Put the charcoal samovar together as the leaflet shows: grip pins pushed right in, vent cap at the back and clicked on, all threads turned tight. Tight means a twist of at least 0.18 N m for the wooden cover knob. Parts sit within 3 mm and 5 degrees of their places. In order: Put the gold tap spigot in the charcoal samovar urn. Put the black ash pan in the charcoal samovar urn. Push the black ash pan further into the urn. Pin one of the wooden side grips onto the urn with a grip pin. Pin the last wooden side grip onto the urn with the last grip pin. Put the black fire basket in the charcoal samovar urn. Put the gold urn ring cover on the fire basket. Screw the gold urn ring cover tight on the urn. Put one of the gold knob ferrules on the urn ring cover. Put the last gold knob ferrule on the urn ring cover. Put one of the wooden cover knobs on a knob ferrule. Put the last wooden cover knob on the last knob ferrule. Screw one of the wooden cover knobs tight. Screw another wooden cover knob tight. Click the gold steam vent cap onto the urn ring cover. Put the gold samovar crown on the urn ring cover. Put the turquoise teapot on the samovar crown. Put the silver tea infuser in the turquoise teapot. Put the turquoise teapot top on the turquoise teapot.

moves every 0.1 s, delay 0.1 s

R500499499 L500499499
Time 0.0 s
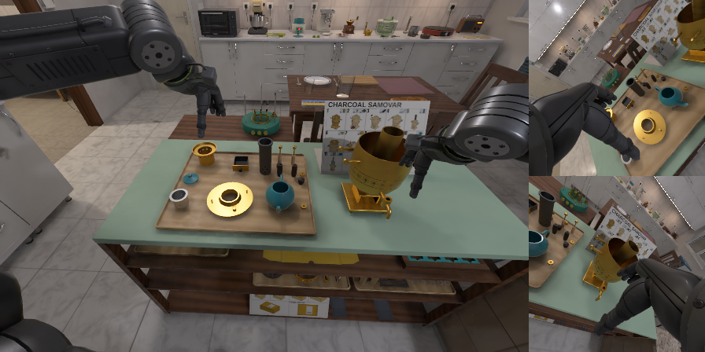C542 R577575336500600500528500596081t513490603i518589604m503590605r489590602l476588586e617526253 L472557361500600500472500404081t513510603i518411604m503410605r489410602l476412586e401520298

L503499499500499497500
L507498499500498494500
L511497499499496489500
L515495500499494485500
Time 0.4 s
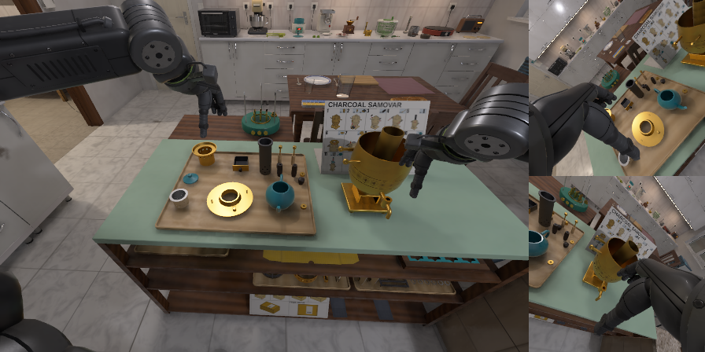C542 R577575336500600500528500596081t513490603i518589604m503590605r489590602l476588586e617526253 L474556361506600499474501403081t513510603i518411604m503410605r489410602l476412586e401521298

L516495500499494483500
L515496500499494484500
L511497499500496489500
L506499499500498494500
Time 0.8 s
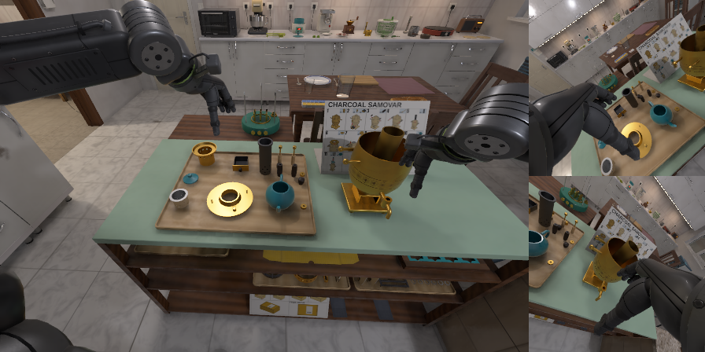C542 R577575336500600500528500596081t513490603i518589604m503590605r489590602l476588586e617526253 L480555362524597499482504402081t513510603i518411604m503410605r489410602l476412586e400522299

L502499499
hold
hold
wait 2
L500499498
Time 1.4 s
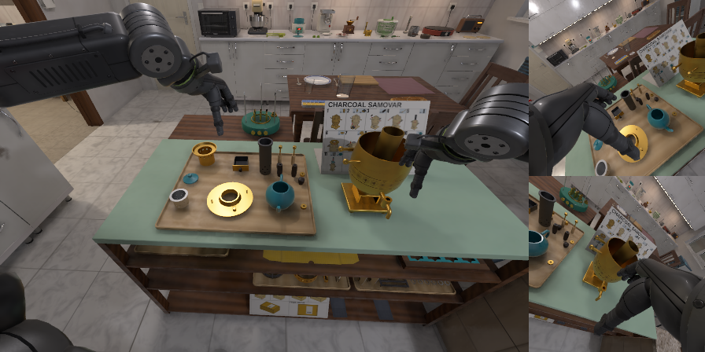C542 R577575336500600500528500596081t513490603i518589604m503590605r489590602l476588586e617526253 L480555362526596499482504402081t513510603i518411604m503410605r489410602l476412586e400523299

L500499497
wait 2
L500499499
hold
L500499499
Lm500501500
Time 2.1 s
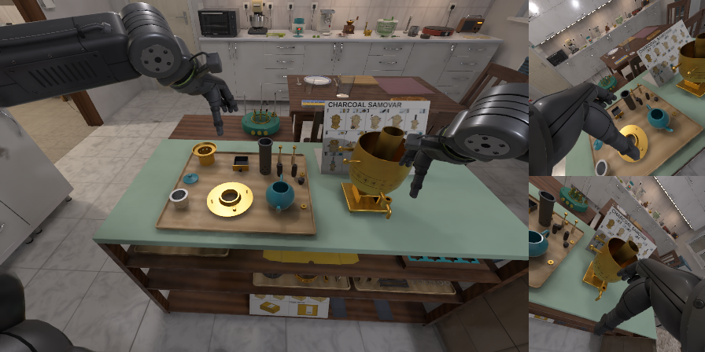C542 R577575336500600500528500596081t513490603i518589604m503590605r489590602l476588586e617526253 L480555361526597499482504402081t513510603i518411604m503410605r489410602l476412586e400523299

Li498500500m500516499r500509501l500502501
Li497500500m500537488r500536496l502520506
Li496500500m501547468r502554473l505545497
Li497500500m502536463r502545457l506552473
Lm501517472r502521461l504534460
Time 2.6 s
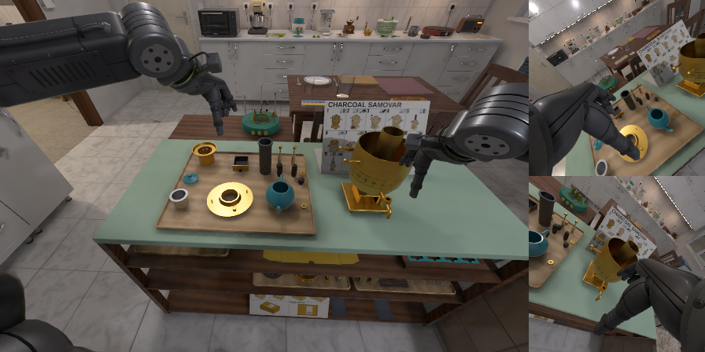C542 R577575336500600500528500596081t513490603i518589604m503590605r489590602l476588586e617526253 L480555361526597499482504402063t513510603i514411604m504459578r491463579l480456583e400523299

Li499500500m501504488
Lm500501494l500500488
Lm500500496r500500498l501500498
Lr500500498l501500498
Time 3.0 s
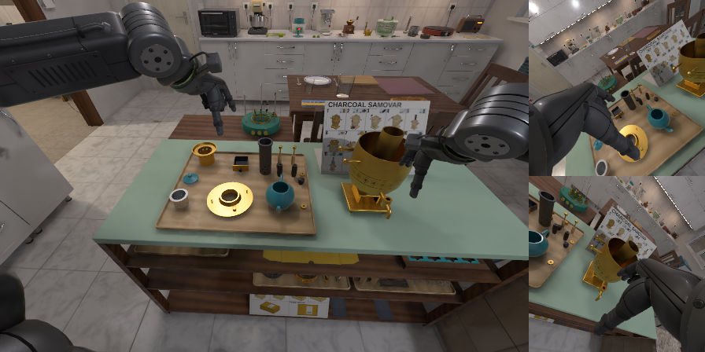C542 R577575336500600500528500596081t513490603i518589604m503590605r489590602l476588586e617526253 L480555361526597499482504402061t513511603i513411604m505463564r491467558l482468553e400523299

Ri501500500r500491501l500498501
Rm501500500r500464495l502480506 Lr500500498
Ri502500500m502500500r502446473l505455497 Ll500500499
Rr502456456l506448473
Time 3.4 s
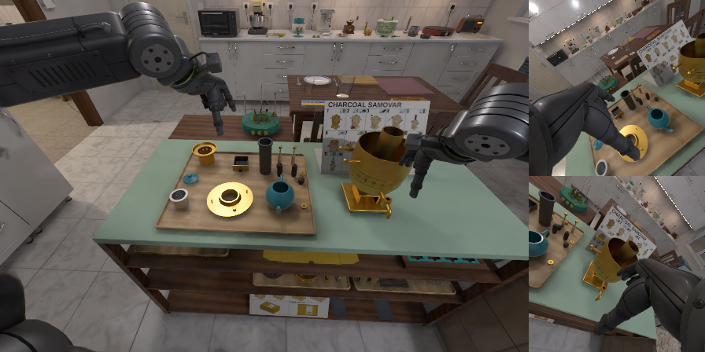C542 R577575336500600500528500596081t513490603i519589604m504590605r489566602l477576590e617526253 L480555361526597499482504402061t513511603i513411604m505463562r491467556l483468551e400523299

Rl504466460
hold
Rl500500488
Rr500500498l501500498
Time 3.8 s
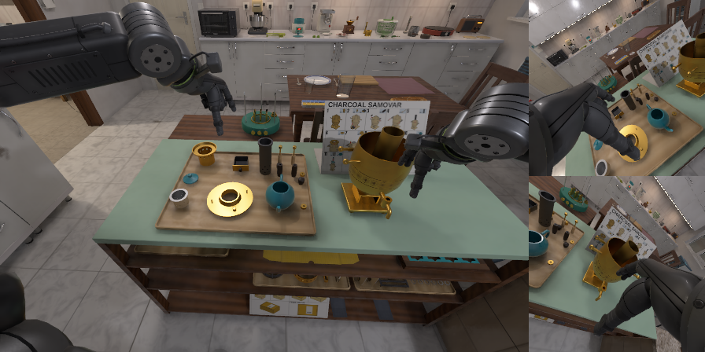C542 R577575336500600500528500596081t513489603i520589604m505590605r491533560l482532553e617526253 L480555361526597499482504402061t513511603i513411604m505463562r492467556l482468550e400523299

R500497498r500500498l500500498 L500496499e502494500
R500490498e500491501 L500489499e502488500
R500481499r500500498e500482501 L500481498e502480500
R500474499e499476501 L500474498e501476501
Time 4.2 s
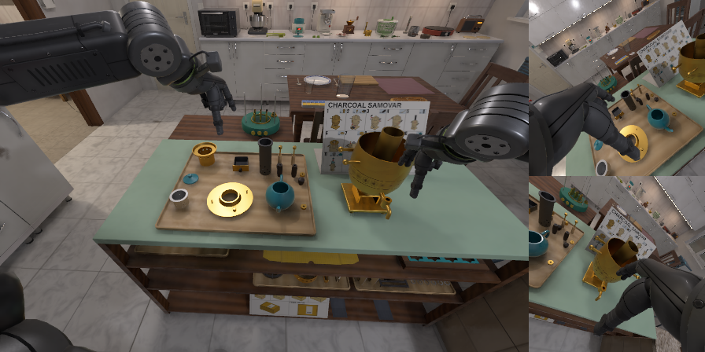C542 R577575336500600500528500596081t513489603i520589604m505590605r491533558l482532551e617525253 L480554361526597499482504402061t513511603i513411604m505463562r492467556l482468550e400521298

R500472499e499474501 L500472498e501474501
R500476498r500501499e500476501 L500475499e501475501
R500484499e500483502 L500484499e501481501
Le501490501
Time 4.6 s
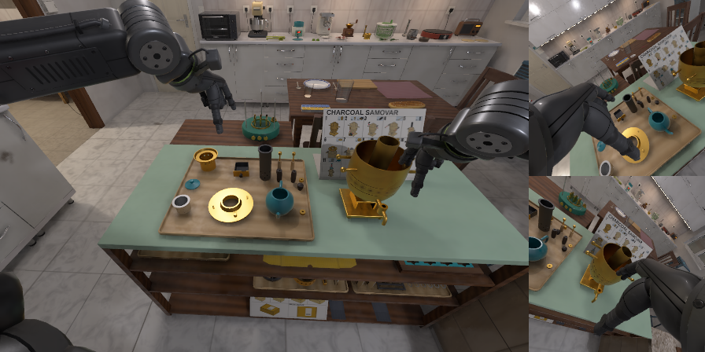C542 R577574336500600500528500596081t513489603i520589604m505590605r491534556l482532551e617525253 L480554361526597500482504402061t513511603i513411604m505463562r492467556l482468550e400521298

hold
hold
hold
hold
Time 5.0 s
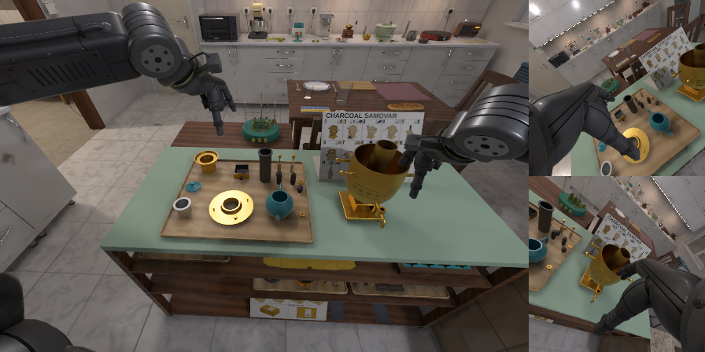C542 R577575336500600500528500596081t513489603i520589604m505590605r491534556l482532551e617526253 L480555361526597499482504402061t513511603i513411604m505463562r492467556l482468550e400522298

B501500500
B506499497
R500499499 B515498492
B524496487
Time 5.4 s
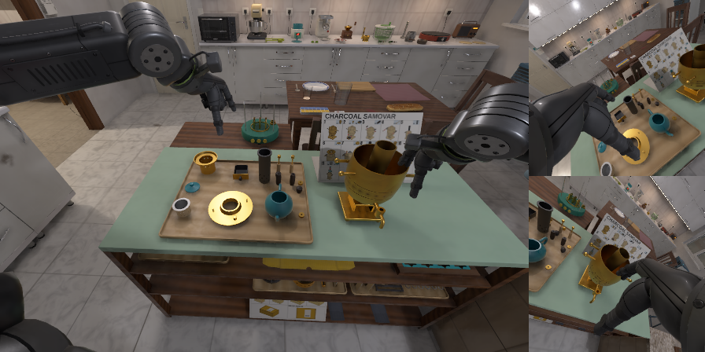C542 R577574336500600500528500596081t513489603i520589604m505590605r491534556l482532551e618527255 L481554362526596500482505402061t513511603i513411604m505463562r492467556l482468550e401522300

B533495483
B541494480
B547493477
B551492475
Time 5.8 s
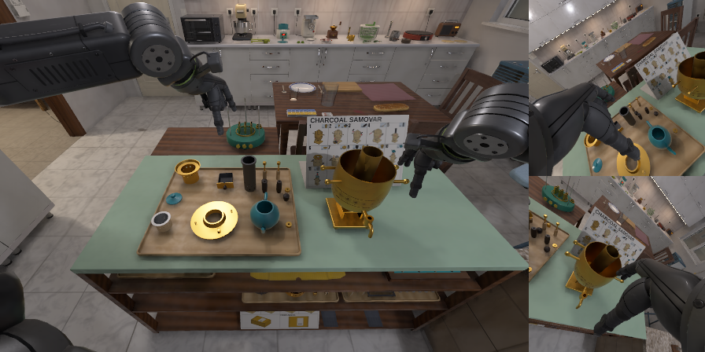C542 R577575336500600500528500596081t513489603i520589604m505590605r491534556l482532551e616526252 L480555362526597499482504402061t513511603i513411604m505463562r492467556l482468550e399522295

B553491473
B552491473
B549492475
B546493477
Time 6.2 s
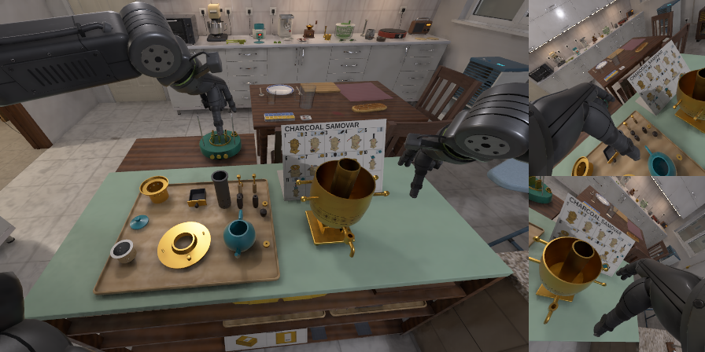C542 R576575336500600500528500596081t513489603i520589604m505590605r491534556l482532551e617526252 L480555361526597499482504402061t513511603i513411604m505463562r492467556l482468550e400522297

B540494480
B532495484
B523497488
B514498493
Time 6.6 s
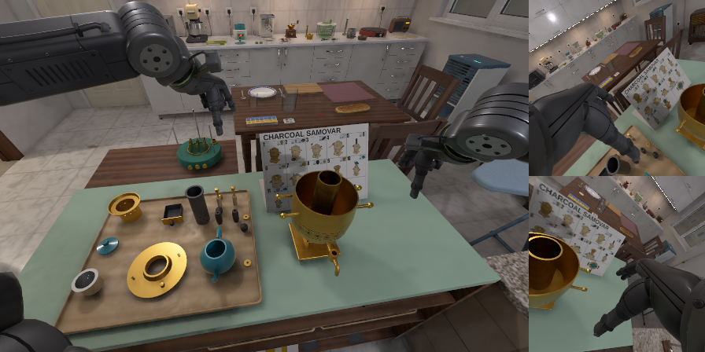C542 R576575335500600500528500596081t513489603i520589604m505590605r491534556l482532551e616526251 L480555361526597499482504402061t513511603i513411604m505463562r492467556l482468550e399522297

hold
hold
hold
hold
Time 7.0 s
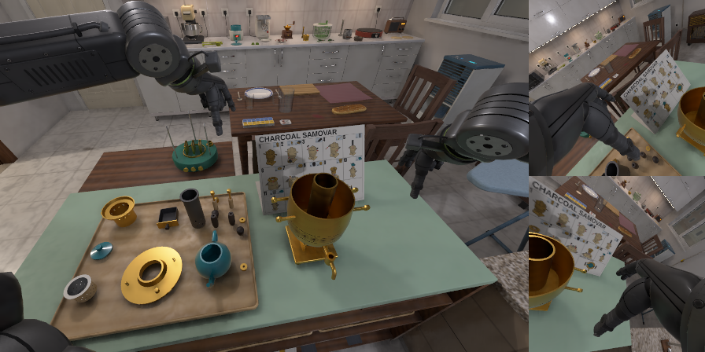C542 R577574335500600500528500596081t513489603i520589604m505590605r491534556l482532551e617526253 L480554361526596500482505402061t513511603i513411604m505463562r492467556l482468550e400522298

hold
hold
hold
hold
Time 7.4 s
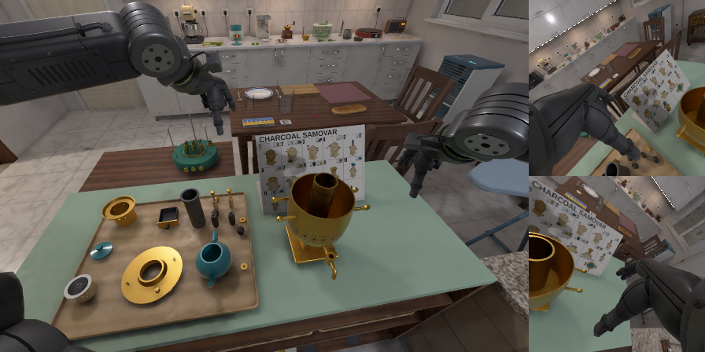C542 R577575336500600500528500596081t513489603i520589604m505590605r491534556l482532551e617526252 L480555361526597499482504402061t513511603i513411604m505463562r492467556l482468550e400522298

R506496496502498501500 L495506503500498499500t500498501i500502501
R514493494503496503500 L489514510499496498500t500493501i500507501
R527488491506493505500 L481528518499493495500t500488501i500511501
R537484488509491507500 L475539522499491493500t500488501i500511501
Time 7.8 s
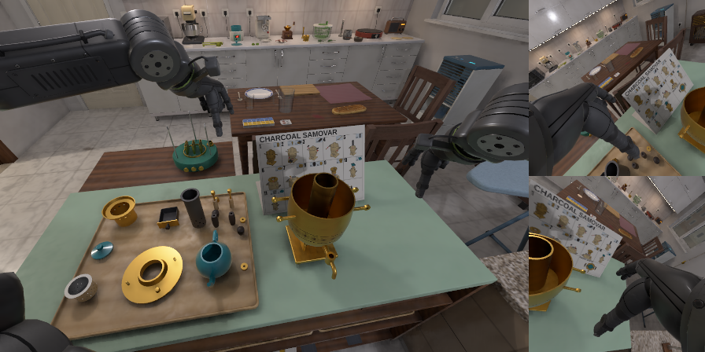C542 R581573335497600503524498597081t513489603i520589604m505590605r491534556l482532551e620529248 L477559365529596500486504401052t513506604i513418605m505463562r492467556l482468550e399525298

R545480485511489509500 L470548523500490490500i500512500
R549477483512488510500 L467552522502490488500t500496499i500513500
R552476483513487511500 L464555520504490486500t500497498i500511500
R552476483513487511500 L462555520506491486500t500492499i500512500
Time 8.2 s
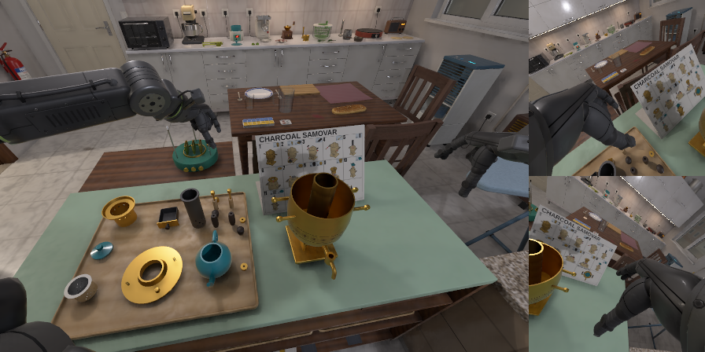C542 R599564329482597517509485598081t513489603i520589604m505590605r491534556l482532551e627537230 L465579374543590506500507400033t513495605i513435605m505463562r492467556l482468550e392537296

R553477484513487510500 L460554521507491485500t500490500i500511500e482537485
R552478484513487510500 L459553521508492485500t500489500i500505500
R550479484512487509500 L457552521508492485500t500489500i500505500
R546480485511488509500 L456550520507493485500t500490500
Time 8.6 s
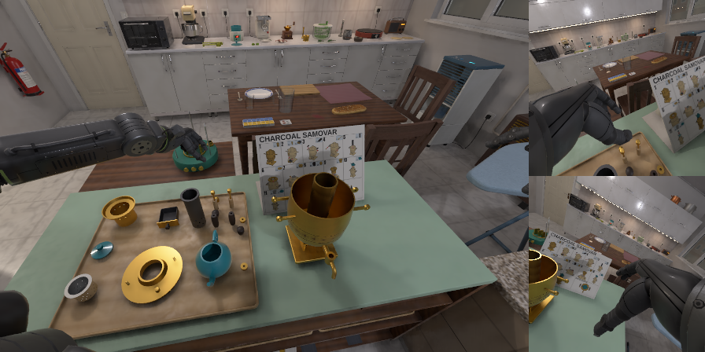C542 R614557325469591526498472596081t513489603i520589604m505590605r491534556l482532551e629544220 L454595382556581517510513401018t513484605i513442606m505463562r492467556l482468550e387548292

R537483488509490507500 L455551518506494485500t500493498i501512497m500500499r500499499l500499499
R526488491507493505500 L455552516504495485500t499500500i500501500m501500500r500499500l500499500
R514493495504496503500 L456554512502497485500t500497499i500503499
Re500500501 L459555509500498486500t501485496i501511496m500500499r500500498l500500499e515517520
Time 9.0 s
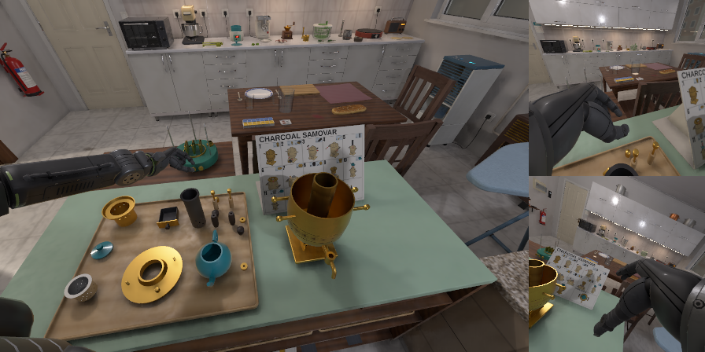C542 R625552322460586531491463592081t513489603i520589604m505590605r491534556l482532551e629545219 L439613388568569524519515403011t513479604i513447605m506463562r492466556l482467550e388553294

L463558504497500486500t500500501i499497500m500500501r500501500l500501500e518528521
L470562498495502486500t500502501r500501500e521539520
L480563492494503487500m500500501r500500501l500500501
L490562490494504488500
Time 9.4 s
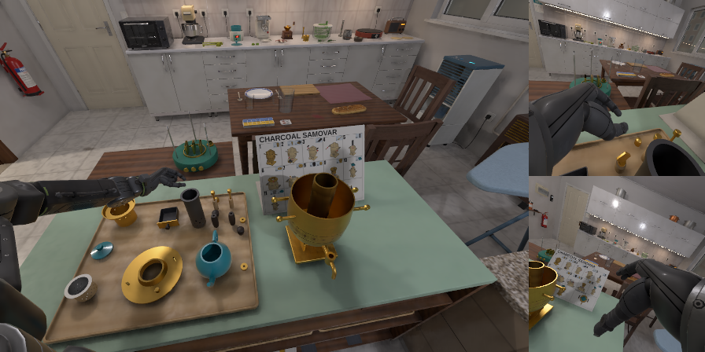C542 R625552322459586531491463592081t513489603i520589604m505590605r491534556l482532551e629545218 L428637388581556518518506402009t513476604i513445605m506463563r492467555l482467550e395564301

L498550490495503490500
L504537492496502493500
L504520495
L502509497
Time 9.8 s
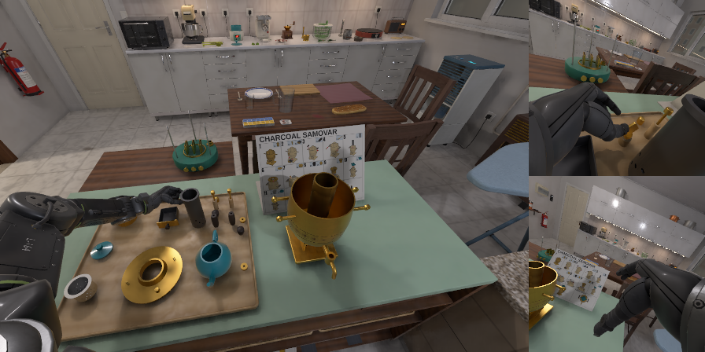C542 R625552322459586531491463592081t513489603i520589604m505590605r491534556l482532551e629545218 L428649385586550513515500401010t513477604i513445605m506463563r492466556l482467550e404577305

hold
L500500499500500500500
hold
hold
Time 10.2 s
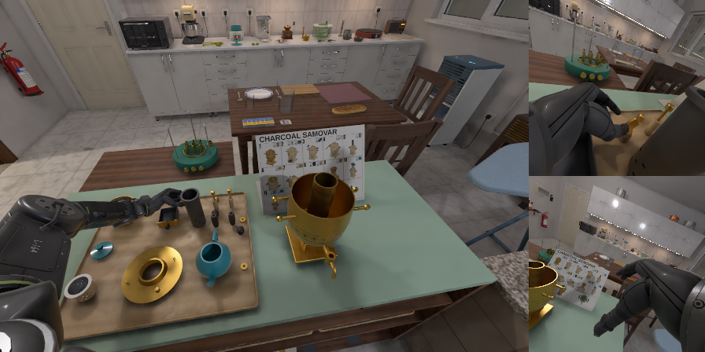C542 R625552322459586531491463592081t513489603i520589604m505590605r491534556l482532551e629545219 L429649385586550513515500401010t513477604i513445605m506463563r492466556l482467550e404577305

hold
hold
R499499498
hold
R499499498
hold
R500499498
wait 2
L504501498500499500500
L509503498
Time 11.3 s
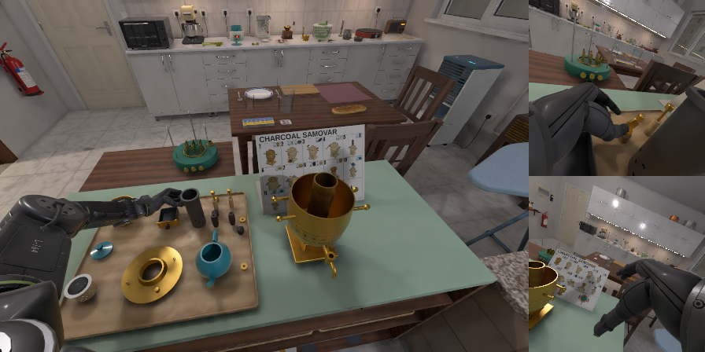C542 R625552321459586531491463592081t513489603i520589604m505590605r491534556l482532551e629545218 L429649385586550513515500401010t513477604i513445605m506463563r492466556l482467550e404577305

L513506499
L514507500
L510505501
hold
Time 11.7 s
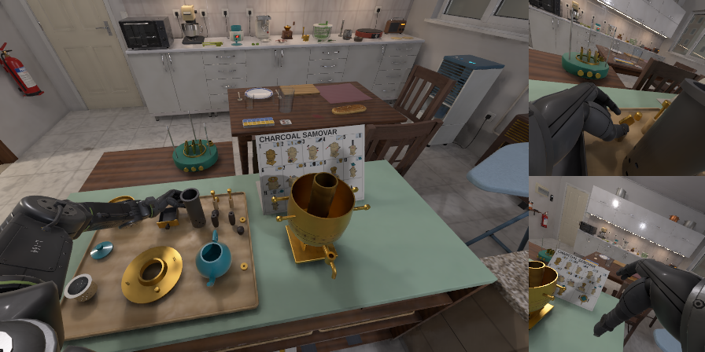C542 R625552321459586531491463592081t513489603i520589604m505590605r491534556l482532551e629545218 L433652385585550514516500401010t513477604i513445605m506463563r492466556l482467550e405579306

L502500499
Lt500498500i500501500
Lt499496500i500503500
hold
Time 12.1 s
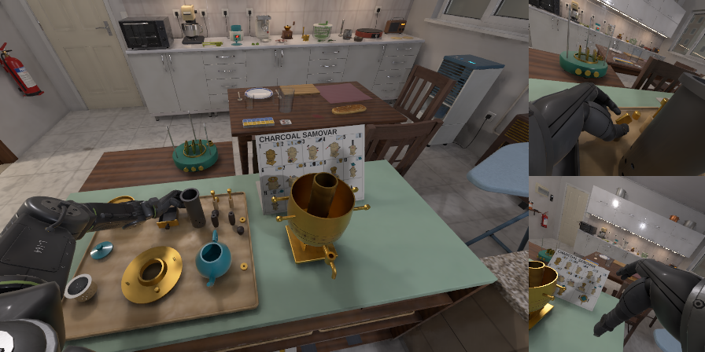C542 R625552321459586531491463592081t513489603i520589604m505590605r491534556l482532551e629545218 L434652386585550514516500401009t513476604i513445605m506463563r492466556l482467550e405579306

Lt500496500i501503500
Lt500496500i500503500
Li500503500
Lt500496500i500503500
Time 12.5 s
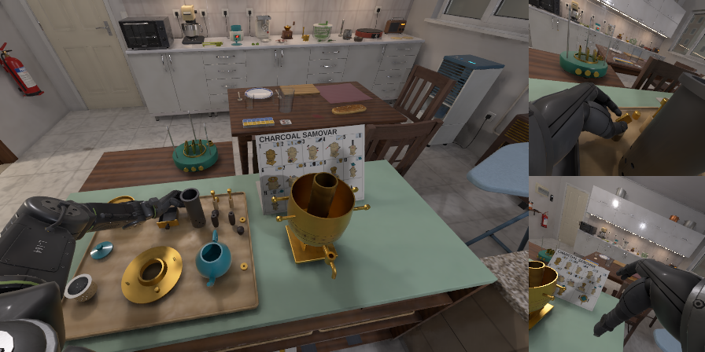C542 R625552321459586531491463592081t513489603i520589604m505590605r491534556l482532551e629545218 L434652386585550514516500401002t513471604i513449605m506463563r492466556l482467550e405579306

Lt500496500i500503500
Lt500496500i500503500
Lt500496500i500503500
Lt500501500i500502500
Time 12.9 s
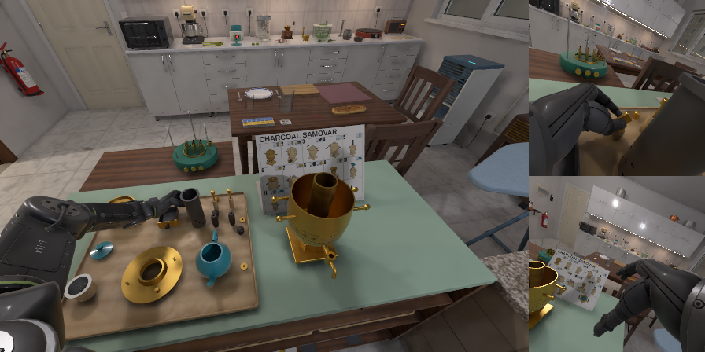C542 R625552321459586531491463592081t513489603i520589604m505590605r491534556l482532551e629545218 L434652386585550514516500401000t513467605i513452605m505463563r492466556l482467550e405579306

Lt501494498i501506498m500500499r500500499l501500499
Lt501487495i502512495m500500497r500500498l501500498
Lt502482492i503516493r500500497
Lm500500497l501500498
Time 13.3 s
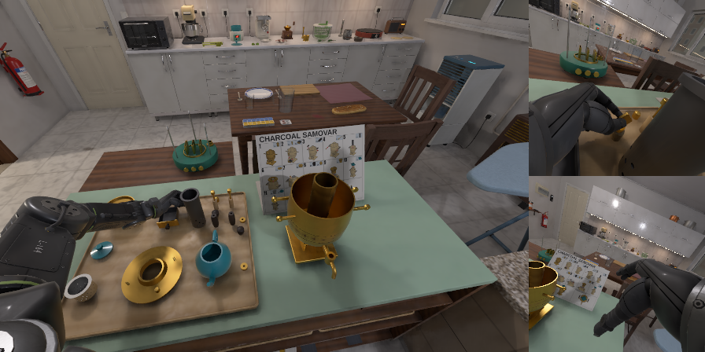C542 R625552321459586531491463592081t513489603i520589604m505590605r491534556l482532551e629545218 L434652386585550514516500401000t513466604i514454605m506463561r492466554l482467549e405579306

Lt502483493m500500497r500500498l501500498
Lr500500498
Lm500500497r500500498l500500498
Lr500500498l500500498
hold
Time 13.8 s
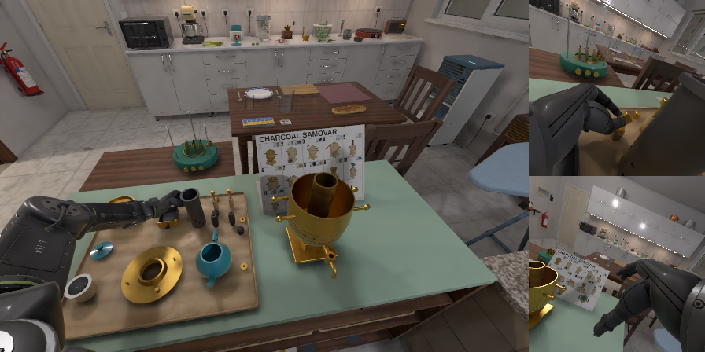C542 R625552321459586531491463592081t513489603i520589604m505590605r491534556l482532551e629545218 L434652386585550514516500401000t513466604i514454605m506463556r492467551l482467546e405579306

L499498499m500500498r500500498l500500498
L500490499
L500480500
L503466503500501499500m500499498r500499499l500499499
L506456506500502498500
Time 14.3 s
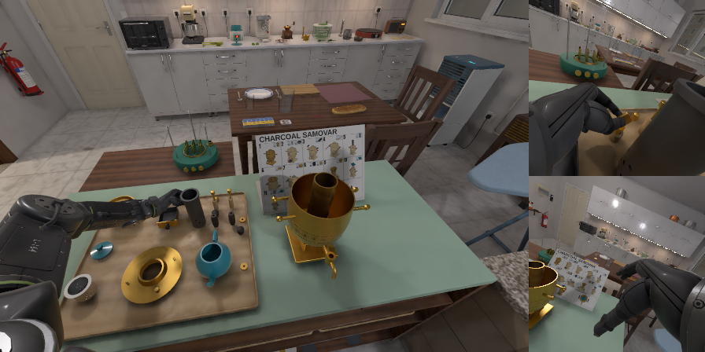C542 R625552321459586531491463592081t513489603i520589604m505590605r491534556l482532551e629545218 L434646386586550514516500401000t513466604i514454605m506463554r492467549l482467544e402574305

L511447510500503497500
L517442513500504497500
L526441511501504496500t503484493i503516493r500499499l500499499
L534443506501504496500
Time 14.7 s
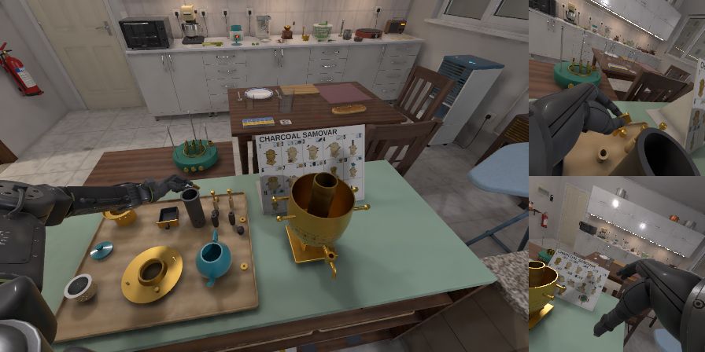C542 R625552321459586531491463592081t513489603i520589604m505590605r491534556l482532551e629545218 L438630390587548511513499401000t512465604i514454605m506462553r492466548l482466543e398563304

L542448500501504496500
L547453495501504496500
L551458490502505496500r499499499
L553461486502505496500
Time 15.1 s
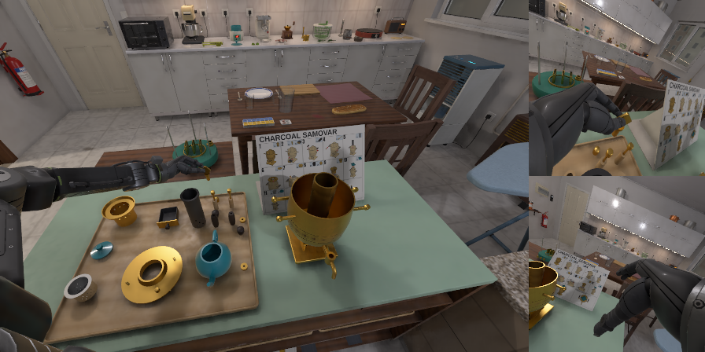C542 R625552321459586531491463592081t513489603i520589604m505590605r491534556l482532551e629545218 L453612390590544508509500400000t512465604i514454605m506462553r492465547l482465543e396556303

L555465482502505496500
L555468479501506496500
L554470475501506496500
L554470473501507496500
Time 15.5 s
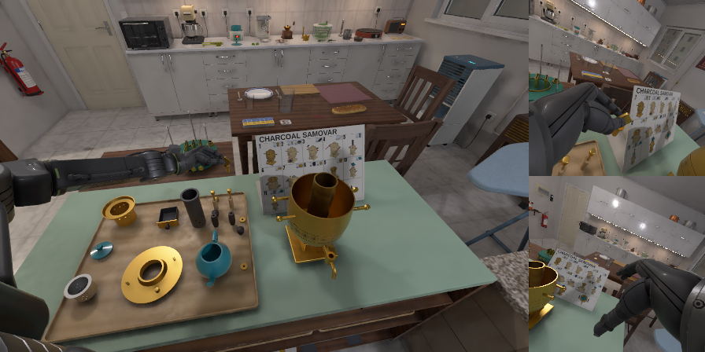C542 R625552321459586531491463592081t513489603i520589604m505590605r491534556l482532551e629545218 L473600384592540503503502400000t512465604i514454605m506462553r491464547l482465543e395554302

L553472470502508497500
L552473467502508497500
L551475464501508497500
L550476462501509498500
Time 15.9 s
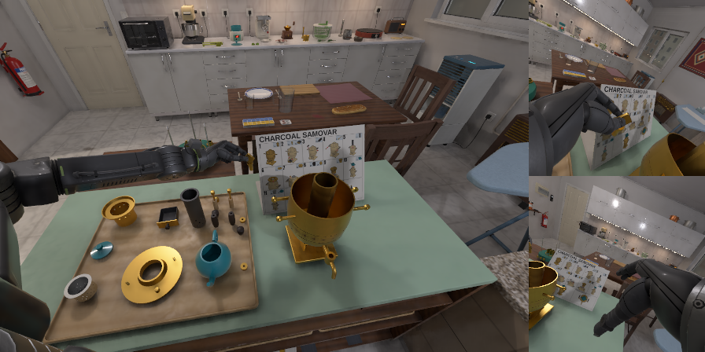C542 R625552321459586531491463592081t513489603i520589604m505590605r491534556l482532551e629545218 L491590373593536496494503400000t512465604i514454605m506462553r491464547l482465543e396558303

L548478459501509498500
L547479456501509499500
L545482453500508500500
L544485451500507501500
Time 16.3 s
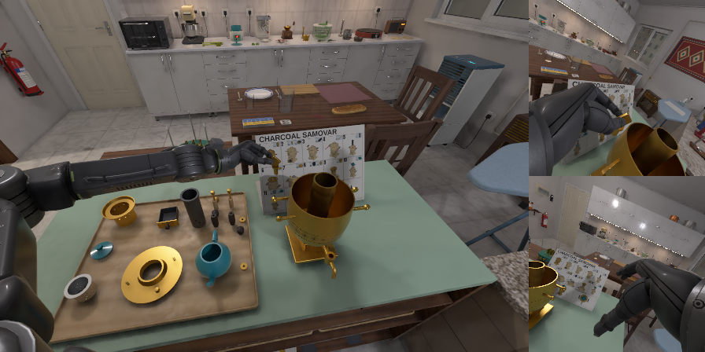C542 R625552321459586531491463592081t513489603i520589604m505590605r491534556l482532551e629545218 L509583359593535486484504401000t512465604i514454605m506462553r491464547l482465543e400563306

L542491448500505502500
L540497447500502502500
L538506446499499503500
L536515447499495504500e534534512
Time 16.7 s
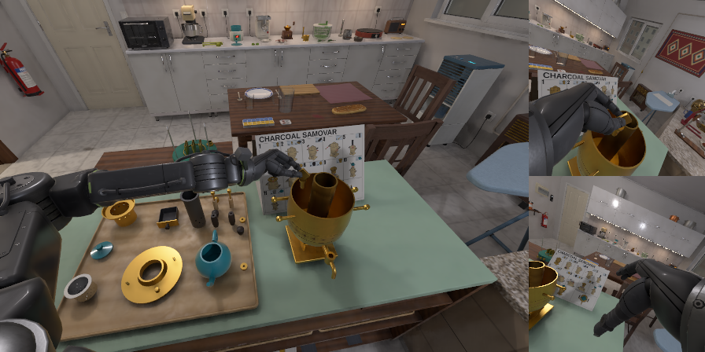C542 R625552321459586531491463592081t513489603i520589604m505590605r491534556l482532551e629545218 L524581341591538482479503402000t512465604i514454605m506462553r491464547l482465543e407571310

L534526450499491505500
L531536456499488505500
L527546466499484506500e549553498
L522554476499482505500t504484493e547551491
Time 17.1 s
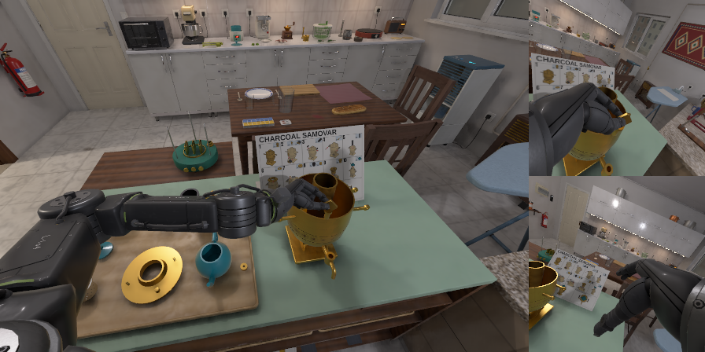C542 R625553321459586531491463592081t513489603i520589604m505590605r491534556l482532551e629545218 L537593324589544493492501400000t512465604i514454605m506462553r491464547l482465543e422587312

L516557488499482505500e539546485
L510556496499483504500e530538482
L505546501500487503500e520527485
L502533502500492502500e512517489
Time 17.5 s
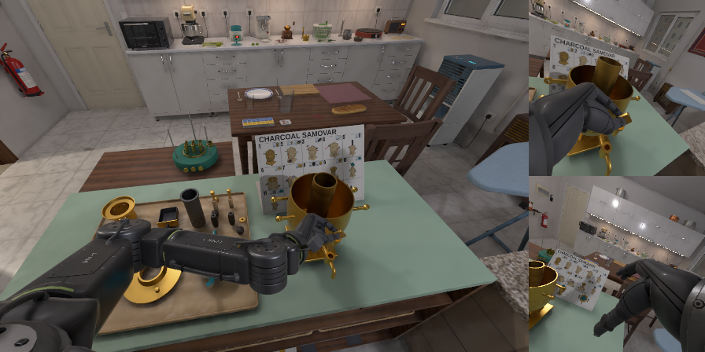C542 R625552322459586531491463592081t513489603i520589604m505590605r491534556l482532551e628545218 L541610321587548509511500401000t513465604i514454605m506462553r491464547l482465543e433601307

L500518501
L499508500500498501500
hold
hold
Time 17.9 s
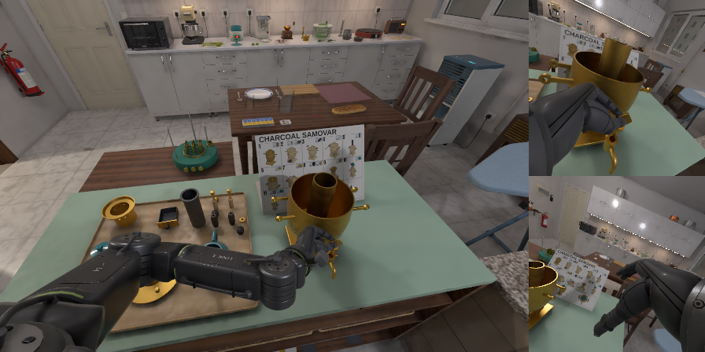C542 R625552322459586531491463592081t513489603i520589604m505590605r491534556l482532551e628545218 L542617322586550514516500401000t513465604i514454605m506462553r491464547l482465543e434604305

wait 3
L498499500
hold
L498499500
L498499500
hold
hold
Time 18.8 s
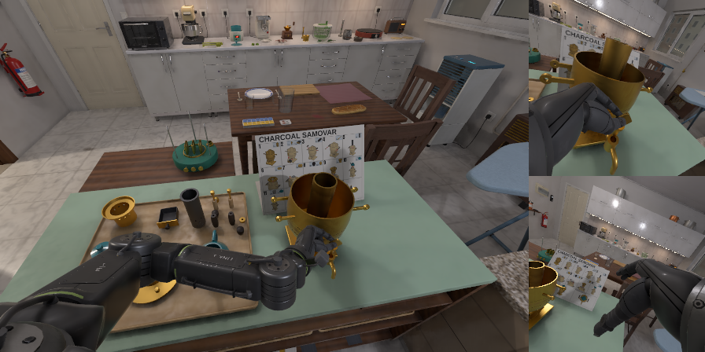C542 R625552322459586531491463592081t513489603i520589604m505590605r491534556l482532551e628545218 L542617322585550514516500401000t513465604i514454605m506462553r491464547l482465543e434604305

hold
L498500498500498499500
L498501496499494497500e505515486
L497502494499491496500e507523479
L497504493498491496500e508524477
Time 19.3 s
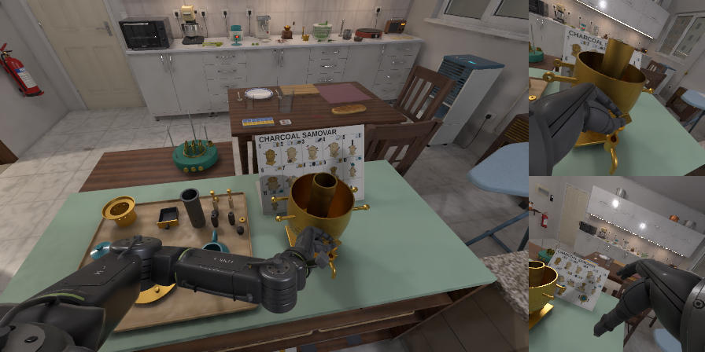C542 R625552321459586531491463592081t513489603i520589604m505590605r491534556l482532551e628545218 L541618321586548519523498403000t513465604i514454605m506462553r491464547l482465543e435607301

L497504495499493497500e506518481
L499504497e504513485
L499505499500498499500e502509487
L499505500e501508489
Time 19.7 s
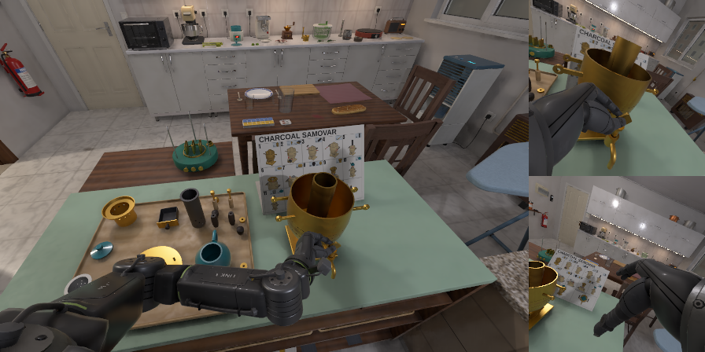C542 R625552322459586531491463592081t513489603i520589604m505590605r491534556l482532551e628545218 L541619321586546523527497404000t513465604i514454605m506462553r491464547l482465543e436613296

L499506499e500508489
L499506499e500508489
L499506499e500508489
L498506499e500507489
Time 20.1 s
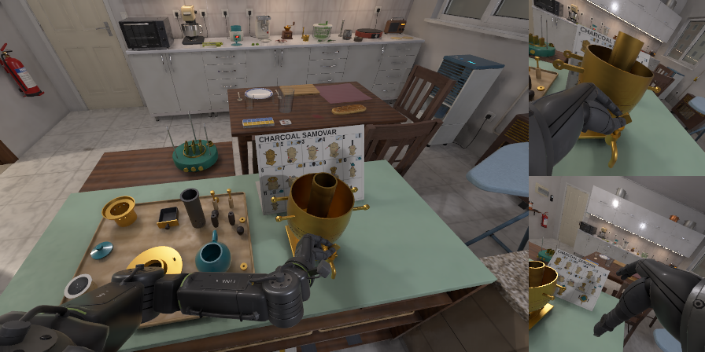C542 R625552322459586531491463592081t513489603i520589604m505590605r491534556l482532551e628545218 L541621321586546523528497404000t513465604i514454605m506462553r491464547l482465543e436616292

L498506499e500507489
L498507499e500507489
L499506500e500506490
L499506499e500504493
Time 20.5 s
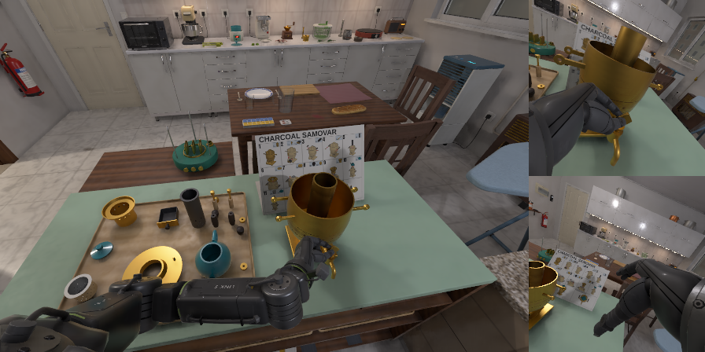C542 R625552322459586531491463592081t513489603i520589604m505590605r491534556l482532551e628545219 L541624321586546523528497404000t513465604i514454605m506462553r491464547l482465543e436618288

L499505499
L499505499
hold
hold
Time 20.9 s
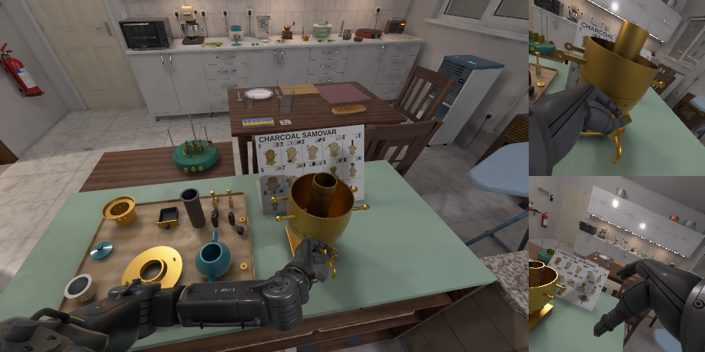C542 R625552322459586531491463592081t513489603i520589604m505590605r491534556l482532551e628545219 L541626321586546523528497404000t513465604i514454605m506462553r491464547l482465543e436619287

hold
L499501500t502492497i501508497
Lt499500500i499500500
Lt500501500i500499500
Lt500501500i500498500
Lt500502500i500498500
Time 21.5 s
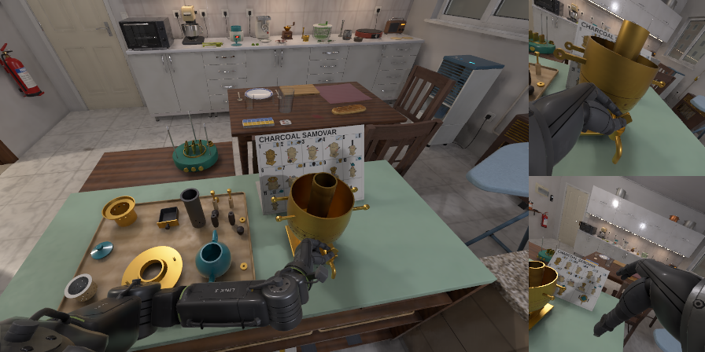C542 R625552322459586531491463592081t513489603i520589604m505590605r491534556l482532551e629545219 L541626321586546523528497404000t513468604i513452605m506462553r491464547l482465543e436619287

L499499499t500502500i500497500
Lt500507500i500495500m500501503r500500502l500501503
Li499496500r500501503
Lm500501506r500502506l501502505
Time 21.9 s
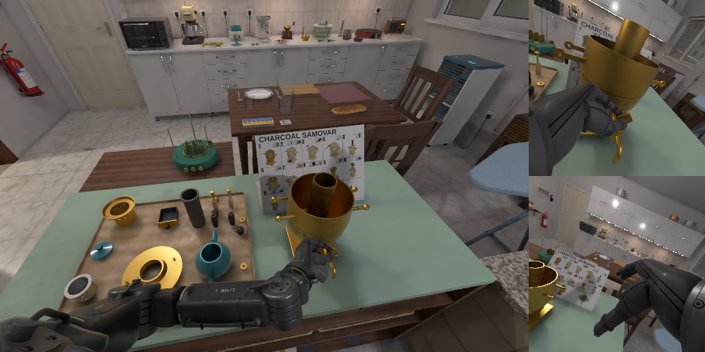C542 R625552322459586531491463592081t513489603i520589604m505590605r491534556l482532551e628545219 L541626321586546523528497404004t513472604i514448605m506463554r491464548l482466544e436619287

Lm500500504r500501503l500500503
L495497498i500499500m500500504l500500503
L487493496m499499503r500500502
L476491495499502500500m500500502
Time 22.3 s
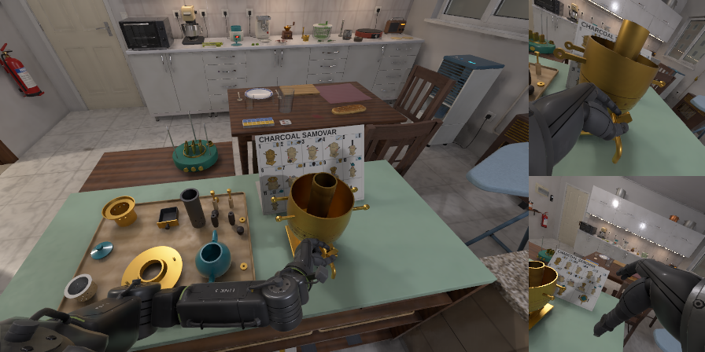C542 R625552322459586531491463592081t513489603i520589604m505590605r491534556l482532551e628545218 L540625321586546523528497404008t513475604i513446605m506463559r491466552l481466548e434618286

L466491494498507501500m500500502l501500501e460483506
L458495496497513500500r500500502e444471509
L452501501497517499500e432459508
L446506507498519497500e427450502
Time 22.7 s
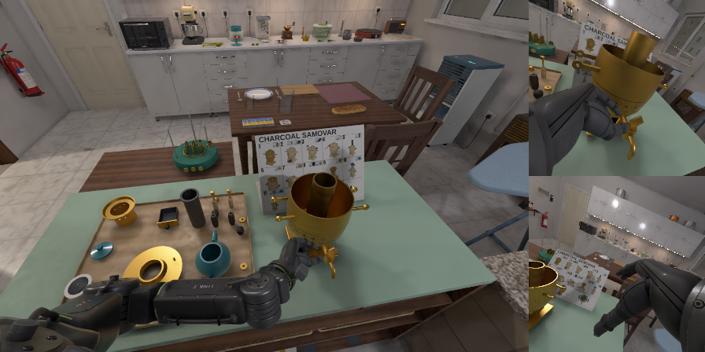C542 R625552322459586531491463592081t513489603i520589604m505590605r491534556l482532551e628545219 L527623319588547511516494401008t513475604i513446605m506463562r491466555l482466549e417610288

L440508512499519496500r500500501l500501501
L437509516499516496500
L436509519500513497500
L436509520500510498500
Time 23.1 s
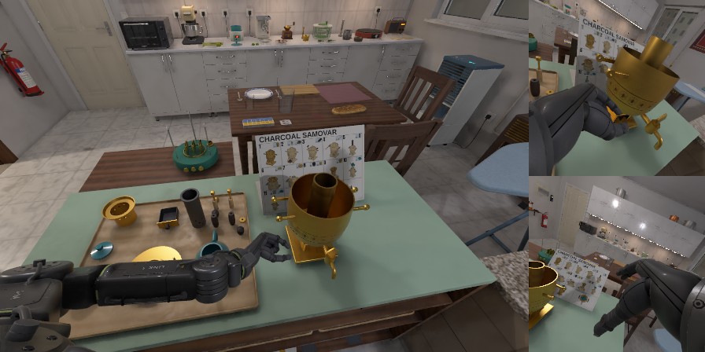C542 R625552322459586531491463592081t513489603i520589604m505590605r491534556l482532551e629545218 L509626323590543495498493400008t513475604i513446605m506463562r491466555l482467550e395592285

L436510520500507500500
L437510520500504501500
L438509521
L438508521501500502500
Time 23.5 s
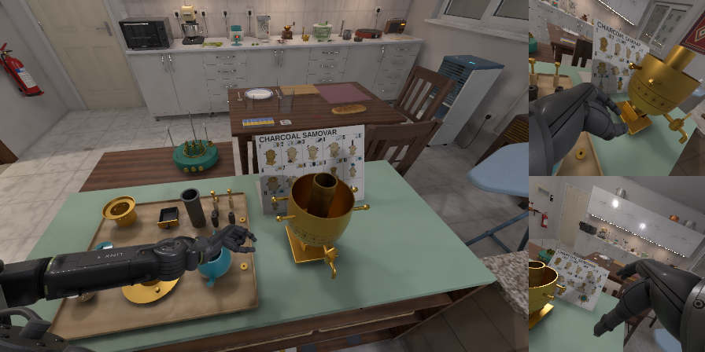C542 R625552322459586531491463592081t513489603i520589604m505590605r491534556l482532551e629545219 L487629330589543488490493401008t513475604i513446605m506463562r491466556l482467550e385581277

L438508521501499503500
L438509521501498504500
L439509521500497504500
L439510522500496504500
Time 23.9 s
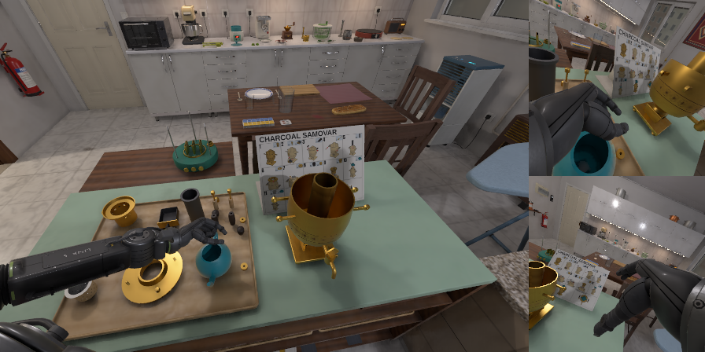C542 R625552322459586531491463592081t513489603i520589604m505590605r491534556l482532551e629545219 L466632338588546489491493401008t513475604i513446605m506463562r491466556l482467550e381577270

L440510522500494505500
L440511523500493506500
L441512522500493507500
L441514523500492507500
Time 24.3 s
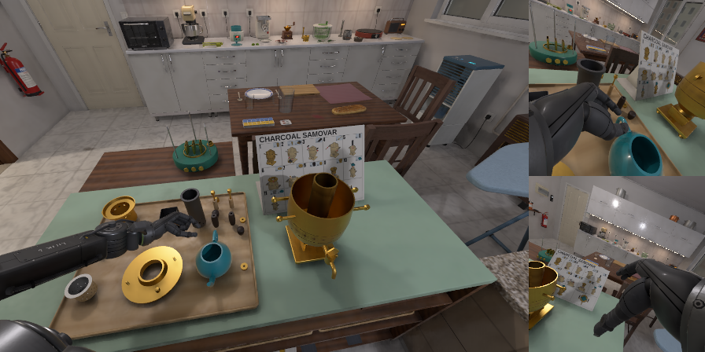C542 R625552322459586531491463592081t513489603i520589604m505590605r491534556l482532551e629545219 L444636346585552494497493400008t513475604i513446605m506463562r491466556l482467550e380574268

L442516524500491507500
L443518524500490508500
L445521525501490508500
L449525526502490508500
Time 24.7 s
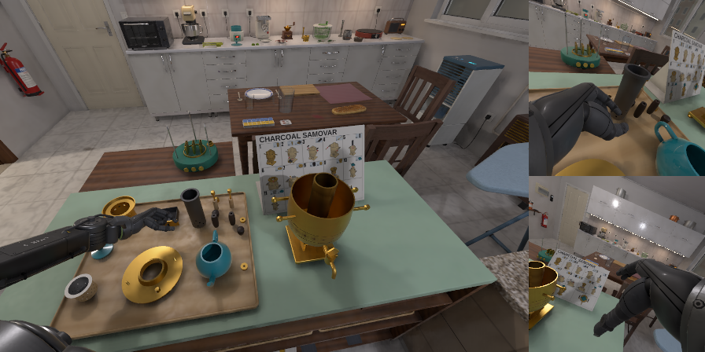C542 R625552322459586531491463592081t513489603i520589604m505590605r491534556l482532551e629545219 L424642355581559502508492401008t513475604i513446605m506463562r491466556l482467550e381576270

L454529527504490507500
L463528524504491505500
L475525519505493503500
L486517513
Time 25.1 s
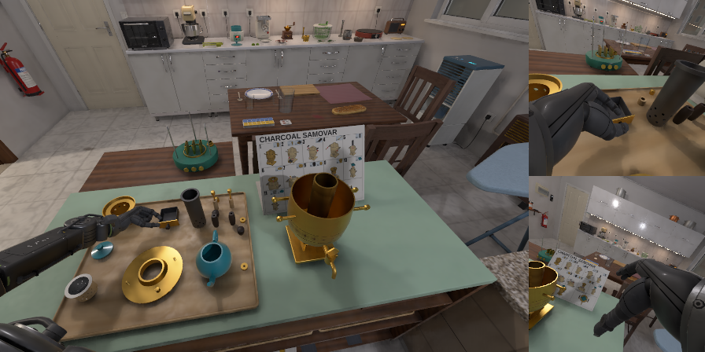C542 R625552322459586531491463592081t513489603i520589604m505590605r491534556l482532551e629545218 L408651364576564512518497402008t513475604i513446605m506463562r491466556l482467550e387586274

L495510507
hold
hold
hold
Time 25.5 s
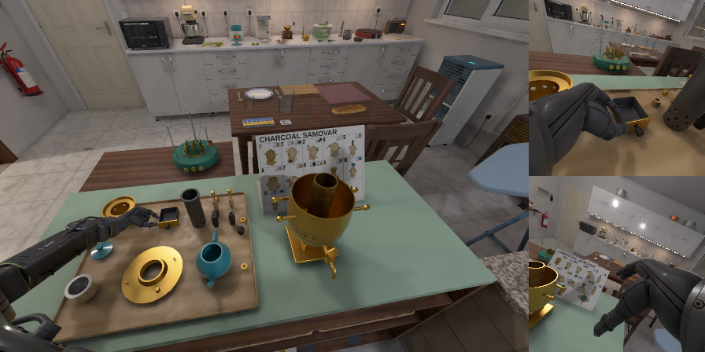C542 R625552322459586531491463592081t513489603i520589604m505590605r491534556l482532551e629545218 L405655367575564516521500402008t513475604i513446605m506463562r491466556l482467550e389590275

hold
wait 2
L501499499
hold
L501499499
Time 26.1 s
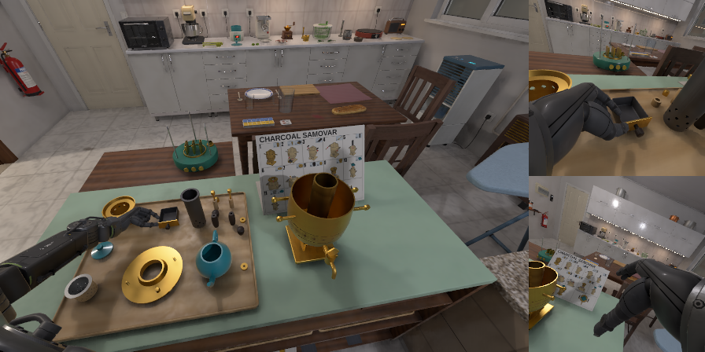C542 R625552322459586531491463592081t513489603i520589604m505590605r491534556l482532551e629545218 L406655367575564516521500402008t513475604i513446605m506463562r491466556l482467550e389590275

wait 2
L500500499
L501500499
L504503499
L508505499501500500500
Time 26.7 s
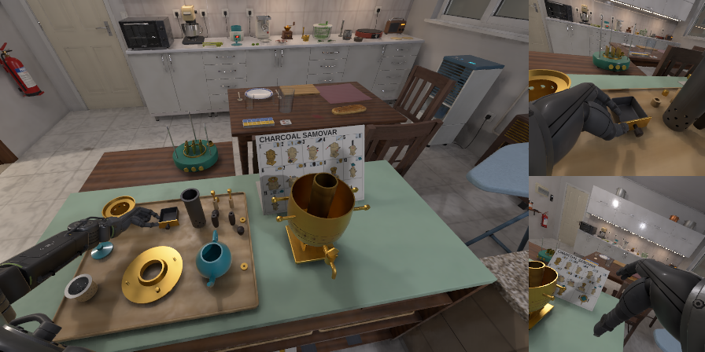C542 R625552322459586531491463592081t513489603i520589604m505590605r491534556l482532551e629545219 L407656367575564516521500402008t513475604i513446605m506463562r491466556l482467550e389590275

L512508500
L513509501
L509507501
hold
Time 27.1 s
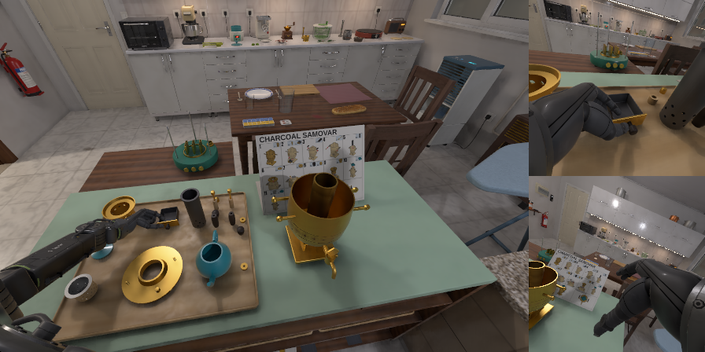C542 R625552322459586531491463592081t513489603i520589604m505590605r491534556l482532551e629545218 L410658367575564516521500402008t513475604i513446605m506463562r491466556l482467550e391592276

hold
Lt499498500i500502500
Lt499496500i500504500
hold
Lt499496500i500504500
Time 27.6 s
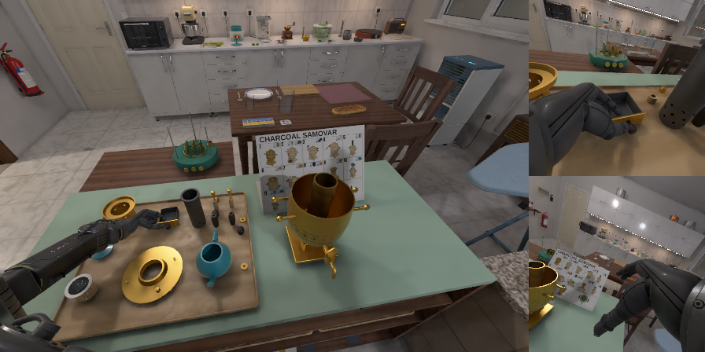C542 R625552322459586531491463592081t513489603i520589604m505590605r491534556l482532551e629545219 L411659367575564516521500402005t513473604i513448605m506463562r491466556l482467550e391593276

Lt500496500i500504500
Lt500496500i500505500
Lt500496500i500505500
Lt500501500i501505500
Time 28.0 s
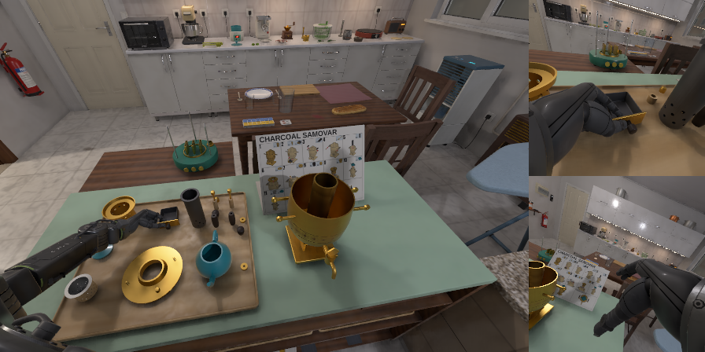C542 R625552322459586531491463592081t513489603i520589604m505590605r491534556l482532551e629545218 L411659367575564516521500402000t512469605i513452606m506463562r491466556l482467550e391593276

Lt501496499i501505499
Lt502486495i503514494m500500499r500500498l501500498
Lt503475489i504522488m500500497
Lt503473487i504524486r500500497
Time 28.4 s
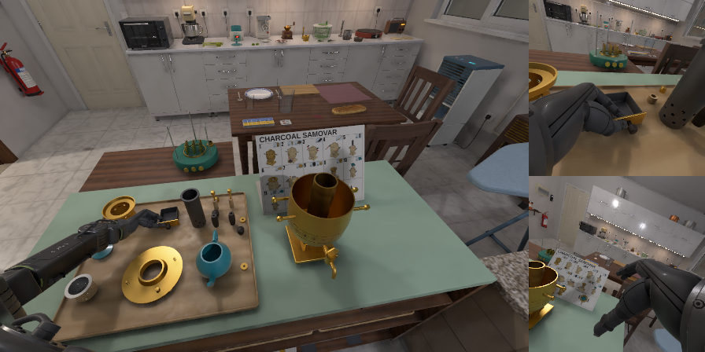C542 R625552322459586531491463592081t513489603i520589604m505590605r491534556l482532551e629545218 L411659367575564516521500402000t513469604i515455606m506463561r491466555l482467549e391593276

Lt502481492i502517492m500500497l501500498
Lt502489496i501510496m500500497r500500498
Lr500500498l500500498
Lm500500497r500500498l500500498
Lr500500498
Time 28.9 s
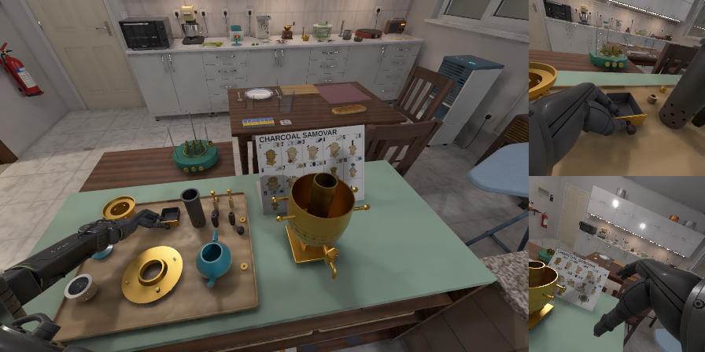C542 R625552322459586531491463592081t513489603i520589604m505590605r491534556l482532551e629545218 L411659367575564516521500402000t512468604i514454605m506463556r492466551l482467546e391593276

hold
Lm500500498r500500498l500499498
hold
hold
Lm500499499r500499499l500499499
hold
L499499499
hold
Lr500499499
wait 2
L500495499
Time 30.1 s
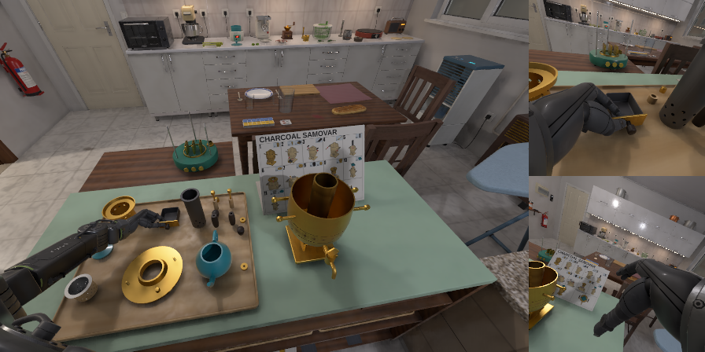C542 R625552322459586531491463592081t513489603i520589604m505590605r491534556l482532551e629545218 L410659367575564516521500402000t512468604i514454605m506462553r492465547l482465543e391593276

L500492499
L500489499
L500489499500500500500
L500491499
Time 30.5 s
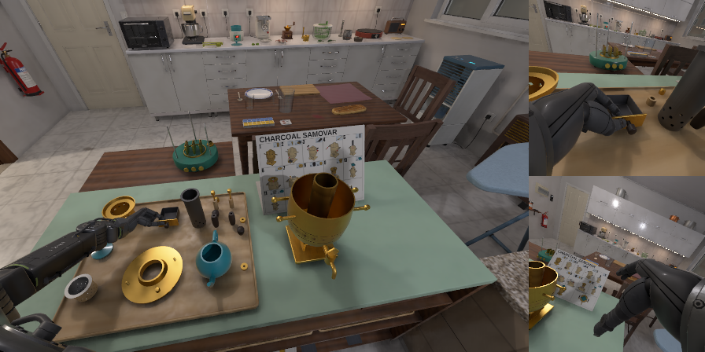C542 R625552322459586531491463592081t513489603i520589604m505590605r491534556l482532551e629545218 L410656367575564516521500402000t513468604i514454606m506462553r492465547l482465543e389590275

Lt502487495i502514494r499499499
Lt503484494i503517492
Lt503482492i504519490l500499500
Lt503479491i504521489
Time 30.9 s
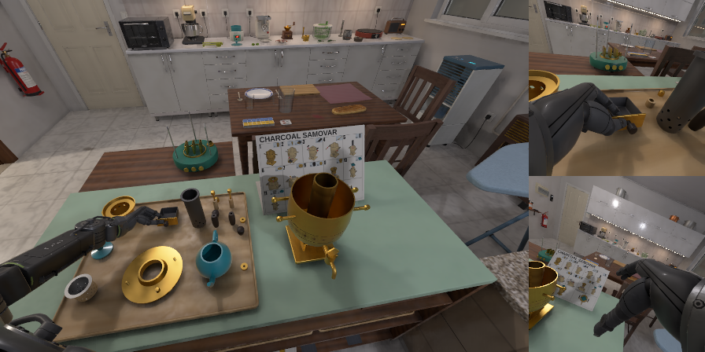C542 R625552322459586531491463592081t513489603i520589604m505590605r491534556l482532551e629545218 L410655367575564516521500402000t514467604i514454605m506462553r491464547l482465543e388589275

L500497498t503476488i505524486
L500491497
L501482494501499500500
L504473484503499499500
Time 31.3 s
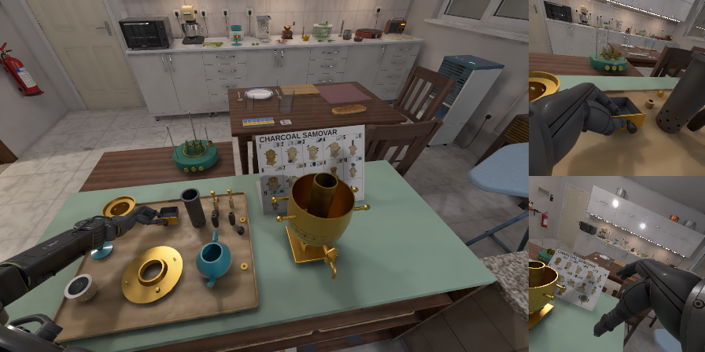C542 R625552322459586531491463592081t513489603i520589604m505590605r491534556l482532551e629545218 L411652367575564517521501402000t514466604i514454605m506462553r491464547l481464543e387587273

L510468472506499498500
L515467462509500496500e484489454
L518468458511500494500
L520471457513500494500
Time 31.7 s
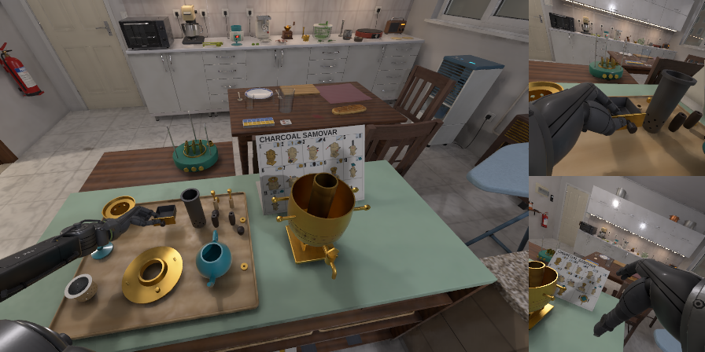C542 R625552322459586531491463592081t513489603i520589604m505590605r491534556l482532551e629545218 L415642356577560523523508403000t514466604i514454605m506462553r491464547l481464543e381582260

L523473457513501494500
L528477459512503494500t502478489i505525486
L533480461511504495500
L538484464510504496500
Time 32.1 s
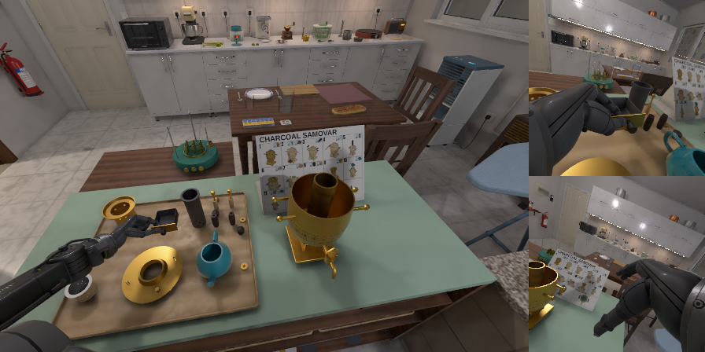C542 R625552322459586531491463592081t513489603i520589604m505590605r491534556l482532551e629545219 L425633342580552529521520404000t514466604i514454605m506462553r491464547l481464543e382586241

L542486467509504497500
L545489470507505497500
L547492472505505498500
L548495475503505499500
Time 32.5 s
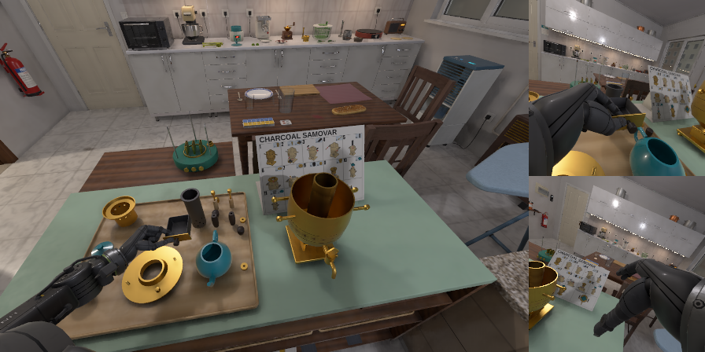C542 R625552322459586531491463592081t513489603i520589604m505590605r491534556l482532551e629545219 L440629332583547530517528406000t514466604i514454605m506462553r491464547l481464543e387590231

L549498477502504500500
L550500479502504501500
L551502481501503501500
L552504482500503502500
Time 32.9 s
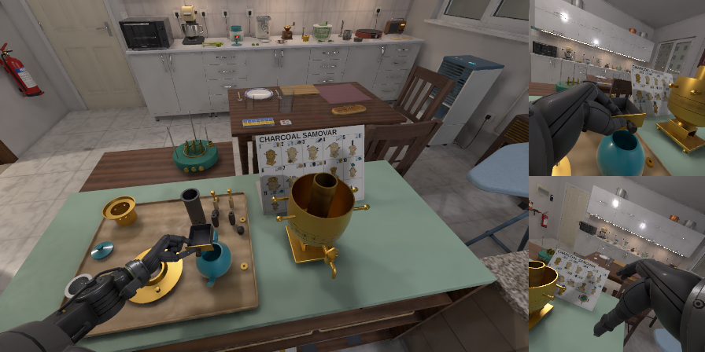C542 R625552322459586531491463592081t513489603i520589604m505590605r491534556l482532551e629545219 L458629324584548527513530406000t514466604i514454605m506462553r491464547l481464543e390594229

L552506484498502502500
L552508486497502503500
L552509487497502503500e510520520
L552511489497501503500
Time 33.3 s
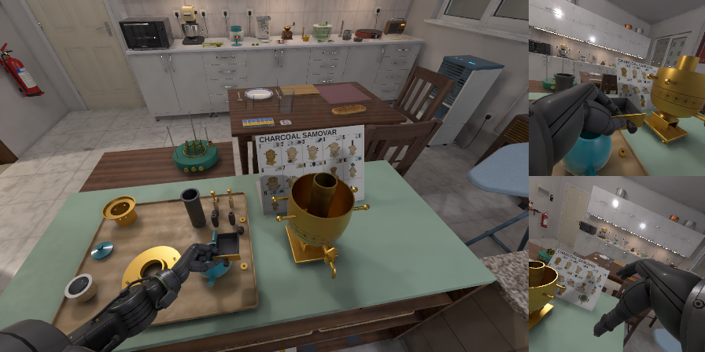C542 R625552322459586531491463592081t513489603i520589604m505590605r491534556l482532551e629545219 L477632320583551524511528405000t514466604i514454605m506462553r491464547l481464543e394601233

L551512491496501503500
L551514492495500503500
L551515493495500503500t501478490i505526486
L552516495495499503500e535531519
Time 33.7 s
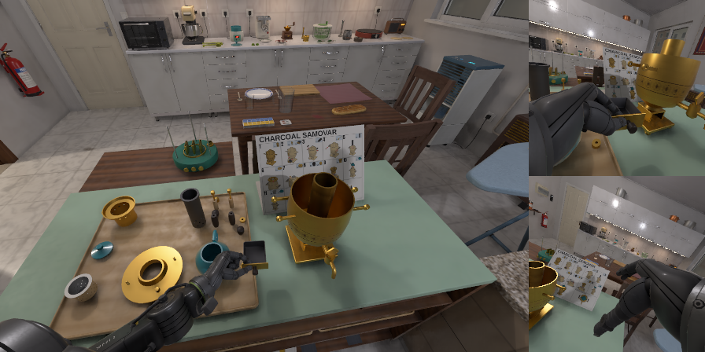C542 R625552322459586531491463592081t513489603i520589604m505590605r491534556l482532551e629545219 L495637317581555522510524403000t514466604i514454605m506462553r491464547l481464543e402611239

L552516496495499503500
L552517498495499503500
L551517500496498502500
L551517503496498502500
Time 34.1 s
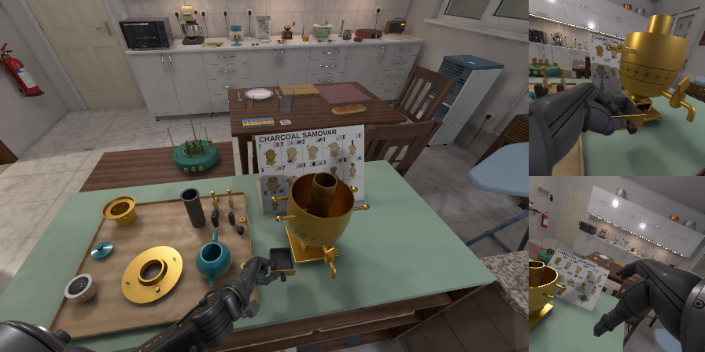C542 R625552322459586531491463592081t513489603i520589604m505590605r491534556l482532551e629545219 L513643316578559520512519402000t513467604i514454605m506462553r491464547l481464543e418622243

L551516505497497501500e555521507
L551514508499497500500e556517507
L549512511500497498500e556513505
L542509511501497498500e549508503
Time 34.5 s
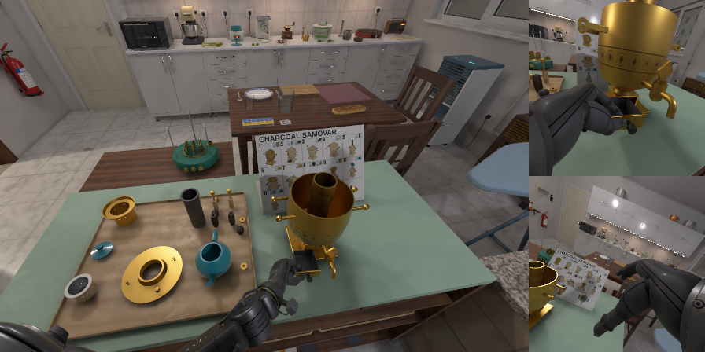C542 R625552322459586531491463592081t513489603i520589604m505590605r491534556l482532551e628545219 L531648319578559522515517403000t513467604i514454605m506462553r491464547l481464543e437628245

L531506510502498498500
L518503506
hold
L501500500500500499500
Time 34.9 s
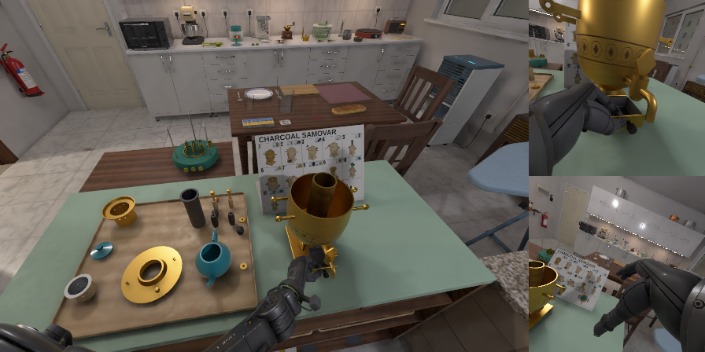C542 R625553322459586531491463592081t513489603i520589604m505590605r491534556l482532551e628545219 L539650322578557524517518403000t513467604i514454605m506462553r491464547l481464543e446629246

hold
hold
hold
L499501501
L498503502500499499500
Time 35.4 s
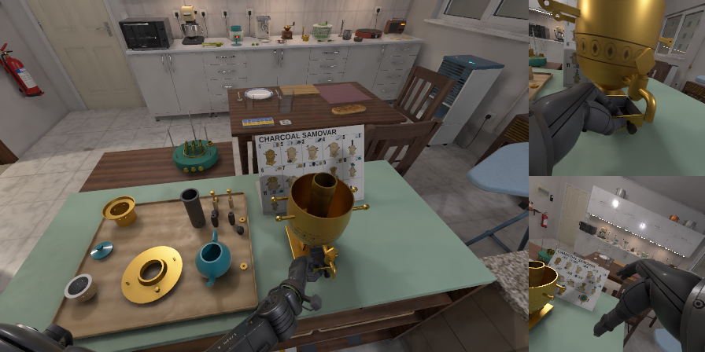C542 R625552322459586531491463592081t513489603i520589604m505590605r491534556l482532551e628545219 L540650322579557524517517403000t513467604i514454605m506462553r491464547l481464543e447629246

L498504503500499498500
L498505502500499498500
L498505502500499498500
L497505502
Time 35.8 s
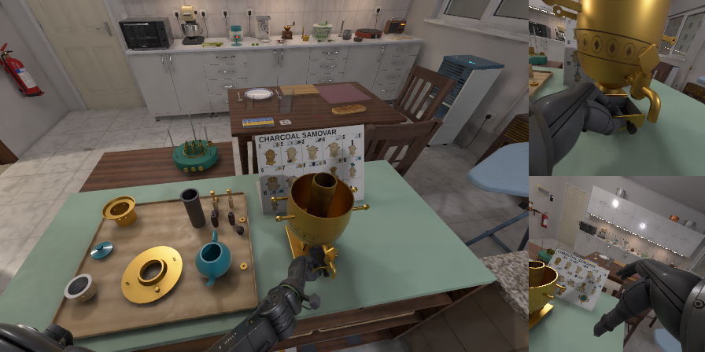C542 R625552322459586531491463592081t513489603i520589604m505590605r491534556l482532551e628545219 L539652323579556525519517403000t513467604i514454605m506462553r491464547l481464543e448629245

L497504503500499498500
L498504503500499498500
L498504503
L498503504500499499500
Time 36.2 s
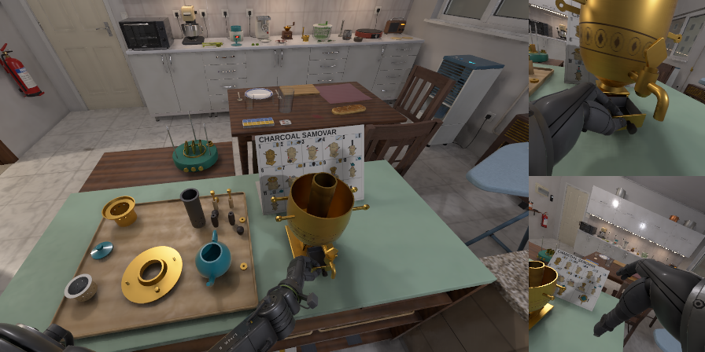C542 R625552322459586531491463592081t513489603i520589604m505590605r491534556l482532551e628545219 L539654324580554526520516403000t513467604i514454605m506462553r491464547l481464543e449629244

L498502505
L498501506
L498500506
L497499506
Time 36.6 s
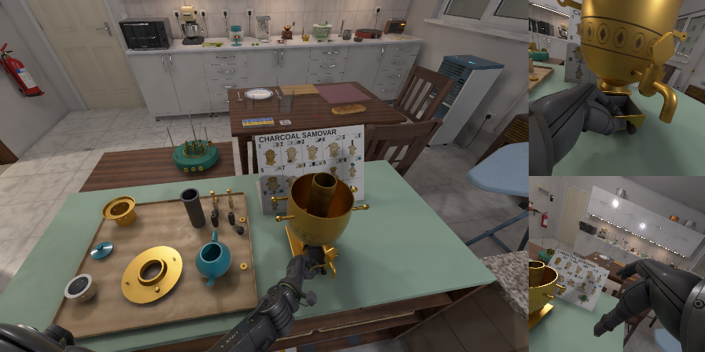C542 R625552322459586531491463592081t513489603i520589604m505590605r491534556l482532551e628545219 L539655326580554526521516404000t513467604i514454605m506462553r491464547l481464543e450629245

L497499506
L499499500
hold
hold
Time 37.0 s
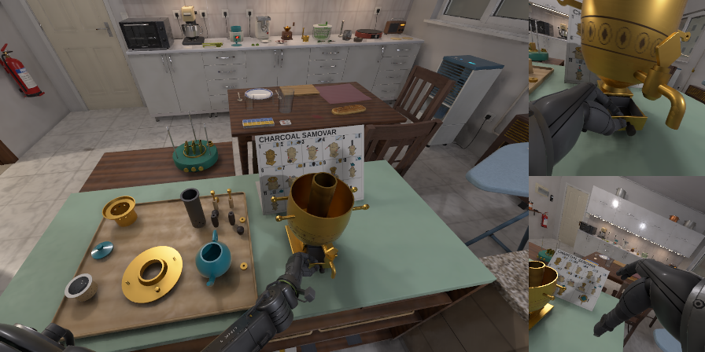C542 R625552322459586531491463592081t513489603i520589604m505590605r491534556l482532551e629545219 L538655327580554526521516403000t512467604i514455605m506462553r491464547l481464543e449630246

hold
hold
hold
L499499499
L499499496
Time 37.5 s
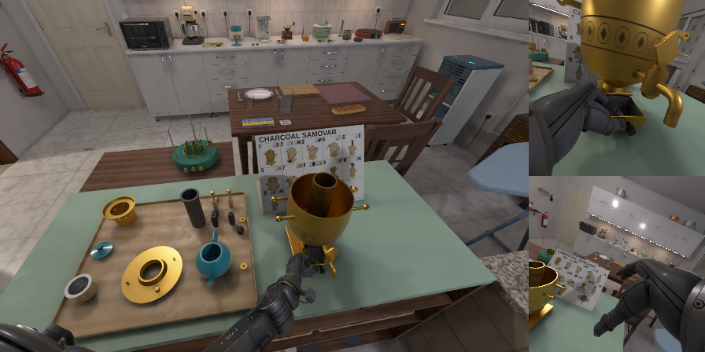C542 R625552322459586531491463592081t513489603i520589604m505590605r491534556l482532551e628545219 L538655326580554526521516403000t512467604i514455605m506462553r491464547l481464543e449629246

L500499494
hold
hold
hold
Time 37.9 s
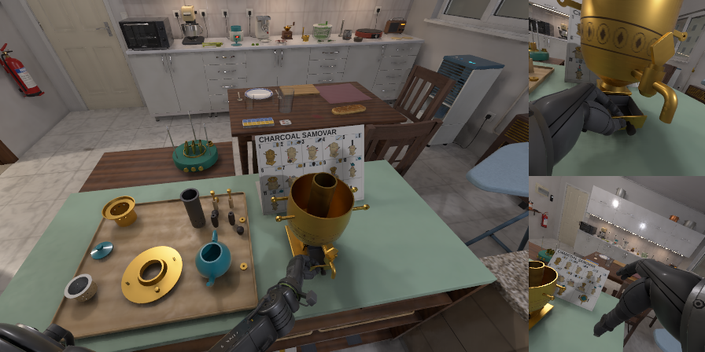C542 R625552322459586531491463592081t513489603i520589604m505590605r491534556l482532551e628545219 L539654325580554526521516404000t512467604i514455605m506462553r491464547l481464543e450629244

hold
L499499500498498500500t504477489
L499498501494495502500
L499497502493494502500
L499498503494495502500e503500509
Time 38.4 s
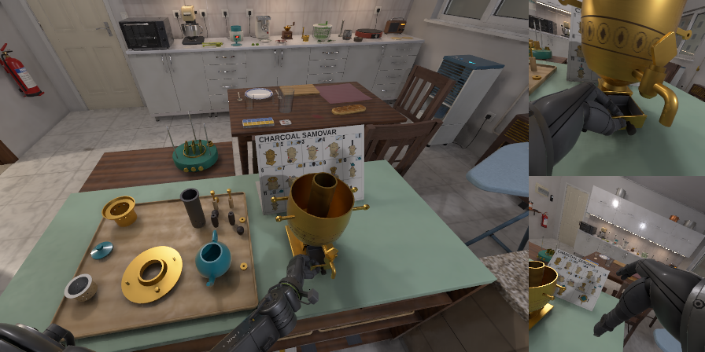C542 R625552322459586531491463592081t513489603i520589604m505590605r491534556l482532551e628545219 L539654326578556527525511404000t513467604i514455605m506462553r491464547l481464543e451629245

L498498505
L498499507e496501515
L498499506e496501513
L498499506
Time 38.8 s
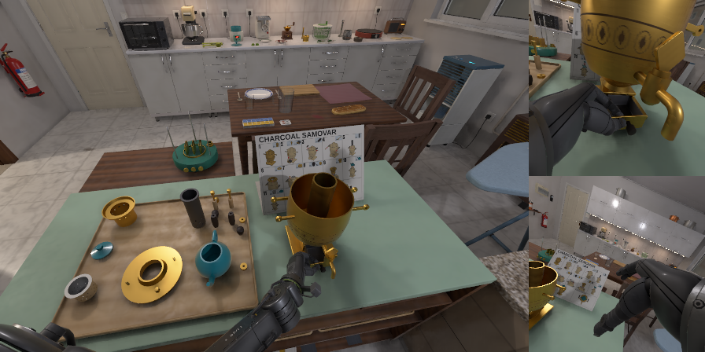C542 R625552322459586531491463592081t513489603i520589604m505590605r491534556l482532551e628545219 L538654328577558527527509404000t513467604i514455605m506462553r491464547l481464543e450630249

L497499506
L498500506
L498500506
L498499507
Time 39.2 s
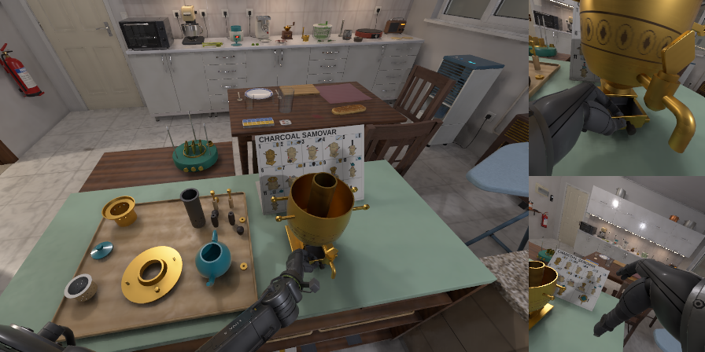C542 R625552322459586531491463592081t513489603i520589604m505590605r491534556l482532551e628545219 L538654330577558527527509404000t513467604i514455605m506462553r491464547l481464543e450630251

L497499506
hold
hold
L499499499
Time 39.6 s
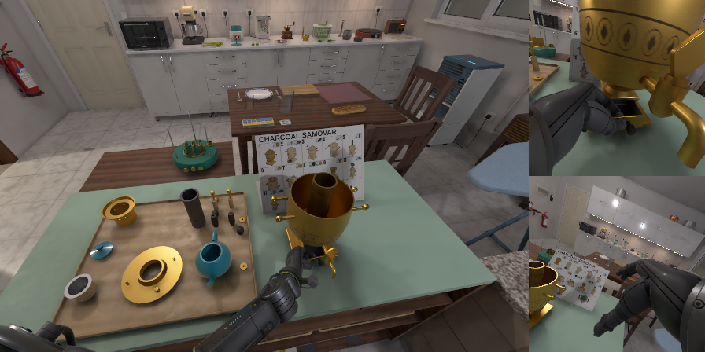C542 R625552322459586531491463592081t513489603i520589604m505590605r491534556l482532551e628545219 L538654332577558527527509404000t513467604i514455605m506462553r491464547l481464543e450630252

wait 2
Lt502488495i502513494
Lt499500500i500501500
Lt500501500i500499500
Lt500501500i500499500
Lt501502500i500498500
Lt501502500i500498500
Lt501506500i500495499m500501503r500501503l501502502
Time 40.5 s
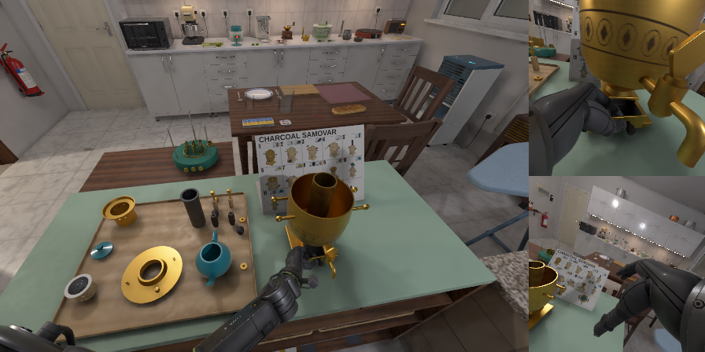C542 R625552322459586531491463592081t513489603i520589604m505590605r491534556l482532551e628545219 L538654332577558527527509404000t512469604i514452606m506462553r491464547l481464543e450630252

Lt501507500i499494499l500501502
Lt500507500i498493499m500501506r500502506l501502504
Lt500506501l500501502
L497499499t500503501m499500506r500501505l501501505
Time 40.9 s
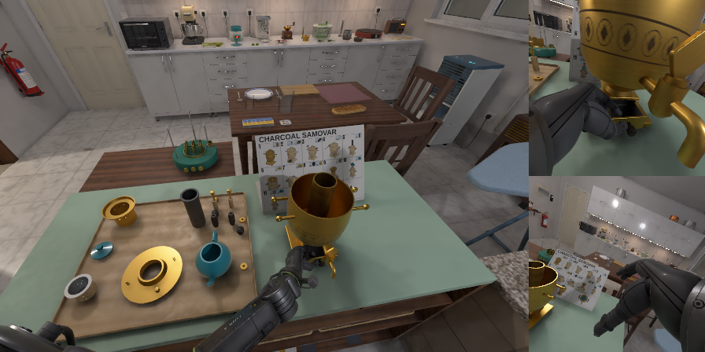C542 R625552322459586531491463592081t513489603i520589604m505590605r491534556l482532551e628545219 L538654332577558527527509404005t513473603i513447604m506463558r491466551l482466546e450630252

L494496498t501493498i501507498m500500502r500500502l500500502
L492493497t502483494i503517495m500500499r500499499l501500500e490499503
L490489496t502479492i503520493r500500497e484499509
L490485496t501487495i502512496m500500497l501499498e483498511
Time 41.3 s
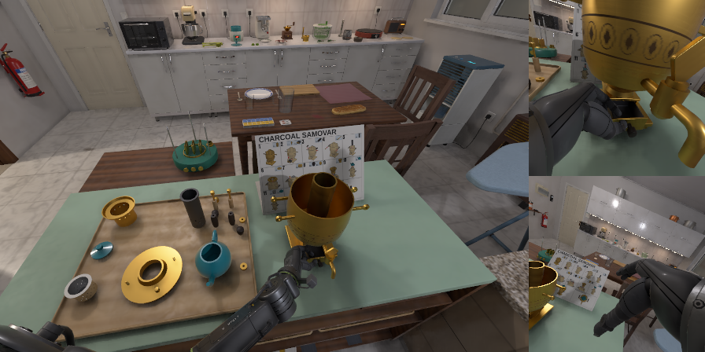C542 R625552322459586531491463592081t513489603i520589604m505590605r491534556l482532551e628545219 L536653331577558527527509404000t513467602i514453603m506463560r491466553l482467548e446629253

L490485496t501497499i501504499m500500497r500500498l501500498
L492488497t499512504i498490504m500501503r500500502l500500503
L496493498m500501503r500500502
L500498494502499501500e501500498
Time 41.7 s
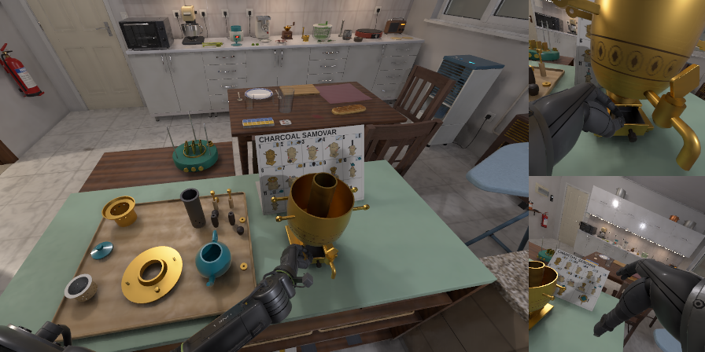C542 R625552322459586531491463592081t513489603i520589604m505590605r491534556l482532551e629545219 L533648330577558527527509404000t513468603i514452604m506464559r491466553l482467548e442629255

L505501487505497503500m500500502r500500502l500500501e505501493
L509504478509496505500m500499501e509502487
L512505473512495506500e511502485
L514505470514495507500m500499501e514501484
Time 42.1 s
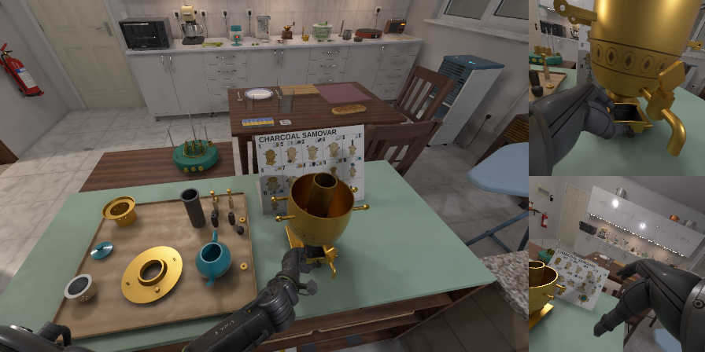C542 R625552322459586531491463592081t513489603i520589604m505590605r491534556l482532551e628545219 L535649325573559534530517406006t512474605i513447606m506464562r491466555l482467550e445629251

L514505469515495507500e517500482
L514508475513495506500e518500485
L514512486509497504500
L514516498505498502500
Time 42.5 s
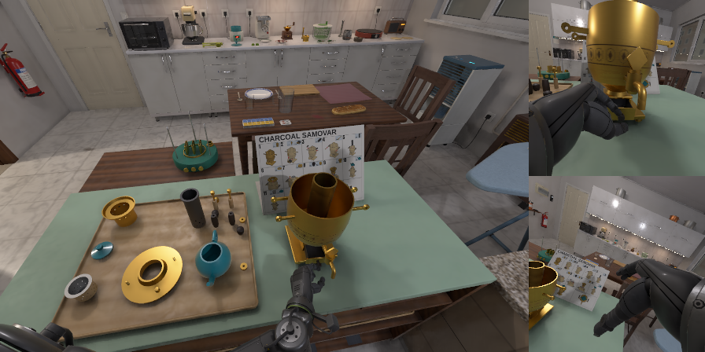C542 R625552322459586531491463592081t513489603i520589604m505590605r491534556l482532551e628545219 L540652317566558548533534412007t512475605i513447606m506463563r491466555l482467550e450630246

L512518506
L508514507
L504508504
hold
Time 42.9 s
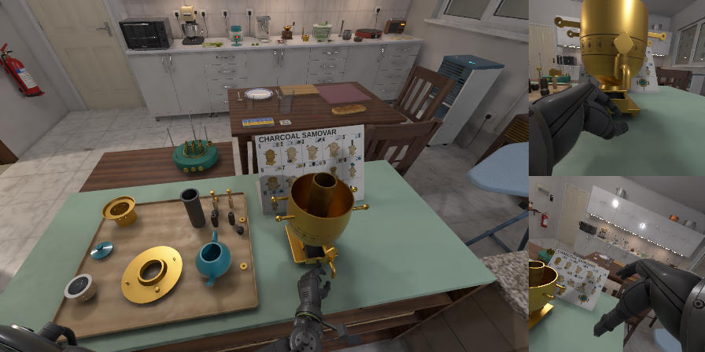C542 R625553322459586531491463592081t513489603i520589604m505590605r491534556l482532551e628545219 L544657318565557550534537414007t512475605i513447606m506463563r491466555l482467550e455629248

hold
hold
hold
L498500501
L498500503
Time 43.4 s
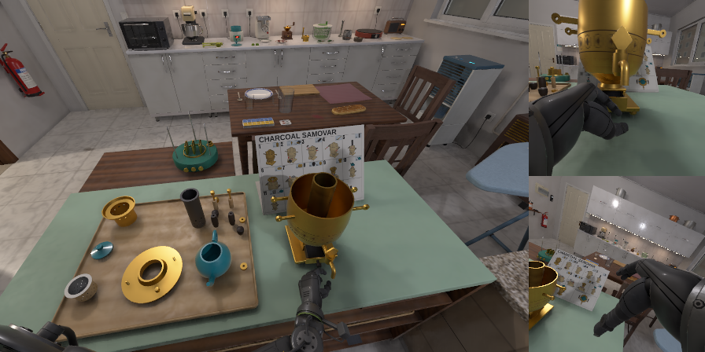C542 R625552322459586531491463592081t513489603i520589604m505590605r491534556l482532551e628545219 L545658318565557550534537414007t512475605i513447606m506463563r491466555l482467550e455629249

L498499505
L498499506
L497499506
L497499506
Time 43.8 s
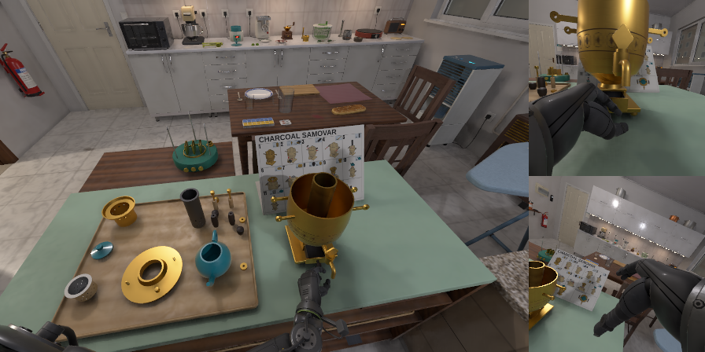C542 R625552322459586531491463592081t513489603i520589604m505590605r491534556l482532551e628545219 L544658320565558550534537414007t512475605i513447606m506463563r491466555l482467550e455630250

L498499506
L498499506
L498500506
L497500506i500499500
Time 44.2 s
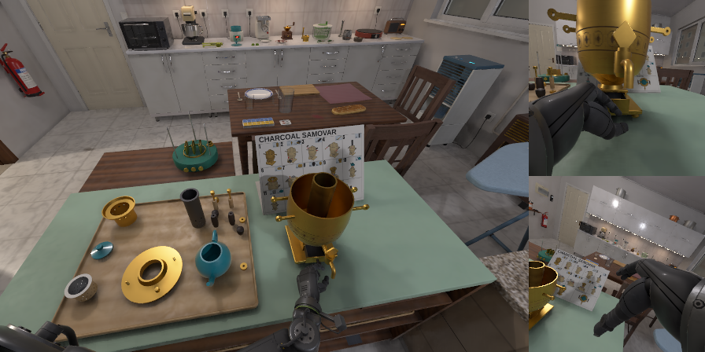C542 R625552322459586531491463592081t513489603i520589604m505590605r491534556l482532551e628545219 L544658323565558550534537414006t512475605i513448606m506463563r491466555l482467550e455629251

L497500506
L498499506i500498500
L498499506
L498499506
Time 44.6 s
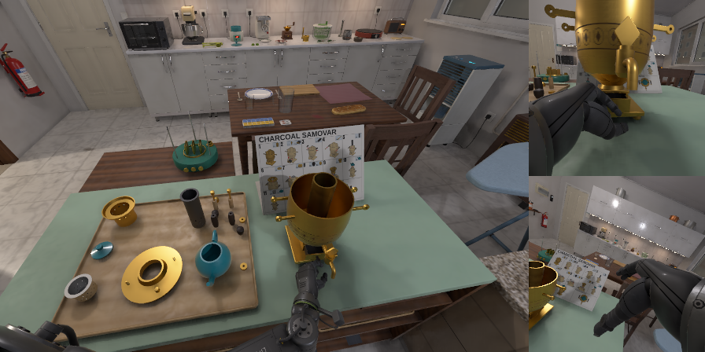C542 R625552322459586531491463592081t513489603i520589604m505590605r491534556l482532551e628545219 L543658325565558550534537414007t512475605i513447605m506463563r491466555l482467550e455629252

L498499506
L498499506
L498499506
L497500505
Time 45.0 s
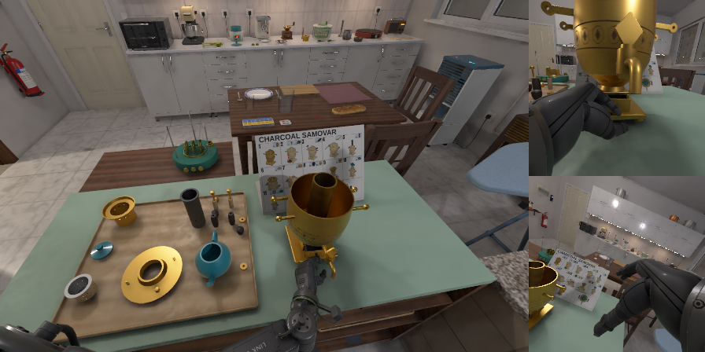C542 R625552322459586531491463592081t513489603i520589604m505590605r491534556l482532551e628545219 L543658327565557550534537414007t512475605i513446605m506463563r491466555l482467550e455629254

L497500505
L498500506
L498499506i499500500
L498499506
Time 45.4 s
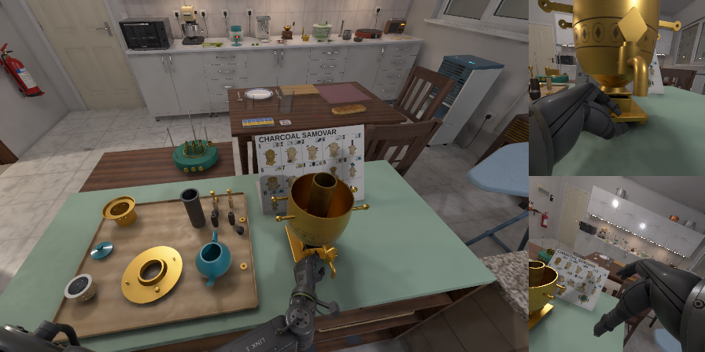C542 R625552322459586531491463592081t513489603i520589604m505590605r491534556l482532551e628545219 L542658329565558550534537414007t512475605i513446605m506463563r491466555l482467550e455629255

L498499506500501500500
L498499506
L498499506
L497499506
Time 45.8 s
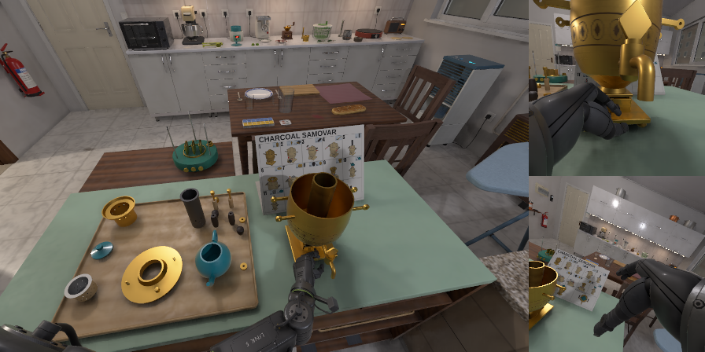C542 R625552322459586531491463592081t513489603i520589604m505590605r491534556l482532551e628545219 L542658331565558549533537413007t512475605i513447605m506463563r491466555l482467550e455629256

L497499505
Li500499500
Li499497501
L499500501i499495501
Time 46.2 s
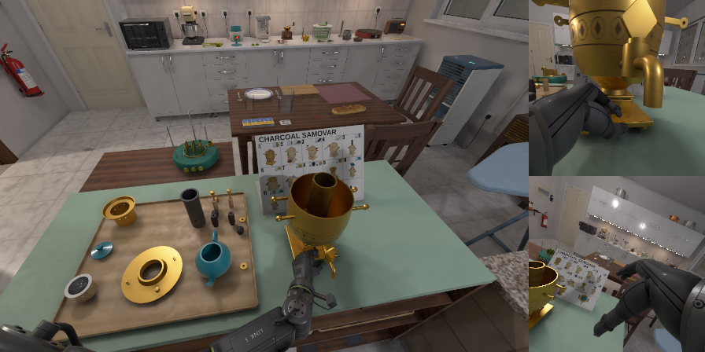C542 R625552322459586531491463592081t513489603i520589604m505590605r491534556l482532551e628545219 L542657333565558549533537413005t512475605i513451604m506463563r491466555l482467550e455629257

Li499494501
L499500500i499493501
Li499492502
hold
Li498491502
hold
Li498491501
Li498490501
L499499496501500499500
L498498488i498489501
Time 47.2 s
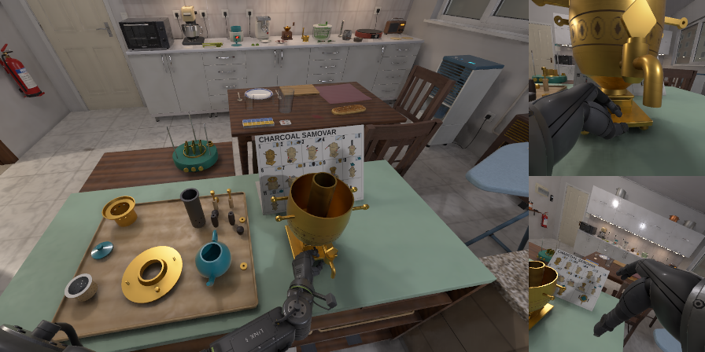C542 R625552322459586531491463592081t513489603i520589604m505590605r491534556l482532551e628545219 L542657333565557549533537413006t512475605i513449605m506463563r491466555l482467550e455629257

L493493480
L484486475500501500500i499495500
L470479481500505500500i500505500
L456474492499511500500i501507500e442495500
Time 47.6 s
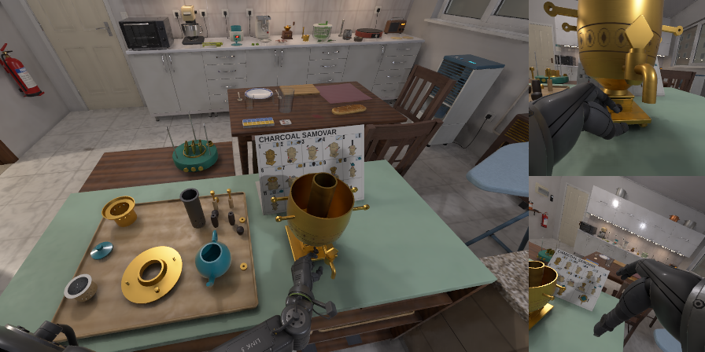C542 R625552322459586531491463592081t513489603i520589604m505590605r491534556l482532551e628545219 L539655326566557549533537413011t512475605i512439606m506463563r491466555l482467550e448630251

L446470504499515502500e427488517
L442467511498517504500e420478531
L444464515499517506500i500502499e421468542
L446462517500517509500e424456549
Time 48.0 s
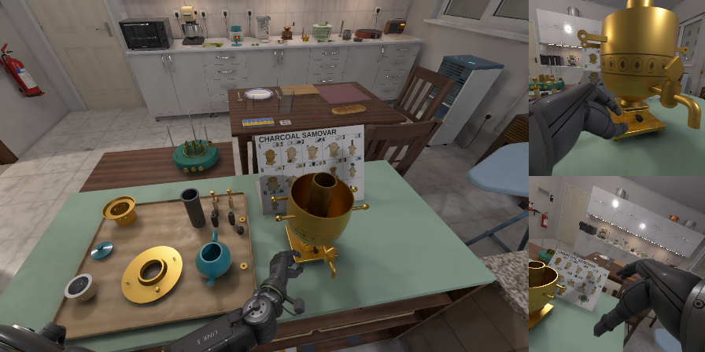C542 R625552322459586531491463592081t513489603i520589604m505590605r491534556l482532551e629545219 L521645327571560537516536408007t512475605i513446606m506463563r491466555l482467550e422623259

L451459520501518511500e430445554
L455457524502518512500e438435555
L461455527504518513500e449429554
L469454530505518514500e461427550
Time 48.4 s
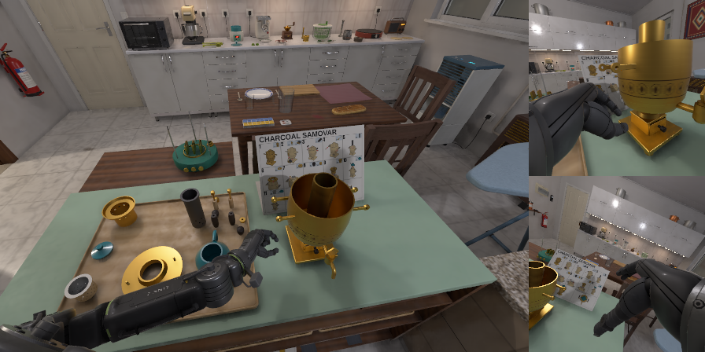C542 R625552322459586531491463592081t513489603i520589604m505590605r491534556l482532551e629545219 L505631334569569523492538408007t512475605i513447605m506463563r491466555l482467550e400603278

L478453532505518514500
L487452533505517514500
L498451534505517515500
L510452535505516516500
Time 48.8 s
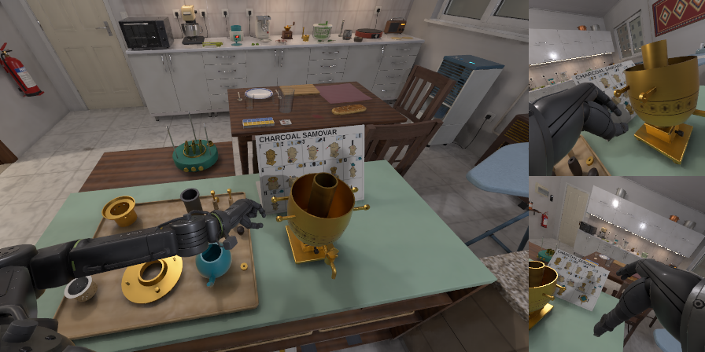C542 R625552322459586531491463592081t513489603i520589604m505590605r491534556l482532551e629545218 L498613346558580513463540416007t512475605i513447605m506463563r491466555l482467550e394581293

L525455535504514516500
L538460532502512517500
L549467526501510518500
L556476520500509519500
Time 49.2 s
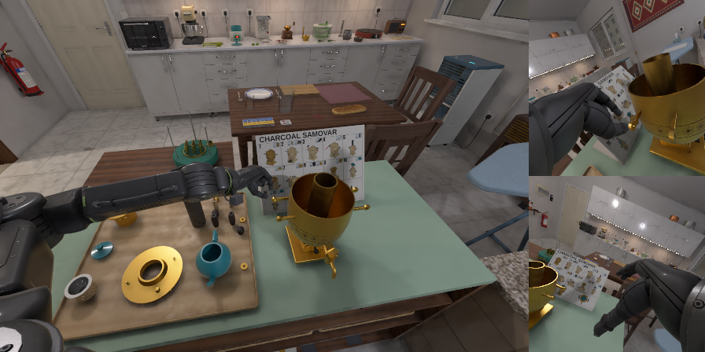C542 R625552322459586531491463592081t513489603i520589604m505590605r491534556l482532551e629545218 L507601357545589508445534424007t512475605i513447605m506463563r491466555l482467550e407571310

L552485514500507517500
L542491509500505513500
L526495505501503508500
hold
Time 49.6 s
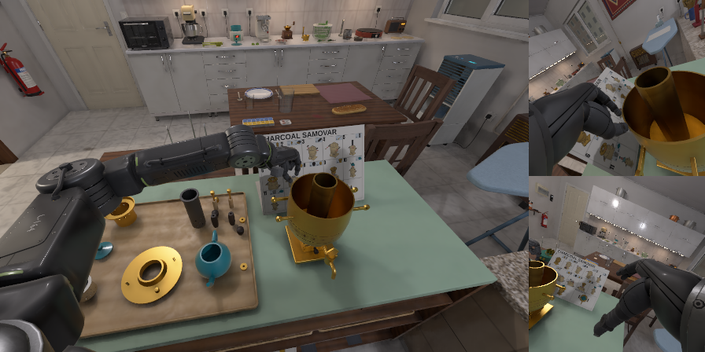C542 R625553321459586531491463592081t513489603i520589604m505590605r491534556l482532551e628545218 L523596362527596504433522429007t512475605i513447605m506463563r491466555l482467550e424567320

L502499500
L499499499
L499499499500500500500
hold
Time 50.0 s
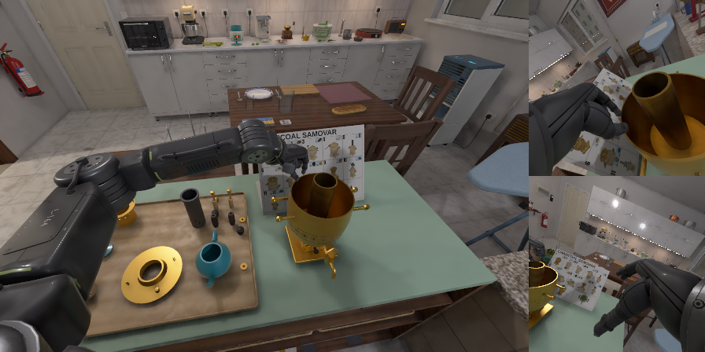C542 R625552321459586531491463592081t513489603i520589604m505590605r491534556l482532551e629545218 L525596362525597505432521429007t512475605i513447605m506463563r491466555l482467550e426567321

hold
L499500499
Lt500501500i500497501
Lt500510501i500488502m499499510
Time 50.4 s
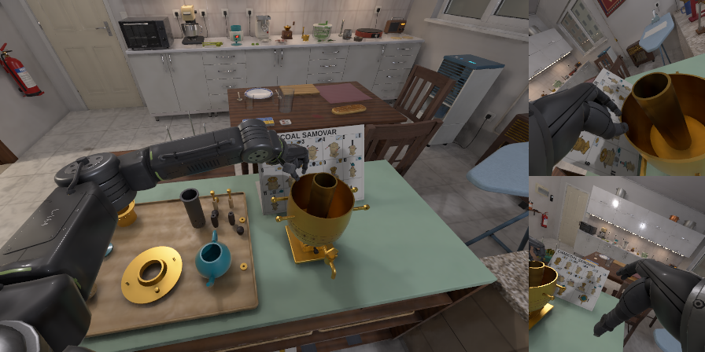C542 R625552321459586531491463592081t513489603i520589604m505590605r491534556l482532551e628545218 L525596362525597505432521429007t512475605i513447605m506463563r491466555l482467550e426567321

Lt500522501i501479502m498487530
Lt500529500i504472500m498463540
Lt500527498i506476498m499455532
Li505484497m501460514
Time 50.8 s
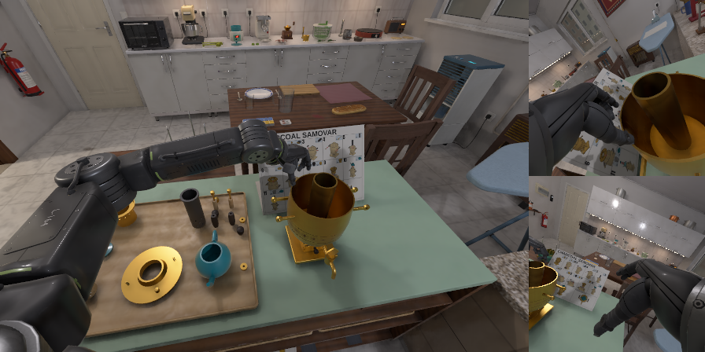C542 R625552321459586531491463592081t513489603i520589604m505590605r491534556l482532551e629545218 L525596362525597505432521429064t512502605i516418606m503433604r491466555l482467550e426567321

Li504493498m502478501
Lm502490499
Lm501496499
hold
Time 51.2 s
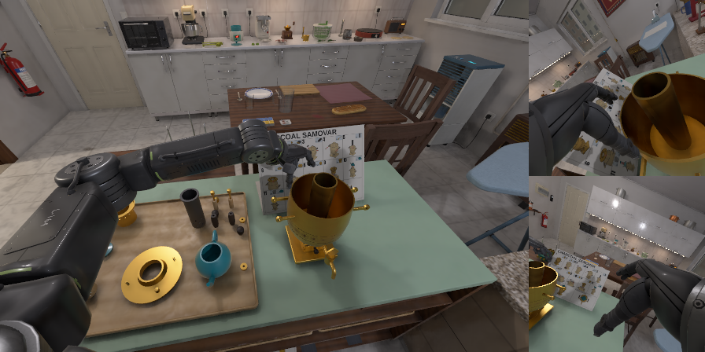C542 R625552321459586531491463592081t513489603i520589604m505590605r491534556l482532551e629545218 L525596362525597505432521429081t512510603i520412605m505411605r491466555l482467550e426567321

hold
B499505507
B498513521
B496523537
B494532551
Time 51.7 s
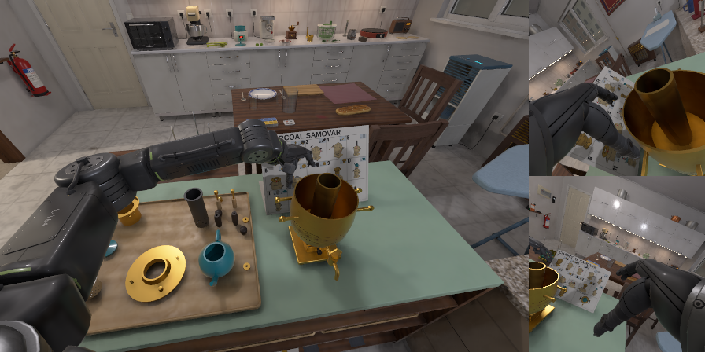C542 R624553322459586531491463592081t513489603i520589604m505590605r491534556l482532551e625545221 L524596362525597505432521429081t512510603i520412605m505411605r491466555l482467550e420567320

B492539562
B491543568
B490544570
B490542568
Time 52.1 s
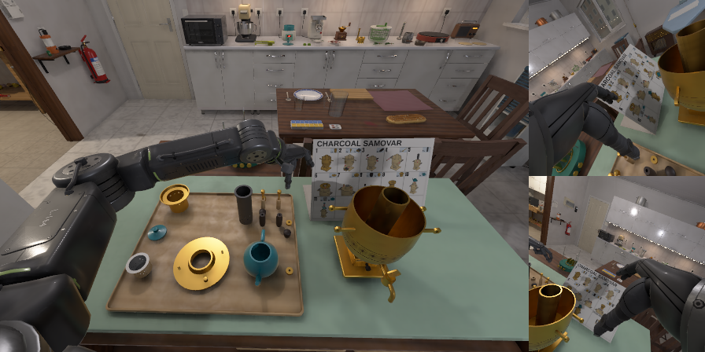C542 R624552321459586530491463592081t513489603i520589604m505590605r491534556l482532551e626545221 L525596362525597504432521429081t512510603i520412605m505411605r491466555l482467550e421567319

B492538562
B494532552
B495524539
B497515523
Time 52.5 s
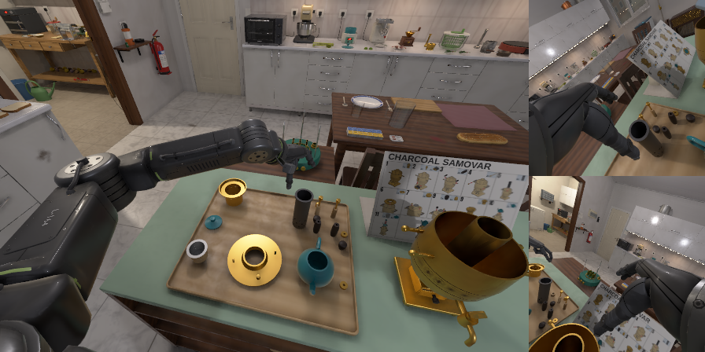C542 R625552321460586530491463592081t513489603i520589604m505590605r491534556l482532551e629545219 L526596362526597504432521429081t512510603i520412605m505411605r491466555l482467550e425567320

hold
hold
hold
hold
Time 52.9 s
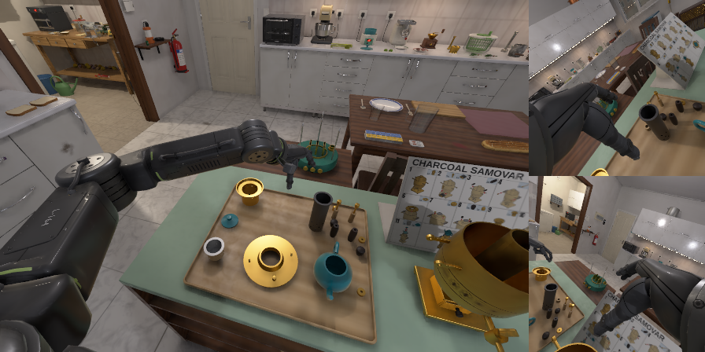C542 R625552321459586531491463592081t513489603i520589604m505590605r491534556l482532551e629545218 L525596362525597504432521429081t512510603i520412605m505411605r491466555l482467550e426567321

hold
hold
hold
hold
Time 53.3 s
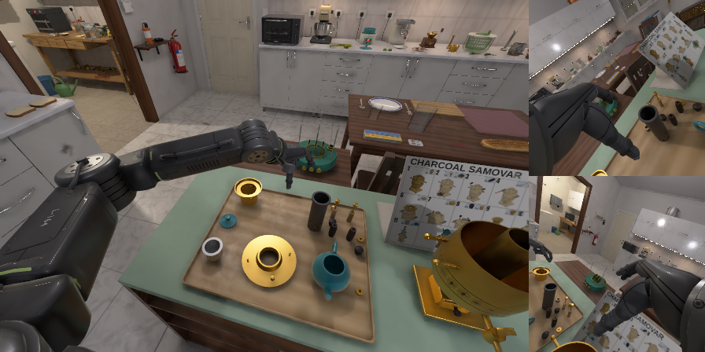C542 R625552321459586531491463592081t513489603i520589604m505590605r491534556l482532551e629545218 L525596362525597504432521429081t512510603i520412605m505411605r491466555l482467550e426567321

hold
hold
hold
hold
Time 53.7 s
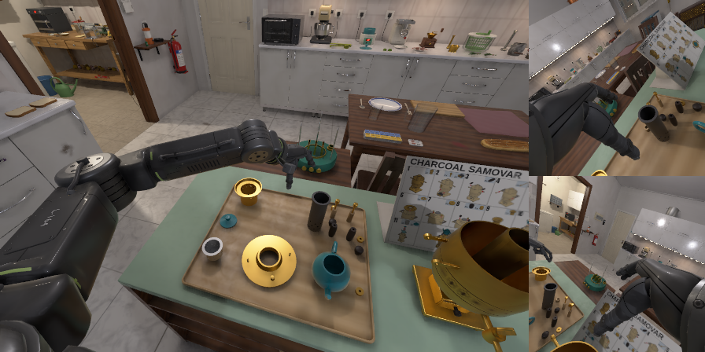C542 R625552321459586531491463592081t513489603i520589604m505590605r491534556l482532551e628545218 L525596362525597505432521429081t512510603i520412605m505411605r491466555l482467550e426567321

L502504500500501501500t500492501i500505501m500505500
L508510502500503503500i500505501
L517518504500507506500i500504500m500505500
L525525507500509509500i500500499m500505500
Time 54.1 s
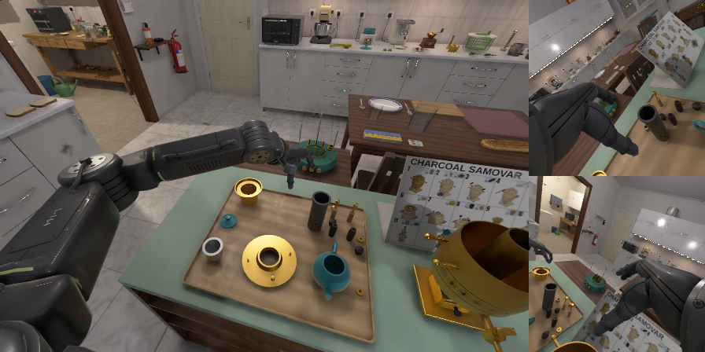C542 R625552321459586531491463592081t513489603i520589604m505590605r491534556l482532551e629545218 L527599363523597504430519431073t513503604i520419607m505415605r491466555l482467550e430567322

L533531508500512511500i500498498
L537534509500513512500i500497498
L537535509500513512500i500496498
L532533508500512511500i501496498
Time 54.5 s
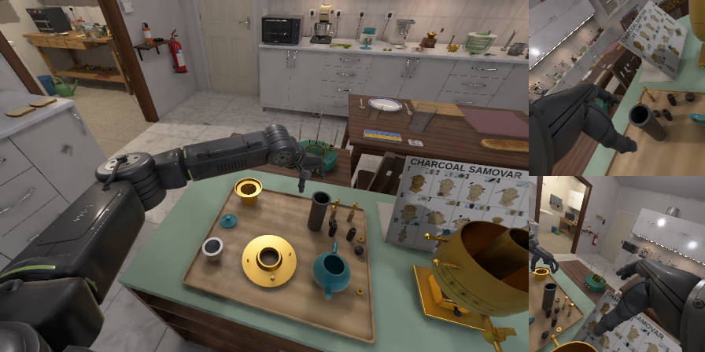C542 R625552321459586531491463592081t513489603i520589604m505590605r491534556l482532551e628545218 L538610366510599501419509442069t512502604i519421607m505419605r491466555l482467550e447569325

L522529505500509508500t500496501i501493498m500502500
L512523502500506505500t500490501i500496499m500505500r500500499l500500499
L504514500t500501500i500497498m500500501r500500501l501500500
L500505500501501501500m500498500
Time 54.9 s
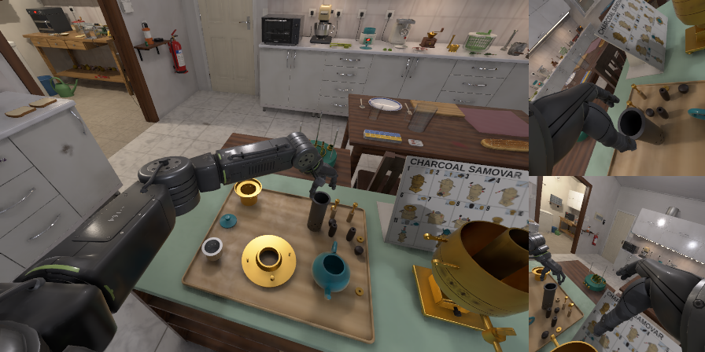C542 R625552321459586531491463592081t513489603i520589604m505590605r491534556l482532551e628545218 L545620368501600499413500451064t512497605i520419607m505422605r491466555l482467550e457571324

Lr500500501l500500501
L499499499
Li501497498
L499500499i501497498
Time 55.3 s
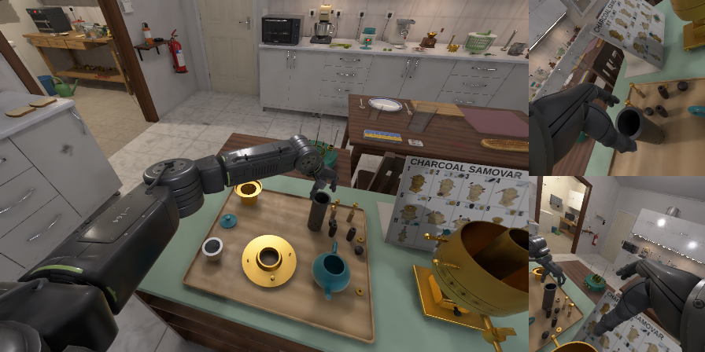C542 R625552321459586531491463592081t513489603i520589604m505590605r491534556l482532551e628545218 L546620368500600500413500451070t512502605i519421607m505419605r492466556l482467550e458571324

L498505499t500494501i500495499m500503500r500500499l501500499
L498509498500499500500t501488501i500498499m500506500r500500498l501500498
L498513498t501483501i500501500m500508500r500500497
L498514498i500504501l501500498
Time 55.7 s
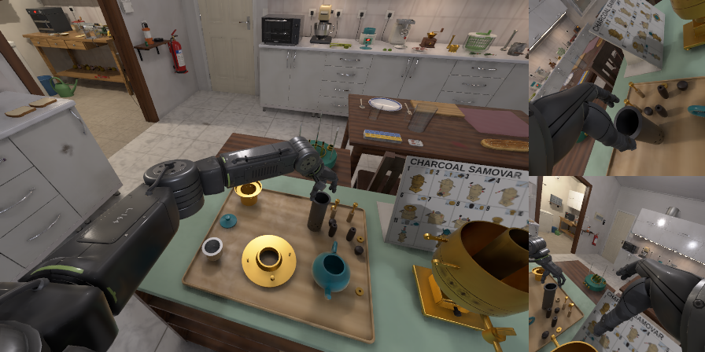C542 R625552321459586531491463592081t513489603i520589604m505590605r491534556l482532551e628545218 L546623368500600500413500451061t513495605i520419607m505423605r492466554l482467549e458573323

L498510499t500510499i500500499m500495500r500500502l500500501
L498508499t500506499i500497498m500502500r500500502
Lt500503499i500497498m500505500
Lt501498500i500496498m500505500
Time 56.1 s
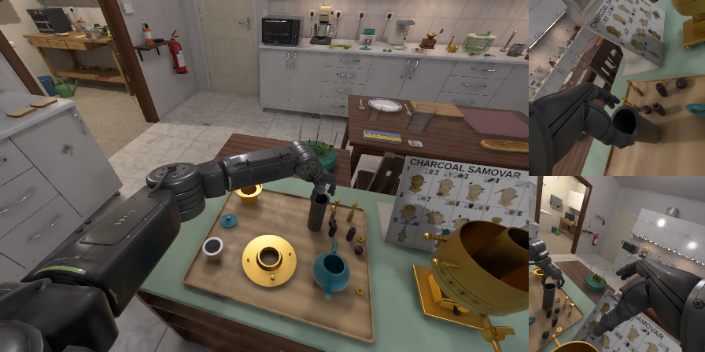C542 R625552322459586531491463592081t513489603i520589604m505590605r491534556l482532551e629545219 L546625368500600500413499450063t512499605i520421607m505425605r492466555l482467549e459574324

Lt501494500i500496498m500505500
Lt501493500i500496498m500505500
Li501496498m500505500
Lt501493501i501492498m500505500
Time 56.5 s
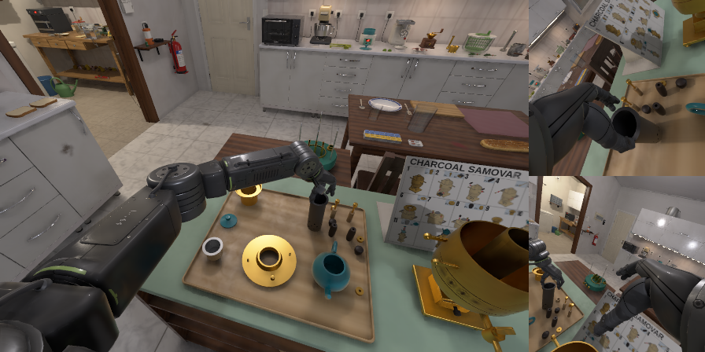C542 R625552322459586531491463592081t513489603i520589604m505590605r491534556l482532551e629545219 L546625368499600499413499450057t512496604i519421607m505432605r492466555l482467550e459573324

Lt501493501m500502500
Lm500500499
hold
hold
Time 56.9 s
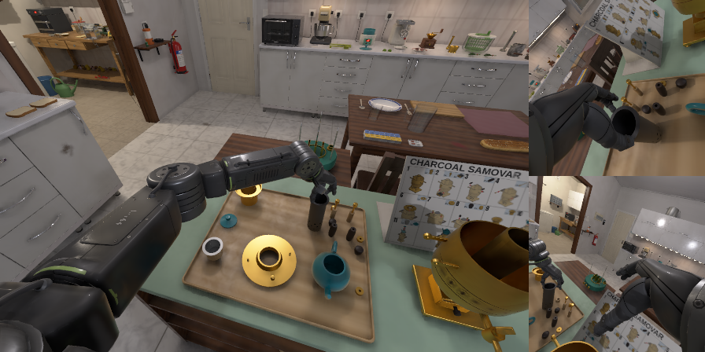C542 R625552322459586531491463592081t513489603i520589604m505590605r491534556l482532551e629545219 L546625368499600499413499450059t512494604i520413605m505432605r492466555l482467550e459573324

Lm500500501
hold
Lt501499500
Lt501494500i499502501m500503499
Lt501488500i499505502m500506499r500500498l500500498
Lt502484499i499507502m500507498
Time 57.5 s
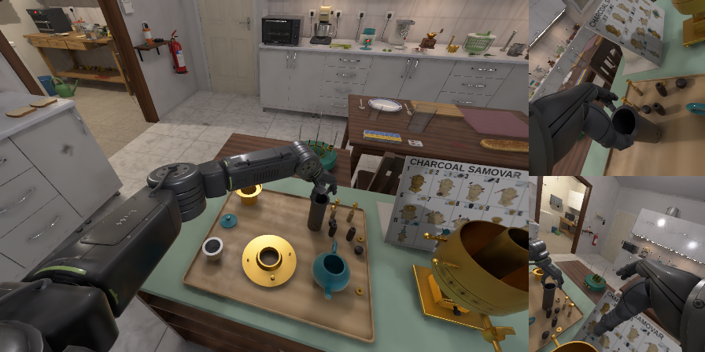C542 R625552322459586531491463592081t513489603i520589604m505590605r491534556l482532551e629545219 L546625368499600500413499450056t512492604i519416606m505431606r492466554l482467549e459573324

Lr500500497l501500498
Lt502485499i500504501m500509498l501500498
Lt501487499r500500498
Lm499511498r500500498l500500498
Lr500500498l500500498
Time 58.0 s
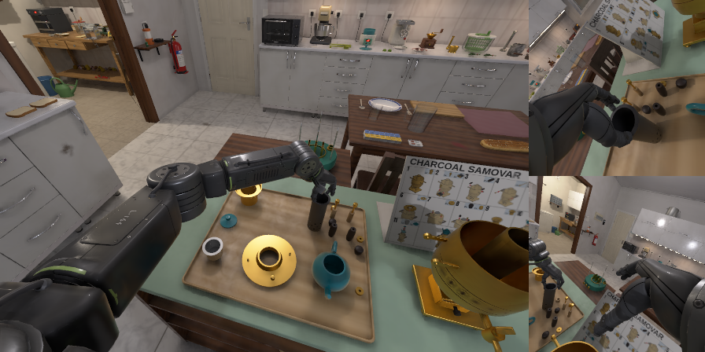C542 R625552322459586531491463592081t513489603i520589604m505590605r491534556l482532551e629545219 L546624368499600500413499451051t512489604i519422607m505430606r492467551l482467546e459573324

L498504500r500500498
L496497501501499499500
L493490503501496499500r500499498l500499498e494493503
L483487511500490499500e488489504
L474488518500483499500e484491503
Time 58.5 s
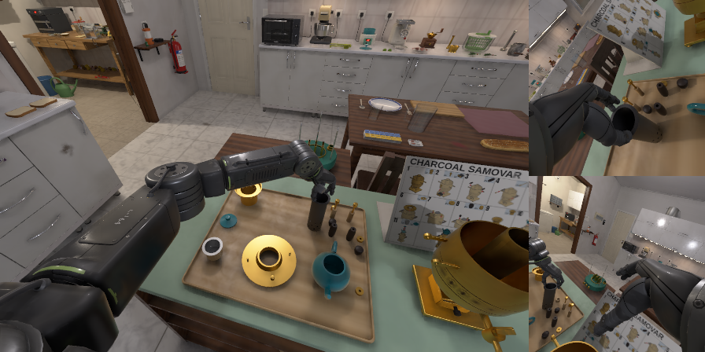C542 R625552322459586530491463592081t513489603i520589604m505590605r491534556l482532551e628545218 L544623368500600500415500448042t513483604i519422607m505435605r492466549l482466544e456571324

L469491524500479499500t501492499i500504499m500506499r500499499l500499499e485494502
L471495527500477500500t500504502i501493498m501499502r500500507l500501507
L480498520500484500500t499501502i501495498m501502502
Lt499501501i501497498m500502501
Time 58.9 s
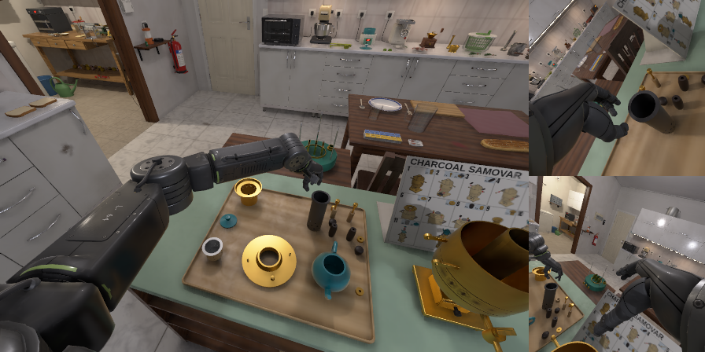C542 R625552321459586531491463592081t513489603i520589604m505590605r491534556l482532551e629545218 L535620378500600499431500427036t513479604i520419606m505441605r492466553l482467548e453570325

L497499502500497500500t500497500i500502499m500505500
Lt500496500i500503500m500505500
L498499499500500500500i500505500m500505500
Lt500497500i500505500m500505500
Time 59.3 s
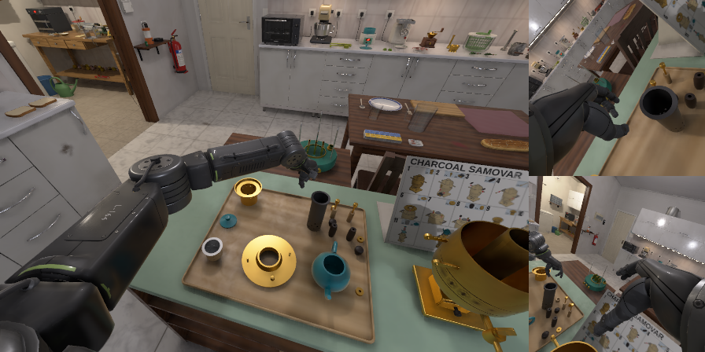C542 R625552321459586531491463592081t513489603i520589604m505590605r491534556l482532551e628545218 L534620378500600499433500426029t513476605i520421605m505446605r492466555l482467550e452569325

Lt500496500i500504500m500505500
Lt500496500i500505500m500505500
Lt500496500i500505500m500505500
Lt500496500m500505500
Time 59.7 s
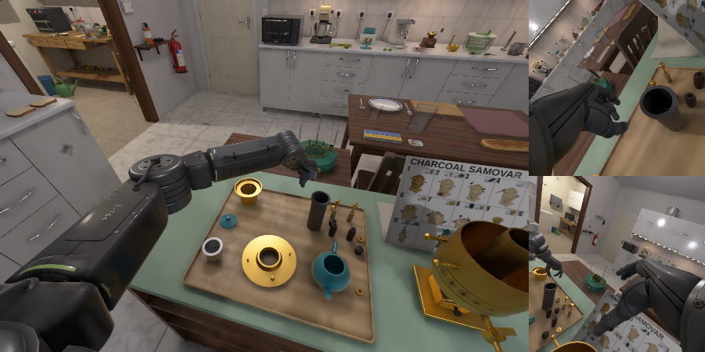C542 R625552321459586531491463592081t513489603i520589604m505590605r491534556l482532551e628545218 L534620378500600499433500426019t513472605i520428605m505452605r492466555l482467550e452570325

Lt500496500i500505500m500505500
Lt500496500i500505500
Lt500496500i500505500
Lt500495500i500505500
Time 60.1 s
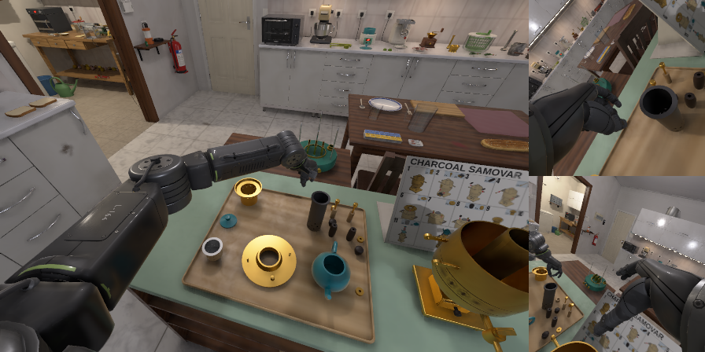C542 R625552321459586531491463592081t513489603i520589604m505590605r491534556l482532551e628545218 L534620378500600499433500426009t513467605i520434605m505458605r492466555l482467550e452570325

Li500505500
Li500505500
L499498499t499509499i500510500m500490499
L499496499t499515499i500503500m500486499
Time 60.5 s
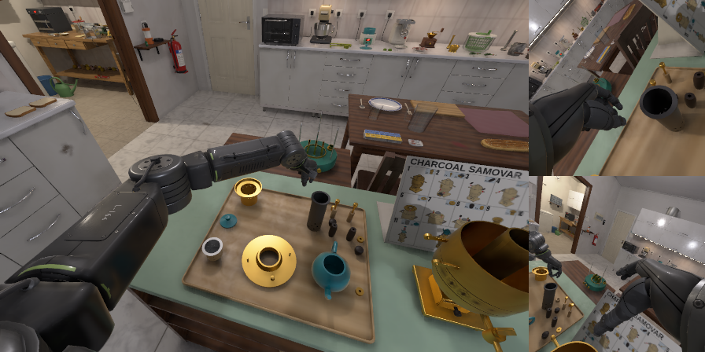C542 R625552321459586531491463592081t513489603i520589604m505590605r491534556l482532551e628545218 L534620378500600499433500426004t513464605i520440605m505457606r492466555l482467550e452570325

L501495497t499520500i500495500m500481500
L505497493t500521500i500486500m500480501
L509499489t500520500i500483500m500481500
L512500486t500519500i500482500m500481500
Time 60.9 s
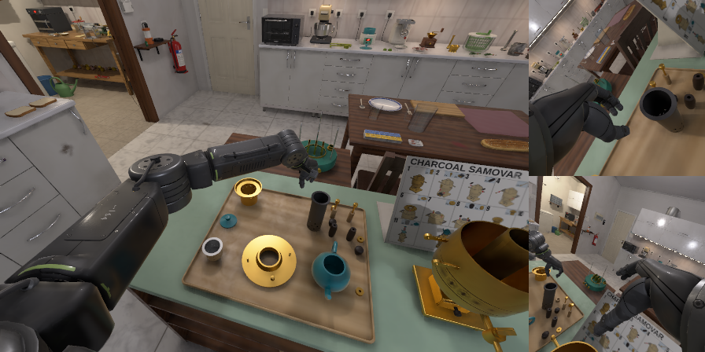C542 R625552321459586531491463592081t513489603i520589604m505590605r491534556l482532551e628545218 L535619377500600499433500426039t512486605i520434606m505435606r492466555l482467550e453569325

L513500486501500500500t500514500i500487500
L513501486m500492500
L512501487
L511501487
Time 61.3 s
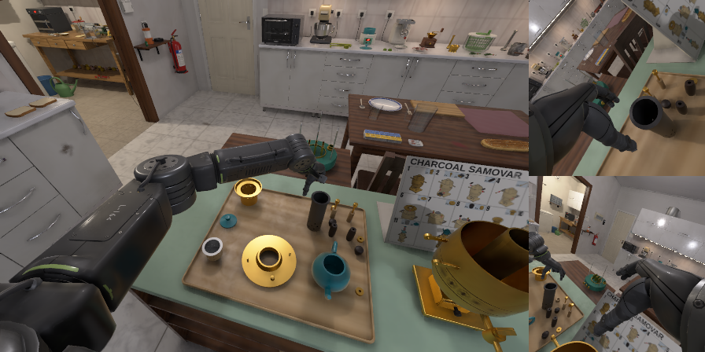C542 R625552321459586531491463592081t513489603i520589604m505590605r491534556l482532551e628545218 L540620373500600500433500426071t512503605i520419606m506419606r492466555l482467550e455570324

L511501487
L510501488
L508501490
hold
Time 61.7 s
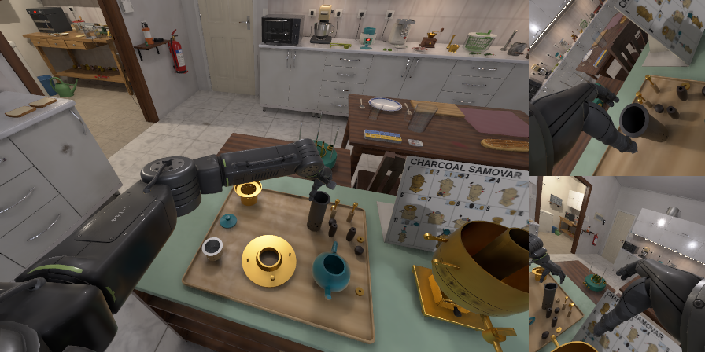C542 R625552321459586531491463592081t513489603i520589604m505590605r491534556l482532551e628545218 L544620369500600500433500426072t512503605i520419606m506418606r492466555l482467550e458571324

L501500497
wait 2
L499499499
hold
L499501499
L499506499
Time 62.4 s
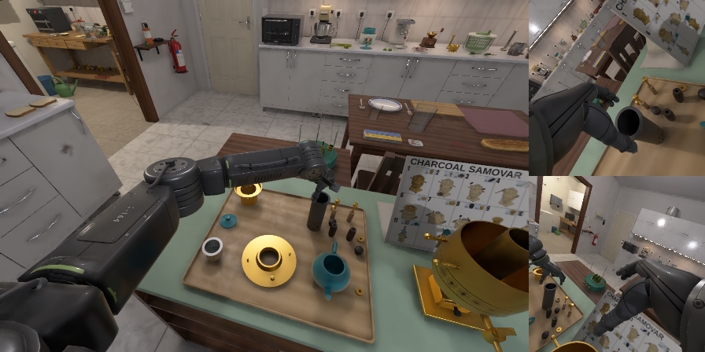C542 R625552321459586531491463592081t513489603i520589604m505590605r491534556l482532551e628545218 L545620368500600500433500426072t512503605i520419606m506418606r492466555l482467550e458571324

L498511499
L498514499
L499513499
hold
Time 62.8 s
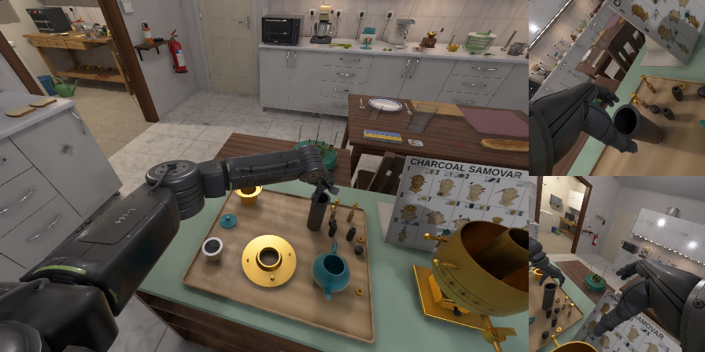C542 R625552321459586531491463592081t513489603i520589604m505590605r491534556l482532551e628545218 L545624368500600500433500426072t512503605i520419606m506418606r492466555l482467550e459573323

hold
hold
Li500501500m500502500
L498499499t500497500i500503500m500504500
Lm500504500
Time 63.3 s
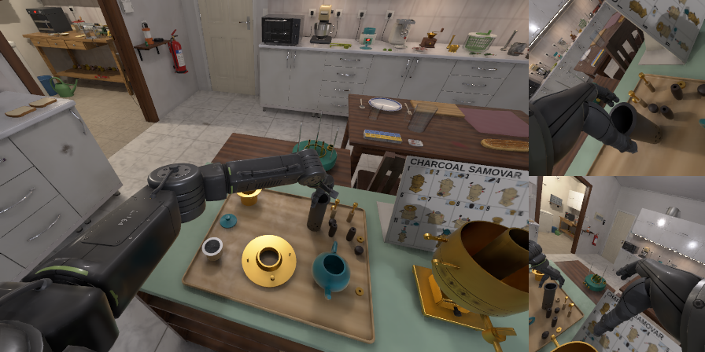C542 R625552321459586531491463592081t513489603i520589604m505590605r491534556l482532551e628545218 L545626368500600500433500426068t512502605i520421606m506421606r492466555l482467550e459574323

Li500503500m500505500
Lt500497500i500503500m500505500
Lm500505500
Lt500497500i500503500m500505500
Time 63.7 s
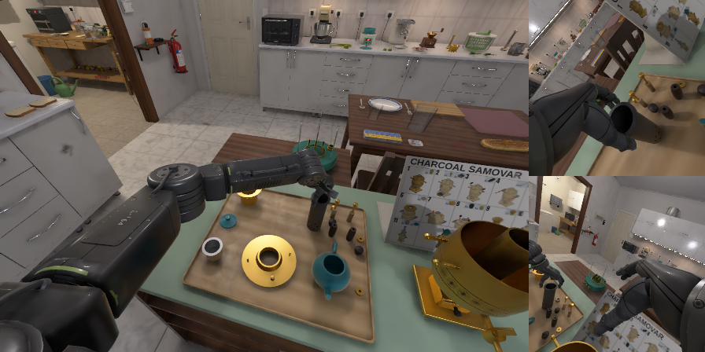C542 R625552321459586531491463592081t513489603i520589604m505590605r491534556l482532551e628545218 L545626368500600500433500426061t513499605i520424606m505426606r492466555l482467550e459574323

Li500503500m500505500
Lt500498500m500505500
Lt500498500i500503500m500500499
Lt500502500i500503500m500499500
Li500503500
Li500503500
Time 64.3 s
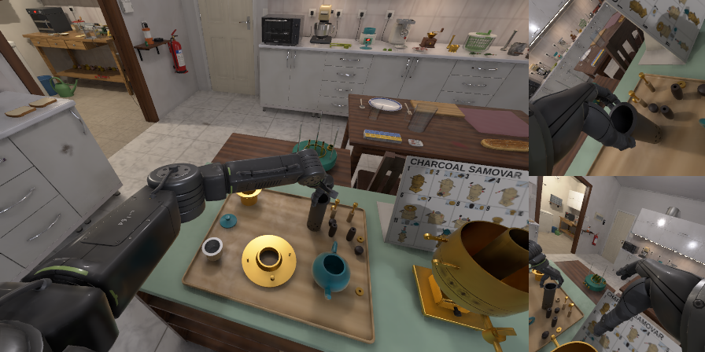C542 R625552321459586531491463592081t513489603i520589604m505590605r491534556l482532551e628545218 L545626368500600500433500426057t513498605i520428606m505428605r492466555l482467550e459574323

Lt500502500i500504500
Lt500502500
Lt500499500i500499500m500501500
Lt500492500i500501499m500504499r500500499l501500499
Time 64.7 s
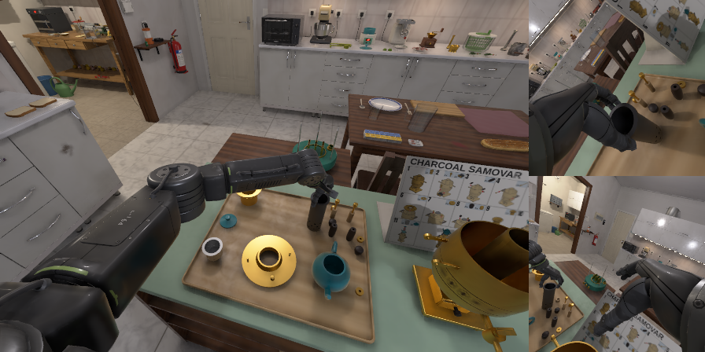C542 R625552321459586531491463592081t513489603i520589604m505590605r491534556l482532551e628545218 L545626368500600500433500426059t512501605i520431606m505428606r492466555l482467550e459574323

Lt501486501i499504500m500507499r500500497l501500498
Lt501487500i499506499
Lt501487500i499508500m500508499l500500498
Lr500500498l500500498
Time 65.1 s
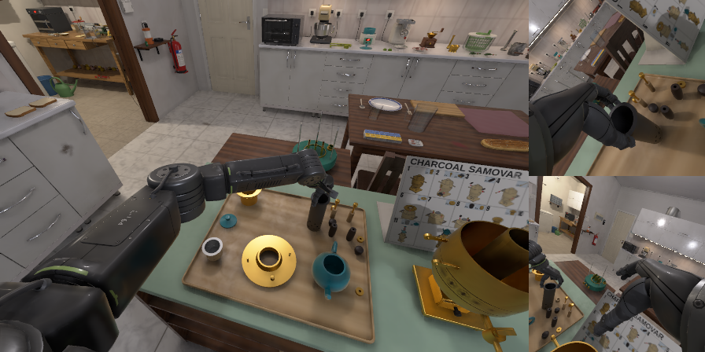C542 R625552321459586531491463592081t513489603i520589604m505590605r491534556l482532551e628545218 L545626368500600500433500426053t513496605i520430605m505430605r492466553l483467548e459574323

Lr500500498
Lt500487500r500500498l500500498
Lm500506499r500500498
hold
Lr500500498l500499498
hold
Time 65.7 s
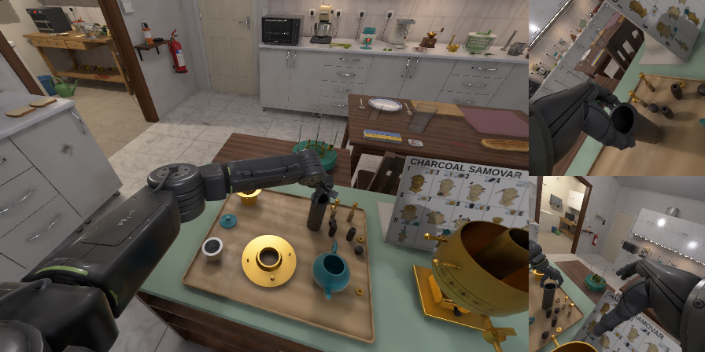C542 R625552321459586531491463592081t513489603i520589604m505590605r491534556l482532551e628545218 L545626368500600500433500426053t513497605i520431606m505431605r492466548l482466544e459574323

L498499499
Lr500499499l500499499
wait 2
L497491500
L494484503500498500500r499499499l500500499e498490503
L483481513500495500500e492487504
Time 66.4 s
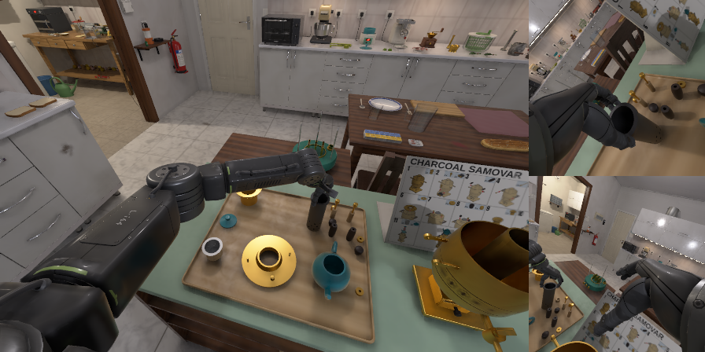C542 R625552321459586531491463592081t513489603i520589604m505590605r491534556l482532551e628545218 L544623368500600500434500425053t513497605i520431606m505431605r492465547l482465543e458572323

L471483525499491500500
L465490539499491500500
L464498547499492500500
L469504548500495500500
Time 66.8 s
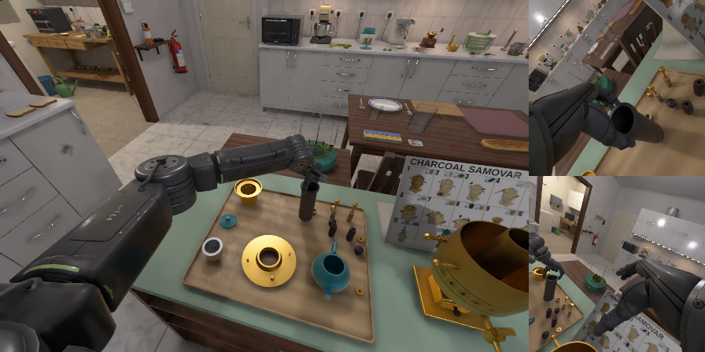C542 R625552321459586531491463592081t513489603i520589604m505590605r491534556l482532551e628545218 L534620380500600499441499420053t513497605i520431606m505431605r491464547l482465543e455570324

L474506543500496500500
L483508529
L489509516
L495509506501499500500
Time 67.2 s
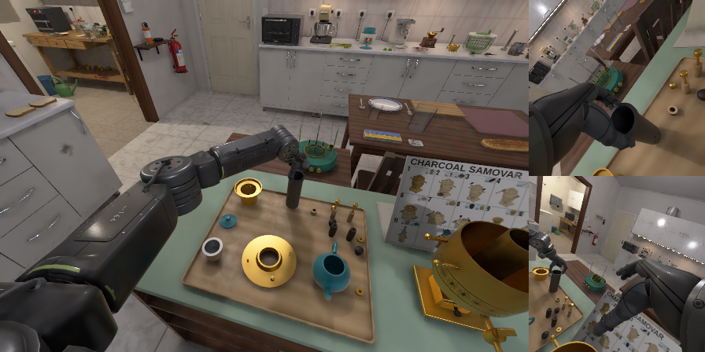C542 R625553321459586531491463592081t513489603i520589604m505590605r491534556l482532551e628545217 L527624392500600498443498418053t512497605i520431606m505431605r491464547l482465543e458571324

L498508501
hold
L499502499
L498500499
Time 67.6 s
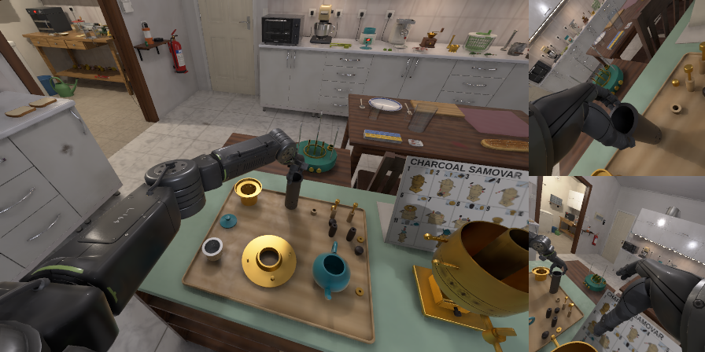C542 R625552321459586531491463592081t513489603i520589604m505590605r491534556l482532551e628545218 L527626393500600499444499417053t512497605i520431606m505431605r491464547l482465543e459572323

L498500498t500490500i500505499m500505499
Lt500497500i500502500m500502500
Lt500501500i500499500m500499500
L499500499t500501500i500498500m500498500
Lt500502500i500498500m500498500
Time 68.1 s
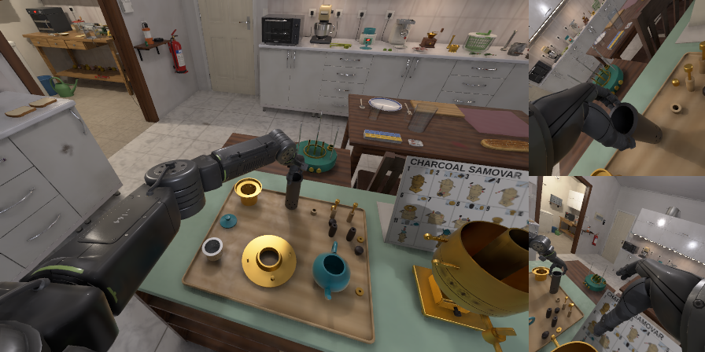C542 R625552321459586531491463592081t513489603i520589604m505590605r491534556l482532551e628545218 L527626393500600499444499417056t512498605i520429606m505430605r491464547l482465543e459572324

Lt500502500i500497500m500497500
Lt500505500i500494500m500494500r500501501l500500501
Li500492500m500491500r500502503
Lt500502500r500501505l501502504
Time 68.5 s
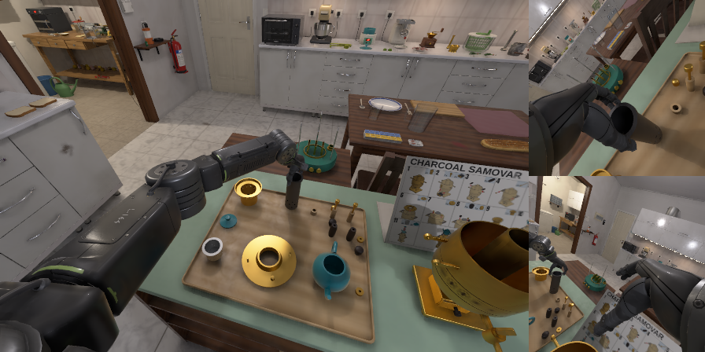C542 R625552321459586531491463592081t513489603i520589604m505590605r491534556l482532551e628545218 L527626393500600499444499417067t512503605i520423606m505424605r491465548l481465543e459572323

Lt500499500l501503504
Lt500498500r500500503l501501504
Ll500500503
Lr500500502
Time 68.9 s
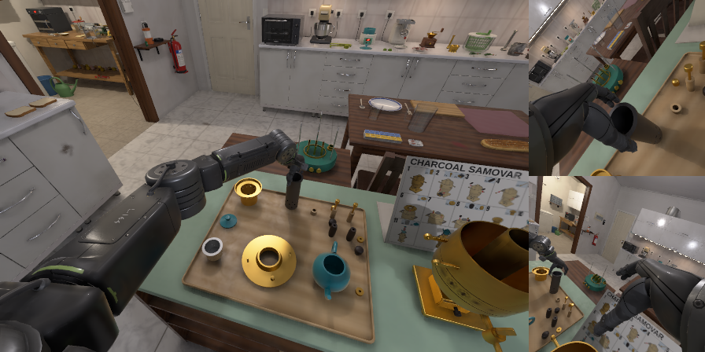C542 R625552321459586531491463592081t513489603i520589604m505590605r491534556l482532551e628545218 L527626393500600499444499417069t512502605i520420606m505420605r491466553l482467548e459572324

hold
Lr500500502l500500501
hold
R498500500t500503501i500495501m500497500 L498497499
R495505503499501499500t500508501i500489501m500492500 L498490499r500500501
R490512508498502498500t500512501i500486501m500488500 L499483498500499499500
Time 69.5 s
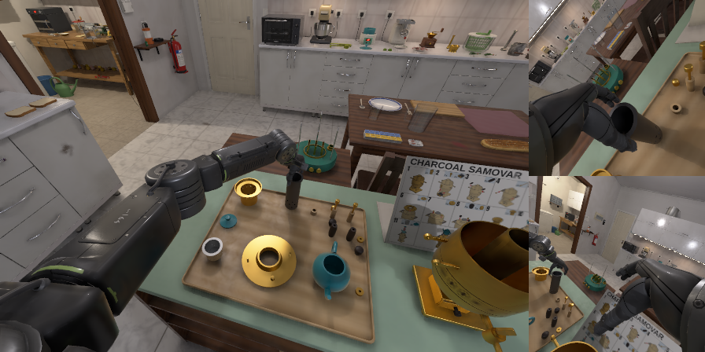C542 R625553322459586531491463592080t513492604i520583605m505586605r491534556l482532551e628545218 L527625393500600499444499417069t512502605i520420606m505420605r491466555l482467550e459572324

R483524515496504497500t500511500i500488500m500488500 L502480494499497494500
R477534522495505496500t500511500i500489500m500488500 L505483489498493488500
R473542527494506494500t500512500i500489500m500488500 L508490483497490484500e480504500
R471545529494507494500t500514500i500489500m500488500 L510497478497489482500e478509498
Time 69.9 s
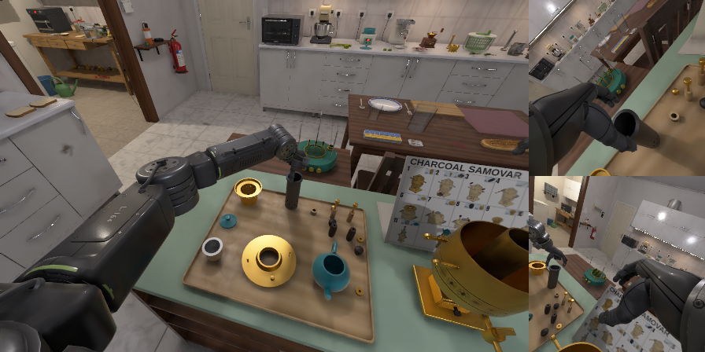C542 R618564329465590527495469595050t513507605i520568606m505571605r491534556l482532551e628546222 L530620390511599498450504413069t512502605i520420606m505420605r491466555l482467550e453571324

R469547531494508494500t500512500i500490500m500488500 L513503472497488481500
R469547531494508494500t500509500i500494500m500495500 L514508466497488481500
R468547532493508493500t500503500m500495500e493493540 L514513463497487481500
R468547532493508493500t500503500i500499500m500497500e490493546 L513517462497487481500
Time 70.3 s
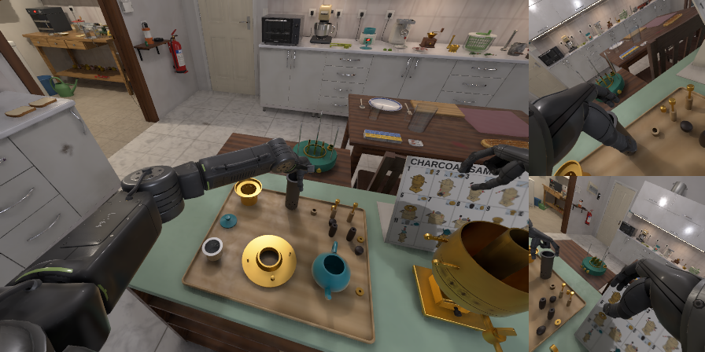C542 R609581340474594522502477597029t513519605i520559606m505561605r491534556l482532551e627545233 L535622379533594498465510407069t512502605i520420606m505420605r491466555l482467550e446577322

R468547533493508493500t500506499i500495499m500495499r500500499l501501499e487495548 L509519464497488480500
R468547533494507493500t500501500i500499500m500499500e483498552 L506519466497489480500
R468547533494507493500e479501554 L502519471497489480500
R468546533494508493500t500498500i500502500e475506555 L500520476496489480500
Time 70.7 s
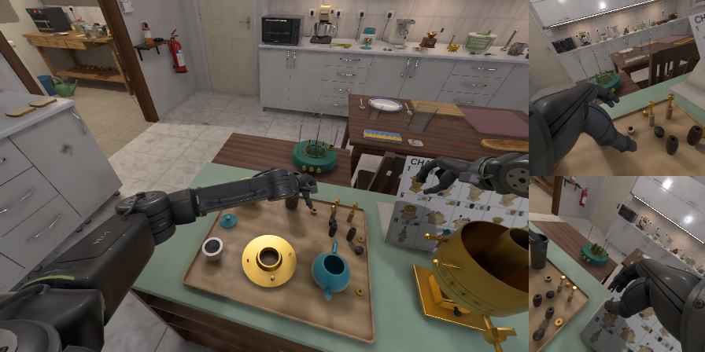C542 R598598351483597516508485599024t513521604i520557605m505558605r491534555l482533550e622543250 L539628368554584501482513403069t512502605i520420606m505420605r491466555l482467550e440590316

R468546533493508494500e470509556 L498520481496489480500
R468546534493508494500 L498521483496489480500
R469547534494508493500 L498521485495489481500
R470548532494508493500 L499522485495490481500
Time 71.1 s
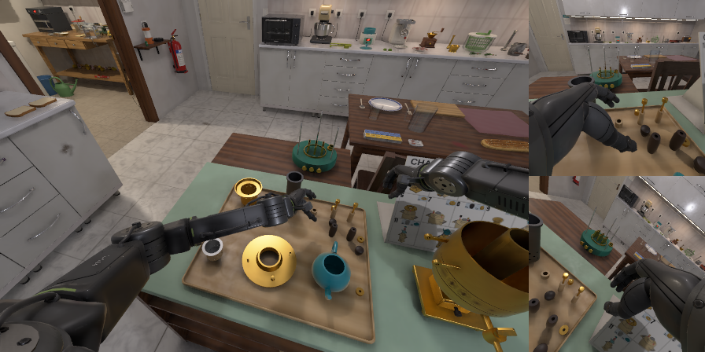C542 R588615363491599508517494598025t513520604i520558605m505558605r491534555l482533550e611548268 L539635362572569506498510401069t512502605i520420606m505420605r491466555l482467550e438603306

R473548529494508493500 L501522485495490480500
R476546525495508494500 L502523485495490480500
R483539517496506495500 L503521486496490482500e514532461
R489529510497504496500 L503519487497491485500e515526464
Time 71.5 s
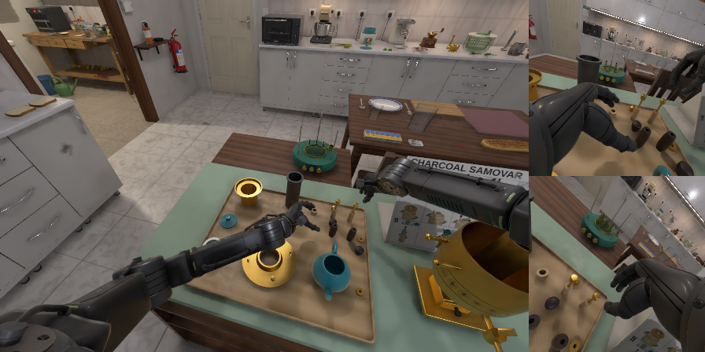C542 R580631372498600501525499597025t513520604i520558605m505558605r491534555l482533550e597558282 L541642357585551511511503401069t512502605i520420606m505420605r491466555l482467550e440615292

R495516504 L503512490498494490500
R498507501
hold
L500500499
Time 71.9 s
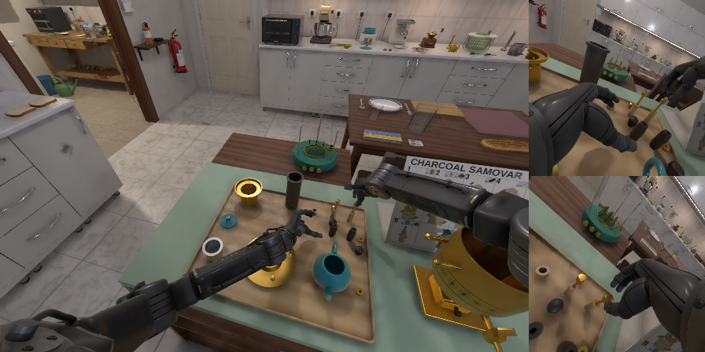C542 R579636373500600500526500596025t513520604i520558605m505558605r491534555l482533550e593561285 L541645355589544515516500401069t512502605i520420606m505420605r491466555l482467550e443620286

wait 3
R500498499
hold
R500498499500501500500 L500499500
hold
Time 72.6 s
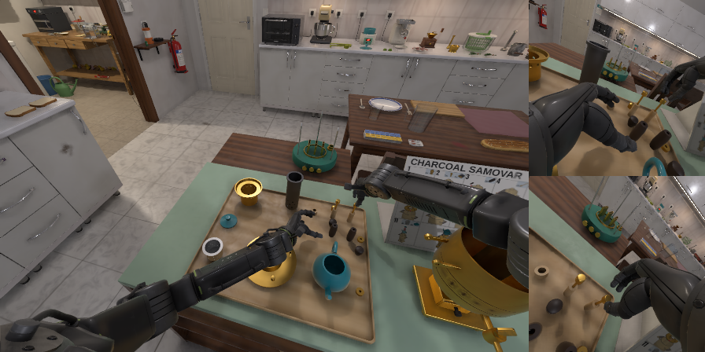C542 R579635374500600500527500596025t513520604i520558605m505558605r491534555l482533550e593561284 L541645355589544515517500401069t512502605i520420606m505420605r491466555l482467550e443620286

hold
hold
R500505498
R501510497
R501513497501499500500
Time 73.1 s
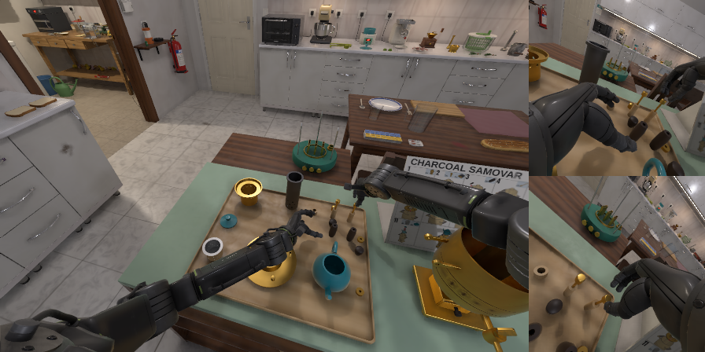C542 R579637373500600500527500596025t513520604i520558605m505558605r491534555l482533550e593562285 L542645355589544515516500401069t512502605i520420606m505420605r491466555l482467550e443620286

R500513498e495507502
R499510498
R499505499
hold
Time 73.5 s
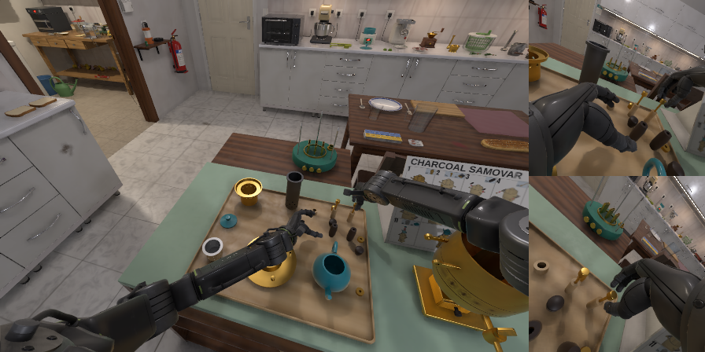C542 R579641373500600500526500596025t513520604i520558605m505558605r491534555l482533550e592563285 L542645355589544515516500401069t512502605i520420606m505420605r491466555l482467550e443620286

hold
hold
Rt500504500i500496500m500495500
hold
Rt500504500i500496500m500495500
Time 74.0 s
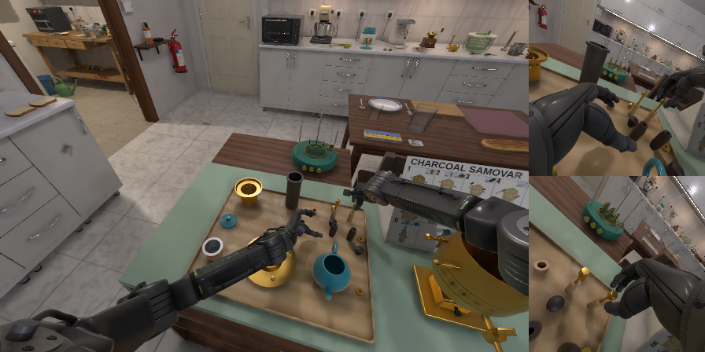C542 R579641373500600500526500596020t513523604i520555605m505555605r491534555l482533550e592563285 L541645355589544515516500401069t512502605i520420606m505420605r491466555l482467550e443620286

Rt500504500i500495500m500495500
Rm500495500
Rt500503500i500495500m500495500
Rt500503500i500495500m500494500
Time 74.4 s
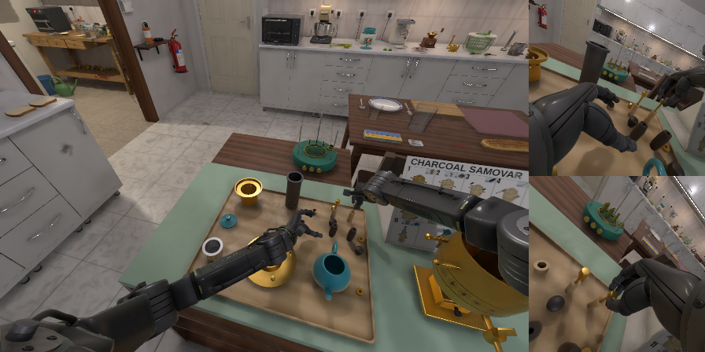C542 R579641373500600500526500596011t513526604i520550605m505550606r491534555l482533550e592563285 L542645355589544515516500401069t512502605i520420606m505420605r491466555l482467550e443620286

Rt500499500i500495500m500499499
Ri500495500m500500499
Rt500503499i500499499m500497499
Rt501510498i499498499m500495499r500500499l500500499
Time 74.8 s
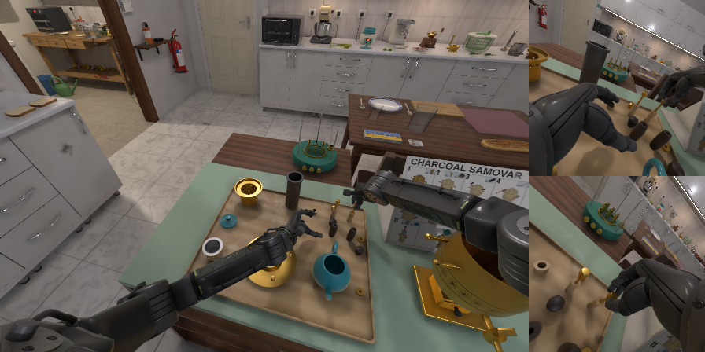C542 R579641373500600500526500596010t513525604i520546606m505548605r491534555l482533550e592563285 L542645355589544515516500401069t512502605i520420606m505420605r491466555l482467550e443620286

Rt501509498i499500499r500500497l500500498
Ri499498499
Rt500508498i499497499m500495498l500500498
Rr500500498l500500498
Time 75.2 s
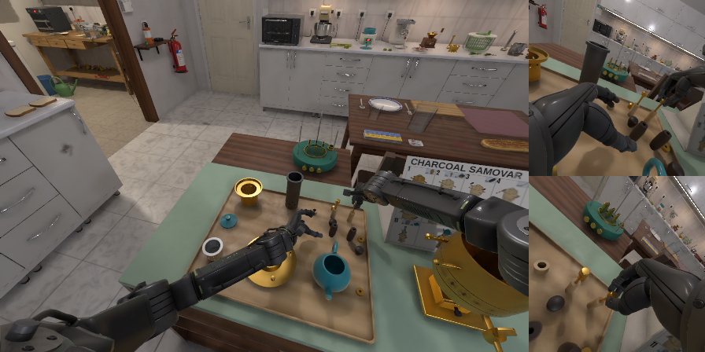C542 R579641373500600500526500596008t513527604i520547605m506548606r492534552l482533547e592563285 L542645355589544515516500401069t512502605i520420606m505420605r491466555l482467550e443620286

Rr500500498
Rr500500498l501501498
Rr500500498
R500494498t500511497i499495498m499493497r500501498l500501498 L502502499t500496500i500505500m500505500
R499485498t500512496r500501498 L505505500t500491500i500510500m500511500
R499475499m499492496l500500498 L510511501t500490500i500511500m500512500
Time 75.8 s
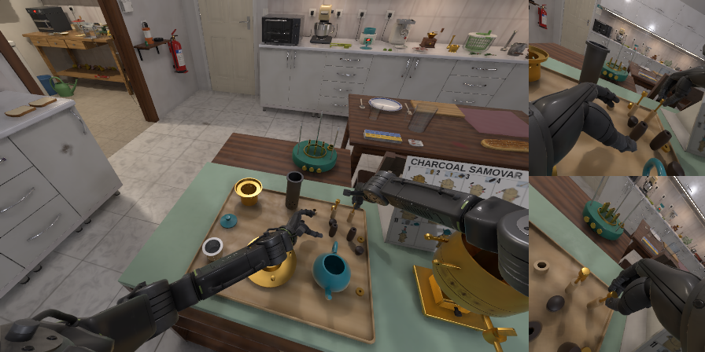C542 R579640373500600500526500596008t513527604i519547605m506547606r492534549l482534544e593562285 L542645355589544515516500401064t512500605i520423606m505422605r491466555l482467550e444620286

R499468499t500513496r500501498l500501499 L516517502t500491500i500511500m500512500
R501466498502499499500t500512496 L519519502501500500500t500491500i500504500m500505500
R503470498506495498500 L518516501i500505500m500504500
R506474496510491496500e517486490 L512510500t500498499m500503499
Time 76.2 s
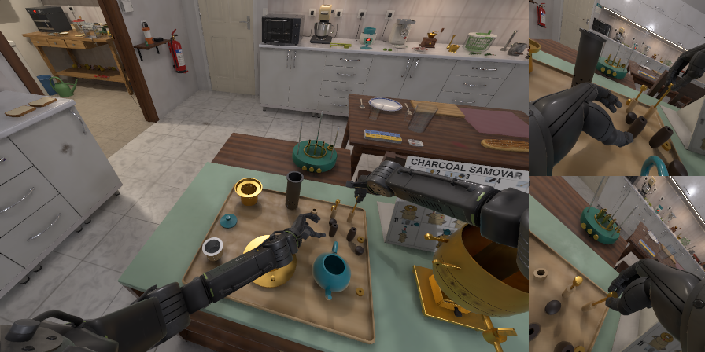C542 R579630373501600502526498597007t513527604i519547605m505547605r492535547l482535543e596556283 L547651356589544515516500401041t512488605i520434606m505435605r491466555l482467550e453621284

R507478494513488495500e521488484 L506505499500500500500m500502500
R507479491515486495500 Lt500499500i500502500
R507479488516484496500 Li500500499
R507477486517484496500t500514496i499494498m499492496r500501500 Lt500498500
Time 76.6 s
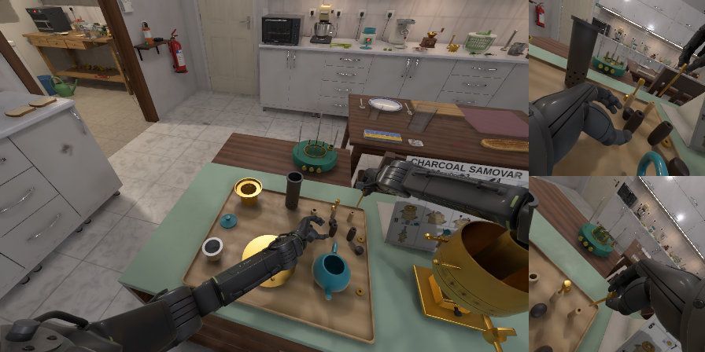C542 R582622372505598518511481598007t513527604i519547605m505547605r492535547l482535543e605553275 L550653357589544515516500401037t512486604i520437606m505437605r491466555l482467550e455621283

R507476484517484495500t500515495m499491496 Li500499500
R506474483517484495500
R506473482517485495500
R505472481518485495500
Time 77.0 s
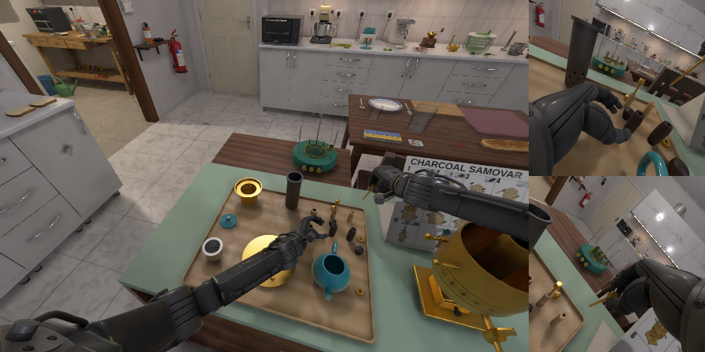C542 R585613368505592539491462592007t513528604i520547605m505547606r492536547l482535543e615555264 L550653357589544515516500401036t513485604i520436605m505437605r491466555l482467550e455621284

R505472479518486494500
R504470478518486494500
R503470477519487494500
R501469476519488494500
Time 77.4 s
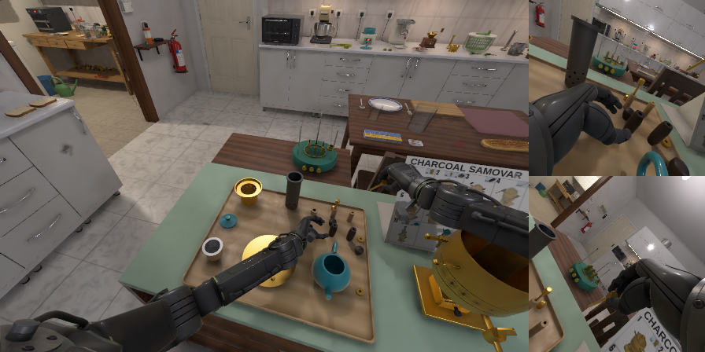C542 R586602361503581559472444578007t513528604i520547605m505547606r492536547l482535543e622560250 L550653357589544515516500401036t513485604i520436605m505437605r491466555l482467550e455621284

R501469475520489493500t499514495m500491495
R500468473520489493500
R500468470520490492500
R499468467520490492500
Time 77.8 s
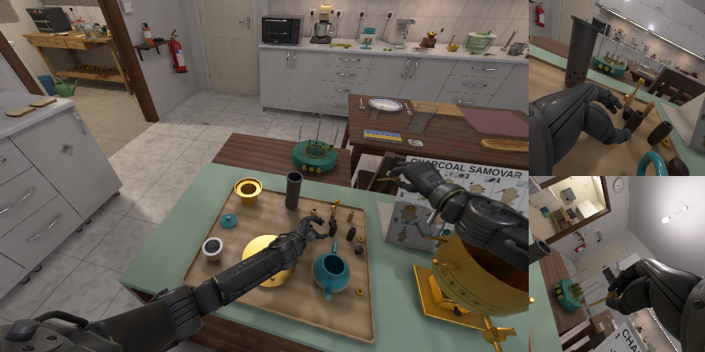C542 R587591353500565576458431559007t513528604i520547605m505547605r492536547l482535543e625568236 L550653357589544515516500401036t513485604i520436605m505437605r491466555l482467550e455621284

R499468464521491492500
R500469461521492492500
R502471457521493491500
R505473455521494491500e471560459
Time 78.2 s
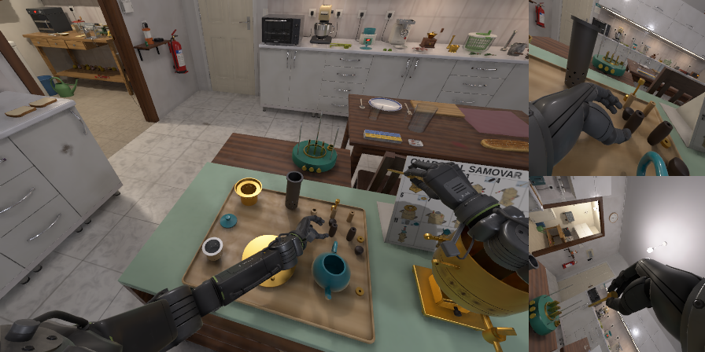C542 R586579341496545589445424535007t513527604i520547605m505547605r492536547l482535543e623582221 L550653357589544515516500401036t513485604i520436605m505437605r491466555l482467550e455621284

R508476452521494491500
R512480453521494492500
R514484456521494493500
R514487463521493494500
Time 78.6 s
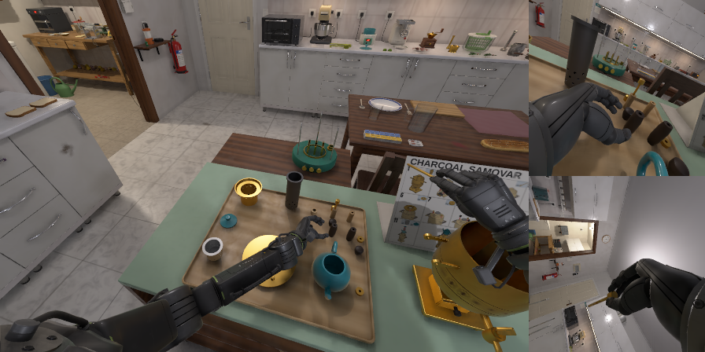C542 R588570325492522597434425512007t513527604i520547605m505547605r492536547l482535543e610602210 L550653357589544515516500401036t513485604i520436605m505437605r491466555l482467550e455621284

R513489471519493495500
R510492480515494497500
R505496489509497499500
hold
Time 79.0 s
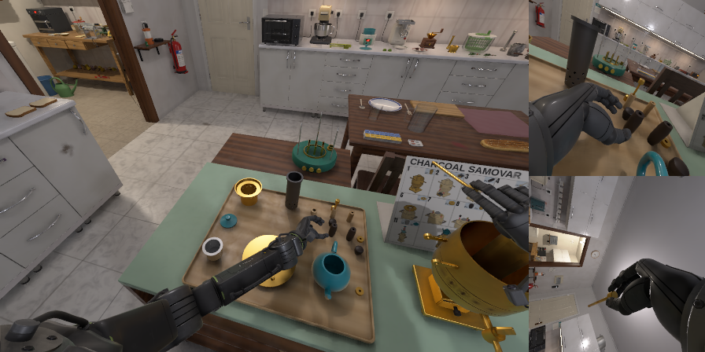C542 R592566316485503599430429491007t513527604i520547605m505547605r492536547l482535543e602610210 L550653357589544515516500401036t513485604i520436605m505437605r491466555l482467550e455621284

R500499498
hold
hold
hold
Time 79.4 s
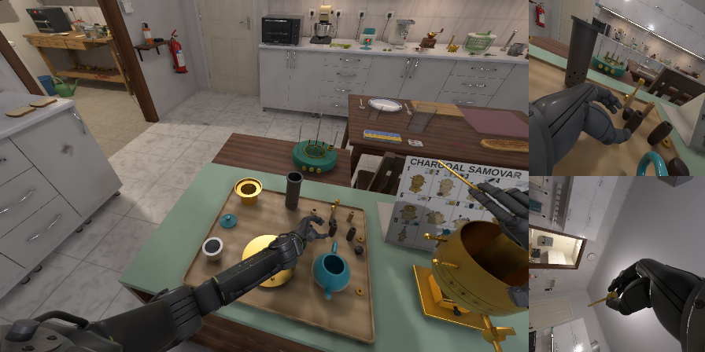C542 R593566315485500599430429490007t513527604i520547605m505547605r492536547l482535543e601611210 L550653357589544515516500401036t513485604i520436605m505437605r491466555l482467550e455621284

hold
R497500501
hold
hold
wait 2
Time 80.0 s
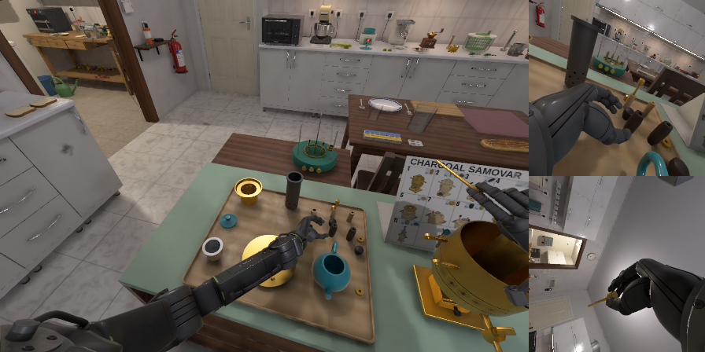C542 R592566316485500599430429490007t513527604i520547605m505547605r492536547l482535543e601611210 L550653357589544515516500401036t513485604i520436605m505437605r491466555l482467550e455621284

L504501500
L509503501
L513505502
Rt499513496i499495498m500490494 L515506502
L515506502
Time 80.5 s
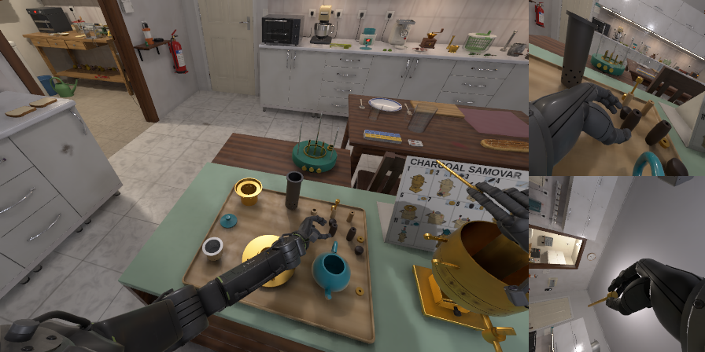C542 R592566316485500599430429490007t513527604i520547605m505547605r492536547l482535543e601611210 L553655358589544515516500401036t513485604i520436605m505437605r491466555l482467550e461621284

L513506501
L508504500
L504502500
hold
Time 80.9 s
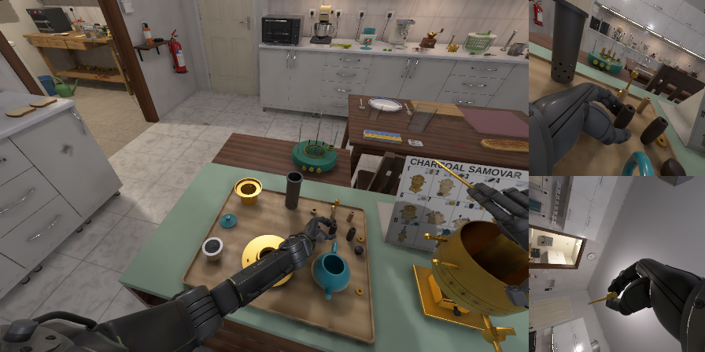C542 R592566315485500599430429490007t512526605i520546605m507547605r492536547l482535543e601611210 L557657358589544515516500401036t513485604i520436605m505437605r491466555l482467550e466620283

hold
Rt501515495i499497499
Lt500497500i500503500m500503500
Lt500495500i500506500m500505500
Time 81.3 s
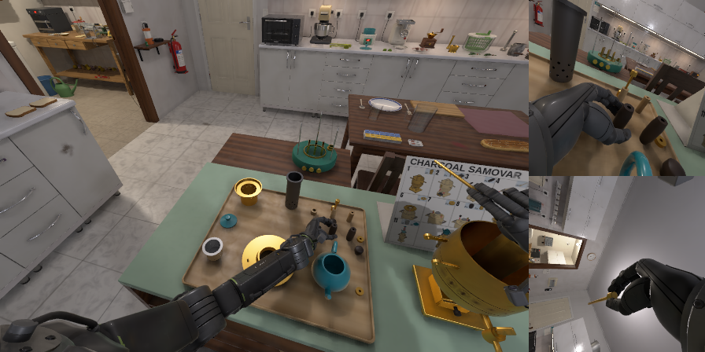C542 R592566315485500599430429490007t512526604i520546605m507547605r492536547l482535543e601611210 L558657358589544515516500401036t513485604i520436605m505437605r491466555l482467550e467620283

Lm500505500
Lt500496500i500506500m500505500
L499500499t500496500i500506500m500505500
Lt500496500i500506500m500505500
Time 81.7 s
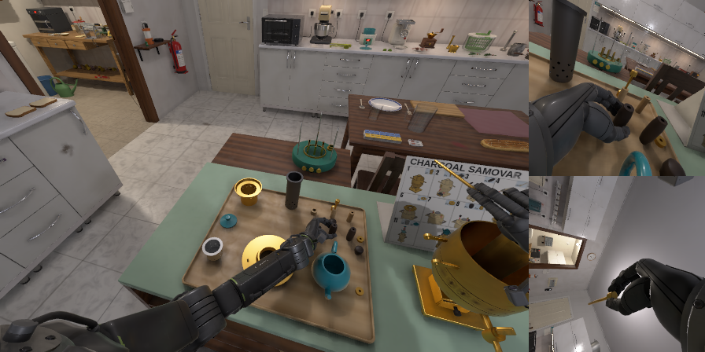C542 R592566316485500599430429490007t512527604i520546605m507547605r492536547l482535543e601611210 L558657358589544515516500401023t513479604i520444606m505444605r491466555l482467550e467620283

Lt500496500i500506500m500506500
Lt500498500i500506500m500506500
Lt500497499i499502499m500502499
Rt502515495m497489494 Lt501492498i499504498m500503498r500500498l501500499
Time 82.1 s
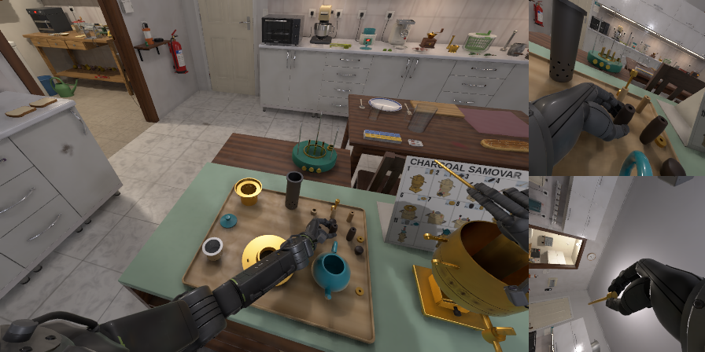C542 R592566315485500599430429490007t512527604i520546605m507547605r492536547l482535543e601611210 L558657358589544515516500401018t513478605i521448606m506447606r491466555l482467550e467620283

Lt501487496i498505497m499505496l501500498
Lt501488497m499505497r500500497
Lt501488497i499507498m499506498l501500498
Ri499495498m501492495 Lr500500498l500500498
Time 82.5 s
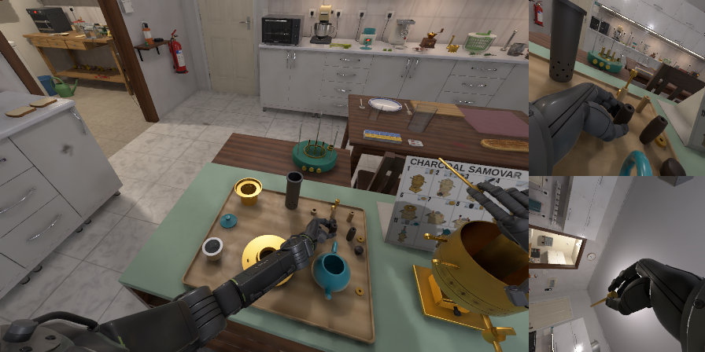C542 R592566315485500599430429490006t514528604i520548605m503545604r492536547l482535543e601611210 L558657358589544515516500401017t513476604i520447605m505447605r491466553l482467548e467620283

Lr500500498
Rt499513496i499494498m501492496 Lr500500498l500500498
hold
Lr500500498l500499498
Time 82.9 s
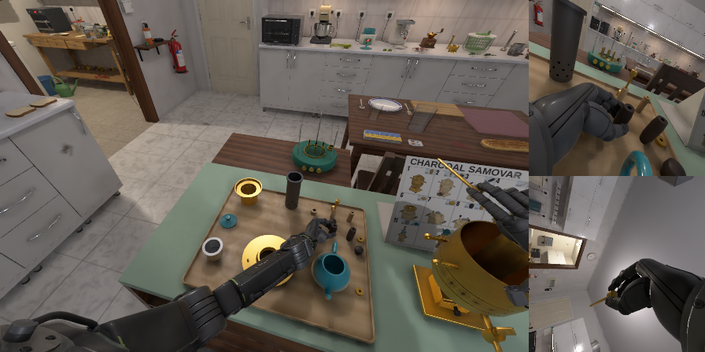C542 R592566315485500599430429490006t514528604i520548605m504546605r492536547l482535543e601611210 L558657358589544515516500401017t513477604i520447605m505447605r492466551l482467546e467620283

R498499499 L499497500
R495502497t498513496 L499489500
R491505495 L498479500501500500500r500499498l500499499
R484511492 L496467500506502503500e478496516
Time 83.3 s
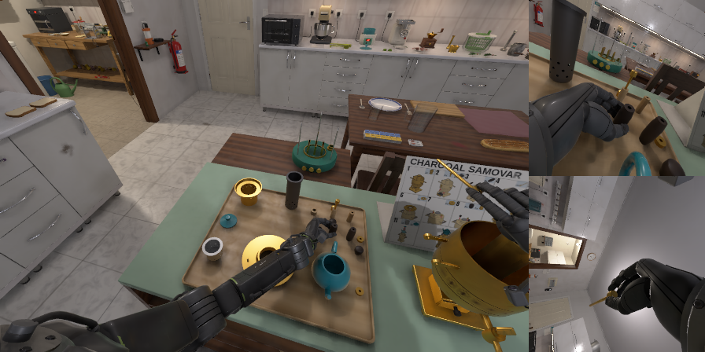C542 R592566315485500599430429490006t514528604i520548605m504546605r492536547l482535543e600612209 L558655359589544515516500401017t513477604i520448605m505447605r492466549l482466544e465620284

R479514490501499499500 L493459499511505506500
R479514491 L489459499516507509500
R484511493 L487464499518508511500
R490507496t497513496 L485469500519508511500
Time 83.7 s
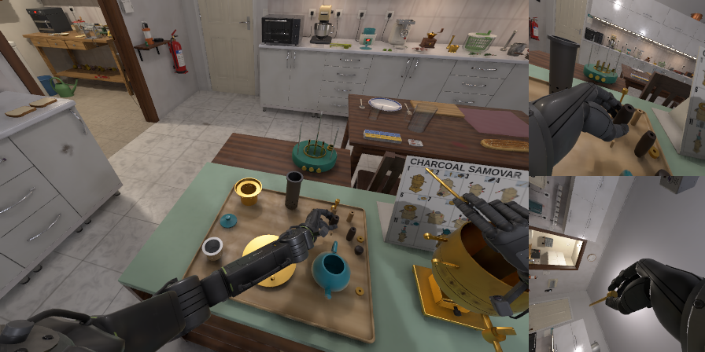C542 R585571312485500599430430489006t514528604i520548605m504546605r492536547l482535543e595615206 L555641359585550517509518402017t513477604i520448605m505447605r492465548l482465543e455618290

L485471500519508511500
L484473500519508511500
R499499499 L484473500520508511500
L483473500520508511500
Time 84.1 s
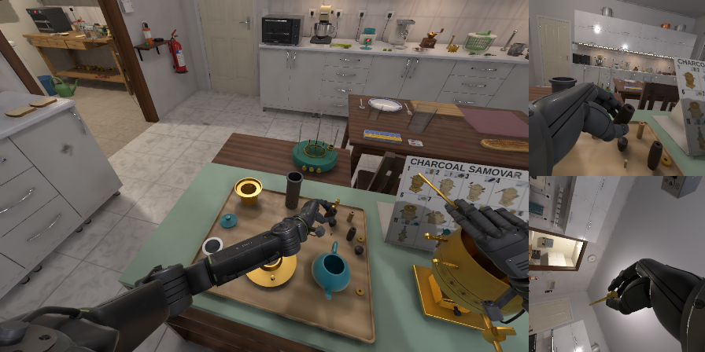C542 R584572312484500599430430489006t512528604i520547605m504546605r492536547l482535543e595615205 L550633359580556521498538408017t513477604i520448605m505447605r492465548l482465543e446615295

L483474499520508511500e474483516
Rt498509497i500497499m501493496 L483473500519508511500
L484473500519508511500
L484472500519508511500
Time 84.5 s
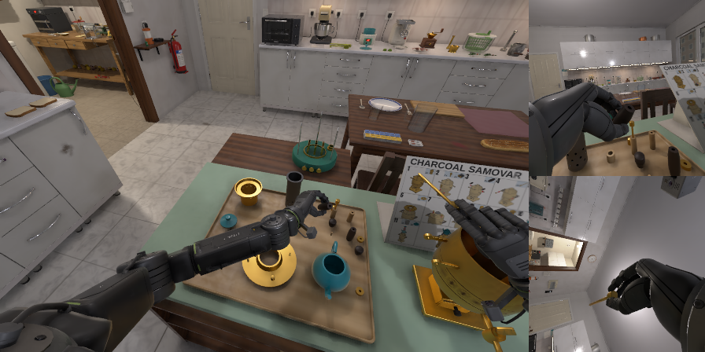C542 R584572312484500599430430489007t512527605i520547605m505546605r492536547l482535543e595615205 L545624359574561528483558420017t513477604i520448605m505447605r492465548l482465543e437609301

L484471499519508511500
L484471499519508511500
L485471499519508510500
Rt501510497 L486474499518508509500
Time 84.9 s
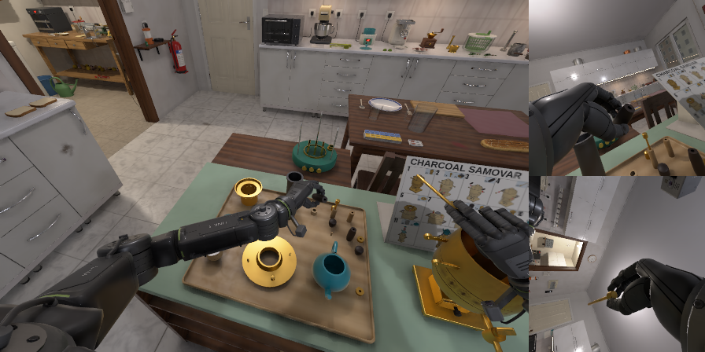C542 R584572312484500599430430489007t511527604i521547605m506546605r492536547l482535543e595615205 L539614360569563536467571438017t513477604i520448605m505447605r492465548l482465543e429601306

L488478499515506508500
L492485499509504505500t500488497r500499499
L496492499504502503500
hold
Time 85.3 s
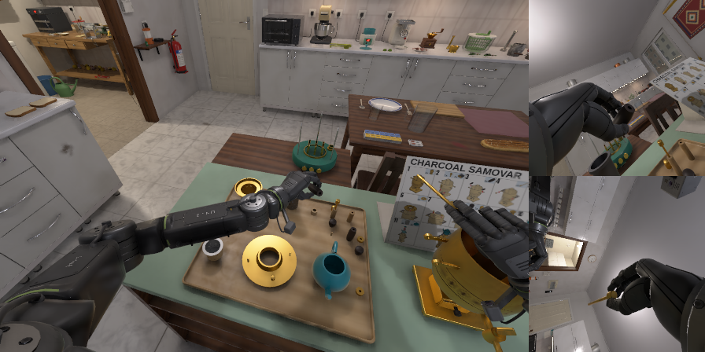C542 R584572312484500599430430489007t512527604i521547605m506546605r492536547l482535543e595615205 L536607360566563542457577452017t512477604i520448605m505447605r492465547l482465543e425596308

hold
hold
Rt502510497
hold
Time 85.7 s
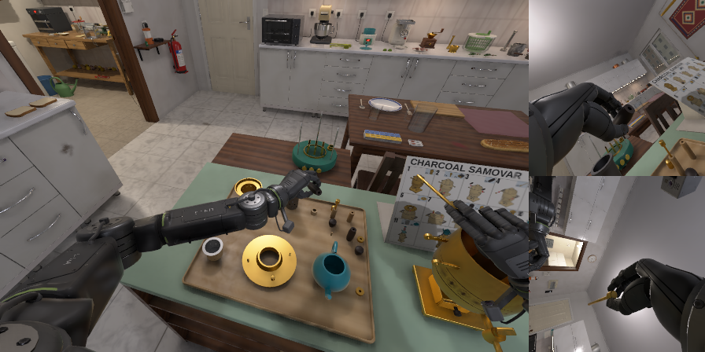C542 R584572312484500599430430489007t512527604i521547605m506546605r492536547l482535543e595615205 L535607360565563542456576453017t512477604i520448605m505447605r492465547l482465543e425595308

hold
R499500498
hold
hold
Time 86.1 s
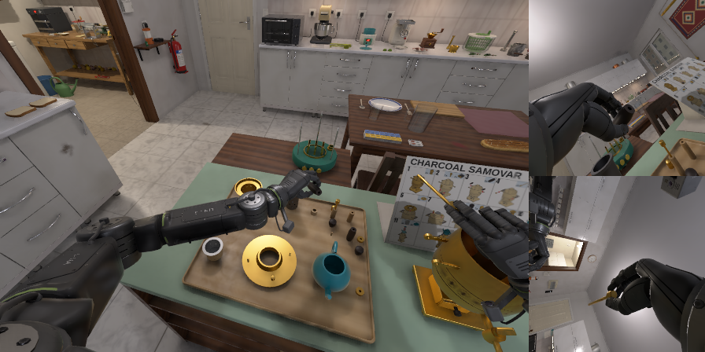C542 R584573312484500599430430489007t513527604i521548605m506546605r492536547l482535543e595615205 L535607360565563542456576453017t512477604i520448605m505447605r492465547l482465543e425595308

R499499499
hold
B500500499
B499501492
B498504477
B497507461
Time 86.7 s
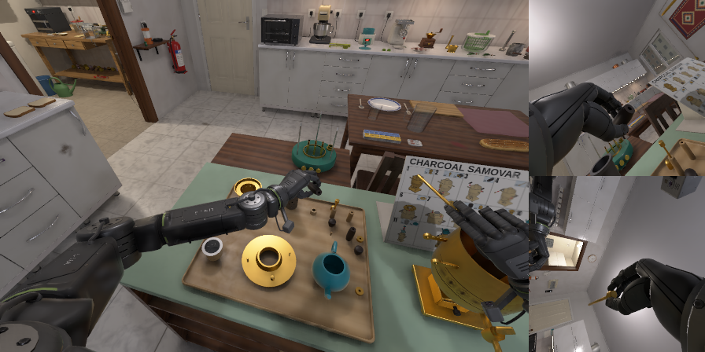C542 R584573312484500599430430489007t513527604i521548605m506546605r492536547l482535543e594615203 L535607360565563542456576453017t512477604i520448605m505447605r492465547l482465543e425595309

Ri498496498 L499499499 B496509448
B495511438
B494512432
B494512430
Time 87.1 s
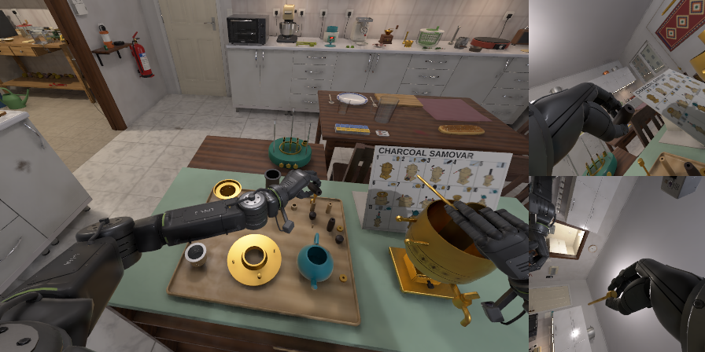C542 R584573311484500599430430489007t513527604i520548605m506546605r492536547l482535543e593615202 L535607360565563542456576453017t512477604i520448605m505447605r492465547l482465543e426595310

L499499499 B495512433
B495511439
B496509449
B497506463
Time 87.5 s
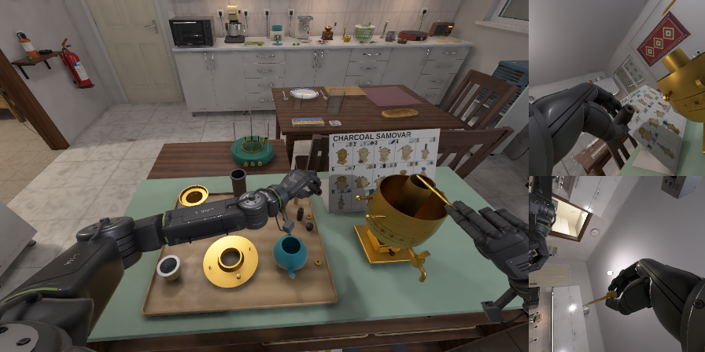C542 R584573312484500599430430489007t513527604i520548605m506546605r492536547l482535543e594615203 L536607360565563542456576453017t512477604i520448605m505447605r492465547l482465543e426595309

B498504479
hold
hold
Lt502488497r500499500
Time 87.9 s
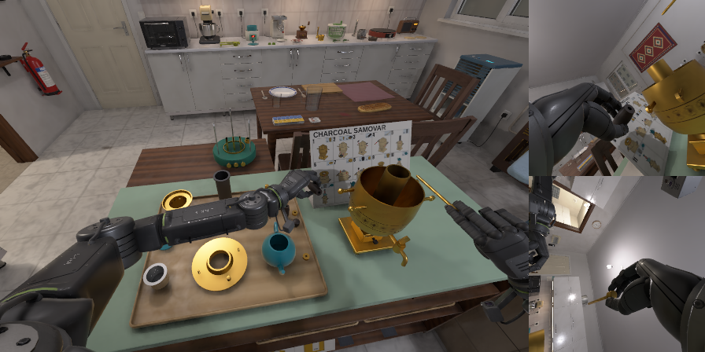C542 R584573312484500599430430489007t513527604i520548605m506546605r492536547l482535543e595615205 L536607360565563542456576453017t512477604i520448605m505447605r492465547l482465543e425595308

hold
hold
hold
R499503499e500504501 L499503499e501504500
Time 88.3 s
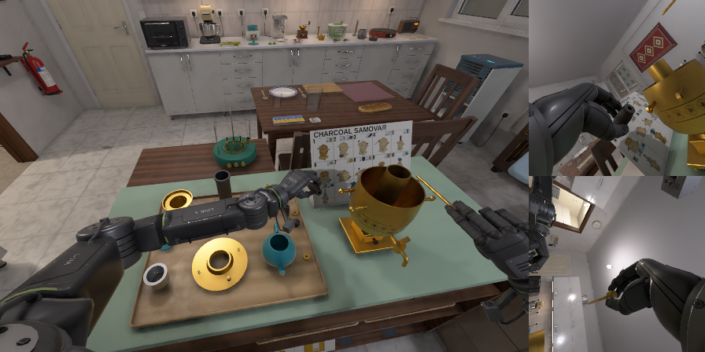C542 R584573312484500599430430489007t513527604i520548605m506546605r492536547l482535543e595615205 L535607360565563542456576453017t512477604i520448605m505447605r492464547l482465543e425595308

R499511499e500512501 L499511499e501512500
R499521499e500520501 L499521499e501521500
R499528499e499526500 L499528499e501528499
R499531499e498528500 L500531499e502531498
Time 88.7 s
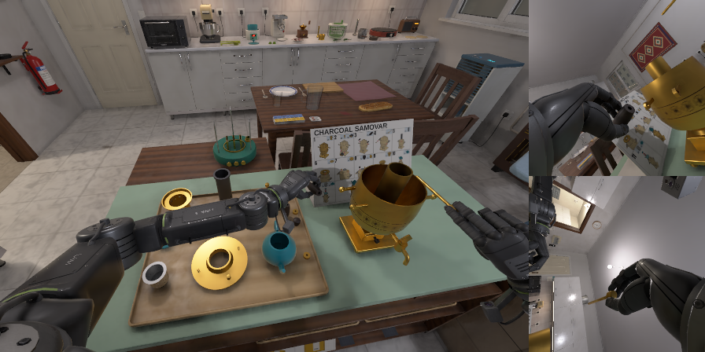C542 R584573312484500599430430489007t513527604i520548605m506546605r492536547l482535543e594616205 L535608360565563542456576453017t512477604i520448605m505447605r492464547l482465543e425597308

R499529499e498528501 L500529499e502529499
R499525499e500526501 L499525499e501526500
R500519499e504523502 L499519499e499521503
Re504515502 Le499513503
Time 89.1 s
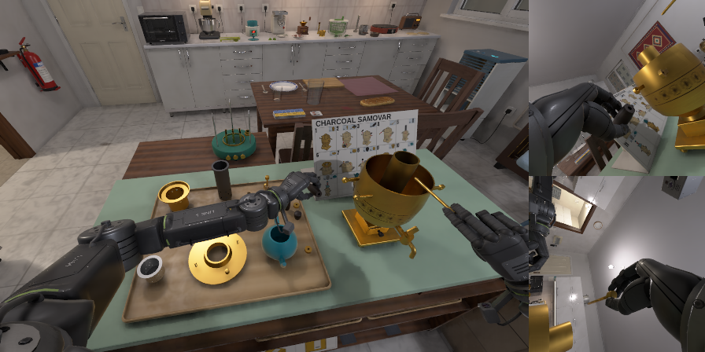C542 R584574312484500599430430489007t513527604i520548605m506546605r492536547l482535543e594616205 L536609360565563542456576453017t512477604i520448605m505447605r492464547l482465543e425597308

hold
R499500499
L499500499
hold
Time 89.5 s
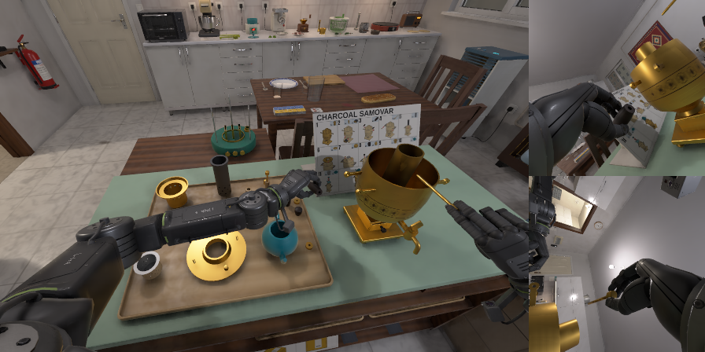C542 R584573312484500599430430489007t513527604i520548605m506546605r492536547l482535543e595615205 L535607360565563542456576453017t512477604i520448605m505447605r492464547l482465543e425595308

hold
R495504500 L505494497503501502500
R491510502 L512488494507503504500
R483520503501501500500 L520479490512505507500
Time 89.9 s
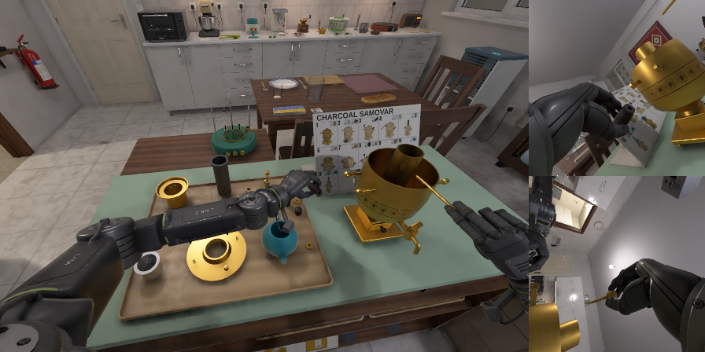C542 R584573312484500599430430489007t513527604i520548605m506546605r492536547l482535543e594616205 L537606360565563543455577454017t512477604i520448605m505447605r492464547l482465543e426594309

R476529504501502500500 L526473487516506509500
R470537503501502500500 L530467485518507510500
R466541502501502501500t500511496i499496499 L530466484518507510500
R466542503501502501500t501513496i499495499m499493496 L527475487515507509500
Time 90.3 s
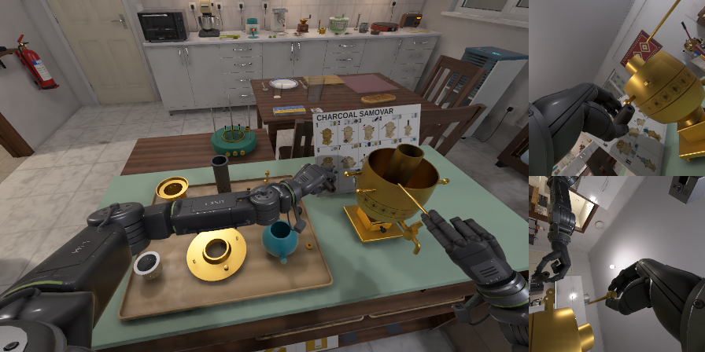C542 R576584313486498599430430489007t513527604i520548605m506546605r492536547l482535543e583621204 L546597356562561550444578473017t512477604i520448605m505447605r492464547l482465543e432587316

R469537505t501514496i499494499m499492496 L523486491512505507500e519482513
R477527509501501500500t501514495i499493498 L514495496e513491507
R485516512 Le506496503
R492507509t500514495m499491495 L501500499501501500500
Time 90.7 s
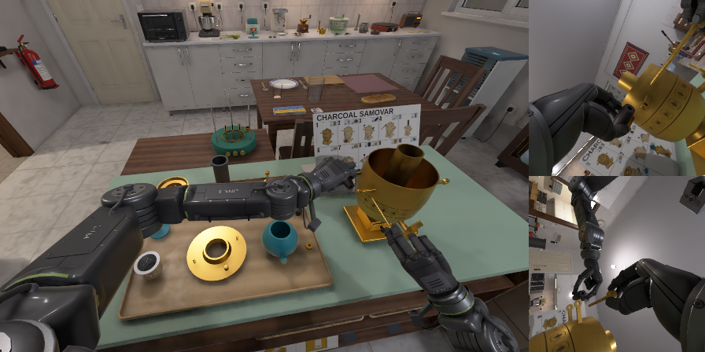C542 R566597317489496599430429489006t514528604i521548606m506546605r492536547l482535543e573625205 L553592353560559555437576486017t512477604i520448605m505447605r492464547l482465543e437582319

hold
hold
hold
hold
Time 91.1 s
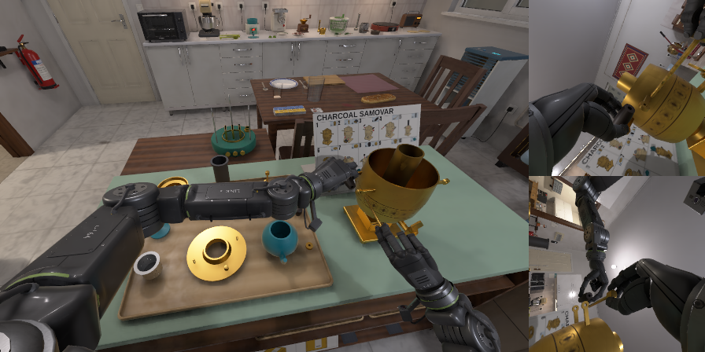C542 R565597318488497599430429490006t514528604i521548606m505546605r492536547l482535543e573625206 L553592353560559554437577487017t512477604i520448605m505447605r492464547l482465543e437582319

L500499499
R500499500
hold
hold
R500499499
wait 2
R499499500500499500500 L500500499
R499499503500497500500 L502502499
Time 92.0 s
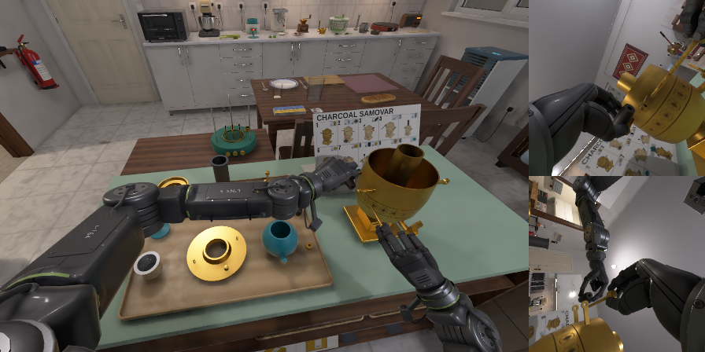C542 R565597318488497599430429489006t514528604i521548606m505546605r492536547l482535543e573625206 L553592353560559554437577487017t512477604i520448605m505447605r492464547l482465543e437582319

R500499505500495500500 L503503499
R500500506500494500500 L504503500
R500500505500495500500 L504503500
L504503500
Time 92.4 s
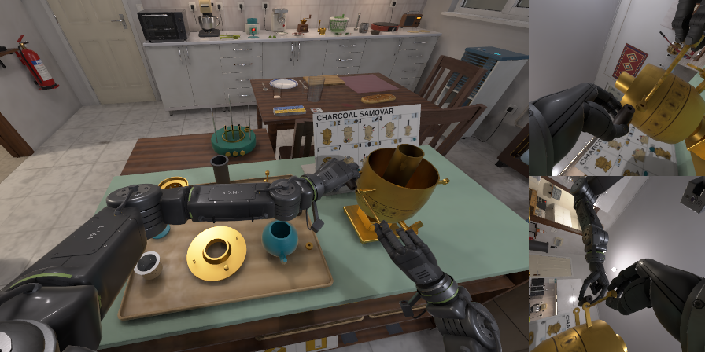C542 R565597320482497598431429485006t514528604i521548606m505546605r492536547l482535543e576625210 L555593353560559554437577487017t512477604i520448605m505447605r492464547l482465543e439583319

R499499500 L503503499
L503503499
L504503499
L504503500
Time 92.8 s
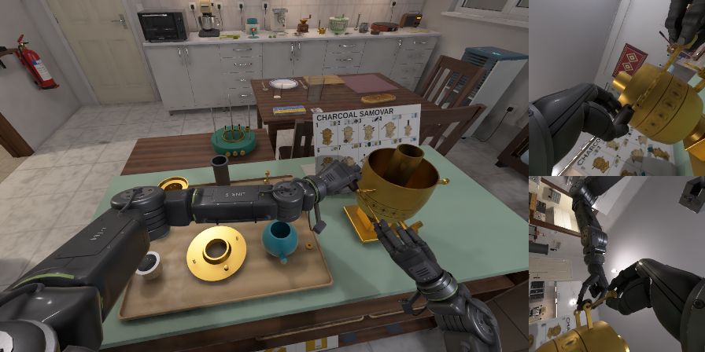C542 R565597320481497598431429485006t514528604i521548606m505546605r492536547l482535543e577625210 L556595353560559554437577487017t512477604i520448605m505447605r492464547l482465543e441585319

L504503500
L504503500
L504503500
Lt500487497m501506498
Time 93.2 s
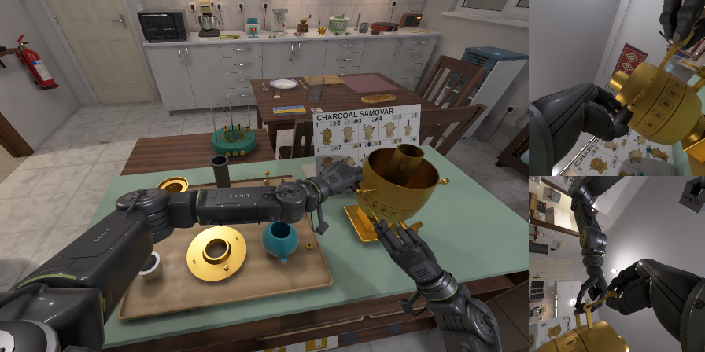C542 R565597320481497598431429485006t514528604i521548606m505546605r492536547l482535543e577625210 L558596354560559554437577487017t512477604i520448605m505447605r492464547l482465543e442586319

hold
Rt500513496i498493497m499492495
hold
hold
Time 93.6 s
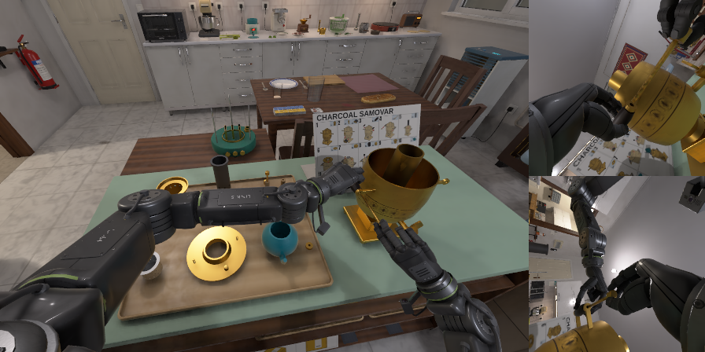C542 R565597320481497598431429485006t513528604i521548605m505545604r492536547l482535543e577625210 L558596354560559554437577487017t512477605i520448605m506447606r492464547l482465543e443586318

R499499500 L499499499499499500500
R498499501 L499499499497497500500t502487496
R498499502 L499499499497496500500
R498499502
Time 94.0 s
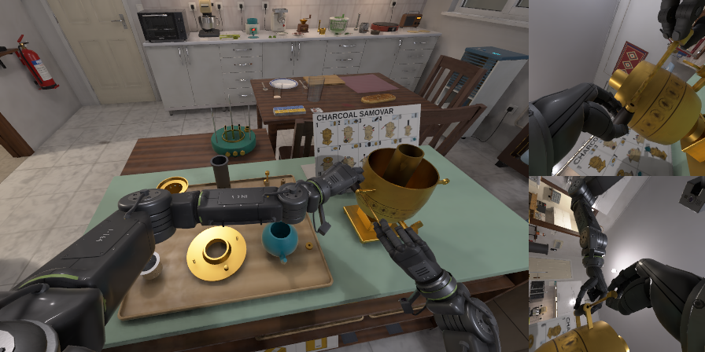C542 R564597321481497598431429485006t513527604i520547605m505545604r492536547l482535543e577625211 L558596354558560555438576483017t512477604i520448605m506447606r492464547l482465543e443586319

R499499502
L499499499
R499500501
R499500501m500493497
R498500502
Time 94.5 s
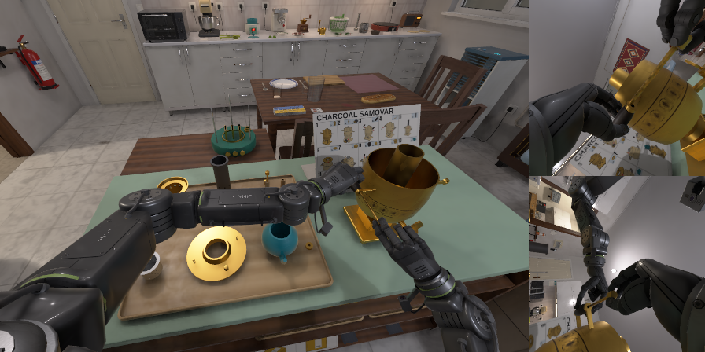C542 R564597322481497598431429485006t513527604i520547605m505545604r492536547l482535543e577625212 L558596354558560555438576482017t512477604i520448605m506447606r492464547l482465543e443586319

R498499503
R499499499 Lt503487496m499506497
hold
hold
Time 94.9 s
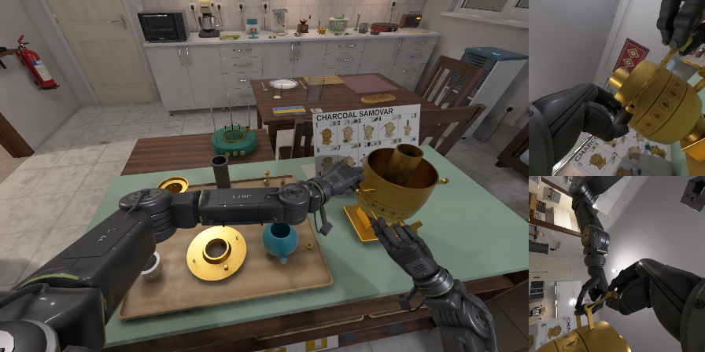C542 R564597322481497598431429485006t513527604i520547605m505545605r492536547l482535543e577625212 L558596354558560555438576482017t512477604i520448605m506447605r492464547l482465543e443586319

hold
hold
hold
R500499496
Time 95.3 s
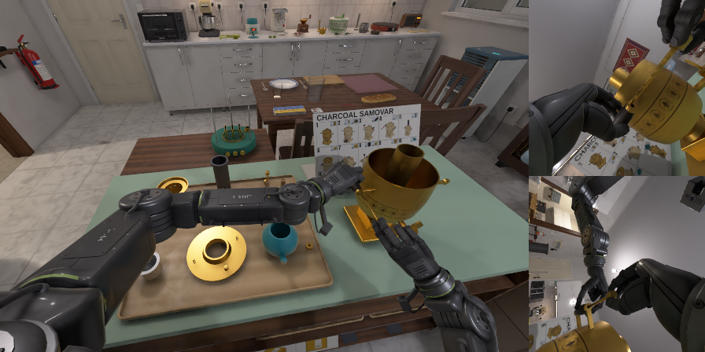C542 R564597322481497598431429485006t513527604i520547605m505545605r492536547l482535543e577625211 L558596354558560555438576482017t513477604i520448605m506447605r492464547l482465543e443586319

R500499493
hold
hold
R500499498500500499500
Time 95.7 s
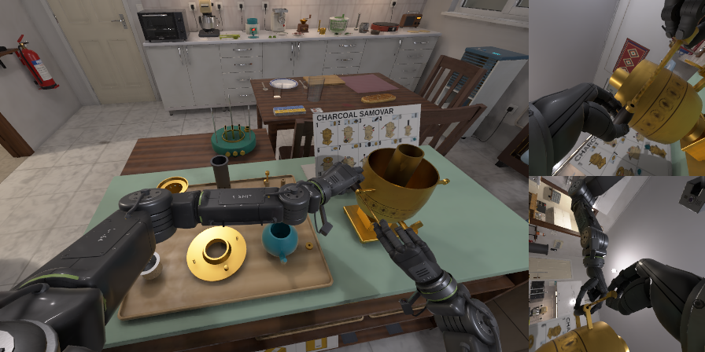C542 R564597320481497598431429485006t513527604i520547605m505545605r492536547l482535543e577625210 L558596354558560555438576482017t513477604i520448605m506447605r492464547l482465543e443586319

hold
hold
R499499500
R498500501499502500500 L500499499501503500500
R498500502499504500500 L500499499501506500500
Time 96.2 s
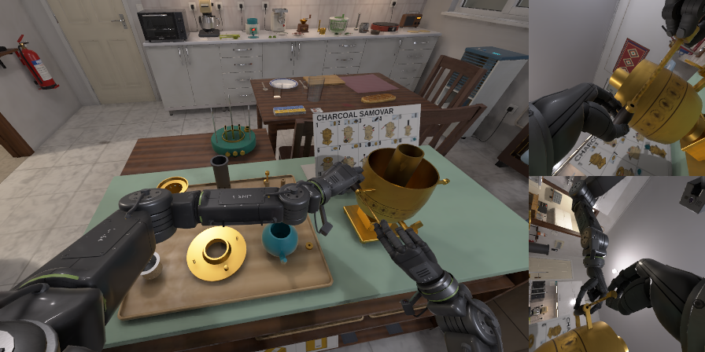C542 R565597320482498598430430485006t513527604i520547605m505545605r492536547l482535543e577625210 L558596354558560554438576483017t513477604i520448605m506447605r492464547l482465543e443586319

R498499502t499514495i498493497 L499499499501506500500
R498499502
R498499501500501500500
R499500501
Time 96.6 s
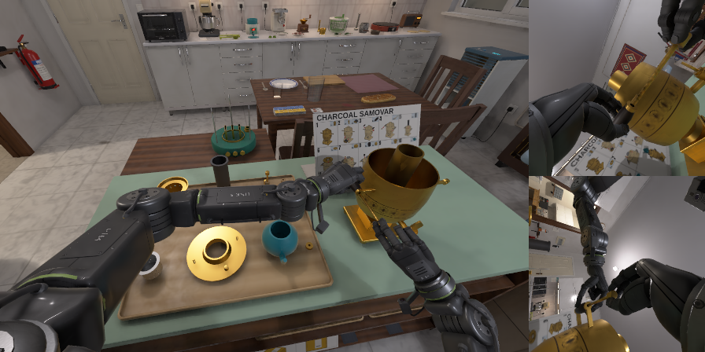C542 R564597321485498599430429488006t512528604i520547605m505545605r492536547l482535543e576625210 L558596354561560552437576487017t513477604i520448605m506447605r492464547l482465543e442585319

R499499501
R499499502
hold
R499500502 Lt501487496i499506498m499505498
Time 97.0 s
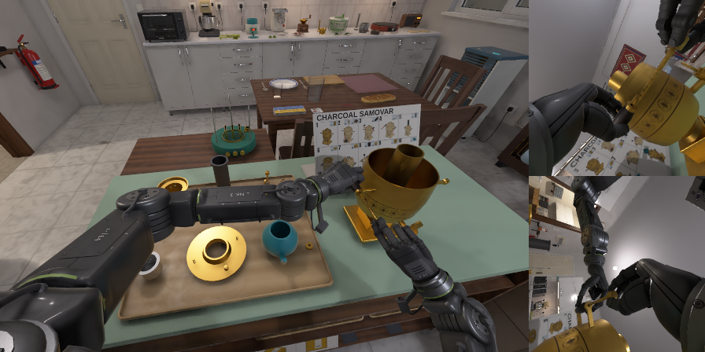C542 R564597322485498599430429488006t512528604i520547605m505545605r492536547l482535543e576625210 L558596354561560552437576487017t513477604i520448605m506447605r492464547l482465543e442585319

R499500503
R499499499
hold
hold
hold
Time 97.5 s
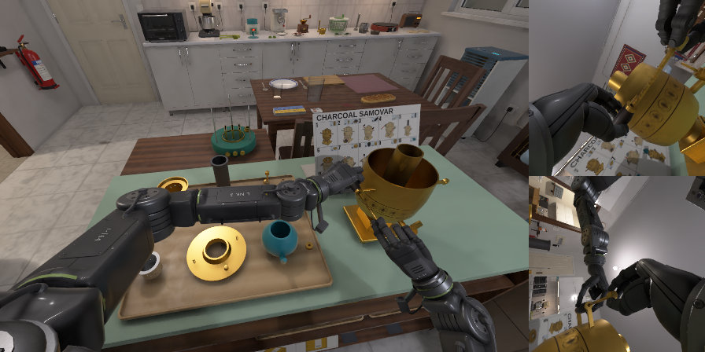C542 R564597322485498599430429488006t512527604i520547605m505545605r492536547l482535543e576625210 L558596354561560552437576487017t513477604i520448605m505447605r492464547l482465543e442585319

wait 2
R500500496
R501500494t501514496
R500499494
R500499496
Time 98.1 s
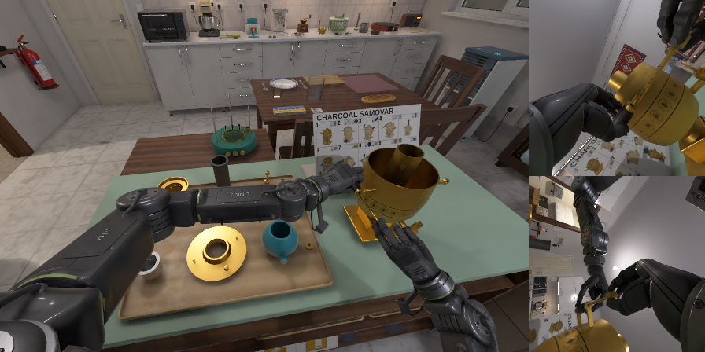C542 R564597321485498599430429489006t512527604i520547605m505545605r492536547l482535543e576625209 L558596354561560552437576487017t513477604i520448605m505447605r492464547l482465543e442585319

hold
hold
hold
R498499500500501500500 L499499500
R498500501501502500500
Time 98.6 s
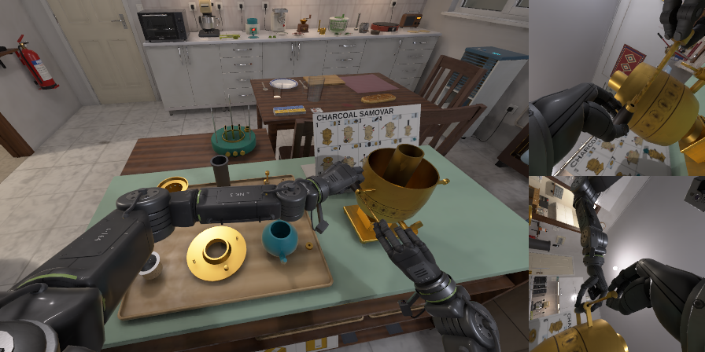C542 R564597320485498599430429489006t512527604i520547605m505545605r492536547l482535543e576625208 L558596354561560552437576487017t513477604i520448605m505447605r492464547l482465543e442585319

R497500502502503500500
R498500502
R498499502
R499499502
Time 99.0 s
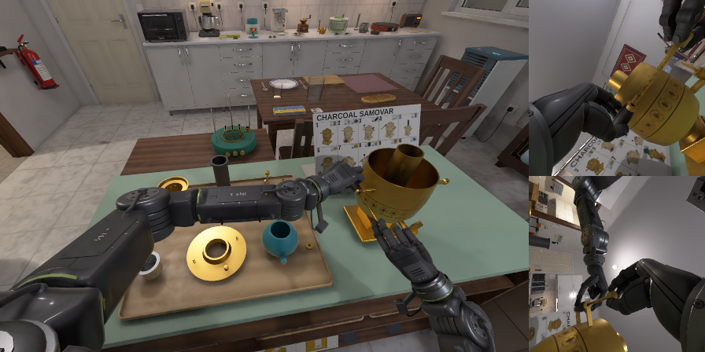C542 R564597321488497599430430489006t512527604i520547605m505545605r492536547l482535543e574626209 L558596354561560552437576487017t513477604i520448605m505447605r492464547l482465543e442585319

hold
R499499501
R499499501
R499500502
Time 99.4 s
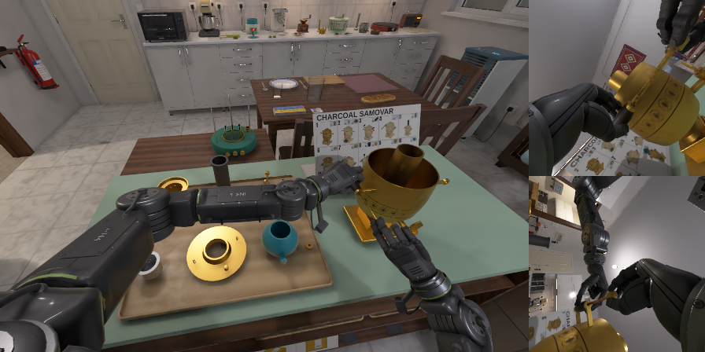C542 R564597322488497599430430489006t512527604i520547605m505545605r492536547l482535543e574626210 L558596354561560552437576487017t513477604i520448605m505447605r492464547l482465543e442585319

R499500502
R499499502
R499499502
R499499502
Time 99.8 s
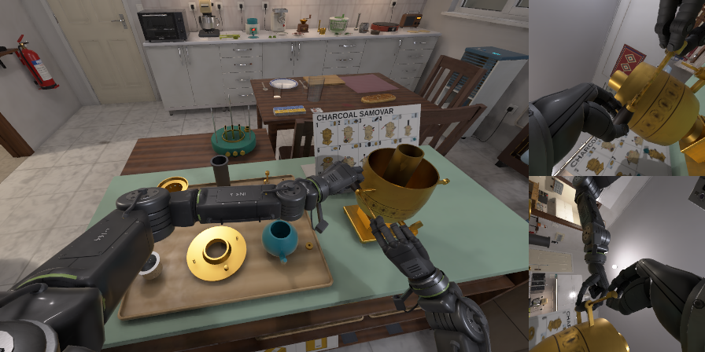C542 R564597323488497599430430489006t512527604i520547605m505545605r492536547l482535543e574626211 L558596354561560552437576487017t513477604i520448605m505447605r492464547l482465543e442585319

R499499503
R499499503
R499499503t502515495i498493498
hold
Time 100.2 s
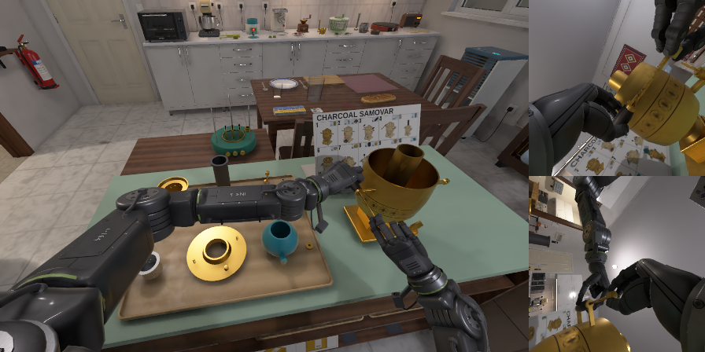C542 R564597324488497599430430489006t512527604i520547605m505545605r492536547l482535543e574626212 L558596354561560552437576487017t513477604i520448605m505447605r492464547l482465543e442585319

hold
hold
L499499499500501500500t500488497
R499500502 L499500500
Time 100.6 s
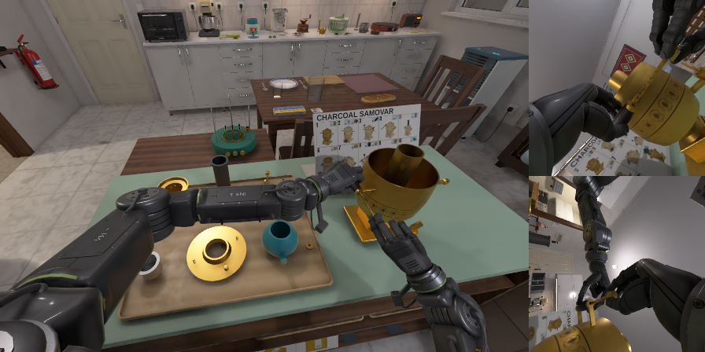C542 R563597325488497599430430489006t513528604i520548605m505545605r492536547l482535543e574626213 L558596354561560552437576487017t513477604i520448605m505447605r492464547l482465543e442585319

R498500504
R498499506
R498499506
R499499506
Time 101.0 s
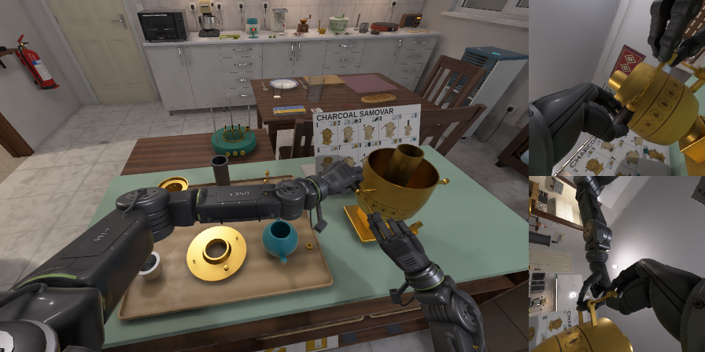C542 R563597326488497599430430489006t513528604i520548605m505545605r492536547l482535543e574626215 L558597354562560551437576487017t512477604i520448605m505447605r492464547l482465543e442585319

R499499506
R498499506
R498499506499500500500
R498500506t500514495
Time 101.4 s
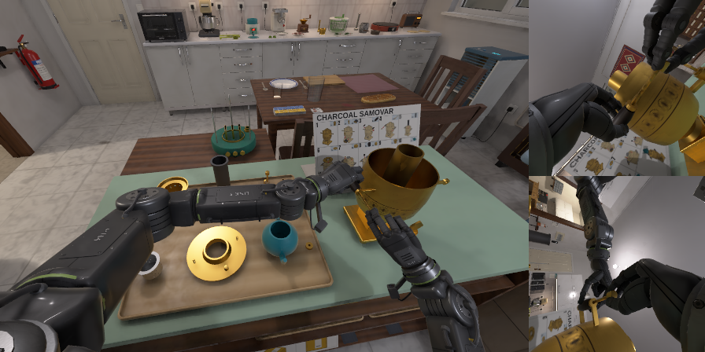C542 R563597329488497599430429489006t513528604i520548605m505545605r492536547l482535543e575626217 L558597354562560551437576487017t512477604i520448605m505447605r492464547l482465543e442585319

R498500506
R498499506
R499499506
R499499506
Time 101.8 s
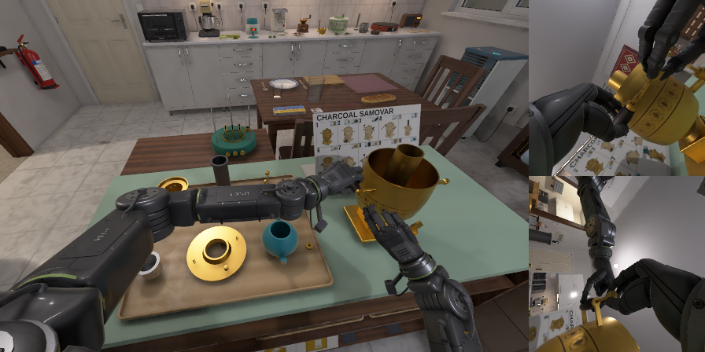C542 R562597331488498599430429490006t513528604i520548605m505545605r492536547l482535543e575626219 L558597354562560551437576487017t512477604i520448605m505447605r492464547l482465543e442585319

R499499506500499500500
R498499506
R498499506
R498500506 Lt502487497
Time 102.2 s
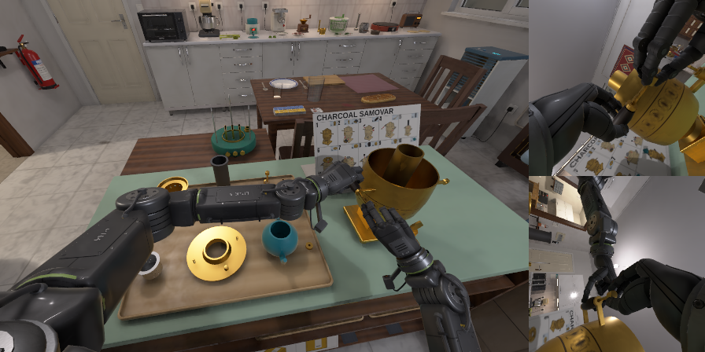C542 R562597334487498599430429489006t513528604i520548606m505545605r492536547l482535543e575626222 L558597354562560551437576487017t512477604i520448605m505447605r492464547l482465543e442585319

R498499506
R498499506
R498499506
R499500505
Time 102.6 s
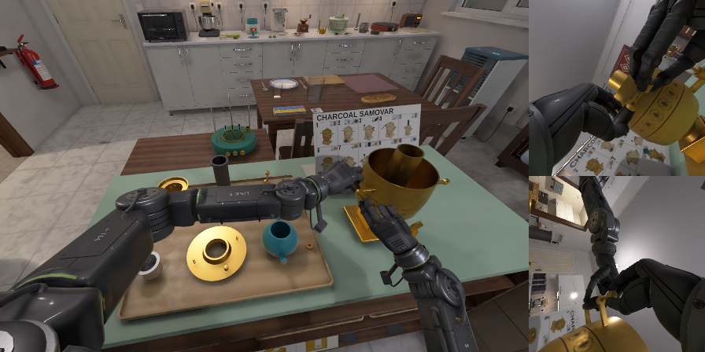C542 R561597336487498599430429489006t513528604i520548606m505545605r492536547l482535543e575626224 L558597354562560551437576487017t513477604i520448605m505447605r492464547l482465543e442585319

R499499505
R499499504
R498499504
R498499504
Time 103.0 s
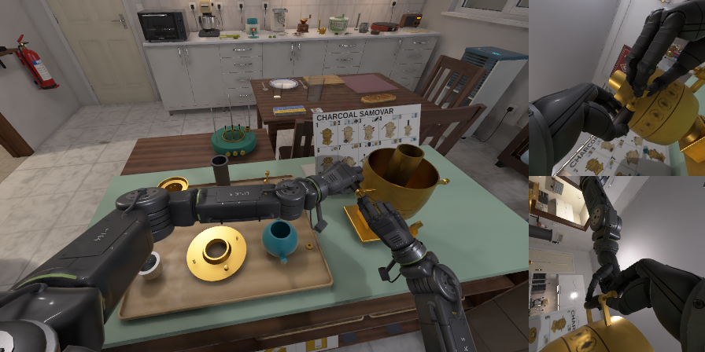C542 R561597338487498599430429489006t513528604i520548606m505545605r492536547l482535543e575626226 L558597354562560551437576487017t513477604i520448605m505447605r492464547l482465543e442585319

R498499505
R498499505
R499499506
R499499506
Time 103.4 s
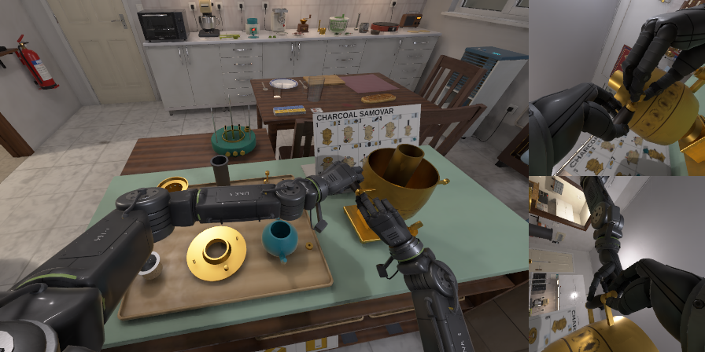C542 R561597340487498599430429489006t513528604i520548606m505545605r492536547l482535543e575626228 L558597354562560551437576487017t513477604i520448605m505447605r492464547l482465543e442585319

R499500505t499513496i499491497
R498500504
R499499503
R499499503
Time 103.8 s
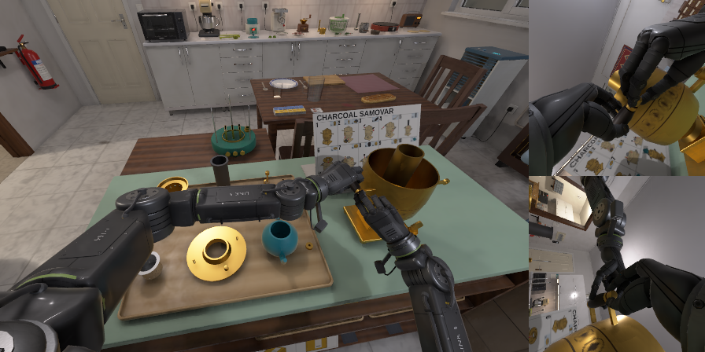C542 R561597342487498599430429489006t512527604i521547605m505545605r492536547l482535543e575625230 L558597354562560551437576487017t513477604i520448605m505447605r492464547l482465543e442585319

R499499502t501515495i498493497
R499499499
hold
Lt500487496
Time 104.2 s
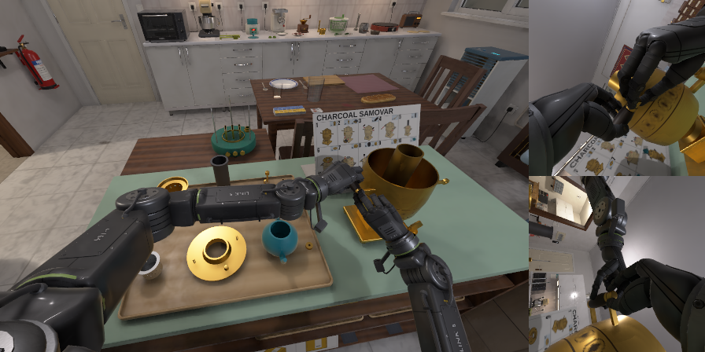C542 R560597343487498599430429489006t512527604i521546605m505545605r492536547l482535543e575625230 L558597354562560551436576487017t513477604i520448605m505447605r492464547l482465543e442585319

hold
hold
hold
R500499500
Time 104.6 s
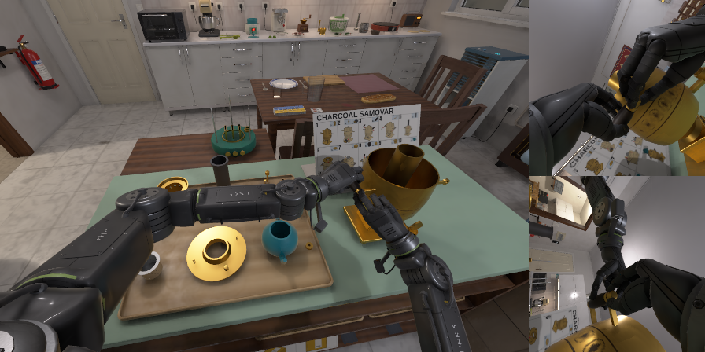C542 R560597343487498599430429489006t512527604i521547605m505545605r492536547l482535543e575625230 L558597354562560551437576487017t512477604i520448605m505447605r492464547l482465543e442585319

Rt501511496i498495498m500495497 Lt500490498i499505499m500504499
Rt500504499i499498499m500498499 Lt500497500i500502500m500501500
Rt500499500i500501500m500501500 Lt500501500i500499500m500499500
R499500500t500499500 Lt500501500
Rt500499500i500502500m500502500 Lt500502500i500498500m500498500
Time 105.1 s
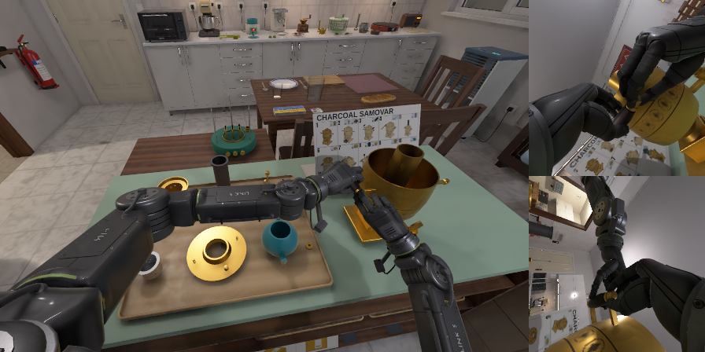C542 R561597343487498599430429489009t512525605i520548605m505546605r492536547l482535543e575625230 L558597354562560551437576487019t512478605i520447606m505446605r492464547l482465543e442585319

Rt500498500i500502500m500503500 Lt500502500i500497500m500497500
Rt500495500i500507500m500509501r500499501l500499501 Lt500505500i500493500m500494500r500501501l500500501
Rt501493500i500509500m500514501r500500503 Lt500506500i500492500m500493500r500500503l500501503
Rt501496500m500515501r500498505l500499502 Lt500504500m500494500r500501504
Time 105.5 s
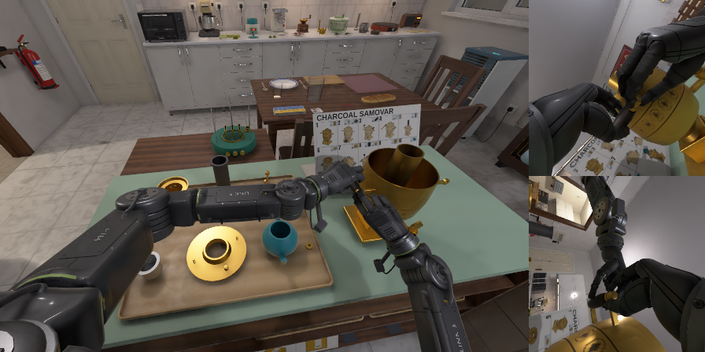C542 R561597343487498599430429489017t512522605i521552605m505551605r492536548l482535544e575625230 L558597354562560551437576487027t512482605i520442605m505442605r492464548l482465544e442585319

Rt501499500m500506500r500499503l501499505 Lr500503504l501502503
Rt500501500m501500500r500498503l501499504 Lr500502504l501501503
Rm500497500r500499503l500500503 Ll501501503
R500499498t500501500m500498500l500500501 L498498499r500500502l500500502
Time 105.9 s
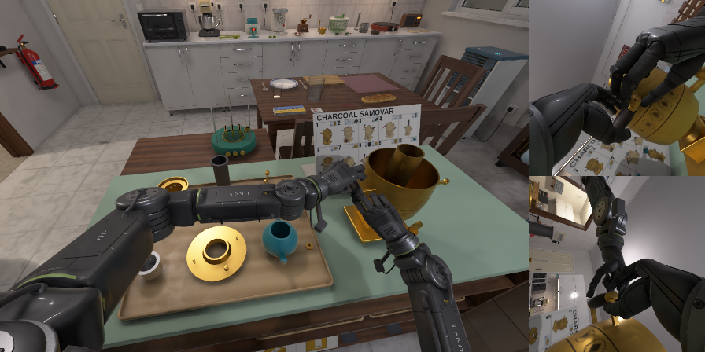C542 R560597343487498599430429489027t512520605i520558605m505560605r492534552l482533548e575625230 L558597354562560551437576487035t512485605i520438606m505437605r492467553l482467548e442585319

R501499490l500500501 L493494498r500500502
R503499480r500500502l500499502 L486488497t501496500i499504500m500503500l500500501
R504499470l500500501 L478483498498498501500i499502500m500502500
R503500468498500502500l500500501 L472482502496496502500t501492499i499504499m500504499r500499499l500500499
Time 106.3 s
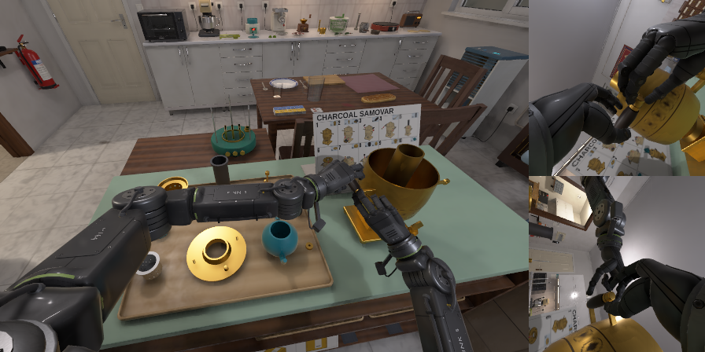C542 R561597337487498599430429489025t513520605i520558605m505558605r492533555l482533550e576626224 L554593354561560551436576487030t513482605i520440606m505439605r492467555l482467550e438582319

R499504476493499506500 L468488510491493505500t500499500i500501500m500501500r500500501l500500501
R496507488488499511500 L466495519488490508500t500496499i500503499m500502499r499500500l501500500
R492508497485499515500 L464503528486489510500t500501500i500501500m500501500r500500501l500500501e481460506
R489509500484499517500 L462509533485488511500t500497500
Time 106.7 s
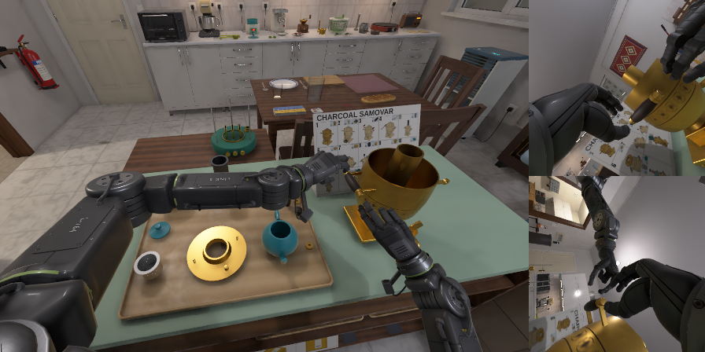C542 R561599332486506599436423496025t513520605i520558605m505558605r492534556l482533550e578625217 L544591358553569550434570473025t513479604i520442605m505441605r492466555l482467550e430571321

R487508501484499517500 L461514537485488512500t500493499i500502500m500503500r500500498l500500499
R486508501484499517500 L462518537485489512500t500501500i501500500m500501500r500500501l501500500
R486507502484499517500 L462520538485490512500r500500501
R486507503484499517500 L463522537484490512500r500500501l500500501
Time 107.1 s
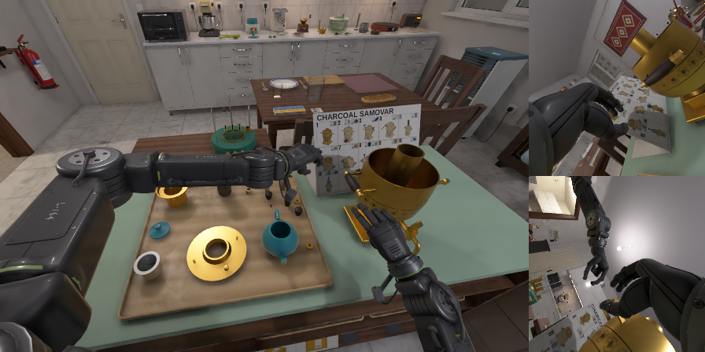C542 R557603332482522596454412512025t513520605i520558605m505558605r492534556l482533550e581624215 L531597371536583542430554453020t513476604i520443605m505443605r492466555l482467550e426560322

R486507504484500517500 L464523536483490512500i500499500e507467505
R486508504484500516500e509494503 L465524535483489511500e514468505
R486507504484500516500e521490509 L466524533483489511500
R486507504484500517500 L466524531483489510500
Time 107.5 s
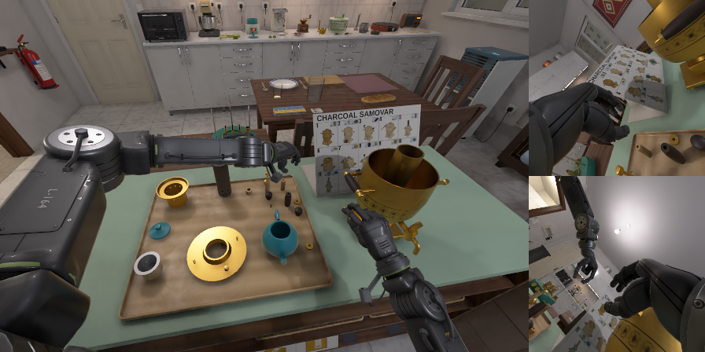C542 R551607334476536590472409530025t513520605i520558605m505558605r492534556l482533550e585622217 L518607383520594527431533436025t513479604i520442605m505442605r492466556l482467550e430550323

R487507505484500517500 L469523530484489510500
R487507506483500517500 L472523528484489509500
R487507506483500516500 L479520522486491508500
R487507506483500516500 L485516515488493507500
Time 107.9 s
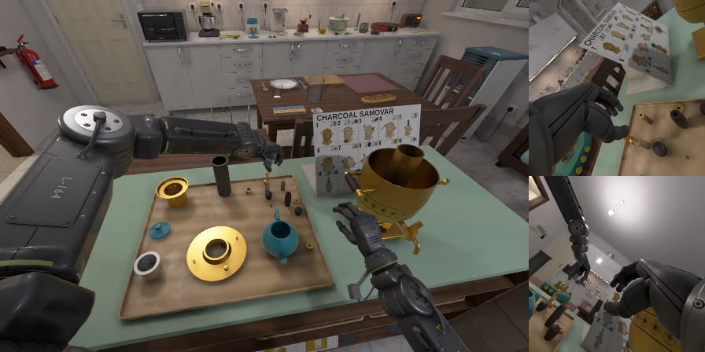C542 R546609336467547582492412548025t513520605i520558605m505558605r492534556l482533550e595617223 L506616394506599509438511423025t513479604i520442605m505442605r492466556l482467550e437548325

R487506506483500516500 L492509507492496505500
R488506507483500516500
R488506508483500516500
R488506508483500516500
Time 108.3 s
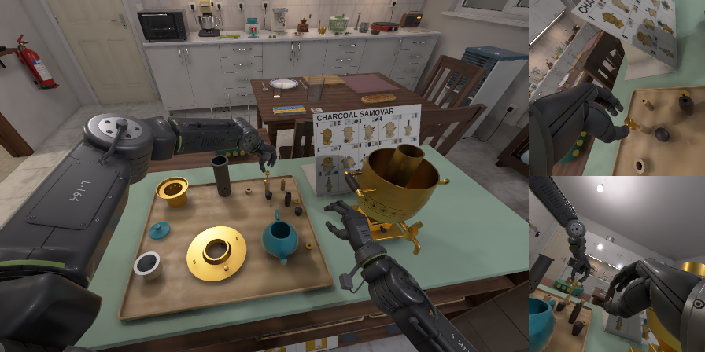C542 R542612338457556571508424565025t513520605i520558605m505558605r492534556l482533550e599613230 L503619396501600500441500419025t513479604i520442605m505442605r492466556l482467550e441551326

R489505509483500516500
R489505509483499516500
R489504510483499516500
R489504510484499516500
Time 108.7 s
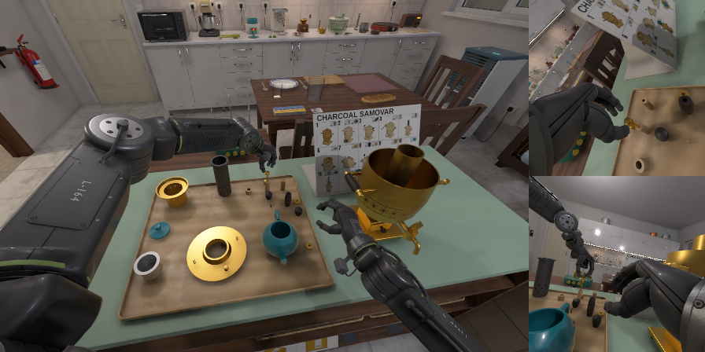C542 R537615341445559559522442579025t513520605i520558605m505558605r492534556l482533550e600610237 L503619396500600500441500419025t513479604i520442605m505442605r492466556l482467550e441551326

R489503511483500516500
R489503512483500516500
R488502513483500516500
R486502513483499516500
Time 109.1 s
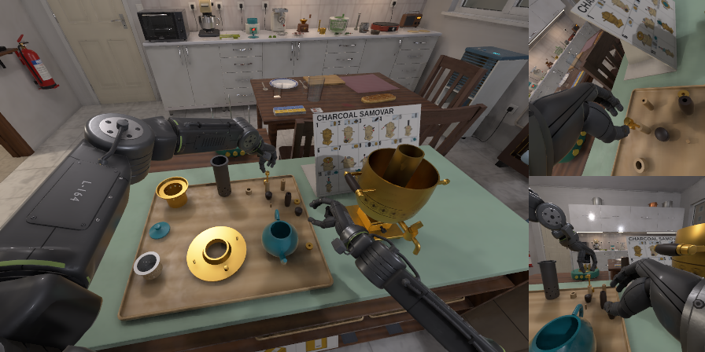C542 R533616345433558546531465588025t513520605i520558605m505558605r492534556l482533550e600608245 L503619396500600500441500419025t513479604i520442605m505442605r492466556l482467550e441551326

R482500514483499515500
R479499515483500515500
R477497514485501512500
R478496511488501509500
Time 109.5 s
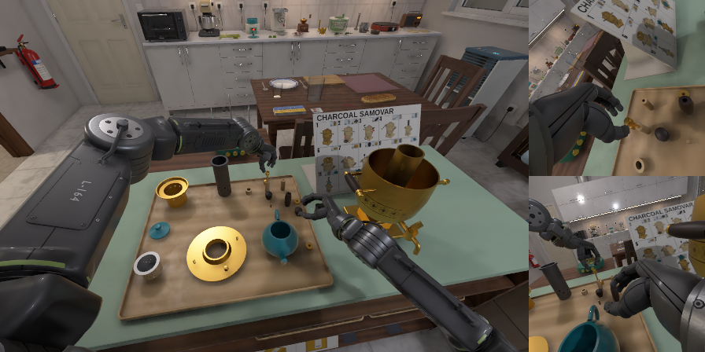C542 R526616350422552535535490593025t513520605i520558605m505558605r492534556l482533550e596605254 L503619396500600500441500419025t513479604i520442605m505442605r492466556l482467550e441551326

R484496507493501505500
hold
hold
hold
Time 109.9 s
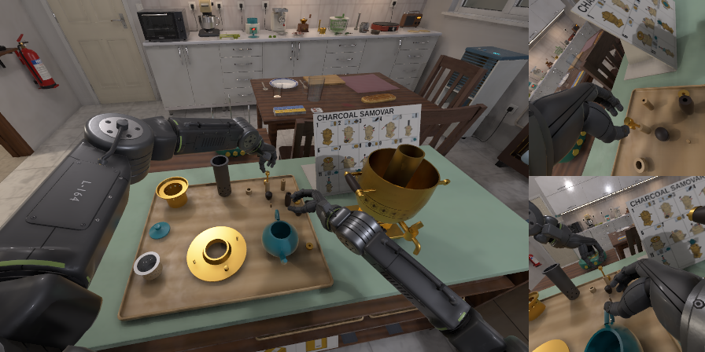C542 R521616353419550531536500593025t513520605i520558605m505558605r492534556l482533550e593605258 L503619396500600500441500419025t513479604i520442605m505442605r492466556l482467550e441551325

hold
hold
hold
hold
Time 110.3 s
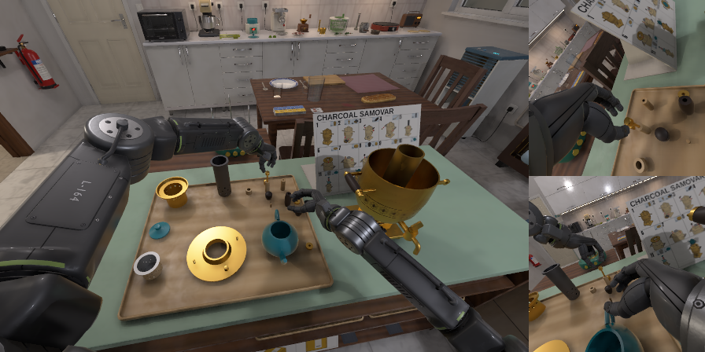C542 R521616353419550531536500593025t513520605i520558605m505558605r492534556l482533550e593605258 L503619396500600500441500419025t513479604i520442605m505442605r492466556l482467550e441551325

hold
hold
hold
hold
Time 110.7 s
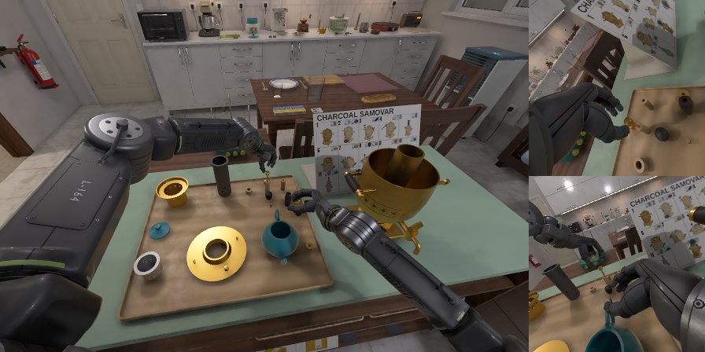C542 R521616353419550531536500593025t513520605i520558605m505558605r492534556l482533550e593605258 L503619396500600500441500419025t513479604i520442605m505442605r492466556l482467550e441551325

hold
hold
hold
hold
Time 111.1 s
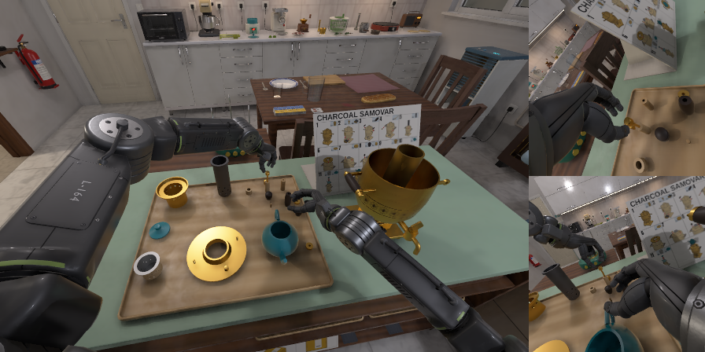C542 R521616353419550531536500593025t513520605i520558605m505558605r492534556l482533550e593605258 L503619396500600500441500419025t513479604i520442605m505442605r492466556l482467550e441551325

hold
hold
hold
hold
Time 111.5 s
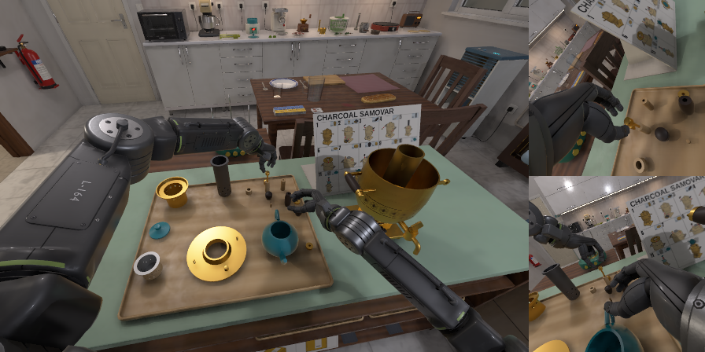C542 R521616353419550531536500593025t513520605i520558605m505558605r492534556l482533550e593605258 L503619396500600500441500419025t513479604i520442605m505442605r492466556l482467550e441551325

hold
hold
L500505498
L501510498500499501500
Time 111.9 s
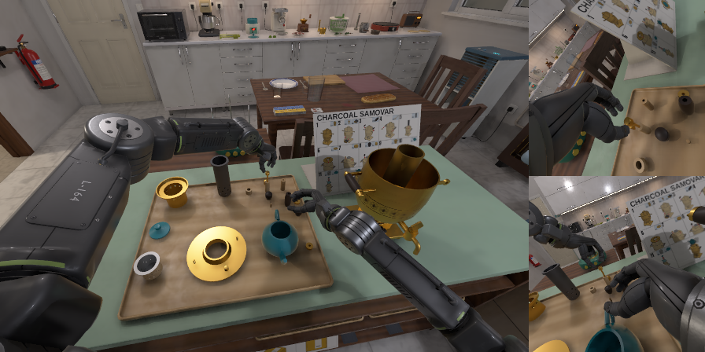C542 R521616353419550531536500593025t513520605i520558605m505558605r492534556l482533550e593605258 L503619396500600500441500419025t513479604i520442605m505442605r492466556l482467550e441551325

L501513498
L501512499
L500508499
L500505499
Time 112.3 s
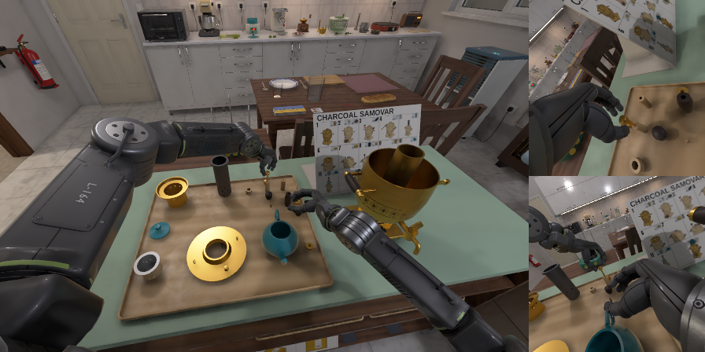C542 R521616353419550531536500593025t513520605i520558605m505558605r492534556l482533550e593605258 L503623396499600500442499419025t513479604i520442605m505442605r492466556l482467550e442553326

hold
hold
L500499498
Lt500496500i500504500m500504500
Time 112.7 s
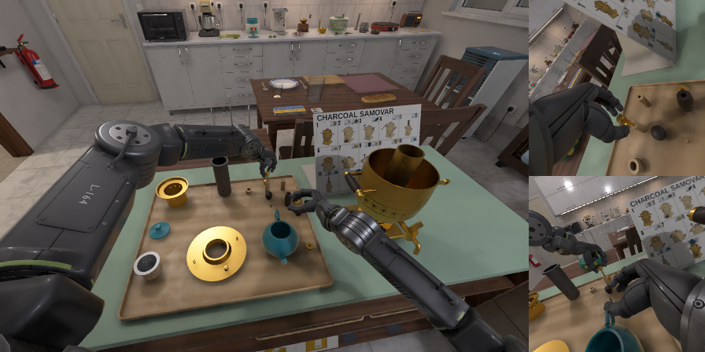C542 R521616353419550531536500593025t513520605i520558605m505558605r492534556l482533550e593605258 L504625396500600500442499419025t513479604i520442605m505442605r492466556l482467550e442554326

hold
Li500504500m500504500
Lt500497500i500504500m500504500
Lt500497500i500504500m500504500
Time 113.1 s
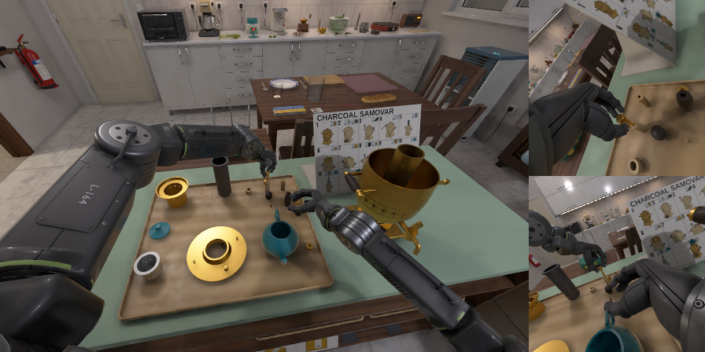C542 R521616353419550531536500593025t513520605i520558605m505558605r492534556l482533550e593605258 L503625396500600500442499419016t513475604i520446605m505447605r492466556l482467550e442554326

Li500504500m500504500
Lt500497500i500504500m500504500
Lt500497500i500504500m500504500
Lt500501500i500505500m500504500
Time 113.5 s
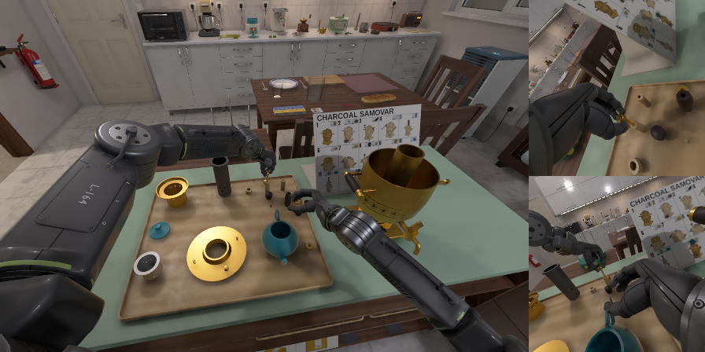C542 R521616353419550531536500593025t513520605i520558605m505558605r492534556l482533550e593605258 L503624396500600500442499419010t513473604i520450605m505451605r492466556l482467550e442554326

Lt500498500i499501500m500500499
Lt500493498i499502499m500501499r500500499l500500499
Lt501487496i499502498m500502498r500500497l501500498
Li499504498m500504498
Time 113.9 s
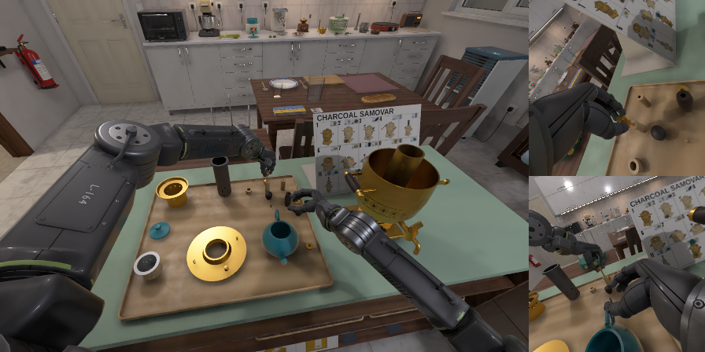C542 R521616353419550531536500593025t513520605i520558605m505558605r492534556l482533550e593605258 L503624396500600500442499419009t513473604i520451605m505451605r492466555l482467550e442554326

Lt501490497i499505498m500505498l501500498
Li499506498r500500498l501500498
Lr500500498
Lr500500498l500500498
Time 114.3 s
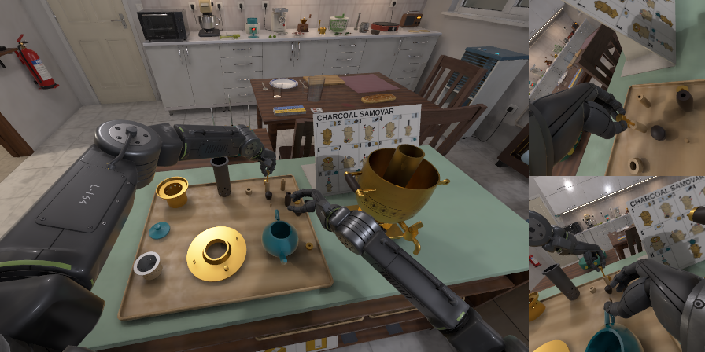C542 R521616353419550531536500593025t513520605i520558605m505558605r492534556l482533550e593605258 L503625396500600500442499419008t513471604i520451605m505452605r492466552l483467547e442554326

hold
Lr500500498l500500498
hold
hold
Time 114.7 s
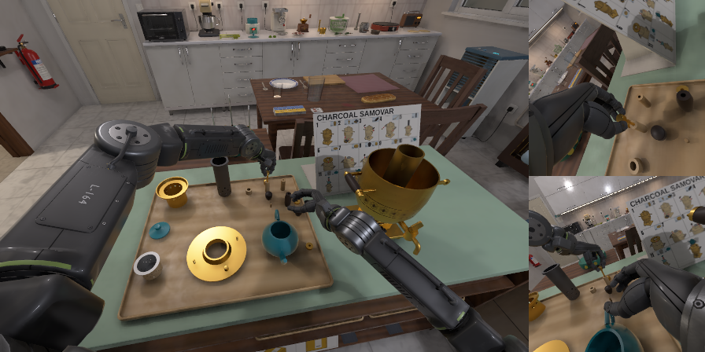C542 R521616353419550531536500593025t513520605i520558605m505558605r492534556l482533550e593605258 L503625396500600500442499419007t513472604i520451605m505452605r492467550l482467545e442554326

Lr500499498l500499499
hold
hold
hold
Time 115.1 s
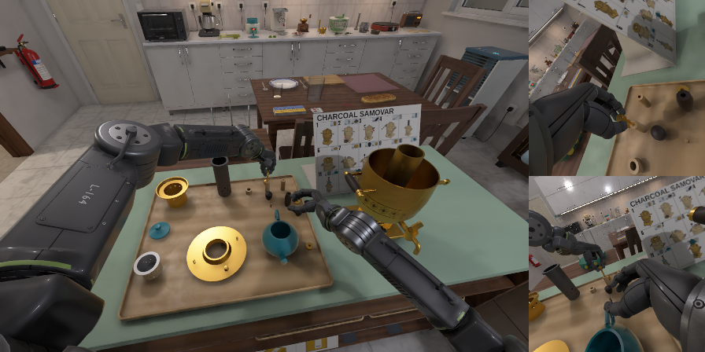C542 R521616353419550531536500593025t513520605i520558605m505558605r492534556l482533550e593605258 L503625396500600500442499419007t513472604i520451605m505452605r492466548l482466544e442554326

Lr499499499l500499499
hold
hold
R503503503500500501500t500498500i499502500m500502500 L500489498
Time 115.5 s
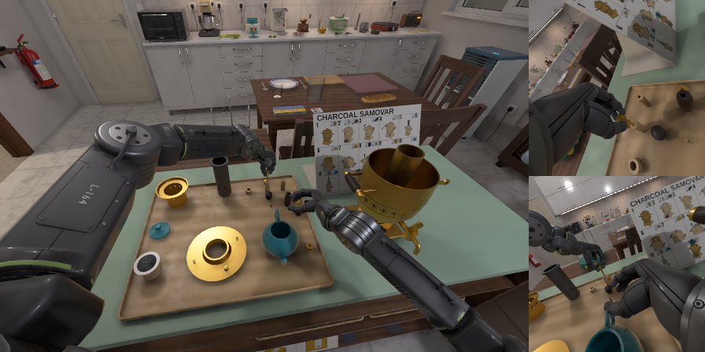C542 R521616353419550531536500593025t513520605i520558605m505558605r492534556l482533550e593605258 L503625396500600500442499419007t513472604i520451605m505452605r491465547l482465543e442554326

R506508508t500495500i499505500m500505500 L500480498t502487496i498507498m499506498r500499500
R510517516500500502500 L500470498e496485499
R513524522501500503500i500503500 L499467498501501500500m500507497e495481498
R514531529501502502500 L496467497503503499500i498508497
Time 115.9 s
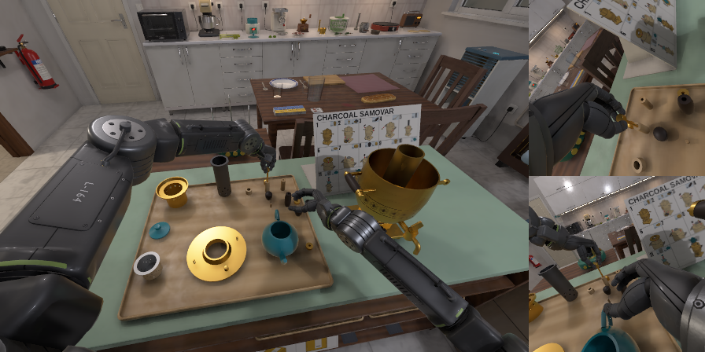C542 R523619357418549531536501593034t512516605i520563605m505563605r492534556l482533550e593605259 L503618396500600500442500419007t513471604i520451605m505452605r491464547l482465543e440549325

R514533534502503501500 L491470498507505497500
R511533535 L485477498512506496500
R510529534500501498500 L480484498517507495500
R506523528499499497500 L478491496520507494500
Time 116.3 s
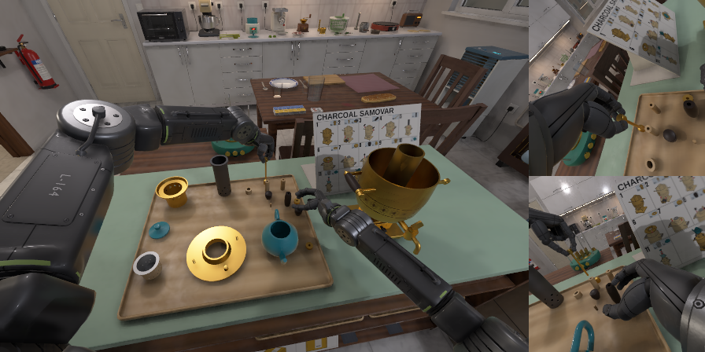C542 R528631369418547533537500593035t512516605i520563605m505563605r492534556l482533550e588601267 L500608396503599510437510423007t514472604i520451605m506453605r491464547l482465543e431543323

R503516520499499497500 L478494495520507494500
R501508511 L479496494520506494500t500486495i499508497m499506497
R501502504500500498500 L479496494521506495500
L479495493522506495500
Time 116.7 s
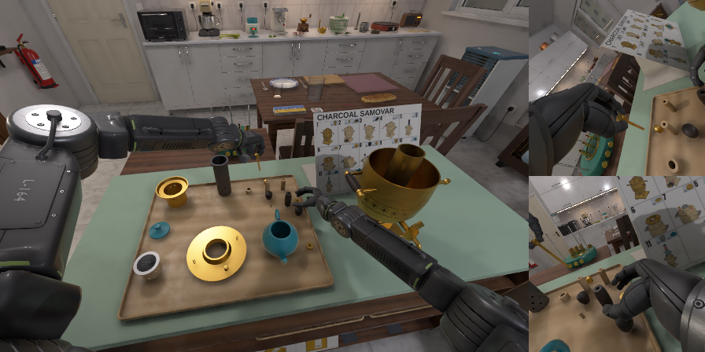C542 R529636375419549531536500593035t512516605i520563605m505563605r492534556l482533550e586596274 L493605396511594534433532433007t513471604i520451605m505453605r491464547l482465543e417549318

R500499499 L477493494522505495500
L475491493522505496500
L474489492522505496500
L473487490522505496500
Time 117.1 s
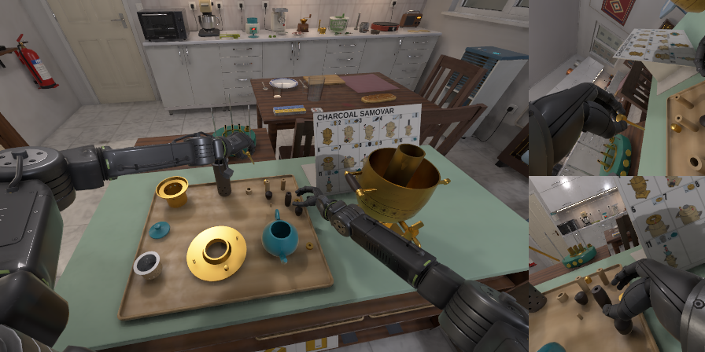C542 R529636376419550531536500593035t512516605i520563605m505563605r492534556l482533550e586595274 L485603395519581556432552449007t513471604i520451605m505452605r491464547l482465543e405562309

L472484488522505497500
L471481485523505498500
L470478481523504498500
L469475476523503498500
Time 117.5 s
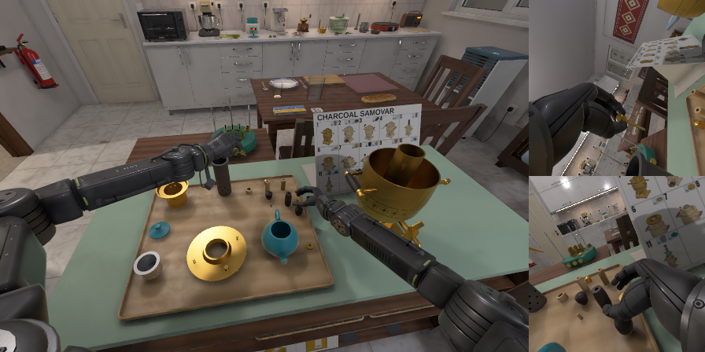C542 R529636376419550531536500593035t512516605i520563605m505563605r492534556l482533550e586595274 L476596391526563573431565469007t513471604i520452605m505452605r491464547l482465543e396575297

L467472472523502499500
L466469468523500499500
L464469463524499499500
L463470459524497498500
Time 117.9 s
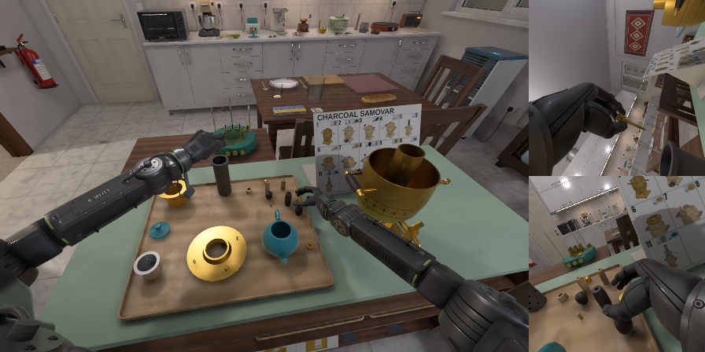C542 R529636376419550531536500593035t512516605i520563605m505563605r492534556l482533550e586595274 L466585381530541586431572490007t513471604i520452605m505452605r491464547l482465543e391589280

L461472456523496498500
L461477456523497499500e524549444
L461483458522498500500e531546449
L467490465518499500500e532539461
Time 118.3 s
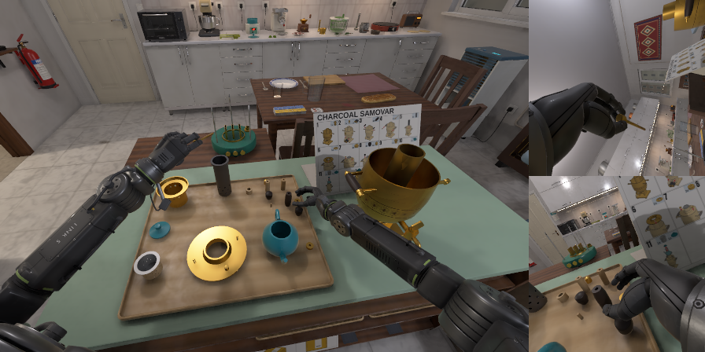C542 R529636376419550531536500593035t512516605i520563605m505563605r492534556l482533550e586595275 L453575367528515595432573509007t513471604i520452605m505452605r491464547l482465543e397605260

L474496474514500500500e526527474
L485499485e517516487
Le509508495
hold
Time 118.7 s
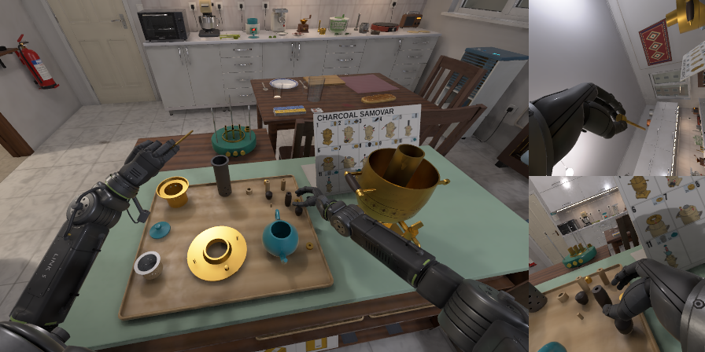C542 R529637376419550531536500593035t512516605i520563605m505563605r492534556l482533550e586595275 L445573359529501596432570520007t513471604i520452605m505452605r491464547l482465543e403612253

hold
hold
hold
hold
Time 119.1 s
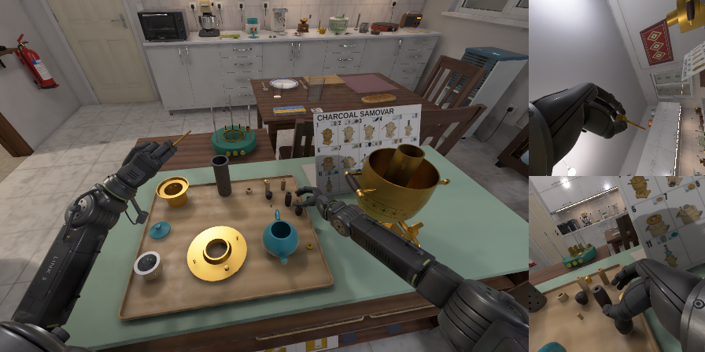C542 R529637376419550531536500593035t512516605i520563605m505563605r492534556l482533550e586595275 L444573358528500596432571520007t513471604i520452605m505452605r491464547l482465543e404613253

R501499498 L501499499
hold
R501498498
L501499499
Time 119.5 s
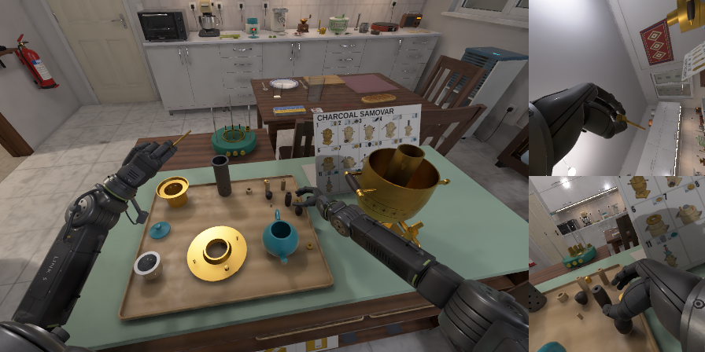C542 R529637376419550531536500593035t512516605i520563605m505563605r492534556l482533550e586595275 L444573359528500596432571520007t513471604i520452605m505452605r491464547l482465543e404613253

hold
hold
hold
hold
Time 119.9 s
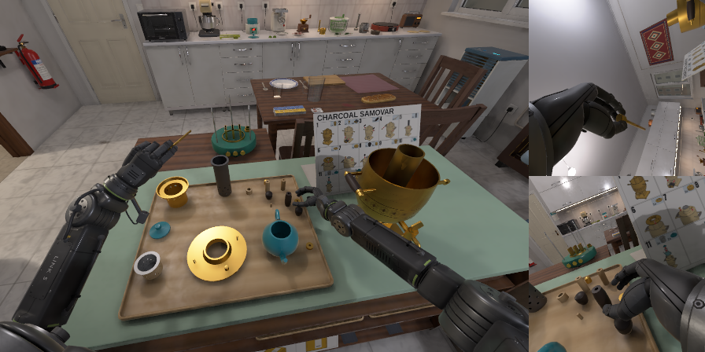C542 R529636376419550531536500593035t512516605i520563605m505563605r492534556l482533550e586595275 L444573359528500596432571520007t513471604i520452605m505452605r491464547l482465543e404613253

hold
R500500499 Lt502487495
R497501500
R492503501
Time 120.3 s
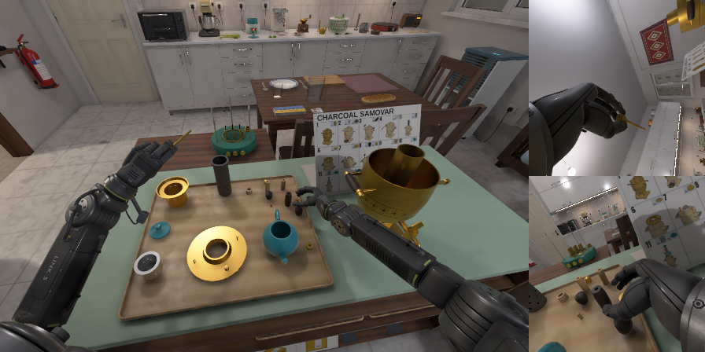C542 R529637376419550531536500593035t512516605i520563605m505563605r492534556l482533550e585595275 L444573359528500596432571520007t513471604i520452605m505452605r491464547l482465543e404613253

R489505502
R488507503
R488506503
R490506503
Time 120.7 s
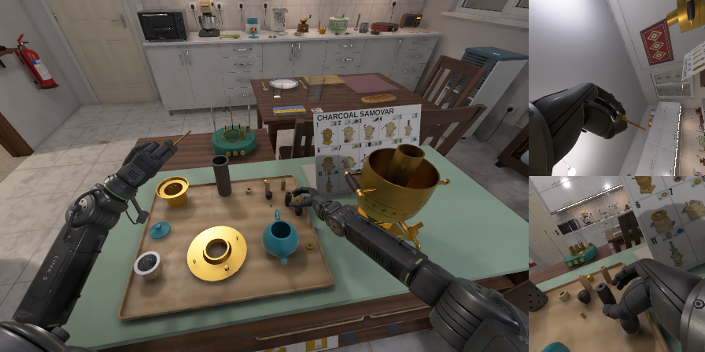C542 R525639377419550531536500593035t512516605i520563605m505563605r492534556l482533550e581596277 L444573359528500596432571520006t513471604i520451605m505453605r491464547l482465543e404613253

R493504501
hold
R499500499
hold
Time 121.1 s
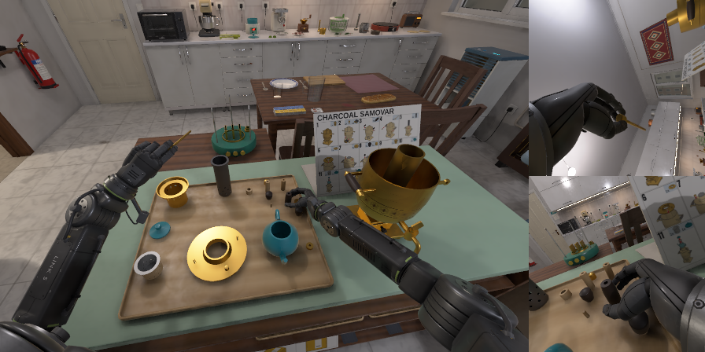C542 R523640378419550531536500593035t512516605i520563605m505563605r492534556l482533550e579597277 L444573359528500596432571520006t513471604i520451605m505453605r491464547l482465543e404613253

hold
hold
R500499498500500501500t500506500i500495500m500495500
hold
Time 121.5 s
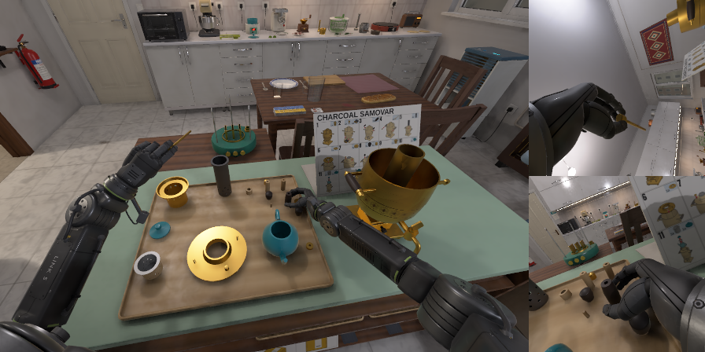C542 R523640378419550531536500593035t512516605i520563605m505563605r492534556l482533550e579597278 L444573359528500596432571520006t513471604i520451605m505453605r491464547l482465543e404613253

Rt500506500i500495500m500495500
Rt500505500i500495500m500495500
Rt500504500i500495500m500495500
Rt500504500i500495500m500495500
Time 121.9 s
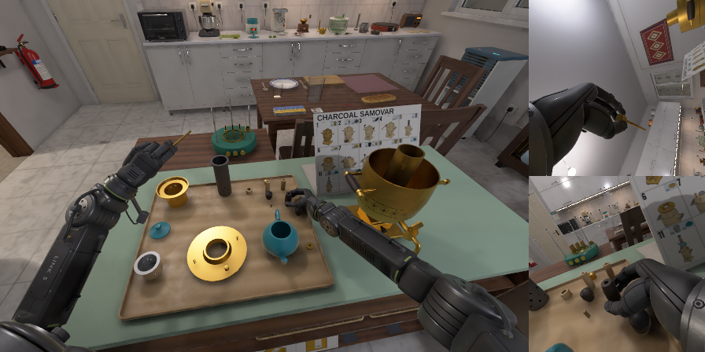C542 R523640378419550531536500593021t513523605i520556605m505557605r492534556l482533550e579596278 L444573359528500596432571520006t513471604i520451605m505453605r491464547l482465543e404613253

Rt500499500i500495500m501500500
Rt500504499i500499499m500498499r500500499
Rt501509498i499497499m500496499r500500498l500500499
Rt501514496i499496498m499494498r500500497l501500498
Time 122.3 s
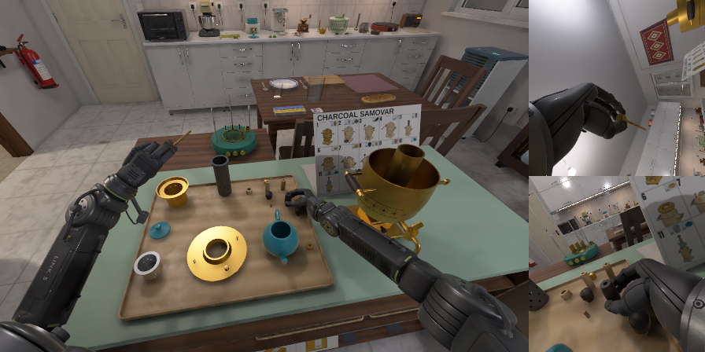C542 R523640378419550531536500593019t512523605i520554605m506555605r492534555l482533550e579596278 L444573359528500596432571520006t513471604i520451605m505453605r491464547l482465543e404613253

Ri499495499
Ri499493498m500493497r500500497l501500498
Rl500500498
Rr500500498l500500498
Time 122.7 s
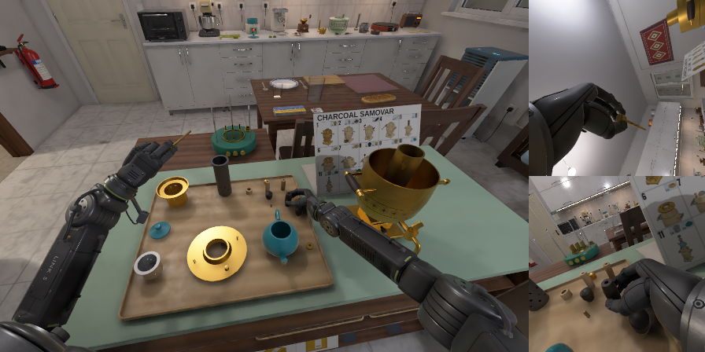C542 R523640378419550531536500593017t513525604i520554605m505555605r492534552l483533548e579596278 L444573359528500596432571520006t513471604i520451605m505453605r491464547l482465543e404613253

Rr500500498l500500498
hold
Rm499494498r500500498l500500498
hold
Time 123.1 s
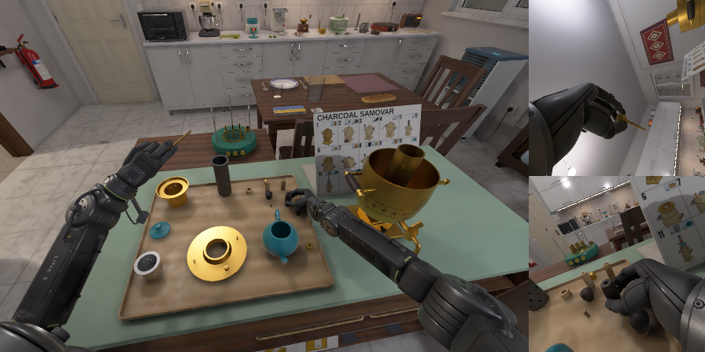C542 R523640378419550531536500593017t513525604i520554605m506555605r492533550l482533546e579596278 L444573359528500596432571520006t513471604i520451605m505453605r491464547l482465543e404613253

hold
Rr499501499l500501499
hold
hold
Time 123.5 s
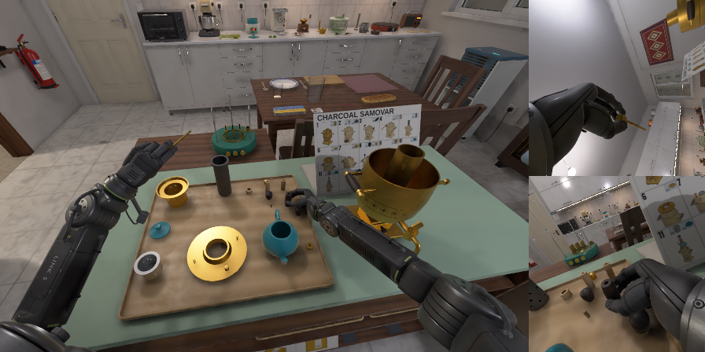C542 R523640378419550531536500593017t513525604i519554605m505555605r492534549l482534544e579596278 L444573359528500596432571520006t513471604i520451605m505453605r491464547l482465543e404613253

hold
Rr500501499l500501499
hold
hold
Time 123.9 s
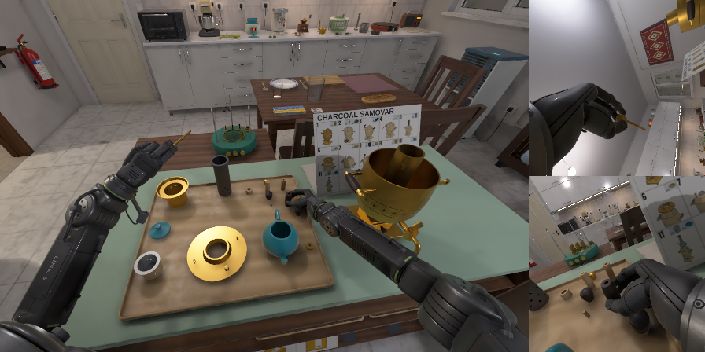C542 R523640378419550531536500593017t513525604i519554605m505555605r491535548l482535543e579596278 L444573359528500596432571520006t513471604i520451605m505453605r491464547l482465543e404613253

hold
hold
Lt502488496i498508497
hold
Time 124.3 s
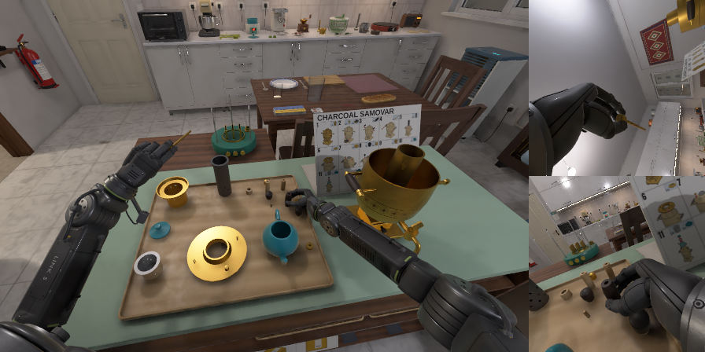C542 R523640378419550531536500593017t513525604i519554605m505555605r491535547l482535543e579596278 L444573359528500596432571520007t513471604i520451605m505453605r491464547l482465543e404613253

R500493499
R500485499
R494475496503498497500
R486467491508497494500
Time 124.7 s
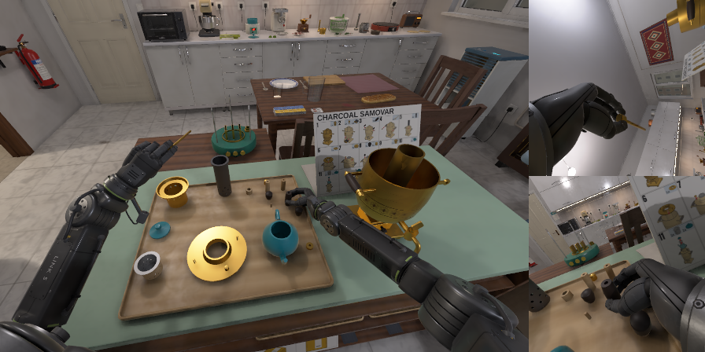C542 R523638378419550531536500593017t513525604i519554605m505555605r491535547l482535543e580597277 L444573359528500596432571520007t513471604i520451605m505453605r491464547l482465543e404613253

R483460484513495490500e506515485
R487456478516494489500
R495453473517493488500
R502451471517492488500
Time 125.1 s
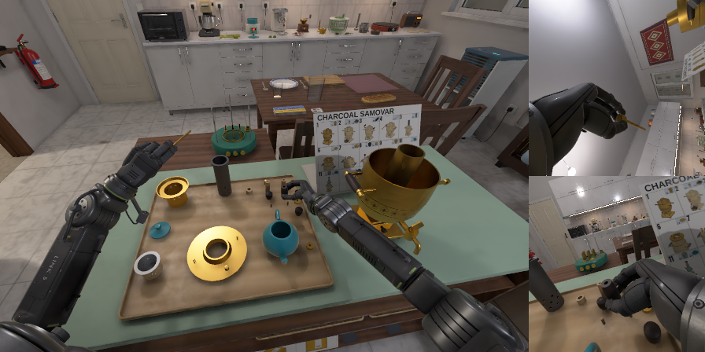C542 R518624373423554534529482594017t512525604i519554605m505555605r491535547l482535543e584602271 L444573359528500596432571520007t513471604i520451605m505453605r491464547l482465543e404613253

R509450472517492487500
R514449475517492487500
R518451479517491487500
R522455483517491487500
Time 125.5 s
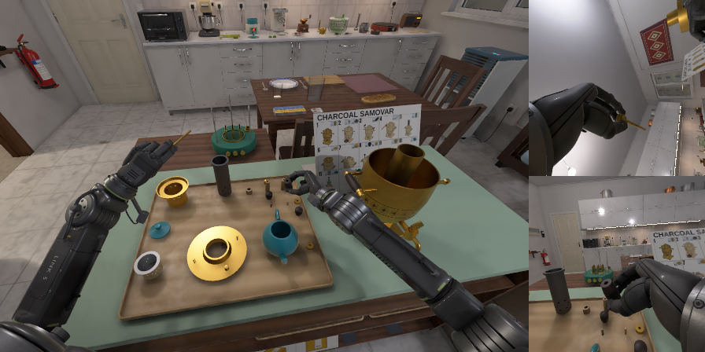C542 R521607365429559539517460590017t512525604i519554605m505555605r491535547l482535543e595598266 L444573359528500596432571520007t513471604i520451605m505453605r491464547l482465543e404613254

R524460489517491487500 Lt500488496
R526464494516491487500
R525470498513492489500
R522476501509493491500
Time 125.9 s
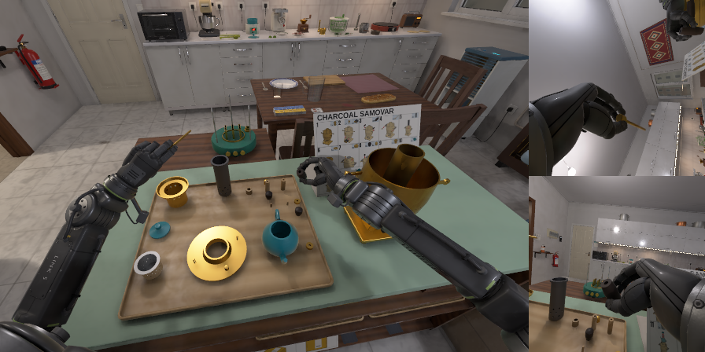C542 R529593361435562544499441581017t512525604i519554605m505555605r491535547l482535543e606586265 L444573359528500596432571520007t513471604i520452605m505453605r491464547l482465543e403613254

R516484502506496494500
hold
R503497500501499499500
hold
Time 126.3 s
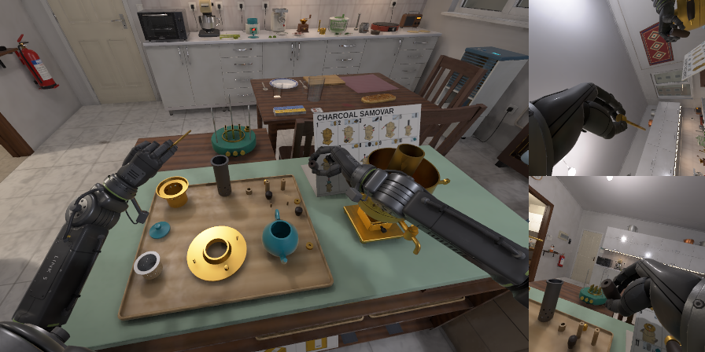C542 R534588362437563546492436576017t512525604i519554605m505555605r491535547l482535543e609579265 L444573359528500596432571520007t513471604i520452605m505453605r491464547l482465543e403613253

hold
hold
hold
R500498499 L500498499
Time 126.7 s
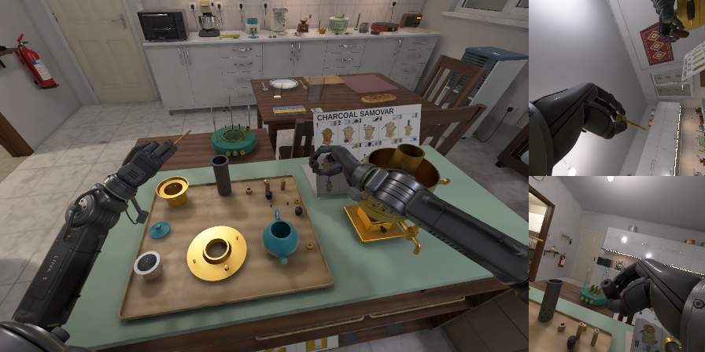C542 R534588362437563545491436576017t512525604i519554605m505555605r491535547l482535543e609578265 L444573359528500596432571520007t513471604i520452605m505453605r491464547l482465543e403613253

R500495499e500492501 L500494499e500495501
R500488498e500485501 L500488499e500488501
R501480498e500478501 L501480498e501481501
R501473498e500474501 L501473498e499475501
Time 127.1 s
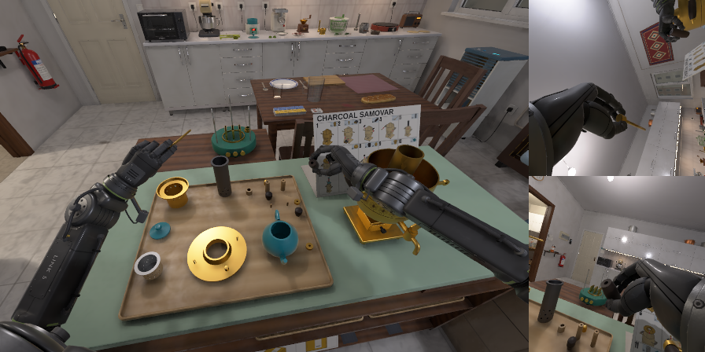C542 R534588362437563545491436577017t512525604i519554605m505555605r491535547l482535543e610576265 L444573359528500596432571520007t513471604i520452605m505453605r491464547l482465543e403611253

R501467499e501469502 L501467498e497471503
R500468499e500470502 L500468499e497471502
R500471499e500472501 L500471499e499473501
R500473498e500473501 L500472499e500474501
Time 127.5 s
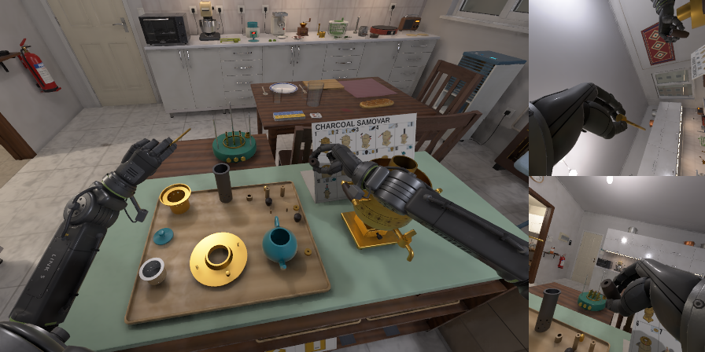C542 R534586362437563546491436576017t512525604i519554605m505555605r491535547l482535543e610575266 L444571359528501596432571520007t513471604i520452605m505453605r491464547l482465543e402610254

R500473498e500474501 L501473498e500474501
R501474498e500474501 L501473498e500475501
R501475499e500475501 L500475498e501476501
R500476499e499476501 L500476499e501476501
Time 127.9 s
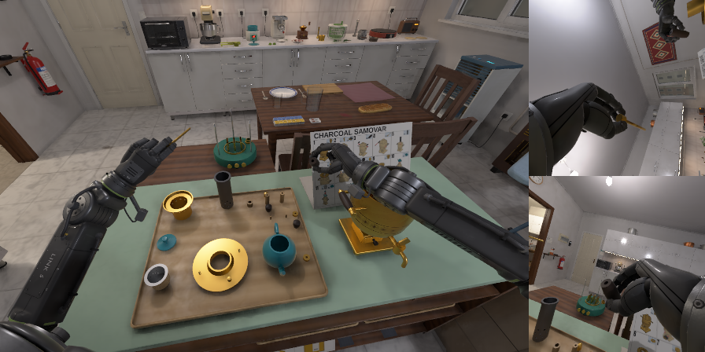C542 R534586362437563545491436577017t512525604i519554605m505555605r491535547l482535543e610575266 L444571359528500596432571520007t513471604i520452605m505453605r491464547l482465543e402611254

R500475499e499475501 L500475499e501475501
R500474498e499474500 L501474499e501474501
R501475498e499474500 L501475498e502475500
R501480498e499478500 L501480498e504477499
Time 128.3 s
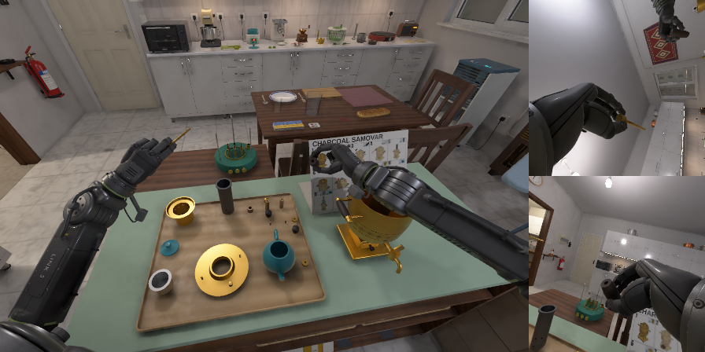C542 R534587362437563545491436577017t512525604i519554605m505555605r491535547l482535543e610575265 L444571359528500596432571520007t513471604i520452605m505453605r491464547l482465543e403611254

R501487499 L500487498e504485499
R500493499 Lt502488496e502493500
hold
hold
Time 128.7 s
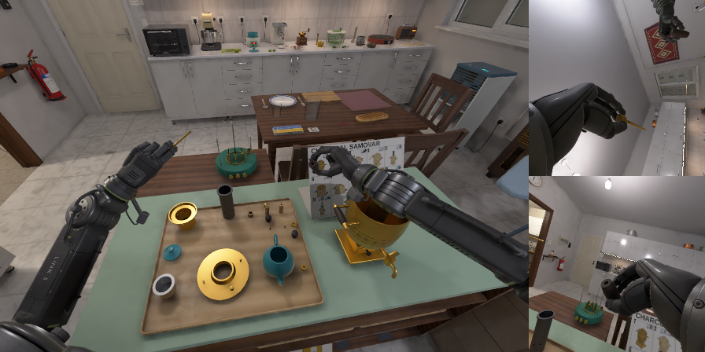C542 R534589362437563545491436577017t512525604i519554605m505555605r491535547l482535543e609578266 L444573359528500596432571520007t513471604i520452605m505453605r491464547l482465543e404613253

hold
hold
hold
hold
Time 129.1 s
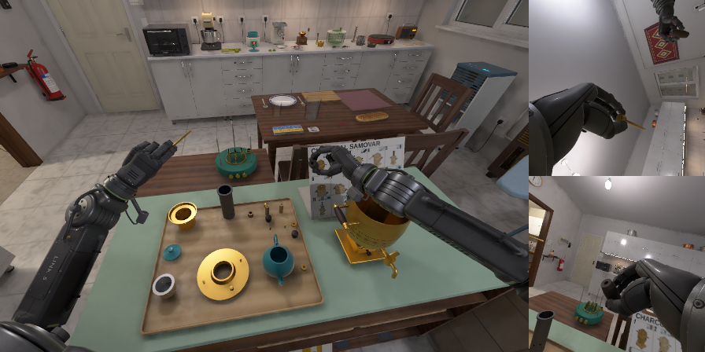C542 R534588362437563545491436577017t512525604i519554605m505555605r491535547l482535543e610577265 L444573359528500596432571520007t513471604i520452605m505453605r491464547l482465543e403613253

B500496502
B501489505
B503481508
B504474511
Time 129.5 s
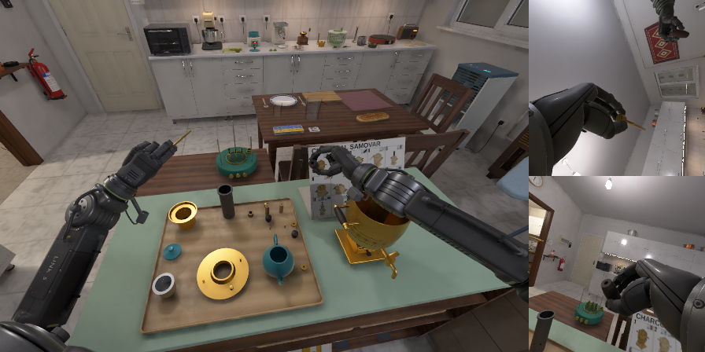C542 R535588362437563545491436577017t512525604i519554605m505555605r491535547l482535543e612577265 L445573359528500596432571520007t513471604i520452605m505453605r491464547l482465543e406613253

B505467515
B506460518
B506454521
B507448523
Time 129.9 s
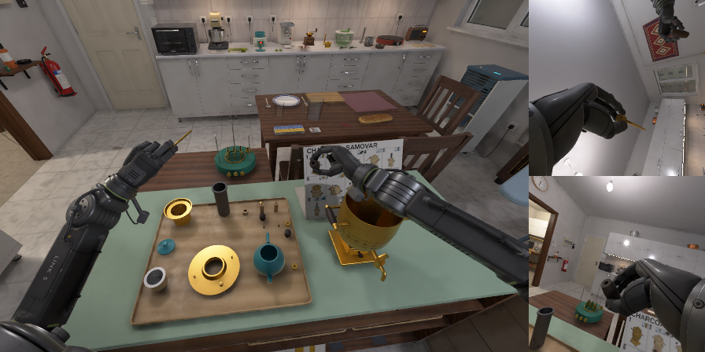C542 R535588362437563545491436577017t512525604i519554605m505555605r491535547l482535543e613577266 L445573359528500596432571520007t513471604i520452605m505453605r491464547l482465543e406613252

B508443526
B510438528
B510435529
B510432530
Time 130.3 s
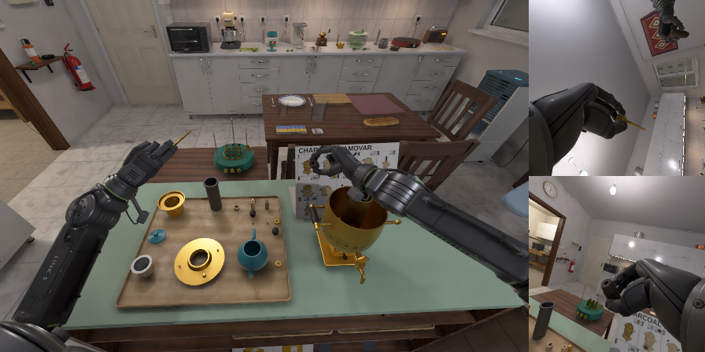C542 R535588362437563545491436576017t512525604i519554605m505555605r491535547l482535543e610577266 L445573359528500596432571520007t513471604i520452605m505453605r491464547l482465543e404613254

B511430531
R500499498 B511429532
L501499499 B511429532
B511429532
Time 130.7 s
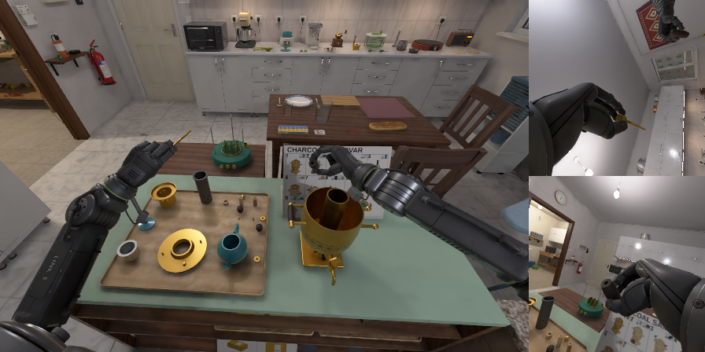C542 R534588362437563545491436577017t512525604i519554605m505555605r491535547l482535543e613577266 L444573359528500596432571520007t513471604i520452605m505453605r491464547l482465543e407613252

B511431531
B510433530
B509436528
B509440527
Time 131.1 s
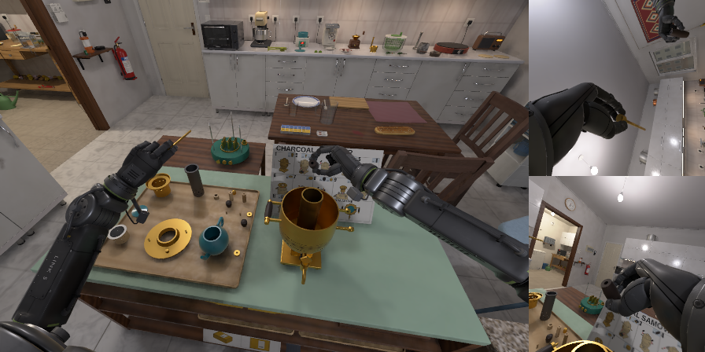C542 R534588362437563545491436577017t512525604i519554605m505555605r491535547l482535543e612577266 L444573359528500596432571520007t513471604i520452605m505453605r491464547l482465543e406613252

B508445525
B507450522
B506456519
B506463517
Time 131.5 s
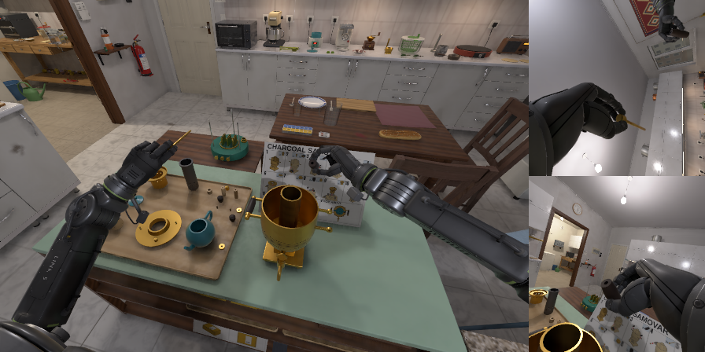C542 R534588362437563545491436576017t512525604i519554605m505555605r491535547l482535543e611577266 L444573359528500596432571520007t513471604i520452605m505453605r491464547l482465543e405613253

B505470514
B503477511
B502484507
B501492503
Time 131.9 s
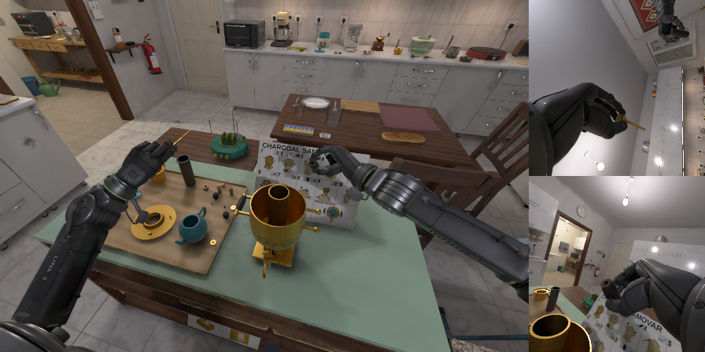C542 R534588362437563545491436577017t512525604i519554605m505555605r491535547l482535543e609577265 L444573359528501596432571520007t513471604i520452605m505453605r491464547l482465543e403613253

hold
hold
hold
hold
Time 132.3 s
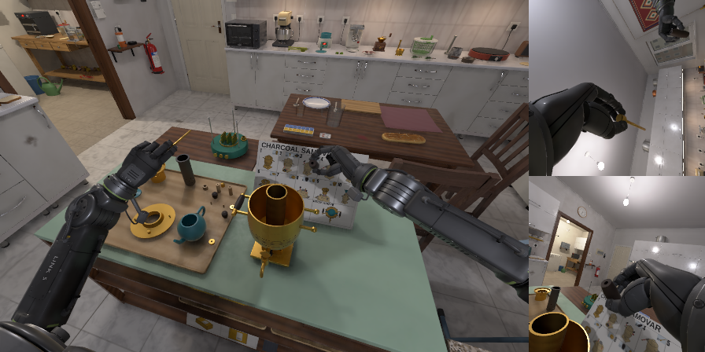C542 R534588362437563545491436577017t512525604i519554605m505555605r491535547l482535543e610577265 L444573359528500596432571520007t513471604i520452605m505453605r491464547l482465543e404613253

hold
hold
hold
hold
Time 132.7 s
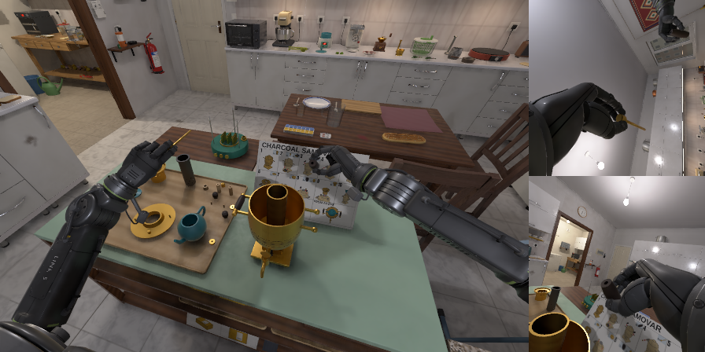C542 R534588362437563545491436577017t512525604i519554605m505555605r491535547l482535543e609577265 L444573359528500596432571520007t513471604i520452605m505453605r491464547l482465543e403613253

hold
hold
hold
hold
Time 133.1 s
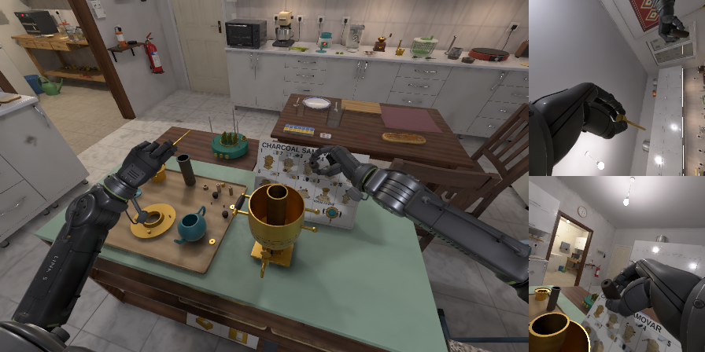C542 R534588362437563545491436577017t512525604i519554605m505555605r491535547l482535543e610577265 L444573359528500596432571520007t513471604i520452605m505453605r491464547l482465543e403613253

hold
hold
hold
hold
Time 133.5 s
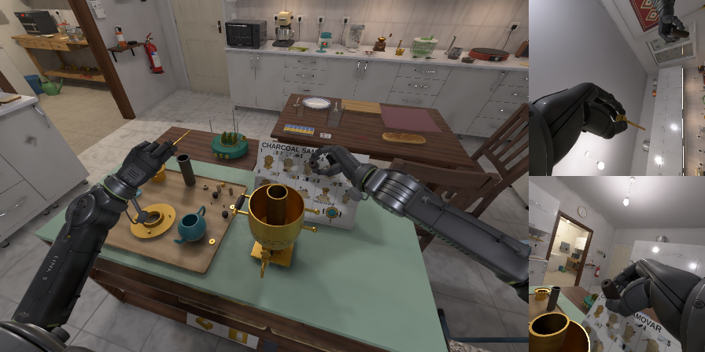C542 R534588362437563545491436577017t512525604i519554605m505555605r491535547l482535543e610577265 L444573359528500596432571520007t513471604i520452605m505453605r491464547l482465543e403613253

hold
Lt500488497
hold
R501502497501499499500
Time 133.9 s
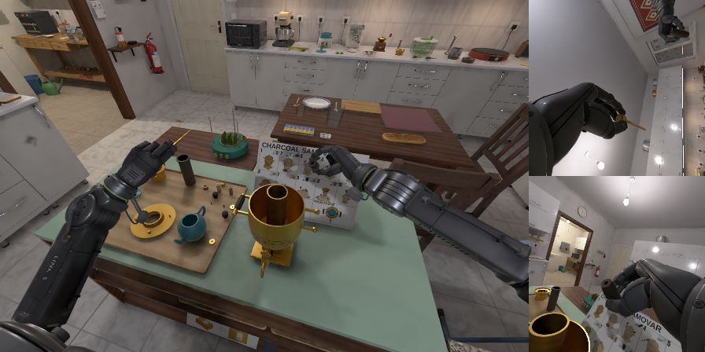C542 R534588362437563545491436577017t512525604i519554605m505555605r491535547l482535543e610577265 L444573359528500596432571520007t513472604i520452605m505453605r491464547l482465543e403613253

R503509495504498497500
R505517491508496494500
R508526488513494490500
R510532485516492488500
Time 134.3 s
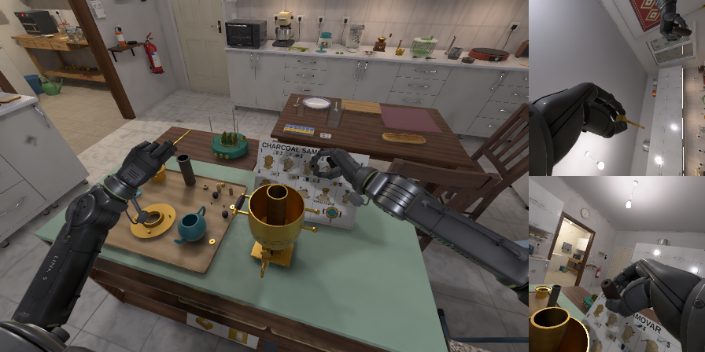C542 R536593360439563548484431570017t512525604i519554605m505555605r491535547l482535543e610580263 L444573359528500596432571520007t512472605i520452605m505453605r491464547l482465543e403613253

R512535483517491487500 Lt502487495
R514535482517491487500
R515535482517491487500
R515535482516492487500
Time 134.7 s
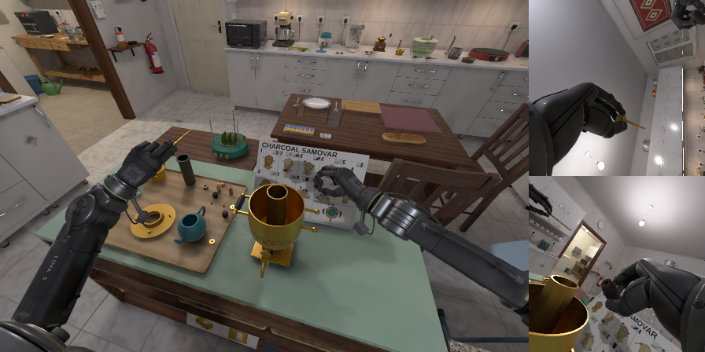C542 R540604356444562554468423555017t512525604i519554605m505555605r491535547l482535543e612585257 L444573359528500596432571520007t512472604i520452605m505453605r491464547l482465543e403613253

R516535482516492486500
R515535482517492486500
R513535483517491487500
R507534486516492488500
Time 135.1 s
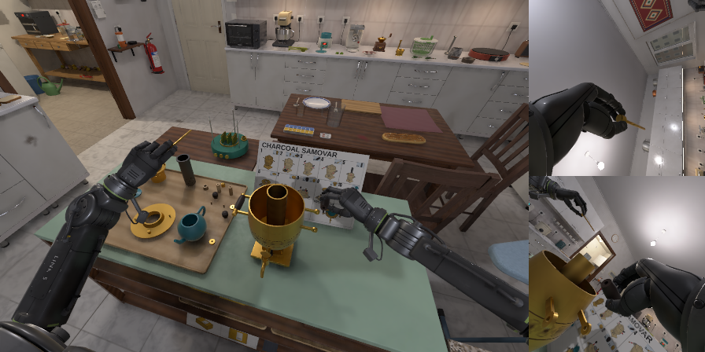C542 R545616350448559562450421534017t512525604i519554605m505555605r491535547l482535543e612590252 L444573359528500596432571520007t512472604i520452605m505453605r491464547l482465543e403613253

R499530492512493490500
R494523496508495493500
R494513499504497496500
hold
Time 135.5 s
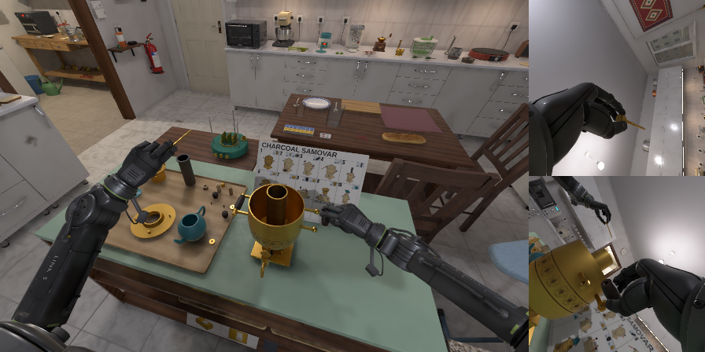C542 R545626348449556566439423519017t512525604i519554605m505555605r491535547l482535543e609594252 L444573359528500596432571520007t512472604i520452605m505453605r491464547l482465543e403613253

hold
hold
hold
hold
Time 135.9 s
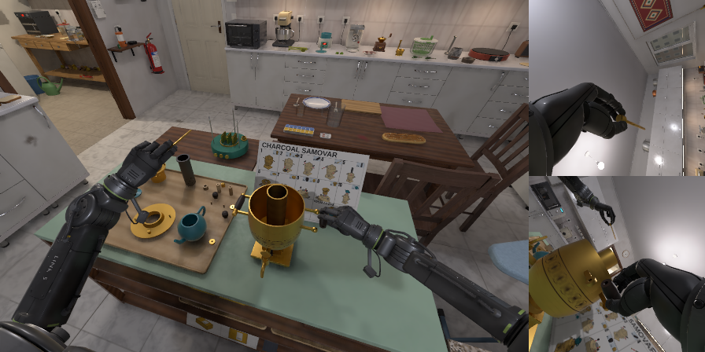C542 R545627348450556566438423518017t512525604i519554605m505555605r491535547l482535543e609594253 L444573359528500596432571520007t512472604i520452605m505453605r491464547l482465543e403613253

hold
hold
hold
hold
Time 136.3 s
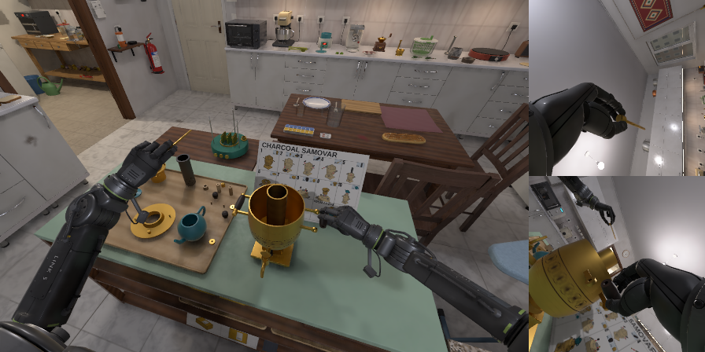C542 R545627348450556566438423518017t512525604i519554605m505555605r491535547l482535543e609594253 L444573359528500596432571520007t512472604i520452605m505453605r491464547l482465543e403613253

hold
hold
R505497497
R512495495
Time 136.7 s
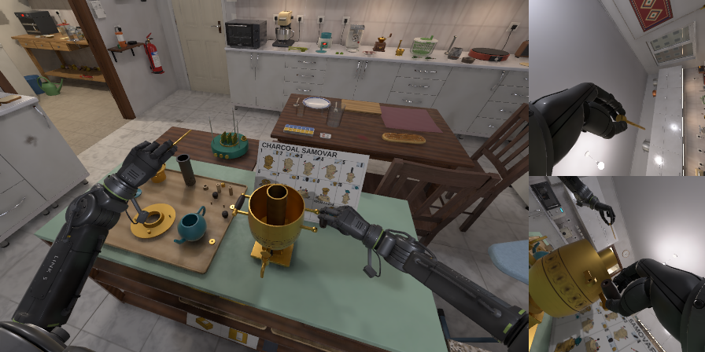C542 R545627348450556566438423518017t512525604i519554605m505555605r491535547l482535543e609594252 L444573359528500596432571520007t512472604i520452605m505453605r491464547l482465543e403613253

R523490492
R532487490
R538485488
R538485488
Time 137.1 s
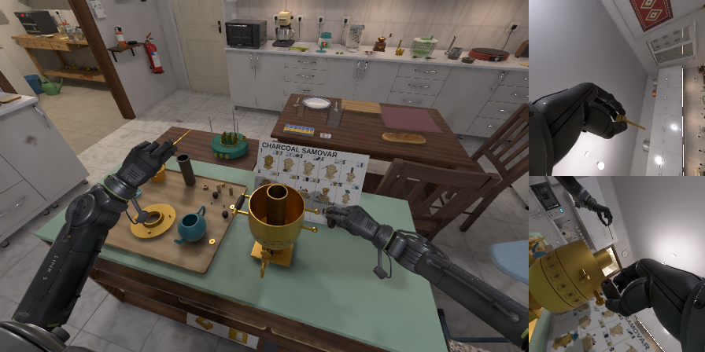C542 R553624345450556566438423518017t512525604i519554605m505555605r491535547l482535543e614590248 L444573359528500596432571520007t512472604i520452605m505453605r491464547l482465543e403613253

R531487490
R522491493
R512495495
hold
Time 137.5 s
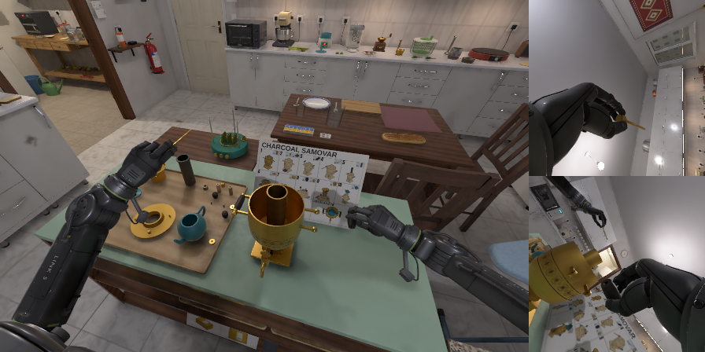C542 R563620343450556566438423518017t512525604i519554605m505555605r491535547l482535543e617586244 L444573359528500596432571520007t512472604i520452605m505453605r491464547l482465543e403613254

Lt503488496
hold
hold
hold
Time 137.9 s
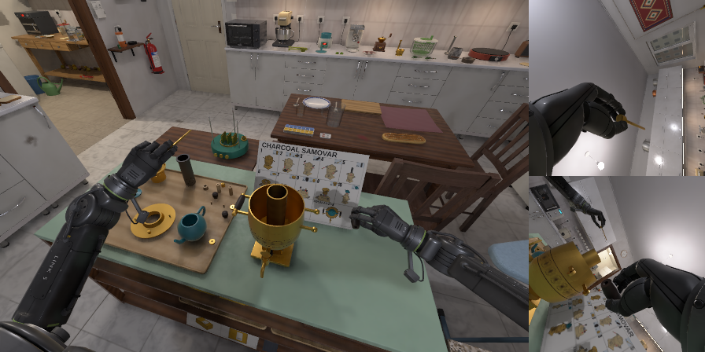C542 R564620342450556566438423518017t512525604i519554605m505555605r491535547l482535543e618586244 L444573359528500596432571520007t513472604i520452605m505453605r491464547l482465543e403613254

hold
R499499500
hold
hold
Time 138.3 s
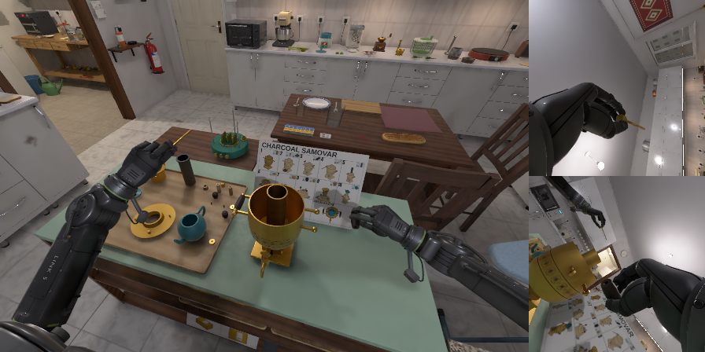C542 R564620342450556566438423518017t512525604i519554605m505555605r491535547l482535543e617586244 L444573359528500596432571520007t513472604i520452605m505453605r491464547l482465543e403613254

R500500499
hold
Lt501487496
hold
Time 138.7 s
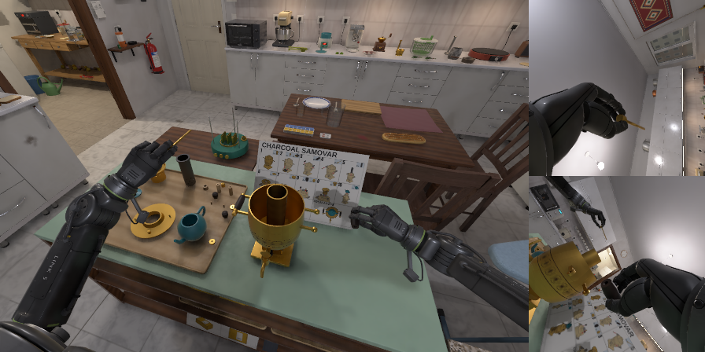C542 R564620342450556566438423518017t512525604i519554605m505555605r491535547l482535543e617586244 L444573359528500596432571520007t513472604i520452605m505453605r491464547l482465543e403613254

hold
R500503499e500504500 L500503499e500504501
R500510499e500511500 L500510499e500511501
R500519499e500520500 L500519499e501520501
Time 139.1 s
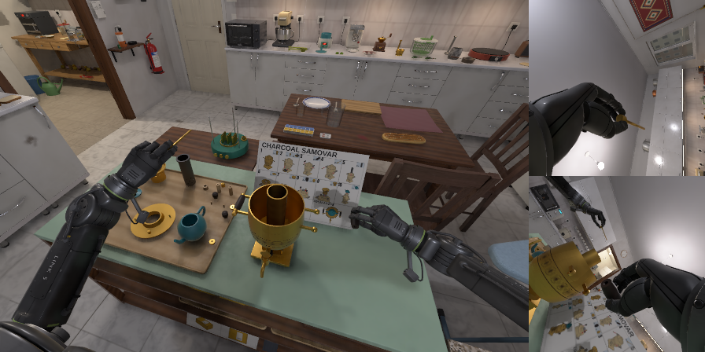C542 R564620342450556566438423518017t512525604i519554605m505555605r491535547l482535543e617587245 L444573359528500596432571520007t513472604i520452605m505453605r491464547l482465543e403613254

R500527499e499526501 L500527499e502526500
R500531499e498529501 L500531499e503529499
R500530499e499528501 L500530499e502528499
R500527499e499527500 L500527498e501527500
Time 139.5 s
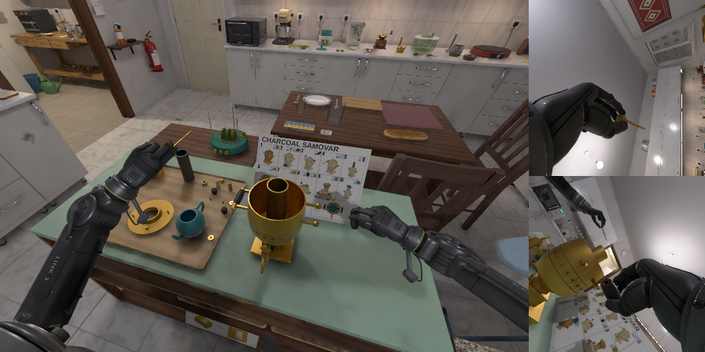C542 R564621342449556566438423518017t512525604i519554605m505555605r491535547l482535543e617588245 L444574359528500596432571520007t513472604i520452605m505453605r491464547l482465543e404615253

R500521498t502511497i500494498m500493497r500501499e501524500 L500521498e498524502
R500513498e502518499 L500513498e496518503
R500505499e502508499
hold
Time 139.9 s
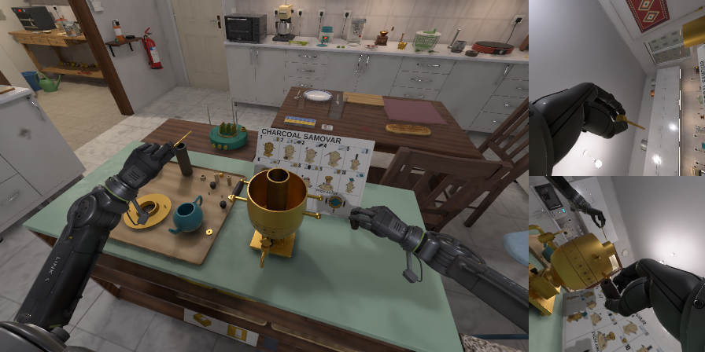C542 R564620342450556566438423518017t513524604i520553605m505554605r492536547l482535543e618586244 L444573359528500596432571520007t513472604i520452605m505453605r491464547l482465543e403613254

hold
L500500499
hold
hold
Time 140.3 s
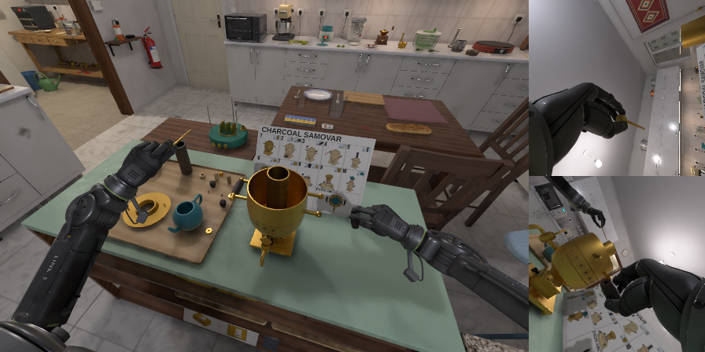C542 R564620342450556566438423518017t513524604i520553605m505554605r492536547l482535543e618586245 L444573359528500596432571520007t513472604i520452605m505453605r491464547l482465543e403613254

hold
Rt500512497i499495499
hold
hold
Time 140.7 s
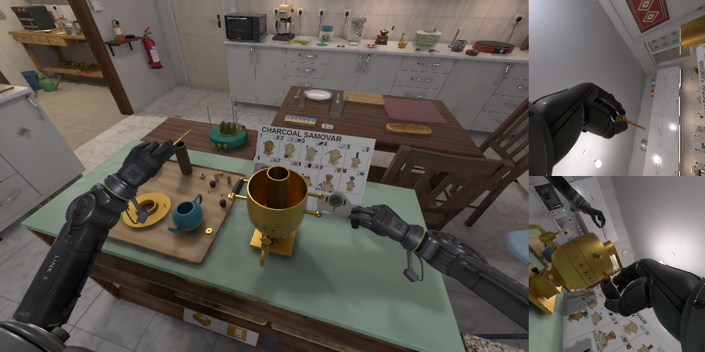C542 R564620342450556566438423518017t513524605i520554605m505554605r492536547l482535543e617586245 L444573359528500596432571520007t513472604i520452605m505453605r491464547l482465543e403613254

hold
hold
hold
Lt500487496m500505498
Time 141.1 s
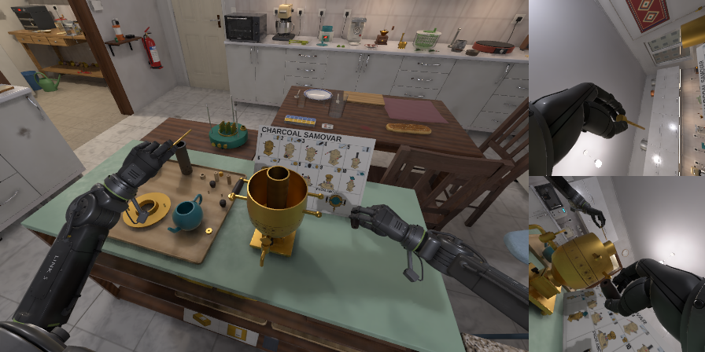C542 R564620342450556566438423518017t513524605i520554605m505554605r492536547l482535543e617586245 L444573359528500596432571520007t513472604i520452605m505453605r491464547l482465543e403613254

hold
R497498500 L505499497
R492495501 L513499496499499500500
R482489504 L527500493498498501500
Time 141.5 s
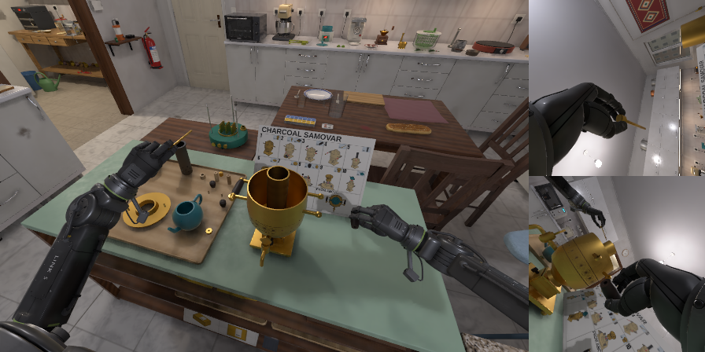C542 R563619343449556566438423518017t513524605i520554605m505554605r492536547l482535543e617586245 L446573358528501596432571519007t512472604i520452605m505453605r491464547l482465543e403613253

R473482507 L540501492498498502500
R466477509499499500500 L552503490
R464474509 L559505490499500502500
R467479509499499500500 L563506490
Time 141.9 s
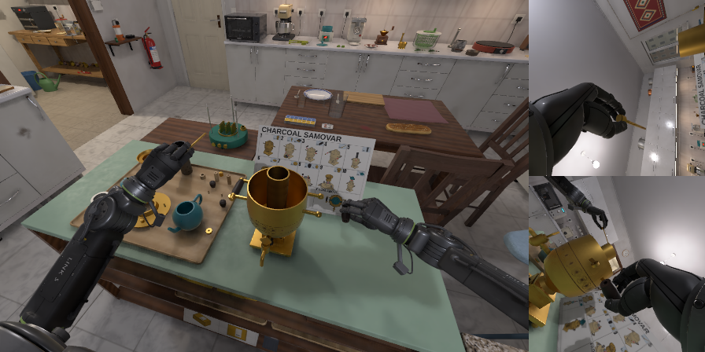C542 R554613346449557565438424518017t513524605i520554605m505554605r492536547l482535543e616584249 L460574356526503596431570517007t512472604i520452605m505453605r491464547l482465543e403612256

R474488507 L564507489500500501500
R482496504500499501500m499495498 L563507487501500501500
L563508484502500501500
L563509481502500500500
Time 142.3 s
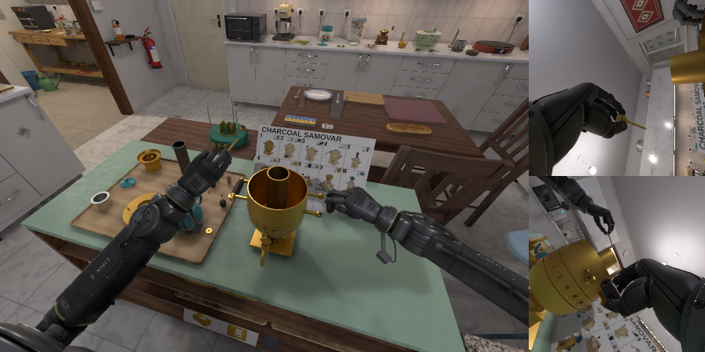C542 R545610348448557564438423518017t513524605i520554605m505554605r492536547l482535543e614585253 L482576353525503597430569516007t512472604i520452605m505452605r491464547l482465543e406613264

L562510477502499500500
L559511472502499500500e537519508
L556514468502499500500t502487496i499507498m499506497e541522495
L550518462
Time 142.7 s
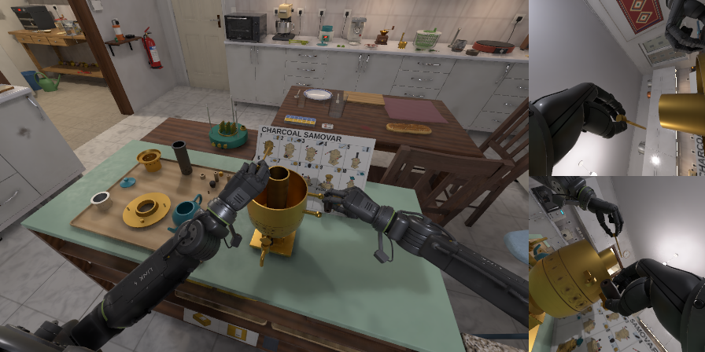C542 R545610348448557564439423518017t513524605i520554605m504554605r492536547l482535543e614585253 L503580345523501597430569516007t512472604i520452605m505452605r491464547l482465543e419621266

L544522458501500499500
L535525457501501499500e551520436
Rt499512496 L526528461500502499500e526509452
L519530464e496499484
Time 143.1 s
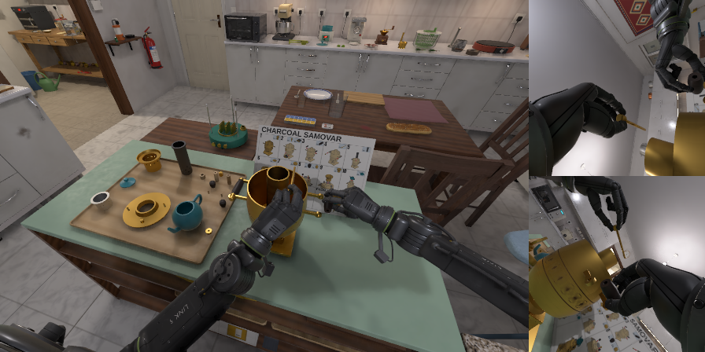C542 R545610348448557564439423518017t513524605i520554605m504554605r492536547l482535543e614585253 L517588331523499597430570517006t512471604i521452606m504453605r491464547l482465543e435628248

L515535465500503499500e475494510
L513541465501504499500
L513546468
L514548473501502499500
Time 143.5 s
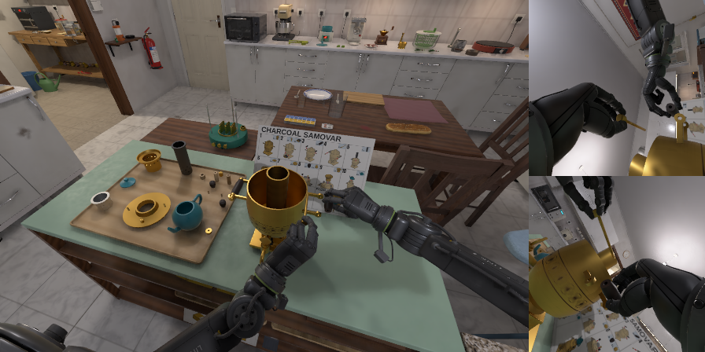C542 R545610348448557564439423518017t512524604i520554605m504554605r492536547l482535543e614585253 L524601319526499597432570519006t512471604i521452606m504453605r491464547l482465543e427626252

L513539484
L510526495
L506513502
hold
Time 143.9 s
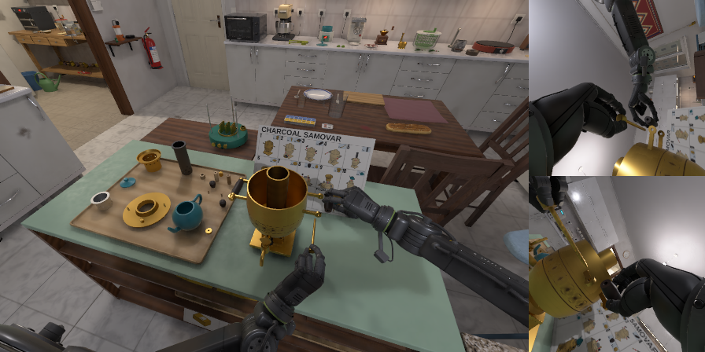C542 R545609348448557564439423518017t512524604i520554605m504554605r492536547l482535543e614585253 L528614314527498596432571520006t512471604i521452606m504453605r491464547l482465543e428626256

Rt502512497i499494498
hold
Lt503488496i498508496m500505498
hold
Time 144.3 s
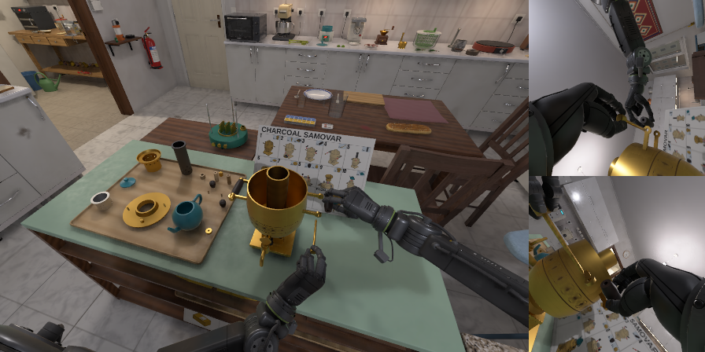C542 R545609348448557564439423518017t512524604i520553605m504554605r492536547l482535543e614585253 L528615315527498596432571520006t512471604i521452606m504453605r491464547l482465543e428626256

hold
hold
L498500500
hold
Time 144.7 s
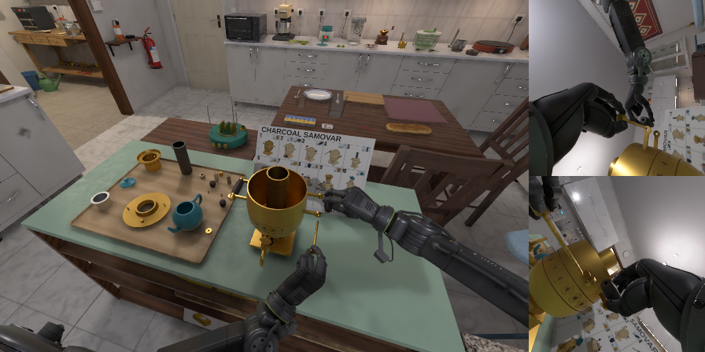C542 R545610348448557564439423518017t512524604i520553605m504554605r492536547l482535543e614585253 L528615315527499596432571520006t513471604i521452605m504453605r491464547l482465543e428626256

hold
L499500499
hold
hold
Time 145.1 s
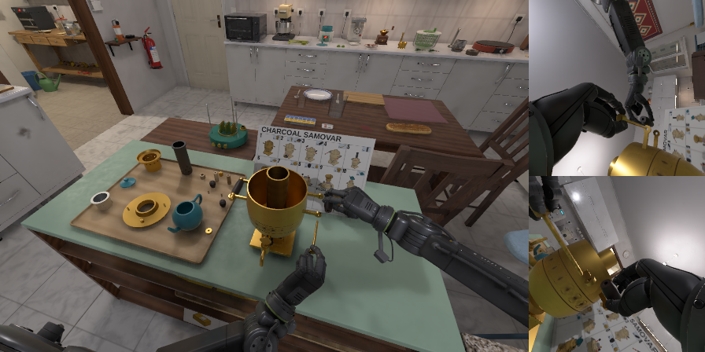C542 R545610348448557564439423518017t512524604i520553605m504554605r492536547l482535543e614585253 L528615315527499596432571520006t513471604i521452605m504453605r491464547l482465543e428626256

hold
hold
Lt501488496m501504498
L499499499501500500500
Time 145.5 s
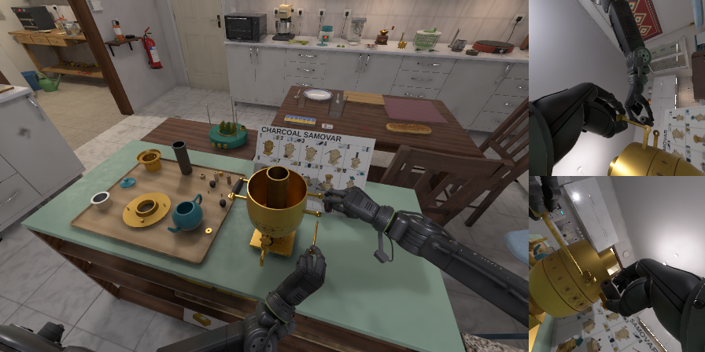C542 R545610348448557564439423518017t512524604i520553605m504554605r492536547l482535543e614585253 L528615315527499596432571520006t513471604i521452605m504453605r491464547l482465543e428626256

R499500499 L500499500
R497501499 L501499502502499499500
R495502499500501500500 L502499504503498499500
R494503500 L502500505504498499500
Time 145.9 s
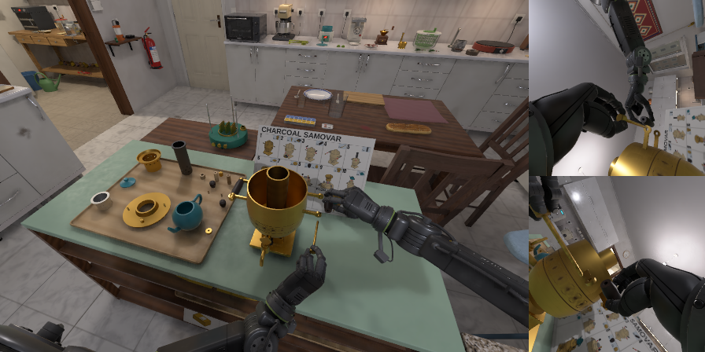C542 R544610348448557564439423518017t512524604i520553605m504554605r492536547l482535543e614585253 L528615316526497596432571521006t513471604i521452605m505453605r491464547l482465543e429626257

R494503500499501500500 L502499505503498499500
R495503500 L501499503502499499500
R495503500
R495503500t501512497m500495499
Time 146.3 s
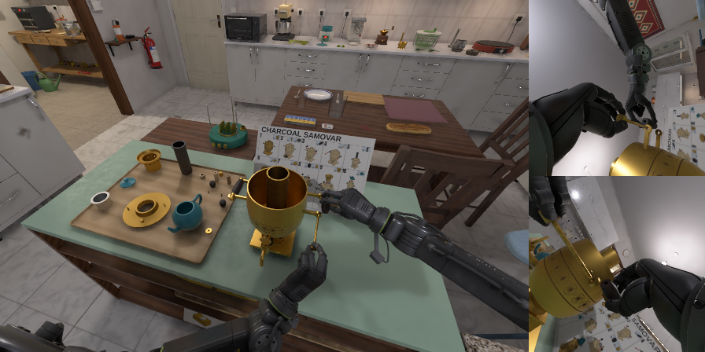C542 R543611348449557564439423519017t512524604i520553605m504554605r492536547l482535543e613586254 L529615317524493597433571522006t513471604i521452605m505453605r491464547l482465543e430626258

R495502500
R495502500
R495503500
R495503500
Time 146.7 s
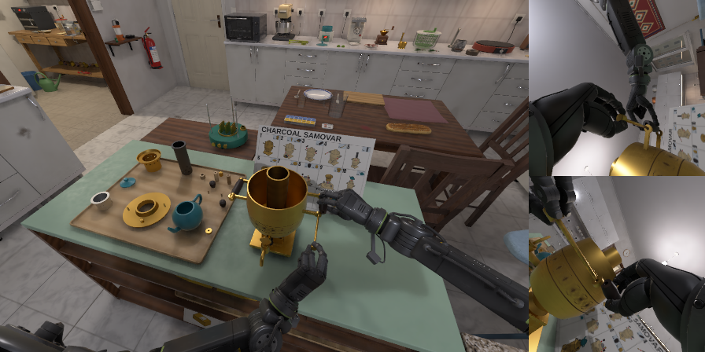C542 R541613349449557564439423519017t512524604i520553605m505554605r492536547l482535543e612587254 L529615317524493597433571522006t513471604i521452605m505453605r491464547l482465543e430626258

R495503500
R495503500
R495503500
hold
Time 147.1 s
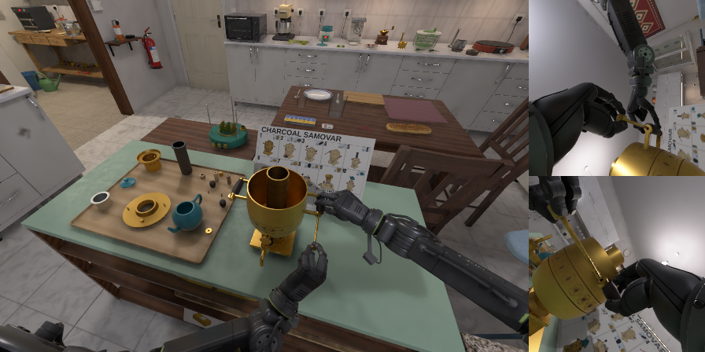C542 R540614349449557564439423519017t512524604i520553605m505554605r492536547l482535543e611588255 L529615317524493597433571522006t513471604i521452605m505453605r491464547l482465543e430626258

hold
hold
hold
hold
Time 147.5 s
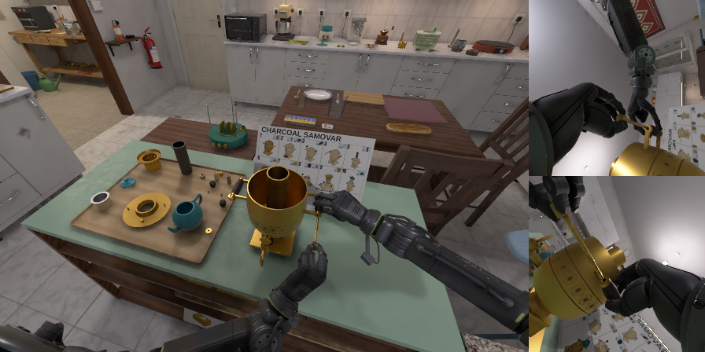C542 R539614349449557564439423519017t512524604i520553605m505554605r492536547l482535543e611589255 L529615317524493597433571522006t513471604i521452605m505453605r491464547l482465543e430626258

hold
R499499500502501499500 L499500500502499500500
R500499500502502499500 L499500501
R499499499502502499500 L500500502502499499500
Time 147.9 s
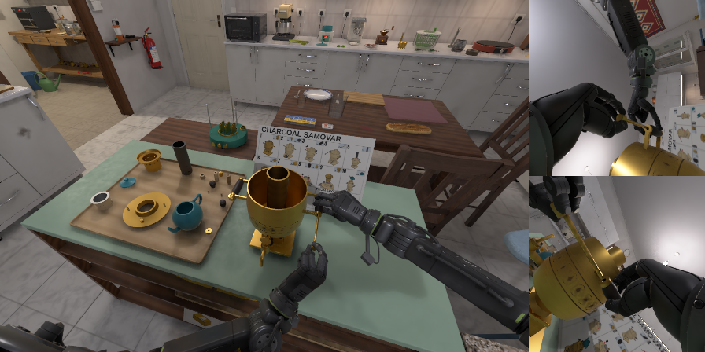C542 R539614349449557565439423519017t512524604i520553605m505554605r492536547l482535543e610589255 L529615317524492597433571522006t513471604i521452605m505453605r491464547l482465543e430626259

L500500502
R499499499 L500500502
hold
L500499501
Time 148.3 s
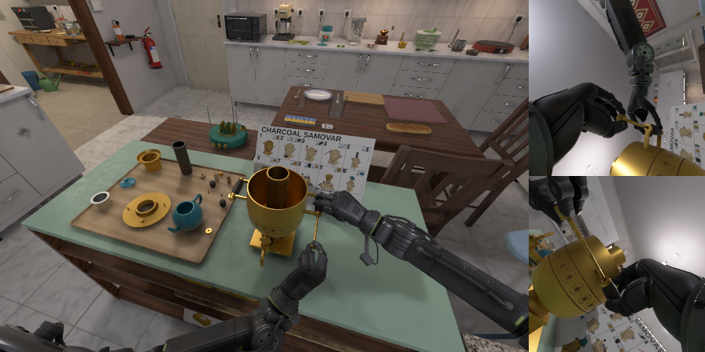C542 R540614349451556566438424519017t512524604i520553605m505554605r492536547l482535543e610590254 L529615318523491597433571523006t513471604i521452605m505453605r491464547l482465543e431626260

L500499501
L500499502
L500500502
L500500502
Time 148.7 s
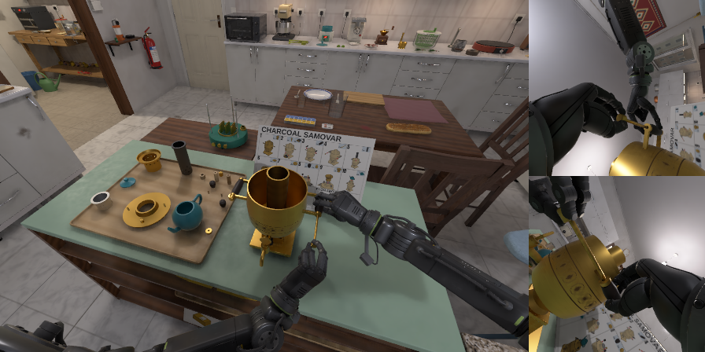C542 R539614350451556566438424519017t512524604i520553605m505554605r492536547l482535543e610590254 L530615319523491597433571523006t513471604i521452605m505453605r491464547l482465543e431626260

L500500501
L500499502
L500499502
L500499503
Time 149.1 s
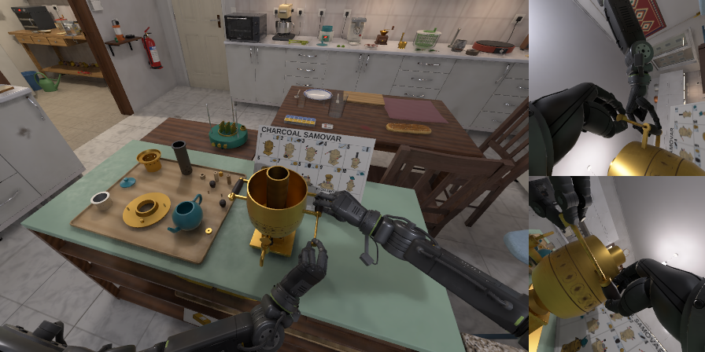C542 R539614350451556566438424519017t512524604i520553605m505554605r492536547l482535543e610590254 L530615320523491597433571523006t513471604i521452605m505453605r491464547l482465543e432626261

L500499503
L500499503
hold
hold
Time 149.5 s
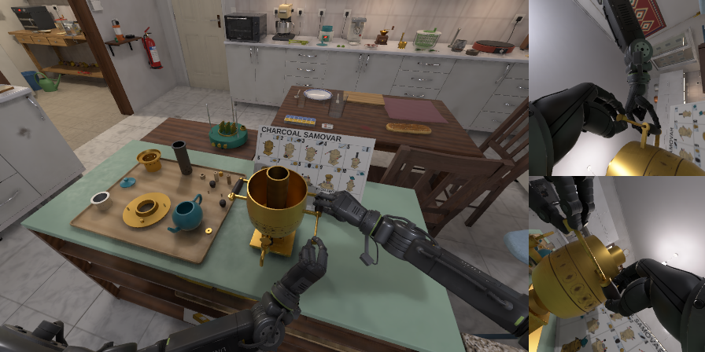C542 R539614349451556566438424519017t512524604i520553605m505554605r492536547l482535543e610590254 L530615321523491597433571523006t513471604i521452605m505453605r491464547l482465543e432626262

hold
hold
hold
R499499499
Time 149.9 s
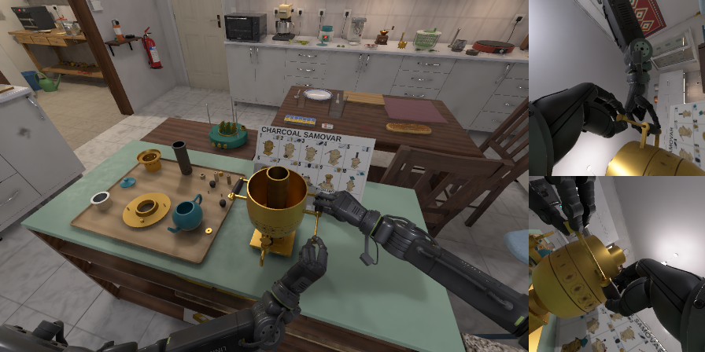C542 R539614349451556566438424519017t512524604i520553605m505554605r492536547l482535543e610590254 L530615321523491597433571523006t513471604i521452605m505453605r491464547l482465543e432626262

hold
hold
hold
R499499499
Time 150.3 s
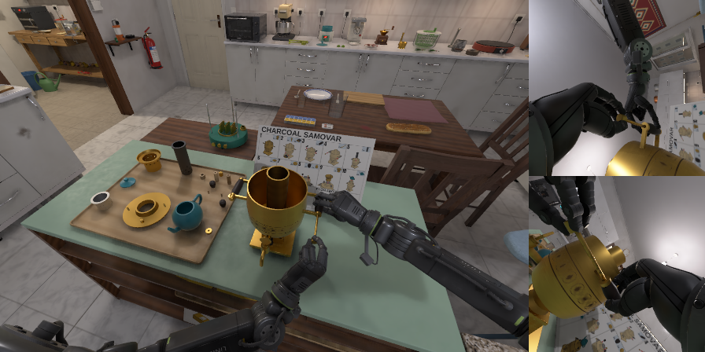C542 R539614349451556566438424519017t512524604i520553605m505554605r492536547l482535543e610590254 L530615321523491597433571523006t513471604i521452605m505453605r491464547l482465543e432626262

hold
hold
hold
L500500500
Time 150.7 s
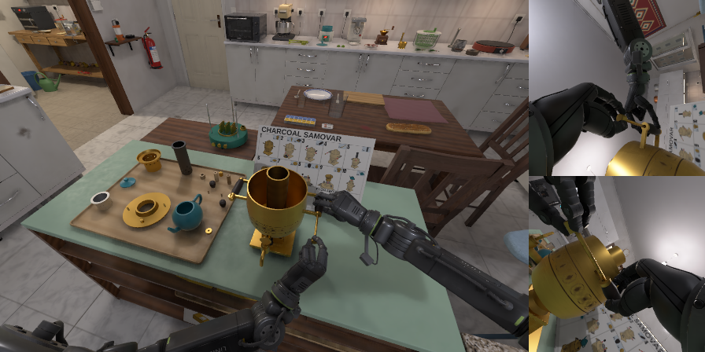C542 R539614349451556566438424519017t512524604i520553605m505554605r492536547l482535543e610590254 L530615321523491597433571523006t513471604i521452605m505453605r491464547l482465543e432626262

R499499500 L501500502
R499499500501500500500 L501499504
L501499506
L501499506
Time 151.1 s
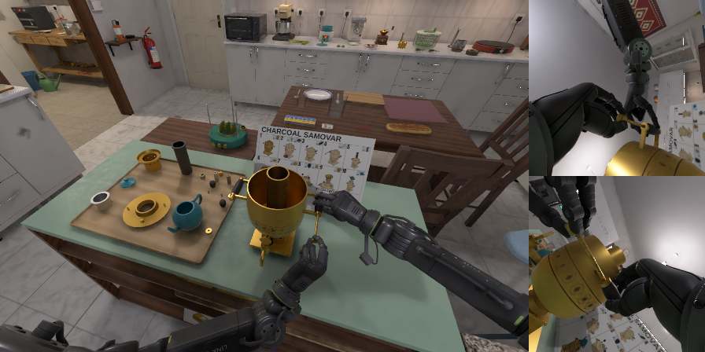C542 R539614350451556567438423519017t512524605i520553605m505554605r492536547l482535543e610590254 L531615323523491597433571523006t513471604i521452605m505453605r491464547l482465543e433626263

L501500506
L501499506
L501499506
L501499506
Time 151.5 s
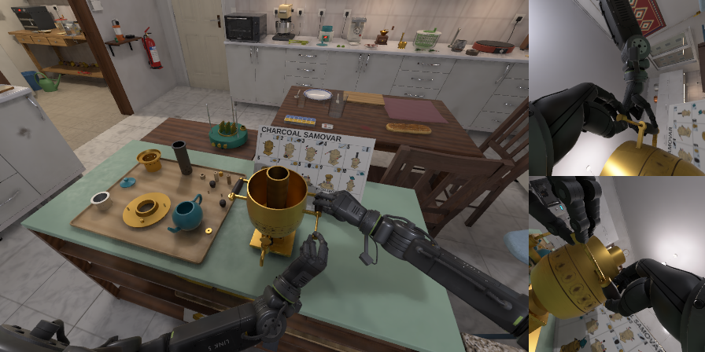C542 R539614350451556567439423518017t512524605i520553605m505554605r492536547l482535543e610590254 L531615325523491597433571523006t513471604i521452605m505453605r491464547l482465543e434626264

L502500505e505500501
L502500505
L501499505
L501499506
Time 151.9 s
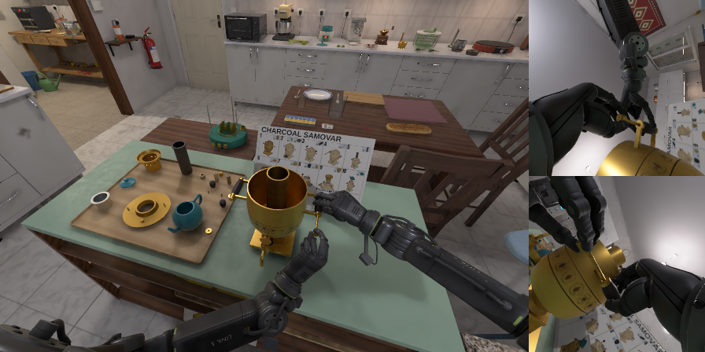C542 R539614350451556567439423518017t512524605i520553605m505554605r492536547l482535543e610590254 L532615327523491597433571523006t513471604i521452605m505453605r491464547l482465543e435626265

L501499506
L501499506
L501500506
L501500506
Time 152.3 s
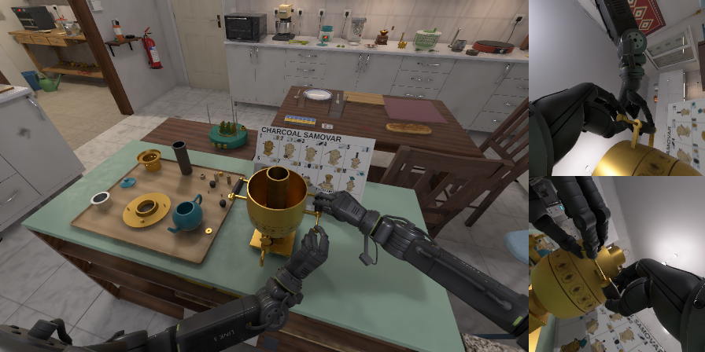C542 R539614350451556567439423518017t512524605i520553605m505554605r492536547l482535543e610590254 L533615330523491597433571523006t513471604i521452605m505453605r491464547l482465543e436626267

L501499506
L501499506
L501499506
L501499506
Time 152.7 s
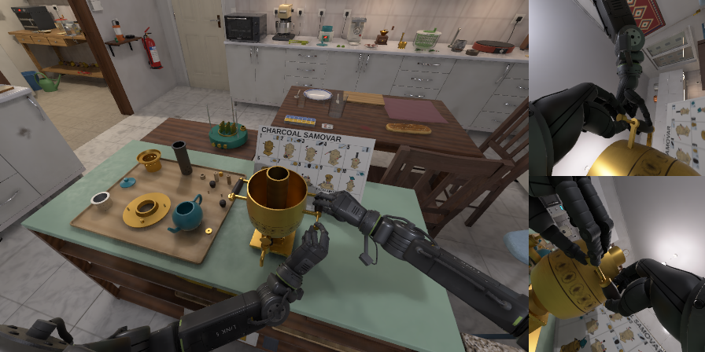C542 R539614350451556567439423518017t512524605i520553605m505554605r492536547l482535543e610590254 L533615332523491597433571523006t513471604i521452605m505453605r491464547l482465543e437626268

L501499505
L501499504
L501499503
L501499504
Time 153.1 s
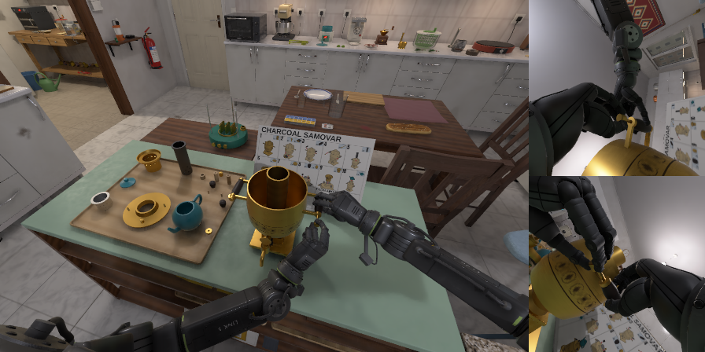C542 R539614350451556567439423518017t512524605i520553605m505554605r492536547l482535543e610590254 L534615334523491597433571523006t513471604i521452605m505453605r491464547l482465543e438626270

L501500505
L501500505
L501500505
L501499505
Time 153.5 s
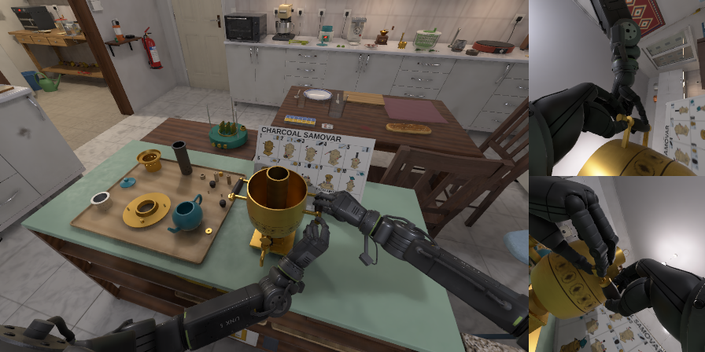C542 R539614350451556567439423518017t512524605i520553605m505554605r492536547l482535543e610590254 L535615336523491597433571523006t513471604i521452605m505453605r491464547l482465543e439625271

L501499506t502487495m499505497
L501499505
L501499504
L500499503
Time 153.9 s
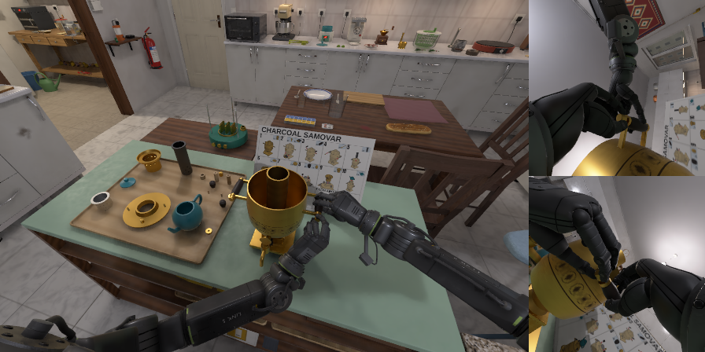C542 R539614350451556567439423518017t512524605i520553605m505554605r492536547l482535543e610590254 L535615338523491597433571523006t513471604i521452605m504453604r491464547l482465543e440625272

L500499502
hold
L499500501
hold
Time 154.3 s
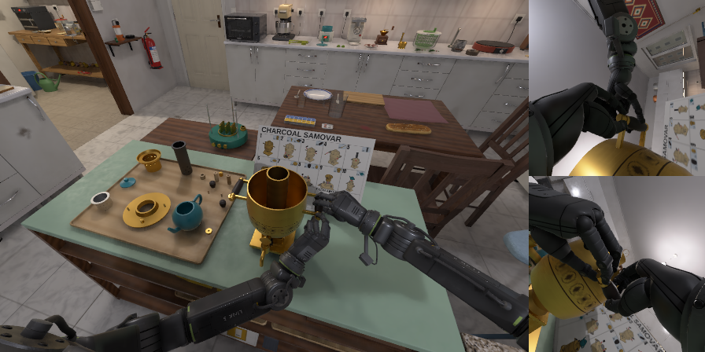C542 R539614350451556567438423518017t512524605i520553605m505554605r492536547l482535543e610590254 L536615339523491597433571523006t513471604i521452605m504453604r491464547l482465543e440625273

hold
hold
Rt500506499i500497500m500497499 Lt501494498i498504499m500502499
Rt499500500i500499500m500499500 Lt501500500i500501500m500501500
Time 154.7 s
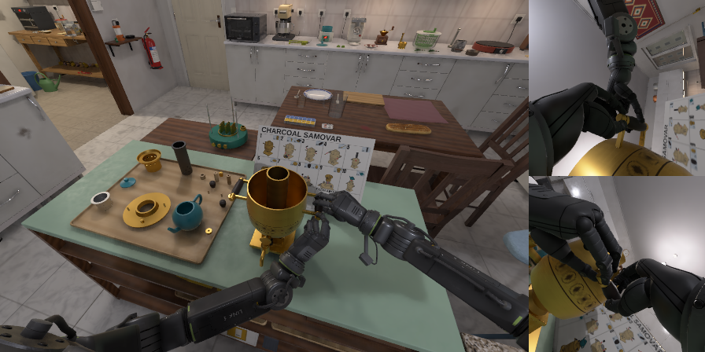C542 R539614350451556567439423518017t512524605i520553605m505554605r492536547l482535543e610590254 L535615339523491597433571523006t513470604i521451605m504453604r491464547l482465543e440625273

Rt500499500i500501500m500501500 Lt500501500i500499500m500499500
Rt500499500i500502500m500502500 Lt500501500i500499500m500498500
Rt500499500i500503500m500503500 Lt500502500i500498500m500497500
Rt500498500i500503500m500503500 L500499500t500502500i500497500m500496501
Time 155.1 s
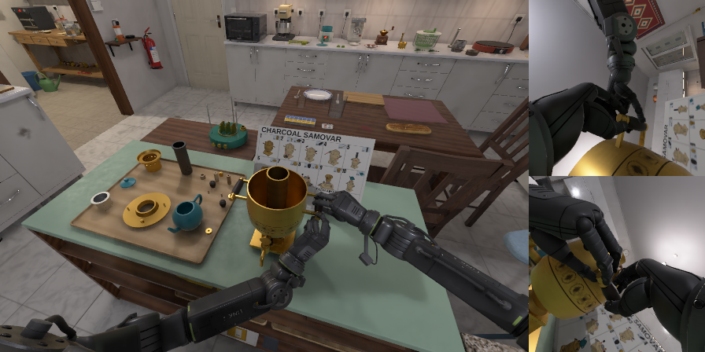C542 R539614350451556567439423518021t512522605i520555605m505556605r492536547l482535543e610590254 L535615339523491597433571523010t513473604i521449605m504452604r491464547l482465543e440625273

Rt500493500i500507500m500507500r500499503l500498502 Lt499507500i500492500m500490501r500500501l500500501
Rl500499502 Lt499505500i499493500m501488501r500503503l500502504
Ri500505500r500499506l501498505 Lm501490501r500502505
Rr500499504l501499503 Li499499500m501497500r500501503l500501502
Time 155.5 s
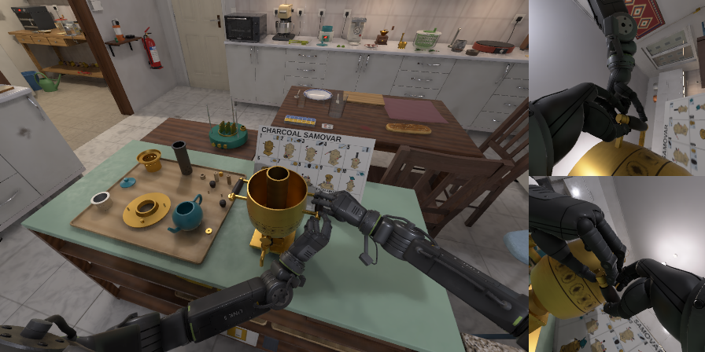C542 R539614350451556567439423518033t512516605i520561605m505562605r492535549l481534545e610590254 L536615339523491597433571523023t513478604i521442605m505442605r492466549l482467545e440625273

Rt501500500l500500502 Lm500501500r500500502l501500501
Rm501500500r500500502l500500501 Lr500501502l501500501
R503496498r500500502l500499502 L497499494r500500502
R509491496 L495499485t500501500r500500502l500500501
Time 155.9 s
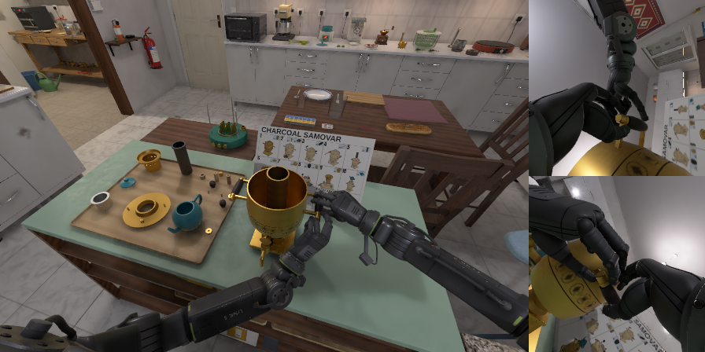C542 R539614350451556567439423518035t513515605i520563605m505563605r492534553l482533548e610590254 L536615339523491597433571523024t512479604i520442605m505442605r492467553l482467547e440625273

R517484493499501500500r500500502l500500501 L491499475l500500501
R522477490498502501500l500500501 L488500468499500500500r500500502l500500501e487504476
R528469486495506502500 L478499467495498500500t500507500i500493500m500494500l500500501
R532462481492511503500 L463499469489496499500t500512500i500488500m500488500l500500502
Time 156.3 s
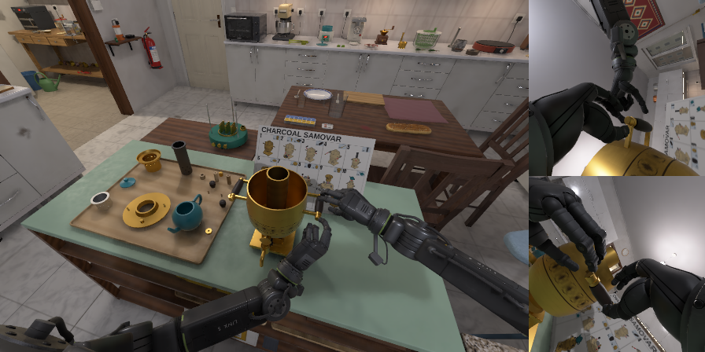C542 R546608347451557567439423521035t513516605i520563605m506563605r492534555l482533549e616584249 L532615331523492597433571522025t512480604i520442605m505442605r492467555l482467549e435626265

R535456478491515503500 L449500475484494498500t500516500i500483500m500483500
R536453477491518503500 L439502481481493497500t500518500i500483500m500482500
R537452479491519502500 L435504489479493497500
R538452481491519502500 L434508498478493497500e460481460
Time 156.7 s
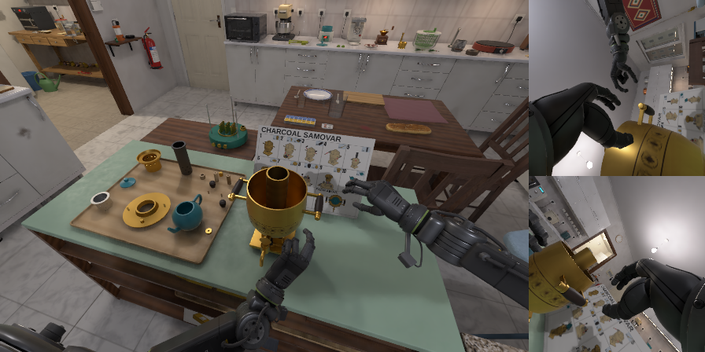C542 R559593340462562568448425540035t513516605i520563605m506563605r492534555l482532550e625573237 L515616323517511598433575503063t512498604i520422606m505423605r492467555l482467550e420623249

R539453483490519502500 L435511509478493497500e463479468
R540453484489518502500 L435513517478494498500e465477480
R543454486488517503500 L437513524478494499500e463475494
R546455488487516504500e503459471 L440514529478495500500e460471511
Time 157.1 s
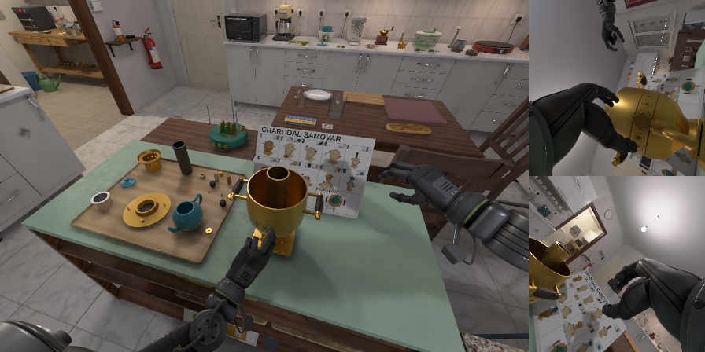C542 R575575334477571566463431562035t513516605i520563605m506563605r492534555l482532550e629555226 L490622327511540591436573475071t512503604i520419605m505419605r492467555l482467550e407615241

R548456488486514505500 L442514534477496501500e457465528
R549458488485511507500 L444514539477496501500e455458541
R550460487485507510500 L446512543477496501500e458451550
R551462487485505512500 L448511547477496501500
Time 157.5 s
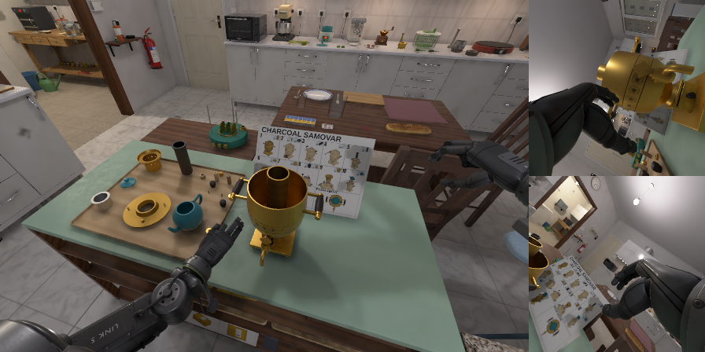C542 R591563331481580558477439576035t513516605i520563605m506563605r492534555l482532550e629547217 L473627338508561579437564457071t512503604i520419605m505419605r492467555l482467550e392601253

R552464486485502513500 L451509549477495501500
R554465485485501513500 L454507551476495501500
R553465485486500513500 L457504553477494501500
R550466487487499512500 L459502554479493500500
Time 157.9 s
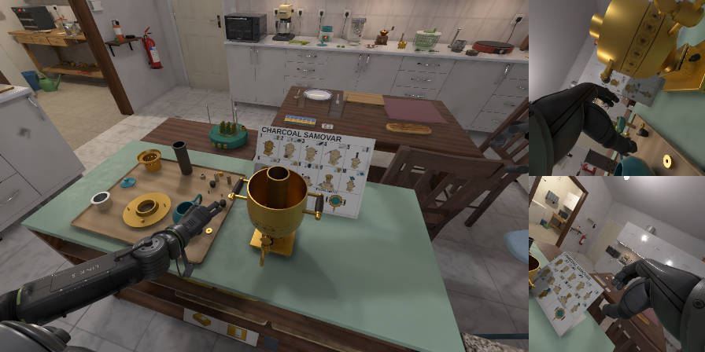C542 R610551325470585543488452587035t513516605i520563605m506563605r492534555l482532550e629545216 L456632355504581559438548438071t512503604i520419605m505419605r492467555l482467550e384583271

R542470490489498510500 L466499548483493499500
R532475494492498507500 L475498538488494498500
R520483497 L485498524493496499500
R509490498498500501500 L493498512496498499500
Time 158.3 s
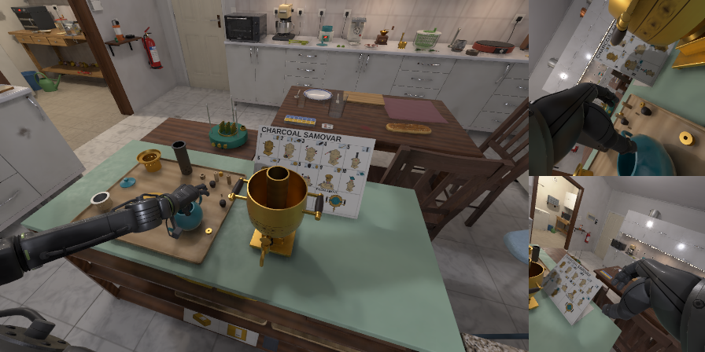C542 R624541322459586532491461592035t513516605i520563605m506563605r492534555l482532550e628542221 L445632370501591543444536425071t512503604i520419605m505419605r492467555l482467550e385576281

hold
hold
hold
hold
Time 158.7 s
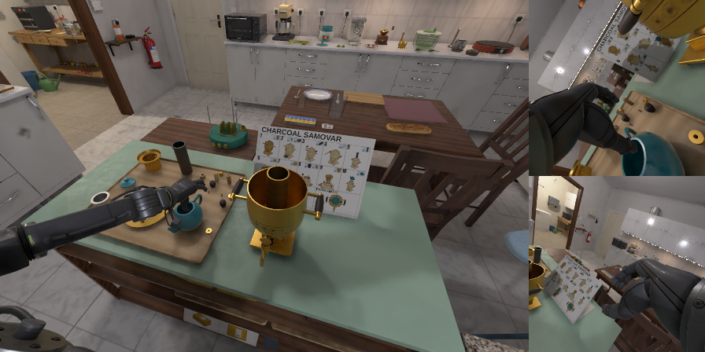C542 R625540322459586531491462592035t513516605i520563605m506563605r492534555l482532550e628541222 L444632372501592540445534424071t512503604i520419605m505419605r492467555l482467550e385575283

hold
R500500499
R500500499 L500500498
hold
R500500499
L500500499
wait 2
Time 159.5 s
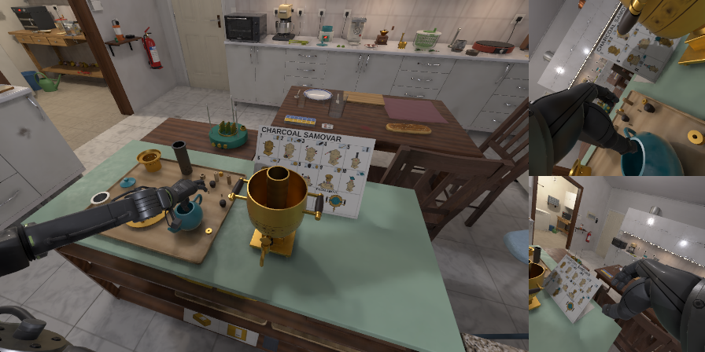C542 R625540322459586531491463592035t513516605i520563605m506563605r492534555l482532550e628541222 L444632372501592540445534424071t512503604i520419605m505419605r492467555l482467550e385575282

R499498499e499494499
R499494499e499491500 L500495499e500496501
R500486499e499485501 L499486499e500488501
R500477499e500480503 L499477499e500480500
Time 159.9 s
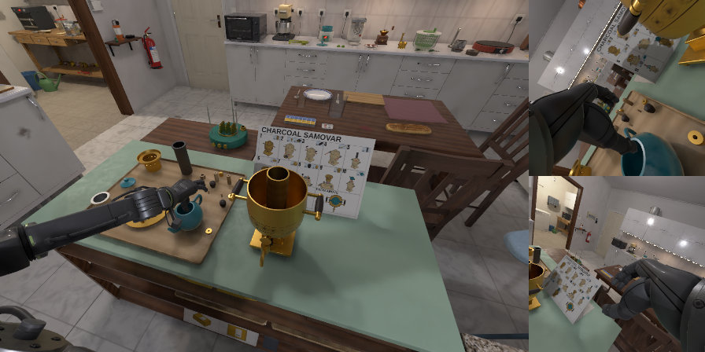C542 R625539322459586531491463592035t513516605i520563605m506563605r492534555l482532550e628540221 L444632372501592540445534424071t512503604i520419605m505419605r492467555l482467550e385575282

R499470499e500474503 L499470499e500473500
R499469498e500472502 L500469498e500472501
R499473498e500473502 L500472499e500474501
R500476499e500476501 L500476499e501477501
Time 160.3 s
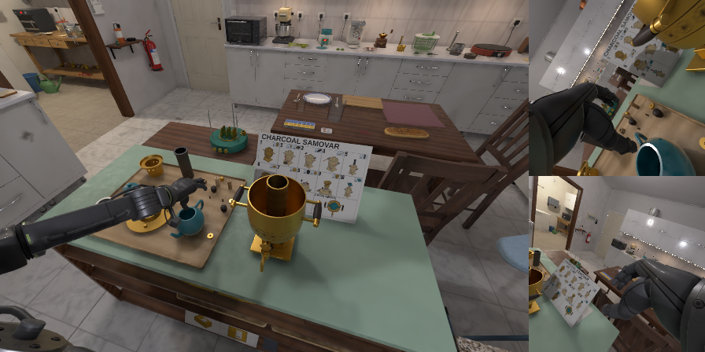C542 R625538322459586531491463592035t513516605i520563605m506563605r492534555l482532550e628540222 L444630372501591540445534424071t512503604i520419605m505419605r492467555l482467550e385574282

R500479499e500476501 L499479499e502479500
R500485499e500481500 L499485499e502484500
Le502493500
hold
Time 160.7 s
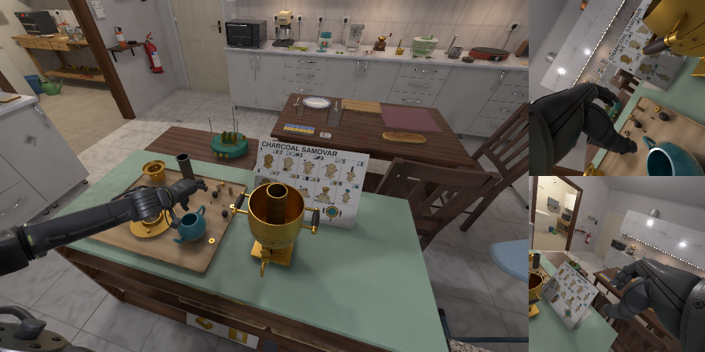C542 R625540322459586531491463592035t513516605i520563605m506563605r492534555l482532550e628540221 L444632372501592540445534424071t512503604i520419605m505419605r492467555l482467550e385576282

L500499499
hold
hold
B500502498
B499509494
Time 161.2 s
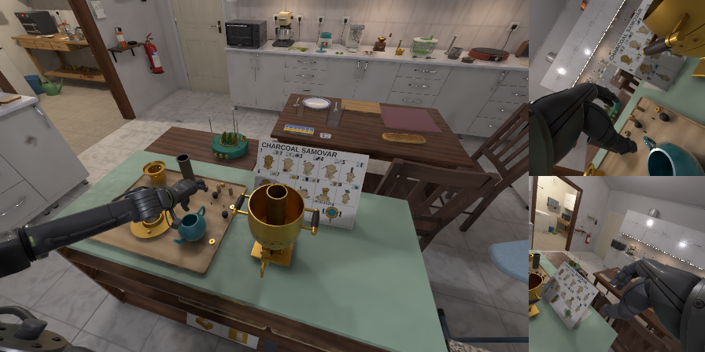C542 R625540322459586531491463592035t513516605i520563605m506563605r492534555l482532550e628540221 L444632372501592540445534424071t512503604i520419605m505419605r492467555l482467550e385576282

B499519488
B499528481
B498537475
B498545470
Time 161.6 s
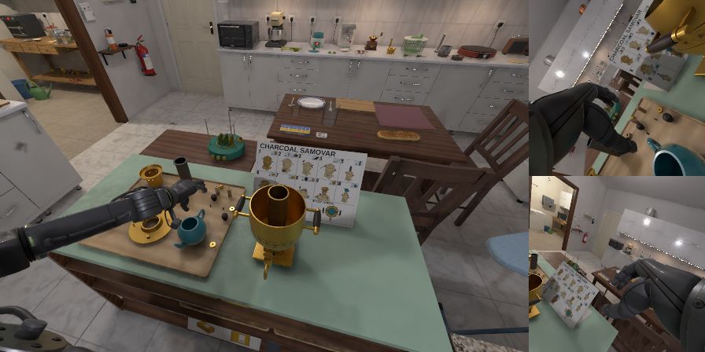C542 R625540322459586531491462592035t513516605i520563605m506563605r492534555l482532550e630540223 L443632372501592540445534424071t512503604i520419605m505419605r492467555l482467550e386576280

L498500499 B498552466
B498558462
B497562459
B498564457
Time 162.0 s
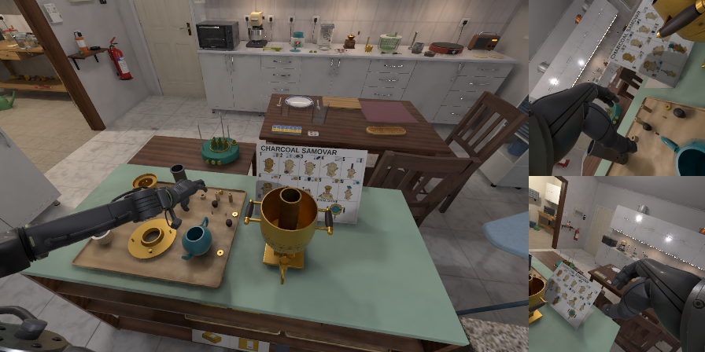C542 R625540322459586531491462592035t513516605i520563605m506563605r492534555l482532550e628540222 L444632372501591540445534424071t512503604i520419605m505419605r492467555l482467550e385576282

B498565456
B498565456
B498563458
B498559461
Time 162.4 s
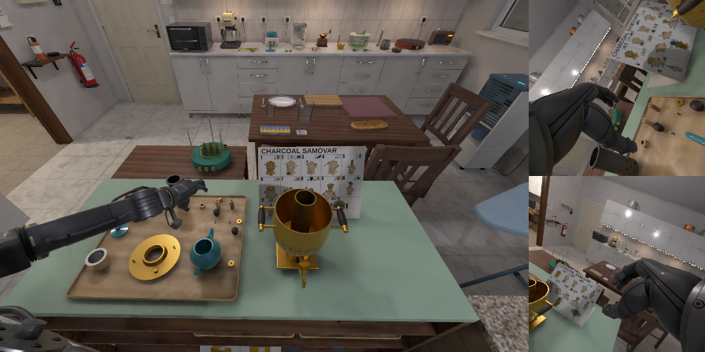C542 R626540322459586531491462592035t513516605i520563605m506563605r492534555l482532550e629540222 L444632372501592540445534424071t512503604i520419605m505419605r492467555l482467550e386576282

B498554464
B498548468
R502500498 B498540473
B498531479
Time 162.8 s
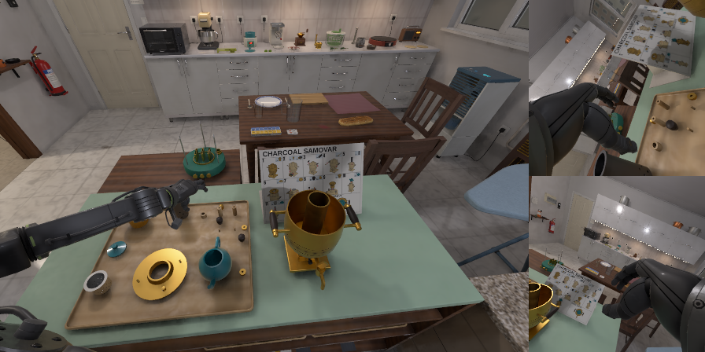C542 R626540322459586531491463592035t513516605i520563605m506563605r492534555l482532550e629540221 L445633372501592540445534424071t512503604i520419605m505419605r492467555l482467550e387576282

B499522486
B499513492
hold
hold
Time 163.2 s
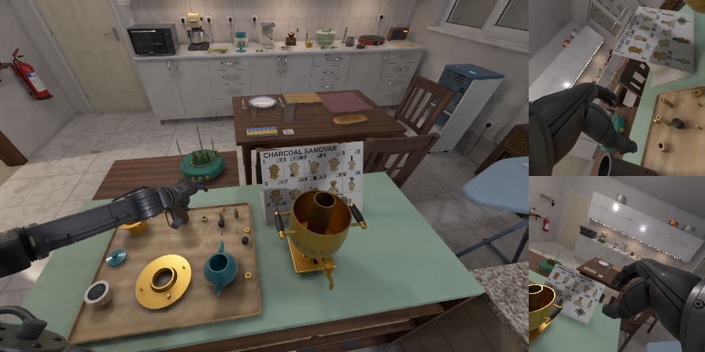C542 R626540322459586531491463592035t513516605i520563605m506563605r492534555l482532550e629540221 L445633372501592540445534424071t512503604i520419605m505419605r492467555l482467550e387576282

hold
hold
hold
hold
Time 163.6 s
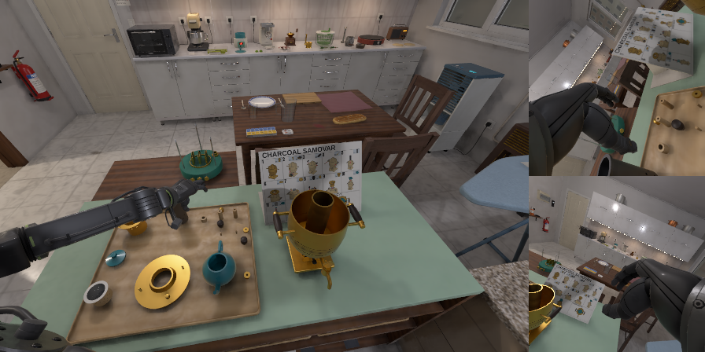C542 R625540322459586531491462592035t513516605i520563605m506563605r492534555l482532550e628540221 L444632372501592540445534424071t512503604i520419605m505419605r492467555l482467550e385576282

L493501502498499500500
L487502506495499500500
L476503513490498500500
L465504520486497500500
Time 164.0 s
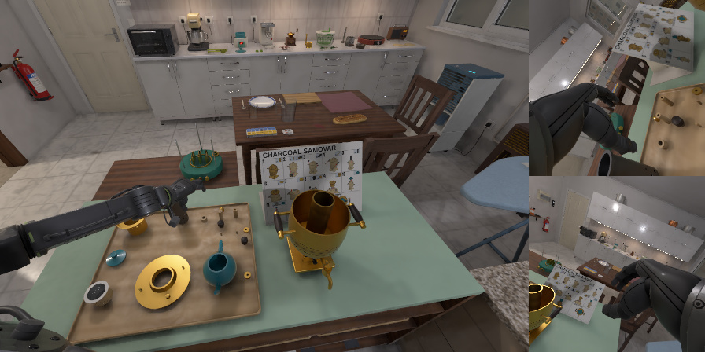C542 R625540322459586531491462592035t513516605i520563605m506563605r492534555l482532550e628540221 L440633374500594535446530421071t512503604i520419605m505419605r492467555l482467550e386574284

L455502526483495500500
L450500529481495499500
L451501528481496499500
L457503524482497498500
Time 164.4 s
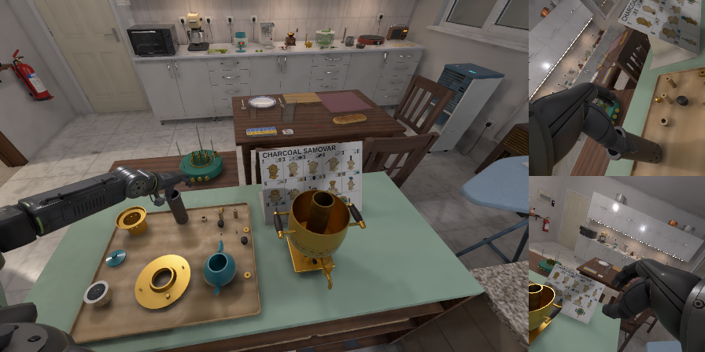C542 R625540322459586531491463592035t513516605i520563605m506563605r492534555l482532550e628540221 L424635383499599514450511414071t512503604i520419605m505419605r492467555l482467550e389571291

L470508517487498498500
L483512509491498499500
L492510503
L497505500498499501500
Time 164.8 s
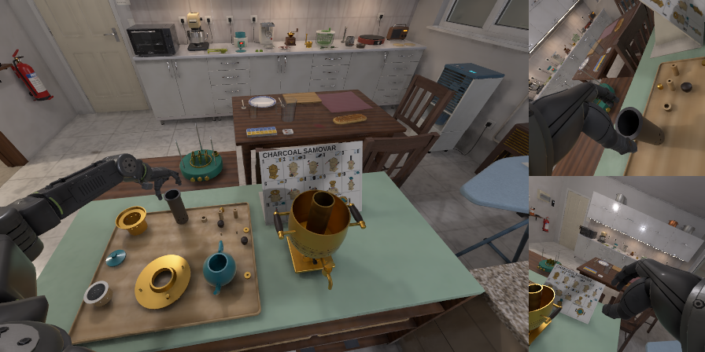C542 R625540322459586531491463592035t513516605i520563605m506563605r492534555l482532550e628540221 L416638388501600500452501412071t512503604i520419605m505419605r492467555l482467550e395575296

hold
hold
hold
hold
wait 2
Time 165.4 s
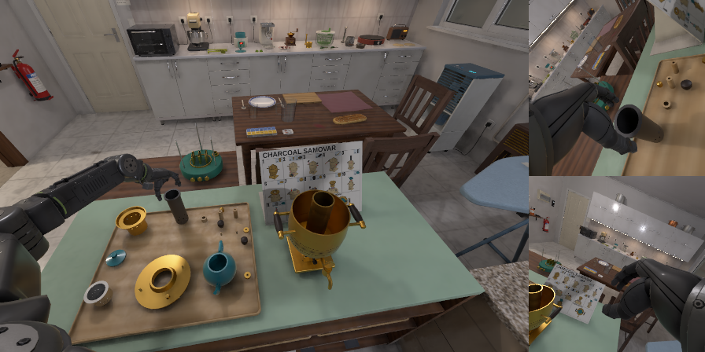C542 R625540322459586531491463592035t513516605i520563605m506563605r492534555l482532550e628540221 L415639388500600500453500412071t512503604i520419605m505419605r492467555l482467550e395575297

L500498499
hold
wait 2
L501505500
L502510501
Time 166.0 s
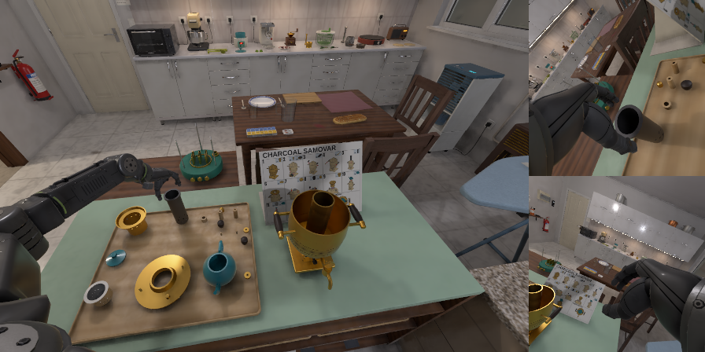C542 R625540322459586531491463592035t513516605i520563605m506563605r492534555l482532550e628540221 L416639388500600500453500412071t512503604i520419605m505419605r492467555l482467550e395576297

L502513500
L501512499
L500509499
hold
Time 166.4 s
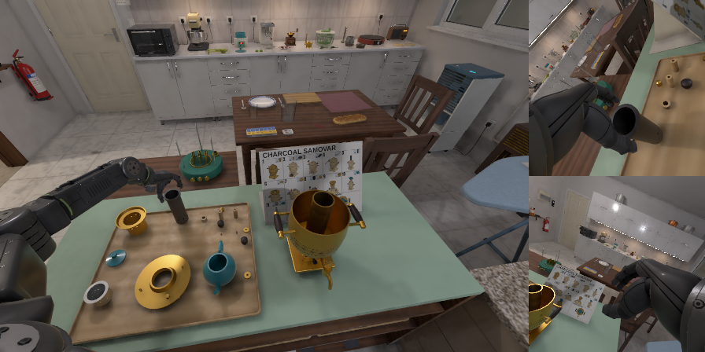C542 R625540322459586531491463592035t513516605i520563605m506563605r492534555l482532550e628540221 L416643388500600500453500412071t512503604i520419605m505419605r492467555l482467550e397578298

L500502499
hold
Lt500495500i500503500m500503500
Lt500493500i500505500m500505500
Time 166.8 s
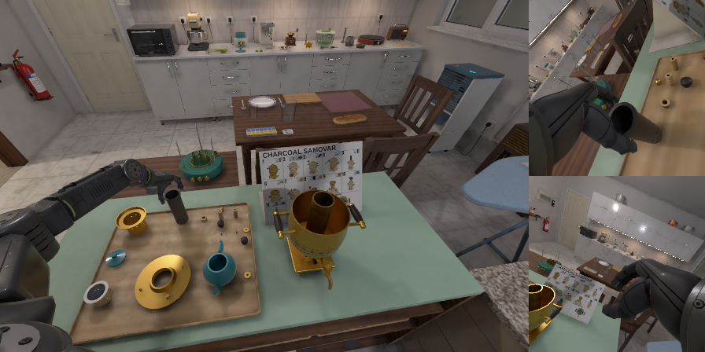C542 R625540322459586531491463592035t513516605i520563605m506563605r492534555l482532550e628540221 L416644388500600500453500412070t512502604i520420605m505419605r492467555l482467550e397578298

Lt500493500m500505500
Lt500493500i500505500m500505500
Lt500493500i500505500m500505500
Li500505500m500505500
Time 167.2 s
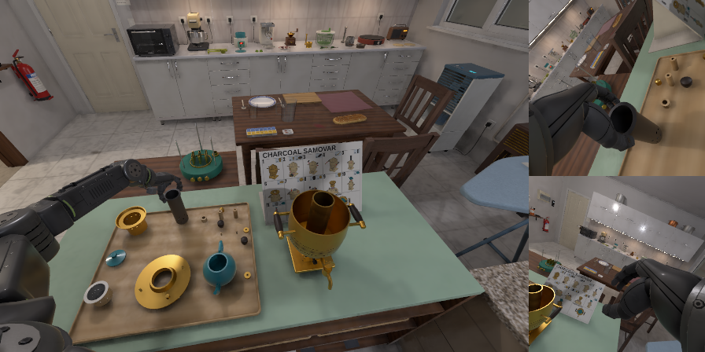C542 R625540322459586531491463592035t513516605i520563605m506563605r492534555l482532550e628540221 L416644388500600500453500412056t512494604i520426605m505426605r492467555l482467550e397578298

Lt500499500i500499500m500505500
Lt500496500i500501500m500501500
Lt501489500i500504500m500503500r500499499l501500498
Lt501483499i499507500m500505499r500500497
Lt501483499i499508500m500507499
Lm500508499l501500498
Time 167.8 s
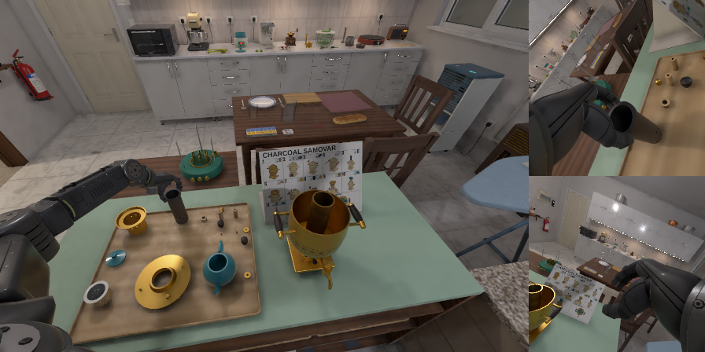C542 R625540322459586531491463592035t513516605i520563605m506563605r492534555l482532550e628540221 L416644388500600500453500412053t513492604i520426605m505427605r492467553l483467548e397578298

Lr500500498
Li500508500r500500498l500500498
Lr500500498l500500498
hold
L500498499r500500498l500500498
L501491499501501500500
L503482501501503500500
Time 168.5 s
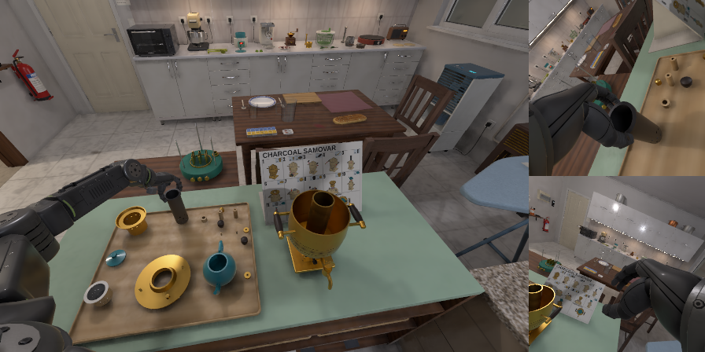C542 R625540322459586531491463592035t513516605i520563605m506563605r492534555l482532550e628540221 L416644388500600500453500412053t513492604i520427605m505427605r492467550l482467545e397578298

L513472507500509500500r500499498l500499499
L526466513500516500500
L541467520500520500500
L551472524500522500500
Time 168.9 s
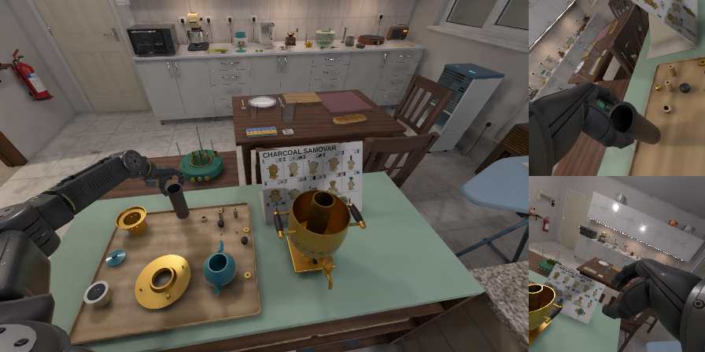C542 R625540322459586531491463592035t513516605i520563605m506563605r492534555l482532550e629540221 L422635392500600500442500418053t513492604i520427605m505427605r492466548l482466544e401576303

L559477524500520500500
L562479522501518500500r500499499l500499499
L562477517501515500500
L562474512501513500500
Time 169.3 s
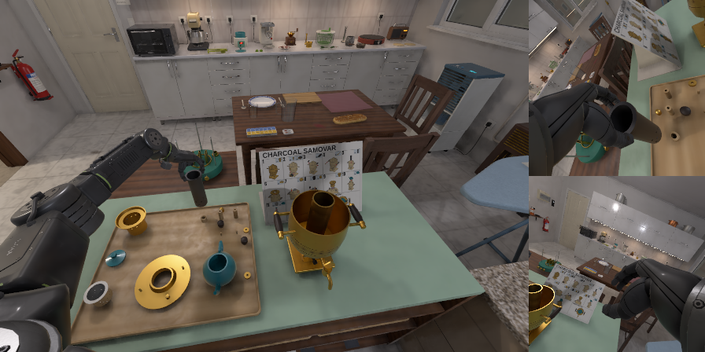C542 R625540322459586531491463592035t513516605i520563605m506563605r492534555l482532550e628540221 L442627400500600500424500435053t513492604i520427605m505427605r492465547l482466543e417575314

L561470507501511500500
L560467502501510500500t500484498r499499500
L559464498500508500500e526484513
L558463494500507499500e522483512
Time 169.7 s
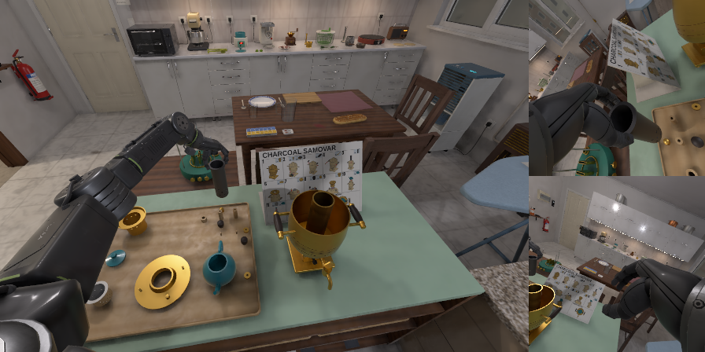C542 R625540321459586531491463592035t513516605i520563605m506563605r492534555l482532550e628541221 L466616403500600501415500447053t512492604i520427605m505427605r491464547l482465543e427571320

L556461490500505499500
L554460486500504499500
L553459483500503500500
L552459480
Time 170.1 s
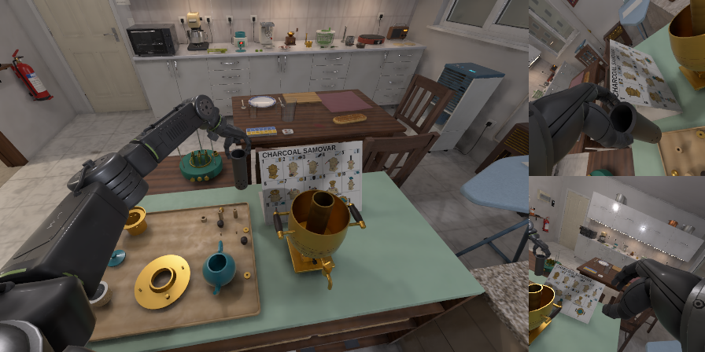C542 R625540321459586531491463592035t513516605i520563605m506563605r492534555l482532550e628540221 L483604400500600501413501451053t512492604i520427605m505427605r491464547l482465543e432566323

L551459477
L550460474
L548460472
L548461470500499499500e518484505
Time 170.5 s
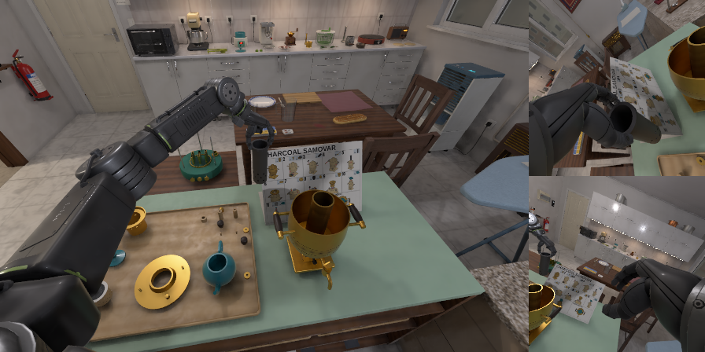C542 R625540321459586531491463592035t513516605i520563605m506563605r492534555l482532550e628540221 L504589391500600501412500452053t512492604i520427605m505427605r491464547l482465543e437561324

L547462467500498499500e517482504
L546463464500497499500e515474504
L544465460500497499500e515473503
L543467457500496499500e515468502
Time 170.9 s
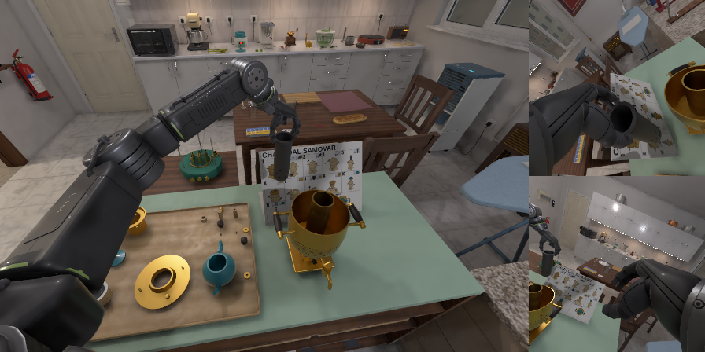C542 R625540321459586531491463592035t513516605i520563605m506563605r492534555l482532550e628541221 L518577381500600501414501449053t512492604i520427605m505427605r491464547l482465543e442553326

L541471453500495499500e516471501
L539476450500494499500e514468499
L534484448500493500500e513474498
L528490448500493500500t502484499e512477498
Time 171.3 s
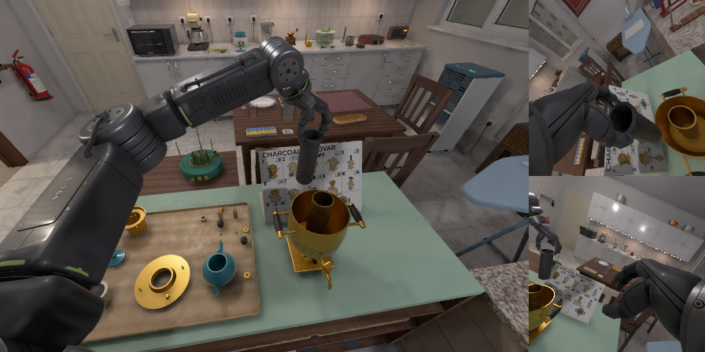C542 R625540321459586531491463592035t513516605i520563605m506563605r492534555l482532550e628540221 L533568365501600502417501444053t512492604i520427605m505427605r491464547l482465543e446543325

L519498458499494500500e508480497
L511501471e506486498
L504502485499498499500
L501500493
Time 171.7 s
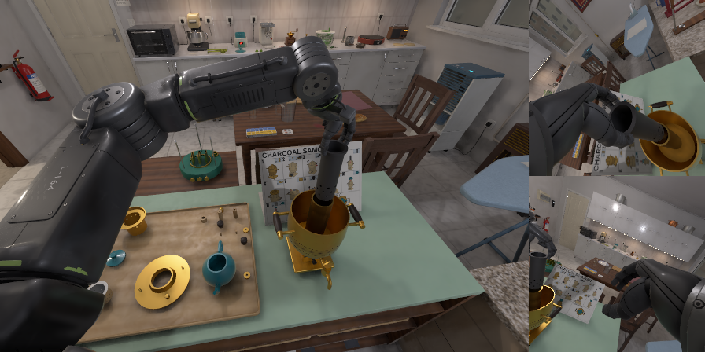C542 R625540322459586531491462592035t513516605i520563605m506563605r492534555l482532550e628540221 L540568352500600501421501439053t513492605i520427605m505427605r491464547l482465543e447538325

hold
hold
hold
hold
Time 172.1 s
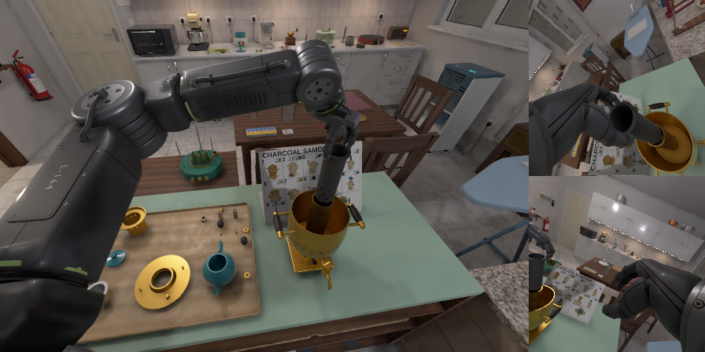C542 R625540321459586531491463592035t513516605i520563605m506563605r492534555l482532550e628541221 L541568351501600501421501438053t513492605i520427605m505427605r491464547l482465543e448538325

hold
L497499499
L496499498
hold
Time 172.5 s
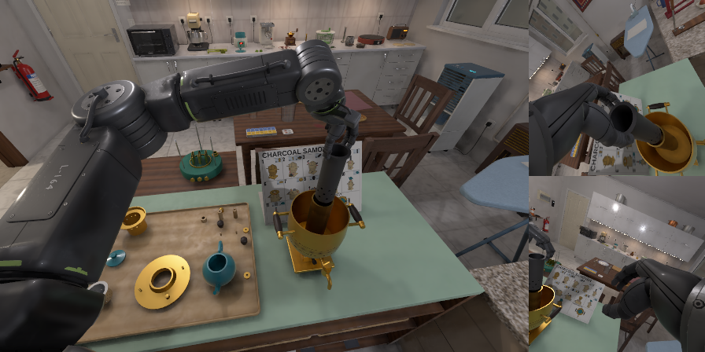C542 R625540321459586531491462592035t513516605i520563605m506563605r492534555l482532550e628541221 L541568351501600501421501438053t513492605i520427605m505427605r491464547l482465543e447538325

hold
Lt500484498
L499498499
hold
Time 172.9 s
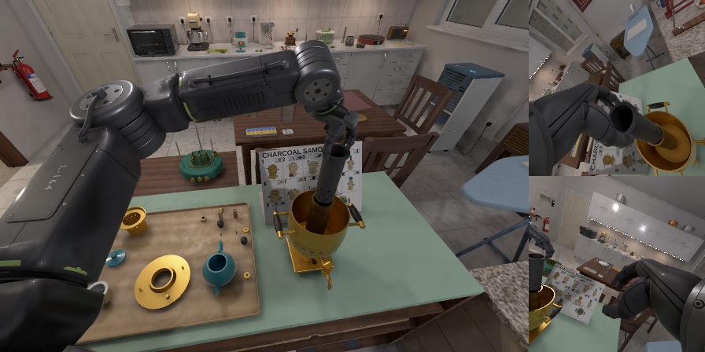C542 R625540321459586531491463592035t513516605i520563605m506563605r492534555l482532550e628541221 L540568350501600501421501438053t513492605i520427605m505427605r491464547l482465543e447538325

L499499500
L498501501499500501500
L498503502
L499504502
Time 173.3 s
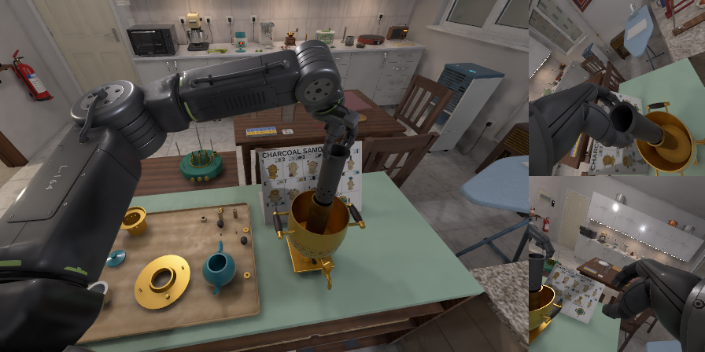C542 R625540321459586531491463592035t513516605i520563605m506563605r492534555l482532550e628541221 L540569351500600500421500438053t513492605i520427605m505427605r491464547l482465543e448538325

L499503501499500500500
L499503500
L498503499
L498504498
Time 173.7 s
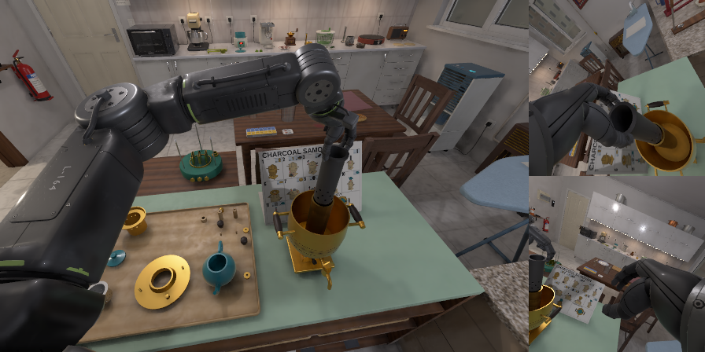C542 R625540321459586531491463592035t513516605i520563605m506563605r492534555l482532550e628541221 L541570352500600499421499438053t513492605i520427605m505427605r491464547l482465543e448539325

L498504498
L498503499
L498502499
hold
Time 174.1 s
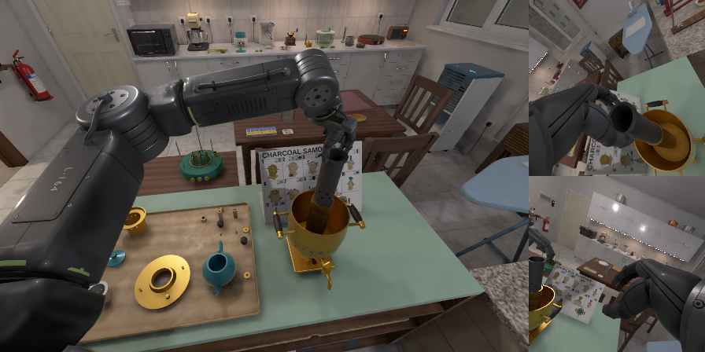C542 R625540321459586531491462592035t513516605i520563605m506563605r492534555l482532550e628541221 L540572351500600499421499438053t513492605i520427605m505427605r491464547l482465543e448540325

hold
hold
R494506499498503501500 L498508499
R489514501496506502500 L498518499
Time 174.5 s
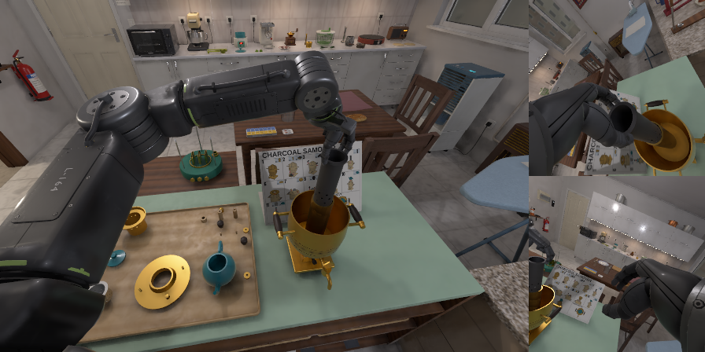C542 R625540321459586531491463592035t513516605i520563605m506563605r492534555l482532550e628541221 L540572351500600499421499438053t513492605i520427605m505427605r491464547l482465543e448540325

R482526502494510504500 L498529499
R476535504492513506500 L499534499
R472542504490516507500 L499537499500500499500e500519502
R471545505489517508500 L498538499e498517501
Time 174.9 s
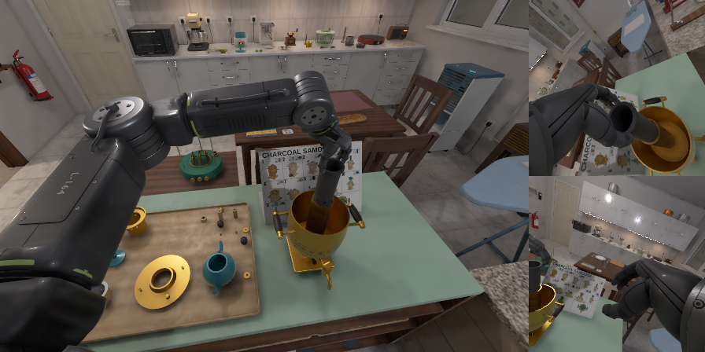C542 R619550323458586529505470595035t513516605i520563605m506563605r492534555l482532550e628544217 L540583352500600499421499438053t513492605i520427605m505427605r491464547l482465543e447546326

R470546505488518508500 L498538499
R470546505488518508500 L498539498
R470545505489518508500e500498508 L499538499
R471545505489518508500 L498537499
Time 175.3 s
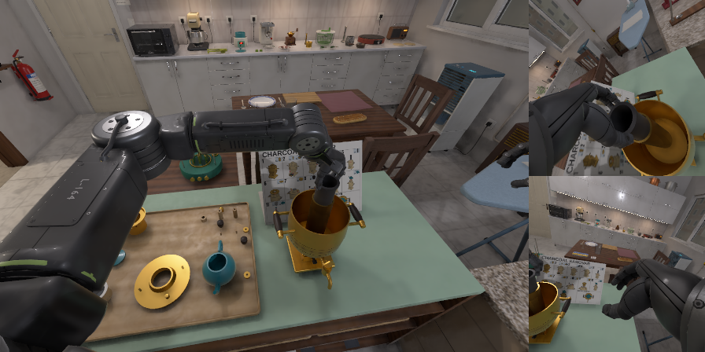C542 R609566325456586526528486595035t513516605i520563605m506563605r492534555l482532550e628545217 L540596351500600499421500438053t513492605i520427605m505427605r491464547l482465543e447552326

R470545504489517508500 L498529499
R470546504488517508500 L498520498
R470546504488518508500 L499510498
R471545505488518508500 L499504499
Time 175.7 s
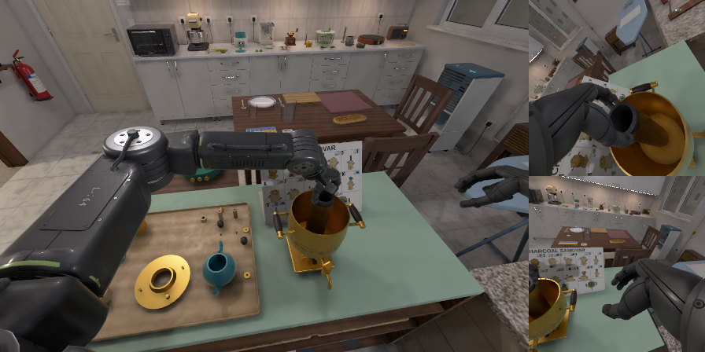C542 R599583327453585524548502588035t513516605i520563605m506563605r492534555l482532550e628545223 L540607351500600499421500438053t513492605i520427605m505427605r491464547l482465543e447557326

R471545505489518508500 L499501499
R472543505490517507500 L498500499t500488499i499506500m500506499
R477536504491514506500 Lt500496500i500502500m500502500
R483526502493511505500e495501525 L499498499t500501500i500499500m500499500
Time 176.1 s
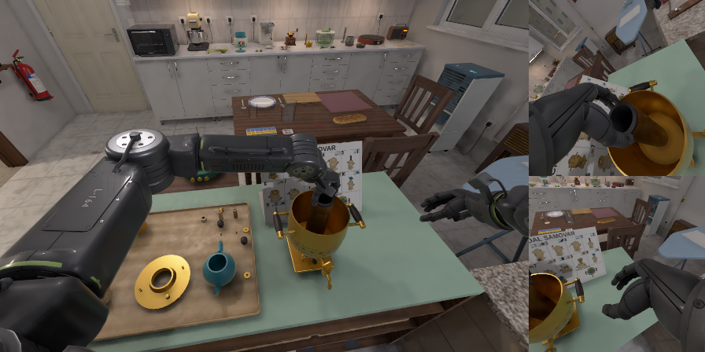C542 R590599329450583523564519574035t513516605i520563605m506563605r492534555l482532550e627545234 L541608351501600499421500438053t512493604i520427605m505427605r491464547l482465543e447558326

R490514501e497497514 L499490499t500501500i500498500m500499500
Re498498508 L497482500499499500500t500501500i500498500m500498500
R497500499 L490479502495494500500t500502500i500497500m500497500
L483483505491487500500t500506500i500494500m500494500r500500501l500500501
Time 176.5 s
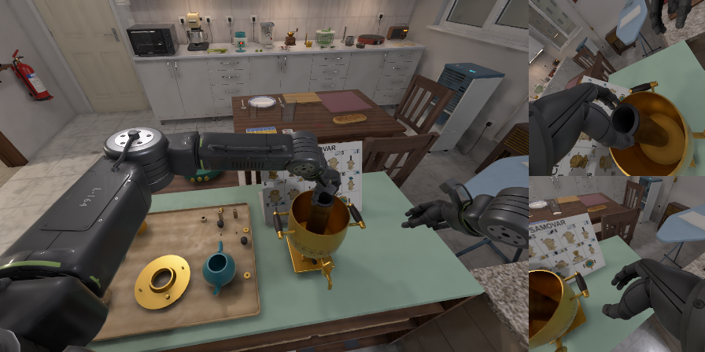C542 R587604329448583522569524568035t513516605i520563605m506563605r492534555l482532550e626545237 L540604351501600498422499438057t512494604i520425605m505425605r491464547l482465543e446555326

L481489506489482499500t500506500i500496500m500496500r501503503l500501503
L483494507489480499500r500502505l501503504
L487497506489479500500m500499500r500501503l501501504
L490498505489479500500r500500502
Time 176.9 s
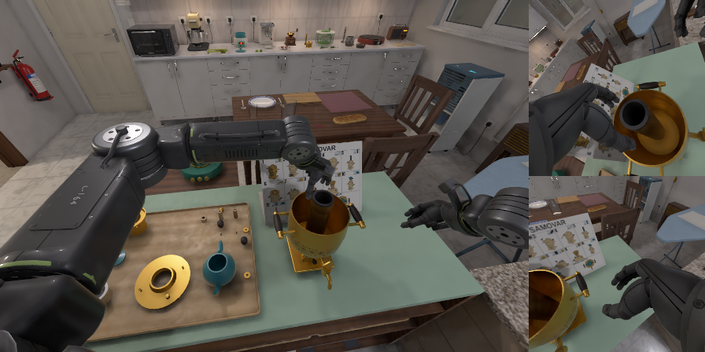C542 R587604330448583522569524569035t513516605i520563605m506563605r492534555l482532550e627545237 L535601354503599486436491423067t512500605i520420605m505421605r492467551l482467546e444554326

L492499504490479500500r500500502l500500502e502498500
L493500503490479499500e502498500
L493502502491478498500r500500502e501500500
L492504502492478498500r500500502l500500502e500501500
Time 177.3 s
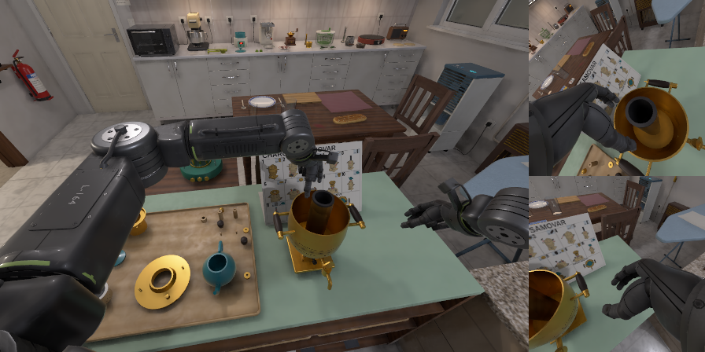C542 R586605329448583522569524569035t513516605i520563605m506563605r492534555l482532550e626545237 L532601355509596475458481411068t512501604i520420605m505420605r492467553l482467549e444554326

L489508500493478498500e497500500
R499499499 L486510498493478498500e492496499
L484513494493477498500r500500501e491497499
L485516492494477498500e493496500
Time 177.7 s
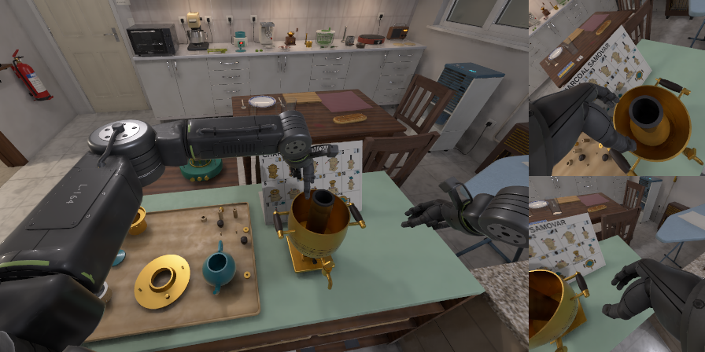C542 R587604329448583522569524569035t513516605i520563605m506563605r492534555l482532550e626545237 L529604355521593470486472405068t512501604i520420605m505420605r492467555l482467550e442553326

L487519490494479499500e496497500
L489518490495483499500e498499501
L493512493497489500500e499500500
L496506496
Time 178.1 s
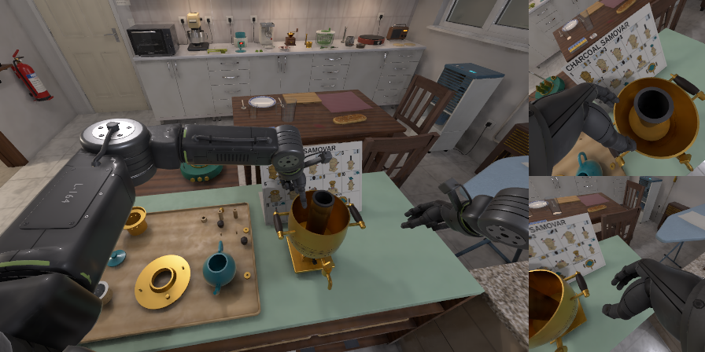C542 R587605329448583522569524569035t513516605i520563605m506563605r492534555l482532550e627545237 L525610352528591469505467406068t512501604i520420605m505420605r492467555l482467550e440553326

hold
hold
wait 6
Lt500503500i499497500m500498500r500501504l501500501
Lt500506500i498494500m499495500r499499521l501502511
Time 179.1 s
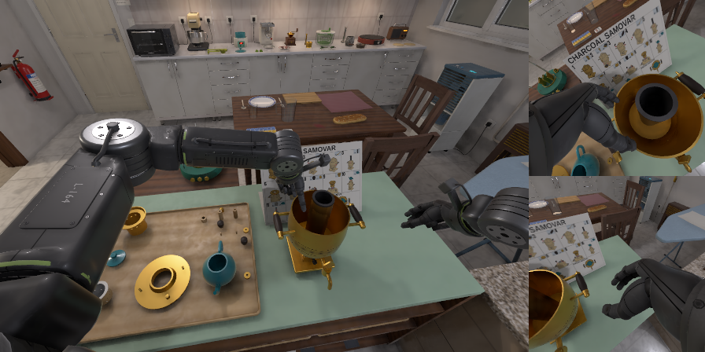C542 R587604329448583522569524569035t513516605i520563605m506563605r492534555l482532550e627545237 L525611351529591470508466406069t512501604i520419605m505420605r492467556l482467551e440552326

Lt501508499i498493499m499492500r497478542l499492531
Lt501507499i498494499m498492500r498450542l494466539
Lr499450526l493448525
Lr500463505l495456507
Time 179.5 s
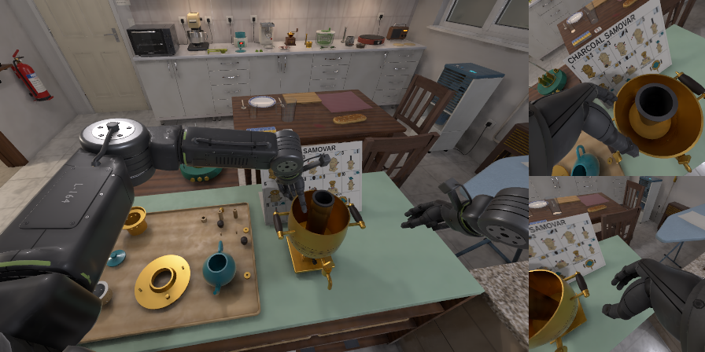C542 R587604329448583522569524569035t513516605i520563605m506563605r492534555l482532550e627545237 L525611351529591470508466406081t513510603i518411604m503411605r489427604l477439592e440552326

Lm500499500l499476496
Lr500492498l500490495
hold
Ll500496498
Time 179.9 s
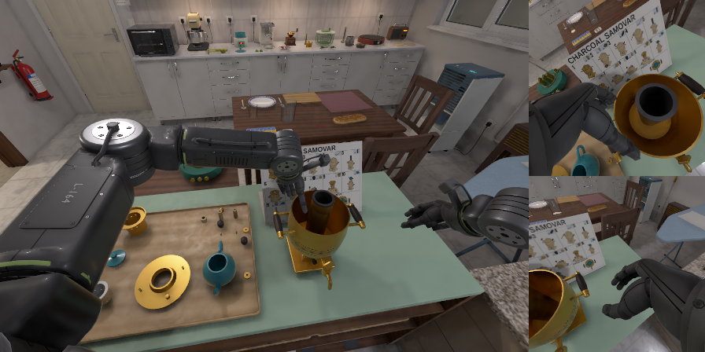C542 R587604329448583522569524569035t513516605i520563605m506563605r492534555l482532550e627545237 L525611351529591470508466406081t513510603i517411604m503410605r490411602l476415588e440552326

Rt500498500i500503501m500501500
Rt500490501i500512502m499508501r500497508l501500502
Rt500481500i498517501m499517501r499505529l501500519
Rt500477499i498521498m498522500r497536546l498518538
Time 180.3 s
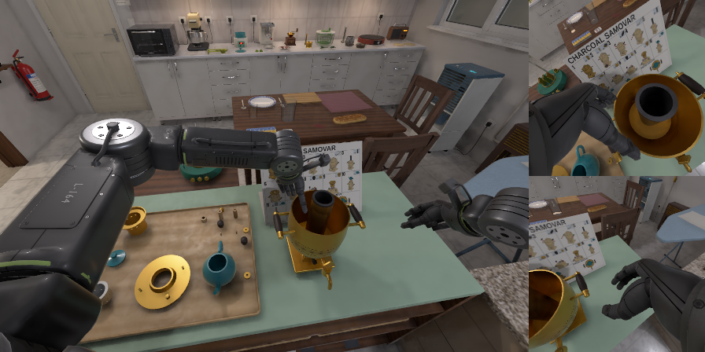C542 R587604329448583522569524569046t513510606i520571607m505567606r492532560l482532551e627545237 L525611351529591470508466406081t513510603i517411604m503410605r490410602l476412586e440552326

Rt500483498i498515497m498519499r498551538l493546536
Rt500490498r499547518l493551519
Rr500524502l496538499
Rr500513498l500515495
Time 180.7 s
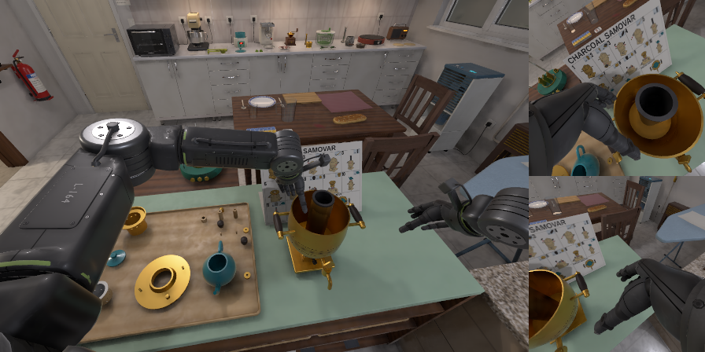C542 R587604329448583522569524569081t513490603i518588604m503589606r489581604l476577591e627545237 L525611351529591470508466406081t513510603i517411604m503410605r490410602l476412586e440552326

Rl501507496
hold
B499502500
Rl499503498 B497507500
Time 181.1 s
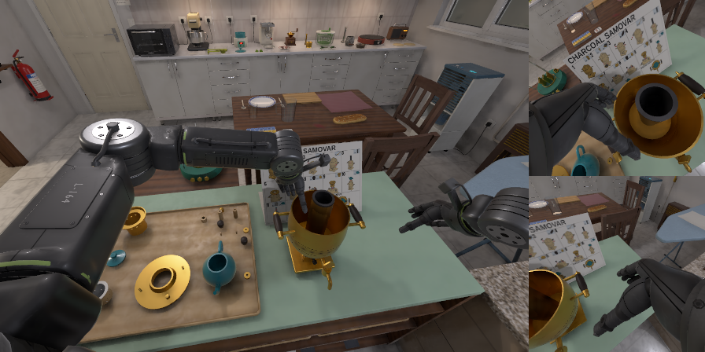C542 R587604329448583522569524569081t513489603i518589604m503589606r489590602l477585587e626545237 L525611351529591470508466406081t513510603i517411604m503410605r490410602l476412586e440552326

R497498499 B493516500
B489525500
B485533500
B482539500
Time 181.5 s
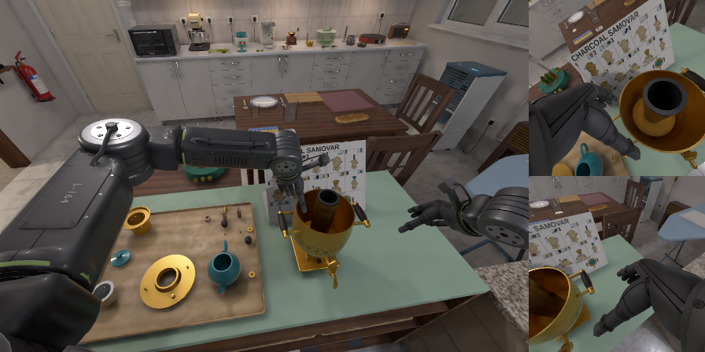C542 R585604329448583522569525569081t513489603i518589604m503589606r489590602l477585587e622545237 L524611351528591470508466406081t513510603i517411604m503410605r490410602l476412586e435552325

B479546500
B477552500
R500500499 B475556500
B473560500
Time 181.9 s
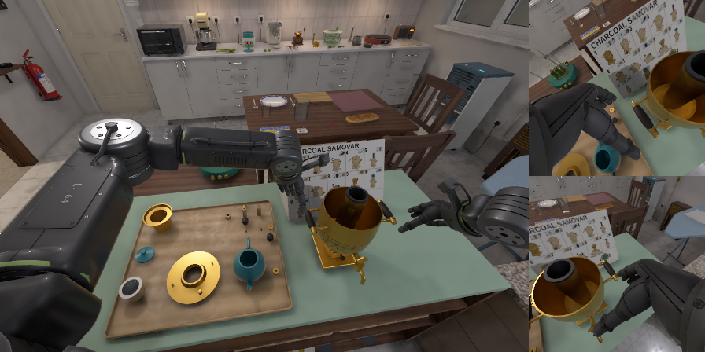C542 R586604329448583522569524569081t513489603i518589604m503589606r489590602l477585587e622545237 L525611351529591470508466406081t513510603i517411604m503410605r490410602l476412586e436552325

B472563500
B471564500
B471564500
B472563500
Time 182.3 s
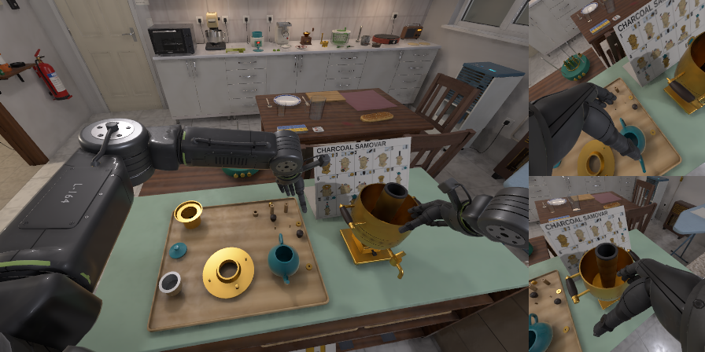C542 R586604329448583522569524569081t513489603i518589604m503589606r489590602l477585587e623545237 L525611351529591470508466406081t513510603i517411604m503410605r490410602l476412586e436552325

B473561500
B474557500
B476553500
B479548500
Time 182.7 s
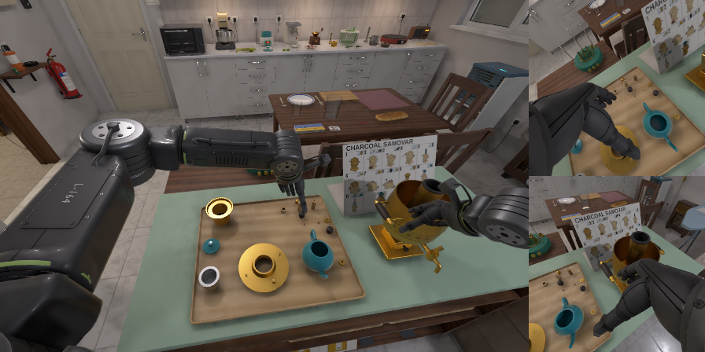C542 R587604329449583522569524569081t513489603i518589604m503589606r489590602l477585587e624545237 L525611351529591470508466406081t513510603i517411604m503410605r490410602l476412586e438552325

B481542500
B484535500
B488527500
B492519500
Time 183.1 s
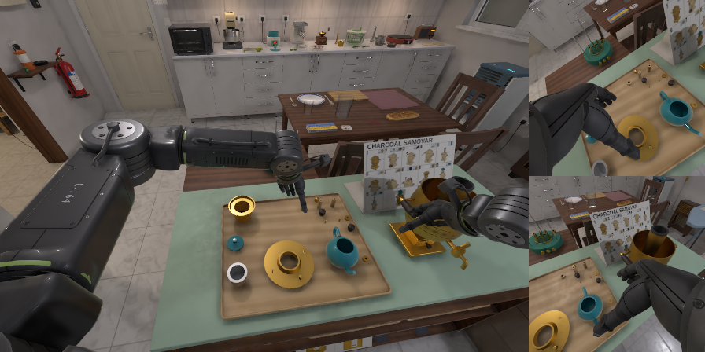C542 R587604330449583522569524569081t513489603i518589604m503589606r489590602l477585587e627545237 L526611352529591470508466406081t513510603i517411604m503410605r490410602l476412586e440552326

B495510500
hold
hold
hold
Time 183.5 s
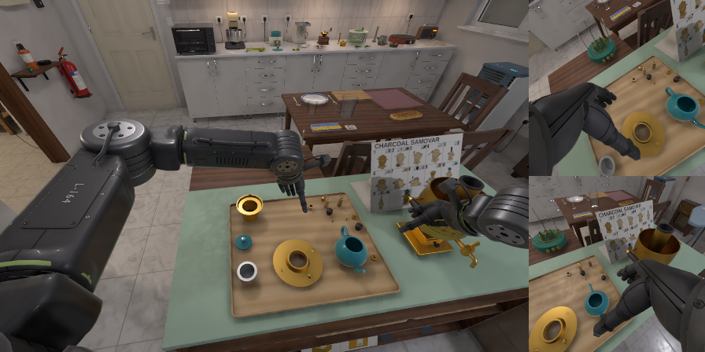C542 R587604330449583522569524569081t513489603i518589604m503589606r489590602l477585587e627545237 L525611352529591470508466406081t513510603i517411604m503410605r490410602l476412586e441552326

hold
hold
hold
hold
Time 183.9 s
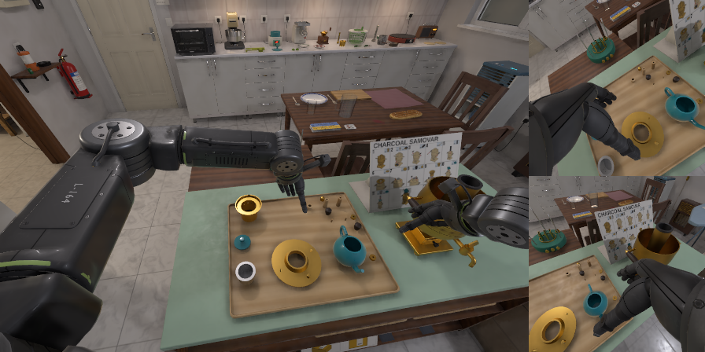C542 R586604329448583522569524569081t513489603i518589604m503589606r489590602l477585587e627545237 L525611351529591470508466406081t513510603i517411604m503410605r490410602l476412586e440552326

hold
hold
hold
hold
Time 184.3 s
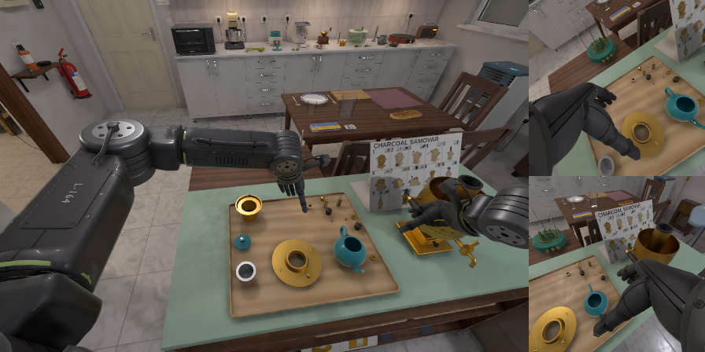C542 R586604329448583522569524569081t513489603i518589604m503589606r489590602l477585587e626545237 L525611351529591470508466406081t513510603i517411604m503410605r490410602l476412586e440552326

hold
hold
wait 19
R495506500498503501500t500503501i500497501m500497500r500497500l500496502 L496507499498496500500t499492501i500506501m500503500r500504500l500502501
R490515501496506503500t500509501i500491501m500491500r500491500l500492504 L494516499497492499500t499487501i500512501m500509500r500510500l501507503
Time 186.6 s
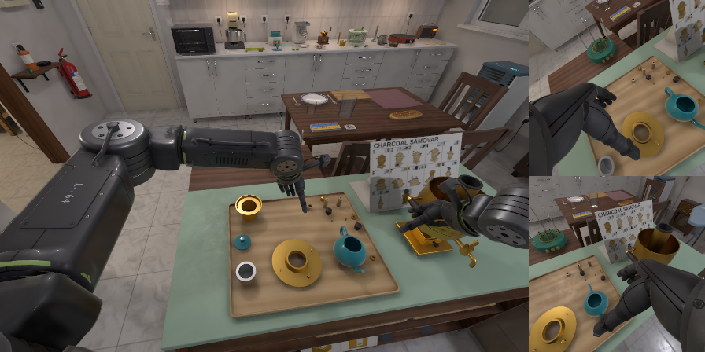C542 R586605330448583522569525568081t513490603i518588605m503589606r489589602l477584588e626545238 L525611351529591470509466406081t513509604i517412605m503411605r490411602l476412586e440553326

R482527503493511505500t500511501i500488501m500489500r500488500l500489504 L491528499494486499500t500485501i500515501m500512500r500512500l501508504
R477537504491514506500t500512501i500489500m500489500r500489500l500488502 L489535500492482498500t500488500i500512500m500512500r500512500l500506503
R472543505489517507500t499511500i500490500m500489500r500489500l500492501 L487539500491480498500t500488500i500512500m500512500r500512500l500507503
R471545505489518507500t499512500i500489500m500488500r500488500l500496500e483515542 L486540500491479498500t500494500i500506500m500512500r500512500l500511502
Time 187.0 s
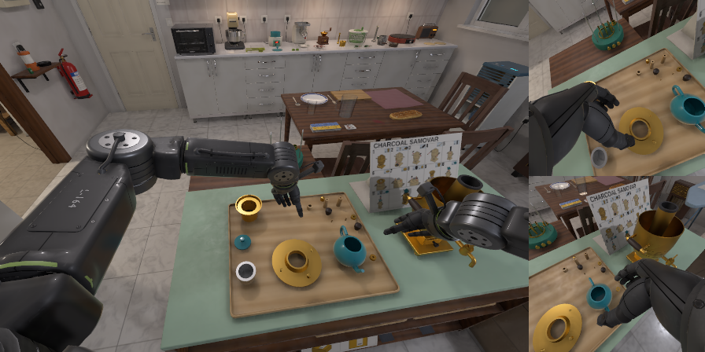C542 R579616331446581522576536554059t513503605i518574606m503575606r489575602l477570592e624549248 L522622351537587468526458413053t513492605i517429605m503425605r490426602l477421590e439559325

R470545504489518508500t500511500i500491500m500489500r500490500l500497500e481516542 L486540499492479498500t500494500i500505500m500510500r500505500
R470545504489518508500t501509499i500496499m500497499r500495500l500499500 L487540498492479498500i500503500m500505500r500505500l500506500
R470545504488518508500t500499500i500499500m500498500l500499500 L487539498492479498500t500496500m500500499l500504500e499520496
R470544504488518508500t500501500i500498500m500498500r500499500l500499500 L487538498491479498500t501484497i500508499m500503499e500519496
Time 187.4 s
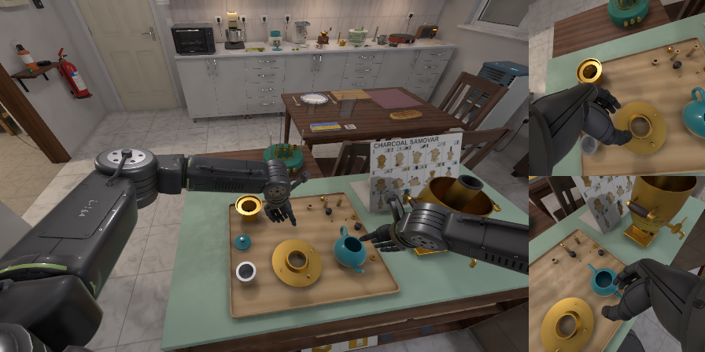C542 R569633333443579523581550530040t513514604i518566605m503567605r489566602l477568592e617555261 L518637351547583470545448427040t513487605i517434605m503434605r490434602l477431591e438567324

R470543505488518507500t501515497i500490499m500494499 L486538499491479498500t500498500i500502500m500502500
R469543505489519507500t500502500i500499500m500498500 L486538498491479498500t500503500i500499500
R469543505489519507500 L486538498491479498500
R470544504489518508500e468530525 L487538498491479498500m500499500
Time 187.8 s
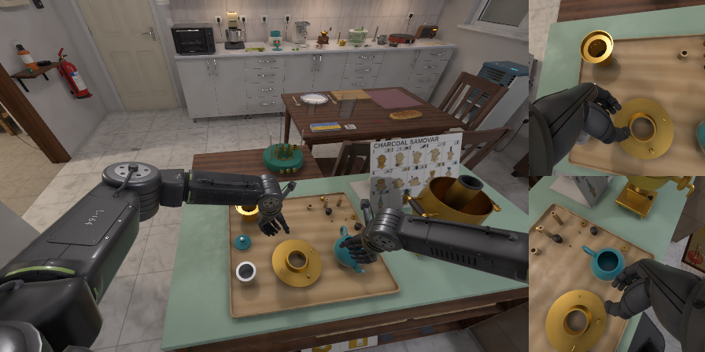C542 R559648335441577525580560503033t513518604i518563605m503564605r489565602l477567592e607565272 L514650351556578474560440447036t513485604i517436605m503436605r490435602l477433592e438575322

R473546503489518508500m500501500 L488541498491480498500
R476546503490517507500 L490542498492481498500
R483540502492514506500 L492538498494484499500
R490531501494510504500 L495529499496488500500e510515495
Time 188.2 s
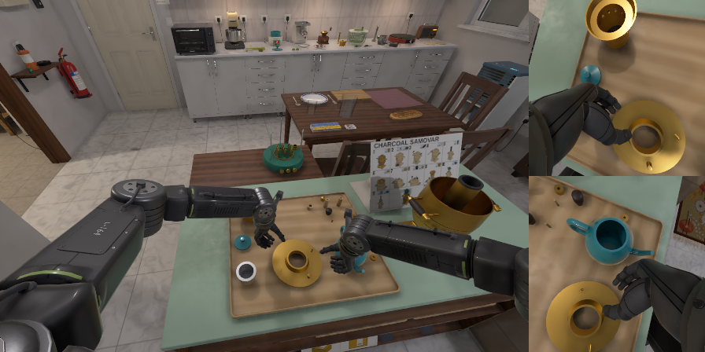C542 R550664337439575527572566480037t513514605i518565605m503564605r489565602l477567592e597576278 L511664351563575480568434469038t513486604i517435605m503435605r490435602l477433592e439583319

R496518499 L498517499498493500500e508508497
L499507499e505503499
hold
R499499499500500500500
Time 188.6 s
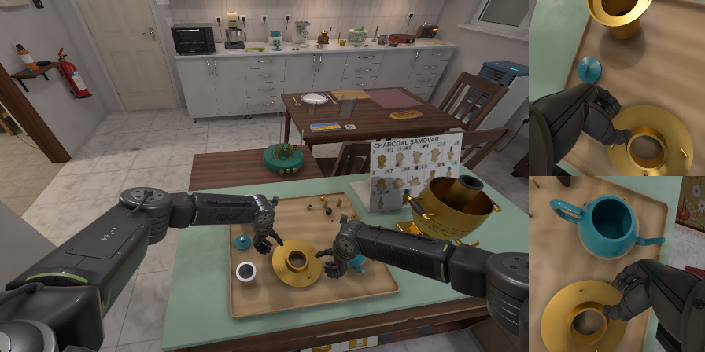C542 R549669337439574528570567475038t513514605i518565605m503564605r489565602l477567592e594580278 L510669351565574482570433475038t513486604i517435605m503435605r490435602l477433592e441585318

R499499499
hold
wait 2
R501499499 L501499499
L502499499
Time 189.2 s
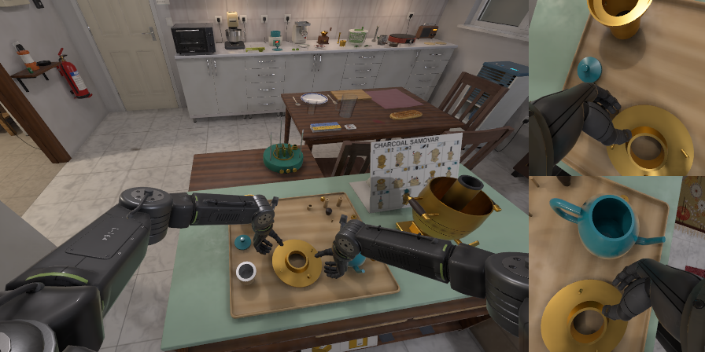C542 R549669337439574528570567474038t513514605i518565605m503564605r489565602l477567592e594580278 L510669351565574482570433474038t513486604i517435605m503435605r490435602l477433592e441585318

R501499499
hold
hold
hold
R500503498 L499503497
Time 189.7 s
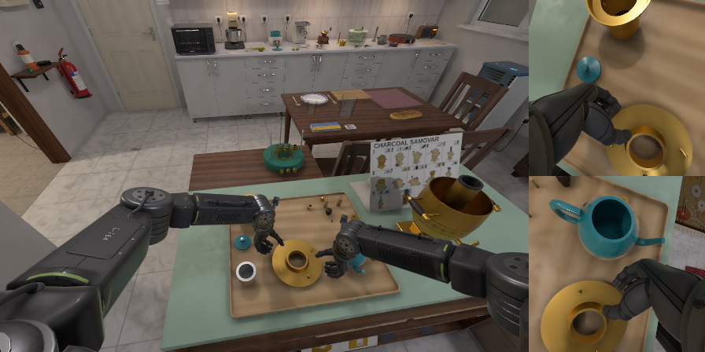C542 R549669337439574528570567474038t513514605i518565605m503564605r489565602l477567592e594580278 L510669351565574482570433474038t513486604i517435605m503435605r490435602l477433592e441585318

R499507497 L498507496
R499512497 L498511496
R499513498 L499513497
R498513499 L501513498
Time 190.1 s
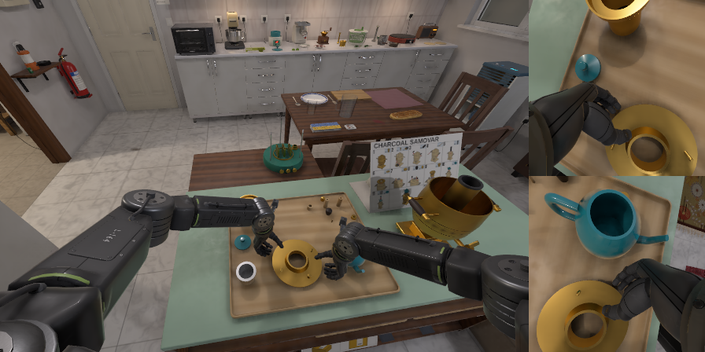C542 R549672337439574528570567474038t513514605i518565605m503564605r489565602l477567592e593582278 L510672351565574482570433475038t513486604i517435605m503435605r490435602l477433592e442587317

R497513499 L502512498
R496510500 L503510498
R496508500 L504507497
R496504500 L504504497
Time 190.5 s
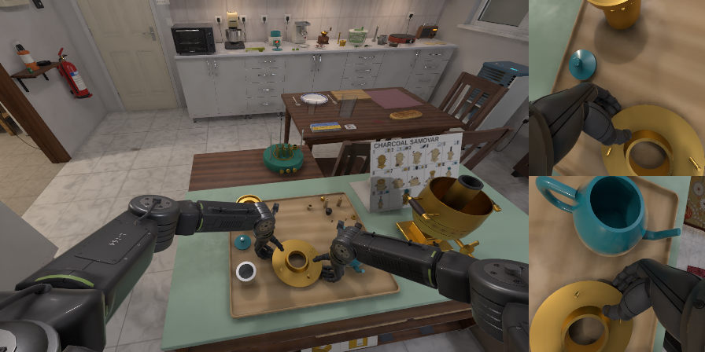C542 R548677337439574528570567474037t513514605i518565605m503564605r489565602l477567592e590585278 L511676350565574482570433474038t513486604i517435605m503435605r490435602l477433592e444589316

R495502500 L504502497
R494502501 L505502497
R493502502m500502501 L506502497
R492502502m500502501 L506502497
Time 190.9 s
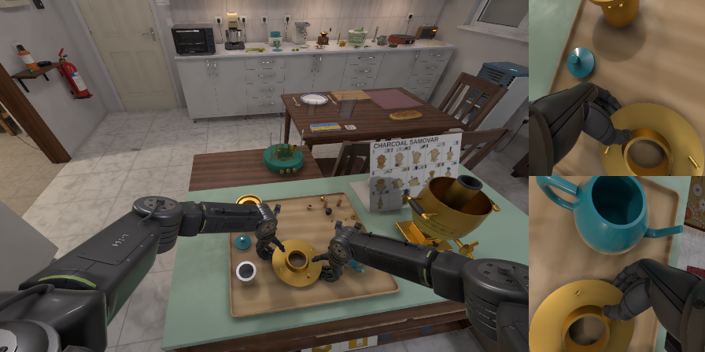C542 R547677338440575527571566474037t513514605i518565605m503564605r489565602l477567592e589585280 L512677350564575482570434474039t513486604i517435605m504435605r490435602l477433592e446590317

R492502502 L507502497m500500501
R493502502501499503500 L506502497499500498500i500501500
R493501502502499504500i500499500 L506501497498500496500i500502500m500502501
R495500501503500507500i500498500m500498501 L505500497498500494500
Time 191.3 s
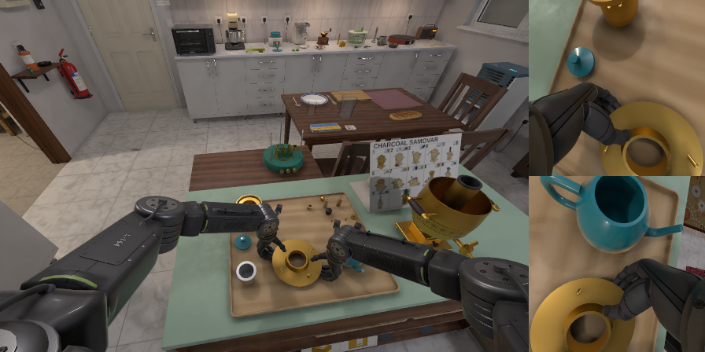C542 R547676338440575527571566475040t513514605i518567606m503568605r489565602l477567592e589585280 L513676351564575482571434475041t513486604i517433605m504433605r490435602l477433592e447590317

R495499501504500509500m500497501 L504499497497500491500i500504500m500504501
R496498500504500511500i500496500m500495501e509502493 L503498497496500490500
R496497500504500511500 L503497498496500489500i500505500m500506500
R497497500504500511500i500495499m501493500 L503496498497500489500i500506500m499507500
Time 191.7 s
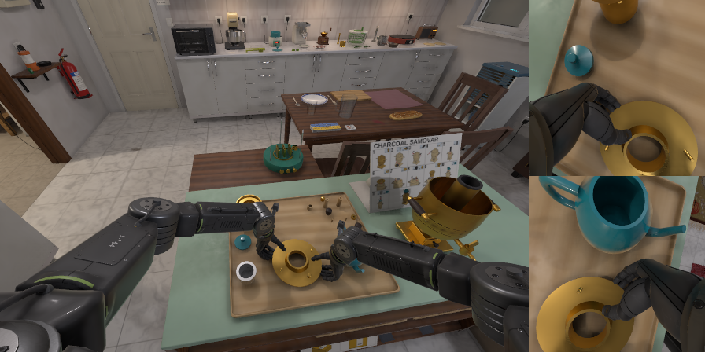C542 R547675338433569529565573476042t513514605i518568606m503570606r489566602l477567592e592585277 L512675350570569480565427477042t513486604i518432606m504431606r490435602l477433592e443591316

R496496500504500510500i500494499m501491500 L503495498497500490500i500507499m499508499
Ri500493499m501490500 Lm500509499
R495497500m500489499 Li500508499m500510499
Lm501510499
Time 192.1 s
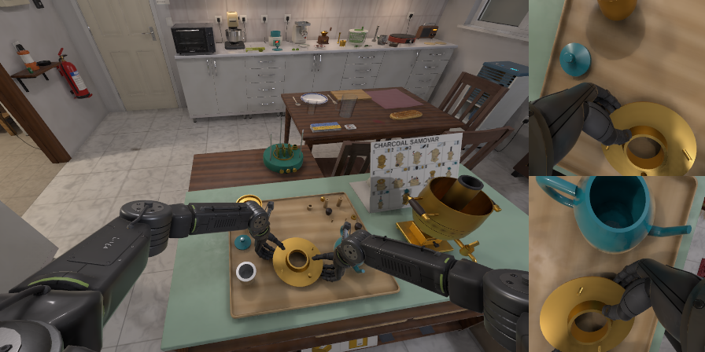C542 R547674337428563531559578478038t513514605i518564605m504566606r489567602l477567592e594586274 L512674350575563478559422479040t513486604i518435605m503433606r490435602l477433592e440591315

Ri499497500m500492499r500497500 L503498497500500498500
Ri499498500m500492499 Lm501509498
Rr500498499
Rm500495498 Lm500504499
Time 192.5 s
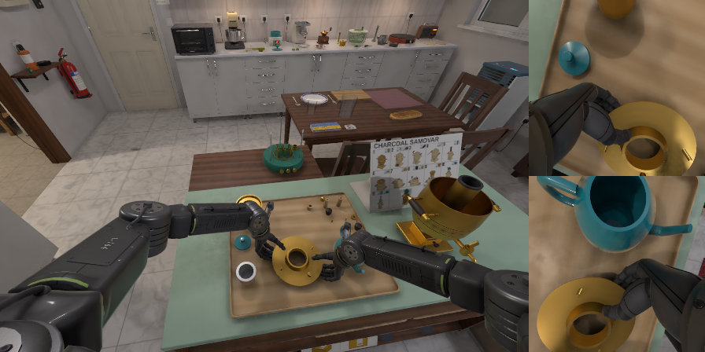C542 R546674337428562531558578479036t513514605i517562605m503563606r489565602l477567592e595586274 L513674350575562478558422479035t513486604i518439605m504438605r490435602l477433592e440591315

Ri500501500 Li500501500
hold
Rm501496499r500501500 L502498497i499500500m500502499
R498494499i500501500m501496499 L502493497i499500500m500502500
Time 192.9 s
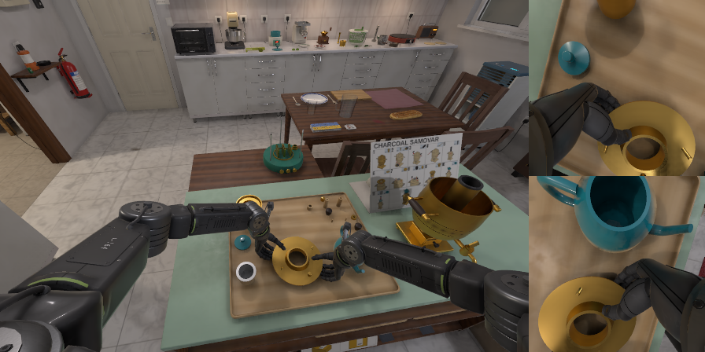C542 R546674337428562531558579479036t513514605i517563605m503563605r489565602l477567592e595586274 L513674350575562478558422479036t513486604i518438605m503438605r490435602l477433592e440591315

R498487499m501496499 L502487498i500499500m500501500
R498477499i501501500m500496499 L502477498e494487506
R498468499 L501469498e491483508
R498460499m499497500 L501461498m500502500
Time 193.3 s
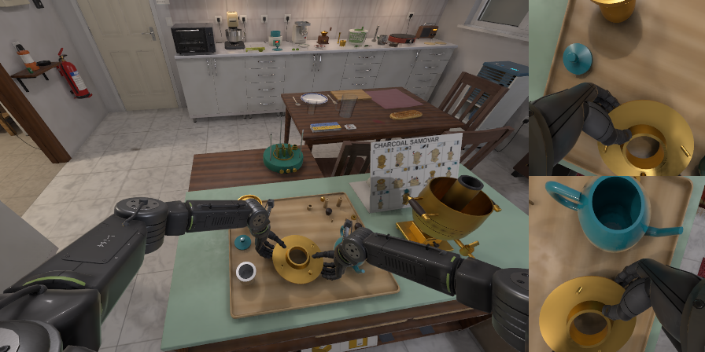C542 R546668337428562531558578479037t513514605i518565605m504564605r489565602l477567592e597582274 L513668349575562478558422479038t513486604i518436605m503436605r490435602l477433592e437587316

R498456499 L501456498i499500500
R498453500e513474500 L501453499
R498453502500499501500e511475500 L501452499499499499500
R498452503500498501500i499500500e508475502 L500452500
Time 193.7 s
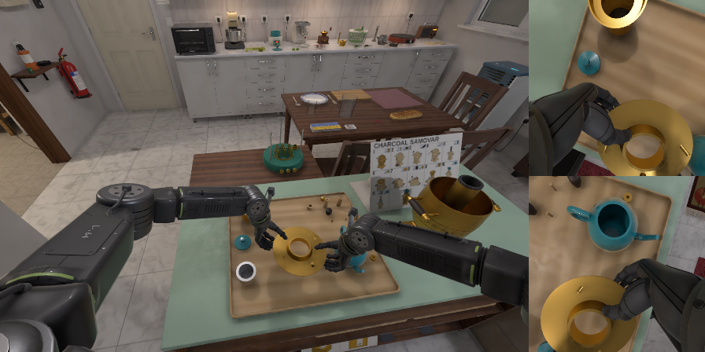C542 R546653338428562532558579479038t513514605i518565605m503565605r489566602l477567592e603574274 L513653350576562479558422479038t513486604i517435605m503435605r490435602l477433592e432580318

R498453505499497501500e506477502 L500453501499498500500i500501500
R498452506499497501500e504477503 L500453501498497500500
R498453508499496501500 L500453502498497500500i501501500
R498452508499496501500 L499453502498497499500
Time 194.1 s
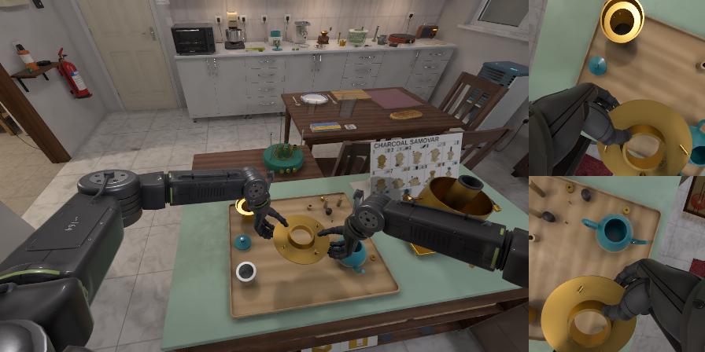C542 R546635340426562528559579480038t513514605i517565605m503565605r489566602l477567592e605566274 L512635351576562481559421483038t513486604i518435605m503435605r490435602l477433592e428573320

R498453508499496501500 L499453502499497499500
R498452508499496501500i500499501 L499453502499496500500i500502500r500501500e496477504
R498453508499496500500m501496500 L500453502499496500500e498470505
R498452508499496500500 L500452502498496500500e499462505
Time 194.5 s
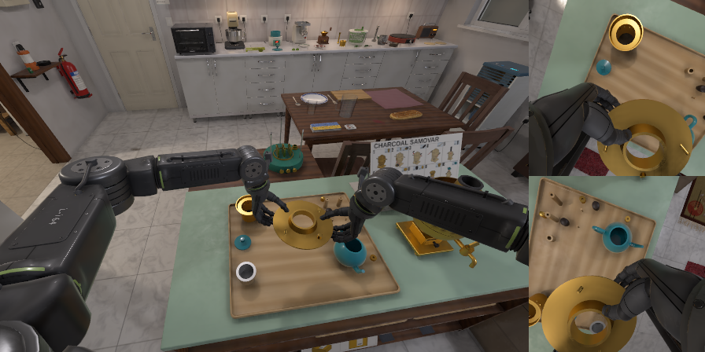C542 R546621343425562524559578482038t513514605i517565606m503565605r489566602l477567592e605559275 L512621352577562483560421486038t513486604i518435605m503435605r490435602l477433592e426565321

R498453508499496501500i501499499e494474507 L499453502498497500500e500459504
R497454507499496501500m500495499e493471506 L499454502498497500500e501460503
R497457507499496501500e491469507 L499457502499497500500e503461501
R498463505i500499500e491471506 L500463501499497500500m500502499e504465500
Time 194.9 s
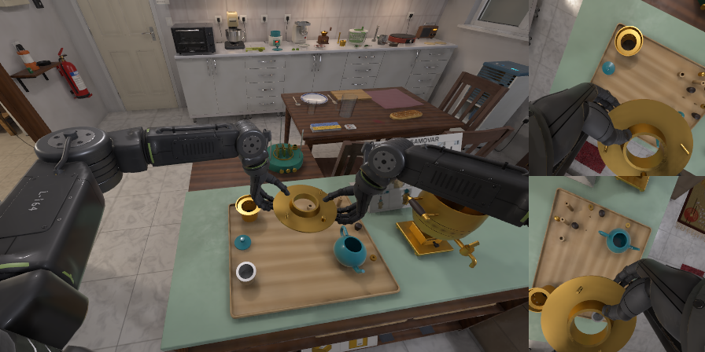C542 R546606346424562520560578483038t513514605i518565605m504565605r489566602l477567592e604549277 L511606353577562485561421490038t513486604i518435605m503435605r490435602l477433592e426551322

R498471504499497501500e491474505 L500471501e505469499
R498481502e493482503 L501481500
L501490499500499499500
hold
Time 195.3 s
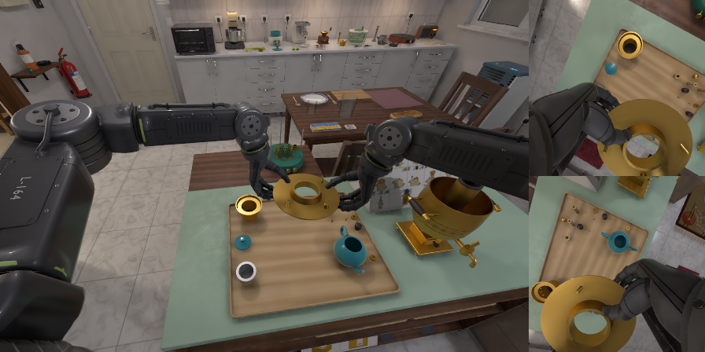C542 R545599347423562517560579484038t513514605i518565605m504565605r489566602l477567592e602542278 L511599354578562486561421491039t513486604i518435605m503435605r490435602l477433592e426543321

hold
Ri499499500m500496499 L501498498i499502500m501503500
Lr499501500
hold
Li500503500 B501498500
B502496500
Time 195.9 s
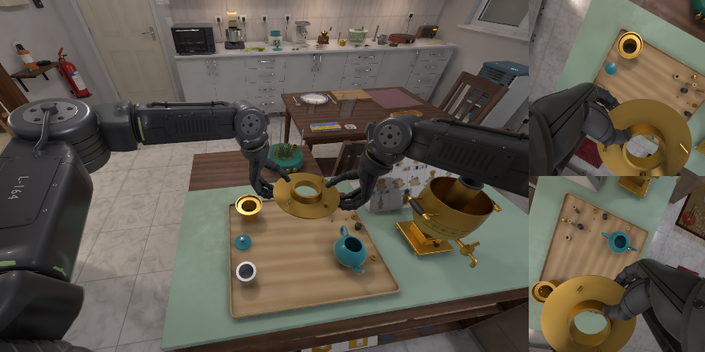C542 R545598347423562517560579484038t513514605i517565605m504565605r489566602l477567592e602541278 L511598354578561487561421492039t513486604i517435606m504435605r489435602l477433592e426542321

Lm500504500 B502495500
Lr501500500 B502494500
Ri500498500 Lm499503500 B503493500
R499498498 L501498498500500500500i500503499 B504492500
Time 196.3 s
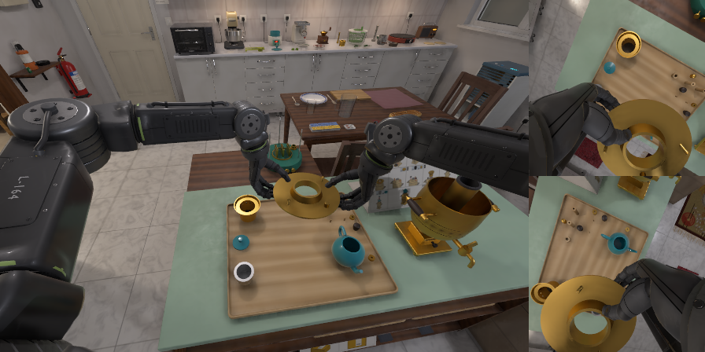C542 R545598347423562517560578484038t513514605i517565605m504565605r489566602l477567592e602541277 L511598354578561487561421492038t513486604i518435606m504435605r489435602l477433592e426542321

L501499498 B504491500
Lm500503500 B504491500
B505491500
Ri501499500 Li500502500 B505491499
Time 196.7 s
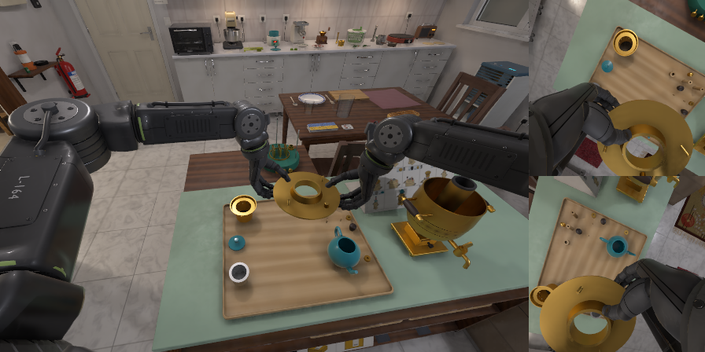C542 R546598347423562517560579484037t513514605i517564605m504565605r489566602l477567592e602541278 L511598354578562487561421492038t513486604i518436605m503435605r490435602l477433592e427542321

Ri501499499 B504491499
Li500501500 B503491500
B503492500
Rm499496500 B503494500
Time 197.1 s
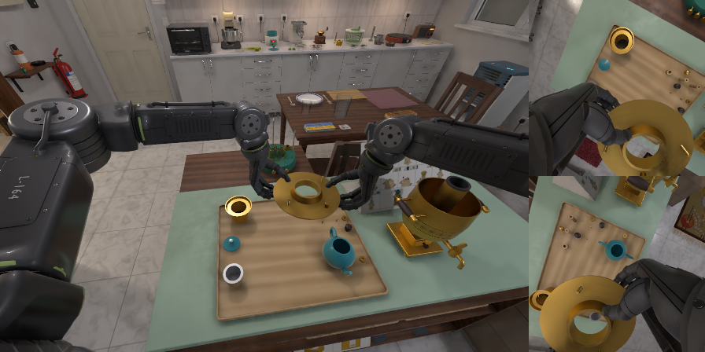C542 R546598347423562517560579484037t513514605i518564605m504565605r489566602l477567592e602541277 L511598354578562487561421492038t513486604i518436605m503435605r490435602l477433592e426542321

B503495500
B502496500
Ri500500501 B501497500
Ri499500501
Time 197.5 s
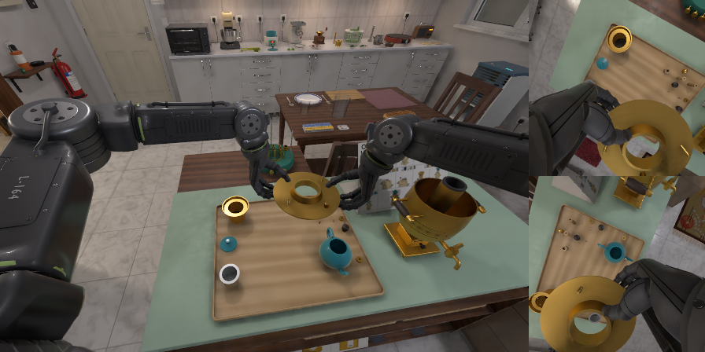C542 R546598347423562517560579484037t513514605i518564605m503565605r489566602l477567592e602541277 L511598354578562487561421492038t513486604i518436605m503435605r490435602l477433592e426542321

Rm501496500 B501499500
B501498500
Lm501503500 B501497500
R499499499r500499501 B502495500
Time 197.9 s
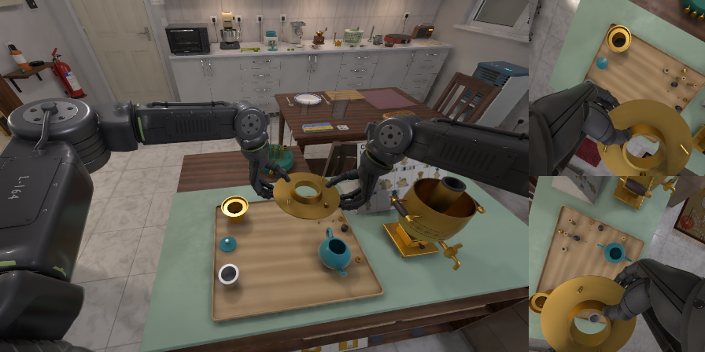C542 R546598347423562517560578484038t513514605i517565606m503565606r489566602l477567592e602541278 L511598354578562487561421492038t513486604i518436605m503435605r490435602l477433592e427542321

Rm500495499 B503494500
Ri500498500 Lm500503500 B504493500
B504492500
Li499501500 B504491500
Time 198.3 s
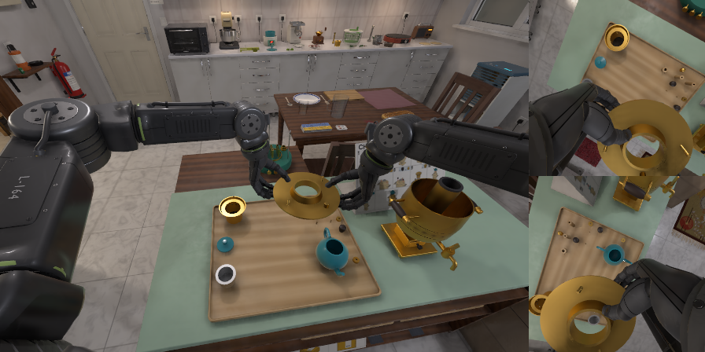C542 R546598347423562517560579484038t513514605i517565606m503565605r489565603l477567592e602541278 L511598354578562487561421492038t513486604i518435605m504435605r490435602l477433592e427542321

Ri500499499 B504491499
B504491499
B504491500
B504491500
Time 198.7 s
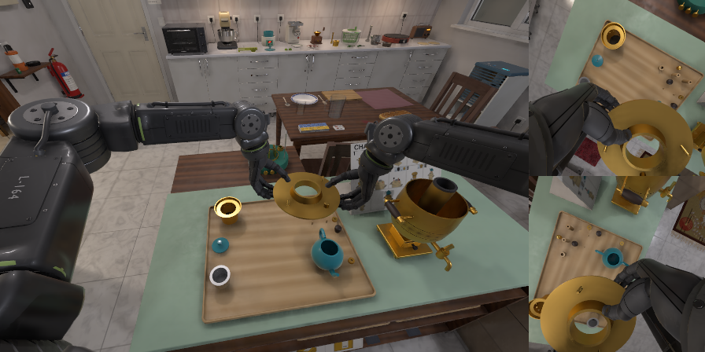C542 R546598347423562517560579484037t513514605i517564605m503565605r489565603l477567592e602541278 L511598354578562487561421492039t513486604i517435605m504435606r490435602l477433592e426542321

Li500502500 B504491500
B503492500
Lm499503499 B503494500
Ri501500500m501496499 B503495500
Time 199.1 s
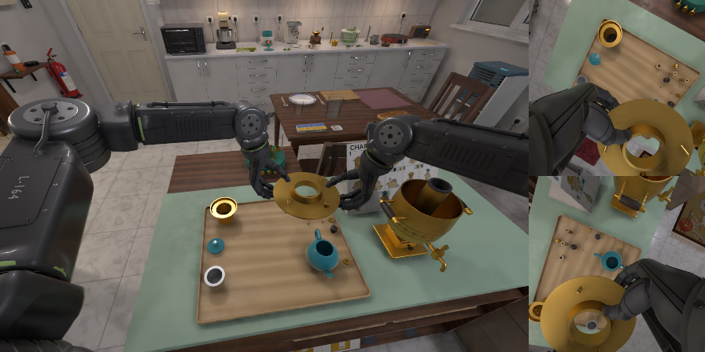C542 R545598347423562517560579484037t513514605i517564605m503565605r489565603l477567592e601541277 L511598354578562487561421492038t513486604i517435605m503435605r490435602l477433592e426542321

Li501502500 B502496500
B501497500
Ri500499501
hold
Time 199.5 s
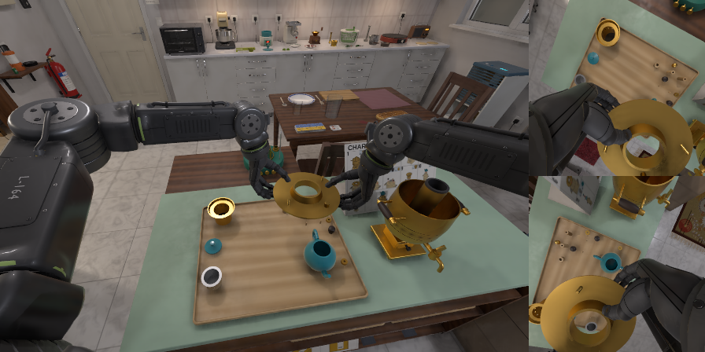C542 R545598347423562517560579484038t513514605i518565605m504565605r489565603l477567592e602541277 L511598354578562487561421492038t513486604i518435605m503435605r490435602l477433592e426542321

Lm501503500 B501498500
Ri499499500m499496499 B502496500
B502495500
Li499502500 B502494500
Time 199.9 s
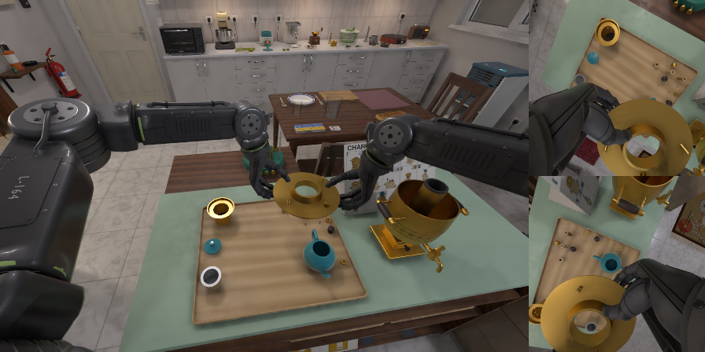C542 R546598347423562517560578484038t513514605i518565606m504565605r489565603l477567592e602541278 L511598354578561487561421492038t513486604i518435605m504435605r490435602l477433592e427542321

Rm500496500 B503493500
B504492500
Ri500499499 B504491499
B504490499
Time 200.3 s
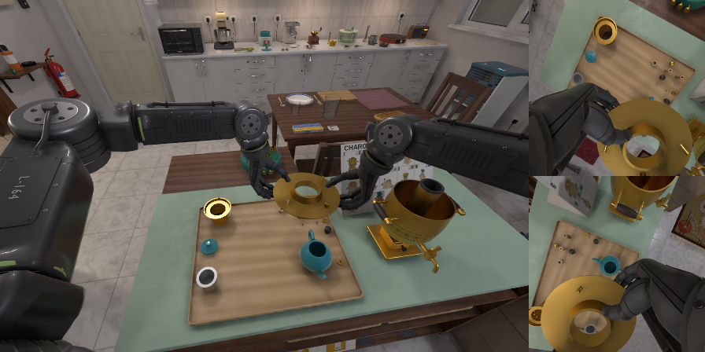C542 R546598347423562517560579484038t513514605i517565606m503565605r489565603l477567592e602541278 L511598354578562487561421492038t513486604i517435606m504435605r490435602l477433592e427542321

B505491500
B505491500
Li500503499 B504491500
B503492500
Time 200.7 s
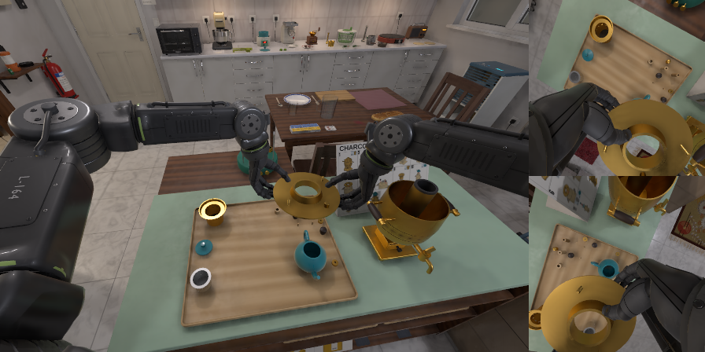C542 R545598347423562517560579484038t513514605i517565605m503565605r489565603l477567592e602541277 L511598354578562487561421492038t513486604i517435606m504435605r490435602l477433592e426542321

B503493500
Rr500500499 Li500502500 B503493500
Lm499503500 B503494500
Ri500499501 B502496500
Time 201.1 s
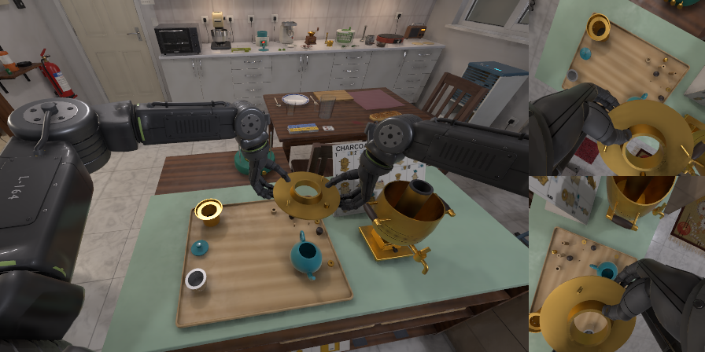C542 R546598347423562517560579484038t513514605i517565605m503565605r489565602l477567592e602541278 L511598354578562487561421492038t513486604i518436605m504435605r490435602l477433592e426542321

Rm500495500 Li500502500
hold
Li500502500 B500499500
Rm500495499 B501498500
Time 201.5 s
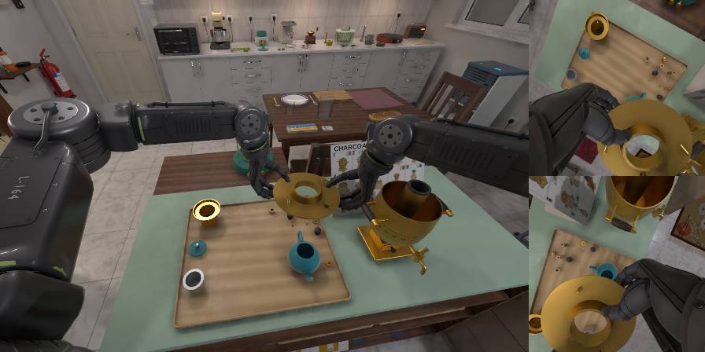C542 R545598347423562517560579484038t513514605i517565606m503565606r489566602l477567592e602541277 L511598354578562487561421492038t513486604i518435605m503435605r490435602l477433592e426542321

Lm501503500 B502496500
Ri500499499 B503495500
B503493500
Rm501496499 B503492499
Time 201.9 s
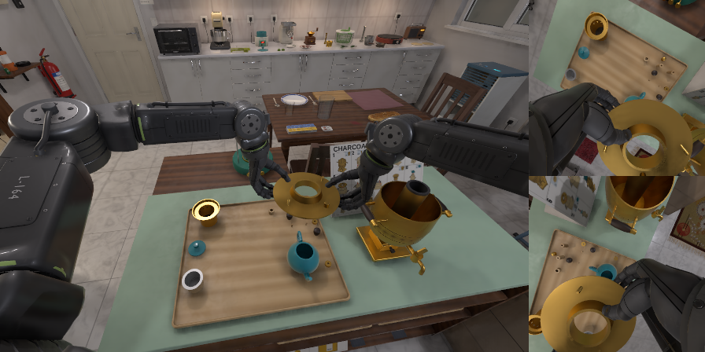C542 R546598347423562517560578484037t513514605i517564605m503564605r489565602l477567592e602541278 L511598354578562487561421492038t513486604i518435605m503435605r490435602l477433592e427542321

B504492500
B504492500
Ri501500500 Lm500504499 B504491500
Rm500496499 B504490500
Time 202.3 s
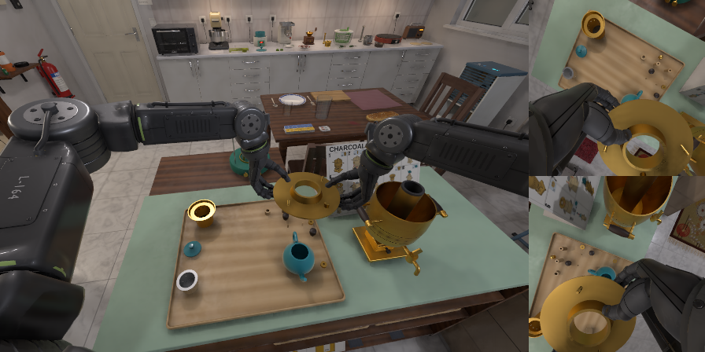C542 R546598347423562517560578484037t513514605i518564605m504564605r489565602l477567592e602541277 L511598354578562487561421492038t513486604i518435605m504435605r490435602l477433592e426542321

B504491500
B504491499
Rm499496500 Lm500503500 B504492499
Ri499499500 B504493500
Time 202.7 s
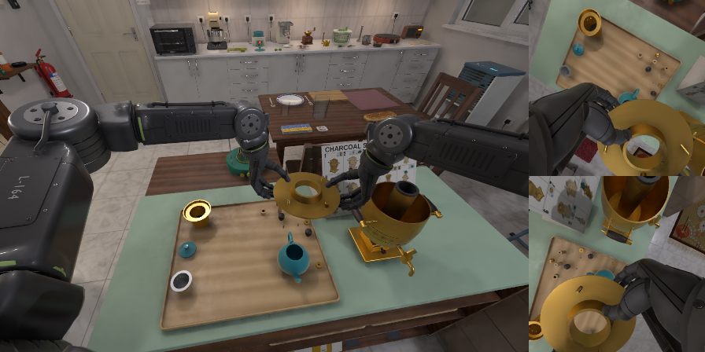C542 R545598347423562517560579484038t513514605i518565605m504565605r489565602l477567592e602541278 L511598354578562487561421492038t513486604i518436605m503436605r490435602l477433592e426542321

B503494500
B502495500
B501496500
hold
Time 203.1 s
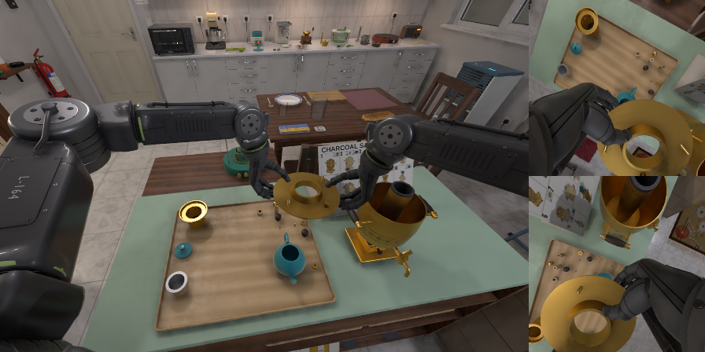C542 R545598347423562517560579484038t513514605i518565605m503565605r489565602l477567592e602541277 L511598354578562487561421492038t513486604i518436605m503435605r490435602l477433592e426542321

Rr500499501 Lm500503500 B501499500
B501499500
B501498500
Ri500499501m501495499 Li499501499 B502496500
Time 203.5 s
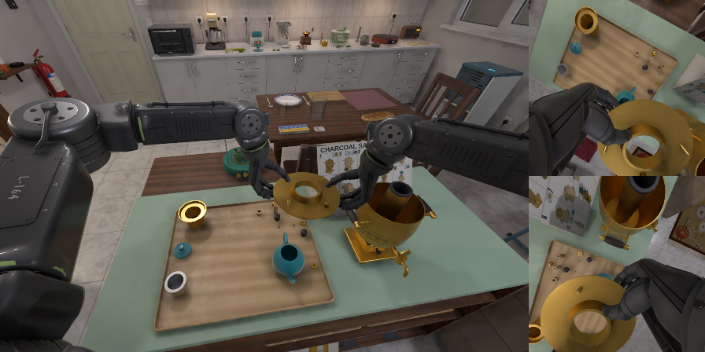C542 R546598347423562517560579484038t513514605i518565605m503565605r489565603l477567592e602541278 L511598354578562487561421492038t513486604i518436605m503435605r490435602l477433592e426542321

Rr500500499 B503494500
B503493500
Ri500499500 B503493500
Li500502500 B504492500
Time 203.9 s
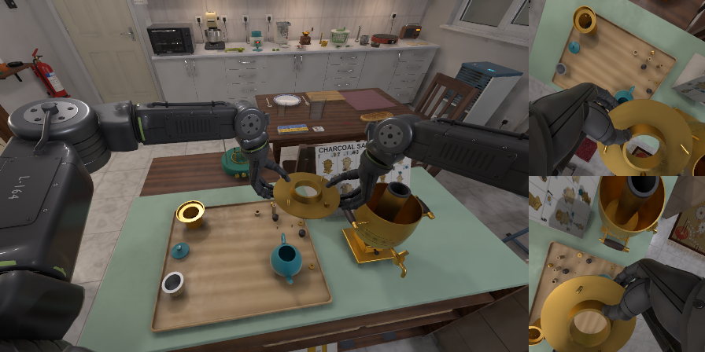C542 R546598347423562517560579484038t513514605i518565606m504565605r489565602l477567592e602541277 L511598354578562487561421492038t513486604i517435605m503435605r490435602l477433592e426542321

Ri500499499 Lm500503499 B504491500
Li501502500 B504491500
B504491500
B504490499
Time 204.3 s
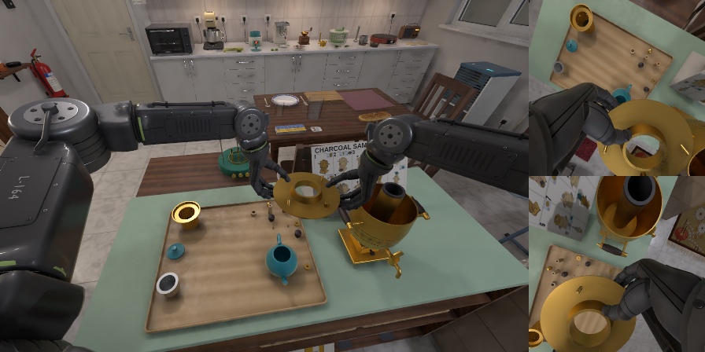C542 R546598347423562517560579484037t513514605i518564605m504565605r489565602l477567592e602541277 L511598354578562487561421492038t513486604i518435605m503435605r490435602l477433592e426542321

Li500502500 B504491499
Rm499496500 B504492500
Li500502501m500503500 B503493500
B503494500
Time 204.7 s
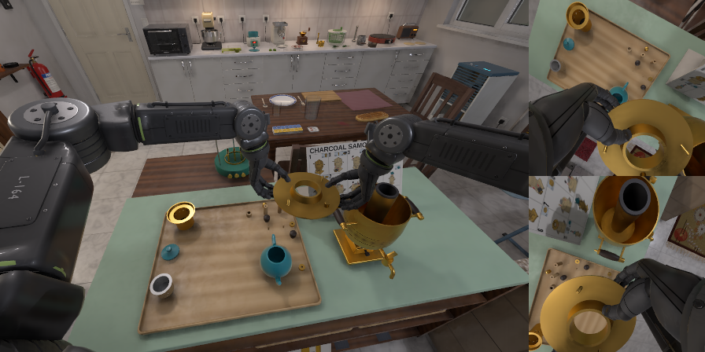C542 R545598347423562517560579484038t513514605i518565605m503565605r489565602l477567592e601541277 L511598354578562487561421492038t513486604i518435605m503435605r490435602l477433592e426542321

B502495500
Li500502500m500503500 B502496500
hold
hold
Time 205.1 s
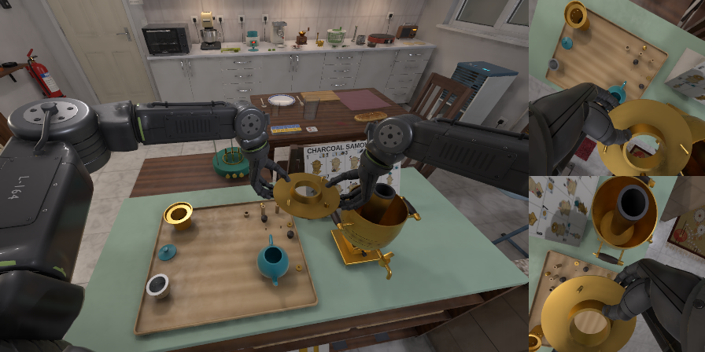C542 R545598347423562517560579484038t513514605i518565605m503565605r489565602l477567592e602541278 L511598354578562487561421492038t513486604i518435606m503435605r490435602l477433592e426542321

Rm501495499 B500499500
Li499502499 B501497500
B502496500
B503495500
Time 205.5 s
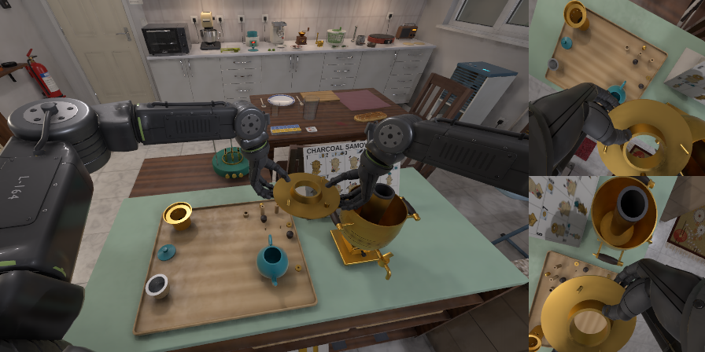C542 R546598347423562517560578484038t513514605i518565605m504565605r489565602l477567592e602541278 L511598354578561487561421492038t513486604i517435606m503435605r490435602l477433592e427542321

B503493500
Rm500496500 Li500502500 B503492500
B504492500
B504491500
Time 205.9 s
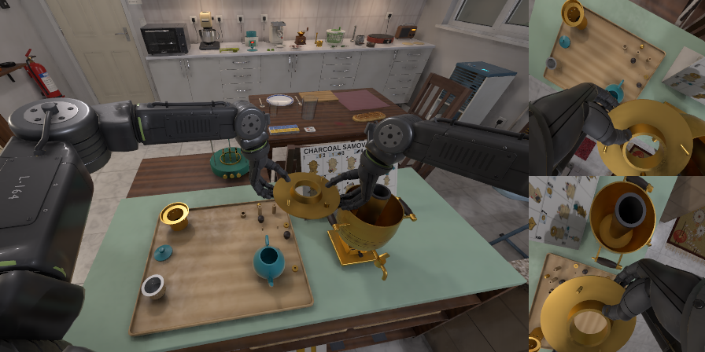C542 R545598347423562517560579484038t513514605i518565605m504565605r489565602l477567592e602541277 L511598354578562487561421492038t513486604i517435605m503435605r490435602l477433592e426542321

B504490500
B504491500
Rm500496499 Li501502500 B505491499
B504491499
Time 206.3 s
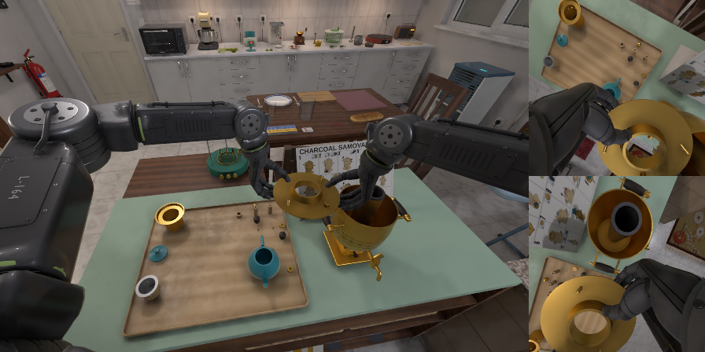C542 R545598347423562517560579484038t513514605i518565605m504565605r489565602l477567592e602541278 L511598354578562487561421492038t513486604i517435605m503435605r490435602l477433592e426542321

B504492500
Lr499500500 B503493500
B503494500
B502496500
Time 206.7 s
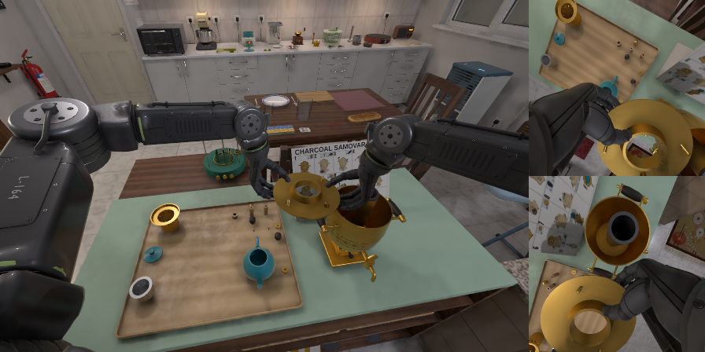C542 R545598347423562517560579484038t513514605i518565605m504565605r489565602l477567592e602541277 L511598354578562487561421492038t513486604i518435605m503435605r489435602l477433592e426542321

Li499503499 B501497500
Lr501500500
hold
Li500502500 B501499500
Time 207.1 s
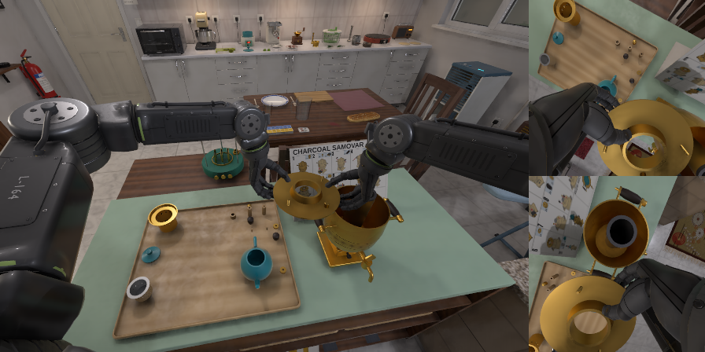C542 R545598347423562517560579484038t513514605i518564605m504565605r489565602l477567592e601541277 L511598354578562487561421492038t513486604i517436605m503435605r489435602l477433592e426542321

B502497500
Ri500499501 B502495500
Li500502500 B502494500
B503493500
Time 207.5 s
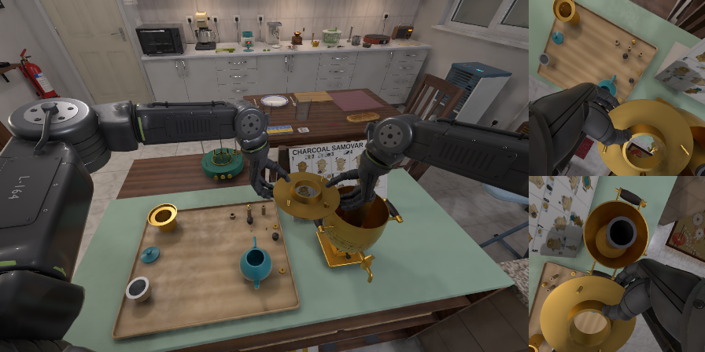C542 R546598347423562517560578484038t513514605i518565606m504565605r489565602l477567592e602541277 L511598354578562487561421492038t513486604i518436605m503435605r490435602l477433592e427542321

Ri500499500 B504492500
B504491500
Ri500499499 B504491500
Rm499496500 Li500502500 B504491500
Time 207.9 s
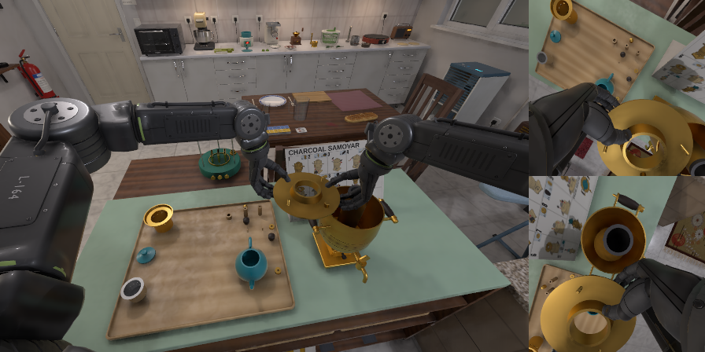C542 R546598347423562517560579484038t513514605i518565606m504565605r489565602l477567592e602541277 L511598354578562487561421492038t513486604i518435605m503435605r490435602l477433592e426542321

B505491499
B504491499
B504492500
B504492500
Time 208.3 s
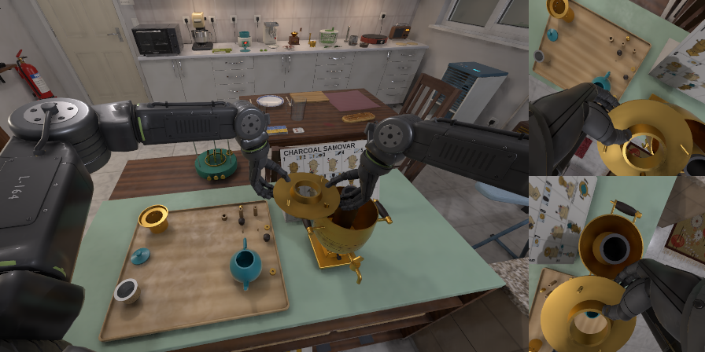C542 R545598347423562517560579484038t513514605i518565605m502565605r489565602l477567592e602541277 L511598354578562487561421492038t513486604i518435605m503435605r490434602l477433592e426542321

Rm501496499 B503493500
Lm501504499 B502494500
B502496500
B501497500
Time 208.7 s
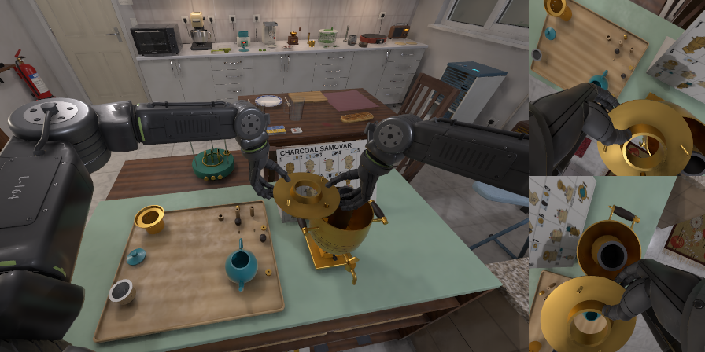C542 R545598347423562517560579484038t513514605i518565605m503565605r489565602l477567592e602541277 L511598354578562487561421492038t513486604i518435605m504435605r490434602l477433592e426542321

Lm500503500
hold
B501499500
Lm499503500 B502497500
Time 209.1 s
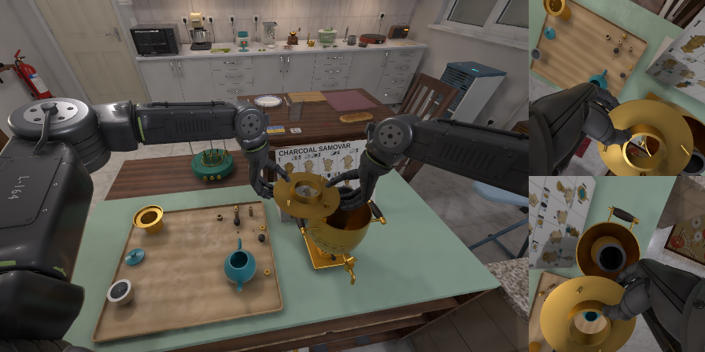C542 R546598347423562517560579484038t513514605i518564605m503565605r489565602l477567592e602541278 L511598354578562487561421492038t513486604i518436605m504435605r490434602l477433592e426542321

B503495500
B503494500
B503493500
B503492500
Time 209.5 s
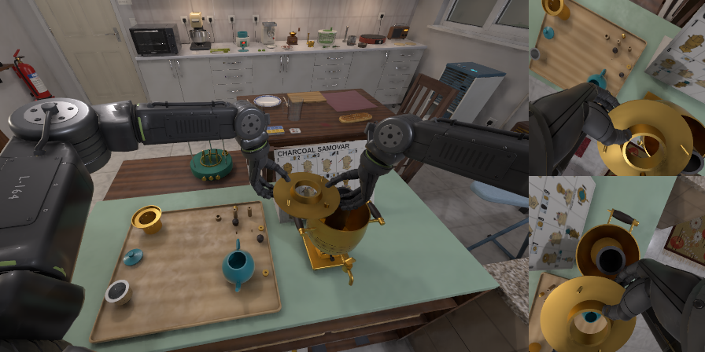C542 R546598347423562517560579484038t513514605i518564605m503565605r489565602l477567592e602541277 L511598354578562487561421492038t513486604i518436605m503435605r490434602l477433592e426542321

B504491500
B504491500
B505491499
B505490499
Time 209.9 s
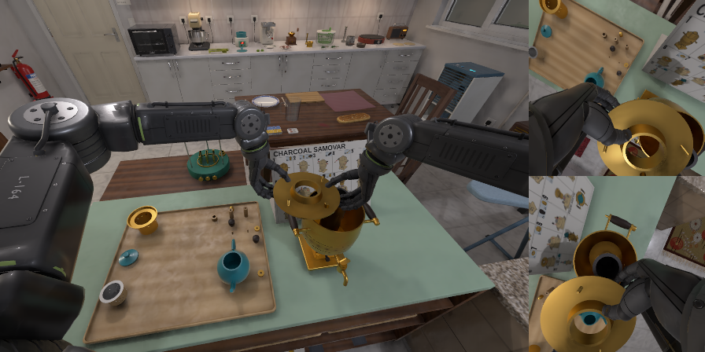C542 R546598347423562517560579484038t513514605i518564605m503565605r489565602l477567592e602541278 L511598354578562487561421492038t513486604i518436605m503435605r490434602l477433592e427542321

B504491500
Rm500496500 B503492500
Lm501503499 B503492500
B503493500
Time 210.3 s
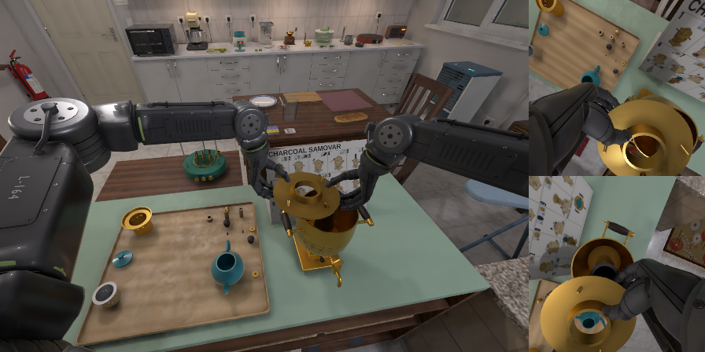C542 R545598347423562517560579484038t513514605i518565605m503565605r489565602l477567592e602541277 L511598354578562487561421492038t513486604i518436605m503435605r490434602l477433592e426542321

B503495500
B502496500
Li499501500 B501497500
hold
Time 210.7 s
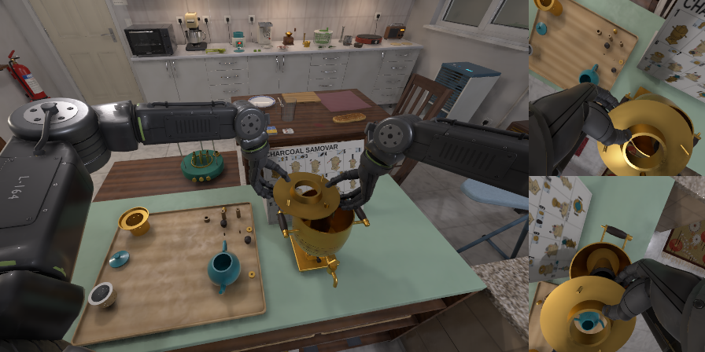C542 R545598347423562517560579484038t513514605i518565605m503565605r489565602l477567592e601541277 L511598354578562487561421492038t513486604i518436605m504435605r490434602l477433592e426542321

Rr500499501 B501499500
Lm499503500 B502497500
Rm501495499 Li500502500 B503494500
B504491500
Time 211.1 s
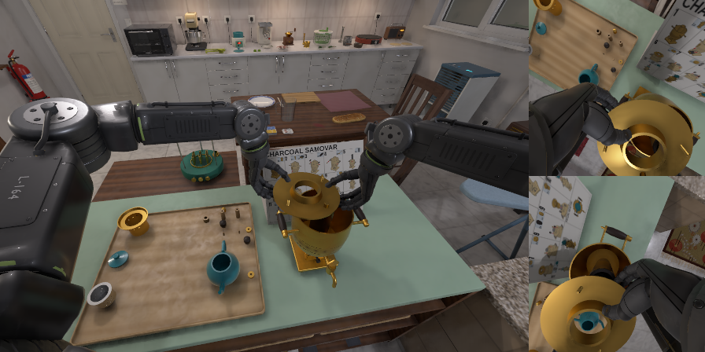C542 R546598347423562517560578484038t513514605i518565605m503565605r489565603l477567592e603541278 L511598354578561487561421492038t513486604i517435605m503435605r490434602l477433592e427542321

Rr500500499 Lm500504500 B505488500
B506487499
Li501502500 B506486499
B506486500
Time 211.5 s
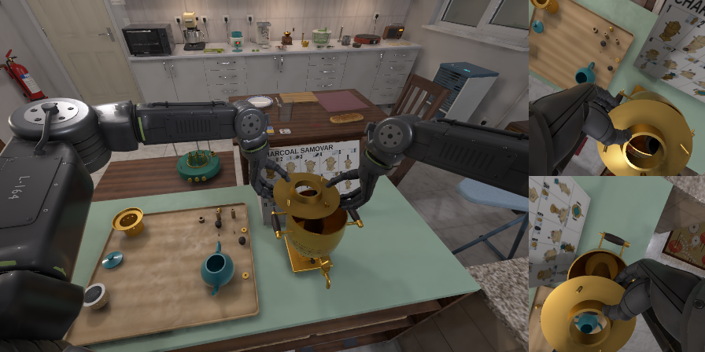C542 R546598347423562517560579484037t513514605i518565605m504564605r489565602l477567592e602541278 L511598354578562487561421492038t513486604i517435606m503435605r490434602l477433592e427542321

Rm499496500 B507486500
B507486500
Li500502499 B506487500
B505489500
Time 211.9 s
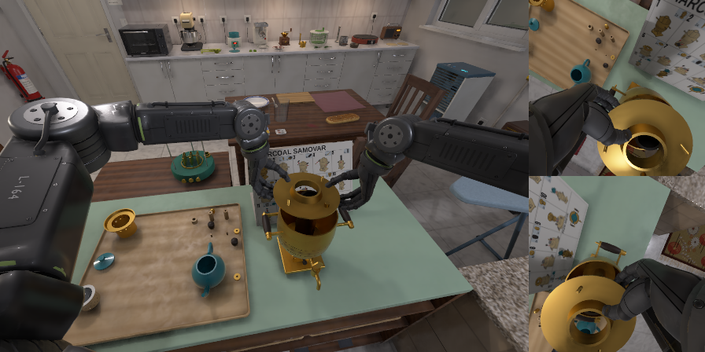C542 R546598347423562517560579484038t513514605i518565605m503565605r489565602l477567592e602541278 L511598354578562487561421492038t513486604i518435606m503435605r490434602l477433592e427542321

B504491499
Lm501504500 B503493500
B502495500
hold
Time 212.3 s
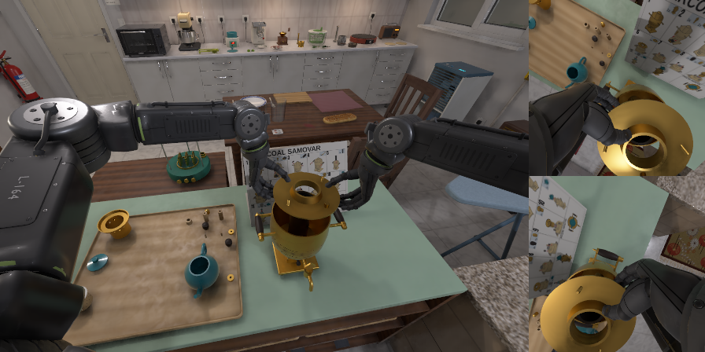C542 R545598347423562517560579484038t513514605i518565605m503565606r489565602l477567592e601541277 L511598354578562487561421492038t513486604i518435605m504435605r490434602l477433592e426542321

Rm500496499 Li499502500m500504499
hold
Rr501499501
hold
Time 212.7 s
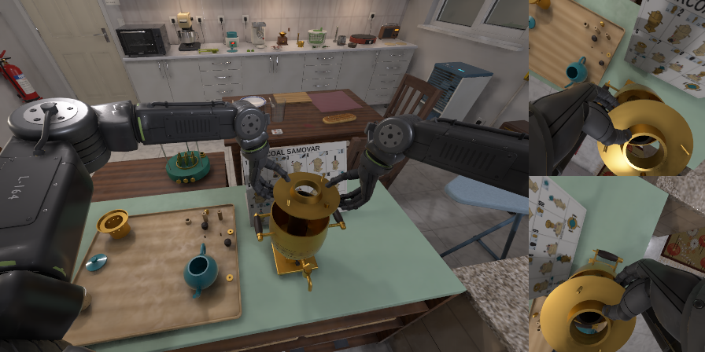C542 R546598347423562517560579484038t513514605i518565605m503565605r489565602l477567592e602541277 L511598354578562487561421492038t513486604i517436605m504436605r490434602l477433592e426542321

hold
Rr500500499
R498500499501500500500 L500500498i500501501m500503500
R496503499503500500500 L498503499502500499500
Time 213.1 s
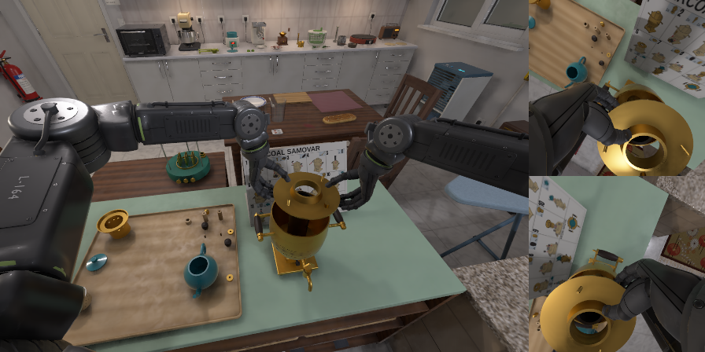C542 R546598347423562517560579484038t513514605i518565605m503565605r490565602l477567592e602541277 L511598354578562487561421492038t513486604i517436605m504436605r490434602l477433592e426542321

R494507499504500500500i500500501 L497507499503500499500
R494510499 L497510499503500499500
R496510499502500500500m501496499 L498509498
R497506499i500499500 L500506498
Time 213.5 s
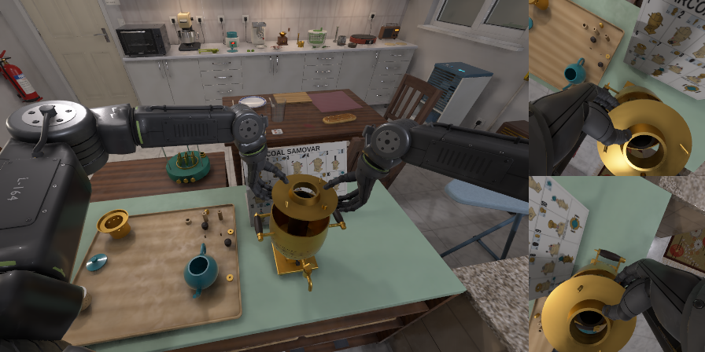C542 R544601348424562519560579487038t513514605i518566606m503565605r490565602l477567592e602543278 L510601354578561488561421490039t513486604i517435606m504435605r490434602l477433592e425544321

R498502499501500500500i500499499 L501502498501500500500i500503499
hold
Ri500499499
hold
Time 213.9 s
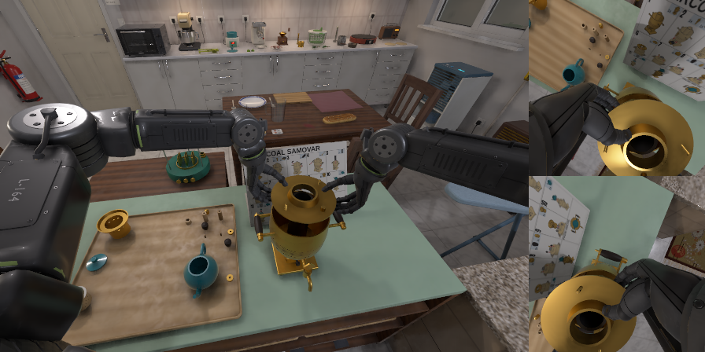C542 R544602348424562519560579487038t513514605i518565605m504565605r490565602l477567592e602543278 L510603354578562489561421489038t513486604i518436605m504436605r490434602l477433592e424544321

R498500498m499496500 L501499498
R498502498 L501501498m499503499
R498503498 L501503498
R499504498500501501500 L501504498
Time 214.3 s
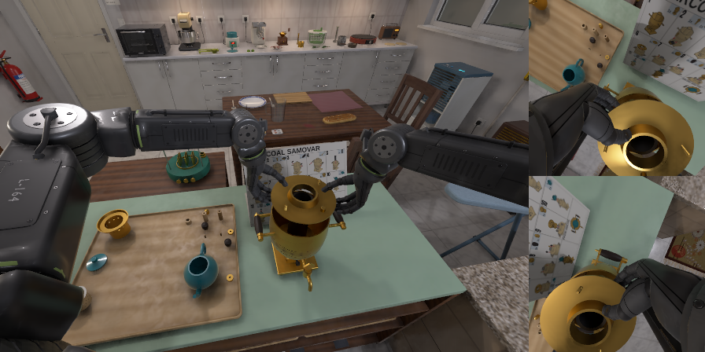C542 R544603348424562519560579487038t513514605i518565605m503565605r490565602l477567592e602544278 L509603354578562489561421489038t513486604i518436605m503436605r490434602l477433592e424544321

R499504498m500495500 L501504498
R499505498r499499501 L501504498i500501499
R499504498 L501504498m501502499
R499504498 L501504498i501501500m501502500
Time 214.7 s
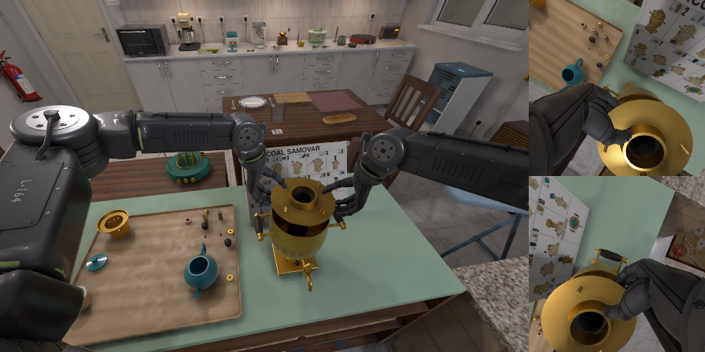C542 R544605347424561520560579487038t513514605i518565605m503565606r489565602l477567592e602545278 L509605354578562489561421489038t513486604i517436605m503436605r490434602l477433592e424545321

R498504498 L501504499
Rr501500499
Rm501496499 Li500502500
hold
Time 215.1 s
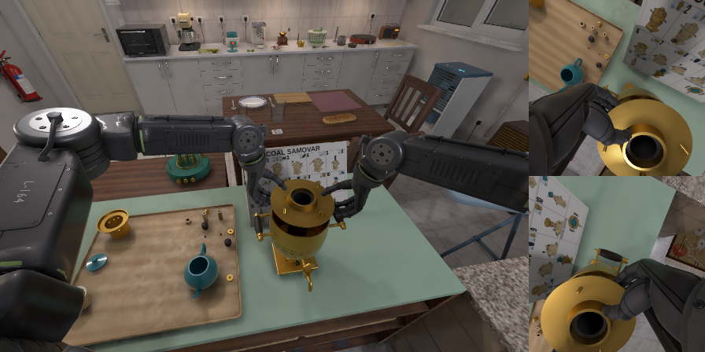C542 R544606347424561520560579487038t513514605i518565605m503564606r489565602l477567592e602545278 L509606354578562489561421489039t513486604i518435605m504435605r490434602l477433592e425546321

Li499502500
Rm500496499 Lm500504500
R499499499
R499501499 L502501498i500503500
R499504499 L502504498
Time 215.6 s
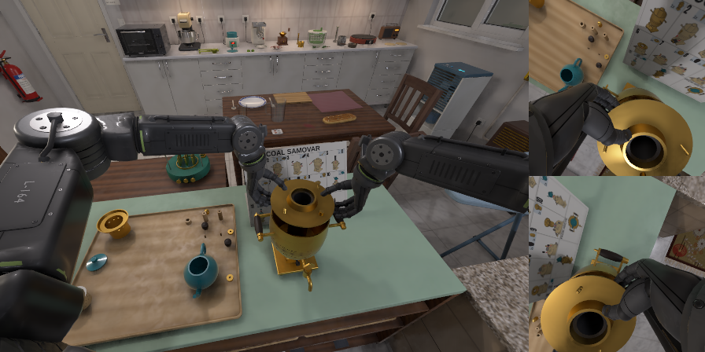C542 R544607348424561520560579487038t513514605i518565605m504564605r490565602l477567592e602546278 L509607355578562489561421489038t513486604i518435605m503435605r490434602l477433592e425546321

R499507499501500500500 L502507498
R499509499m500496499 L501509498
R498510499 L501510498
R498511499 L501511498501500500500
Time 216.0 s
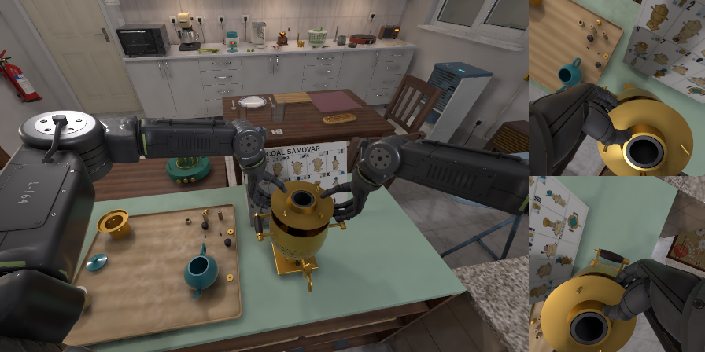C542 R544610348424561520560579487038t513514605i518565605m504565605r490565602l477567592e602547278 L510610355578562489561421489038t513486604i518436605m503435605r490434602l477433592e425548321

R498511499 L501511498i499502500
R499511499501500500500i500500501 L502511498
R499509499 L502509498
R499507499 L502507499
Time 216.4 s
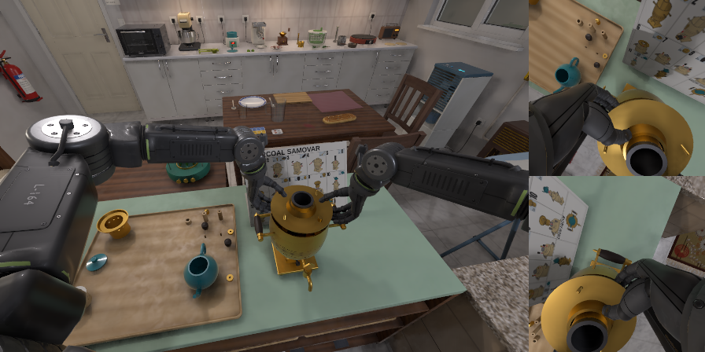C542 R544614348424561521560579488038t513514605i518565606m503565605r490565602l477567592e601549279 L510614355578562489561422488038t513486604i517435606m503435605r490434602l477433592e426550321

R500504498500500499500i500499500m500496500 L500504499501500500500
R500502498500500498500 L499502499501500501500
R501502498499500496500 L499501499501500503500i500502499
R501501499499500495500 L499501499501500505500
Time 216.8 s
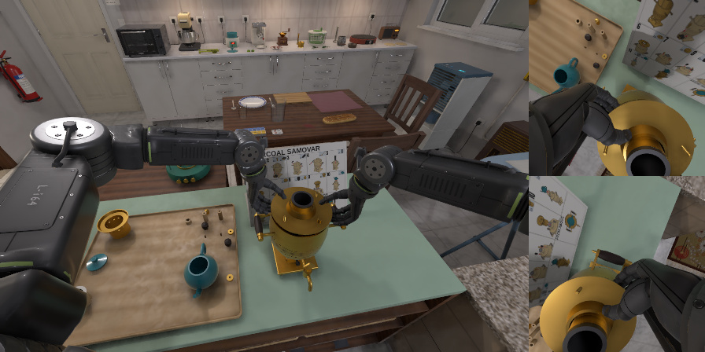C542 R545615348425563520562577488036t513514605i518563606m504562605r490565602l477567592e601550279 L509615355577563490562423487036t513486604i517437605m503438605r490434602l477433592e426550322

R501501498499500495500i500501499 L499501499501500506500i501500500m500500499
R502501498499500495500m500501500e494494504 L499501499501500506500m500499500
R501502498499500495500i500503500 L499502499502500505500i501499500m500498500
R501502499499500494500m499503501 L498502499502500505500i500498500m500497501
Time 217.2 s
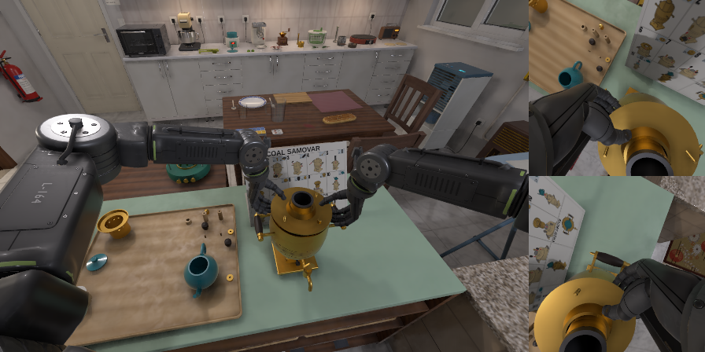C542 R545616348429568519567573487034t513514605i518562605m504561605r490565602l477567592e599548281 L509616355572569490567427486035t513486604i518438605m503439604r490434602l477433592e428549323

R501503499499500495500i500504501 L498503499501500504500i500497500m500496501e508495502
R502503499i500506501m500504501 L498503499500500504500i500496500m500495501e508495502
R503503498500500498500m500505501 L498503500m500494501e504499501
R504502498i500501500m500507502 L497501500i500499500m500493502
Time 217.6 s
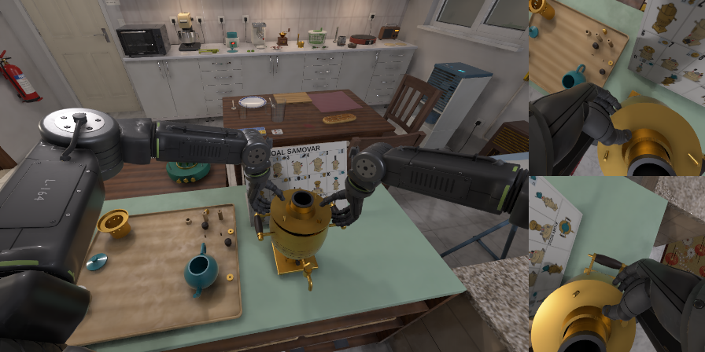C542 R546617348433571519570570486036t513514605i518566606m503560604r490565602l477567592e598547282 L508617355569572491571431486036t513486604i518435605m504439604r490434602l477433592e430547323

R507500498i500499500m500507502 L493500501m500492502
R510495497i500498500m500501500 L490496501m500496501
R513488496m500499499 L486488501m500501500
R516482494m500498499 L484481501
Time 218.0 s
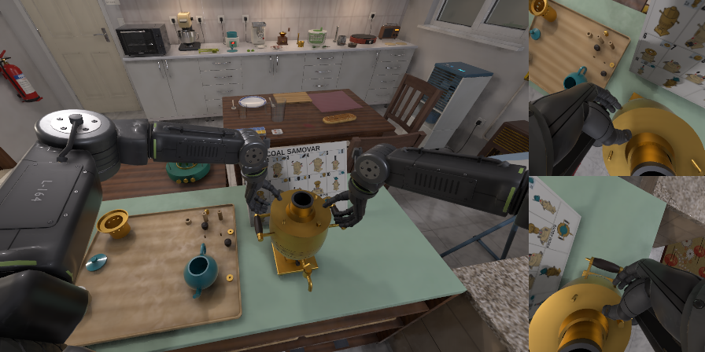C542 R549616347433572519571569486038t513514605i518565606m503566606r490565602l477567592e600546279 L505616356569572491571431486040t513486604i518435605m503433606r490434602l477433592e427547322

R517478494 L482478501m500503499
R516479495 L484480502
R511486497 L489487501m500501500
L495494500
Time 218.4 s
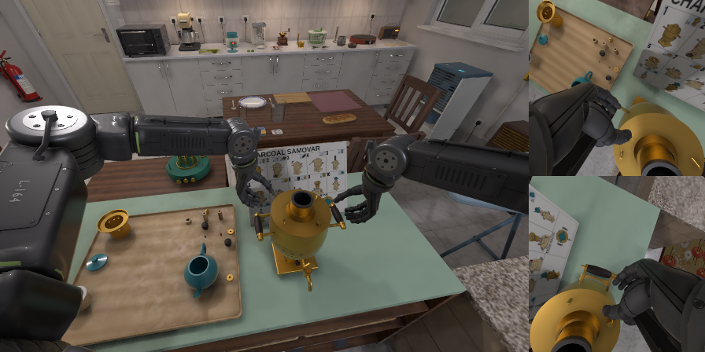C542 R555609346433572519570570486038t513514605i518565606m503565605r490565602l477567592e604543276 L499609357569572491571431486038t513486604i518435605m504435605r490434602l477433592e422545320

hold
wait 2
Li500500501
Lt500504501i500495501m500498500r500503499
L500499499t500512501i501489501m500491501r500515493l501509499
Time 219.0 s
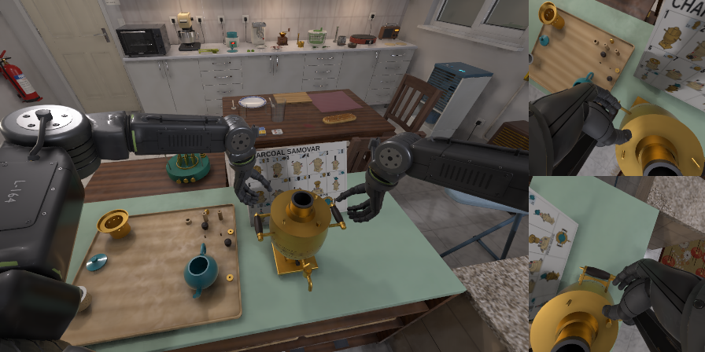C542 R555609346433572519571570486038t513514605i518565606m503565605r490565602l477567592e604543276 L499609357569572491571431486042t513488605i518432606m504434605r490436602l477433592e422544320

Lt500519500i502481500m501482501r501528478l504524491
Lt500520499i502482499m502479500r502528464l505533473
Lt500514498m502484499r502516462l504525463
Li500495498l501510471
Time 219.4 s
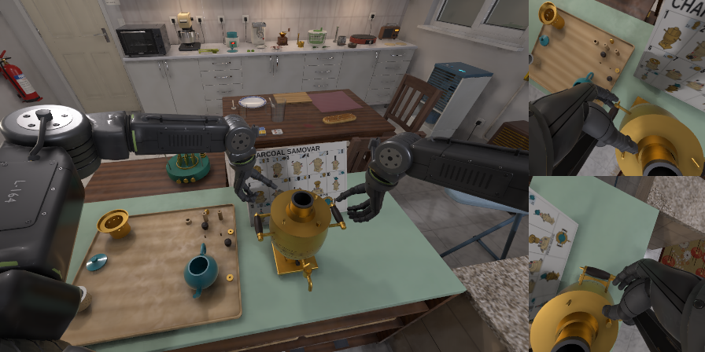C542 R555609346433572519571570486038t513514605i518565606m503565605r490565602l477567592e604543276 L499609357569572491571431486081t513509604i520413605m505412606r492467562l482468560e422544320

hold
Ll500499494
Lr500500499
Rt500496501i500505501m500502501r500498500
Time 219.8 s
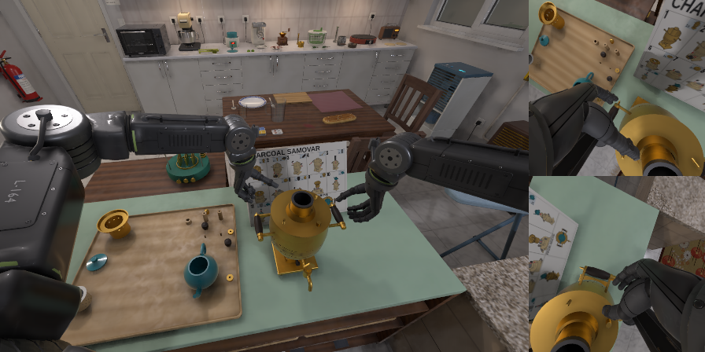C542 R555609346433572519571570486038t513514605i518565606m503565605r490565602l477567592e604543276 L499609357569572491571431486081t513510603i519415605m506411606r492466556l482467551e422544320

Rt500488501i501513501m501509501r500484493l501493499
Rt500480500i502519500m501518501r501471477l503477491
Rt500480498i502518498m502521500r502472462l505467474
Ri501512498m501516499r502485463l504474464
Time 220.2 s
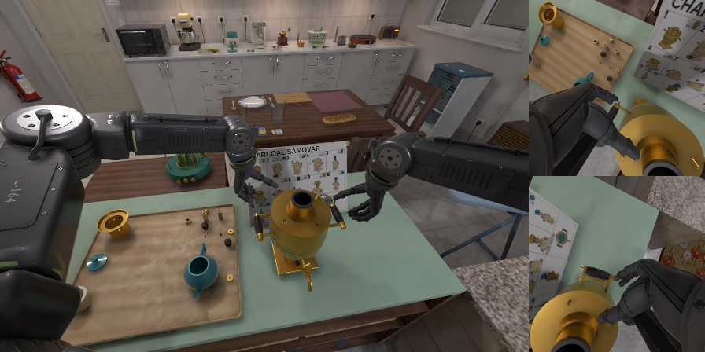C542 R555609346433572519571570486074t512496605i519584606m504581607r491537580l480543582e604543276 L499609357569572491571431486081t513510603i519415605m506411606r492466556l482467550e422544320

Rt500493498r501496479l502489470
Rt500497499l500500484
Rr500500498l500500495
R499499499500499499500t500503501i500494501m500497500r500500497l500500497 L498501499501501500500
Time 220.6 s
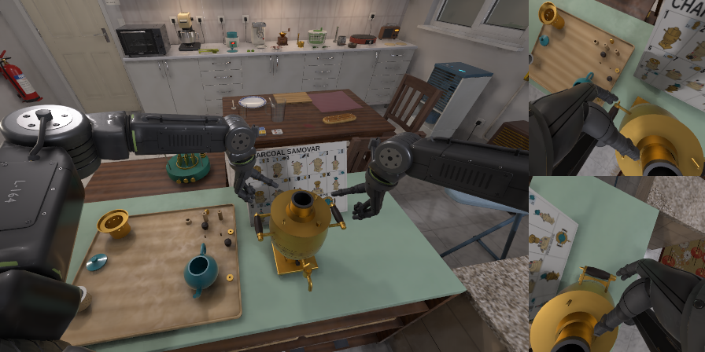C542 R555609346433572519571570486081t512490603i520589604m505589605r492533558l482533552e604543276 L499609357569572491571431486081t513510603i519415605m506411606r492466556l482467550e422544320

R497500498502495497500t500509501i500488501m500491500 L492505501502503501500
R495500497504490495500t500515501i500486501m500488500 L483511503503507502500
R492500496506485493500t500513500i500489500m500489500 L472518507505511504500
R491500496506482491500t500511500i500489500m501488500e494493504 L463523509507515506500e486506494
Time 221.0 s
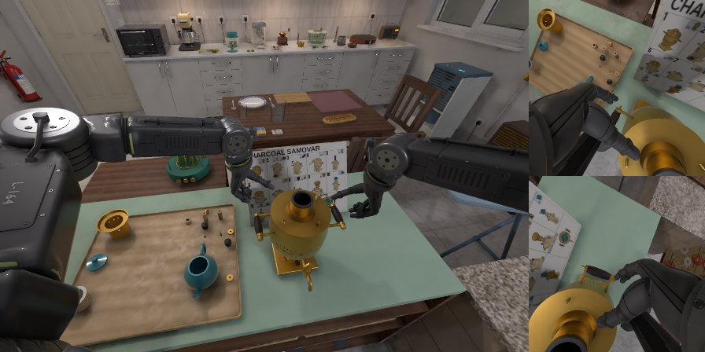C542 R554610345435574515575566496060t513503605i519574606m505578605r492533556l482532551e603543277 L494613358567574488571433478081t513510603i519415605m506411606r492466556l482467550e419546319

R490500496507481491500t500511500i500489500m501488500e493492505 L458526511508517508500e486506493
R490500495507481491500t500514500i500489500m500488500 L459525512508518508500e486506493
R490500495507481491500t500513500i500490500m500488500 L462523512508518509500e490506495
R490500495507481490500i500494500m500495500 L467521512509518509500
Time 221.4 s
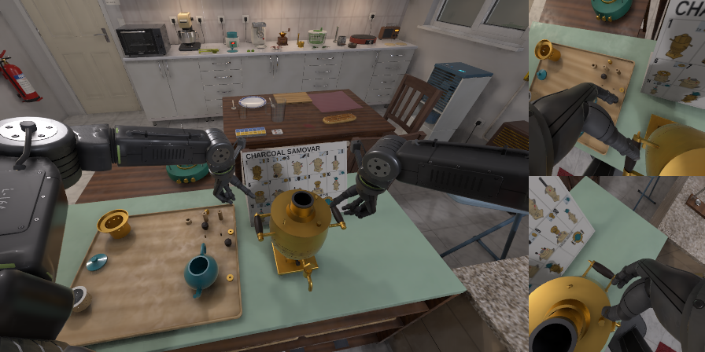C542 R551610344441581507580557519033t512517605i519561606m505563606r492533556l482532550e602539278 L480622363556581482570442457081t513510603i519415605m506411606r492466556l482467550e414548316

R490500495507481490500t500503500i500496500m500494500 L470519510509518510500
R490500495508481490500m500498499 L474517509509518510500
R490499495508481491500t501508498i500494499m500494498r500501498l501500499 L478515507509518510500
R490500494507481491500t500501500i501500500m500499500r500501500 L482514506509518510500
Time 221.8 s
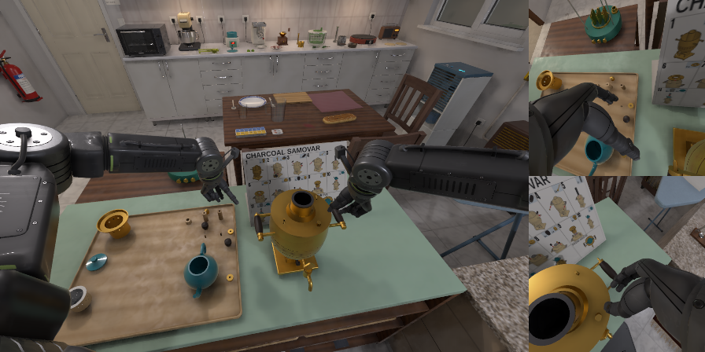C542 R547610342450587502579544543023t513521604i519556605m505558605r492534555l482533550e600538278 L470628367542588480564455437081t513510603i519415605m506411606r492466556l482467550e412549315

R490500494507481491500 L485512505509517510500
R490499494507481490500m500501501r500500501 L487510505510517510500
R490499494507481490500i500501500e494493503 L489509503510517510500
R490499494507481491500e493492503 L491508502510517511500
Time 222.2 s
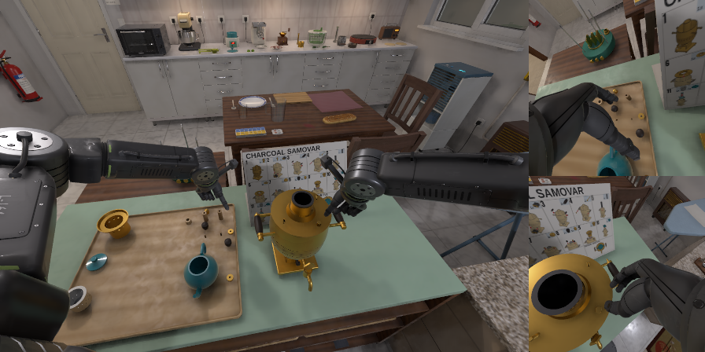C542 R544610341461592499571531563023t512522605i520557606m505557605r492534556l483533550e598536279 L464633369527595483553471420081t513510603i519415606m506411606r492466556l482467550e411551314

R490499494507481491500 L492507501510516511500
R490499494507481491500 L494505501510516511500e497507499
R490500494507481490500 L496504500510516511500
R490501494508481490500 L497503499510515511500
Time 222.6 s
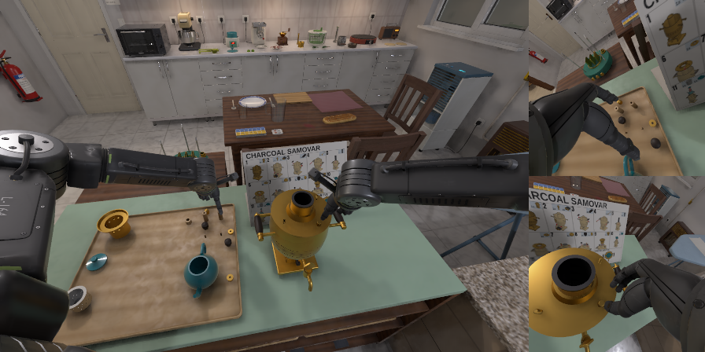C542 R540610339474596499555515582023t512522605i520557605m505557605r492534556l483533550e596533280 L461635370510599492536489407081t513510603i519415606m506411606r492466556l482467550e410552314

R490502494508481491500 L499502498510514510500
R492503495507482491500 L500501498508511508500e498505498
R494505496506484492500 L501500498505507505500
R496506496505486493500
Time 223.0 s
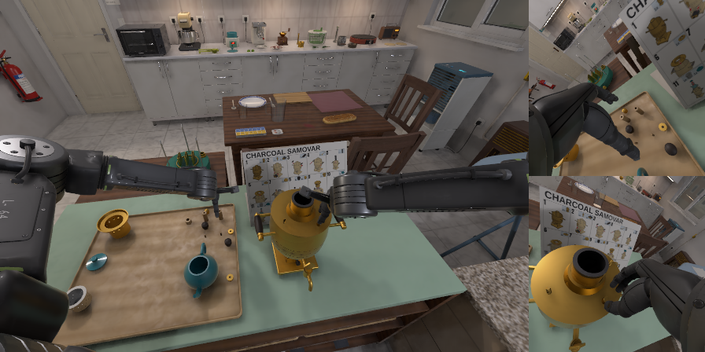C542 R538611338483599503539504592023t512522605i520557605m505557605r492534556l483533550e595533281 L460636370501600500525500403081t513510603i519415606m506411606r492466556l482467550e409553313

R498505497
hold
hold
hold
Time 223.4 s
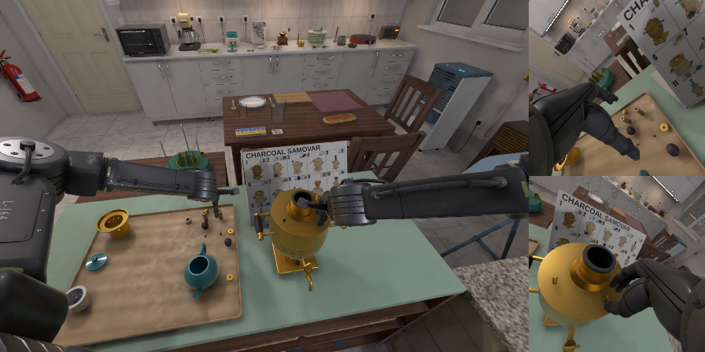C542 R537613338486599504532500595023t512522605i520557605m505557605r492534556l483533550e595533281 L460636370500600500525500403081t513510603i519415606m506411606r492466556l482467550e409554313

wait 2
R501504499e499502502
R501509499501499500500e498504503
R501512499
R501512499
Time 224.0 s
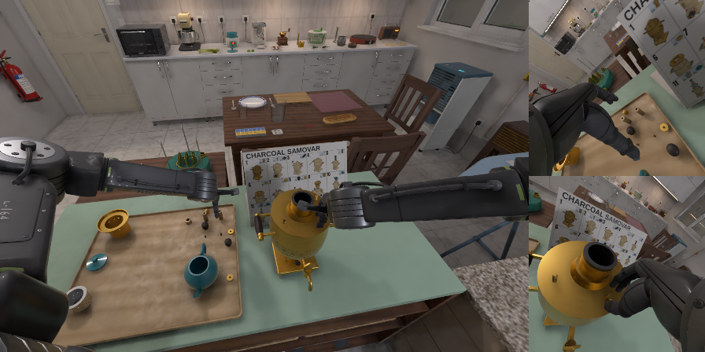C542 R537616338486599505531500595023t512522605i520557605m505557605r492534556l483533550e594535282 L460636370500600500525500403081t513510603i519415606m506411606r492466556l482467550e409554313

R501508499
hold
R501501498
R501501498
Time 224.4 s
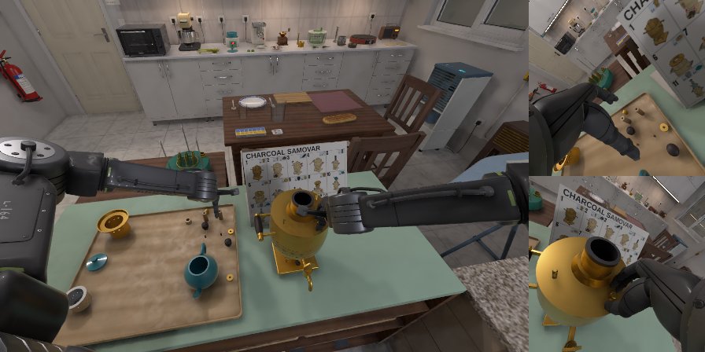C542 R537618338486599505531500595023t512522605i520557605m506557605r492534556l483533550e594536282 L460636370500600500525500403081t513510603i519415606m506411606r492466556l482467550e409554313

Rt500506500i500494500m500495500
hold
Ri500494500
Rt500505500i500494500m500496501
Rt500505500i500494500m500496501
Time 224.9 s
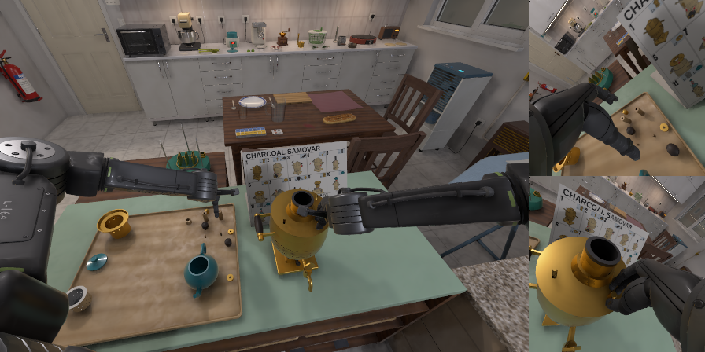C542 R537618338487599505531499595012t513527605i520551606m506553605r492534556l483533550e594536282 L460636370500600500525500403081t513510603i519415606m506411606r492466556l482467550e409554313

Rt500505500i500494500m500496501
Rt500500499i500493500m500495500
Rt500499499i499498499m500495500
Rt500505499i499497499m500499500
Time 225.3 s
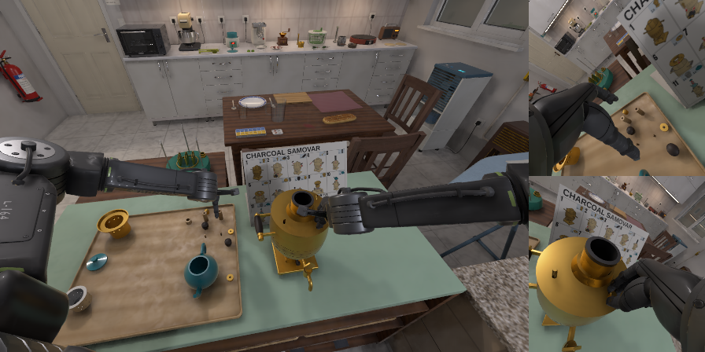C542 R538618338487599505531499595006t512528605i521546606m506548605r492534556l483533550e594536282 L460636370500600500525500403081t513510603i519415606m506411606r492466556l482467550e409554314

Rt501513497i498496498m499499499r500500499
Rt502519494i498493497m499497498r500500497l500500498
Rt502519493i498492497m499495497
R503501501500497500500t502517494
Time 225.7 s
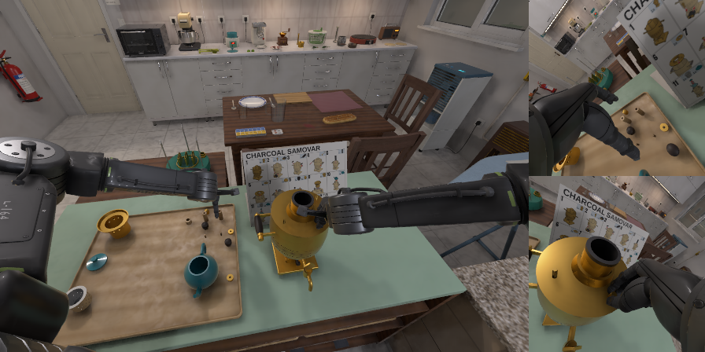C542 R537618338487599505531500595003t512530605i520545606m505548605r492534554l482533549e594536283 L460636370500600500525500403081t513510603i519415606m506411606r492466556l482467550e409554314

R507500506500491500500m500493497r500500498l501500498
R511500510500485499500r500500498
R513500514500481498500
R512500516500479498500r500500498l500500498e508503495
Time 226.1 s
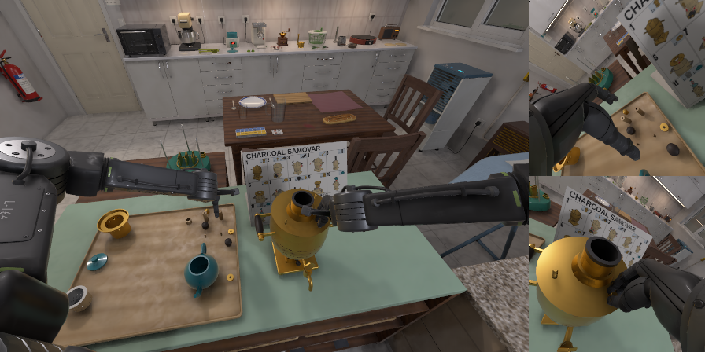C542 R539618340487599503519500598003t512530605i520544605m505548605r492534552l483533546e597536281 L460636370500600500525500403081t513510603i519415606m506411606r492466556l482467550e409554314

R511500519500478498500e508507496
R509500520500478498500e506510498
R507500521500478498500r500500498l500501499e503510500
R504500521501477498500e499510503
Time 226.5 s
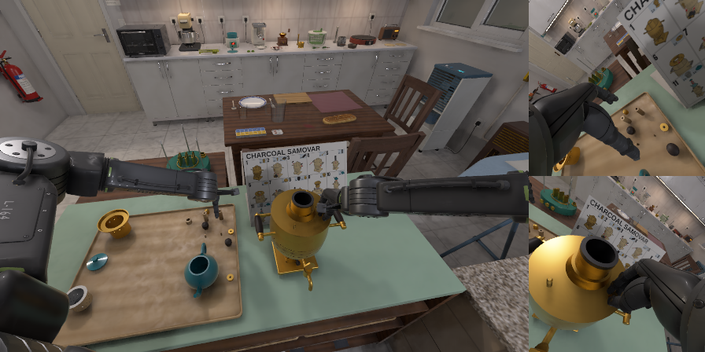C542 R542618346489599499493500600003t511530605i520543605m505548605r492534550l483533545e599538280 L460636370500600500525500403081t513510603i519415606m506411606r492466556l482467550e409554314

R501500522501477499500e497512505
R498500521501477499500e495516507
R496500521502478499500t505517494i499496498r499501499l500501499e493517508
R493500520502478498500e491520509
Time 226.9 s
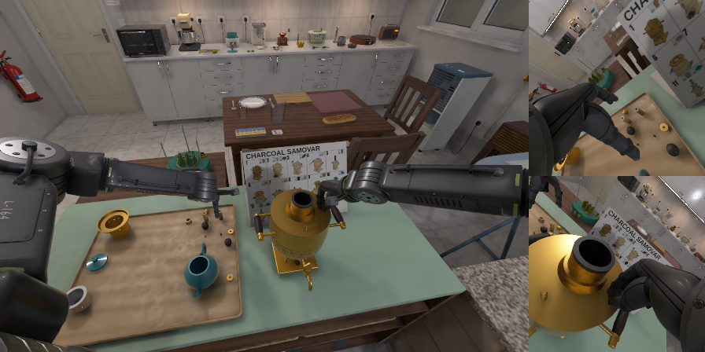C542 R542618354492600496466501594002t510530605i520541605m505548605r492534549l482534544e597543282 L460636370500600500525500403081t513510603i519415606m506411606r492466556l482467550e409554314

R491500520502478498500
R489500519502478498500
R487500517502477499500t507517494i499498499m500492496r500501499l500501499
R485500514502477499500 L500499499
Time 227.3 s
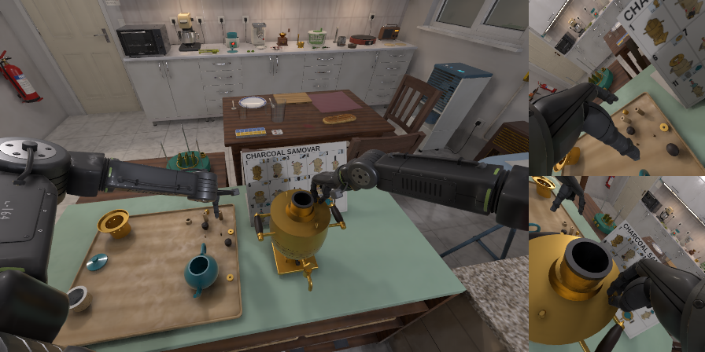C542 R539618360496600496442501582000t510532604i520541604m505548605r491535548l482535543e593551285 L460637370500600500525500403081t513510603i519415606m506411606r492466556l482467550e409554314

R483500512502477499500t507516494r500501499
R481500510502478499500m499491496
R480500508502478499500t508516494r500501500
R479499505502478500500
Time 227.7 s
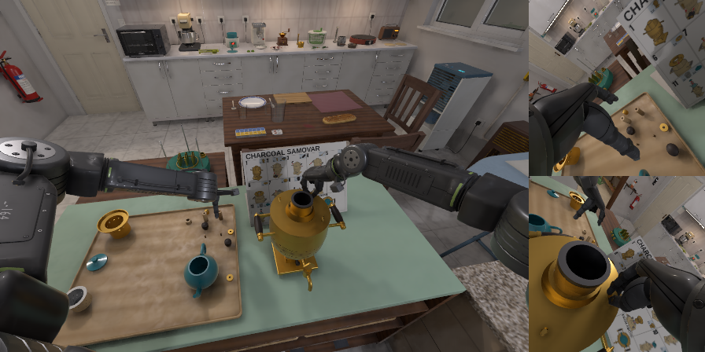C542 R534618365498600497422500563001t509532604i520541604m505549605r491536547l482535542e586559289 L460636370500600500525500403081t513510603i519415606m506411606r492466556l482467550e409554314

R478500503502478500500
R479500501502479499500
R481499499502481499500
R485499499502486500500t509516494i499499500m499490495
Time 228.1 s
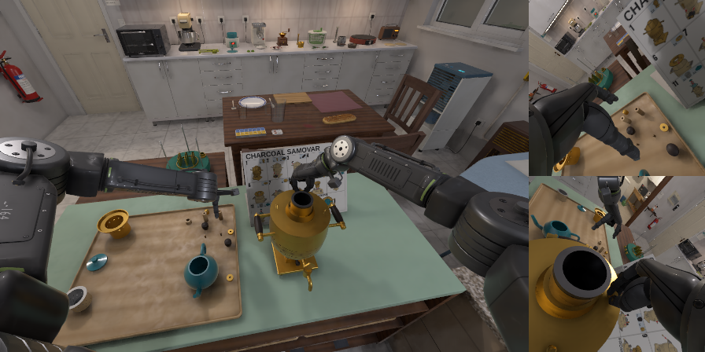C542 R527618366500600499408500540000t510532604i520541604m505549605r492536547l482535542e577563292 L460636370500600500525500403081t513510603i519415606m506411606r492466556l482467550e409554314

R490499498501491500500
hold
hold
Rt503508498i500499500m501495498
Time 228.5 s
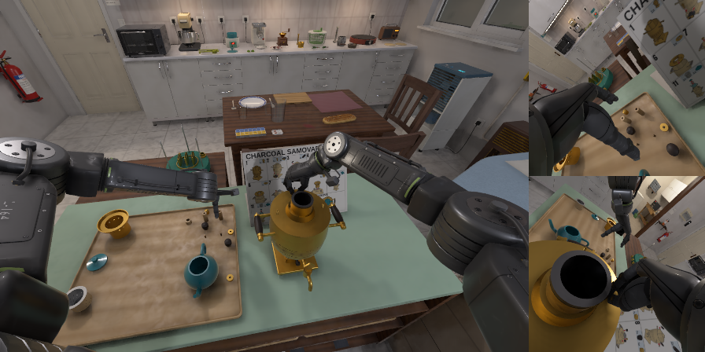C542 R524618366500600500405500530000t513532604i520541604m504548605r492536547l482535542e574564293 L460636370500600500525500403081t513510603i519415606m506411606r492466556l482467550e409554314

Rt497500500i501500500m501500500
Rt497499500i500501500m500501500
Rt497498500i500503500m499502500
Rt498498499i500503500m499503500
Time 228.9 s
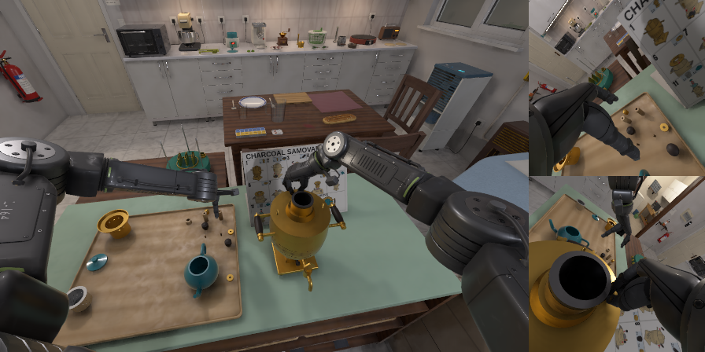C542 R524618366500600500405500530002t513530605i520541604m504549605r492536547l482535542e574563293 L460636370500600500525500403081t513510603i519415606m506411606r492466556l482467550e409554314

R500500499t498498499i500504500m500503500
Rt499492499i501514500m501508500r500498502l500499503
Rt499491499i501517500r500498503
Rt500491500i499516500m501504500r500498506l501498505
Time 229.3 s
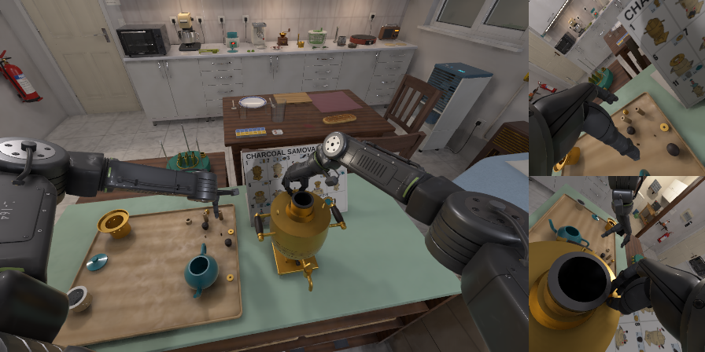C542 R524618366500600500405500530018t512524604i521553604m504557605r492535549l482535544e574564293 L460637370500600500525500403081t513510603i519415606m506411606r492466556l482467550e409554313

Rt501493500i499505501l500499502
Ri499499501l501498503
Rt501505500i500499501m501499500r500500503l500499503
Rt501513498i500497499m500496498r500501500l501500501
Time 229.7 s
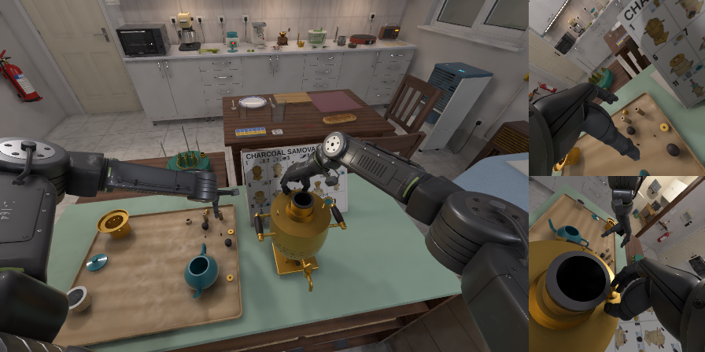C542 R524618366500600500405500530028t512518604i520559605m505557605r492534553l482533548e574564293 L460636370500600500525500403081t513510603i519415606m506411606r492466556l482467550e409554313

Rt501519497i500495499m500494498r500500498l500501498
Rl501500498
Rt499492502i500500501m500503502r500500502l500500502
Rt499488502r500500502l500500501
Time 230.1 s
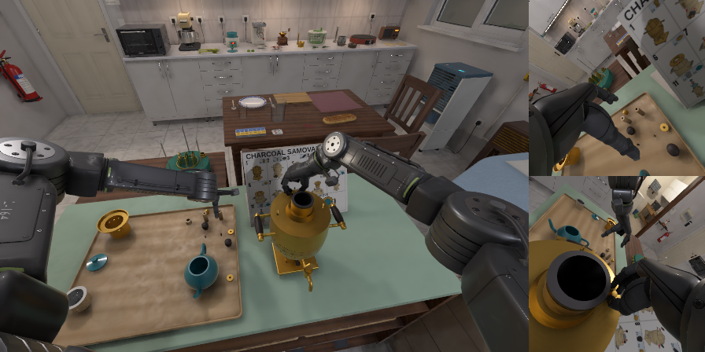C542 R524619366500600500405500530008t514532602i520555604m505552603r492534552l482533547e574564293 L460636370500600500525500403081t513510603i519415606m506411606r492466556l482467550e409554313

Rt499486503l500500502
Rt500495500i500502500r500500501l500500501
R500499497501499500500t500499500
Rr500500501l500500501
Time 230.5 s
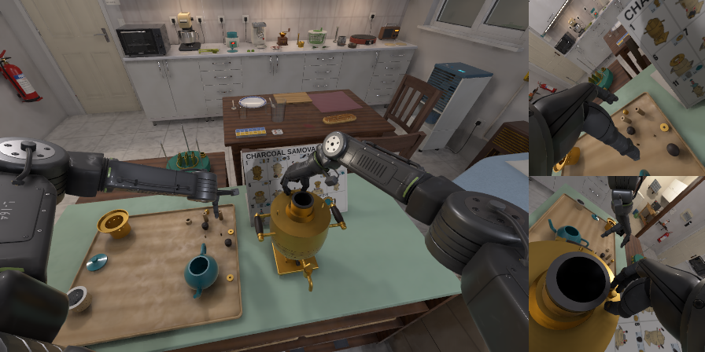C542 R524618366500600500405500530024t513520604i520557605m505557605r492534555l482533550e574563293 L460637370500600500525500403081t513510603i519415606m506411606r492466556l482467550e409554313

R500499497501499500500
Rt500501500
R500499497500499500500i500499500
Rt500505500i500496500m500495500
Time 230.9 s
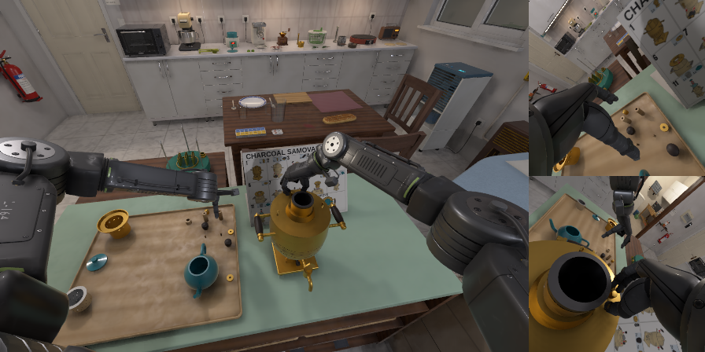C542 R523618365500600501404500529023t513521604i520557605m505557606r492534555l482533550e574563293 L460636370500600500525500403081t513510603i519415606m506411606r492466556l482467550e409554313

Rt500505500
Rt500505500i500495500m500494500
Rt500504500i500495500m500494500
Rt500504500i500495500m500494500
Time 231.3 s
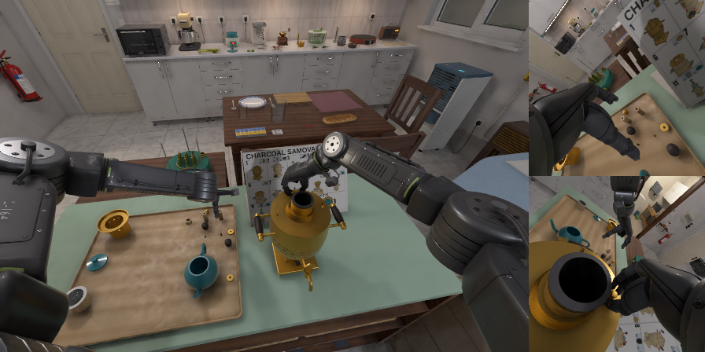C542 R523618365500600501404500529012t513527604i520552605m505550606r492534555l482533550e574564293 L460636370500600500525500403081t513510603i519415606m506411606r492466556l482467550e409554313

Rt500504500i500495500m500496500
Rt500504500i500495500m500500499
R501500498t500499500i500495500
Rt500499500i500495500
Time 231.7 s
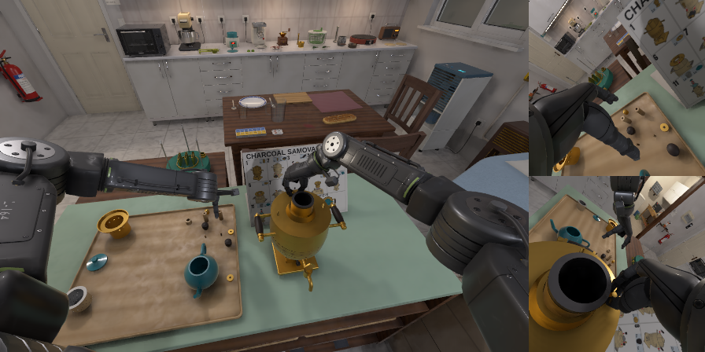C542 R523618365500600501404500529007t513529605i520547606m505549606r492534555l482533550e574563293 L460636370500600500525500403081t513510603i519415606m506411606r492466556l482467550e409554313

Rt500505499i500498499m500496499
Rt501511497i499496498m500493498r500500498l500500498
Rt501513496l501500498
R502500499500501500500t501511496i499496498r500500497
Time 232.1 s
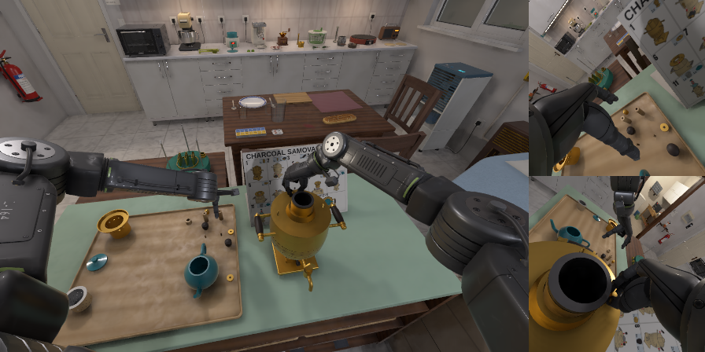C542 R523618365500600501404500529004t513530604i520546605m505548605r492534554l482533548e574564293 L460636370500600500525500403081t513510603i519415606m506411606r492466556l482467550e409554313

R504499499500503500500t501511496i499495498m500493497l501501498e501496500
R505499499500505500500r500500498
Rt500511497r500500498l500500498
Rt500507498i499497499m499495498r500500499l500500499
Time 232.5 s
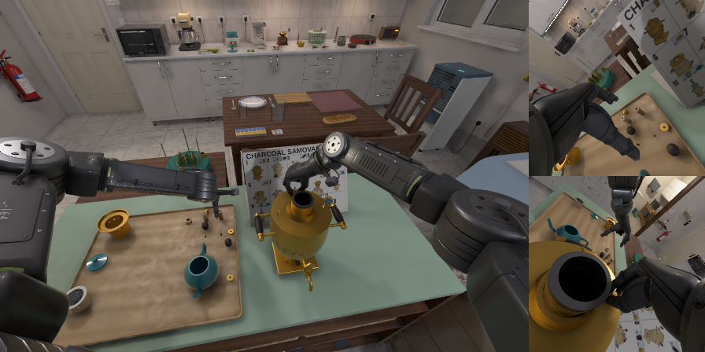C542 R524618366500600501406500533004t513530604i520545605m506548605r492534551l482533546e576562292 L460636370500600500525500403081t513510603i519415606m506411606r492466556l482467550e409554313

R502499498500501500500t500501500i500499500m500499500r500500501l500500501
Rt500499500i500501500m500501500
Rt500498500i500502500m500502500
Rt500498500i500502500m500502500
Rt500497500i500503500m500503500
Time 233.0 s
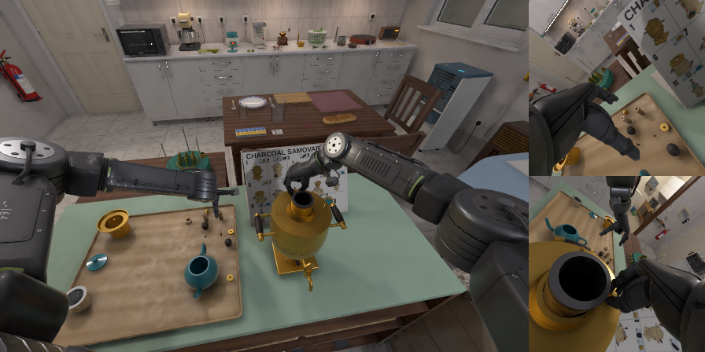C542 R525618366500600500406500533007t513529605i521547605m505550606r492534553l482534547e576562292 L460636370500600500525500403081t513510603i519415606m506411606r492466556l482467550e409554313

Rt500493500i501509500m500508500r500500501l500500501
Ri499511499m500509499r500500502
Ri499507500m500505500l500500501
Rm500501500r500500502l500500501
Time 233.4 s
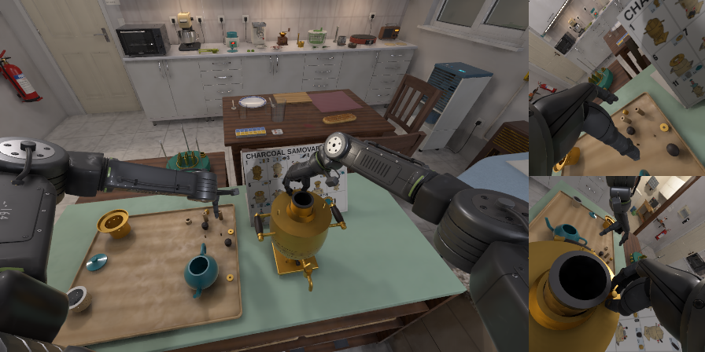C542 R525618366500600500406500533022t513523605i521556605m505558605r492534554l482533548e576562292 L460636370500600500525500403081t513510603i519415606m506411606r492466556l482467550e409554313

hold
hold
Rl500500501
hold
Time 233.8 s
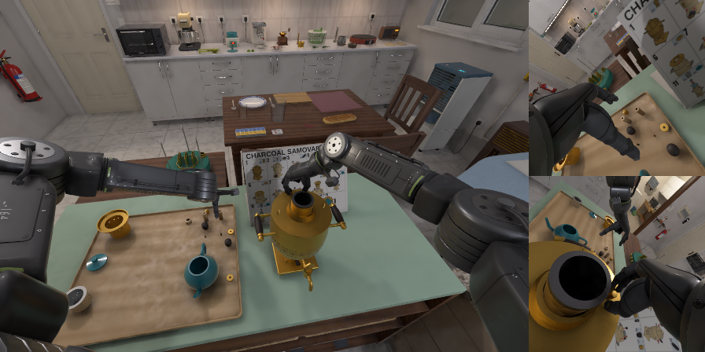C542 R525618366500600500406500533023t513522605i520558605m505557605r492534555l482533549e576562292 L460636370500600500525500403081t513510603i519415606m506411606r492466556l482467550e409554313

R501499497l500499501
hold
hold
hold
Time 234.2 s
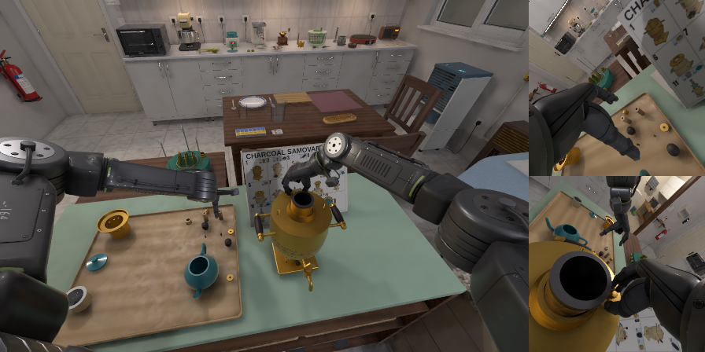C542 R525618365500600500406500533023t513521605i520558605m505557605r492534555l482533550e576562292 L460636370500600500525500403081t513510603i519415606m506411606r492466556l482467550e409554313

R501491498 L502507500500502500500t500499501i501499500m500501500
R502481498 L503517501499505500500t500493501i501505500m500507500
R509468495500504502500 L506532503499506500500t500488501i501510500m500511500
R518461491500508505500 L508544503499506499500t500488501m500511500
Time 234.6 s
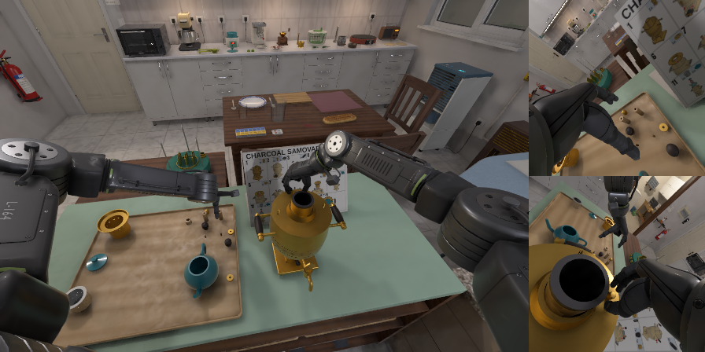C542 R525613365500600500406500534023t513521605i520558605m505557605r492534555l482533550e578559292 L461642371500600499520499402074t512506604i520420606m506417606r492466556l482467550e411556314

R532459485501513507500 L510554503500504499500i500509499m500511499
R544461480501515508500e555480472 L512558501500503500500t500496499i500510500m500512500e531535511
R552465476501515509500e556482465 L513558501t500496498i500511500m500512500e532537508
R555468475500515509500 L513554500502501500500t500492499i500505500m500507500e533537506
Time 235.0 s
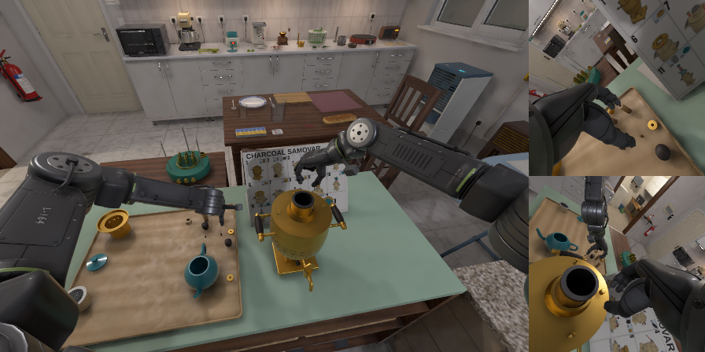C542 R536601361493600503412492547023t513521605i520558605m505557605r492534555l482533550e597552282 L464659372500600498516498401054t513496605i520431606m506430605r492466556l482467550e420568317

R556471474500515509500 L511544499t500489500i500505500m500505500
R556472474500515509500 L508532499t500495500i499504499r500500499
R556472474500515509500 L505518499t501484498i499511498m499510498r500500498l501500498
R556472474500515508500 Lt500498500i500501500m500502500r499500500l501500500
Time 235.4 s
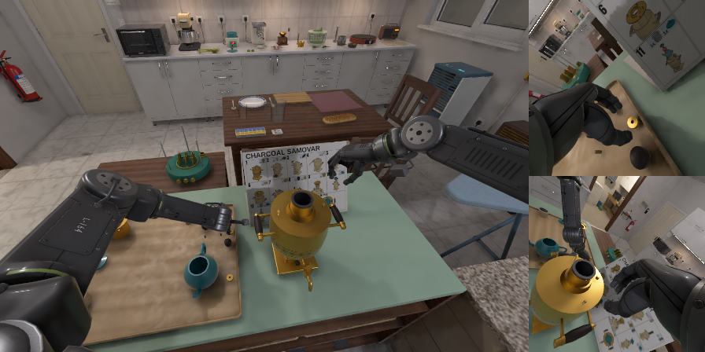C542 R557589351482598506425482564023t513521605i520558605m505557605r492534555l482533550e613549267 L467674372500600499516499401034t513485604i520440605m505438605r492466555l482467550e427577318

R556473474500515508500e529494455 L501501499501500500500t500491499i500503500m500505499r499500500l500500499
R556473474500515508500 Lt499504501i500495501m500496501r500500501l500500501
R556472475501515509500
R556472475500515509500
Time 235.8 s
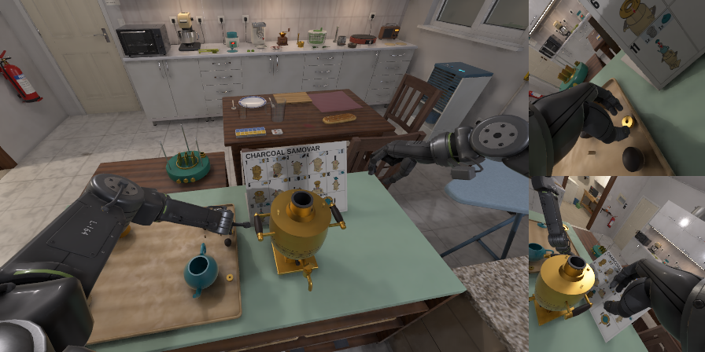C542 R573581344475596511438475575023t513521605i520558605m505557605r492534555l482533550e623547250 L468675373500600500516500401029t513481604i520440605m505440605r491466555l482467550e427577318

R556472475500515508500
R555471475500515508500
R554471475501515508500e509498461
R553470475501515508500e507498465
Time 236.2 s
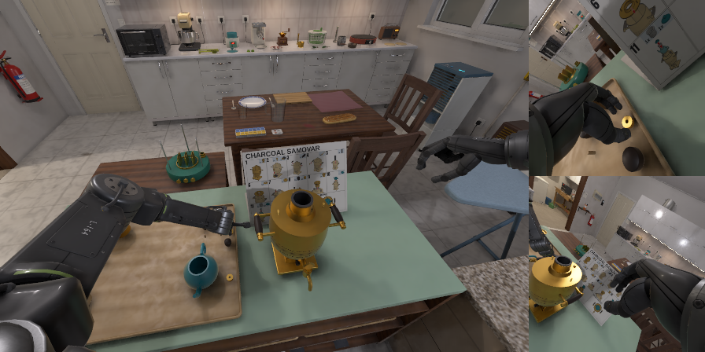C542 R593571336467593517456469584023t513521605i520558605m505557605r492534555l482533550e627547235 L468675373500600500516500401034t512484605i519437605m505437605r492466556l482467550e427577318

R553471475501515508500e504496468
R552470475500515508500
R550471476501514508500
R546472478501513507500
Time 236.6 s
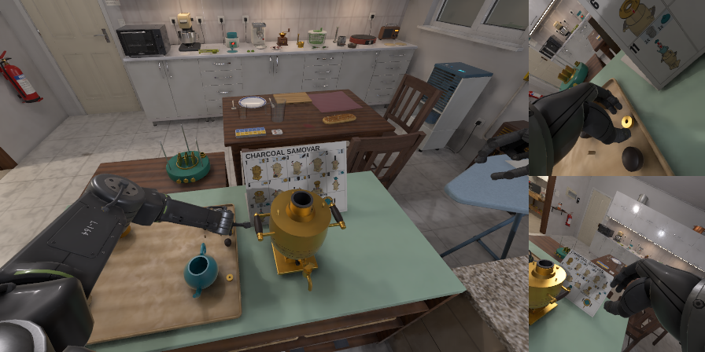C542 R614558327461589525478464591023t513521605i520558605m505557605r492534555l482533550e629546224 L468674373500600500516500401034t512484605i519437605m505437605r492466556l482467550e427577318

R537478482501511506500
R527483487500508504500
R515490492500505502500
hold
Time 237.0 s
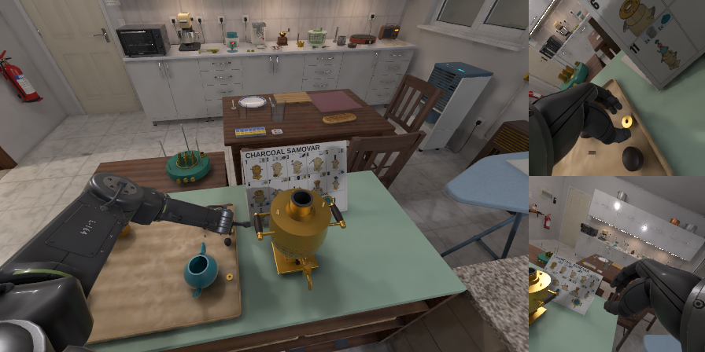C542 R624552322459586530489463592023t513521605i520558605m505557605r492534555l482533550e629546220 L468674373500600500516500401034t512484605i519437605m505437605r492466556l482467550e427577319

hold
R498499499500500500500
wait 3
R497499500
R496499500 L498500499
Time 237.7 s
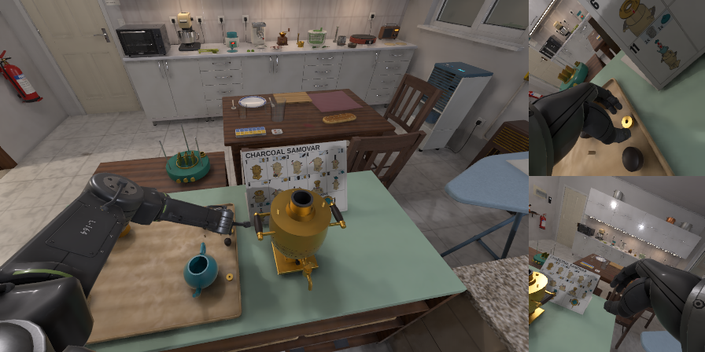C542 R625552322459586531491463592023t513521605i520558605m505557605r492534555l482533550e629546219 L468674373500600500516500401034t512484605i519437605m505437605r492466556l482467550e427577318

hold
hold
hold
L499504500
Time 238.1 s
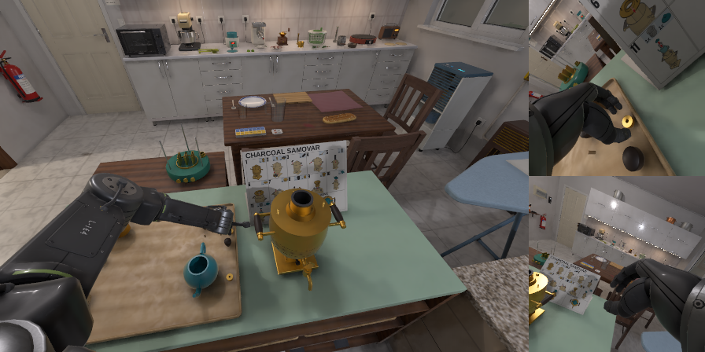C542 R625552322459586531491463592023t513521605i520558605m505557605r492534555l482533550e629546219 L467674373500600500516500401034t512484605i519437605m505437605r492466556l482467550e427577318

L499509501
L499513501
L499513500
L499509500
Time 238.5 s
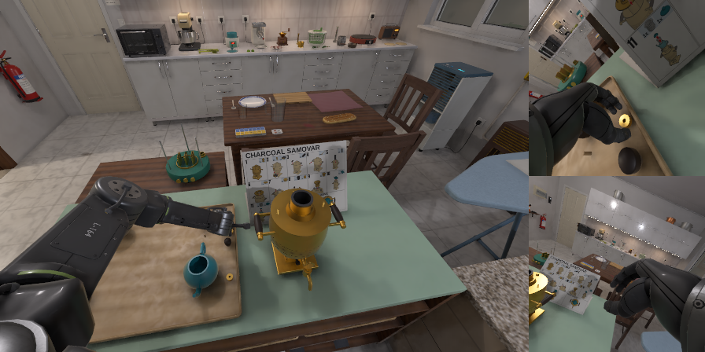C542 R625552322459586531491463592023t513521605i520558605m505557605r492534555l482533550e629546219 L467678373500600500516500401034t512484605i519437605m505437605r492466556l482467550e429580318

L499505499
hold
L499500499
Lt501495500i500503500m500503500
Lt500493500i500505500m500505500
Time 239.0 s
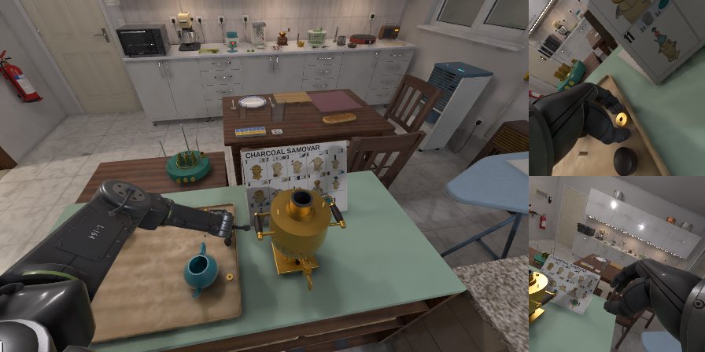C542 R625552322459586531491463592023t513521605i520558605m505557605r492534555l482533550e629546219 L467679373500600500516500401034t512484605i519438605m505438605r492466556l482467550e429581318

hold
Lt500494500i500505500m500505500
Lt500494500i500505500m500505500
Li500505500m500505500
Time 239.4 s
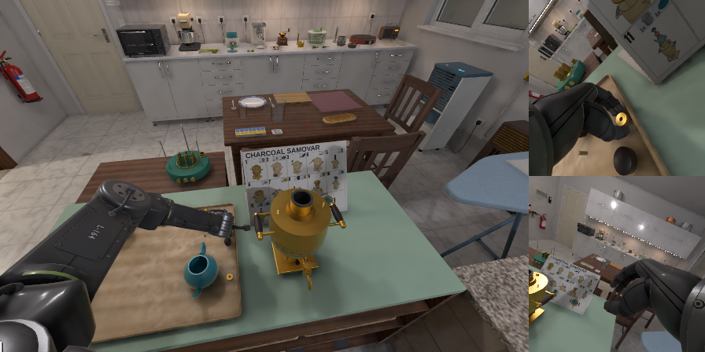C542 R625552322459586531491463592023t513521605i520558605m505557605r492534555l482533550e629546219 L467679373500600500516500401023t512479605i519443605m505443605r492466556l482467550e429581318

Lt500493499i500505500m500505500
Lt500493499i500505500m500505500
Lt500497499i500501500m500503500
Lt501493498i500502499m500502499l500500499
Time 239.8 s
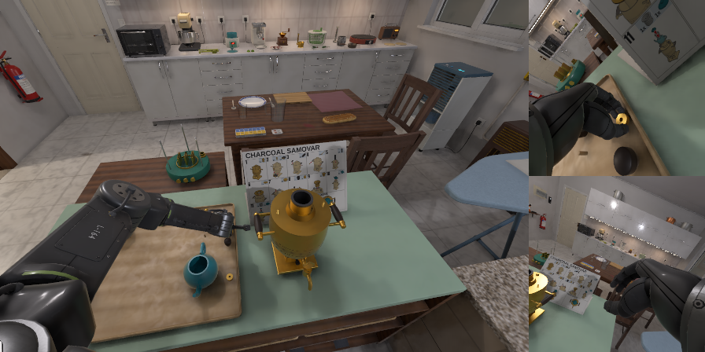C542 R625552322459586531491463592023t513521605i520558605m505557605r492534555l482533550e629546219 L467679373500600500516500401016t512477605i520448606m505448606r492466556l482467550e429581318

Lt501488497i499504498m500503498r500500498l500500498
Lt502486496i499505498m500504497l501500498
Lr500500497l501500498
Lt501488497m500505498l501500498
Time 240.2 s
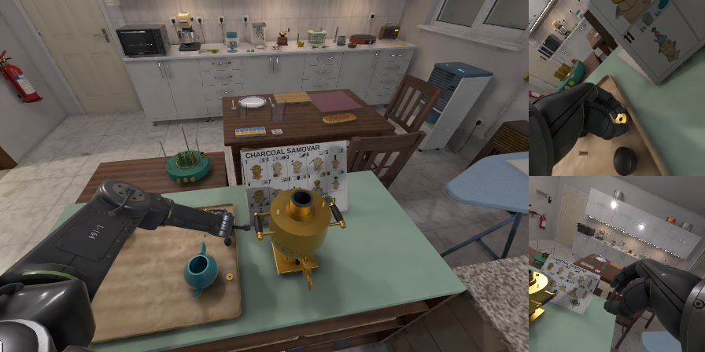C542 R625552322459586531491463592023t513521605i520558605m505557605r492534555l482533550e629546219 L467679373500600500516500401015t513475605i520447605m505448605r492466554l483467548e429581318

Li499506498r500500498
Lr500500498l500500498
hold
Lr500500498l500500498
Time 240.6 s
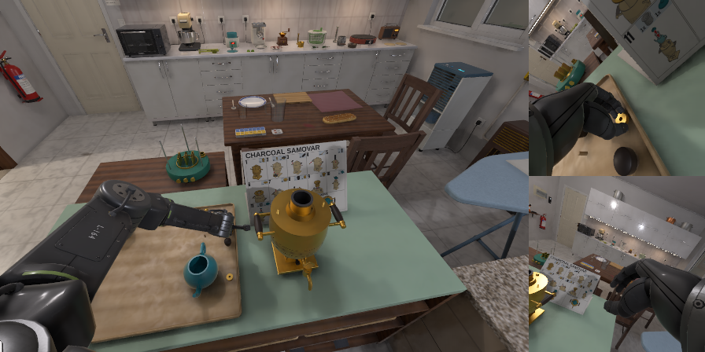C542 R625552322459586531491463592023t513521605i520558605m505557605r492534555l482533550e629546219 L467679373500600500516500401014t512475605i520448605m505448605r492467551l482467546e429581318

L499499499e504498501
L499492500r500500498l500499498
L499481501500502499500
L499464502498506496500
L502450504497510494500r500499499l500499499
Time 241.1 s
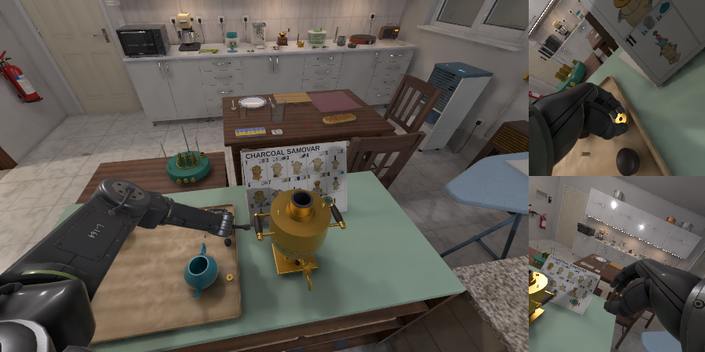C542 R625553322459586531491463592023t513521605i520558605m505557605r492534555l482533550e629547219 L467675374501600499513499401014t512475605i520448605m505448605r492467549l482466544e426577318

L511442504496512494500
L522439504496514495500
L532440503496515498500
L539442502497516500500r499499499
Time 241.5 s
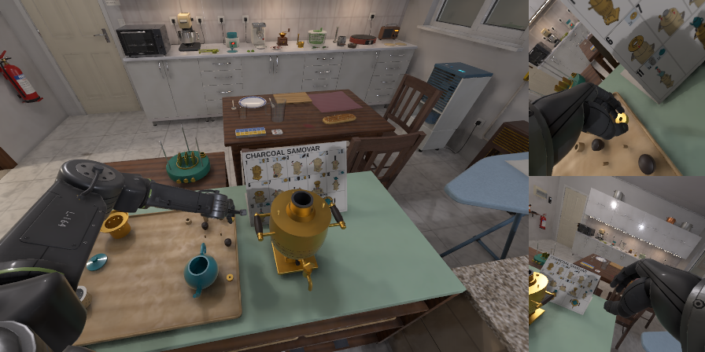C542 R625553322459586531491463592023t513521605i520558605m505557605r492534555l482533550e629547219 L472657375506600495500495400014t512475605i520448605m505448605r492466548l482465543e421564319

L543444501498516501500
L545445501499516501500
L547447500500516501500
L547448499500517501500
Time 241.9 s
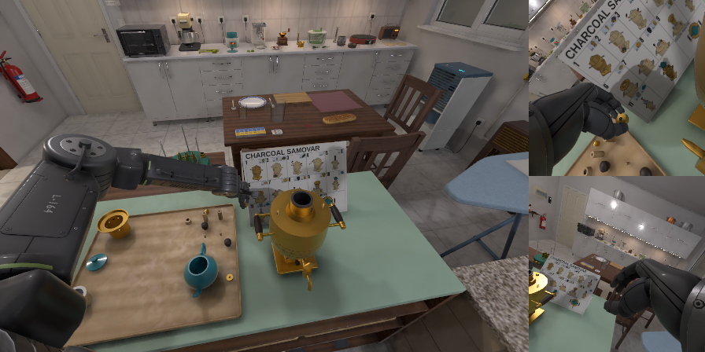C542 R625553322459586531491463592023t513521605i520558605m505557605r492534555l482533550e629547219 L487638376504600492481493402014t512475605i520448605m505448605r491465547l482465543e425554322

L549450497501518501500e526472507
L550451496501518501500
L551454493502519501500
L552456490502519500500
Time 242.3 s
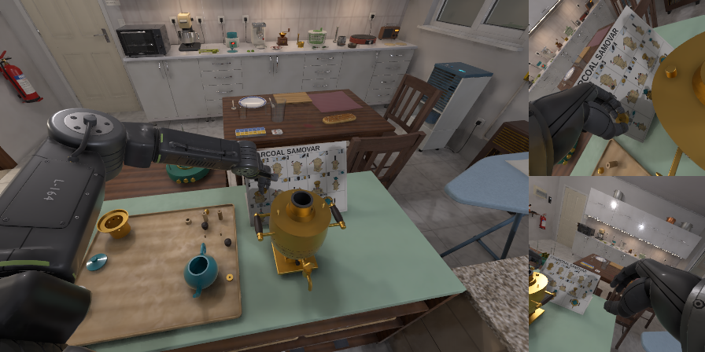C542 R625553322459586531491463592023t513521605i520558605m505557605r492534555l482533550e629547219 L505620375501600493461494408014t512475605i520448605m505448605r491465547l482465543e434544324

L554461484503520500500
L555466479503520500500e531486502
L556475472503520500500e535489502
L555485467503519500500e535493501
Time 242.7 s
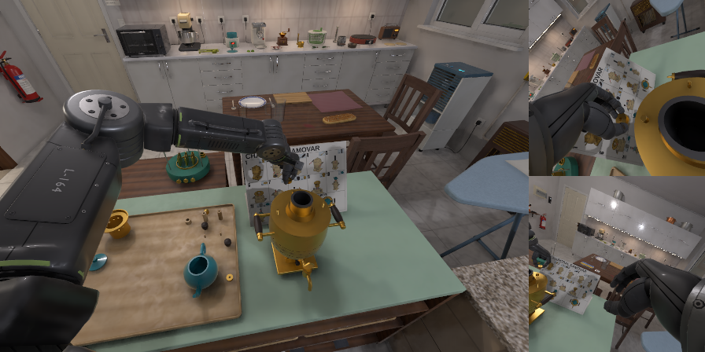C542 R625553322459586531491463592023t513521605i520558605m505557605r492534555l482533550e629547219 L524607370499600496440496420014t512475605i520448605m505448605r491465547l482465543e445539325

L548501461502516500500e531501501
L539513461502512499500e527506501
L525519468501508499500
L513518478
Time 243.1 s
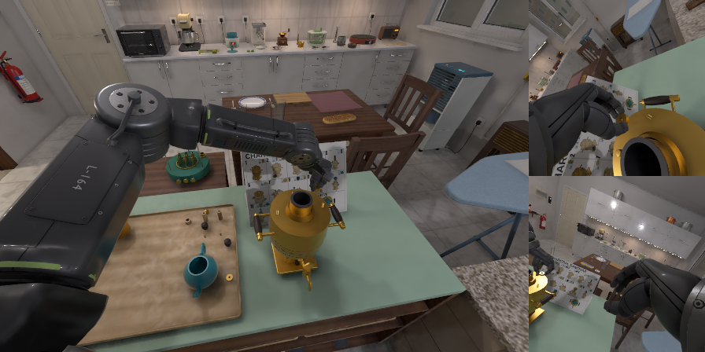C542 R625553322459586531491463592023t513521605i520558605m505557605r492534555l482533550e628547219 L540608357498600500426498433014t512475605i520448605m505448605r491465547l482465543e454540325

L504512488500502499500
hold
hold
L498500499
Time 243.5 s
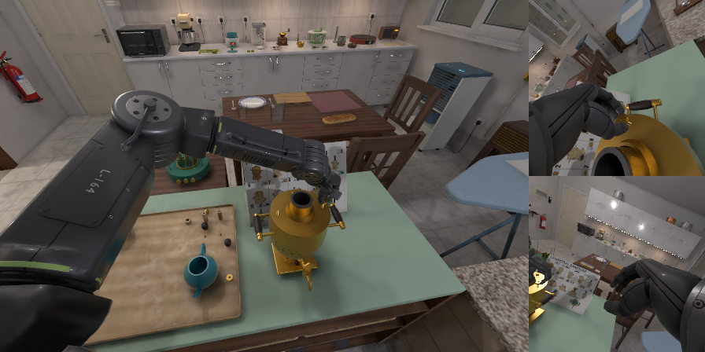C542 R624553322459586531491463592023t513521605i520558605m505557605r492534555l482533550e628547219 L543612353499600500424499435014t512475605i520448605m505448605r491465547l482465543e455542326

hold
hold
L498501500499500499500
L497503500
L497504500499500499500
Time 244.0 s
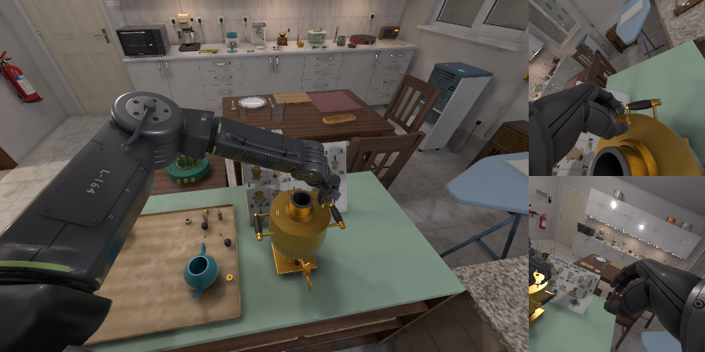C542 R625553322459586531491463592023t513521605i520558605m505557605r492534555l482533550e628547219 L543613354499600499424499435014t512475605i520448605m505448605r491465547l482465543e455543326

L498504500
L499504500
L499504499
L498505499
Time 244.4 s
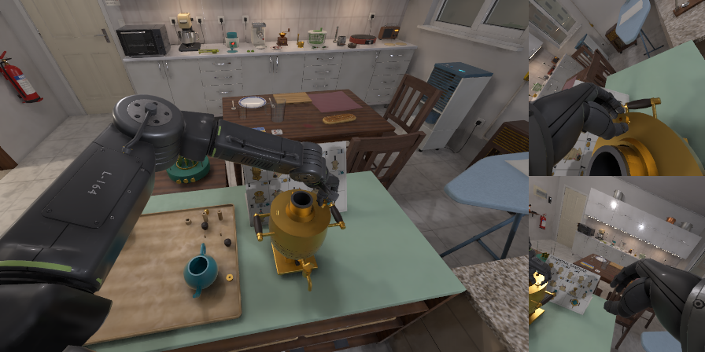C542 R625553322459586531491463592023t513521605i520558605m505557605r492534555l482533550e628547219 L543614354500600499424499435014t512475605i520448605m505448605r491465547l482465543e455544326

L498505499
L498506499
L499506499
L499506499
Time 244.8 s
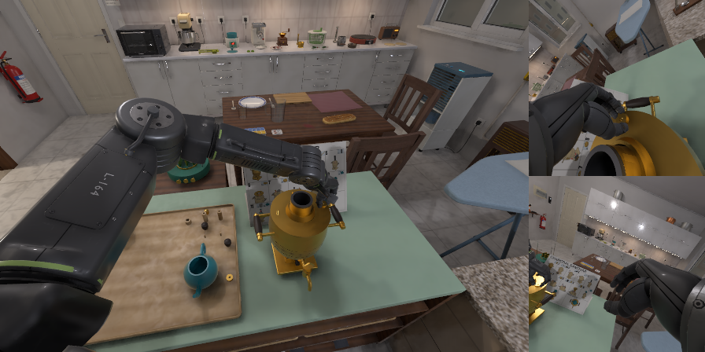C542 R625553322459586531491463592023t513521605i520558605m505557605r492534555l482533550e628547219 L543617354500600498424499435014t512475605i520448605m505448605r491465547l482465543e455545326

L499505499
L498505498
L498504498
hold
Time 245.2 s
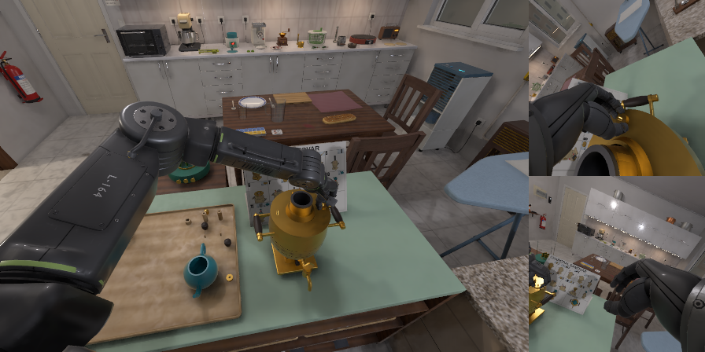C542 R625553322459586531491463592023t513521605i520558605m505557605r492534555l482533550e628547219 L543618354500600499424499435014t512474605i520448605m505448605r491465547l482465543e455546326

L499499499
hold
hold
hold
hold
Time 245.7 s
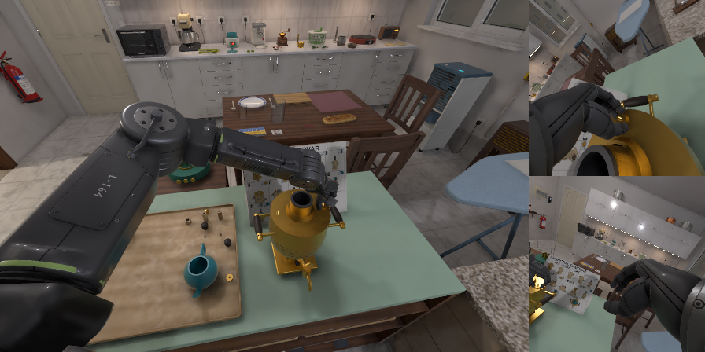C542 R625553322459586531491463592023t513521605i520558605m505557605r492534555l482533550e628547219 L543618354500600499424499435014t512474605i520447605m505448605r491465547l482465543e456546326

hold
hold
Lt501493498i499504499m500504499r500499500
Lt500498500i500501500m500501500r500499500
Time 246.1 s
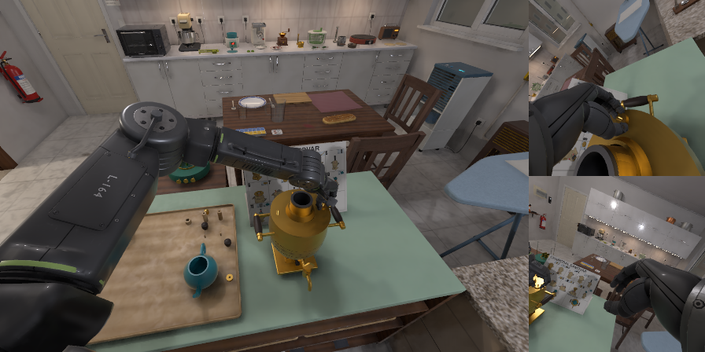C542 R625553322459586531491463592023t513521605i520558605m505557605r492534555l482533550e628547219 L543618354500600499424499435014t512475605i520447605m505447605r491465547l482465543e455546326

Lt500501500i500499500m500499500r500501500
Lt500501500i500498500m500498500r500501500
L498500499t500502500i500498500m500498500
Lt500502500i500497500m500497500
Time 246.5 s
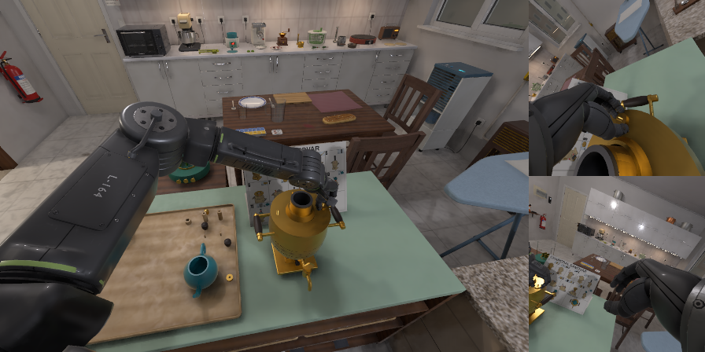C542 R625553322459586531491463592023t513521605i520558605m505557605r492534555l482533550e628547219 L543618354500600499424499435019t512477605i520445605m505446605r491465548l482465543e455546326

Lt500507500i500494500m500493500r500500501l500500501
Lt501508499i500494500m500492500r500502502l501502502
Lt501508499i500496500r500501505l500501504
Lt501503499l500501503
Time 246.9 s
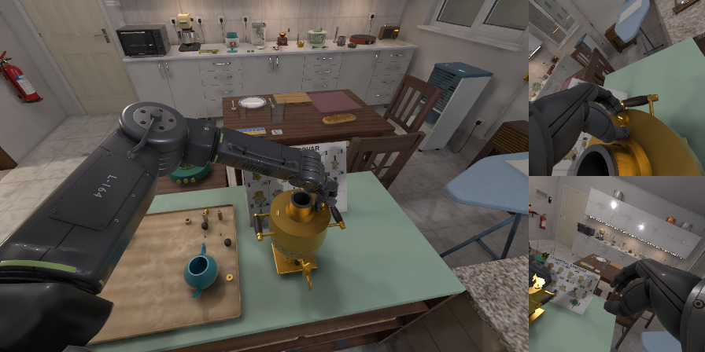C542 R625553322459586531491463592023t513521605i520558605m505557605r492534555l482533550e628547219 L543618354500600499424499435032t513484604i520439605m505439605r492467550l482467545e455546326

L499497499t500499500r500500503
L499488499m501498500r500500502l500500501
L498479494499502500500t500500501i500498500r500500502l500500501
L494474480498508501500
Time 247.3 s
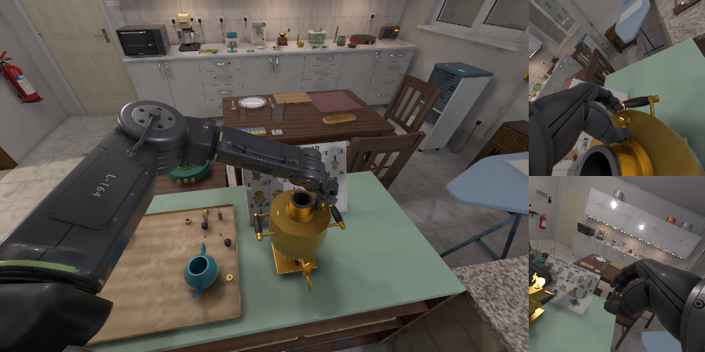C542 R625553322459586531491463592023t513521605i520558605m505557605r492534555l482533550e628547219 L542614353499600498424498436034t513484605i520438605m506437605r492467554l482467548e455545326

L488474465497515501500m500501500r500500502l501500501
L478479455498520500500l501500501e471483497
L468487452499522500500l500500501
L459496454500523500500l500500502
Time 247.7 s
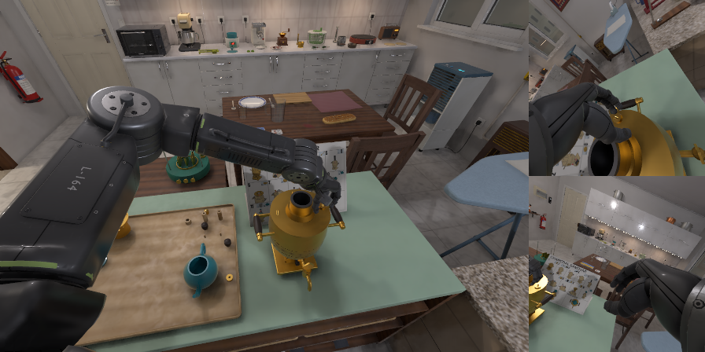C542 R624553322459586531491463592023t513521605i520558605m505557605r492534555l482533550e628547219 L537608340499600497412497452035t513485605i520437605m506438605r492467555l482467549e445539325

L453504459500524500500
L449511464501524499500
L446517469501524499500e450507487
L444523474500524499500
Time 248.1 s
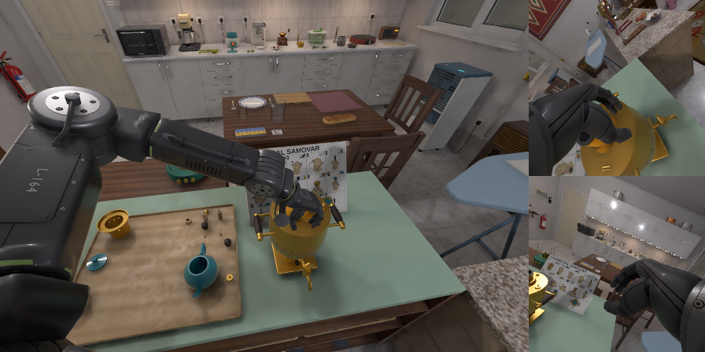C542 R625553322459586531491463592023t513521605i520558605m505557605r492534555l482533550e629547219 L520611327499600499402499478035t513485605i520437605m506438605r492467555l482467550e427540322

L443527479500524499500
L444532484500524499500
L444536488501523499500
L446541493500523499500
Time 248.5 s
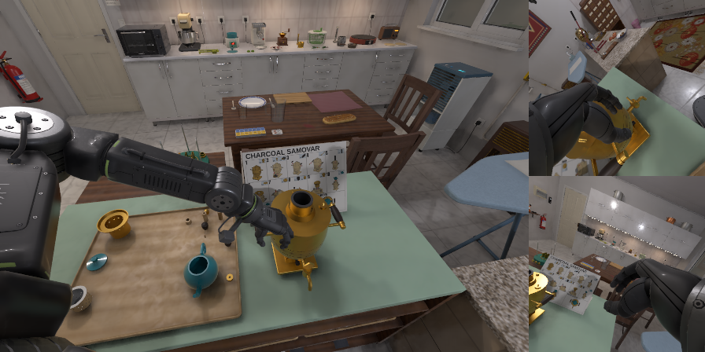C542 R625553322459586531491463592023t513521605i520558605m505557605r492534555l482533550e629547219 L499623321501600501401500510035t513485605i520437605m506438605r492467555l482467550e411546315

L448544497500524500500
L452547501500524500500
L456549504500524500500
L462552507500523500500e501529498
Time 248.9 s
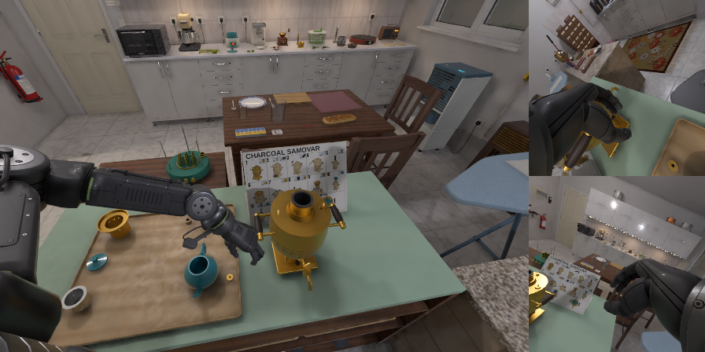C542 R625553322459586531491463592023t513521605i520558605m505557605r492534555l482533550e629547219 L484637322501600500406501535035t513485605i520437605m506438605r492467555l482467550e403557309

L467554509500524500500e510528504
L474556511500524500500e519530509
L479557511500524501500e526533511
L486557511501523501500e532535512
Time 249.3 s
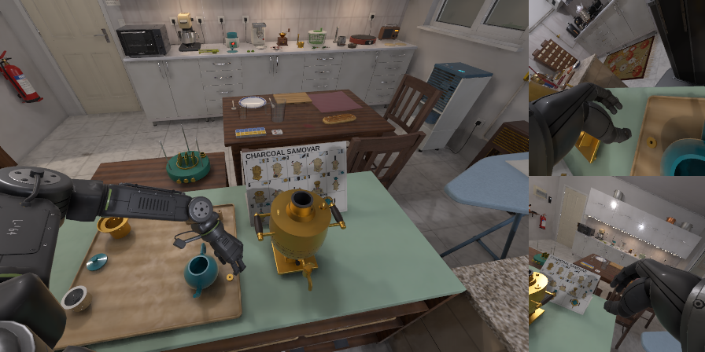C542 R625553322459586531491463592023t513521605i520558605m505557605r492534555l482533550e629547219 L474657326501600499420502560035t513485605i520437605m506438605r492467555l482467550e408568311

L490554509501521501500e535534511
L494544507502517501500
L497531504502513500500
L499517502
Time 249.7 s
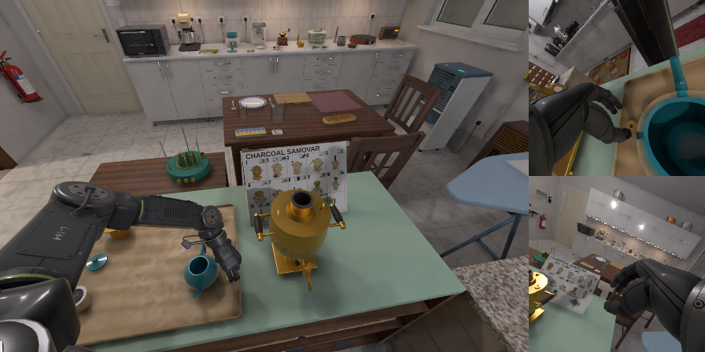C542 R625553322459586531491463592023t513521605i520558605m505557605r492534555l482533550e629547219 L472673328500600499435501576035t513485605i520437605m506438605r492467555l482467550e418579314

hold
hold
hold
L499504500501500501500
L500509500
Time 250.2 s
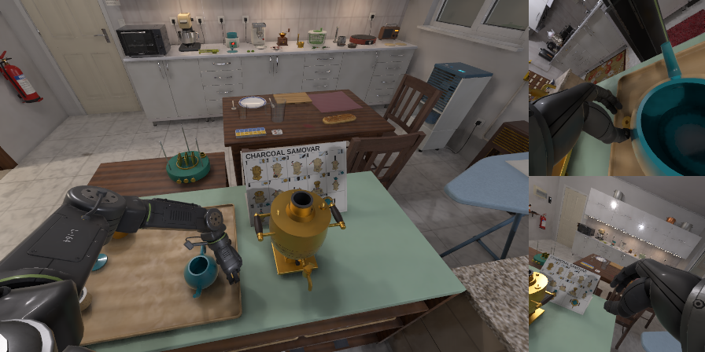C542 R625553322459586531491463592023t513521605i520558605m505557605r492534555l482533550e629547219 L472675329501600500437500578035t513485605i520437605m506438605r492467555l482467550e419580314

L500513499
L500513499
L499509499
L499505499
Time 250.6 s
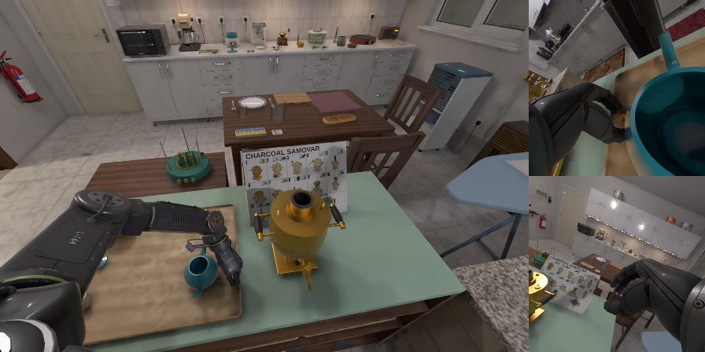C542 R625553322459586531491463592023t513521605i520558605m505557605r492534555l482533550e629547219 L472680329500600500437500578035t513485605i520437605m506438605r492467555l482467550e422583314

hold
hold
Lt500494499i500505500m500505500
hold
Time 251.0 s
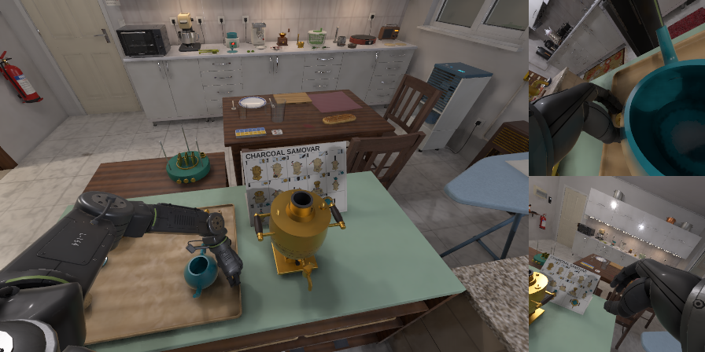C542 R625553322459586531491463592023t513521605i520558605m505557605r492534555l482533550e629547219 L472680329500600501437499578033t513484605i520437605m506439605r492467555l482467550e422584314

Lt500494500i500505500m500505500
Lt500496500i500506500m500505500
Lt500497500i500506500m500505500
Lt500496500i500506500m500505500
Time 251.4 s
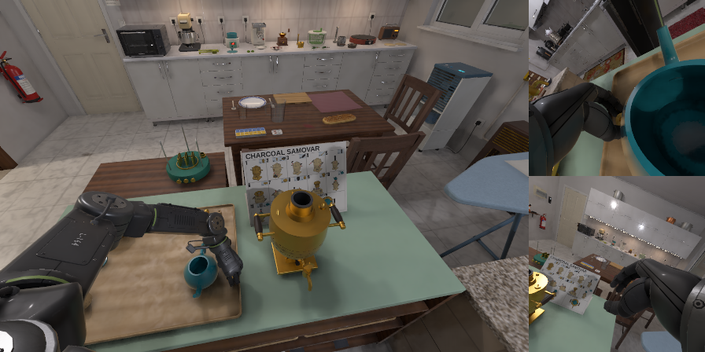C542 R625553322459586531491463592023t513521605i520558605m505557605r492534555l482533550e629547219 L472680329500600500437500578020t513477604i520443606m506446605r492467555l482467550e422584314

Lt500496500i500507500m500505500
Lt500501500i500507500m499500500
Li499508500
Li499508499m500500499
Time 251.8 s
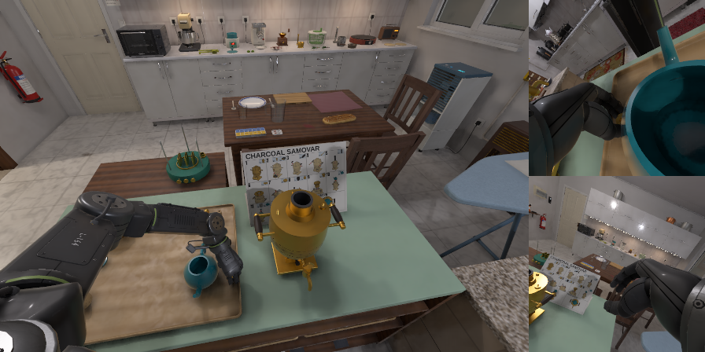C542 R625553322459586531491463592023t513521605i520558605m505557605r492534555l482533550e629547219 L472680329500600500437500578018t513478605i521448607m505447606r492467555l482467550e422584314

Li499509499
Lt500496499i499505498m500502499
Lt501490498i499505498m500503499r500499499l500500499
Lt501486496i499506497m500505498r500500497l501500498
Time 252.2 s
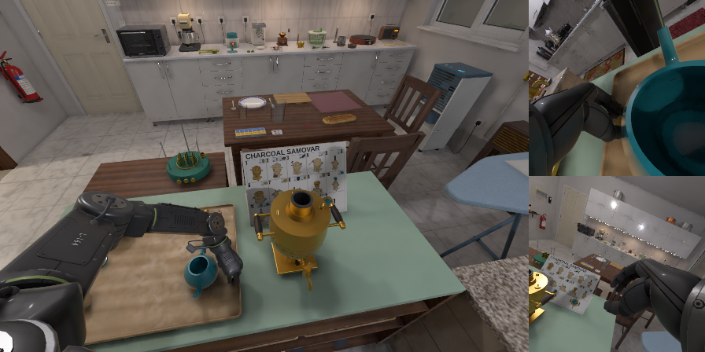C542 R625553322459586531491463592023t513521605i520558605m505557605r492534555l482533550e629547219 L472680329500600500437500578015t513478604i520452606m505448605r492467555l482467550e422584314

Lt501487497m500504499
Ll501500498
Lt501490498r500500498l501500498
Li498506498m499505498r500500498
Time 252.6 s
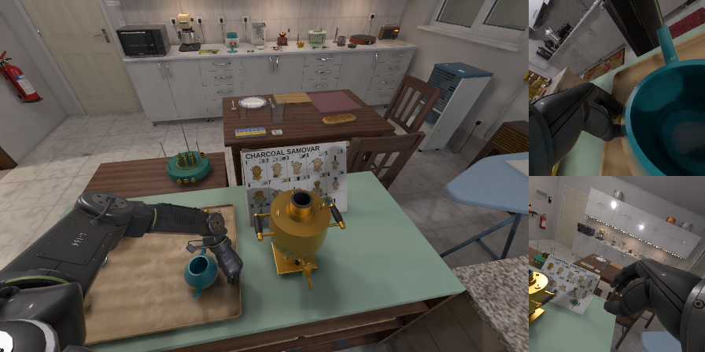C542 R625553322459586531491463592023t513521605i520558605m505557605r492534555l482533550e629547219 L472680329500600500437500578014t512476604i521452606m505448605r492467552l483467547e422584314

Lr500500498l500500498
hold
L499497500t502489497r500500498l500500498
L499489500500499500500
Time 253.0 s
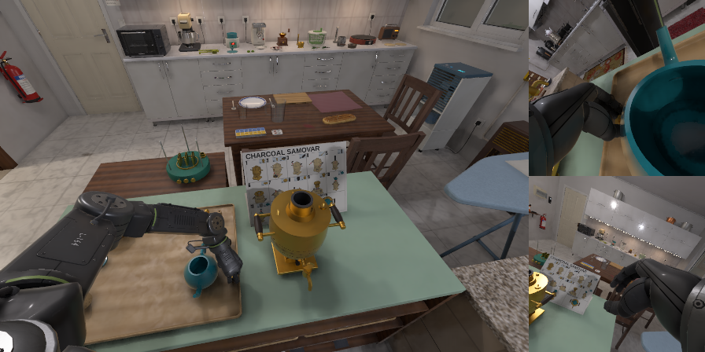C542 R625553322459586531491463592023t513521605i520558605m505557605r492534555l482533550e629547219 L472680329500600500437499578014t513476604i520452606m505448605r492467550l482467545e422584314

L499478501500494500500t501491498i499505498m500504499r500499498l500499498
L498466503499487501500t501493498m501503499e480476500
L498458504499482500500t501492498e475471498
L499453506498479500500r500499499l500499500e474469496
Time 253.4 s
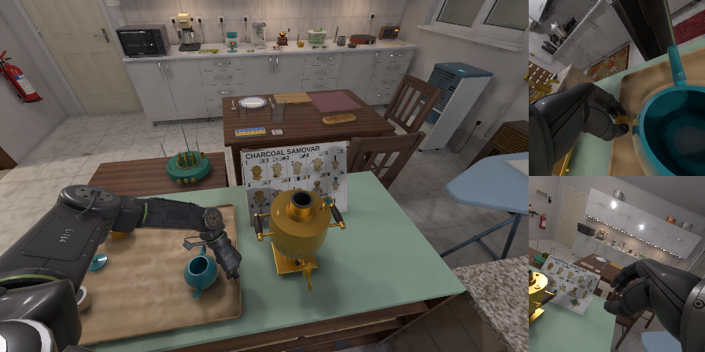C542 R625553322459586531491463592023t513521605i520558605m505557605r492534555l482533550e629547219 L471670330499600500428499569014t513477604i520452606m505448605r492466548l482466544e415576313

L502451507498478500500t501490498e475470494
L504450509498477500500t501489497m499504498l500499499e477470493
L507449510499477500500i499506498m499505498r500499499
L509447512499478500500
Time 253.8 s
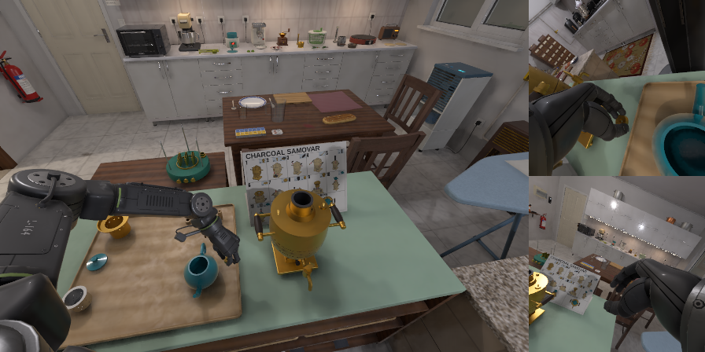C542 R625553322459586531491463592023t513521605i520558605m505557605r492534555l482533550e629547219 L473652333499600499412500547013t513476604i521452606m505448605r492465548l482465543e407565311

L512447513499478500500
L515448514499478500500r499499500
L519452514499478500500e497474500
L521455513499478501500
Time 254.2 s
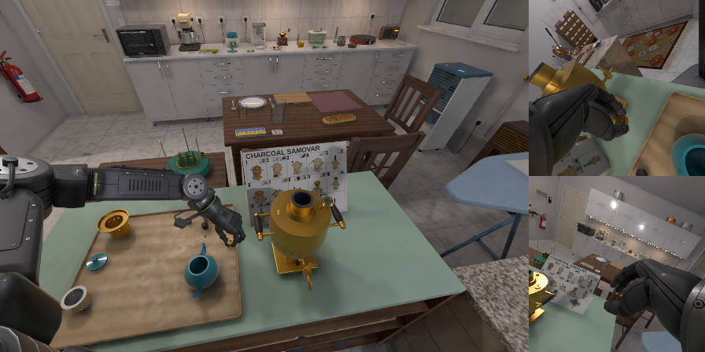C542 R625553322459586531491463592023t513521605i520558605m505557605r492534555l482533550e629547219 L478634338499600497402499522013t513476604i521452606m505448605r491464547l482465543e403556309

L523460512499478501500
L524465510499477502500
L524471509500477502500
L523476507500477502500e513480508
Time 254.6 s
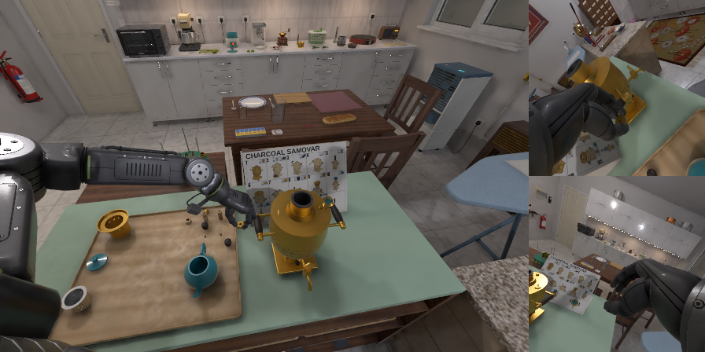C542 R625553322459586531491463592023t513521605i520558605m505557605r492534555l482533550e629547219 L486622342497600496400497494013t513476604i521452606m505448605r491464547l482465543e405547311

L523480506501478501500e514484508
L523483505501478501500e514489508
L521486504501478501500e514492508
L520488504501477500500
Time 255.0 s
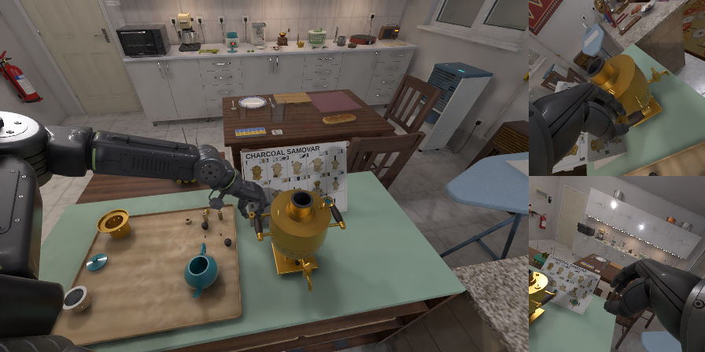C542 R625553322459586531491463592023t513521605i520558605m505557605r492534555l482533550e629547219 L495616345496600496405495468013t513476604i521452606m505448605r491464547l482465543e410543314

L519490503502477500500
L519491503503477500500
L519492502503478500500
L518493502503478500500
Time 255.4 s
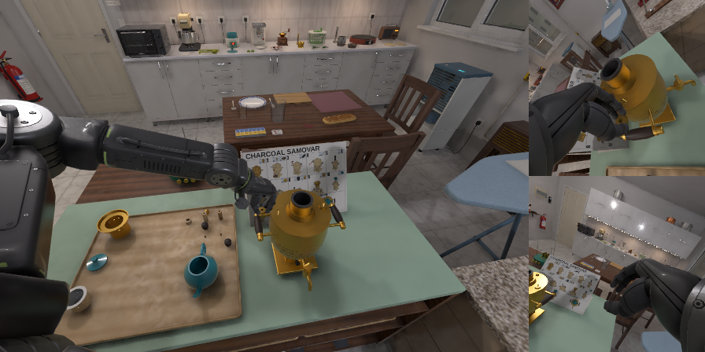C542 R625553322459586531491463592023t513521605i520558605m505557605r492534555l482533550e629547219 L502612346496600498419496441013t513476604i521452606m505448605r491464547l482465543e416541317

L517494501503478499500
L516496501504477499500
L514498500504479499500e523503510
L511501499503483500500e522502509
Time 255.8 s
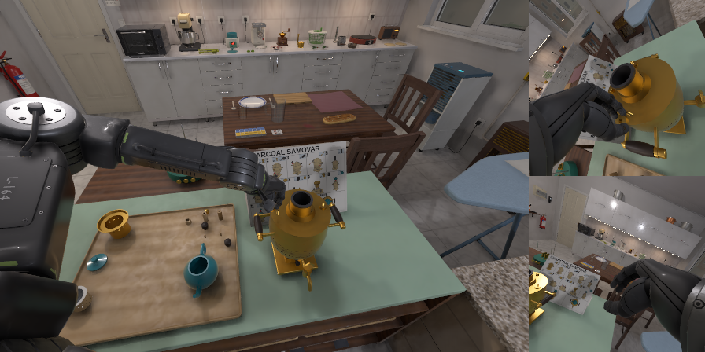C542 R625553322459586531491463592023t513521605i520558605m505557605r492534555l482533550e629547219 L508611347497600501436498424013t513476604i521452606m505448605r491464547l482465543e422542320

L507502499502489500500e515501506
L503502499502494500500t501493498i498504499m500504498
hold
Ll500500501
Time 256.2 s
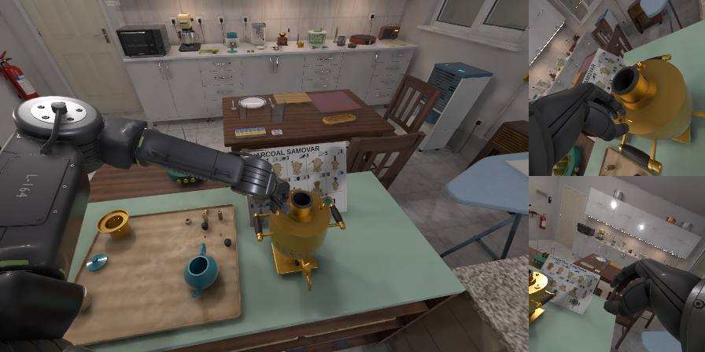C542 R625553322459586531491463592023t513521605i520558605m505557605r492534555l482533550e628547219 L510612347497600503444500417014t513477604i520452606m505449604r491464547l482465543e426542322

Lm500503499r500500501
hold
hold
L499500499499500500500
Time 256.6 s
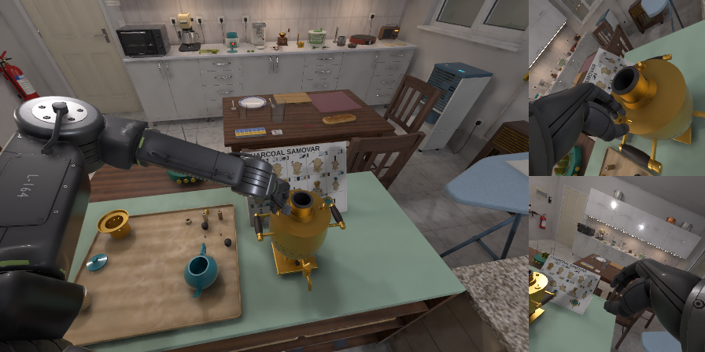C542 R625553322459586531491463592023t513521605i520558605m505557605r492534555l482533550e629547219 L510612347497600503444500417014t513477604i520452606m505449604r491464548l481465544e426542322

L500500500496500499500
L502501502493500498500
L502502502492500498500
L501503502494500499500
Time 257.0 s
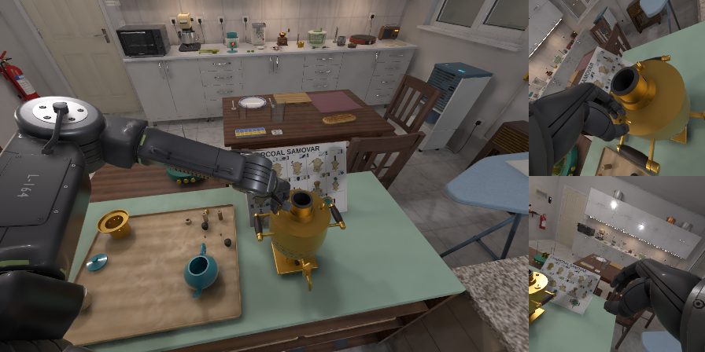C542 R625553322459586531491463592023t513521605i520558605m505557605r492534555l482533550e629547219 L511613347498600496444496418014t513477604i520452606m505449604r491464548l481465544e427542322

L500503501
L499504499t499492498l501501500
L499505499
L498506499
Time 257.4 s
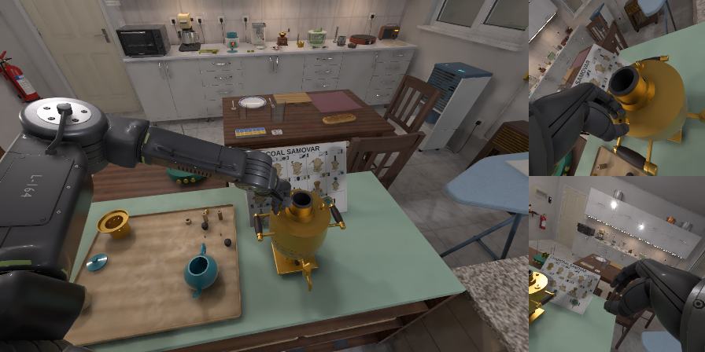C542 R625553322459586531491463592023t513521605i520558605m505557605r492534555l482533550e629547219 L511614347498600493444493418014t512477604i520452606m505448605r491464548l482465544e427543322

L499506499
L499506499
L499506499
L498506499
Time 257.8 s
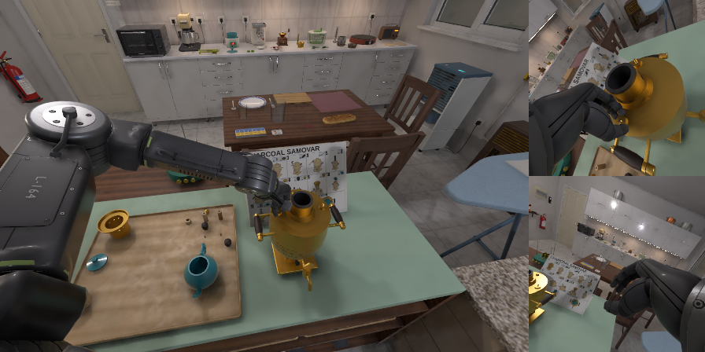C542 R625553322459586531491463592023t513521605i520558605m505557605r492534555l482533550e629547219 L511617347498600493444493418014t512477604i520452606m505448605r491464548l482466544e428545322

L498506499
L498505499
hold
L499499499t501491498m500504498
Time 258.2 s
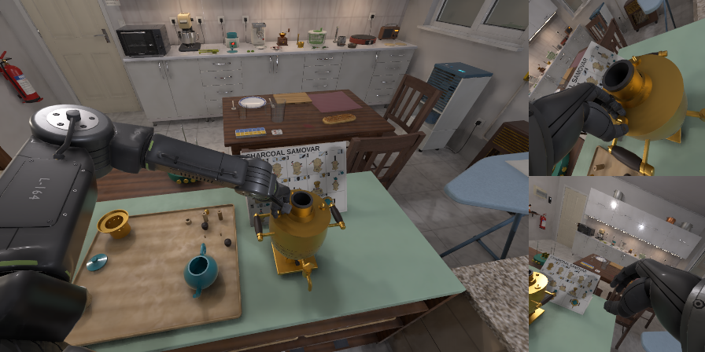C542 R625553322459586531491463592023t513521605i520558605m505557605r492534555l482533550e629547219 L511618348498600494444494418014t512477604i520452606m505448605r491464548l482466544e428546323

Lt502490498m500505498r500500499
Ll500499499
hold
Lm500504498
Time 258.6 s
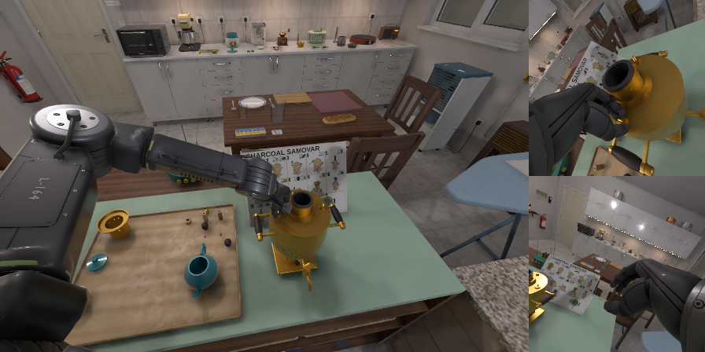C542 R625553322459586531491463592023t513521605i520558605m505557605r492534555l482533550e629547219 L511618347498600493444493418014t513476604i520452606m505449604r491464548l482465543e428545323

hold
Lt500491498i500504499
Lt500492498m500503499
L498500500t500496499i500502499m500501499
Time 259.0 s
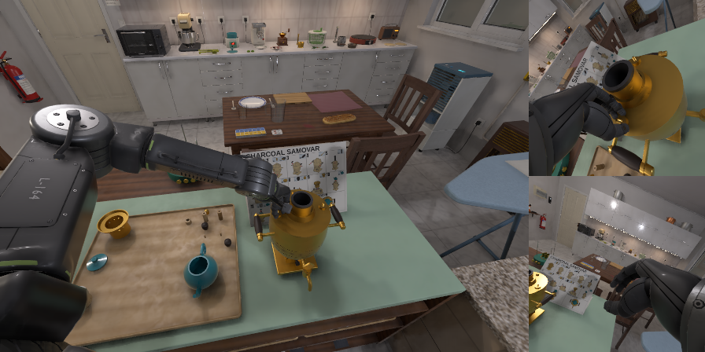C542 R625553322459586531491463592023t513521605i520558605m505557605r492534555l482533550e629547219 L511618347498600493444493418014t513476605i520452606m505449604r491464547l482465543e428545323

Lt501500500i499500500m500501500
Lt500501500i499499500m500499500
Lt500501500i499498500m500498500
Lt500502500i500497500m500497500
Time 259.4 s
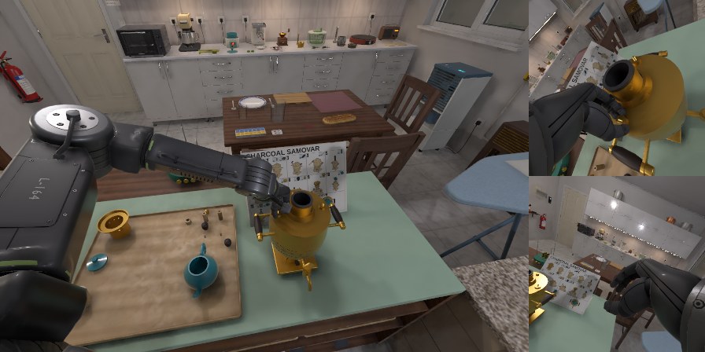C542 R625553322459586531491463592023t513521605i520558605m505557605r492534555l482533550e629547219 L511618348498600493444494418017t513478605i520451606m505447604r491464547l482465543e428546323

Lt500503500i500496500m500497500
Lt500507500i500486500m500493501r500501503l500500502
Lt500504500i500485499l500502504
Lt500501500i500485499l500501503
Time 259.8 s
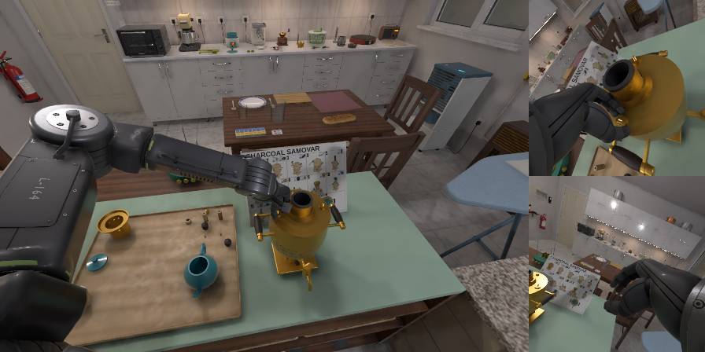C542 R625553322459586531491463592023t513521605i520558605m505557605r492534555l482533550e629547219 L511618348498600493444494418030t513483605i519441606m505441605r491465550l482465545e428545323

L499500499i500491498m500498500r500502503l501502504
Lr500502503l500500502
Li501496500m500499500r500502503
L500495499r500500502l500500501
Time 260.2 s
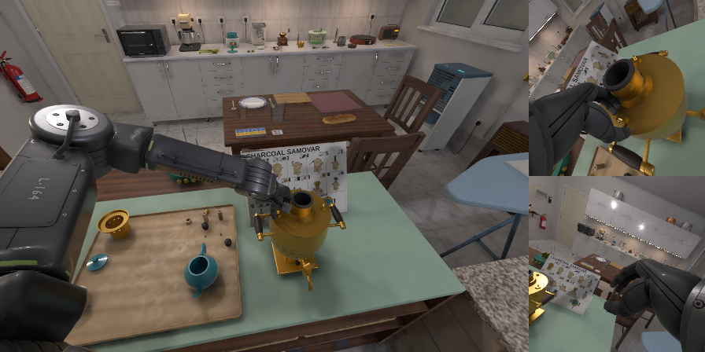C542 R625553322459586531491463592023t513521605i520558605m505557605r492534555l482533550e629547219 L511618348498600493444494418032t513482605i519435604m505439605r491467553l481466548e428546323

L500487499t500502500m500498500l501501502
L490486504500498500500t500503500i502496501m500497501r500499501
L475493511500496500500i501499501m500497500r500499501
L460507517500493500500i500503501
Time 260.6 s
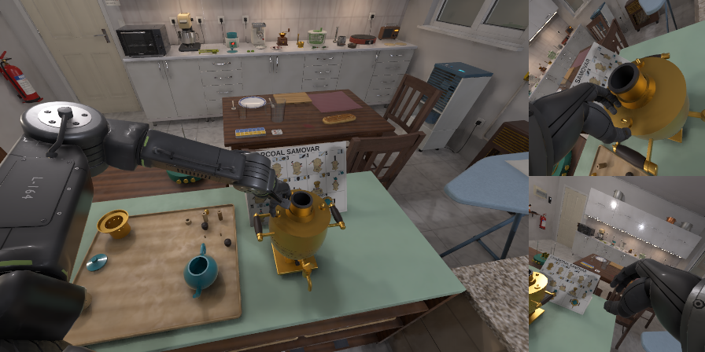C542 R625553322459586531491463592023t513521605i520558605m505557605r492534555l482533550e628547219 L508615349498600493446494416038t513485605i521431605m505437605r492467555l482467550e424544321

L452519519501490499500r500500501e470510488
L450530519502489499500
L453538516503490500500i500502500
L457544512503492500500
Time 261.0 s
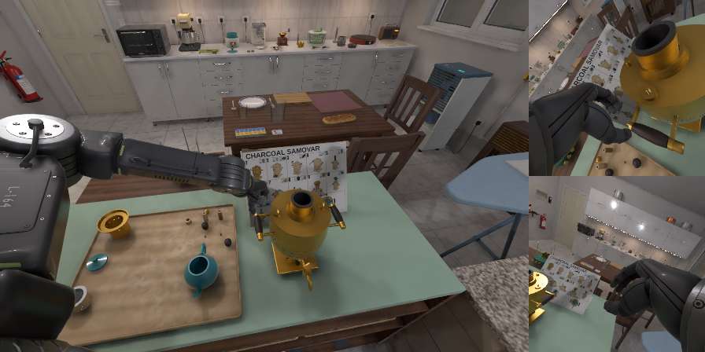C542 R625553322459586531491463592023t513521605i520558605m505557605r492534555l482533550e629547219 L492624356500600495456495410037t513485605i520435606m505436605r492467555l482467550e414549317

L462549508503495501500
L466553505502497501500e491525494
L469555502502498501500e497527496
L472557501502498500500e499529496
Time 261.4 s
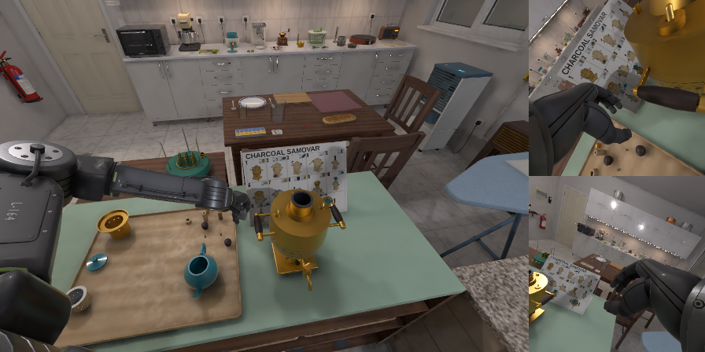C542 R625553322459586531491463592023t513521605i520558605m505557605r492534555l482533550e629547219 L480642359499600497460497408037t513485605i520436605m505436605r492467555l482467550e410558314

L474557501
L475556500501498499500
L476553500501497499500
L480545499
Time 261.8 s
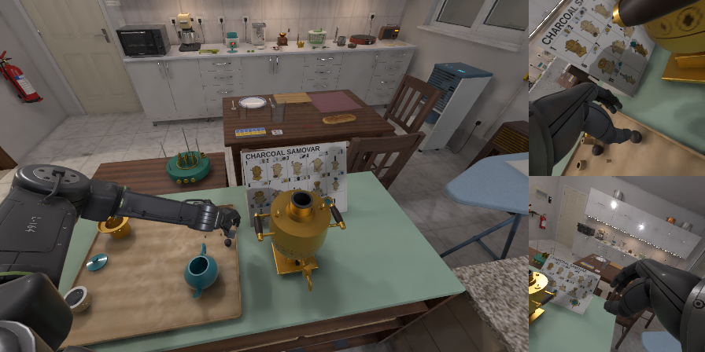C542 R625553322459586531491463592023t513521605i520558605m505557605r492534555l482533550e629547219 L470664359500600498463498407037t513485605i520436605m505436605r492467555l482467550e410569312

L485533499502498500500
L490520499
hold
hold
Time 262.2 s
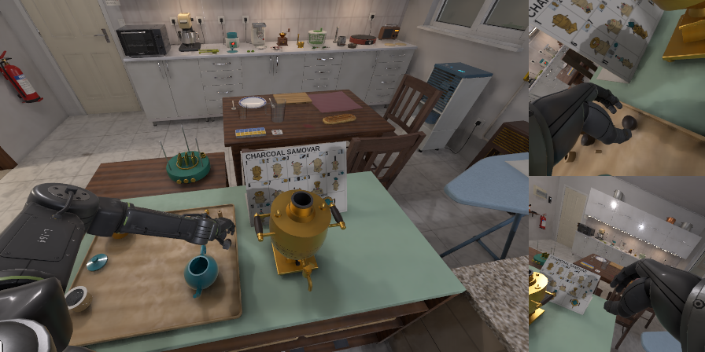C542 R625553322459586531491463592023t513521605i520558605m505557605r492534555l482533550e629547219 L467671359500600500464500407037t513485605i520436605m505436605r492467555l482467550e410576310

hold
L500501499
L500506500
L500512500500499499500e507506502
L500515500
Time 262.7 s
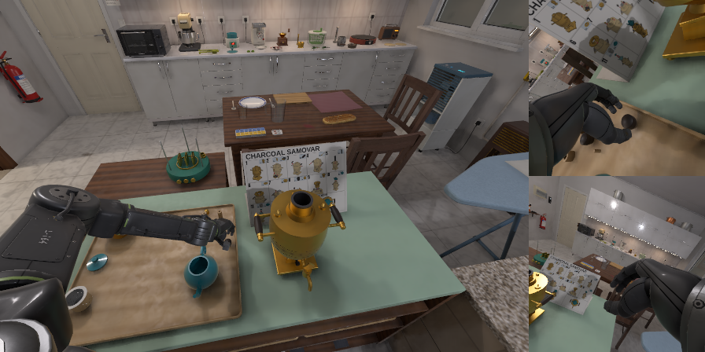C542 R625553322459586531491463592023t513521605i520558605m505557605r492534555l482533550e629547219 L467672360500600500464500407037t513485605i520436605m505436605r492467555l482467550e411577311

L500516500
L500512499
L499507499
hold
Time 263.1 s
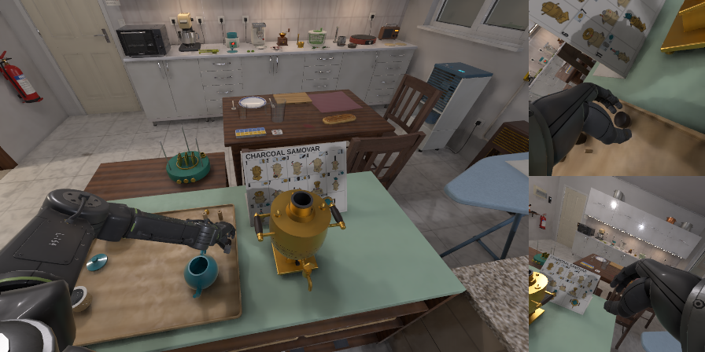C542 R625553322459586531491463592023t513521605i520558605m505557605r492534555l482533550e629547219 L467678360501600500465500406037t513485605i520436605m505436605r492467555l482467550e413580311

hold
L500500499
Lt500495500i500506500m500505500
hold
Lt500495500i500506500
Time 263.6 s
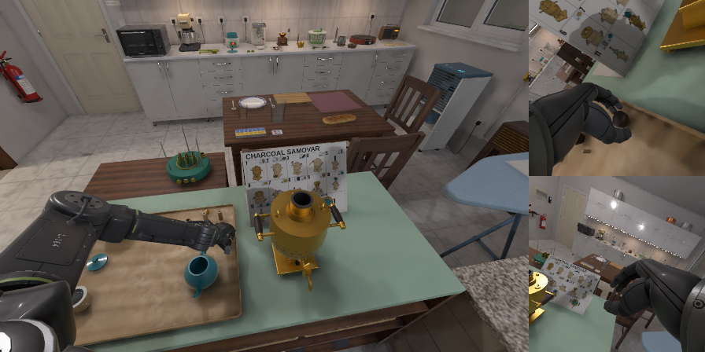C542 R625553322459586531491463592023t513521605i520558605m505557605r492534555l482533550e629547219 L467678360501600500465500406030t513482605i520440606m505439605r492467555l482467550e413580311

Lt500495500i500506500m500505500
Lt500495500i500506500
Lt500495500i500506500m500505500
Lt500500499i500501499m500505500
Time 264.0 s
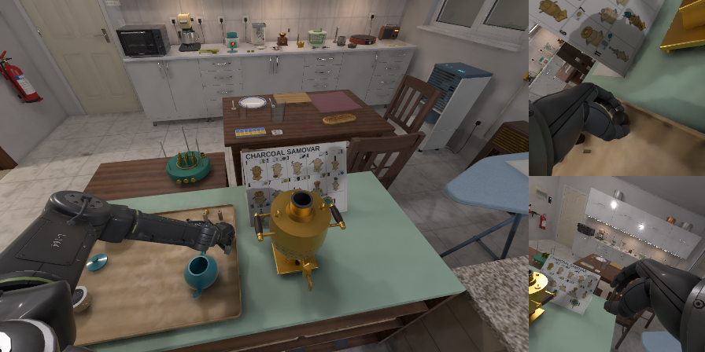C542 R625553322459586531491463592023t513521605i520558605m505557605r492534555l482533550e629547219 L467678360501600500465500406021t513479605i521445606m505444605r492467555l482467550e413580311

Lm500505500
Lt500493498i499504499m500501499
Lt501487498i499507499m500501499r500499498l500499498
Lt500489498i499505499m500500499r500500497l501500498
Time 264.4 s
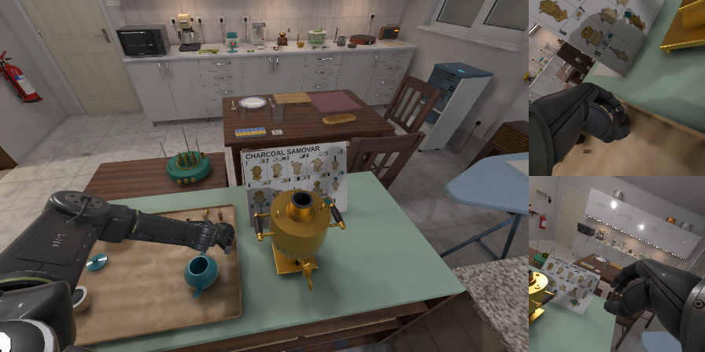C542 R625553322459586531491463592023t513521605i520558605m505557605r492534555l482533550e629547219 L467678360501600500465500406020t513478604i520446606m505445605r492466555l482467550e413580311

Lt501490498i499506499m500503499
Lt501490498r500500498l500500498
Lt502490498i499507498r500500498l500500498
Lr500500498
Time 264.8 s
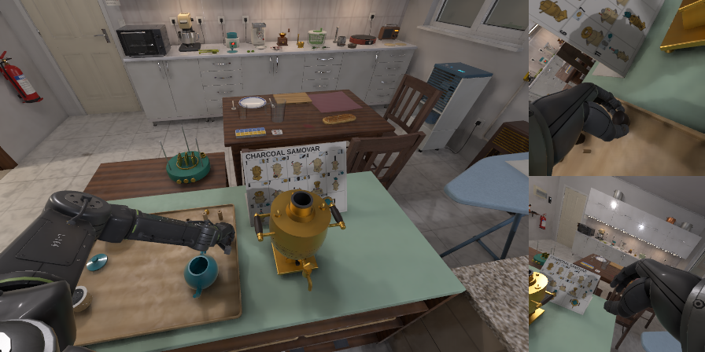C542 R625553322459586531491463592023t513521605i520558605m505557605r492534555l482533550e629547219 L467678360501600500465500406020t512478605i520446606m505445605r492466552l482467547e413580311

Lt502489498r500500498l501499498
Lm500504498r500500498
Lr500500498l500500498
L500495499t502488497i498507498r500499498l500500498
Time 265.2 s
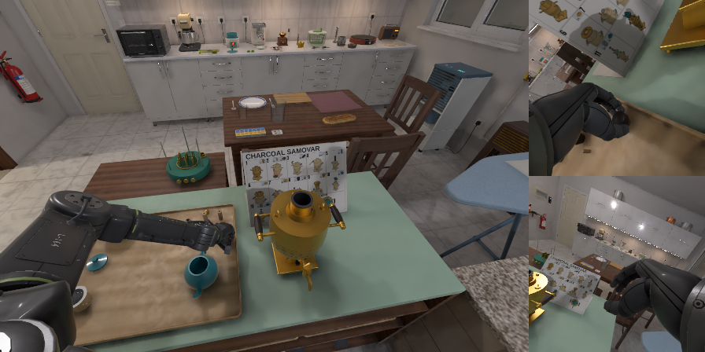C542 R625553322459586531491463592023t513521605i520558605m505557605r492534555l482533550e629547219 L467678360501600500465500406019t512478605i521446606m505445605r492467550l483466545e413580311

L500487500
L504473502500501500500l500499499
L509458504500502500500
L516446507499503500500i499508498r500499499e497463510
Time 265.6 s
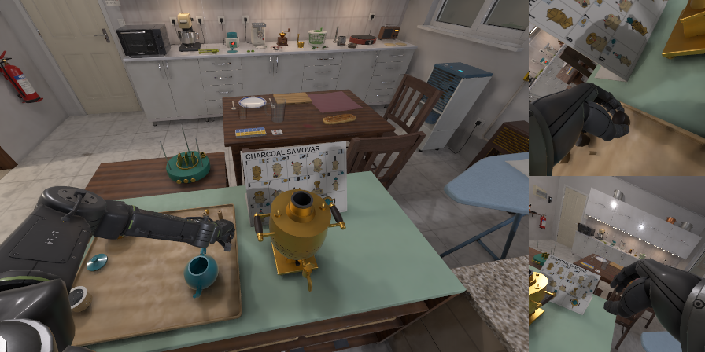C542 R625553322459586531491463592023t513521605i520558605m505557605r492534555l482533550e629547219 L469670360501600500464500407019t512478605i520446606m505445605r492466548l482466543e411575311

L522440509498503500500t502487497l500499499e503460513
L527438511498503500500t502486496i499509497e508459514
L530439512498504501500m500504499r499499499e513461514
L533440513498505501500e517461514
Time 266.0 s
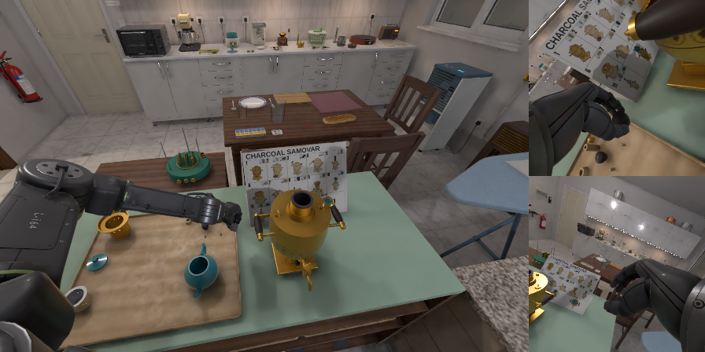C542 R625553322459586531491463592023t513521605i520558605m505557605r492534555l482533550e629547219 L477649364500600498461498408019t512477605i520446606m505445605r492465547l482465542e412561316

Re500500502 L536442513498507501500e523461514
L539443512498508501500
L541445511498510502500
L544446509499512502500
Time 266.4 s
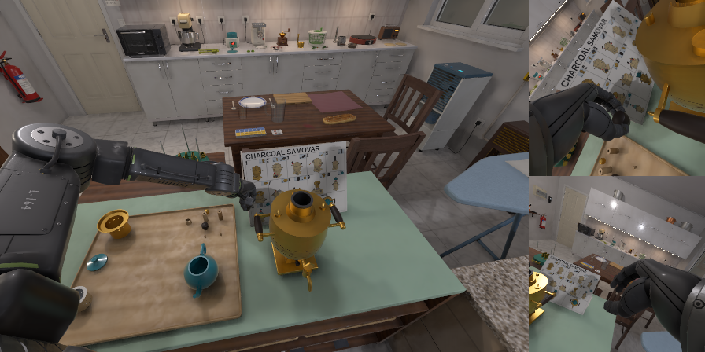C542 R625553322459586531491463592023t513521605i520558605m505557605r492534555l482533550e629547219 L491630369498600496452496412019t512477605i520446606m505445605r491464547l482465542e420548320

L546448507499514502500
L549451504500516502500
L551454500500518502500e537479507
L555460495501519501500e538484506
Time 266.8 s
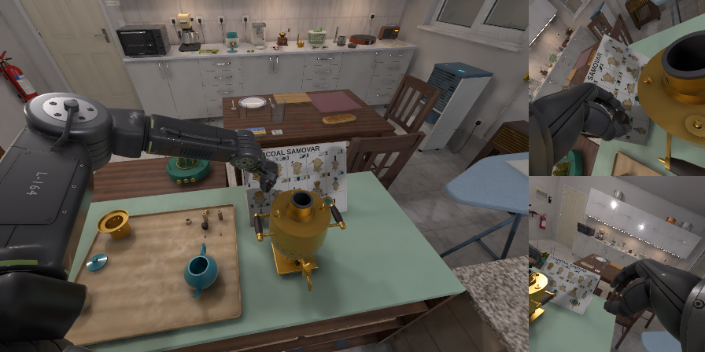C542 R625553322459586531491463592023t513521605i520558605m505557605r492534555l482533550e629547219 L510610371494600496435493425019t512477605i520446606m505445605r491464547l482465542e432539323

L557465489502520500500e538489505
L559474482502520499500e539496505
L560484475502520497500e538500504
L555497469501518496500
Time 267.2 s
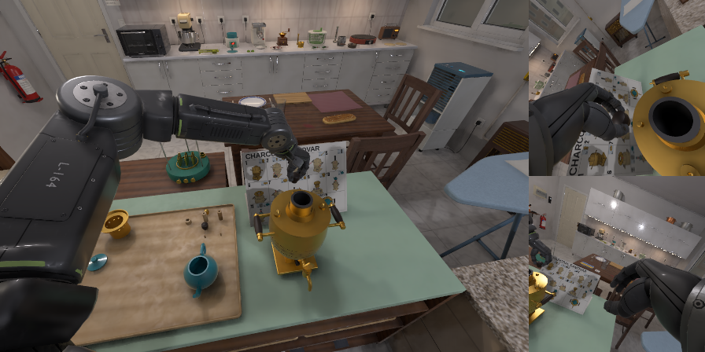C542 R625553322459586531491463592023t513521605i520558605m505557605r492534555l482533550e628547219 L528602366494600499420495440019t512477605i520446606m505445605r491464547l482465542e445536324

L546510465500516494500t503487496
L533519467499513494500
L519521475498509494500
L507516484498505496500
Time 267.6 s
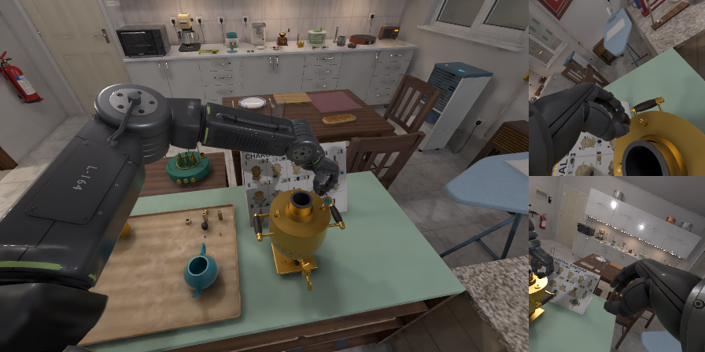C542 R624553322459586531491463592023t513521605i520558605m505557605r492534555l482533550e628547219 L542607355500600499411499454019t513477605i520446606m505445605r491464547l482465542e452541326

L501509492
hold
hold
hold
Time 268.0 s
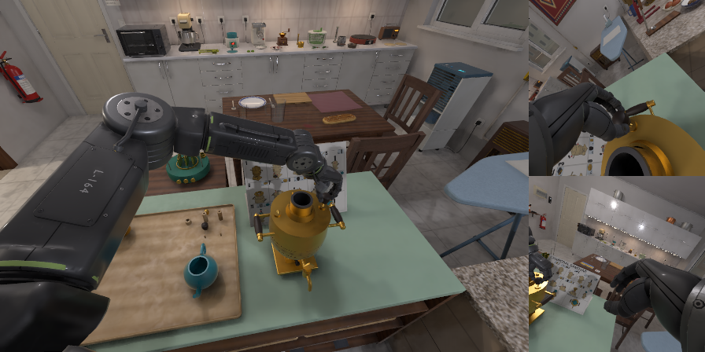C542 R625553322459586531491463592023t513521605i520558605m505557605r492534555l482533550e628547219 L543610353502600498410501456019t513477605i520446606m505445605r491464547l482465542e452543326

L498500499
L497501500499500499500
L497503501498500498500
L497504501
L498504500
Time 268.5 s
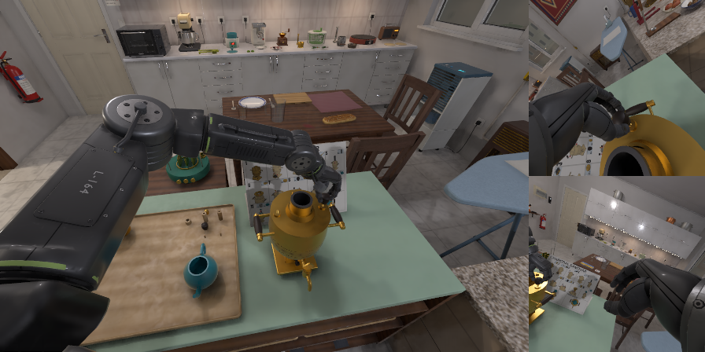C542 R625553322459586531491463592023t513521605i520558605m505557605r492534555l482533550e628547219 L543611354503600496410501456019t513477605i520446606m505445605r491464547l482465542e451544326

L498504500500500499500
L498504499
L498504499
L498505499
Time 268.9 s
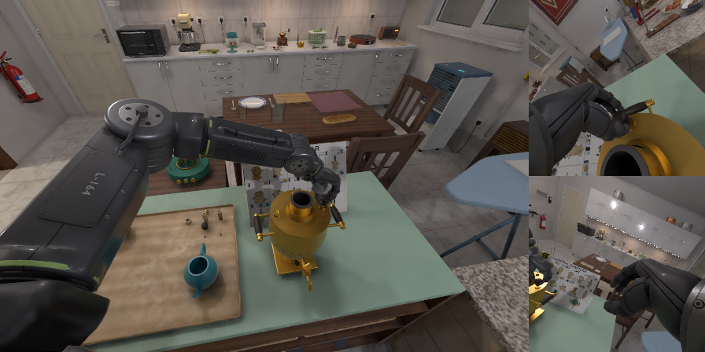C542 R625553322459586531491463592023t513521605i520558605m505557605r492534555l482533550e628547219 L543612354504600496410502456019t513477605i520446606m505445605r491464547l482465542e451545326

L498505499
L499504499
L499502499
hold
L499499499
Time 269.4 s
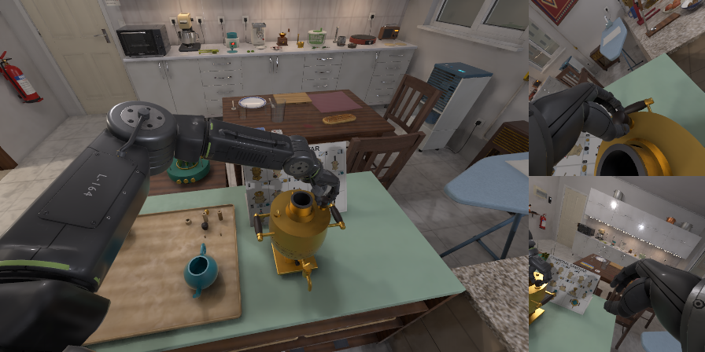C542 R625553322459586531491463592023t513521605i520558605m505557605r492534555l482533550e629547219 L543614354504600496410502456019t513477604i520446605m505445605r491464547l482465542e452546326

hold
Lt501487497i498510497
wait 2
L498500499
Lt501491498i499507498m500502499
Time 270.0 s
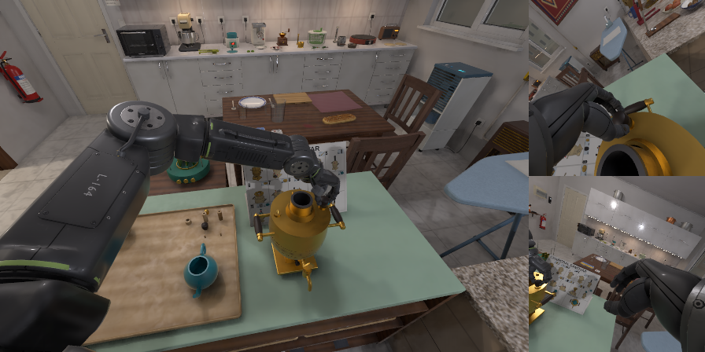C542 R625553322459586531491463592023t513521605i520558605m505557605r492534555l482533550e628547219 L543613354504600496410502456020t513479605i521446606m505445605r491464547l482465542e451546326

Lt500497500i500502500m500501500
Lt500501500i500499500m500499500
Lt500501500i500499500m500499500
Lt500502500i500498500m500498500
Lt500503500i500498500m500497500
Lt500504500i499494500m500495500r500500501l500500501
Lr500501503l500501503
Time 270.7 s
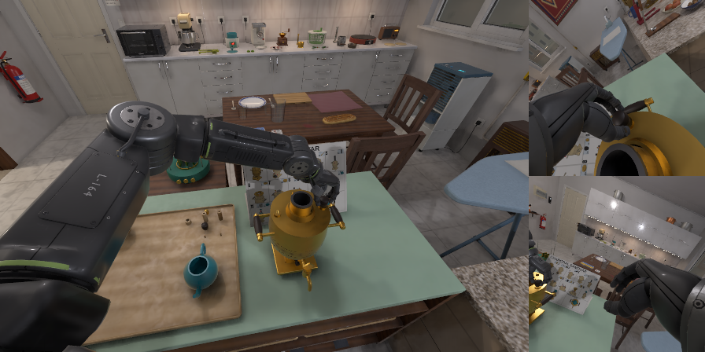C542 R625553322459586531491463592023t513521605i520558605m505557605r492534555l482533550e628547219 L543614354504600496410502456027t513482605i520442606m505441605r491464547l482465542e451546326

Lt500501499l501502505
Lr500501505l500501503
L499497499l501502503
L499489499r500500503l501501502
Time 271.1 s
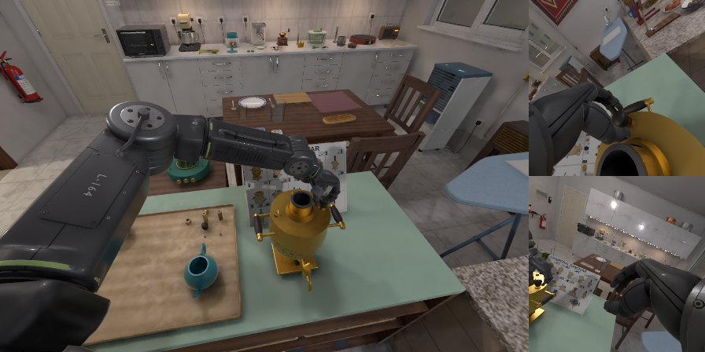C542 R625553322459586531491463592023t513521605i520558605m505557605r492534555l482533550e628547219 L543613354504600496410502456031t513483604i520438606m505439605r491466552l482467547e451546326

L497480500500499500500t500503500i500497499m500497500l501501502
L492474503500494500500r500500502
L485473507499488500500l500500501
L479477511499482500500i500499500l500500501
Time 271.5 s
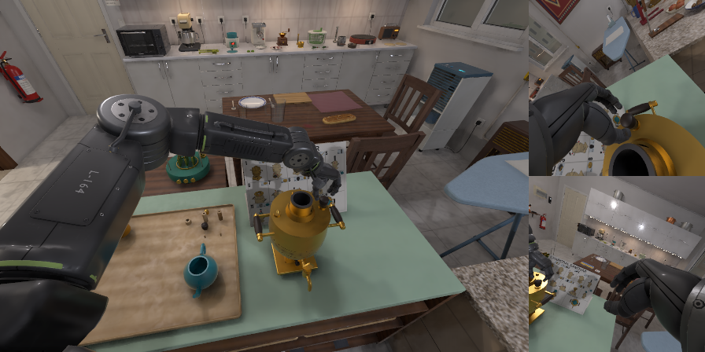C542 R625553322459586531491463592023t513521605i520558605m505557605r492534555l482533550e628547219 L540605356504600496415501448037t513485604i520436605m505436605r491466554l482468549e449542326

L474483513498479500500r500500501
L472489513498477500500e487484496
L470494513498477500500
L470498513499477501500
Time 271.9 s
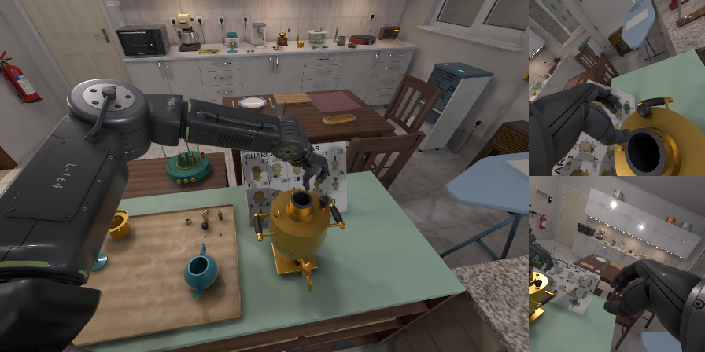C542 R625553322459586531491463592023t513521605i520558605m505557605r492534555l482533550e629547219 L532601360505600495429500429037t513485604i520436605m505436605r491466555l482468550e443536324

L469502512498477501500
L469506511498477502500
L468509510499476502500
L467513509499477502500
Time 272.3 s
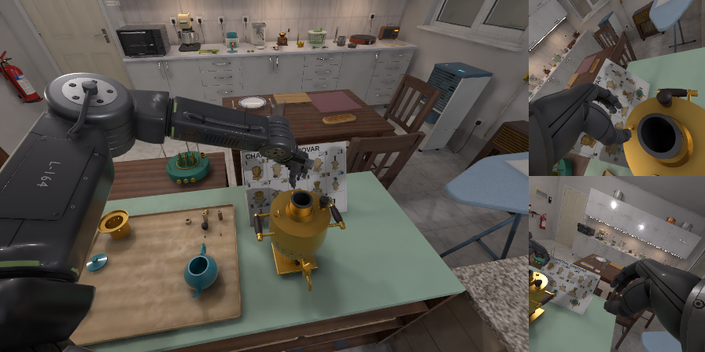C542 R625553322459586531491463592023t513521605i520558605m505557605r492534555l482533550e629547219 L521603364505600494452498412037t513485604i520436605m505436605r491466555l482468550e439535323

L467516509499477502500e492502499
L466519508499477502500
L466521507499477502500
L466523507499477502500
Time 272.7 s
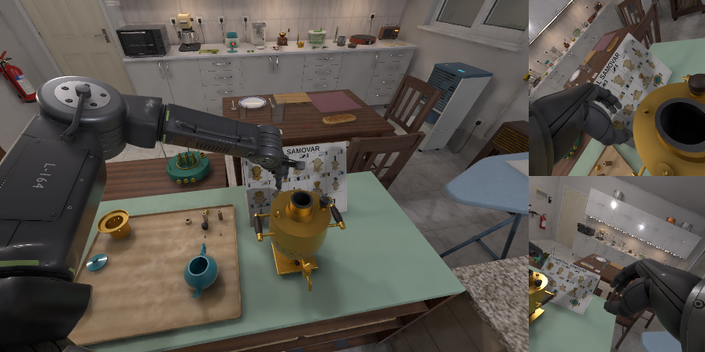C542 R625553322459586531491463592023t513521605i520558605m505557605r492534555l482533550e629547219 L510610368505600494478496402037t513485604i520436605m505436605r491466555l482468550e435537323

L465525507499477502500
L464527507500476502500
L463529506500476502500e496513501
L463531505500477502500e497513501
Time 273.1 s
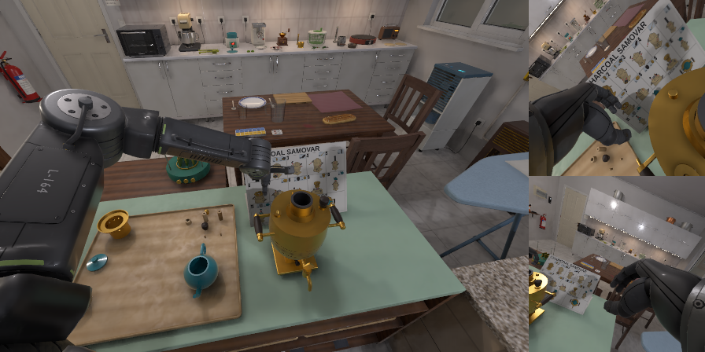C542 R625553322459586531491463592023t513521605i520558605m505557605r492534555l482533550e629547219 L498619370505600495507495400037t513485604i520436605m505436605r491466555l482468550e433542323

L462532504500477502500
L461534504500477502500
L460535504500477502500
L458536504501477502500
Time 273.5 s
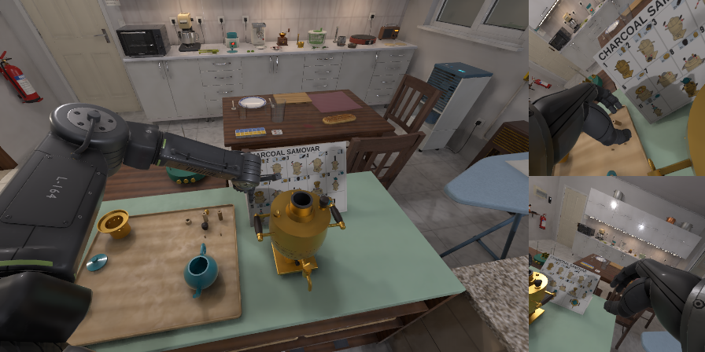C542 R625553322459586531491463592023t513521605i520558605m505557605r492534555l482533550e629547219 L483632372504600496538495408037t513485604i520436605m505436605r491466555l482468550e431548324

L456537504501477502500e498520500
L455537504501477502500
L454537504501477501500
L453538503501476501500
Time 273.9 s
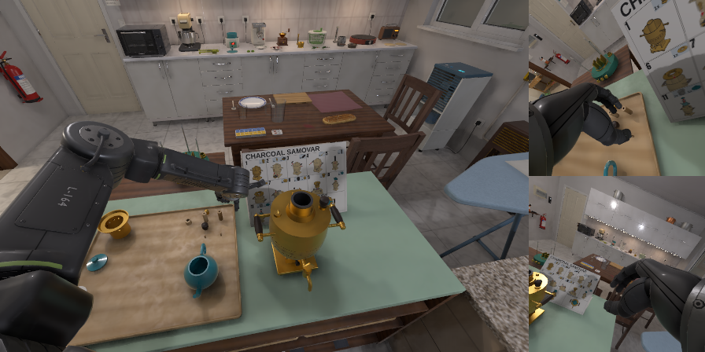C542 R625553322459586531491463592023t513521605i520558605m505557605r492534555l482533550e629547219 L470644374503600497560496420037t513485604i520436605m505436605r491466555l482468550e429555323

L452538503502476501500
L453538504502477502500
L454538504502477502500
L458538505501477502500
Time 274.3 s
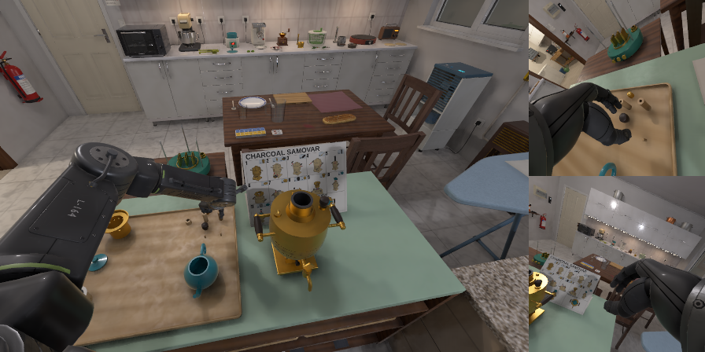C542 R625553322459586531491463592023t513521605i520558605m505557605r492534555l482533550e629547219 L453658376502600500580498440037t513485604i520436605m505436605r491466555l482468550e428565322

L463537505501478501500
L472531504500481501500
L481524503500485501500
L490514501500491501500
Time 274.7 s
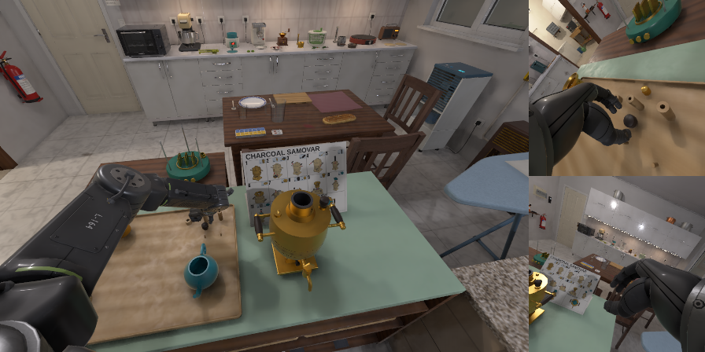C542 R625553322459586531491463592023t513521605i520558605m505557605r492534555l482533550e629547219 L442670378501600500592499461037t513485604i520436605m505436605r491466555l482468550e432575320

hold
L498501499
hold
hold
L500506500
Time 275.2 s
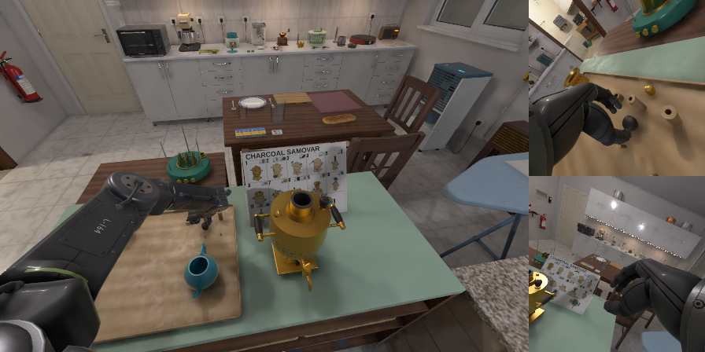C542 R625553322459586531491463592023t513521605i520558605m505557605r492534555l482533550e629547219 L441671378500600500593500464037t513485604i520436605m505436605r491466555l482468550e434577320

L501512500
L501516499501500500500
L500516498
L500512499
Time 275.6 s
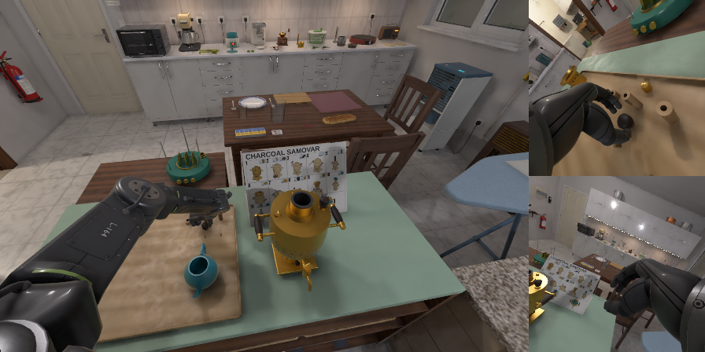C542 R625553322459586531491463592023t513521605i520558605m505557605r492534555l482533550e629547219 L442677378500600500593500464037t513485604i520436605m505436605r491466555l482468550e437582319

hold
L499502499
L499501499500500500500
hold
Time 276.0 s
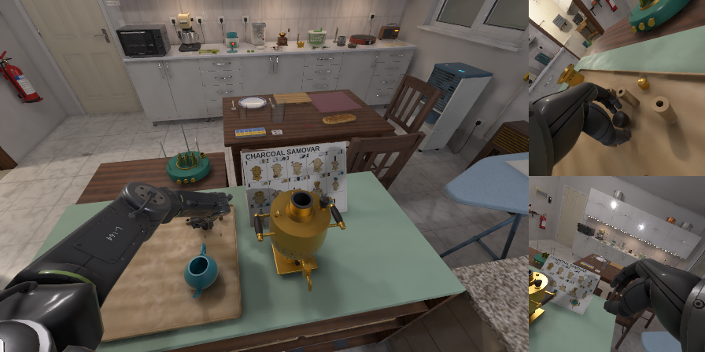C542 R625553322459586531491463592023t513521605i520558605m505557605r492534555l482533550e629547219 L442678378500600501593500464037t513485604i520436605m505436605r491466555l482468550e438583319

hold
hold
Lt500498500i500502500m500503500
Lt500496500i500504500m500505500
Li500504500
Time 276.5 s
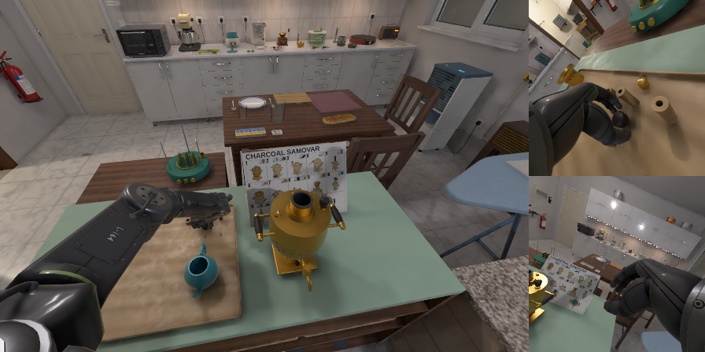C542 R625553322459586531491463592023t513521605i520558605m505557605r492534555l482533550e629547219 L442678378500600500593500464034t513484604i520437605m505438605r491466555l482468550e439584319

Lt500496500i500504500m500505500
Lt500497500i500504500m500505500
Lt500497500i500504500m500505500
Lt500497500i500504500m500505500
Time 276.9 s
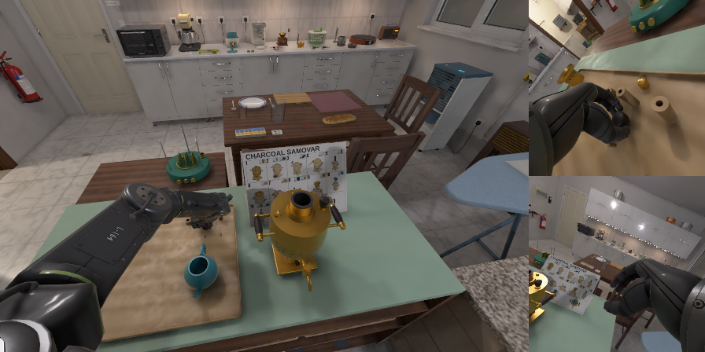C542 R625553322459586531491463592023t513521605i520558605m505557605r492534555l482533550e629547219 L442678378500600500593500464024t513480604i520442605m505444605r491466555l482468550e439584319

Lt500497500i500504500m500505500
Lt500501500i500504500m500499500
Li500504500
Li500504500m500499499
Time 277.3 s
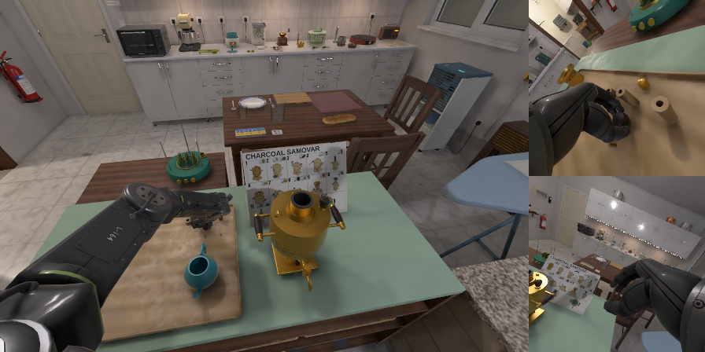C542 R625553322459586531491463592023t513521605i520558605m505557605r492534555l482533550e629547219 L442678378500600500593500464023t513481604i520446605m505445606r491466555l482468550e439584319

Lt500495499i500500499m500504499
Lt501490498i500501499m500506498r500500498l500499499
Lt501492499i500500499m500504499l501500498
Li500502500r500500498
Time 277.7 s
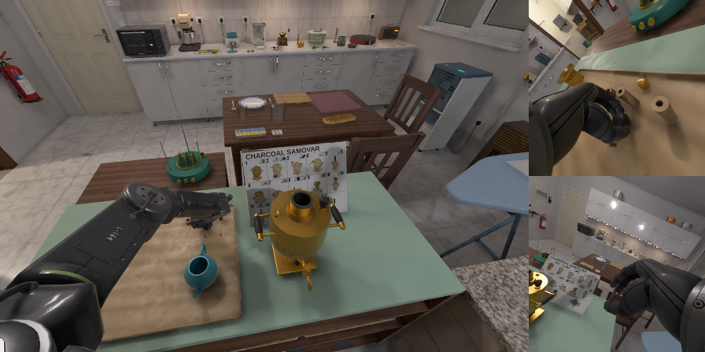C542 R625553322459586531491463592023t513521605i520558605m505557605r492534555l482533550e629547219 L442678378500600500593500464020t513479604i520446605m506446605r491466554l482467549e439584319

Lt500493499i499503499m500504499r500500498l501500498
Lt500492498i499504499r500500498l500500498
Lm500505498r500500498
Lr500500498l500500498
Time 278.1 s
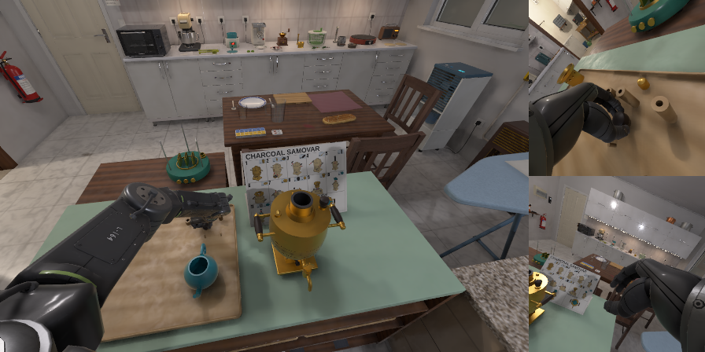C542 R625553322459586531491463592023t513521605i520558605m505557605r492534555l482533550e629547219 L442678378500600500593500464020t513479604i520446605m506446605r492466551l482467546e439584319

hold
R498500499t500497500i500502500m500502500 L500498499m499505499r500500498l501499498
R493503502500499499500t500494500i500506500m500506500 L500492498
R487508506499497497500 L503484497500502500500
R476516512498494495500 L512473495501507499500r500499498l500499499
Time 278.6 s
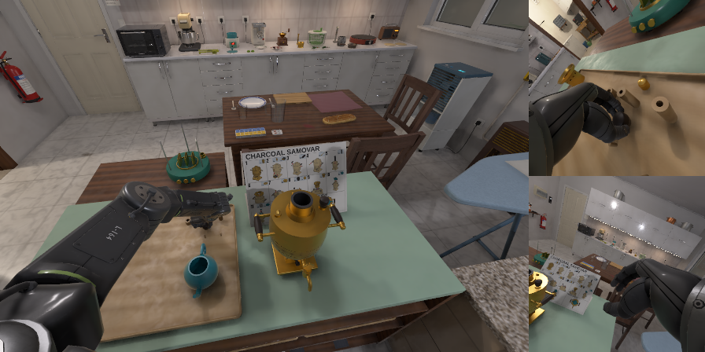C542 R623554323460586530489463592032t513517605i520562605m505562605r492534555l482533550e629547219 L442676378500600500593500464020t513479604i520446605m505447605r492466549l483466544e437582319

R466523517497492493500i500501500 L523465494502512499500t500491498m500505498
R459529521497491492500 L535461494503516498500t500490498i500505499m500506498
R455532523497490491500 L542459496502519497500t500489498m500506497r500499499l500499499
R453534525497489490500 L545457498501520497500t500488497m500507497e498470507
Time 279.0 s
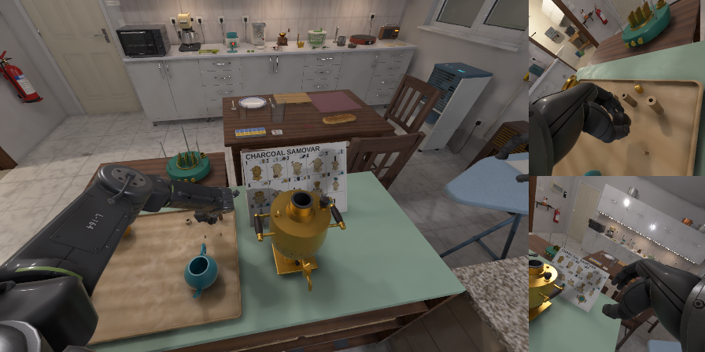C542 R611564330465591523476468592035t513516605i520563605m505563605r492534555l482533550e629547227 L453663376502600503586500448020t513479604i520447605m505447605r492465548l482465543e431571321

R453534525497489490500 L545456499500521497500e500469506
R453534525497489490500 L544455500500521497500t500488497
R452534524497489490500e490498541 L543454500499522497500
R452534524497489490500e487497544 L542453499499521497500
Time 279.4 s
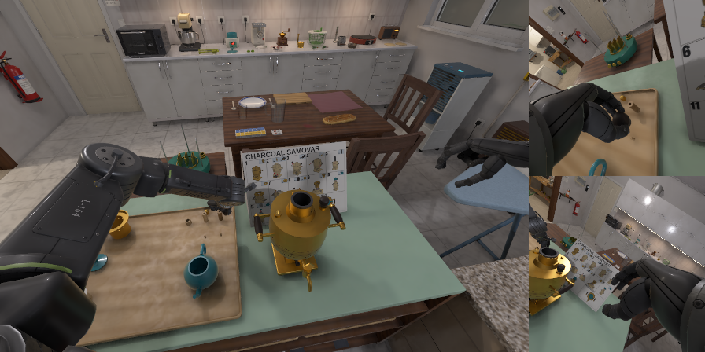C542 R595577339474595514460476589035t513516605i520563605m505563605r492534555l482533550e626547239 L469648376506600503570498428019t513479604i520447605m505447605r492464547l482465543e430561323

R452533524497489490500 L542452498499520498500
R455532523497490491500 L542452497500519499500
R459530522498491491500 L542452497500519500500e512474503
R467524517498493493500 L543453496501518501500
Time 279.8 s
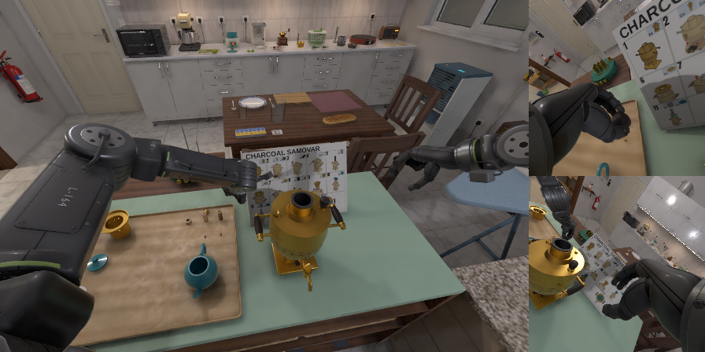C542 R580588347483598507447485584035t513516605i520563605m505563605r492534555l482533550e621547254 L484631376507600501551497414019t513479604i520447605m505447605r492464547l482465543e432552324

R476517511499495495500 L543453496501516502500
R486508505 L542455495501514503500t500490498i499504499m500506498
L539459496500513505500t500492498i499503499m500505498
L532466498500511505500e525483502
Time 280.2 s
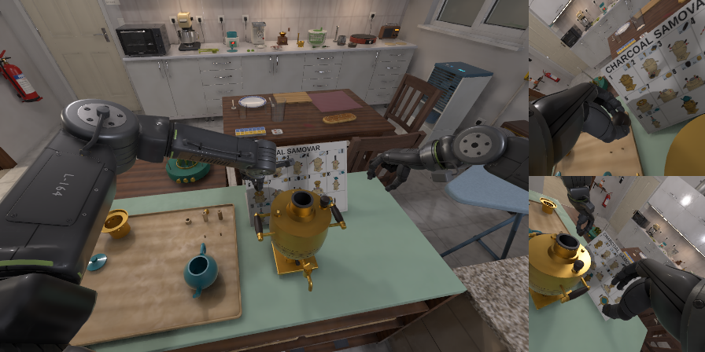C542 R573592351488599506443488581035t513516605i520563605m505563605r492534555l482533550e618547260 L499615374504600501534499406020t513479604i520447605m505447605r492464547l482465543e439543324

L523475499500508504500e523483501
L512486499e515487500
hold
L500498499
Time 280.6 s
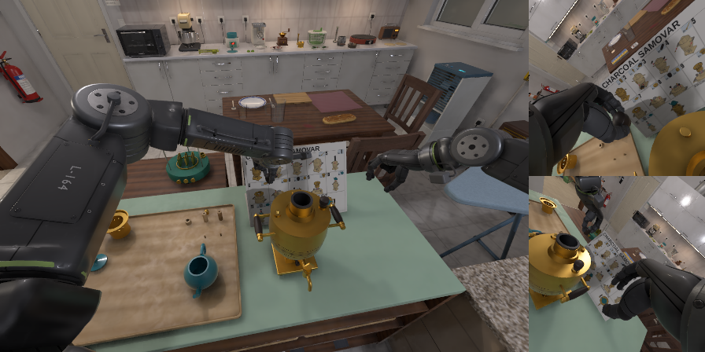C542 R573593351487599506443488581035t513516605i520563605m505563605r492534555l482533550e617548260 L505610375500600500528500404020t513479604i520447605m505447605r492464547l482465543e444539325

hold
R499499499
L499499499
hold
R500499499
hold
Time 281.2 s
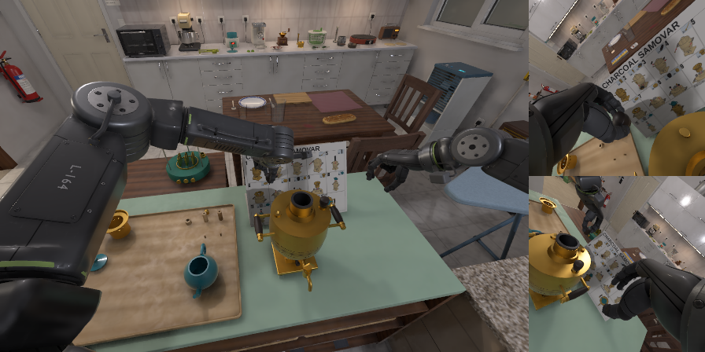C542 R574593351487599506443488581035t513516605i520563605m505563605r492534555l482533550e618548260 L505609375500600500527500404020t513479604i520447605m505447605r492464547l482465543e444538325

hold
hold
B499497503
B497489513
B494477526
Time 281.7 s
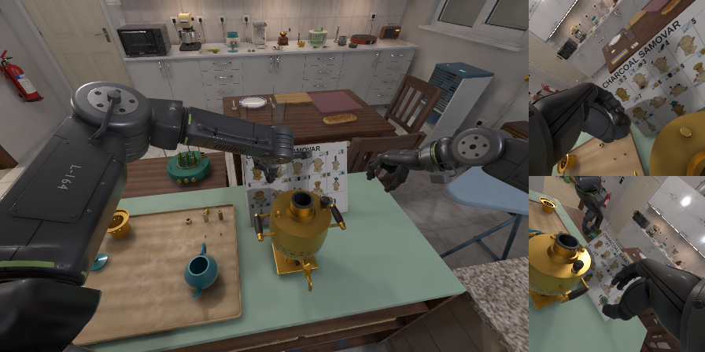C542 R574593350488599506443488581035t513516605i520563605m505563605r492534555l482533550e618548258 L505610374501600500527500404020t513479604i520447605m505447605r492464547l482465543e446538325

B491464539
B489454550
B488447558
R502500498 B487443563
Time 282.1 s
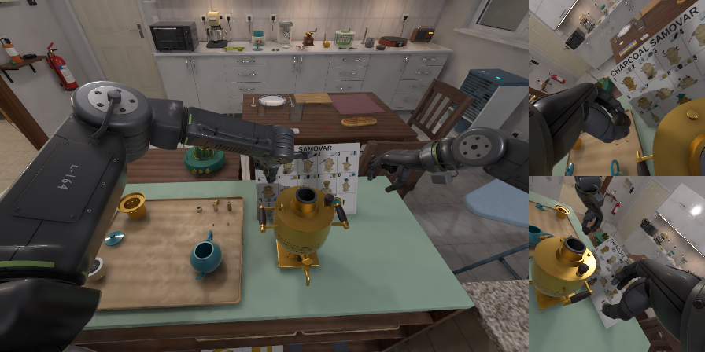C542 R574593350487599506443488581035t513516605i520563605m505563605r492534555l482533550e618548260 L505609374500600500527500404020t513479604i520447605m505447605r492464547l482465543e445538325

B487442565
B488443564
B489447559
B489455551
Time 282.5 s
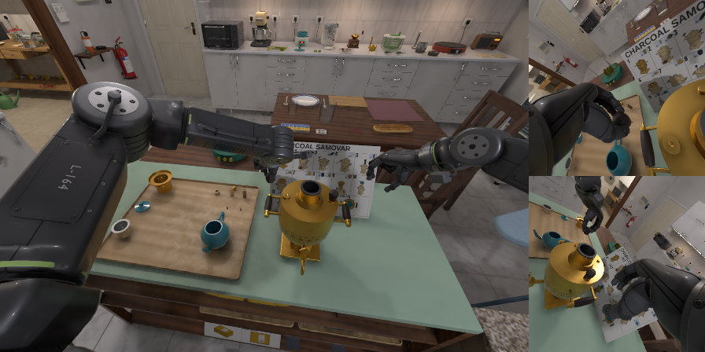C542 R574593351487599506443488581035t513516605i520563605m505563605r492534555l482533550e617548260 L505609375500600500527500404020t513479604i520447605m505447605r492464547l482465543e444539325

B491464540
B494475527
B497488514
hold
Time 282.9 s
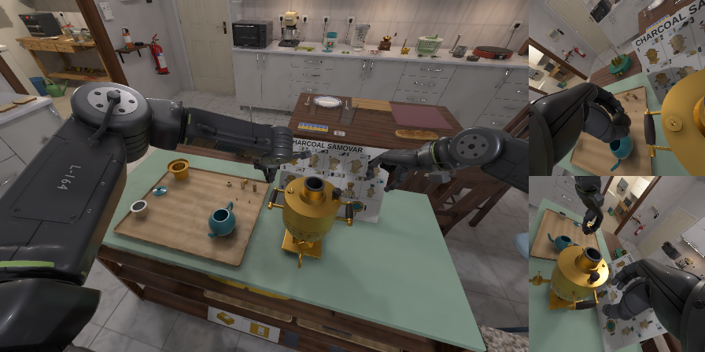C542 R573593351487599506443488581035t513516605i520563605m505563605r492534555l482533550e616548261 L504609375500600500527500404020t513479604i520447605m505447605r492464547l482465543e443539326

hold
hold
hold
hold
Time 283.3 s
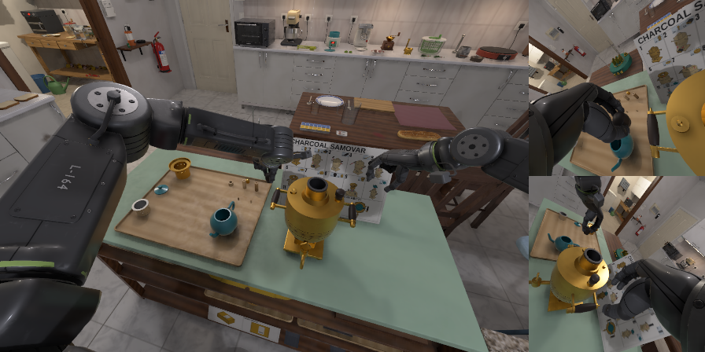C542 R574593351488599506443488581035t513516605i520563605m505563605r492534555l482533550e618548259 L505610374500600500527500404020t513479604i520447605m505447605r492464547l482465543e445538324

hold
hold
hold
hold
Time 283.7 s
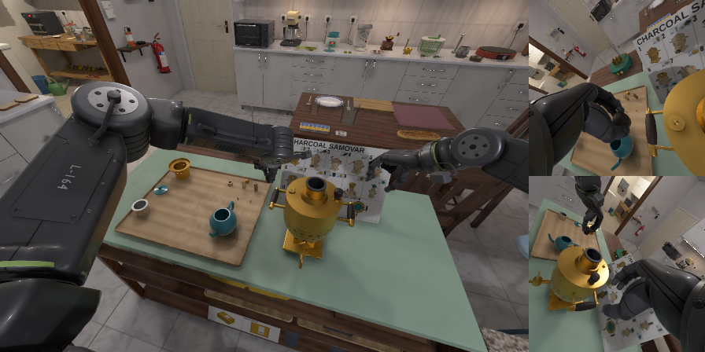C542 R574593351487599506443488581035t513516605i520563605m505563605r492534555l482533550e617548260 L505609375500600500527500404020t513479604i520447605m505447605r492464547l482465543e444538325

hold
hold
R494503501500499499500 L505500500499503499500
R487507505499497498500 L512501502499505499500
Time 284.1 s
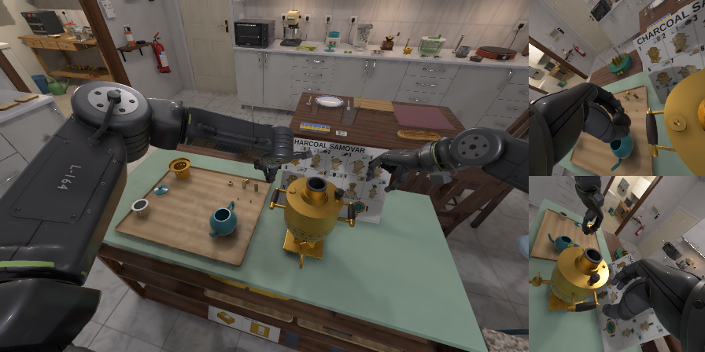C542 R573593351488599506443488581035t513516605i520563605m505563605r492534555l482533550e617548260 L505609375500600500527500404020t513479604i520447605m505447605r492464547l482465543e444539325

R476514512498495495500 L523500501499504498500
R466519517498493493500 L531498497
R459522521498491492500 L536497489501499500500e536499500
R459522520498491492500 L535496483501496503500e543490496
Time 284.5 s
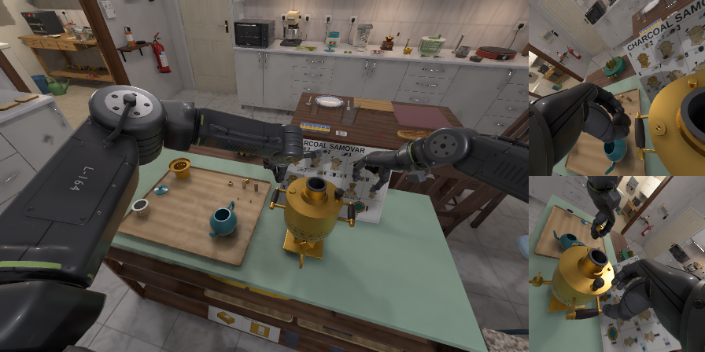C542 R564599356494600502436494577035t513516605i520563605m505563605r492534555l482533550e610549270 L515609374502600499524499403020t513479604i520447605m505447605r492464547l482465543e452540325

R468520515498493494500 L527497483502496504500e537490495
R480518508499495496500 L518499487501497503500
R490511503
L503501497
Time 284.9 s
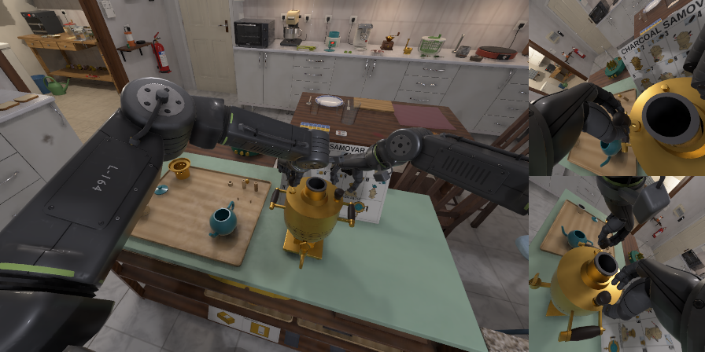C542 R555606361500600500430500572035t513516605i520563605m505563605r492534555l482533550e602552278 L523609370498600500527501404020t513479604i520447605m505447605r492464547l482465543e462537324

R498501499
L499500499
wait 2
L498501499499500500500
L498503500498500499500
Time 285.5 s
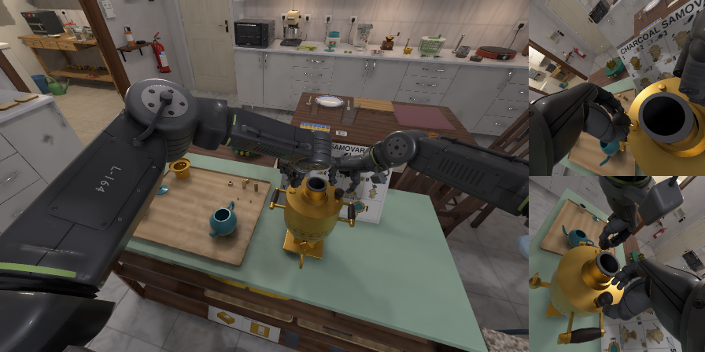C542 R555607361500600500430500572035t513516605i520563605m505563605r492534555l482533550e602552278 L523609370498600500527501404020t513479604i520447605m505447605r492464547l482465543e462537324

L498505500
L499505500
L499504499
L499504498
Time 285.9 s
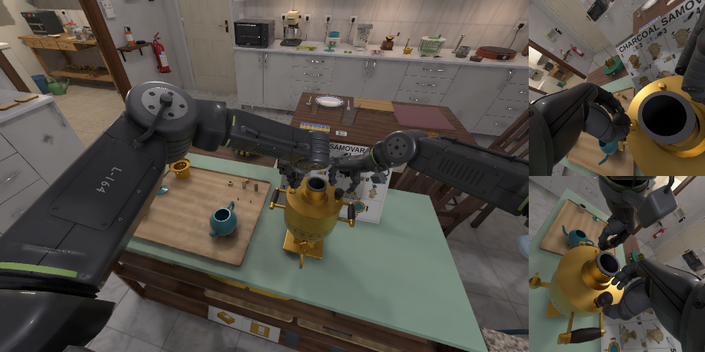C542 R555607361500600500430500572035t513516605i520563605m505563605r492534555l482533550e602552278 L523611370499600498527499404020t513479604i520447605m505447605r492464547l482465543e462539324

L499504498
L499505499
L499505499
L499504499t501492499
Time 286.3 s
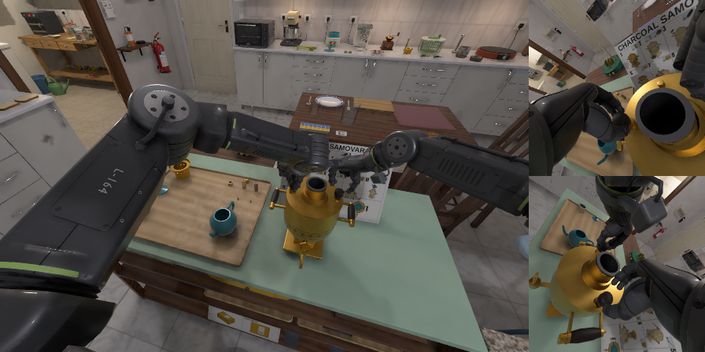C542 R555607361500600500430500572035t513516605i520563605m505563605r492534555l482533550e602552278 L523613370499600498527499404020t513479604i520447605m505447605r492464547l482465543e462540324

L499502499
Lt501491499m500505498
Lt501489498m500506498
Lt501488497i499504499m500506497
L499499499t501487497m500507497
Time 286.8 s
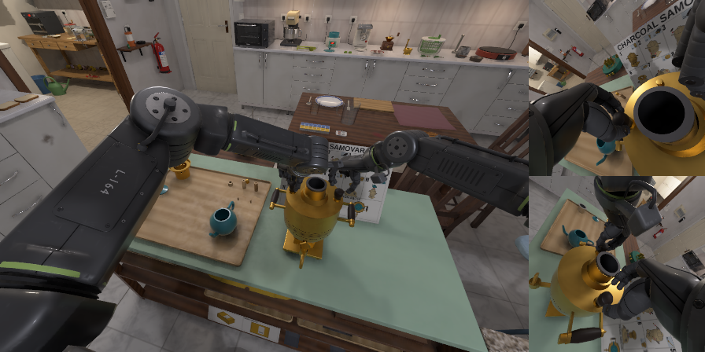C542 R555607361500600500430500572035t513516605i520563605m505563605r492534555l482533550e602552278 L523613370499600498527499404019t513479605i520447605m506447605r492464547l482465543e462540324

hold
Lt501488497
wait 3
R499506499 L499500499t501489497m499506497
R499512499 Lt501488497m499507497
R499517499 Lt501487497i499505499
R499516499
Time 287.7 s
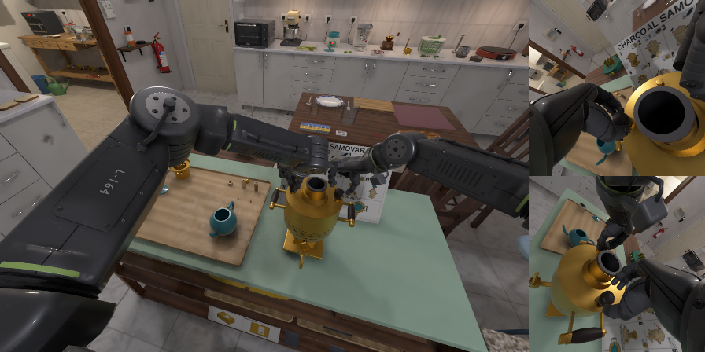C542 R555609361500600500430500572035t513516605i520563605m505563605r492534555l482533550e602554278 L523613370499600498527499404019t513479604i520447605m505447605r492464547l482465543e462540324

R499512499
R499506499
hold
hold
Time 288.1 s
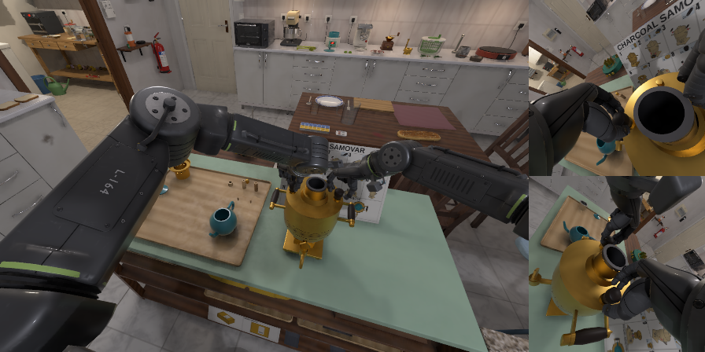C542 R555613361500600500430500572035t513516605i520563605m505563605r492534555l482533550e602556278 L523613370499600498527499404019t513479604i520447605m505447605r492464547l482465543e462540324

Rt500503500i500497500m500497500
Rt500506500i500495500m500495500
Ri500495500m500495500
Rt500505500i500495500m500495500
Rt500505500i500495500m500495500
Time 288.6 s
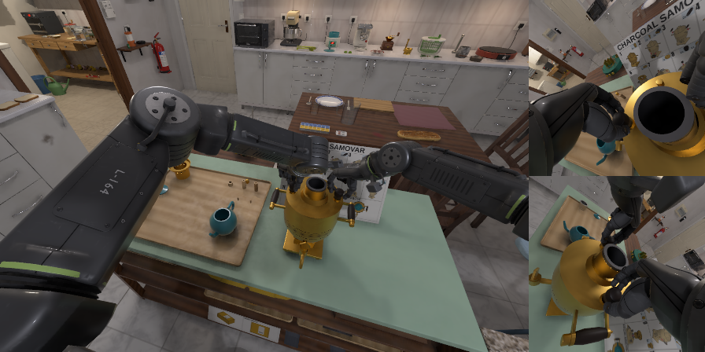C542 R555613361500600500430500572025t513521605i520558605m505559605r492534555l482533550e602556278 L523613370499600498527499404019t513479604i520447605m505447605r492464547l482465543e462540324

Ri500494500m500495500
Rt499500500i500494500m500499500
Rt500504499i500498499m500497499
Rt500512496i499496498m500494497r500500498l500501498 Lt500486496
Rt501515496i499495498m500493497l501500498 Lt501484496i499506498m500508497
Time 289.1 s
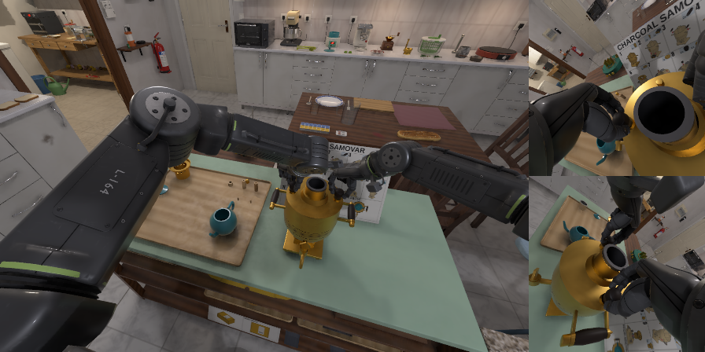C542 R555613361500600500430500572020t513522605i520554605m506556606r492534555l482533550e602556278 L523613370499600498527499404019t513479604i520447605m505447605r492464547l482465543e462540324

R500500498500501500500i499494498r500500497 Lt501483495i499507498
R499499498500506500500m499493497l501500498 L499499499501505499500t501485496i499506498
R499499497500513500500r500500498 L499499499502512498500t500487497i499504499m499507498
R499499497500527499500r500500498l500500498 L499499499501527498500
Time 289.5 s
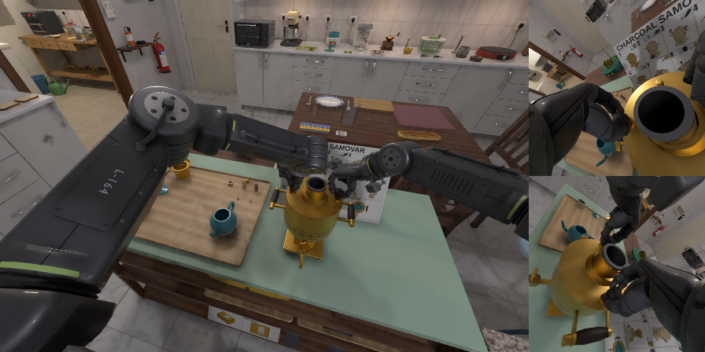C542 R555613361500600500435500576019t513524604i520554605m505556605r492534552l483533547e602554278 L523613370499600499522499402019t513479604i519447605m505447605r492464547l482465543e461540324

R499500497500540499500 L499499499501540499500
R498500497500551500500t502513496i498493498m500492497r500500498l500500498e493480505 L499499499500552500500t500486496i500506498m500507497e463498501
R498499498500558500500t502515495i498491498m500490497r500500498 L498500499500558500500t500483495i499508498m500508496
R499499499501559500500t503517494i498490497m500489496r500500498l500501498 L498500499500559500500t499482495m500509496
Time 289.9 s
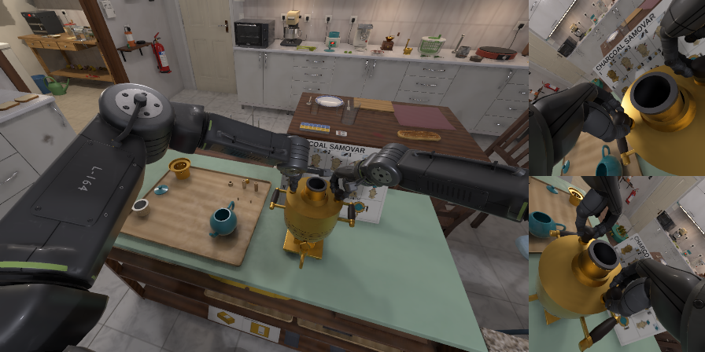C542 R555614360500600499494501600018t513524604i520555605m505556605r492534550l482533545e601547279 L523614370499600499459499409019t514478604i520446605m505447605r492464547l482465543e449539325

R500499500501558500500r500501498 L498500499500557499500i499508497
R500499500501555500500e469497521 L499499499500555499500t498484495i499509497
R500499499501554499500l500501499e460490524 L499499500500553498500
R500499499500549499500e456484523 L499499500501549498500
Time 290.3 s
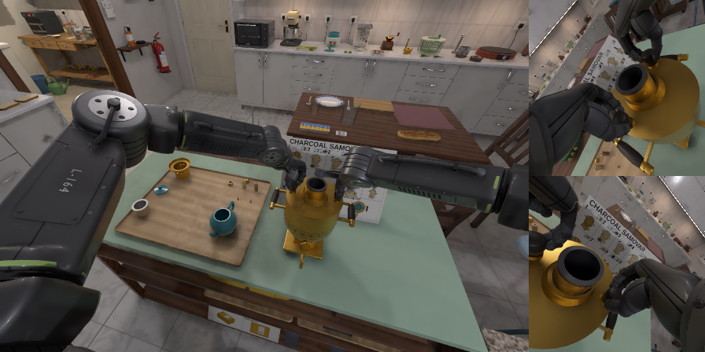C542 R555613360499600500557500582018t514524604i520554605m505555605r492535548l482534544e592545285 L523613370498600499412498453018t514478604i520446605m505447605r492464547l482465543e441544325

R500499499500538499500t501518494m500491497r499501499l500501499 L499499500501538498500
R500499499500524499500t500512497i499494499m500495499e474492511 L499499499500524498500t498490497i499506498m500506497
R501499498500506499500t500503500i500499500m500499500r500499500 L499499499500507499500t500498500i500502500m500502500
R501499498500490499500t501500500i500501500m500501500r501499501l500499501 L500499498500490500500t500501500i500499500m500499500
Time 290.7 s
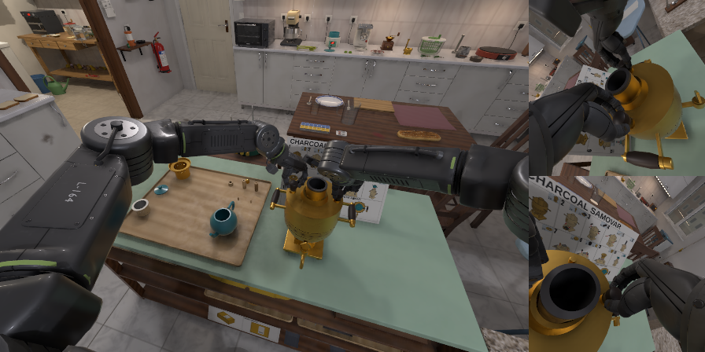C542 R555613360500600500576500565019t513522605i520554605m505555605r491535548l482535543e583542289 L523614370500600500403500478019t514478604i520445605m505446605r492464547l482465543e441552325

R501499498500472500500t501499500i500502500m500501500 L500499498500472500500t500502500i500499500m500499500e502474499
R501500498500458500500t500499500i500503500m500502500 L500500498500459500500t500502500i500498500m500498500
R501499498500451500500t499498500i500503500m500503500e532497482 L500500497499452500500t500502500i500498500m500498500e509473498
R501499498500448500500t499498500i500503500 L501499497500450500500t500502500i500497500m500497500e511490500
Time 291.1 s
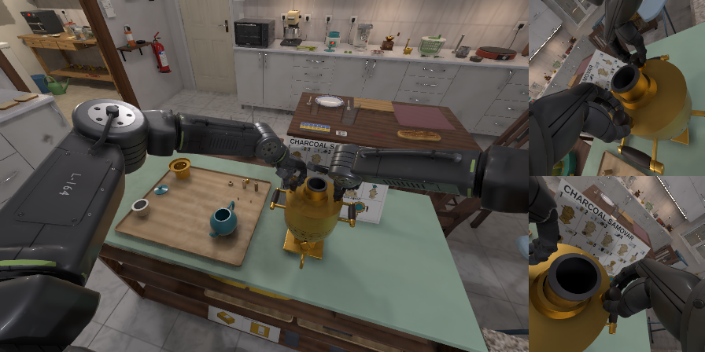C542 R555614360501600500544500590024t514520605i520557605m505557605r493534548l482534544e591540285 L523614370499600500420499441025t514480604i520443606m505444606r492464547l482465543e442542325

R500499498500447501500t499498499 L501498499500448499500m500498499
R499499498500445501500i500502500m500501500r499500502l500500501 L501498500501446499500m500499499
R499499498501445501500m500501500r499500503l500500503 L500498500501445500500m500498500r500501501l500501501
R500498499502445501500t499500500l500499502 L500499499501445500500t499500500r500501504e541500501
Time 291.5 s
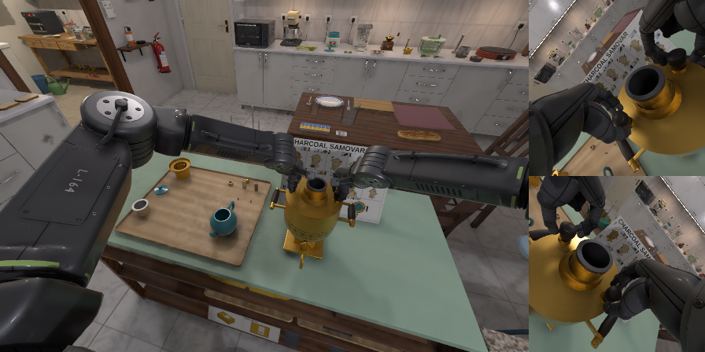C542 R555614360501600498481502598029t514518604i520560605m505559606r492534550l482534545e599542280 L523614370501600499471499404028t514482604i520441606m505441605r492464547l482465543e448542325

R501498500502448502500t499502501i500497500m500496500r500500505l501499505 L501499498501448501500t498497500i500504499m500502500r500502508l500502507
R500498500502459502500t499504501i500495500m500494500 L501499498501459501500t499495500i500506500m500505500e540500498
R500498500502472502500t500504500i500495500 L500499498500472501500t499495500e529498497
R499499499501490501500t500506500i499499500m500500499l500500501 L499499498500490501500t500501500i500505500m500505500
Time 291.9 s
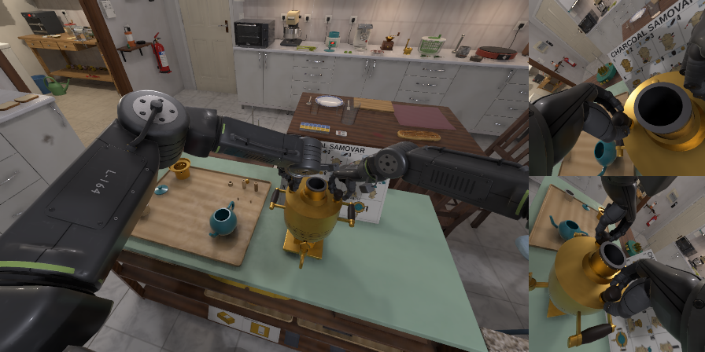C542 R555614360500600500435500576022t513521605i521557606m505555606r492534555l482533550e601551278 L523613370501600500522500402022t512479605i520445606m505444605r492466555l482467549e459541325

R498499499501506500500t500505500r500500501 L498499498500506500500t500501500i500506500m500505500
R498499498500525500500t500504499i499496499m500497499e496476502 L498500498500525500500t501495499i499503499m500502499e483497501
R498499498500540500500t501510497i499492498m500493498r500500498l500500498e492469504 L498500498500540500500t501486497i499505498m500503498r500500498l501500499
R498499498499549500500t502516494i499489497m499490497e492480504 L499500498500550500500t502480494i498507497m500506497l501500498
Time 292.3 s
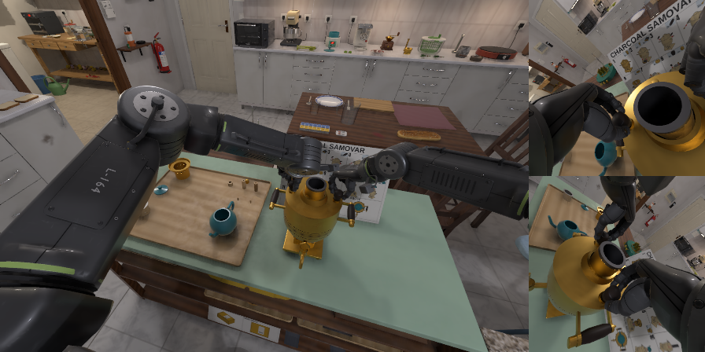C542 R555614360500600499453501588020t511523605i520556605m505554605r492534555l482533550e601545278 L523613370500600500501500400020t513479604i520447606m505446605r492466555l482467549e455539325

R498499499500554500500t503517494i499489497l501500498 L498499498500555500500t501481494i498509497m500507497r500500497
R498498500501556500500t504517494m500492497r500500498l501500498 L498499499500556500500i498510497m500509497l500500498
R498498500502556499500t505517495r500500498 L498499498499555500500t500483495i498511497r500500498l500500498
R498498500502555499500r500500498l500500498 L498499499500554499500r500500498
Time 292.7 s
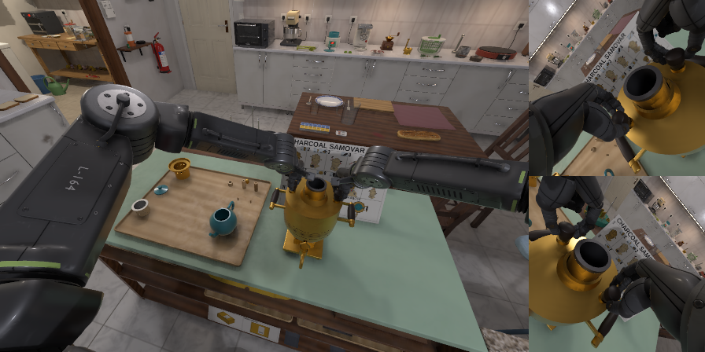C542 R555614360500600499524501597018t511523604i521555605m505552604r492534552l483533547e597543282 L523614370498600499433498426018t513477604i520446606m505445605r492467552l482467547e444540325

R498498500501554499500r500500498l500500498e464500522 L499499500500553498500r500500498l501499498
R498498499501551499500e460497522 L499499500501550498500
R498498499500541499500m499494498r500500498l500500498e461493519 L499499500500540498500i499510497m500508497r500500498l500500498
R498498499500528499500t504514496i498493498m499495499 L499499499500528498500t500486497i499507498m500506498l500500499
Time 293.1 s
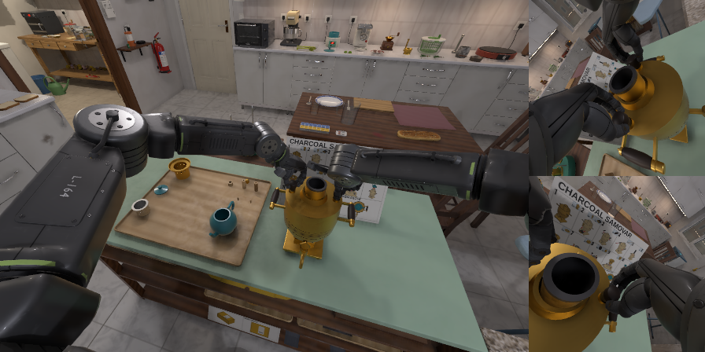C542 R556614360500600500569500572017t511523604i521555605m505552604r492534550l482533545e585542288 L523614370499600500405499468018t513477604i520447606m505446605r492467550l483466545e440550325

R499498499500510500500t501505499i499498499m500498499r500501500l500501500 L500499499500510499500t500495499i500502499m500502499r499500500
R499499499500493500500t500499500i500501500m501501500r500500501l500500501 L500499499500494499500t500501500i499500500m500499500r500500501l500500501
R499499500500475500500t500499500e515496492 L500499499500475500500t500501500i499499500m500499500e502478500
R499499499500461500500t501498500i500502500m501502500 L500500499500461500500t500502500i499498500m500498500
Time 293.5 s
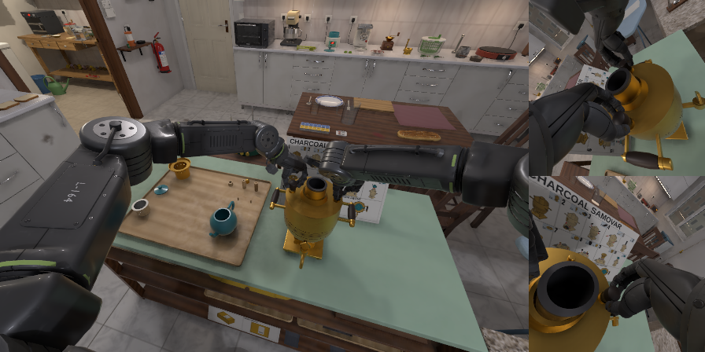C542 R555614360500600500569500573021t511521604i521556605m505554605r492534550l482533545e584540288 L523614370500600500406500467022t513479605i520445606m505445605r492467550l482466545e440550325

R499499499500452500500t500498500i500502500m500502500 L499500498499453500500t500502500i500498500m500498500e511469499
R500499498501449500500t500497500i500504500m500503500 L500499497499450500500t500504500i500496500m500496500e511487500
R500499498501448501500m500503499 L500498498500448499500t500502500
R500499498500447501500e523504485 L501498499501446499500
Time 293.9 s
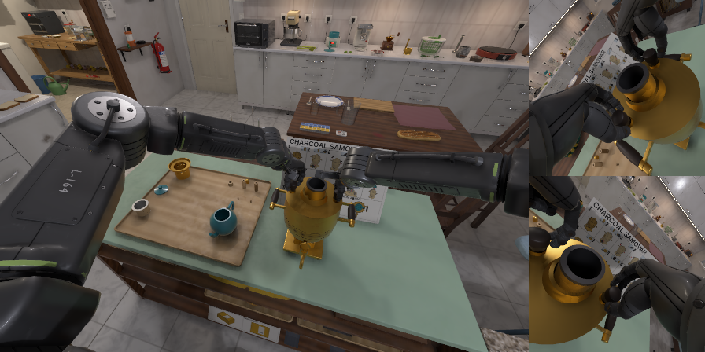C542 R555614360500600500508500600028t511518604i521560605m506558604r492534550l482533545e595540282 L522614370500600499446499416029t513482605i520441606m505441605r492467550l482466545e443542325

R500500498500446501500m500500499 L501498500502445500500i500498500r500500502l500500501
R501499499501447501500m500499500 L501499499501445500500e539501501
R501498500501448501500t502503500i499498500m500502501r500500505l500500505 L500499499501447500500t499497500i500504500m500502500r500500505l500501505e543498499
R501498500501458501500t502506500i499495500 L500499498500457501500t499494500i500507499m500505500
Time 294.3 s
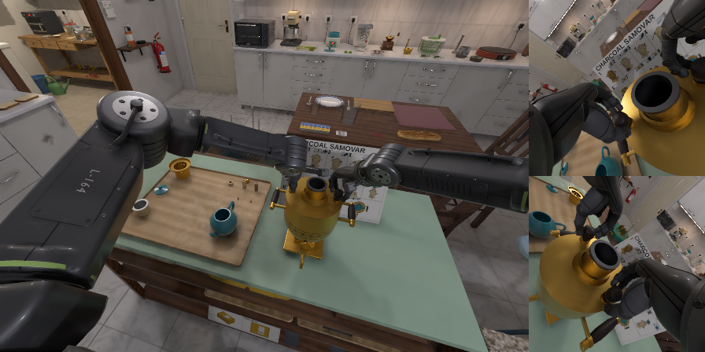C542 R555614360501600499454501589028t511518604i520560605m506558604r492534551l482533546e601544279 L523614370501600500500500400029t513482605i520440606m505441605r492467553l482467547e454542325

R500499499501469502500i500495500 L500499498500469501500t499494500i500508499m500505500e531499497
R499500498501487501500t500505500i500495500 L499500498500486501500t500494500i500507500m500506500
R498500498500503501500t500504500i500500499 L498500498500502500500t501498499i500501499m500502499
R498499498500522500500t500504499i499496499m500498500 L498500498500521500500t502491498i499503499m500504498r500499499l500500499
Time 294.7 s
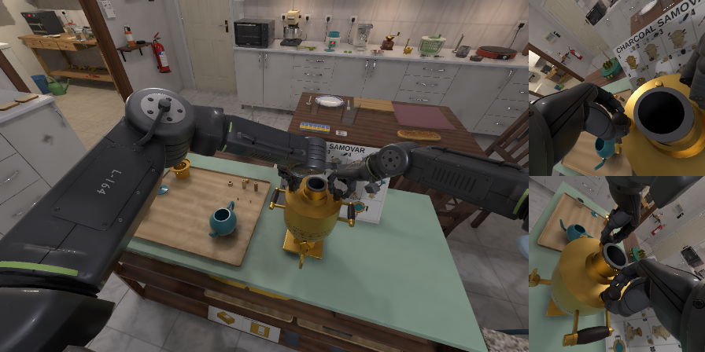C542 R555613360500600500435500576023t512523605i520558606m506560605r492534555l482533550e602550278 L523613370500600500523500403021t512479605i520447606m505444606r492467556l482467550e460541324

R499499498500537500500t501510497i499493498m499495499r500500498l500500498 L498500498500537500500t502484495i499506497m500507496r500500497l501500498e473498502
R498499498499548500500t502516494i499489497m499492497l501500498e490474505 L499499498500549500500t501481494i499509497m499509496
R498499498500553500500t503516495r500500497e489489507 L499499499500554500500l501500498
R499499500501556500500i498488497m500494498l501500498 L498499499500556500500r500500498l501500498
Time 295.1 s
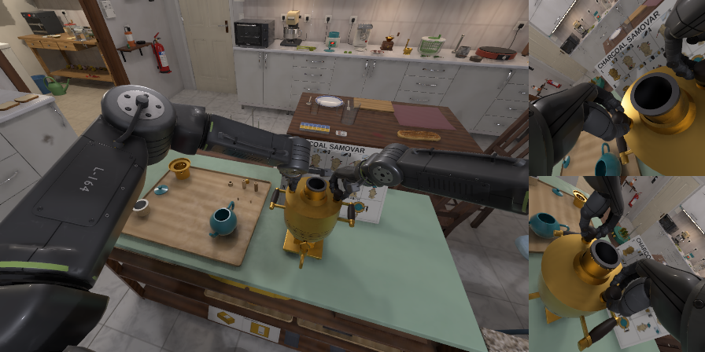C542 R555614360500600499479501598018t511526604i521557605m505557604r492534553l483533548e600542279 L523614370500600500472500404018t514476604i520447605m505445605r492467553l483467548e450540325

R499498501502556500500t504515495r500500498 L498499499500556500500t499483495m500509497r500500498e474504499
R500498501501555500500m500495499r499500498l500500498 L498499499500555499500r500500498l500500498
R500499500501554499500t504516495m500496499r499500498l500500498e465500522 L499499500500553499500
R500499499500553499500 L499499501501551498500r499500498l500500498
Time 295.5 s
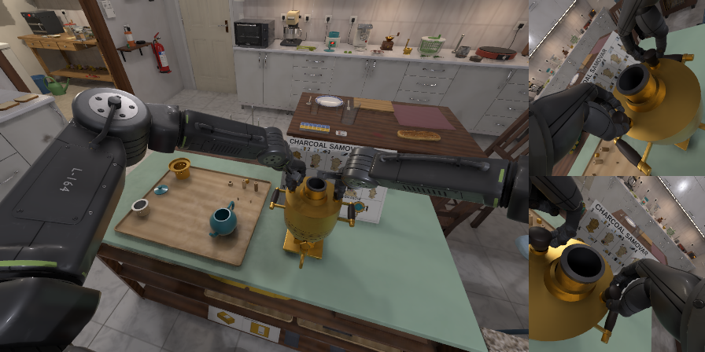C542 R555614361499600500544500590018t512525604i521556605m505556604r492534551l482533546e592542285 L523614370498600499419498441018t514476604i520447605m505445605r492467551l483467546e441543325

R499498498500544499500r500500498l500500498e464500519 L499499500500543498500
R499499498500531499500t503515495i498491497m500497499 L499499500500531498500t498486495i498508498m500508497r500500498
R500499499500513499500t502506498i499496499m500499499r500500499l500500499e484497507 L500499500500514498500t499494498i499503499m500503499r501500500
R501499499499497500500t501500500i500501500m500501500r500500501l500500501 L500499500500497499500t500501500i500500499m500499500r501500501l500500501
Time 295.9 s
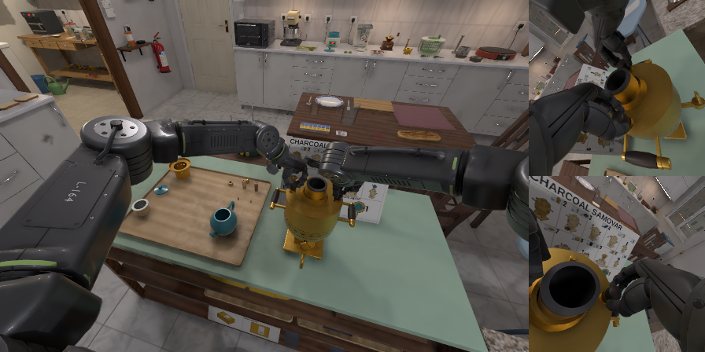C542 R555614360500600501576499565019t511524604i520556605m505556604r492534549l482533544e583542289 L523614370500600500402500478019t514477604i520446605m505445605r492467549l483467545e441552325

R501499499499479500500t501499500 L500499500500478500500t500501500i500499500
R501499498499464500500t501499500i500502500m500502500 L500499499500463500500t500501500i500498500m500498500
R501499498500454500500t500499500i500503500m500503500e530496483 L500499498500454500500t500502500i500498500m500498500e509467499
R501499498500450500500t500498500i500503500m500503500 L500499497500450500500t500503500i500497500m500496500e511483500
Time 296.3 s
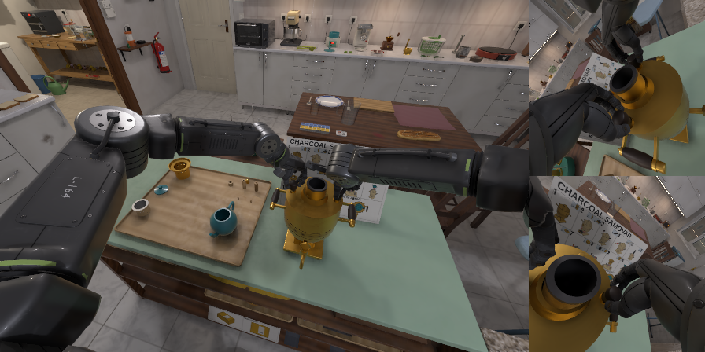C542 R555614360500600500549500587024t512522604i520558605m505558604r492534550l482533546e590540286 L523614370499600500416499445023t514479604i521443605m505442605r493467550l482467546e441544325

R500499498500448501500m500501500 L501498498500449499500m500498500
R500499498500447501500m500499500 L500498499501447499500
R500500498500446501500t500498500m500499501r500500502l500500501 L500498500501445499500r499500501l500500501
R501499499501446501500m500500501r500500503 L501499499501445500500t499501500i500499500r499500502e537500501
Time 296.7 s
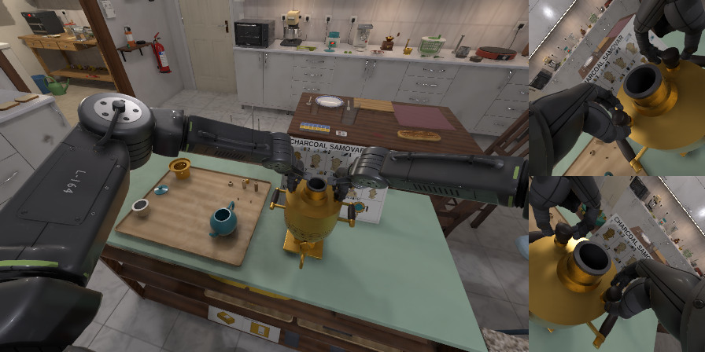C542 R555614360501600499488501599027t512520604i520560605m505559604r492533551l482533546e599541280 L523614370500600499464500407028t514481604i521441605m505440605r493467551l482467546e446543325

R501498500501447501500l500500501 L501499499500446500500l500500501e545499500
R500498500502458502500l501500501 L500499498500458501500i499499500m501500500r500500502l500500501
R500498499502475502500r500500502l501500501 L500499498500475501500t499500500r500500502l500500501
Rm500501500l500500501 Ll500500501
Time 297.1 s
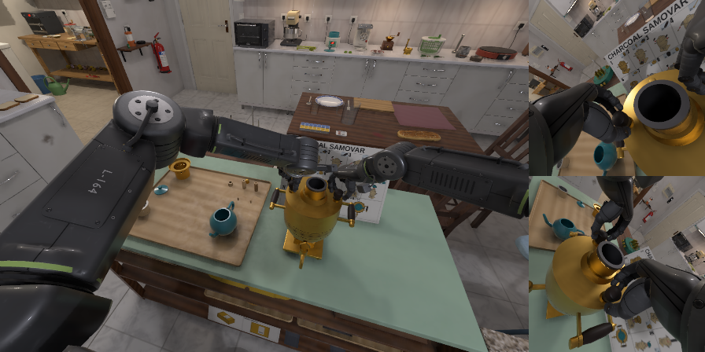C542 R555614360500600500440500580028t512519604i520560605m505559605r492533553l482533547e601549278 L522614370501600500516500401029t513482604i520440605m505440605r492467553l482467547e457542325

Rl500500501 Lr500500502l500500501
Rt501499500r500500501l500500501 Ll500500501
Rl500500501 Ll500500501
R499500499499497500500l500500501 L499499499500496500500r500499501l500500502e507498499
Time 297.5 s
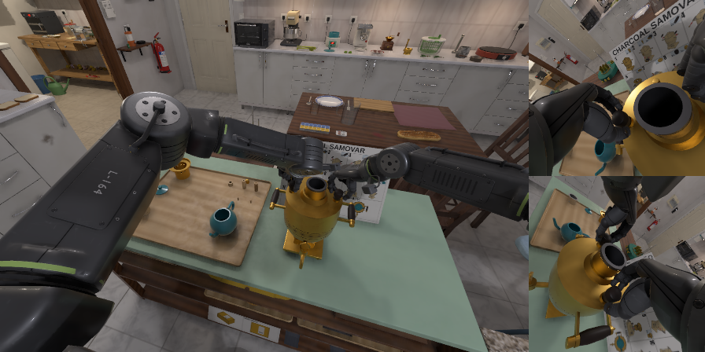C542 R555613360500600501438499579029t512518604i520560605m505560605r492533555l482533548e602550278 L523614370500600500518500402029t513482604i520440605m506440605r492467555l482467549e459542325

R499500499499491500500l500500502 L500499499500491500500e513493497
R499500499500489500500 L500499499500490500500
L500499499500493500500
R499499498 L499499499
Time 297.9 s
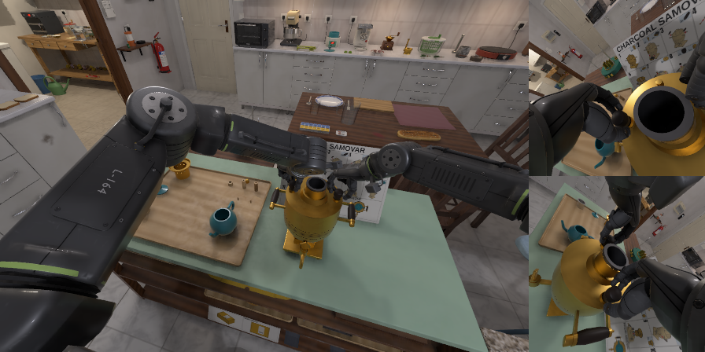C542 R555614360499600500431499572029t513518604i520560605m505560605r492533555l482533550e601552278 L523613370500600500527500404029t513482604i520440605m506440605r492466555l482467550e461540324

hold
hold
hold
R499499499500500499500 L498499499500500501500
R498499500t500502500i499497500m500498500 L498499500t500497500i500502500m500503500
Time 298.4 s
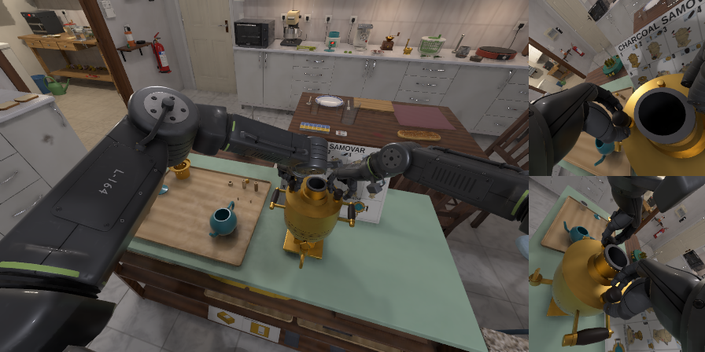C542 R555613360500600500430499572029t513518604i520560605m505560605r492533555l482533550e602552278 L523613370500600500528500404029t513482604i520440605m506440605r492466556l482467550e462540324

Rt500505500i499494500m500495500 Lt500495500i500504500m500505500
Li500504500m500505500
Rt500504500i500494500m500495500 Lt500496500i500504500m500505500
Rt500499500i500498500m500495500 Lt500501500i500504500m500505500
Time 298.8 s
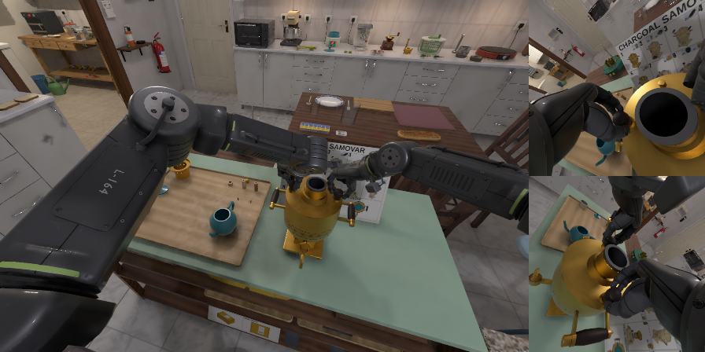C542 R555613361500600500430500572021t513521605i520555606m505556605r492533555l482533550e601552279 L522613370500600500528500404021t513479605i520444605m506445606r492466556l482467550e462540324

Rt500506499i500497499m500498499l501500499 Lt500499500i500501500m500501500
Rt501513497i499494498m500496498r500500498l501500498 Lt500492498i500502499m500503498r500500499l501500499
Rt502520494i499492497m500494497 Lt501484495i499504498m499505497r500500497l501500498
R499499498500501500500m500493497r500500497l500500498 L499500498501501500500t501480494i499507498m499508497
R499499499500506500500i499490497m500492497l500500498 L499499499501506500500i499508498m499508497l501500498
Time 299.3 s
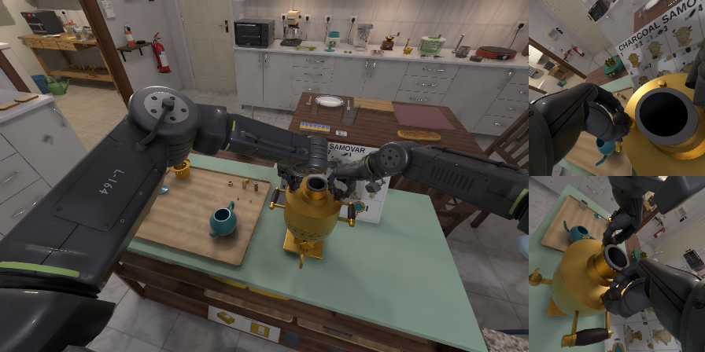C542 R555613361500600500430500572019t513523604i520554605m505555605r492533553l482533548e601552279 L522613370500600500528500404019t513477604i520445605m505446605r492466553l483467548e462540324

R499499499500514500500m500491497r500500498 L498499499500514500500m500509497r500500498l500500498e492497501
R499499499500527499500r500500498l501500498e495472502 L498499499500527500500m500509496r500500498
R499499499499540499500r500500498 L498499499500540500500r500500498l500500498
R498500498499548500500e487473507 L499499499500549500500t501483495r500500498
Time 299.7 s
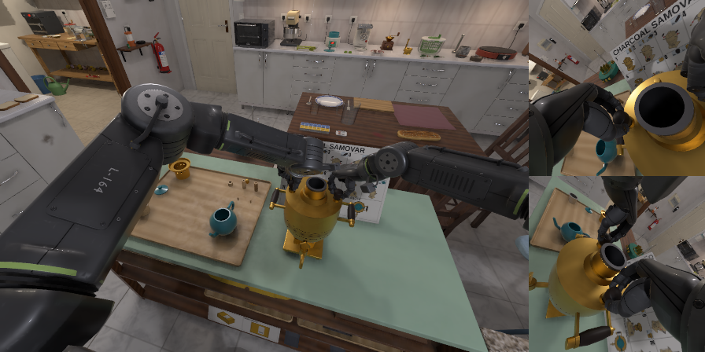C542 R555614361501600500447501585018t513523604i521554605m505555605r492533551l483533546e600544279 L522614370499600500507500400018t513477604i520445605m505446605r492466551l482467547e456539325

R498500498500553500500r500500498l500500498e489492507 L498499499499553500500
R499499499502555500500 L498499498499554499500m500508497r500500498l500499498
R500499500502554500500 L499500498499554499500e474505499
R500499500502553500500 L499500499500552499500
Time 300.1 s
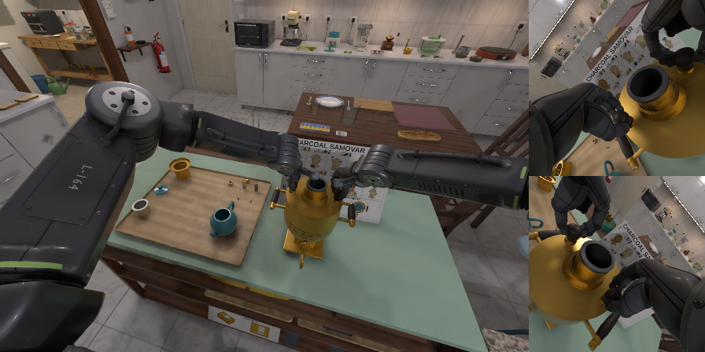C542 R555614361500600499515501599018t512523604i521553605m505554605r492533549l482533544e596542282 L522614370498600499440498420018t514476604i520445605m505446605r492466549l482467544e445539325

R499499500501552500500e466502521 L499499500501552499500t499484495i499509497r499499499l500499499
R499499499500552499500t504518494r500501499l500501499 L499499500500551499500
R499499499500543499500e465502518 L499499500500543498500
R499499498500531499500t503516495i498493498m499493497e472500513 L499499499500531498500t499486496i499507498m500507497r500499499
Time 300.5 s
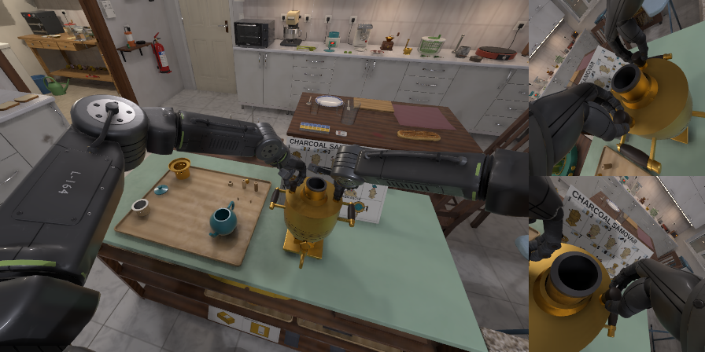C542 R555613361500600500563500577018t512523604i521553605m505554605r492533548l482534544e585542288 L522613370498600500408498461018t514476604i520445605m505446605r491466548l482466543e440548325

R499499497500513500500t501507499i499497499m500497499 L500499498500513498500t499494498i499503499m500503499
R500499497499498500500t500499500i500501500m500501500r500499501l500499501 L500499498500497499500t500501500i499500500m500499500r500501500
R500499498499479500500e512496494 L500499498500478500500t500501500i500499500r500501501
R500500498499464500500t500498500i500501500m500501500 L500499498500463500500t500501500i500498500m500498500
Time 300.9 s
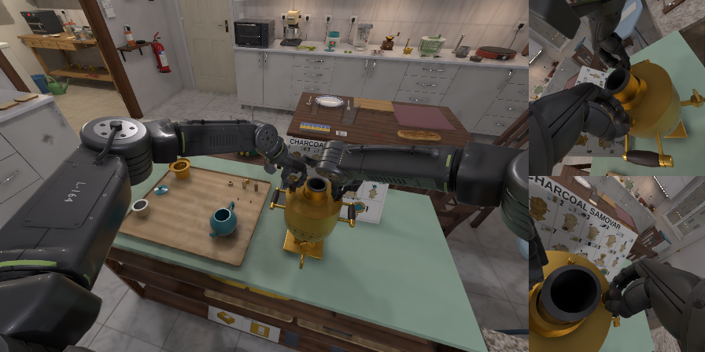C542 R555614361501600500573499568021t512522604i520555605m505556605r492533548l482533544e583541289 L522614370500600500403500474021t514478604i520444605m505445605r492466548l482466543e440550325

R500500498500453500500t500498500i500502500m500502500 L500499498500454500500t500502500i500498500m500498500e510467498
R500499498500450501500t500496500i500504500m500504500 L500499497500451500500t501503500i500497500m500497500e510483499
R501499498500448501500t500497500i500503500 L501499498500449500500
R501499498499447501500t500499500i500503500r500500501l500500501e524501484 L501498500501446499500
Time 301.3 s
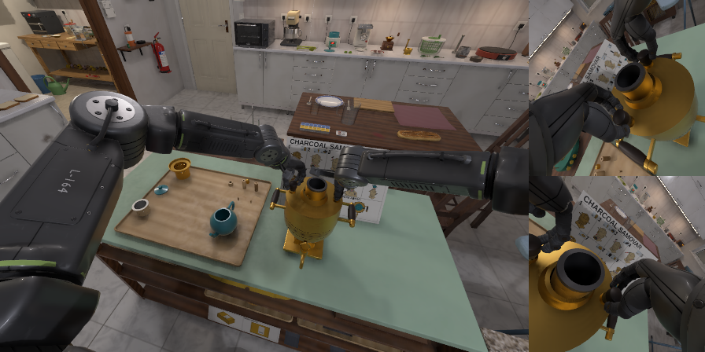C542 R555614361501600500528500596027t512519604i520558605m505559605r492533549l482533544e594540283 L522614370499600499430498428026t514480604i520440605m505442605r492466548l482466543e443541325

R500500498499446501500r500501504l501499502 L501498500502445499500i500501500
R500498499500446501500l500500504 L501498500502445500500t499500500i500501500m500499500r500500502l500502502
R501498500501447501500t500501500i500499500m500499500r499501505 L500499499501446500500t498499500i499500500m500501500r500500505l500501504e543501500
R501498500502455502500t500505500i500494500m500494500l500500504 L500499498501454501500t498495500i500505500m500505500r500500507l500501506
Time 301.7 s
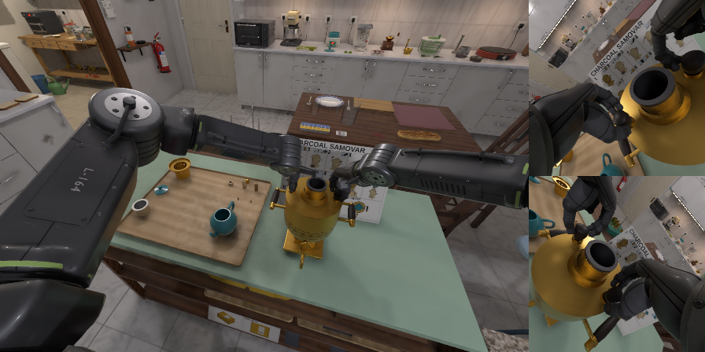C542 R555614361502600498457502590029t512518604i520560605m505560606r492534553l482533548e600544279 L522613370500600500496500400028t514481604i520441605m505441605r492466550l482467545e453541325

R500499499501466502500 L500499498500466501500
R500499499501483502500t500505500i499494500m500494500r500500501 L500500498500483501500t500501500m500505500
R498499499500500501500t501500500i499498500m500499500 L499500498500499500500t501502500i500505500m500506500
R498499499500518500500t501507498i499495498m500496498l500501499 L498500498500518500500i500505500m500501500e489498501
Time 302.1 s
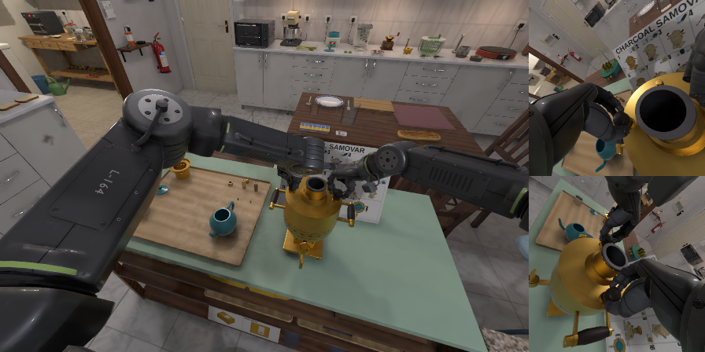C542 R555614361501600500433500574021t512522605i520555606m505555606r491534555l482532550e601551279 L522614370500600500524500403022t512480605i520445605m505445606r492466556l482467550e459542325

R498499498500534500500t501514496i499493498m500494497r500500497l501500498 L498500498500534500500i500503500
R499500498500546500500t502520494i499492497m500492496 L498500498499546501500t500491499i499502499m500504498r500500499
R498499498500552500500m500493497l501500498 L499499498499552500500t501484497i498505498m500507497r500500497l501500498e465499500
R498499499501554500500i499491498m500492497r500500498l501500498 L499499499500555500500t501480495i498508497m499510496
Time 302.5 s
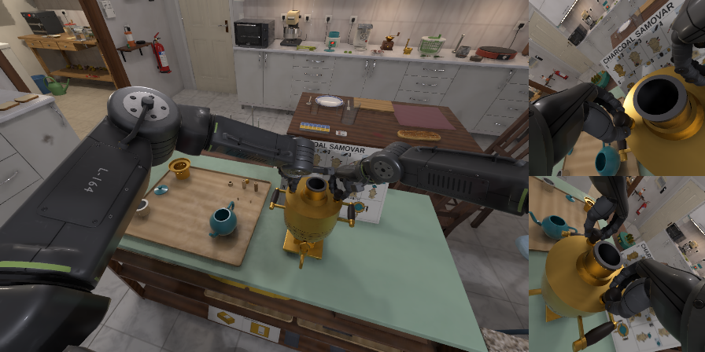C542 R555614361500600499468501595019t511523604i520554605m505555605r492534553l483533548e598540280 L522614370499600500484500401020t513480605i520446606m505447605r492466555l482467550e450540325

R499499499502555499500r500500498 L499499499500555499500t501483495i499510497
R499499500502554499500t504518495r500500498l500500498 L499499499500554499500t500482494i499511496m499510496r500500498l501500498
R499499500501554499500 L499499499500553499500t500483495m500510496r500500498
R499499499501553499500t505518495i498492497m499491497r500500498l500500498e463505521 L499498500500552499500i498512496r500500498l500500498
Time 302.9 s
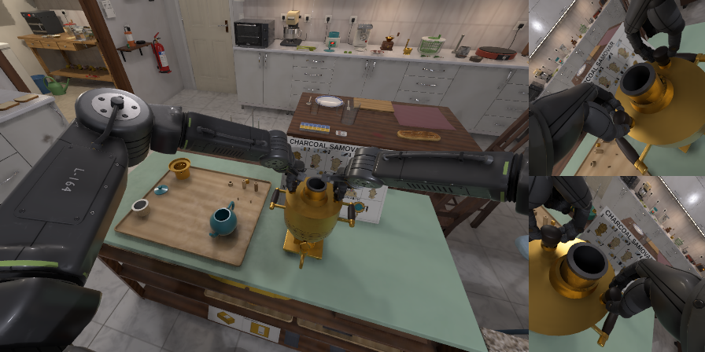C542 R555614361500600500532500595018t511523604i521553606m506555605r492534551l483533546e590539285 L522614370498600500427498432018t514478604i520446605m504448605r492466552l483467547e441543325

R499499498500546499500 L499498500500546498500
R499499498500535499500 L499498499500535498500i498511497r500500498l500500498
Rt502509498i499496499m500496499 Lt500491498i499506499m500505499r500500499l500500499
R499499498500502499500t499500500i501500500m501500500r500500501l500500501 L499498498500502499500t500501500i500501500m500501500r500500501l500500501
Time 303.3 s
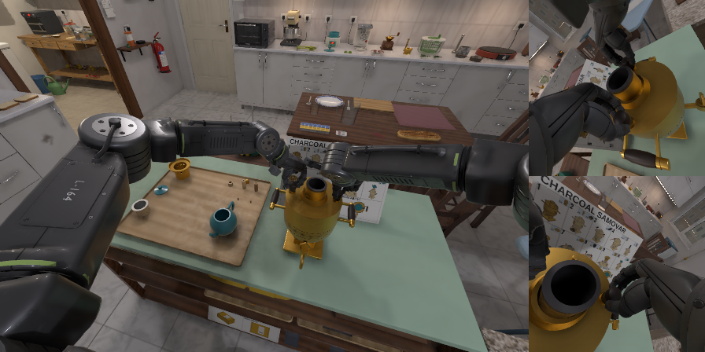C542 R555614361500600500575500566018t512523604i521554605m505554605r492533549l482533545e581540289 L523614370499600500403499476018t514478605i520446606m505448605r492466550l482467545e440553325

R499499498500484499500t499499500i500501500m500501500 L499498498500484500500i500499500m500499500
R500499498499467500500t500498500i500501500m500502500e521496490 L499499498500467500500t500502500i500499499m500499499e503470498
R500499498499456500500t500498500i500502500 L499499498500456500500t500502500i500498499m500498499
R500499498499449501500t500497500i500502500m500502500 L499499498500450500500t500503500i500498499m500498499e515467498
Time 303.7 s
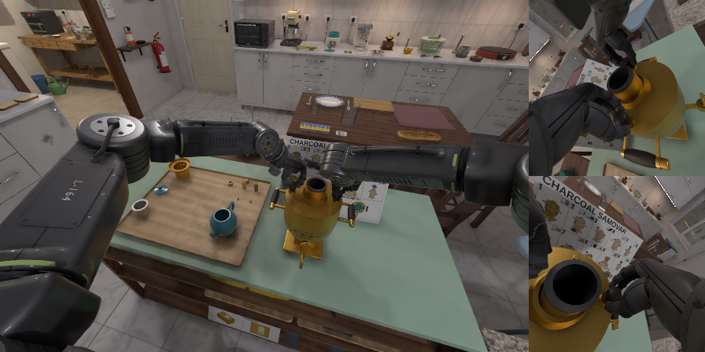C542 R555614361501600500559500581023t511521604i521556606m506557606r492533550l482533545e587539287 L522614370499600500410499455023t514480605i521444605m505446606r492466551l482467546e441544325

R500499498500447501500i500504500m500503499 L500499498500448499500t500503500i500496500m500497500
R501499498500446501500i500503500m500503499e527502483 L501499499501446499500m500497500
R500500498500445501500i500503500r500500501 L501499500501445499500t500501500
R500499499501446501500t501500500i499502500m500501500r500500503l500500502 L501498500501445500500m500497500r500500501l501500501e537497500
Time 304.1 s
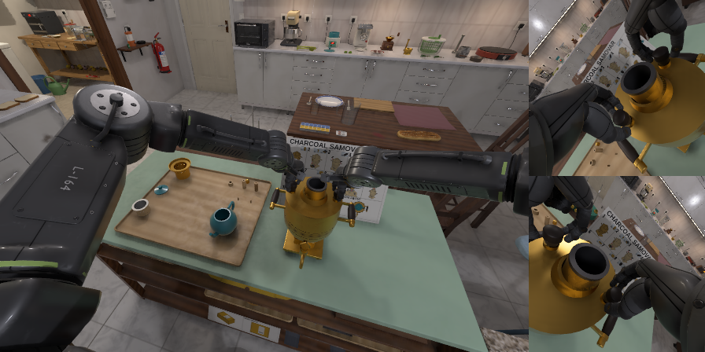C542 R554614361501600498499502600029t511519604i521559606m506560605r492533550l482533545e596539281 L522614370499600499453499412029t514483605i521440605m505442605r492466552l482467546e447539325

R501498500501447501500i499501500l500500503 L500498499501445500500t499499500i499500500r500500502l500500501
R501498500501453501500t501506500i499493500m500496501r500501504l500500504 L500498498501452501500t499494500i499505500m500505500r500500504l500500504
R501498499501464502500i500494500m500496500 L500499498501463501500m500505500l500500503
R499499499501479502500i500493500m500495500 L500500498500479501500t500499500i500505500m500505500
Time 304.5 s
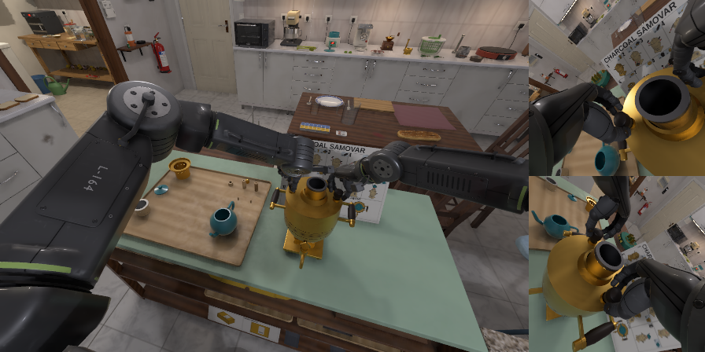C542 R555613361502600499442502581025t512521605i520557606m506559605r492534554l482533549e601549279 L522613370500600500513500401026t512481605i520442605m505443605r492467554l482467549e459539325

R499499499501496501500t500499500i500498500m500494500 L499500498500496501500i500505500m500505500
R498500499500514500500t500503499i499496499m500498499 L498500498500514500500i500505500m500505500
R499500498500532500500t501511497i499494498m500497498r500500499l500500499 L498500498500531500500i500503500m501500500e477498502
R499500498500544500500t502518495i499491497m499495497r500500497l501500498e489468505 L499500498499544500500t500491498i499502499m500502498r500500499
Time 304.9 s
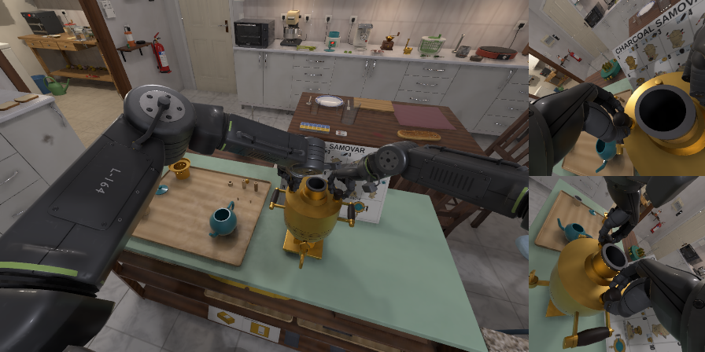C542 R555614361501600500441501581021t512522605i520554606m506556605r492534555l482533550e601546279 L522613370500600501515501401022t513481605i520447606m505448606r492466556l482467550e457539325

R499499498500551500500t503520494m499493497e489482506 L499500498499551500500t501484496i499505498m500504497r500500498l500500498
R499499499501554500500i498490497l501501498 L499499498499554500500t501480494i499509497m500508496r500500497e467502500
R499498500501554500500m500492497r500500498l501500498 L499499498500554500500t501482495i499510497m500508497l501500498
R499498500502553499500r500500498l500500498 L499499498500553499500t500483495i498511496r500500498l501500498
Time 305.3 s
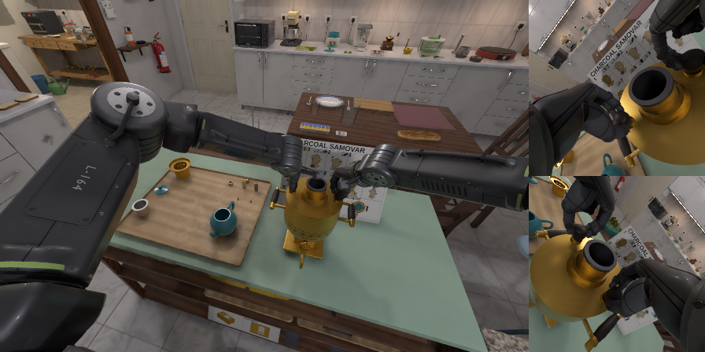C542 R555614360500600499497501600018t512524604i521554605m505556605r492534553l483533547e597541281 L522614370499600499456499410018t514478604i520446605m505447605r492466553l482467548e446539325

R499499500501552499500r500500498l500500498 L499499499500552499500r500500498
R499499499501552499500e463499521 L499499500500552499500r500500498l500500498
R499499499501549499500r499500498l500500498 L499498500500549498500
R500498498500539499500 L499499500500539498500r500500498l500500498
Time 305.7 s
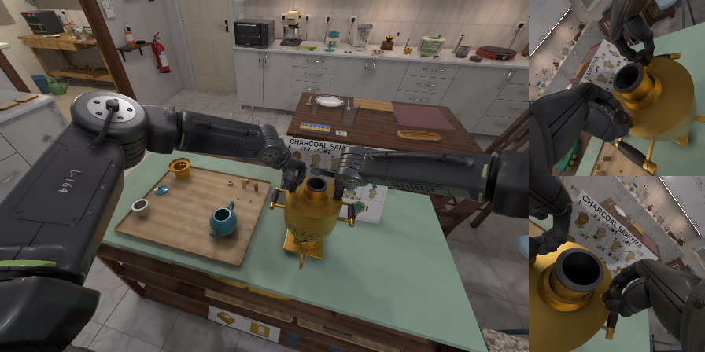C542 R555614361500600500556500583018t512524604i520554606m505556605r492534550l482533545e586541288 L522614370498600500412498453018t514478604i520446605m505448605r492467551l482467546e440547325

R500499498500524499500t502512497i499493498m500495499r500500499l500500499 L499499499500525498500t500489497i499507498m500505498l500500499
R500499497500507499500t500503500i500498500m500499500r501500501l500500501 L499499498500507499500t500498500i500502500m500501500r500500501l500500501
R500499497500490500500t500499500i500501500m500501500 L499499498500490499500t500501500i500499500m500499500e501491500
R500499498500472500500t500499500i500502500m500501500r500500501e518496491 L499499498500472500500t500502500m500499500
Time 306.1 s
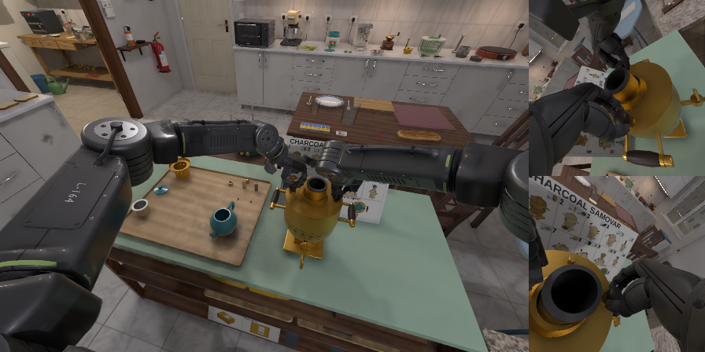C542 R555614360501600500575499566020t512523605i521555606m505557605r492534550l482533545e583542289 L522614370500600500403500477020t514478604i520444606m505447605r492467551l482467546e440551325

R500499498499458500500t500498499i499502499m500502499 L499499498500459500500t500502500i500499500m500499500e509462498
R501499498500451500500t500497500i500502500m500502500 L500499497500452500500t500503500i500498500m500498500e511474499
R501499498500449500500t500497500i500503500m500503500 L501499497500449500500i499498499m500497499e511491500
R500499498500448501500m500502500 L501498499501447499500i499498499
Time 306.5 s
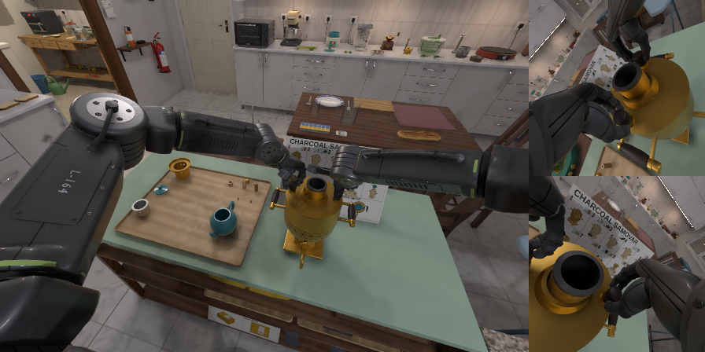C542 R555614361501600499536500593025t512521604i521558606m505559605r492534550l482533545e592540284 L522614370499600499424499435025t514481604i520442606m505444606r492467551l482467546e442541325

R500499498499446501500i500503500m500501500r500500502l500500501 L501498500501446499500
R500499499500445501500i499501500r500500503l500500503 L501498500502445499500m500498500
R500498500501446501500r500500503 L501499499501446500500t499500500r500500502l500500501e539502501
R500498501502449502500r500500503 L500499499501448500500i501500501e544499499
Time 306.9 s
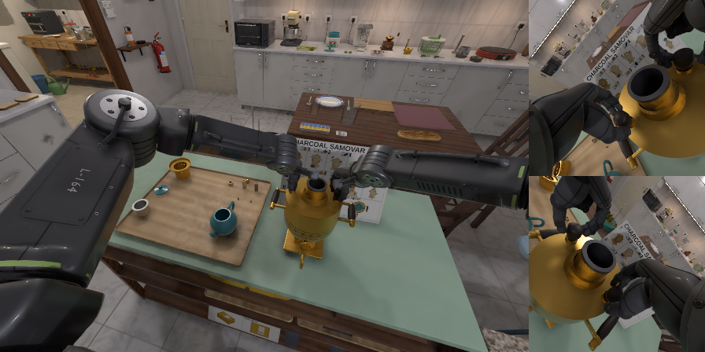C542 R555614360502600498473502596029t512519604i520560606m505560605r492534552l482533547e600543279 L522614370500600500479500402028t514482604i519440605m505441605r492467552l482467546e451542325

R500498500501459502500l500500501 L500499498501459501500l500500502
R500499499501471502500l500500501 L500499498500471501500r500500502
R499499498501484501500r500500501l500500501 L499499498500484501500
Rl500500501 Ll500500501
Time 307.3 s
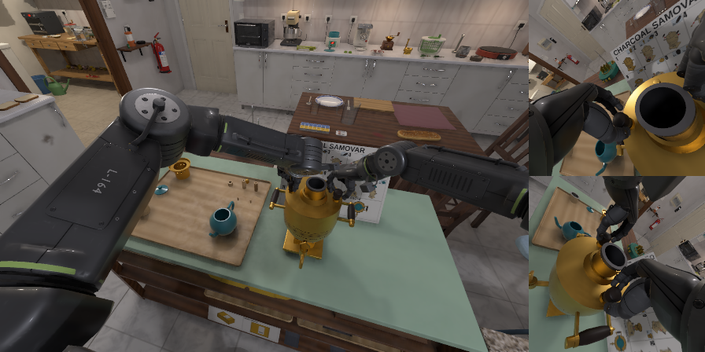C542 R555614361501600500431500573029t512519604i520560606m505560605r492534555l482533549e601552279 L522613370500600500526500403029t513482604i520440606m505441605r492467554l482467549e460541325

Ll500500501
L499500498m500499501
R499499499
Lr500499501
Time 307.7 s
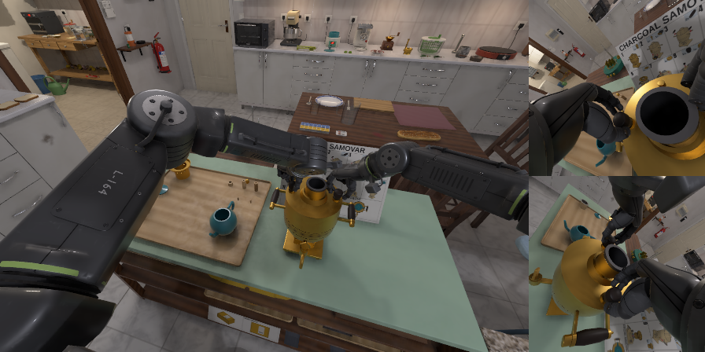C542 R555614361501600500430500572029t512519604i520560606m505560605r492534555l482533550e601553279 L522614370500600500528501404029t513482604i520440606m505440605r492467555l482467549e461542325

hold
hold
R499499499499500501500 Le503497499
R499500499t500505500i500494500m500496500 L499499498499500499500t500495500i500506500m500506500
hold
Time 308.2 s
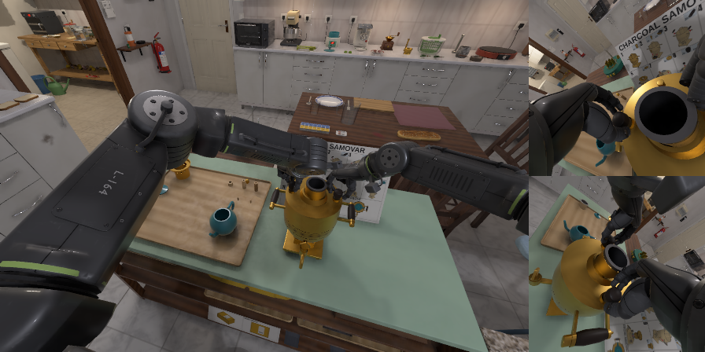C542 R555614361500600500430500572028t512519604i520560606m505560605r492534555l482533550e601553279 L522614370499600500528501404029t513482604i520440606m505440606r492466556l482467549e461541324

Rt500505500i500494500m500495500 Li500507499m500506499
R499499499t501500500m500495500 Lt500501500i500507500m500506500
Ri500499499 Lt500496499i499504499m500503499
Rt501507498i500495498m500498499 Lt501488497i498506498m500505498r499500498l500500499
Rt501515496i499493498m500497498r500500498l501500498 Lt502480495i498507497m499506497l501500498
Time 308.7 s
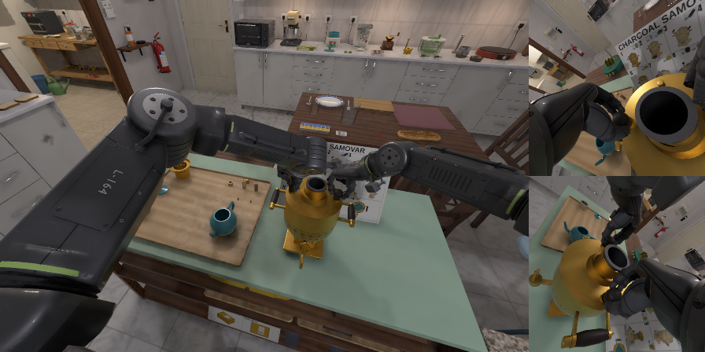C542 R555614361500600499430500572022t513520605i520555606m505555605r492534555l482533550e601553279 L522614370500600499528499404021t513480605i520447606m506446606r492466556l482467549e461541324

Rt501516496 Lt502480494i499508497m499507497r500500497
R499499499500504500500t501514496m500496498r500500497 L499499499501503500500t502480494i499509497m499508497l501499498
R499499499500509500500i499492498m500495498l500500498 L499499500501509500500t502481494i499510497r500500498l501500498
R499499498500520499500r500500498e499481501 L499499500500520500500i498510497r500500498l500500498e488497501
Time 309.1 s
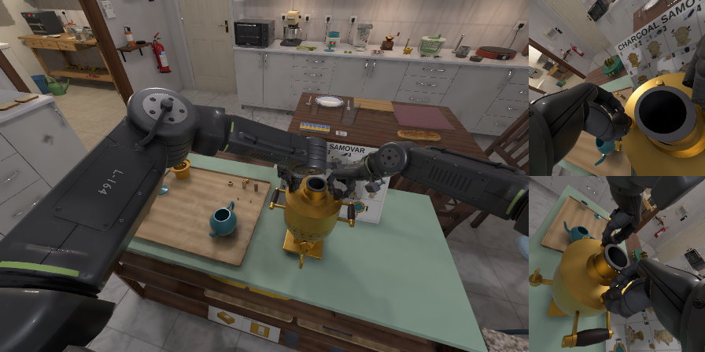C542 R554614361500600499432500573019t512523604i520554606m506556605r492534553l483533548e601552279 L522614370500600500526500403018t513477604i520447605m505446605r492466553l483466547e460541325

R499499498500534499500r500500498l500500498 L498499500500534500500r500500498l500500498
R498499498500545499500t502513497m499494498r499500498l500501498 L498499499500545500500
R498499498500551500500t503515496i498491498m499493498r499500498 L498499498500552500500r500500498l500500498e464498500
R498499498500554500500t503517495i498490497m499492497r500500498l500501498 L498500498500554499500t499482495r500500498
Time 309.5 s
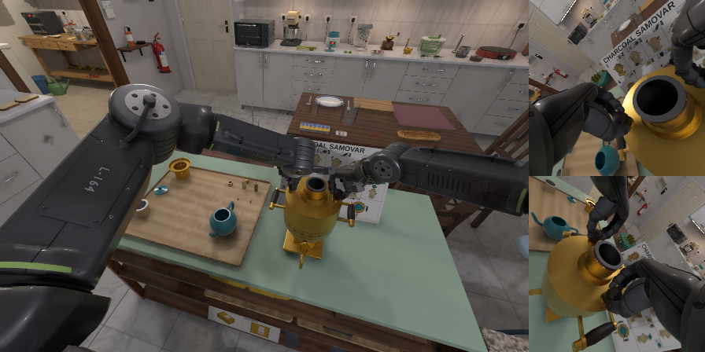C542 R554614361500600499467501594019t511523604i521554606m505556605r492534550l482534545e598540280 L522614370499600500485500401018t514477604i520446606m504446605r492466551l482466545e450539325

R499499499501554500500r500501498 L498500498500554499500
R500499500501553499500 L498500499500553499500r500499498l500499499
R500499500501553499500r500501499l500501499 L498499500500552499500
R500499499500553499500 L498499500500551499500
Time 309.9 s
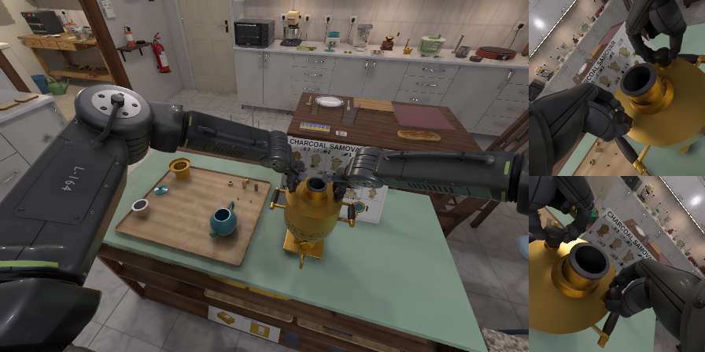C542 R555614361499600499530501595018t512523604i520553606m505555605r492534548l482534544e590538285 L522614370499600499428499430018t514477604i520446606m504446605r492466548l482466543e442542325

R499499499500548499500 L498499501500547498500
R499499498500537499500r500501499 L499499500500537498500t498483494i498511496r499499499l500499500
R499499498500522499500t502511497i499494498m500496498 L499499499500523498500t498490497i499507498m500505498
R500499498500505500500t501502500i500499500m500499500r500499500e493500503 L499499499500506499500t500498500i500501500m500501500r500501500l500501500
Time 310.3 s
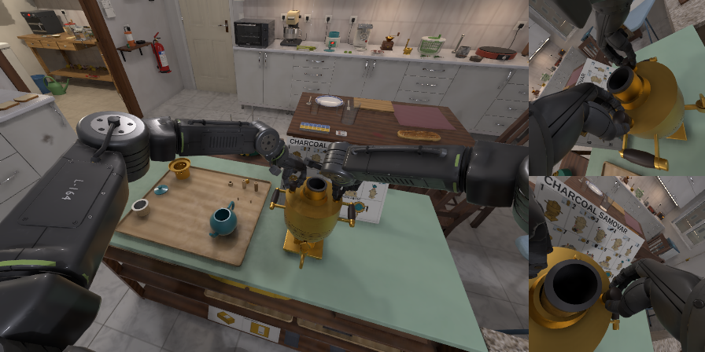C542 R555614361500600500574500567018t512523604i520553606m505555605r492535548l482535543e582541290 L523614370500600500403500475018t514476604i520446606m504446606r492465547l482465543e440552325

R500499498500488500500t501499500i500501500m500501500r500499501 L499499498500488500500t500501500i500499500m500499500r501501501l500501500e501490500
R500499498500470500500t501499500i500502500m500501500 L499500498500470500500t500502500i500499500m500499500
R500499498500458500500t500498500i500502500m500502500 L499500498500458501500t500502500i500498500m500498500
R500499498500451500500t500498500i500503500m500503500e531498483 L499500497500452500500t500503500i499498500m500498500e510474500
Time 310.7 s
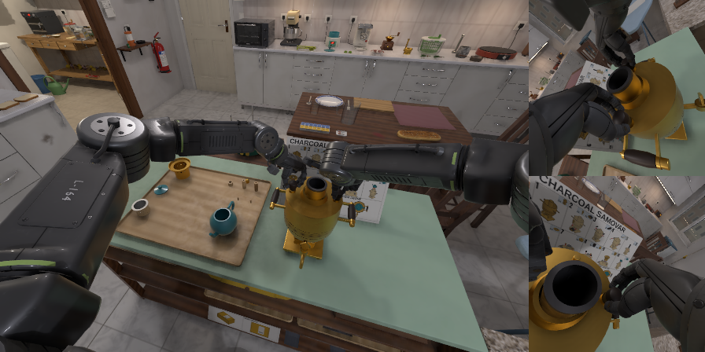C542 R555613361500600500561500579022t513521605i521555606m505557605r492534548l482535543e587539287 L522614370500600500409500458022t514478605i521443606m504443606r492466548l482466543e441545325

R500499498500449501500t500496500i500503500m500504500 L500499498500449500500t500503500i499496499m500496499r500500502l500500501e511489500
R500499498500447501500t500498500i500505500m500502500r500500502l500499502 L501498499501447499500t499502500m501496499r500502502l500501502
R500500498500446501500i499503500r500498502l500498503 L501498500501446499500r499501505l501501505
R500499499500445501500r500499505l500498505 L501498499501445500500m501500500
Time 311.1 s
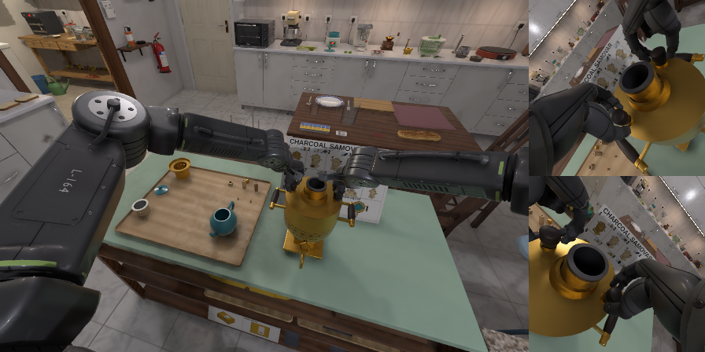C542 R554614361501600498504502600029t512518605i521559606m505560605r492534549l482535544e596539281 L522614370500600499449499414029t514481605i520439605m505439605r492467550l482466544e445542325

R501498500501446501500l500500503 L500499499501445500500i500501500e541500501
R501498500502450502500t500504500i500495500m500497501r500501505l501500504 L500499499501449501500t499496500i500503500m500503500r500499503l500500503e545498499
R501498500502461502500t500506500i500493500m500496501 L501499498500460501500t499494500i500505500m500505500
R500499499501474502500m500495500 L500500497500474501500m500505500e528497497
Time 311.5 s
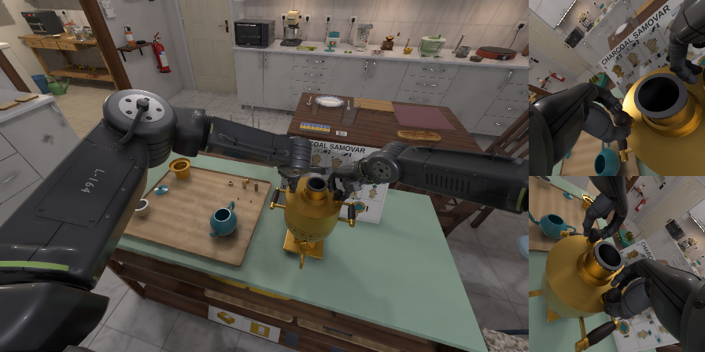C542 R554614361501600499445502583026t512520605i520558606m505559605r492534555l482533549e601549279 L522614370501600500510500400027t513480605i520440605m505441605r492466554l482467549e457541325

R499499499500492501500t500500499i500493500m500494500 L499500497500492500500t501500500i500505500m500505500
R498500499500508501500i500498499m501494499 L498500498500508500500i500505500m500505500
R498500499500527500500t500505499i499495499m500498499 L498500499500526500500t501494499i500502500m500502499
R499500498500541499500t501514497i499495498m500498498r500500498l500500499 L499500499500540500500t501485496i499503499m500503498r500500498l500500498
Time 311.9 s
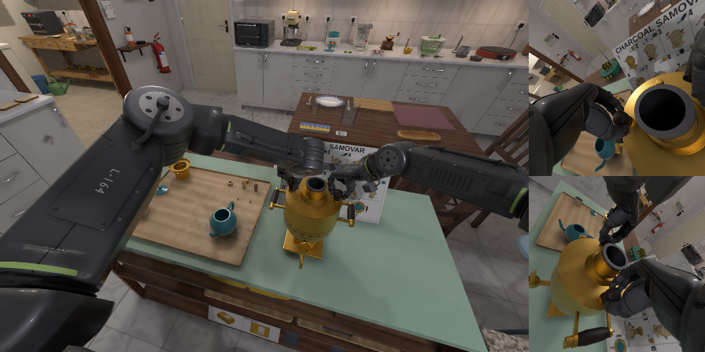C542 R554614361500600499439501579021t512519604i520553606m505553606r492534556l482533550e601548279 L522614370500600500517500401022t513480605i520445606m505446606r492466555l482467550e457540325

R498499497500549499500t503521495i499492498m500495498l500500498 L499499498500550500500t501478493i499505498m500505497e466499501
R498499498500553500500t504521494i499491497m500493497r500500497 L498499498500554500500i499507497m499507497r500500497l501500498
R498499500501554500500i498490497m500492497l500500498 L498499499500555500500t500482494i499510497m499509497l501500498
R499498500502554499500r500500498l500500498 L499499499499553499500t500484495r500500498
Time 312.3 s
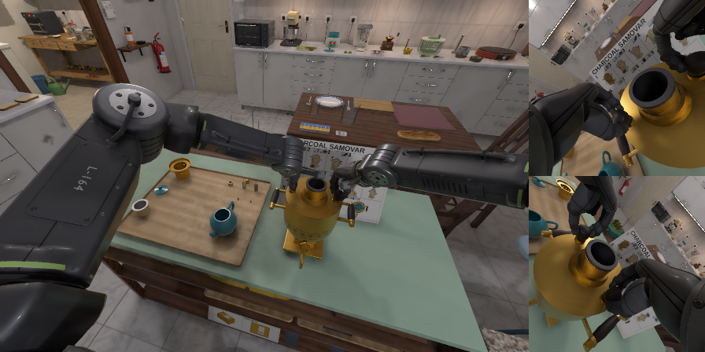C542 R555614360500600498492502600019t511523604i521554606m506554605r492534553l482533548e595538282 L522614370499600500460499408018t513475604i520443605m505445605r492466553l482467548e446540325

R499499500501552499500r500500498e469500519 L500499499500552499500r500500498l500500498
R499499500501552499500t505519495r500500498l500500498 L500499500500551498500t500483495r500500498l500500498
R499499499500551499500 L500498500501550498500
R498499499500542499500t506519494r500500498l500501498 L500498500500541498500t501482494r500500498l500500498
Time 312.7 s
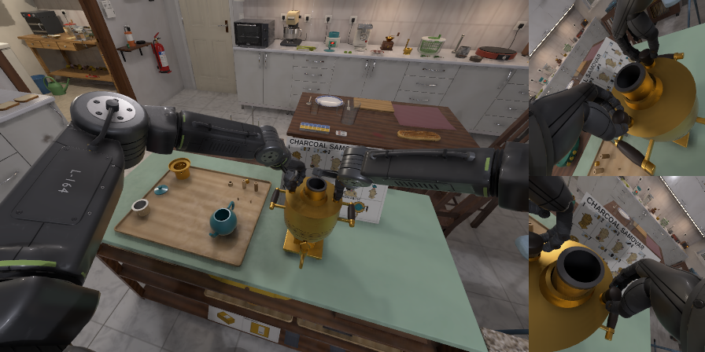C542 R555614361499600500553501585019t511523604i520554606m506554605r492534551l482533546e585538288 L522614370499600500414499450018t512476604i520444605m504446605r492466551l482467546e440547325

R498499498500529499500t504515495i499491497m499493497l500500499 L500499499500530498500t500486496i499507498m500506498
R499499498500511499500t502506499i500497499m500497499r500500499 L500499498500512499500t500494498i499503499m500502499r500500499l501500500
R499499498500495499500t500499500i500501500m501500500r500500501l500500501e499498500 L500499498500496499500t500501500i500499500m500499500r500500501l500500501e501496500
R499499499500477500500t500499500m501501500l500500501 L500499498500476500500t500501500m500499500
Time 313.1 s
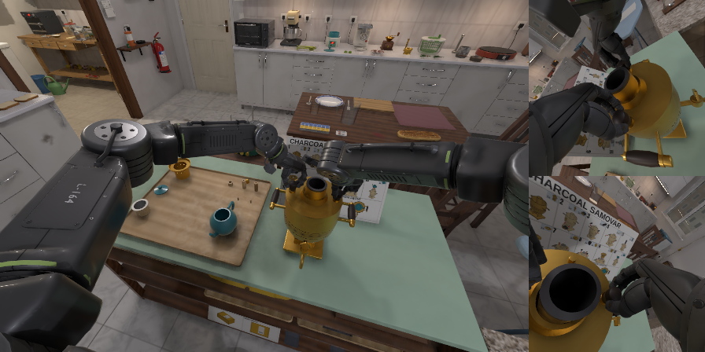C542 R555614361500600500576500565020t511522604i521554606m505555605r492534550l482534545e581539289 L522614370500600500402500478019t512477604i520444605m504445605r492466549l483467544e440552325

R499499498499462500500t500498500i499502500m500502500 L500499498500462500500t500502500i500498500m500498500
R499499498500453500500t500498500i500502500m500502500 L500499497500453501500t500502500i500498500m500498500e511469499
R500499498500449501500t500495500i500505500m500504500r500500501l500500501e531499483 L500499497500450500500t500503500i500497500m500497500e510485500
R501499498500449501500t501497500m500504499r500500502l500499502 L501498498500448500500i500497500
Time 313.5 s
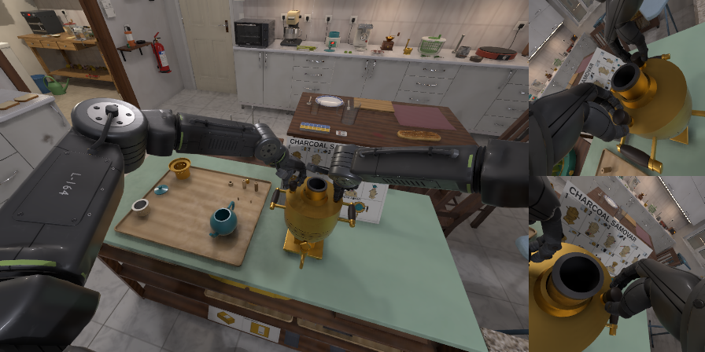C542 R554614361500600499533501594026t511519605i520558606m506559606r492534551l482534546e590538285 L522614370499600499426498433026t512479605i520440605m504442605r492466550l482467545e442542325

R501499498500448501500t501499500i500503499m500502499r499500503l501499502 L500498500501447499500i500498500
R500500498500447501500l501499502 L500498500501447500500t500502500i500501500r500500501l500500501
R501499499501447501500r500500502 L500499500501447500500r500500502
R501498501501448501500t501502500r500500502l500500502 L501499499501447500500t501499500i500501500m501500500r500501504l500500505e544500500
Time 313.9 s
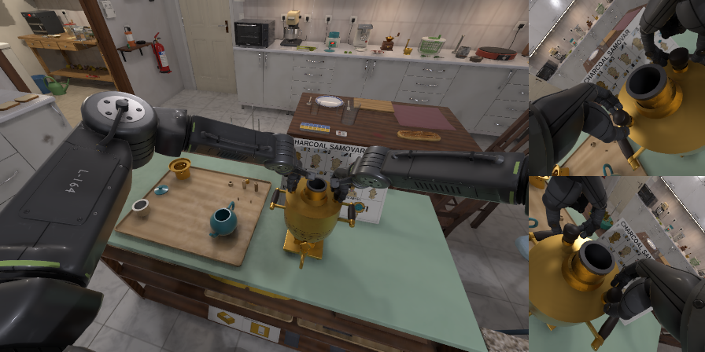C542 R554614360501600498479502598030t512518605i520560605m506561605r491534553l482533548e598541280 L522614370500600499472499404028t512481605i520439605m504441605r492466551l482467546e449542325

R501498500501455502500t501506500i500496500m499496500 L501499498501455501500t501494500i500505500m501505500r500500504
R500499499501466502500 L500499498501466501500e534497497
R499499498501483502500t500505500i500496500m500496500 L499499498500483501500t500498500i500505500m500505500
R499499499501500501500t500499499i500496500m500496500 L498500498500499501500t500501500i500505500
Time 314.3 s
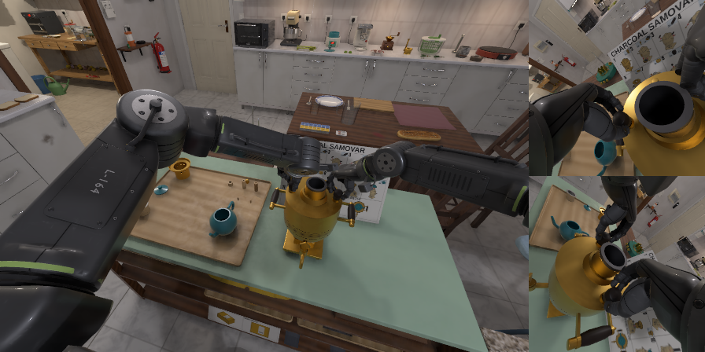C542 R554614361500600499434501575023t513522605i520557605m505557605r492534555l482533550e601551279 L522614370501600500522500402022t512478605i520444605m505444606r492466555l482467550e459541325

R498500499500518500500i500496500m500496500e497483502 L498500499500517500500t500499500i499501500m500501500e490496500
R498500499500533500500t500498500i500498500m500501500 L498500499500533500500t501491498i499503499m500504498l500500499
R498500498499544499500t500509498m500499499e488468505 L499499498500544500500t502483495i499505498m500506497r500500498l500500498
R499499497499550500500t501516497i499496499m500495498r500500498l500500498e490484505 L498499498500551500500t501479493i499508497m500508496l501500498
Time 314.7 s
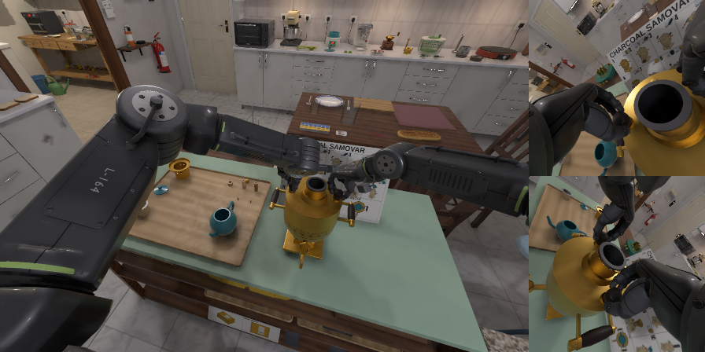C542 R554614361500600499454501589023t513520604i520555605m505556605r492534555l482533550e599542279 L522614370500600500500500400020t513479605i520445605m505446605r492466555l482467550e453539325

R499498499500554500500t501520495i498493498m500491497l501500498 L499499499500554500500t500481494i499509497m500507497r500500497l501500498
R500498500502555500500t502516495i498492497r500500497 L499499499499555500500m499508497l501500498
R500498500502555499500t502516495i499491497m499489496l501501498 L499499499499554499500i498510497r500500498
R500498500501554499500i499491497r500500498e468501520 L499499500500553499500r500500498l500500498
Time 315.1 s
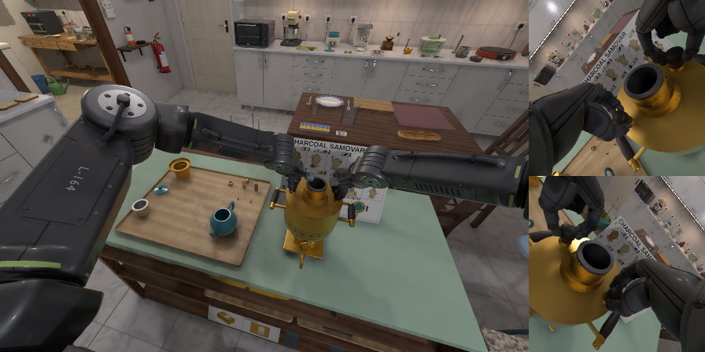C542 R555614360499600499523501597018t513525604i520554605m505557605r492534553l483533547e594541283 L523614369498600499433498425019t514476604i520445605m505446605r492466552l483467547e443541325

R499498499500553499500r500500498l500500498e461500522 L498499500501552498500
R499498499500547499500r500500498l500500498 L498498500501547498500t499483494r500500498l500500498
R499498498500536499500 L498499499500536498500
R500498498500521499500t501509498i499496499m500495499e481501508 L499498499500521498500t499491498i499506499m500505499
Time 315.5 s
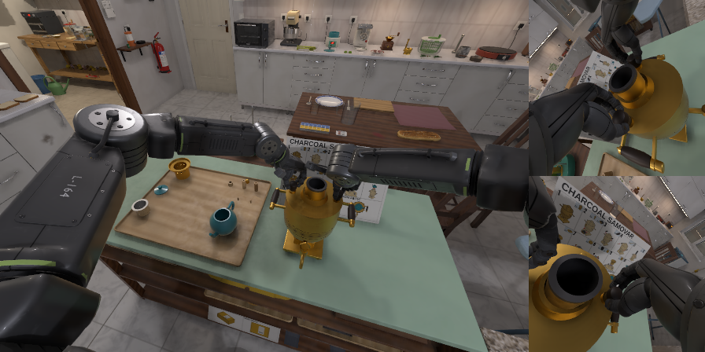C542 R555614361499600499569501573018t513524604i520554605m505556605r492534551l482533545e583541289 L522614370499600500405499468018t514476604i520444605m505446605r492466550l482467545e440551325

R501499498500503499500t500501500i500499500m500499500r500500501l500500501 L500499498500504499500t500499500i500501500m500501500r500500501l500500501
R501499498500486499500t500499500i500501500m500501500 L500499498500486500500t500501500i500499500m500499500e501489500
R501499498500469500500t500499500i500502500m500502500 L500499498500469500500t500502500i500499500m500499500
R501499498500457500500t500499500i500503500m500502500 L500499498500457500500t500502500i500498500m500498500
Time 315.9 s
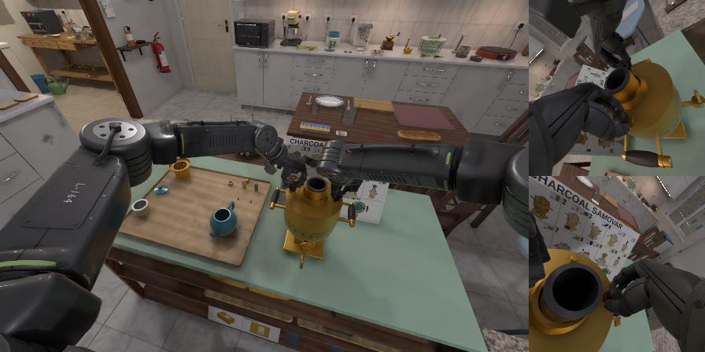C542 R555614361500600499566500575022t513522605i520555605m505558605r492534551l482533546e584540288 L522614370500600500407500463022t514478604i520442606m504444605r492466551l482467546e440549325

R501499498500450501500t500498500i500503500m500503500 L500499497499451500500t500503500i500498500m500498500e510476499
R501499498500448501500m500502500 L501499497499449500500i500498499m500497499e511492500
R500500498500447501500t499498500 L501499499500447499500
R500500498500446501500i500501500r500500501l500500501e522506486 L501498500501446500500
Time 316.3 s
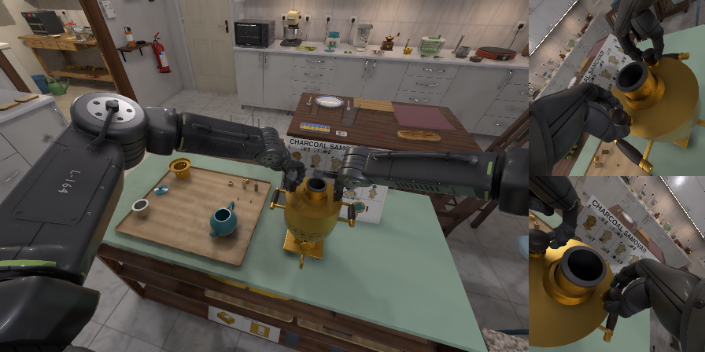C542 R554614361501600498519501598026t513520605i520558605m505560606r492534551l482533546e595540283 L522614370499600498437498422027t514480604i520440605m504441605r492466551l482467546e443542325

R500499499501445501500i500501500r500500502 L500498500502445500500r500500501l500500501
R501498500501446502500t500499500i500501500m501500500l500500501 L500498499501446500500r500500502e542499501
R501498500502451502500r500500502l500500501 L500499498501450500500t499501500i500500501m501500501l500500501
R500499499502461502500i500501500r500500502l500500501 L501499498500461501500r500500502l500500501e538499498
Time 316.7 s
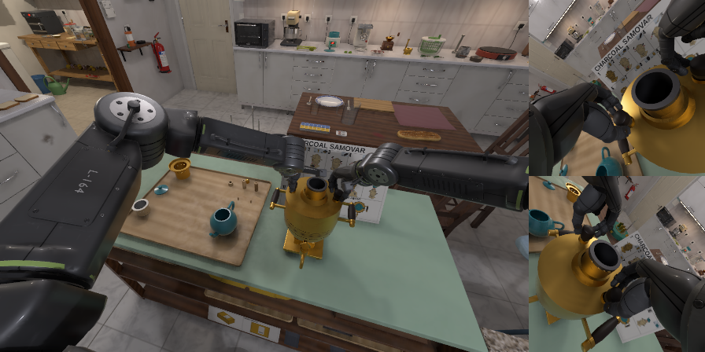C542 R555614361501600498449502586028t513519605i520559605m505560606r492533553l482533547e600546279 L522614370501600500504500400028t513481604i520439605m505440605r492466552l482467547e454542325

R499499499501474502500l500500501 L500500498500474501500l500500501e528497497
R499499499501486502500l500500501 L499499498500486501500r500500502l500500501
Rr500500501l500500501 Ll500500501
Rl500500501 Lr499500502l500500502
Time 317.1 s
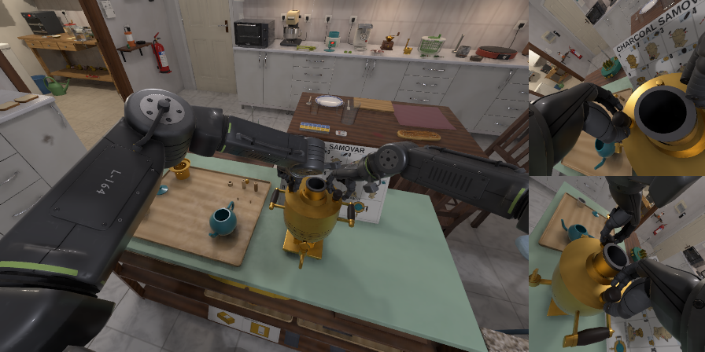C542 R554614361500600500431500572028t513519605i520560605m506560605r492533555l482533548e601553279 L522614370500600500527500404029t513481604i520440606m505440606r492467554l482467548e461541324

R498499498500500500500l501500502 Lm500499500
hold
hold
R498500498500500499500 L499500499
Rt500504500i500498500m500497500 L499500499t500497500i500504500m500504500
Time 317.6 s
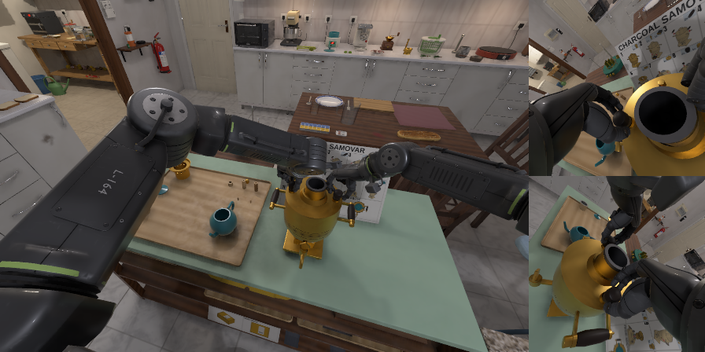C542 R554614361499600500430500572028t513519605i520560605m506560605r492533555l482533550e601553279 L522614370500600500528500404029t513481604i520440606m505439606r491467556l482467550e461541324

Rt500506500i500496500m500494500 Lt500495500i500506500m500506500
R498499498500500499500i500496500 L499500499i500506500
Rt500501500i500496500m500494500 Lt500501500i500507500m500506500
R499499499i500496500m500499499 Lt500501500i500502500m500504500
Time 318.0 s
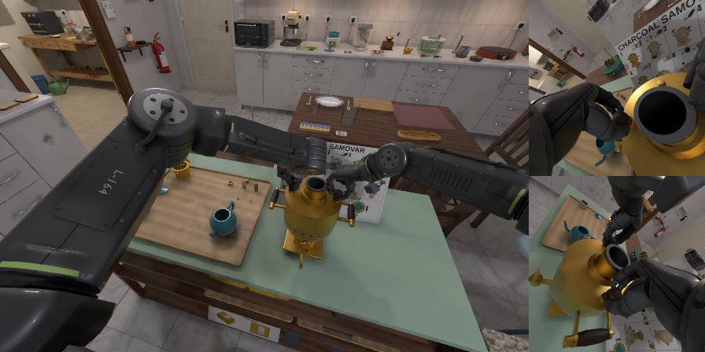C542 R554614360500600500430500572022t513522605i520556605m506556606r492533555l482533550e601552279 L522614370500600500528500404022t513479605i520444606m506444606r491466556l482467550e461541325

Rt500500499i500496500 Lt500493498i499504498m500503498r500500499
Ri500495500 Lt501484496i499506497m499505497r500500498l501500498
Rt500506499i499499500m500497500 Lt502479494i499508497m499507496r500500497
Rt501514497i499497498m500494498r500501498l500500498
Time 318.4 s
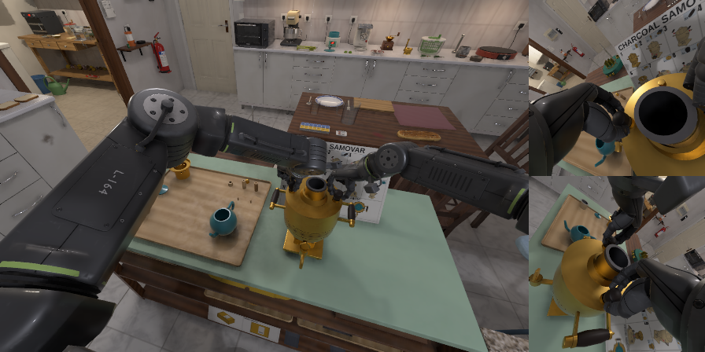C542 R554614360501600500430501572022t513520605i521553606m506556605r492533555l482533550e601552279 L522614370500600500528500404019t513478604i520446605m505446605r491467554l482467549e461541324

Rt501516496i499495498m499492498r500500497 Li498509497r500500498l501500498
R500500499500501500500i499494498 L499499500500501500500r500500498
R499499499500506500500r500500498l500500498 L499499499500506500500r500500498l500500498
R499499499500513500500t501513497r500500498 L499499499500513500500
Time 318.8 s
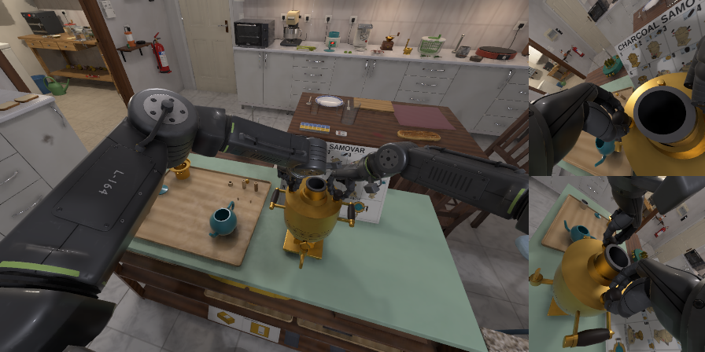C542 R554614360500600500431501572019t513523604i520554605m505555606r492534553l482533548e601552279 L522614370500600500527500404019t513478604i520446605m505446605r492467552l483467547e461541325

R499499499500527500500r500500498l501500498 L499499498500527500500r500500498l500500498
R499500499500540499500 L499499499500540500500
R499500498500549499500t501514496i499493498m500492497r500500498l500500498 L498499499500549500500t500483494r500499498l500499498e466498501
R499500498500553500500t502516496i499492498r500500498 L498499499500553499500
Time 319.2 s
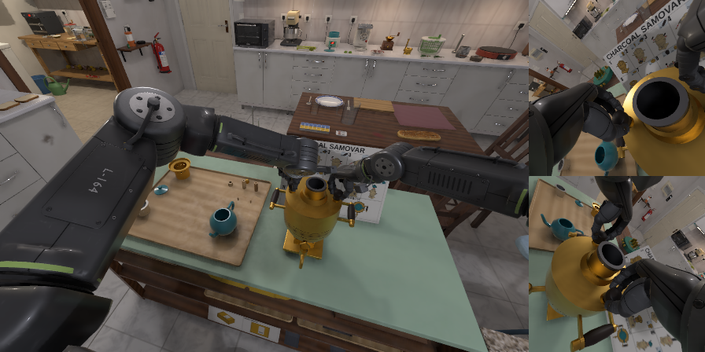C542 R554614361501600499460501592019t512523605i520553605m505555606r492533551l483533546e599542280 L522614370499600500493499400019t514477604i520445605m505446605r492467550l482467545e452540325

R499499499501555500500t502517495m500490496r500500498l500500498 L498499499500554499500
R500499500502555500500t502518494i498491497r500501498 L499499498500554499500t499483495r500499499l500499499
R500499500502554499500l500501498e469499519 L499499499500554499500
R499499499501553499500 L499499499500553499500
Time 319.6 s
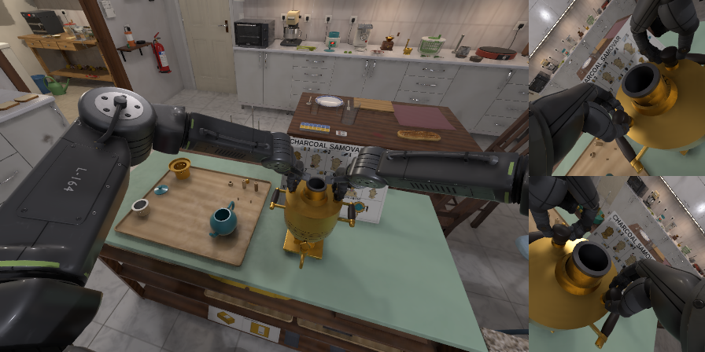C542 R555614361500600499523501597018t512523604i520553605m505554606r492534548l482533544e591538284 L522614370499600499434498425018t514476604i520445605m504446605r492466548l482465543e442542325

R499499498500551499500 L499499500500551498500
R499499498500542499500r499501499l500501499 L499499500500542498500t499484495i499511497r500499499
R499499498500530499500t502515496i499493498m500492497l500501500 L499499499500530498500t499487496i499509498m500506498
R499499498500512499500t501506499i500498499m500497499r500501500 L499499498500512499500t500495499i499503499m500502499
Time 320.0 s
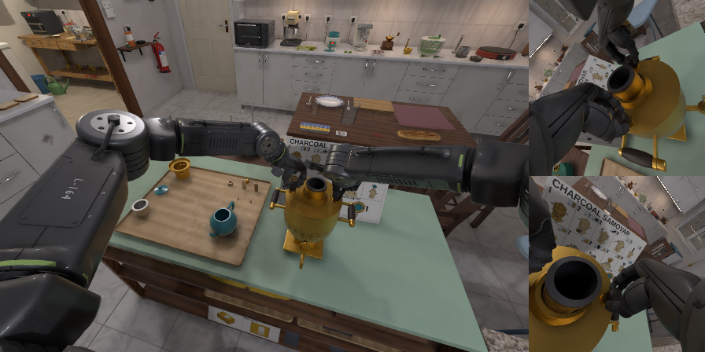C542 R555614361500600500572500570018t511523604i520553605m505554606r492535547l482535543e582540289 L523614370499600499404499472018t513476604i520445605m505446605r492465548l482465543e440552325

R500499497499496500500t501500500i500501500m500501500r501499501l500499500 L499499498500495499500t500501500i499500500m500499500r500501501
R500499497499477500500t501499500i500501500m500501500l500499500e514496493 L499499498500477500500t500501500i500499500e501478500
R500499498500462500500t500498500i500502500m500501500 L500499498500462500500t500502500i500498500m500499500
R500499498500453500500t500497500i500502500m500502500 L500499497500453501500t500502500i500498500m500498500e511467499
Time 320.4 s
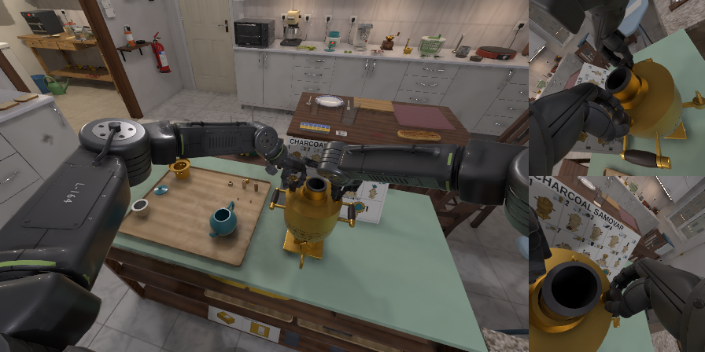C542 R555614360501600499566500576022t512521605i520555605m505557606r492534548l482534543e585539288 L522614370500600499407500463022t513478604i520443606m504444605r492465548l482465543e440547325

R500500498500449501500t499496500i500504500m500504500 L500499497500450500500t500503500i500498500m500498500e510486500
R500499498500448501500t500497500i500503500 L501499498501448500500i500498499m500498499
R500499498500447501500t500499500i500503500r500500502l500500501e524502485 L500498500501447499500
R500499498500446501500m500501499r499501504l501499504 L500498500501445500500
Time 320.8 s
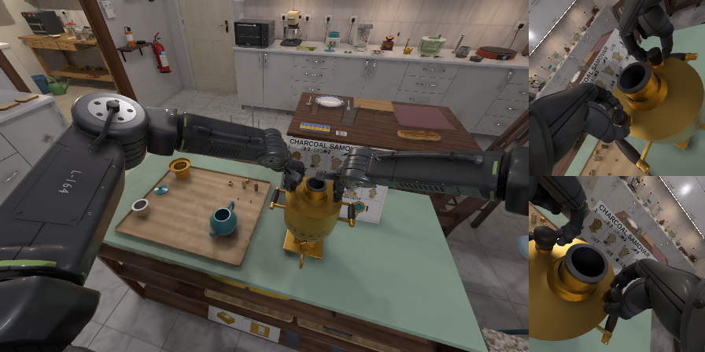C542 R554614361501600499511501599029t512518605i520558605m505560606r493534548l481534543e595539282 L522614370499600499444499417027t513480604i520440605m504441605r492466548l482465543e444542325

R501499499500446501500t501501500r499500504 L501499500501445500500i500500501m500499500r500500502l500501503
R501498501501447501500t501502500i500499500m500498500r499500506l501499506 L501499499501446500500t500499501i500500501m501499501r500501507l501502507e544501500
R501499501501456502500t501506500i500495500m500495500 L501499498501455501500t500495500i500504500m501503501
R500499500501467502500l500500503 L500499498500468501500i500506499e531497497
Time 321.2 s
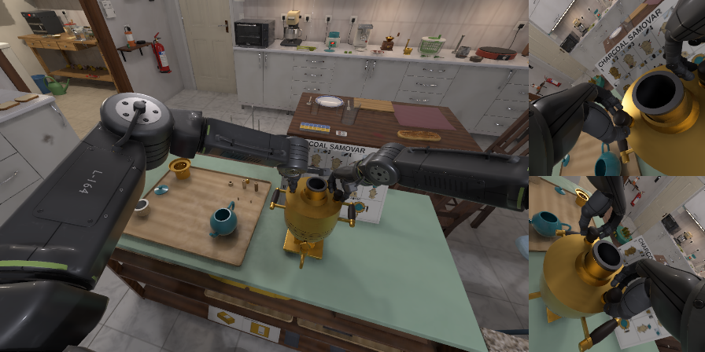C542 R554614361502600499449502586028t512519605i520559605m505560605r492534554l482533548e600547279 L522614370501600500505499400028t513481605i520439606m505440605r492466552l482467547e456542325

R499499498501485502500t500505500i500495500m500495500 L499499498500485501500t500497500i500506500m500505500
R498499498501501501500t500499500i500495500m500495500 L498499498500501500500t500501500i500505500m500505500
R498499499500520500500t500501500i500499500m500499500 L498500498500519500500t500501500i500499500m500506500
R498500499500536499500t500509498i499496499m500497498r500500499l500500499 L499500498500536500500t500496499i499502499m500501499e475496501
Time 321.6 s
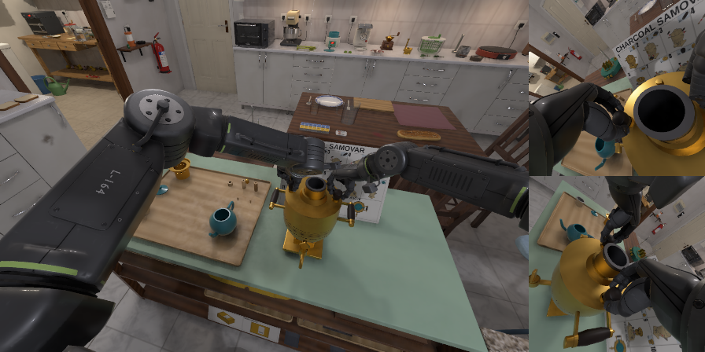C542 R554614361500600500436500577021t513521605i520554606m505555606r491534556l482533550e601549279 L522614370500600500520500402022t513479605i520445606m505445606r492467555l482467550e458541325

R499500498500547499500t501517495i499495498m500495497r500500497l500500498e489472505 L499500498500547500500t501488497i499504499m500502498r500500499l500500499
R499499497500552500500t503521493i499493497m500493496l501500498e489488507 L499499498500552500500t501481495i499508498m500505497r500500497l500500498
R499498499501554500500t504519494i499492497m500492497l501500498 L498499499500554500500t501481494i499510497m500508497
R499498501502555500500m500491497r500500498l501500498 L499499499499554500500t501483495l501500498
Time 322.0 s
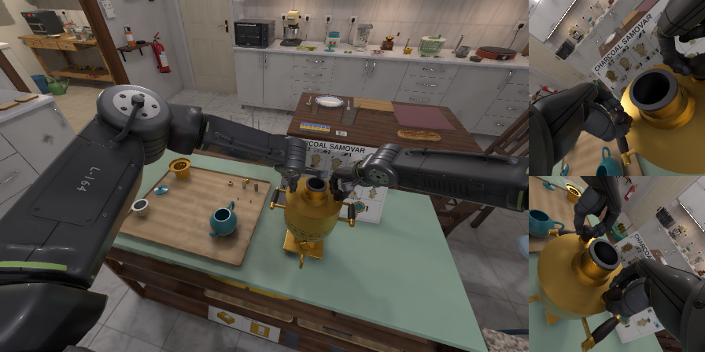C542 R555614360501600498486502599019t511523604i521554605m505555605r491534553l482533548e598542281 L522614370499600500466499406019t513476604i520444605m505445605r492466553l482467548e447540325

R499498501502555499500i498491498r500500498 L499499499499554499500i498511497r500500498l501500498
R498498500502554499500r500500498l500500498e467501520 L499499499500553498500r500500498
R498498499501553499500e459497522 L499499500500552498500r500500498l500500498
R498498499501545499500t504518494i498491497r500500498l500500498 L499499500500545498500
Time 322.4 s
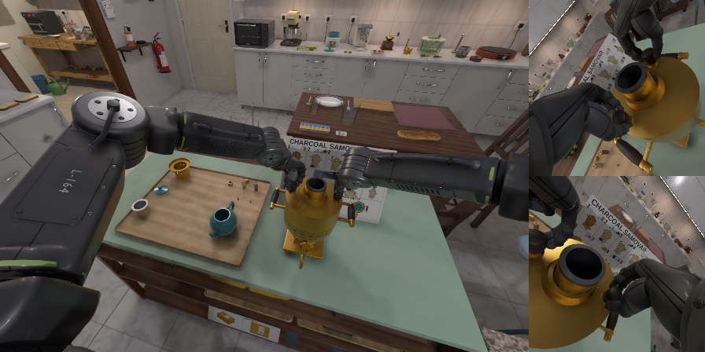C542 R555614361500600499549501587019t512523604i520554605m505555605r492534551l482533546e588542287 L522614370498600499416498446019t513476604i520445605m506446605r492467551l483467546e440546325

R499498498500534499500t504517495 L500499499500534498500t500484495i499510497r500500498
R499498498500517499500t502509498i499496499m500496499r500500499 L500499498500517498500t500492498i499505499m500503499r500500499
R499499498500500499500t499500500i501500500m500501500r500500501l500500501 L500499498500500499500t500501500i499500500m500499500r500500501l500500501
R499499498500482500500t500499500i500501500 L500498498500482500500i500499500
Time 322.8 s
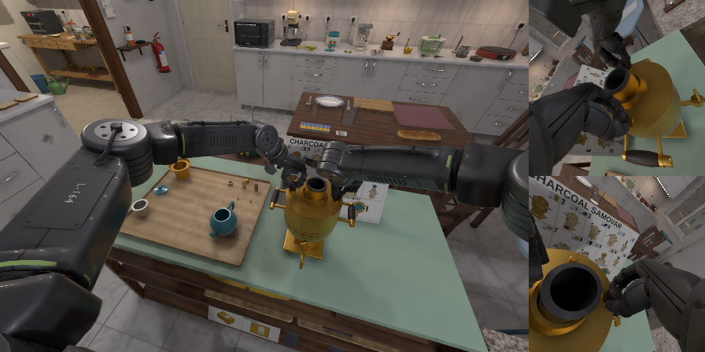C542 R555614360500600500576500565020t511523604i520555606m505556606r492534550l482533545e582542289 L522614370500600500403500478020t513477604i520444606m506445605r492467550l482467545e440553325

R500499498499466500500t500498500i500502500m500501500 L500499498500466500500t500502500i500498500m500498500e505467499
R500499498499455500500t500498500i500502500m500501500 L500499497500455500500t500502500i500498500m500498500e511462499
R500499498500450500500t500497500i500503500m500503500 L500499497500450500500t500503500i500497500m500497500
R500499498500449501500i500503500m500503499e528499483 L500499498500449500500
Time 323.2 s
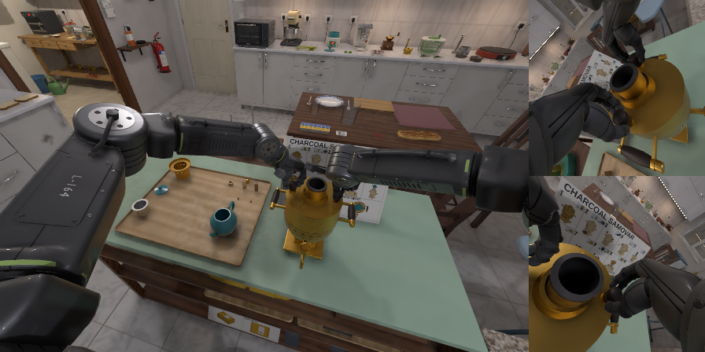C542 R554614361501600499545500589024t511521604i521557606m505558606r492534551l482533546e591541285 L522615370499600500419499442025t513479604i520441606m506443605r492467551l482467546e442542325

R501499498500448501500 L501499499501447500500
R501499498500446501500i500502500r500500502l500500501 L501498500501446500500m500499500r500500501e531496501
R501499499500446501500t501499500r500500503 L501498500501445500500r500500502l500500501
R501498500501447501500m500499501l500500501 L500498499501446500500
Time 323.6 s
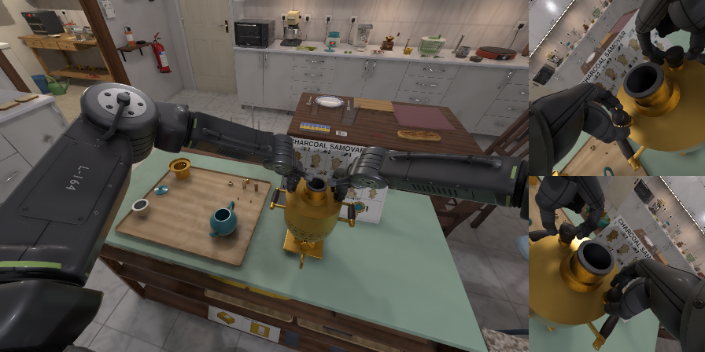C542 R554615360502600498483502598029t511519604i520560606m505561605r492534552l482533546e599542280 L522614370500600499469499405028t513481604i520440606m506441605r492467551l482467546e451539325

R500498500501453502500t501505500i499494500m500496501r500500503l500500504 L500499498501452500500t500495500i500506500m500505500r500499504l500500504e539505499
R500498500501464502500 L500499498501464501500
R499499499501479502500i500493500m500494500 L500500498500479501500i500507500m500505500
R499499499501496501500t500499500i500493500m500494500 L499500498500496501500t500501500i500507500m500505500
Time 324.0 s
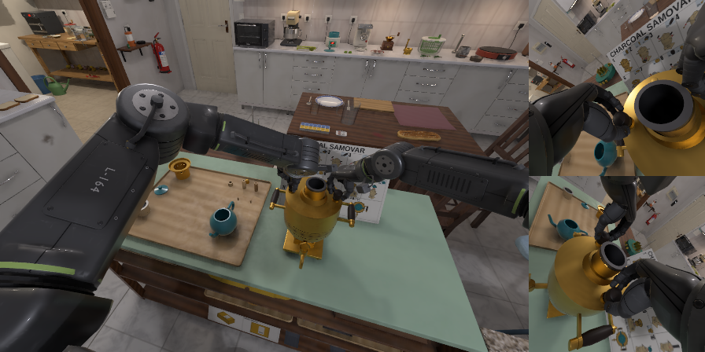C542 R554614361501600499436501577022t513522605i520556606m505557606r492534555l482533550e601551279 L522614370500600500521500402022t512479605i520444606m506444605r492466555l482467550e460540324

R498500499500514500500i500499500m500496500 L499500498500514500500t501497499i500503499m500501499
R499500499500531499500t500508498i499496498m500497498l501500499 L498500498500531500500t501490498i499505498m499504498r500500499l500500499
R499500498499544499500t501516496i499495498m500496497r500500498l501500498 L498500498499544500500t502482495i498507497m499505497r500500497l500500498e468496501
R499499497500552500500t502521494i499492497m500493496 L498499498499552500500t501480494i498509497m499507497l501500498
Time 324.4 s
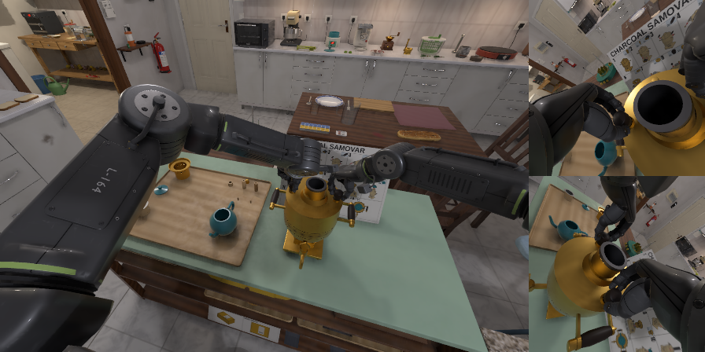C542 R554615361501600499452501588020t512521604i520553605m505555606r492534555l482533550e600544279 L522614370500600500502500400020t513478605i520446606m505446605r492466555l482467550e454539325

R499498498501556500500r500500497l501500498 L499499499500556500500i498511497l501500498
R499498499502556500500t504517495i498490497m499490496l501500498 L498499499500555499500r499500498l501500498
R499498500502554499500r500500498 L498499499500554499500t500483495r499500498l500500498
R499498500501552499500i498491497r500500498l500500498e468500519 L499499499500552499500r500500498l500500498
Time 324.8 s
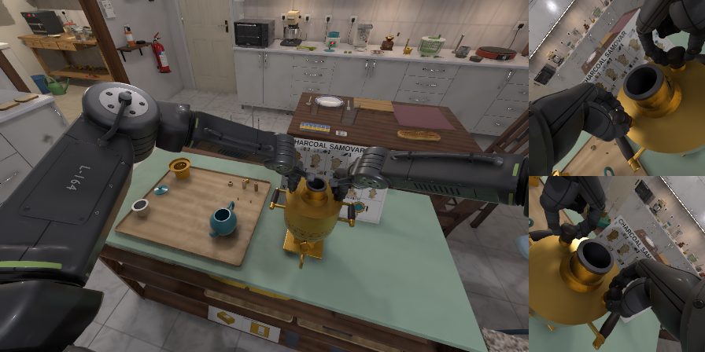C542 R554614360500600499515501599018t512523604i520553605m505555605r492534552l483533547e593539283 L522614370499600499441499420018t514477604i520445606m504447604r492466552l483467547e444540325

R499498499501552499500t503518494m500491497r500500498l500500498 L499499500500551499500
R499498499500548499500 L499499500500547498500t499483495i498512496r500500498l500500498
R499499498500537499500r500500498l500500498 L499499499500537498500
R499499498500522499500t501511497i499494498m500495498r500500499l500500499 L499499498500523498500t499490497i499507498m500504499
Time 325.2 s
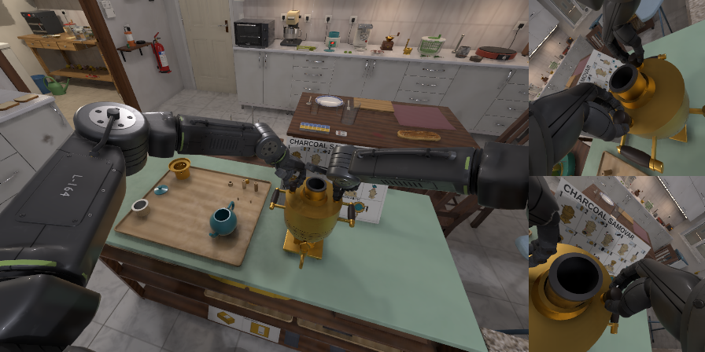C542 R555614361500600500568500573018t513523604i520553605m505555605r492533550l482533545e582540289 L523614370499600500406499466018t513477604i520445606m504446604r492466550l482467545e440551325

R500499497500505499500t500502500i500499500m500499500r500500501l500500501 L499499498500506499500t500498500i500501500m500501500r500500501l500500501
R500499497500489500500t500499500i500501500m500501500 L499499498500488500500t501501500i500499500m500499500e501491500
R500499497499471500500t501498500i500501500m500501500r500500501e518495491 L500499498500470500500t501502500i500499500m500499500
R500499498499458500500t500498500i500502500m500502500 L499500498500458500500t501502500i500498500m500498500
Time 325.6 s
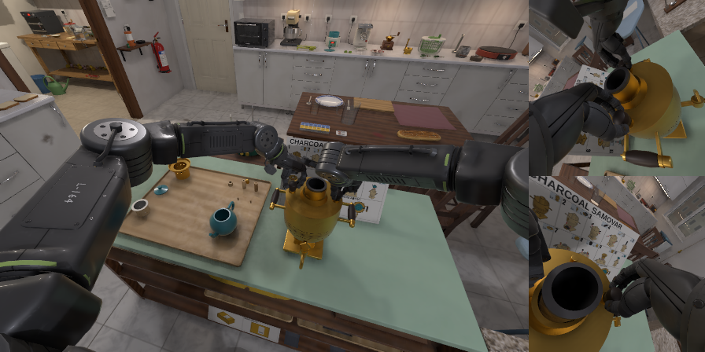C542 R554614360501600500570500571021t513522605i520555606m505557606r492533551l482533546e584540288 L522614370500600500405499470021t513478605i520443606m504445605r492466550l482467546e440548325

R500499498500452500500t500497500i500502500 L500499497500453500500t500503500i500498500e512472499
R500499498500450501500t500497500i500503499m500503499 L500499497500451500500t500503500i500497500m500497500e511490500
R500499498500449501500t500498500i500503500 L501499499500449500500m500497499
R500499499499447501500i500503500r500500502l500500501 L501498500501447499500
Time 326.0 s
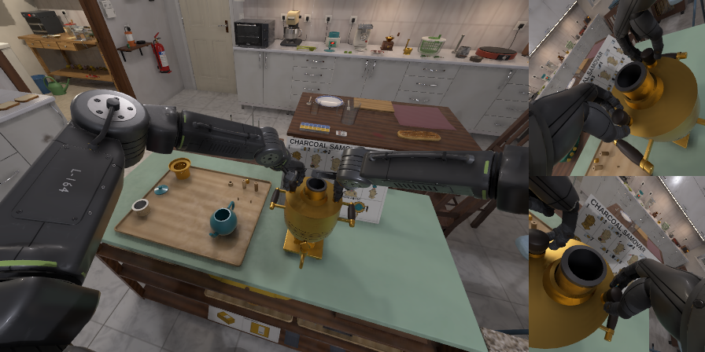C542 R554614361501600499521501598027t513519604i520557605m505559605r492533551l482533546e594539283 L522614370499600499435498424028t513481604i520440606m504441605r492466551l482467546e443541325

R500499499500446501500r500500503l500500502 L501498500501445500500i500499500m500500499r500500501l501500501
R501498500501446501500l500500503 L501498499501445500500i500500499m501500500r500500502l500500501e540501501
R501498500501449502500r500500503l500500503 L500499498501448501500m501500501r500499503l500500502e544499499
R501498500501459502500 L500499498501459501500t499500500l500500502
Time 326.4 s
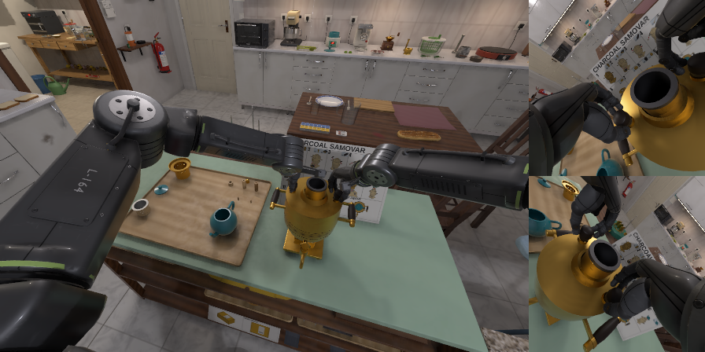C542 R554614360502600499458502591029t513518604i520560606m505560605r492533554l482533548e600545279 L522614370501600499494499400029t513482604i520439606m505441604r492466552l482467547e455541325

R500499499501472502500 L500500498500471501500r500500502
R499499499501485502500 L499500498500484500500l500500501
Lr500500501l500500501
R498499498500498500500 L498499498i500501500r500500501
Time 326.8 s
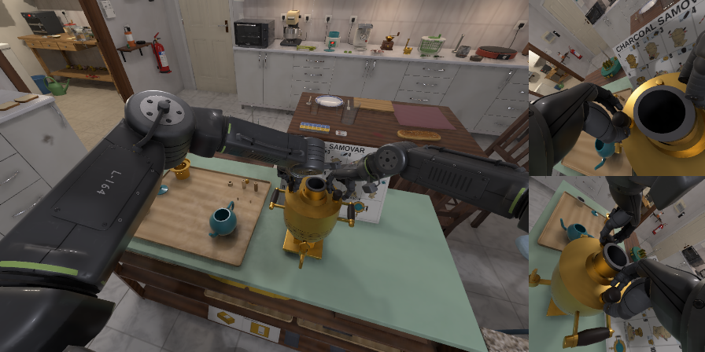C542 R554614361500600500431500573029t513518604i520560606m505560605r492533555l482533550e601552279 L522614370500600500527500404029t512482604i520439605m505440605r492466554l482467549e460542325

hold
Ri500501500 Ll500500501
hold
Ri499501500
hold
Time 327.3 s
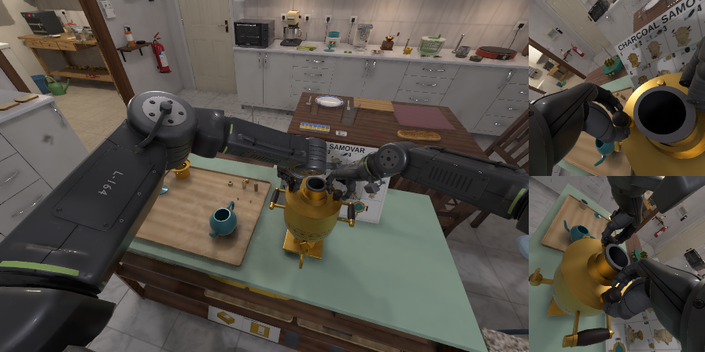C542 R554614360500600500431501572029t513518604i519560605m505560605r492533555l482533550e601552279 L522614370500600500528500404029t512482604i520440605m505440605r492466555l482467550e461542325

R498500499
hold
Ri501502499
hold
Ri501502500
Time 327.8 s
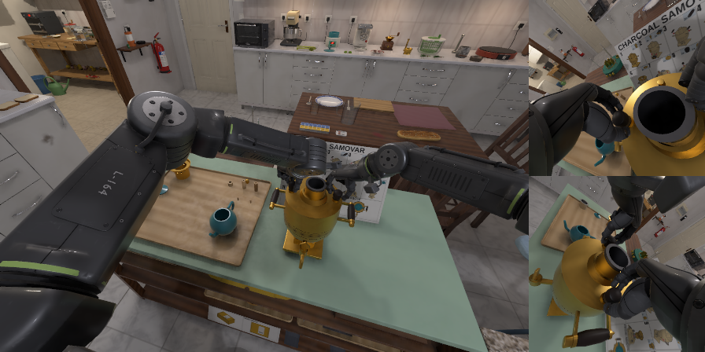C542 R554614361500600500431500572029t513518604i519559605m505560605r492533555l482533550e601552279 L522614370500600500528500404029t512482604i520440605m505440605r492466555l482467550e460542325

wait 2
L498499500
R497499498t500505500i501496500m500496500 Lt500495500i500505500m500505500
L498499500500500501500
Rt500505500i500496500m500496500 Lt500495500i500505500m500505500
Rt500499500i500496500m500496500 Lt500501500i500505500m500505500
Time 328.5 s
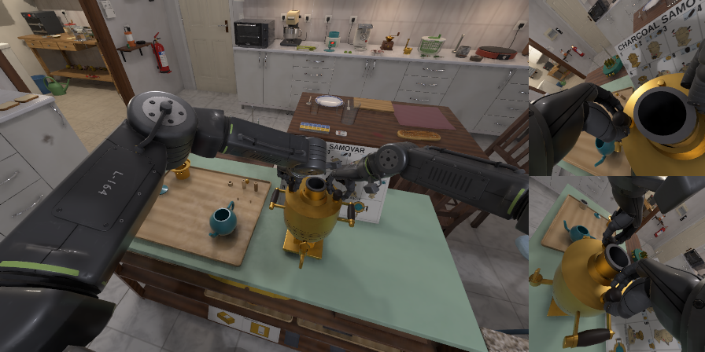C542 R554614360500600500431500572023t512521605i520556605m505557605r492533555l482533550e601552279 L522614370500600500528500404022t513479605i520444605m505444605r492466555l482467550e461542325

Ri500496500m500496500 Lt500501500i500501500m500505500
Ri500496500m500501500 Lt500495499i499502499m500502499
Rt500501500i500495500m500501500 Lt501486497i499504499m500503498r500500499l501500498
Ri500495500 Lt501483496i499505499m500503498r500500497
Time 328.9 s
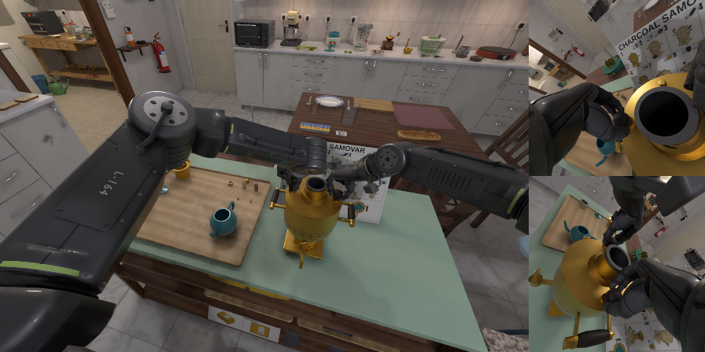C542 R554614360501600500431501572022t512519605i520552605m505555605r492533555l482533550e601552279 L522614370499600500528500404021t513480605i520446605m505447605r492466555l482467550e461542325

Rt501508498i499498499m500496499 Lt501485496m500504498
Rt501512497i499496498m500494498r500500498l500500498 Lt501486496i499507498m500506498l501500498
R500500499500503500500l501500498 L499499499500503499500r500500498
R500499500500508500500t501512497i499494498r500500497 L499499498500509499500t501486496r500500498l500500498e494496500
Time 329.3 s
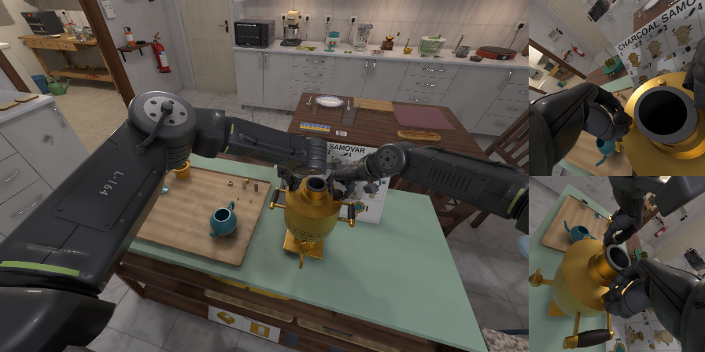C542 R554614360500600500431501573019t512522604i520552605m505555605r492533554l482533549e601552279 L522614370499600500527500404019t513478604i520446605m506446605r492466552l483467547e461542325

R500499500500519500500m500494498l501500498e497480501 L499499498500520500500t501485496r500500498l500500498
R499499499500533500500r500500498e492468504 L499500499500533500500i499508498r500500498l500500498
R499499498500545500500r500500498l500500498e487464506 L499499499500544500500t500484495m499507497r500500498
R498499498500551500500t502513497i498493498r500500498l500500498 L498499498500551500500t500482495i499509497m499508497r500500498l500500498
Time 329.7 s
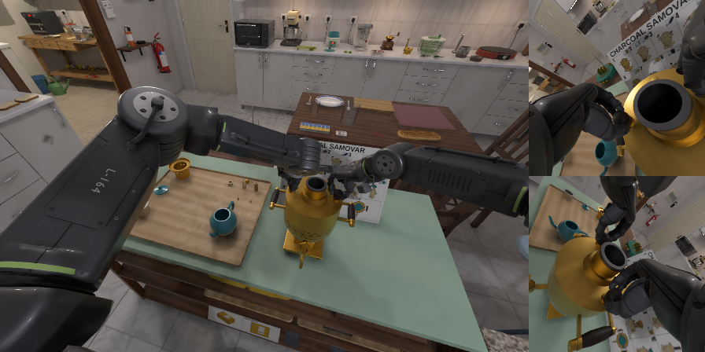C542 R554614361501600499452501588019t512522604i520552605m505555605r492533552l483533547e599543280 L522614370499600500501500400019t513477604i520445606m506446605r492466550l482467545e453540325

R498499499501553500500t503516496i498492497m500492497r500500498 L498499498500553500500i498510497
R499499499502553499500t503517495i498491497r500500498l500500498 L498500498499554499500r499499499l500499499
R500499500502553499500e472497517 L498500499499553499500
R500499499501554499500r499501498l500501499 L498500499500553499500
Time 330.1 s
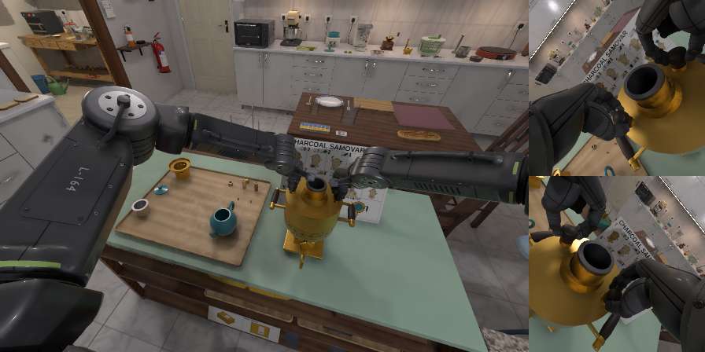C542 R554614360500600499513501599018t512522604i520552605m506555605r492533549l482533545e592538283 L522614370499600499441498419018t513476605i520445606m505447605r492466548l482466544e443541325

R499499499500553500500 L498499500501552499500
R499499498500549499500 L498499500500548498500i499511496r500499499l500499499
R498499498500537499500e470507515 L499499499500537498500
R499499497500522499500t502510497i499495498m499495498r500501500l500500499 L499499498500523498500t499490497i499507498m500505498
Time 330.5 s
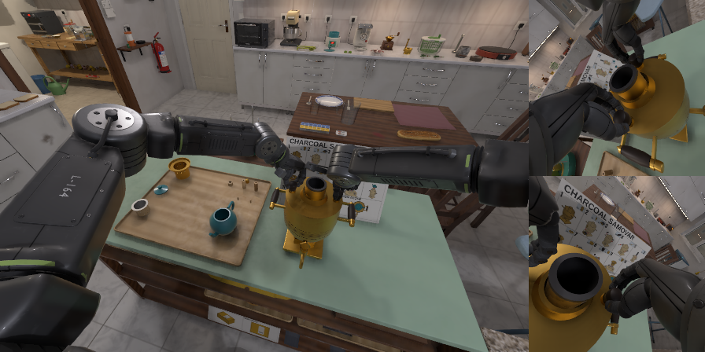C542 R554614361500600500568500574018t512522604i520552605m506555605r492534548l482534544e582539289 L522614370499600500406499467018t514476605i520444606m505446605r491465548l482465543e440551325

R499499497500505500500t501502500i500499500m500499500r501500500l501500500 L499499498500505499500t500498500i499501500m500501500r500501501l500501501
R499499497500488500500t501499500i500501500m500501500r500499500l500500501 L499499498500488500500t500501500i499499500m500499500l500501501e501491500
R500499497500471500500t501498500i500502500r500499500l500500501 L499499498500470501500t500502500i500499500m500499500
R499499498499458500500t501498500i500502500m500501500 L499500497500458501500t500502500i500498500m500499500
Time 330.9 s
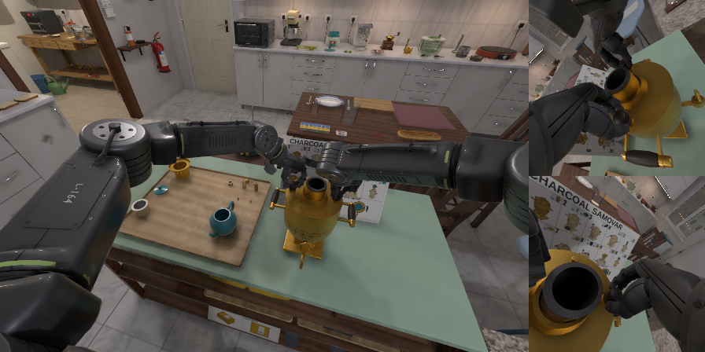C542 R554614360500600500570500572021t512521604i520554606m505557605r492534548l482534544e583538288 L522614370500600500405500470021t513477605i520442606m505444606r492466548l482466544e439549325

R500499498499451500500t500497500i500502500m500502500 L499500497500452500500t500503500i500498500m500498500
R500499498500449500500t500497500i500503500m500503500e530499482 L500499498500450499500t500504500i500497500m500496500r500500502l500500501
R500499498500448501500t500498500i500502500 L501499499500448499500m500496499r500501502l501502502
R500499498500447501500i500504500r500500503l500499502 L501498499501447499500m501497499r500500505l501501504e530494501
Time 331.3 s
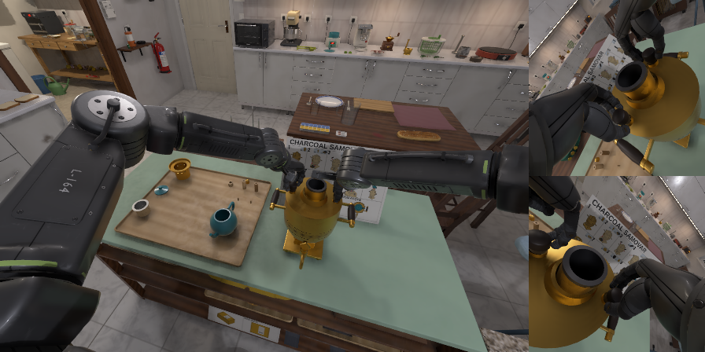C542 R554615360501600499520501598027t512518604i520557605m506559605r492533548l482534544e593538283 L522615370499600499436499423028t513481605i520439606m505441606r492466549l481466544e444540325

R500499499500447501500l500499503 L500498499501447500500i500501500m501499500r500500504l500500503
R501499500501448501500t501500500r500501505 L500498499501448501500t499500500r500500503l500500502
R501498501501451502500t501502500i500497500m500498500r500501505l501500504 L501499499501450501500t499497500i500504500m500502500r500500503l500500503
R501498500501460502500t501505500i500494500m500495500 L501499498501459501500t499494500i500507500m500506500
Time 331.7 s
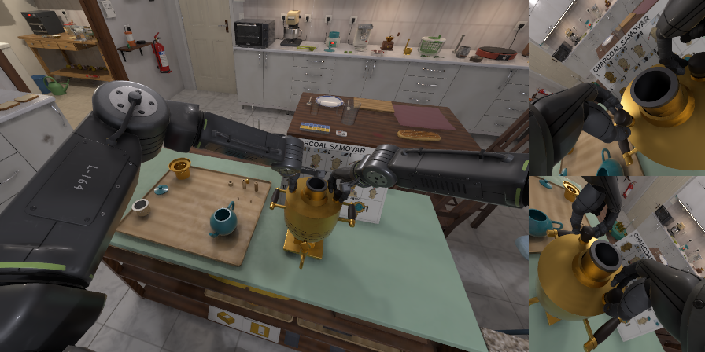C542 R554614360502600499458502591029t512518604i520560606m506560605r492534552l482533547e600544280 L522614370500600499494499400030t513482605i520440606m506439606r492466553l482467548e455539325

R500499499501472502500m500495500 L500500498500471501500t500494500i500507500
R499499498501489501500t500499500i500494500m500495500l500500501 L499500497500489500500t501499500i500507500m500505500e513501499
R498499499501505501500i500494500m500495500 L498500498500504500500i500502499m500506499
R498499499500522500500t500503499i499498499m500499499e495477502 L498500498500522500500t501496499i499505499m500502499
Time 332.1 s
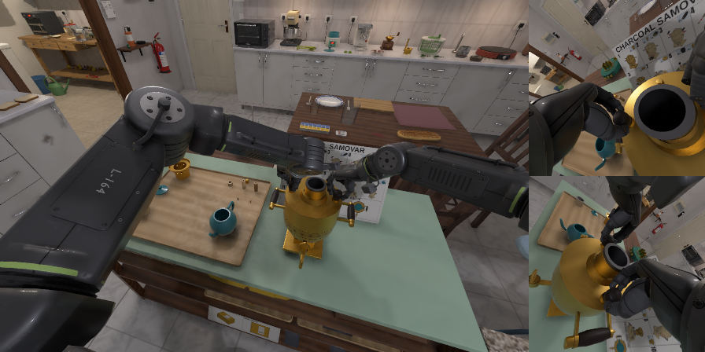C542 R554614360501600500433500575022t513520604i521554606m506555606r492534555l482533550e600550279 L522614370500600500523500403022t512479605i521445606m505445606r492466555l482467550e460539324

R499499498500536500500t501512497i499497498m500497498r500500499l500500499e490465504 L499500498500536500500t501487497i499506498m500503498r500500498l500500499
R499500497499546499500t502520495i499495497m499495497r500500497l500500498e488473506 L499499498500547500500t501480494i498510497m499505497l501500498
R498499498500552500500t502519495i499493498m499493497l501500498e488488507 L498499499500553500500t501479493i498511496m499507497r500500497
R499498500501555500500m499491497l501500498 L499499499500554500500t500481494i498512496l501500498
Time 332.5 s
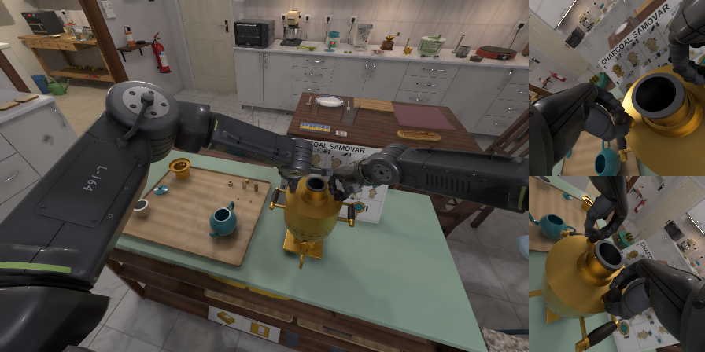C542 R554615360501600498471502596019t511522604i520552605m505555605r492534553l482533549e598541280 L522614370500600500481500402019t513477604i520445606m505447604r492466554l482467549e450538325

R499498501502554500500t504516496i498492498r500500498l501500498 L499499499499554500500i498513496r500500498l501500498
R500498501502553499500t505516496r500500498l500500498 L499499499499552500500t500483495r500500498
R499499500501552499500r500500498l500500498e467502520 L499499499500552499500r500500498l500500498
R499499499501552499500t507517495i499494498r500500498l500500498e460500522 L499499499500552498500
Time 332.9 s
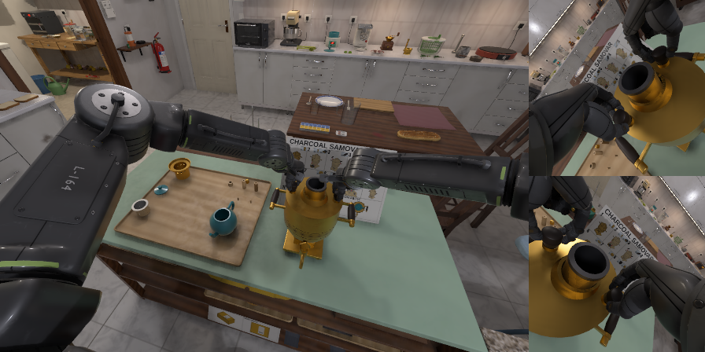C542 R554614361500600500541501591018t510523604i520551605m505555605r492534551l482533546e591541285 L522614370498600499421498439018t514476604i520444606m504447604r492466551l483467546e442542325

R500499498500545499500 L499499499500545498500t497483495m501506498r500500498l500500498
R500499497500534499500t506516495r500500498 L499499498500534498500t496484495
R501499496500517499500t500506498i499499499m500495498r500500499 L499499497500517498500t497493498i500508498m500503499
R501499496500501500500t495496501i500502501m499500500r500500501l500500501 L499499496500501499500t501501500i500501500m499500500r500500501l500500501
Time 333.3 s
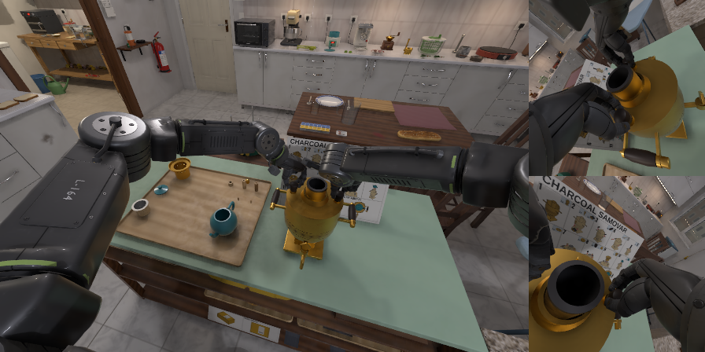C542 R554614360500600500576500565011t517528603i519548604m505556605r492534549l482533545e582541289 L523614370500600500403500478017t513475604i520442606m505448604r492466549l482467545e440552324

R502499495500482500500t494494501i500504501m500501500 L500499496500483500500t502502500i500500499m499498500
R502499496500466500500t494494501i501504501m500502500e522495489 L500499496500466501500t503503500i499500499m500497500e506468499
R501499496500455500500t497496500i500503500m500502500 L500499496500456501500t502504500i499500499e513463499
R501499498500450500500t498496500i500503500m500503500 L500499497500452500500t501504500i499498500m500497500e511477499
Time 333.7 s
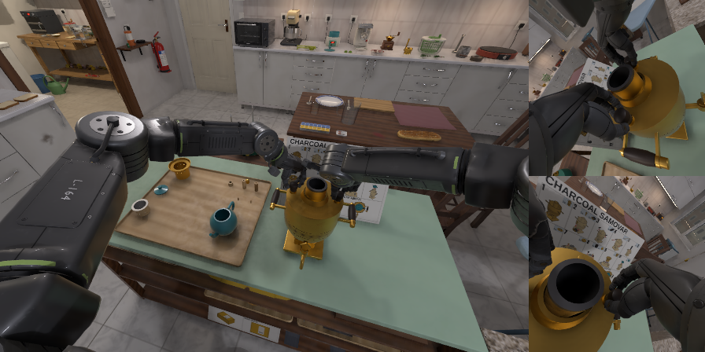C542 R554614360501600500558500581021t512521604i520552605m505558606r492534550l482533546e587540287 L522614370499600500411499454022t515477604i520441606m504445605r492467551l482467546e441544325

R501500498500450501500t500496500i500508500m500503500r500500502l500500501 L500499498500452499500t499504500i500497500m500495500r500500502l500500501
R500499499501462505500t501498500i500509500 L499499500499461495500t498503500m501495500r500499503l500500503
R500499499501478511500i500506500l500500501 L499499501497474490500i501500499
R501499499501490517500i500502500r500500502l500500501 L498500500495485485500t498501500m501499500r500500503l500500503
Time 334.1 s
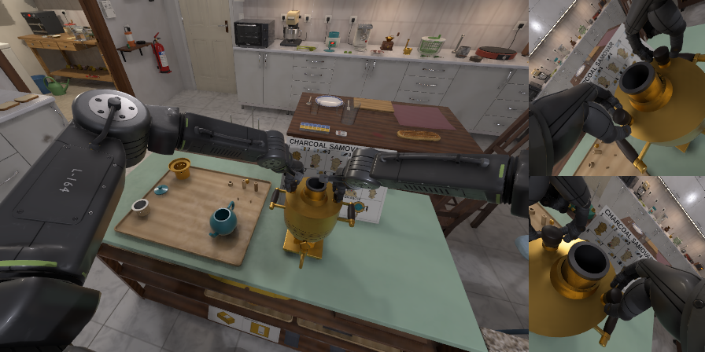C542 R554614361498600500510501599030t512518604i520561605m505561606r492534552l482533547e596540281 L522614370503600498446500416030t514481604i520438606m505439605r492466553l482467548e442542325

R502500498501496520500i500499500l500500501 L496500500493489482500
R503500498501497522500l500500501 L496500500493490480500
R503501498501498522500r499500502l500500503e517517487 L496500500493491479500
R503501499501498522500 L496501499493491479500
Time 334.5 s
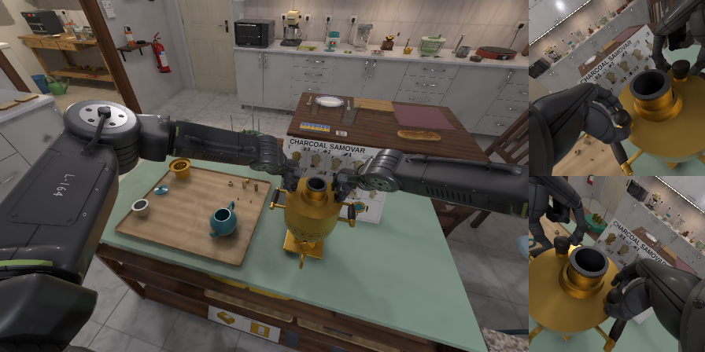C542 R554614360472596499503502600030t512518604i520561605m505561606r492534554l482533548e603546277 L522614370528596492460504408030t513482604i520439605m505439605r492466555l482467550e435547324

R503501499501498522500 L496502499493491479500
R503501499501498522500r500500501 L496502499493490479500
R503501499501498522500 L496502499493490479500
R503501499501499522500 L497502499493490480500
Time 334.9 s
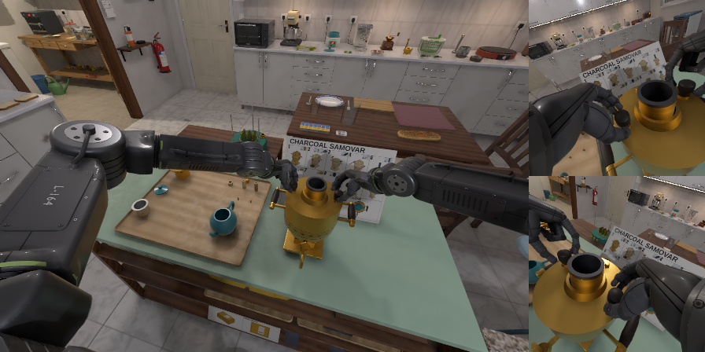C542 R555615360451587499501502600030t512518604i520561605m505561606r491534555l482533550e608555272 L522614370549586489470504405030t513482604i520439605m505439605r492466555l482467550e427556322

R503501498501499522500 L497502499493490480500
R503502498501498521500 L497502499493491480500
R502502498501498519500 L497502498493492481500
R501501498501499514500 L498501499496494487500
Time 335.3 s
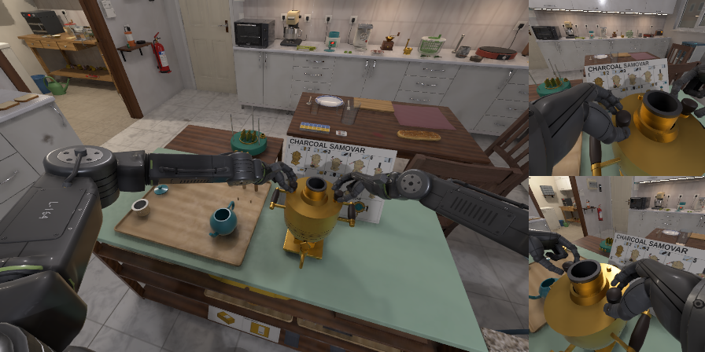C542 R555615361430572498499501600030t512518604i520561605m505561606r491534556l482533550e610569268 L521615370569571489482501402030t513482604i520439605m505439605r492466555l482467550e421566319

hold
hold
R500500499500500501500 L500499498500500499500
hold
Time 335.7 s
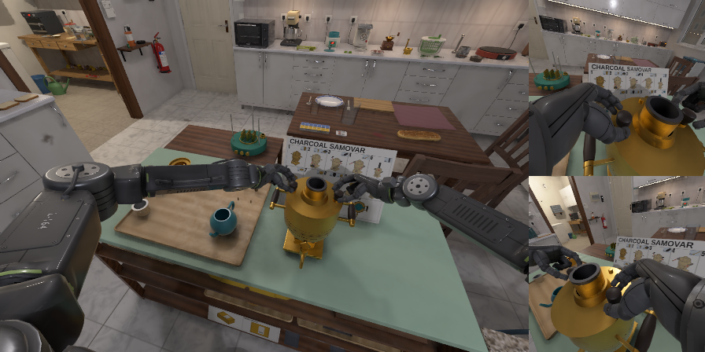C542 R555615360424565498498500600030t512518604i520561605m505561606r491534556l482533550e609573267 L521615371575565490487500401030t513482604i520439605m505439605r492466555l482467550e420569318

hold
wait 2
R499498498
hold
L501499498
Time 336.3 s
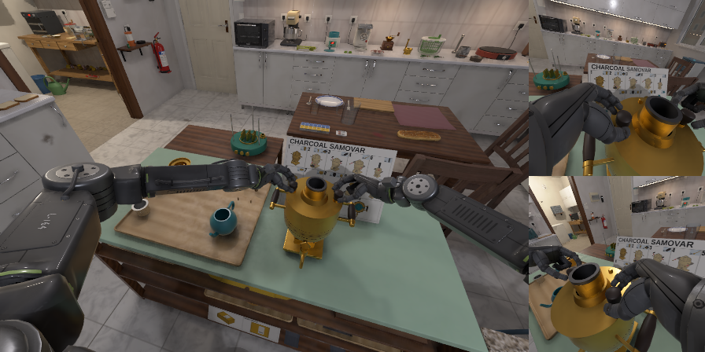C542 R555615360424564498498500600030t512518604i520561605m505561606r491534556l482533550e609573267 L521615370576564490486500401030t513482604i520439605m505439605r492466555l482467550e420569318

hold
hold
hold
R501499498 L501500498
R502499497t500502500i500498500m500496499 Lt500498500i500502500m500502500
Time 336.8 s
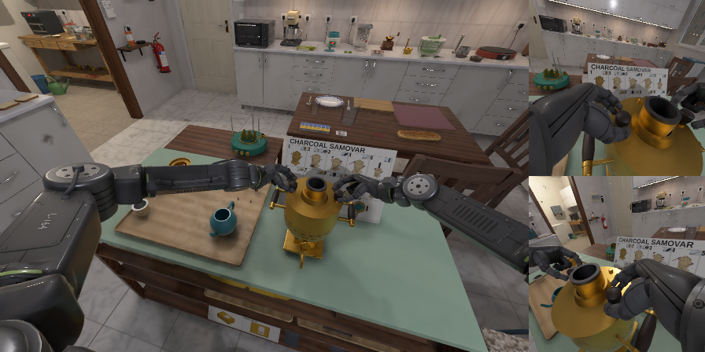C542 R555615360424564498498500600030t512518604i520561605m505561606r491534556l482533550e609573267 L521615370576564490486500401030t513482604i520439605m505439605r492466555l482467550e420569318

R502499497t500504500i500496500m500494499 L501500498t500496500i500504500m500504500
L501500498t500496500
Rt500503500i500496500m500496500 Lt500496500i500504500m500504500
Rt500503500i500496500m500501500 Lt500501500i500504500m500504500
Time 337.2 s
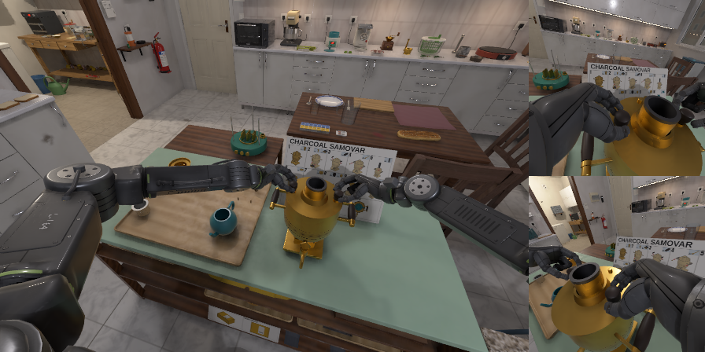C542 R556615360424564498498500600023t512521604i520557605m505557605r491534556l482533550e610573267 L522615370576564490486500401024t513479604i520442605m505442605r492466555l482467550e420569318

Rt500498500i500496500 Lm500504500
Rt501505499i499498499m500496499 Li500499500m500504500
Rt502520494i498492497m500489496r500500498l501500498 Lt501492498i499503499m500502499
Rt502522493i498490497m500488496 Lt502477493i498510497m499509496r500499498l501500498
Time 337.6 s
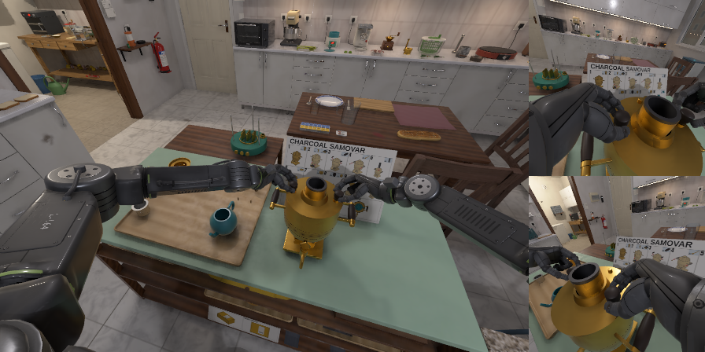C542 R556615360424564498498500600020t513522604i520555605m505555605r491534555l482533550e610573266 L522615370576564489486500401022t513480604i520444605m505446605r492466555l482467550e420569317

Rt502518495i499491498m500492497r500500497 Lt503472490i498513496m499511495r500500497
R500499498501501500500t502521493i499489497m500490496l501500498 L500499498500501500500i498513496m499512495
R500499498501507500500t503524491i499487496m500488495r500500498 L501500498500508500500i498514496m500512495r500500498l500500498e507480507
R500499498500514500500r500500498l500500498 L503501497499515500500r500500498
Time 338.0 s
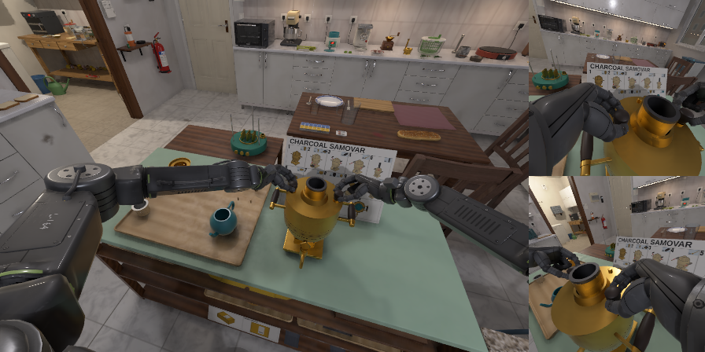C542 R556615360424565502503500600018t512523604i520554605m505555605r492534552l483533547e611572266 L522615370575564485481500402018t513476604i520444605m505446605r492466552l482467547e421568318

R499499497500518500500t503526490i498486495m499486494r500500498l500500498e508466501 L503501498500518499500t502474490i498515495m500513494r500500498l500500498
R498499497500519500500t503528489i497485495m499485494r500500498e505473503 L501499501500517499500t502471487i498518493m500515493r500500498l500499498e549427518
R489501495500516502500t505531486i497484494m499483492r500500498l500500498 L500498503501516500500t502468485i497520493m499517493r500500498
R494500495500514502500t506534484i497482493m499481491r500500498e482436526 L499497502501515501500t501466483i497520493r500500498l500499498
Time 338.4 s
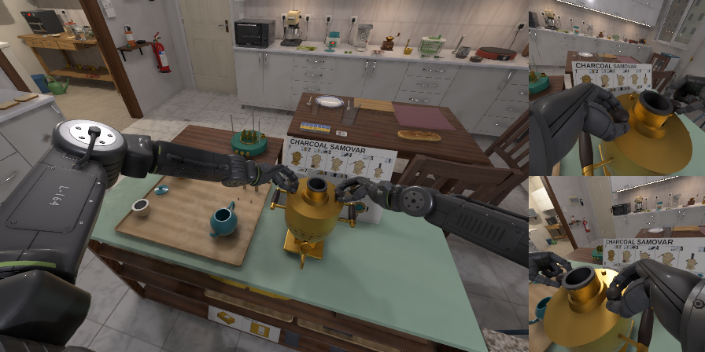C542 R555615360426564518524501597017t510525603i520554605m505555605r492533550l482533545e613563266 L522616370572563471462500408017t515476604i519446605m504448603r492466549l482466545e433547324

R500498496501513501500t507535483i497481492m499480490r500501498l500501498e504517490 L500497501501514502500i497519493m500515494r499499498e531482504
R503498497501515499500e505534483 L500498499500515501500t502465482l500499498e522497503
R504498498501520499500t508534483r500501499e502543482 L501499498500517501500e519506503
R502498498501520499500e497536488 L500499498500518501500
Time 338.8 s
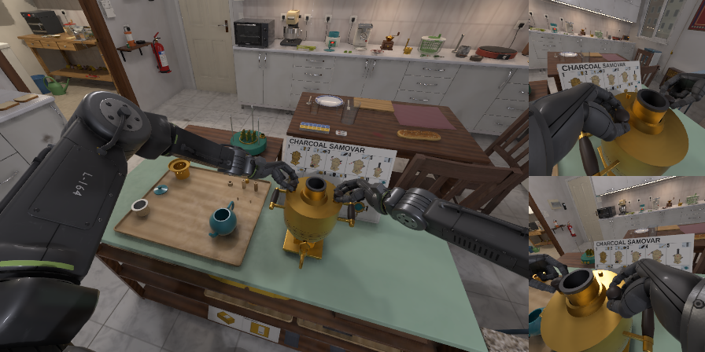C542 R555615359429564528537500593016t510525604i520553605m499553605r492534548l482534543e614570261 L522615370566564460448501415017t516476604i521446605m506447604r491465548l482465543e441542325

R502499499501514500500e496523494 Lt499465482r500499499
Re497511498 L500499497499507500500
R502499499i496481492m505481490r500501499l500501499e498505500 L499499497
Re499502500
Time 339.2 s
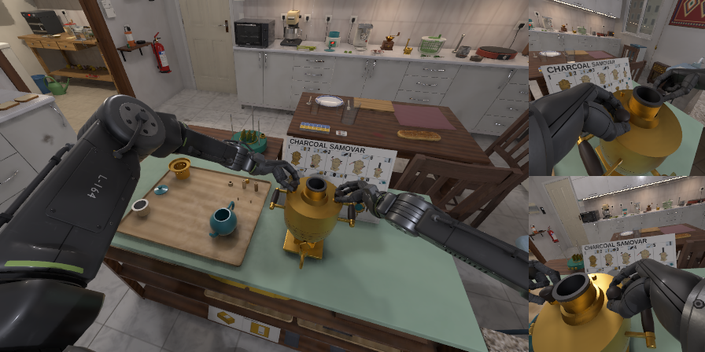C542 R555615359433564536547500588017t511524604i519554605m503554605r492535548l482535543e614576259 L522615370561564453439500421017t516476604i521446605m506447604r491465547l482465543e445544325

Re499501501
Re499500502
Rm498482490r499501500e499500502 L499498498500500500500
Re499500502 Lt498464481m498514494r500499500
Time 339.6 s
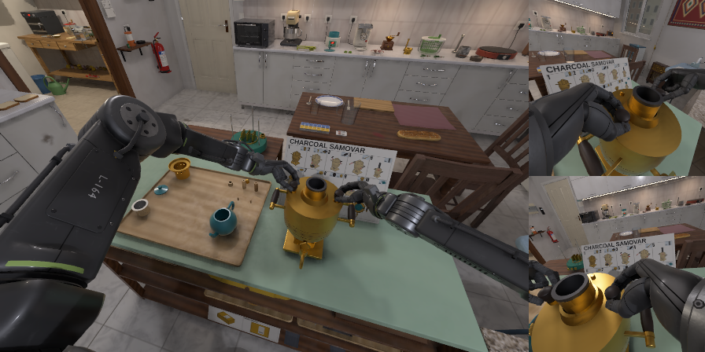C542 R556615359432564536547500588017t512524604i517554605m504553605r492535547l482535542e614576259 L522615370561564453439500421017t516476604i521446605m506447604r491465547l482465543e445543325

Re499499502
Re499499502 L499499497
Re499499502 Lt499465482
L499499498
Rt506535482i500479491m505483491
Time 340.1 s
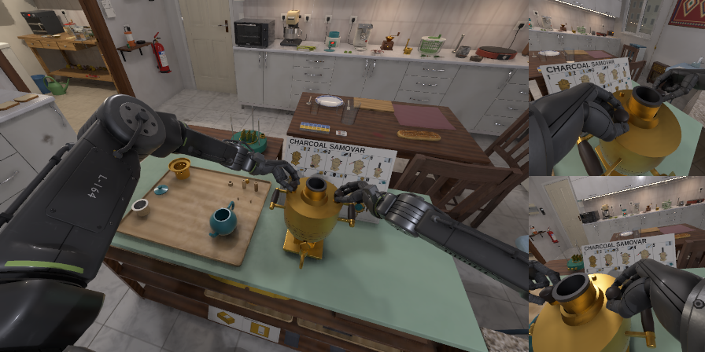C542 R555615359432564536547500588017t511524604i516555605m499552604r491536547l482535542e614576259 L522615370561564453439500421017t514476604i520446605m503447604r492464547l482465543e445543325

R501499499500500500500 L499499498500499500500
R502499499500495499500 L498499497500495500500e489504499
R502500500500492499500t504525491i501485495m505487494 L498499497500492500500t498476490i498513495m501510496e483504498
R502499500500493500500t501506499i501497499m502497499 L498499497500493499500t499494498i499503499m500503499
R502499499t500499500i500501500m499501500 Lt500501500i500499500m500499500
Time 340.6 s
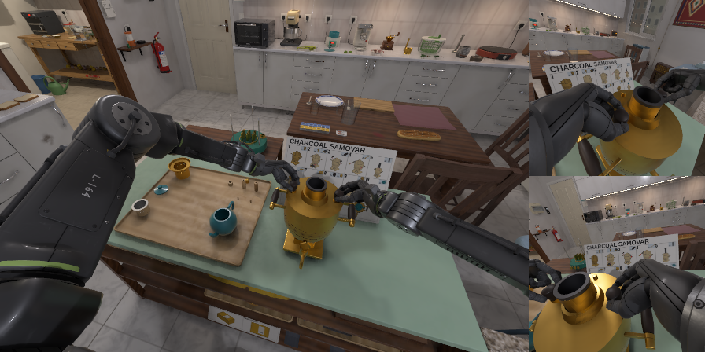C542 R556615360431564532542500591017t511523604i516555605m501552604r491536547l482535542e614573260 L522615370563564457444499417017t513476604i521445605m503447604r492464547l482465543e440544325

Ri499502500m497501500 Lt500501500i500499500
Rt499499499i499502500m498502500 L499499498500500500500t500502500i500499500m500498500
Rt499499500i499502500m499503500 Lt500502500i500498500m500498500
Rt500496500i501505500m502506500r500498502l500499503 Lt500506500i500495500m500494501r500500501l500500501
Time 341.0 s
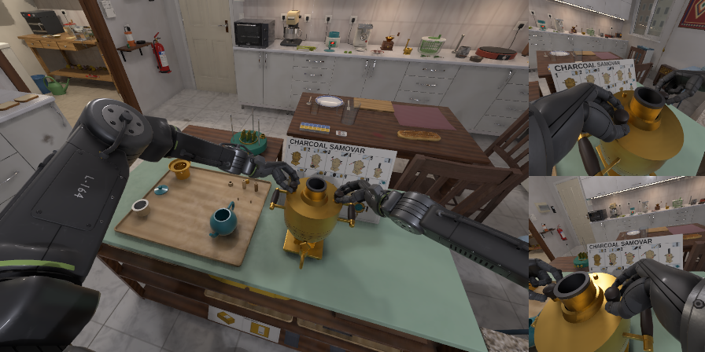C542 R556615360430564531540500592023t511521604i516557605m498554605r491536547l482535542e614572260 L522615370564564458446500416022t514478604i521443606m503444604r492464547l482465543e440545325

Rt501496500i503504500m503505500r500498503 Lt500504500i499495499m501493501r500500503l501502502
Rt502498500i503502500m504504501r500499506l501498505 Lt499503500i499498499m502494501r500502505l500502504
Ri503500500m504502501r500499504l500499502 Lm502499501r500501503l500501503
R499500499500498500500 L499499499500498500500t499500500i500501500r500502505l500500502
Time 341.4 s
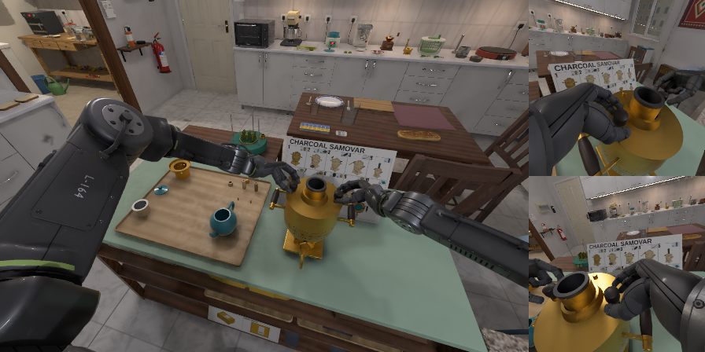C542 R556615360430564531540500592031t512517604i518561606m502560605r491534552l482533546e614572260 L522615370564564458446500416032t513483604i520439605m504437605r492465551l482467546e440545325

R498500499500493500500m503500500r500499502l500500501 L499499498500493500500r500501504l501500504
R496500499499488500500r500500502 L499499498500489500500r500501503
R496499499499486500500 L499500497500487500500l500501502
R500498504500489498500l501500501e493475517 L498499498500487500500l500500501
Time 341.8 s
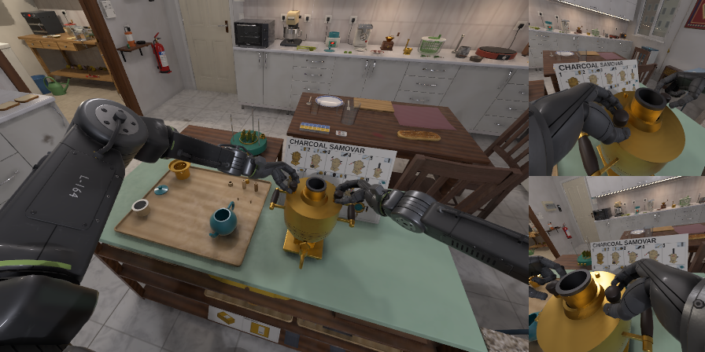C542 R555616360427564524531501595030t512518604i520561606m505560605r491533554l482533548e613564265 L522615370568564464453499412031t512483604i520439605m505439606r492466555l482467550e435546324

R504498504501490498500r500500501l501500501e496519500 L498499497500487500500
R503499501500486499500l500500501e495546493 L499500496500485500500
R503499497500482501500l500500501 L500499496500483500500
R501498498501481501500l500500501 L499499496500482500500
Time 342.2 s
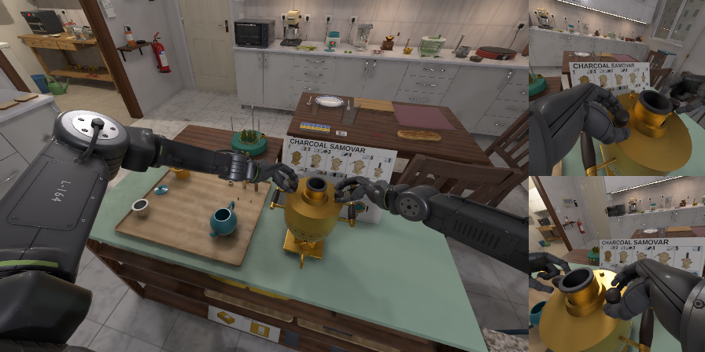C542 R556615361426566512517501599031t513517604i520561606m505560605r491533555l482533549e612572264 L522615370573564476469499405031t512483604i520439605m505439606r492466555l482467550e427553322

R499498499501483501500 L498499498501484500500
R498498499501488501500 L497499499501489499500
hold
hold
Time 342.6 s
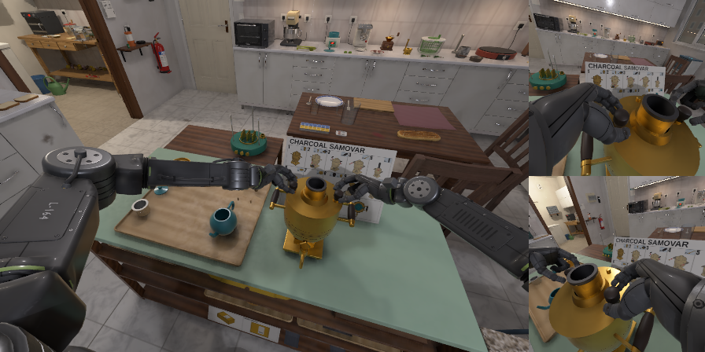C542 R556615360423564498498500600031t513517604i520561606m505560605r491533555l482533550e609577265 L522615370576564489486500401031t512483604i520439605m505439606r492466555l482467550e421564319

hold
R500499499
hold
hold
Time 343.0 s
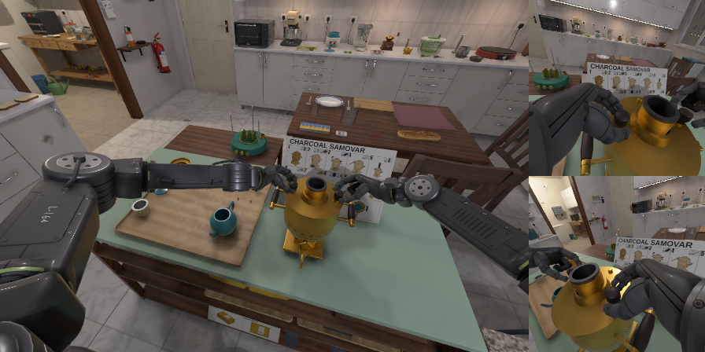C542 R556615360423564498498500600031t513517604i520561606m505560605r491533555l482533550e609577266 L522615370576564489486500401031t512483604i520439605m505439606r492466555l482467550e421564319

L500499499
R499500498500501499500t500502500i500497500m500497500 L501499500t500498500i500502500m500503499
Rt500504500i500494500m500495500 Lt500496500i500504500m500506499
Rt500504500m500495500 Lm500505500
R500499498500500500500t500504501i500494500m500494500 Lt500496500i500504500m500504500
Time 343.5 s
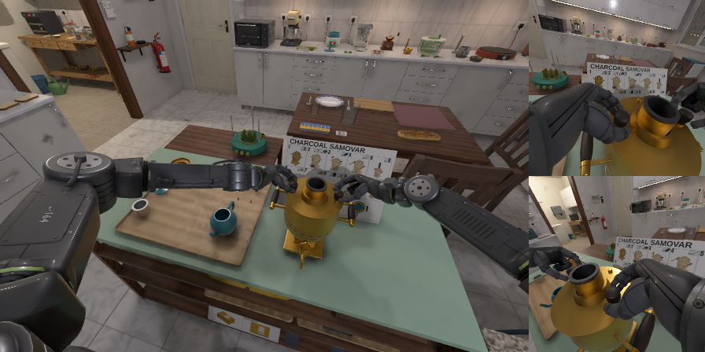C542 R556615360424565499498500600025t513520604i520557606m505557605r491533555l482533550e609577265 L522615370576564489486500401025t513480604i520442605m505443605r492466555l482467550e421564319

Rt500504501i500494500m500499500 Lt500497500i500504500m500504500
Rt500506499i500496499m500496499 Lt500501500i500504500m500505500
Rt502521493i499490496m499489495r500501498l501500499 Lt500494499i500502500m500503499
Rt504533484i497483492m499483491r500500497l501500498 Lt502479493i499508497m500509496r500499498l500500498
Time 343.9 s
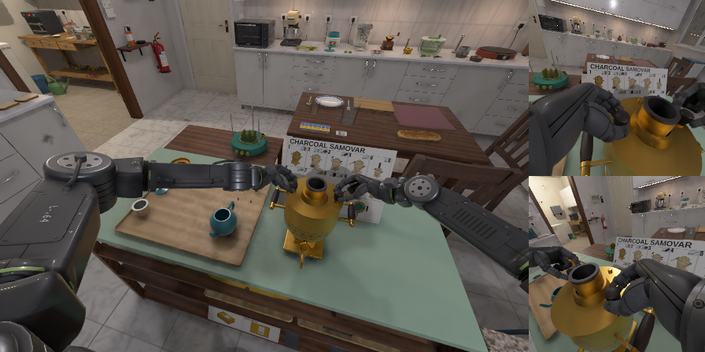C542 R556615360424565499498500600020t513522605i520554606m505555606r491534555l482533549e609577265 L522615370576564489486500401022t513480604i520445605m505446606r492466555l482467550e421564319

Rt504536481i497481492m499481490 Lt504466485i498515494m499515492r500500497
Rt504536481i497479492m499480490r500500498l500500498 Lt505464482i497517493m499517491l501500498
R501499499500501500500r500500498l500500498 Lt504464483i497519493m499518491r500500498l501500498
R500499498500507500500r500500498 Lr500500498
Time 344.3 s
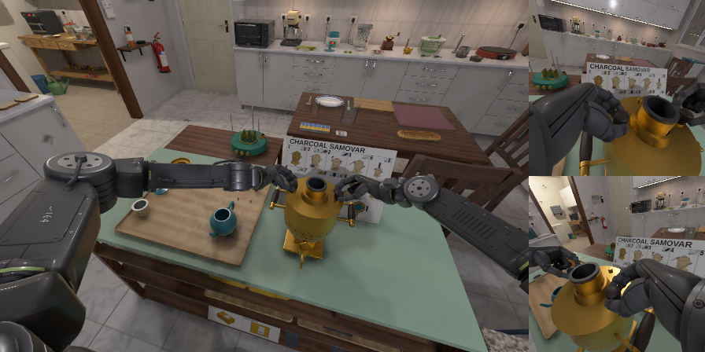C542 R556615360424565499499500600017t515524604i524553605m508554605r491534552l482533547e609577265 L522615370576564489486500401018t512476604i519445605m503446605r492466552l482467548e421564319

R500499498500514500500r500500498l501501498 Lm502518491r500500498l500500498
R500498497501519500500 Lt505465482i497520492r500500498l500500498
R499498496501520500500m495480490r500500498l500501498 L500499497
R499498495501519500500 Lt501465482r500500498l500499498
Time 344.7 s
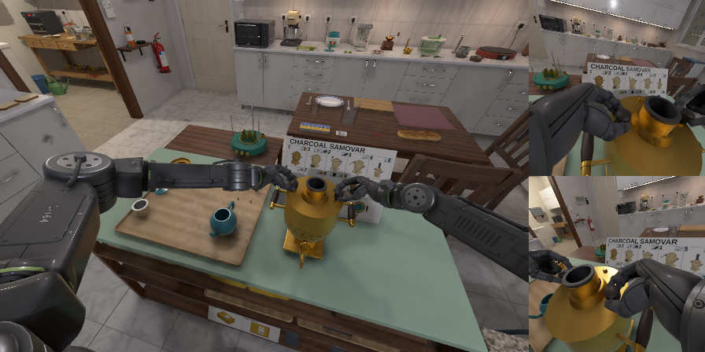C542 R556615360425565513518501598017t513524604i525552605m509555606r492534550l482534545e613570264 L522615370576564490486500401018t516476604i521445605m509446605r492466550l482467545e422564319

R497499495501517501500
R498499496501518501500t507535482m494477487r500501498l500501499
R499499497501520500500 Li496519492r500499499l500499499
R501498498501518500500
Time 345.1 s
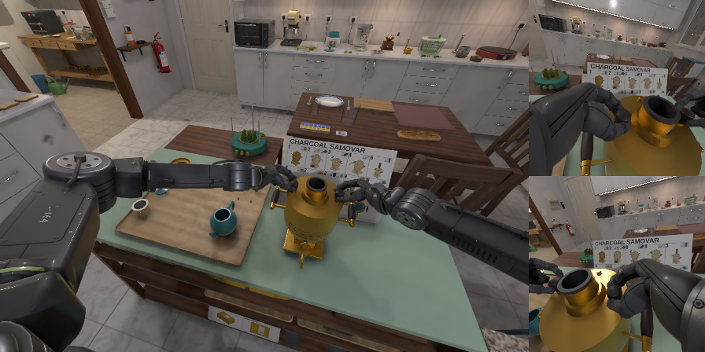C542 R555615359430565528538501593015t511526603i525551605m509556606r492534548l482535543e614573260 L522615370576564489486500401018t515476604i520445605m509446605r492466548l482466544e421564319

Rt509534483i492481491m495476487r500501499 L500499497
hold
Rt512534483m496475486r500501499 Lr499499499l500500499
hold
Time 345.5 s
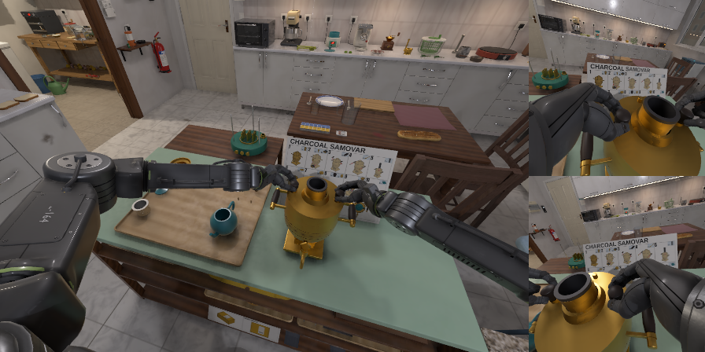C542 R555615360432565535546500589014t513526603i520550605m506555606r492535547l482535543e614578259 L522615370576564489486500401018t515476604i519445605m508446605r492465548l482465543e422564319

hold
Rt502531483i497486494m499480489r500501500
R507499496500499500500
R507499496500494500500 L500500497501502501500
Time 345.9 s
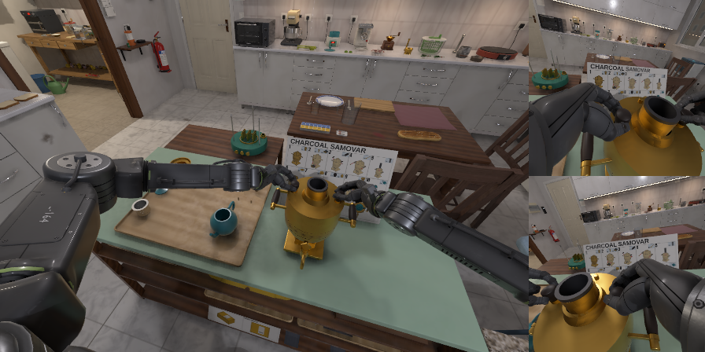C542 R555615360432565535545499589009t519529603i517549604m507552605r492536547l482535543e613578259 L523615369576564489486500401018t515476604i519445605m508446605r491465547l482465543e422564318

R507498497500492500500t500519492i500491496m498487494 L500500498500503501500t500477491i499512496m497512495
Rt500503499i501498499m498498499 Lt500496499i500502499m499502499
R507498497t500498500i501500500m499501500 L500499498500501500500t500501500i500499500m500499500
R507498497499499501500t499498500i500501500m499501500 Lt500501500i500499500m501498500
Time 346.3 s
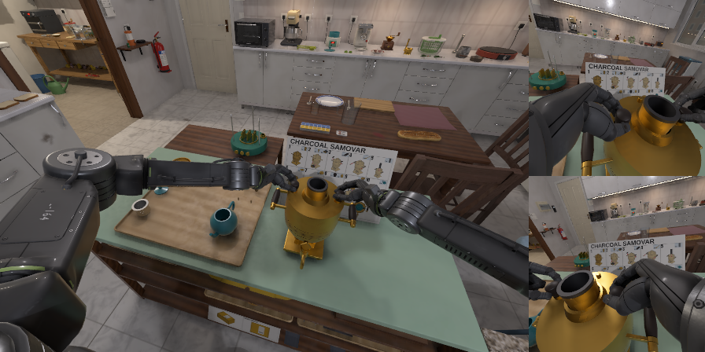C542 R555615360430565531539499592013t520527603i519550605m506554606r492536547l482535543e614575260 L522615370576564487483500401021t516478604i519443605m507445605r491465547l482465543e423563319

Rt499499500m499501500 Lt499501500i499498500m501498500
Rt499499500i499500499m499501499 Lt499502500i499498500m501498500
Rt497495500i500505499m500505499r500500501l500499502 Lt499505500i500495500m500495500r500500501l500501502
Rt494494500i501507499m500506499r500498505l500499503 Lt498504500i501497500m499496500r500501503
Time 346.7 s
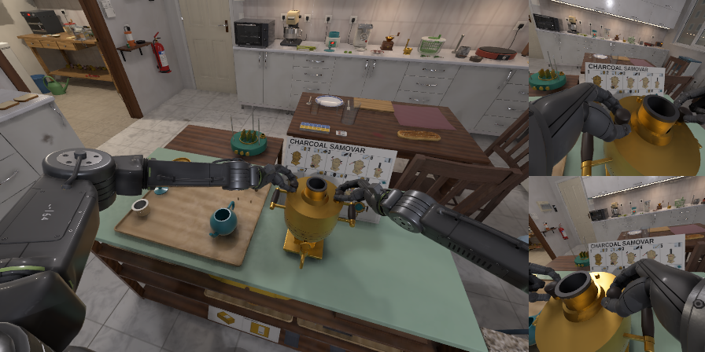C542 R556615360429564530539500592021t519522604i518555605m506557605r492536547l482535543e614574260 L522615370576564487483500401027t515480604i519440605m508442605r491465547l481465543e422563319

Rt492494501i501507500m500504500r500499503l500498504 Li501499500m498497500l501502505
Rr500498505l500500503 Lt498500500m498499500r500501506l500500503
R499500499500498500500t498500500i501501500r500499504l500500501 Li500501500l501500502
R498500499500493500500i501499500m500499500r500499504l500500501e500482508 L499500498500498500500l500500501
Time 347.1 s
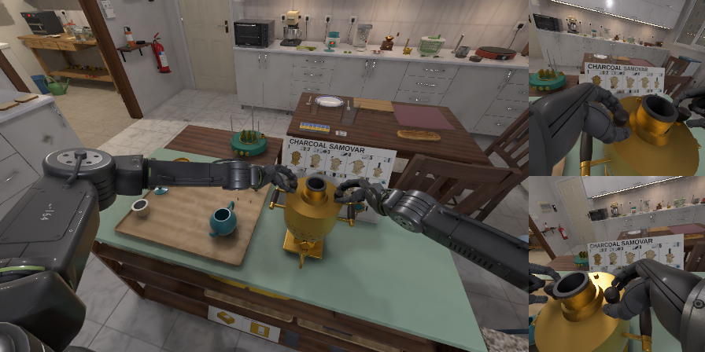C542 R556615360429564529538500592032t512516605i520561605m506561605r492534553l481534547e614574260 L522615370576564487483500401031t513482604i520439605m506439605r491466553l482466547e422563320

R498500499500488500500r500500502l500500501 L499499498500497500500r500500502l500500501
R501499500500486499500r500500501l501499503e497465517 L499500498500497500500r500500502l500500501
R503498502500486499500r500500501 L500499499l500500501
R502498503500485499500e493506508 Ll501500501
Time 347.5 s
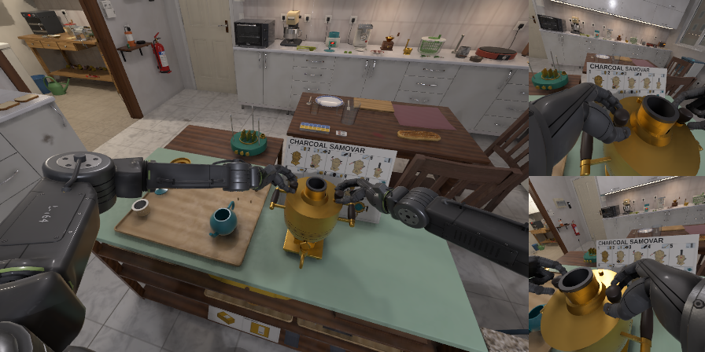C542 R556615360426565518524500597030t513518604i520560605m506560605r492534555l482533550e614564265 L522615370576564489486500401030t513482604i520439605m506439605r491466555l481467548e421564319

R499497502500483500500 Ll501500501
R498498500501482501500
R499498499501483501500 Ll500500501
R500499499501488501500
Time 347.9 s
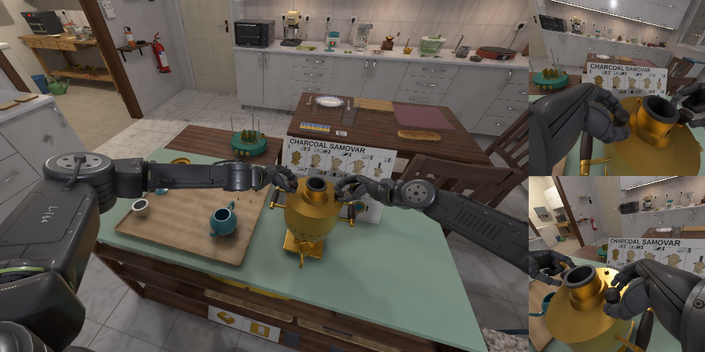C542 R556615361424565503504500600030t513518604i520560605m506560605r492534556l482533550e611572266 L522615370576564490486500401030t513482604i520439605m506439605r491466556l482467549e421564319

hold
hold
R499499498
hold
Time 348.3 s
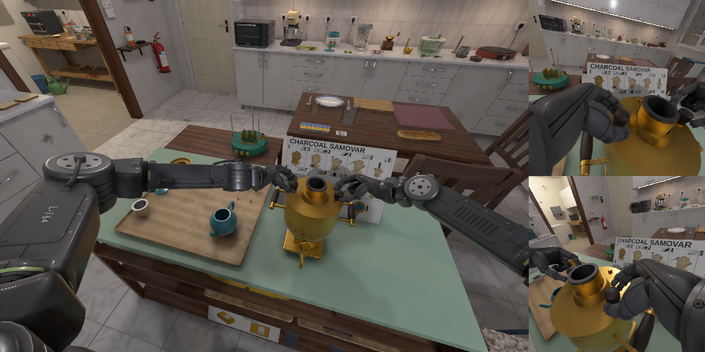C542 R556615360423564499498500600030t513518604i520560605m506560605r492534556l482533550e609574266 L522615370576564489486500401030t513482604i520439605m506439605r491466556l482467550e421564319

hold
R500499498 L500499500
R500499497m500499500 L500499501t500499500i500502500m500502500
R500499496t500504500i500496500m500495500 Lt500495500i500505500m500505500
R500499497500499500500 Li500505500
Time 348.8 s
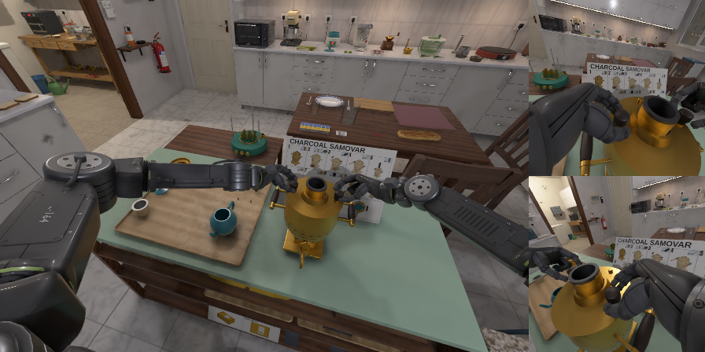C542 R556615360424564499498500600029t513518604i520560605m506560605r492534556l482533550e610574266 L522615370576564489486500401029t513482604i520440605m506440605r491466556l482467550e422564319

Rm500495500 Lt500496500i500505500m500505500
Rt500503501i500496501m499500500 Lt500501500i500506500m500505500
Rt500503501i500501501 Lt500501500i500501500m500503500
Rt500503500i499499500m500497499 Lt501487497i499507498m499505498r500500499
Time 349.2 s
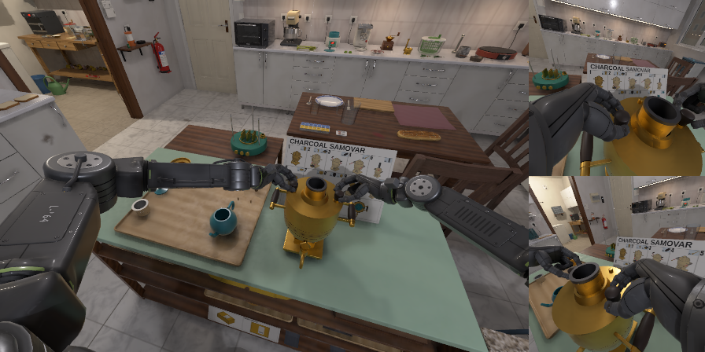C542 R556615360423564498498500600023t513521605i521556606m505557606r492534556l482533550e610574266 L522615370576564490486500401022t513480605i520445606m506445606r491466556l482467550e422564319

R500499498t502519493i498491497m500489496r500500498l500500498 Lt503470489i498513495m499511494r500500497l501500498
Rt504532485i497483494m500482492 Lt505459478i497520491m499518490
Rt505537480i497480492m499479490r500500497 L500499499t505461479
R500498499500501500500t504535481l501500498 L500499499t505461479i498522491m498519490r500500498l500500498
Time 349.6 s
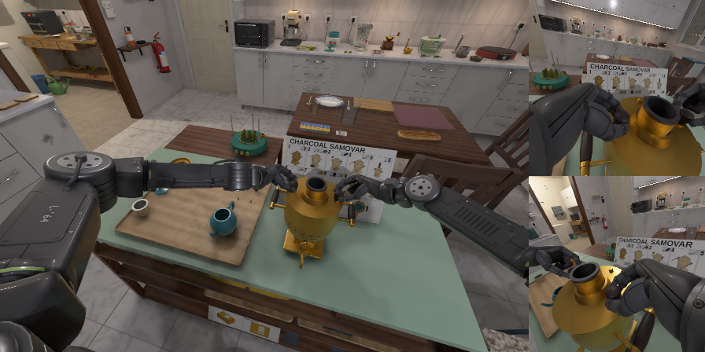C542 R556615360423564498498500600018t513525604i519556605m505556605r492534553l482533548e610574266 L522615370576564489486500401018t513476604i519445605m507446605r491466553l482467548e422564319

R501498498500505500500t504536480i498479491m499477489r500500498 Lr500500498
R501499498500509499500r500500498l501500498 Lr500500498l500500498
R501500497500513499500i498480492r500500498l500500498 L501499498501500500500
R501500497500515500500 L500499498i489519492r500500498l501499498
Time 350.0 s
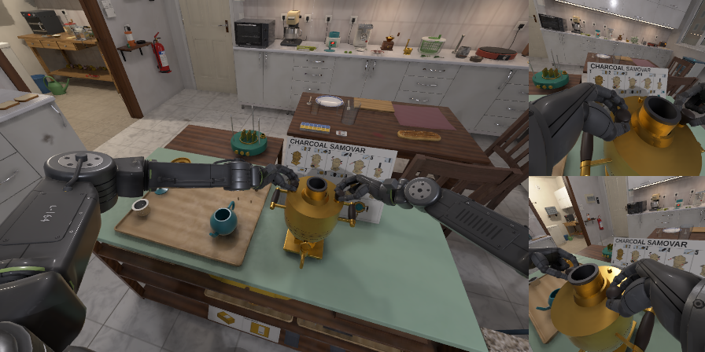C542 R556615360424565507509500600017t512525604i519555605m501554605r492533551l483533546e612572265 L522615370576564489487499401017t515476604i528448605m509446605r492466551l482467546e422564319

R501499497500515500500m503480490r500500498l500500498e506469502
R501500499500514500500 L500499498
R499501497499512501500i499478491r500501498l500501498e500470507 Lt504462479i495522491r500499498l500500498
R499501496499511501500
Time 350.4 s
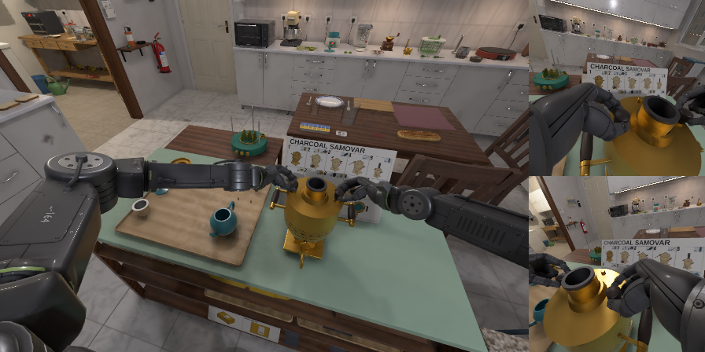C542 R556615360426565518523500597016t510526603i518556605m499554605r492534549l482533544e613560266 L522615370576564490486500401018t514476604i518445606m508446605r492466549l482466544e422565320

R501500497500512501500 L500499498t503465482i499521492m496517492
R503500498500510500500t507534482i499477490m505479489r499501499l500501499 Lt504463480i501522491m497518491r500499499l500499499
Lt505462479i500523490m498519490
Lr500499499l500499500
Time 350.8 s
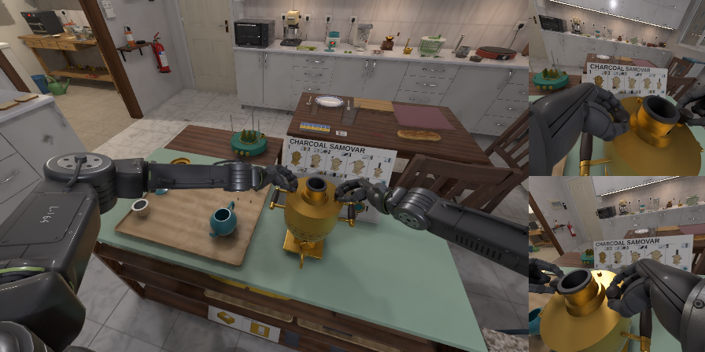C542 R556615360428565525533501594016t512526603i525555605m505555605r492535548l482535543e615567262 L522615370576564490487500401017t514476604i523446606m506446605r492465548l482465542e421565319

Lt504462479r500499499
R500499500501501500500r500501499
hold
hold
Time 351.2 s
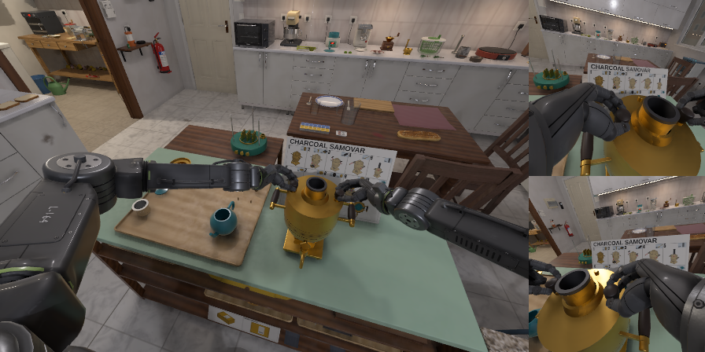C542 R557615360428565525534501594016t513526603i527554605m506555605r491536547l482535543e615567262 L522615370576564490487500401017t515476604i524446605m509446605r492464547l482465543e421565319

Rt506535481i490478490
hold
R499499500501500500500
R496501499500495501500e497486508
R498500500501493501500t505529487i492480492m498482491e495472514 L501500499501501500500t503467485i493518493m496516493
R500499501501494500500t502512496i496493498m499493497 Lt501487496i497507498m498506498
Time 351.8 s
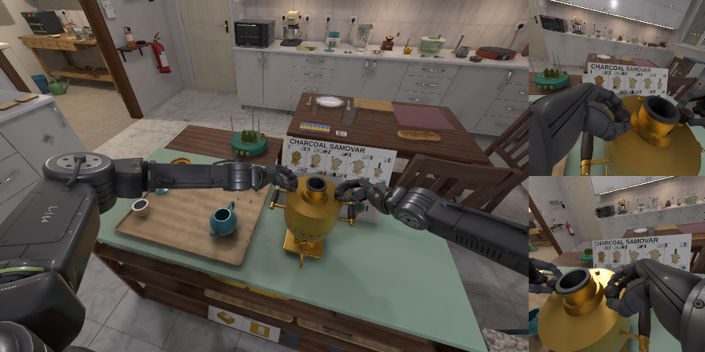C542 R556615359427564522529501596016t513526603i524555605m506555605r491536547l482535543e614563264 L522615370576565490487500401017t515476604i523446605m509446605r492464547l482465543e421564319

R501498501t499500500i501500500m500501500 Lt500501500i501500500m501500500
Rt499499500i502501500 L500499498500501500500t500501500i502499500m501499500
Rt500499500i502501500m501502500 Lt500501500i502499500m501498500
R499498498501500500500t500499500i501502500m501502500 Lt500501500i501498500m501498500
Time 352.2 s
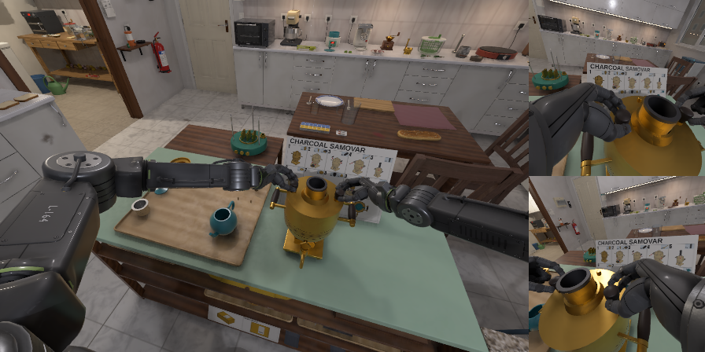C542 R557614360427565520527501596022t513523604i526557606m506557606r491536547l482535543e613558266 L522615370576565489485500401023t515479605i525444606m509443605r492464547l482465543e421564319

Rt500496500i500505500m500505500r500500501l500500501 Lt500504499i500495499m500495499r500500501l500500501
Rt500494500i497504499m499505499r500500503l500500502 Lt499505500i498495500m498494500r500500503l500501503
Rt500495500r500499503l501498503 Lt498503500i497496500m497495500r500501503
Rt500498501i496500500m499500500r500498506l500498504 Li496499500m497499500r500502505l500501503
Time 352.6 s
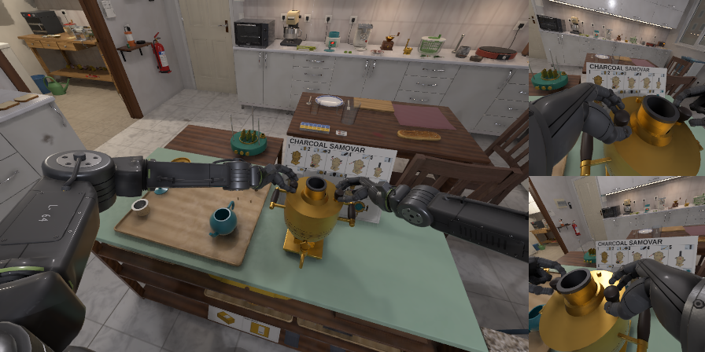C542 R557614360426565521527500596031t512518604i524561605m506562605r492535549l482534545e613558266 L522615370576565489485500401032t514483604i523439605m508438605r492464549l482465545e421564319

Ri497500500r500499504l500499502 L500499499t498499500m498501500r500501503
Rr500500503l500500502 Lr500500503l501502503
Rr500500502 Lr500500503l501501503
Rl500500501 Lr500500502
Rl500500501 Lr500500502
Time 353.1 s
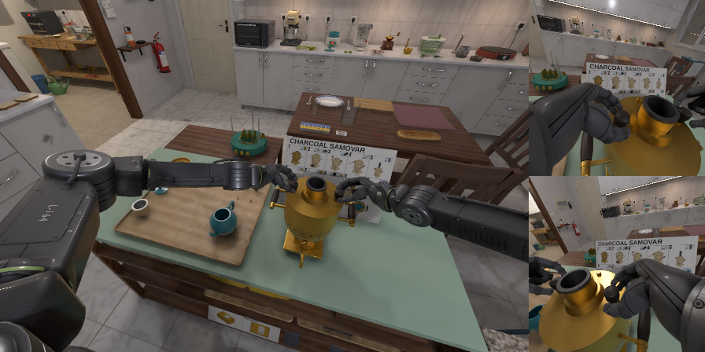C542 R557614360426565521527500596030t512518605i521561605m505561605r492534555l482533548e613558266 L522614370575565489485500401031t513482604i520439605m506439605r492466555l482467549e422564319

Rr500500501l500500501 Lr500500501l500500501
Rl501500501
Rl501500501
Rl500500501
Rl500500501
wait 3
R498500498
hold
hold
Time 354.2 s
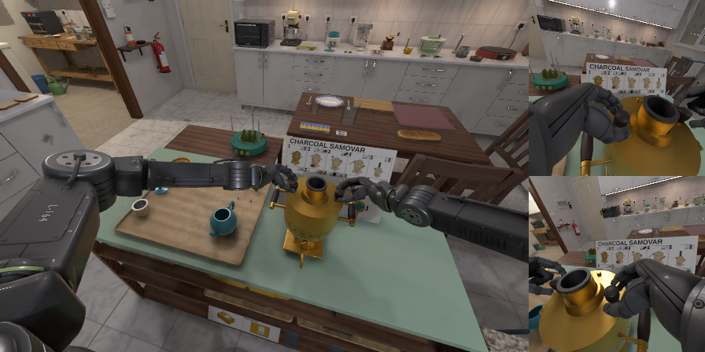C542 R557614360426565521527500596030t512518605i521561605m505561605r492534555l482533550e613558266 L522615370575565489485500401031t513482604i520439605m506439605r492466555l482467550e422564319

hold
R499500497500497500500e497497503
R498500499500494500500e497501503 L500500498500499499500
R498499500500493500500
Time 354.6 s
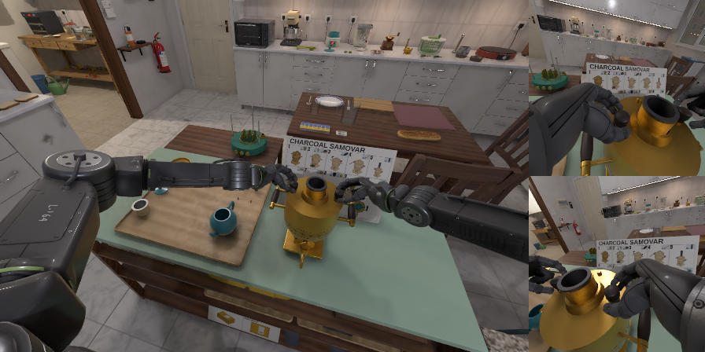C542 R557615360426565517523500597030t512518605i521561605m505561605r492534555l482533550e613558266 L522615370576564489486500401031t513482604i520439605m506439605r492466555l482467550e421564319

R498499501500491500500
R499499500500487500500
R500499500500484500500
R500499500501483501500
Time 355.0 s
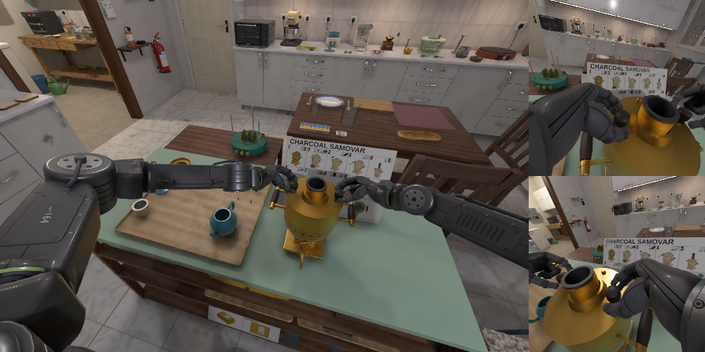C542 R556615360424565507510501599030t512518605i521561605m505561605r492534555l482533550e612569265 L522615370576564489486500401031t513482604i520439605m506439605r492466555l482467550e421565319

R499499500501486501500
R499499500
hold
hold
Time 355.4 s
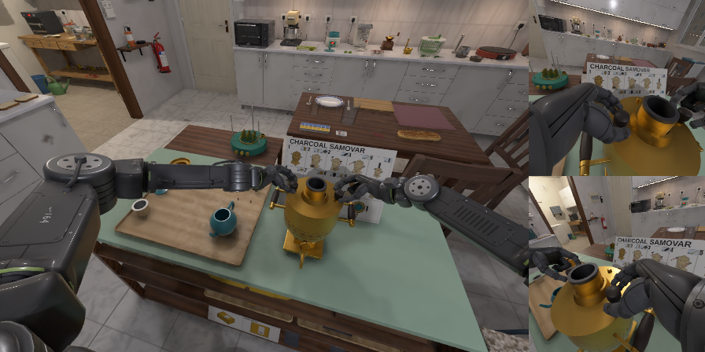C542 R556615360423564498498500600030t512518605i521561605m505561605r492534555l482533550e609574266 L522615370576564489486500401031t513482604i520439605m506439605r492466555l482467550e421565319

hold
Rt500506500i499496501m500495500 Lt500495500i500504500m500504500
hold
Rt500506500i500495500m500494500 Li500505500m500504500
Rt500506500i500493500m500499500 Lt500496500i500505500m500505500
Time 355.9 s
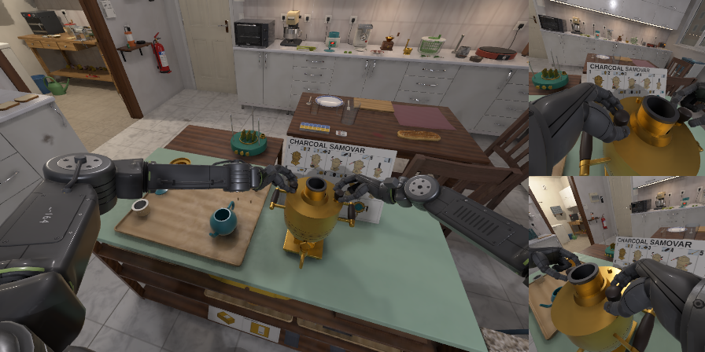C542 R556615360423564498498500600023t513522605i520558606m505557606r492534555l482533550e609574266 L522615370576564489486500401024t513479604i520443605m506442605r492466555l482467550e421565319

Rt500500499i500493499 Lt500501500i500505500
Rt501508498i499496499m500495498 Li499500500m500505500
Rt502522492i498491496m500488495r500500498l500500499 Lt501487496i499506498m499505498r500500499
Rt503531488i498487495m499485494l501500498 Lt503471489i498513495m499510495r500500497l500500498
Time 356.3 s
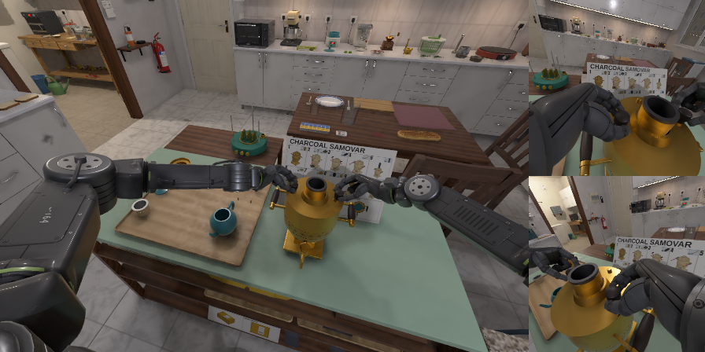C542 R556615360423564498498500600020t513523605i520555606m505556605r492534555l482533550e609574266 L522615370576564489486500401022t513480605i520445606m506446606r492466555l482467550e421565319

Rr500500497 L500499498t503468487i498515495m499512494
Rt503528488l501500498 Lt503473490i498513496m500511495l501500498
Rt503529487i498486495m500485493r500500498l500500498 L500499499500503500500t503472489i497515495m500512495r500500498l501499498
Rt503527488m500486494r500500498l500500498 L501500499500509500500t503472488r500500498
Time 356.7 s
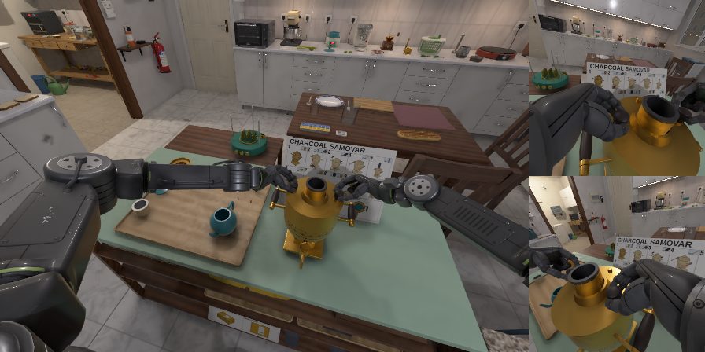C542 R556615360423564498498500600017t513525605i520555605m505556605r492534552l483533547e609574266 L522615370576564489485500401018t513476604i520445605m506446605r492466552l483467547e422565319

Rr500500498l500500498 L502500500500515500500t503471487m499513494r500500498l500500498
Rr500500498 L502500500500519500500t502470487i498516494r500500498l500500498
L501499501501520500500t502468485i498518493m499514493r500500498
Rr500500498l500501498 L501498502501520500500t503465482i498520492m499515493r500500498l500500498e542460510
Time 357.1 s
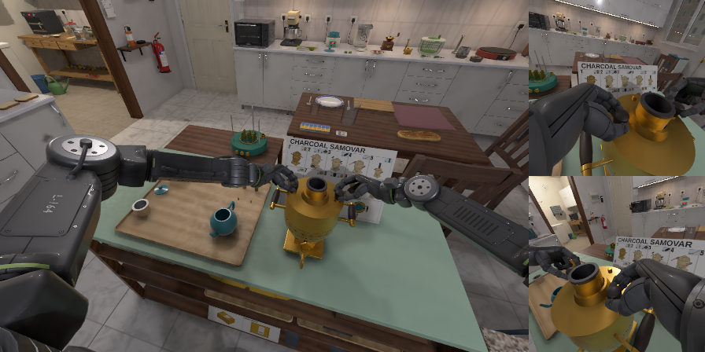C542 R556615360424564498498500600017t513525604i520555605m505556605r492534550l482533545e610574266 L523616370573563476469500405018t514476604i520445605m505447604r492466550l482466545e430551323

L501497502501520501500t502464481r499499498
Rt503529487m500485494r500501498 L501497501500520501500t501463481i497518493m499514494l500499499e534490506
Rt503532484i497484494m500484492l500501499 L500498500500518501500t500463481m500513495l500499499
Rt504535481i497482493m499482491
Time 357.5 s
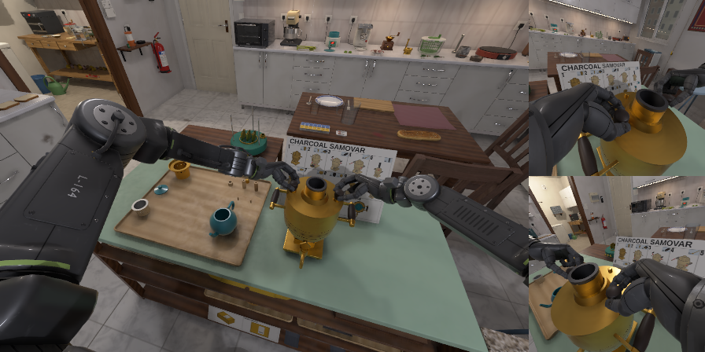C542 R556615360423564498498500600017t513525604i520555605m506555605r492534548l482534543e609574266 L523615370566564460448501415017t516476604i521446605m504448603r491465548l482466544e440545325

Rt504537480i497481493m498481491r499501499
Lt499464481r500499499l500499499
Rr500501499 L499499498500501500500
hold
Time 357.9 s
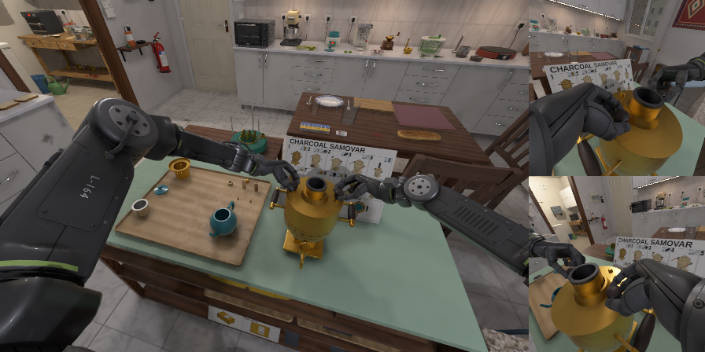C542 R556615360423564498498500600017t513525604i520554605m501555605r491535547l482535543e609574266 L523615370563564456442500418017t516476604i520446605m505448603r491465547l482465543e442545325

hold
L499499498500497500500t498464481
R500499498500501500500t502529487i497485494m504486493 L499499497500493500500t499472488i498514495m500510497e490503499
Rt500510497i499495498m502495498 Lt498490497i499505499m500503499
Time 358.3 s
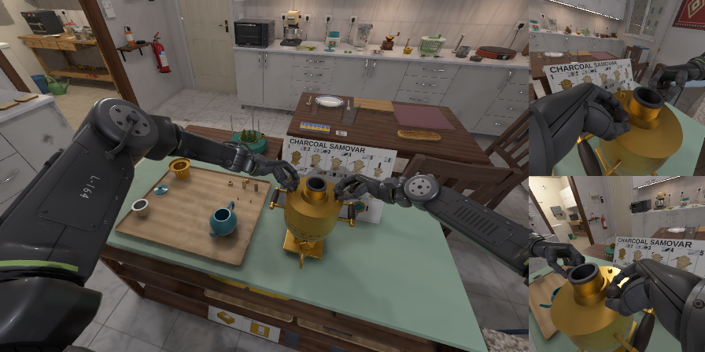C542 R556615360423564499499500600016t513525604i521555605m501554604r492535547l482535543e609574266 L523615370564564458445500416017t516476604i520446605m505447603r491464547l482465542e440545325

Rt500499500i500501500m499500500 Lt500501500i500499500m500499500
Rt500499500i500501500m499501500 Lt500501500i500499500
Rt500499500i500502500m499501500 Lt500501500i500498500m500498500
Rt500499500i500502500m499502500 Lt500501500i500498500m500498500
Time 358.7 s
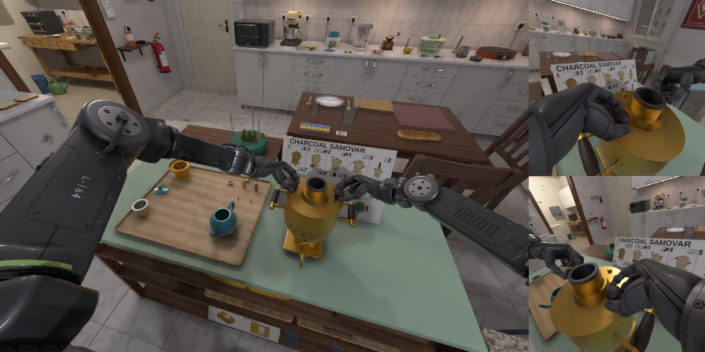C542 R556615360423564499499500600021t513522605i521557605m500556605r492535547l482535543e610574266 L523615370565564460447500415022t516479605i520444605m505446603r491464547l482465542e439545325

Rt500494499i500505500m499506500r500499501l500500501 Lt500505500i500495500m500494501r500501501l500501501
Rm502506500r500498503l501498502 Lt498505500m500492501l501502502
Rt500496500i499502500m503504500r500499505l500498504 Lt498503500i500498500r500501505l500501503
Rt499499500m504500500l500499503 Lt498500500m500498501r500501504l501502504
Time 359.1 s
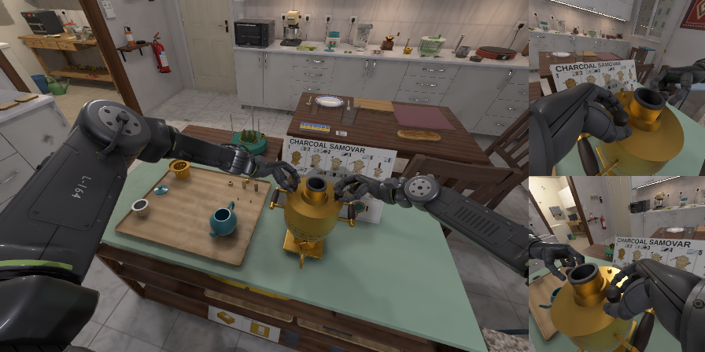C542 R556615360423564499499500600032t513517604i520561605m502562605r492534550l482533546e610574266 L523615370565564460447500415032t514484605i520440605m505438604r492466550l482466545e439545325

Rr500500502l500500502 L499499499t498499500m501501501l500501505
Rm503499500r500501503l500500501 Lr500500502
Rt500501500l500500501 Li500499500
Rl500500501 Lt500499500m500501500r500500502l501500502
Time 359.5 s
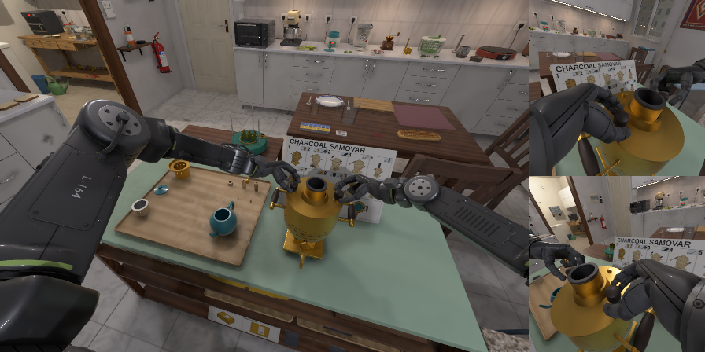C542 R556615360423564499499500600031t512517604i520561605m505561605r492535553l482533547e610574266 L523615370565564460447500415031t513483605i520440605m506439605r492466552l482467549e439545325

Rr500500502l500500501
Rl500500501 Lr500500502
Rl500500501
Rr500499501l501500502
Lr500500501
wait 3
R500499499
hold
hold
R500499499
hold
hold
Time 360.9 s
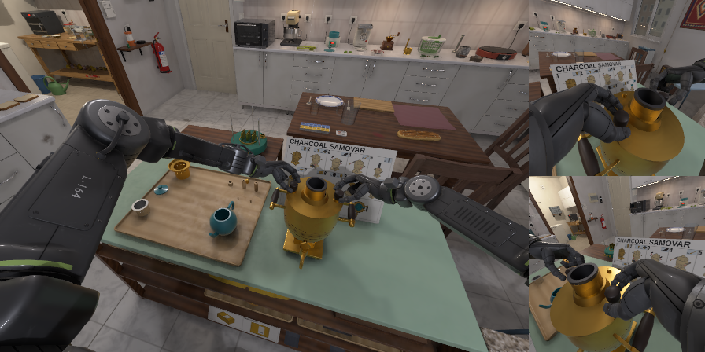C542 R556615360423564499499500600030t513518604i520561605m505561605r492534556l482533550e610574266 L523615370565564460447500415030t513482605i520439605m506440605r492466555l482467550e439545325

R499499499500499500500 L500499499500499500500
R499498499t500502500i500497500m500498500 L499499499t500496500i500503500m500503500e499503500
Rt500504500i500495500m500496500 Lt500494500i500505500m500505500e499504500
Ri500495500m500496500 Lt500494500i500505500m500505500
Rt500504500i500495500m500496500 Lt500499500i500505500m500505500
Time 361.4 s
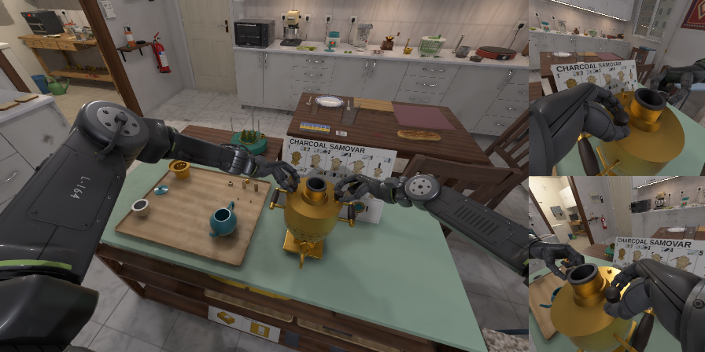C542 R556615360423564498498500600025t513520604i520557605m505558605r492534556l482533550e609574266 L522615370565564460448500415024t513479605i520442605m506443605r492466555l482467550e438546325

Ri500494500m500496500 Li500505500
Rt501506499i500496499m500497499r500500499 Lt500492498i499503499m500504499
Rt502520493i499490496m499491496r500500498l500500498 Lt502475492i498509497m499509496r500500498l500500498
Rt504534485i497484493m499485493r500500497 Lt504463483i497515494m499515492
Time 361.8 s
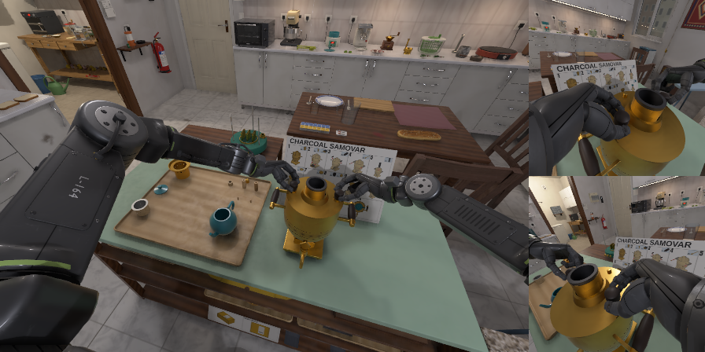C542 R556614360423564498498500600021t513522604i520555606m505556605r492534556l482533550e609574266 L522615370565564460448500415021t513479605i520445605m506445606r492466555l482467550e438545324

R500499498501501500500t504536482i497482492m499484492 Lt505461480i497518493m499518491r500500498
R501499498500507500500i497480493m500482492r500500498l500500498 Lt504462480i498520492m499519490r500500498l501500498
R501499498500513499500i498480492r500500498 Li498520492r500500498
R501499497500518499500t504534483i497480492r500500498l501500498 Lr500500498l501500498
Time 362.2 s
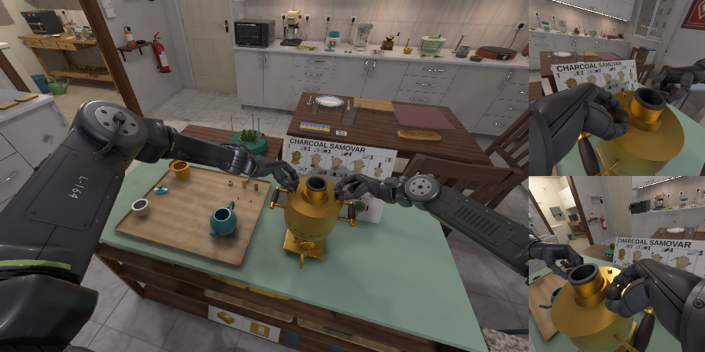C542 R556614360423564502503500600018t513525604i521554605m506556605r492534553l482533547e611572265 L523615370565564460448500415017t513475604i521445605m501447604r492466553l483467548e438545325

R496499496501518500500m497481491r500500498l501501498e506456505 Lm504516492r500500498l500500498
R487500496500514502500e493435521
R495500496500512502500m497480490r500500498l500500498e478420531 Li497520492m505517492r500500498l500500498e504501501
R504499497500512500500e474430527
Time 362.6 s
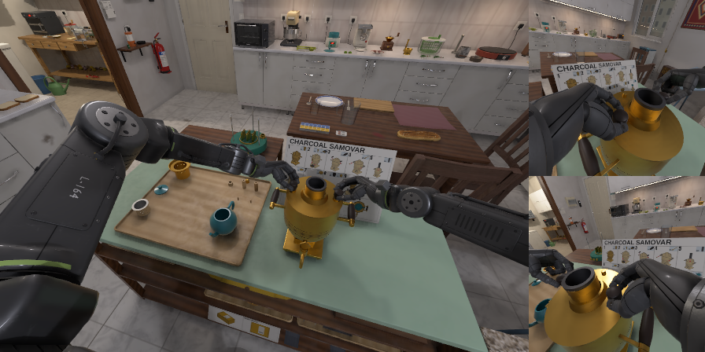C542 R553615360424563516521500598014t511527603i520552605m503556605r492534550l483534545e610553271 L522615371565564460448500415016t512475604i520445605m502446605r492466550l482467546e438546325

R511496498501512499500t505529485i498487495m501478489r499500498l500500498e477450518 Lr500500498l500499498
R510496496500515499500e483470511
R510497495500517499500e487479507 Lt499463480m495517492r500499499
R509498495499514499500t502530484i498487495r500501499l500501500e493490504
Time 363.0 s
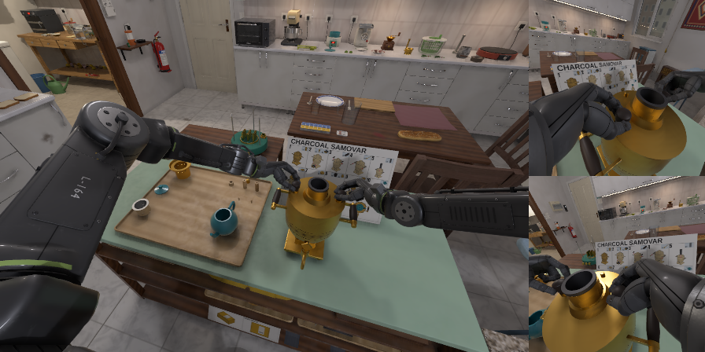C542 R555615360428563528536500593007t515531603i519547604m505553605r492534548l482534543e603538275 L524615370566564460448500415018t517475605i520444606m509446605r492466548l482466544e439545324

hold
R507499497t502530483i497485493m498481490l500501500 Lt499465482i498523491m499518491r499499499l500499499
hold
R508498497500501500500
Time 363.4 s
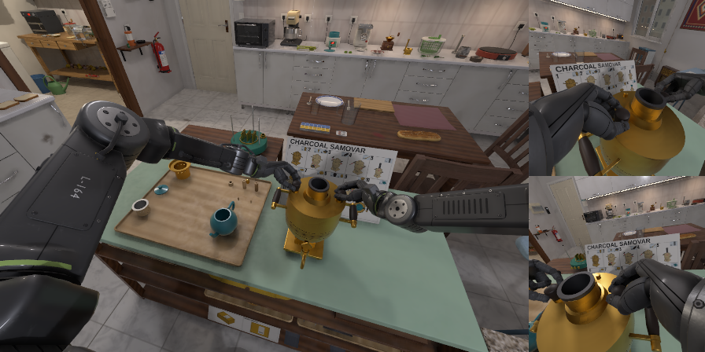C542 R555615360431564534544500590006t516531603i518547604m509552605r492534548l482535543e602537277 L524615370566564460447501415017t516474604i521443606m502447605r492465548l482466543e439546324

hold
hold
Lt497465481i495523490m504517491r500499500
hold
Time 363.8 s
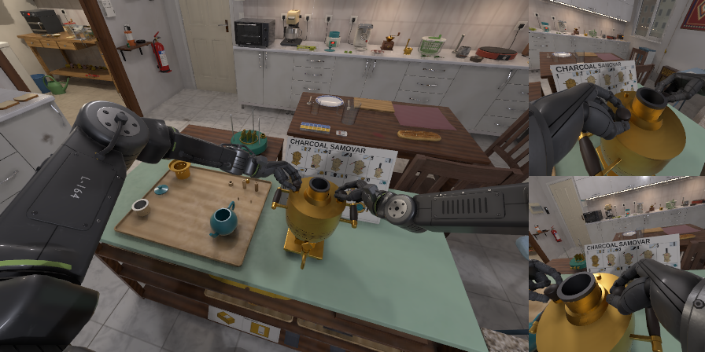C542 R555615360432564535545499589003t516532602i516545603m508551605r492534548l482535543e601536277 L524615370566564460448501415016t515474604i522443606m502447605r491464547l482465543e439546324

R507498496500497500500
R507498496500493500500t501524488i501489495m496486493r500501500 L498499499500501501500t499473487i495521492m502515492e500503500
Rt500510497i500496499m498495498 Lt500489497i498508498m500506498
R508498497t500499500i499500500m501500500r500499500 Lt501501500i501500500m499500500
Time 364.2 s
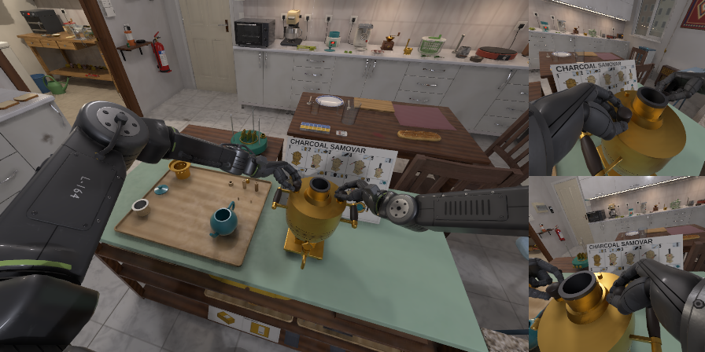C542 R556615360430565531540499592002t516533602i518544603m507551605r492535548l482535543e604539275 L523615370565565460447500415008t511468602i520443606m504451603r491464547l482465543e439546324

Rt500497500i498502500m501501499r500499500 Lt503507502i502498500m498494502
R503498497t500496500i500503500m501501499 Lt502512503i501495501m498492502
Rt499497500i499503500m501502499 Lt501507501i500496500m499495501
R502499497499499500500t499495500i499505500m501504499r500500501l500500501 Lt500508500i500495500m499494500r500501501l500500501
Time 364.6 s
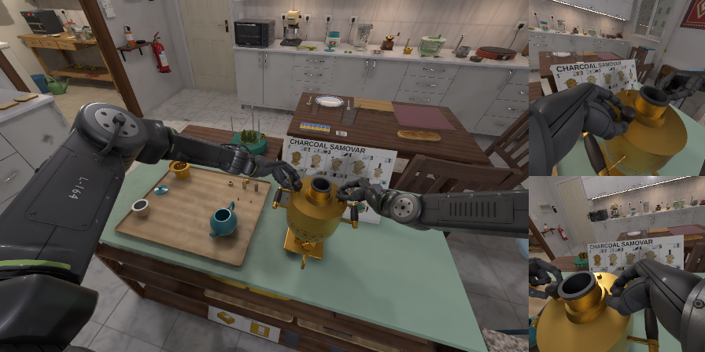C542 R556615360430564531539499592012t517528603i517549604m509556606r492534548l482535543e605539274 L523615370565564459447500415021t514475604i522439606m502445605r491464547l482465543e438546324

Rt497491501i500510500m499505499r500500503l500499501 Lt499507500i499496499m501495500r500501503l500500502
R503500497t496490501i502512500r500499503l500498504 L502500498500500500500i498500499m502496500r500500503l500501503
Rt495492501i502511500m497500500r500500505l500499503 Lm503498500r500501503l501502505
Rt497496501i501505501 Li499503500r500502503l500501503
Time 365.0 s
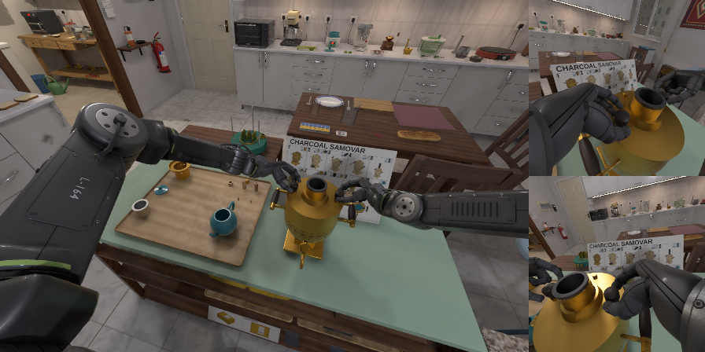C542 R557615360430565530539500592033t512516604i519563604m507561605r492533552l482533547e604540274 L522615370565564459447500415031t513482604i520438605m504440605r491465551l482467547e437547325

Rt499500500i501500501l500500501 L499499499r500502503l500500502
Rt501502500m499500500r500500502l500500501 Lr500501503l500500501
Rl500500501 Ll501501502
Rl500500501
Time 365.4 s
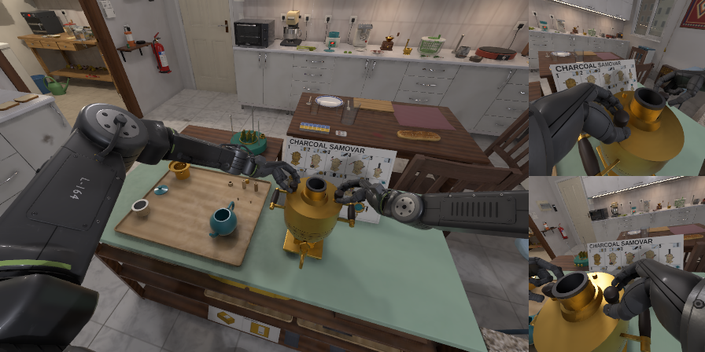C542 R557615360430565529539500592031t513517604i519561605m506561606r492534555l482534548e605540274 L523615370565564459447500415030t513482604i520439605m505439605r491467554l482467549e438547325

Rt500501500r500500501l501499502 Lr500500501l501500501
Rl501499502
Rl500500501
Rl500500501
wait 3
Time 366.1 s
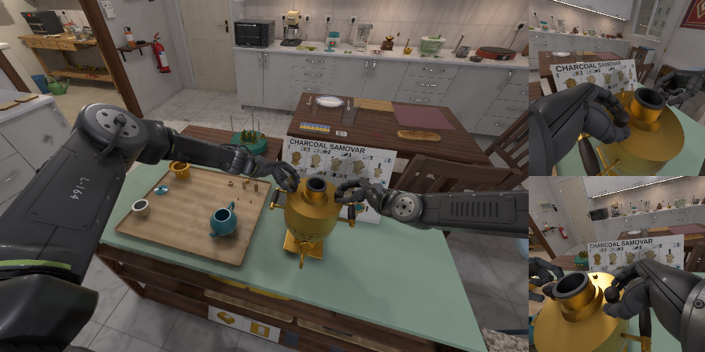C542 R557615360430565529539500592030t513518604i519561605m505561605r492534556l482533550e605540274 L522615370565564459447500415030t513482604i520440605m505439605r492467555l482467550e438547325

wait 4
R505491496 L495492501
R511483494 L489484504e493494498
R519473490500499499500 L478475507e484489495
R525468487500497497500 L469472507e475490492
R532461482501493494500 L458475505e469491490
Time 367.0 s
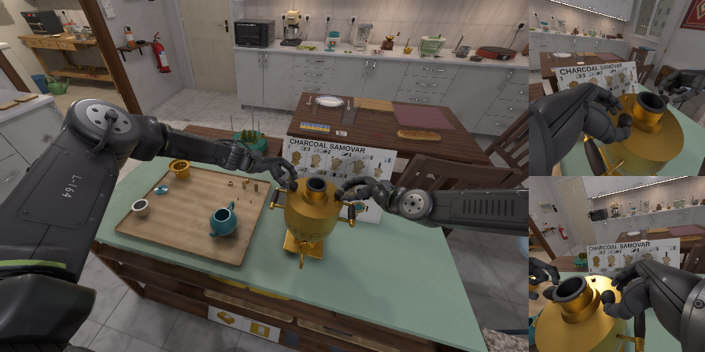C542 R561609358430565529538500592030t513518604i519561605m505561605r492534556l482533550e609535268 L518609372565564459447500415030t513482604i520440605m505439605r492467555l482467550e432543323

R539458479501489491500 L456481503501499499500e469493489
R543455475502488488500 L474488505506496498500e478499492
R545455473503488486500e530507448 L498494508512491497500
R545456471505490486500e528515447 L517498512515487498500
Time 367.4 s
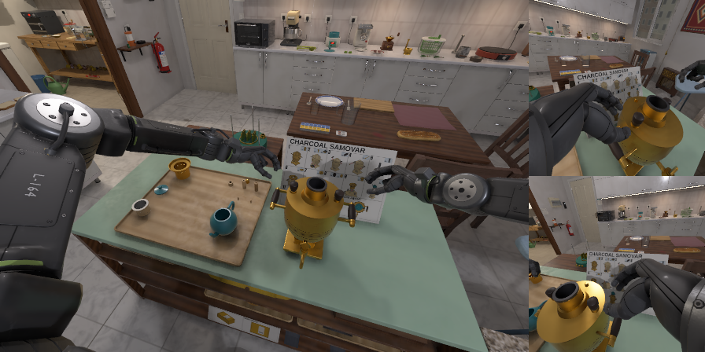C542 R575594351435572523527494596030t513518604i519561605m505561605r492534556l482533550e619532252 L506603375567565464450504414030t513482604i520440605m505439605r492467555l482467550e423542320

R547457470505492486500e525521447 L522500513516485500500
R547458468506494487500 L518500513514483503500
R545458466507495488500 L510499513513482506500
R544458465508495488500 L499499511510481509500
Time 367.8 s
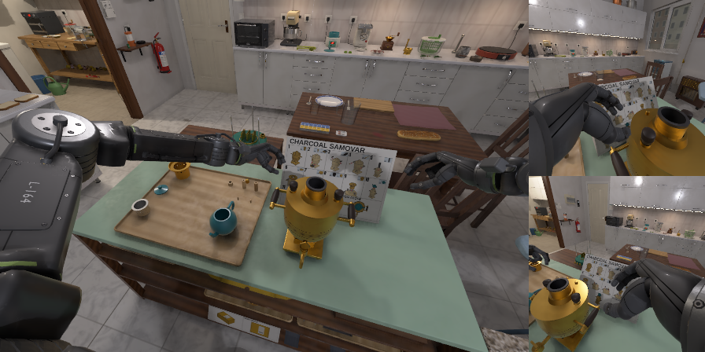C542 R591580341445581522516484597030t513518604i519561605m505561605r492534556l482533550e626538233 L512603380570570489465520408030t513482604i520440605m505439605r492467555l482467550e421548320

R544459466508496489500 L489499509507482512500
R546460468508495489500 L480499505504484515500
R547461470508494490500 L472499502501485517500e504469498
R548462474509491491500 L465500498498487519500e500468495
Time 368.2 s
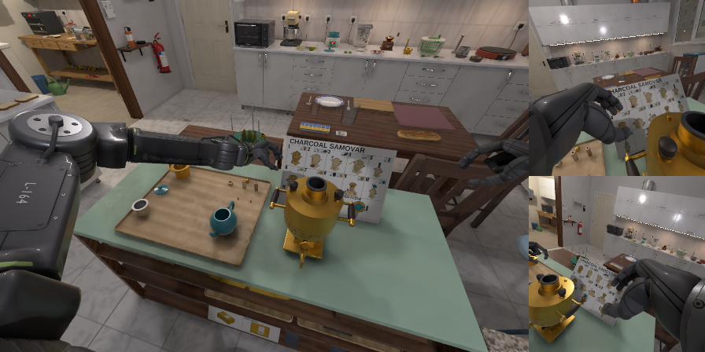C542 R609564329456585528507472596030t513518604i519561605m505561605r492534556l482533550e628542220 L507604385557581510483523404030t513482604i520440605m505439605r492467555l482467550e421543320

R546464477508490492500 L459501494495490521500e496472493
R538471483507490494500 L455500489493493522500e490476490
R527478488505491496500 L451500486491495522500e484483488
R515487493 L448499483490498521500e478491486
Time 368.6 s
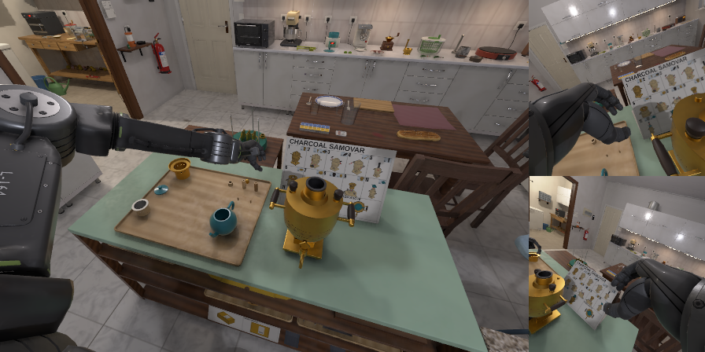C542 R622555323459586531495464593030t513518604i519561605m505561605r492534556l482533550e628543217 L494604383537592510489515402030t513482604i520440605m505439605r492467555l482467550e417535316

L447499485489502520500e474501485
L451499495492509516500e475510487
L456499509495516511500e479517490
L461500520498521507500e485523495
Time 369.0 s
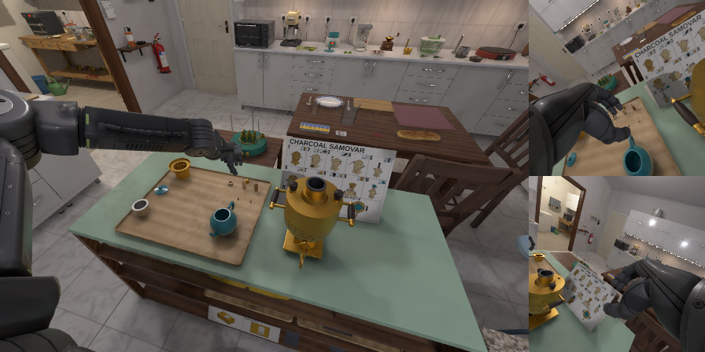C542 R625553322459586531491463592030t513518604i519561605m505561605r492534556l482533550e628543218 L476604379516599499483502402030t513482604i520440605m505439605r492467555l482467550e408537311

L465500526499523504500e491522498
L467499528501523503500
L469499526502523502500
L471500520503520502500
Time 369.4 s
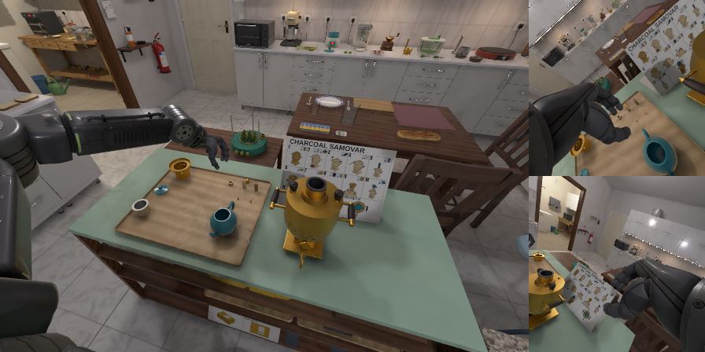C542 R625553322459586531491463592030t513518604i519561605m505561605r492534556l482533550e628543217 L464605388510599494457499410030t513482604i520440605m505439605r492467555l482467550e405544311

L474500512503516502500
L483500506502510502500
L491500501501505501500
hold
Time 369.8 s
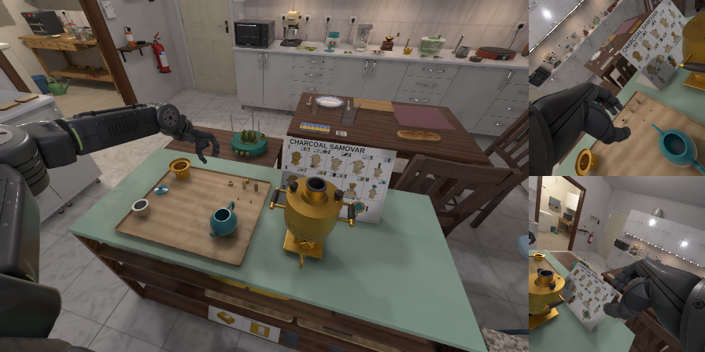C542 R625553322459586531491463592030t513518604i519561605m505561605r492534556l482533550e629543217 L456605393507600495442500419030t513482604i520440605m505439605r492467555l482467550e405547311

hold
hold
B500501499
B502507492
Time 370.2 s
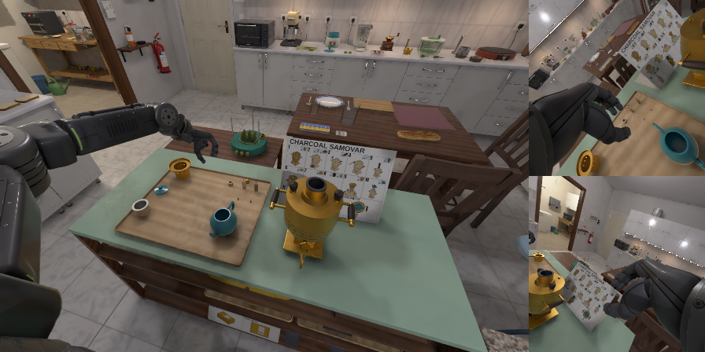C542 R625553322459586531491463592030t513518604i519561605m505561605r492534556l482533550e628543218 L455605393507600495441500419030t513482604i520440605m505439605r492467555l482467550e405548311

B506518479
B511531464
R494499502500500500500 B515542452
B518550442
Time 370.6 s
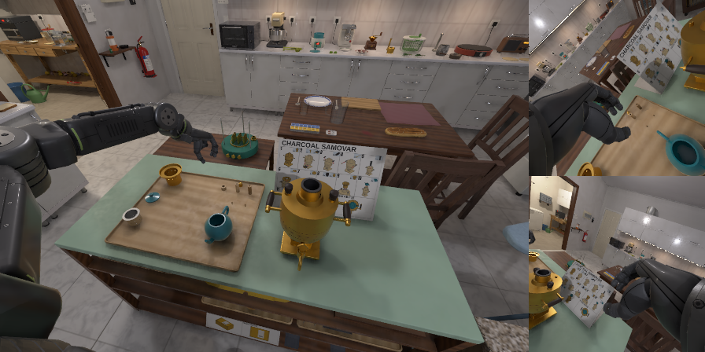C542 R625553322459586531491462592030t513518604i519561605m505561605r492534556l482533550e627543219 L455605393507600495441500419030t513482604i520440605m505439605r492467555l482467550e404548312

B520556435
R500499499 B521558432
B521557433
B520553438
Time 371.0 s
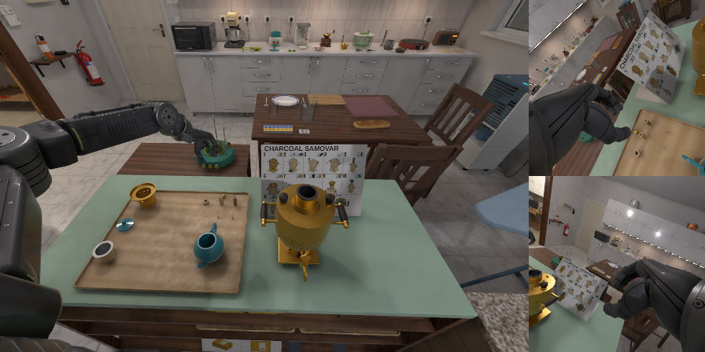C542 R626553322459586531491462592030t513518604i519561605m505561605r492534556l482533550e629543218 L456605393507600495441500419030t513482604i520440605m505439605r492467555l482467550e406548311

B517547446
B513537457
B509526470
B504513485
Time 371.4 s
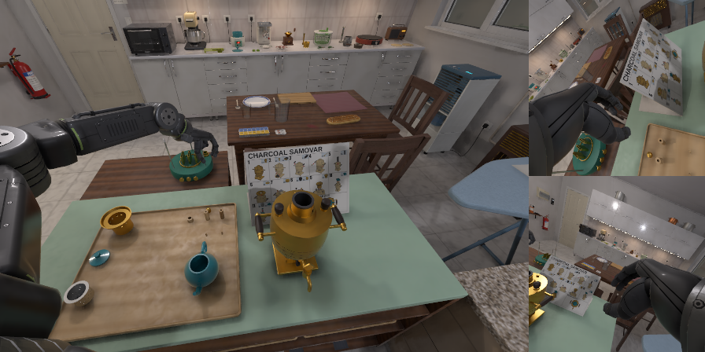C542 R626553321459586531491463592030t513518604i519561605m505561605r492534556l482533550e631543216 L456605392507600495441500419030t513482604i520440605m505439605r492467555l482467550e407547309

hold
hold
hold
hold
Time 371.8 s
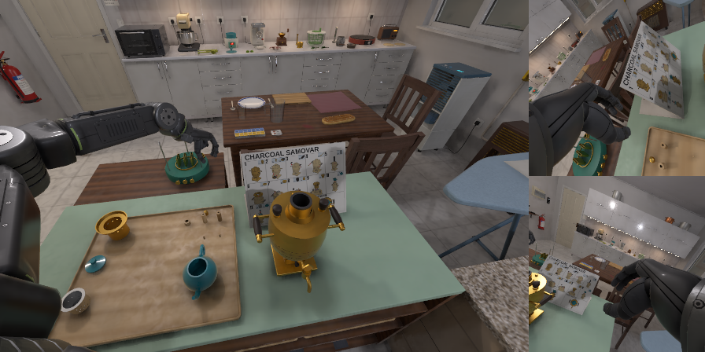C542 R625553322459586531491462592030t513518604i519561605m505561605r492534556l482533550e628543218 L455604393507600495441500419030t513482604i520440605m505439605r492467555l482467550e404548312

hold
hold
hold
R500499497
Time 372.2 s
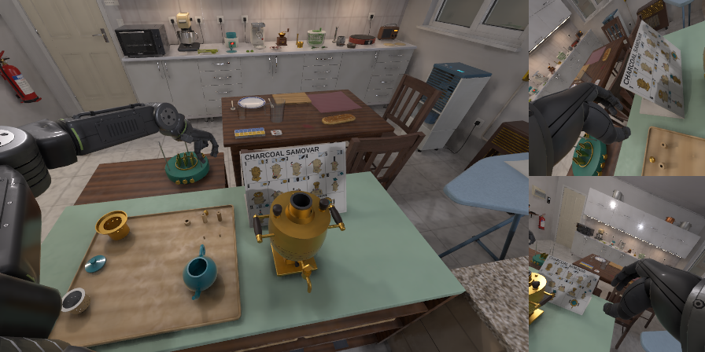C542 R625553322459586531491463592030t513518604i519561605m505561605r492534556l482533550e629543217 L456605393507600495441500419030t513482604i520440605m505439605r492467555l482467550e406548311

hold
hold
hold
hold
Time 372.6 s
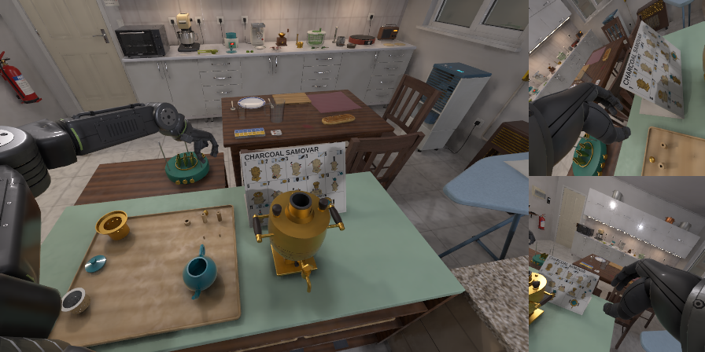C542 R625553322459586531491462592030t513518604i519561605m505561605r492534556l482533550e628543217 L455605393507600495441500419030t513482604i520440605m505439605r492467555l482467550e405548311

R499501499 L499501499
R499505498e500505502 L499505498e502506501
R499511498e500511502 L500511498e502513501
R499517499e500518502 L500517499e502520501
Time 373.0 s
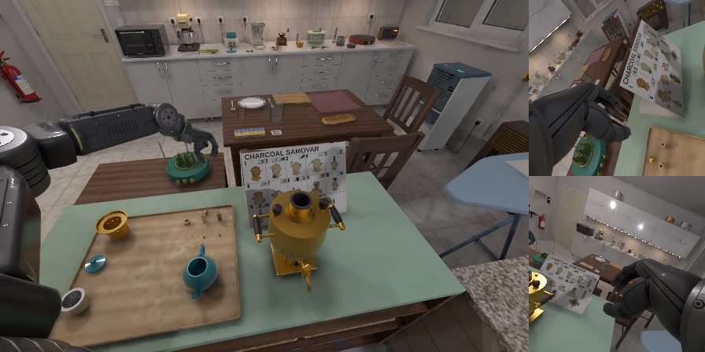C542 R625553322459586531491462592030t513518604i519561605m505561605r492534556l482533550e628543217 L455605393507600495441500419030t513482604i520440605m505439605r492467555l482467550e405547311

R500523499e500523502 L500522500e502524502
R500529499e500527501 L499529499e502528502
R499532499e500529501 L499532499e502530501
R499531499e500529501 L499531498e501530501
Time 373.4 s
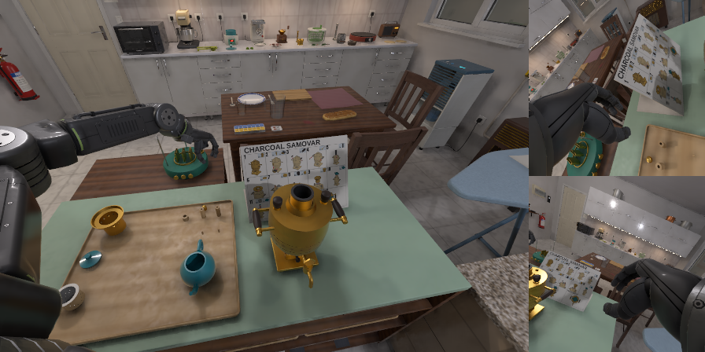C542 R625554322459586531491463592030t513518604i519561605m505561605r492534556l482533550e629543217 L455606393507600495441500419030t513482604i520440605m505439605r492467555l482467550e405548311

R499529499e500528501 L500530499e502530501
R499527498e500527501 L500528499e502529501
R499527499e500527502 L500527499e502528501
R499526499e500527502 L499526499e501528501
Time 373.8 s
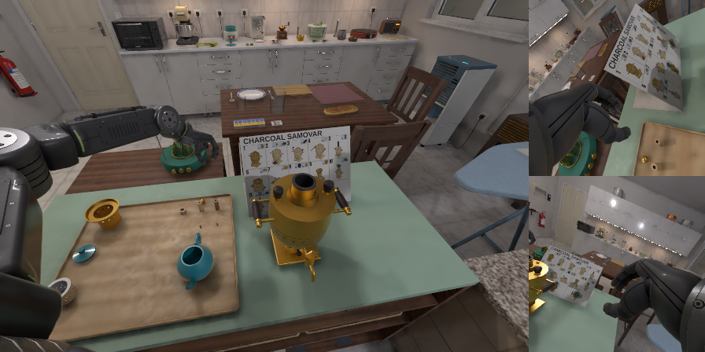C542 R625554322459586531491462592030t513518604i519561605m505561605r492534556l482533550e629543217 L456607393507600495441500419030t513482604i520440605m505439605r492467555l482467550e405548311

R499524499e500526502 L499524499e501526501
R499524499e500524501 L499524499e501526501
R499522498e500522502 L500522499e501523501
R500521499e500521502 L500521499e502523501
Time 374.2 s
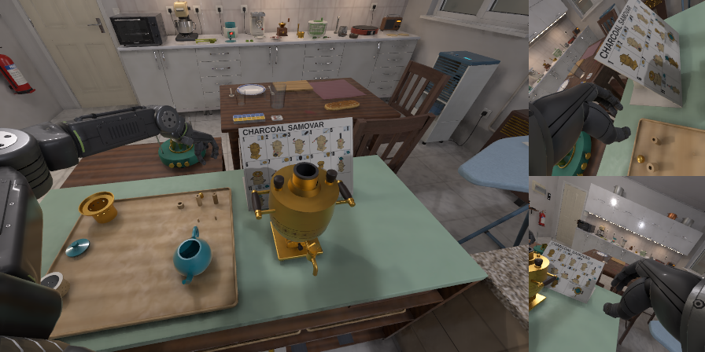C542 R625555322459586531491463592030t513518604i519561605m505561605r492534556l482533550e629544217 L455607393507600495441500419030t513482604i520440605m505439605r492467555l482467550e405549311

R500522499e500522502 L500522499e502523501
R499522499e500523502 L499522499e501523501
R499521499e500522502 L499521499e501522501
R499521499e500521501 L499521499e501522501
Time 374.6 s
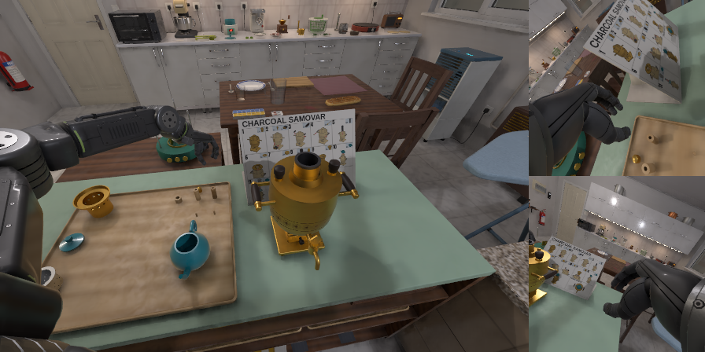C542 R625555322459586531491462592030t513518604i519561605m505561605r492534556l482533550e629544217 L455607393507600495441500419030t513482604i520440605m505439605r492467555l482467550e405549311

R499520498e500519501 L500520499e502521501
R499519498e500520501 L500519499e501521501
R500518499e500519502 L500518499e502520500
R500521499e500521502 L499521498e501522501
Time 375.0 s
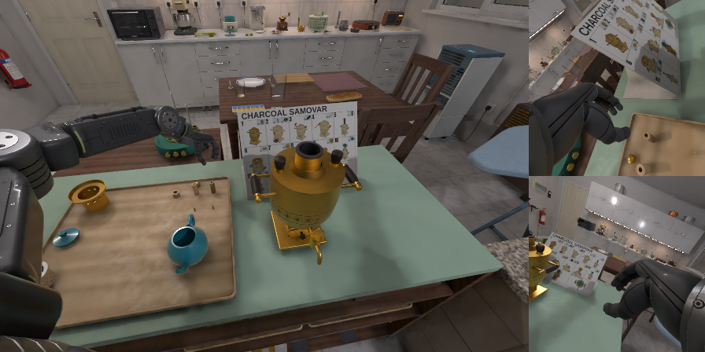C542 R625555322459586531491462592030t513518604i519561605m505561605r492534556l482533550e629544217 L456607393507600495441500419030t513482604i520440605m505439605r492467555l482467550e406549311

R499521499e500521502 L499521499e501522501
R499518499e500520502 L499518499e501521501
R499512499e500517503 L500513499e502518500
hold
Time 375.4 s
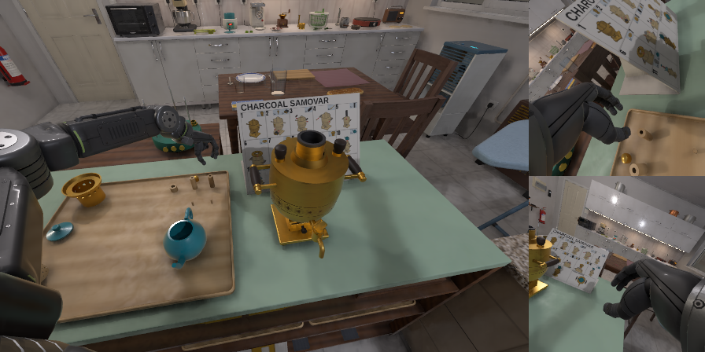C542 R625554322459586531491462592030t513518604i519561605m505561605r492534556l482533550e629544217 L455606393507600495441500419030t513482604i520440605m505439605r492467555l482467550e405548311

R499502499
hold
hold
hold
L494504501500502500500
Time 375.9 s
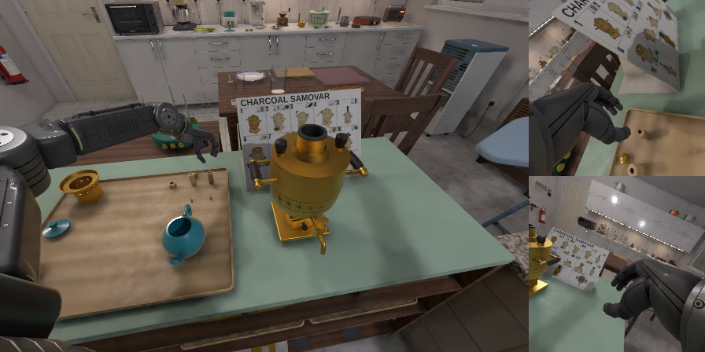C542 R625553322459586531491462592030t513518604i519561605m505561605r492534556l482533550e629543218 L456605393507600495441500419030t513482604i520440605m505439605r492467555l482467550e405548311

L487509504501505500500
L477516508502509501500
L469523510503512502500
L465528509504513504500
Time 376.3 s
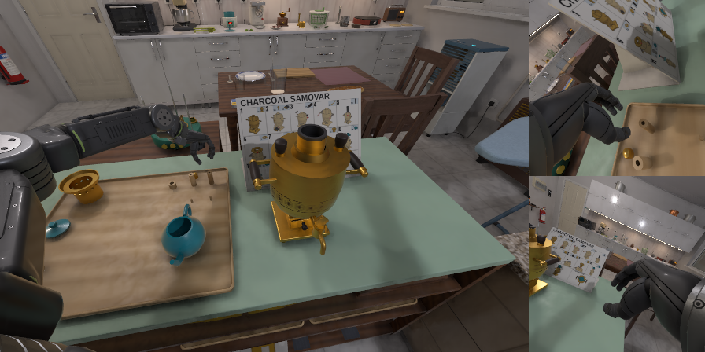C542 R625553322459586531491462592030t513518604i519561605m505561605r492534556l482533550e629543218 L449610395505600496434501425030t513482604i520440605m505439605r492467555l482467550e406552312

L466531505504513504500
L474527500503511504500
L483522496502509503500
L492513496
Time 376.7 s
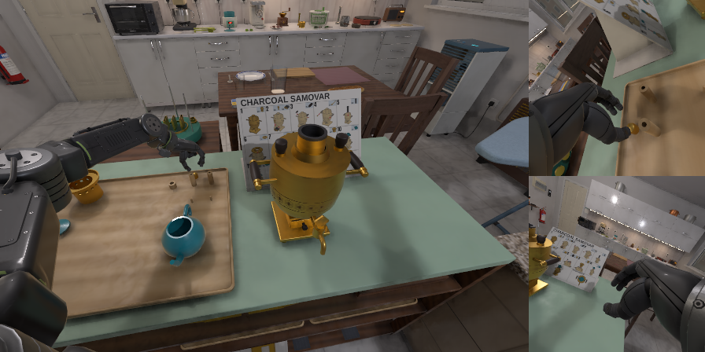C542 R625553322459586531491463592030t513518604i519561605m505561605r492534556l482533550e629543217 L439619397501600499424500435030t513482604i520440605m505439605r492467555l482467550e407559312

L497506497501503501500
hold
hold
hold
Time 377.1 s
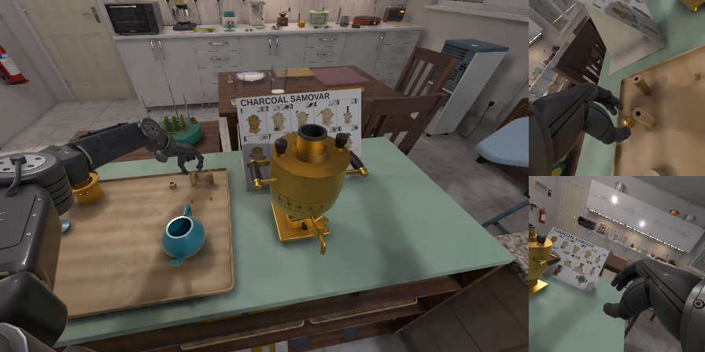C542 R625553322459586531491462592030t513518604i519561605m505561605r492534556l482533550e629543218 L438621396500600500422500437030t513482604i520440605m505439605r492467555l482467550e407560312

L500505500
L501510500500499500500
L501515500
L501514499
L500511499
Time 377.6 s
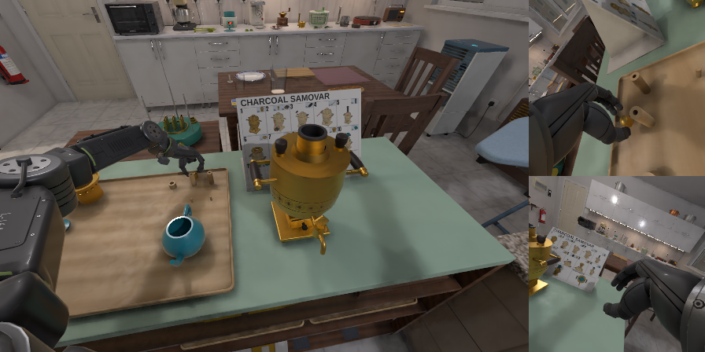C542 R625553322459586531491462592030t513518604i519561605m505561605r492534556l482533550e629543218 L439625396500600500423500437030t513482604i520440605m505439605r492467555l482467550e409562313

L500506499
hold
hold
hold
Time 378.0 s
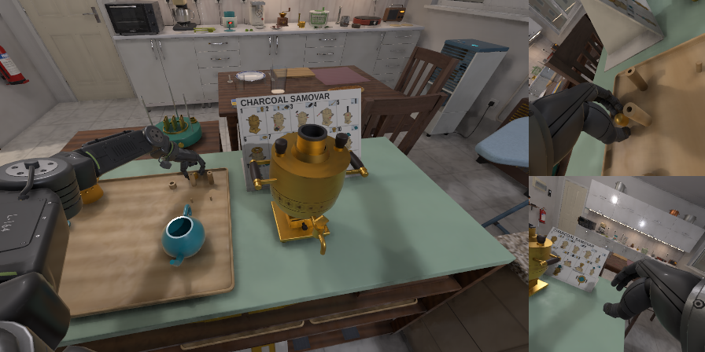C542 R625553322459586531491462592030t513518604i519561605m505561605r492534556l482533550e629543218 L439627396500600500423500436030t513482604i520440605m505440605r492467555l482467550e409563313

Lt500496500i500505500m500504500
hold
Li500505500
Lt499496500i500505500m500504500
Li500505500m500504500
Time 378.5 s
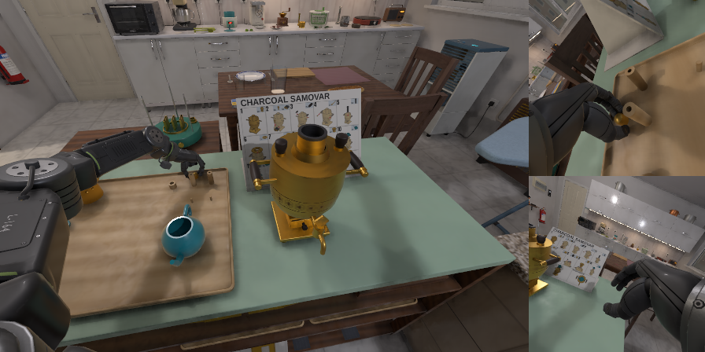C542 R625553322459586531491463592030t513518604i519561605m505561605r492534556l482533550e629543218 L439627396500600500423500436022t513479604i520445605m505443605r492467555l482467550e409563313

Lt500497500i500505500
Lt500497500i500505500m500504500
Lt500496500m500504500
Lt500501500i500500499m500504500
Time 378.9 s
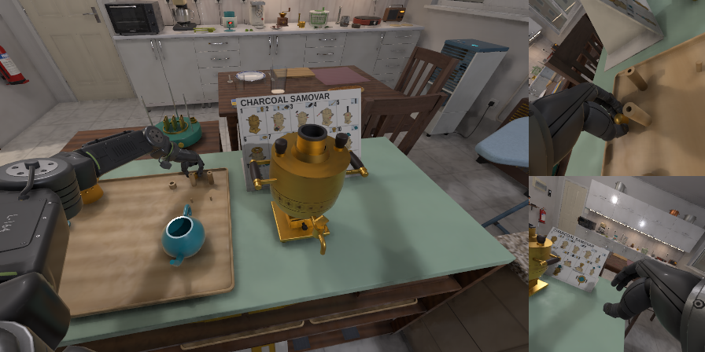C542 R625553322459586531491462592030t513518604i519561605m505561605r492534556l482533550e629543218 L439627396500600500423500436014t512476605i521450606m505449605r492467555l482467550e409563313

Li499500499m500504500
Lt501496499i499504499m500501500
Lt501489498i499507499m500501499r500499499l500500499
Li499506499r500500497l500500498
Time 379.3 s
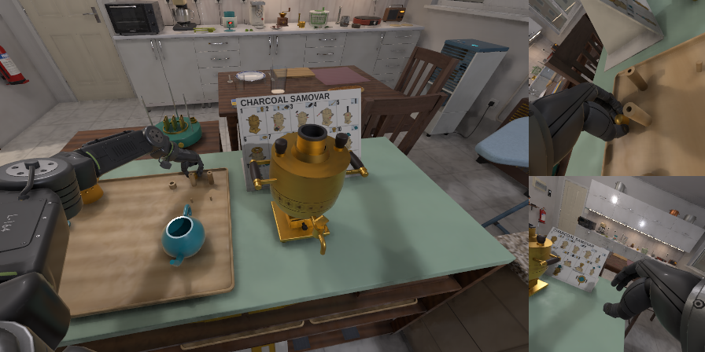C542 R625553322459586531491462592030t513518604i519561605m505561605r492534556l482533550e629543218 L439627396500600500423500436014t513477604i520450605m505450605r492467555l482467550e409563313

Lt501489497m500502498
Li499507498m500503498r500500498l501500498
Lr500500498l501499498
Lr500500498
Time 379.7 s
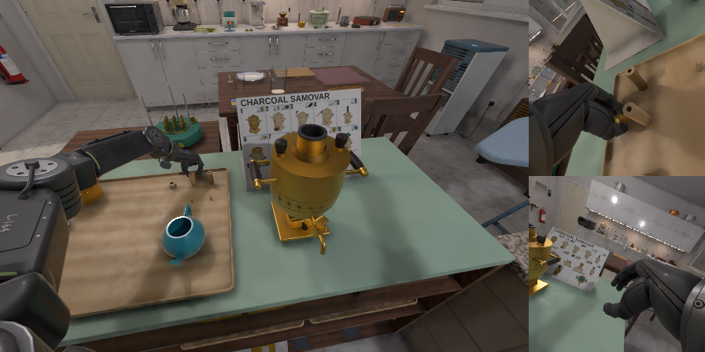C542 R625553322459586531491462592030t513518604i519561605m505561605r492534556l482533550e629543218 L439627396500600500423500436012t512475604i521451606m505450604r492467551l483467547e409563313

Lt502490497m500503499r500500498l500500498
hold
Lt502489497i498507497r500500498l500500498
L500495499i498508497
L501488499m500504499r500499498e500490502
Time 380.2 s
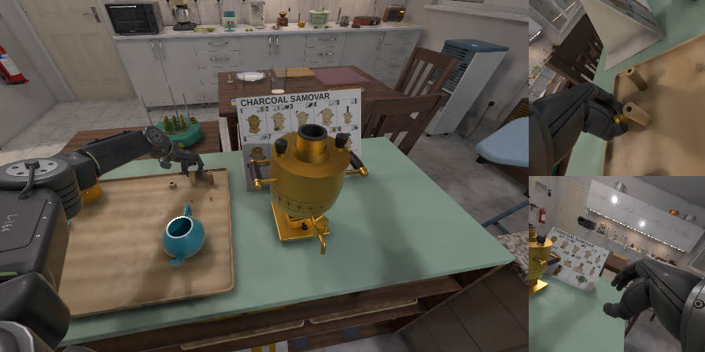C542 R625553322459586531491462592030t513518604i519561605m505561605r492534556l482533550e629543218 L439627396500600500423500437012t512475604i521451606m505450604r492467549l482467544e409563313

L508475500t502488497l500499499e499485501
L518463500e500479503
L530456497500501499500r500499499
L541456491t503487496i498509497l500499499
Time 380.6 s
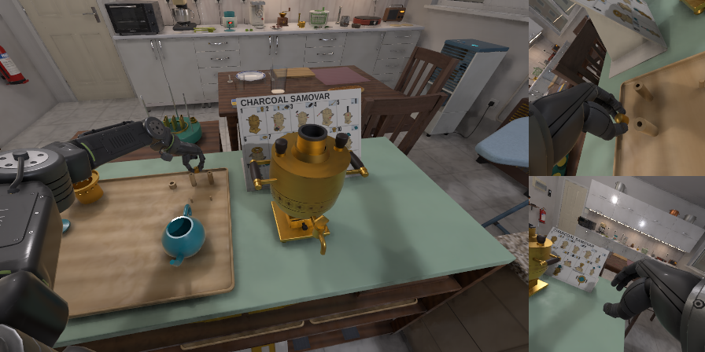C542 R625553322459586531491462592030t513518604i519561605m505561605r492534556l482533550e629543218 L444616397500600500423500437011t512475604i521451606m505450605r492466548l482466543e408556313

L549461483m500504498r500499499
L554469476500501500500
L556477472r499499500
L558483470499502499500e507482503
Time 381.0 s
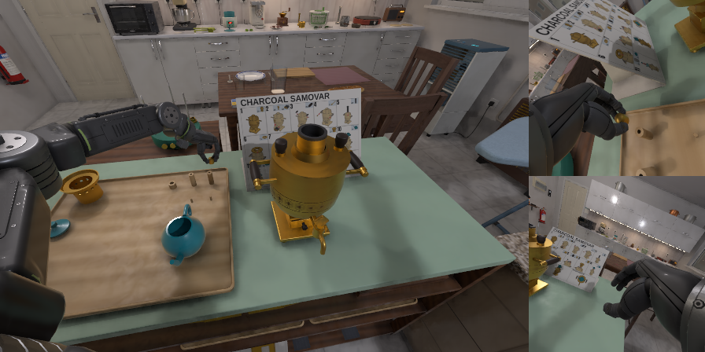C542 R625553322459586531491462592030t513518604i519561605m505561605r492534556l482533550e629543218 L462605390500600500422500437011t513474604i521450606m505450605r492465547l482465543e407549313

L560486471499502499500
L561488474
L561488478499501499500
L559488481i497510496
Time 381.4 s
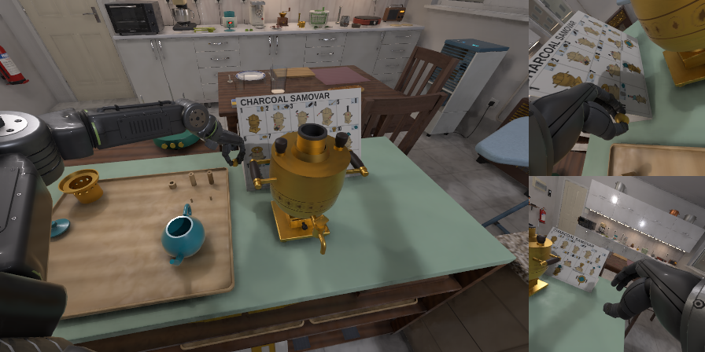C542 R625553322459586531491463592030t513518604i519561605m505561605r492534556l482533550e628543218 L484600381500600499421500439011t513474604i521450606m505451605r491464547l482465543e413543316

L551489483499501499500e528488513
L540492486500501499500e522490509
L525495490e515494506
L512498494500501499500e508498503
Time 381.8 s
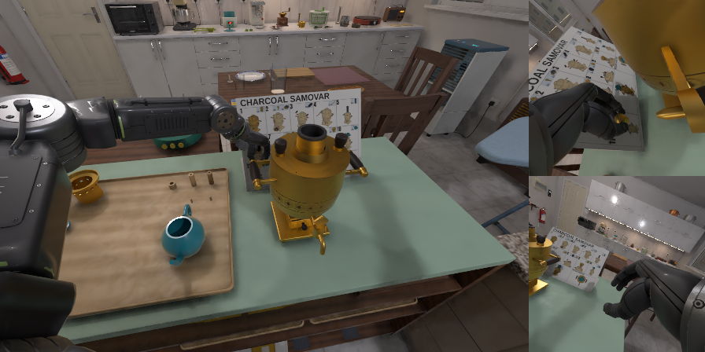C542 R625553322459586531491462592030t513518604i519561605m505561605r492534556l482533550e628543218 L500598376501600499420500439011t513475604i520450606m505451604r491464547l482465543e420539319

Lt502489497i499509497m500502499
Lt501491498i499508497m500501500
hold
hold
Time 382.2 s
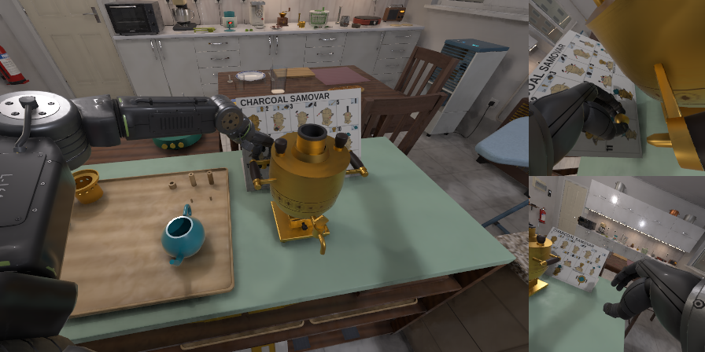C542 R625553322459586531491462592030t513518604i519561605m505561605r492534556l482533550e628543218 L500597375502600499420501440012t512475605i520451606m506450605r491464547l482465543e421539319

Lt502490497
hold
hold
hold
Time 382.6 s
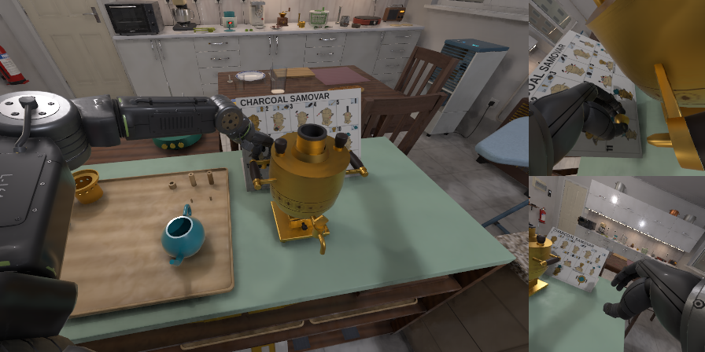C542 R625553322459586531491462592030t513518604i519561605m505561605r492534556l482533550e628543218 L500597375502600499420501440012t512475604i520451605m506450605r491464547l482465543e421539319

R499497499 L498498499
R499492499e500493502 L498493499e501495501
R499485499e500485501 L499486499e501487501
R499478499e500477501 L499478499e502478501
R499471498e500473502 L499471499e501474501
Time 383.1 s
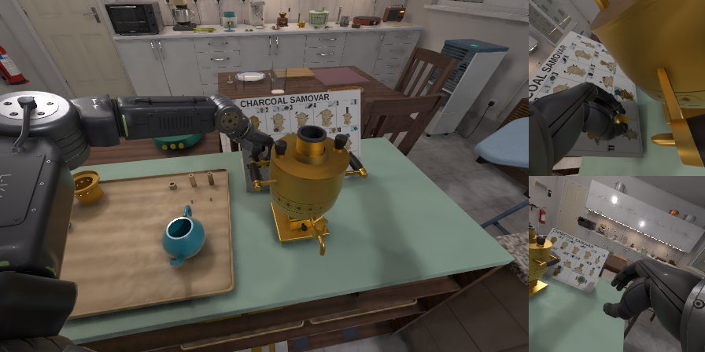C542 R625553322459586531491462592030t513518604i519561605m505561605r492534556l482533550e628542217 L500597375502600499420501440012t512475604i520451605m506450605r491464547l482465543e421538319

R499466499e500470503 L499465499e501471500
R498465499e500470503 L499466499e501471500
R498469499e500471502 L499470500e501472500
R498472499e500472501 L499473499t503491498e502474501
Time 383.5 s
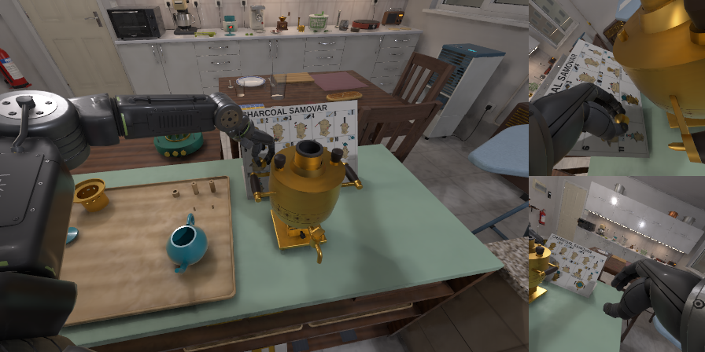C542 R625551322459586531491462592030t513518604i519561605m505561605r492534556l482533550e628541218 L500596375502600499420501440012t512475604i520451605m506450605r491464547l482465543e421537319

R499473499e500472502 L499473499e501474501
R499472499e500472502 L499472499e501474501
R499472499e500472502 L499472499e501473501
R499471499e500471502 L499471499e501473501
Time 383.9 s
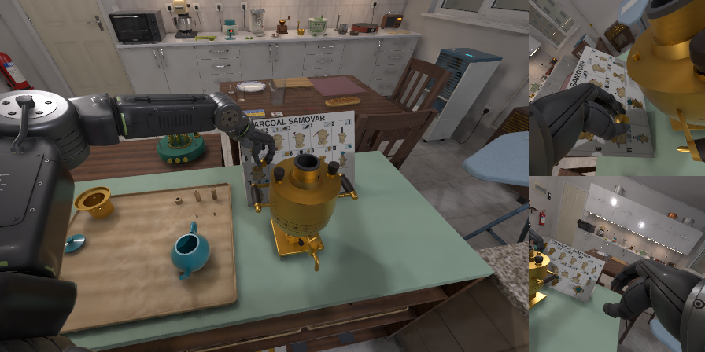C542 R625551322459586531491462592030t513518604i519561605m505561605r492534556l482533550e628541218 L500596375502600499420501440012t513475605i520451605m506450605r491464547l482465543e421538319

R499471499e500471502 L499471499e502472501
R499474499e500472501 L499474499e502473501
R498480499e500475500 L499480499e502477501
R498488499 L499488499e503486502
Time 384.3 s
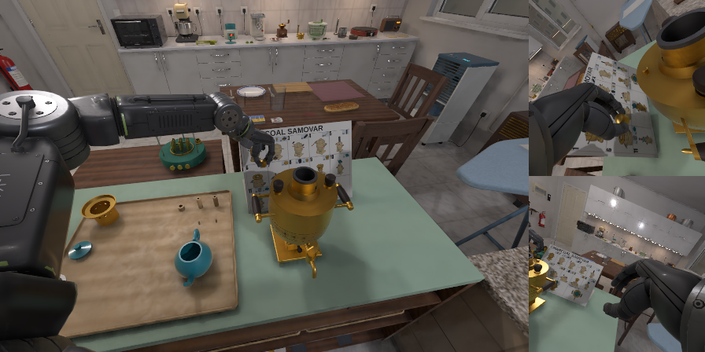C542 R625552322459586531491462592030t513518604i519561605m505561605r492534556l482533550e628542218 L500596376502600499420501440012t513475605i520451605m506450605r491464547l482465543e421538319

hold
R499498499
hold
hold
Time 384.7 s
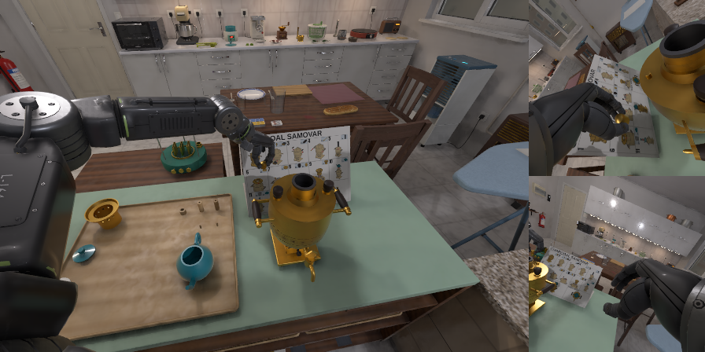C542 R625553322459586531491462592030t513518604i519561605m505561605r492534556l482533550e628543217 L500598375502600499420501440012t513475605i520451605m506450605r491464547l482465543e421539319

hold
L506498496
L515496492501501500500
L529493486501502500500
L541489481501502500500
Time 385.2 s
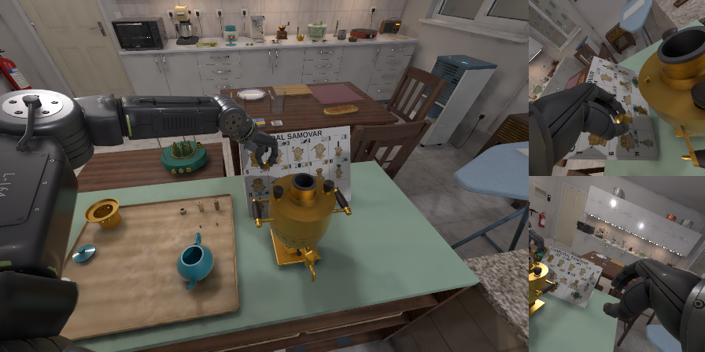C542 R625553322459586531491462592030t513518604i519561605m505561605r492534556l482533550e628543217 L505597373502600499419501441012t513475605i520451605m506450605r491464547l482465543e424538320

L548487478501502500500e533487508
L548488478501503500500e533486506
L535496483
L520505489
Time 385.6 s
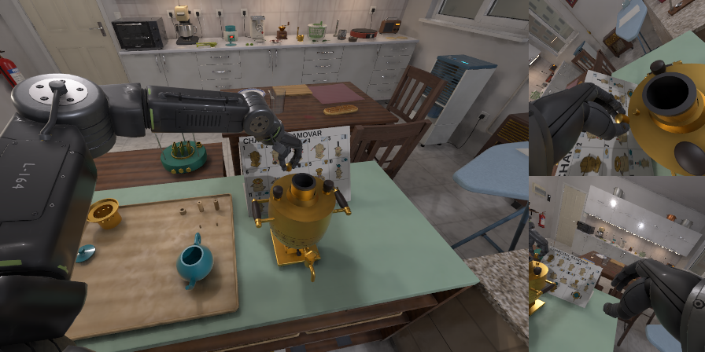C542 R625553322459586531491462592030t513518604i519561605m505561605r492534556l482533550e628543217 L521593367501600500418501443012t513475605i520451605m506450605r491464547l482465543e434534322

L507508495
L501505498501500499500
L499501499
hold
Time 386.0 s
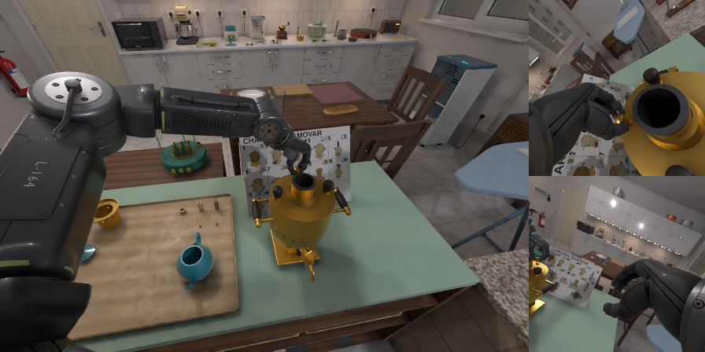C542 R625553322459586531491462592030t513518604i519561605m505561605r492534556l482533550e628543217 L523595366502600501418502443012t513475605i520451605m506450605r491464547l482465543e436534323

hold
hold
L499501499
L499504500499500500500
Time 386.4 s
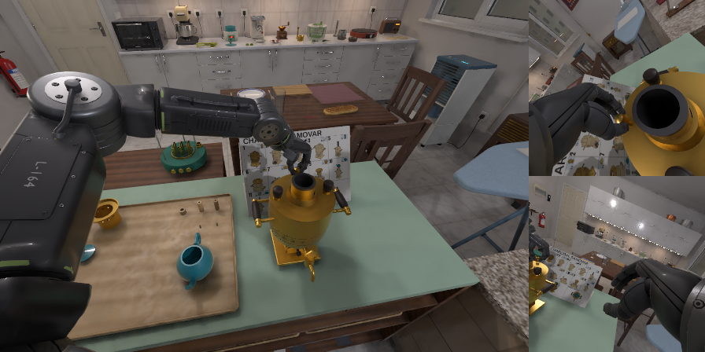C542 R625553322459586531491462592030t513518604i519561605m505561605r492534556l482533550e628543217 L523595366502600501418502443012t513475605i520451605m506450605r491464547l482465543e436534323

L499505500
L499505499
L499504499
L499504499
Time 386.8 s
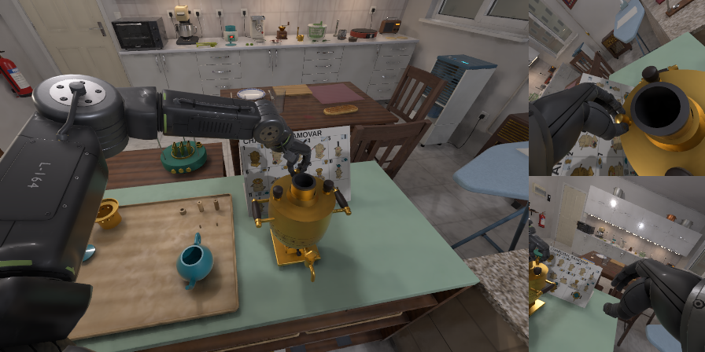C542 R625553322459586531491462592030t513518604i519561605m505561605r492534556l482533550e628543217 L523597366501600500418501443012t513475605i520451605m506450605r491464547l482465543e436536323

L498505499
L498506499
L498505499
L499504499
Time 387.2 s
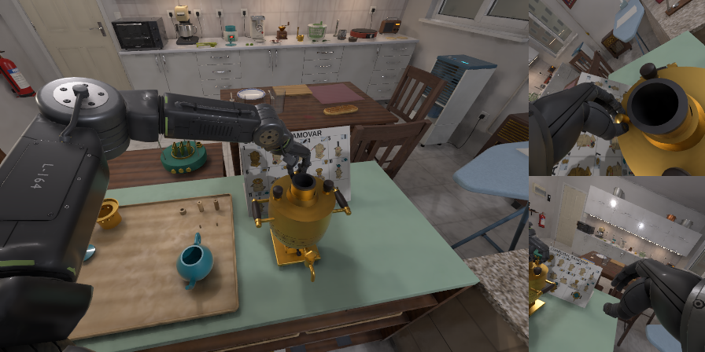C542 R625553322459586531491462592030t513518604i519561605m505561605r492534556l482533550e628543217 L523600366501600500418501443012t513475605i520451605m506450605r491464547l482465543e437537323

hold
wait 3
L498501499t501488497i498509497m499502499
L498502499t502481494i498512496m499505498
L498503499t503479493i498513495m499507497
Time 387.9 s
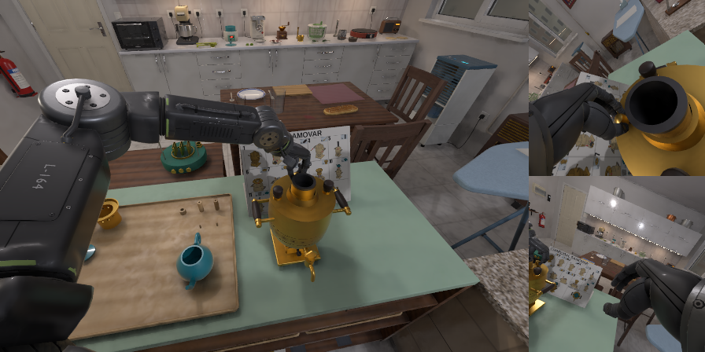C542 R625553322459586531491462592030t513518604i519561605m505561605r492534556l482533550e628543217 L523600366502600500418502443011t512475604i520451606m505451605r491464547l482465543e437537324

L498504499t503477491i497515494m500508496
L498505499t504475490i496516493m500509496
L498505499t504474489
hold
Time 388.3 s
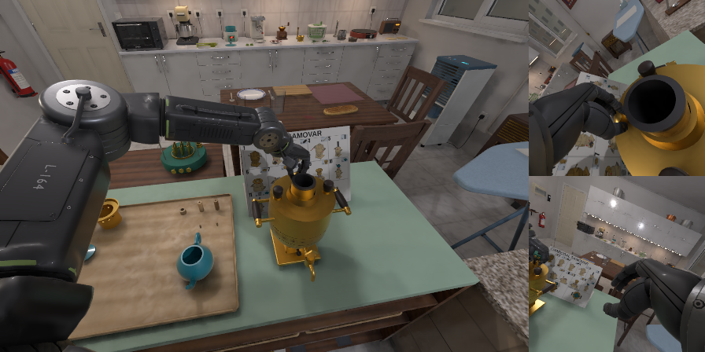C542 R625553322459586531491462592030t513518604i519561605m505561605r492534556l482533550e628543218 L523601366502600501418502443009t512473604i521452605m505451604r491464547l482465543e437537324

Lt504475489m500510495
hold
L499504500
hold
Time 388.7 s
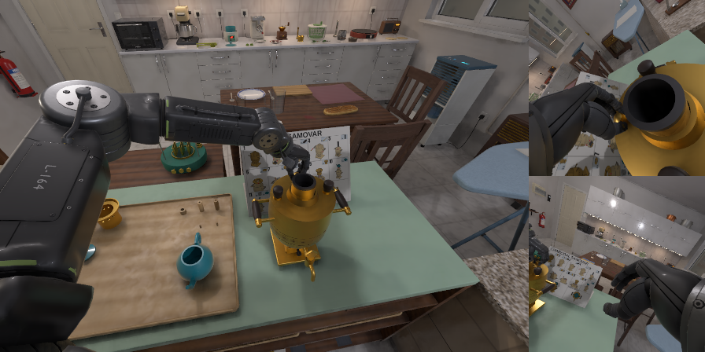C542 R625553322459586531491462592030t513518604i519561605m505561605r492534556l482533550e628543218 L523601366502600501418502443009t512473604i521452605m505451604r491464547l482465543e437537324

hold
L499502499
L499501499
hold
Lt504481493i496512495m500507497
Lt501493498i499504498m500502499
Lt500501500i500499500m500499500
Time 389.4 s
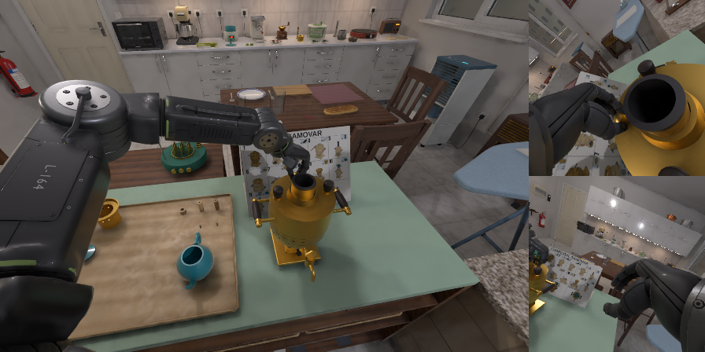C542 R625553322459586531491462592030t513518604i519561605m505561605r492534556l482533550e628543218 L523601366502600501418502443010t512474604i521451605m505451604r491464547l482465543e437537324

Lt500501500
Lt500501500i500498500m500498500
Lt500501500i500498500m500497500
Lt500505500i500493500m500494500r500501501l500501501
Lt500508500i499491500m500492501r500501504
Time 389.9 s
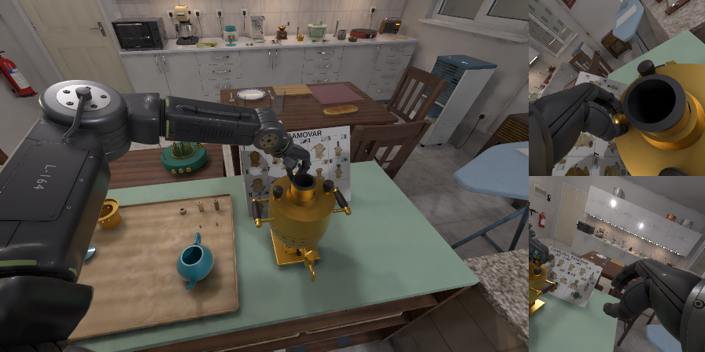C542 R625553322459586531491462592030t513518604i519561605m505561605r492534556l482533550e628543217 L523601366501600500418501443015t512476604i522449605m505448604r491464547l482465543e437537324

Lt501508500i499493500m500494501r500501503l501502504
Lt501507500r500501506
L498499499t501505501i499499500l501501505
L498491499
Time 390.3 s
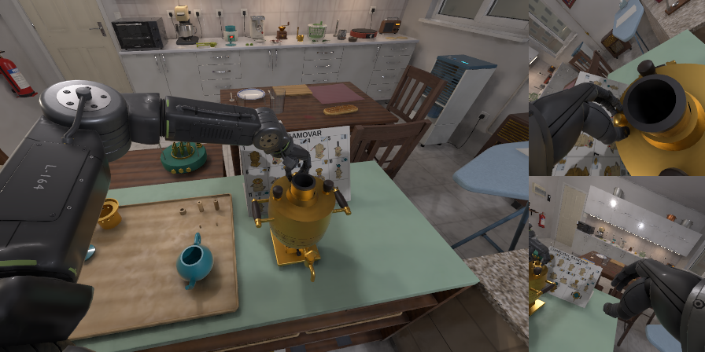C542 R625553322459586531491462592030t513518604i519561605m505561605r492534556l482533550e628543217 L523601366501600500418501443029t513483604i521441605m505441605r491466552l482467546e436537324

L496482499500499500500r500500502l500500503
L488476500500494500500t500498500
L476477501500488500500t500496500e484482492
L459488501500483500500e473485489
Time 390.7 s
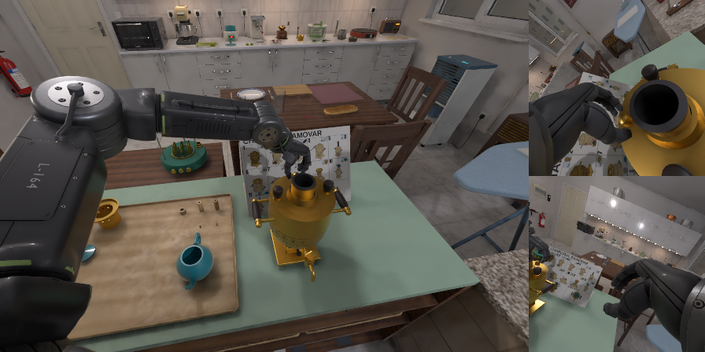C542 R625553322459586531491462592030t513518604i519561605m505561605r492534556l482533550e628543217 L521595366501600500420501440031t513484605i520441605m505441605r491466555l482467550e433534322

L445500502500481500500e463492486
L437511502500481500500e459501485
L435516503500481500500
L435519503499482501500
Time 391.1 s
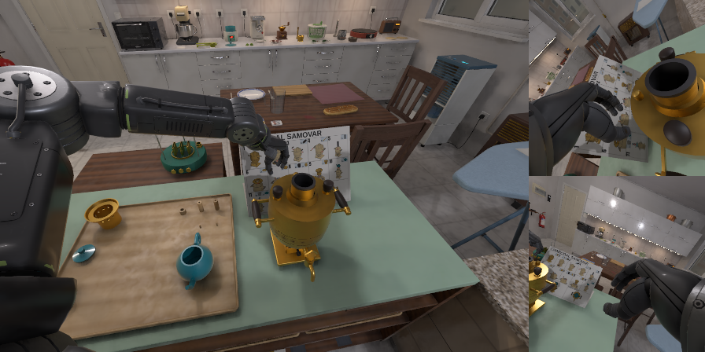C542 R625553322459586531491462592030t513518604i519561605m505561605r492534556l482533550e628543217 L503595367502600501435502424028t513481605i520441605m505441605r491466555l482467550e419532317

L436521502499482501500
L436522502499483501500e460522480
L436522502500483501500
L436522502500483501500
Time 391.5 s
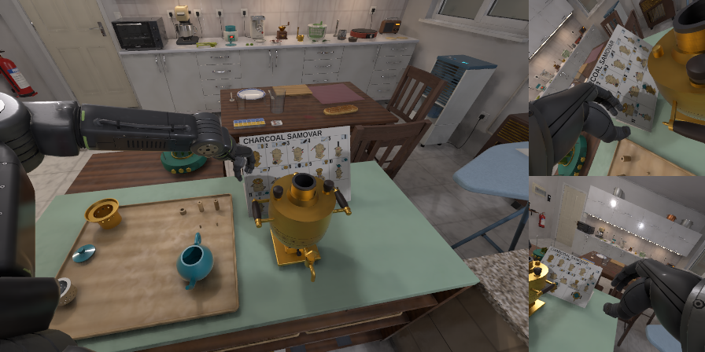C542 R625553322459586531491462592030t513518604i519561605m505561605r492534556l482533550e628543217 L481603368501600501453501412028t513481605i520441605m505441605r491466555l482467550e404539309

L436522502500483500500
L436522503500484500500
L437522502500484500500
L437522502500483501500
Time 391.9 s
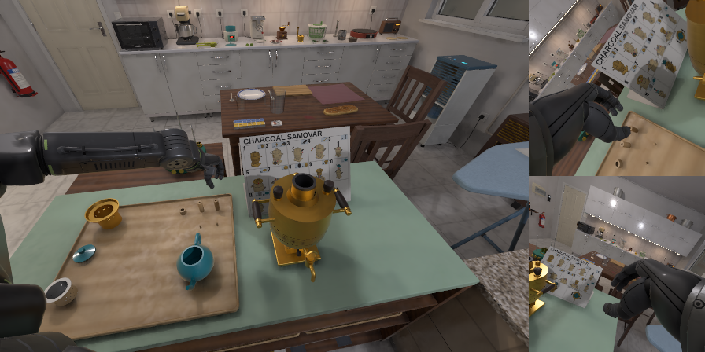C542 R625553322459586531491462592030t513518604i519561605m505561605r492534556l482533550e629543217 L459611369501600501472501404028t513481605i520441605m505441605r491466555l482467550e393546300

L437522502500483501500
L436521503500483501500
L436521503500483501500
L436520503500483501500
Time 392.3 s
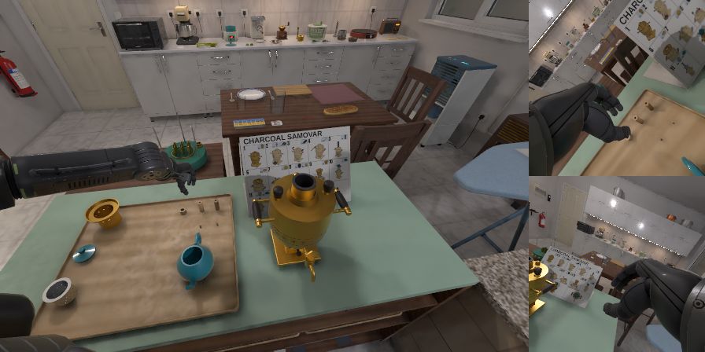C542 R625553322459586531491462592030t513518604i519561605m505561605r492534556l482533550e629543218 L437619371500600501492501400028t513481605i520441605m505441605r491466555l482467550e387551292

L437520502500483500500
L437520502500483500500
L436520502500482501500
L436520502500482501500
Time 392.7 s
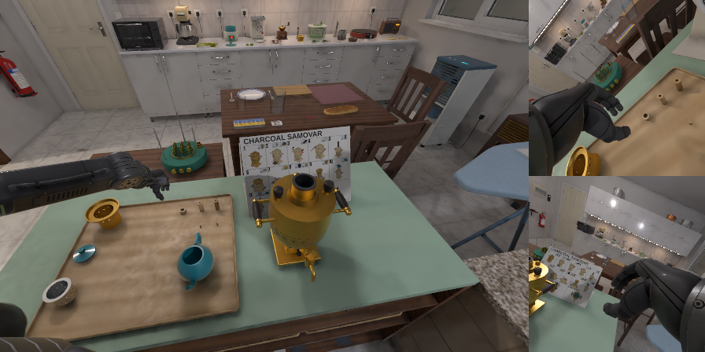C542 R625553322459586531491462592030t513518604i519561605m505561605r492534556l482533550e629543218 L412627372501600500515500401028t513481605i520441605m505441605r491466555l482467550e384554286

L436519502500482501500
L437519503500482501500
L436519503500482501500
L436519503500482501500
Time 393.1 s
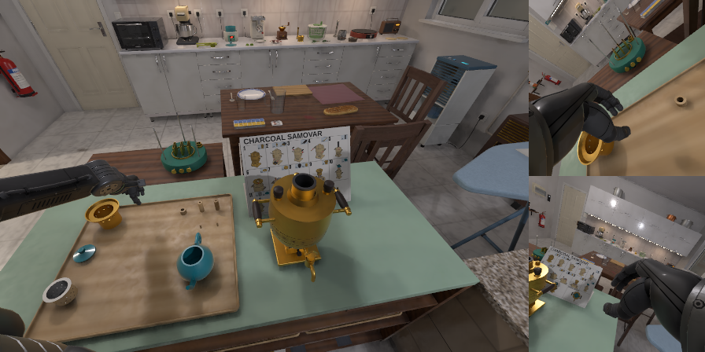C542 R625553322459586531491462592030t513518604i519561605m505561605r492534556l482533550e629543218 L392633373500600500534500406028t513481605i520441605m505441605r491466555l482467550e383555286

L437518503500482501500
L439517503501482501500
L443516502501483501500
L454512502501486501500
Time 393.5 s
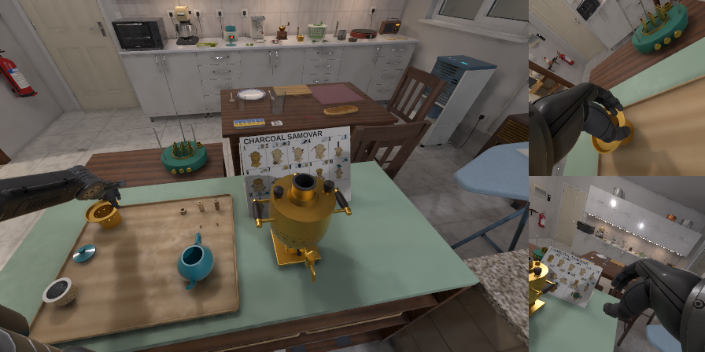C542 R625553322459586531491462592030t513518604i519561605m505561605r492534556l482533550e629543218 L370640374500600500553500415028t513481605i520441605m505441605r491466555l482467550e386558290

L467508502500490501500
L481504501500494501500
hold
hold
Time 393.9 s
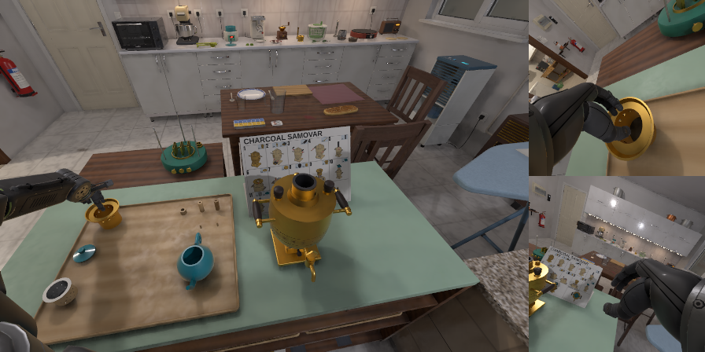C542 R625553322459586531491463592030t513518604i519561605m505561605r492534556l482533550e629543217 L359643375500600499563500422028t513481605i520441605m505441605r491466555l482467550e389560294

hold
hold
hold
hold
L501500499
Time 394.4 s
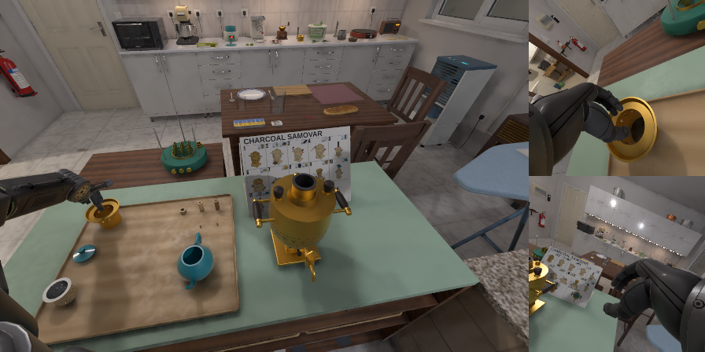C542 R625553322459586531491462592030t513518604i519561605m505561605r492534556l482533550e629543218 L359643375499600500563500422028t513481605i520441605m505441605r491466555l482467550e389560294

L502500499
hold
hold
L500499499
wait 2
Lt499505501i500492500m500497500r500500501
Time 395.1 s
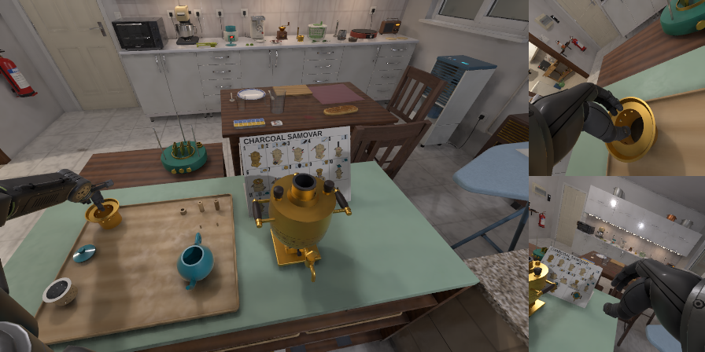C542 R625553322459586531491463592030t513518604i519561605m505561605r492534556l482533550e629543218 L359643375499600500563500422028t513481605i520441605m505441605r491466555l482467550e389560294

Lt499522500i500474498m500483500r500499513l500501504
Lt499538493i499463492m499466495r498479536l499495525
Lt499542486i498461486m499460490r497443538l495466538
Lt499530485m498467487r497430521l490434521
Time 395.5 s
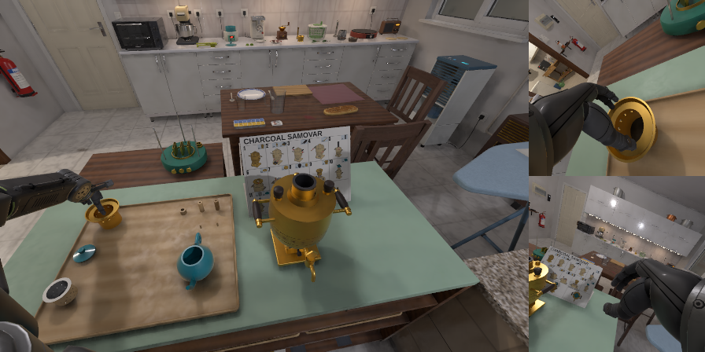C542 R625553322459586531491462592030t513518604i519561605m505561605r492534556l482533550e629543218 L359643375499600500563500422081t512515601i519405599m505410602r489448591l481463575e389561294

Lt501516488i499485490r500442498l493435499
Lm499490493
Lm500495497r501489493l502488490
L500500499t500498502i500501502m500502502r500501501
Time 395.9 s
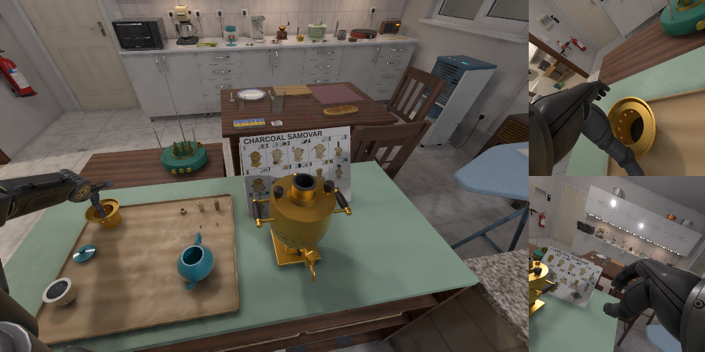C542 R625553322459586531491462592030t513518604i519561605m505561605r492534556l482533550e629543218 L359643375499600500563500422081t513531589i518391589m503390591r489390588l475399574e389560294

L501505498i500500501m500500501r500503503
L502511498501500499500t500495503i499503502m500502501
L502515498t500497502i500504503m500502502
L501515498t500497502i500502502m500502501
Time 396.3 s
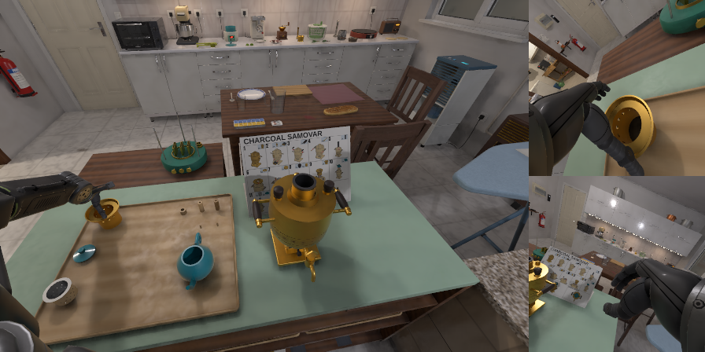C542 R625553322459586531491462592030t513518604i519561605m505561605r492534556l482533550e629543218 L359646375500600500563500422081t513527592i518393592m503392593r489394592l475398574e390562295

L500511499t500501500i500500501m500502502
L500506499t500500501i500501500
Lt500495503i500504502m500503501
Lt499500500i500502501m500501500
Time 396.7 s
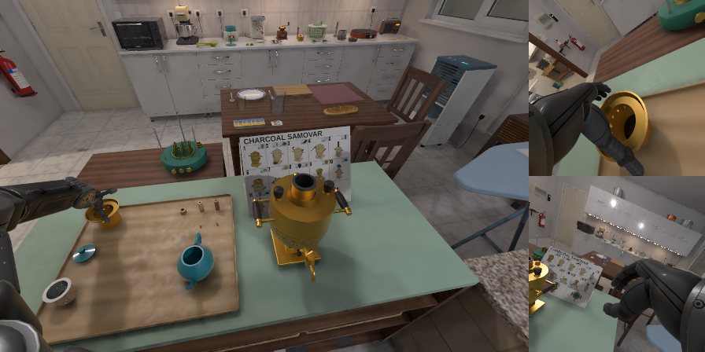C542 R625553322459586531491463592030t513518604i519561605m505561605r492534556l482533550e629543217 L359650375500600500563500422081t513526594i518395593m503395595r489394592l475398574e391564296

L500500499t500501499i500500501
Lt500499501i500502502m500503503r500505504l501502503
Li500504503
Li500505504m500504503r500506504l501503503
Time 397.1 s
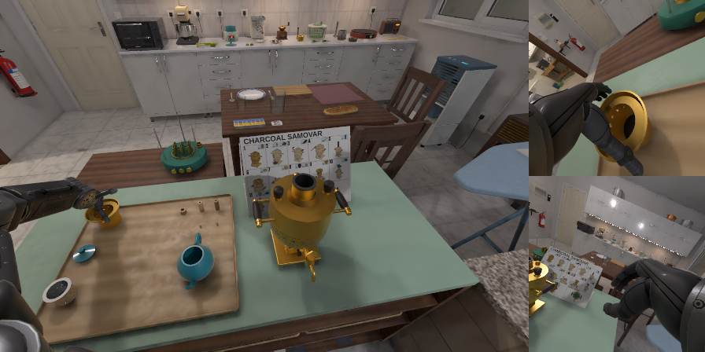C542 R625553322459586531491462592030t513518604i519561605m505561605r492534556l482533550e629543218 L359650375500600500563500422081t513524595i518398596m503398598r489398595l476400576e391564296

Lt500498502i500505503m500504503r500506504l501504504
Lt500498502i500505503m500504503r500506504l500504504
Lt500498502i500506503m500504503r500505503l500504504
Lt500497502m500505503r500506503l500505504
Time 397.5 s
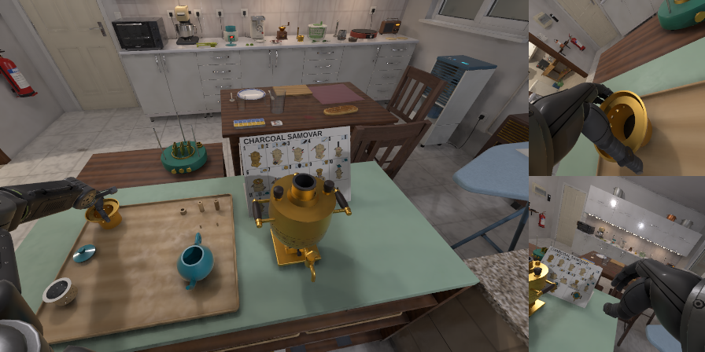C542 R625553322459586531491462592030t513518604i519561605m505561605r492534556l482533550e629543218 L359650375500600500563500422081t513522597i518403600m503402601r489404599l476404580e391564297

Lt500495502i500499499m500505503r500506503
Lt500500499i500498499m500505503r500505502l500506504
Lm500505503r501500500l500506504
Lt500501499i500498499m500501500r500501500l500503502
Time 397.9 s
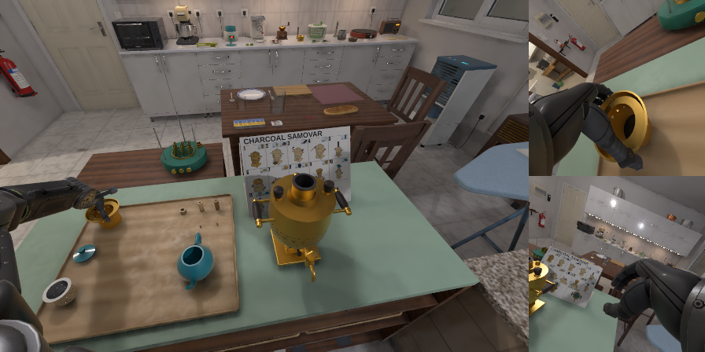C542 R625553322459586531491463592030t513518604i519561605m505561605r492534556l482533550e629543218 L359650375500600500563500422081t513521597i518402599m503407604r489408601l476411585e391564297

Lt500492504i500502501
Lt500485506i500506502m500502499r500502501
Lt500481506i500508503m500504500
Lm500506501r500504501
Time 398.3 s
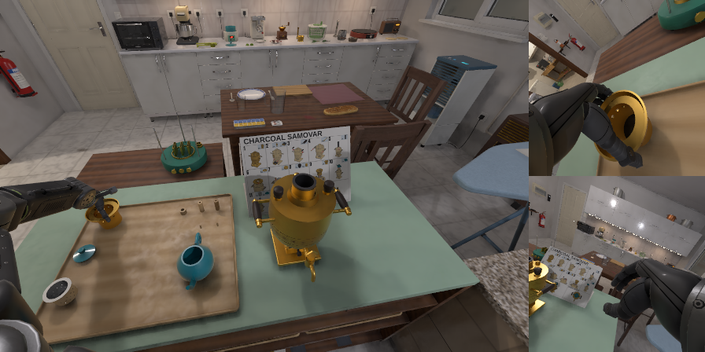C542 R625553322459586531491462592030t513518604i519561605m505561605r492534556l482533550e629543218 L359650375500600500563500422081t514516600i518403599m503406603r489406601l476412585e391564297

Lt498486504i499508503m500508502r501506502
Lt497488503m501509502r501507502
Lr501506502
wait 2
L502491499500501500500
L506483499500502500500
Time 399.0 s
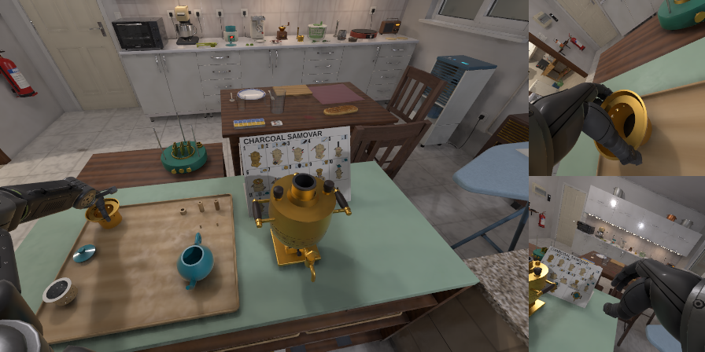C542 R625553322459586531491463592030t513518604i519561605m505561605r492534556l482533550e629543218 L359649375500600500563500422081t514516600i518403599m503406603r489407601l476412585e391564296

L520475500500507500500
L536471500500513500500
L550469499500518500500t496489503r501506502
L558470497500521500500
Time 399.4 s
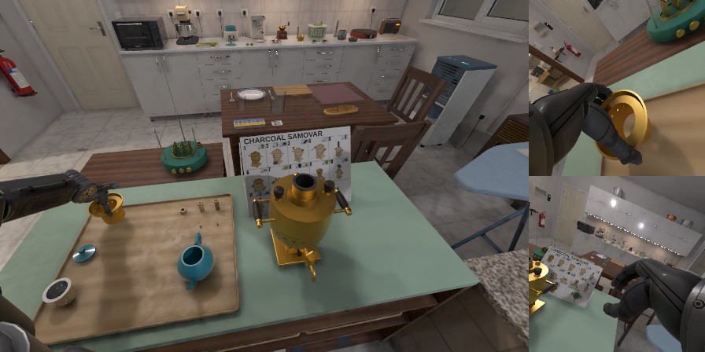C542 R625553322459586531491463592030t513518604i519561605m505561605r492534556l482533550e629543217 L370641375500600500553500415081t514516600i518404599m503406603r489407601l476412585e386558290

L561471496500522500500
L562472495500522499500
L562472494500523499500
L562472494500523499500
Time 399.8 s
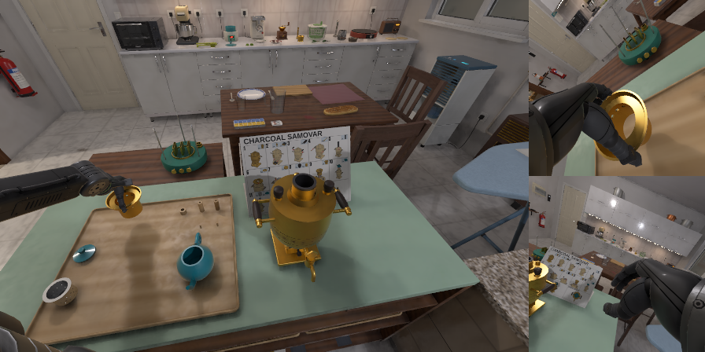C542 R625553322459586531491463592030t513518604i519561605m505561605r492534556l482533550e629543218 L391631374500600500529500404081t513517600i518404600m503406603r489407601l476412585e383556284

L561472493500523499500
L560471492500523499500
L560470491499524499500
L559469491499524500500
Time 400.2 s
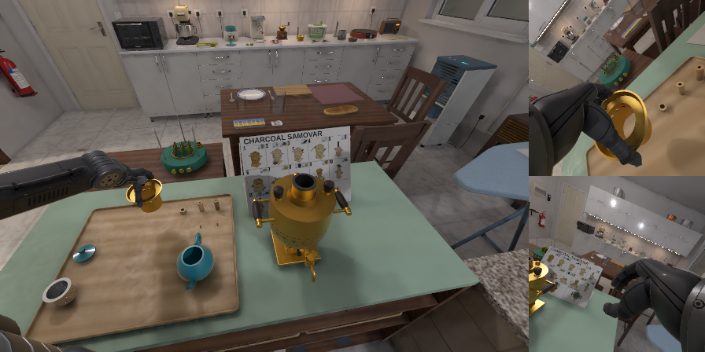C542 R625553322459586531491463592030t513518604i519561605m505561605r492534556l482533550e629543218 L412621372500600500501500400081t513517600i518404600m503406603r489407601l476412585e382555282

L560468490499524500500
L559467490500523499500
Re499500501 L559466489500523499500t497489503r501507502e507491513
L558466489500523499500
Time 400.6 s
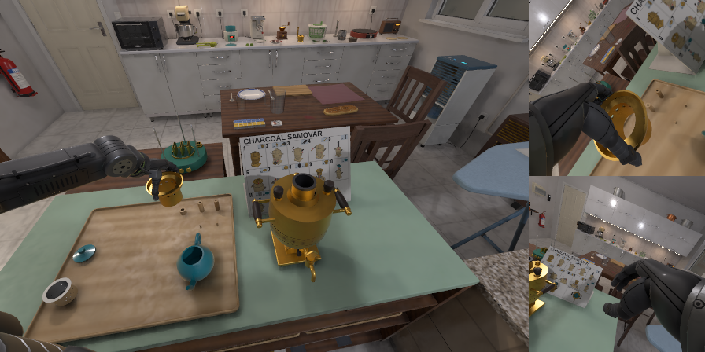C542 R625553322459586531491463592030t513518604i519561605m505561605r492534556l482533550e629543218 L435609368500600500470500404081t513517600i518404600m503406603r489407601l476412585e383553285

L558466489499523500500
L557466488499522500500
L557465488499522499500
L557466487500521499500
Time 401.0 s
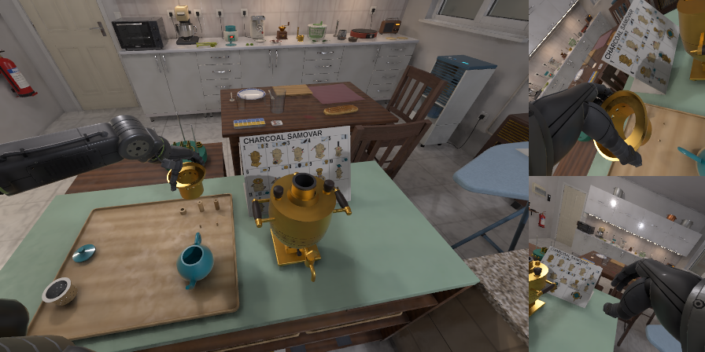C542 R625553322459586531491463592030t513518604i519561605m505561605r492534556l482533550e629542218 L452598365499600500449499414081t513517600i518404600m503406603r489407601l476412585e387549292

L557466486500521499500t497490503
L557466486500520499500e524481527
L557466485499519500500e527481528
L557467485500518500500e530480528
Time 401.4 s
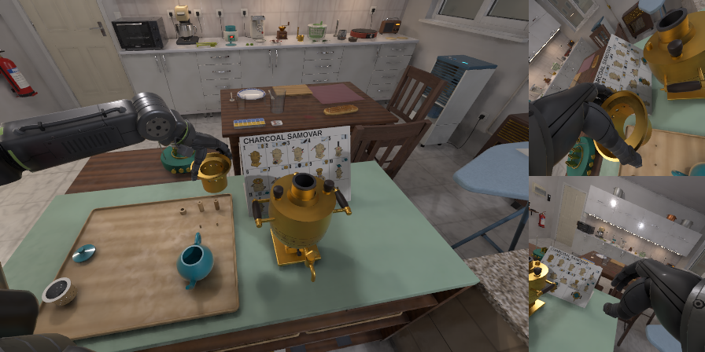C542 R625553322459586531491463592030t513518604i519561605m505561605r492534556l482533550e629542217 L472587361499600500430499429081t513518600i518405600m503407603r489408601l476412585e394543301

L558468485500518499500e532481527
L558470485500517499500
L558472484500515499500
L559474483500514499500
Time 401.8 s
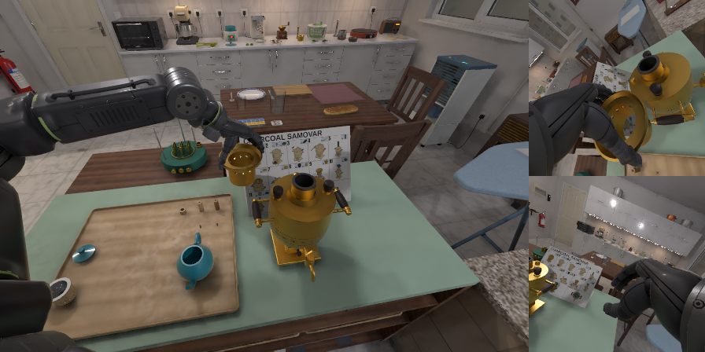C542 R625553322459586531491463592030t513518604i519561605m505561605r492534556l482533550e628542217 L495575355499600500416499446081t513518600i518405600m503407603r489408601l476412585e406537310

L560478484500512499500
L561483484500511500500e547485522
L559491485500508500500e548486519
L555497487500505499500t498489503e546490516
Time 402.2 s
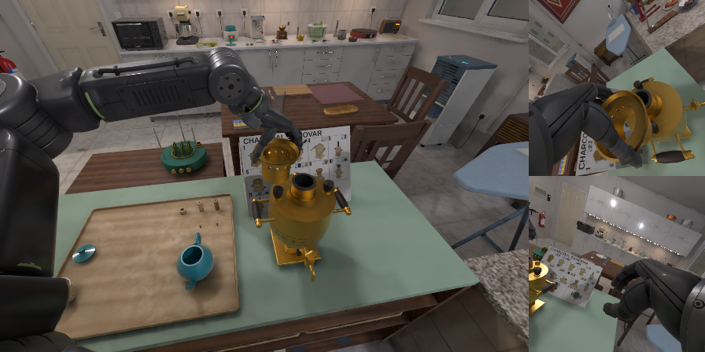C542 R625553322459586531491462592030t513518604i519561605m505561605r492534556l482533550e628543217 L514571350499600499410499457081t513518600i518405600m503407603r489408601l476412585e422531318

L541503490e535496511
L526506493500501499500e524499507
L512505496
hold
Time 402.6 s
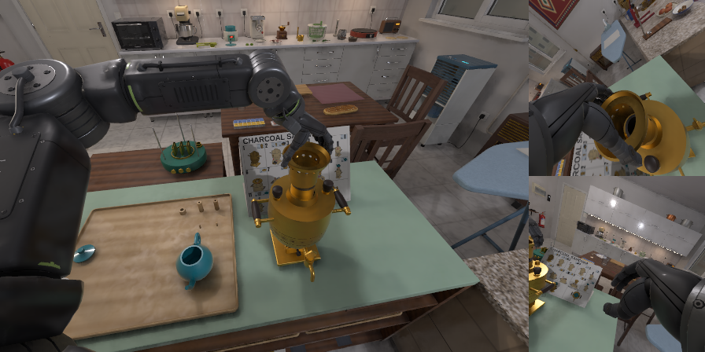C542 R625553322459586531491462592030t513518604i519561605m505561605r492534556l482533550e628542217 L525572348499600499409499459081t513517600i518405600m503407603r489408601l476412585e431530320

hold
hold
hold
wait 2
L497499499
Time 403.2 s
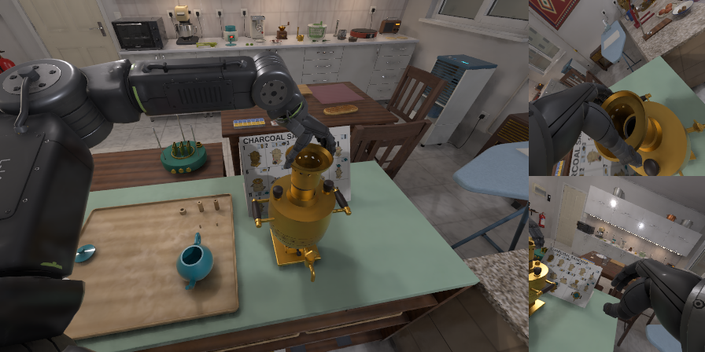C542 R625553322459586531491462592030t513518604i519561605m505561605r492534556l482533550e628543217 L526572348499600499409499459081t513517600i518405600m503407603r489408601l476412585e432530321

hold
L497499499
hold
hold
Lt498490503i498506503m501508502r502507502
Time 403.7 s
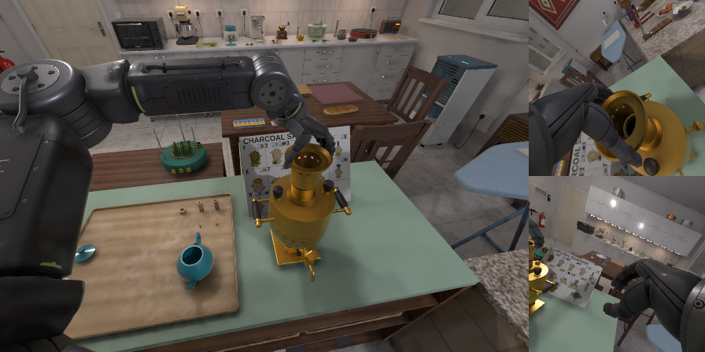C542 R625553322459586531491462592030t513518604i519561605m505561605r492534556l482533550e628542217 L526573348500600499409499459081t513517600i518405600m503407603r489408601l476412585e431530320

hold
L498500500
L499501502
L499502503
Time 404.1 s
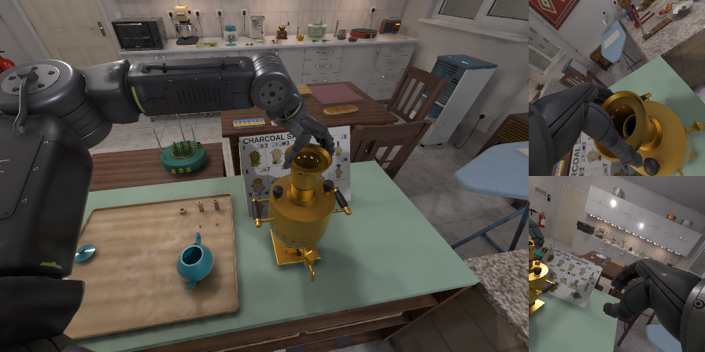C542 R625553322459586531491462592030t513518604i519561605m505561605r492534556l482533550e628542217 L525573348500600499409499459081t513518600i518404600m503407604r489408601l476412585e431530321

L499503502
L499504500
L499504499
L499504499
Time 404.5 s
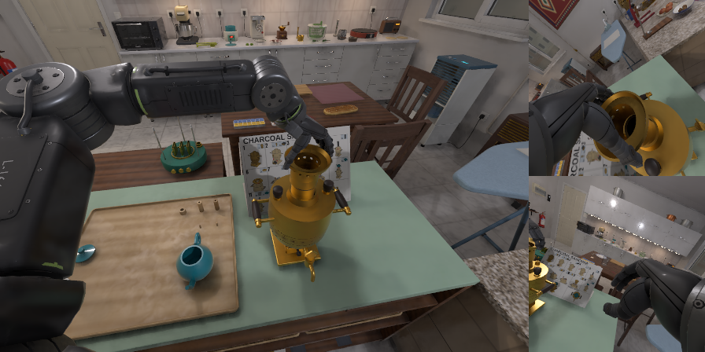C542 R625553322459586531491462592030t513518604i519561605m505561605r492534556l482533550e628542217 L526575349499600499409499459081t513518600i518404600m503407604r489408601l476412585e432531321

L499504499
L498504499
L498505499
L498505499
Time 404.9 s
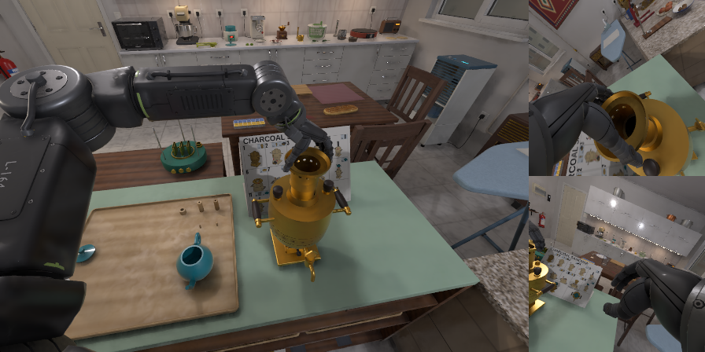C542 R625553322459586531491462592030t513518604i519561605m505561605r492534556l482533550e628543217 L526576349500600499409499459081t514518600i518404600m503407604r489408601l476412585e432532321

L499506499
L499506499
L499506499
L498505499
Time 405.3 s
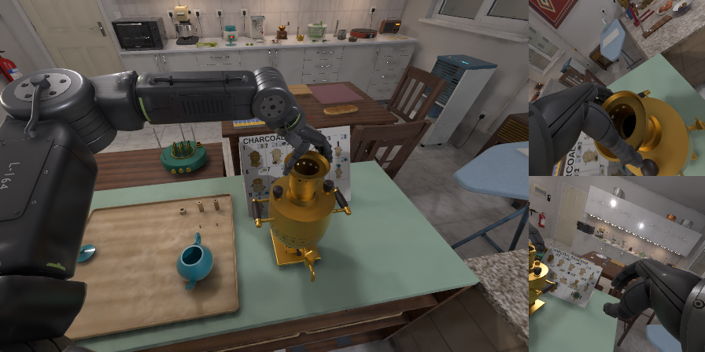C542 R625553322459586531491462592030t513518604i519561605m505561605r492534556l482533550e628542217 L526579349499600499409499459081t514518600i518404600m503407604r489408601l476412585e432533321

L498505499
L498505499
L499505499
L499505499
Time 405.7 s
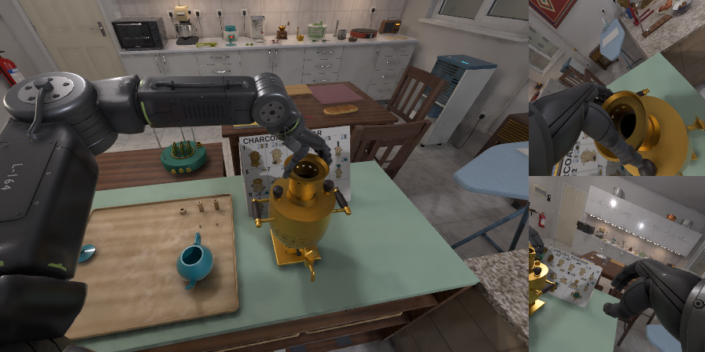C542 R625553322459586531491462592030t513518604i519561605m505561605r492534556l482533550e628542217 L526581349500600499409499458081t514518600i518404600m503407604r489408601l476412585e432534322

L499505499t496489503i499506502r501507502
L498505499
L498505499
hold
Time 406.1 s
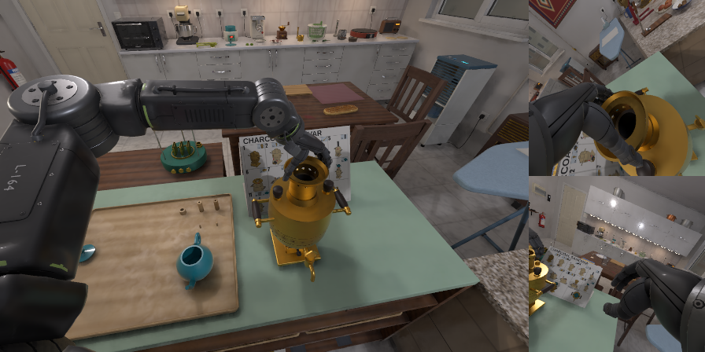C542 R625553322459586531491462592030t513518604i519561605m505561605r492534556l482533550e628542217 L526583349500600499409499459081t513518600i518404600m503407604r489408601l476412585e431535322

hold
L499499499
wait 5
Lt498493502i499504501m501505501r501505502
Lt499498500i500501500m500501500r500501500
Lt500501500i500499500m500499500r500499500l500499499
Lt500502499i500499499m500499499r500499499l500498499
Lt500502499i500498499m500498499r500498499l500497498
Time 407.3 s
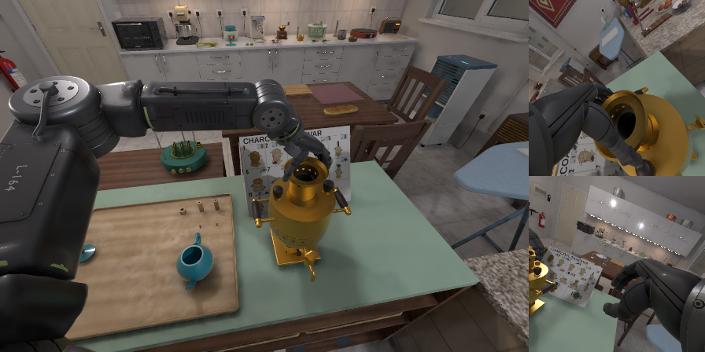C542 R625553322459586531491462592030t513518604i519561605m505561605r492534556l482533550e628542217 L526583349500600499409499459081t513520599i518403599m503406604r489406601l476411585e432535322

Lt499502498i500498498m500498498r500498498l500497498
Lt499505496i500493495m500491494r501493495l501495496
Lt501507494i500491493m500490492r501491494l499491492
Lt499505496i500494496r501491494
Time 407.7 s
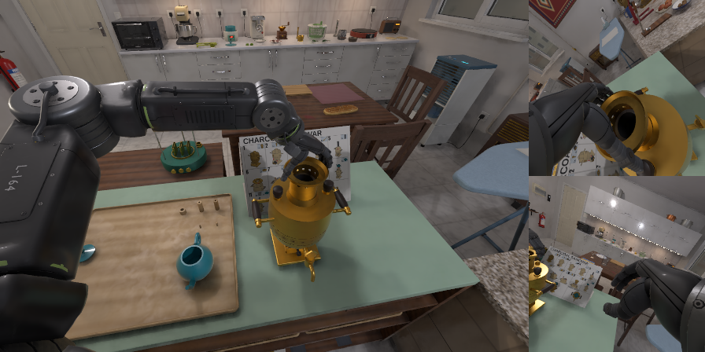C542 R625553322459586531491462592030t513518604i519561605m505561605r492534556l482533550e628542217 L526583349500600499409499459081t513525595i518397595m503398598r489400596l477406581e432535322

Lt500502498i500498499r500494495
L498497499
L498489499r500498499l500497497
L496481499t500504496i500496497m500495497r500495496l499494494
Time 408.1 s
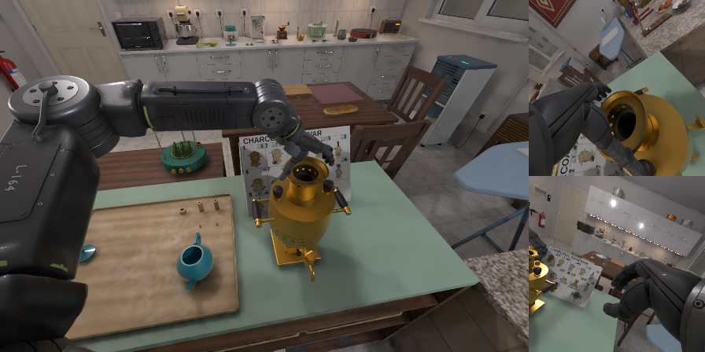C542 R625553322459586531491462592030t513518604i519561605m505561605r492534556l482533550e628542217 L526582349500600499409499459081t513526594i518395594m503394595r490394592l476403578e432535322

L488477499500498499500i500495496m500495496r500495496
L476479500501494498500t500504496
L458487500502489496500l499496495
L444497500503484495500l499497496
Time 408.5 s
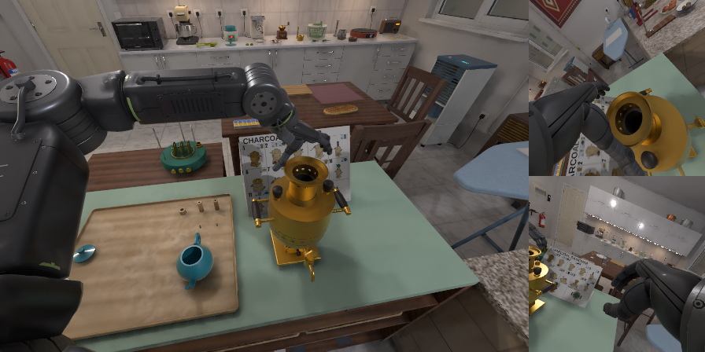C542 R625553322459586531491462592030t513518604i519561605m505561605r492534556l482533550e628542217 L519575349502600500412502453081t513531589i518390590m503390591r490389588l475397572e424533319

L436507498503482495500e443508473
L436515495502482496500
L440524492501485498500
L445532489500489499500
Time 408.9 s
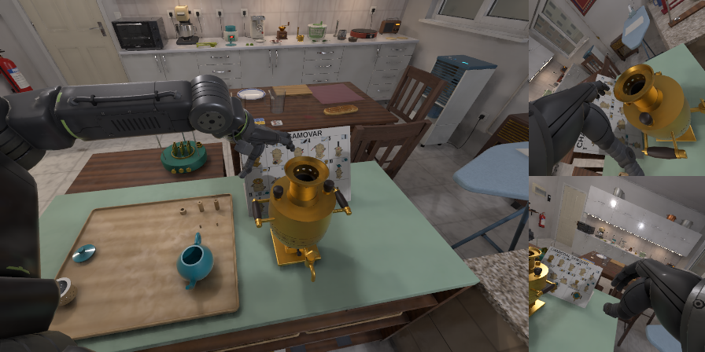C542 R625553322459586531491462592030t513518604i519561605m505561605r492534556l482533550e629542217 L498579348507600505424508436081t513531589i518390590m503389591r490389588l475396571e405537309

L450540487499493501500
L455546485499496501500
L458549484499498502500
L461550484
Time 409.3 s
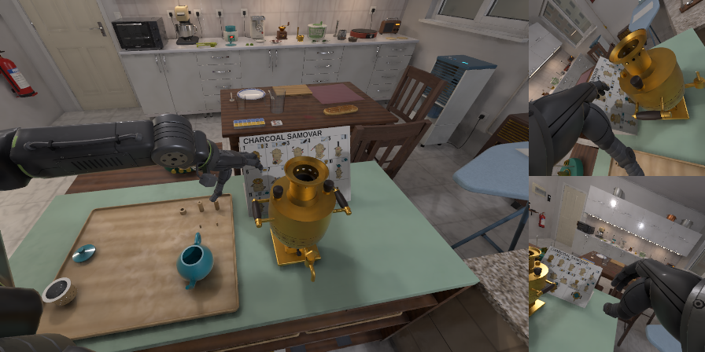C542 R625553322459586531491462592030t513518604i519561605m505561605r492534556l482533550e628542218 L482595344506600504428508431081t513531589i518390590m503389591r490389588l474396571e392547298

L462551484500499501500
L463552484500498501500
L463552483
L464551483500497501500
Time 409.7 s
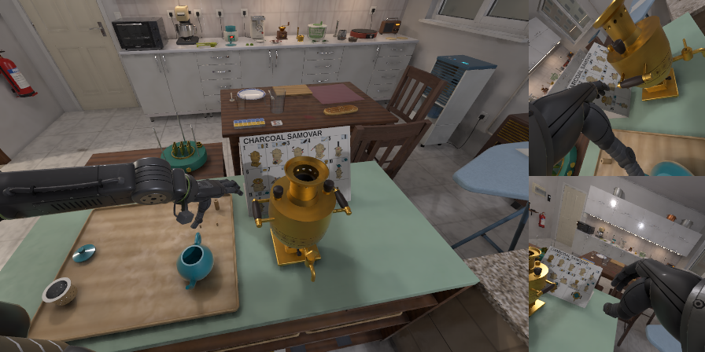C542 R625553322459586531491462592030t513518604i519561605m505561605r492534556l482533550e629542218 L469613339505600505429507430081t513531589i518390590m503389591r490389588l474396571e384554288

L464551482500496500500
L464550482500495501500
L465549481499495501500
L469545481498496502500
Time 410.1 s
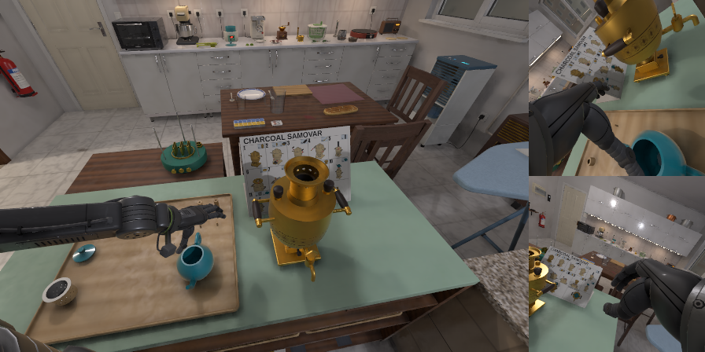C542 R625553322459586531491462592030t513518604i519561605m505561605r492534556l482533550e629542218 L456631333504600505433507426081t513531589i518390590m503389591r490389588l474396571e380557279

L476536484498497502500
L484525488
L491513493499498501500
hold
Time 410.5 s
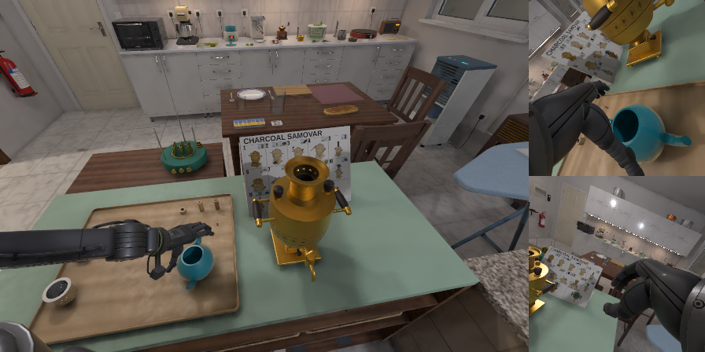C542 R625553322459586531491462592030t513518604i519561605m505561605r492534556l482533550e629542218 L449641328503600503436504424081t513531589i518390590m503389591r490389588l474396571e379557277

hold
hold
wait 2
L501500500
hold
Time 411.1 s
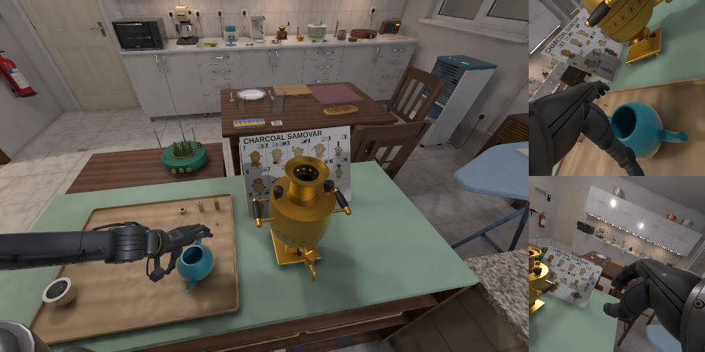C542 R625553322459586531491462592030t513518604i519561605m505561605r492534556l482533550e629542218 L449641328502600503436504423081t513531589i518390590m503389591r490389588l474396571e379557277

hold
hold
L500505499
L500510499501499499500
L499515499
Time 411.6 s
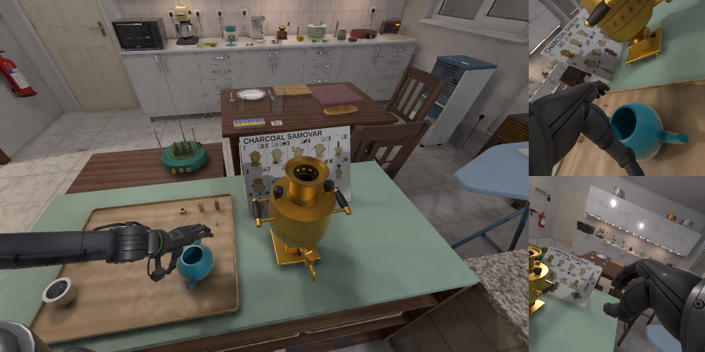C542 R625553322459586531491462592030t513518604i519561605m505561605r492534556l482533550e629542218 L450642329502600503436504423081t513531589i518390590m503389591r490389588l474396571e380558278

L499518498
L500519498
L500519499
L500517499
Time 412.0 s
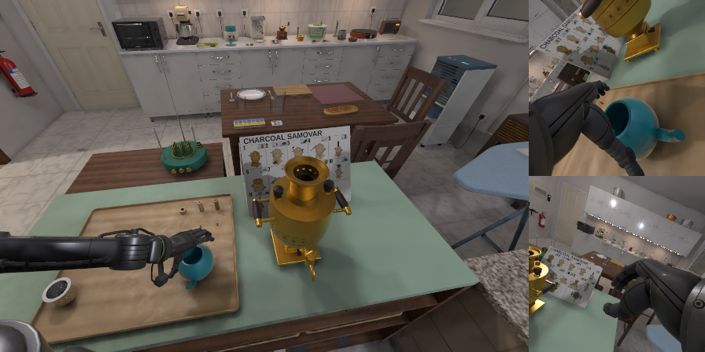C542 R625553322459586531491462592030t513518604i519561605m505561605r492534556l482533550e629542218 L450649328503600504437505423081t513531589i518390590m503389591r490389588l474396571e382560282

L499515500
L499510499
L499506499
L500502499
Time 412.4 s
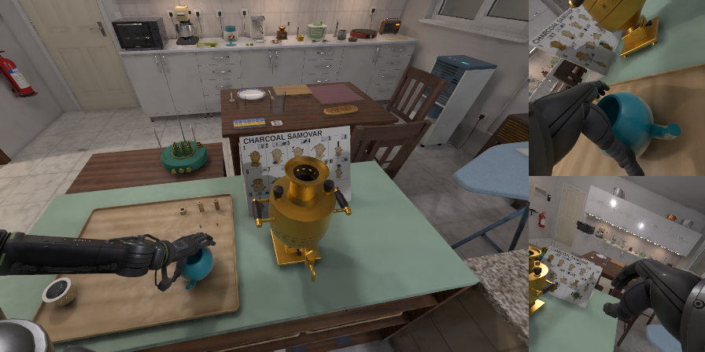C542 R625553322459586531491462592030t513518604i519561605m505561605r492534556l482533550e629542218 L449654328503600503437505423081t513531589i518390590m503389591r490389588l474396571e383562284

hold
hold
Lt500498502i500504503m500503502r500502502l501503504
Lt500496504i500506505m500505504r500505504l502505505
Lt500496504i500506505l501505505
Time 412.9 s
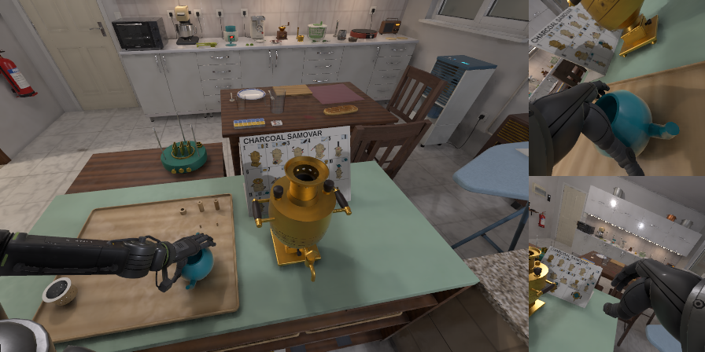C542 R625553322459586531491462592030t513518604i519561605m505561605r492534556l482533550e629542218 L449654328503600504437505423081t513530591i518393592m503392593r490391589l475399574e383562284

Lt500497503i500506504m500504504r500505504l501505505
Lt500498502i500506505m500504504r500504504l500505504
Lt500498502i500506504m500505504r500504503l500505504
Lt500497502i500506504m500506504r500505504l500504503
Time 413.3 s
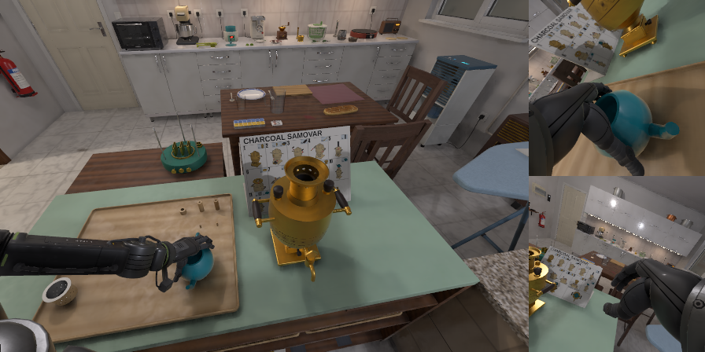C542 R625553322459586531491462592030t513518604i519561605m505561605r492534556l482533550e629542218 L450654329503600504437505423081t513526594i518399597m503396597r490396594l476405581e383562284

Lt500496502i500508504m500506503r500506504l500505504
Lt500495503i500502501m500505504l500505503
Lt500495503m500505503r500506503l500504503
Lt500495503m500505503r500506503l500504502
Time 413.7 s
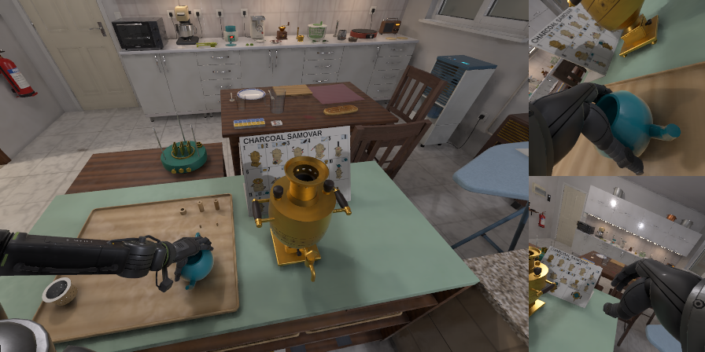C542 R625553322459586531491462592030t513518604i519561605m505561605r492534556l482533550e628542218 L450654329503600504437505423081t513521597i518403600m503403601r490402598l477411585e383562284

Lt500496502r500505503l500498499
Lt500496502m500501500r500504503l500498499
Lt500496502r500499500
Li500503501m500503500r500502501l500501501
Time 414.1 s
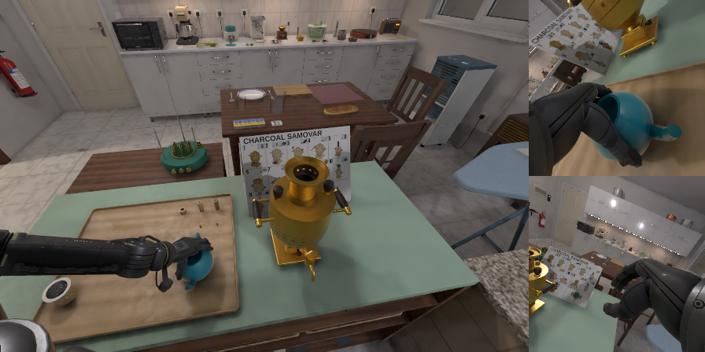C542 R625553322459586531491462592030t513518604i519561605m505561605r492534556l482533550e629542218 L449654329503600504436505423081t513516600i518404600m503404602r489406601l477410585e383562284

Lt500484504i499509503m500508502r500505501l500502502
Lt501472505i499515505m500512503r500507502l500503502
Lt501468505i499516505m500513503r500507502
Lt501468504
Li500515504m501513502l499501501
Lr501506502
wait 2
L500492499500501500500
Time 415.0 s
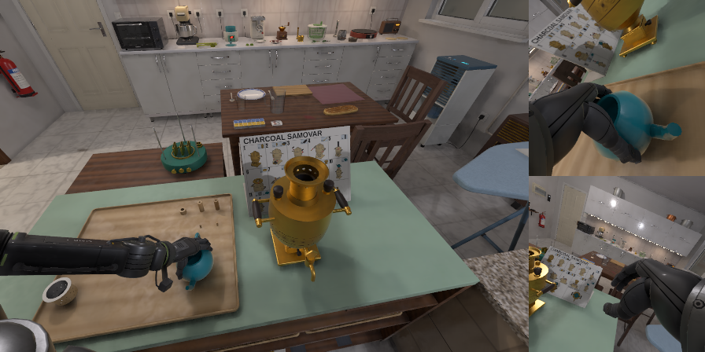C542 R625553322459586531491462592030t513518604i519561605m505561605r492534556l482533550e628542218 L449654329503600504436505423081t513514601i518405601m503405603r489407601l477413586e383562284

L501483500500502500500
L505471504500507500500t498470503i500516505m500514502r502508502
L508465508500513500500
L514464511500519500500t495471502i500518505m500515502
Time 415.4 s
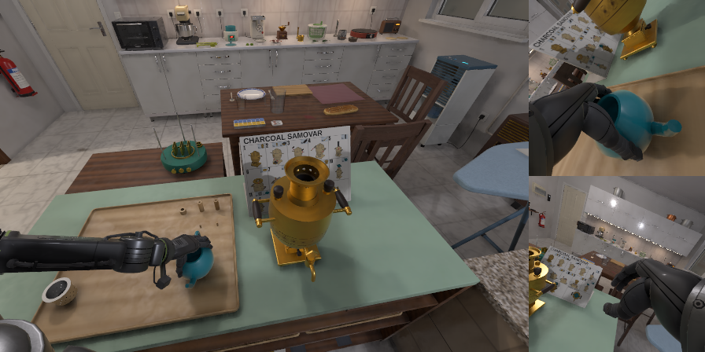C542 R625553322459586531491463592030t513518604i519561605m505561605r492534556l482533550e629542218 L450648329502600503433504426081t516513602i517404600m503405603r489407601l476413586e381559281

L518467515500522499500
L520471517499523499500t493471502m501516502
L520473518499523499500
L520473517500522499500
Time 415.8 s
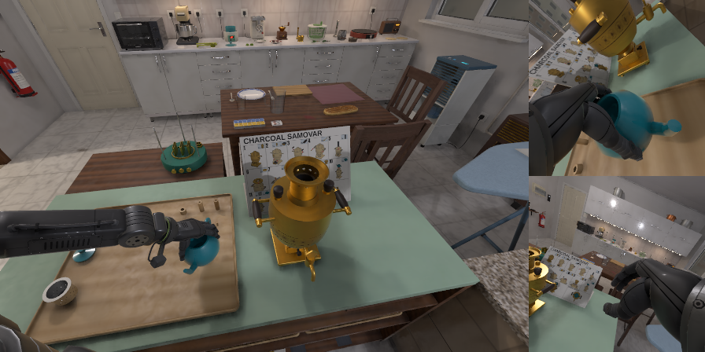C542 R625553322459586531491462592030t513518604i519561605m505561605r492534556l482533550e629542218 L456637335503600501416503446081t515512602i518404600m503404603r489407601l476413586e383557286

L520473516500522499500
L520472516500522499500t494472502r502509502l500501500
L519471515499522499500
L517473513500520499500t493472502m500517503l500499500
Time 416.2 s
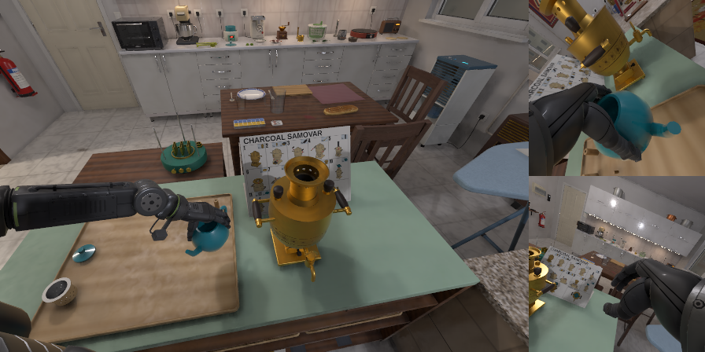C542 R625553322459586531491462592030t513518604i519561605m505561605r492534556l482533550e629542218 L463628341504600500405503470081t514512602i518404600m503404603r489407601l477413586e388555293

L514478510500516499500i500518505l500497498
L509486505500510500500
Lt496473502l499500500
L500497500
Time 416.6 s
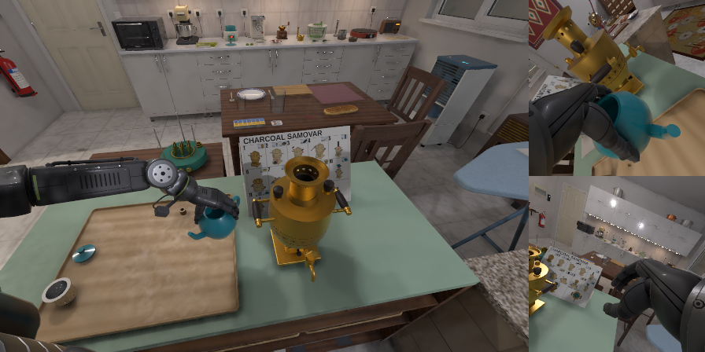C542 R625553322459586531491463592030t513518604i519561605m505561605r492534556l482533550e628542217 L468621344504600498401504488081t511512602i518404600m503404603r489406601l477410584e391553297

hold
L499499499
hold
Lt498474503
L499499498
L499500498
hold
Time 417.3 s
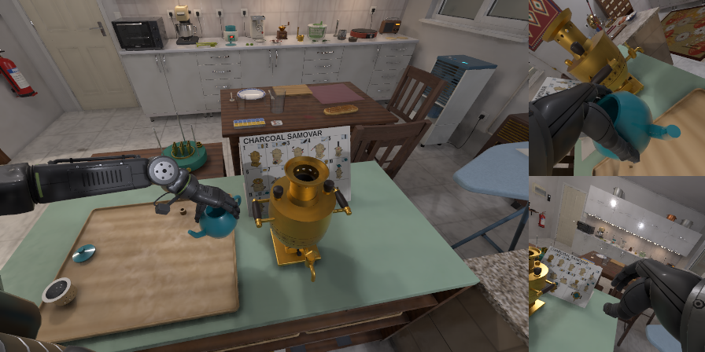C542 R625553322459586531491463592030t513518604i519561605m505561605r492534556l482533550e628542217 L468622344504600498401504488081t512513602i518405601m503405603r489407601l476411585e391554297

L499499499
hold
hold
R499497499 L500496499e501496502
R499492499e500492501 L500491499t499474503r502508502e501490501
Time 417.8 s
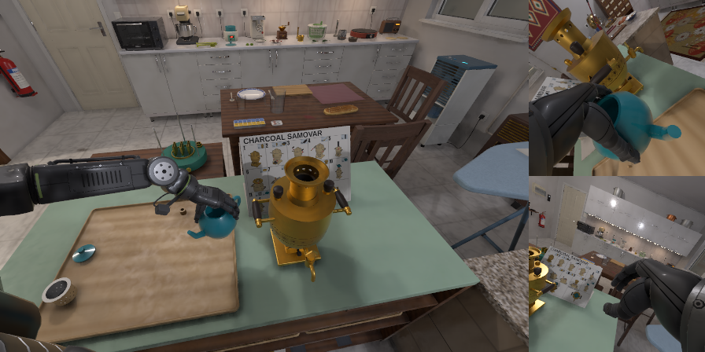C542 R625553322459586531491463592030t513518604i519561605m505561605r492534556l482533550e628542217 L468622344504600498401504488081t512513602i518405601m503405603r489407601l476411585e391553297

R499484498e500484501 L500483499e501482501
R500476498e500477501 L499475499e501476501
R500468498e500472502 L499468499e500472500
R499465499e500469503 L499464498e500471499
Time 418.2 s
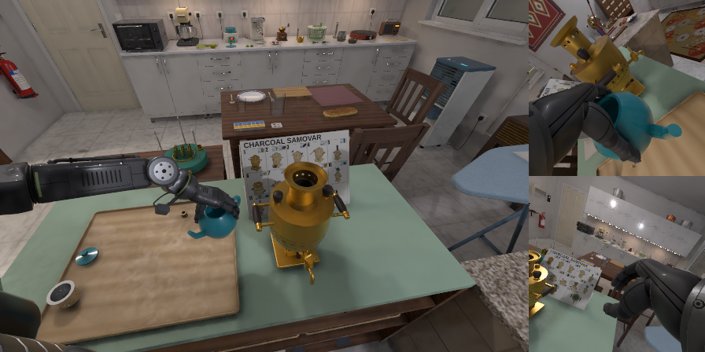C542 R625552322459586531491462592030t513518604i519561605m505561605r492534556l482533550e628542217 L467621344504600498401504488081t513513602i518405601m503405603r490407601l476411585e391553297

R499467499e500470503 L500466499e500471500
R499470499e500471502 L500470499e501471501
R499472498e500471501 L500472499e501472501
R499473498e500472501 L500472499e501472501
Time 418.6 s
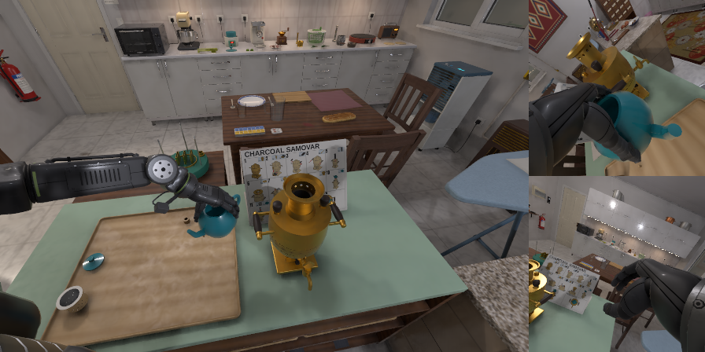C542 R625551322459586531491463592030t513518604i519561605m505561605r492534556l482533550e628543218 L468620344504600498401504488081t513513602i518405601m503405603r490407601l476411585e391554297

R499474498e500473501 L499473499e501473501
R500478498e500475501 L499477499e502475502
R500486499e500482501 L499486499e502482502
hold
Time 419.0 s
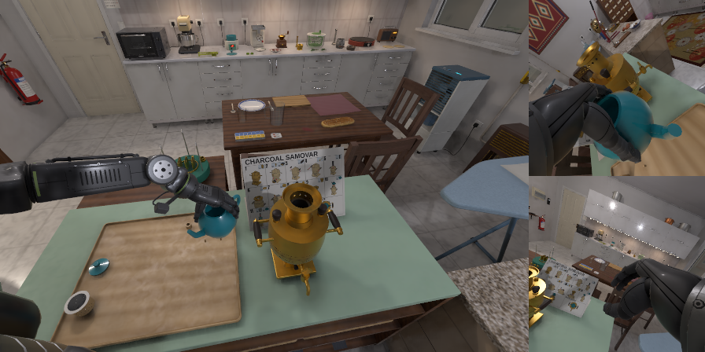C542 R625552322459586531491462592030t513518604i519561605m505561605r492534556l482533550e628542217 L468621344504600498401504488081t513513602i518405601m503405603r490407601l476411585e391553297

hold
L500498499t498475503i499517505r502509502
hold
hold
L505492498500502500500
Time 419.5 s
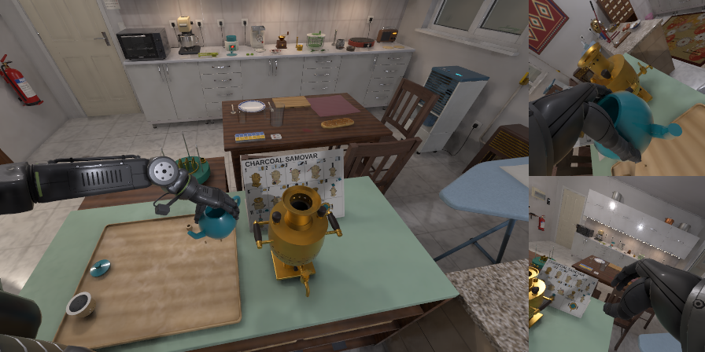C542 R625553322459586531491463592030t513518604i519561605m505561605r492534556l482533550e628542217 L468622344504600498401504488081t513513602i518405601m503405603r490407601l476411585e391553297

R499499498 L511486499500505500500
L522475501501510500500
L531467504501514499500
L538458504501517499500t496476503
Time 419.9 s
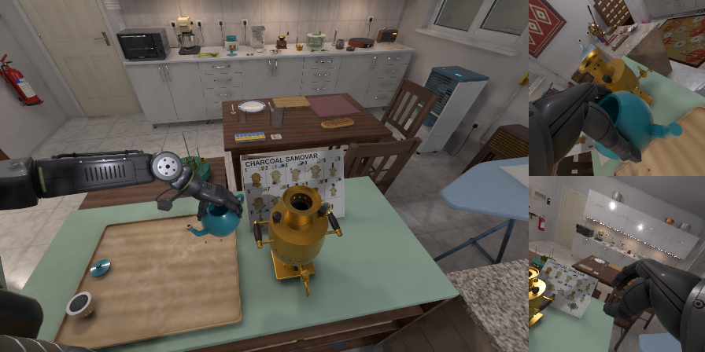C542 R625553322459586531491462592030t513518604i519561605m505561605r492534556l482533550e629542217 L472617344504600498400504496081t514514602i518405601m503405603r490407601l476411585e395551302

L540454503500519499500
L542452502500520500500e535483529
L543453501500520500500e538481528
L547457501501519499500e543482528
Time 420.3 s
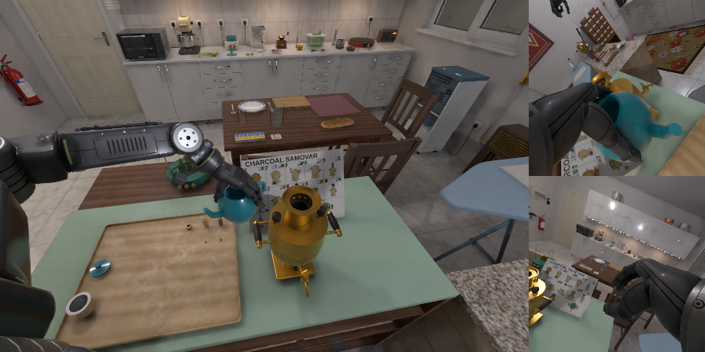C542 R625553322459586531491463592030t513518604i519561605m505561605r492534556l482533550e628542217 L487601346504600498402504519081t513514602i518405601m503405603r490408601l476411585e406546311

L551463501501519499500e549487528
L556472502501519499500e557490528
L558481503500518500500e563494526
L557492503500516500500e563498521
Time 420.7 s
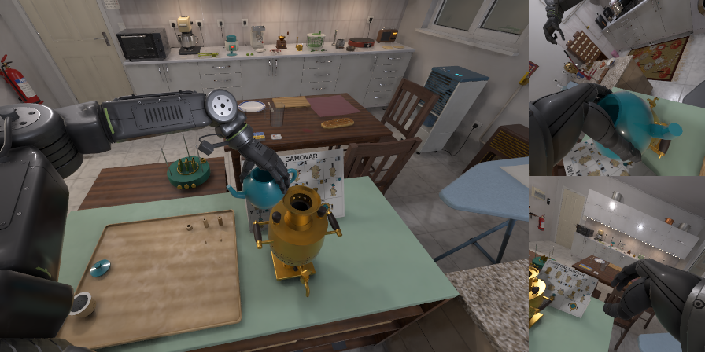C542 R625553322459586531491463592030t513518604i519561605m505561605r492534556l482533550e628542217 L505589347504600497409504541081t513514602i518405601m503405603r490408601l476411585e424542321

L553500502501513499500
L539506500501510499500
L525507499501506499500
L511506499
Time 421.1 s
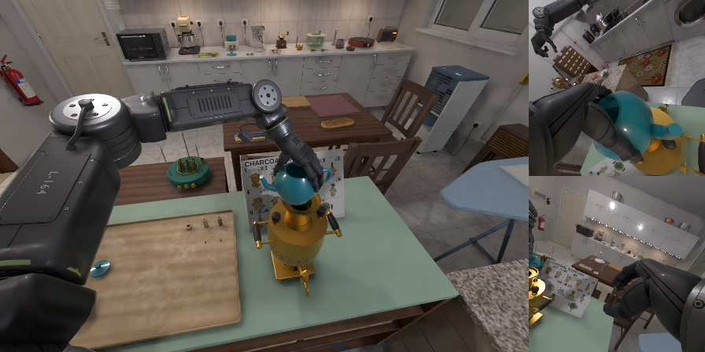C542 R625553321459586531491463592030t513518604i519561605m505561605r492534556l482533550e628542217 L522590348503600496417504555081t513514602i518405601m503405603r490408601l476411585e441543325

hold
hold
hold
Lt495476503m500517503r503510503
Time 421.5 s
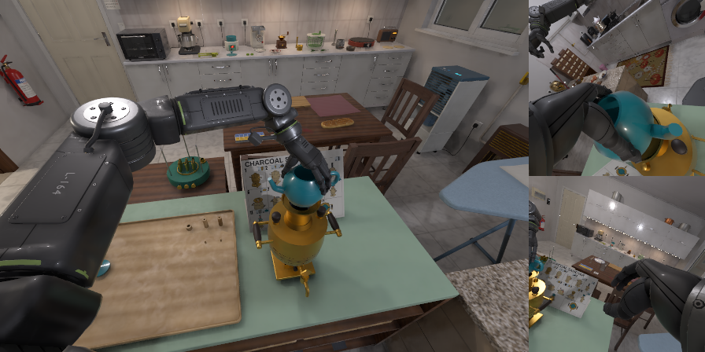C542 R625553321459586531491462592030t513518604i519561605m505561605r492534556l482533550e628542217 L524591348503600497417505556081t513514602i518405601m503405603r490408601l476411585e442544325

hold
L498498499
L497497499i499516504r502511503
L496497499
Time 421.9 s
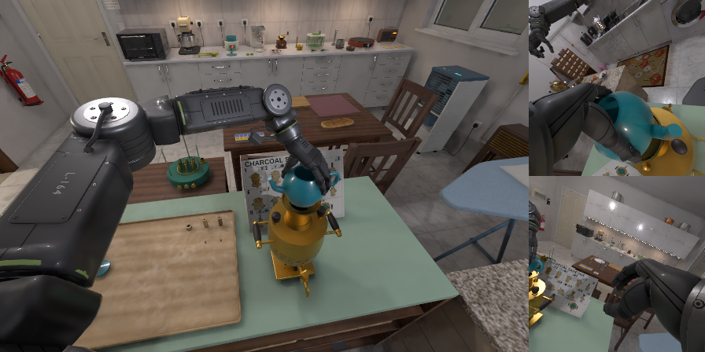C542 R625553321459586531491462592030t513518604i519561605m505561605r492534556l482533550e628542217 L524591348503600497417504556081t513514602i518406601m503405604r490408601l476411585e442544325

hold
hold
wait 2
L499500499
L499503500501501499500
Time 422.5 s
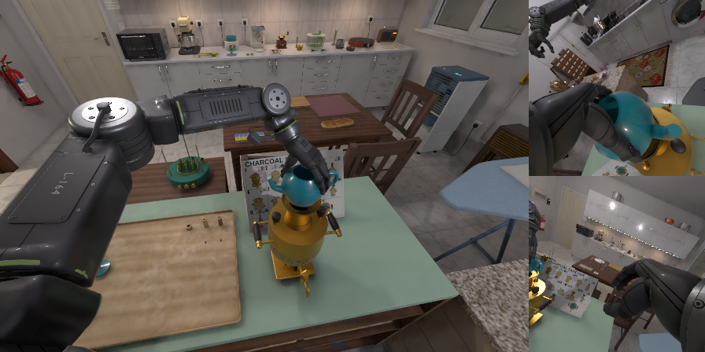C542 R625553321459586531491462592030t513518604i519561605m505561605r492534556l482533550e628542217 L524591348503600497417504556081t513514602i518406601m503406604r490408602l476411585e442544325

L499504500t496476503r502512503
L499505500501501499500
L499505500502501499500
L499505500
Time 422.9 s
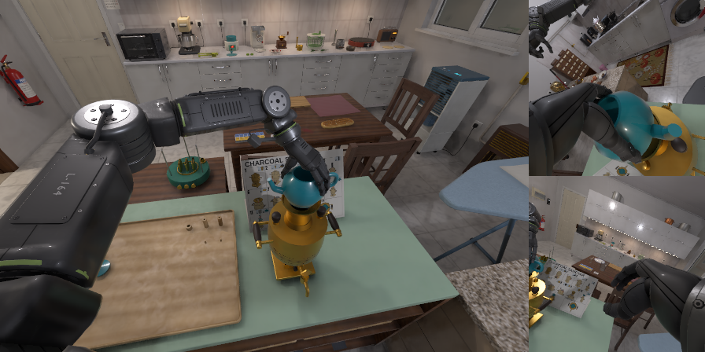C542 R625553321459586531491462592030t513518604i519561605m505561605r492534556l482533550e628542217 L524593348504600498418505557081t513514602i518406601m503406604r490408602l476411585e442545325

L498505499501501500500
L498505499
L498505499
L499505499
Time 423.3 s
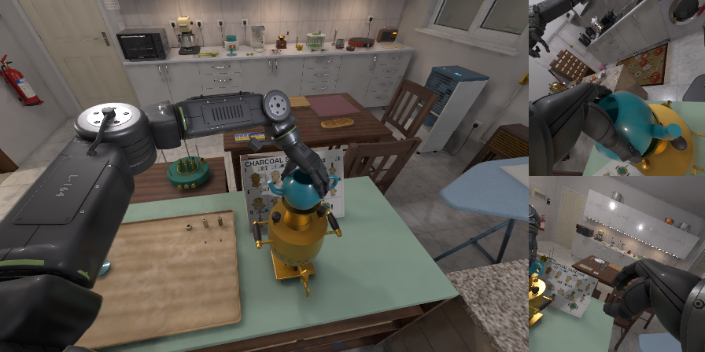C542 R625553321459586531491462592030t513518604i519561605m505561605r492534556l482533550e628542217 L524595349504600499418504558081t513514602i518406601m503406604r490408602l476411585e442547326

L498505499
L498504498
L498503498
L498503499
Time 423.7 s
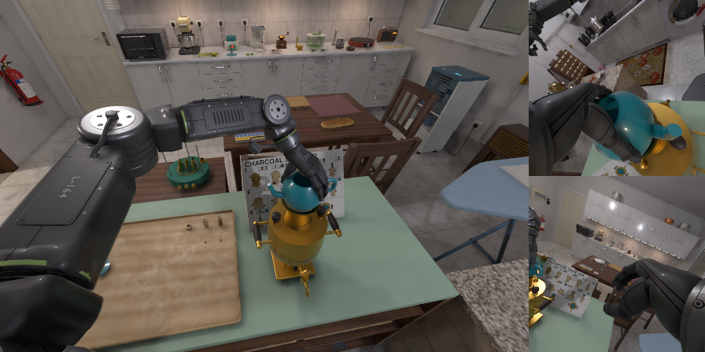C542 R625553321459586531491462592030t513518604i519561605m505561605r492534556l482533550e628542217 L524597348504600499418504558081t513514602i518406601m503406604r490408602l476411585e442548326

hold
L499500499
hold
hold
L499500499t498488503i500508503m500509502r501506502
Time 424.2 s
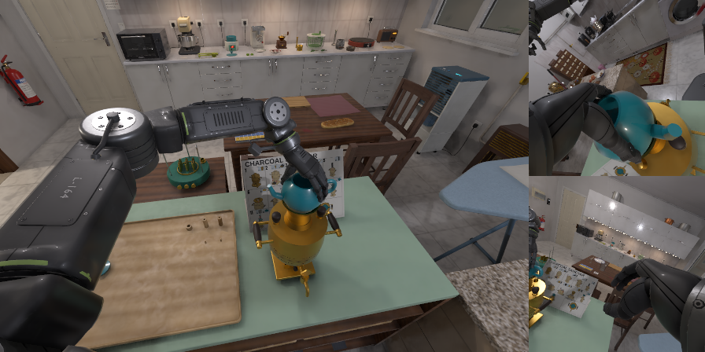C542 R625553322459586531491462592030t513518604i519561605m505561605r492534556l482533550e628542217 L524598349504600499418504558081t513516601i518404601m503404604r489407602l476411585e442548326

Lt499500500i500500501m500500501r500500501
Lt500501499i500499499m500499499r500499499l500499499
Lt500501499i500499499m500499499r500499499l500498499
Lt500501499i500499498m500498498r500498498l500497498
Lt500502499i500497498m500497498r500497498l500497498
Lt499508495i500491494m500492494r500490493l500493494
Lt498512491i500488491m500490491r500485489l498487488
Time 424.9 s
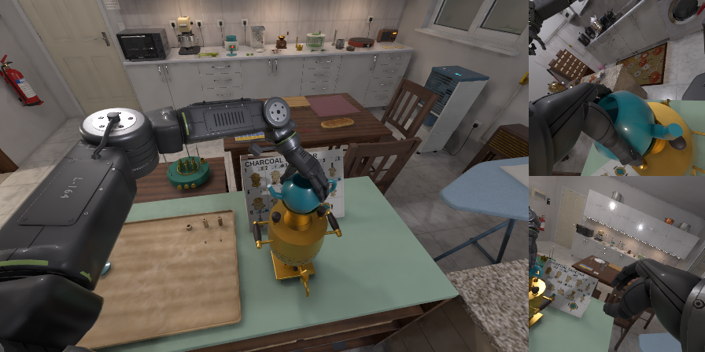C542 R625553322459586531491462592030t513518604i519561605m505561605r492534556l482533550e628542217 L524598349504600499418504558081t513518600i518402598m503402602r489404600l476409584e442548326

Lt499511490i500490492m500490491
Lt500507494m500493494r500492494
Lt501504496i500498499l499496496
Lr500499499
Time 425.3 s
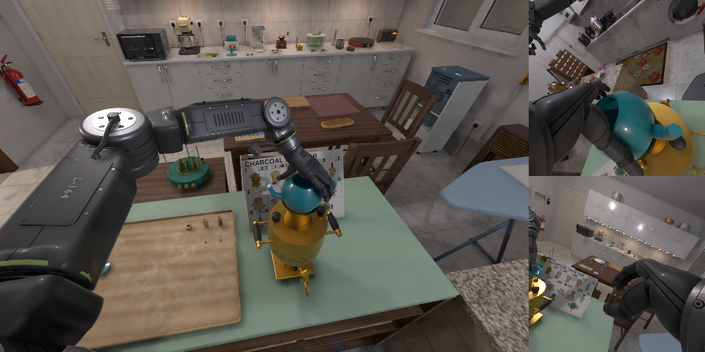C542 R625553322459586531491462592030t513518604i519561605m505561605r492534556l482533550e628542217 L524598349504600499418504558081t513530590i518391590m503390592r489390589l474397572e442548326

L498494499e501493499
L498485499l500499499
L498474499
L498468498
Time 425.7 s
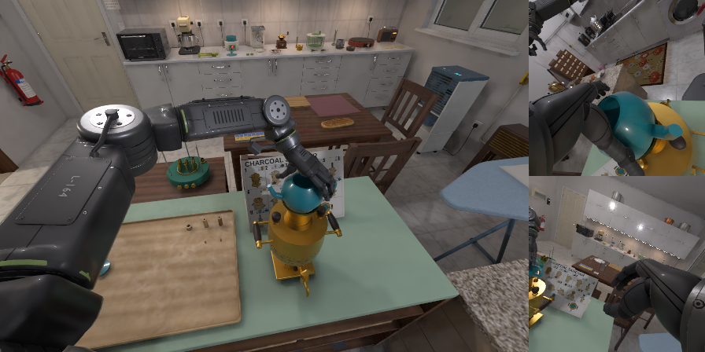C542 R625553322459586531491462592030t513518604i519561605m505561605r492534556l482533550e628542217 L524594349504600499418504558081t513530590i518390590m503390592r489390589l474395570e442545325

L496465499500499499500
L492466500500496499500
L484472502500490499500
L474481503500484499500e469487492
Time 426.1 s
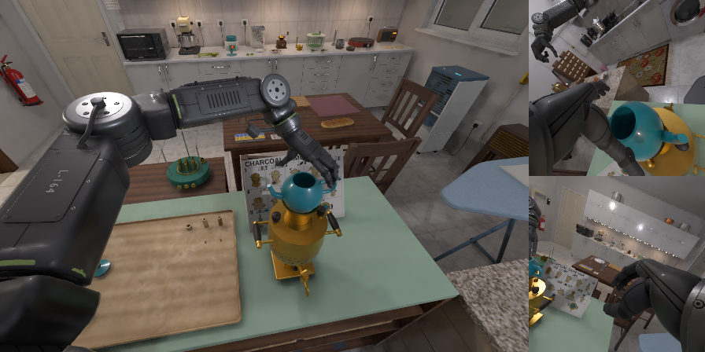C542 R625553322459586531491462592030t513518604i519561605m505561605r492534556l482533550e628542217 L523584349505600499417504555081t513530590i518391590m503390592r489390589l474395570e439540325

L465491505499479499500e461491490
L460500506499477499500e456496487
L457508506499477499500e455502485
L456514506499477499500e457502483
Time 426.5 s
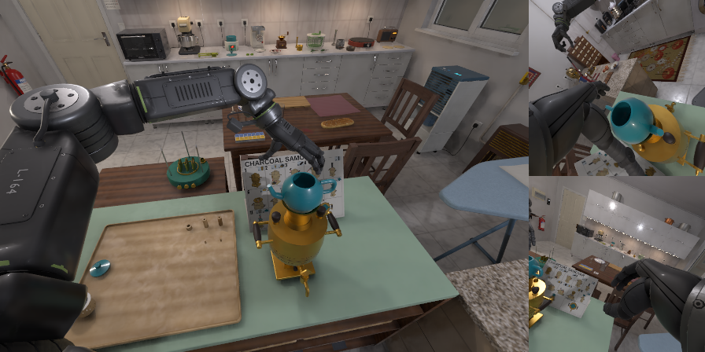C542 R625553322459586531491462592030t513518604i519561605m505561605r492534556l482533550e628542217 L512581351506600500406506533081t513530590i518391590m503390592r489390589l474395570e424538320

L456519506499477499500
L455522506499476500500
L455526505499476500500
L454529504499477500500
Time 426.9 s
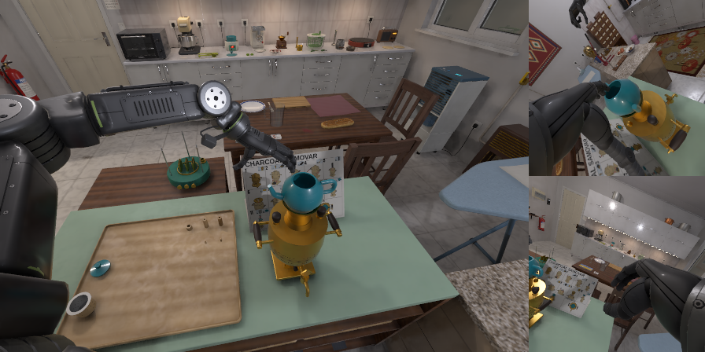C542 R625553322459586531491462592030t513518604i519561605m505561605r492534556l482533550e628542217 L497588354507600501400507505081t513530590i518391590m503390592r489390589l474395570e409540313

L454532503499477500500
L454534502499477501500
L455536501499476501500e473509476
L456538500500476501500
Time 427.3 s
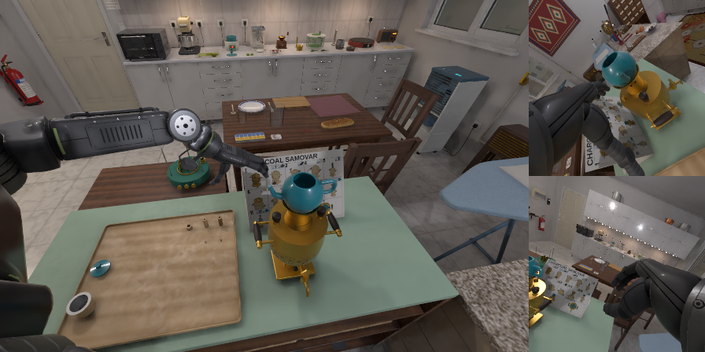C542 R625553322459586531491462592030t513518604i519561605m505561605r492534556l482533550e628542217 L481600355506600502403506476081t513530590i518391590m503390592r489390589l474395570e397545304

L457539499500477501500
L457541498500477501500
L457542498499477500500
L458543497499477500500
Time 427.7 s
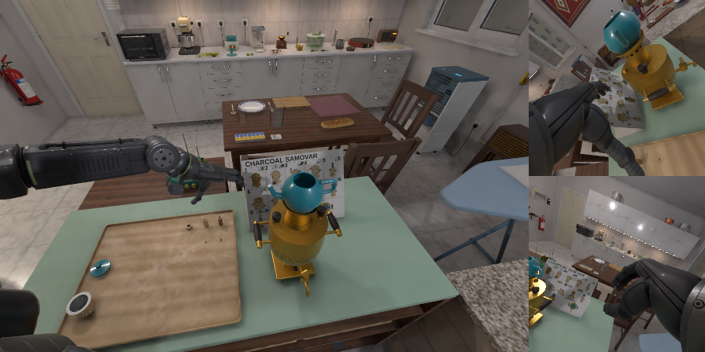C542 R625553322459586531491462592030t513518604i519561605m505561605r492534556l482533550e628542218 L464616355505600502416505446081t513530590i518391590m503390592r489390589l474395570e389549296

Re500499501 L458543496499477501500e486518480
L459543495500476501500
L459543495500476501500
L460542494499476501500
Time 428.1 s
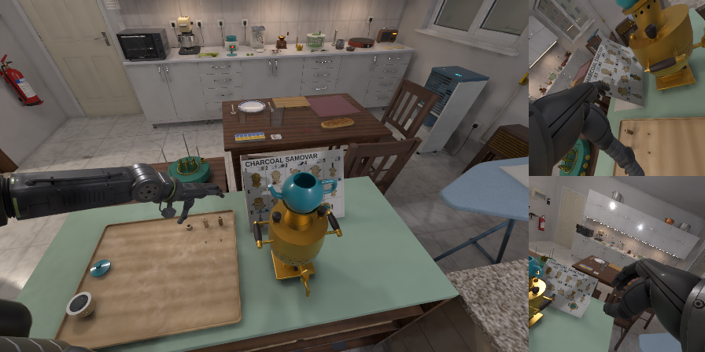C542 R625553322459586531491462592030t513518604i519561605m505561605r492534556l482533550e629542218 L451629355504600503432504427081t513530590i518391590m503390592r489390589l474395570e385555289

L460542494499476501500
L460541494499476500500
L460540493499477500500
L460539492498477500500
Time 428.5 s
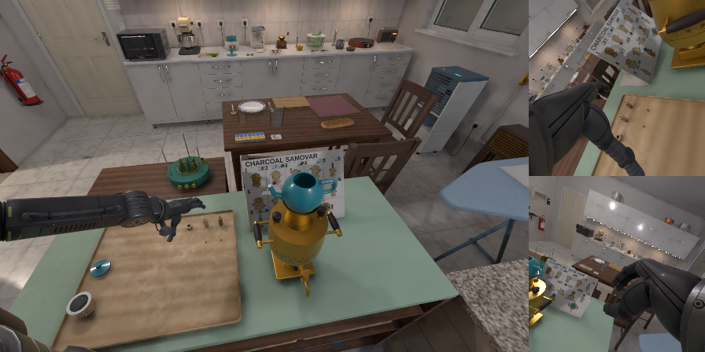C542 R625553322459586531491462592030t513518604i519561605m505561605r492534556l482533550e629542218 L437644353503600502456503410081t513530590i518391590m503390592r489390589l474395570e384559286

L461537491499476501500
L461535490499476501500
L461533489499476501500
L461531486499476501500
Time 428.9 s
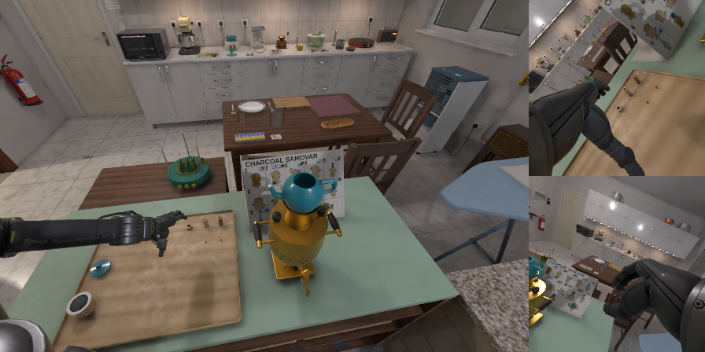C542 R625553322459586531491462592030t513518604i519561605m505561605r492534556l482533550e629542218 L423658350502600500483501401081t513530590i518391590m503390592r489390589l474395570e384562285

L464526485500478501500
L470520486501482501500
L479513490501488501500
L489507494500493501500
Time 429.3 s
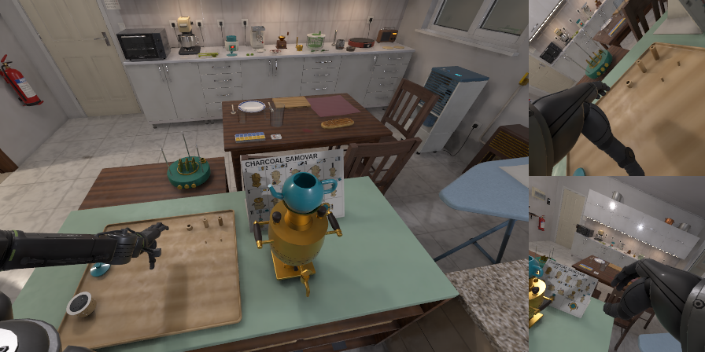C542 R625553322459586531491462592030t513518604i519561605m505561605r492534556l482533550e629542218 L411667345501600501508501400081t513530590i518391590m503390592r489390589l474395570e384565284

hold
hold
hold
hold
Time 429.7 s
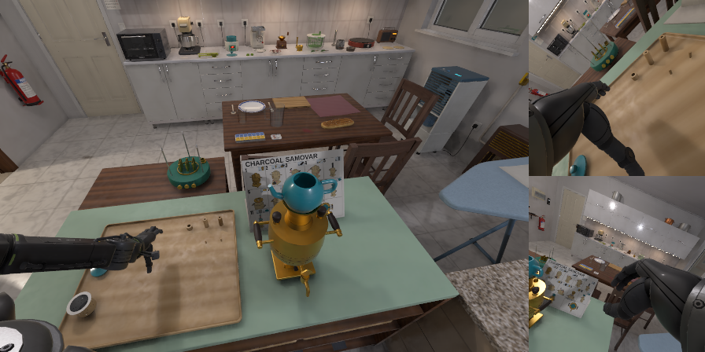C542 R625553322459586531491462592030t513518604i519561605m505561605r492534556l482533550e629542218 L410668345500600500512500401081t513530590i518391590m503390592r489390589l474395570e384565284

hold
hold
L502500499
hold
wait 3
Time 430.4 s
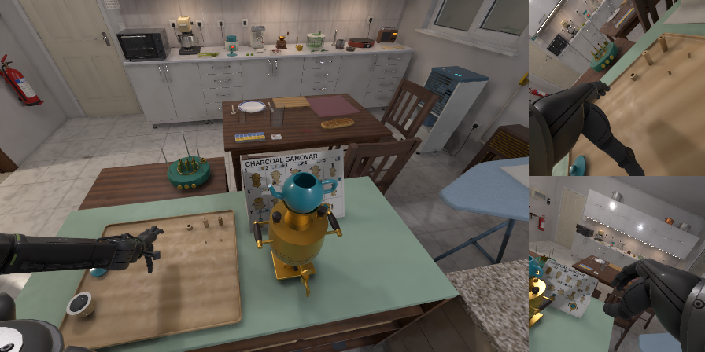C542 R625553322459586531491462592030t513518604i519561605m505561605r492534556l482533550e629542218 L410668345500600500512500401081t513530590i518391591m503390592r489390589l474395570e384565284

Lt500500501i500501501
Lt500496504i500506505m500503502r500507504l500501502
Lt500490509i501512510m501509507r500539508l501518514
Lt500484511i501520513m502515511r501569489l505549516
Lt502484510i502512508m502517511r502565470l508567492
Li501510505r503537463l506553467
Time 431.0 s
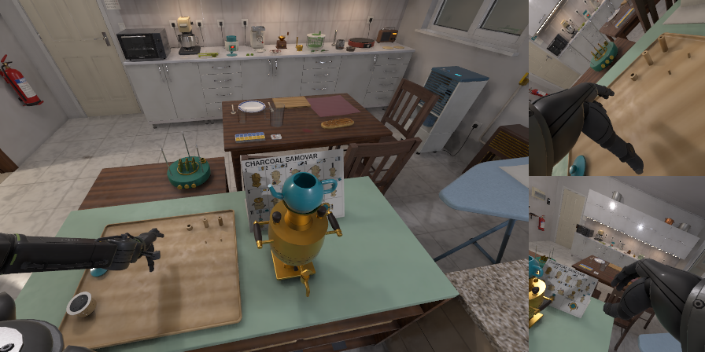C542 R625553322459586531491462592030t513518604i519561605m505561605r492534556l482533550e629542218 L410668345500600500512500401081t513516601i519407603m505403602r490455582l478443586e384565284

Lt499494502r502511476l504525465
Ll501504483
Lr500501495l501500495
R500499498 Lr500500496l501500497
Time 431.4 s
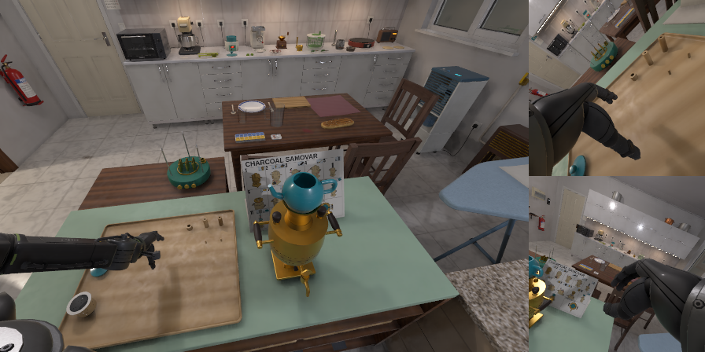C542 R625553322459586531491462592030t513518604i519561605m505561605r492534556l482533550e629542218 L410668345500600500512500401081t513510603i520411604m505410605r492466558l482467553e384565284

R503499496 Lr500500498l500500498 B500501502
R506499493500501500500 Lr500500499l500500499 B499502505
R509499490500502500500 B499503508
R511499487500503500500 B499504511
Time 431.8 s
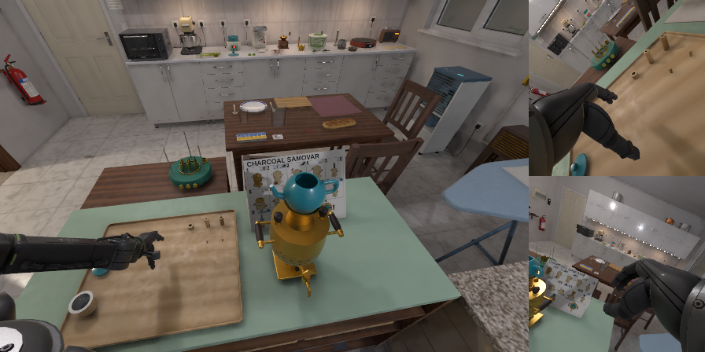C542 R628553320459586532493462592030t513518604i519561605m505561605r492534556l482533550e629543216 L410668345500600500512500401081t512510603i520411604m505410605r492466556l482467551e384565285

R514499485500503500500 B499505513
R517500483500504500500 B498505515
R520499480500504500500 B498506517
R523499476500505500500 B498507519
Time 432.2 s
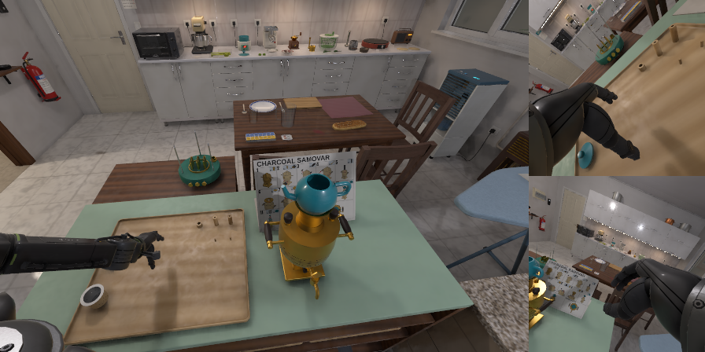C542 R633553315460586533497462593030t513518604i519561605m505561605r492534556l482533550e628545212 L410668345500600500512500401081t512510603i520411604m505410605r492467556l482467551e384565284

R525499474500505500500 B498507520
R525499473500505500500 B497508521
R527500471500505499500 B497508523
R526499470500505499500 B497508523
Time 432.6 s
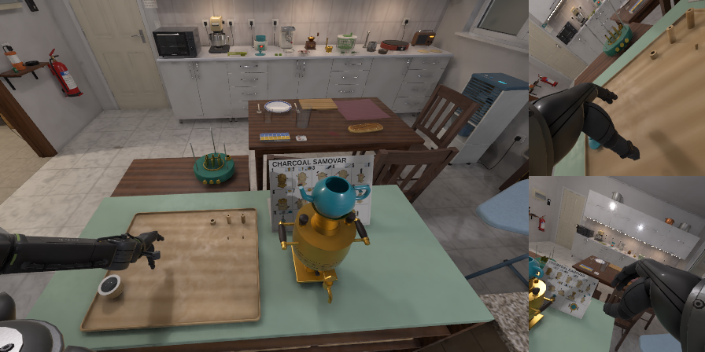C542 R643553306462585536502462593030t513518604i519561605m505561605r492534556l482533550e628549207 L410668345500600500512500401081t512510603i520411604m505410605r492467556l482467551e384565284

R526499469500506500500 B498509523
R527499468500506500500 B498509523
R525500469500506500500 B497508524
R524500469499505500500 B497508523
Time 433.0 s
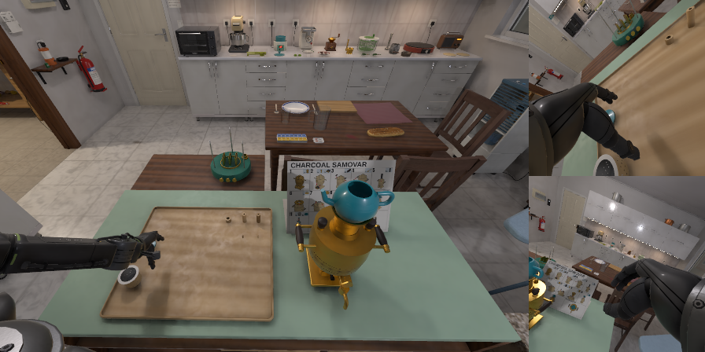C542 R652553295465585539509462592030t513518604i519561605m505561605r492534556l482533550e627552202 L410668345500600500512500401081t512510603i520411604m505410605r492467556l482467551e384565284

R523500468499505500500 B498508521
R521499470500505500500 B498507520
R519500473500505500500 B498507519
R517500475500504500500 B498506517
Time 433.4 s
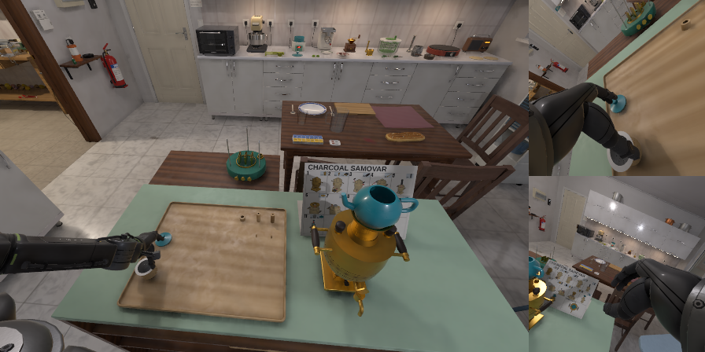C542 R661553284468585541515462591030t513518604i519561605m505561605r492534556l482533550e626555197 L410668345500600500512500401081t512510603i520411604m505410605r492467556l482467551e385565285

R515499477500504500500 B498505515
R512499480500503500500 B498505513
R510499483 B499504510
R507500487500502499500e500505500 B499503507
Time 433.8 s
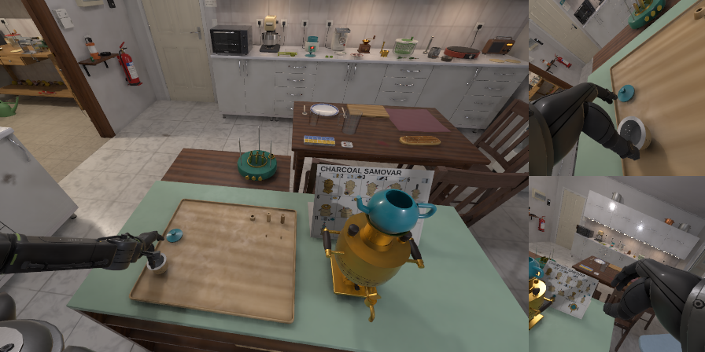C542 R665553279469585542518462591030t513518604i519561605m505561605r492534556l482533550e625556196 L410668345500600500512500401081t512510603i520411604m505410605r492467556l482467551e384565285

R505499492 B499502505
R503500495500501500500
hold
hold
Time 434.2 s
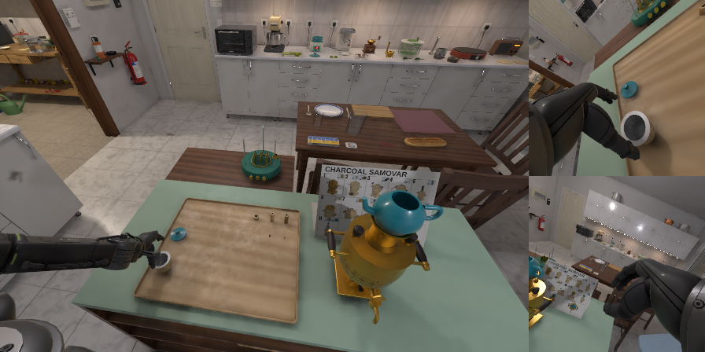C542 R666553277470586542519462591030t513518604i519561605m505561605r492534556l482533550e625557196 L410668345500600500512500401081t512510603i520411604m505410605r492467556l482467551e384565285

hold
hold
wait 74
L499507498t500495502i500504501m500505500
L498515498i500505501
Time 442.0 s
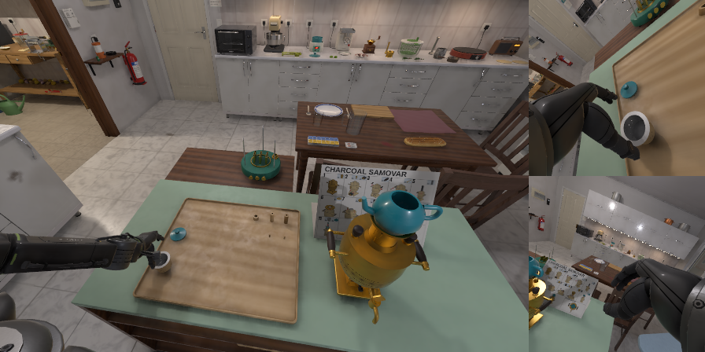C542 R666553277470586542519462591030t513518604i519561605m505561605r492534556l482533550e625557196 L410668345500600500512500401081t512510603i520411604m505410605r492467556l482467551e384565285

L498522497m500501500
L498525497t500493502i500501501m500501501r500500499l500500499
L499522498t500499500m500502500
L499517498t500497500i500502500m500504500
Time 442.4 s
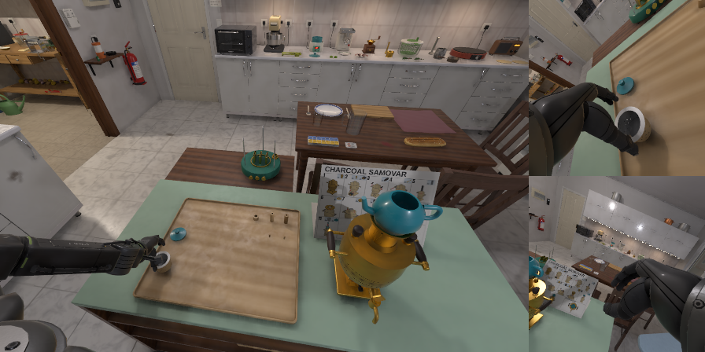C542 R666553277470586542519462591030t513518604i519561605m505561605r492534556l482533550e625557196 L410675344501600500512500401077t512504605i520415606m505414606r492467555l482467550e387570288

L499510499t500494501i500505501m500505500r500500498l500500498
L499506499t500492501i500505500m500505500r500500497l501500498
Lt500504499i500498499m500499500r500500501l500500501
Li500496499
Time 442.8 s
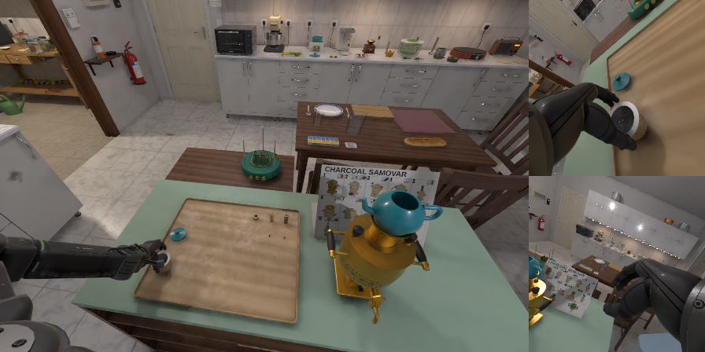C542 R666553277470586542519462591030t513518604i519561605m505561605r492534556l482533550e625557196 L410679344500600500512500401065t513498606i520421606m505419605r492467553l482467548e388572288

Lr500500502
Lt500500499i500503500m500503500
Lt500495500i500505500m500505500
Li500505500
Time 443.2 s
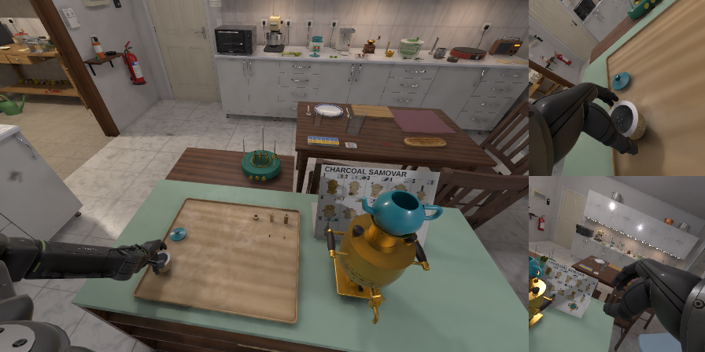C542 R666553277470586542519462591030t513518604i519561605m505561605r492534556l482533550e625557196 L410679344500600500512500401073t513504604i520418605m505418605r492467555l482467550e388573288

Lt500495500i500504500m500505500
Lt500495500i500505500m500505500
Lt500495500i500505500m500505500
Lt500495500i500505500m500505500
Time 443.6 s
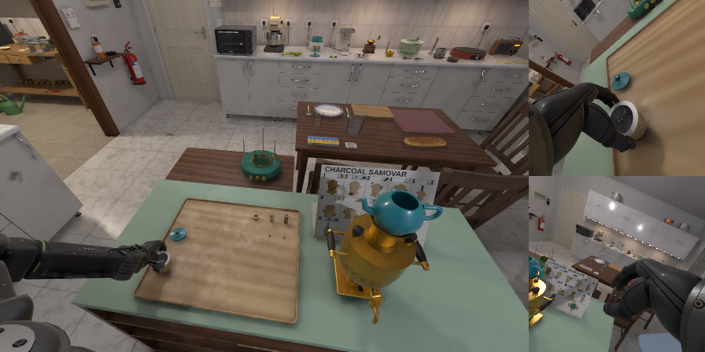C542 R666553277470586542519462591030t513518604i519561605m505561605r492534556l482533550e625557196 L410679344500600500512500401061t513497604i520424605m505424605r492467555l482467550e388573288

Lt500499500i500499500m500505500
Lt500495500i500502500m500501499
Lt500490500i500504500m500503499r500499498l501500498
Lt500488500i500505500r500500497
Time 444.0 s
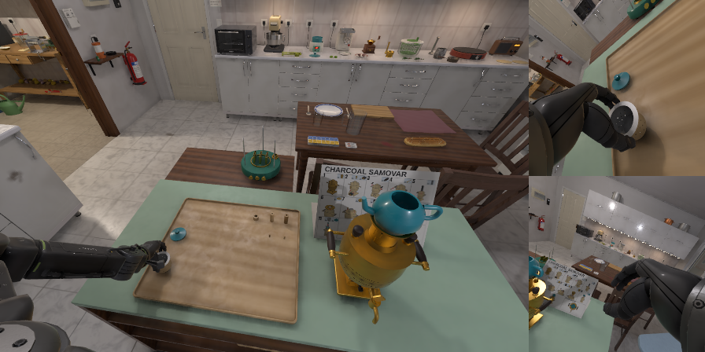C542 R666553277470586542519462591030t513518604i519561605m505561605r492534556l482533550e625557196 L410679344500600500512500401059t513497604i520425605m505426605r492467555l482467550e388573288

Lt501488500i500506500m500506500
Lr500500498l501500498
Lr500500498
Li499506500r500500498l500500498
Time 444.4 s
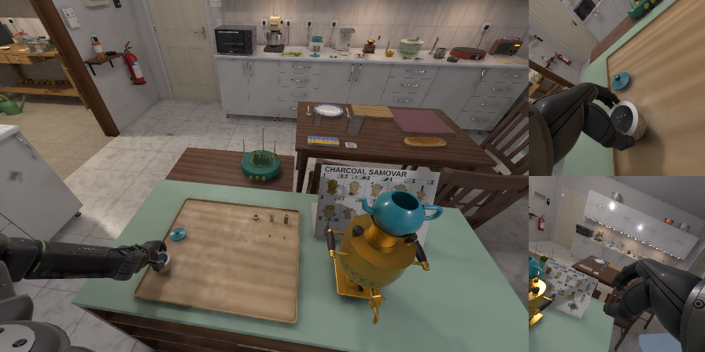C542 R666553277470586542519462591030t513518604i519561605m505561605r492534556l482533550e625557196 L410679344500600500512500401058t513496604i520425605m505426605r492467552l483467547e388573288

hold
L500498499r500500498l500500498
L501491499
L505482499499501500500
L518472499499503500500r500499498l500499498
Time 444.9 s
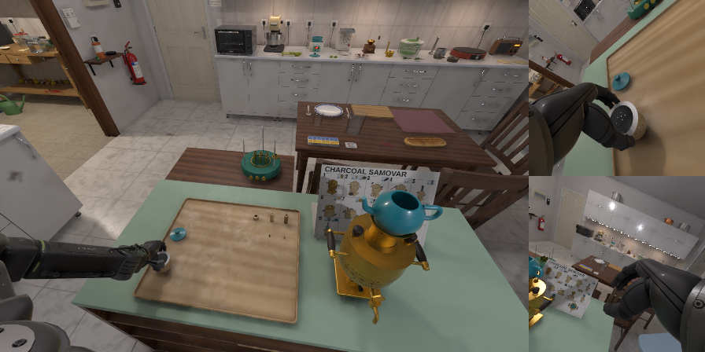C542 R666553277470586542519462591030t513518604i519561605m505561605r492534556l482533550e625557196 L410678344500600500512500401058t513496604i520426605m505426605r492467550l482467545e387571288

L532465498498506500500
L545461497498509499500
L551460497498512499500
L554459497499514499500t500489500r500499499l500499499
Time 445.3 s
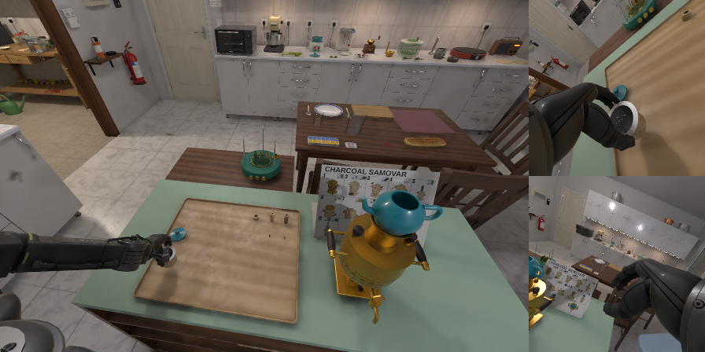C542 R666553277470586542519462591030t513518604i519561605m505561605r492534556l482533550e625557196 L424664343500600498502498400058t513496604i520426605m505426605r492466548l482466543e385565286

L554459497499515500500
L554459497500516500500e503492508
L554459497500516500500e505493511
L554458497500516499500r499499500e507492514
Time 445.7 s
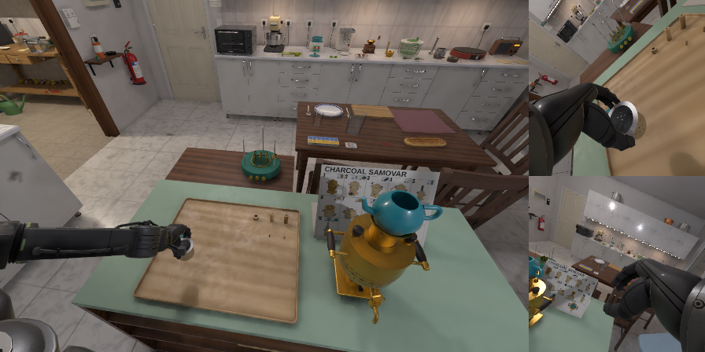C542 R666553277470586542519462591030t513518604i519561605m505561605r492534556l482533550e625557196 L441651343499600498486498401058t513496604i520426605m505426605r492465547l482465543e385563289

L553458497500516499500
L552457497500517499500
L552457498500517499500
L552456498500517499500
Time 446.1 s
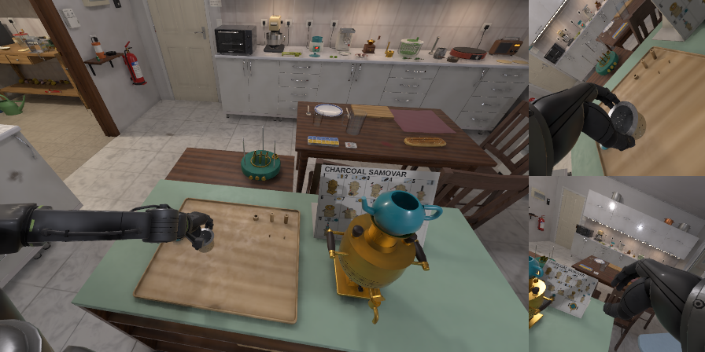C542 R666553277470586542519462591030t513518604i519561605m505561605r492534556l482533550e625557196 L460637342499600498467498406058t513496604i520426605m505426605r491464547l482465543e389561294

L552456498500516499500
L552456498501516500500
L552456498501516499500e528486530
L552457498501516499500
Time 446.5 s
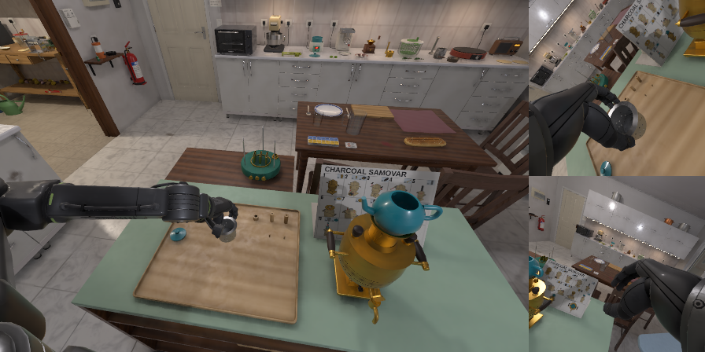C542 R666553277470586542519462591030t513518604i519561605m505561605r492534556l482533550e625557196 L478622341499600498449498414058t513496604i520426605m505426605r491464547l482465543e397558304

L551457498500515499500
L551457497500514499500
L552457497500514499500
L553458497501514499500
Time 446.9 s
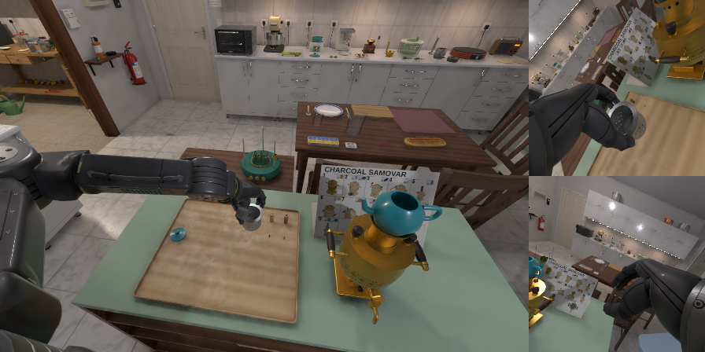C542 R666553276470586542519462591030t513518604i519561605m505561605r492534556l482533550e625558196 L497607341500600499434499425058t513496604i520426605m505426605r491464547l482465543e408552314

L553459497501513500500e543476523
L554459497501512499500
L554460496500512499500
L555462495500511499500
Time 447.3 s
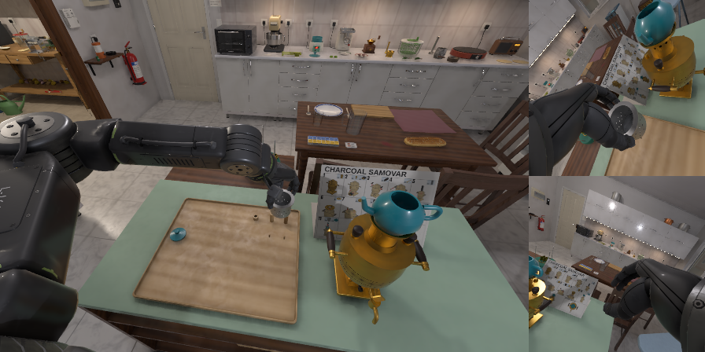C542 R666553276470586542519462591030t513518604i519561605m505561605r492534556l482533550e625557196 L518590340499600499422499437058t513496604i520426605m505426605r491464547l482465543e424543321

L556464495500511500500
L557466494500510500500
L559468494500509500500e558483505
L560472493500508500500e560485501
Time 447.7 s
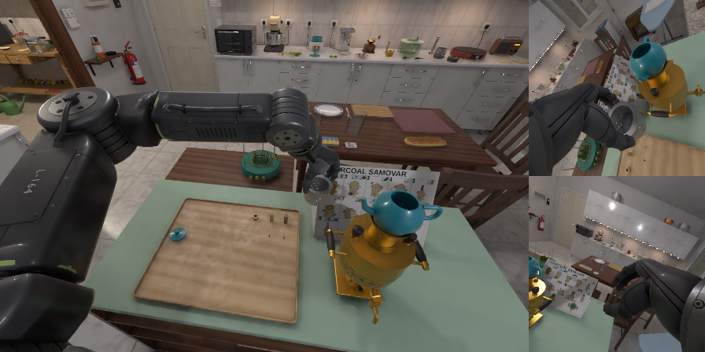C542 R666553276470586542519462591030t513518604i519561605m505561605r492534556l482533550e625557196 L536580339499600499415498447058t513496604i520426605m505426605r491464547l482465542e444538325

L562476493500508499500e563488497
L563482491500507499500
L564489491500507499500
L562498491501506499500
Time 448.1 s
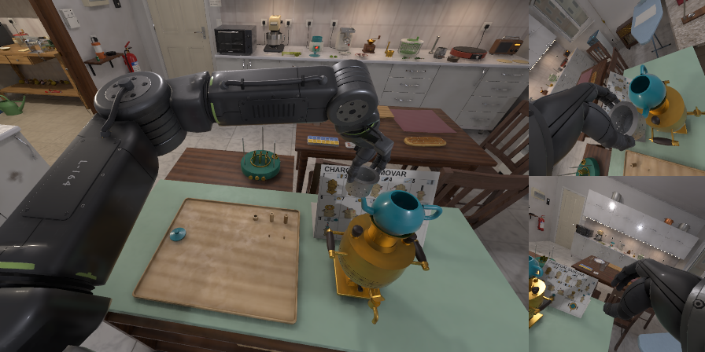C542 R666553276470586542519462591030t513518604i519561605m505561605r492534556l482533550e624558196 L558572336498600498411497455058t513496604i520426605m505426605r491464547l482465542e466534323

L556507492501506499500
L542512493502505499500
L527512496
L512508498
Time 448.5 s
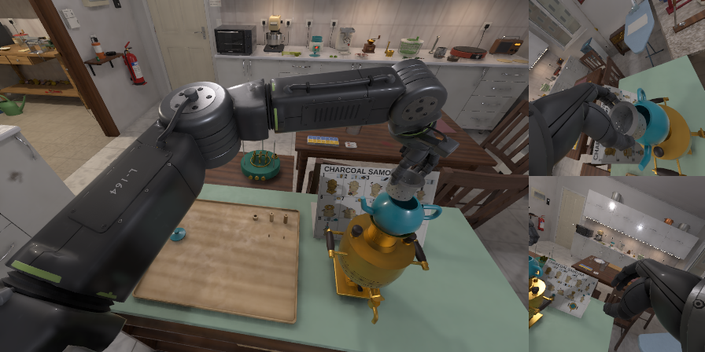C542 R666553276470586542519462591030t513518604i519561605m505561605r492534556l482533550e624558196 L577574334497600499408497462058t513496604i520426605m505426605r491464547l482465542e482538318

L503504500501501499500
hold
hold
L498499499
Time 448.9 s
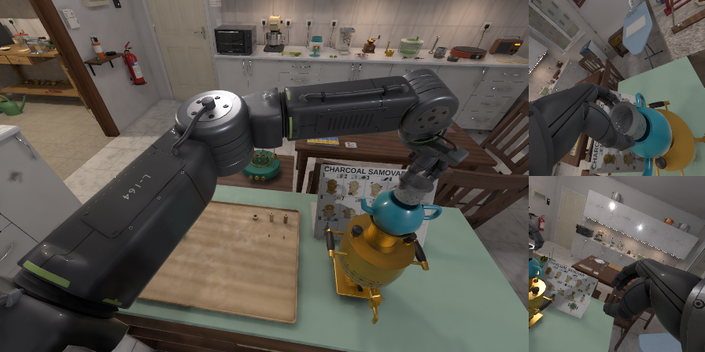C542 R666552276470586542519462591030t513518604i519561605m505561605r492534556l482533550e624558196 L580576334498600500407498463058t513496604i520426605m505426605r491464547l482465542e484539318

L498500499
L497503498501499499500
L496508498501499498500e497501502
L496516498501500498500
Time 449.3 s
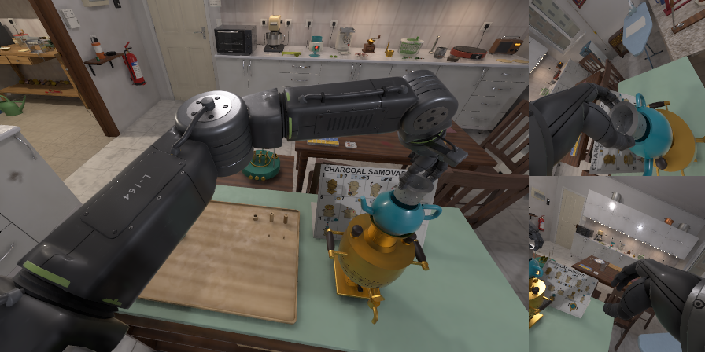C542 R666553276470585542519462591030t513518604i519561605m505561605r492534556l482533550e624558196 L579576333499600500407499462058t513496604i520426605m505426605r491464547l482465543e482539318

L497523498
L498526499
L499525499
L499519499
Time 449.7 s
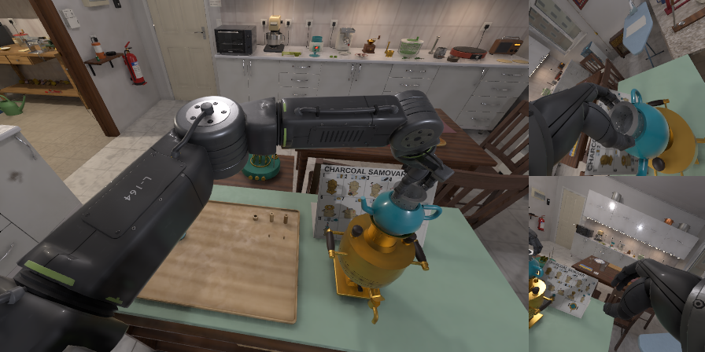C542 R666553276470585542519462591030t513518604i519561605m505561605r492534556l482533550e624558196 L579584333500600501407500463058t513496604i520426605m505426605r491464547l482465542e482543319

L498514498
hold
hold
hold
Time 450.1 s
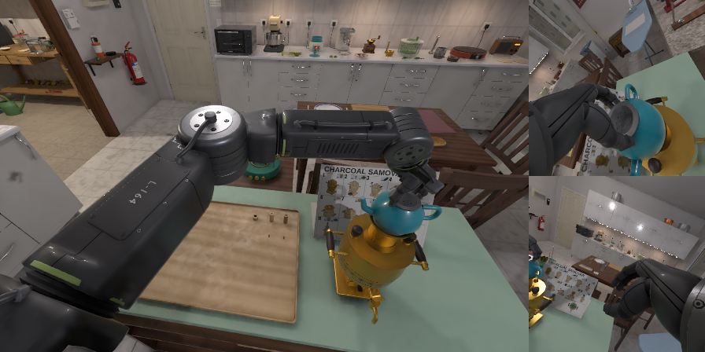C542 R666553276470585542519462591030t513518604i519561605m505561605r492534556l482533550e624558196 L579589333500600501407500462058t512496604i520426605m505426605r491464547l482465542e482545320

L499502500
hold
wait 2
Lt500491500i500504500m500504499
L498501499t500497500i500501500m500501500
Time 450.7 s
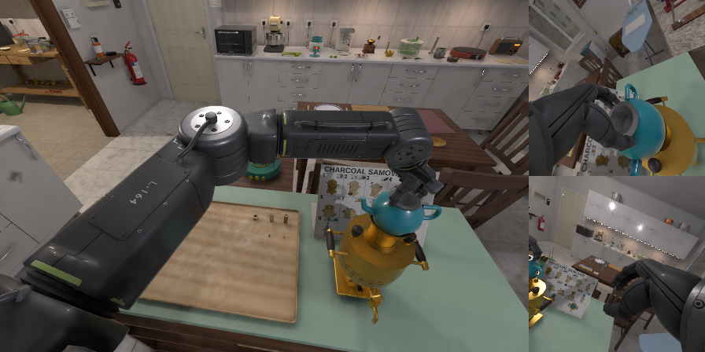C542 R666553277470585542519462591030t513518604i519561605m505561605r492534556l482533550e624558196 L579589333500600501407500463058t512497604i520426605m505426605r491464547l482465542e482545320

Lt500501500i500499500m500499500
Lt500501500i500499500m500498500
Lt500502500i500498500m500498500
Lt500502500i500497500m500497500
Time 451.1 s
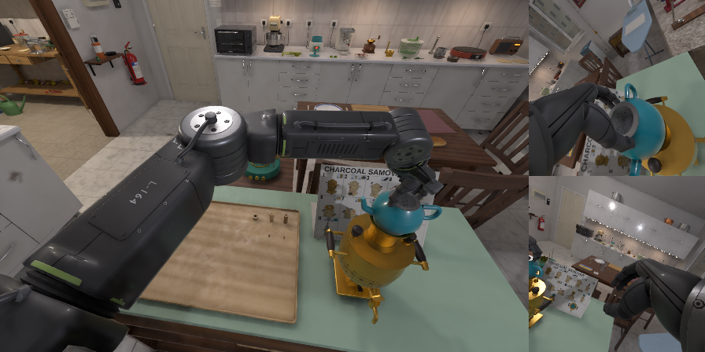C542 R666553276470586542519462591030t513518604i519561605m505561605r492534556l482533550e624558196 L579589333500600501407500463062t512499604i520424605m505424605r491464547l482465542e482545320

Lt500505500i500494500m500495500r500501501l500500501
Lt501506500m500495500r500501504l501502502
Lt501504500r500501503l500501504
Lt501500500r500501506l500501503
L498497499
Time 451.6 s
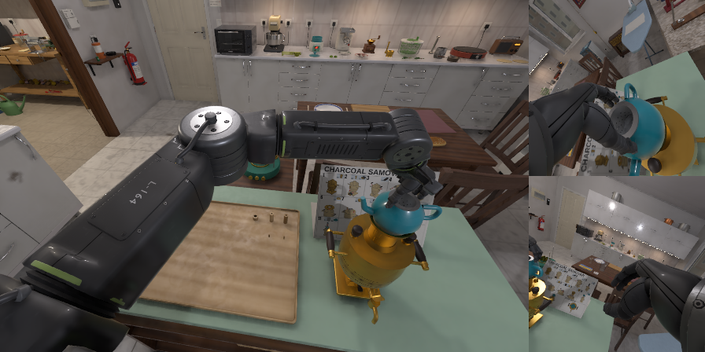C542 R666553276470585542519462591030t513518604i519561605m505561605r492534556l482533550e624558196 L579589333500600501407500463073t513505604i520419605m505419605r491465550l482467545e481545320

L498489499l501501504
L497479500r500500502
L492471502
L483470506t500496500i500504500m500503500e488482502
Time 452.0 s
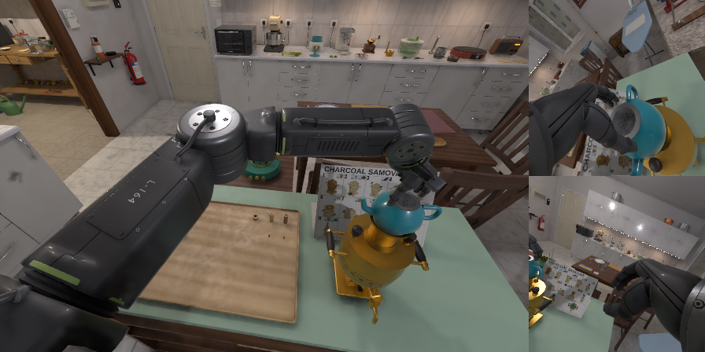C542 R666553276470585542519462591030t513518604i519561605m505561605r492534556l482533550e624558196 L579585333500600501407500463072t513503604i520419605m505419605r491466555l482468549e481542320

L466480513500497500500t500490500i500509500m500509500e471485508
L450493519500493500500t500487500i500513500m500512500
L440509521500488500500t500487500i500513500m500512500
L437521519500484500500t500488500i500513500m500512500
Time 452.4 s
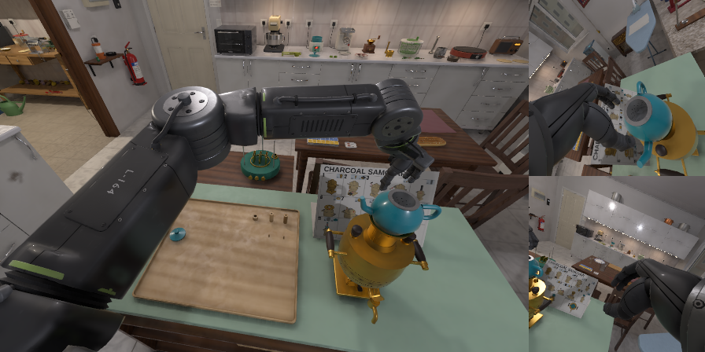C542 R666553276470585542519462591030t513518604i519561605m505561605r492534556l482533550e624558196 L564580339500600501410501456048t513491604i520431605m505430605r491466555l482468550e467538324

L438530516499483500500t500498500i500501500m500501500
L440534513499483501500t500494500i499502500m500502500r500500499l500499499
L441536512499483501500t500498500i500504500m500504500r501500500l500499500e452511502
L441537512500484501500t500496500i500505500m500505500r500500501
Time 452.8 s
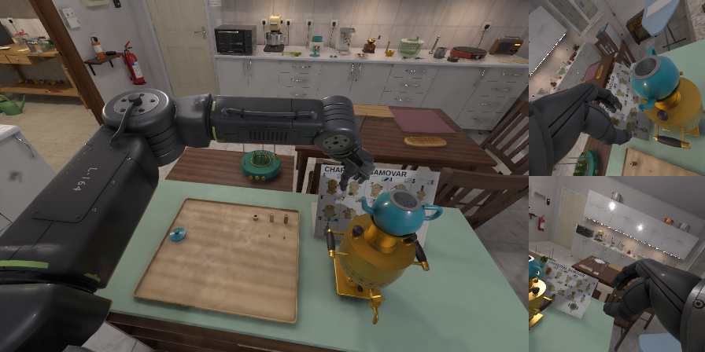C542 R666553276470585542519462591030t513518604i519561605m505561605r492534556l482533550e625558196 L546589344501600501420501441038t513485604i520435605m505434605r491466555l482467549e449542326

L441538512500484500500t500497500i500504500m500505500r500500501l500500501
L441538512500484500500t500497500i500501500m500501500
L441538512499484501500t500492499i500503499m500503499r500500498l500500499
L441537512499485501500t499500500i500501500m500501500r500500499l501500500e461517491
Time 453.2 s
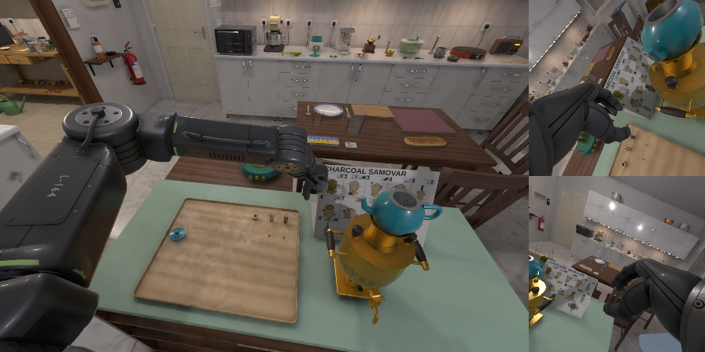C542 R666552276470585542519462591030t513518604i519561605m505561605r492534556l482533550e625557196 L524604350501600501435501424027t513480604i520441605m505440605r492466556l482467550e433549324

L442537512500485501500t500501500i500499500e461516488
L442537512500485500500i500499501r500500501l500500501e462515486
L441537512500485500500t500501500
L441536512500485500500
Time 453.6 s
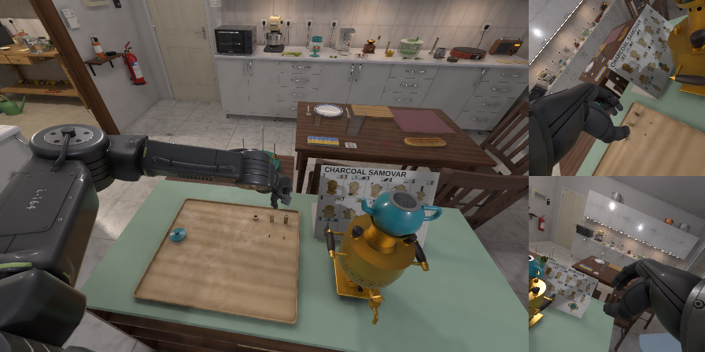C542 R666553276470585542519462591030t513518604i519561605m505561605r492534556l482533550e625558196 L506616354500600501447501415028t513481604i520440605m505440605r492466555l482467550e419555320

L441536512500485501500
L441536512500485501500
L441536512500485500500
L441536513500485500500e476511482
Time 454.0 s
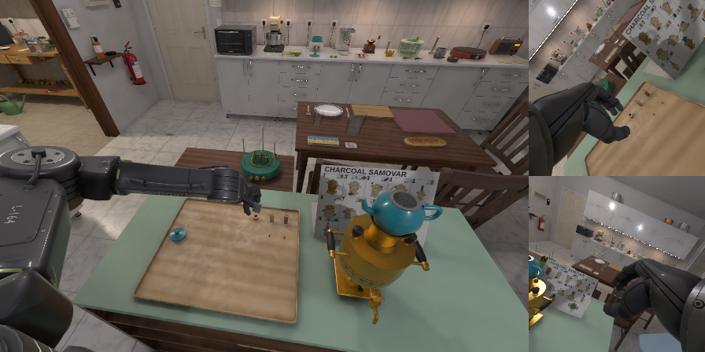C542 R666553276470585542519462591030t513518604i519561605m505561605r492534556l482533550e625557196 L486629358500600500464500407028t513481604i520441606m505440605r492466556l482467550e408561313

L441535513500485500500e479508483
L441535513500484500500
L440535512500484500500
L440535512500485500500
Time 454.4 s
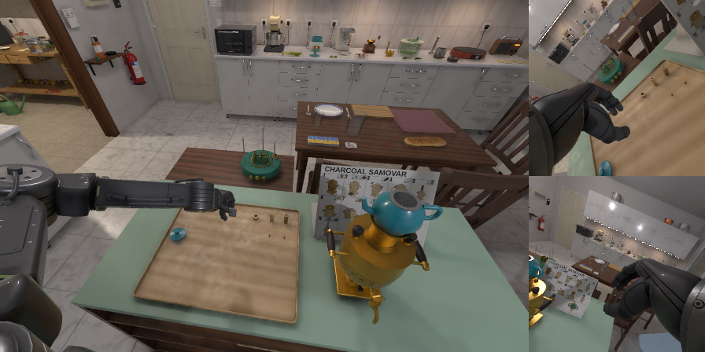C542 R666553276470585542519462591030t513518604i519561605m505561605r492534556l482533550e625557196 L466641363500600500482500402028t513481604i520441606m505440605r492466556l482467550e400564307

L441534512501485501500
L441534513501485501500
L441535513500484500500e497511494
L441535513500484500500e500510497
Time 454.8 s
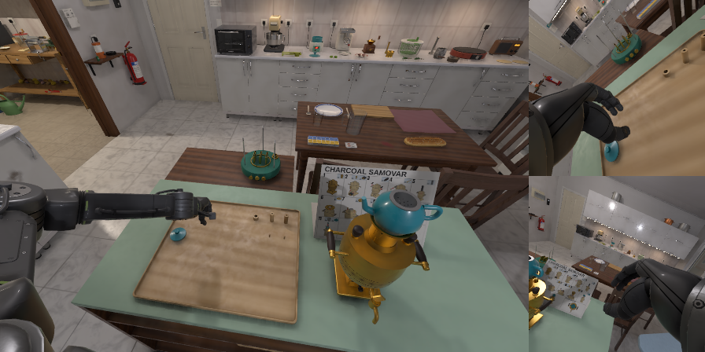C542 R666553276470585542519462591030t513518604i519561605m505561605r492534556l482533550e625557196 L445653368500600500500500400028t513481604i520441606m505440605r492466556l482467550e397568303

L442536512500484500500e503512499
L444537513501483500500e507516501
L447539512501483501500e512521504
L452539510501483501500e517524507
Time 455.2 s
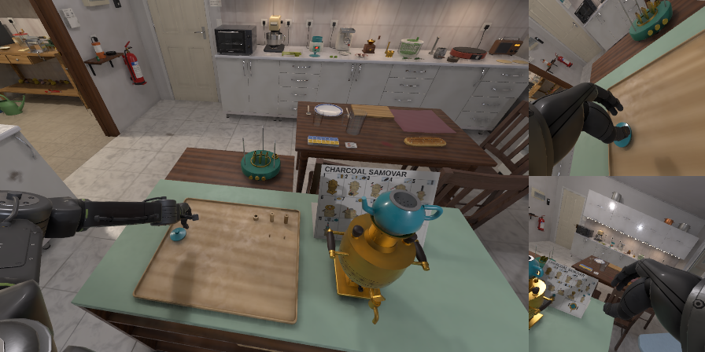C542 R666553276470585542519462591030t513518604i519561605m505561605r492534556l482533550e625557196 L425667373500600500520500402028t513481604i520441606m505440605r492466556l482467550e399573303

L464534507500485501500e518524506
L477527505500488500500e517520505
L489516502
L496507501
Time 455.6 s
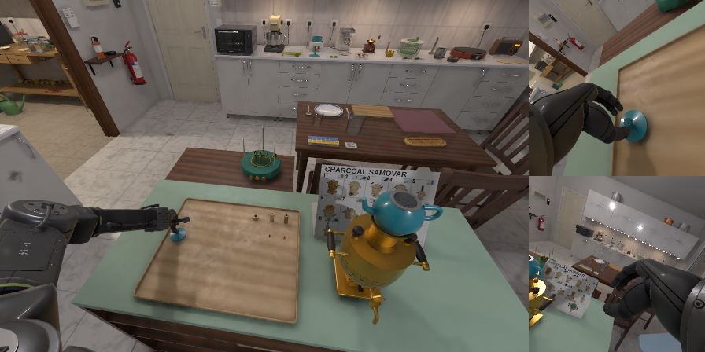C542 R666553276470586542519462591030t513518604i519561605m505561605r492534556l482533550e625557196 L413678375500600499536499407028t513481604i520441606m505440605r492466556l482467550e405580305

hold
hold
hold
L501504500501500500500
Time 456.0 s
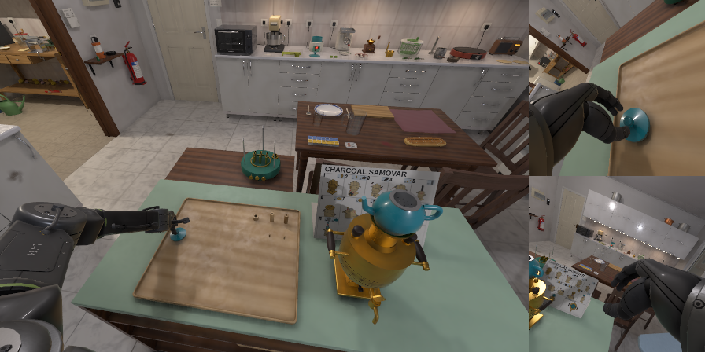C542 R666553276470585542519462591030t513518604i519561605m505561605r492534556l482533550e625557196 L413679376500600500537500407028t513481604i520441606m505440605r492466556l482467550e405580305

L502509500
L502512500
L501512500
L500509499
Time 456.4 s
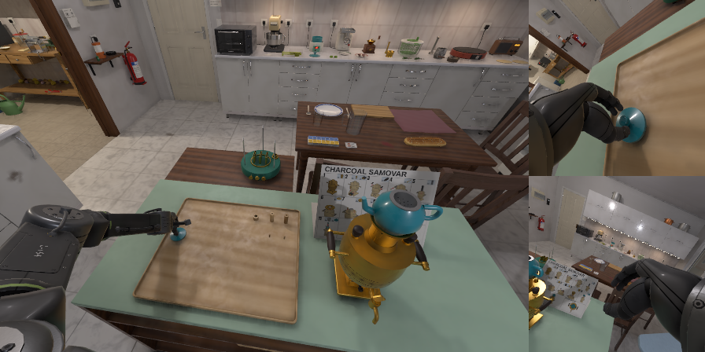C542 R666553276470586542519462591030t513518604i519561605m505561605r492534556l482533550e625557196 L413683376500600500537500407028t513481604i520441606m505440605r492466556l482467550e408584305

L499505499
L499502499
hold
hold
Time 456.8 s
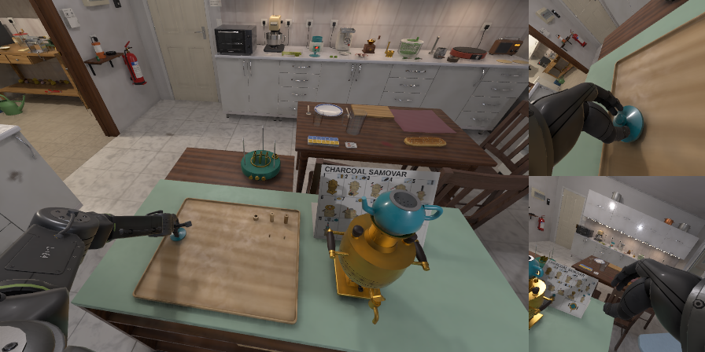C542 R666553276470585542519462591030t513518604i519561605m505561605r492534556l482533550e625557196 L413684376500600500537500407028t513481604i520441606m505440605r492466556l482467550e408585305

hold
Lt500496500i500506499m500505500
hold
Lt500496500i500506500m500505500
Lt500496500i500504500m500505500
Li500504500m500505500
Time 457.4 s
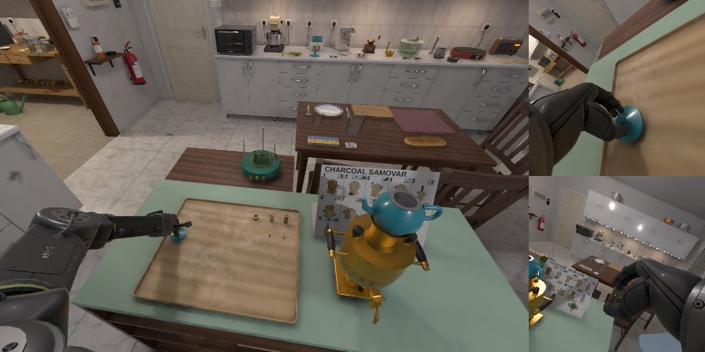C542 R666553276470586542519462591030t513518604i519561605m505561605r492534556l482533550e625557196 L413684376500600500537500407018t513477604i520447605m505445605r492466556l482467550e408585305

Lt500497500i500505500m500505500
Lt500496500i500505500m500505500
Lt500498500i500505500m500505500
Li500501499m500501499
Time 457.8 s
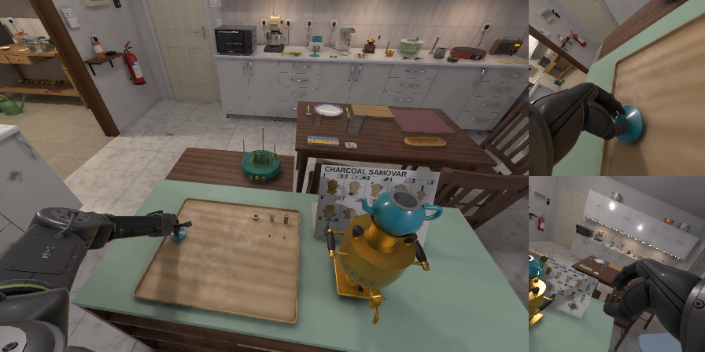C542 R666553276470586542519462591030t513518604i519561605m505561605r492534556l482533550e625557196 L413684376500600500537500407011t513475605i520452606m505451606r492466556l482467550e408585305

Lt500493498i499502499m500502498r500500499l500500499
Lt501488496i499504498m500504497r500500497l501500498
Lt501488496
Lt501488497i499506498m500506498l501500498
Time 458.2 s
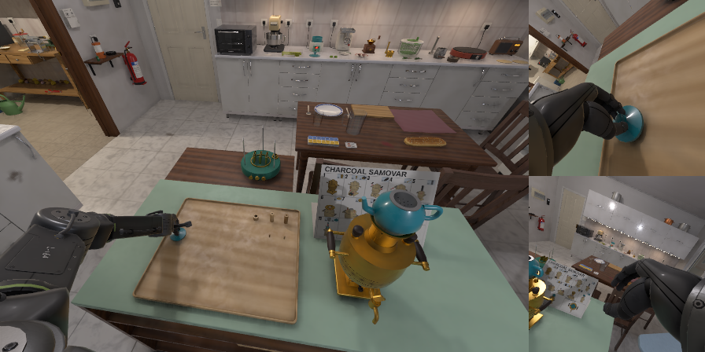C542 R666553276470586542519462591030t513518604i519561605m505561605r492534556l482533550e625557196 L413684376500600500537500407009t513473604i520451605m505451605r492466553l482467549e409585305

Lt501489497r500500498l500500498
Lr500500498l500500498
Lr500500498l500500498
hold
Lr500500498l500500498
L501495499
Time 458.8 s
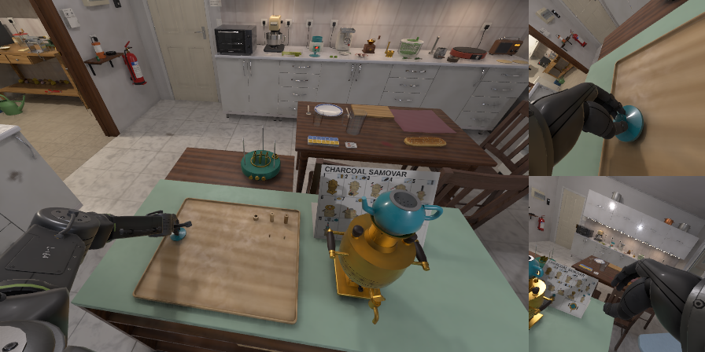C542 R666553276470586542519462591030t513518604i519561605m505561605r492534556l482533550e625557196 L413684376500600500537500407009t513473604i520452605m506451605r492466551l482467546e409585305

L503488498
L512478497500502500500r500499498l500499499
L525470494500505500500
L540464491500508500500
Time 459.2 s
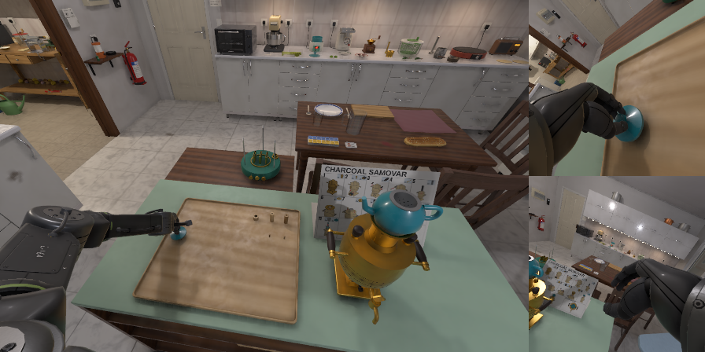C542 R666553276470586542519462591030t513518604i519561605m505561605r492534556l482533550e625557196 L416680375500600500536501407009t513473604i520452605m506451605r492466549l482466544e405580304

L548460489500509499500e489475502
L552459489499509499500r500499499l500499499e493477503
L553459489499510498500e496480504
L553459489499511498500
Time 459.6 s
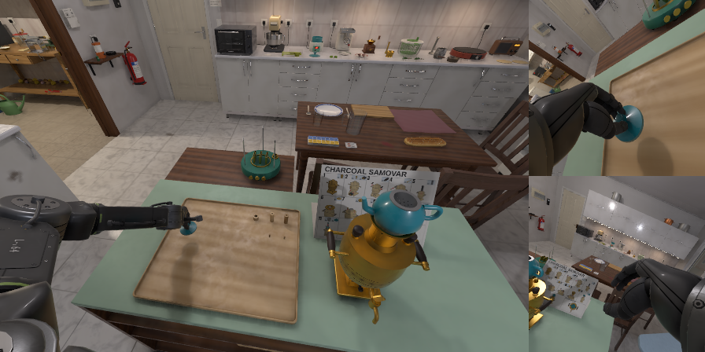C542 R666553276470585542519462591030t513518604i519561605m505561605r492534556l482533550e625557196 L432666372500600501526501404009t513473604i520452605m506451605r492465548l482465543e401573305

L553459489499512498500
L553458488499512498500
L553458488499513498500
L553457488499514498500e507486510
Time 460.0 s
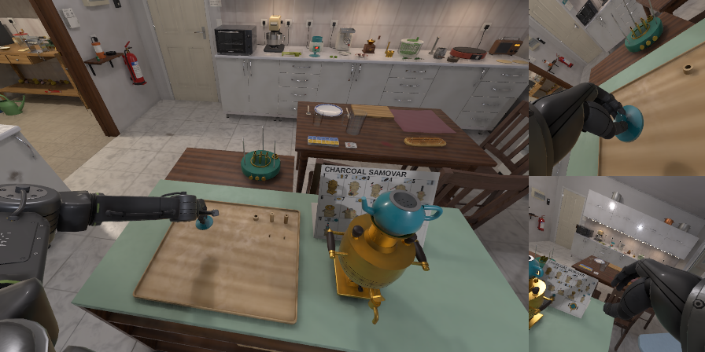C542 R666553276470586542519462591030t513518604i519561605m505561605r492534556l482533550e625557196 L451652368502600500513500401009t513473604i520452605m506451605r492465547l482465543e401568306

L552458489500515498500e510485512
L552458489500516498500
L552458488500516497500
L552457487500517497500
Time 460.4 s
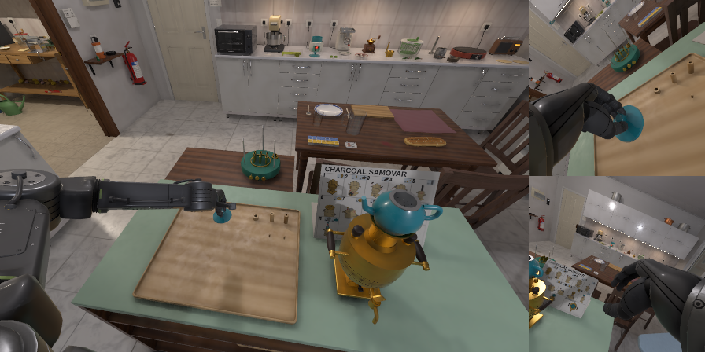C542 R666553276470586542519462591030t513518604i519561605m505561605r492534556l482533550e625557196 L470637365504600499495500400009t513473604i520452605m506451605r492465547l482465543e404563310

L551457487500517497500
L551457488500517498500e521484516
L551458488500518498500e522482516
L552458487500518498500e524481516
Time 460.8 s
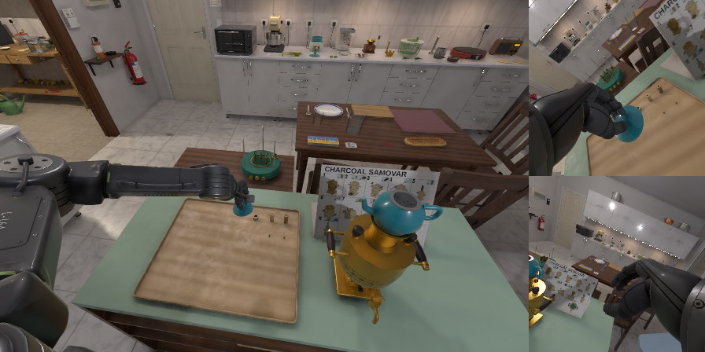C542 R666553276470586542519462591030t513518604i519561605m505561605r492534556l482533550e625557196 L488622361506600499475500403009t513473604i520452605m506451605r492465547l482465543e411558315

L552459487500518498500e527482516
L552459486500518499500t502489497m499507497r499499500
L552460486501518499500
L552460485501518499500
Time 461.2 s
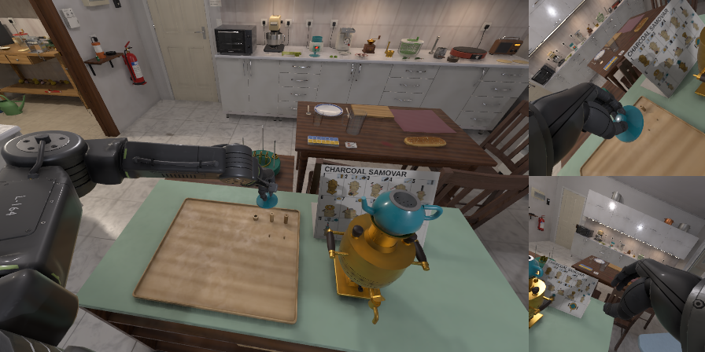C542 R666553276470586542519462591030t513518604i519561605m505561605r492534556l482533550e625557196 L509606355507600497452501412009t514473604i520452605m505451605r491464547l482465543e421551321

L552461485500518499500
L553462485500518499500e541480511
L554463484501518499500
L555464483501518500500
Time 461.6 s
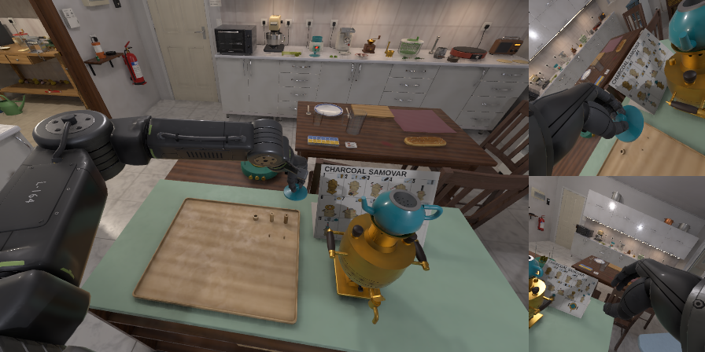C542 R666553276470586542519462591030t513518604i519561605m505561605r492534556l482533550e625557196 L526595351507600496436501423008t514473604i520452605m505452605r491464547l482465543e434545324

L556466483501518500500
L557468482501517501500
L558470481501516501500t500489496m500505497e556487499
L558474480501515501500e557487495
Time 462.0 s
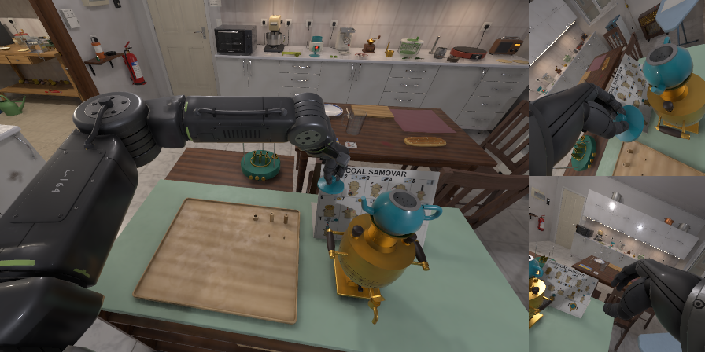C542 R666553276470586542519462591030t513518604i519561605m505561605r492534556l482533550e624558196 L546583345504600496421501439008t514473604i520452605m505452605r491464547l482465543e452540326

L560478478501515501500
L559486477502514502500
L557494477502513502500
L547502480502511502500
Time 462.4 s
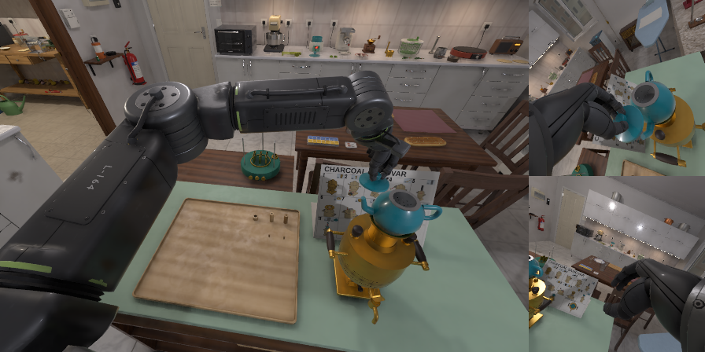C542 R666553276470586542519462591030t513518604i519561605m505561605r492534556l482533550e624558196 L567576338501600496411499454008t514473604i520452605m505452605r491464547l482465543e473538322

L533507485501507501500
L518507491501504500500
hold
L500502498
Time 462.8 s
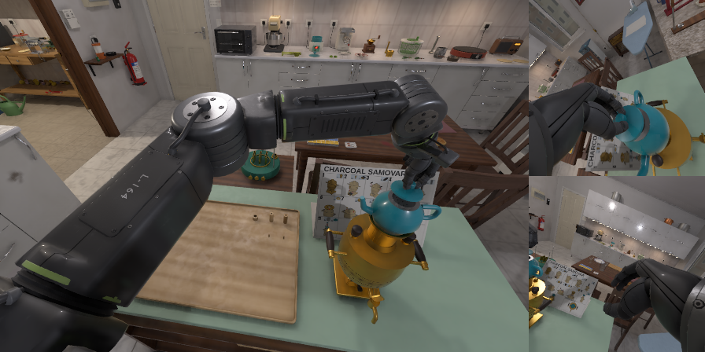C542 R666553276470586542519462591030t513518604i519561605m505561605r492534556l482533550e624558196 L579578333498600497407497462008t514473604i520452605m505452605r491464547l482465543e482540319

Lt499489497
hold
hold
hold
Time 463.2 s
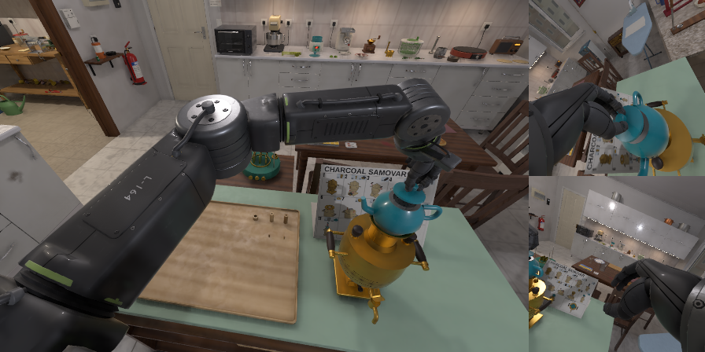C542 R666553276470585542519462591030t513518604i519561605m505561605r492534556l482533550e624558196 L579579333499600497407498462009t513473604i520452605m505451605r491464547l482465543e483540319

hold
L496498499
hold
hold
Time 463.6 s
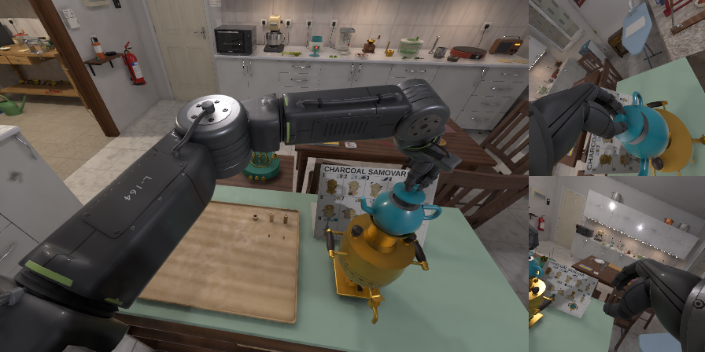C542 R666553276470585542519462591030t513518604i519561605m505561605r492534556l482533550e624558196 L579579333499600497407498462009t513473604i520452605m505451605r491464547l482465543e482540319

hold
hold
L499501499
L498503499501500499500
L498505499
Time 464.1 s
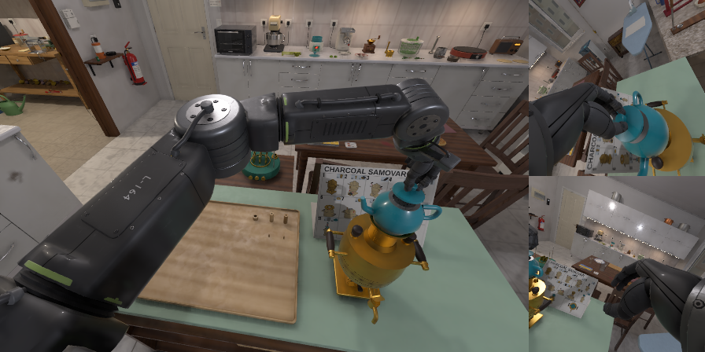C542 R666553276470585542519462591030t513518604i519561605m505561605r492534556l482533550e624558196 L579579333499600498407498462009t513473604i520452605m505451605r491464547l482465543e482540319

L498505499500500498500
L499505499
L498505499e501501500
L498506499
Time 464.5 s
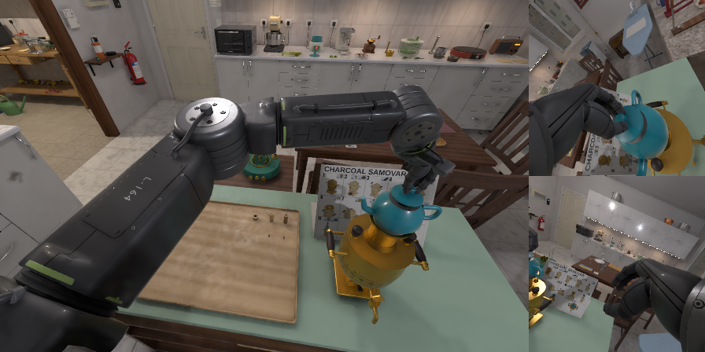C542 R666553276470585542519462591030t513518604i519561605m505561605r492534556l482533550e624558196 L579581333501600498407500462009t513473604i520452605m505451605r491464547l482465543e482542319

L498506499
L498505499
L498504499
L498503499
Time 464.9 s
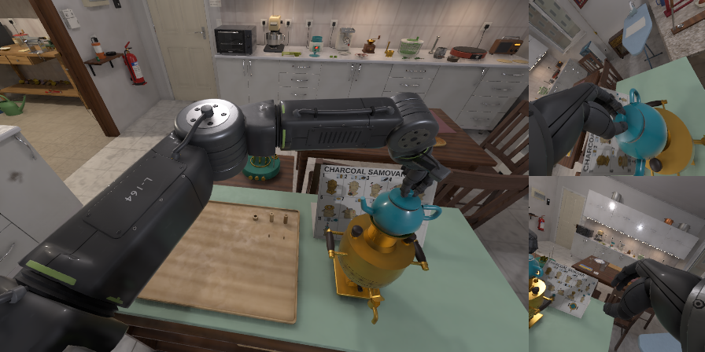C542 R666553276470585542519462591030t513518604i519561605m505561605r492534556l482533550e624558196 L579584333501600498407500462009t513473604i520452605m505451605r491464547l482465543e481542320

hold
Lt501488496m500505498
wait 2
Lt501494498i499503499m499503499
Lt500501500i500501500m499500500
Lt500501500i500499500m500499500
Lt500501500i500498500m501498500
Lt500502500i500497500m501498500
Lt500503500i500497500m500497500
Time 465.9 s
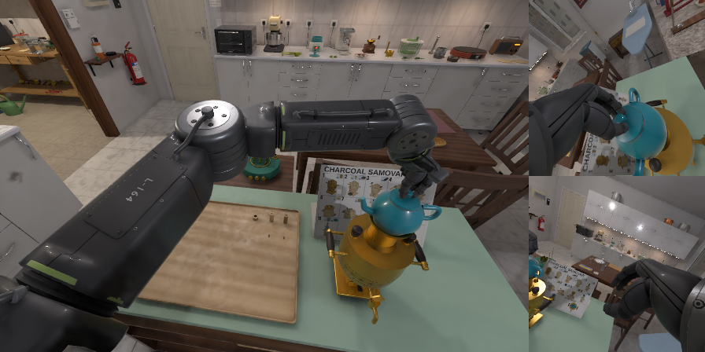C542 R666553276470585542519462591030t513518604i519561605m505561605r492534556l482533550e624558196 L579584333501600498407500462013t513475604i520450605m506449605r491464547l482465543e481543320

Lt500508500i500490500m500491500r500502502l500501502
Lt500506500m500491500r500502503
Lm500493500r500502506l501502505
Li500497500l500501502
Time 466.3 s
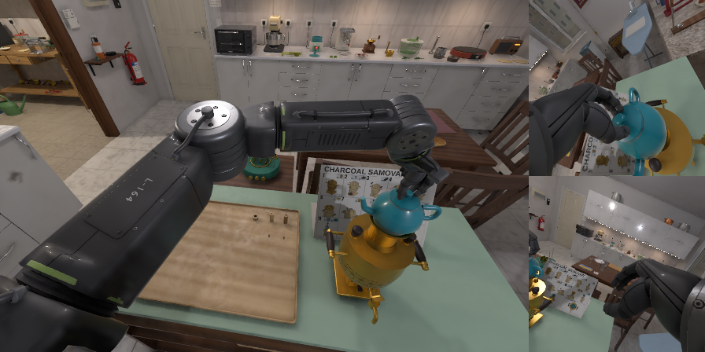C542 R666553276470585542519462591030t513518604i519561605m505561605r492534556l482533550e624558196 L579584333501600498407500462028t513481604i520441605m506440605r491466550l482466545e481543320

hold
Lr500500502l500500501
L498495499
L498486499r500500502
L493477500t500505500i500494500m500494500l501500501
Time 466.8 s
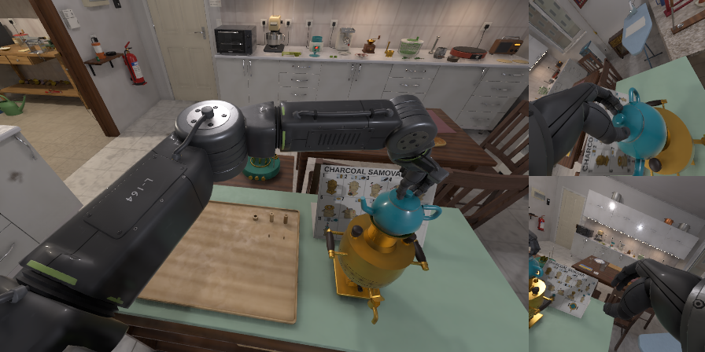C542 R666553276470585542519462591030t513518604i519561605m505561605r492534556l482533550e624558196 L579584333501600498407500462030t512482604i520440605m506439605r491466554l482467548e481542319

L482471500t500507500i500492500m500492500l501500501
L466474501t500507500l500500501
L449482502l500500501e453490513
L437490503l500500501e442492513
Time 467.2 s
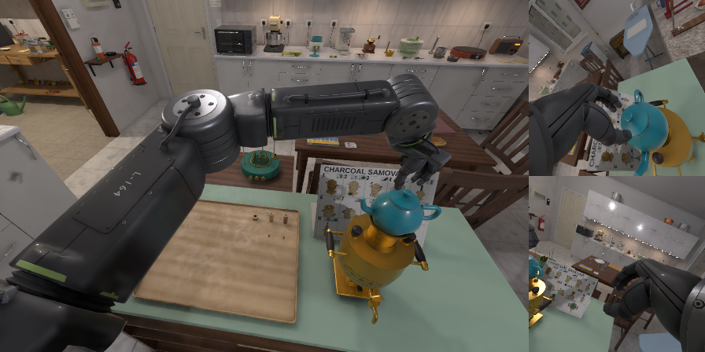C542 R666553276470585542519462591030t513518604i519561605m505561605r492534556l482533550e624558196 L572575334501600498407500462044t512488604i520432605m506432605r491466556l482467549e471538322

L432495503e436495510
L431497503
L431497502
L432497502
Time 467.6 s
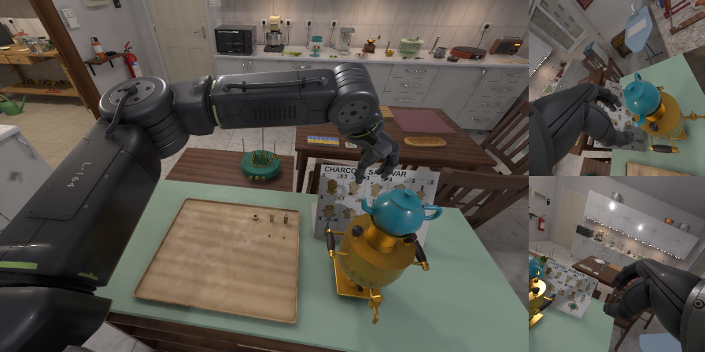C542 R666553276470585542519462591030t513518604i519561605m505561605r492534556l482533550e625558196 L550573335502600498407501462045t512490604i520432605m506431605r491466556l482467549e449537325

L433498502
L440498502e445503490
L450498502
L465498501
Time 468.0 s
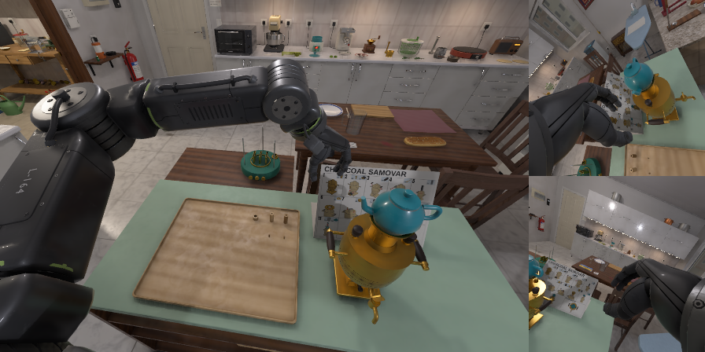C542 R666553276470585542519462591030t513518604i519561605m505561605r492534556l482533550e625557196 L528572336502600498407501462045t512490604i520432605m506431605r491466556l482467550e429538322

L481499500
hold
hold
L499500500500500500500
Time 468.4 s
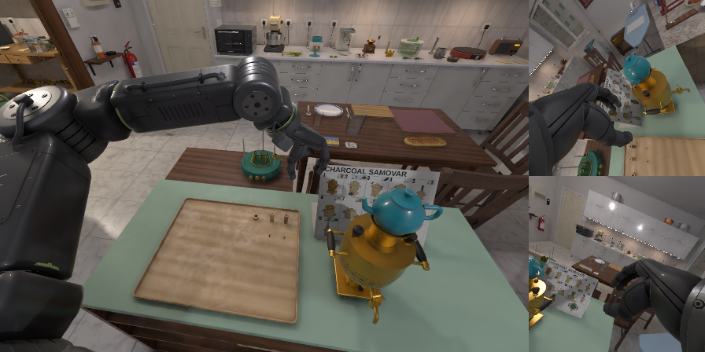C542 R666553276470585542519462591030t513518604i519561605m505561605r492534556l482533550e625557196 L522572336501600498407500462045t512490604i520432605m506431605r491466556l482467550e426538321

hold
hold
hold
hold
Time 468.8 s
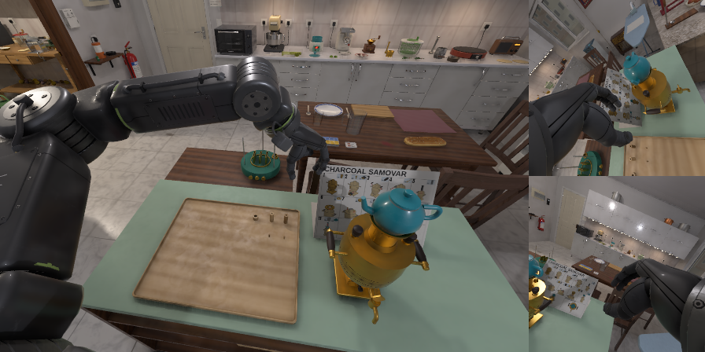C542 R666553276470586542519462591030t513518604i519561605m505561605r492534556l482533550e625557196 L522572336501600498407500462045t512490604i520432605m506431605r491466556l482467550e425538321

hold
hold
L498499499
hold
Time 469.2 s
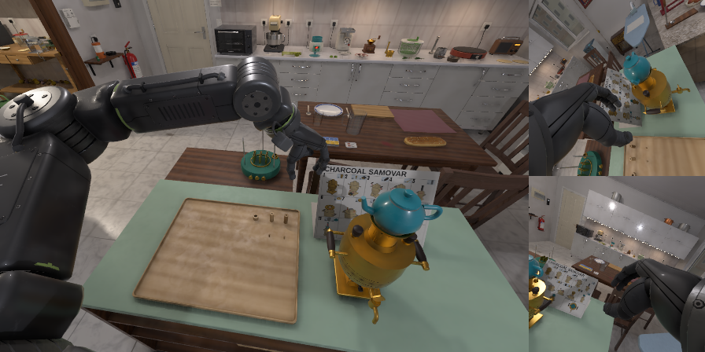C542 R666553276470585542519462591030t513518604i519561605m505561605r492534556l482533550e625557196 L522572337501600498407500462045t512490604i520432605m506431605r491466556l482467550e425538321

hold
hold
hold
hold
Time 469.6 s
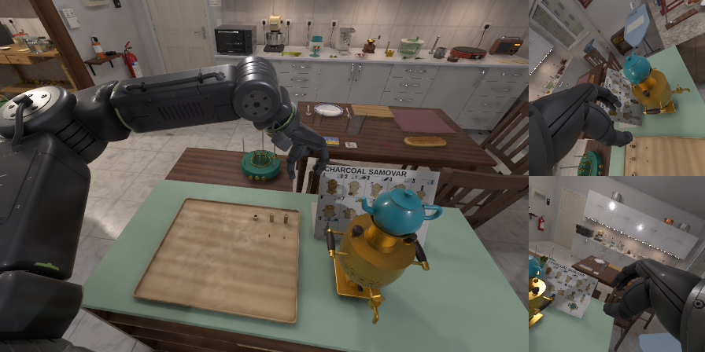C542 R666553276470585542519462591030t513518604i519561605m505561605r492534556l482533550e625557196 L522572336501600498407500462045t512490604i520432605m506431605r491466556l482467550e425538321

done
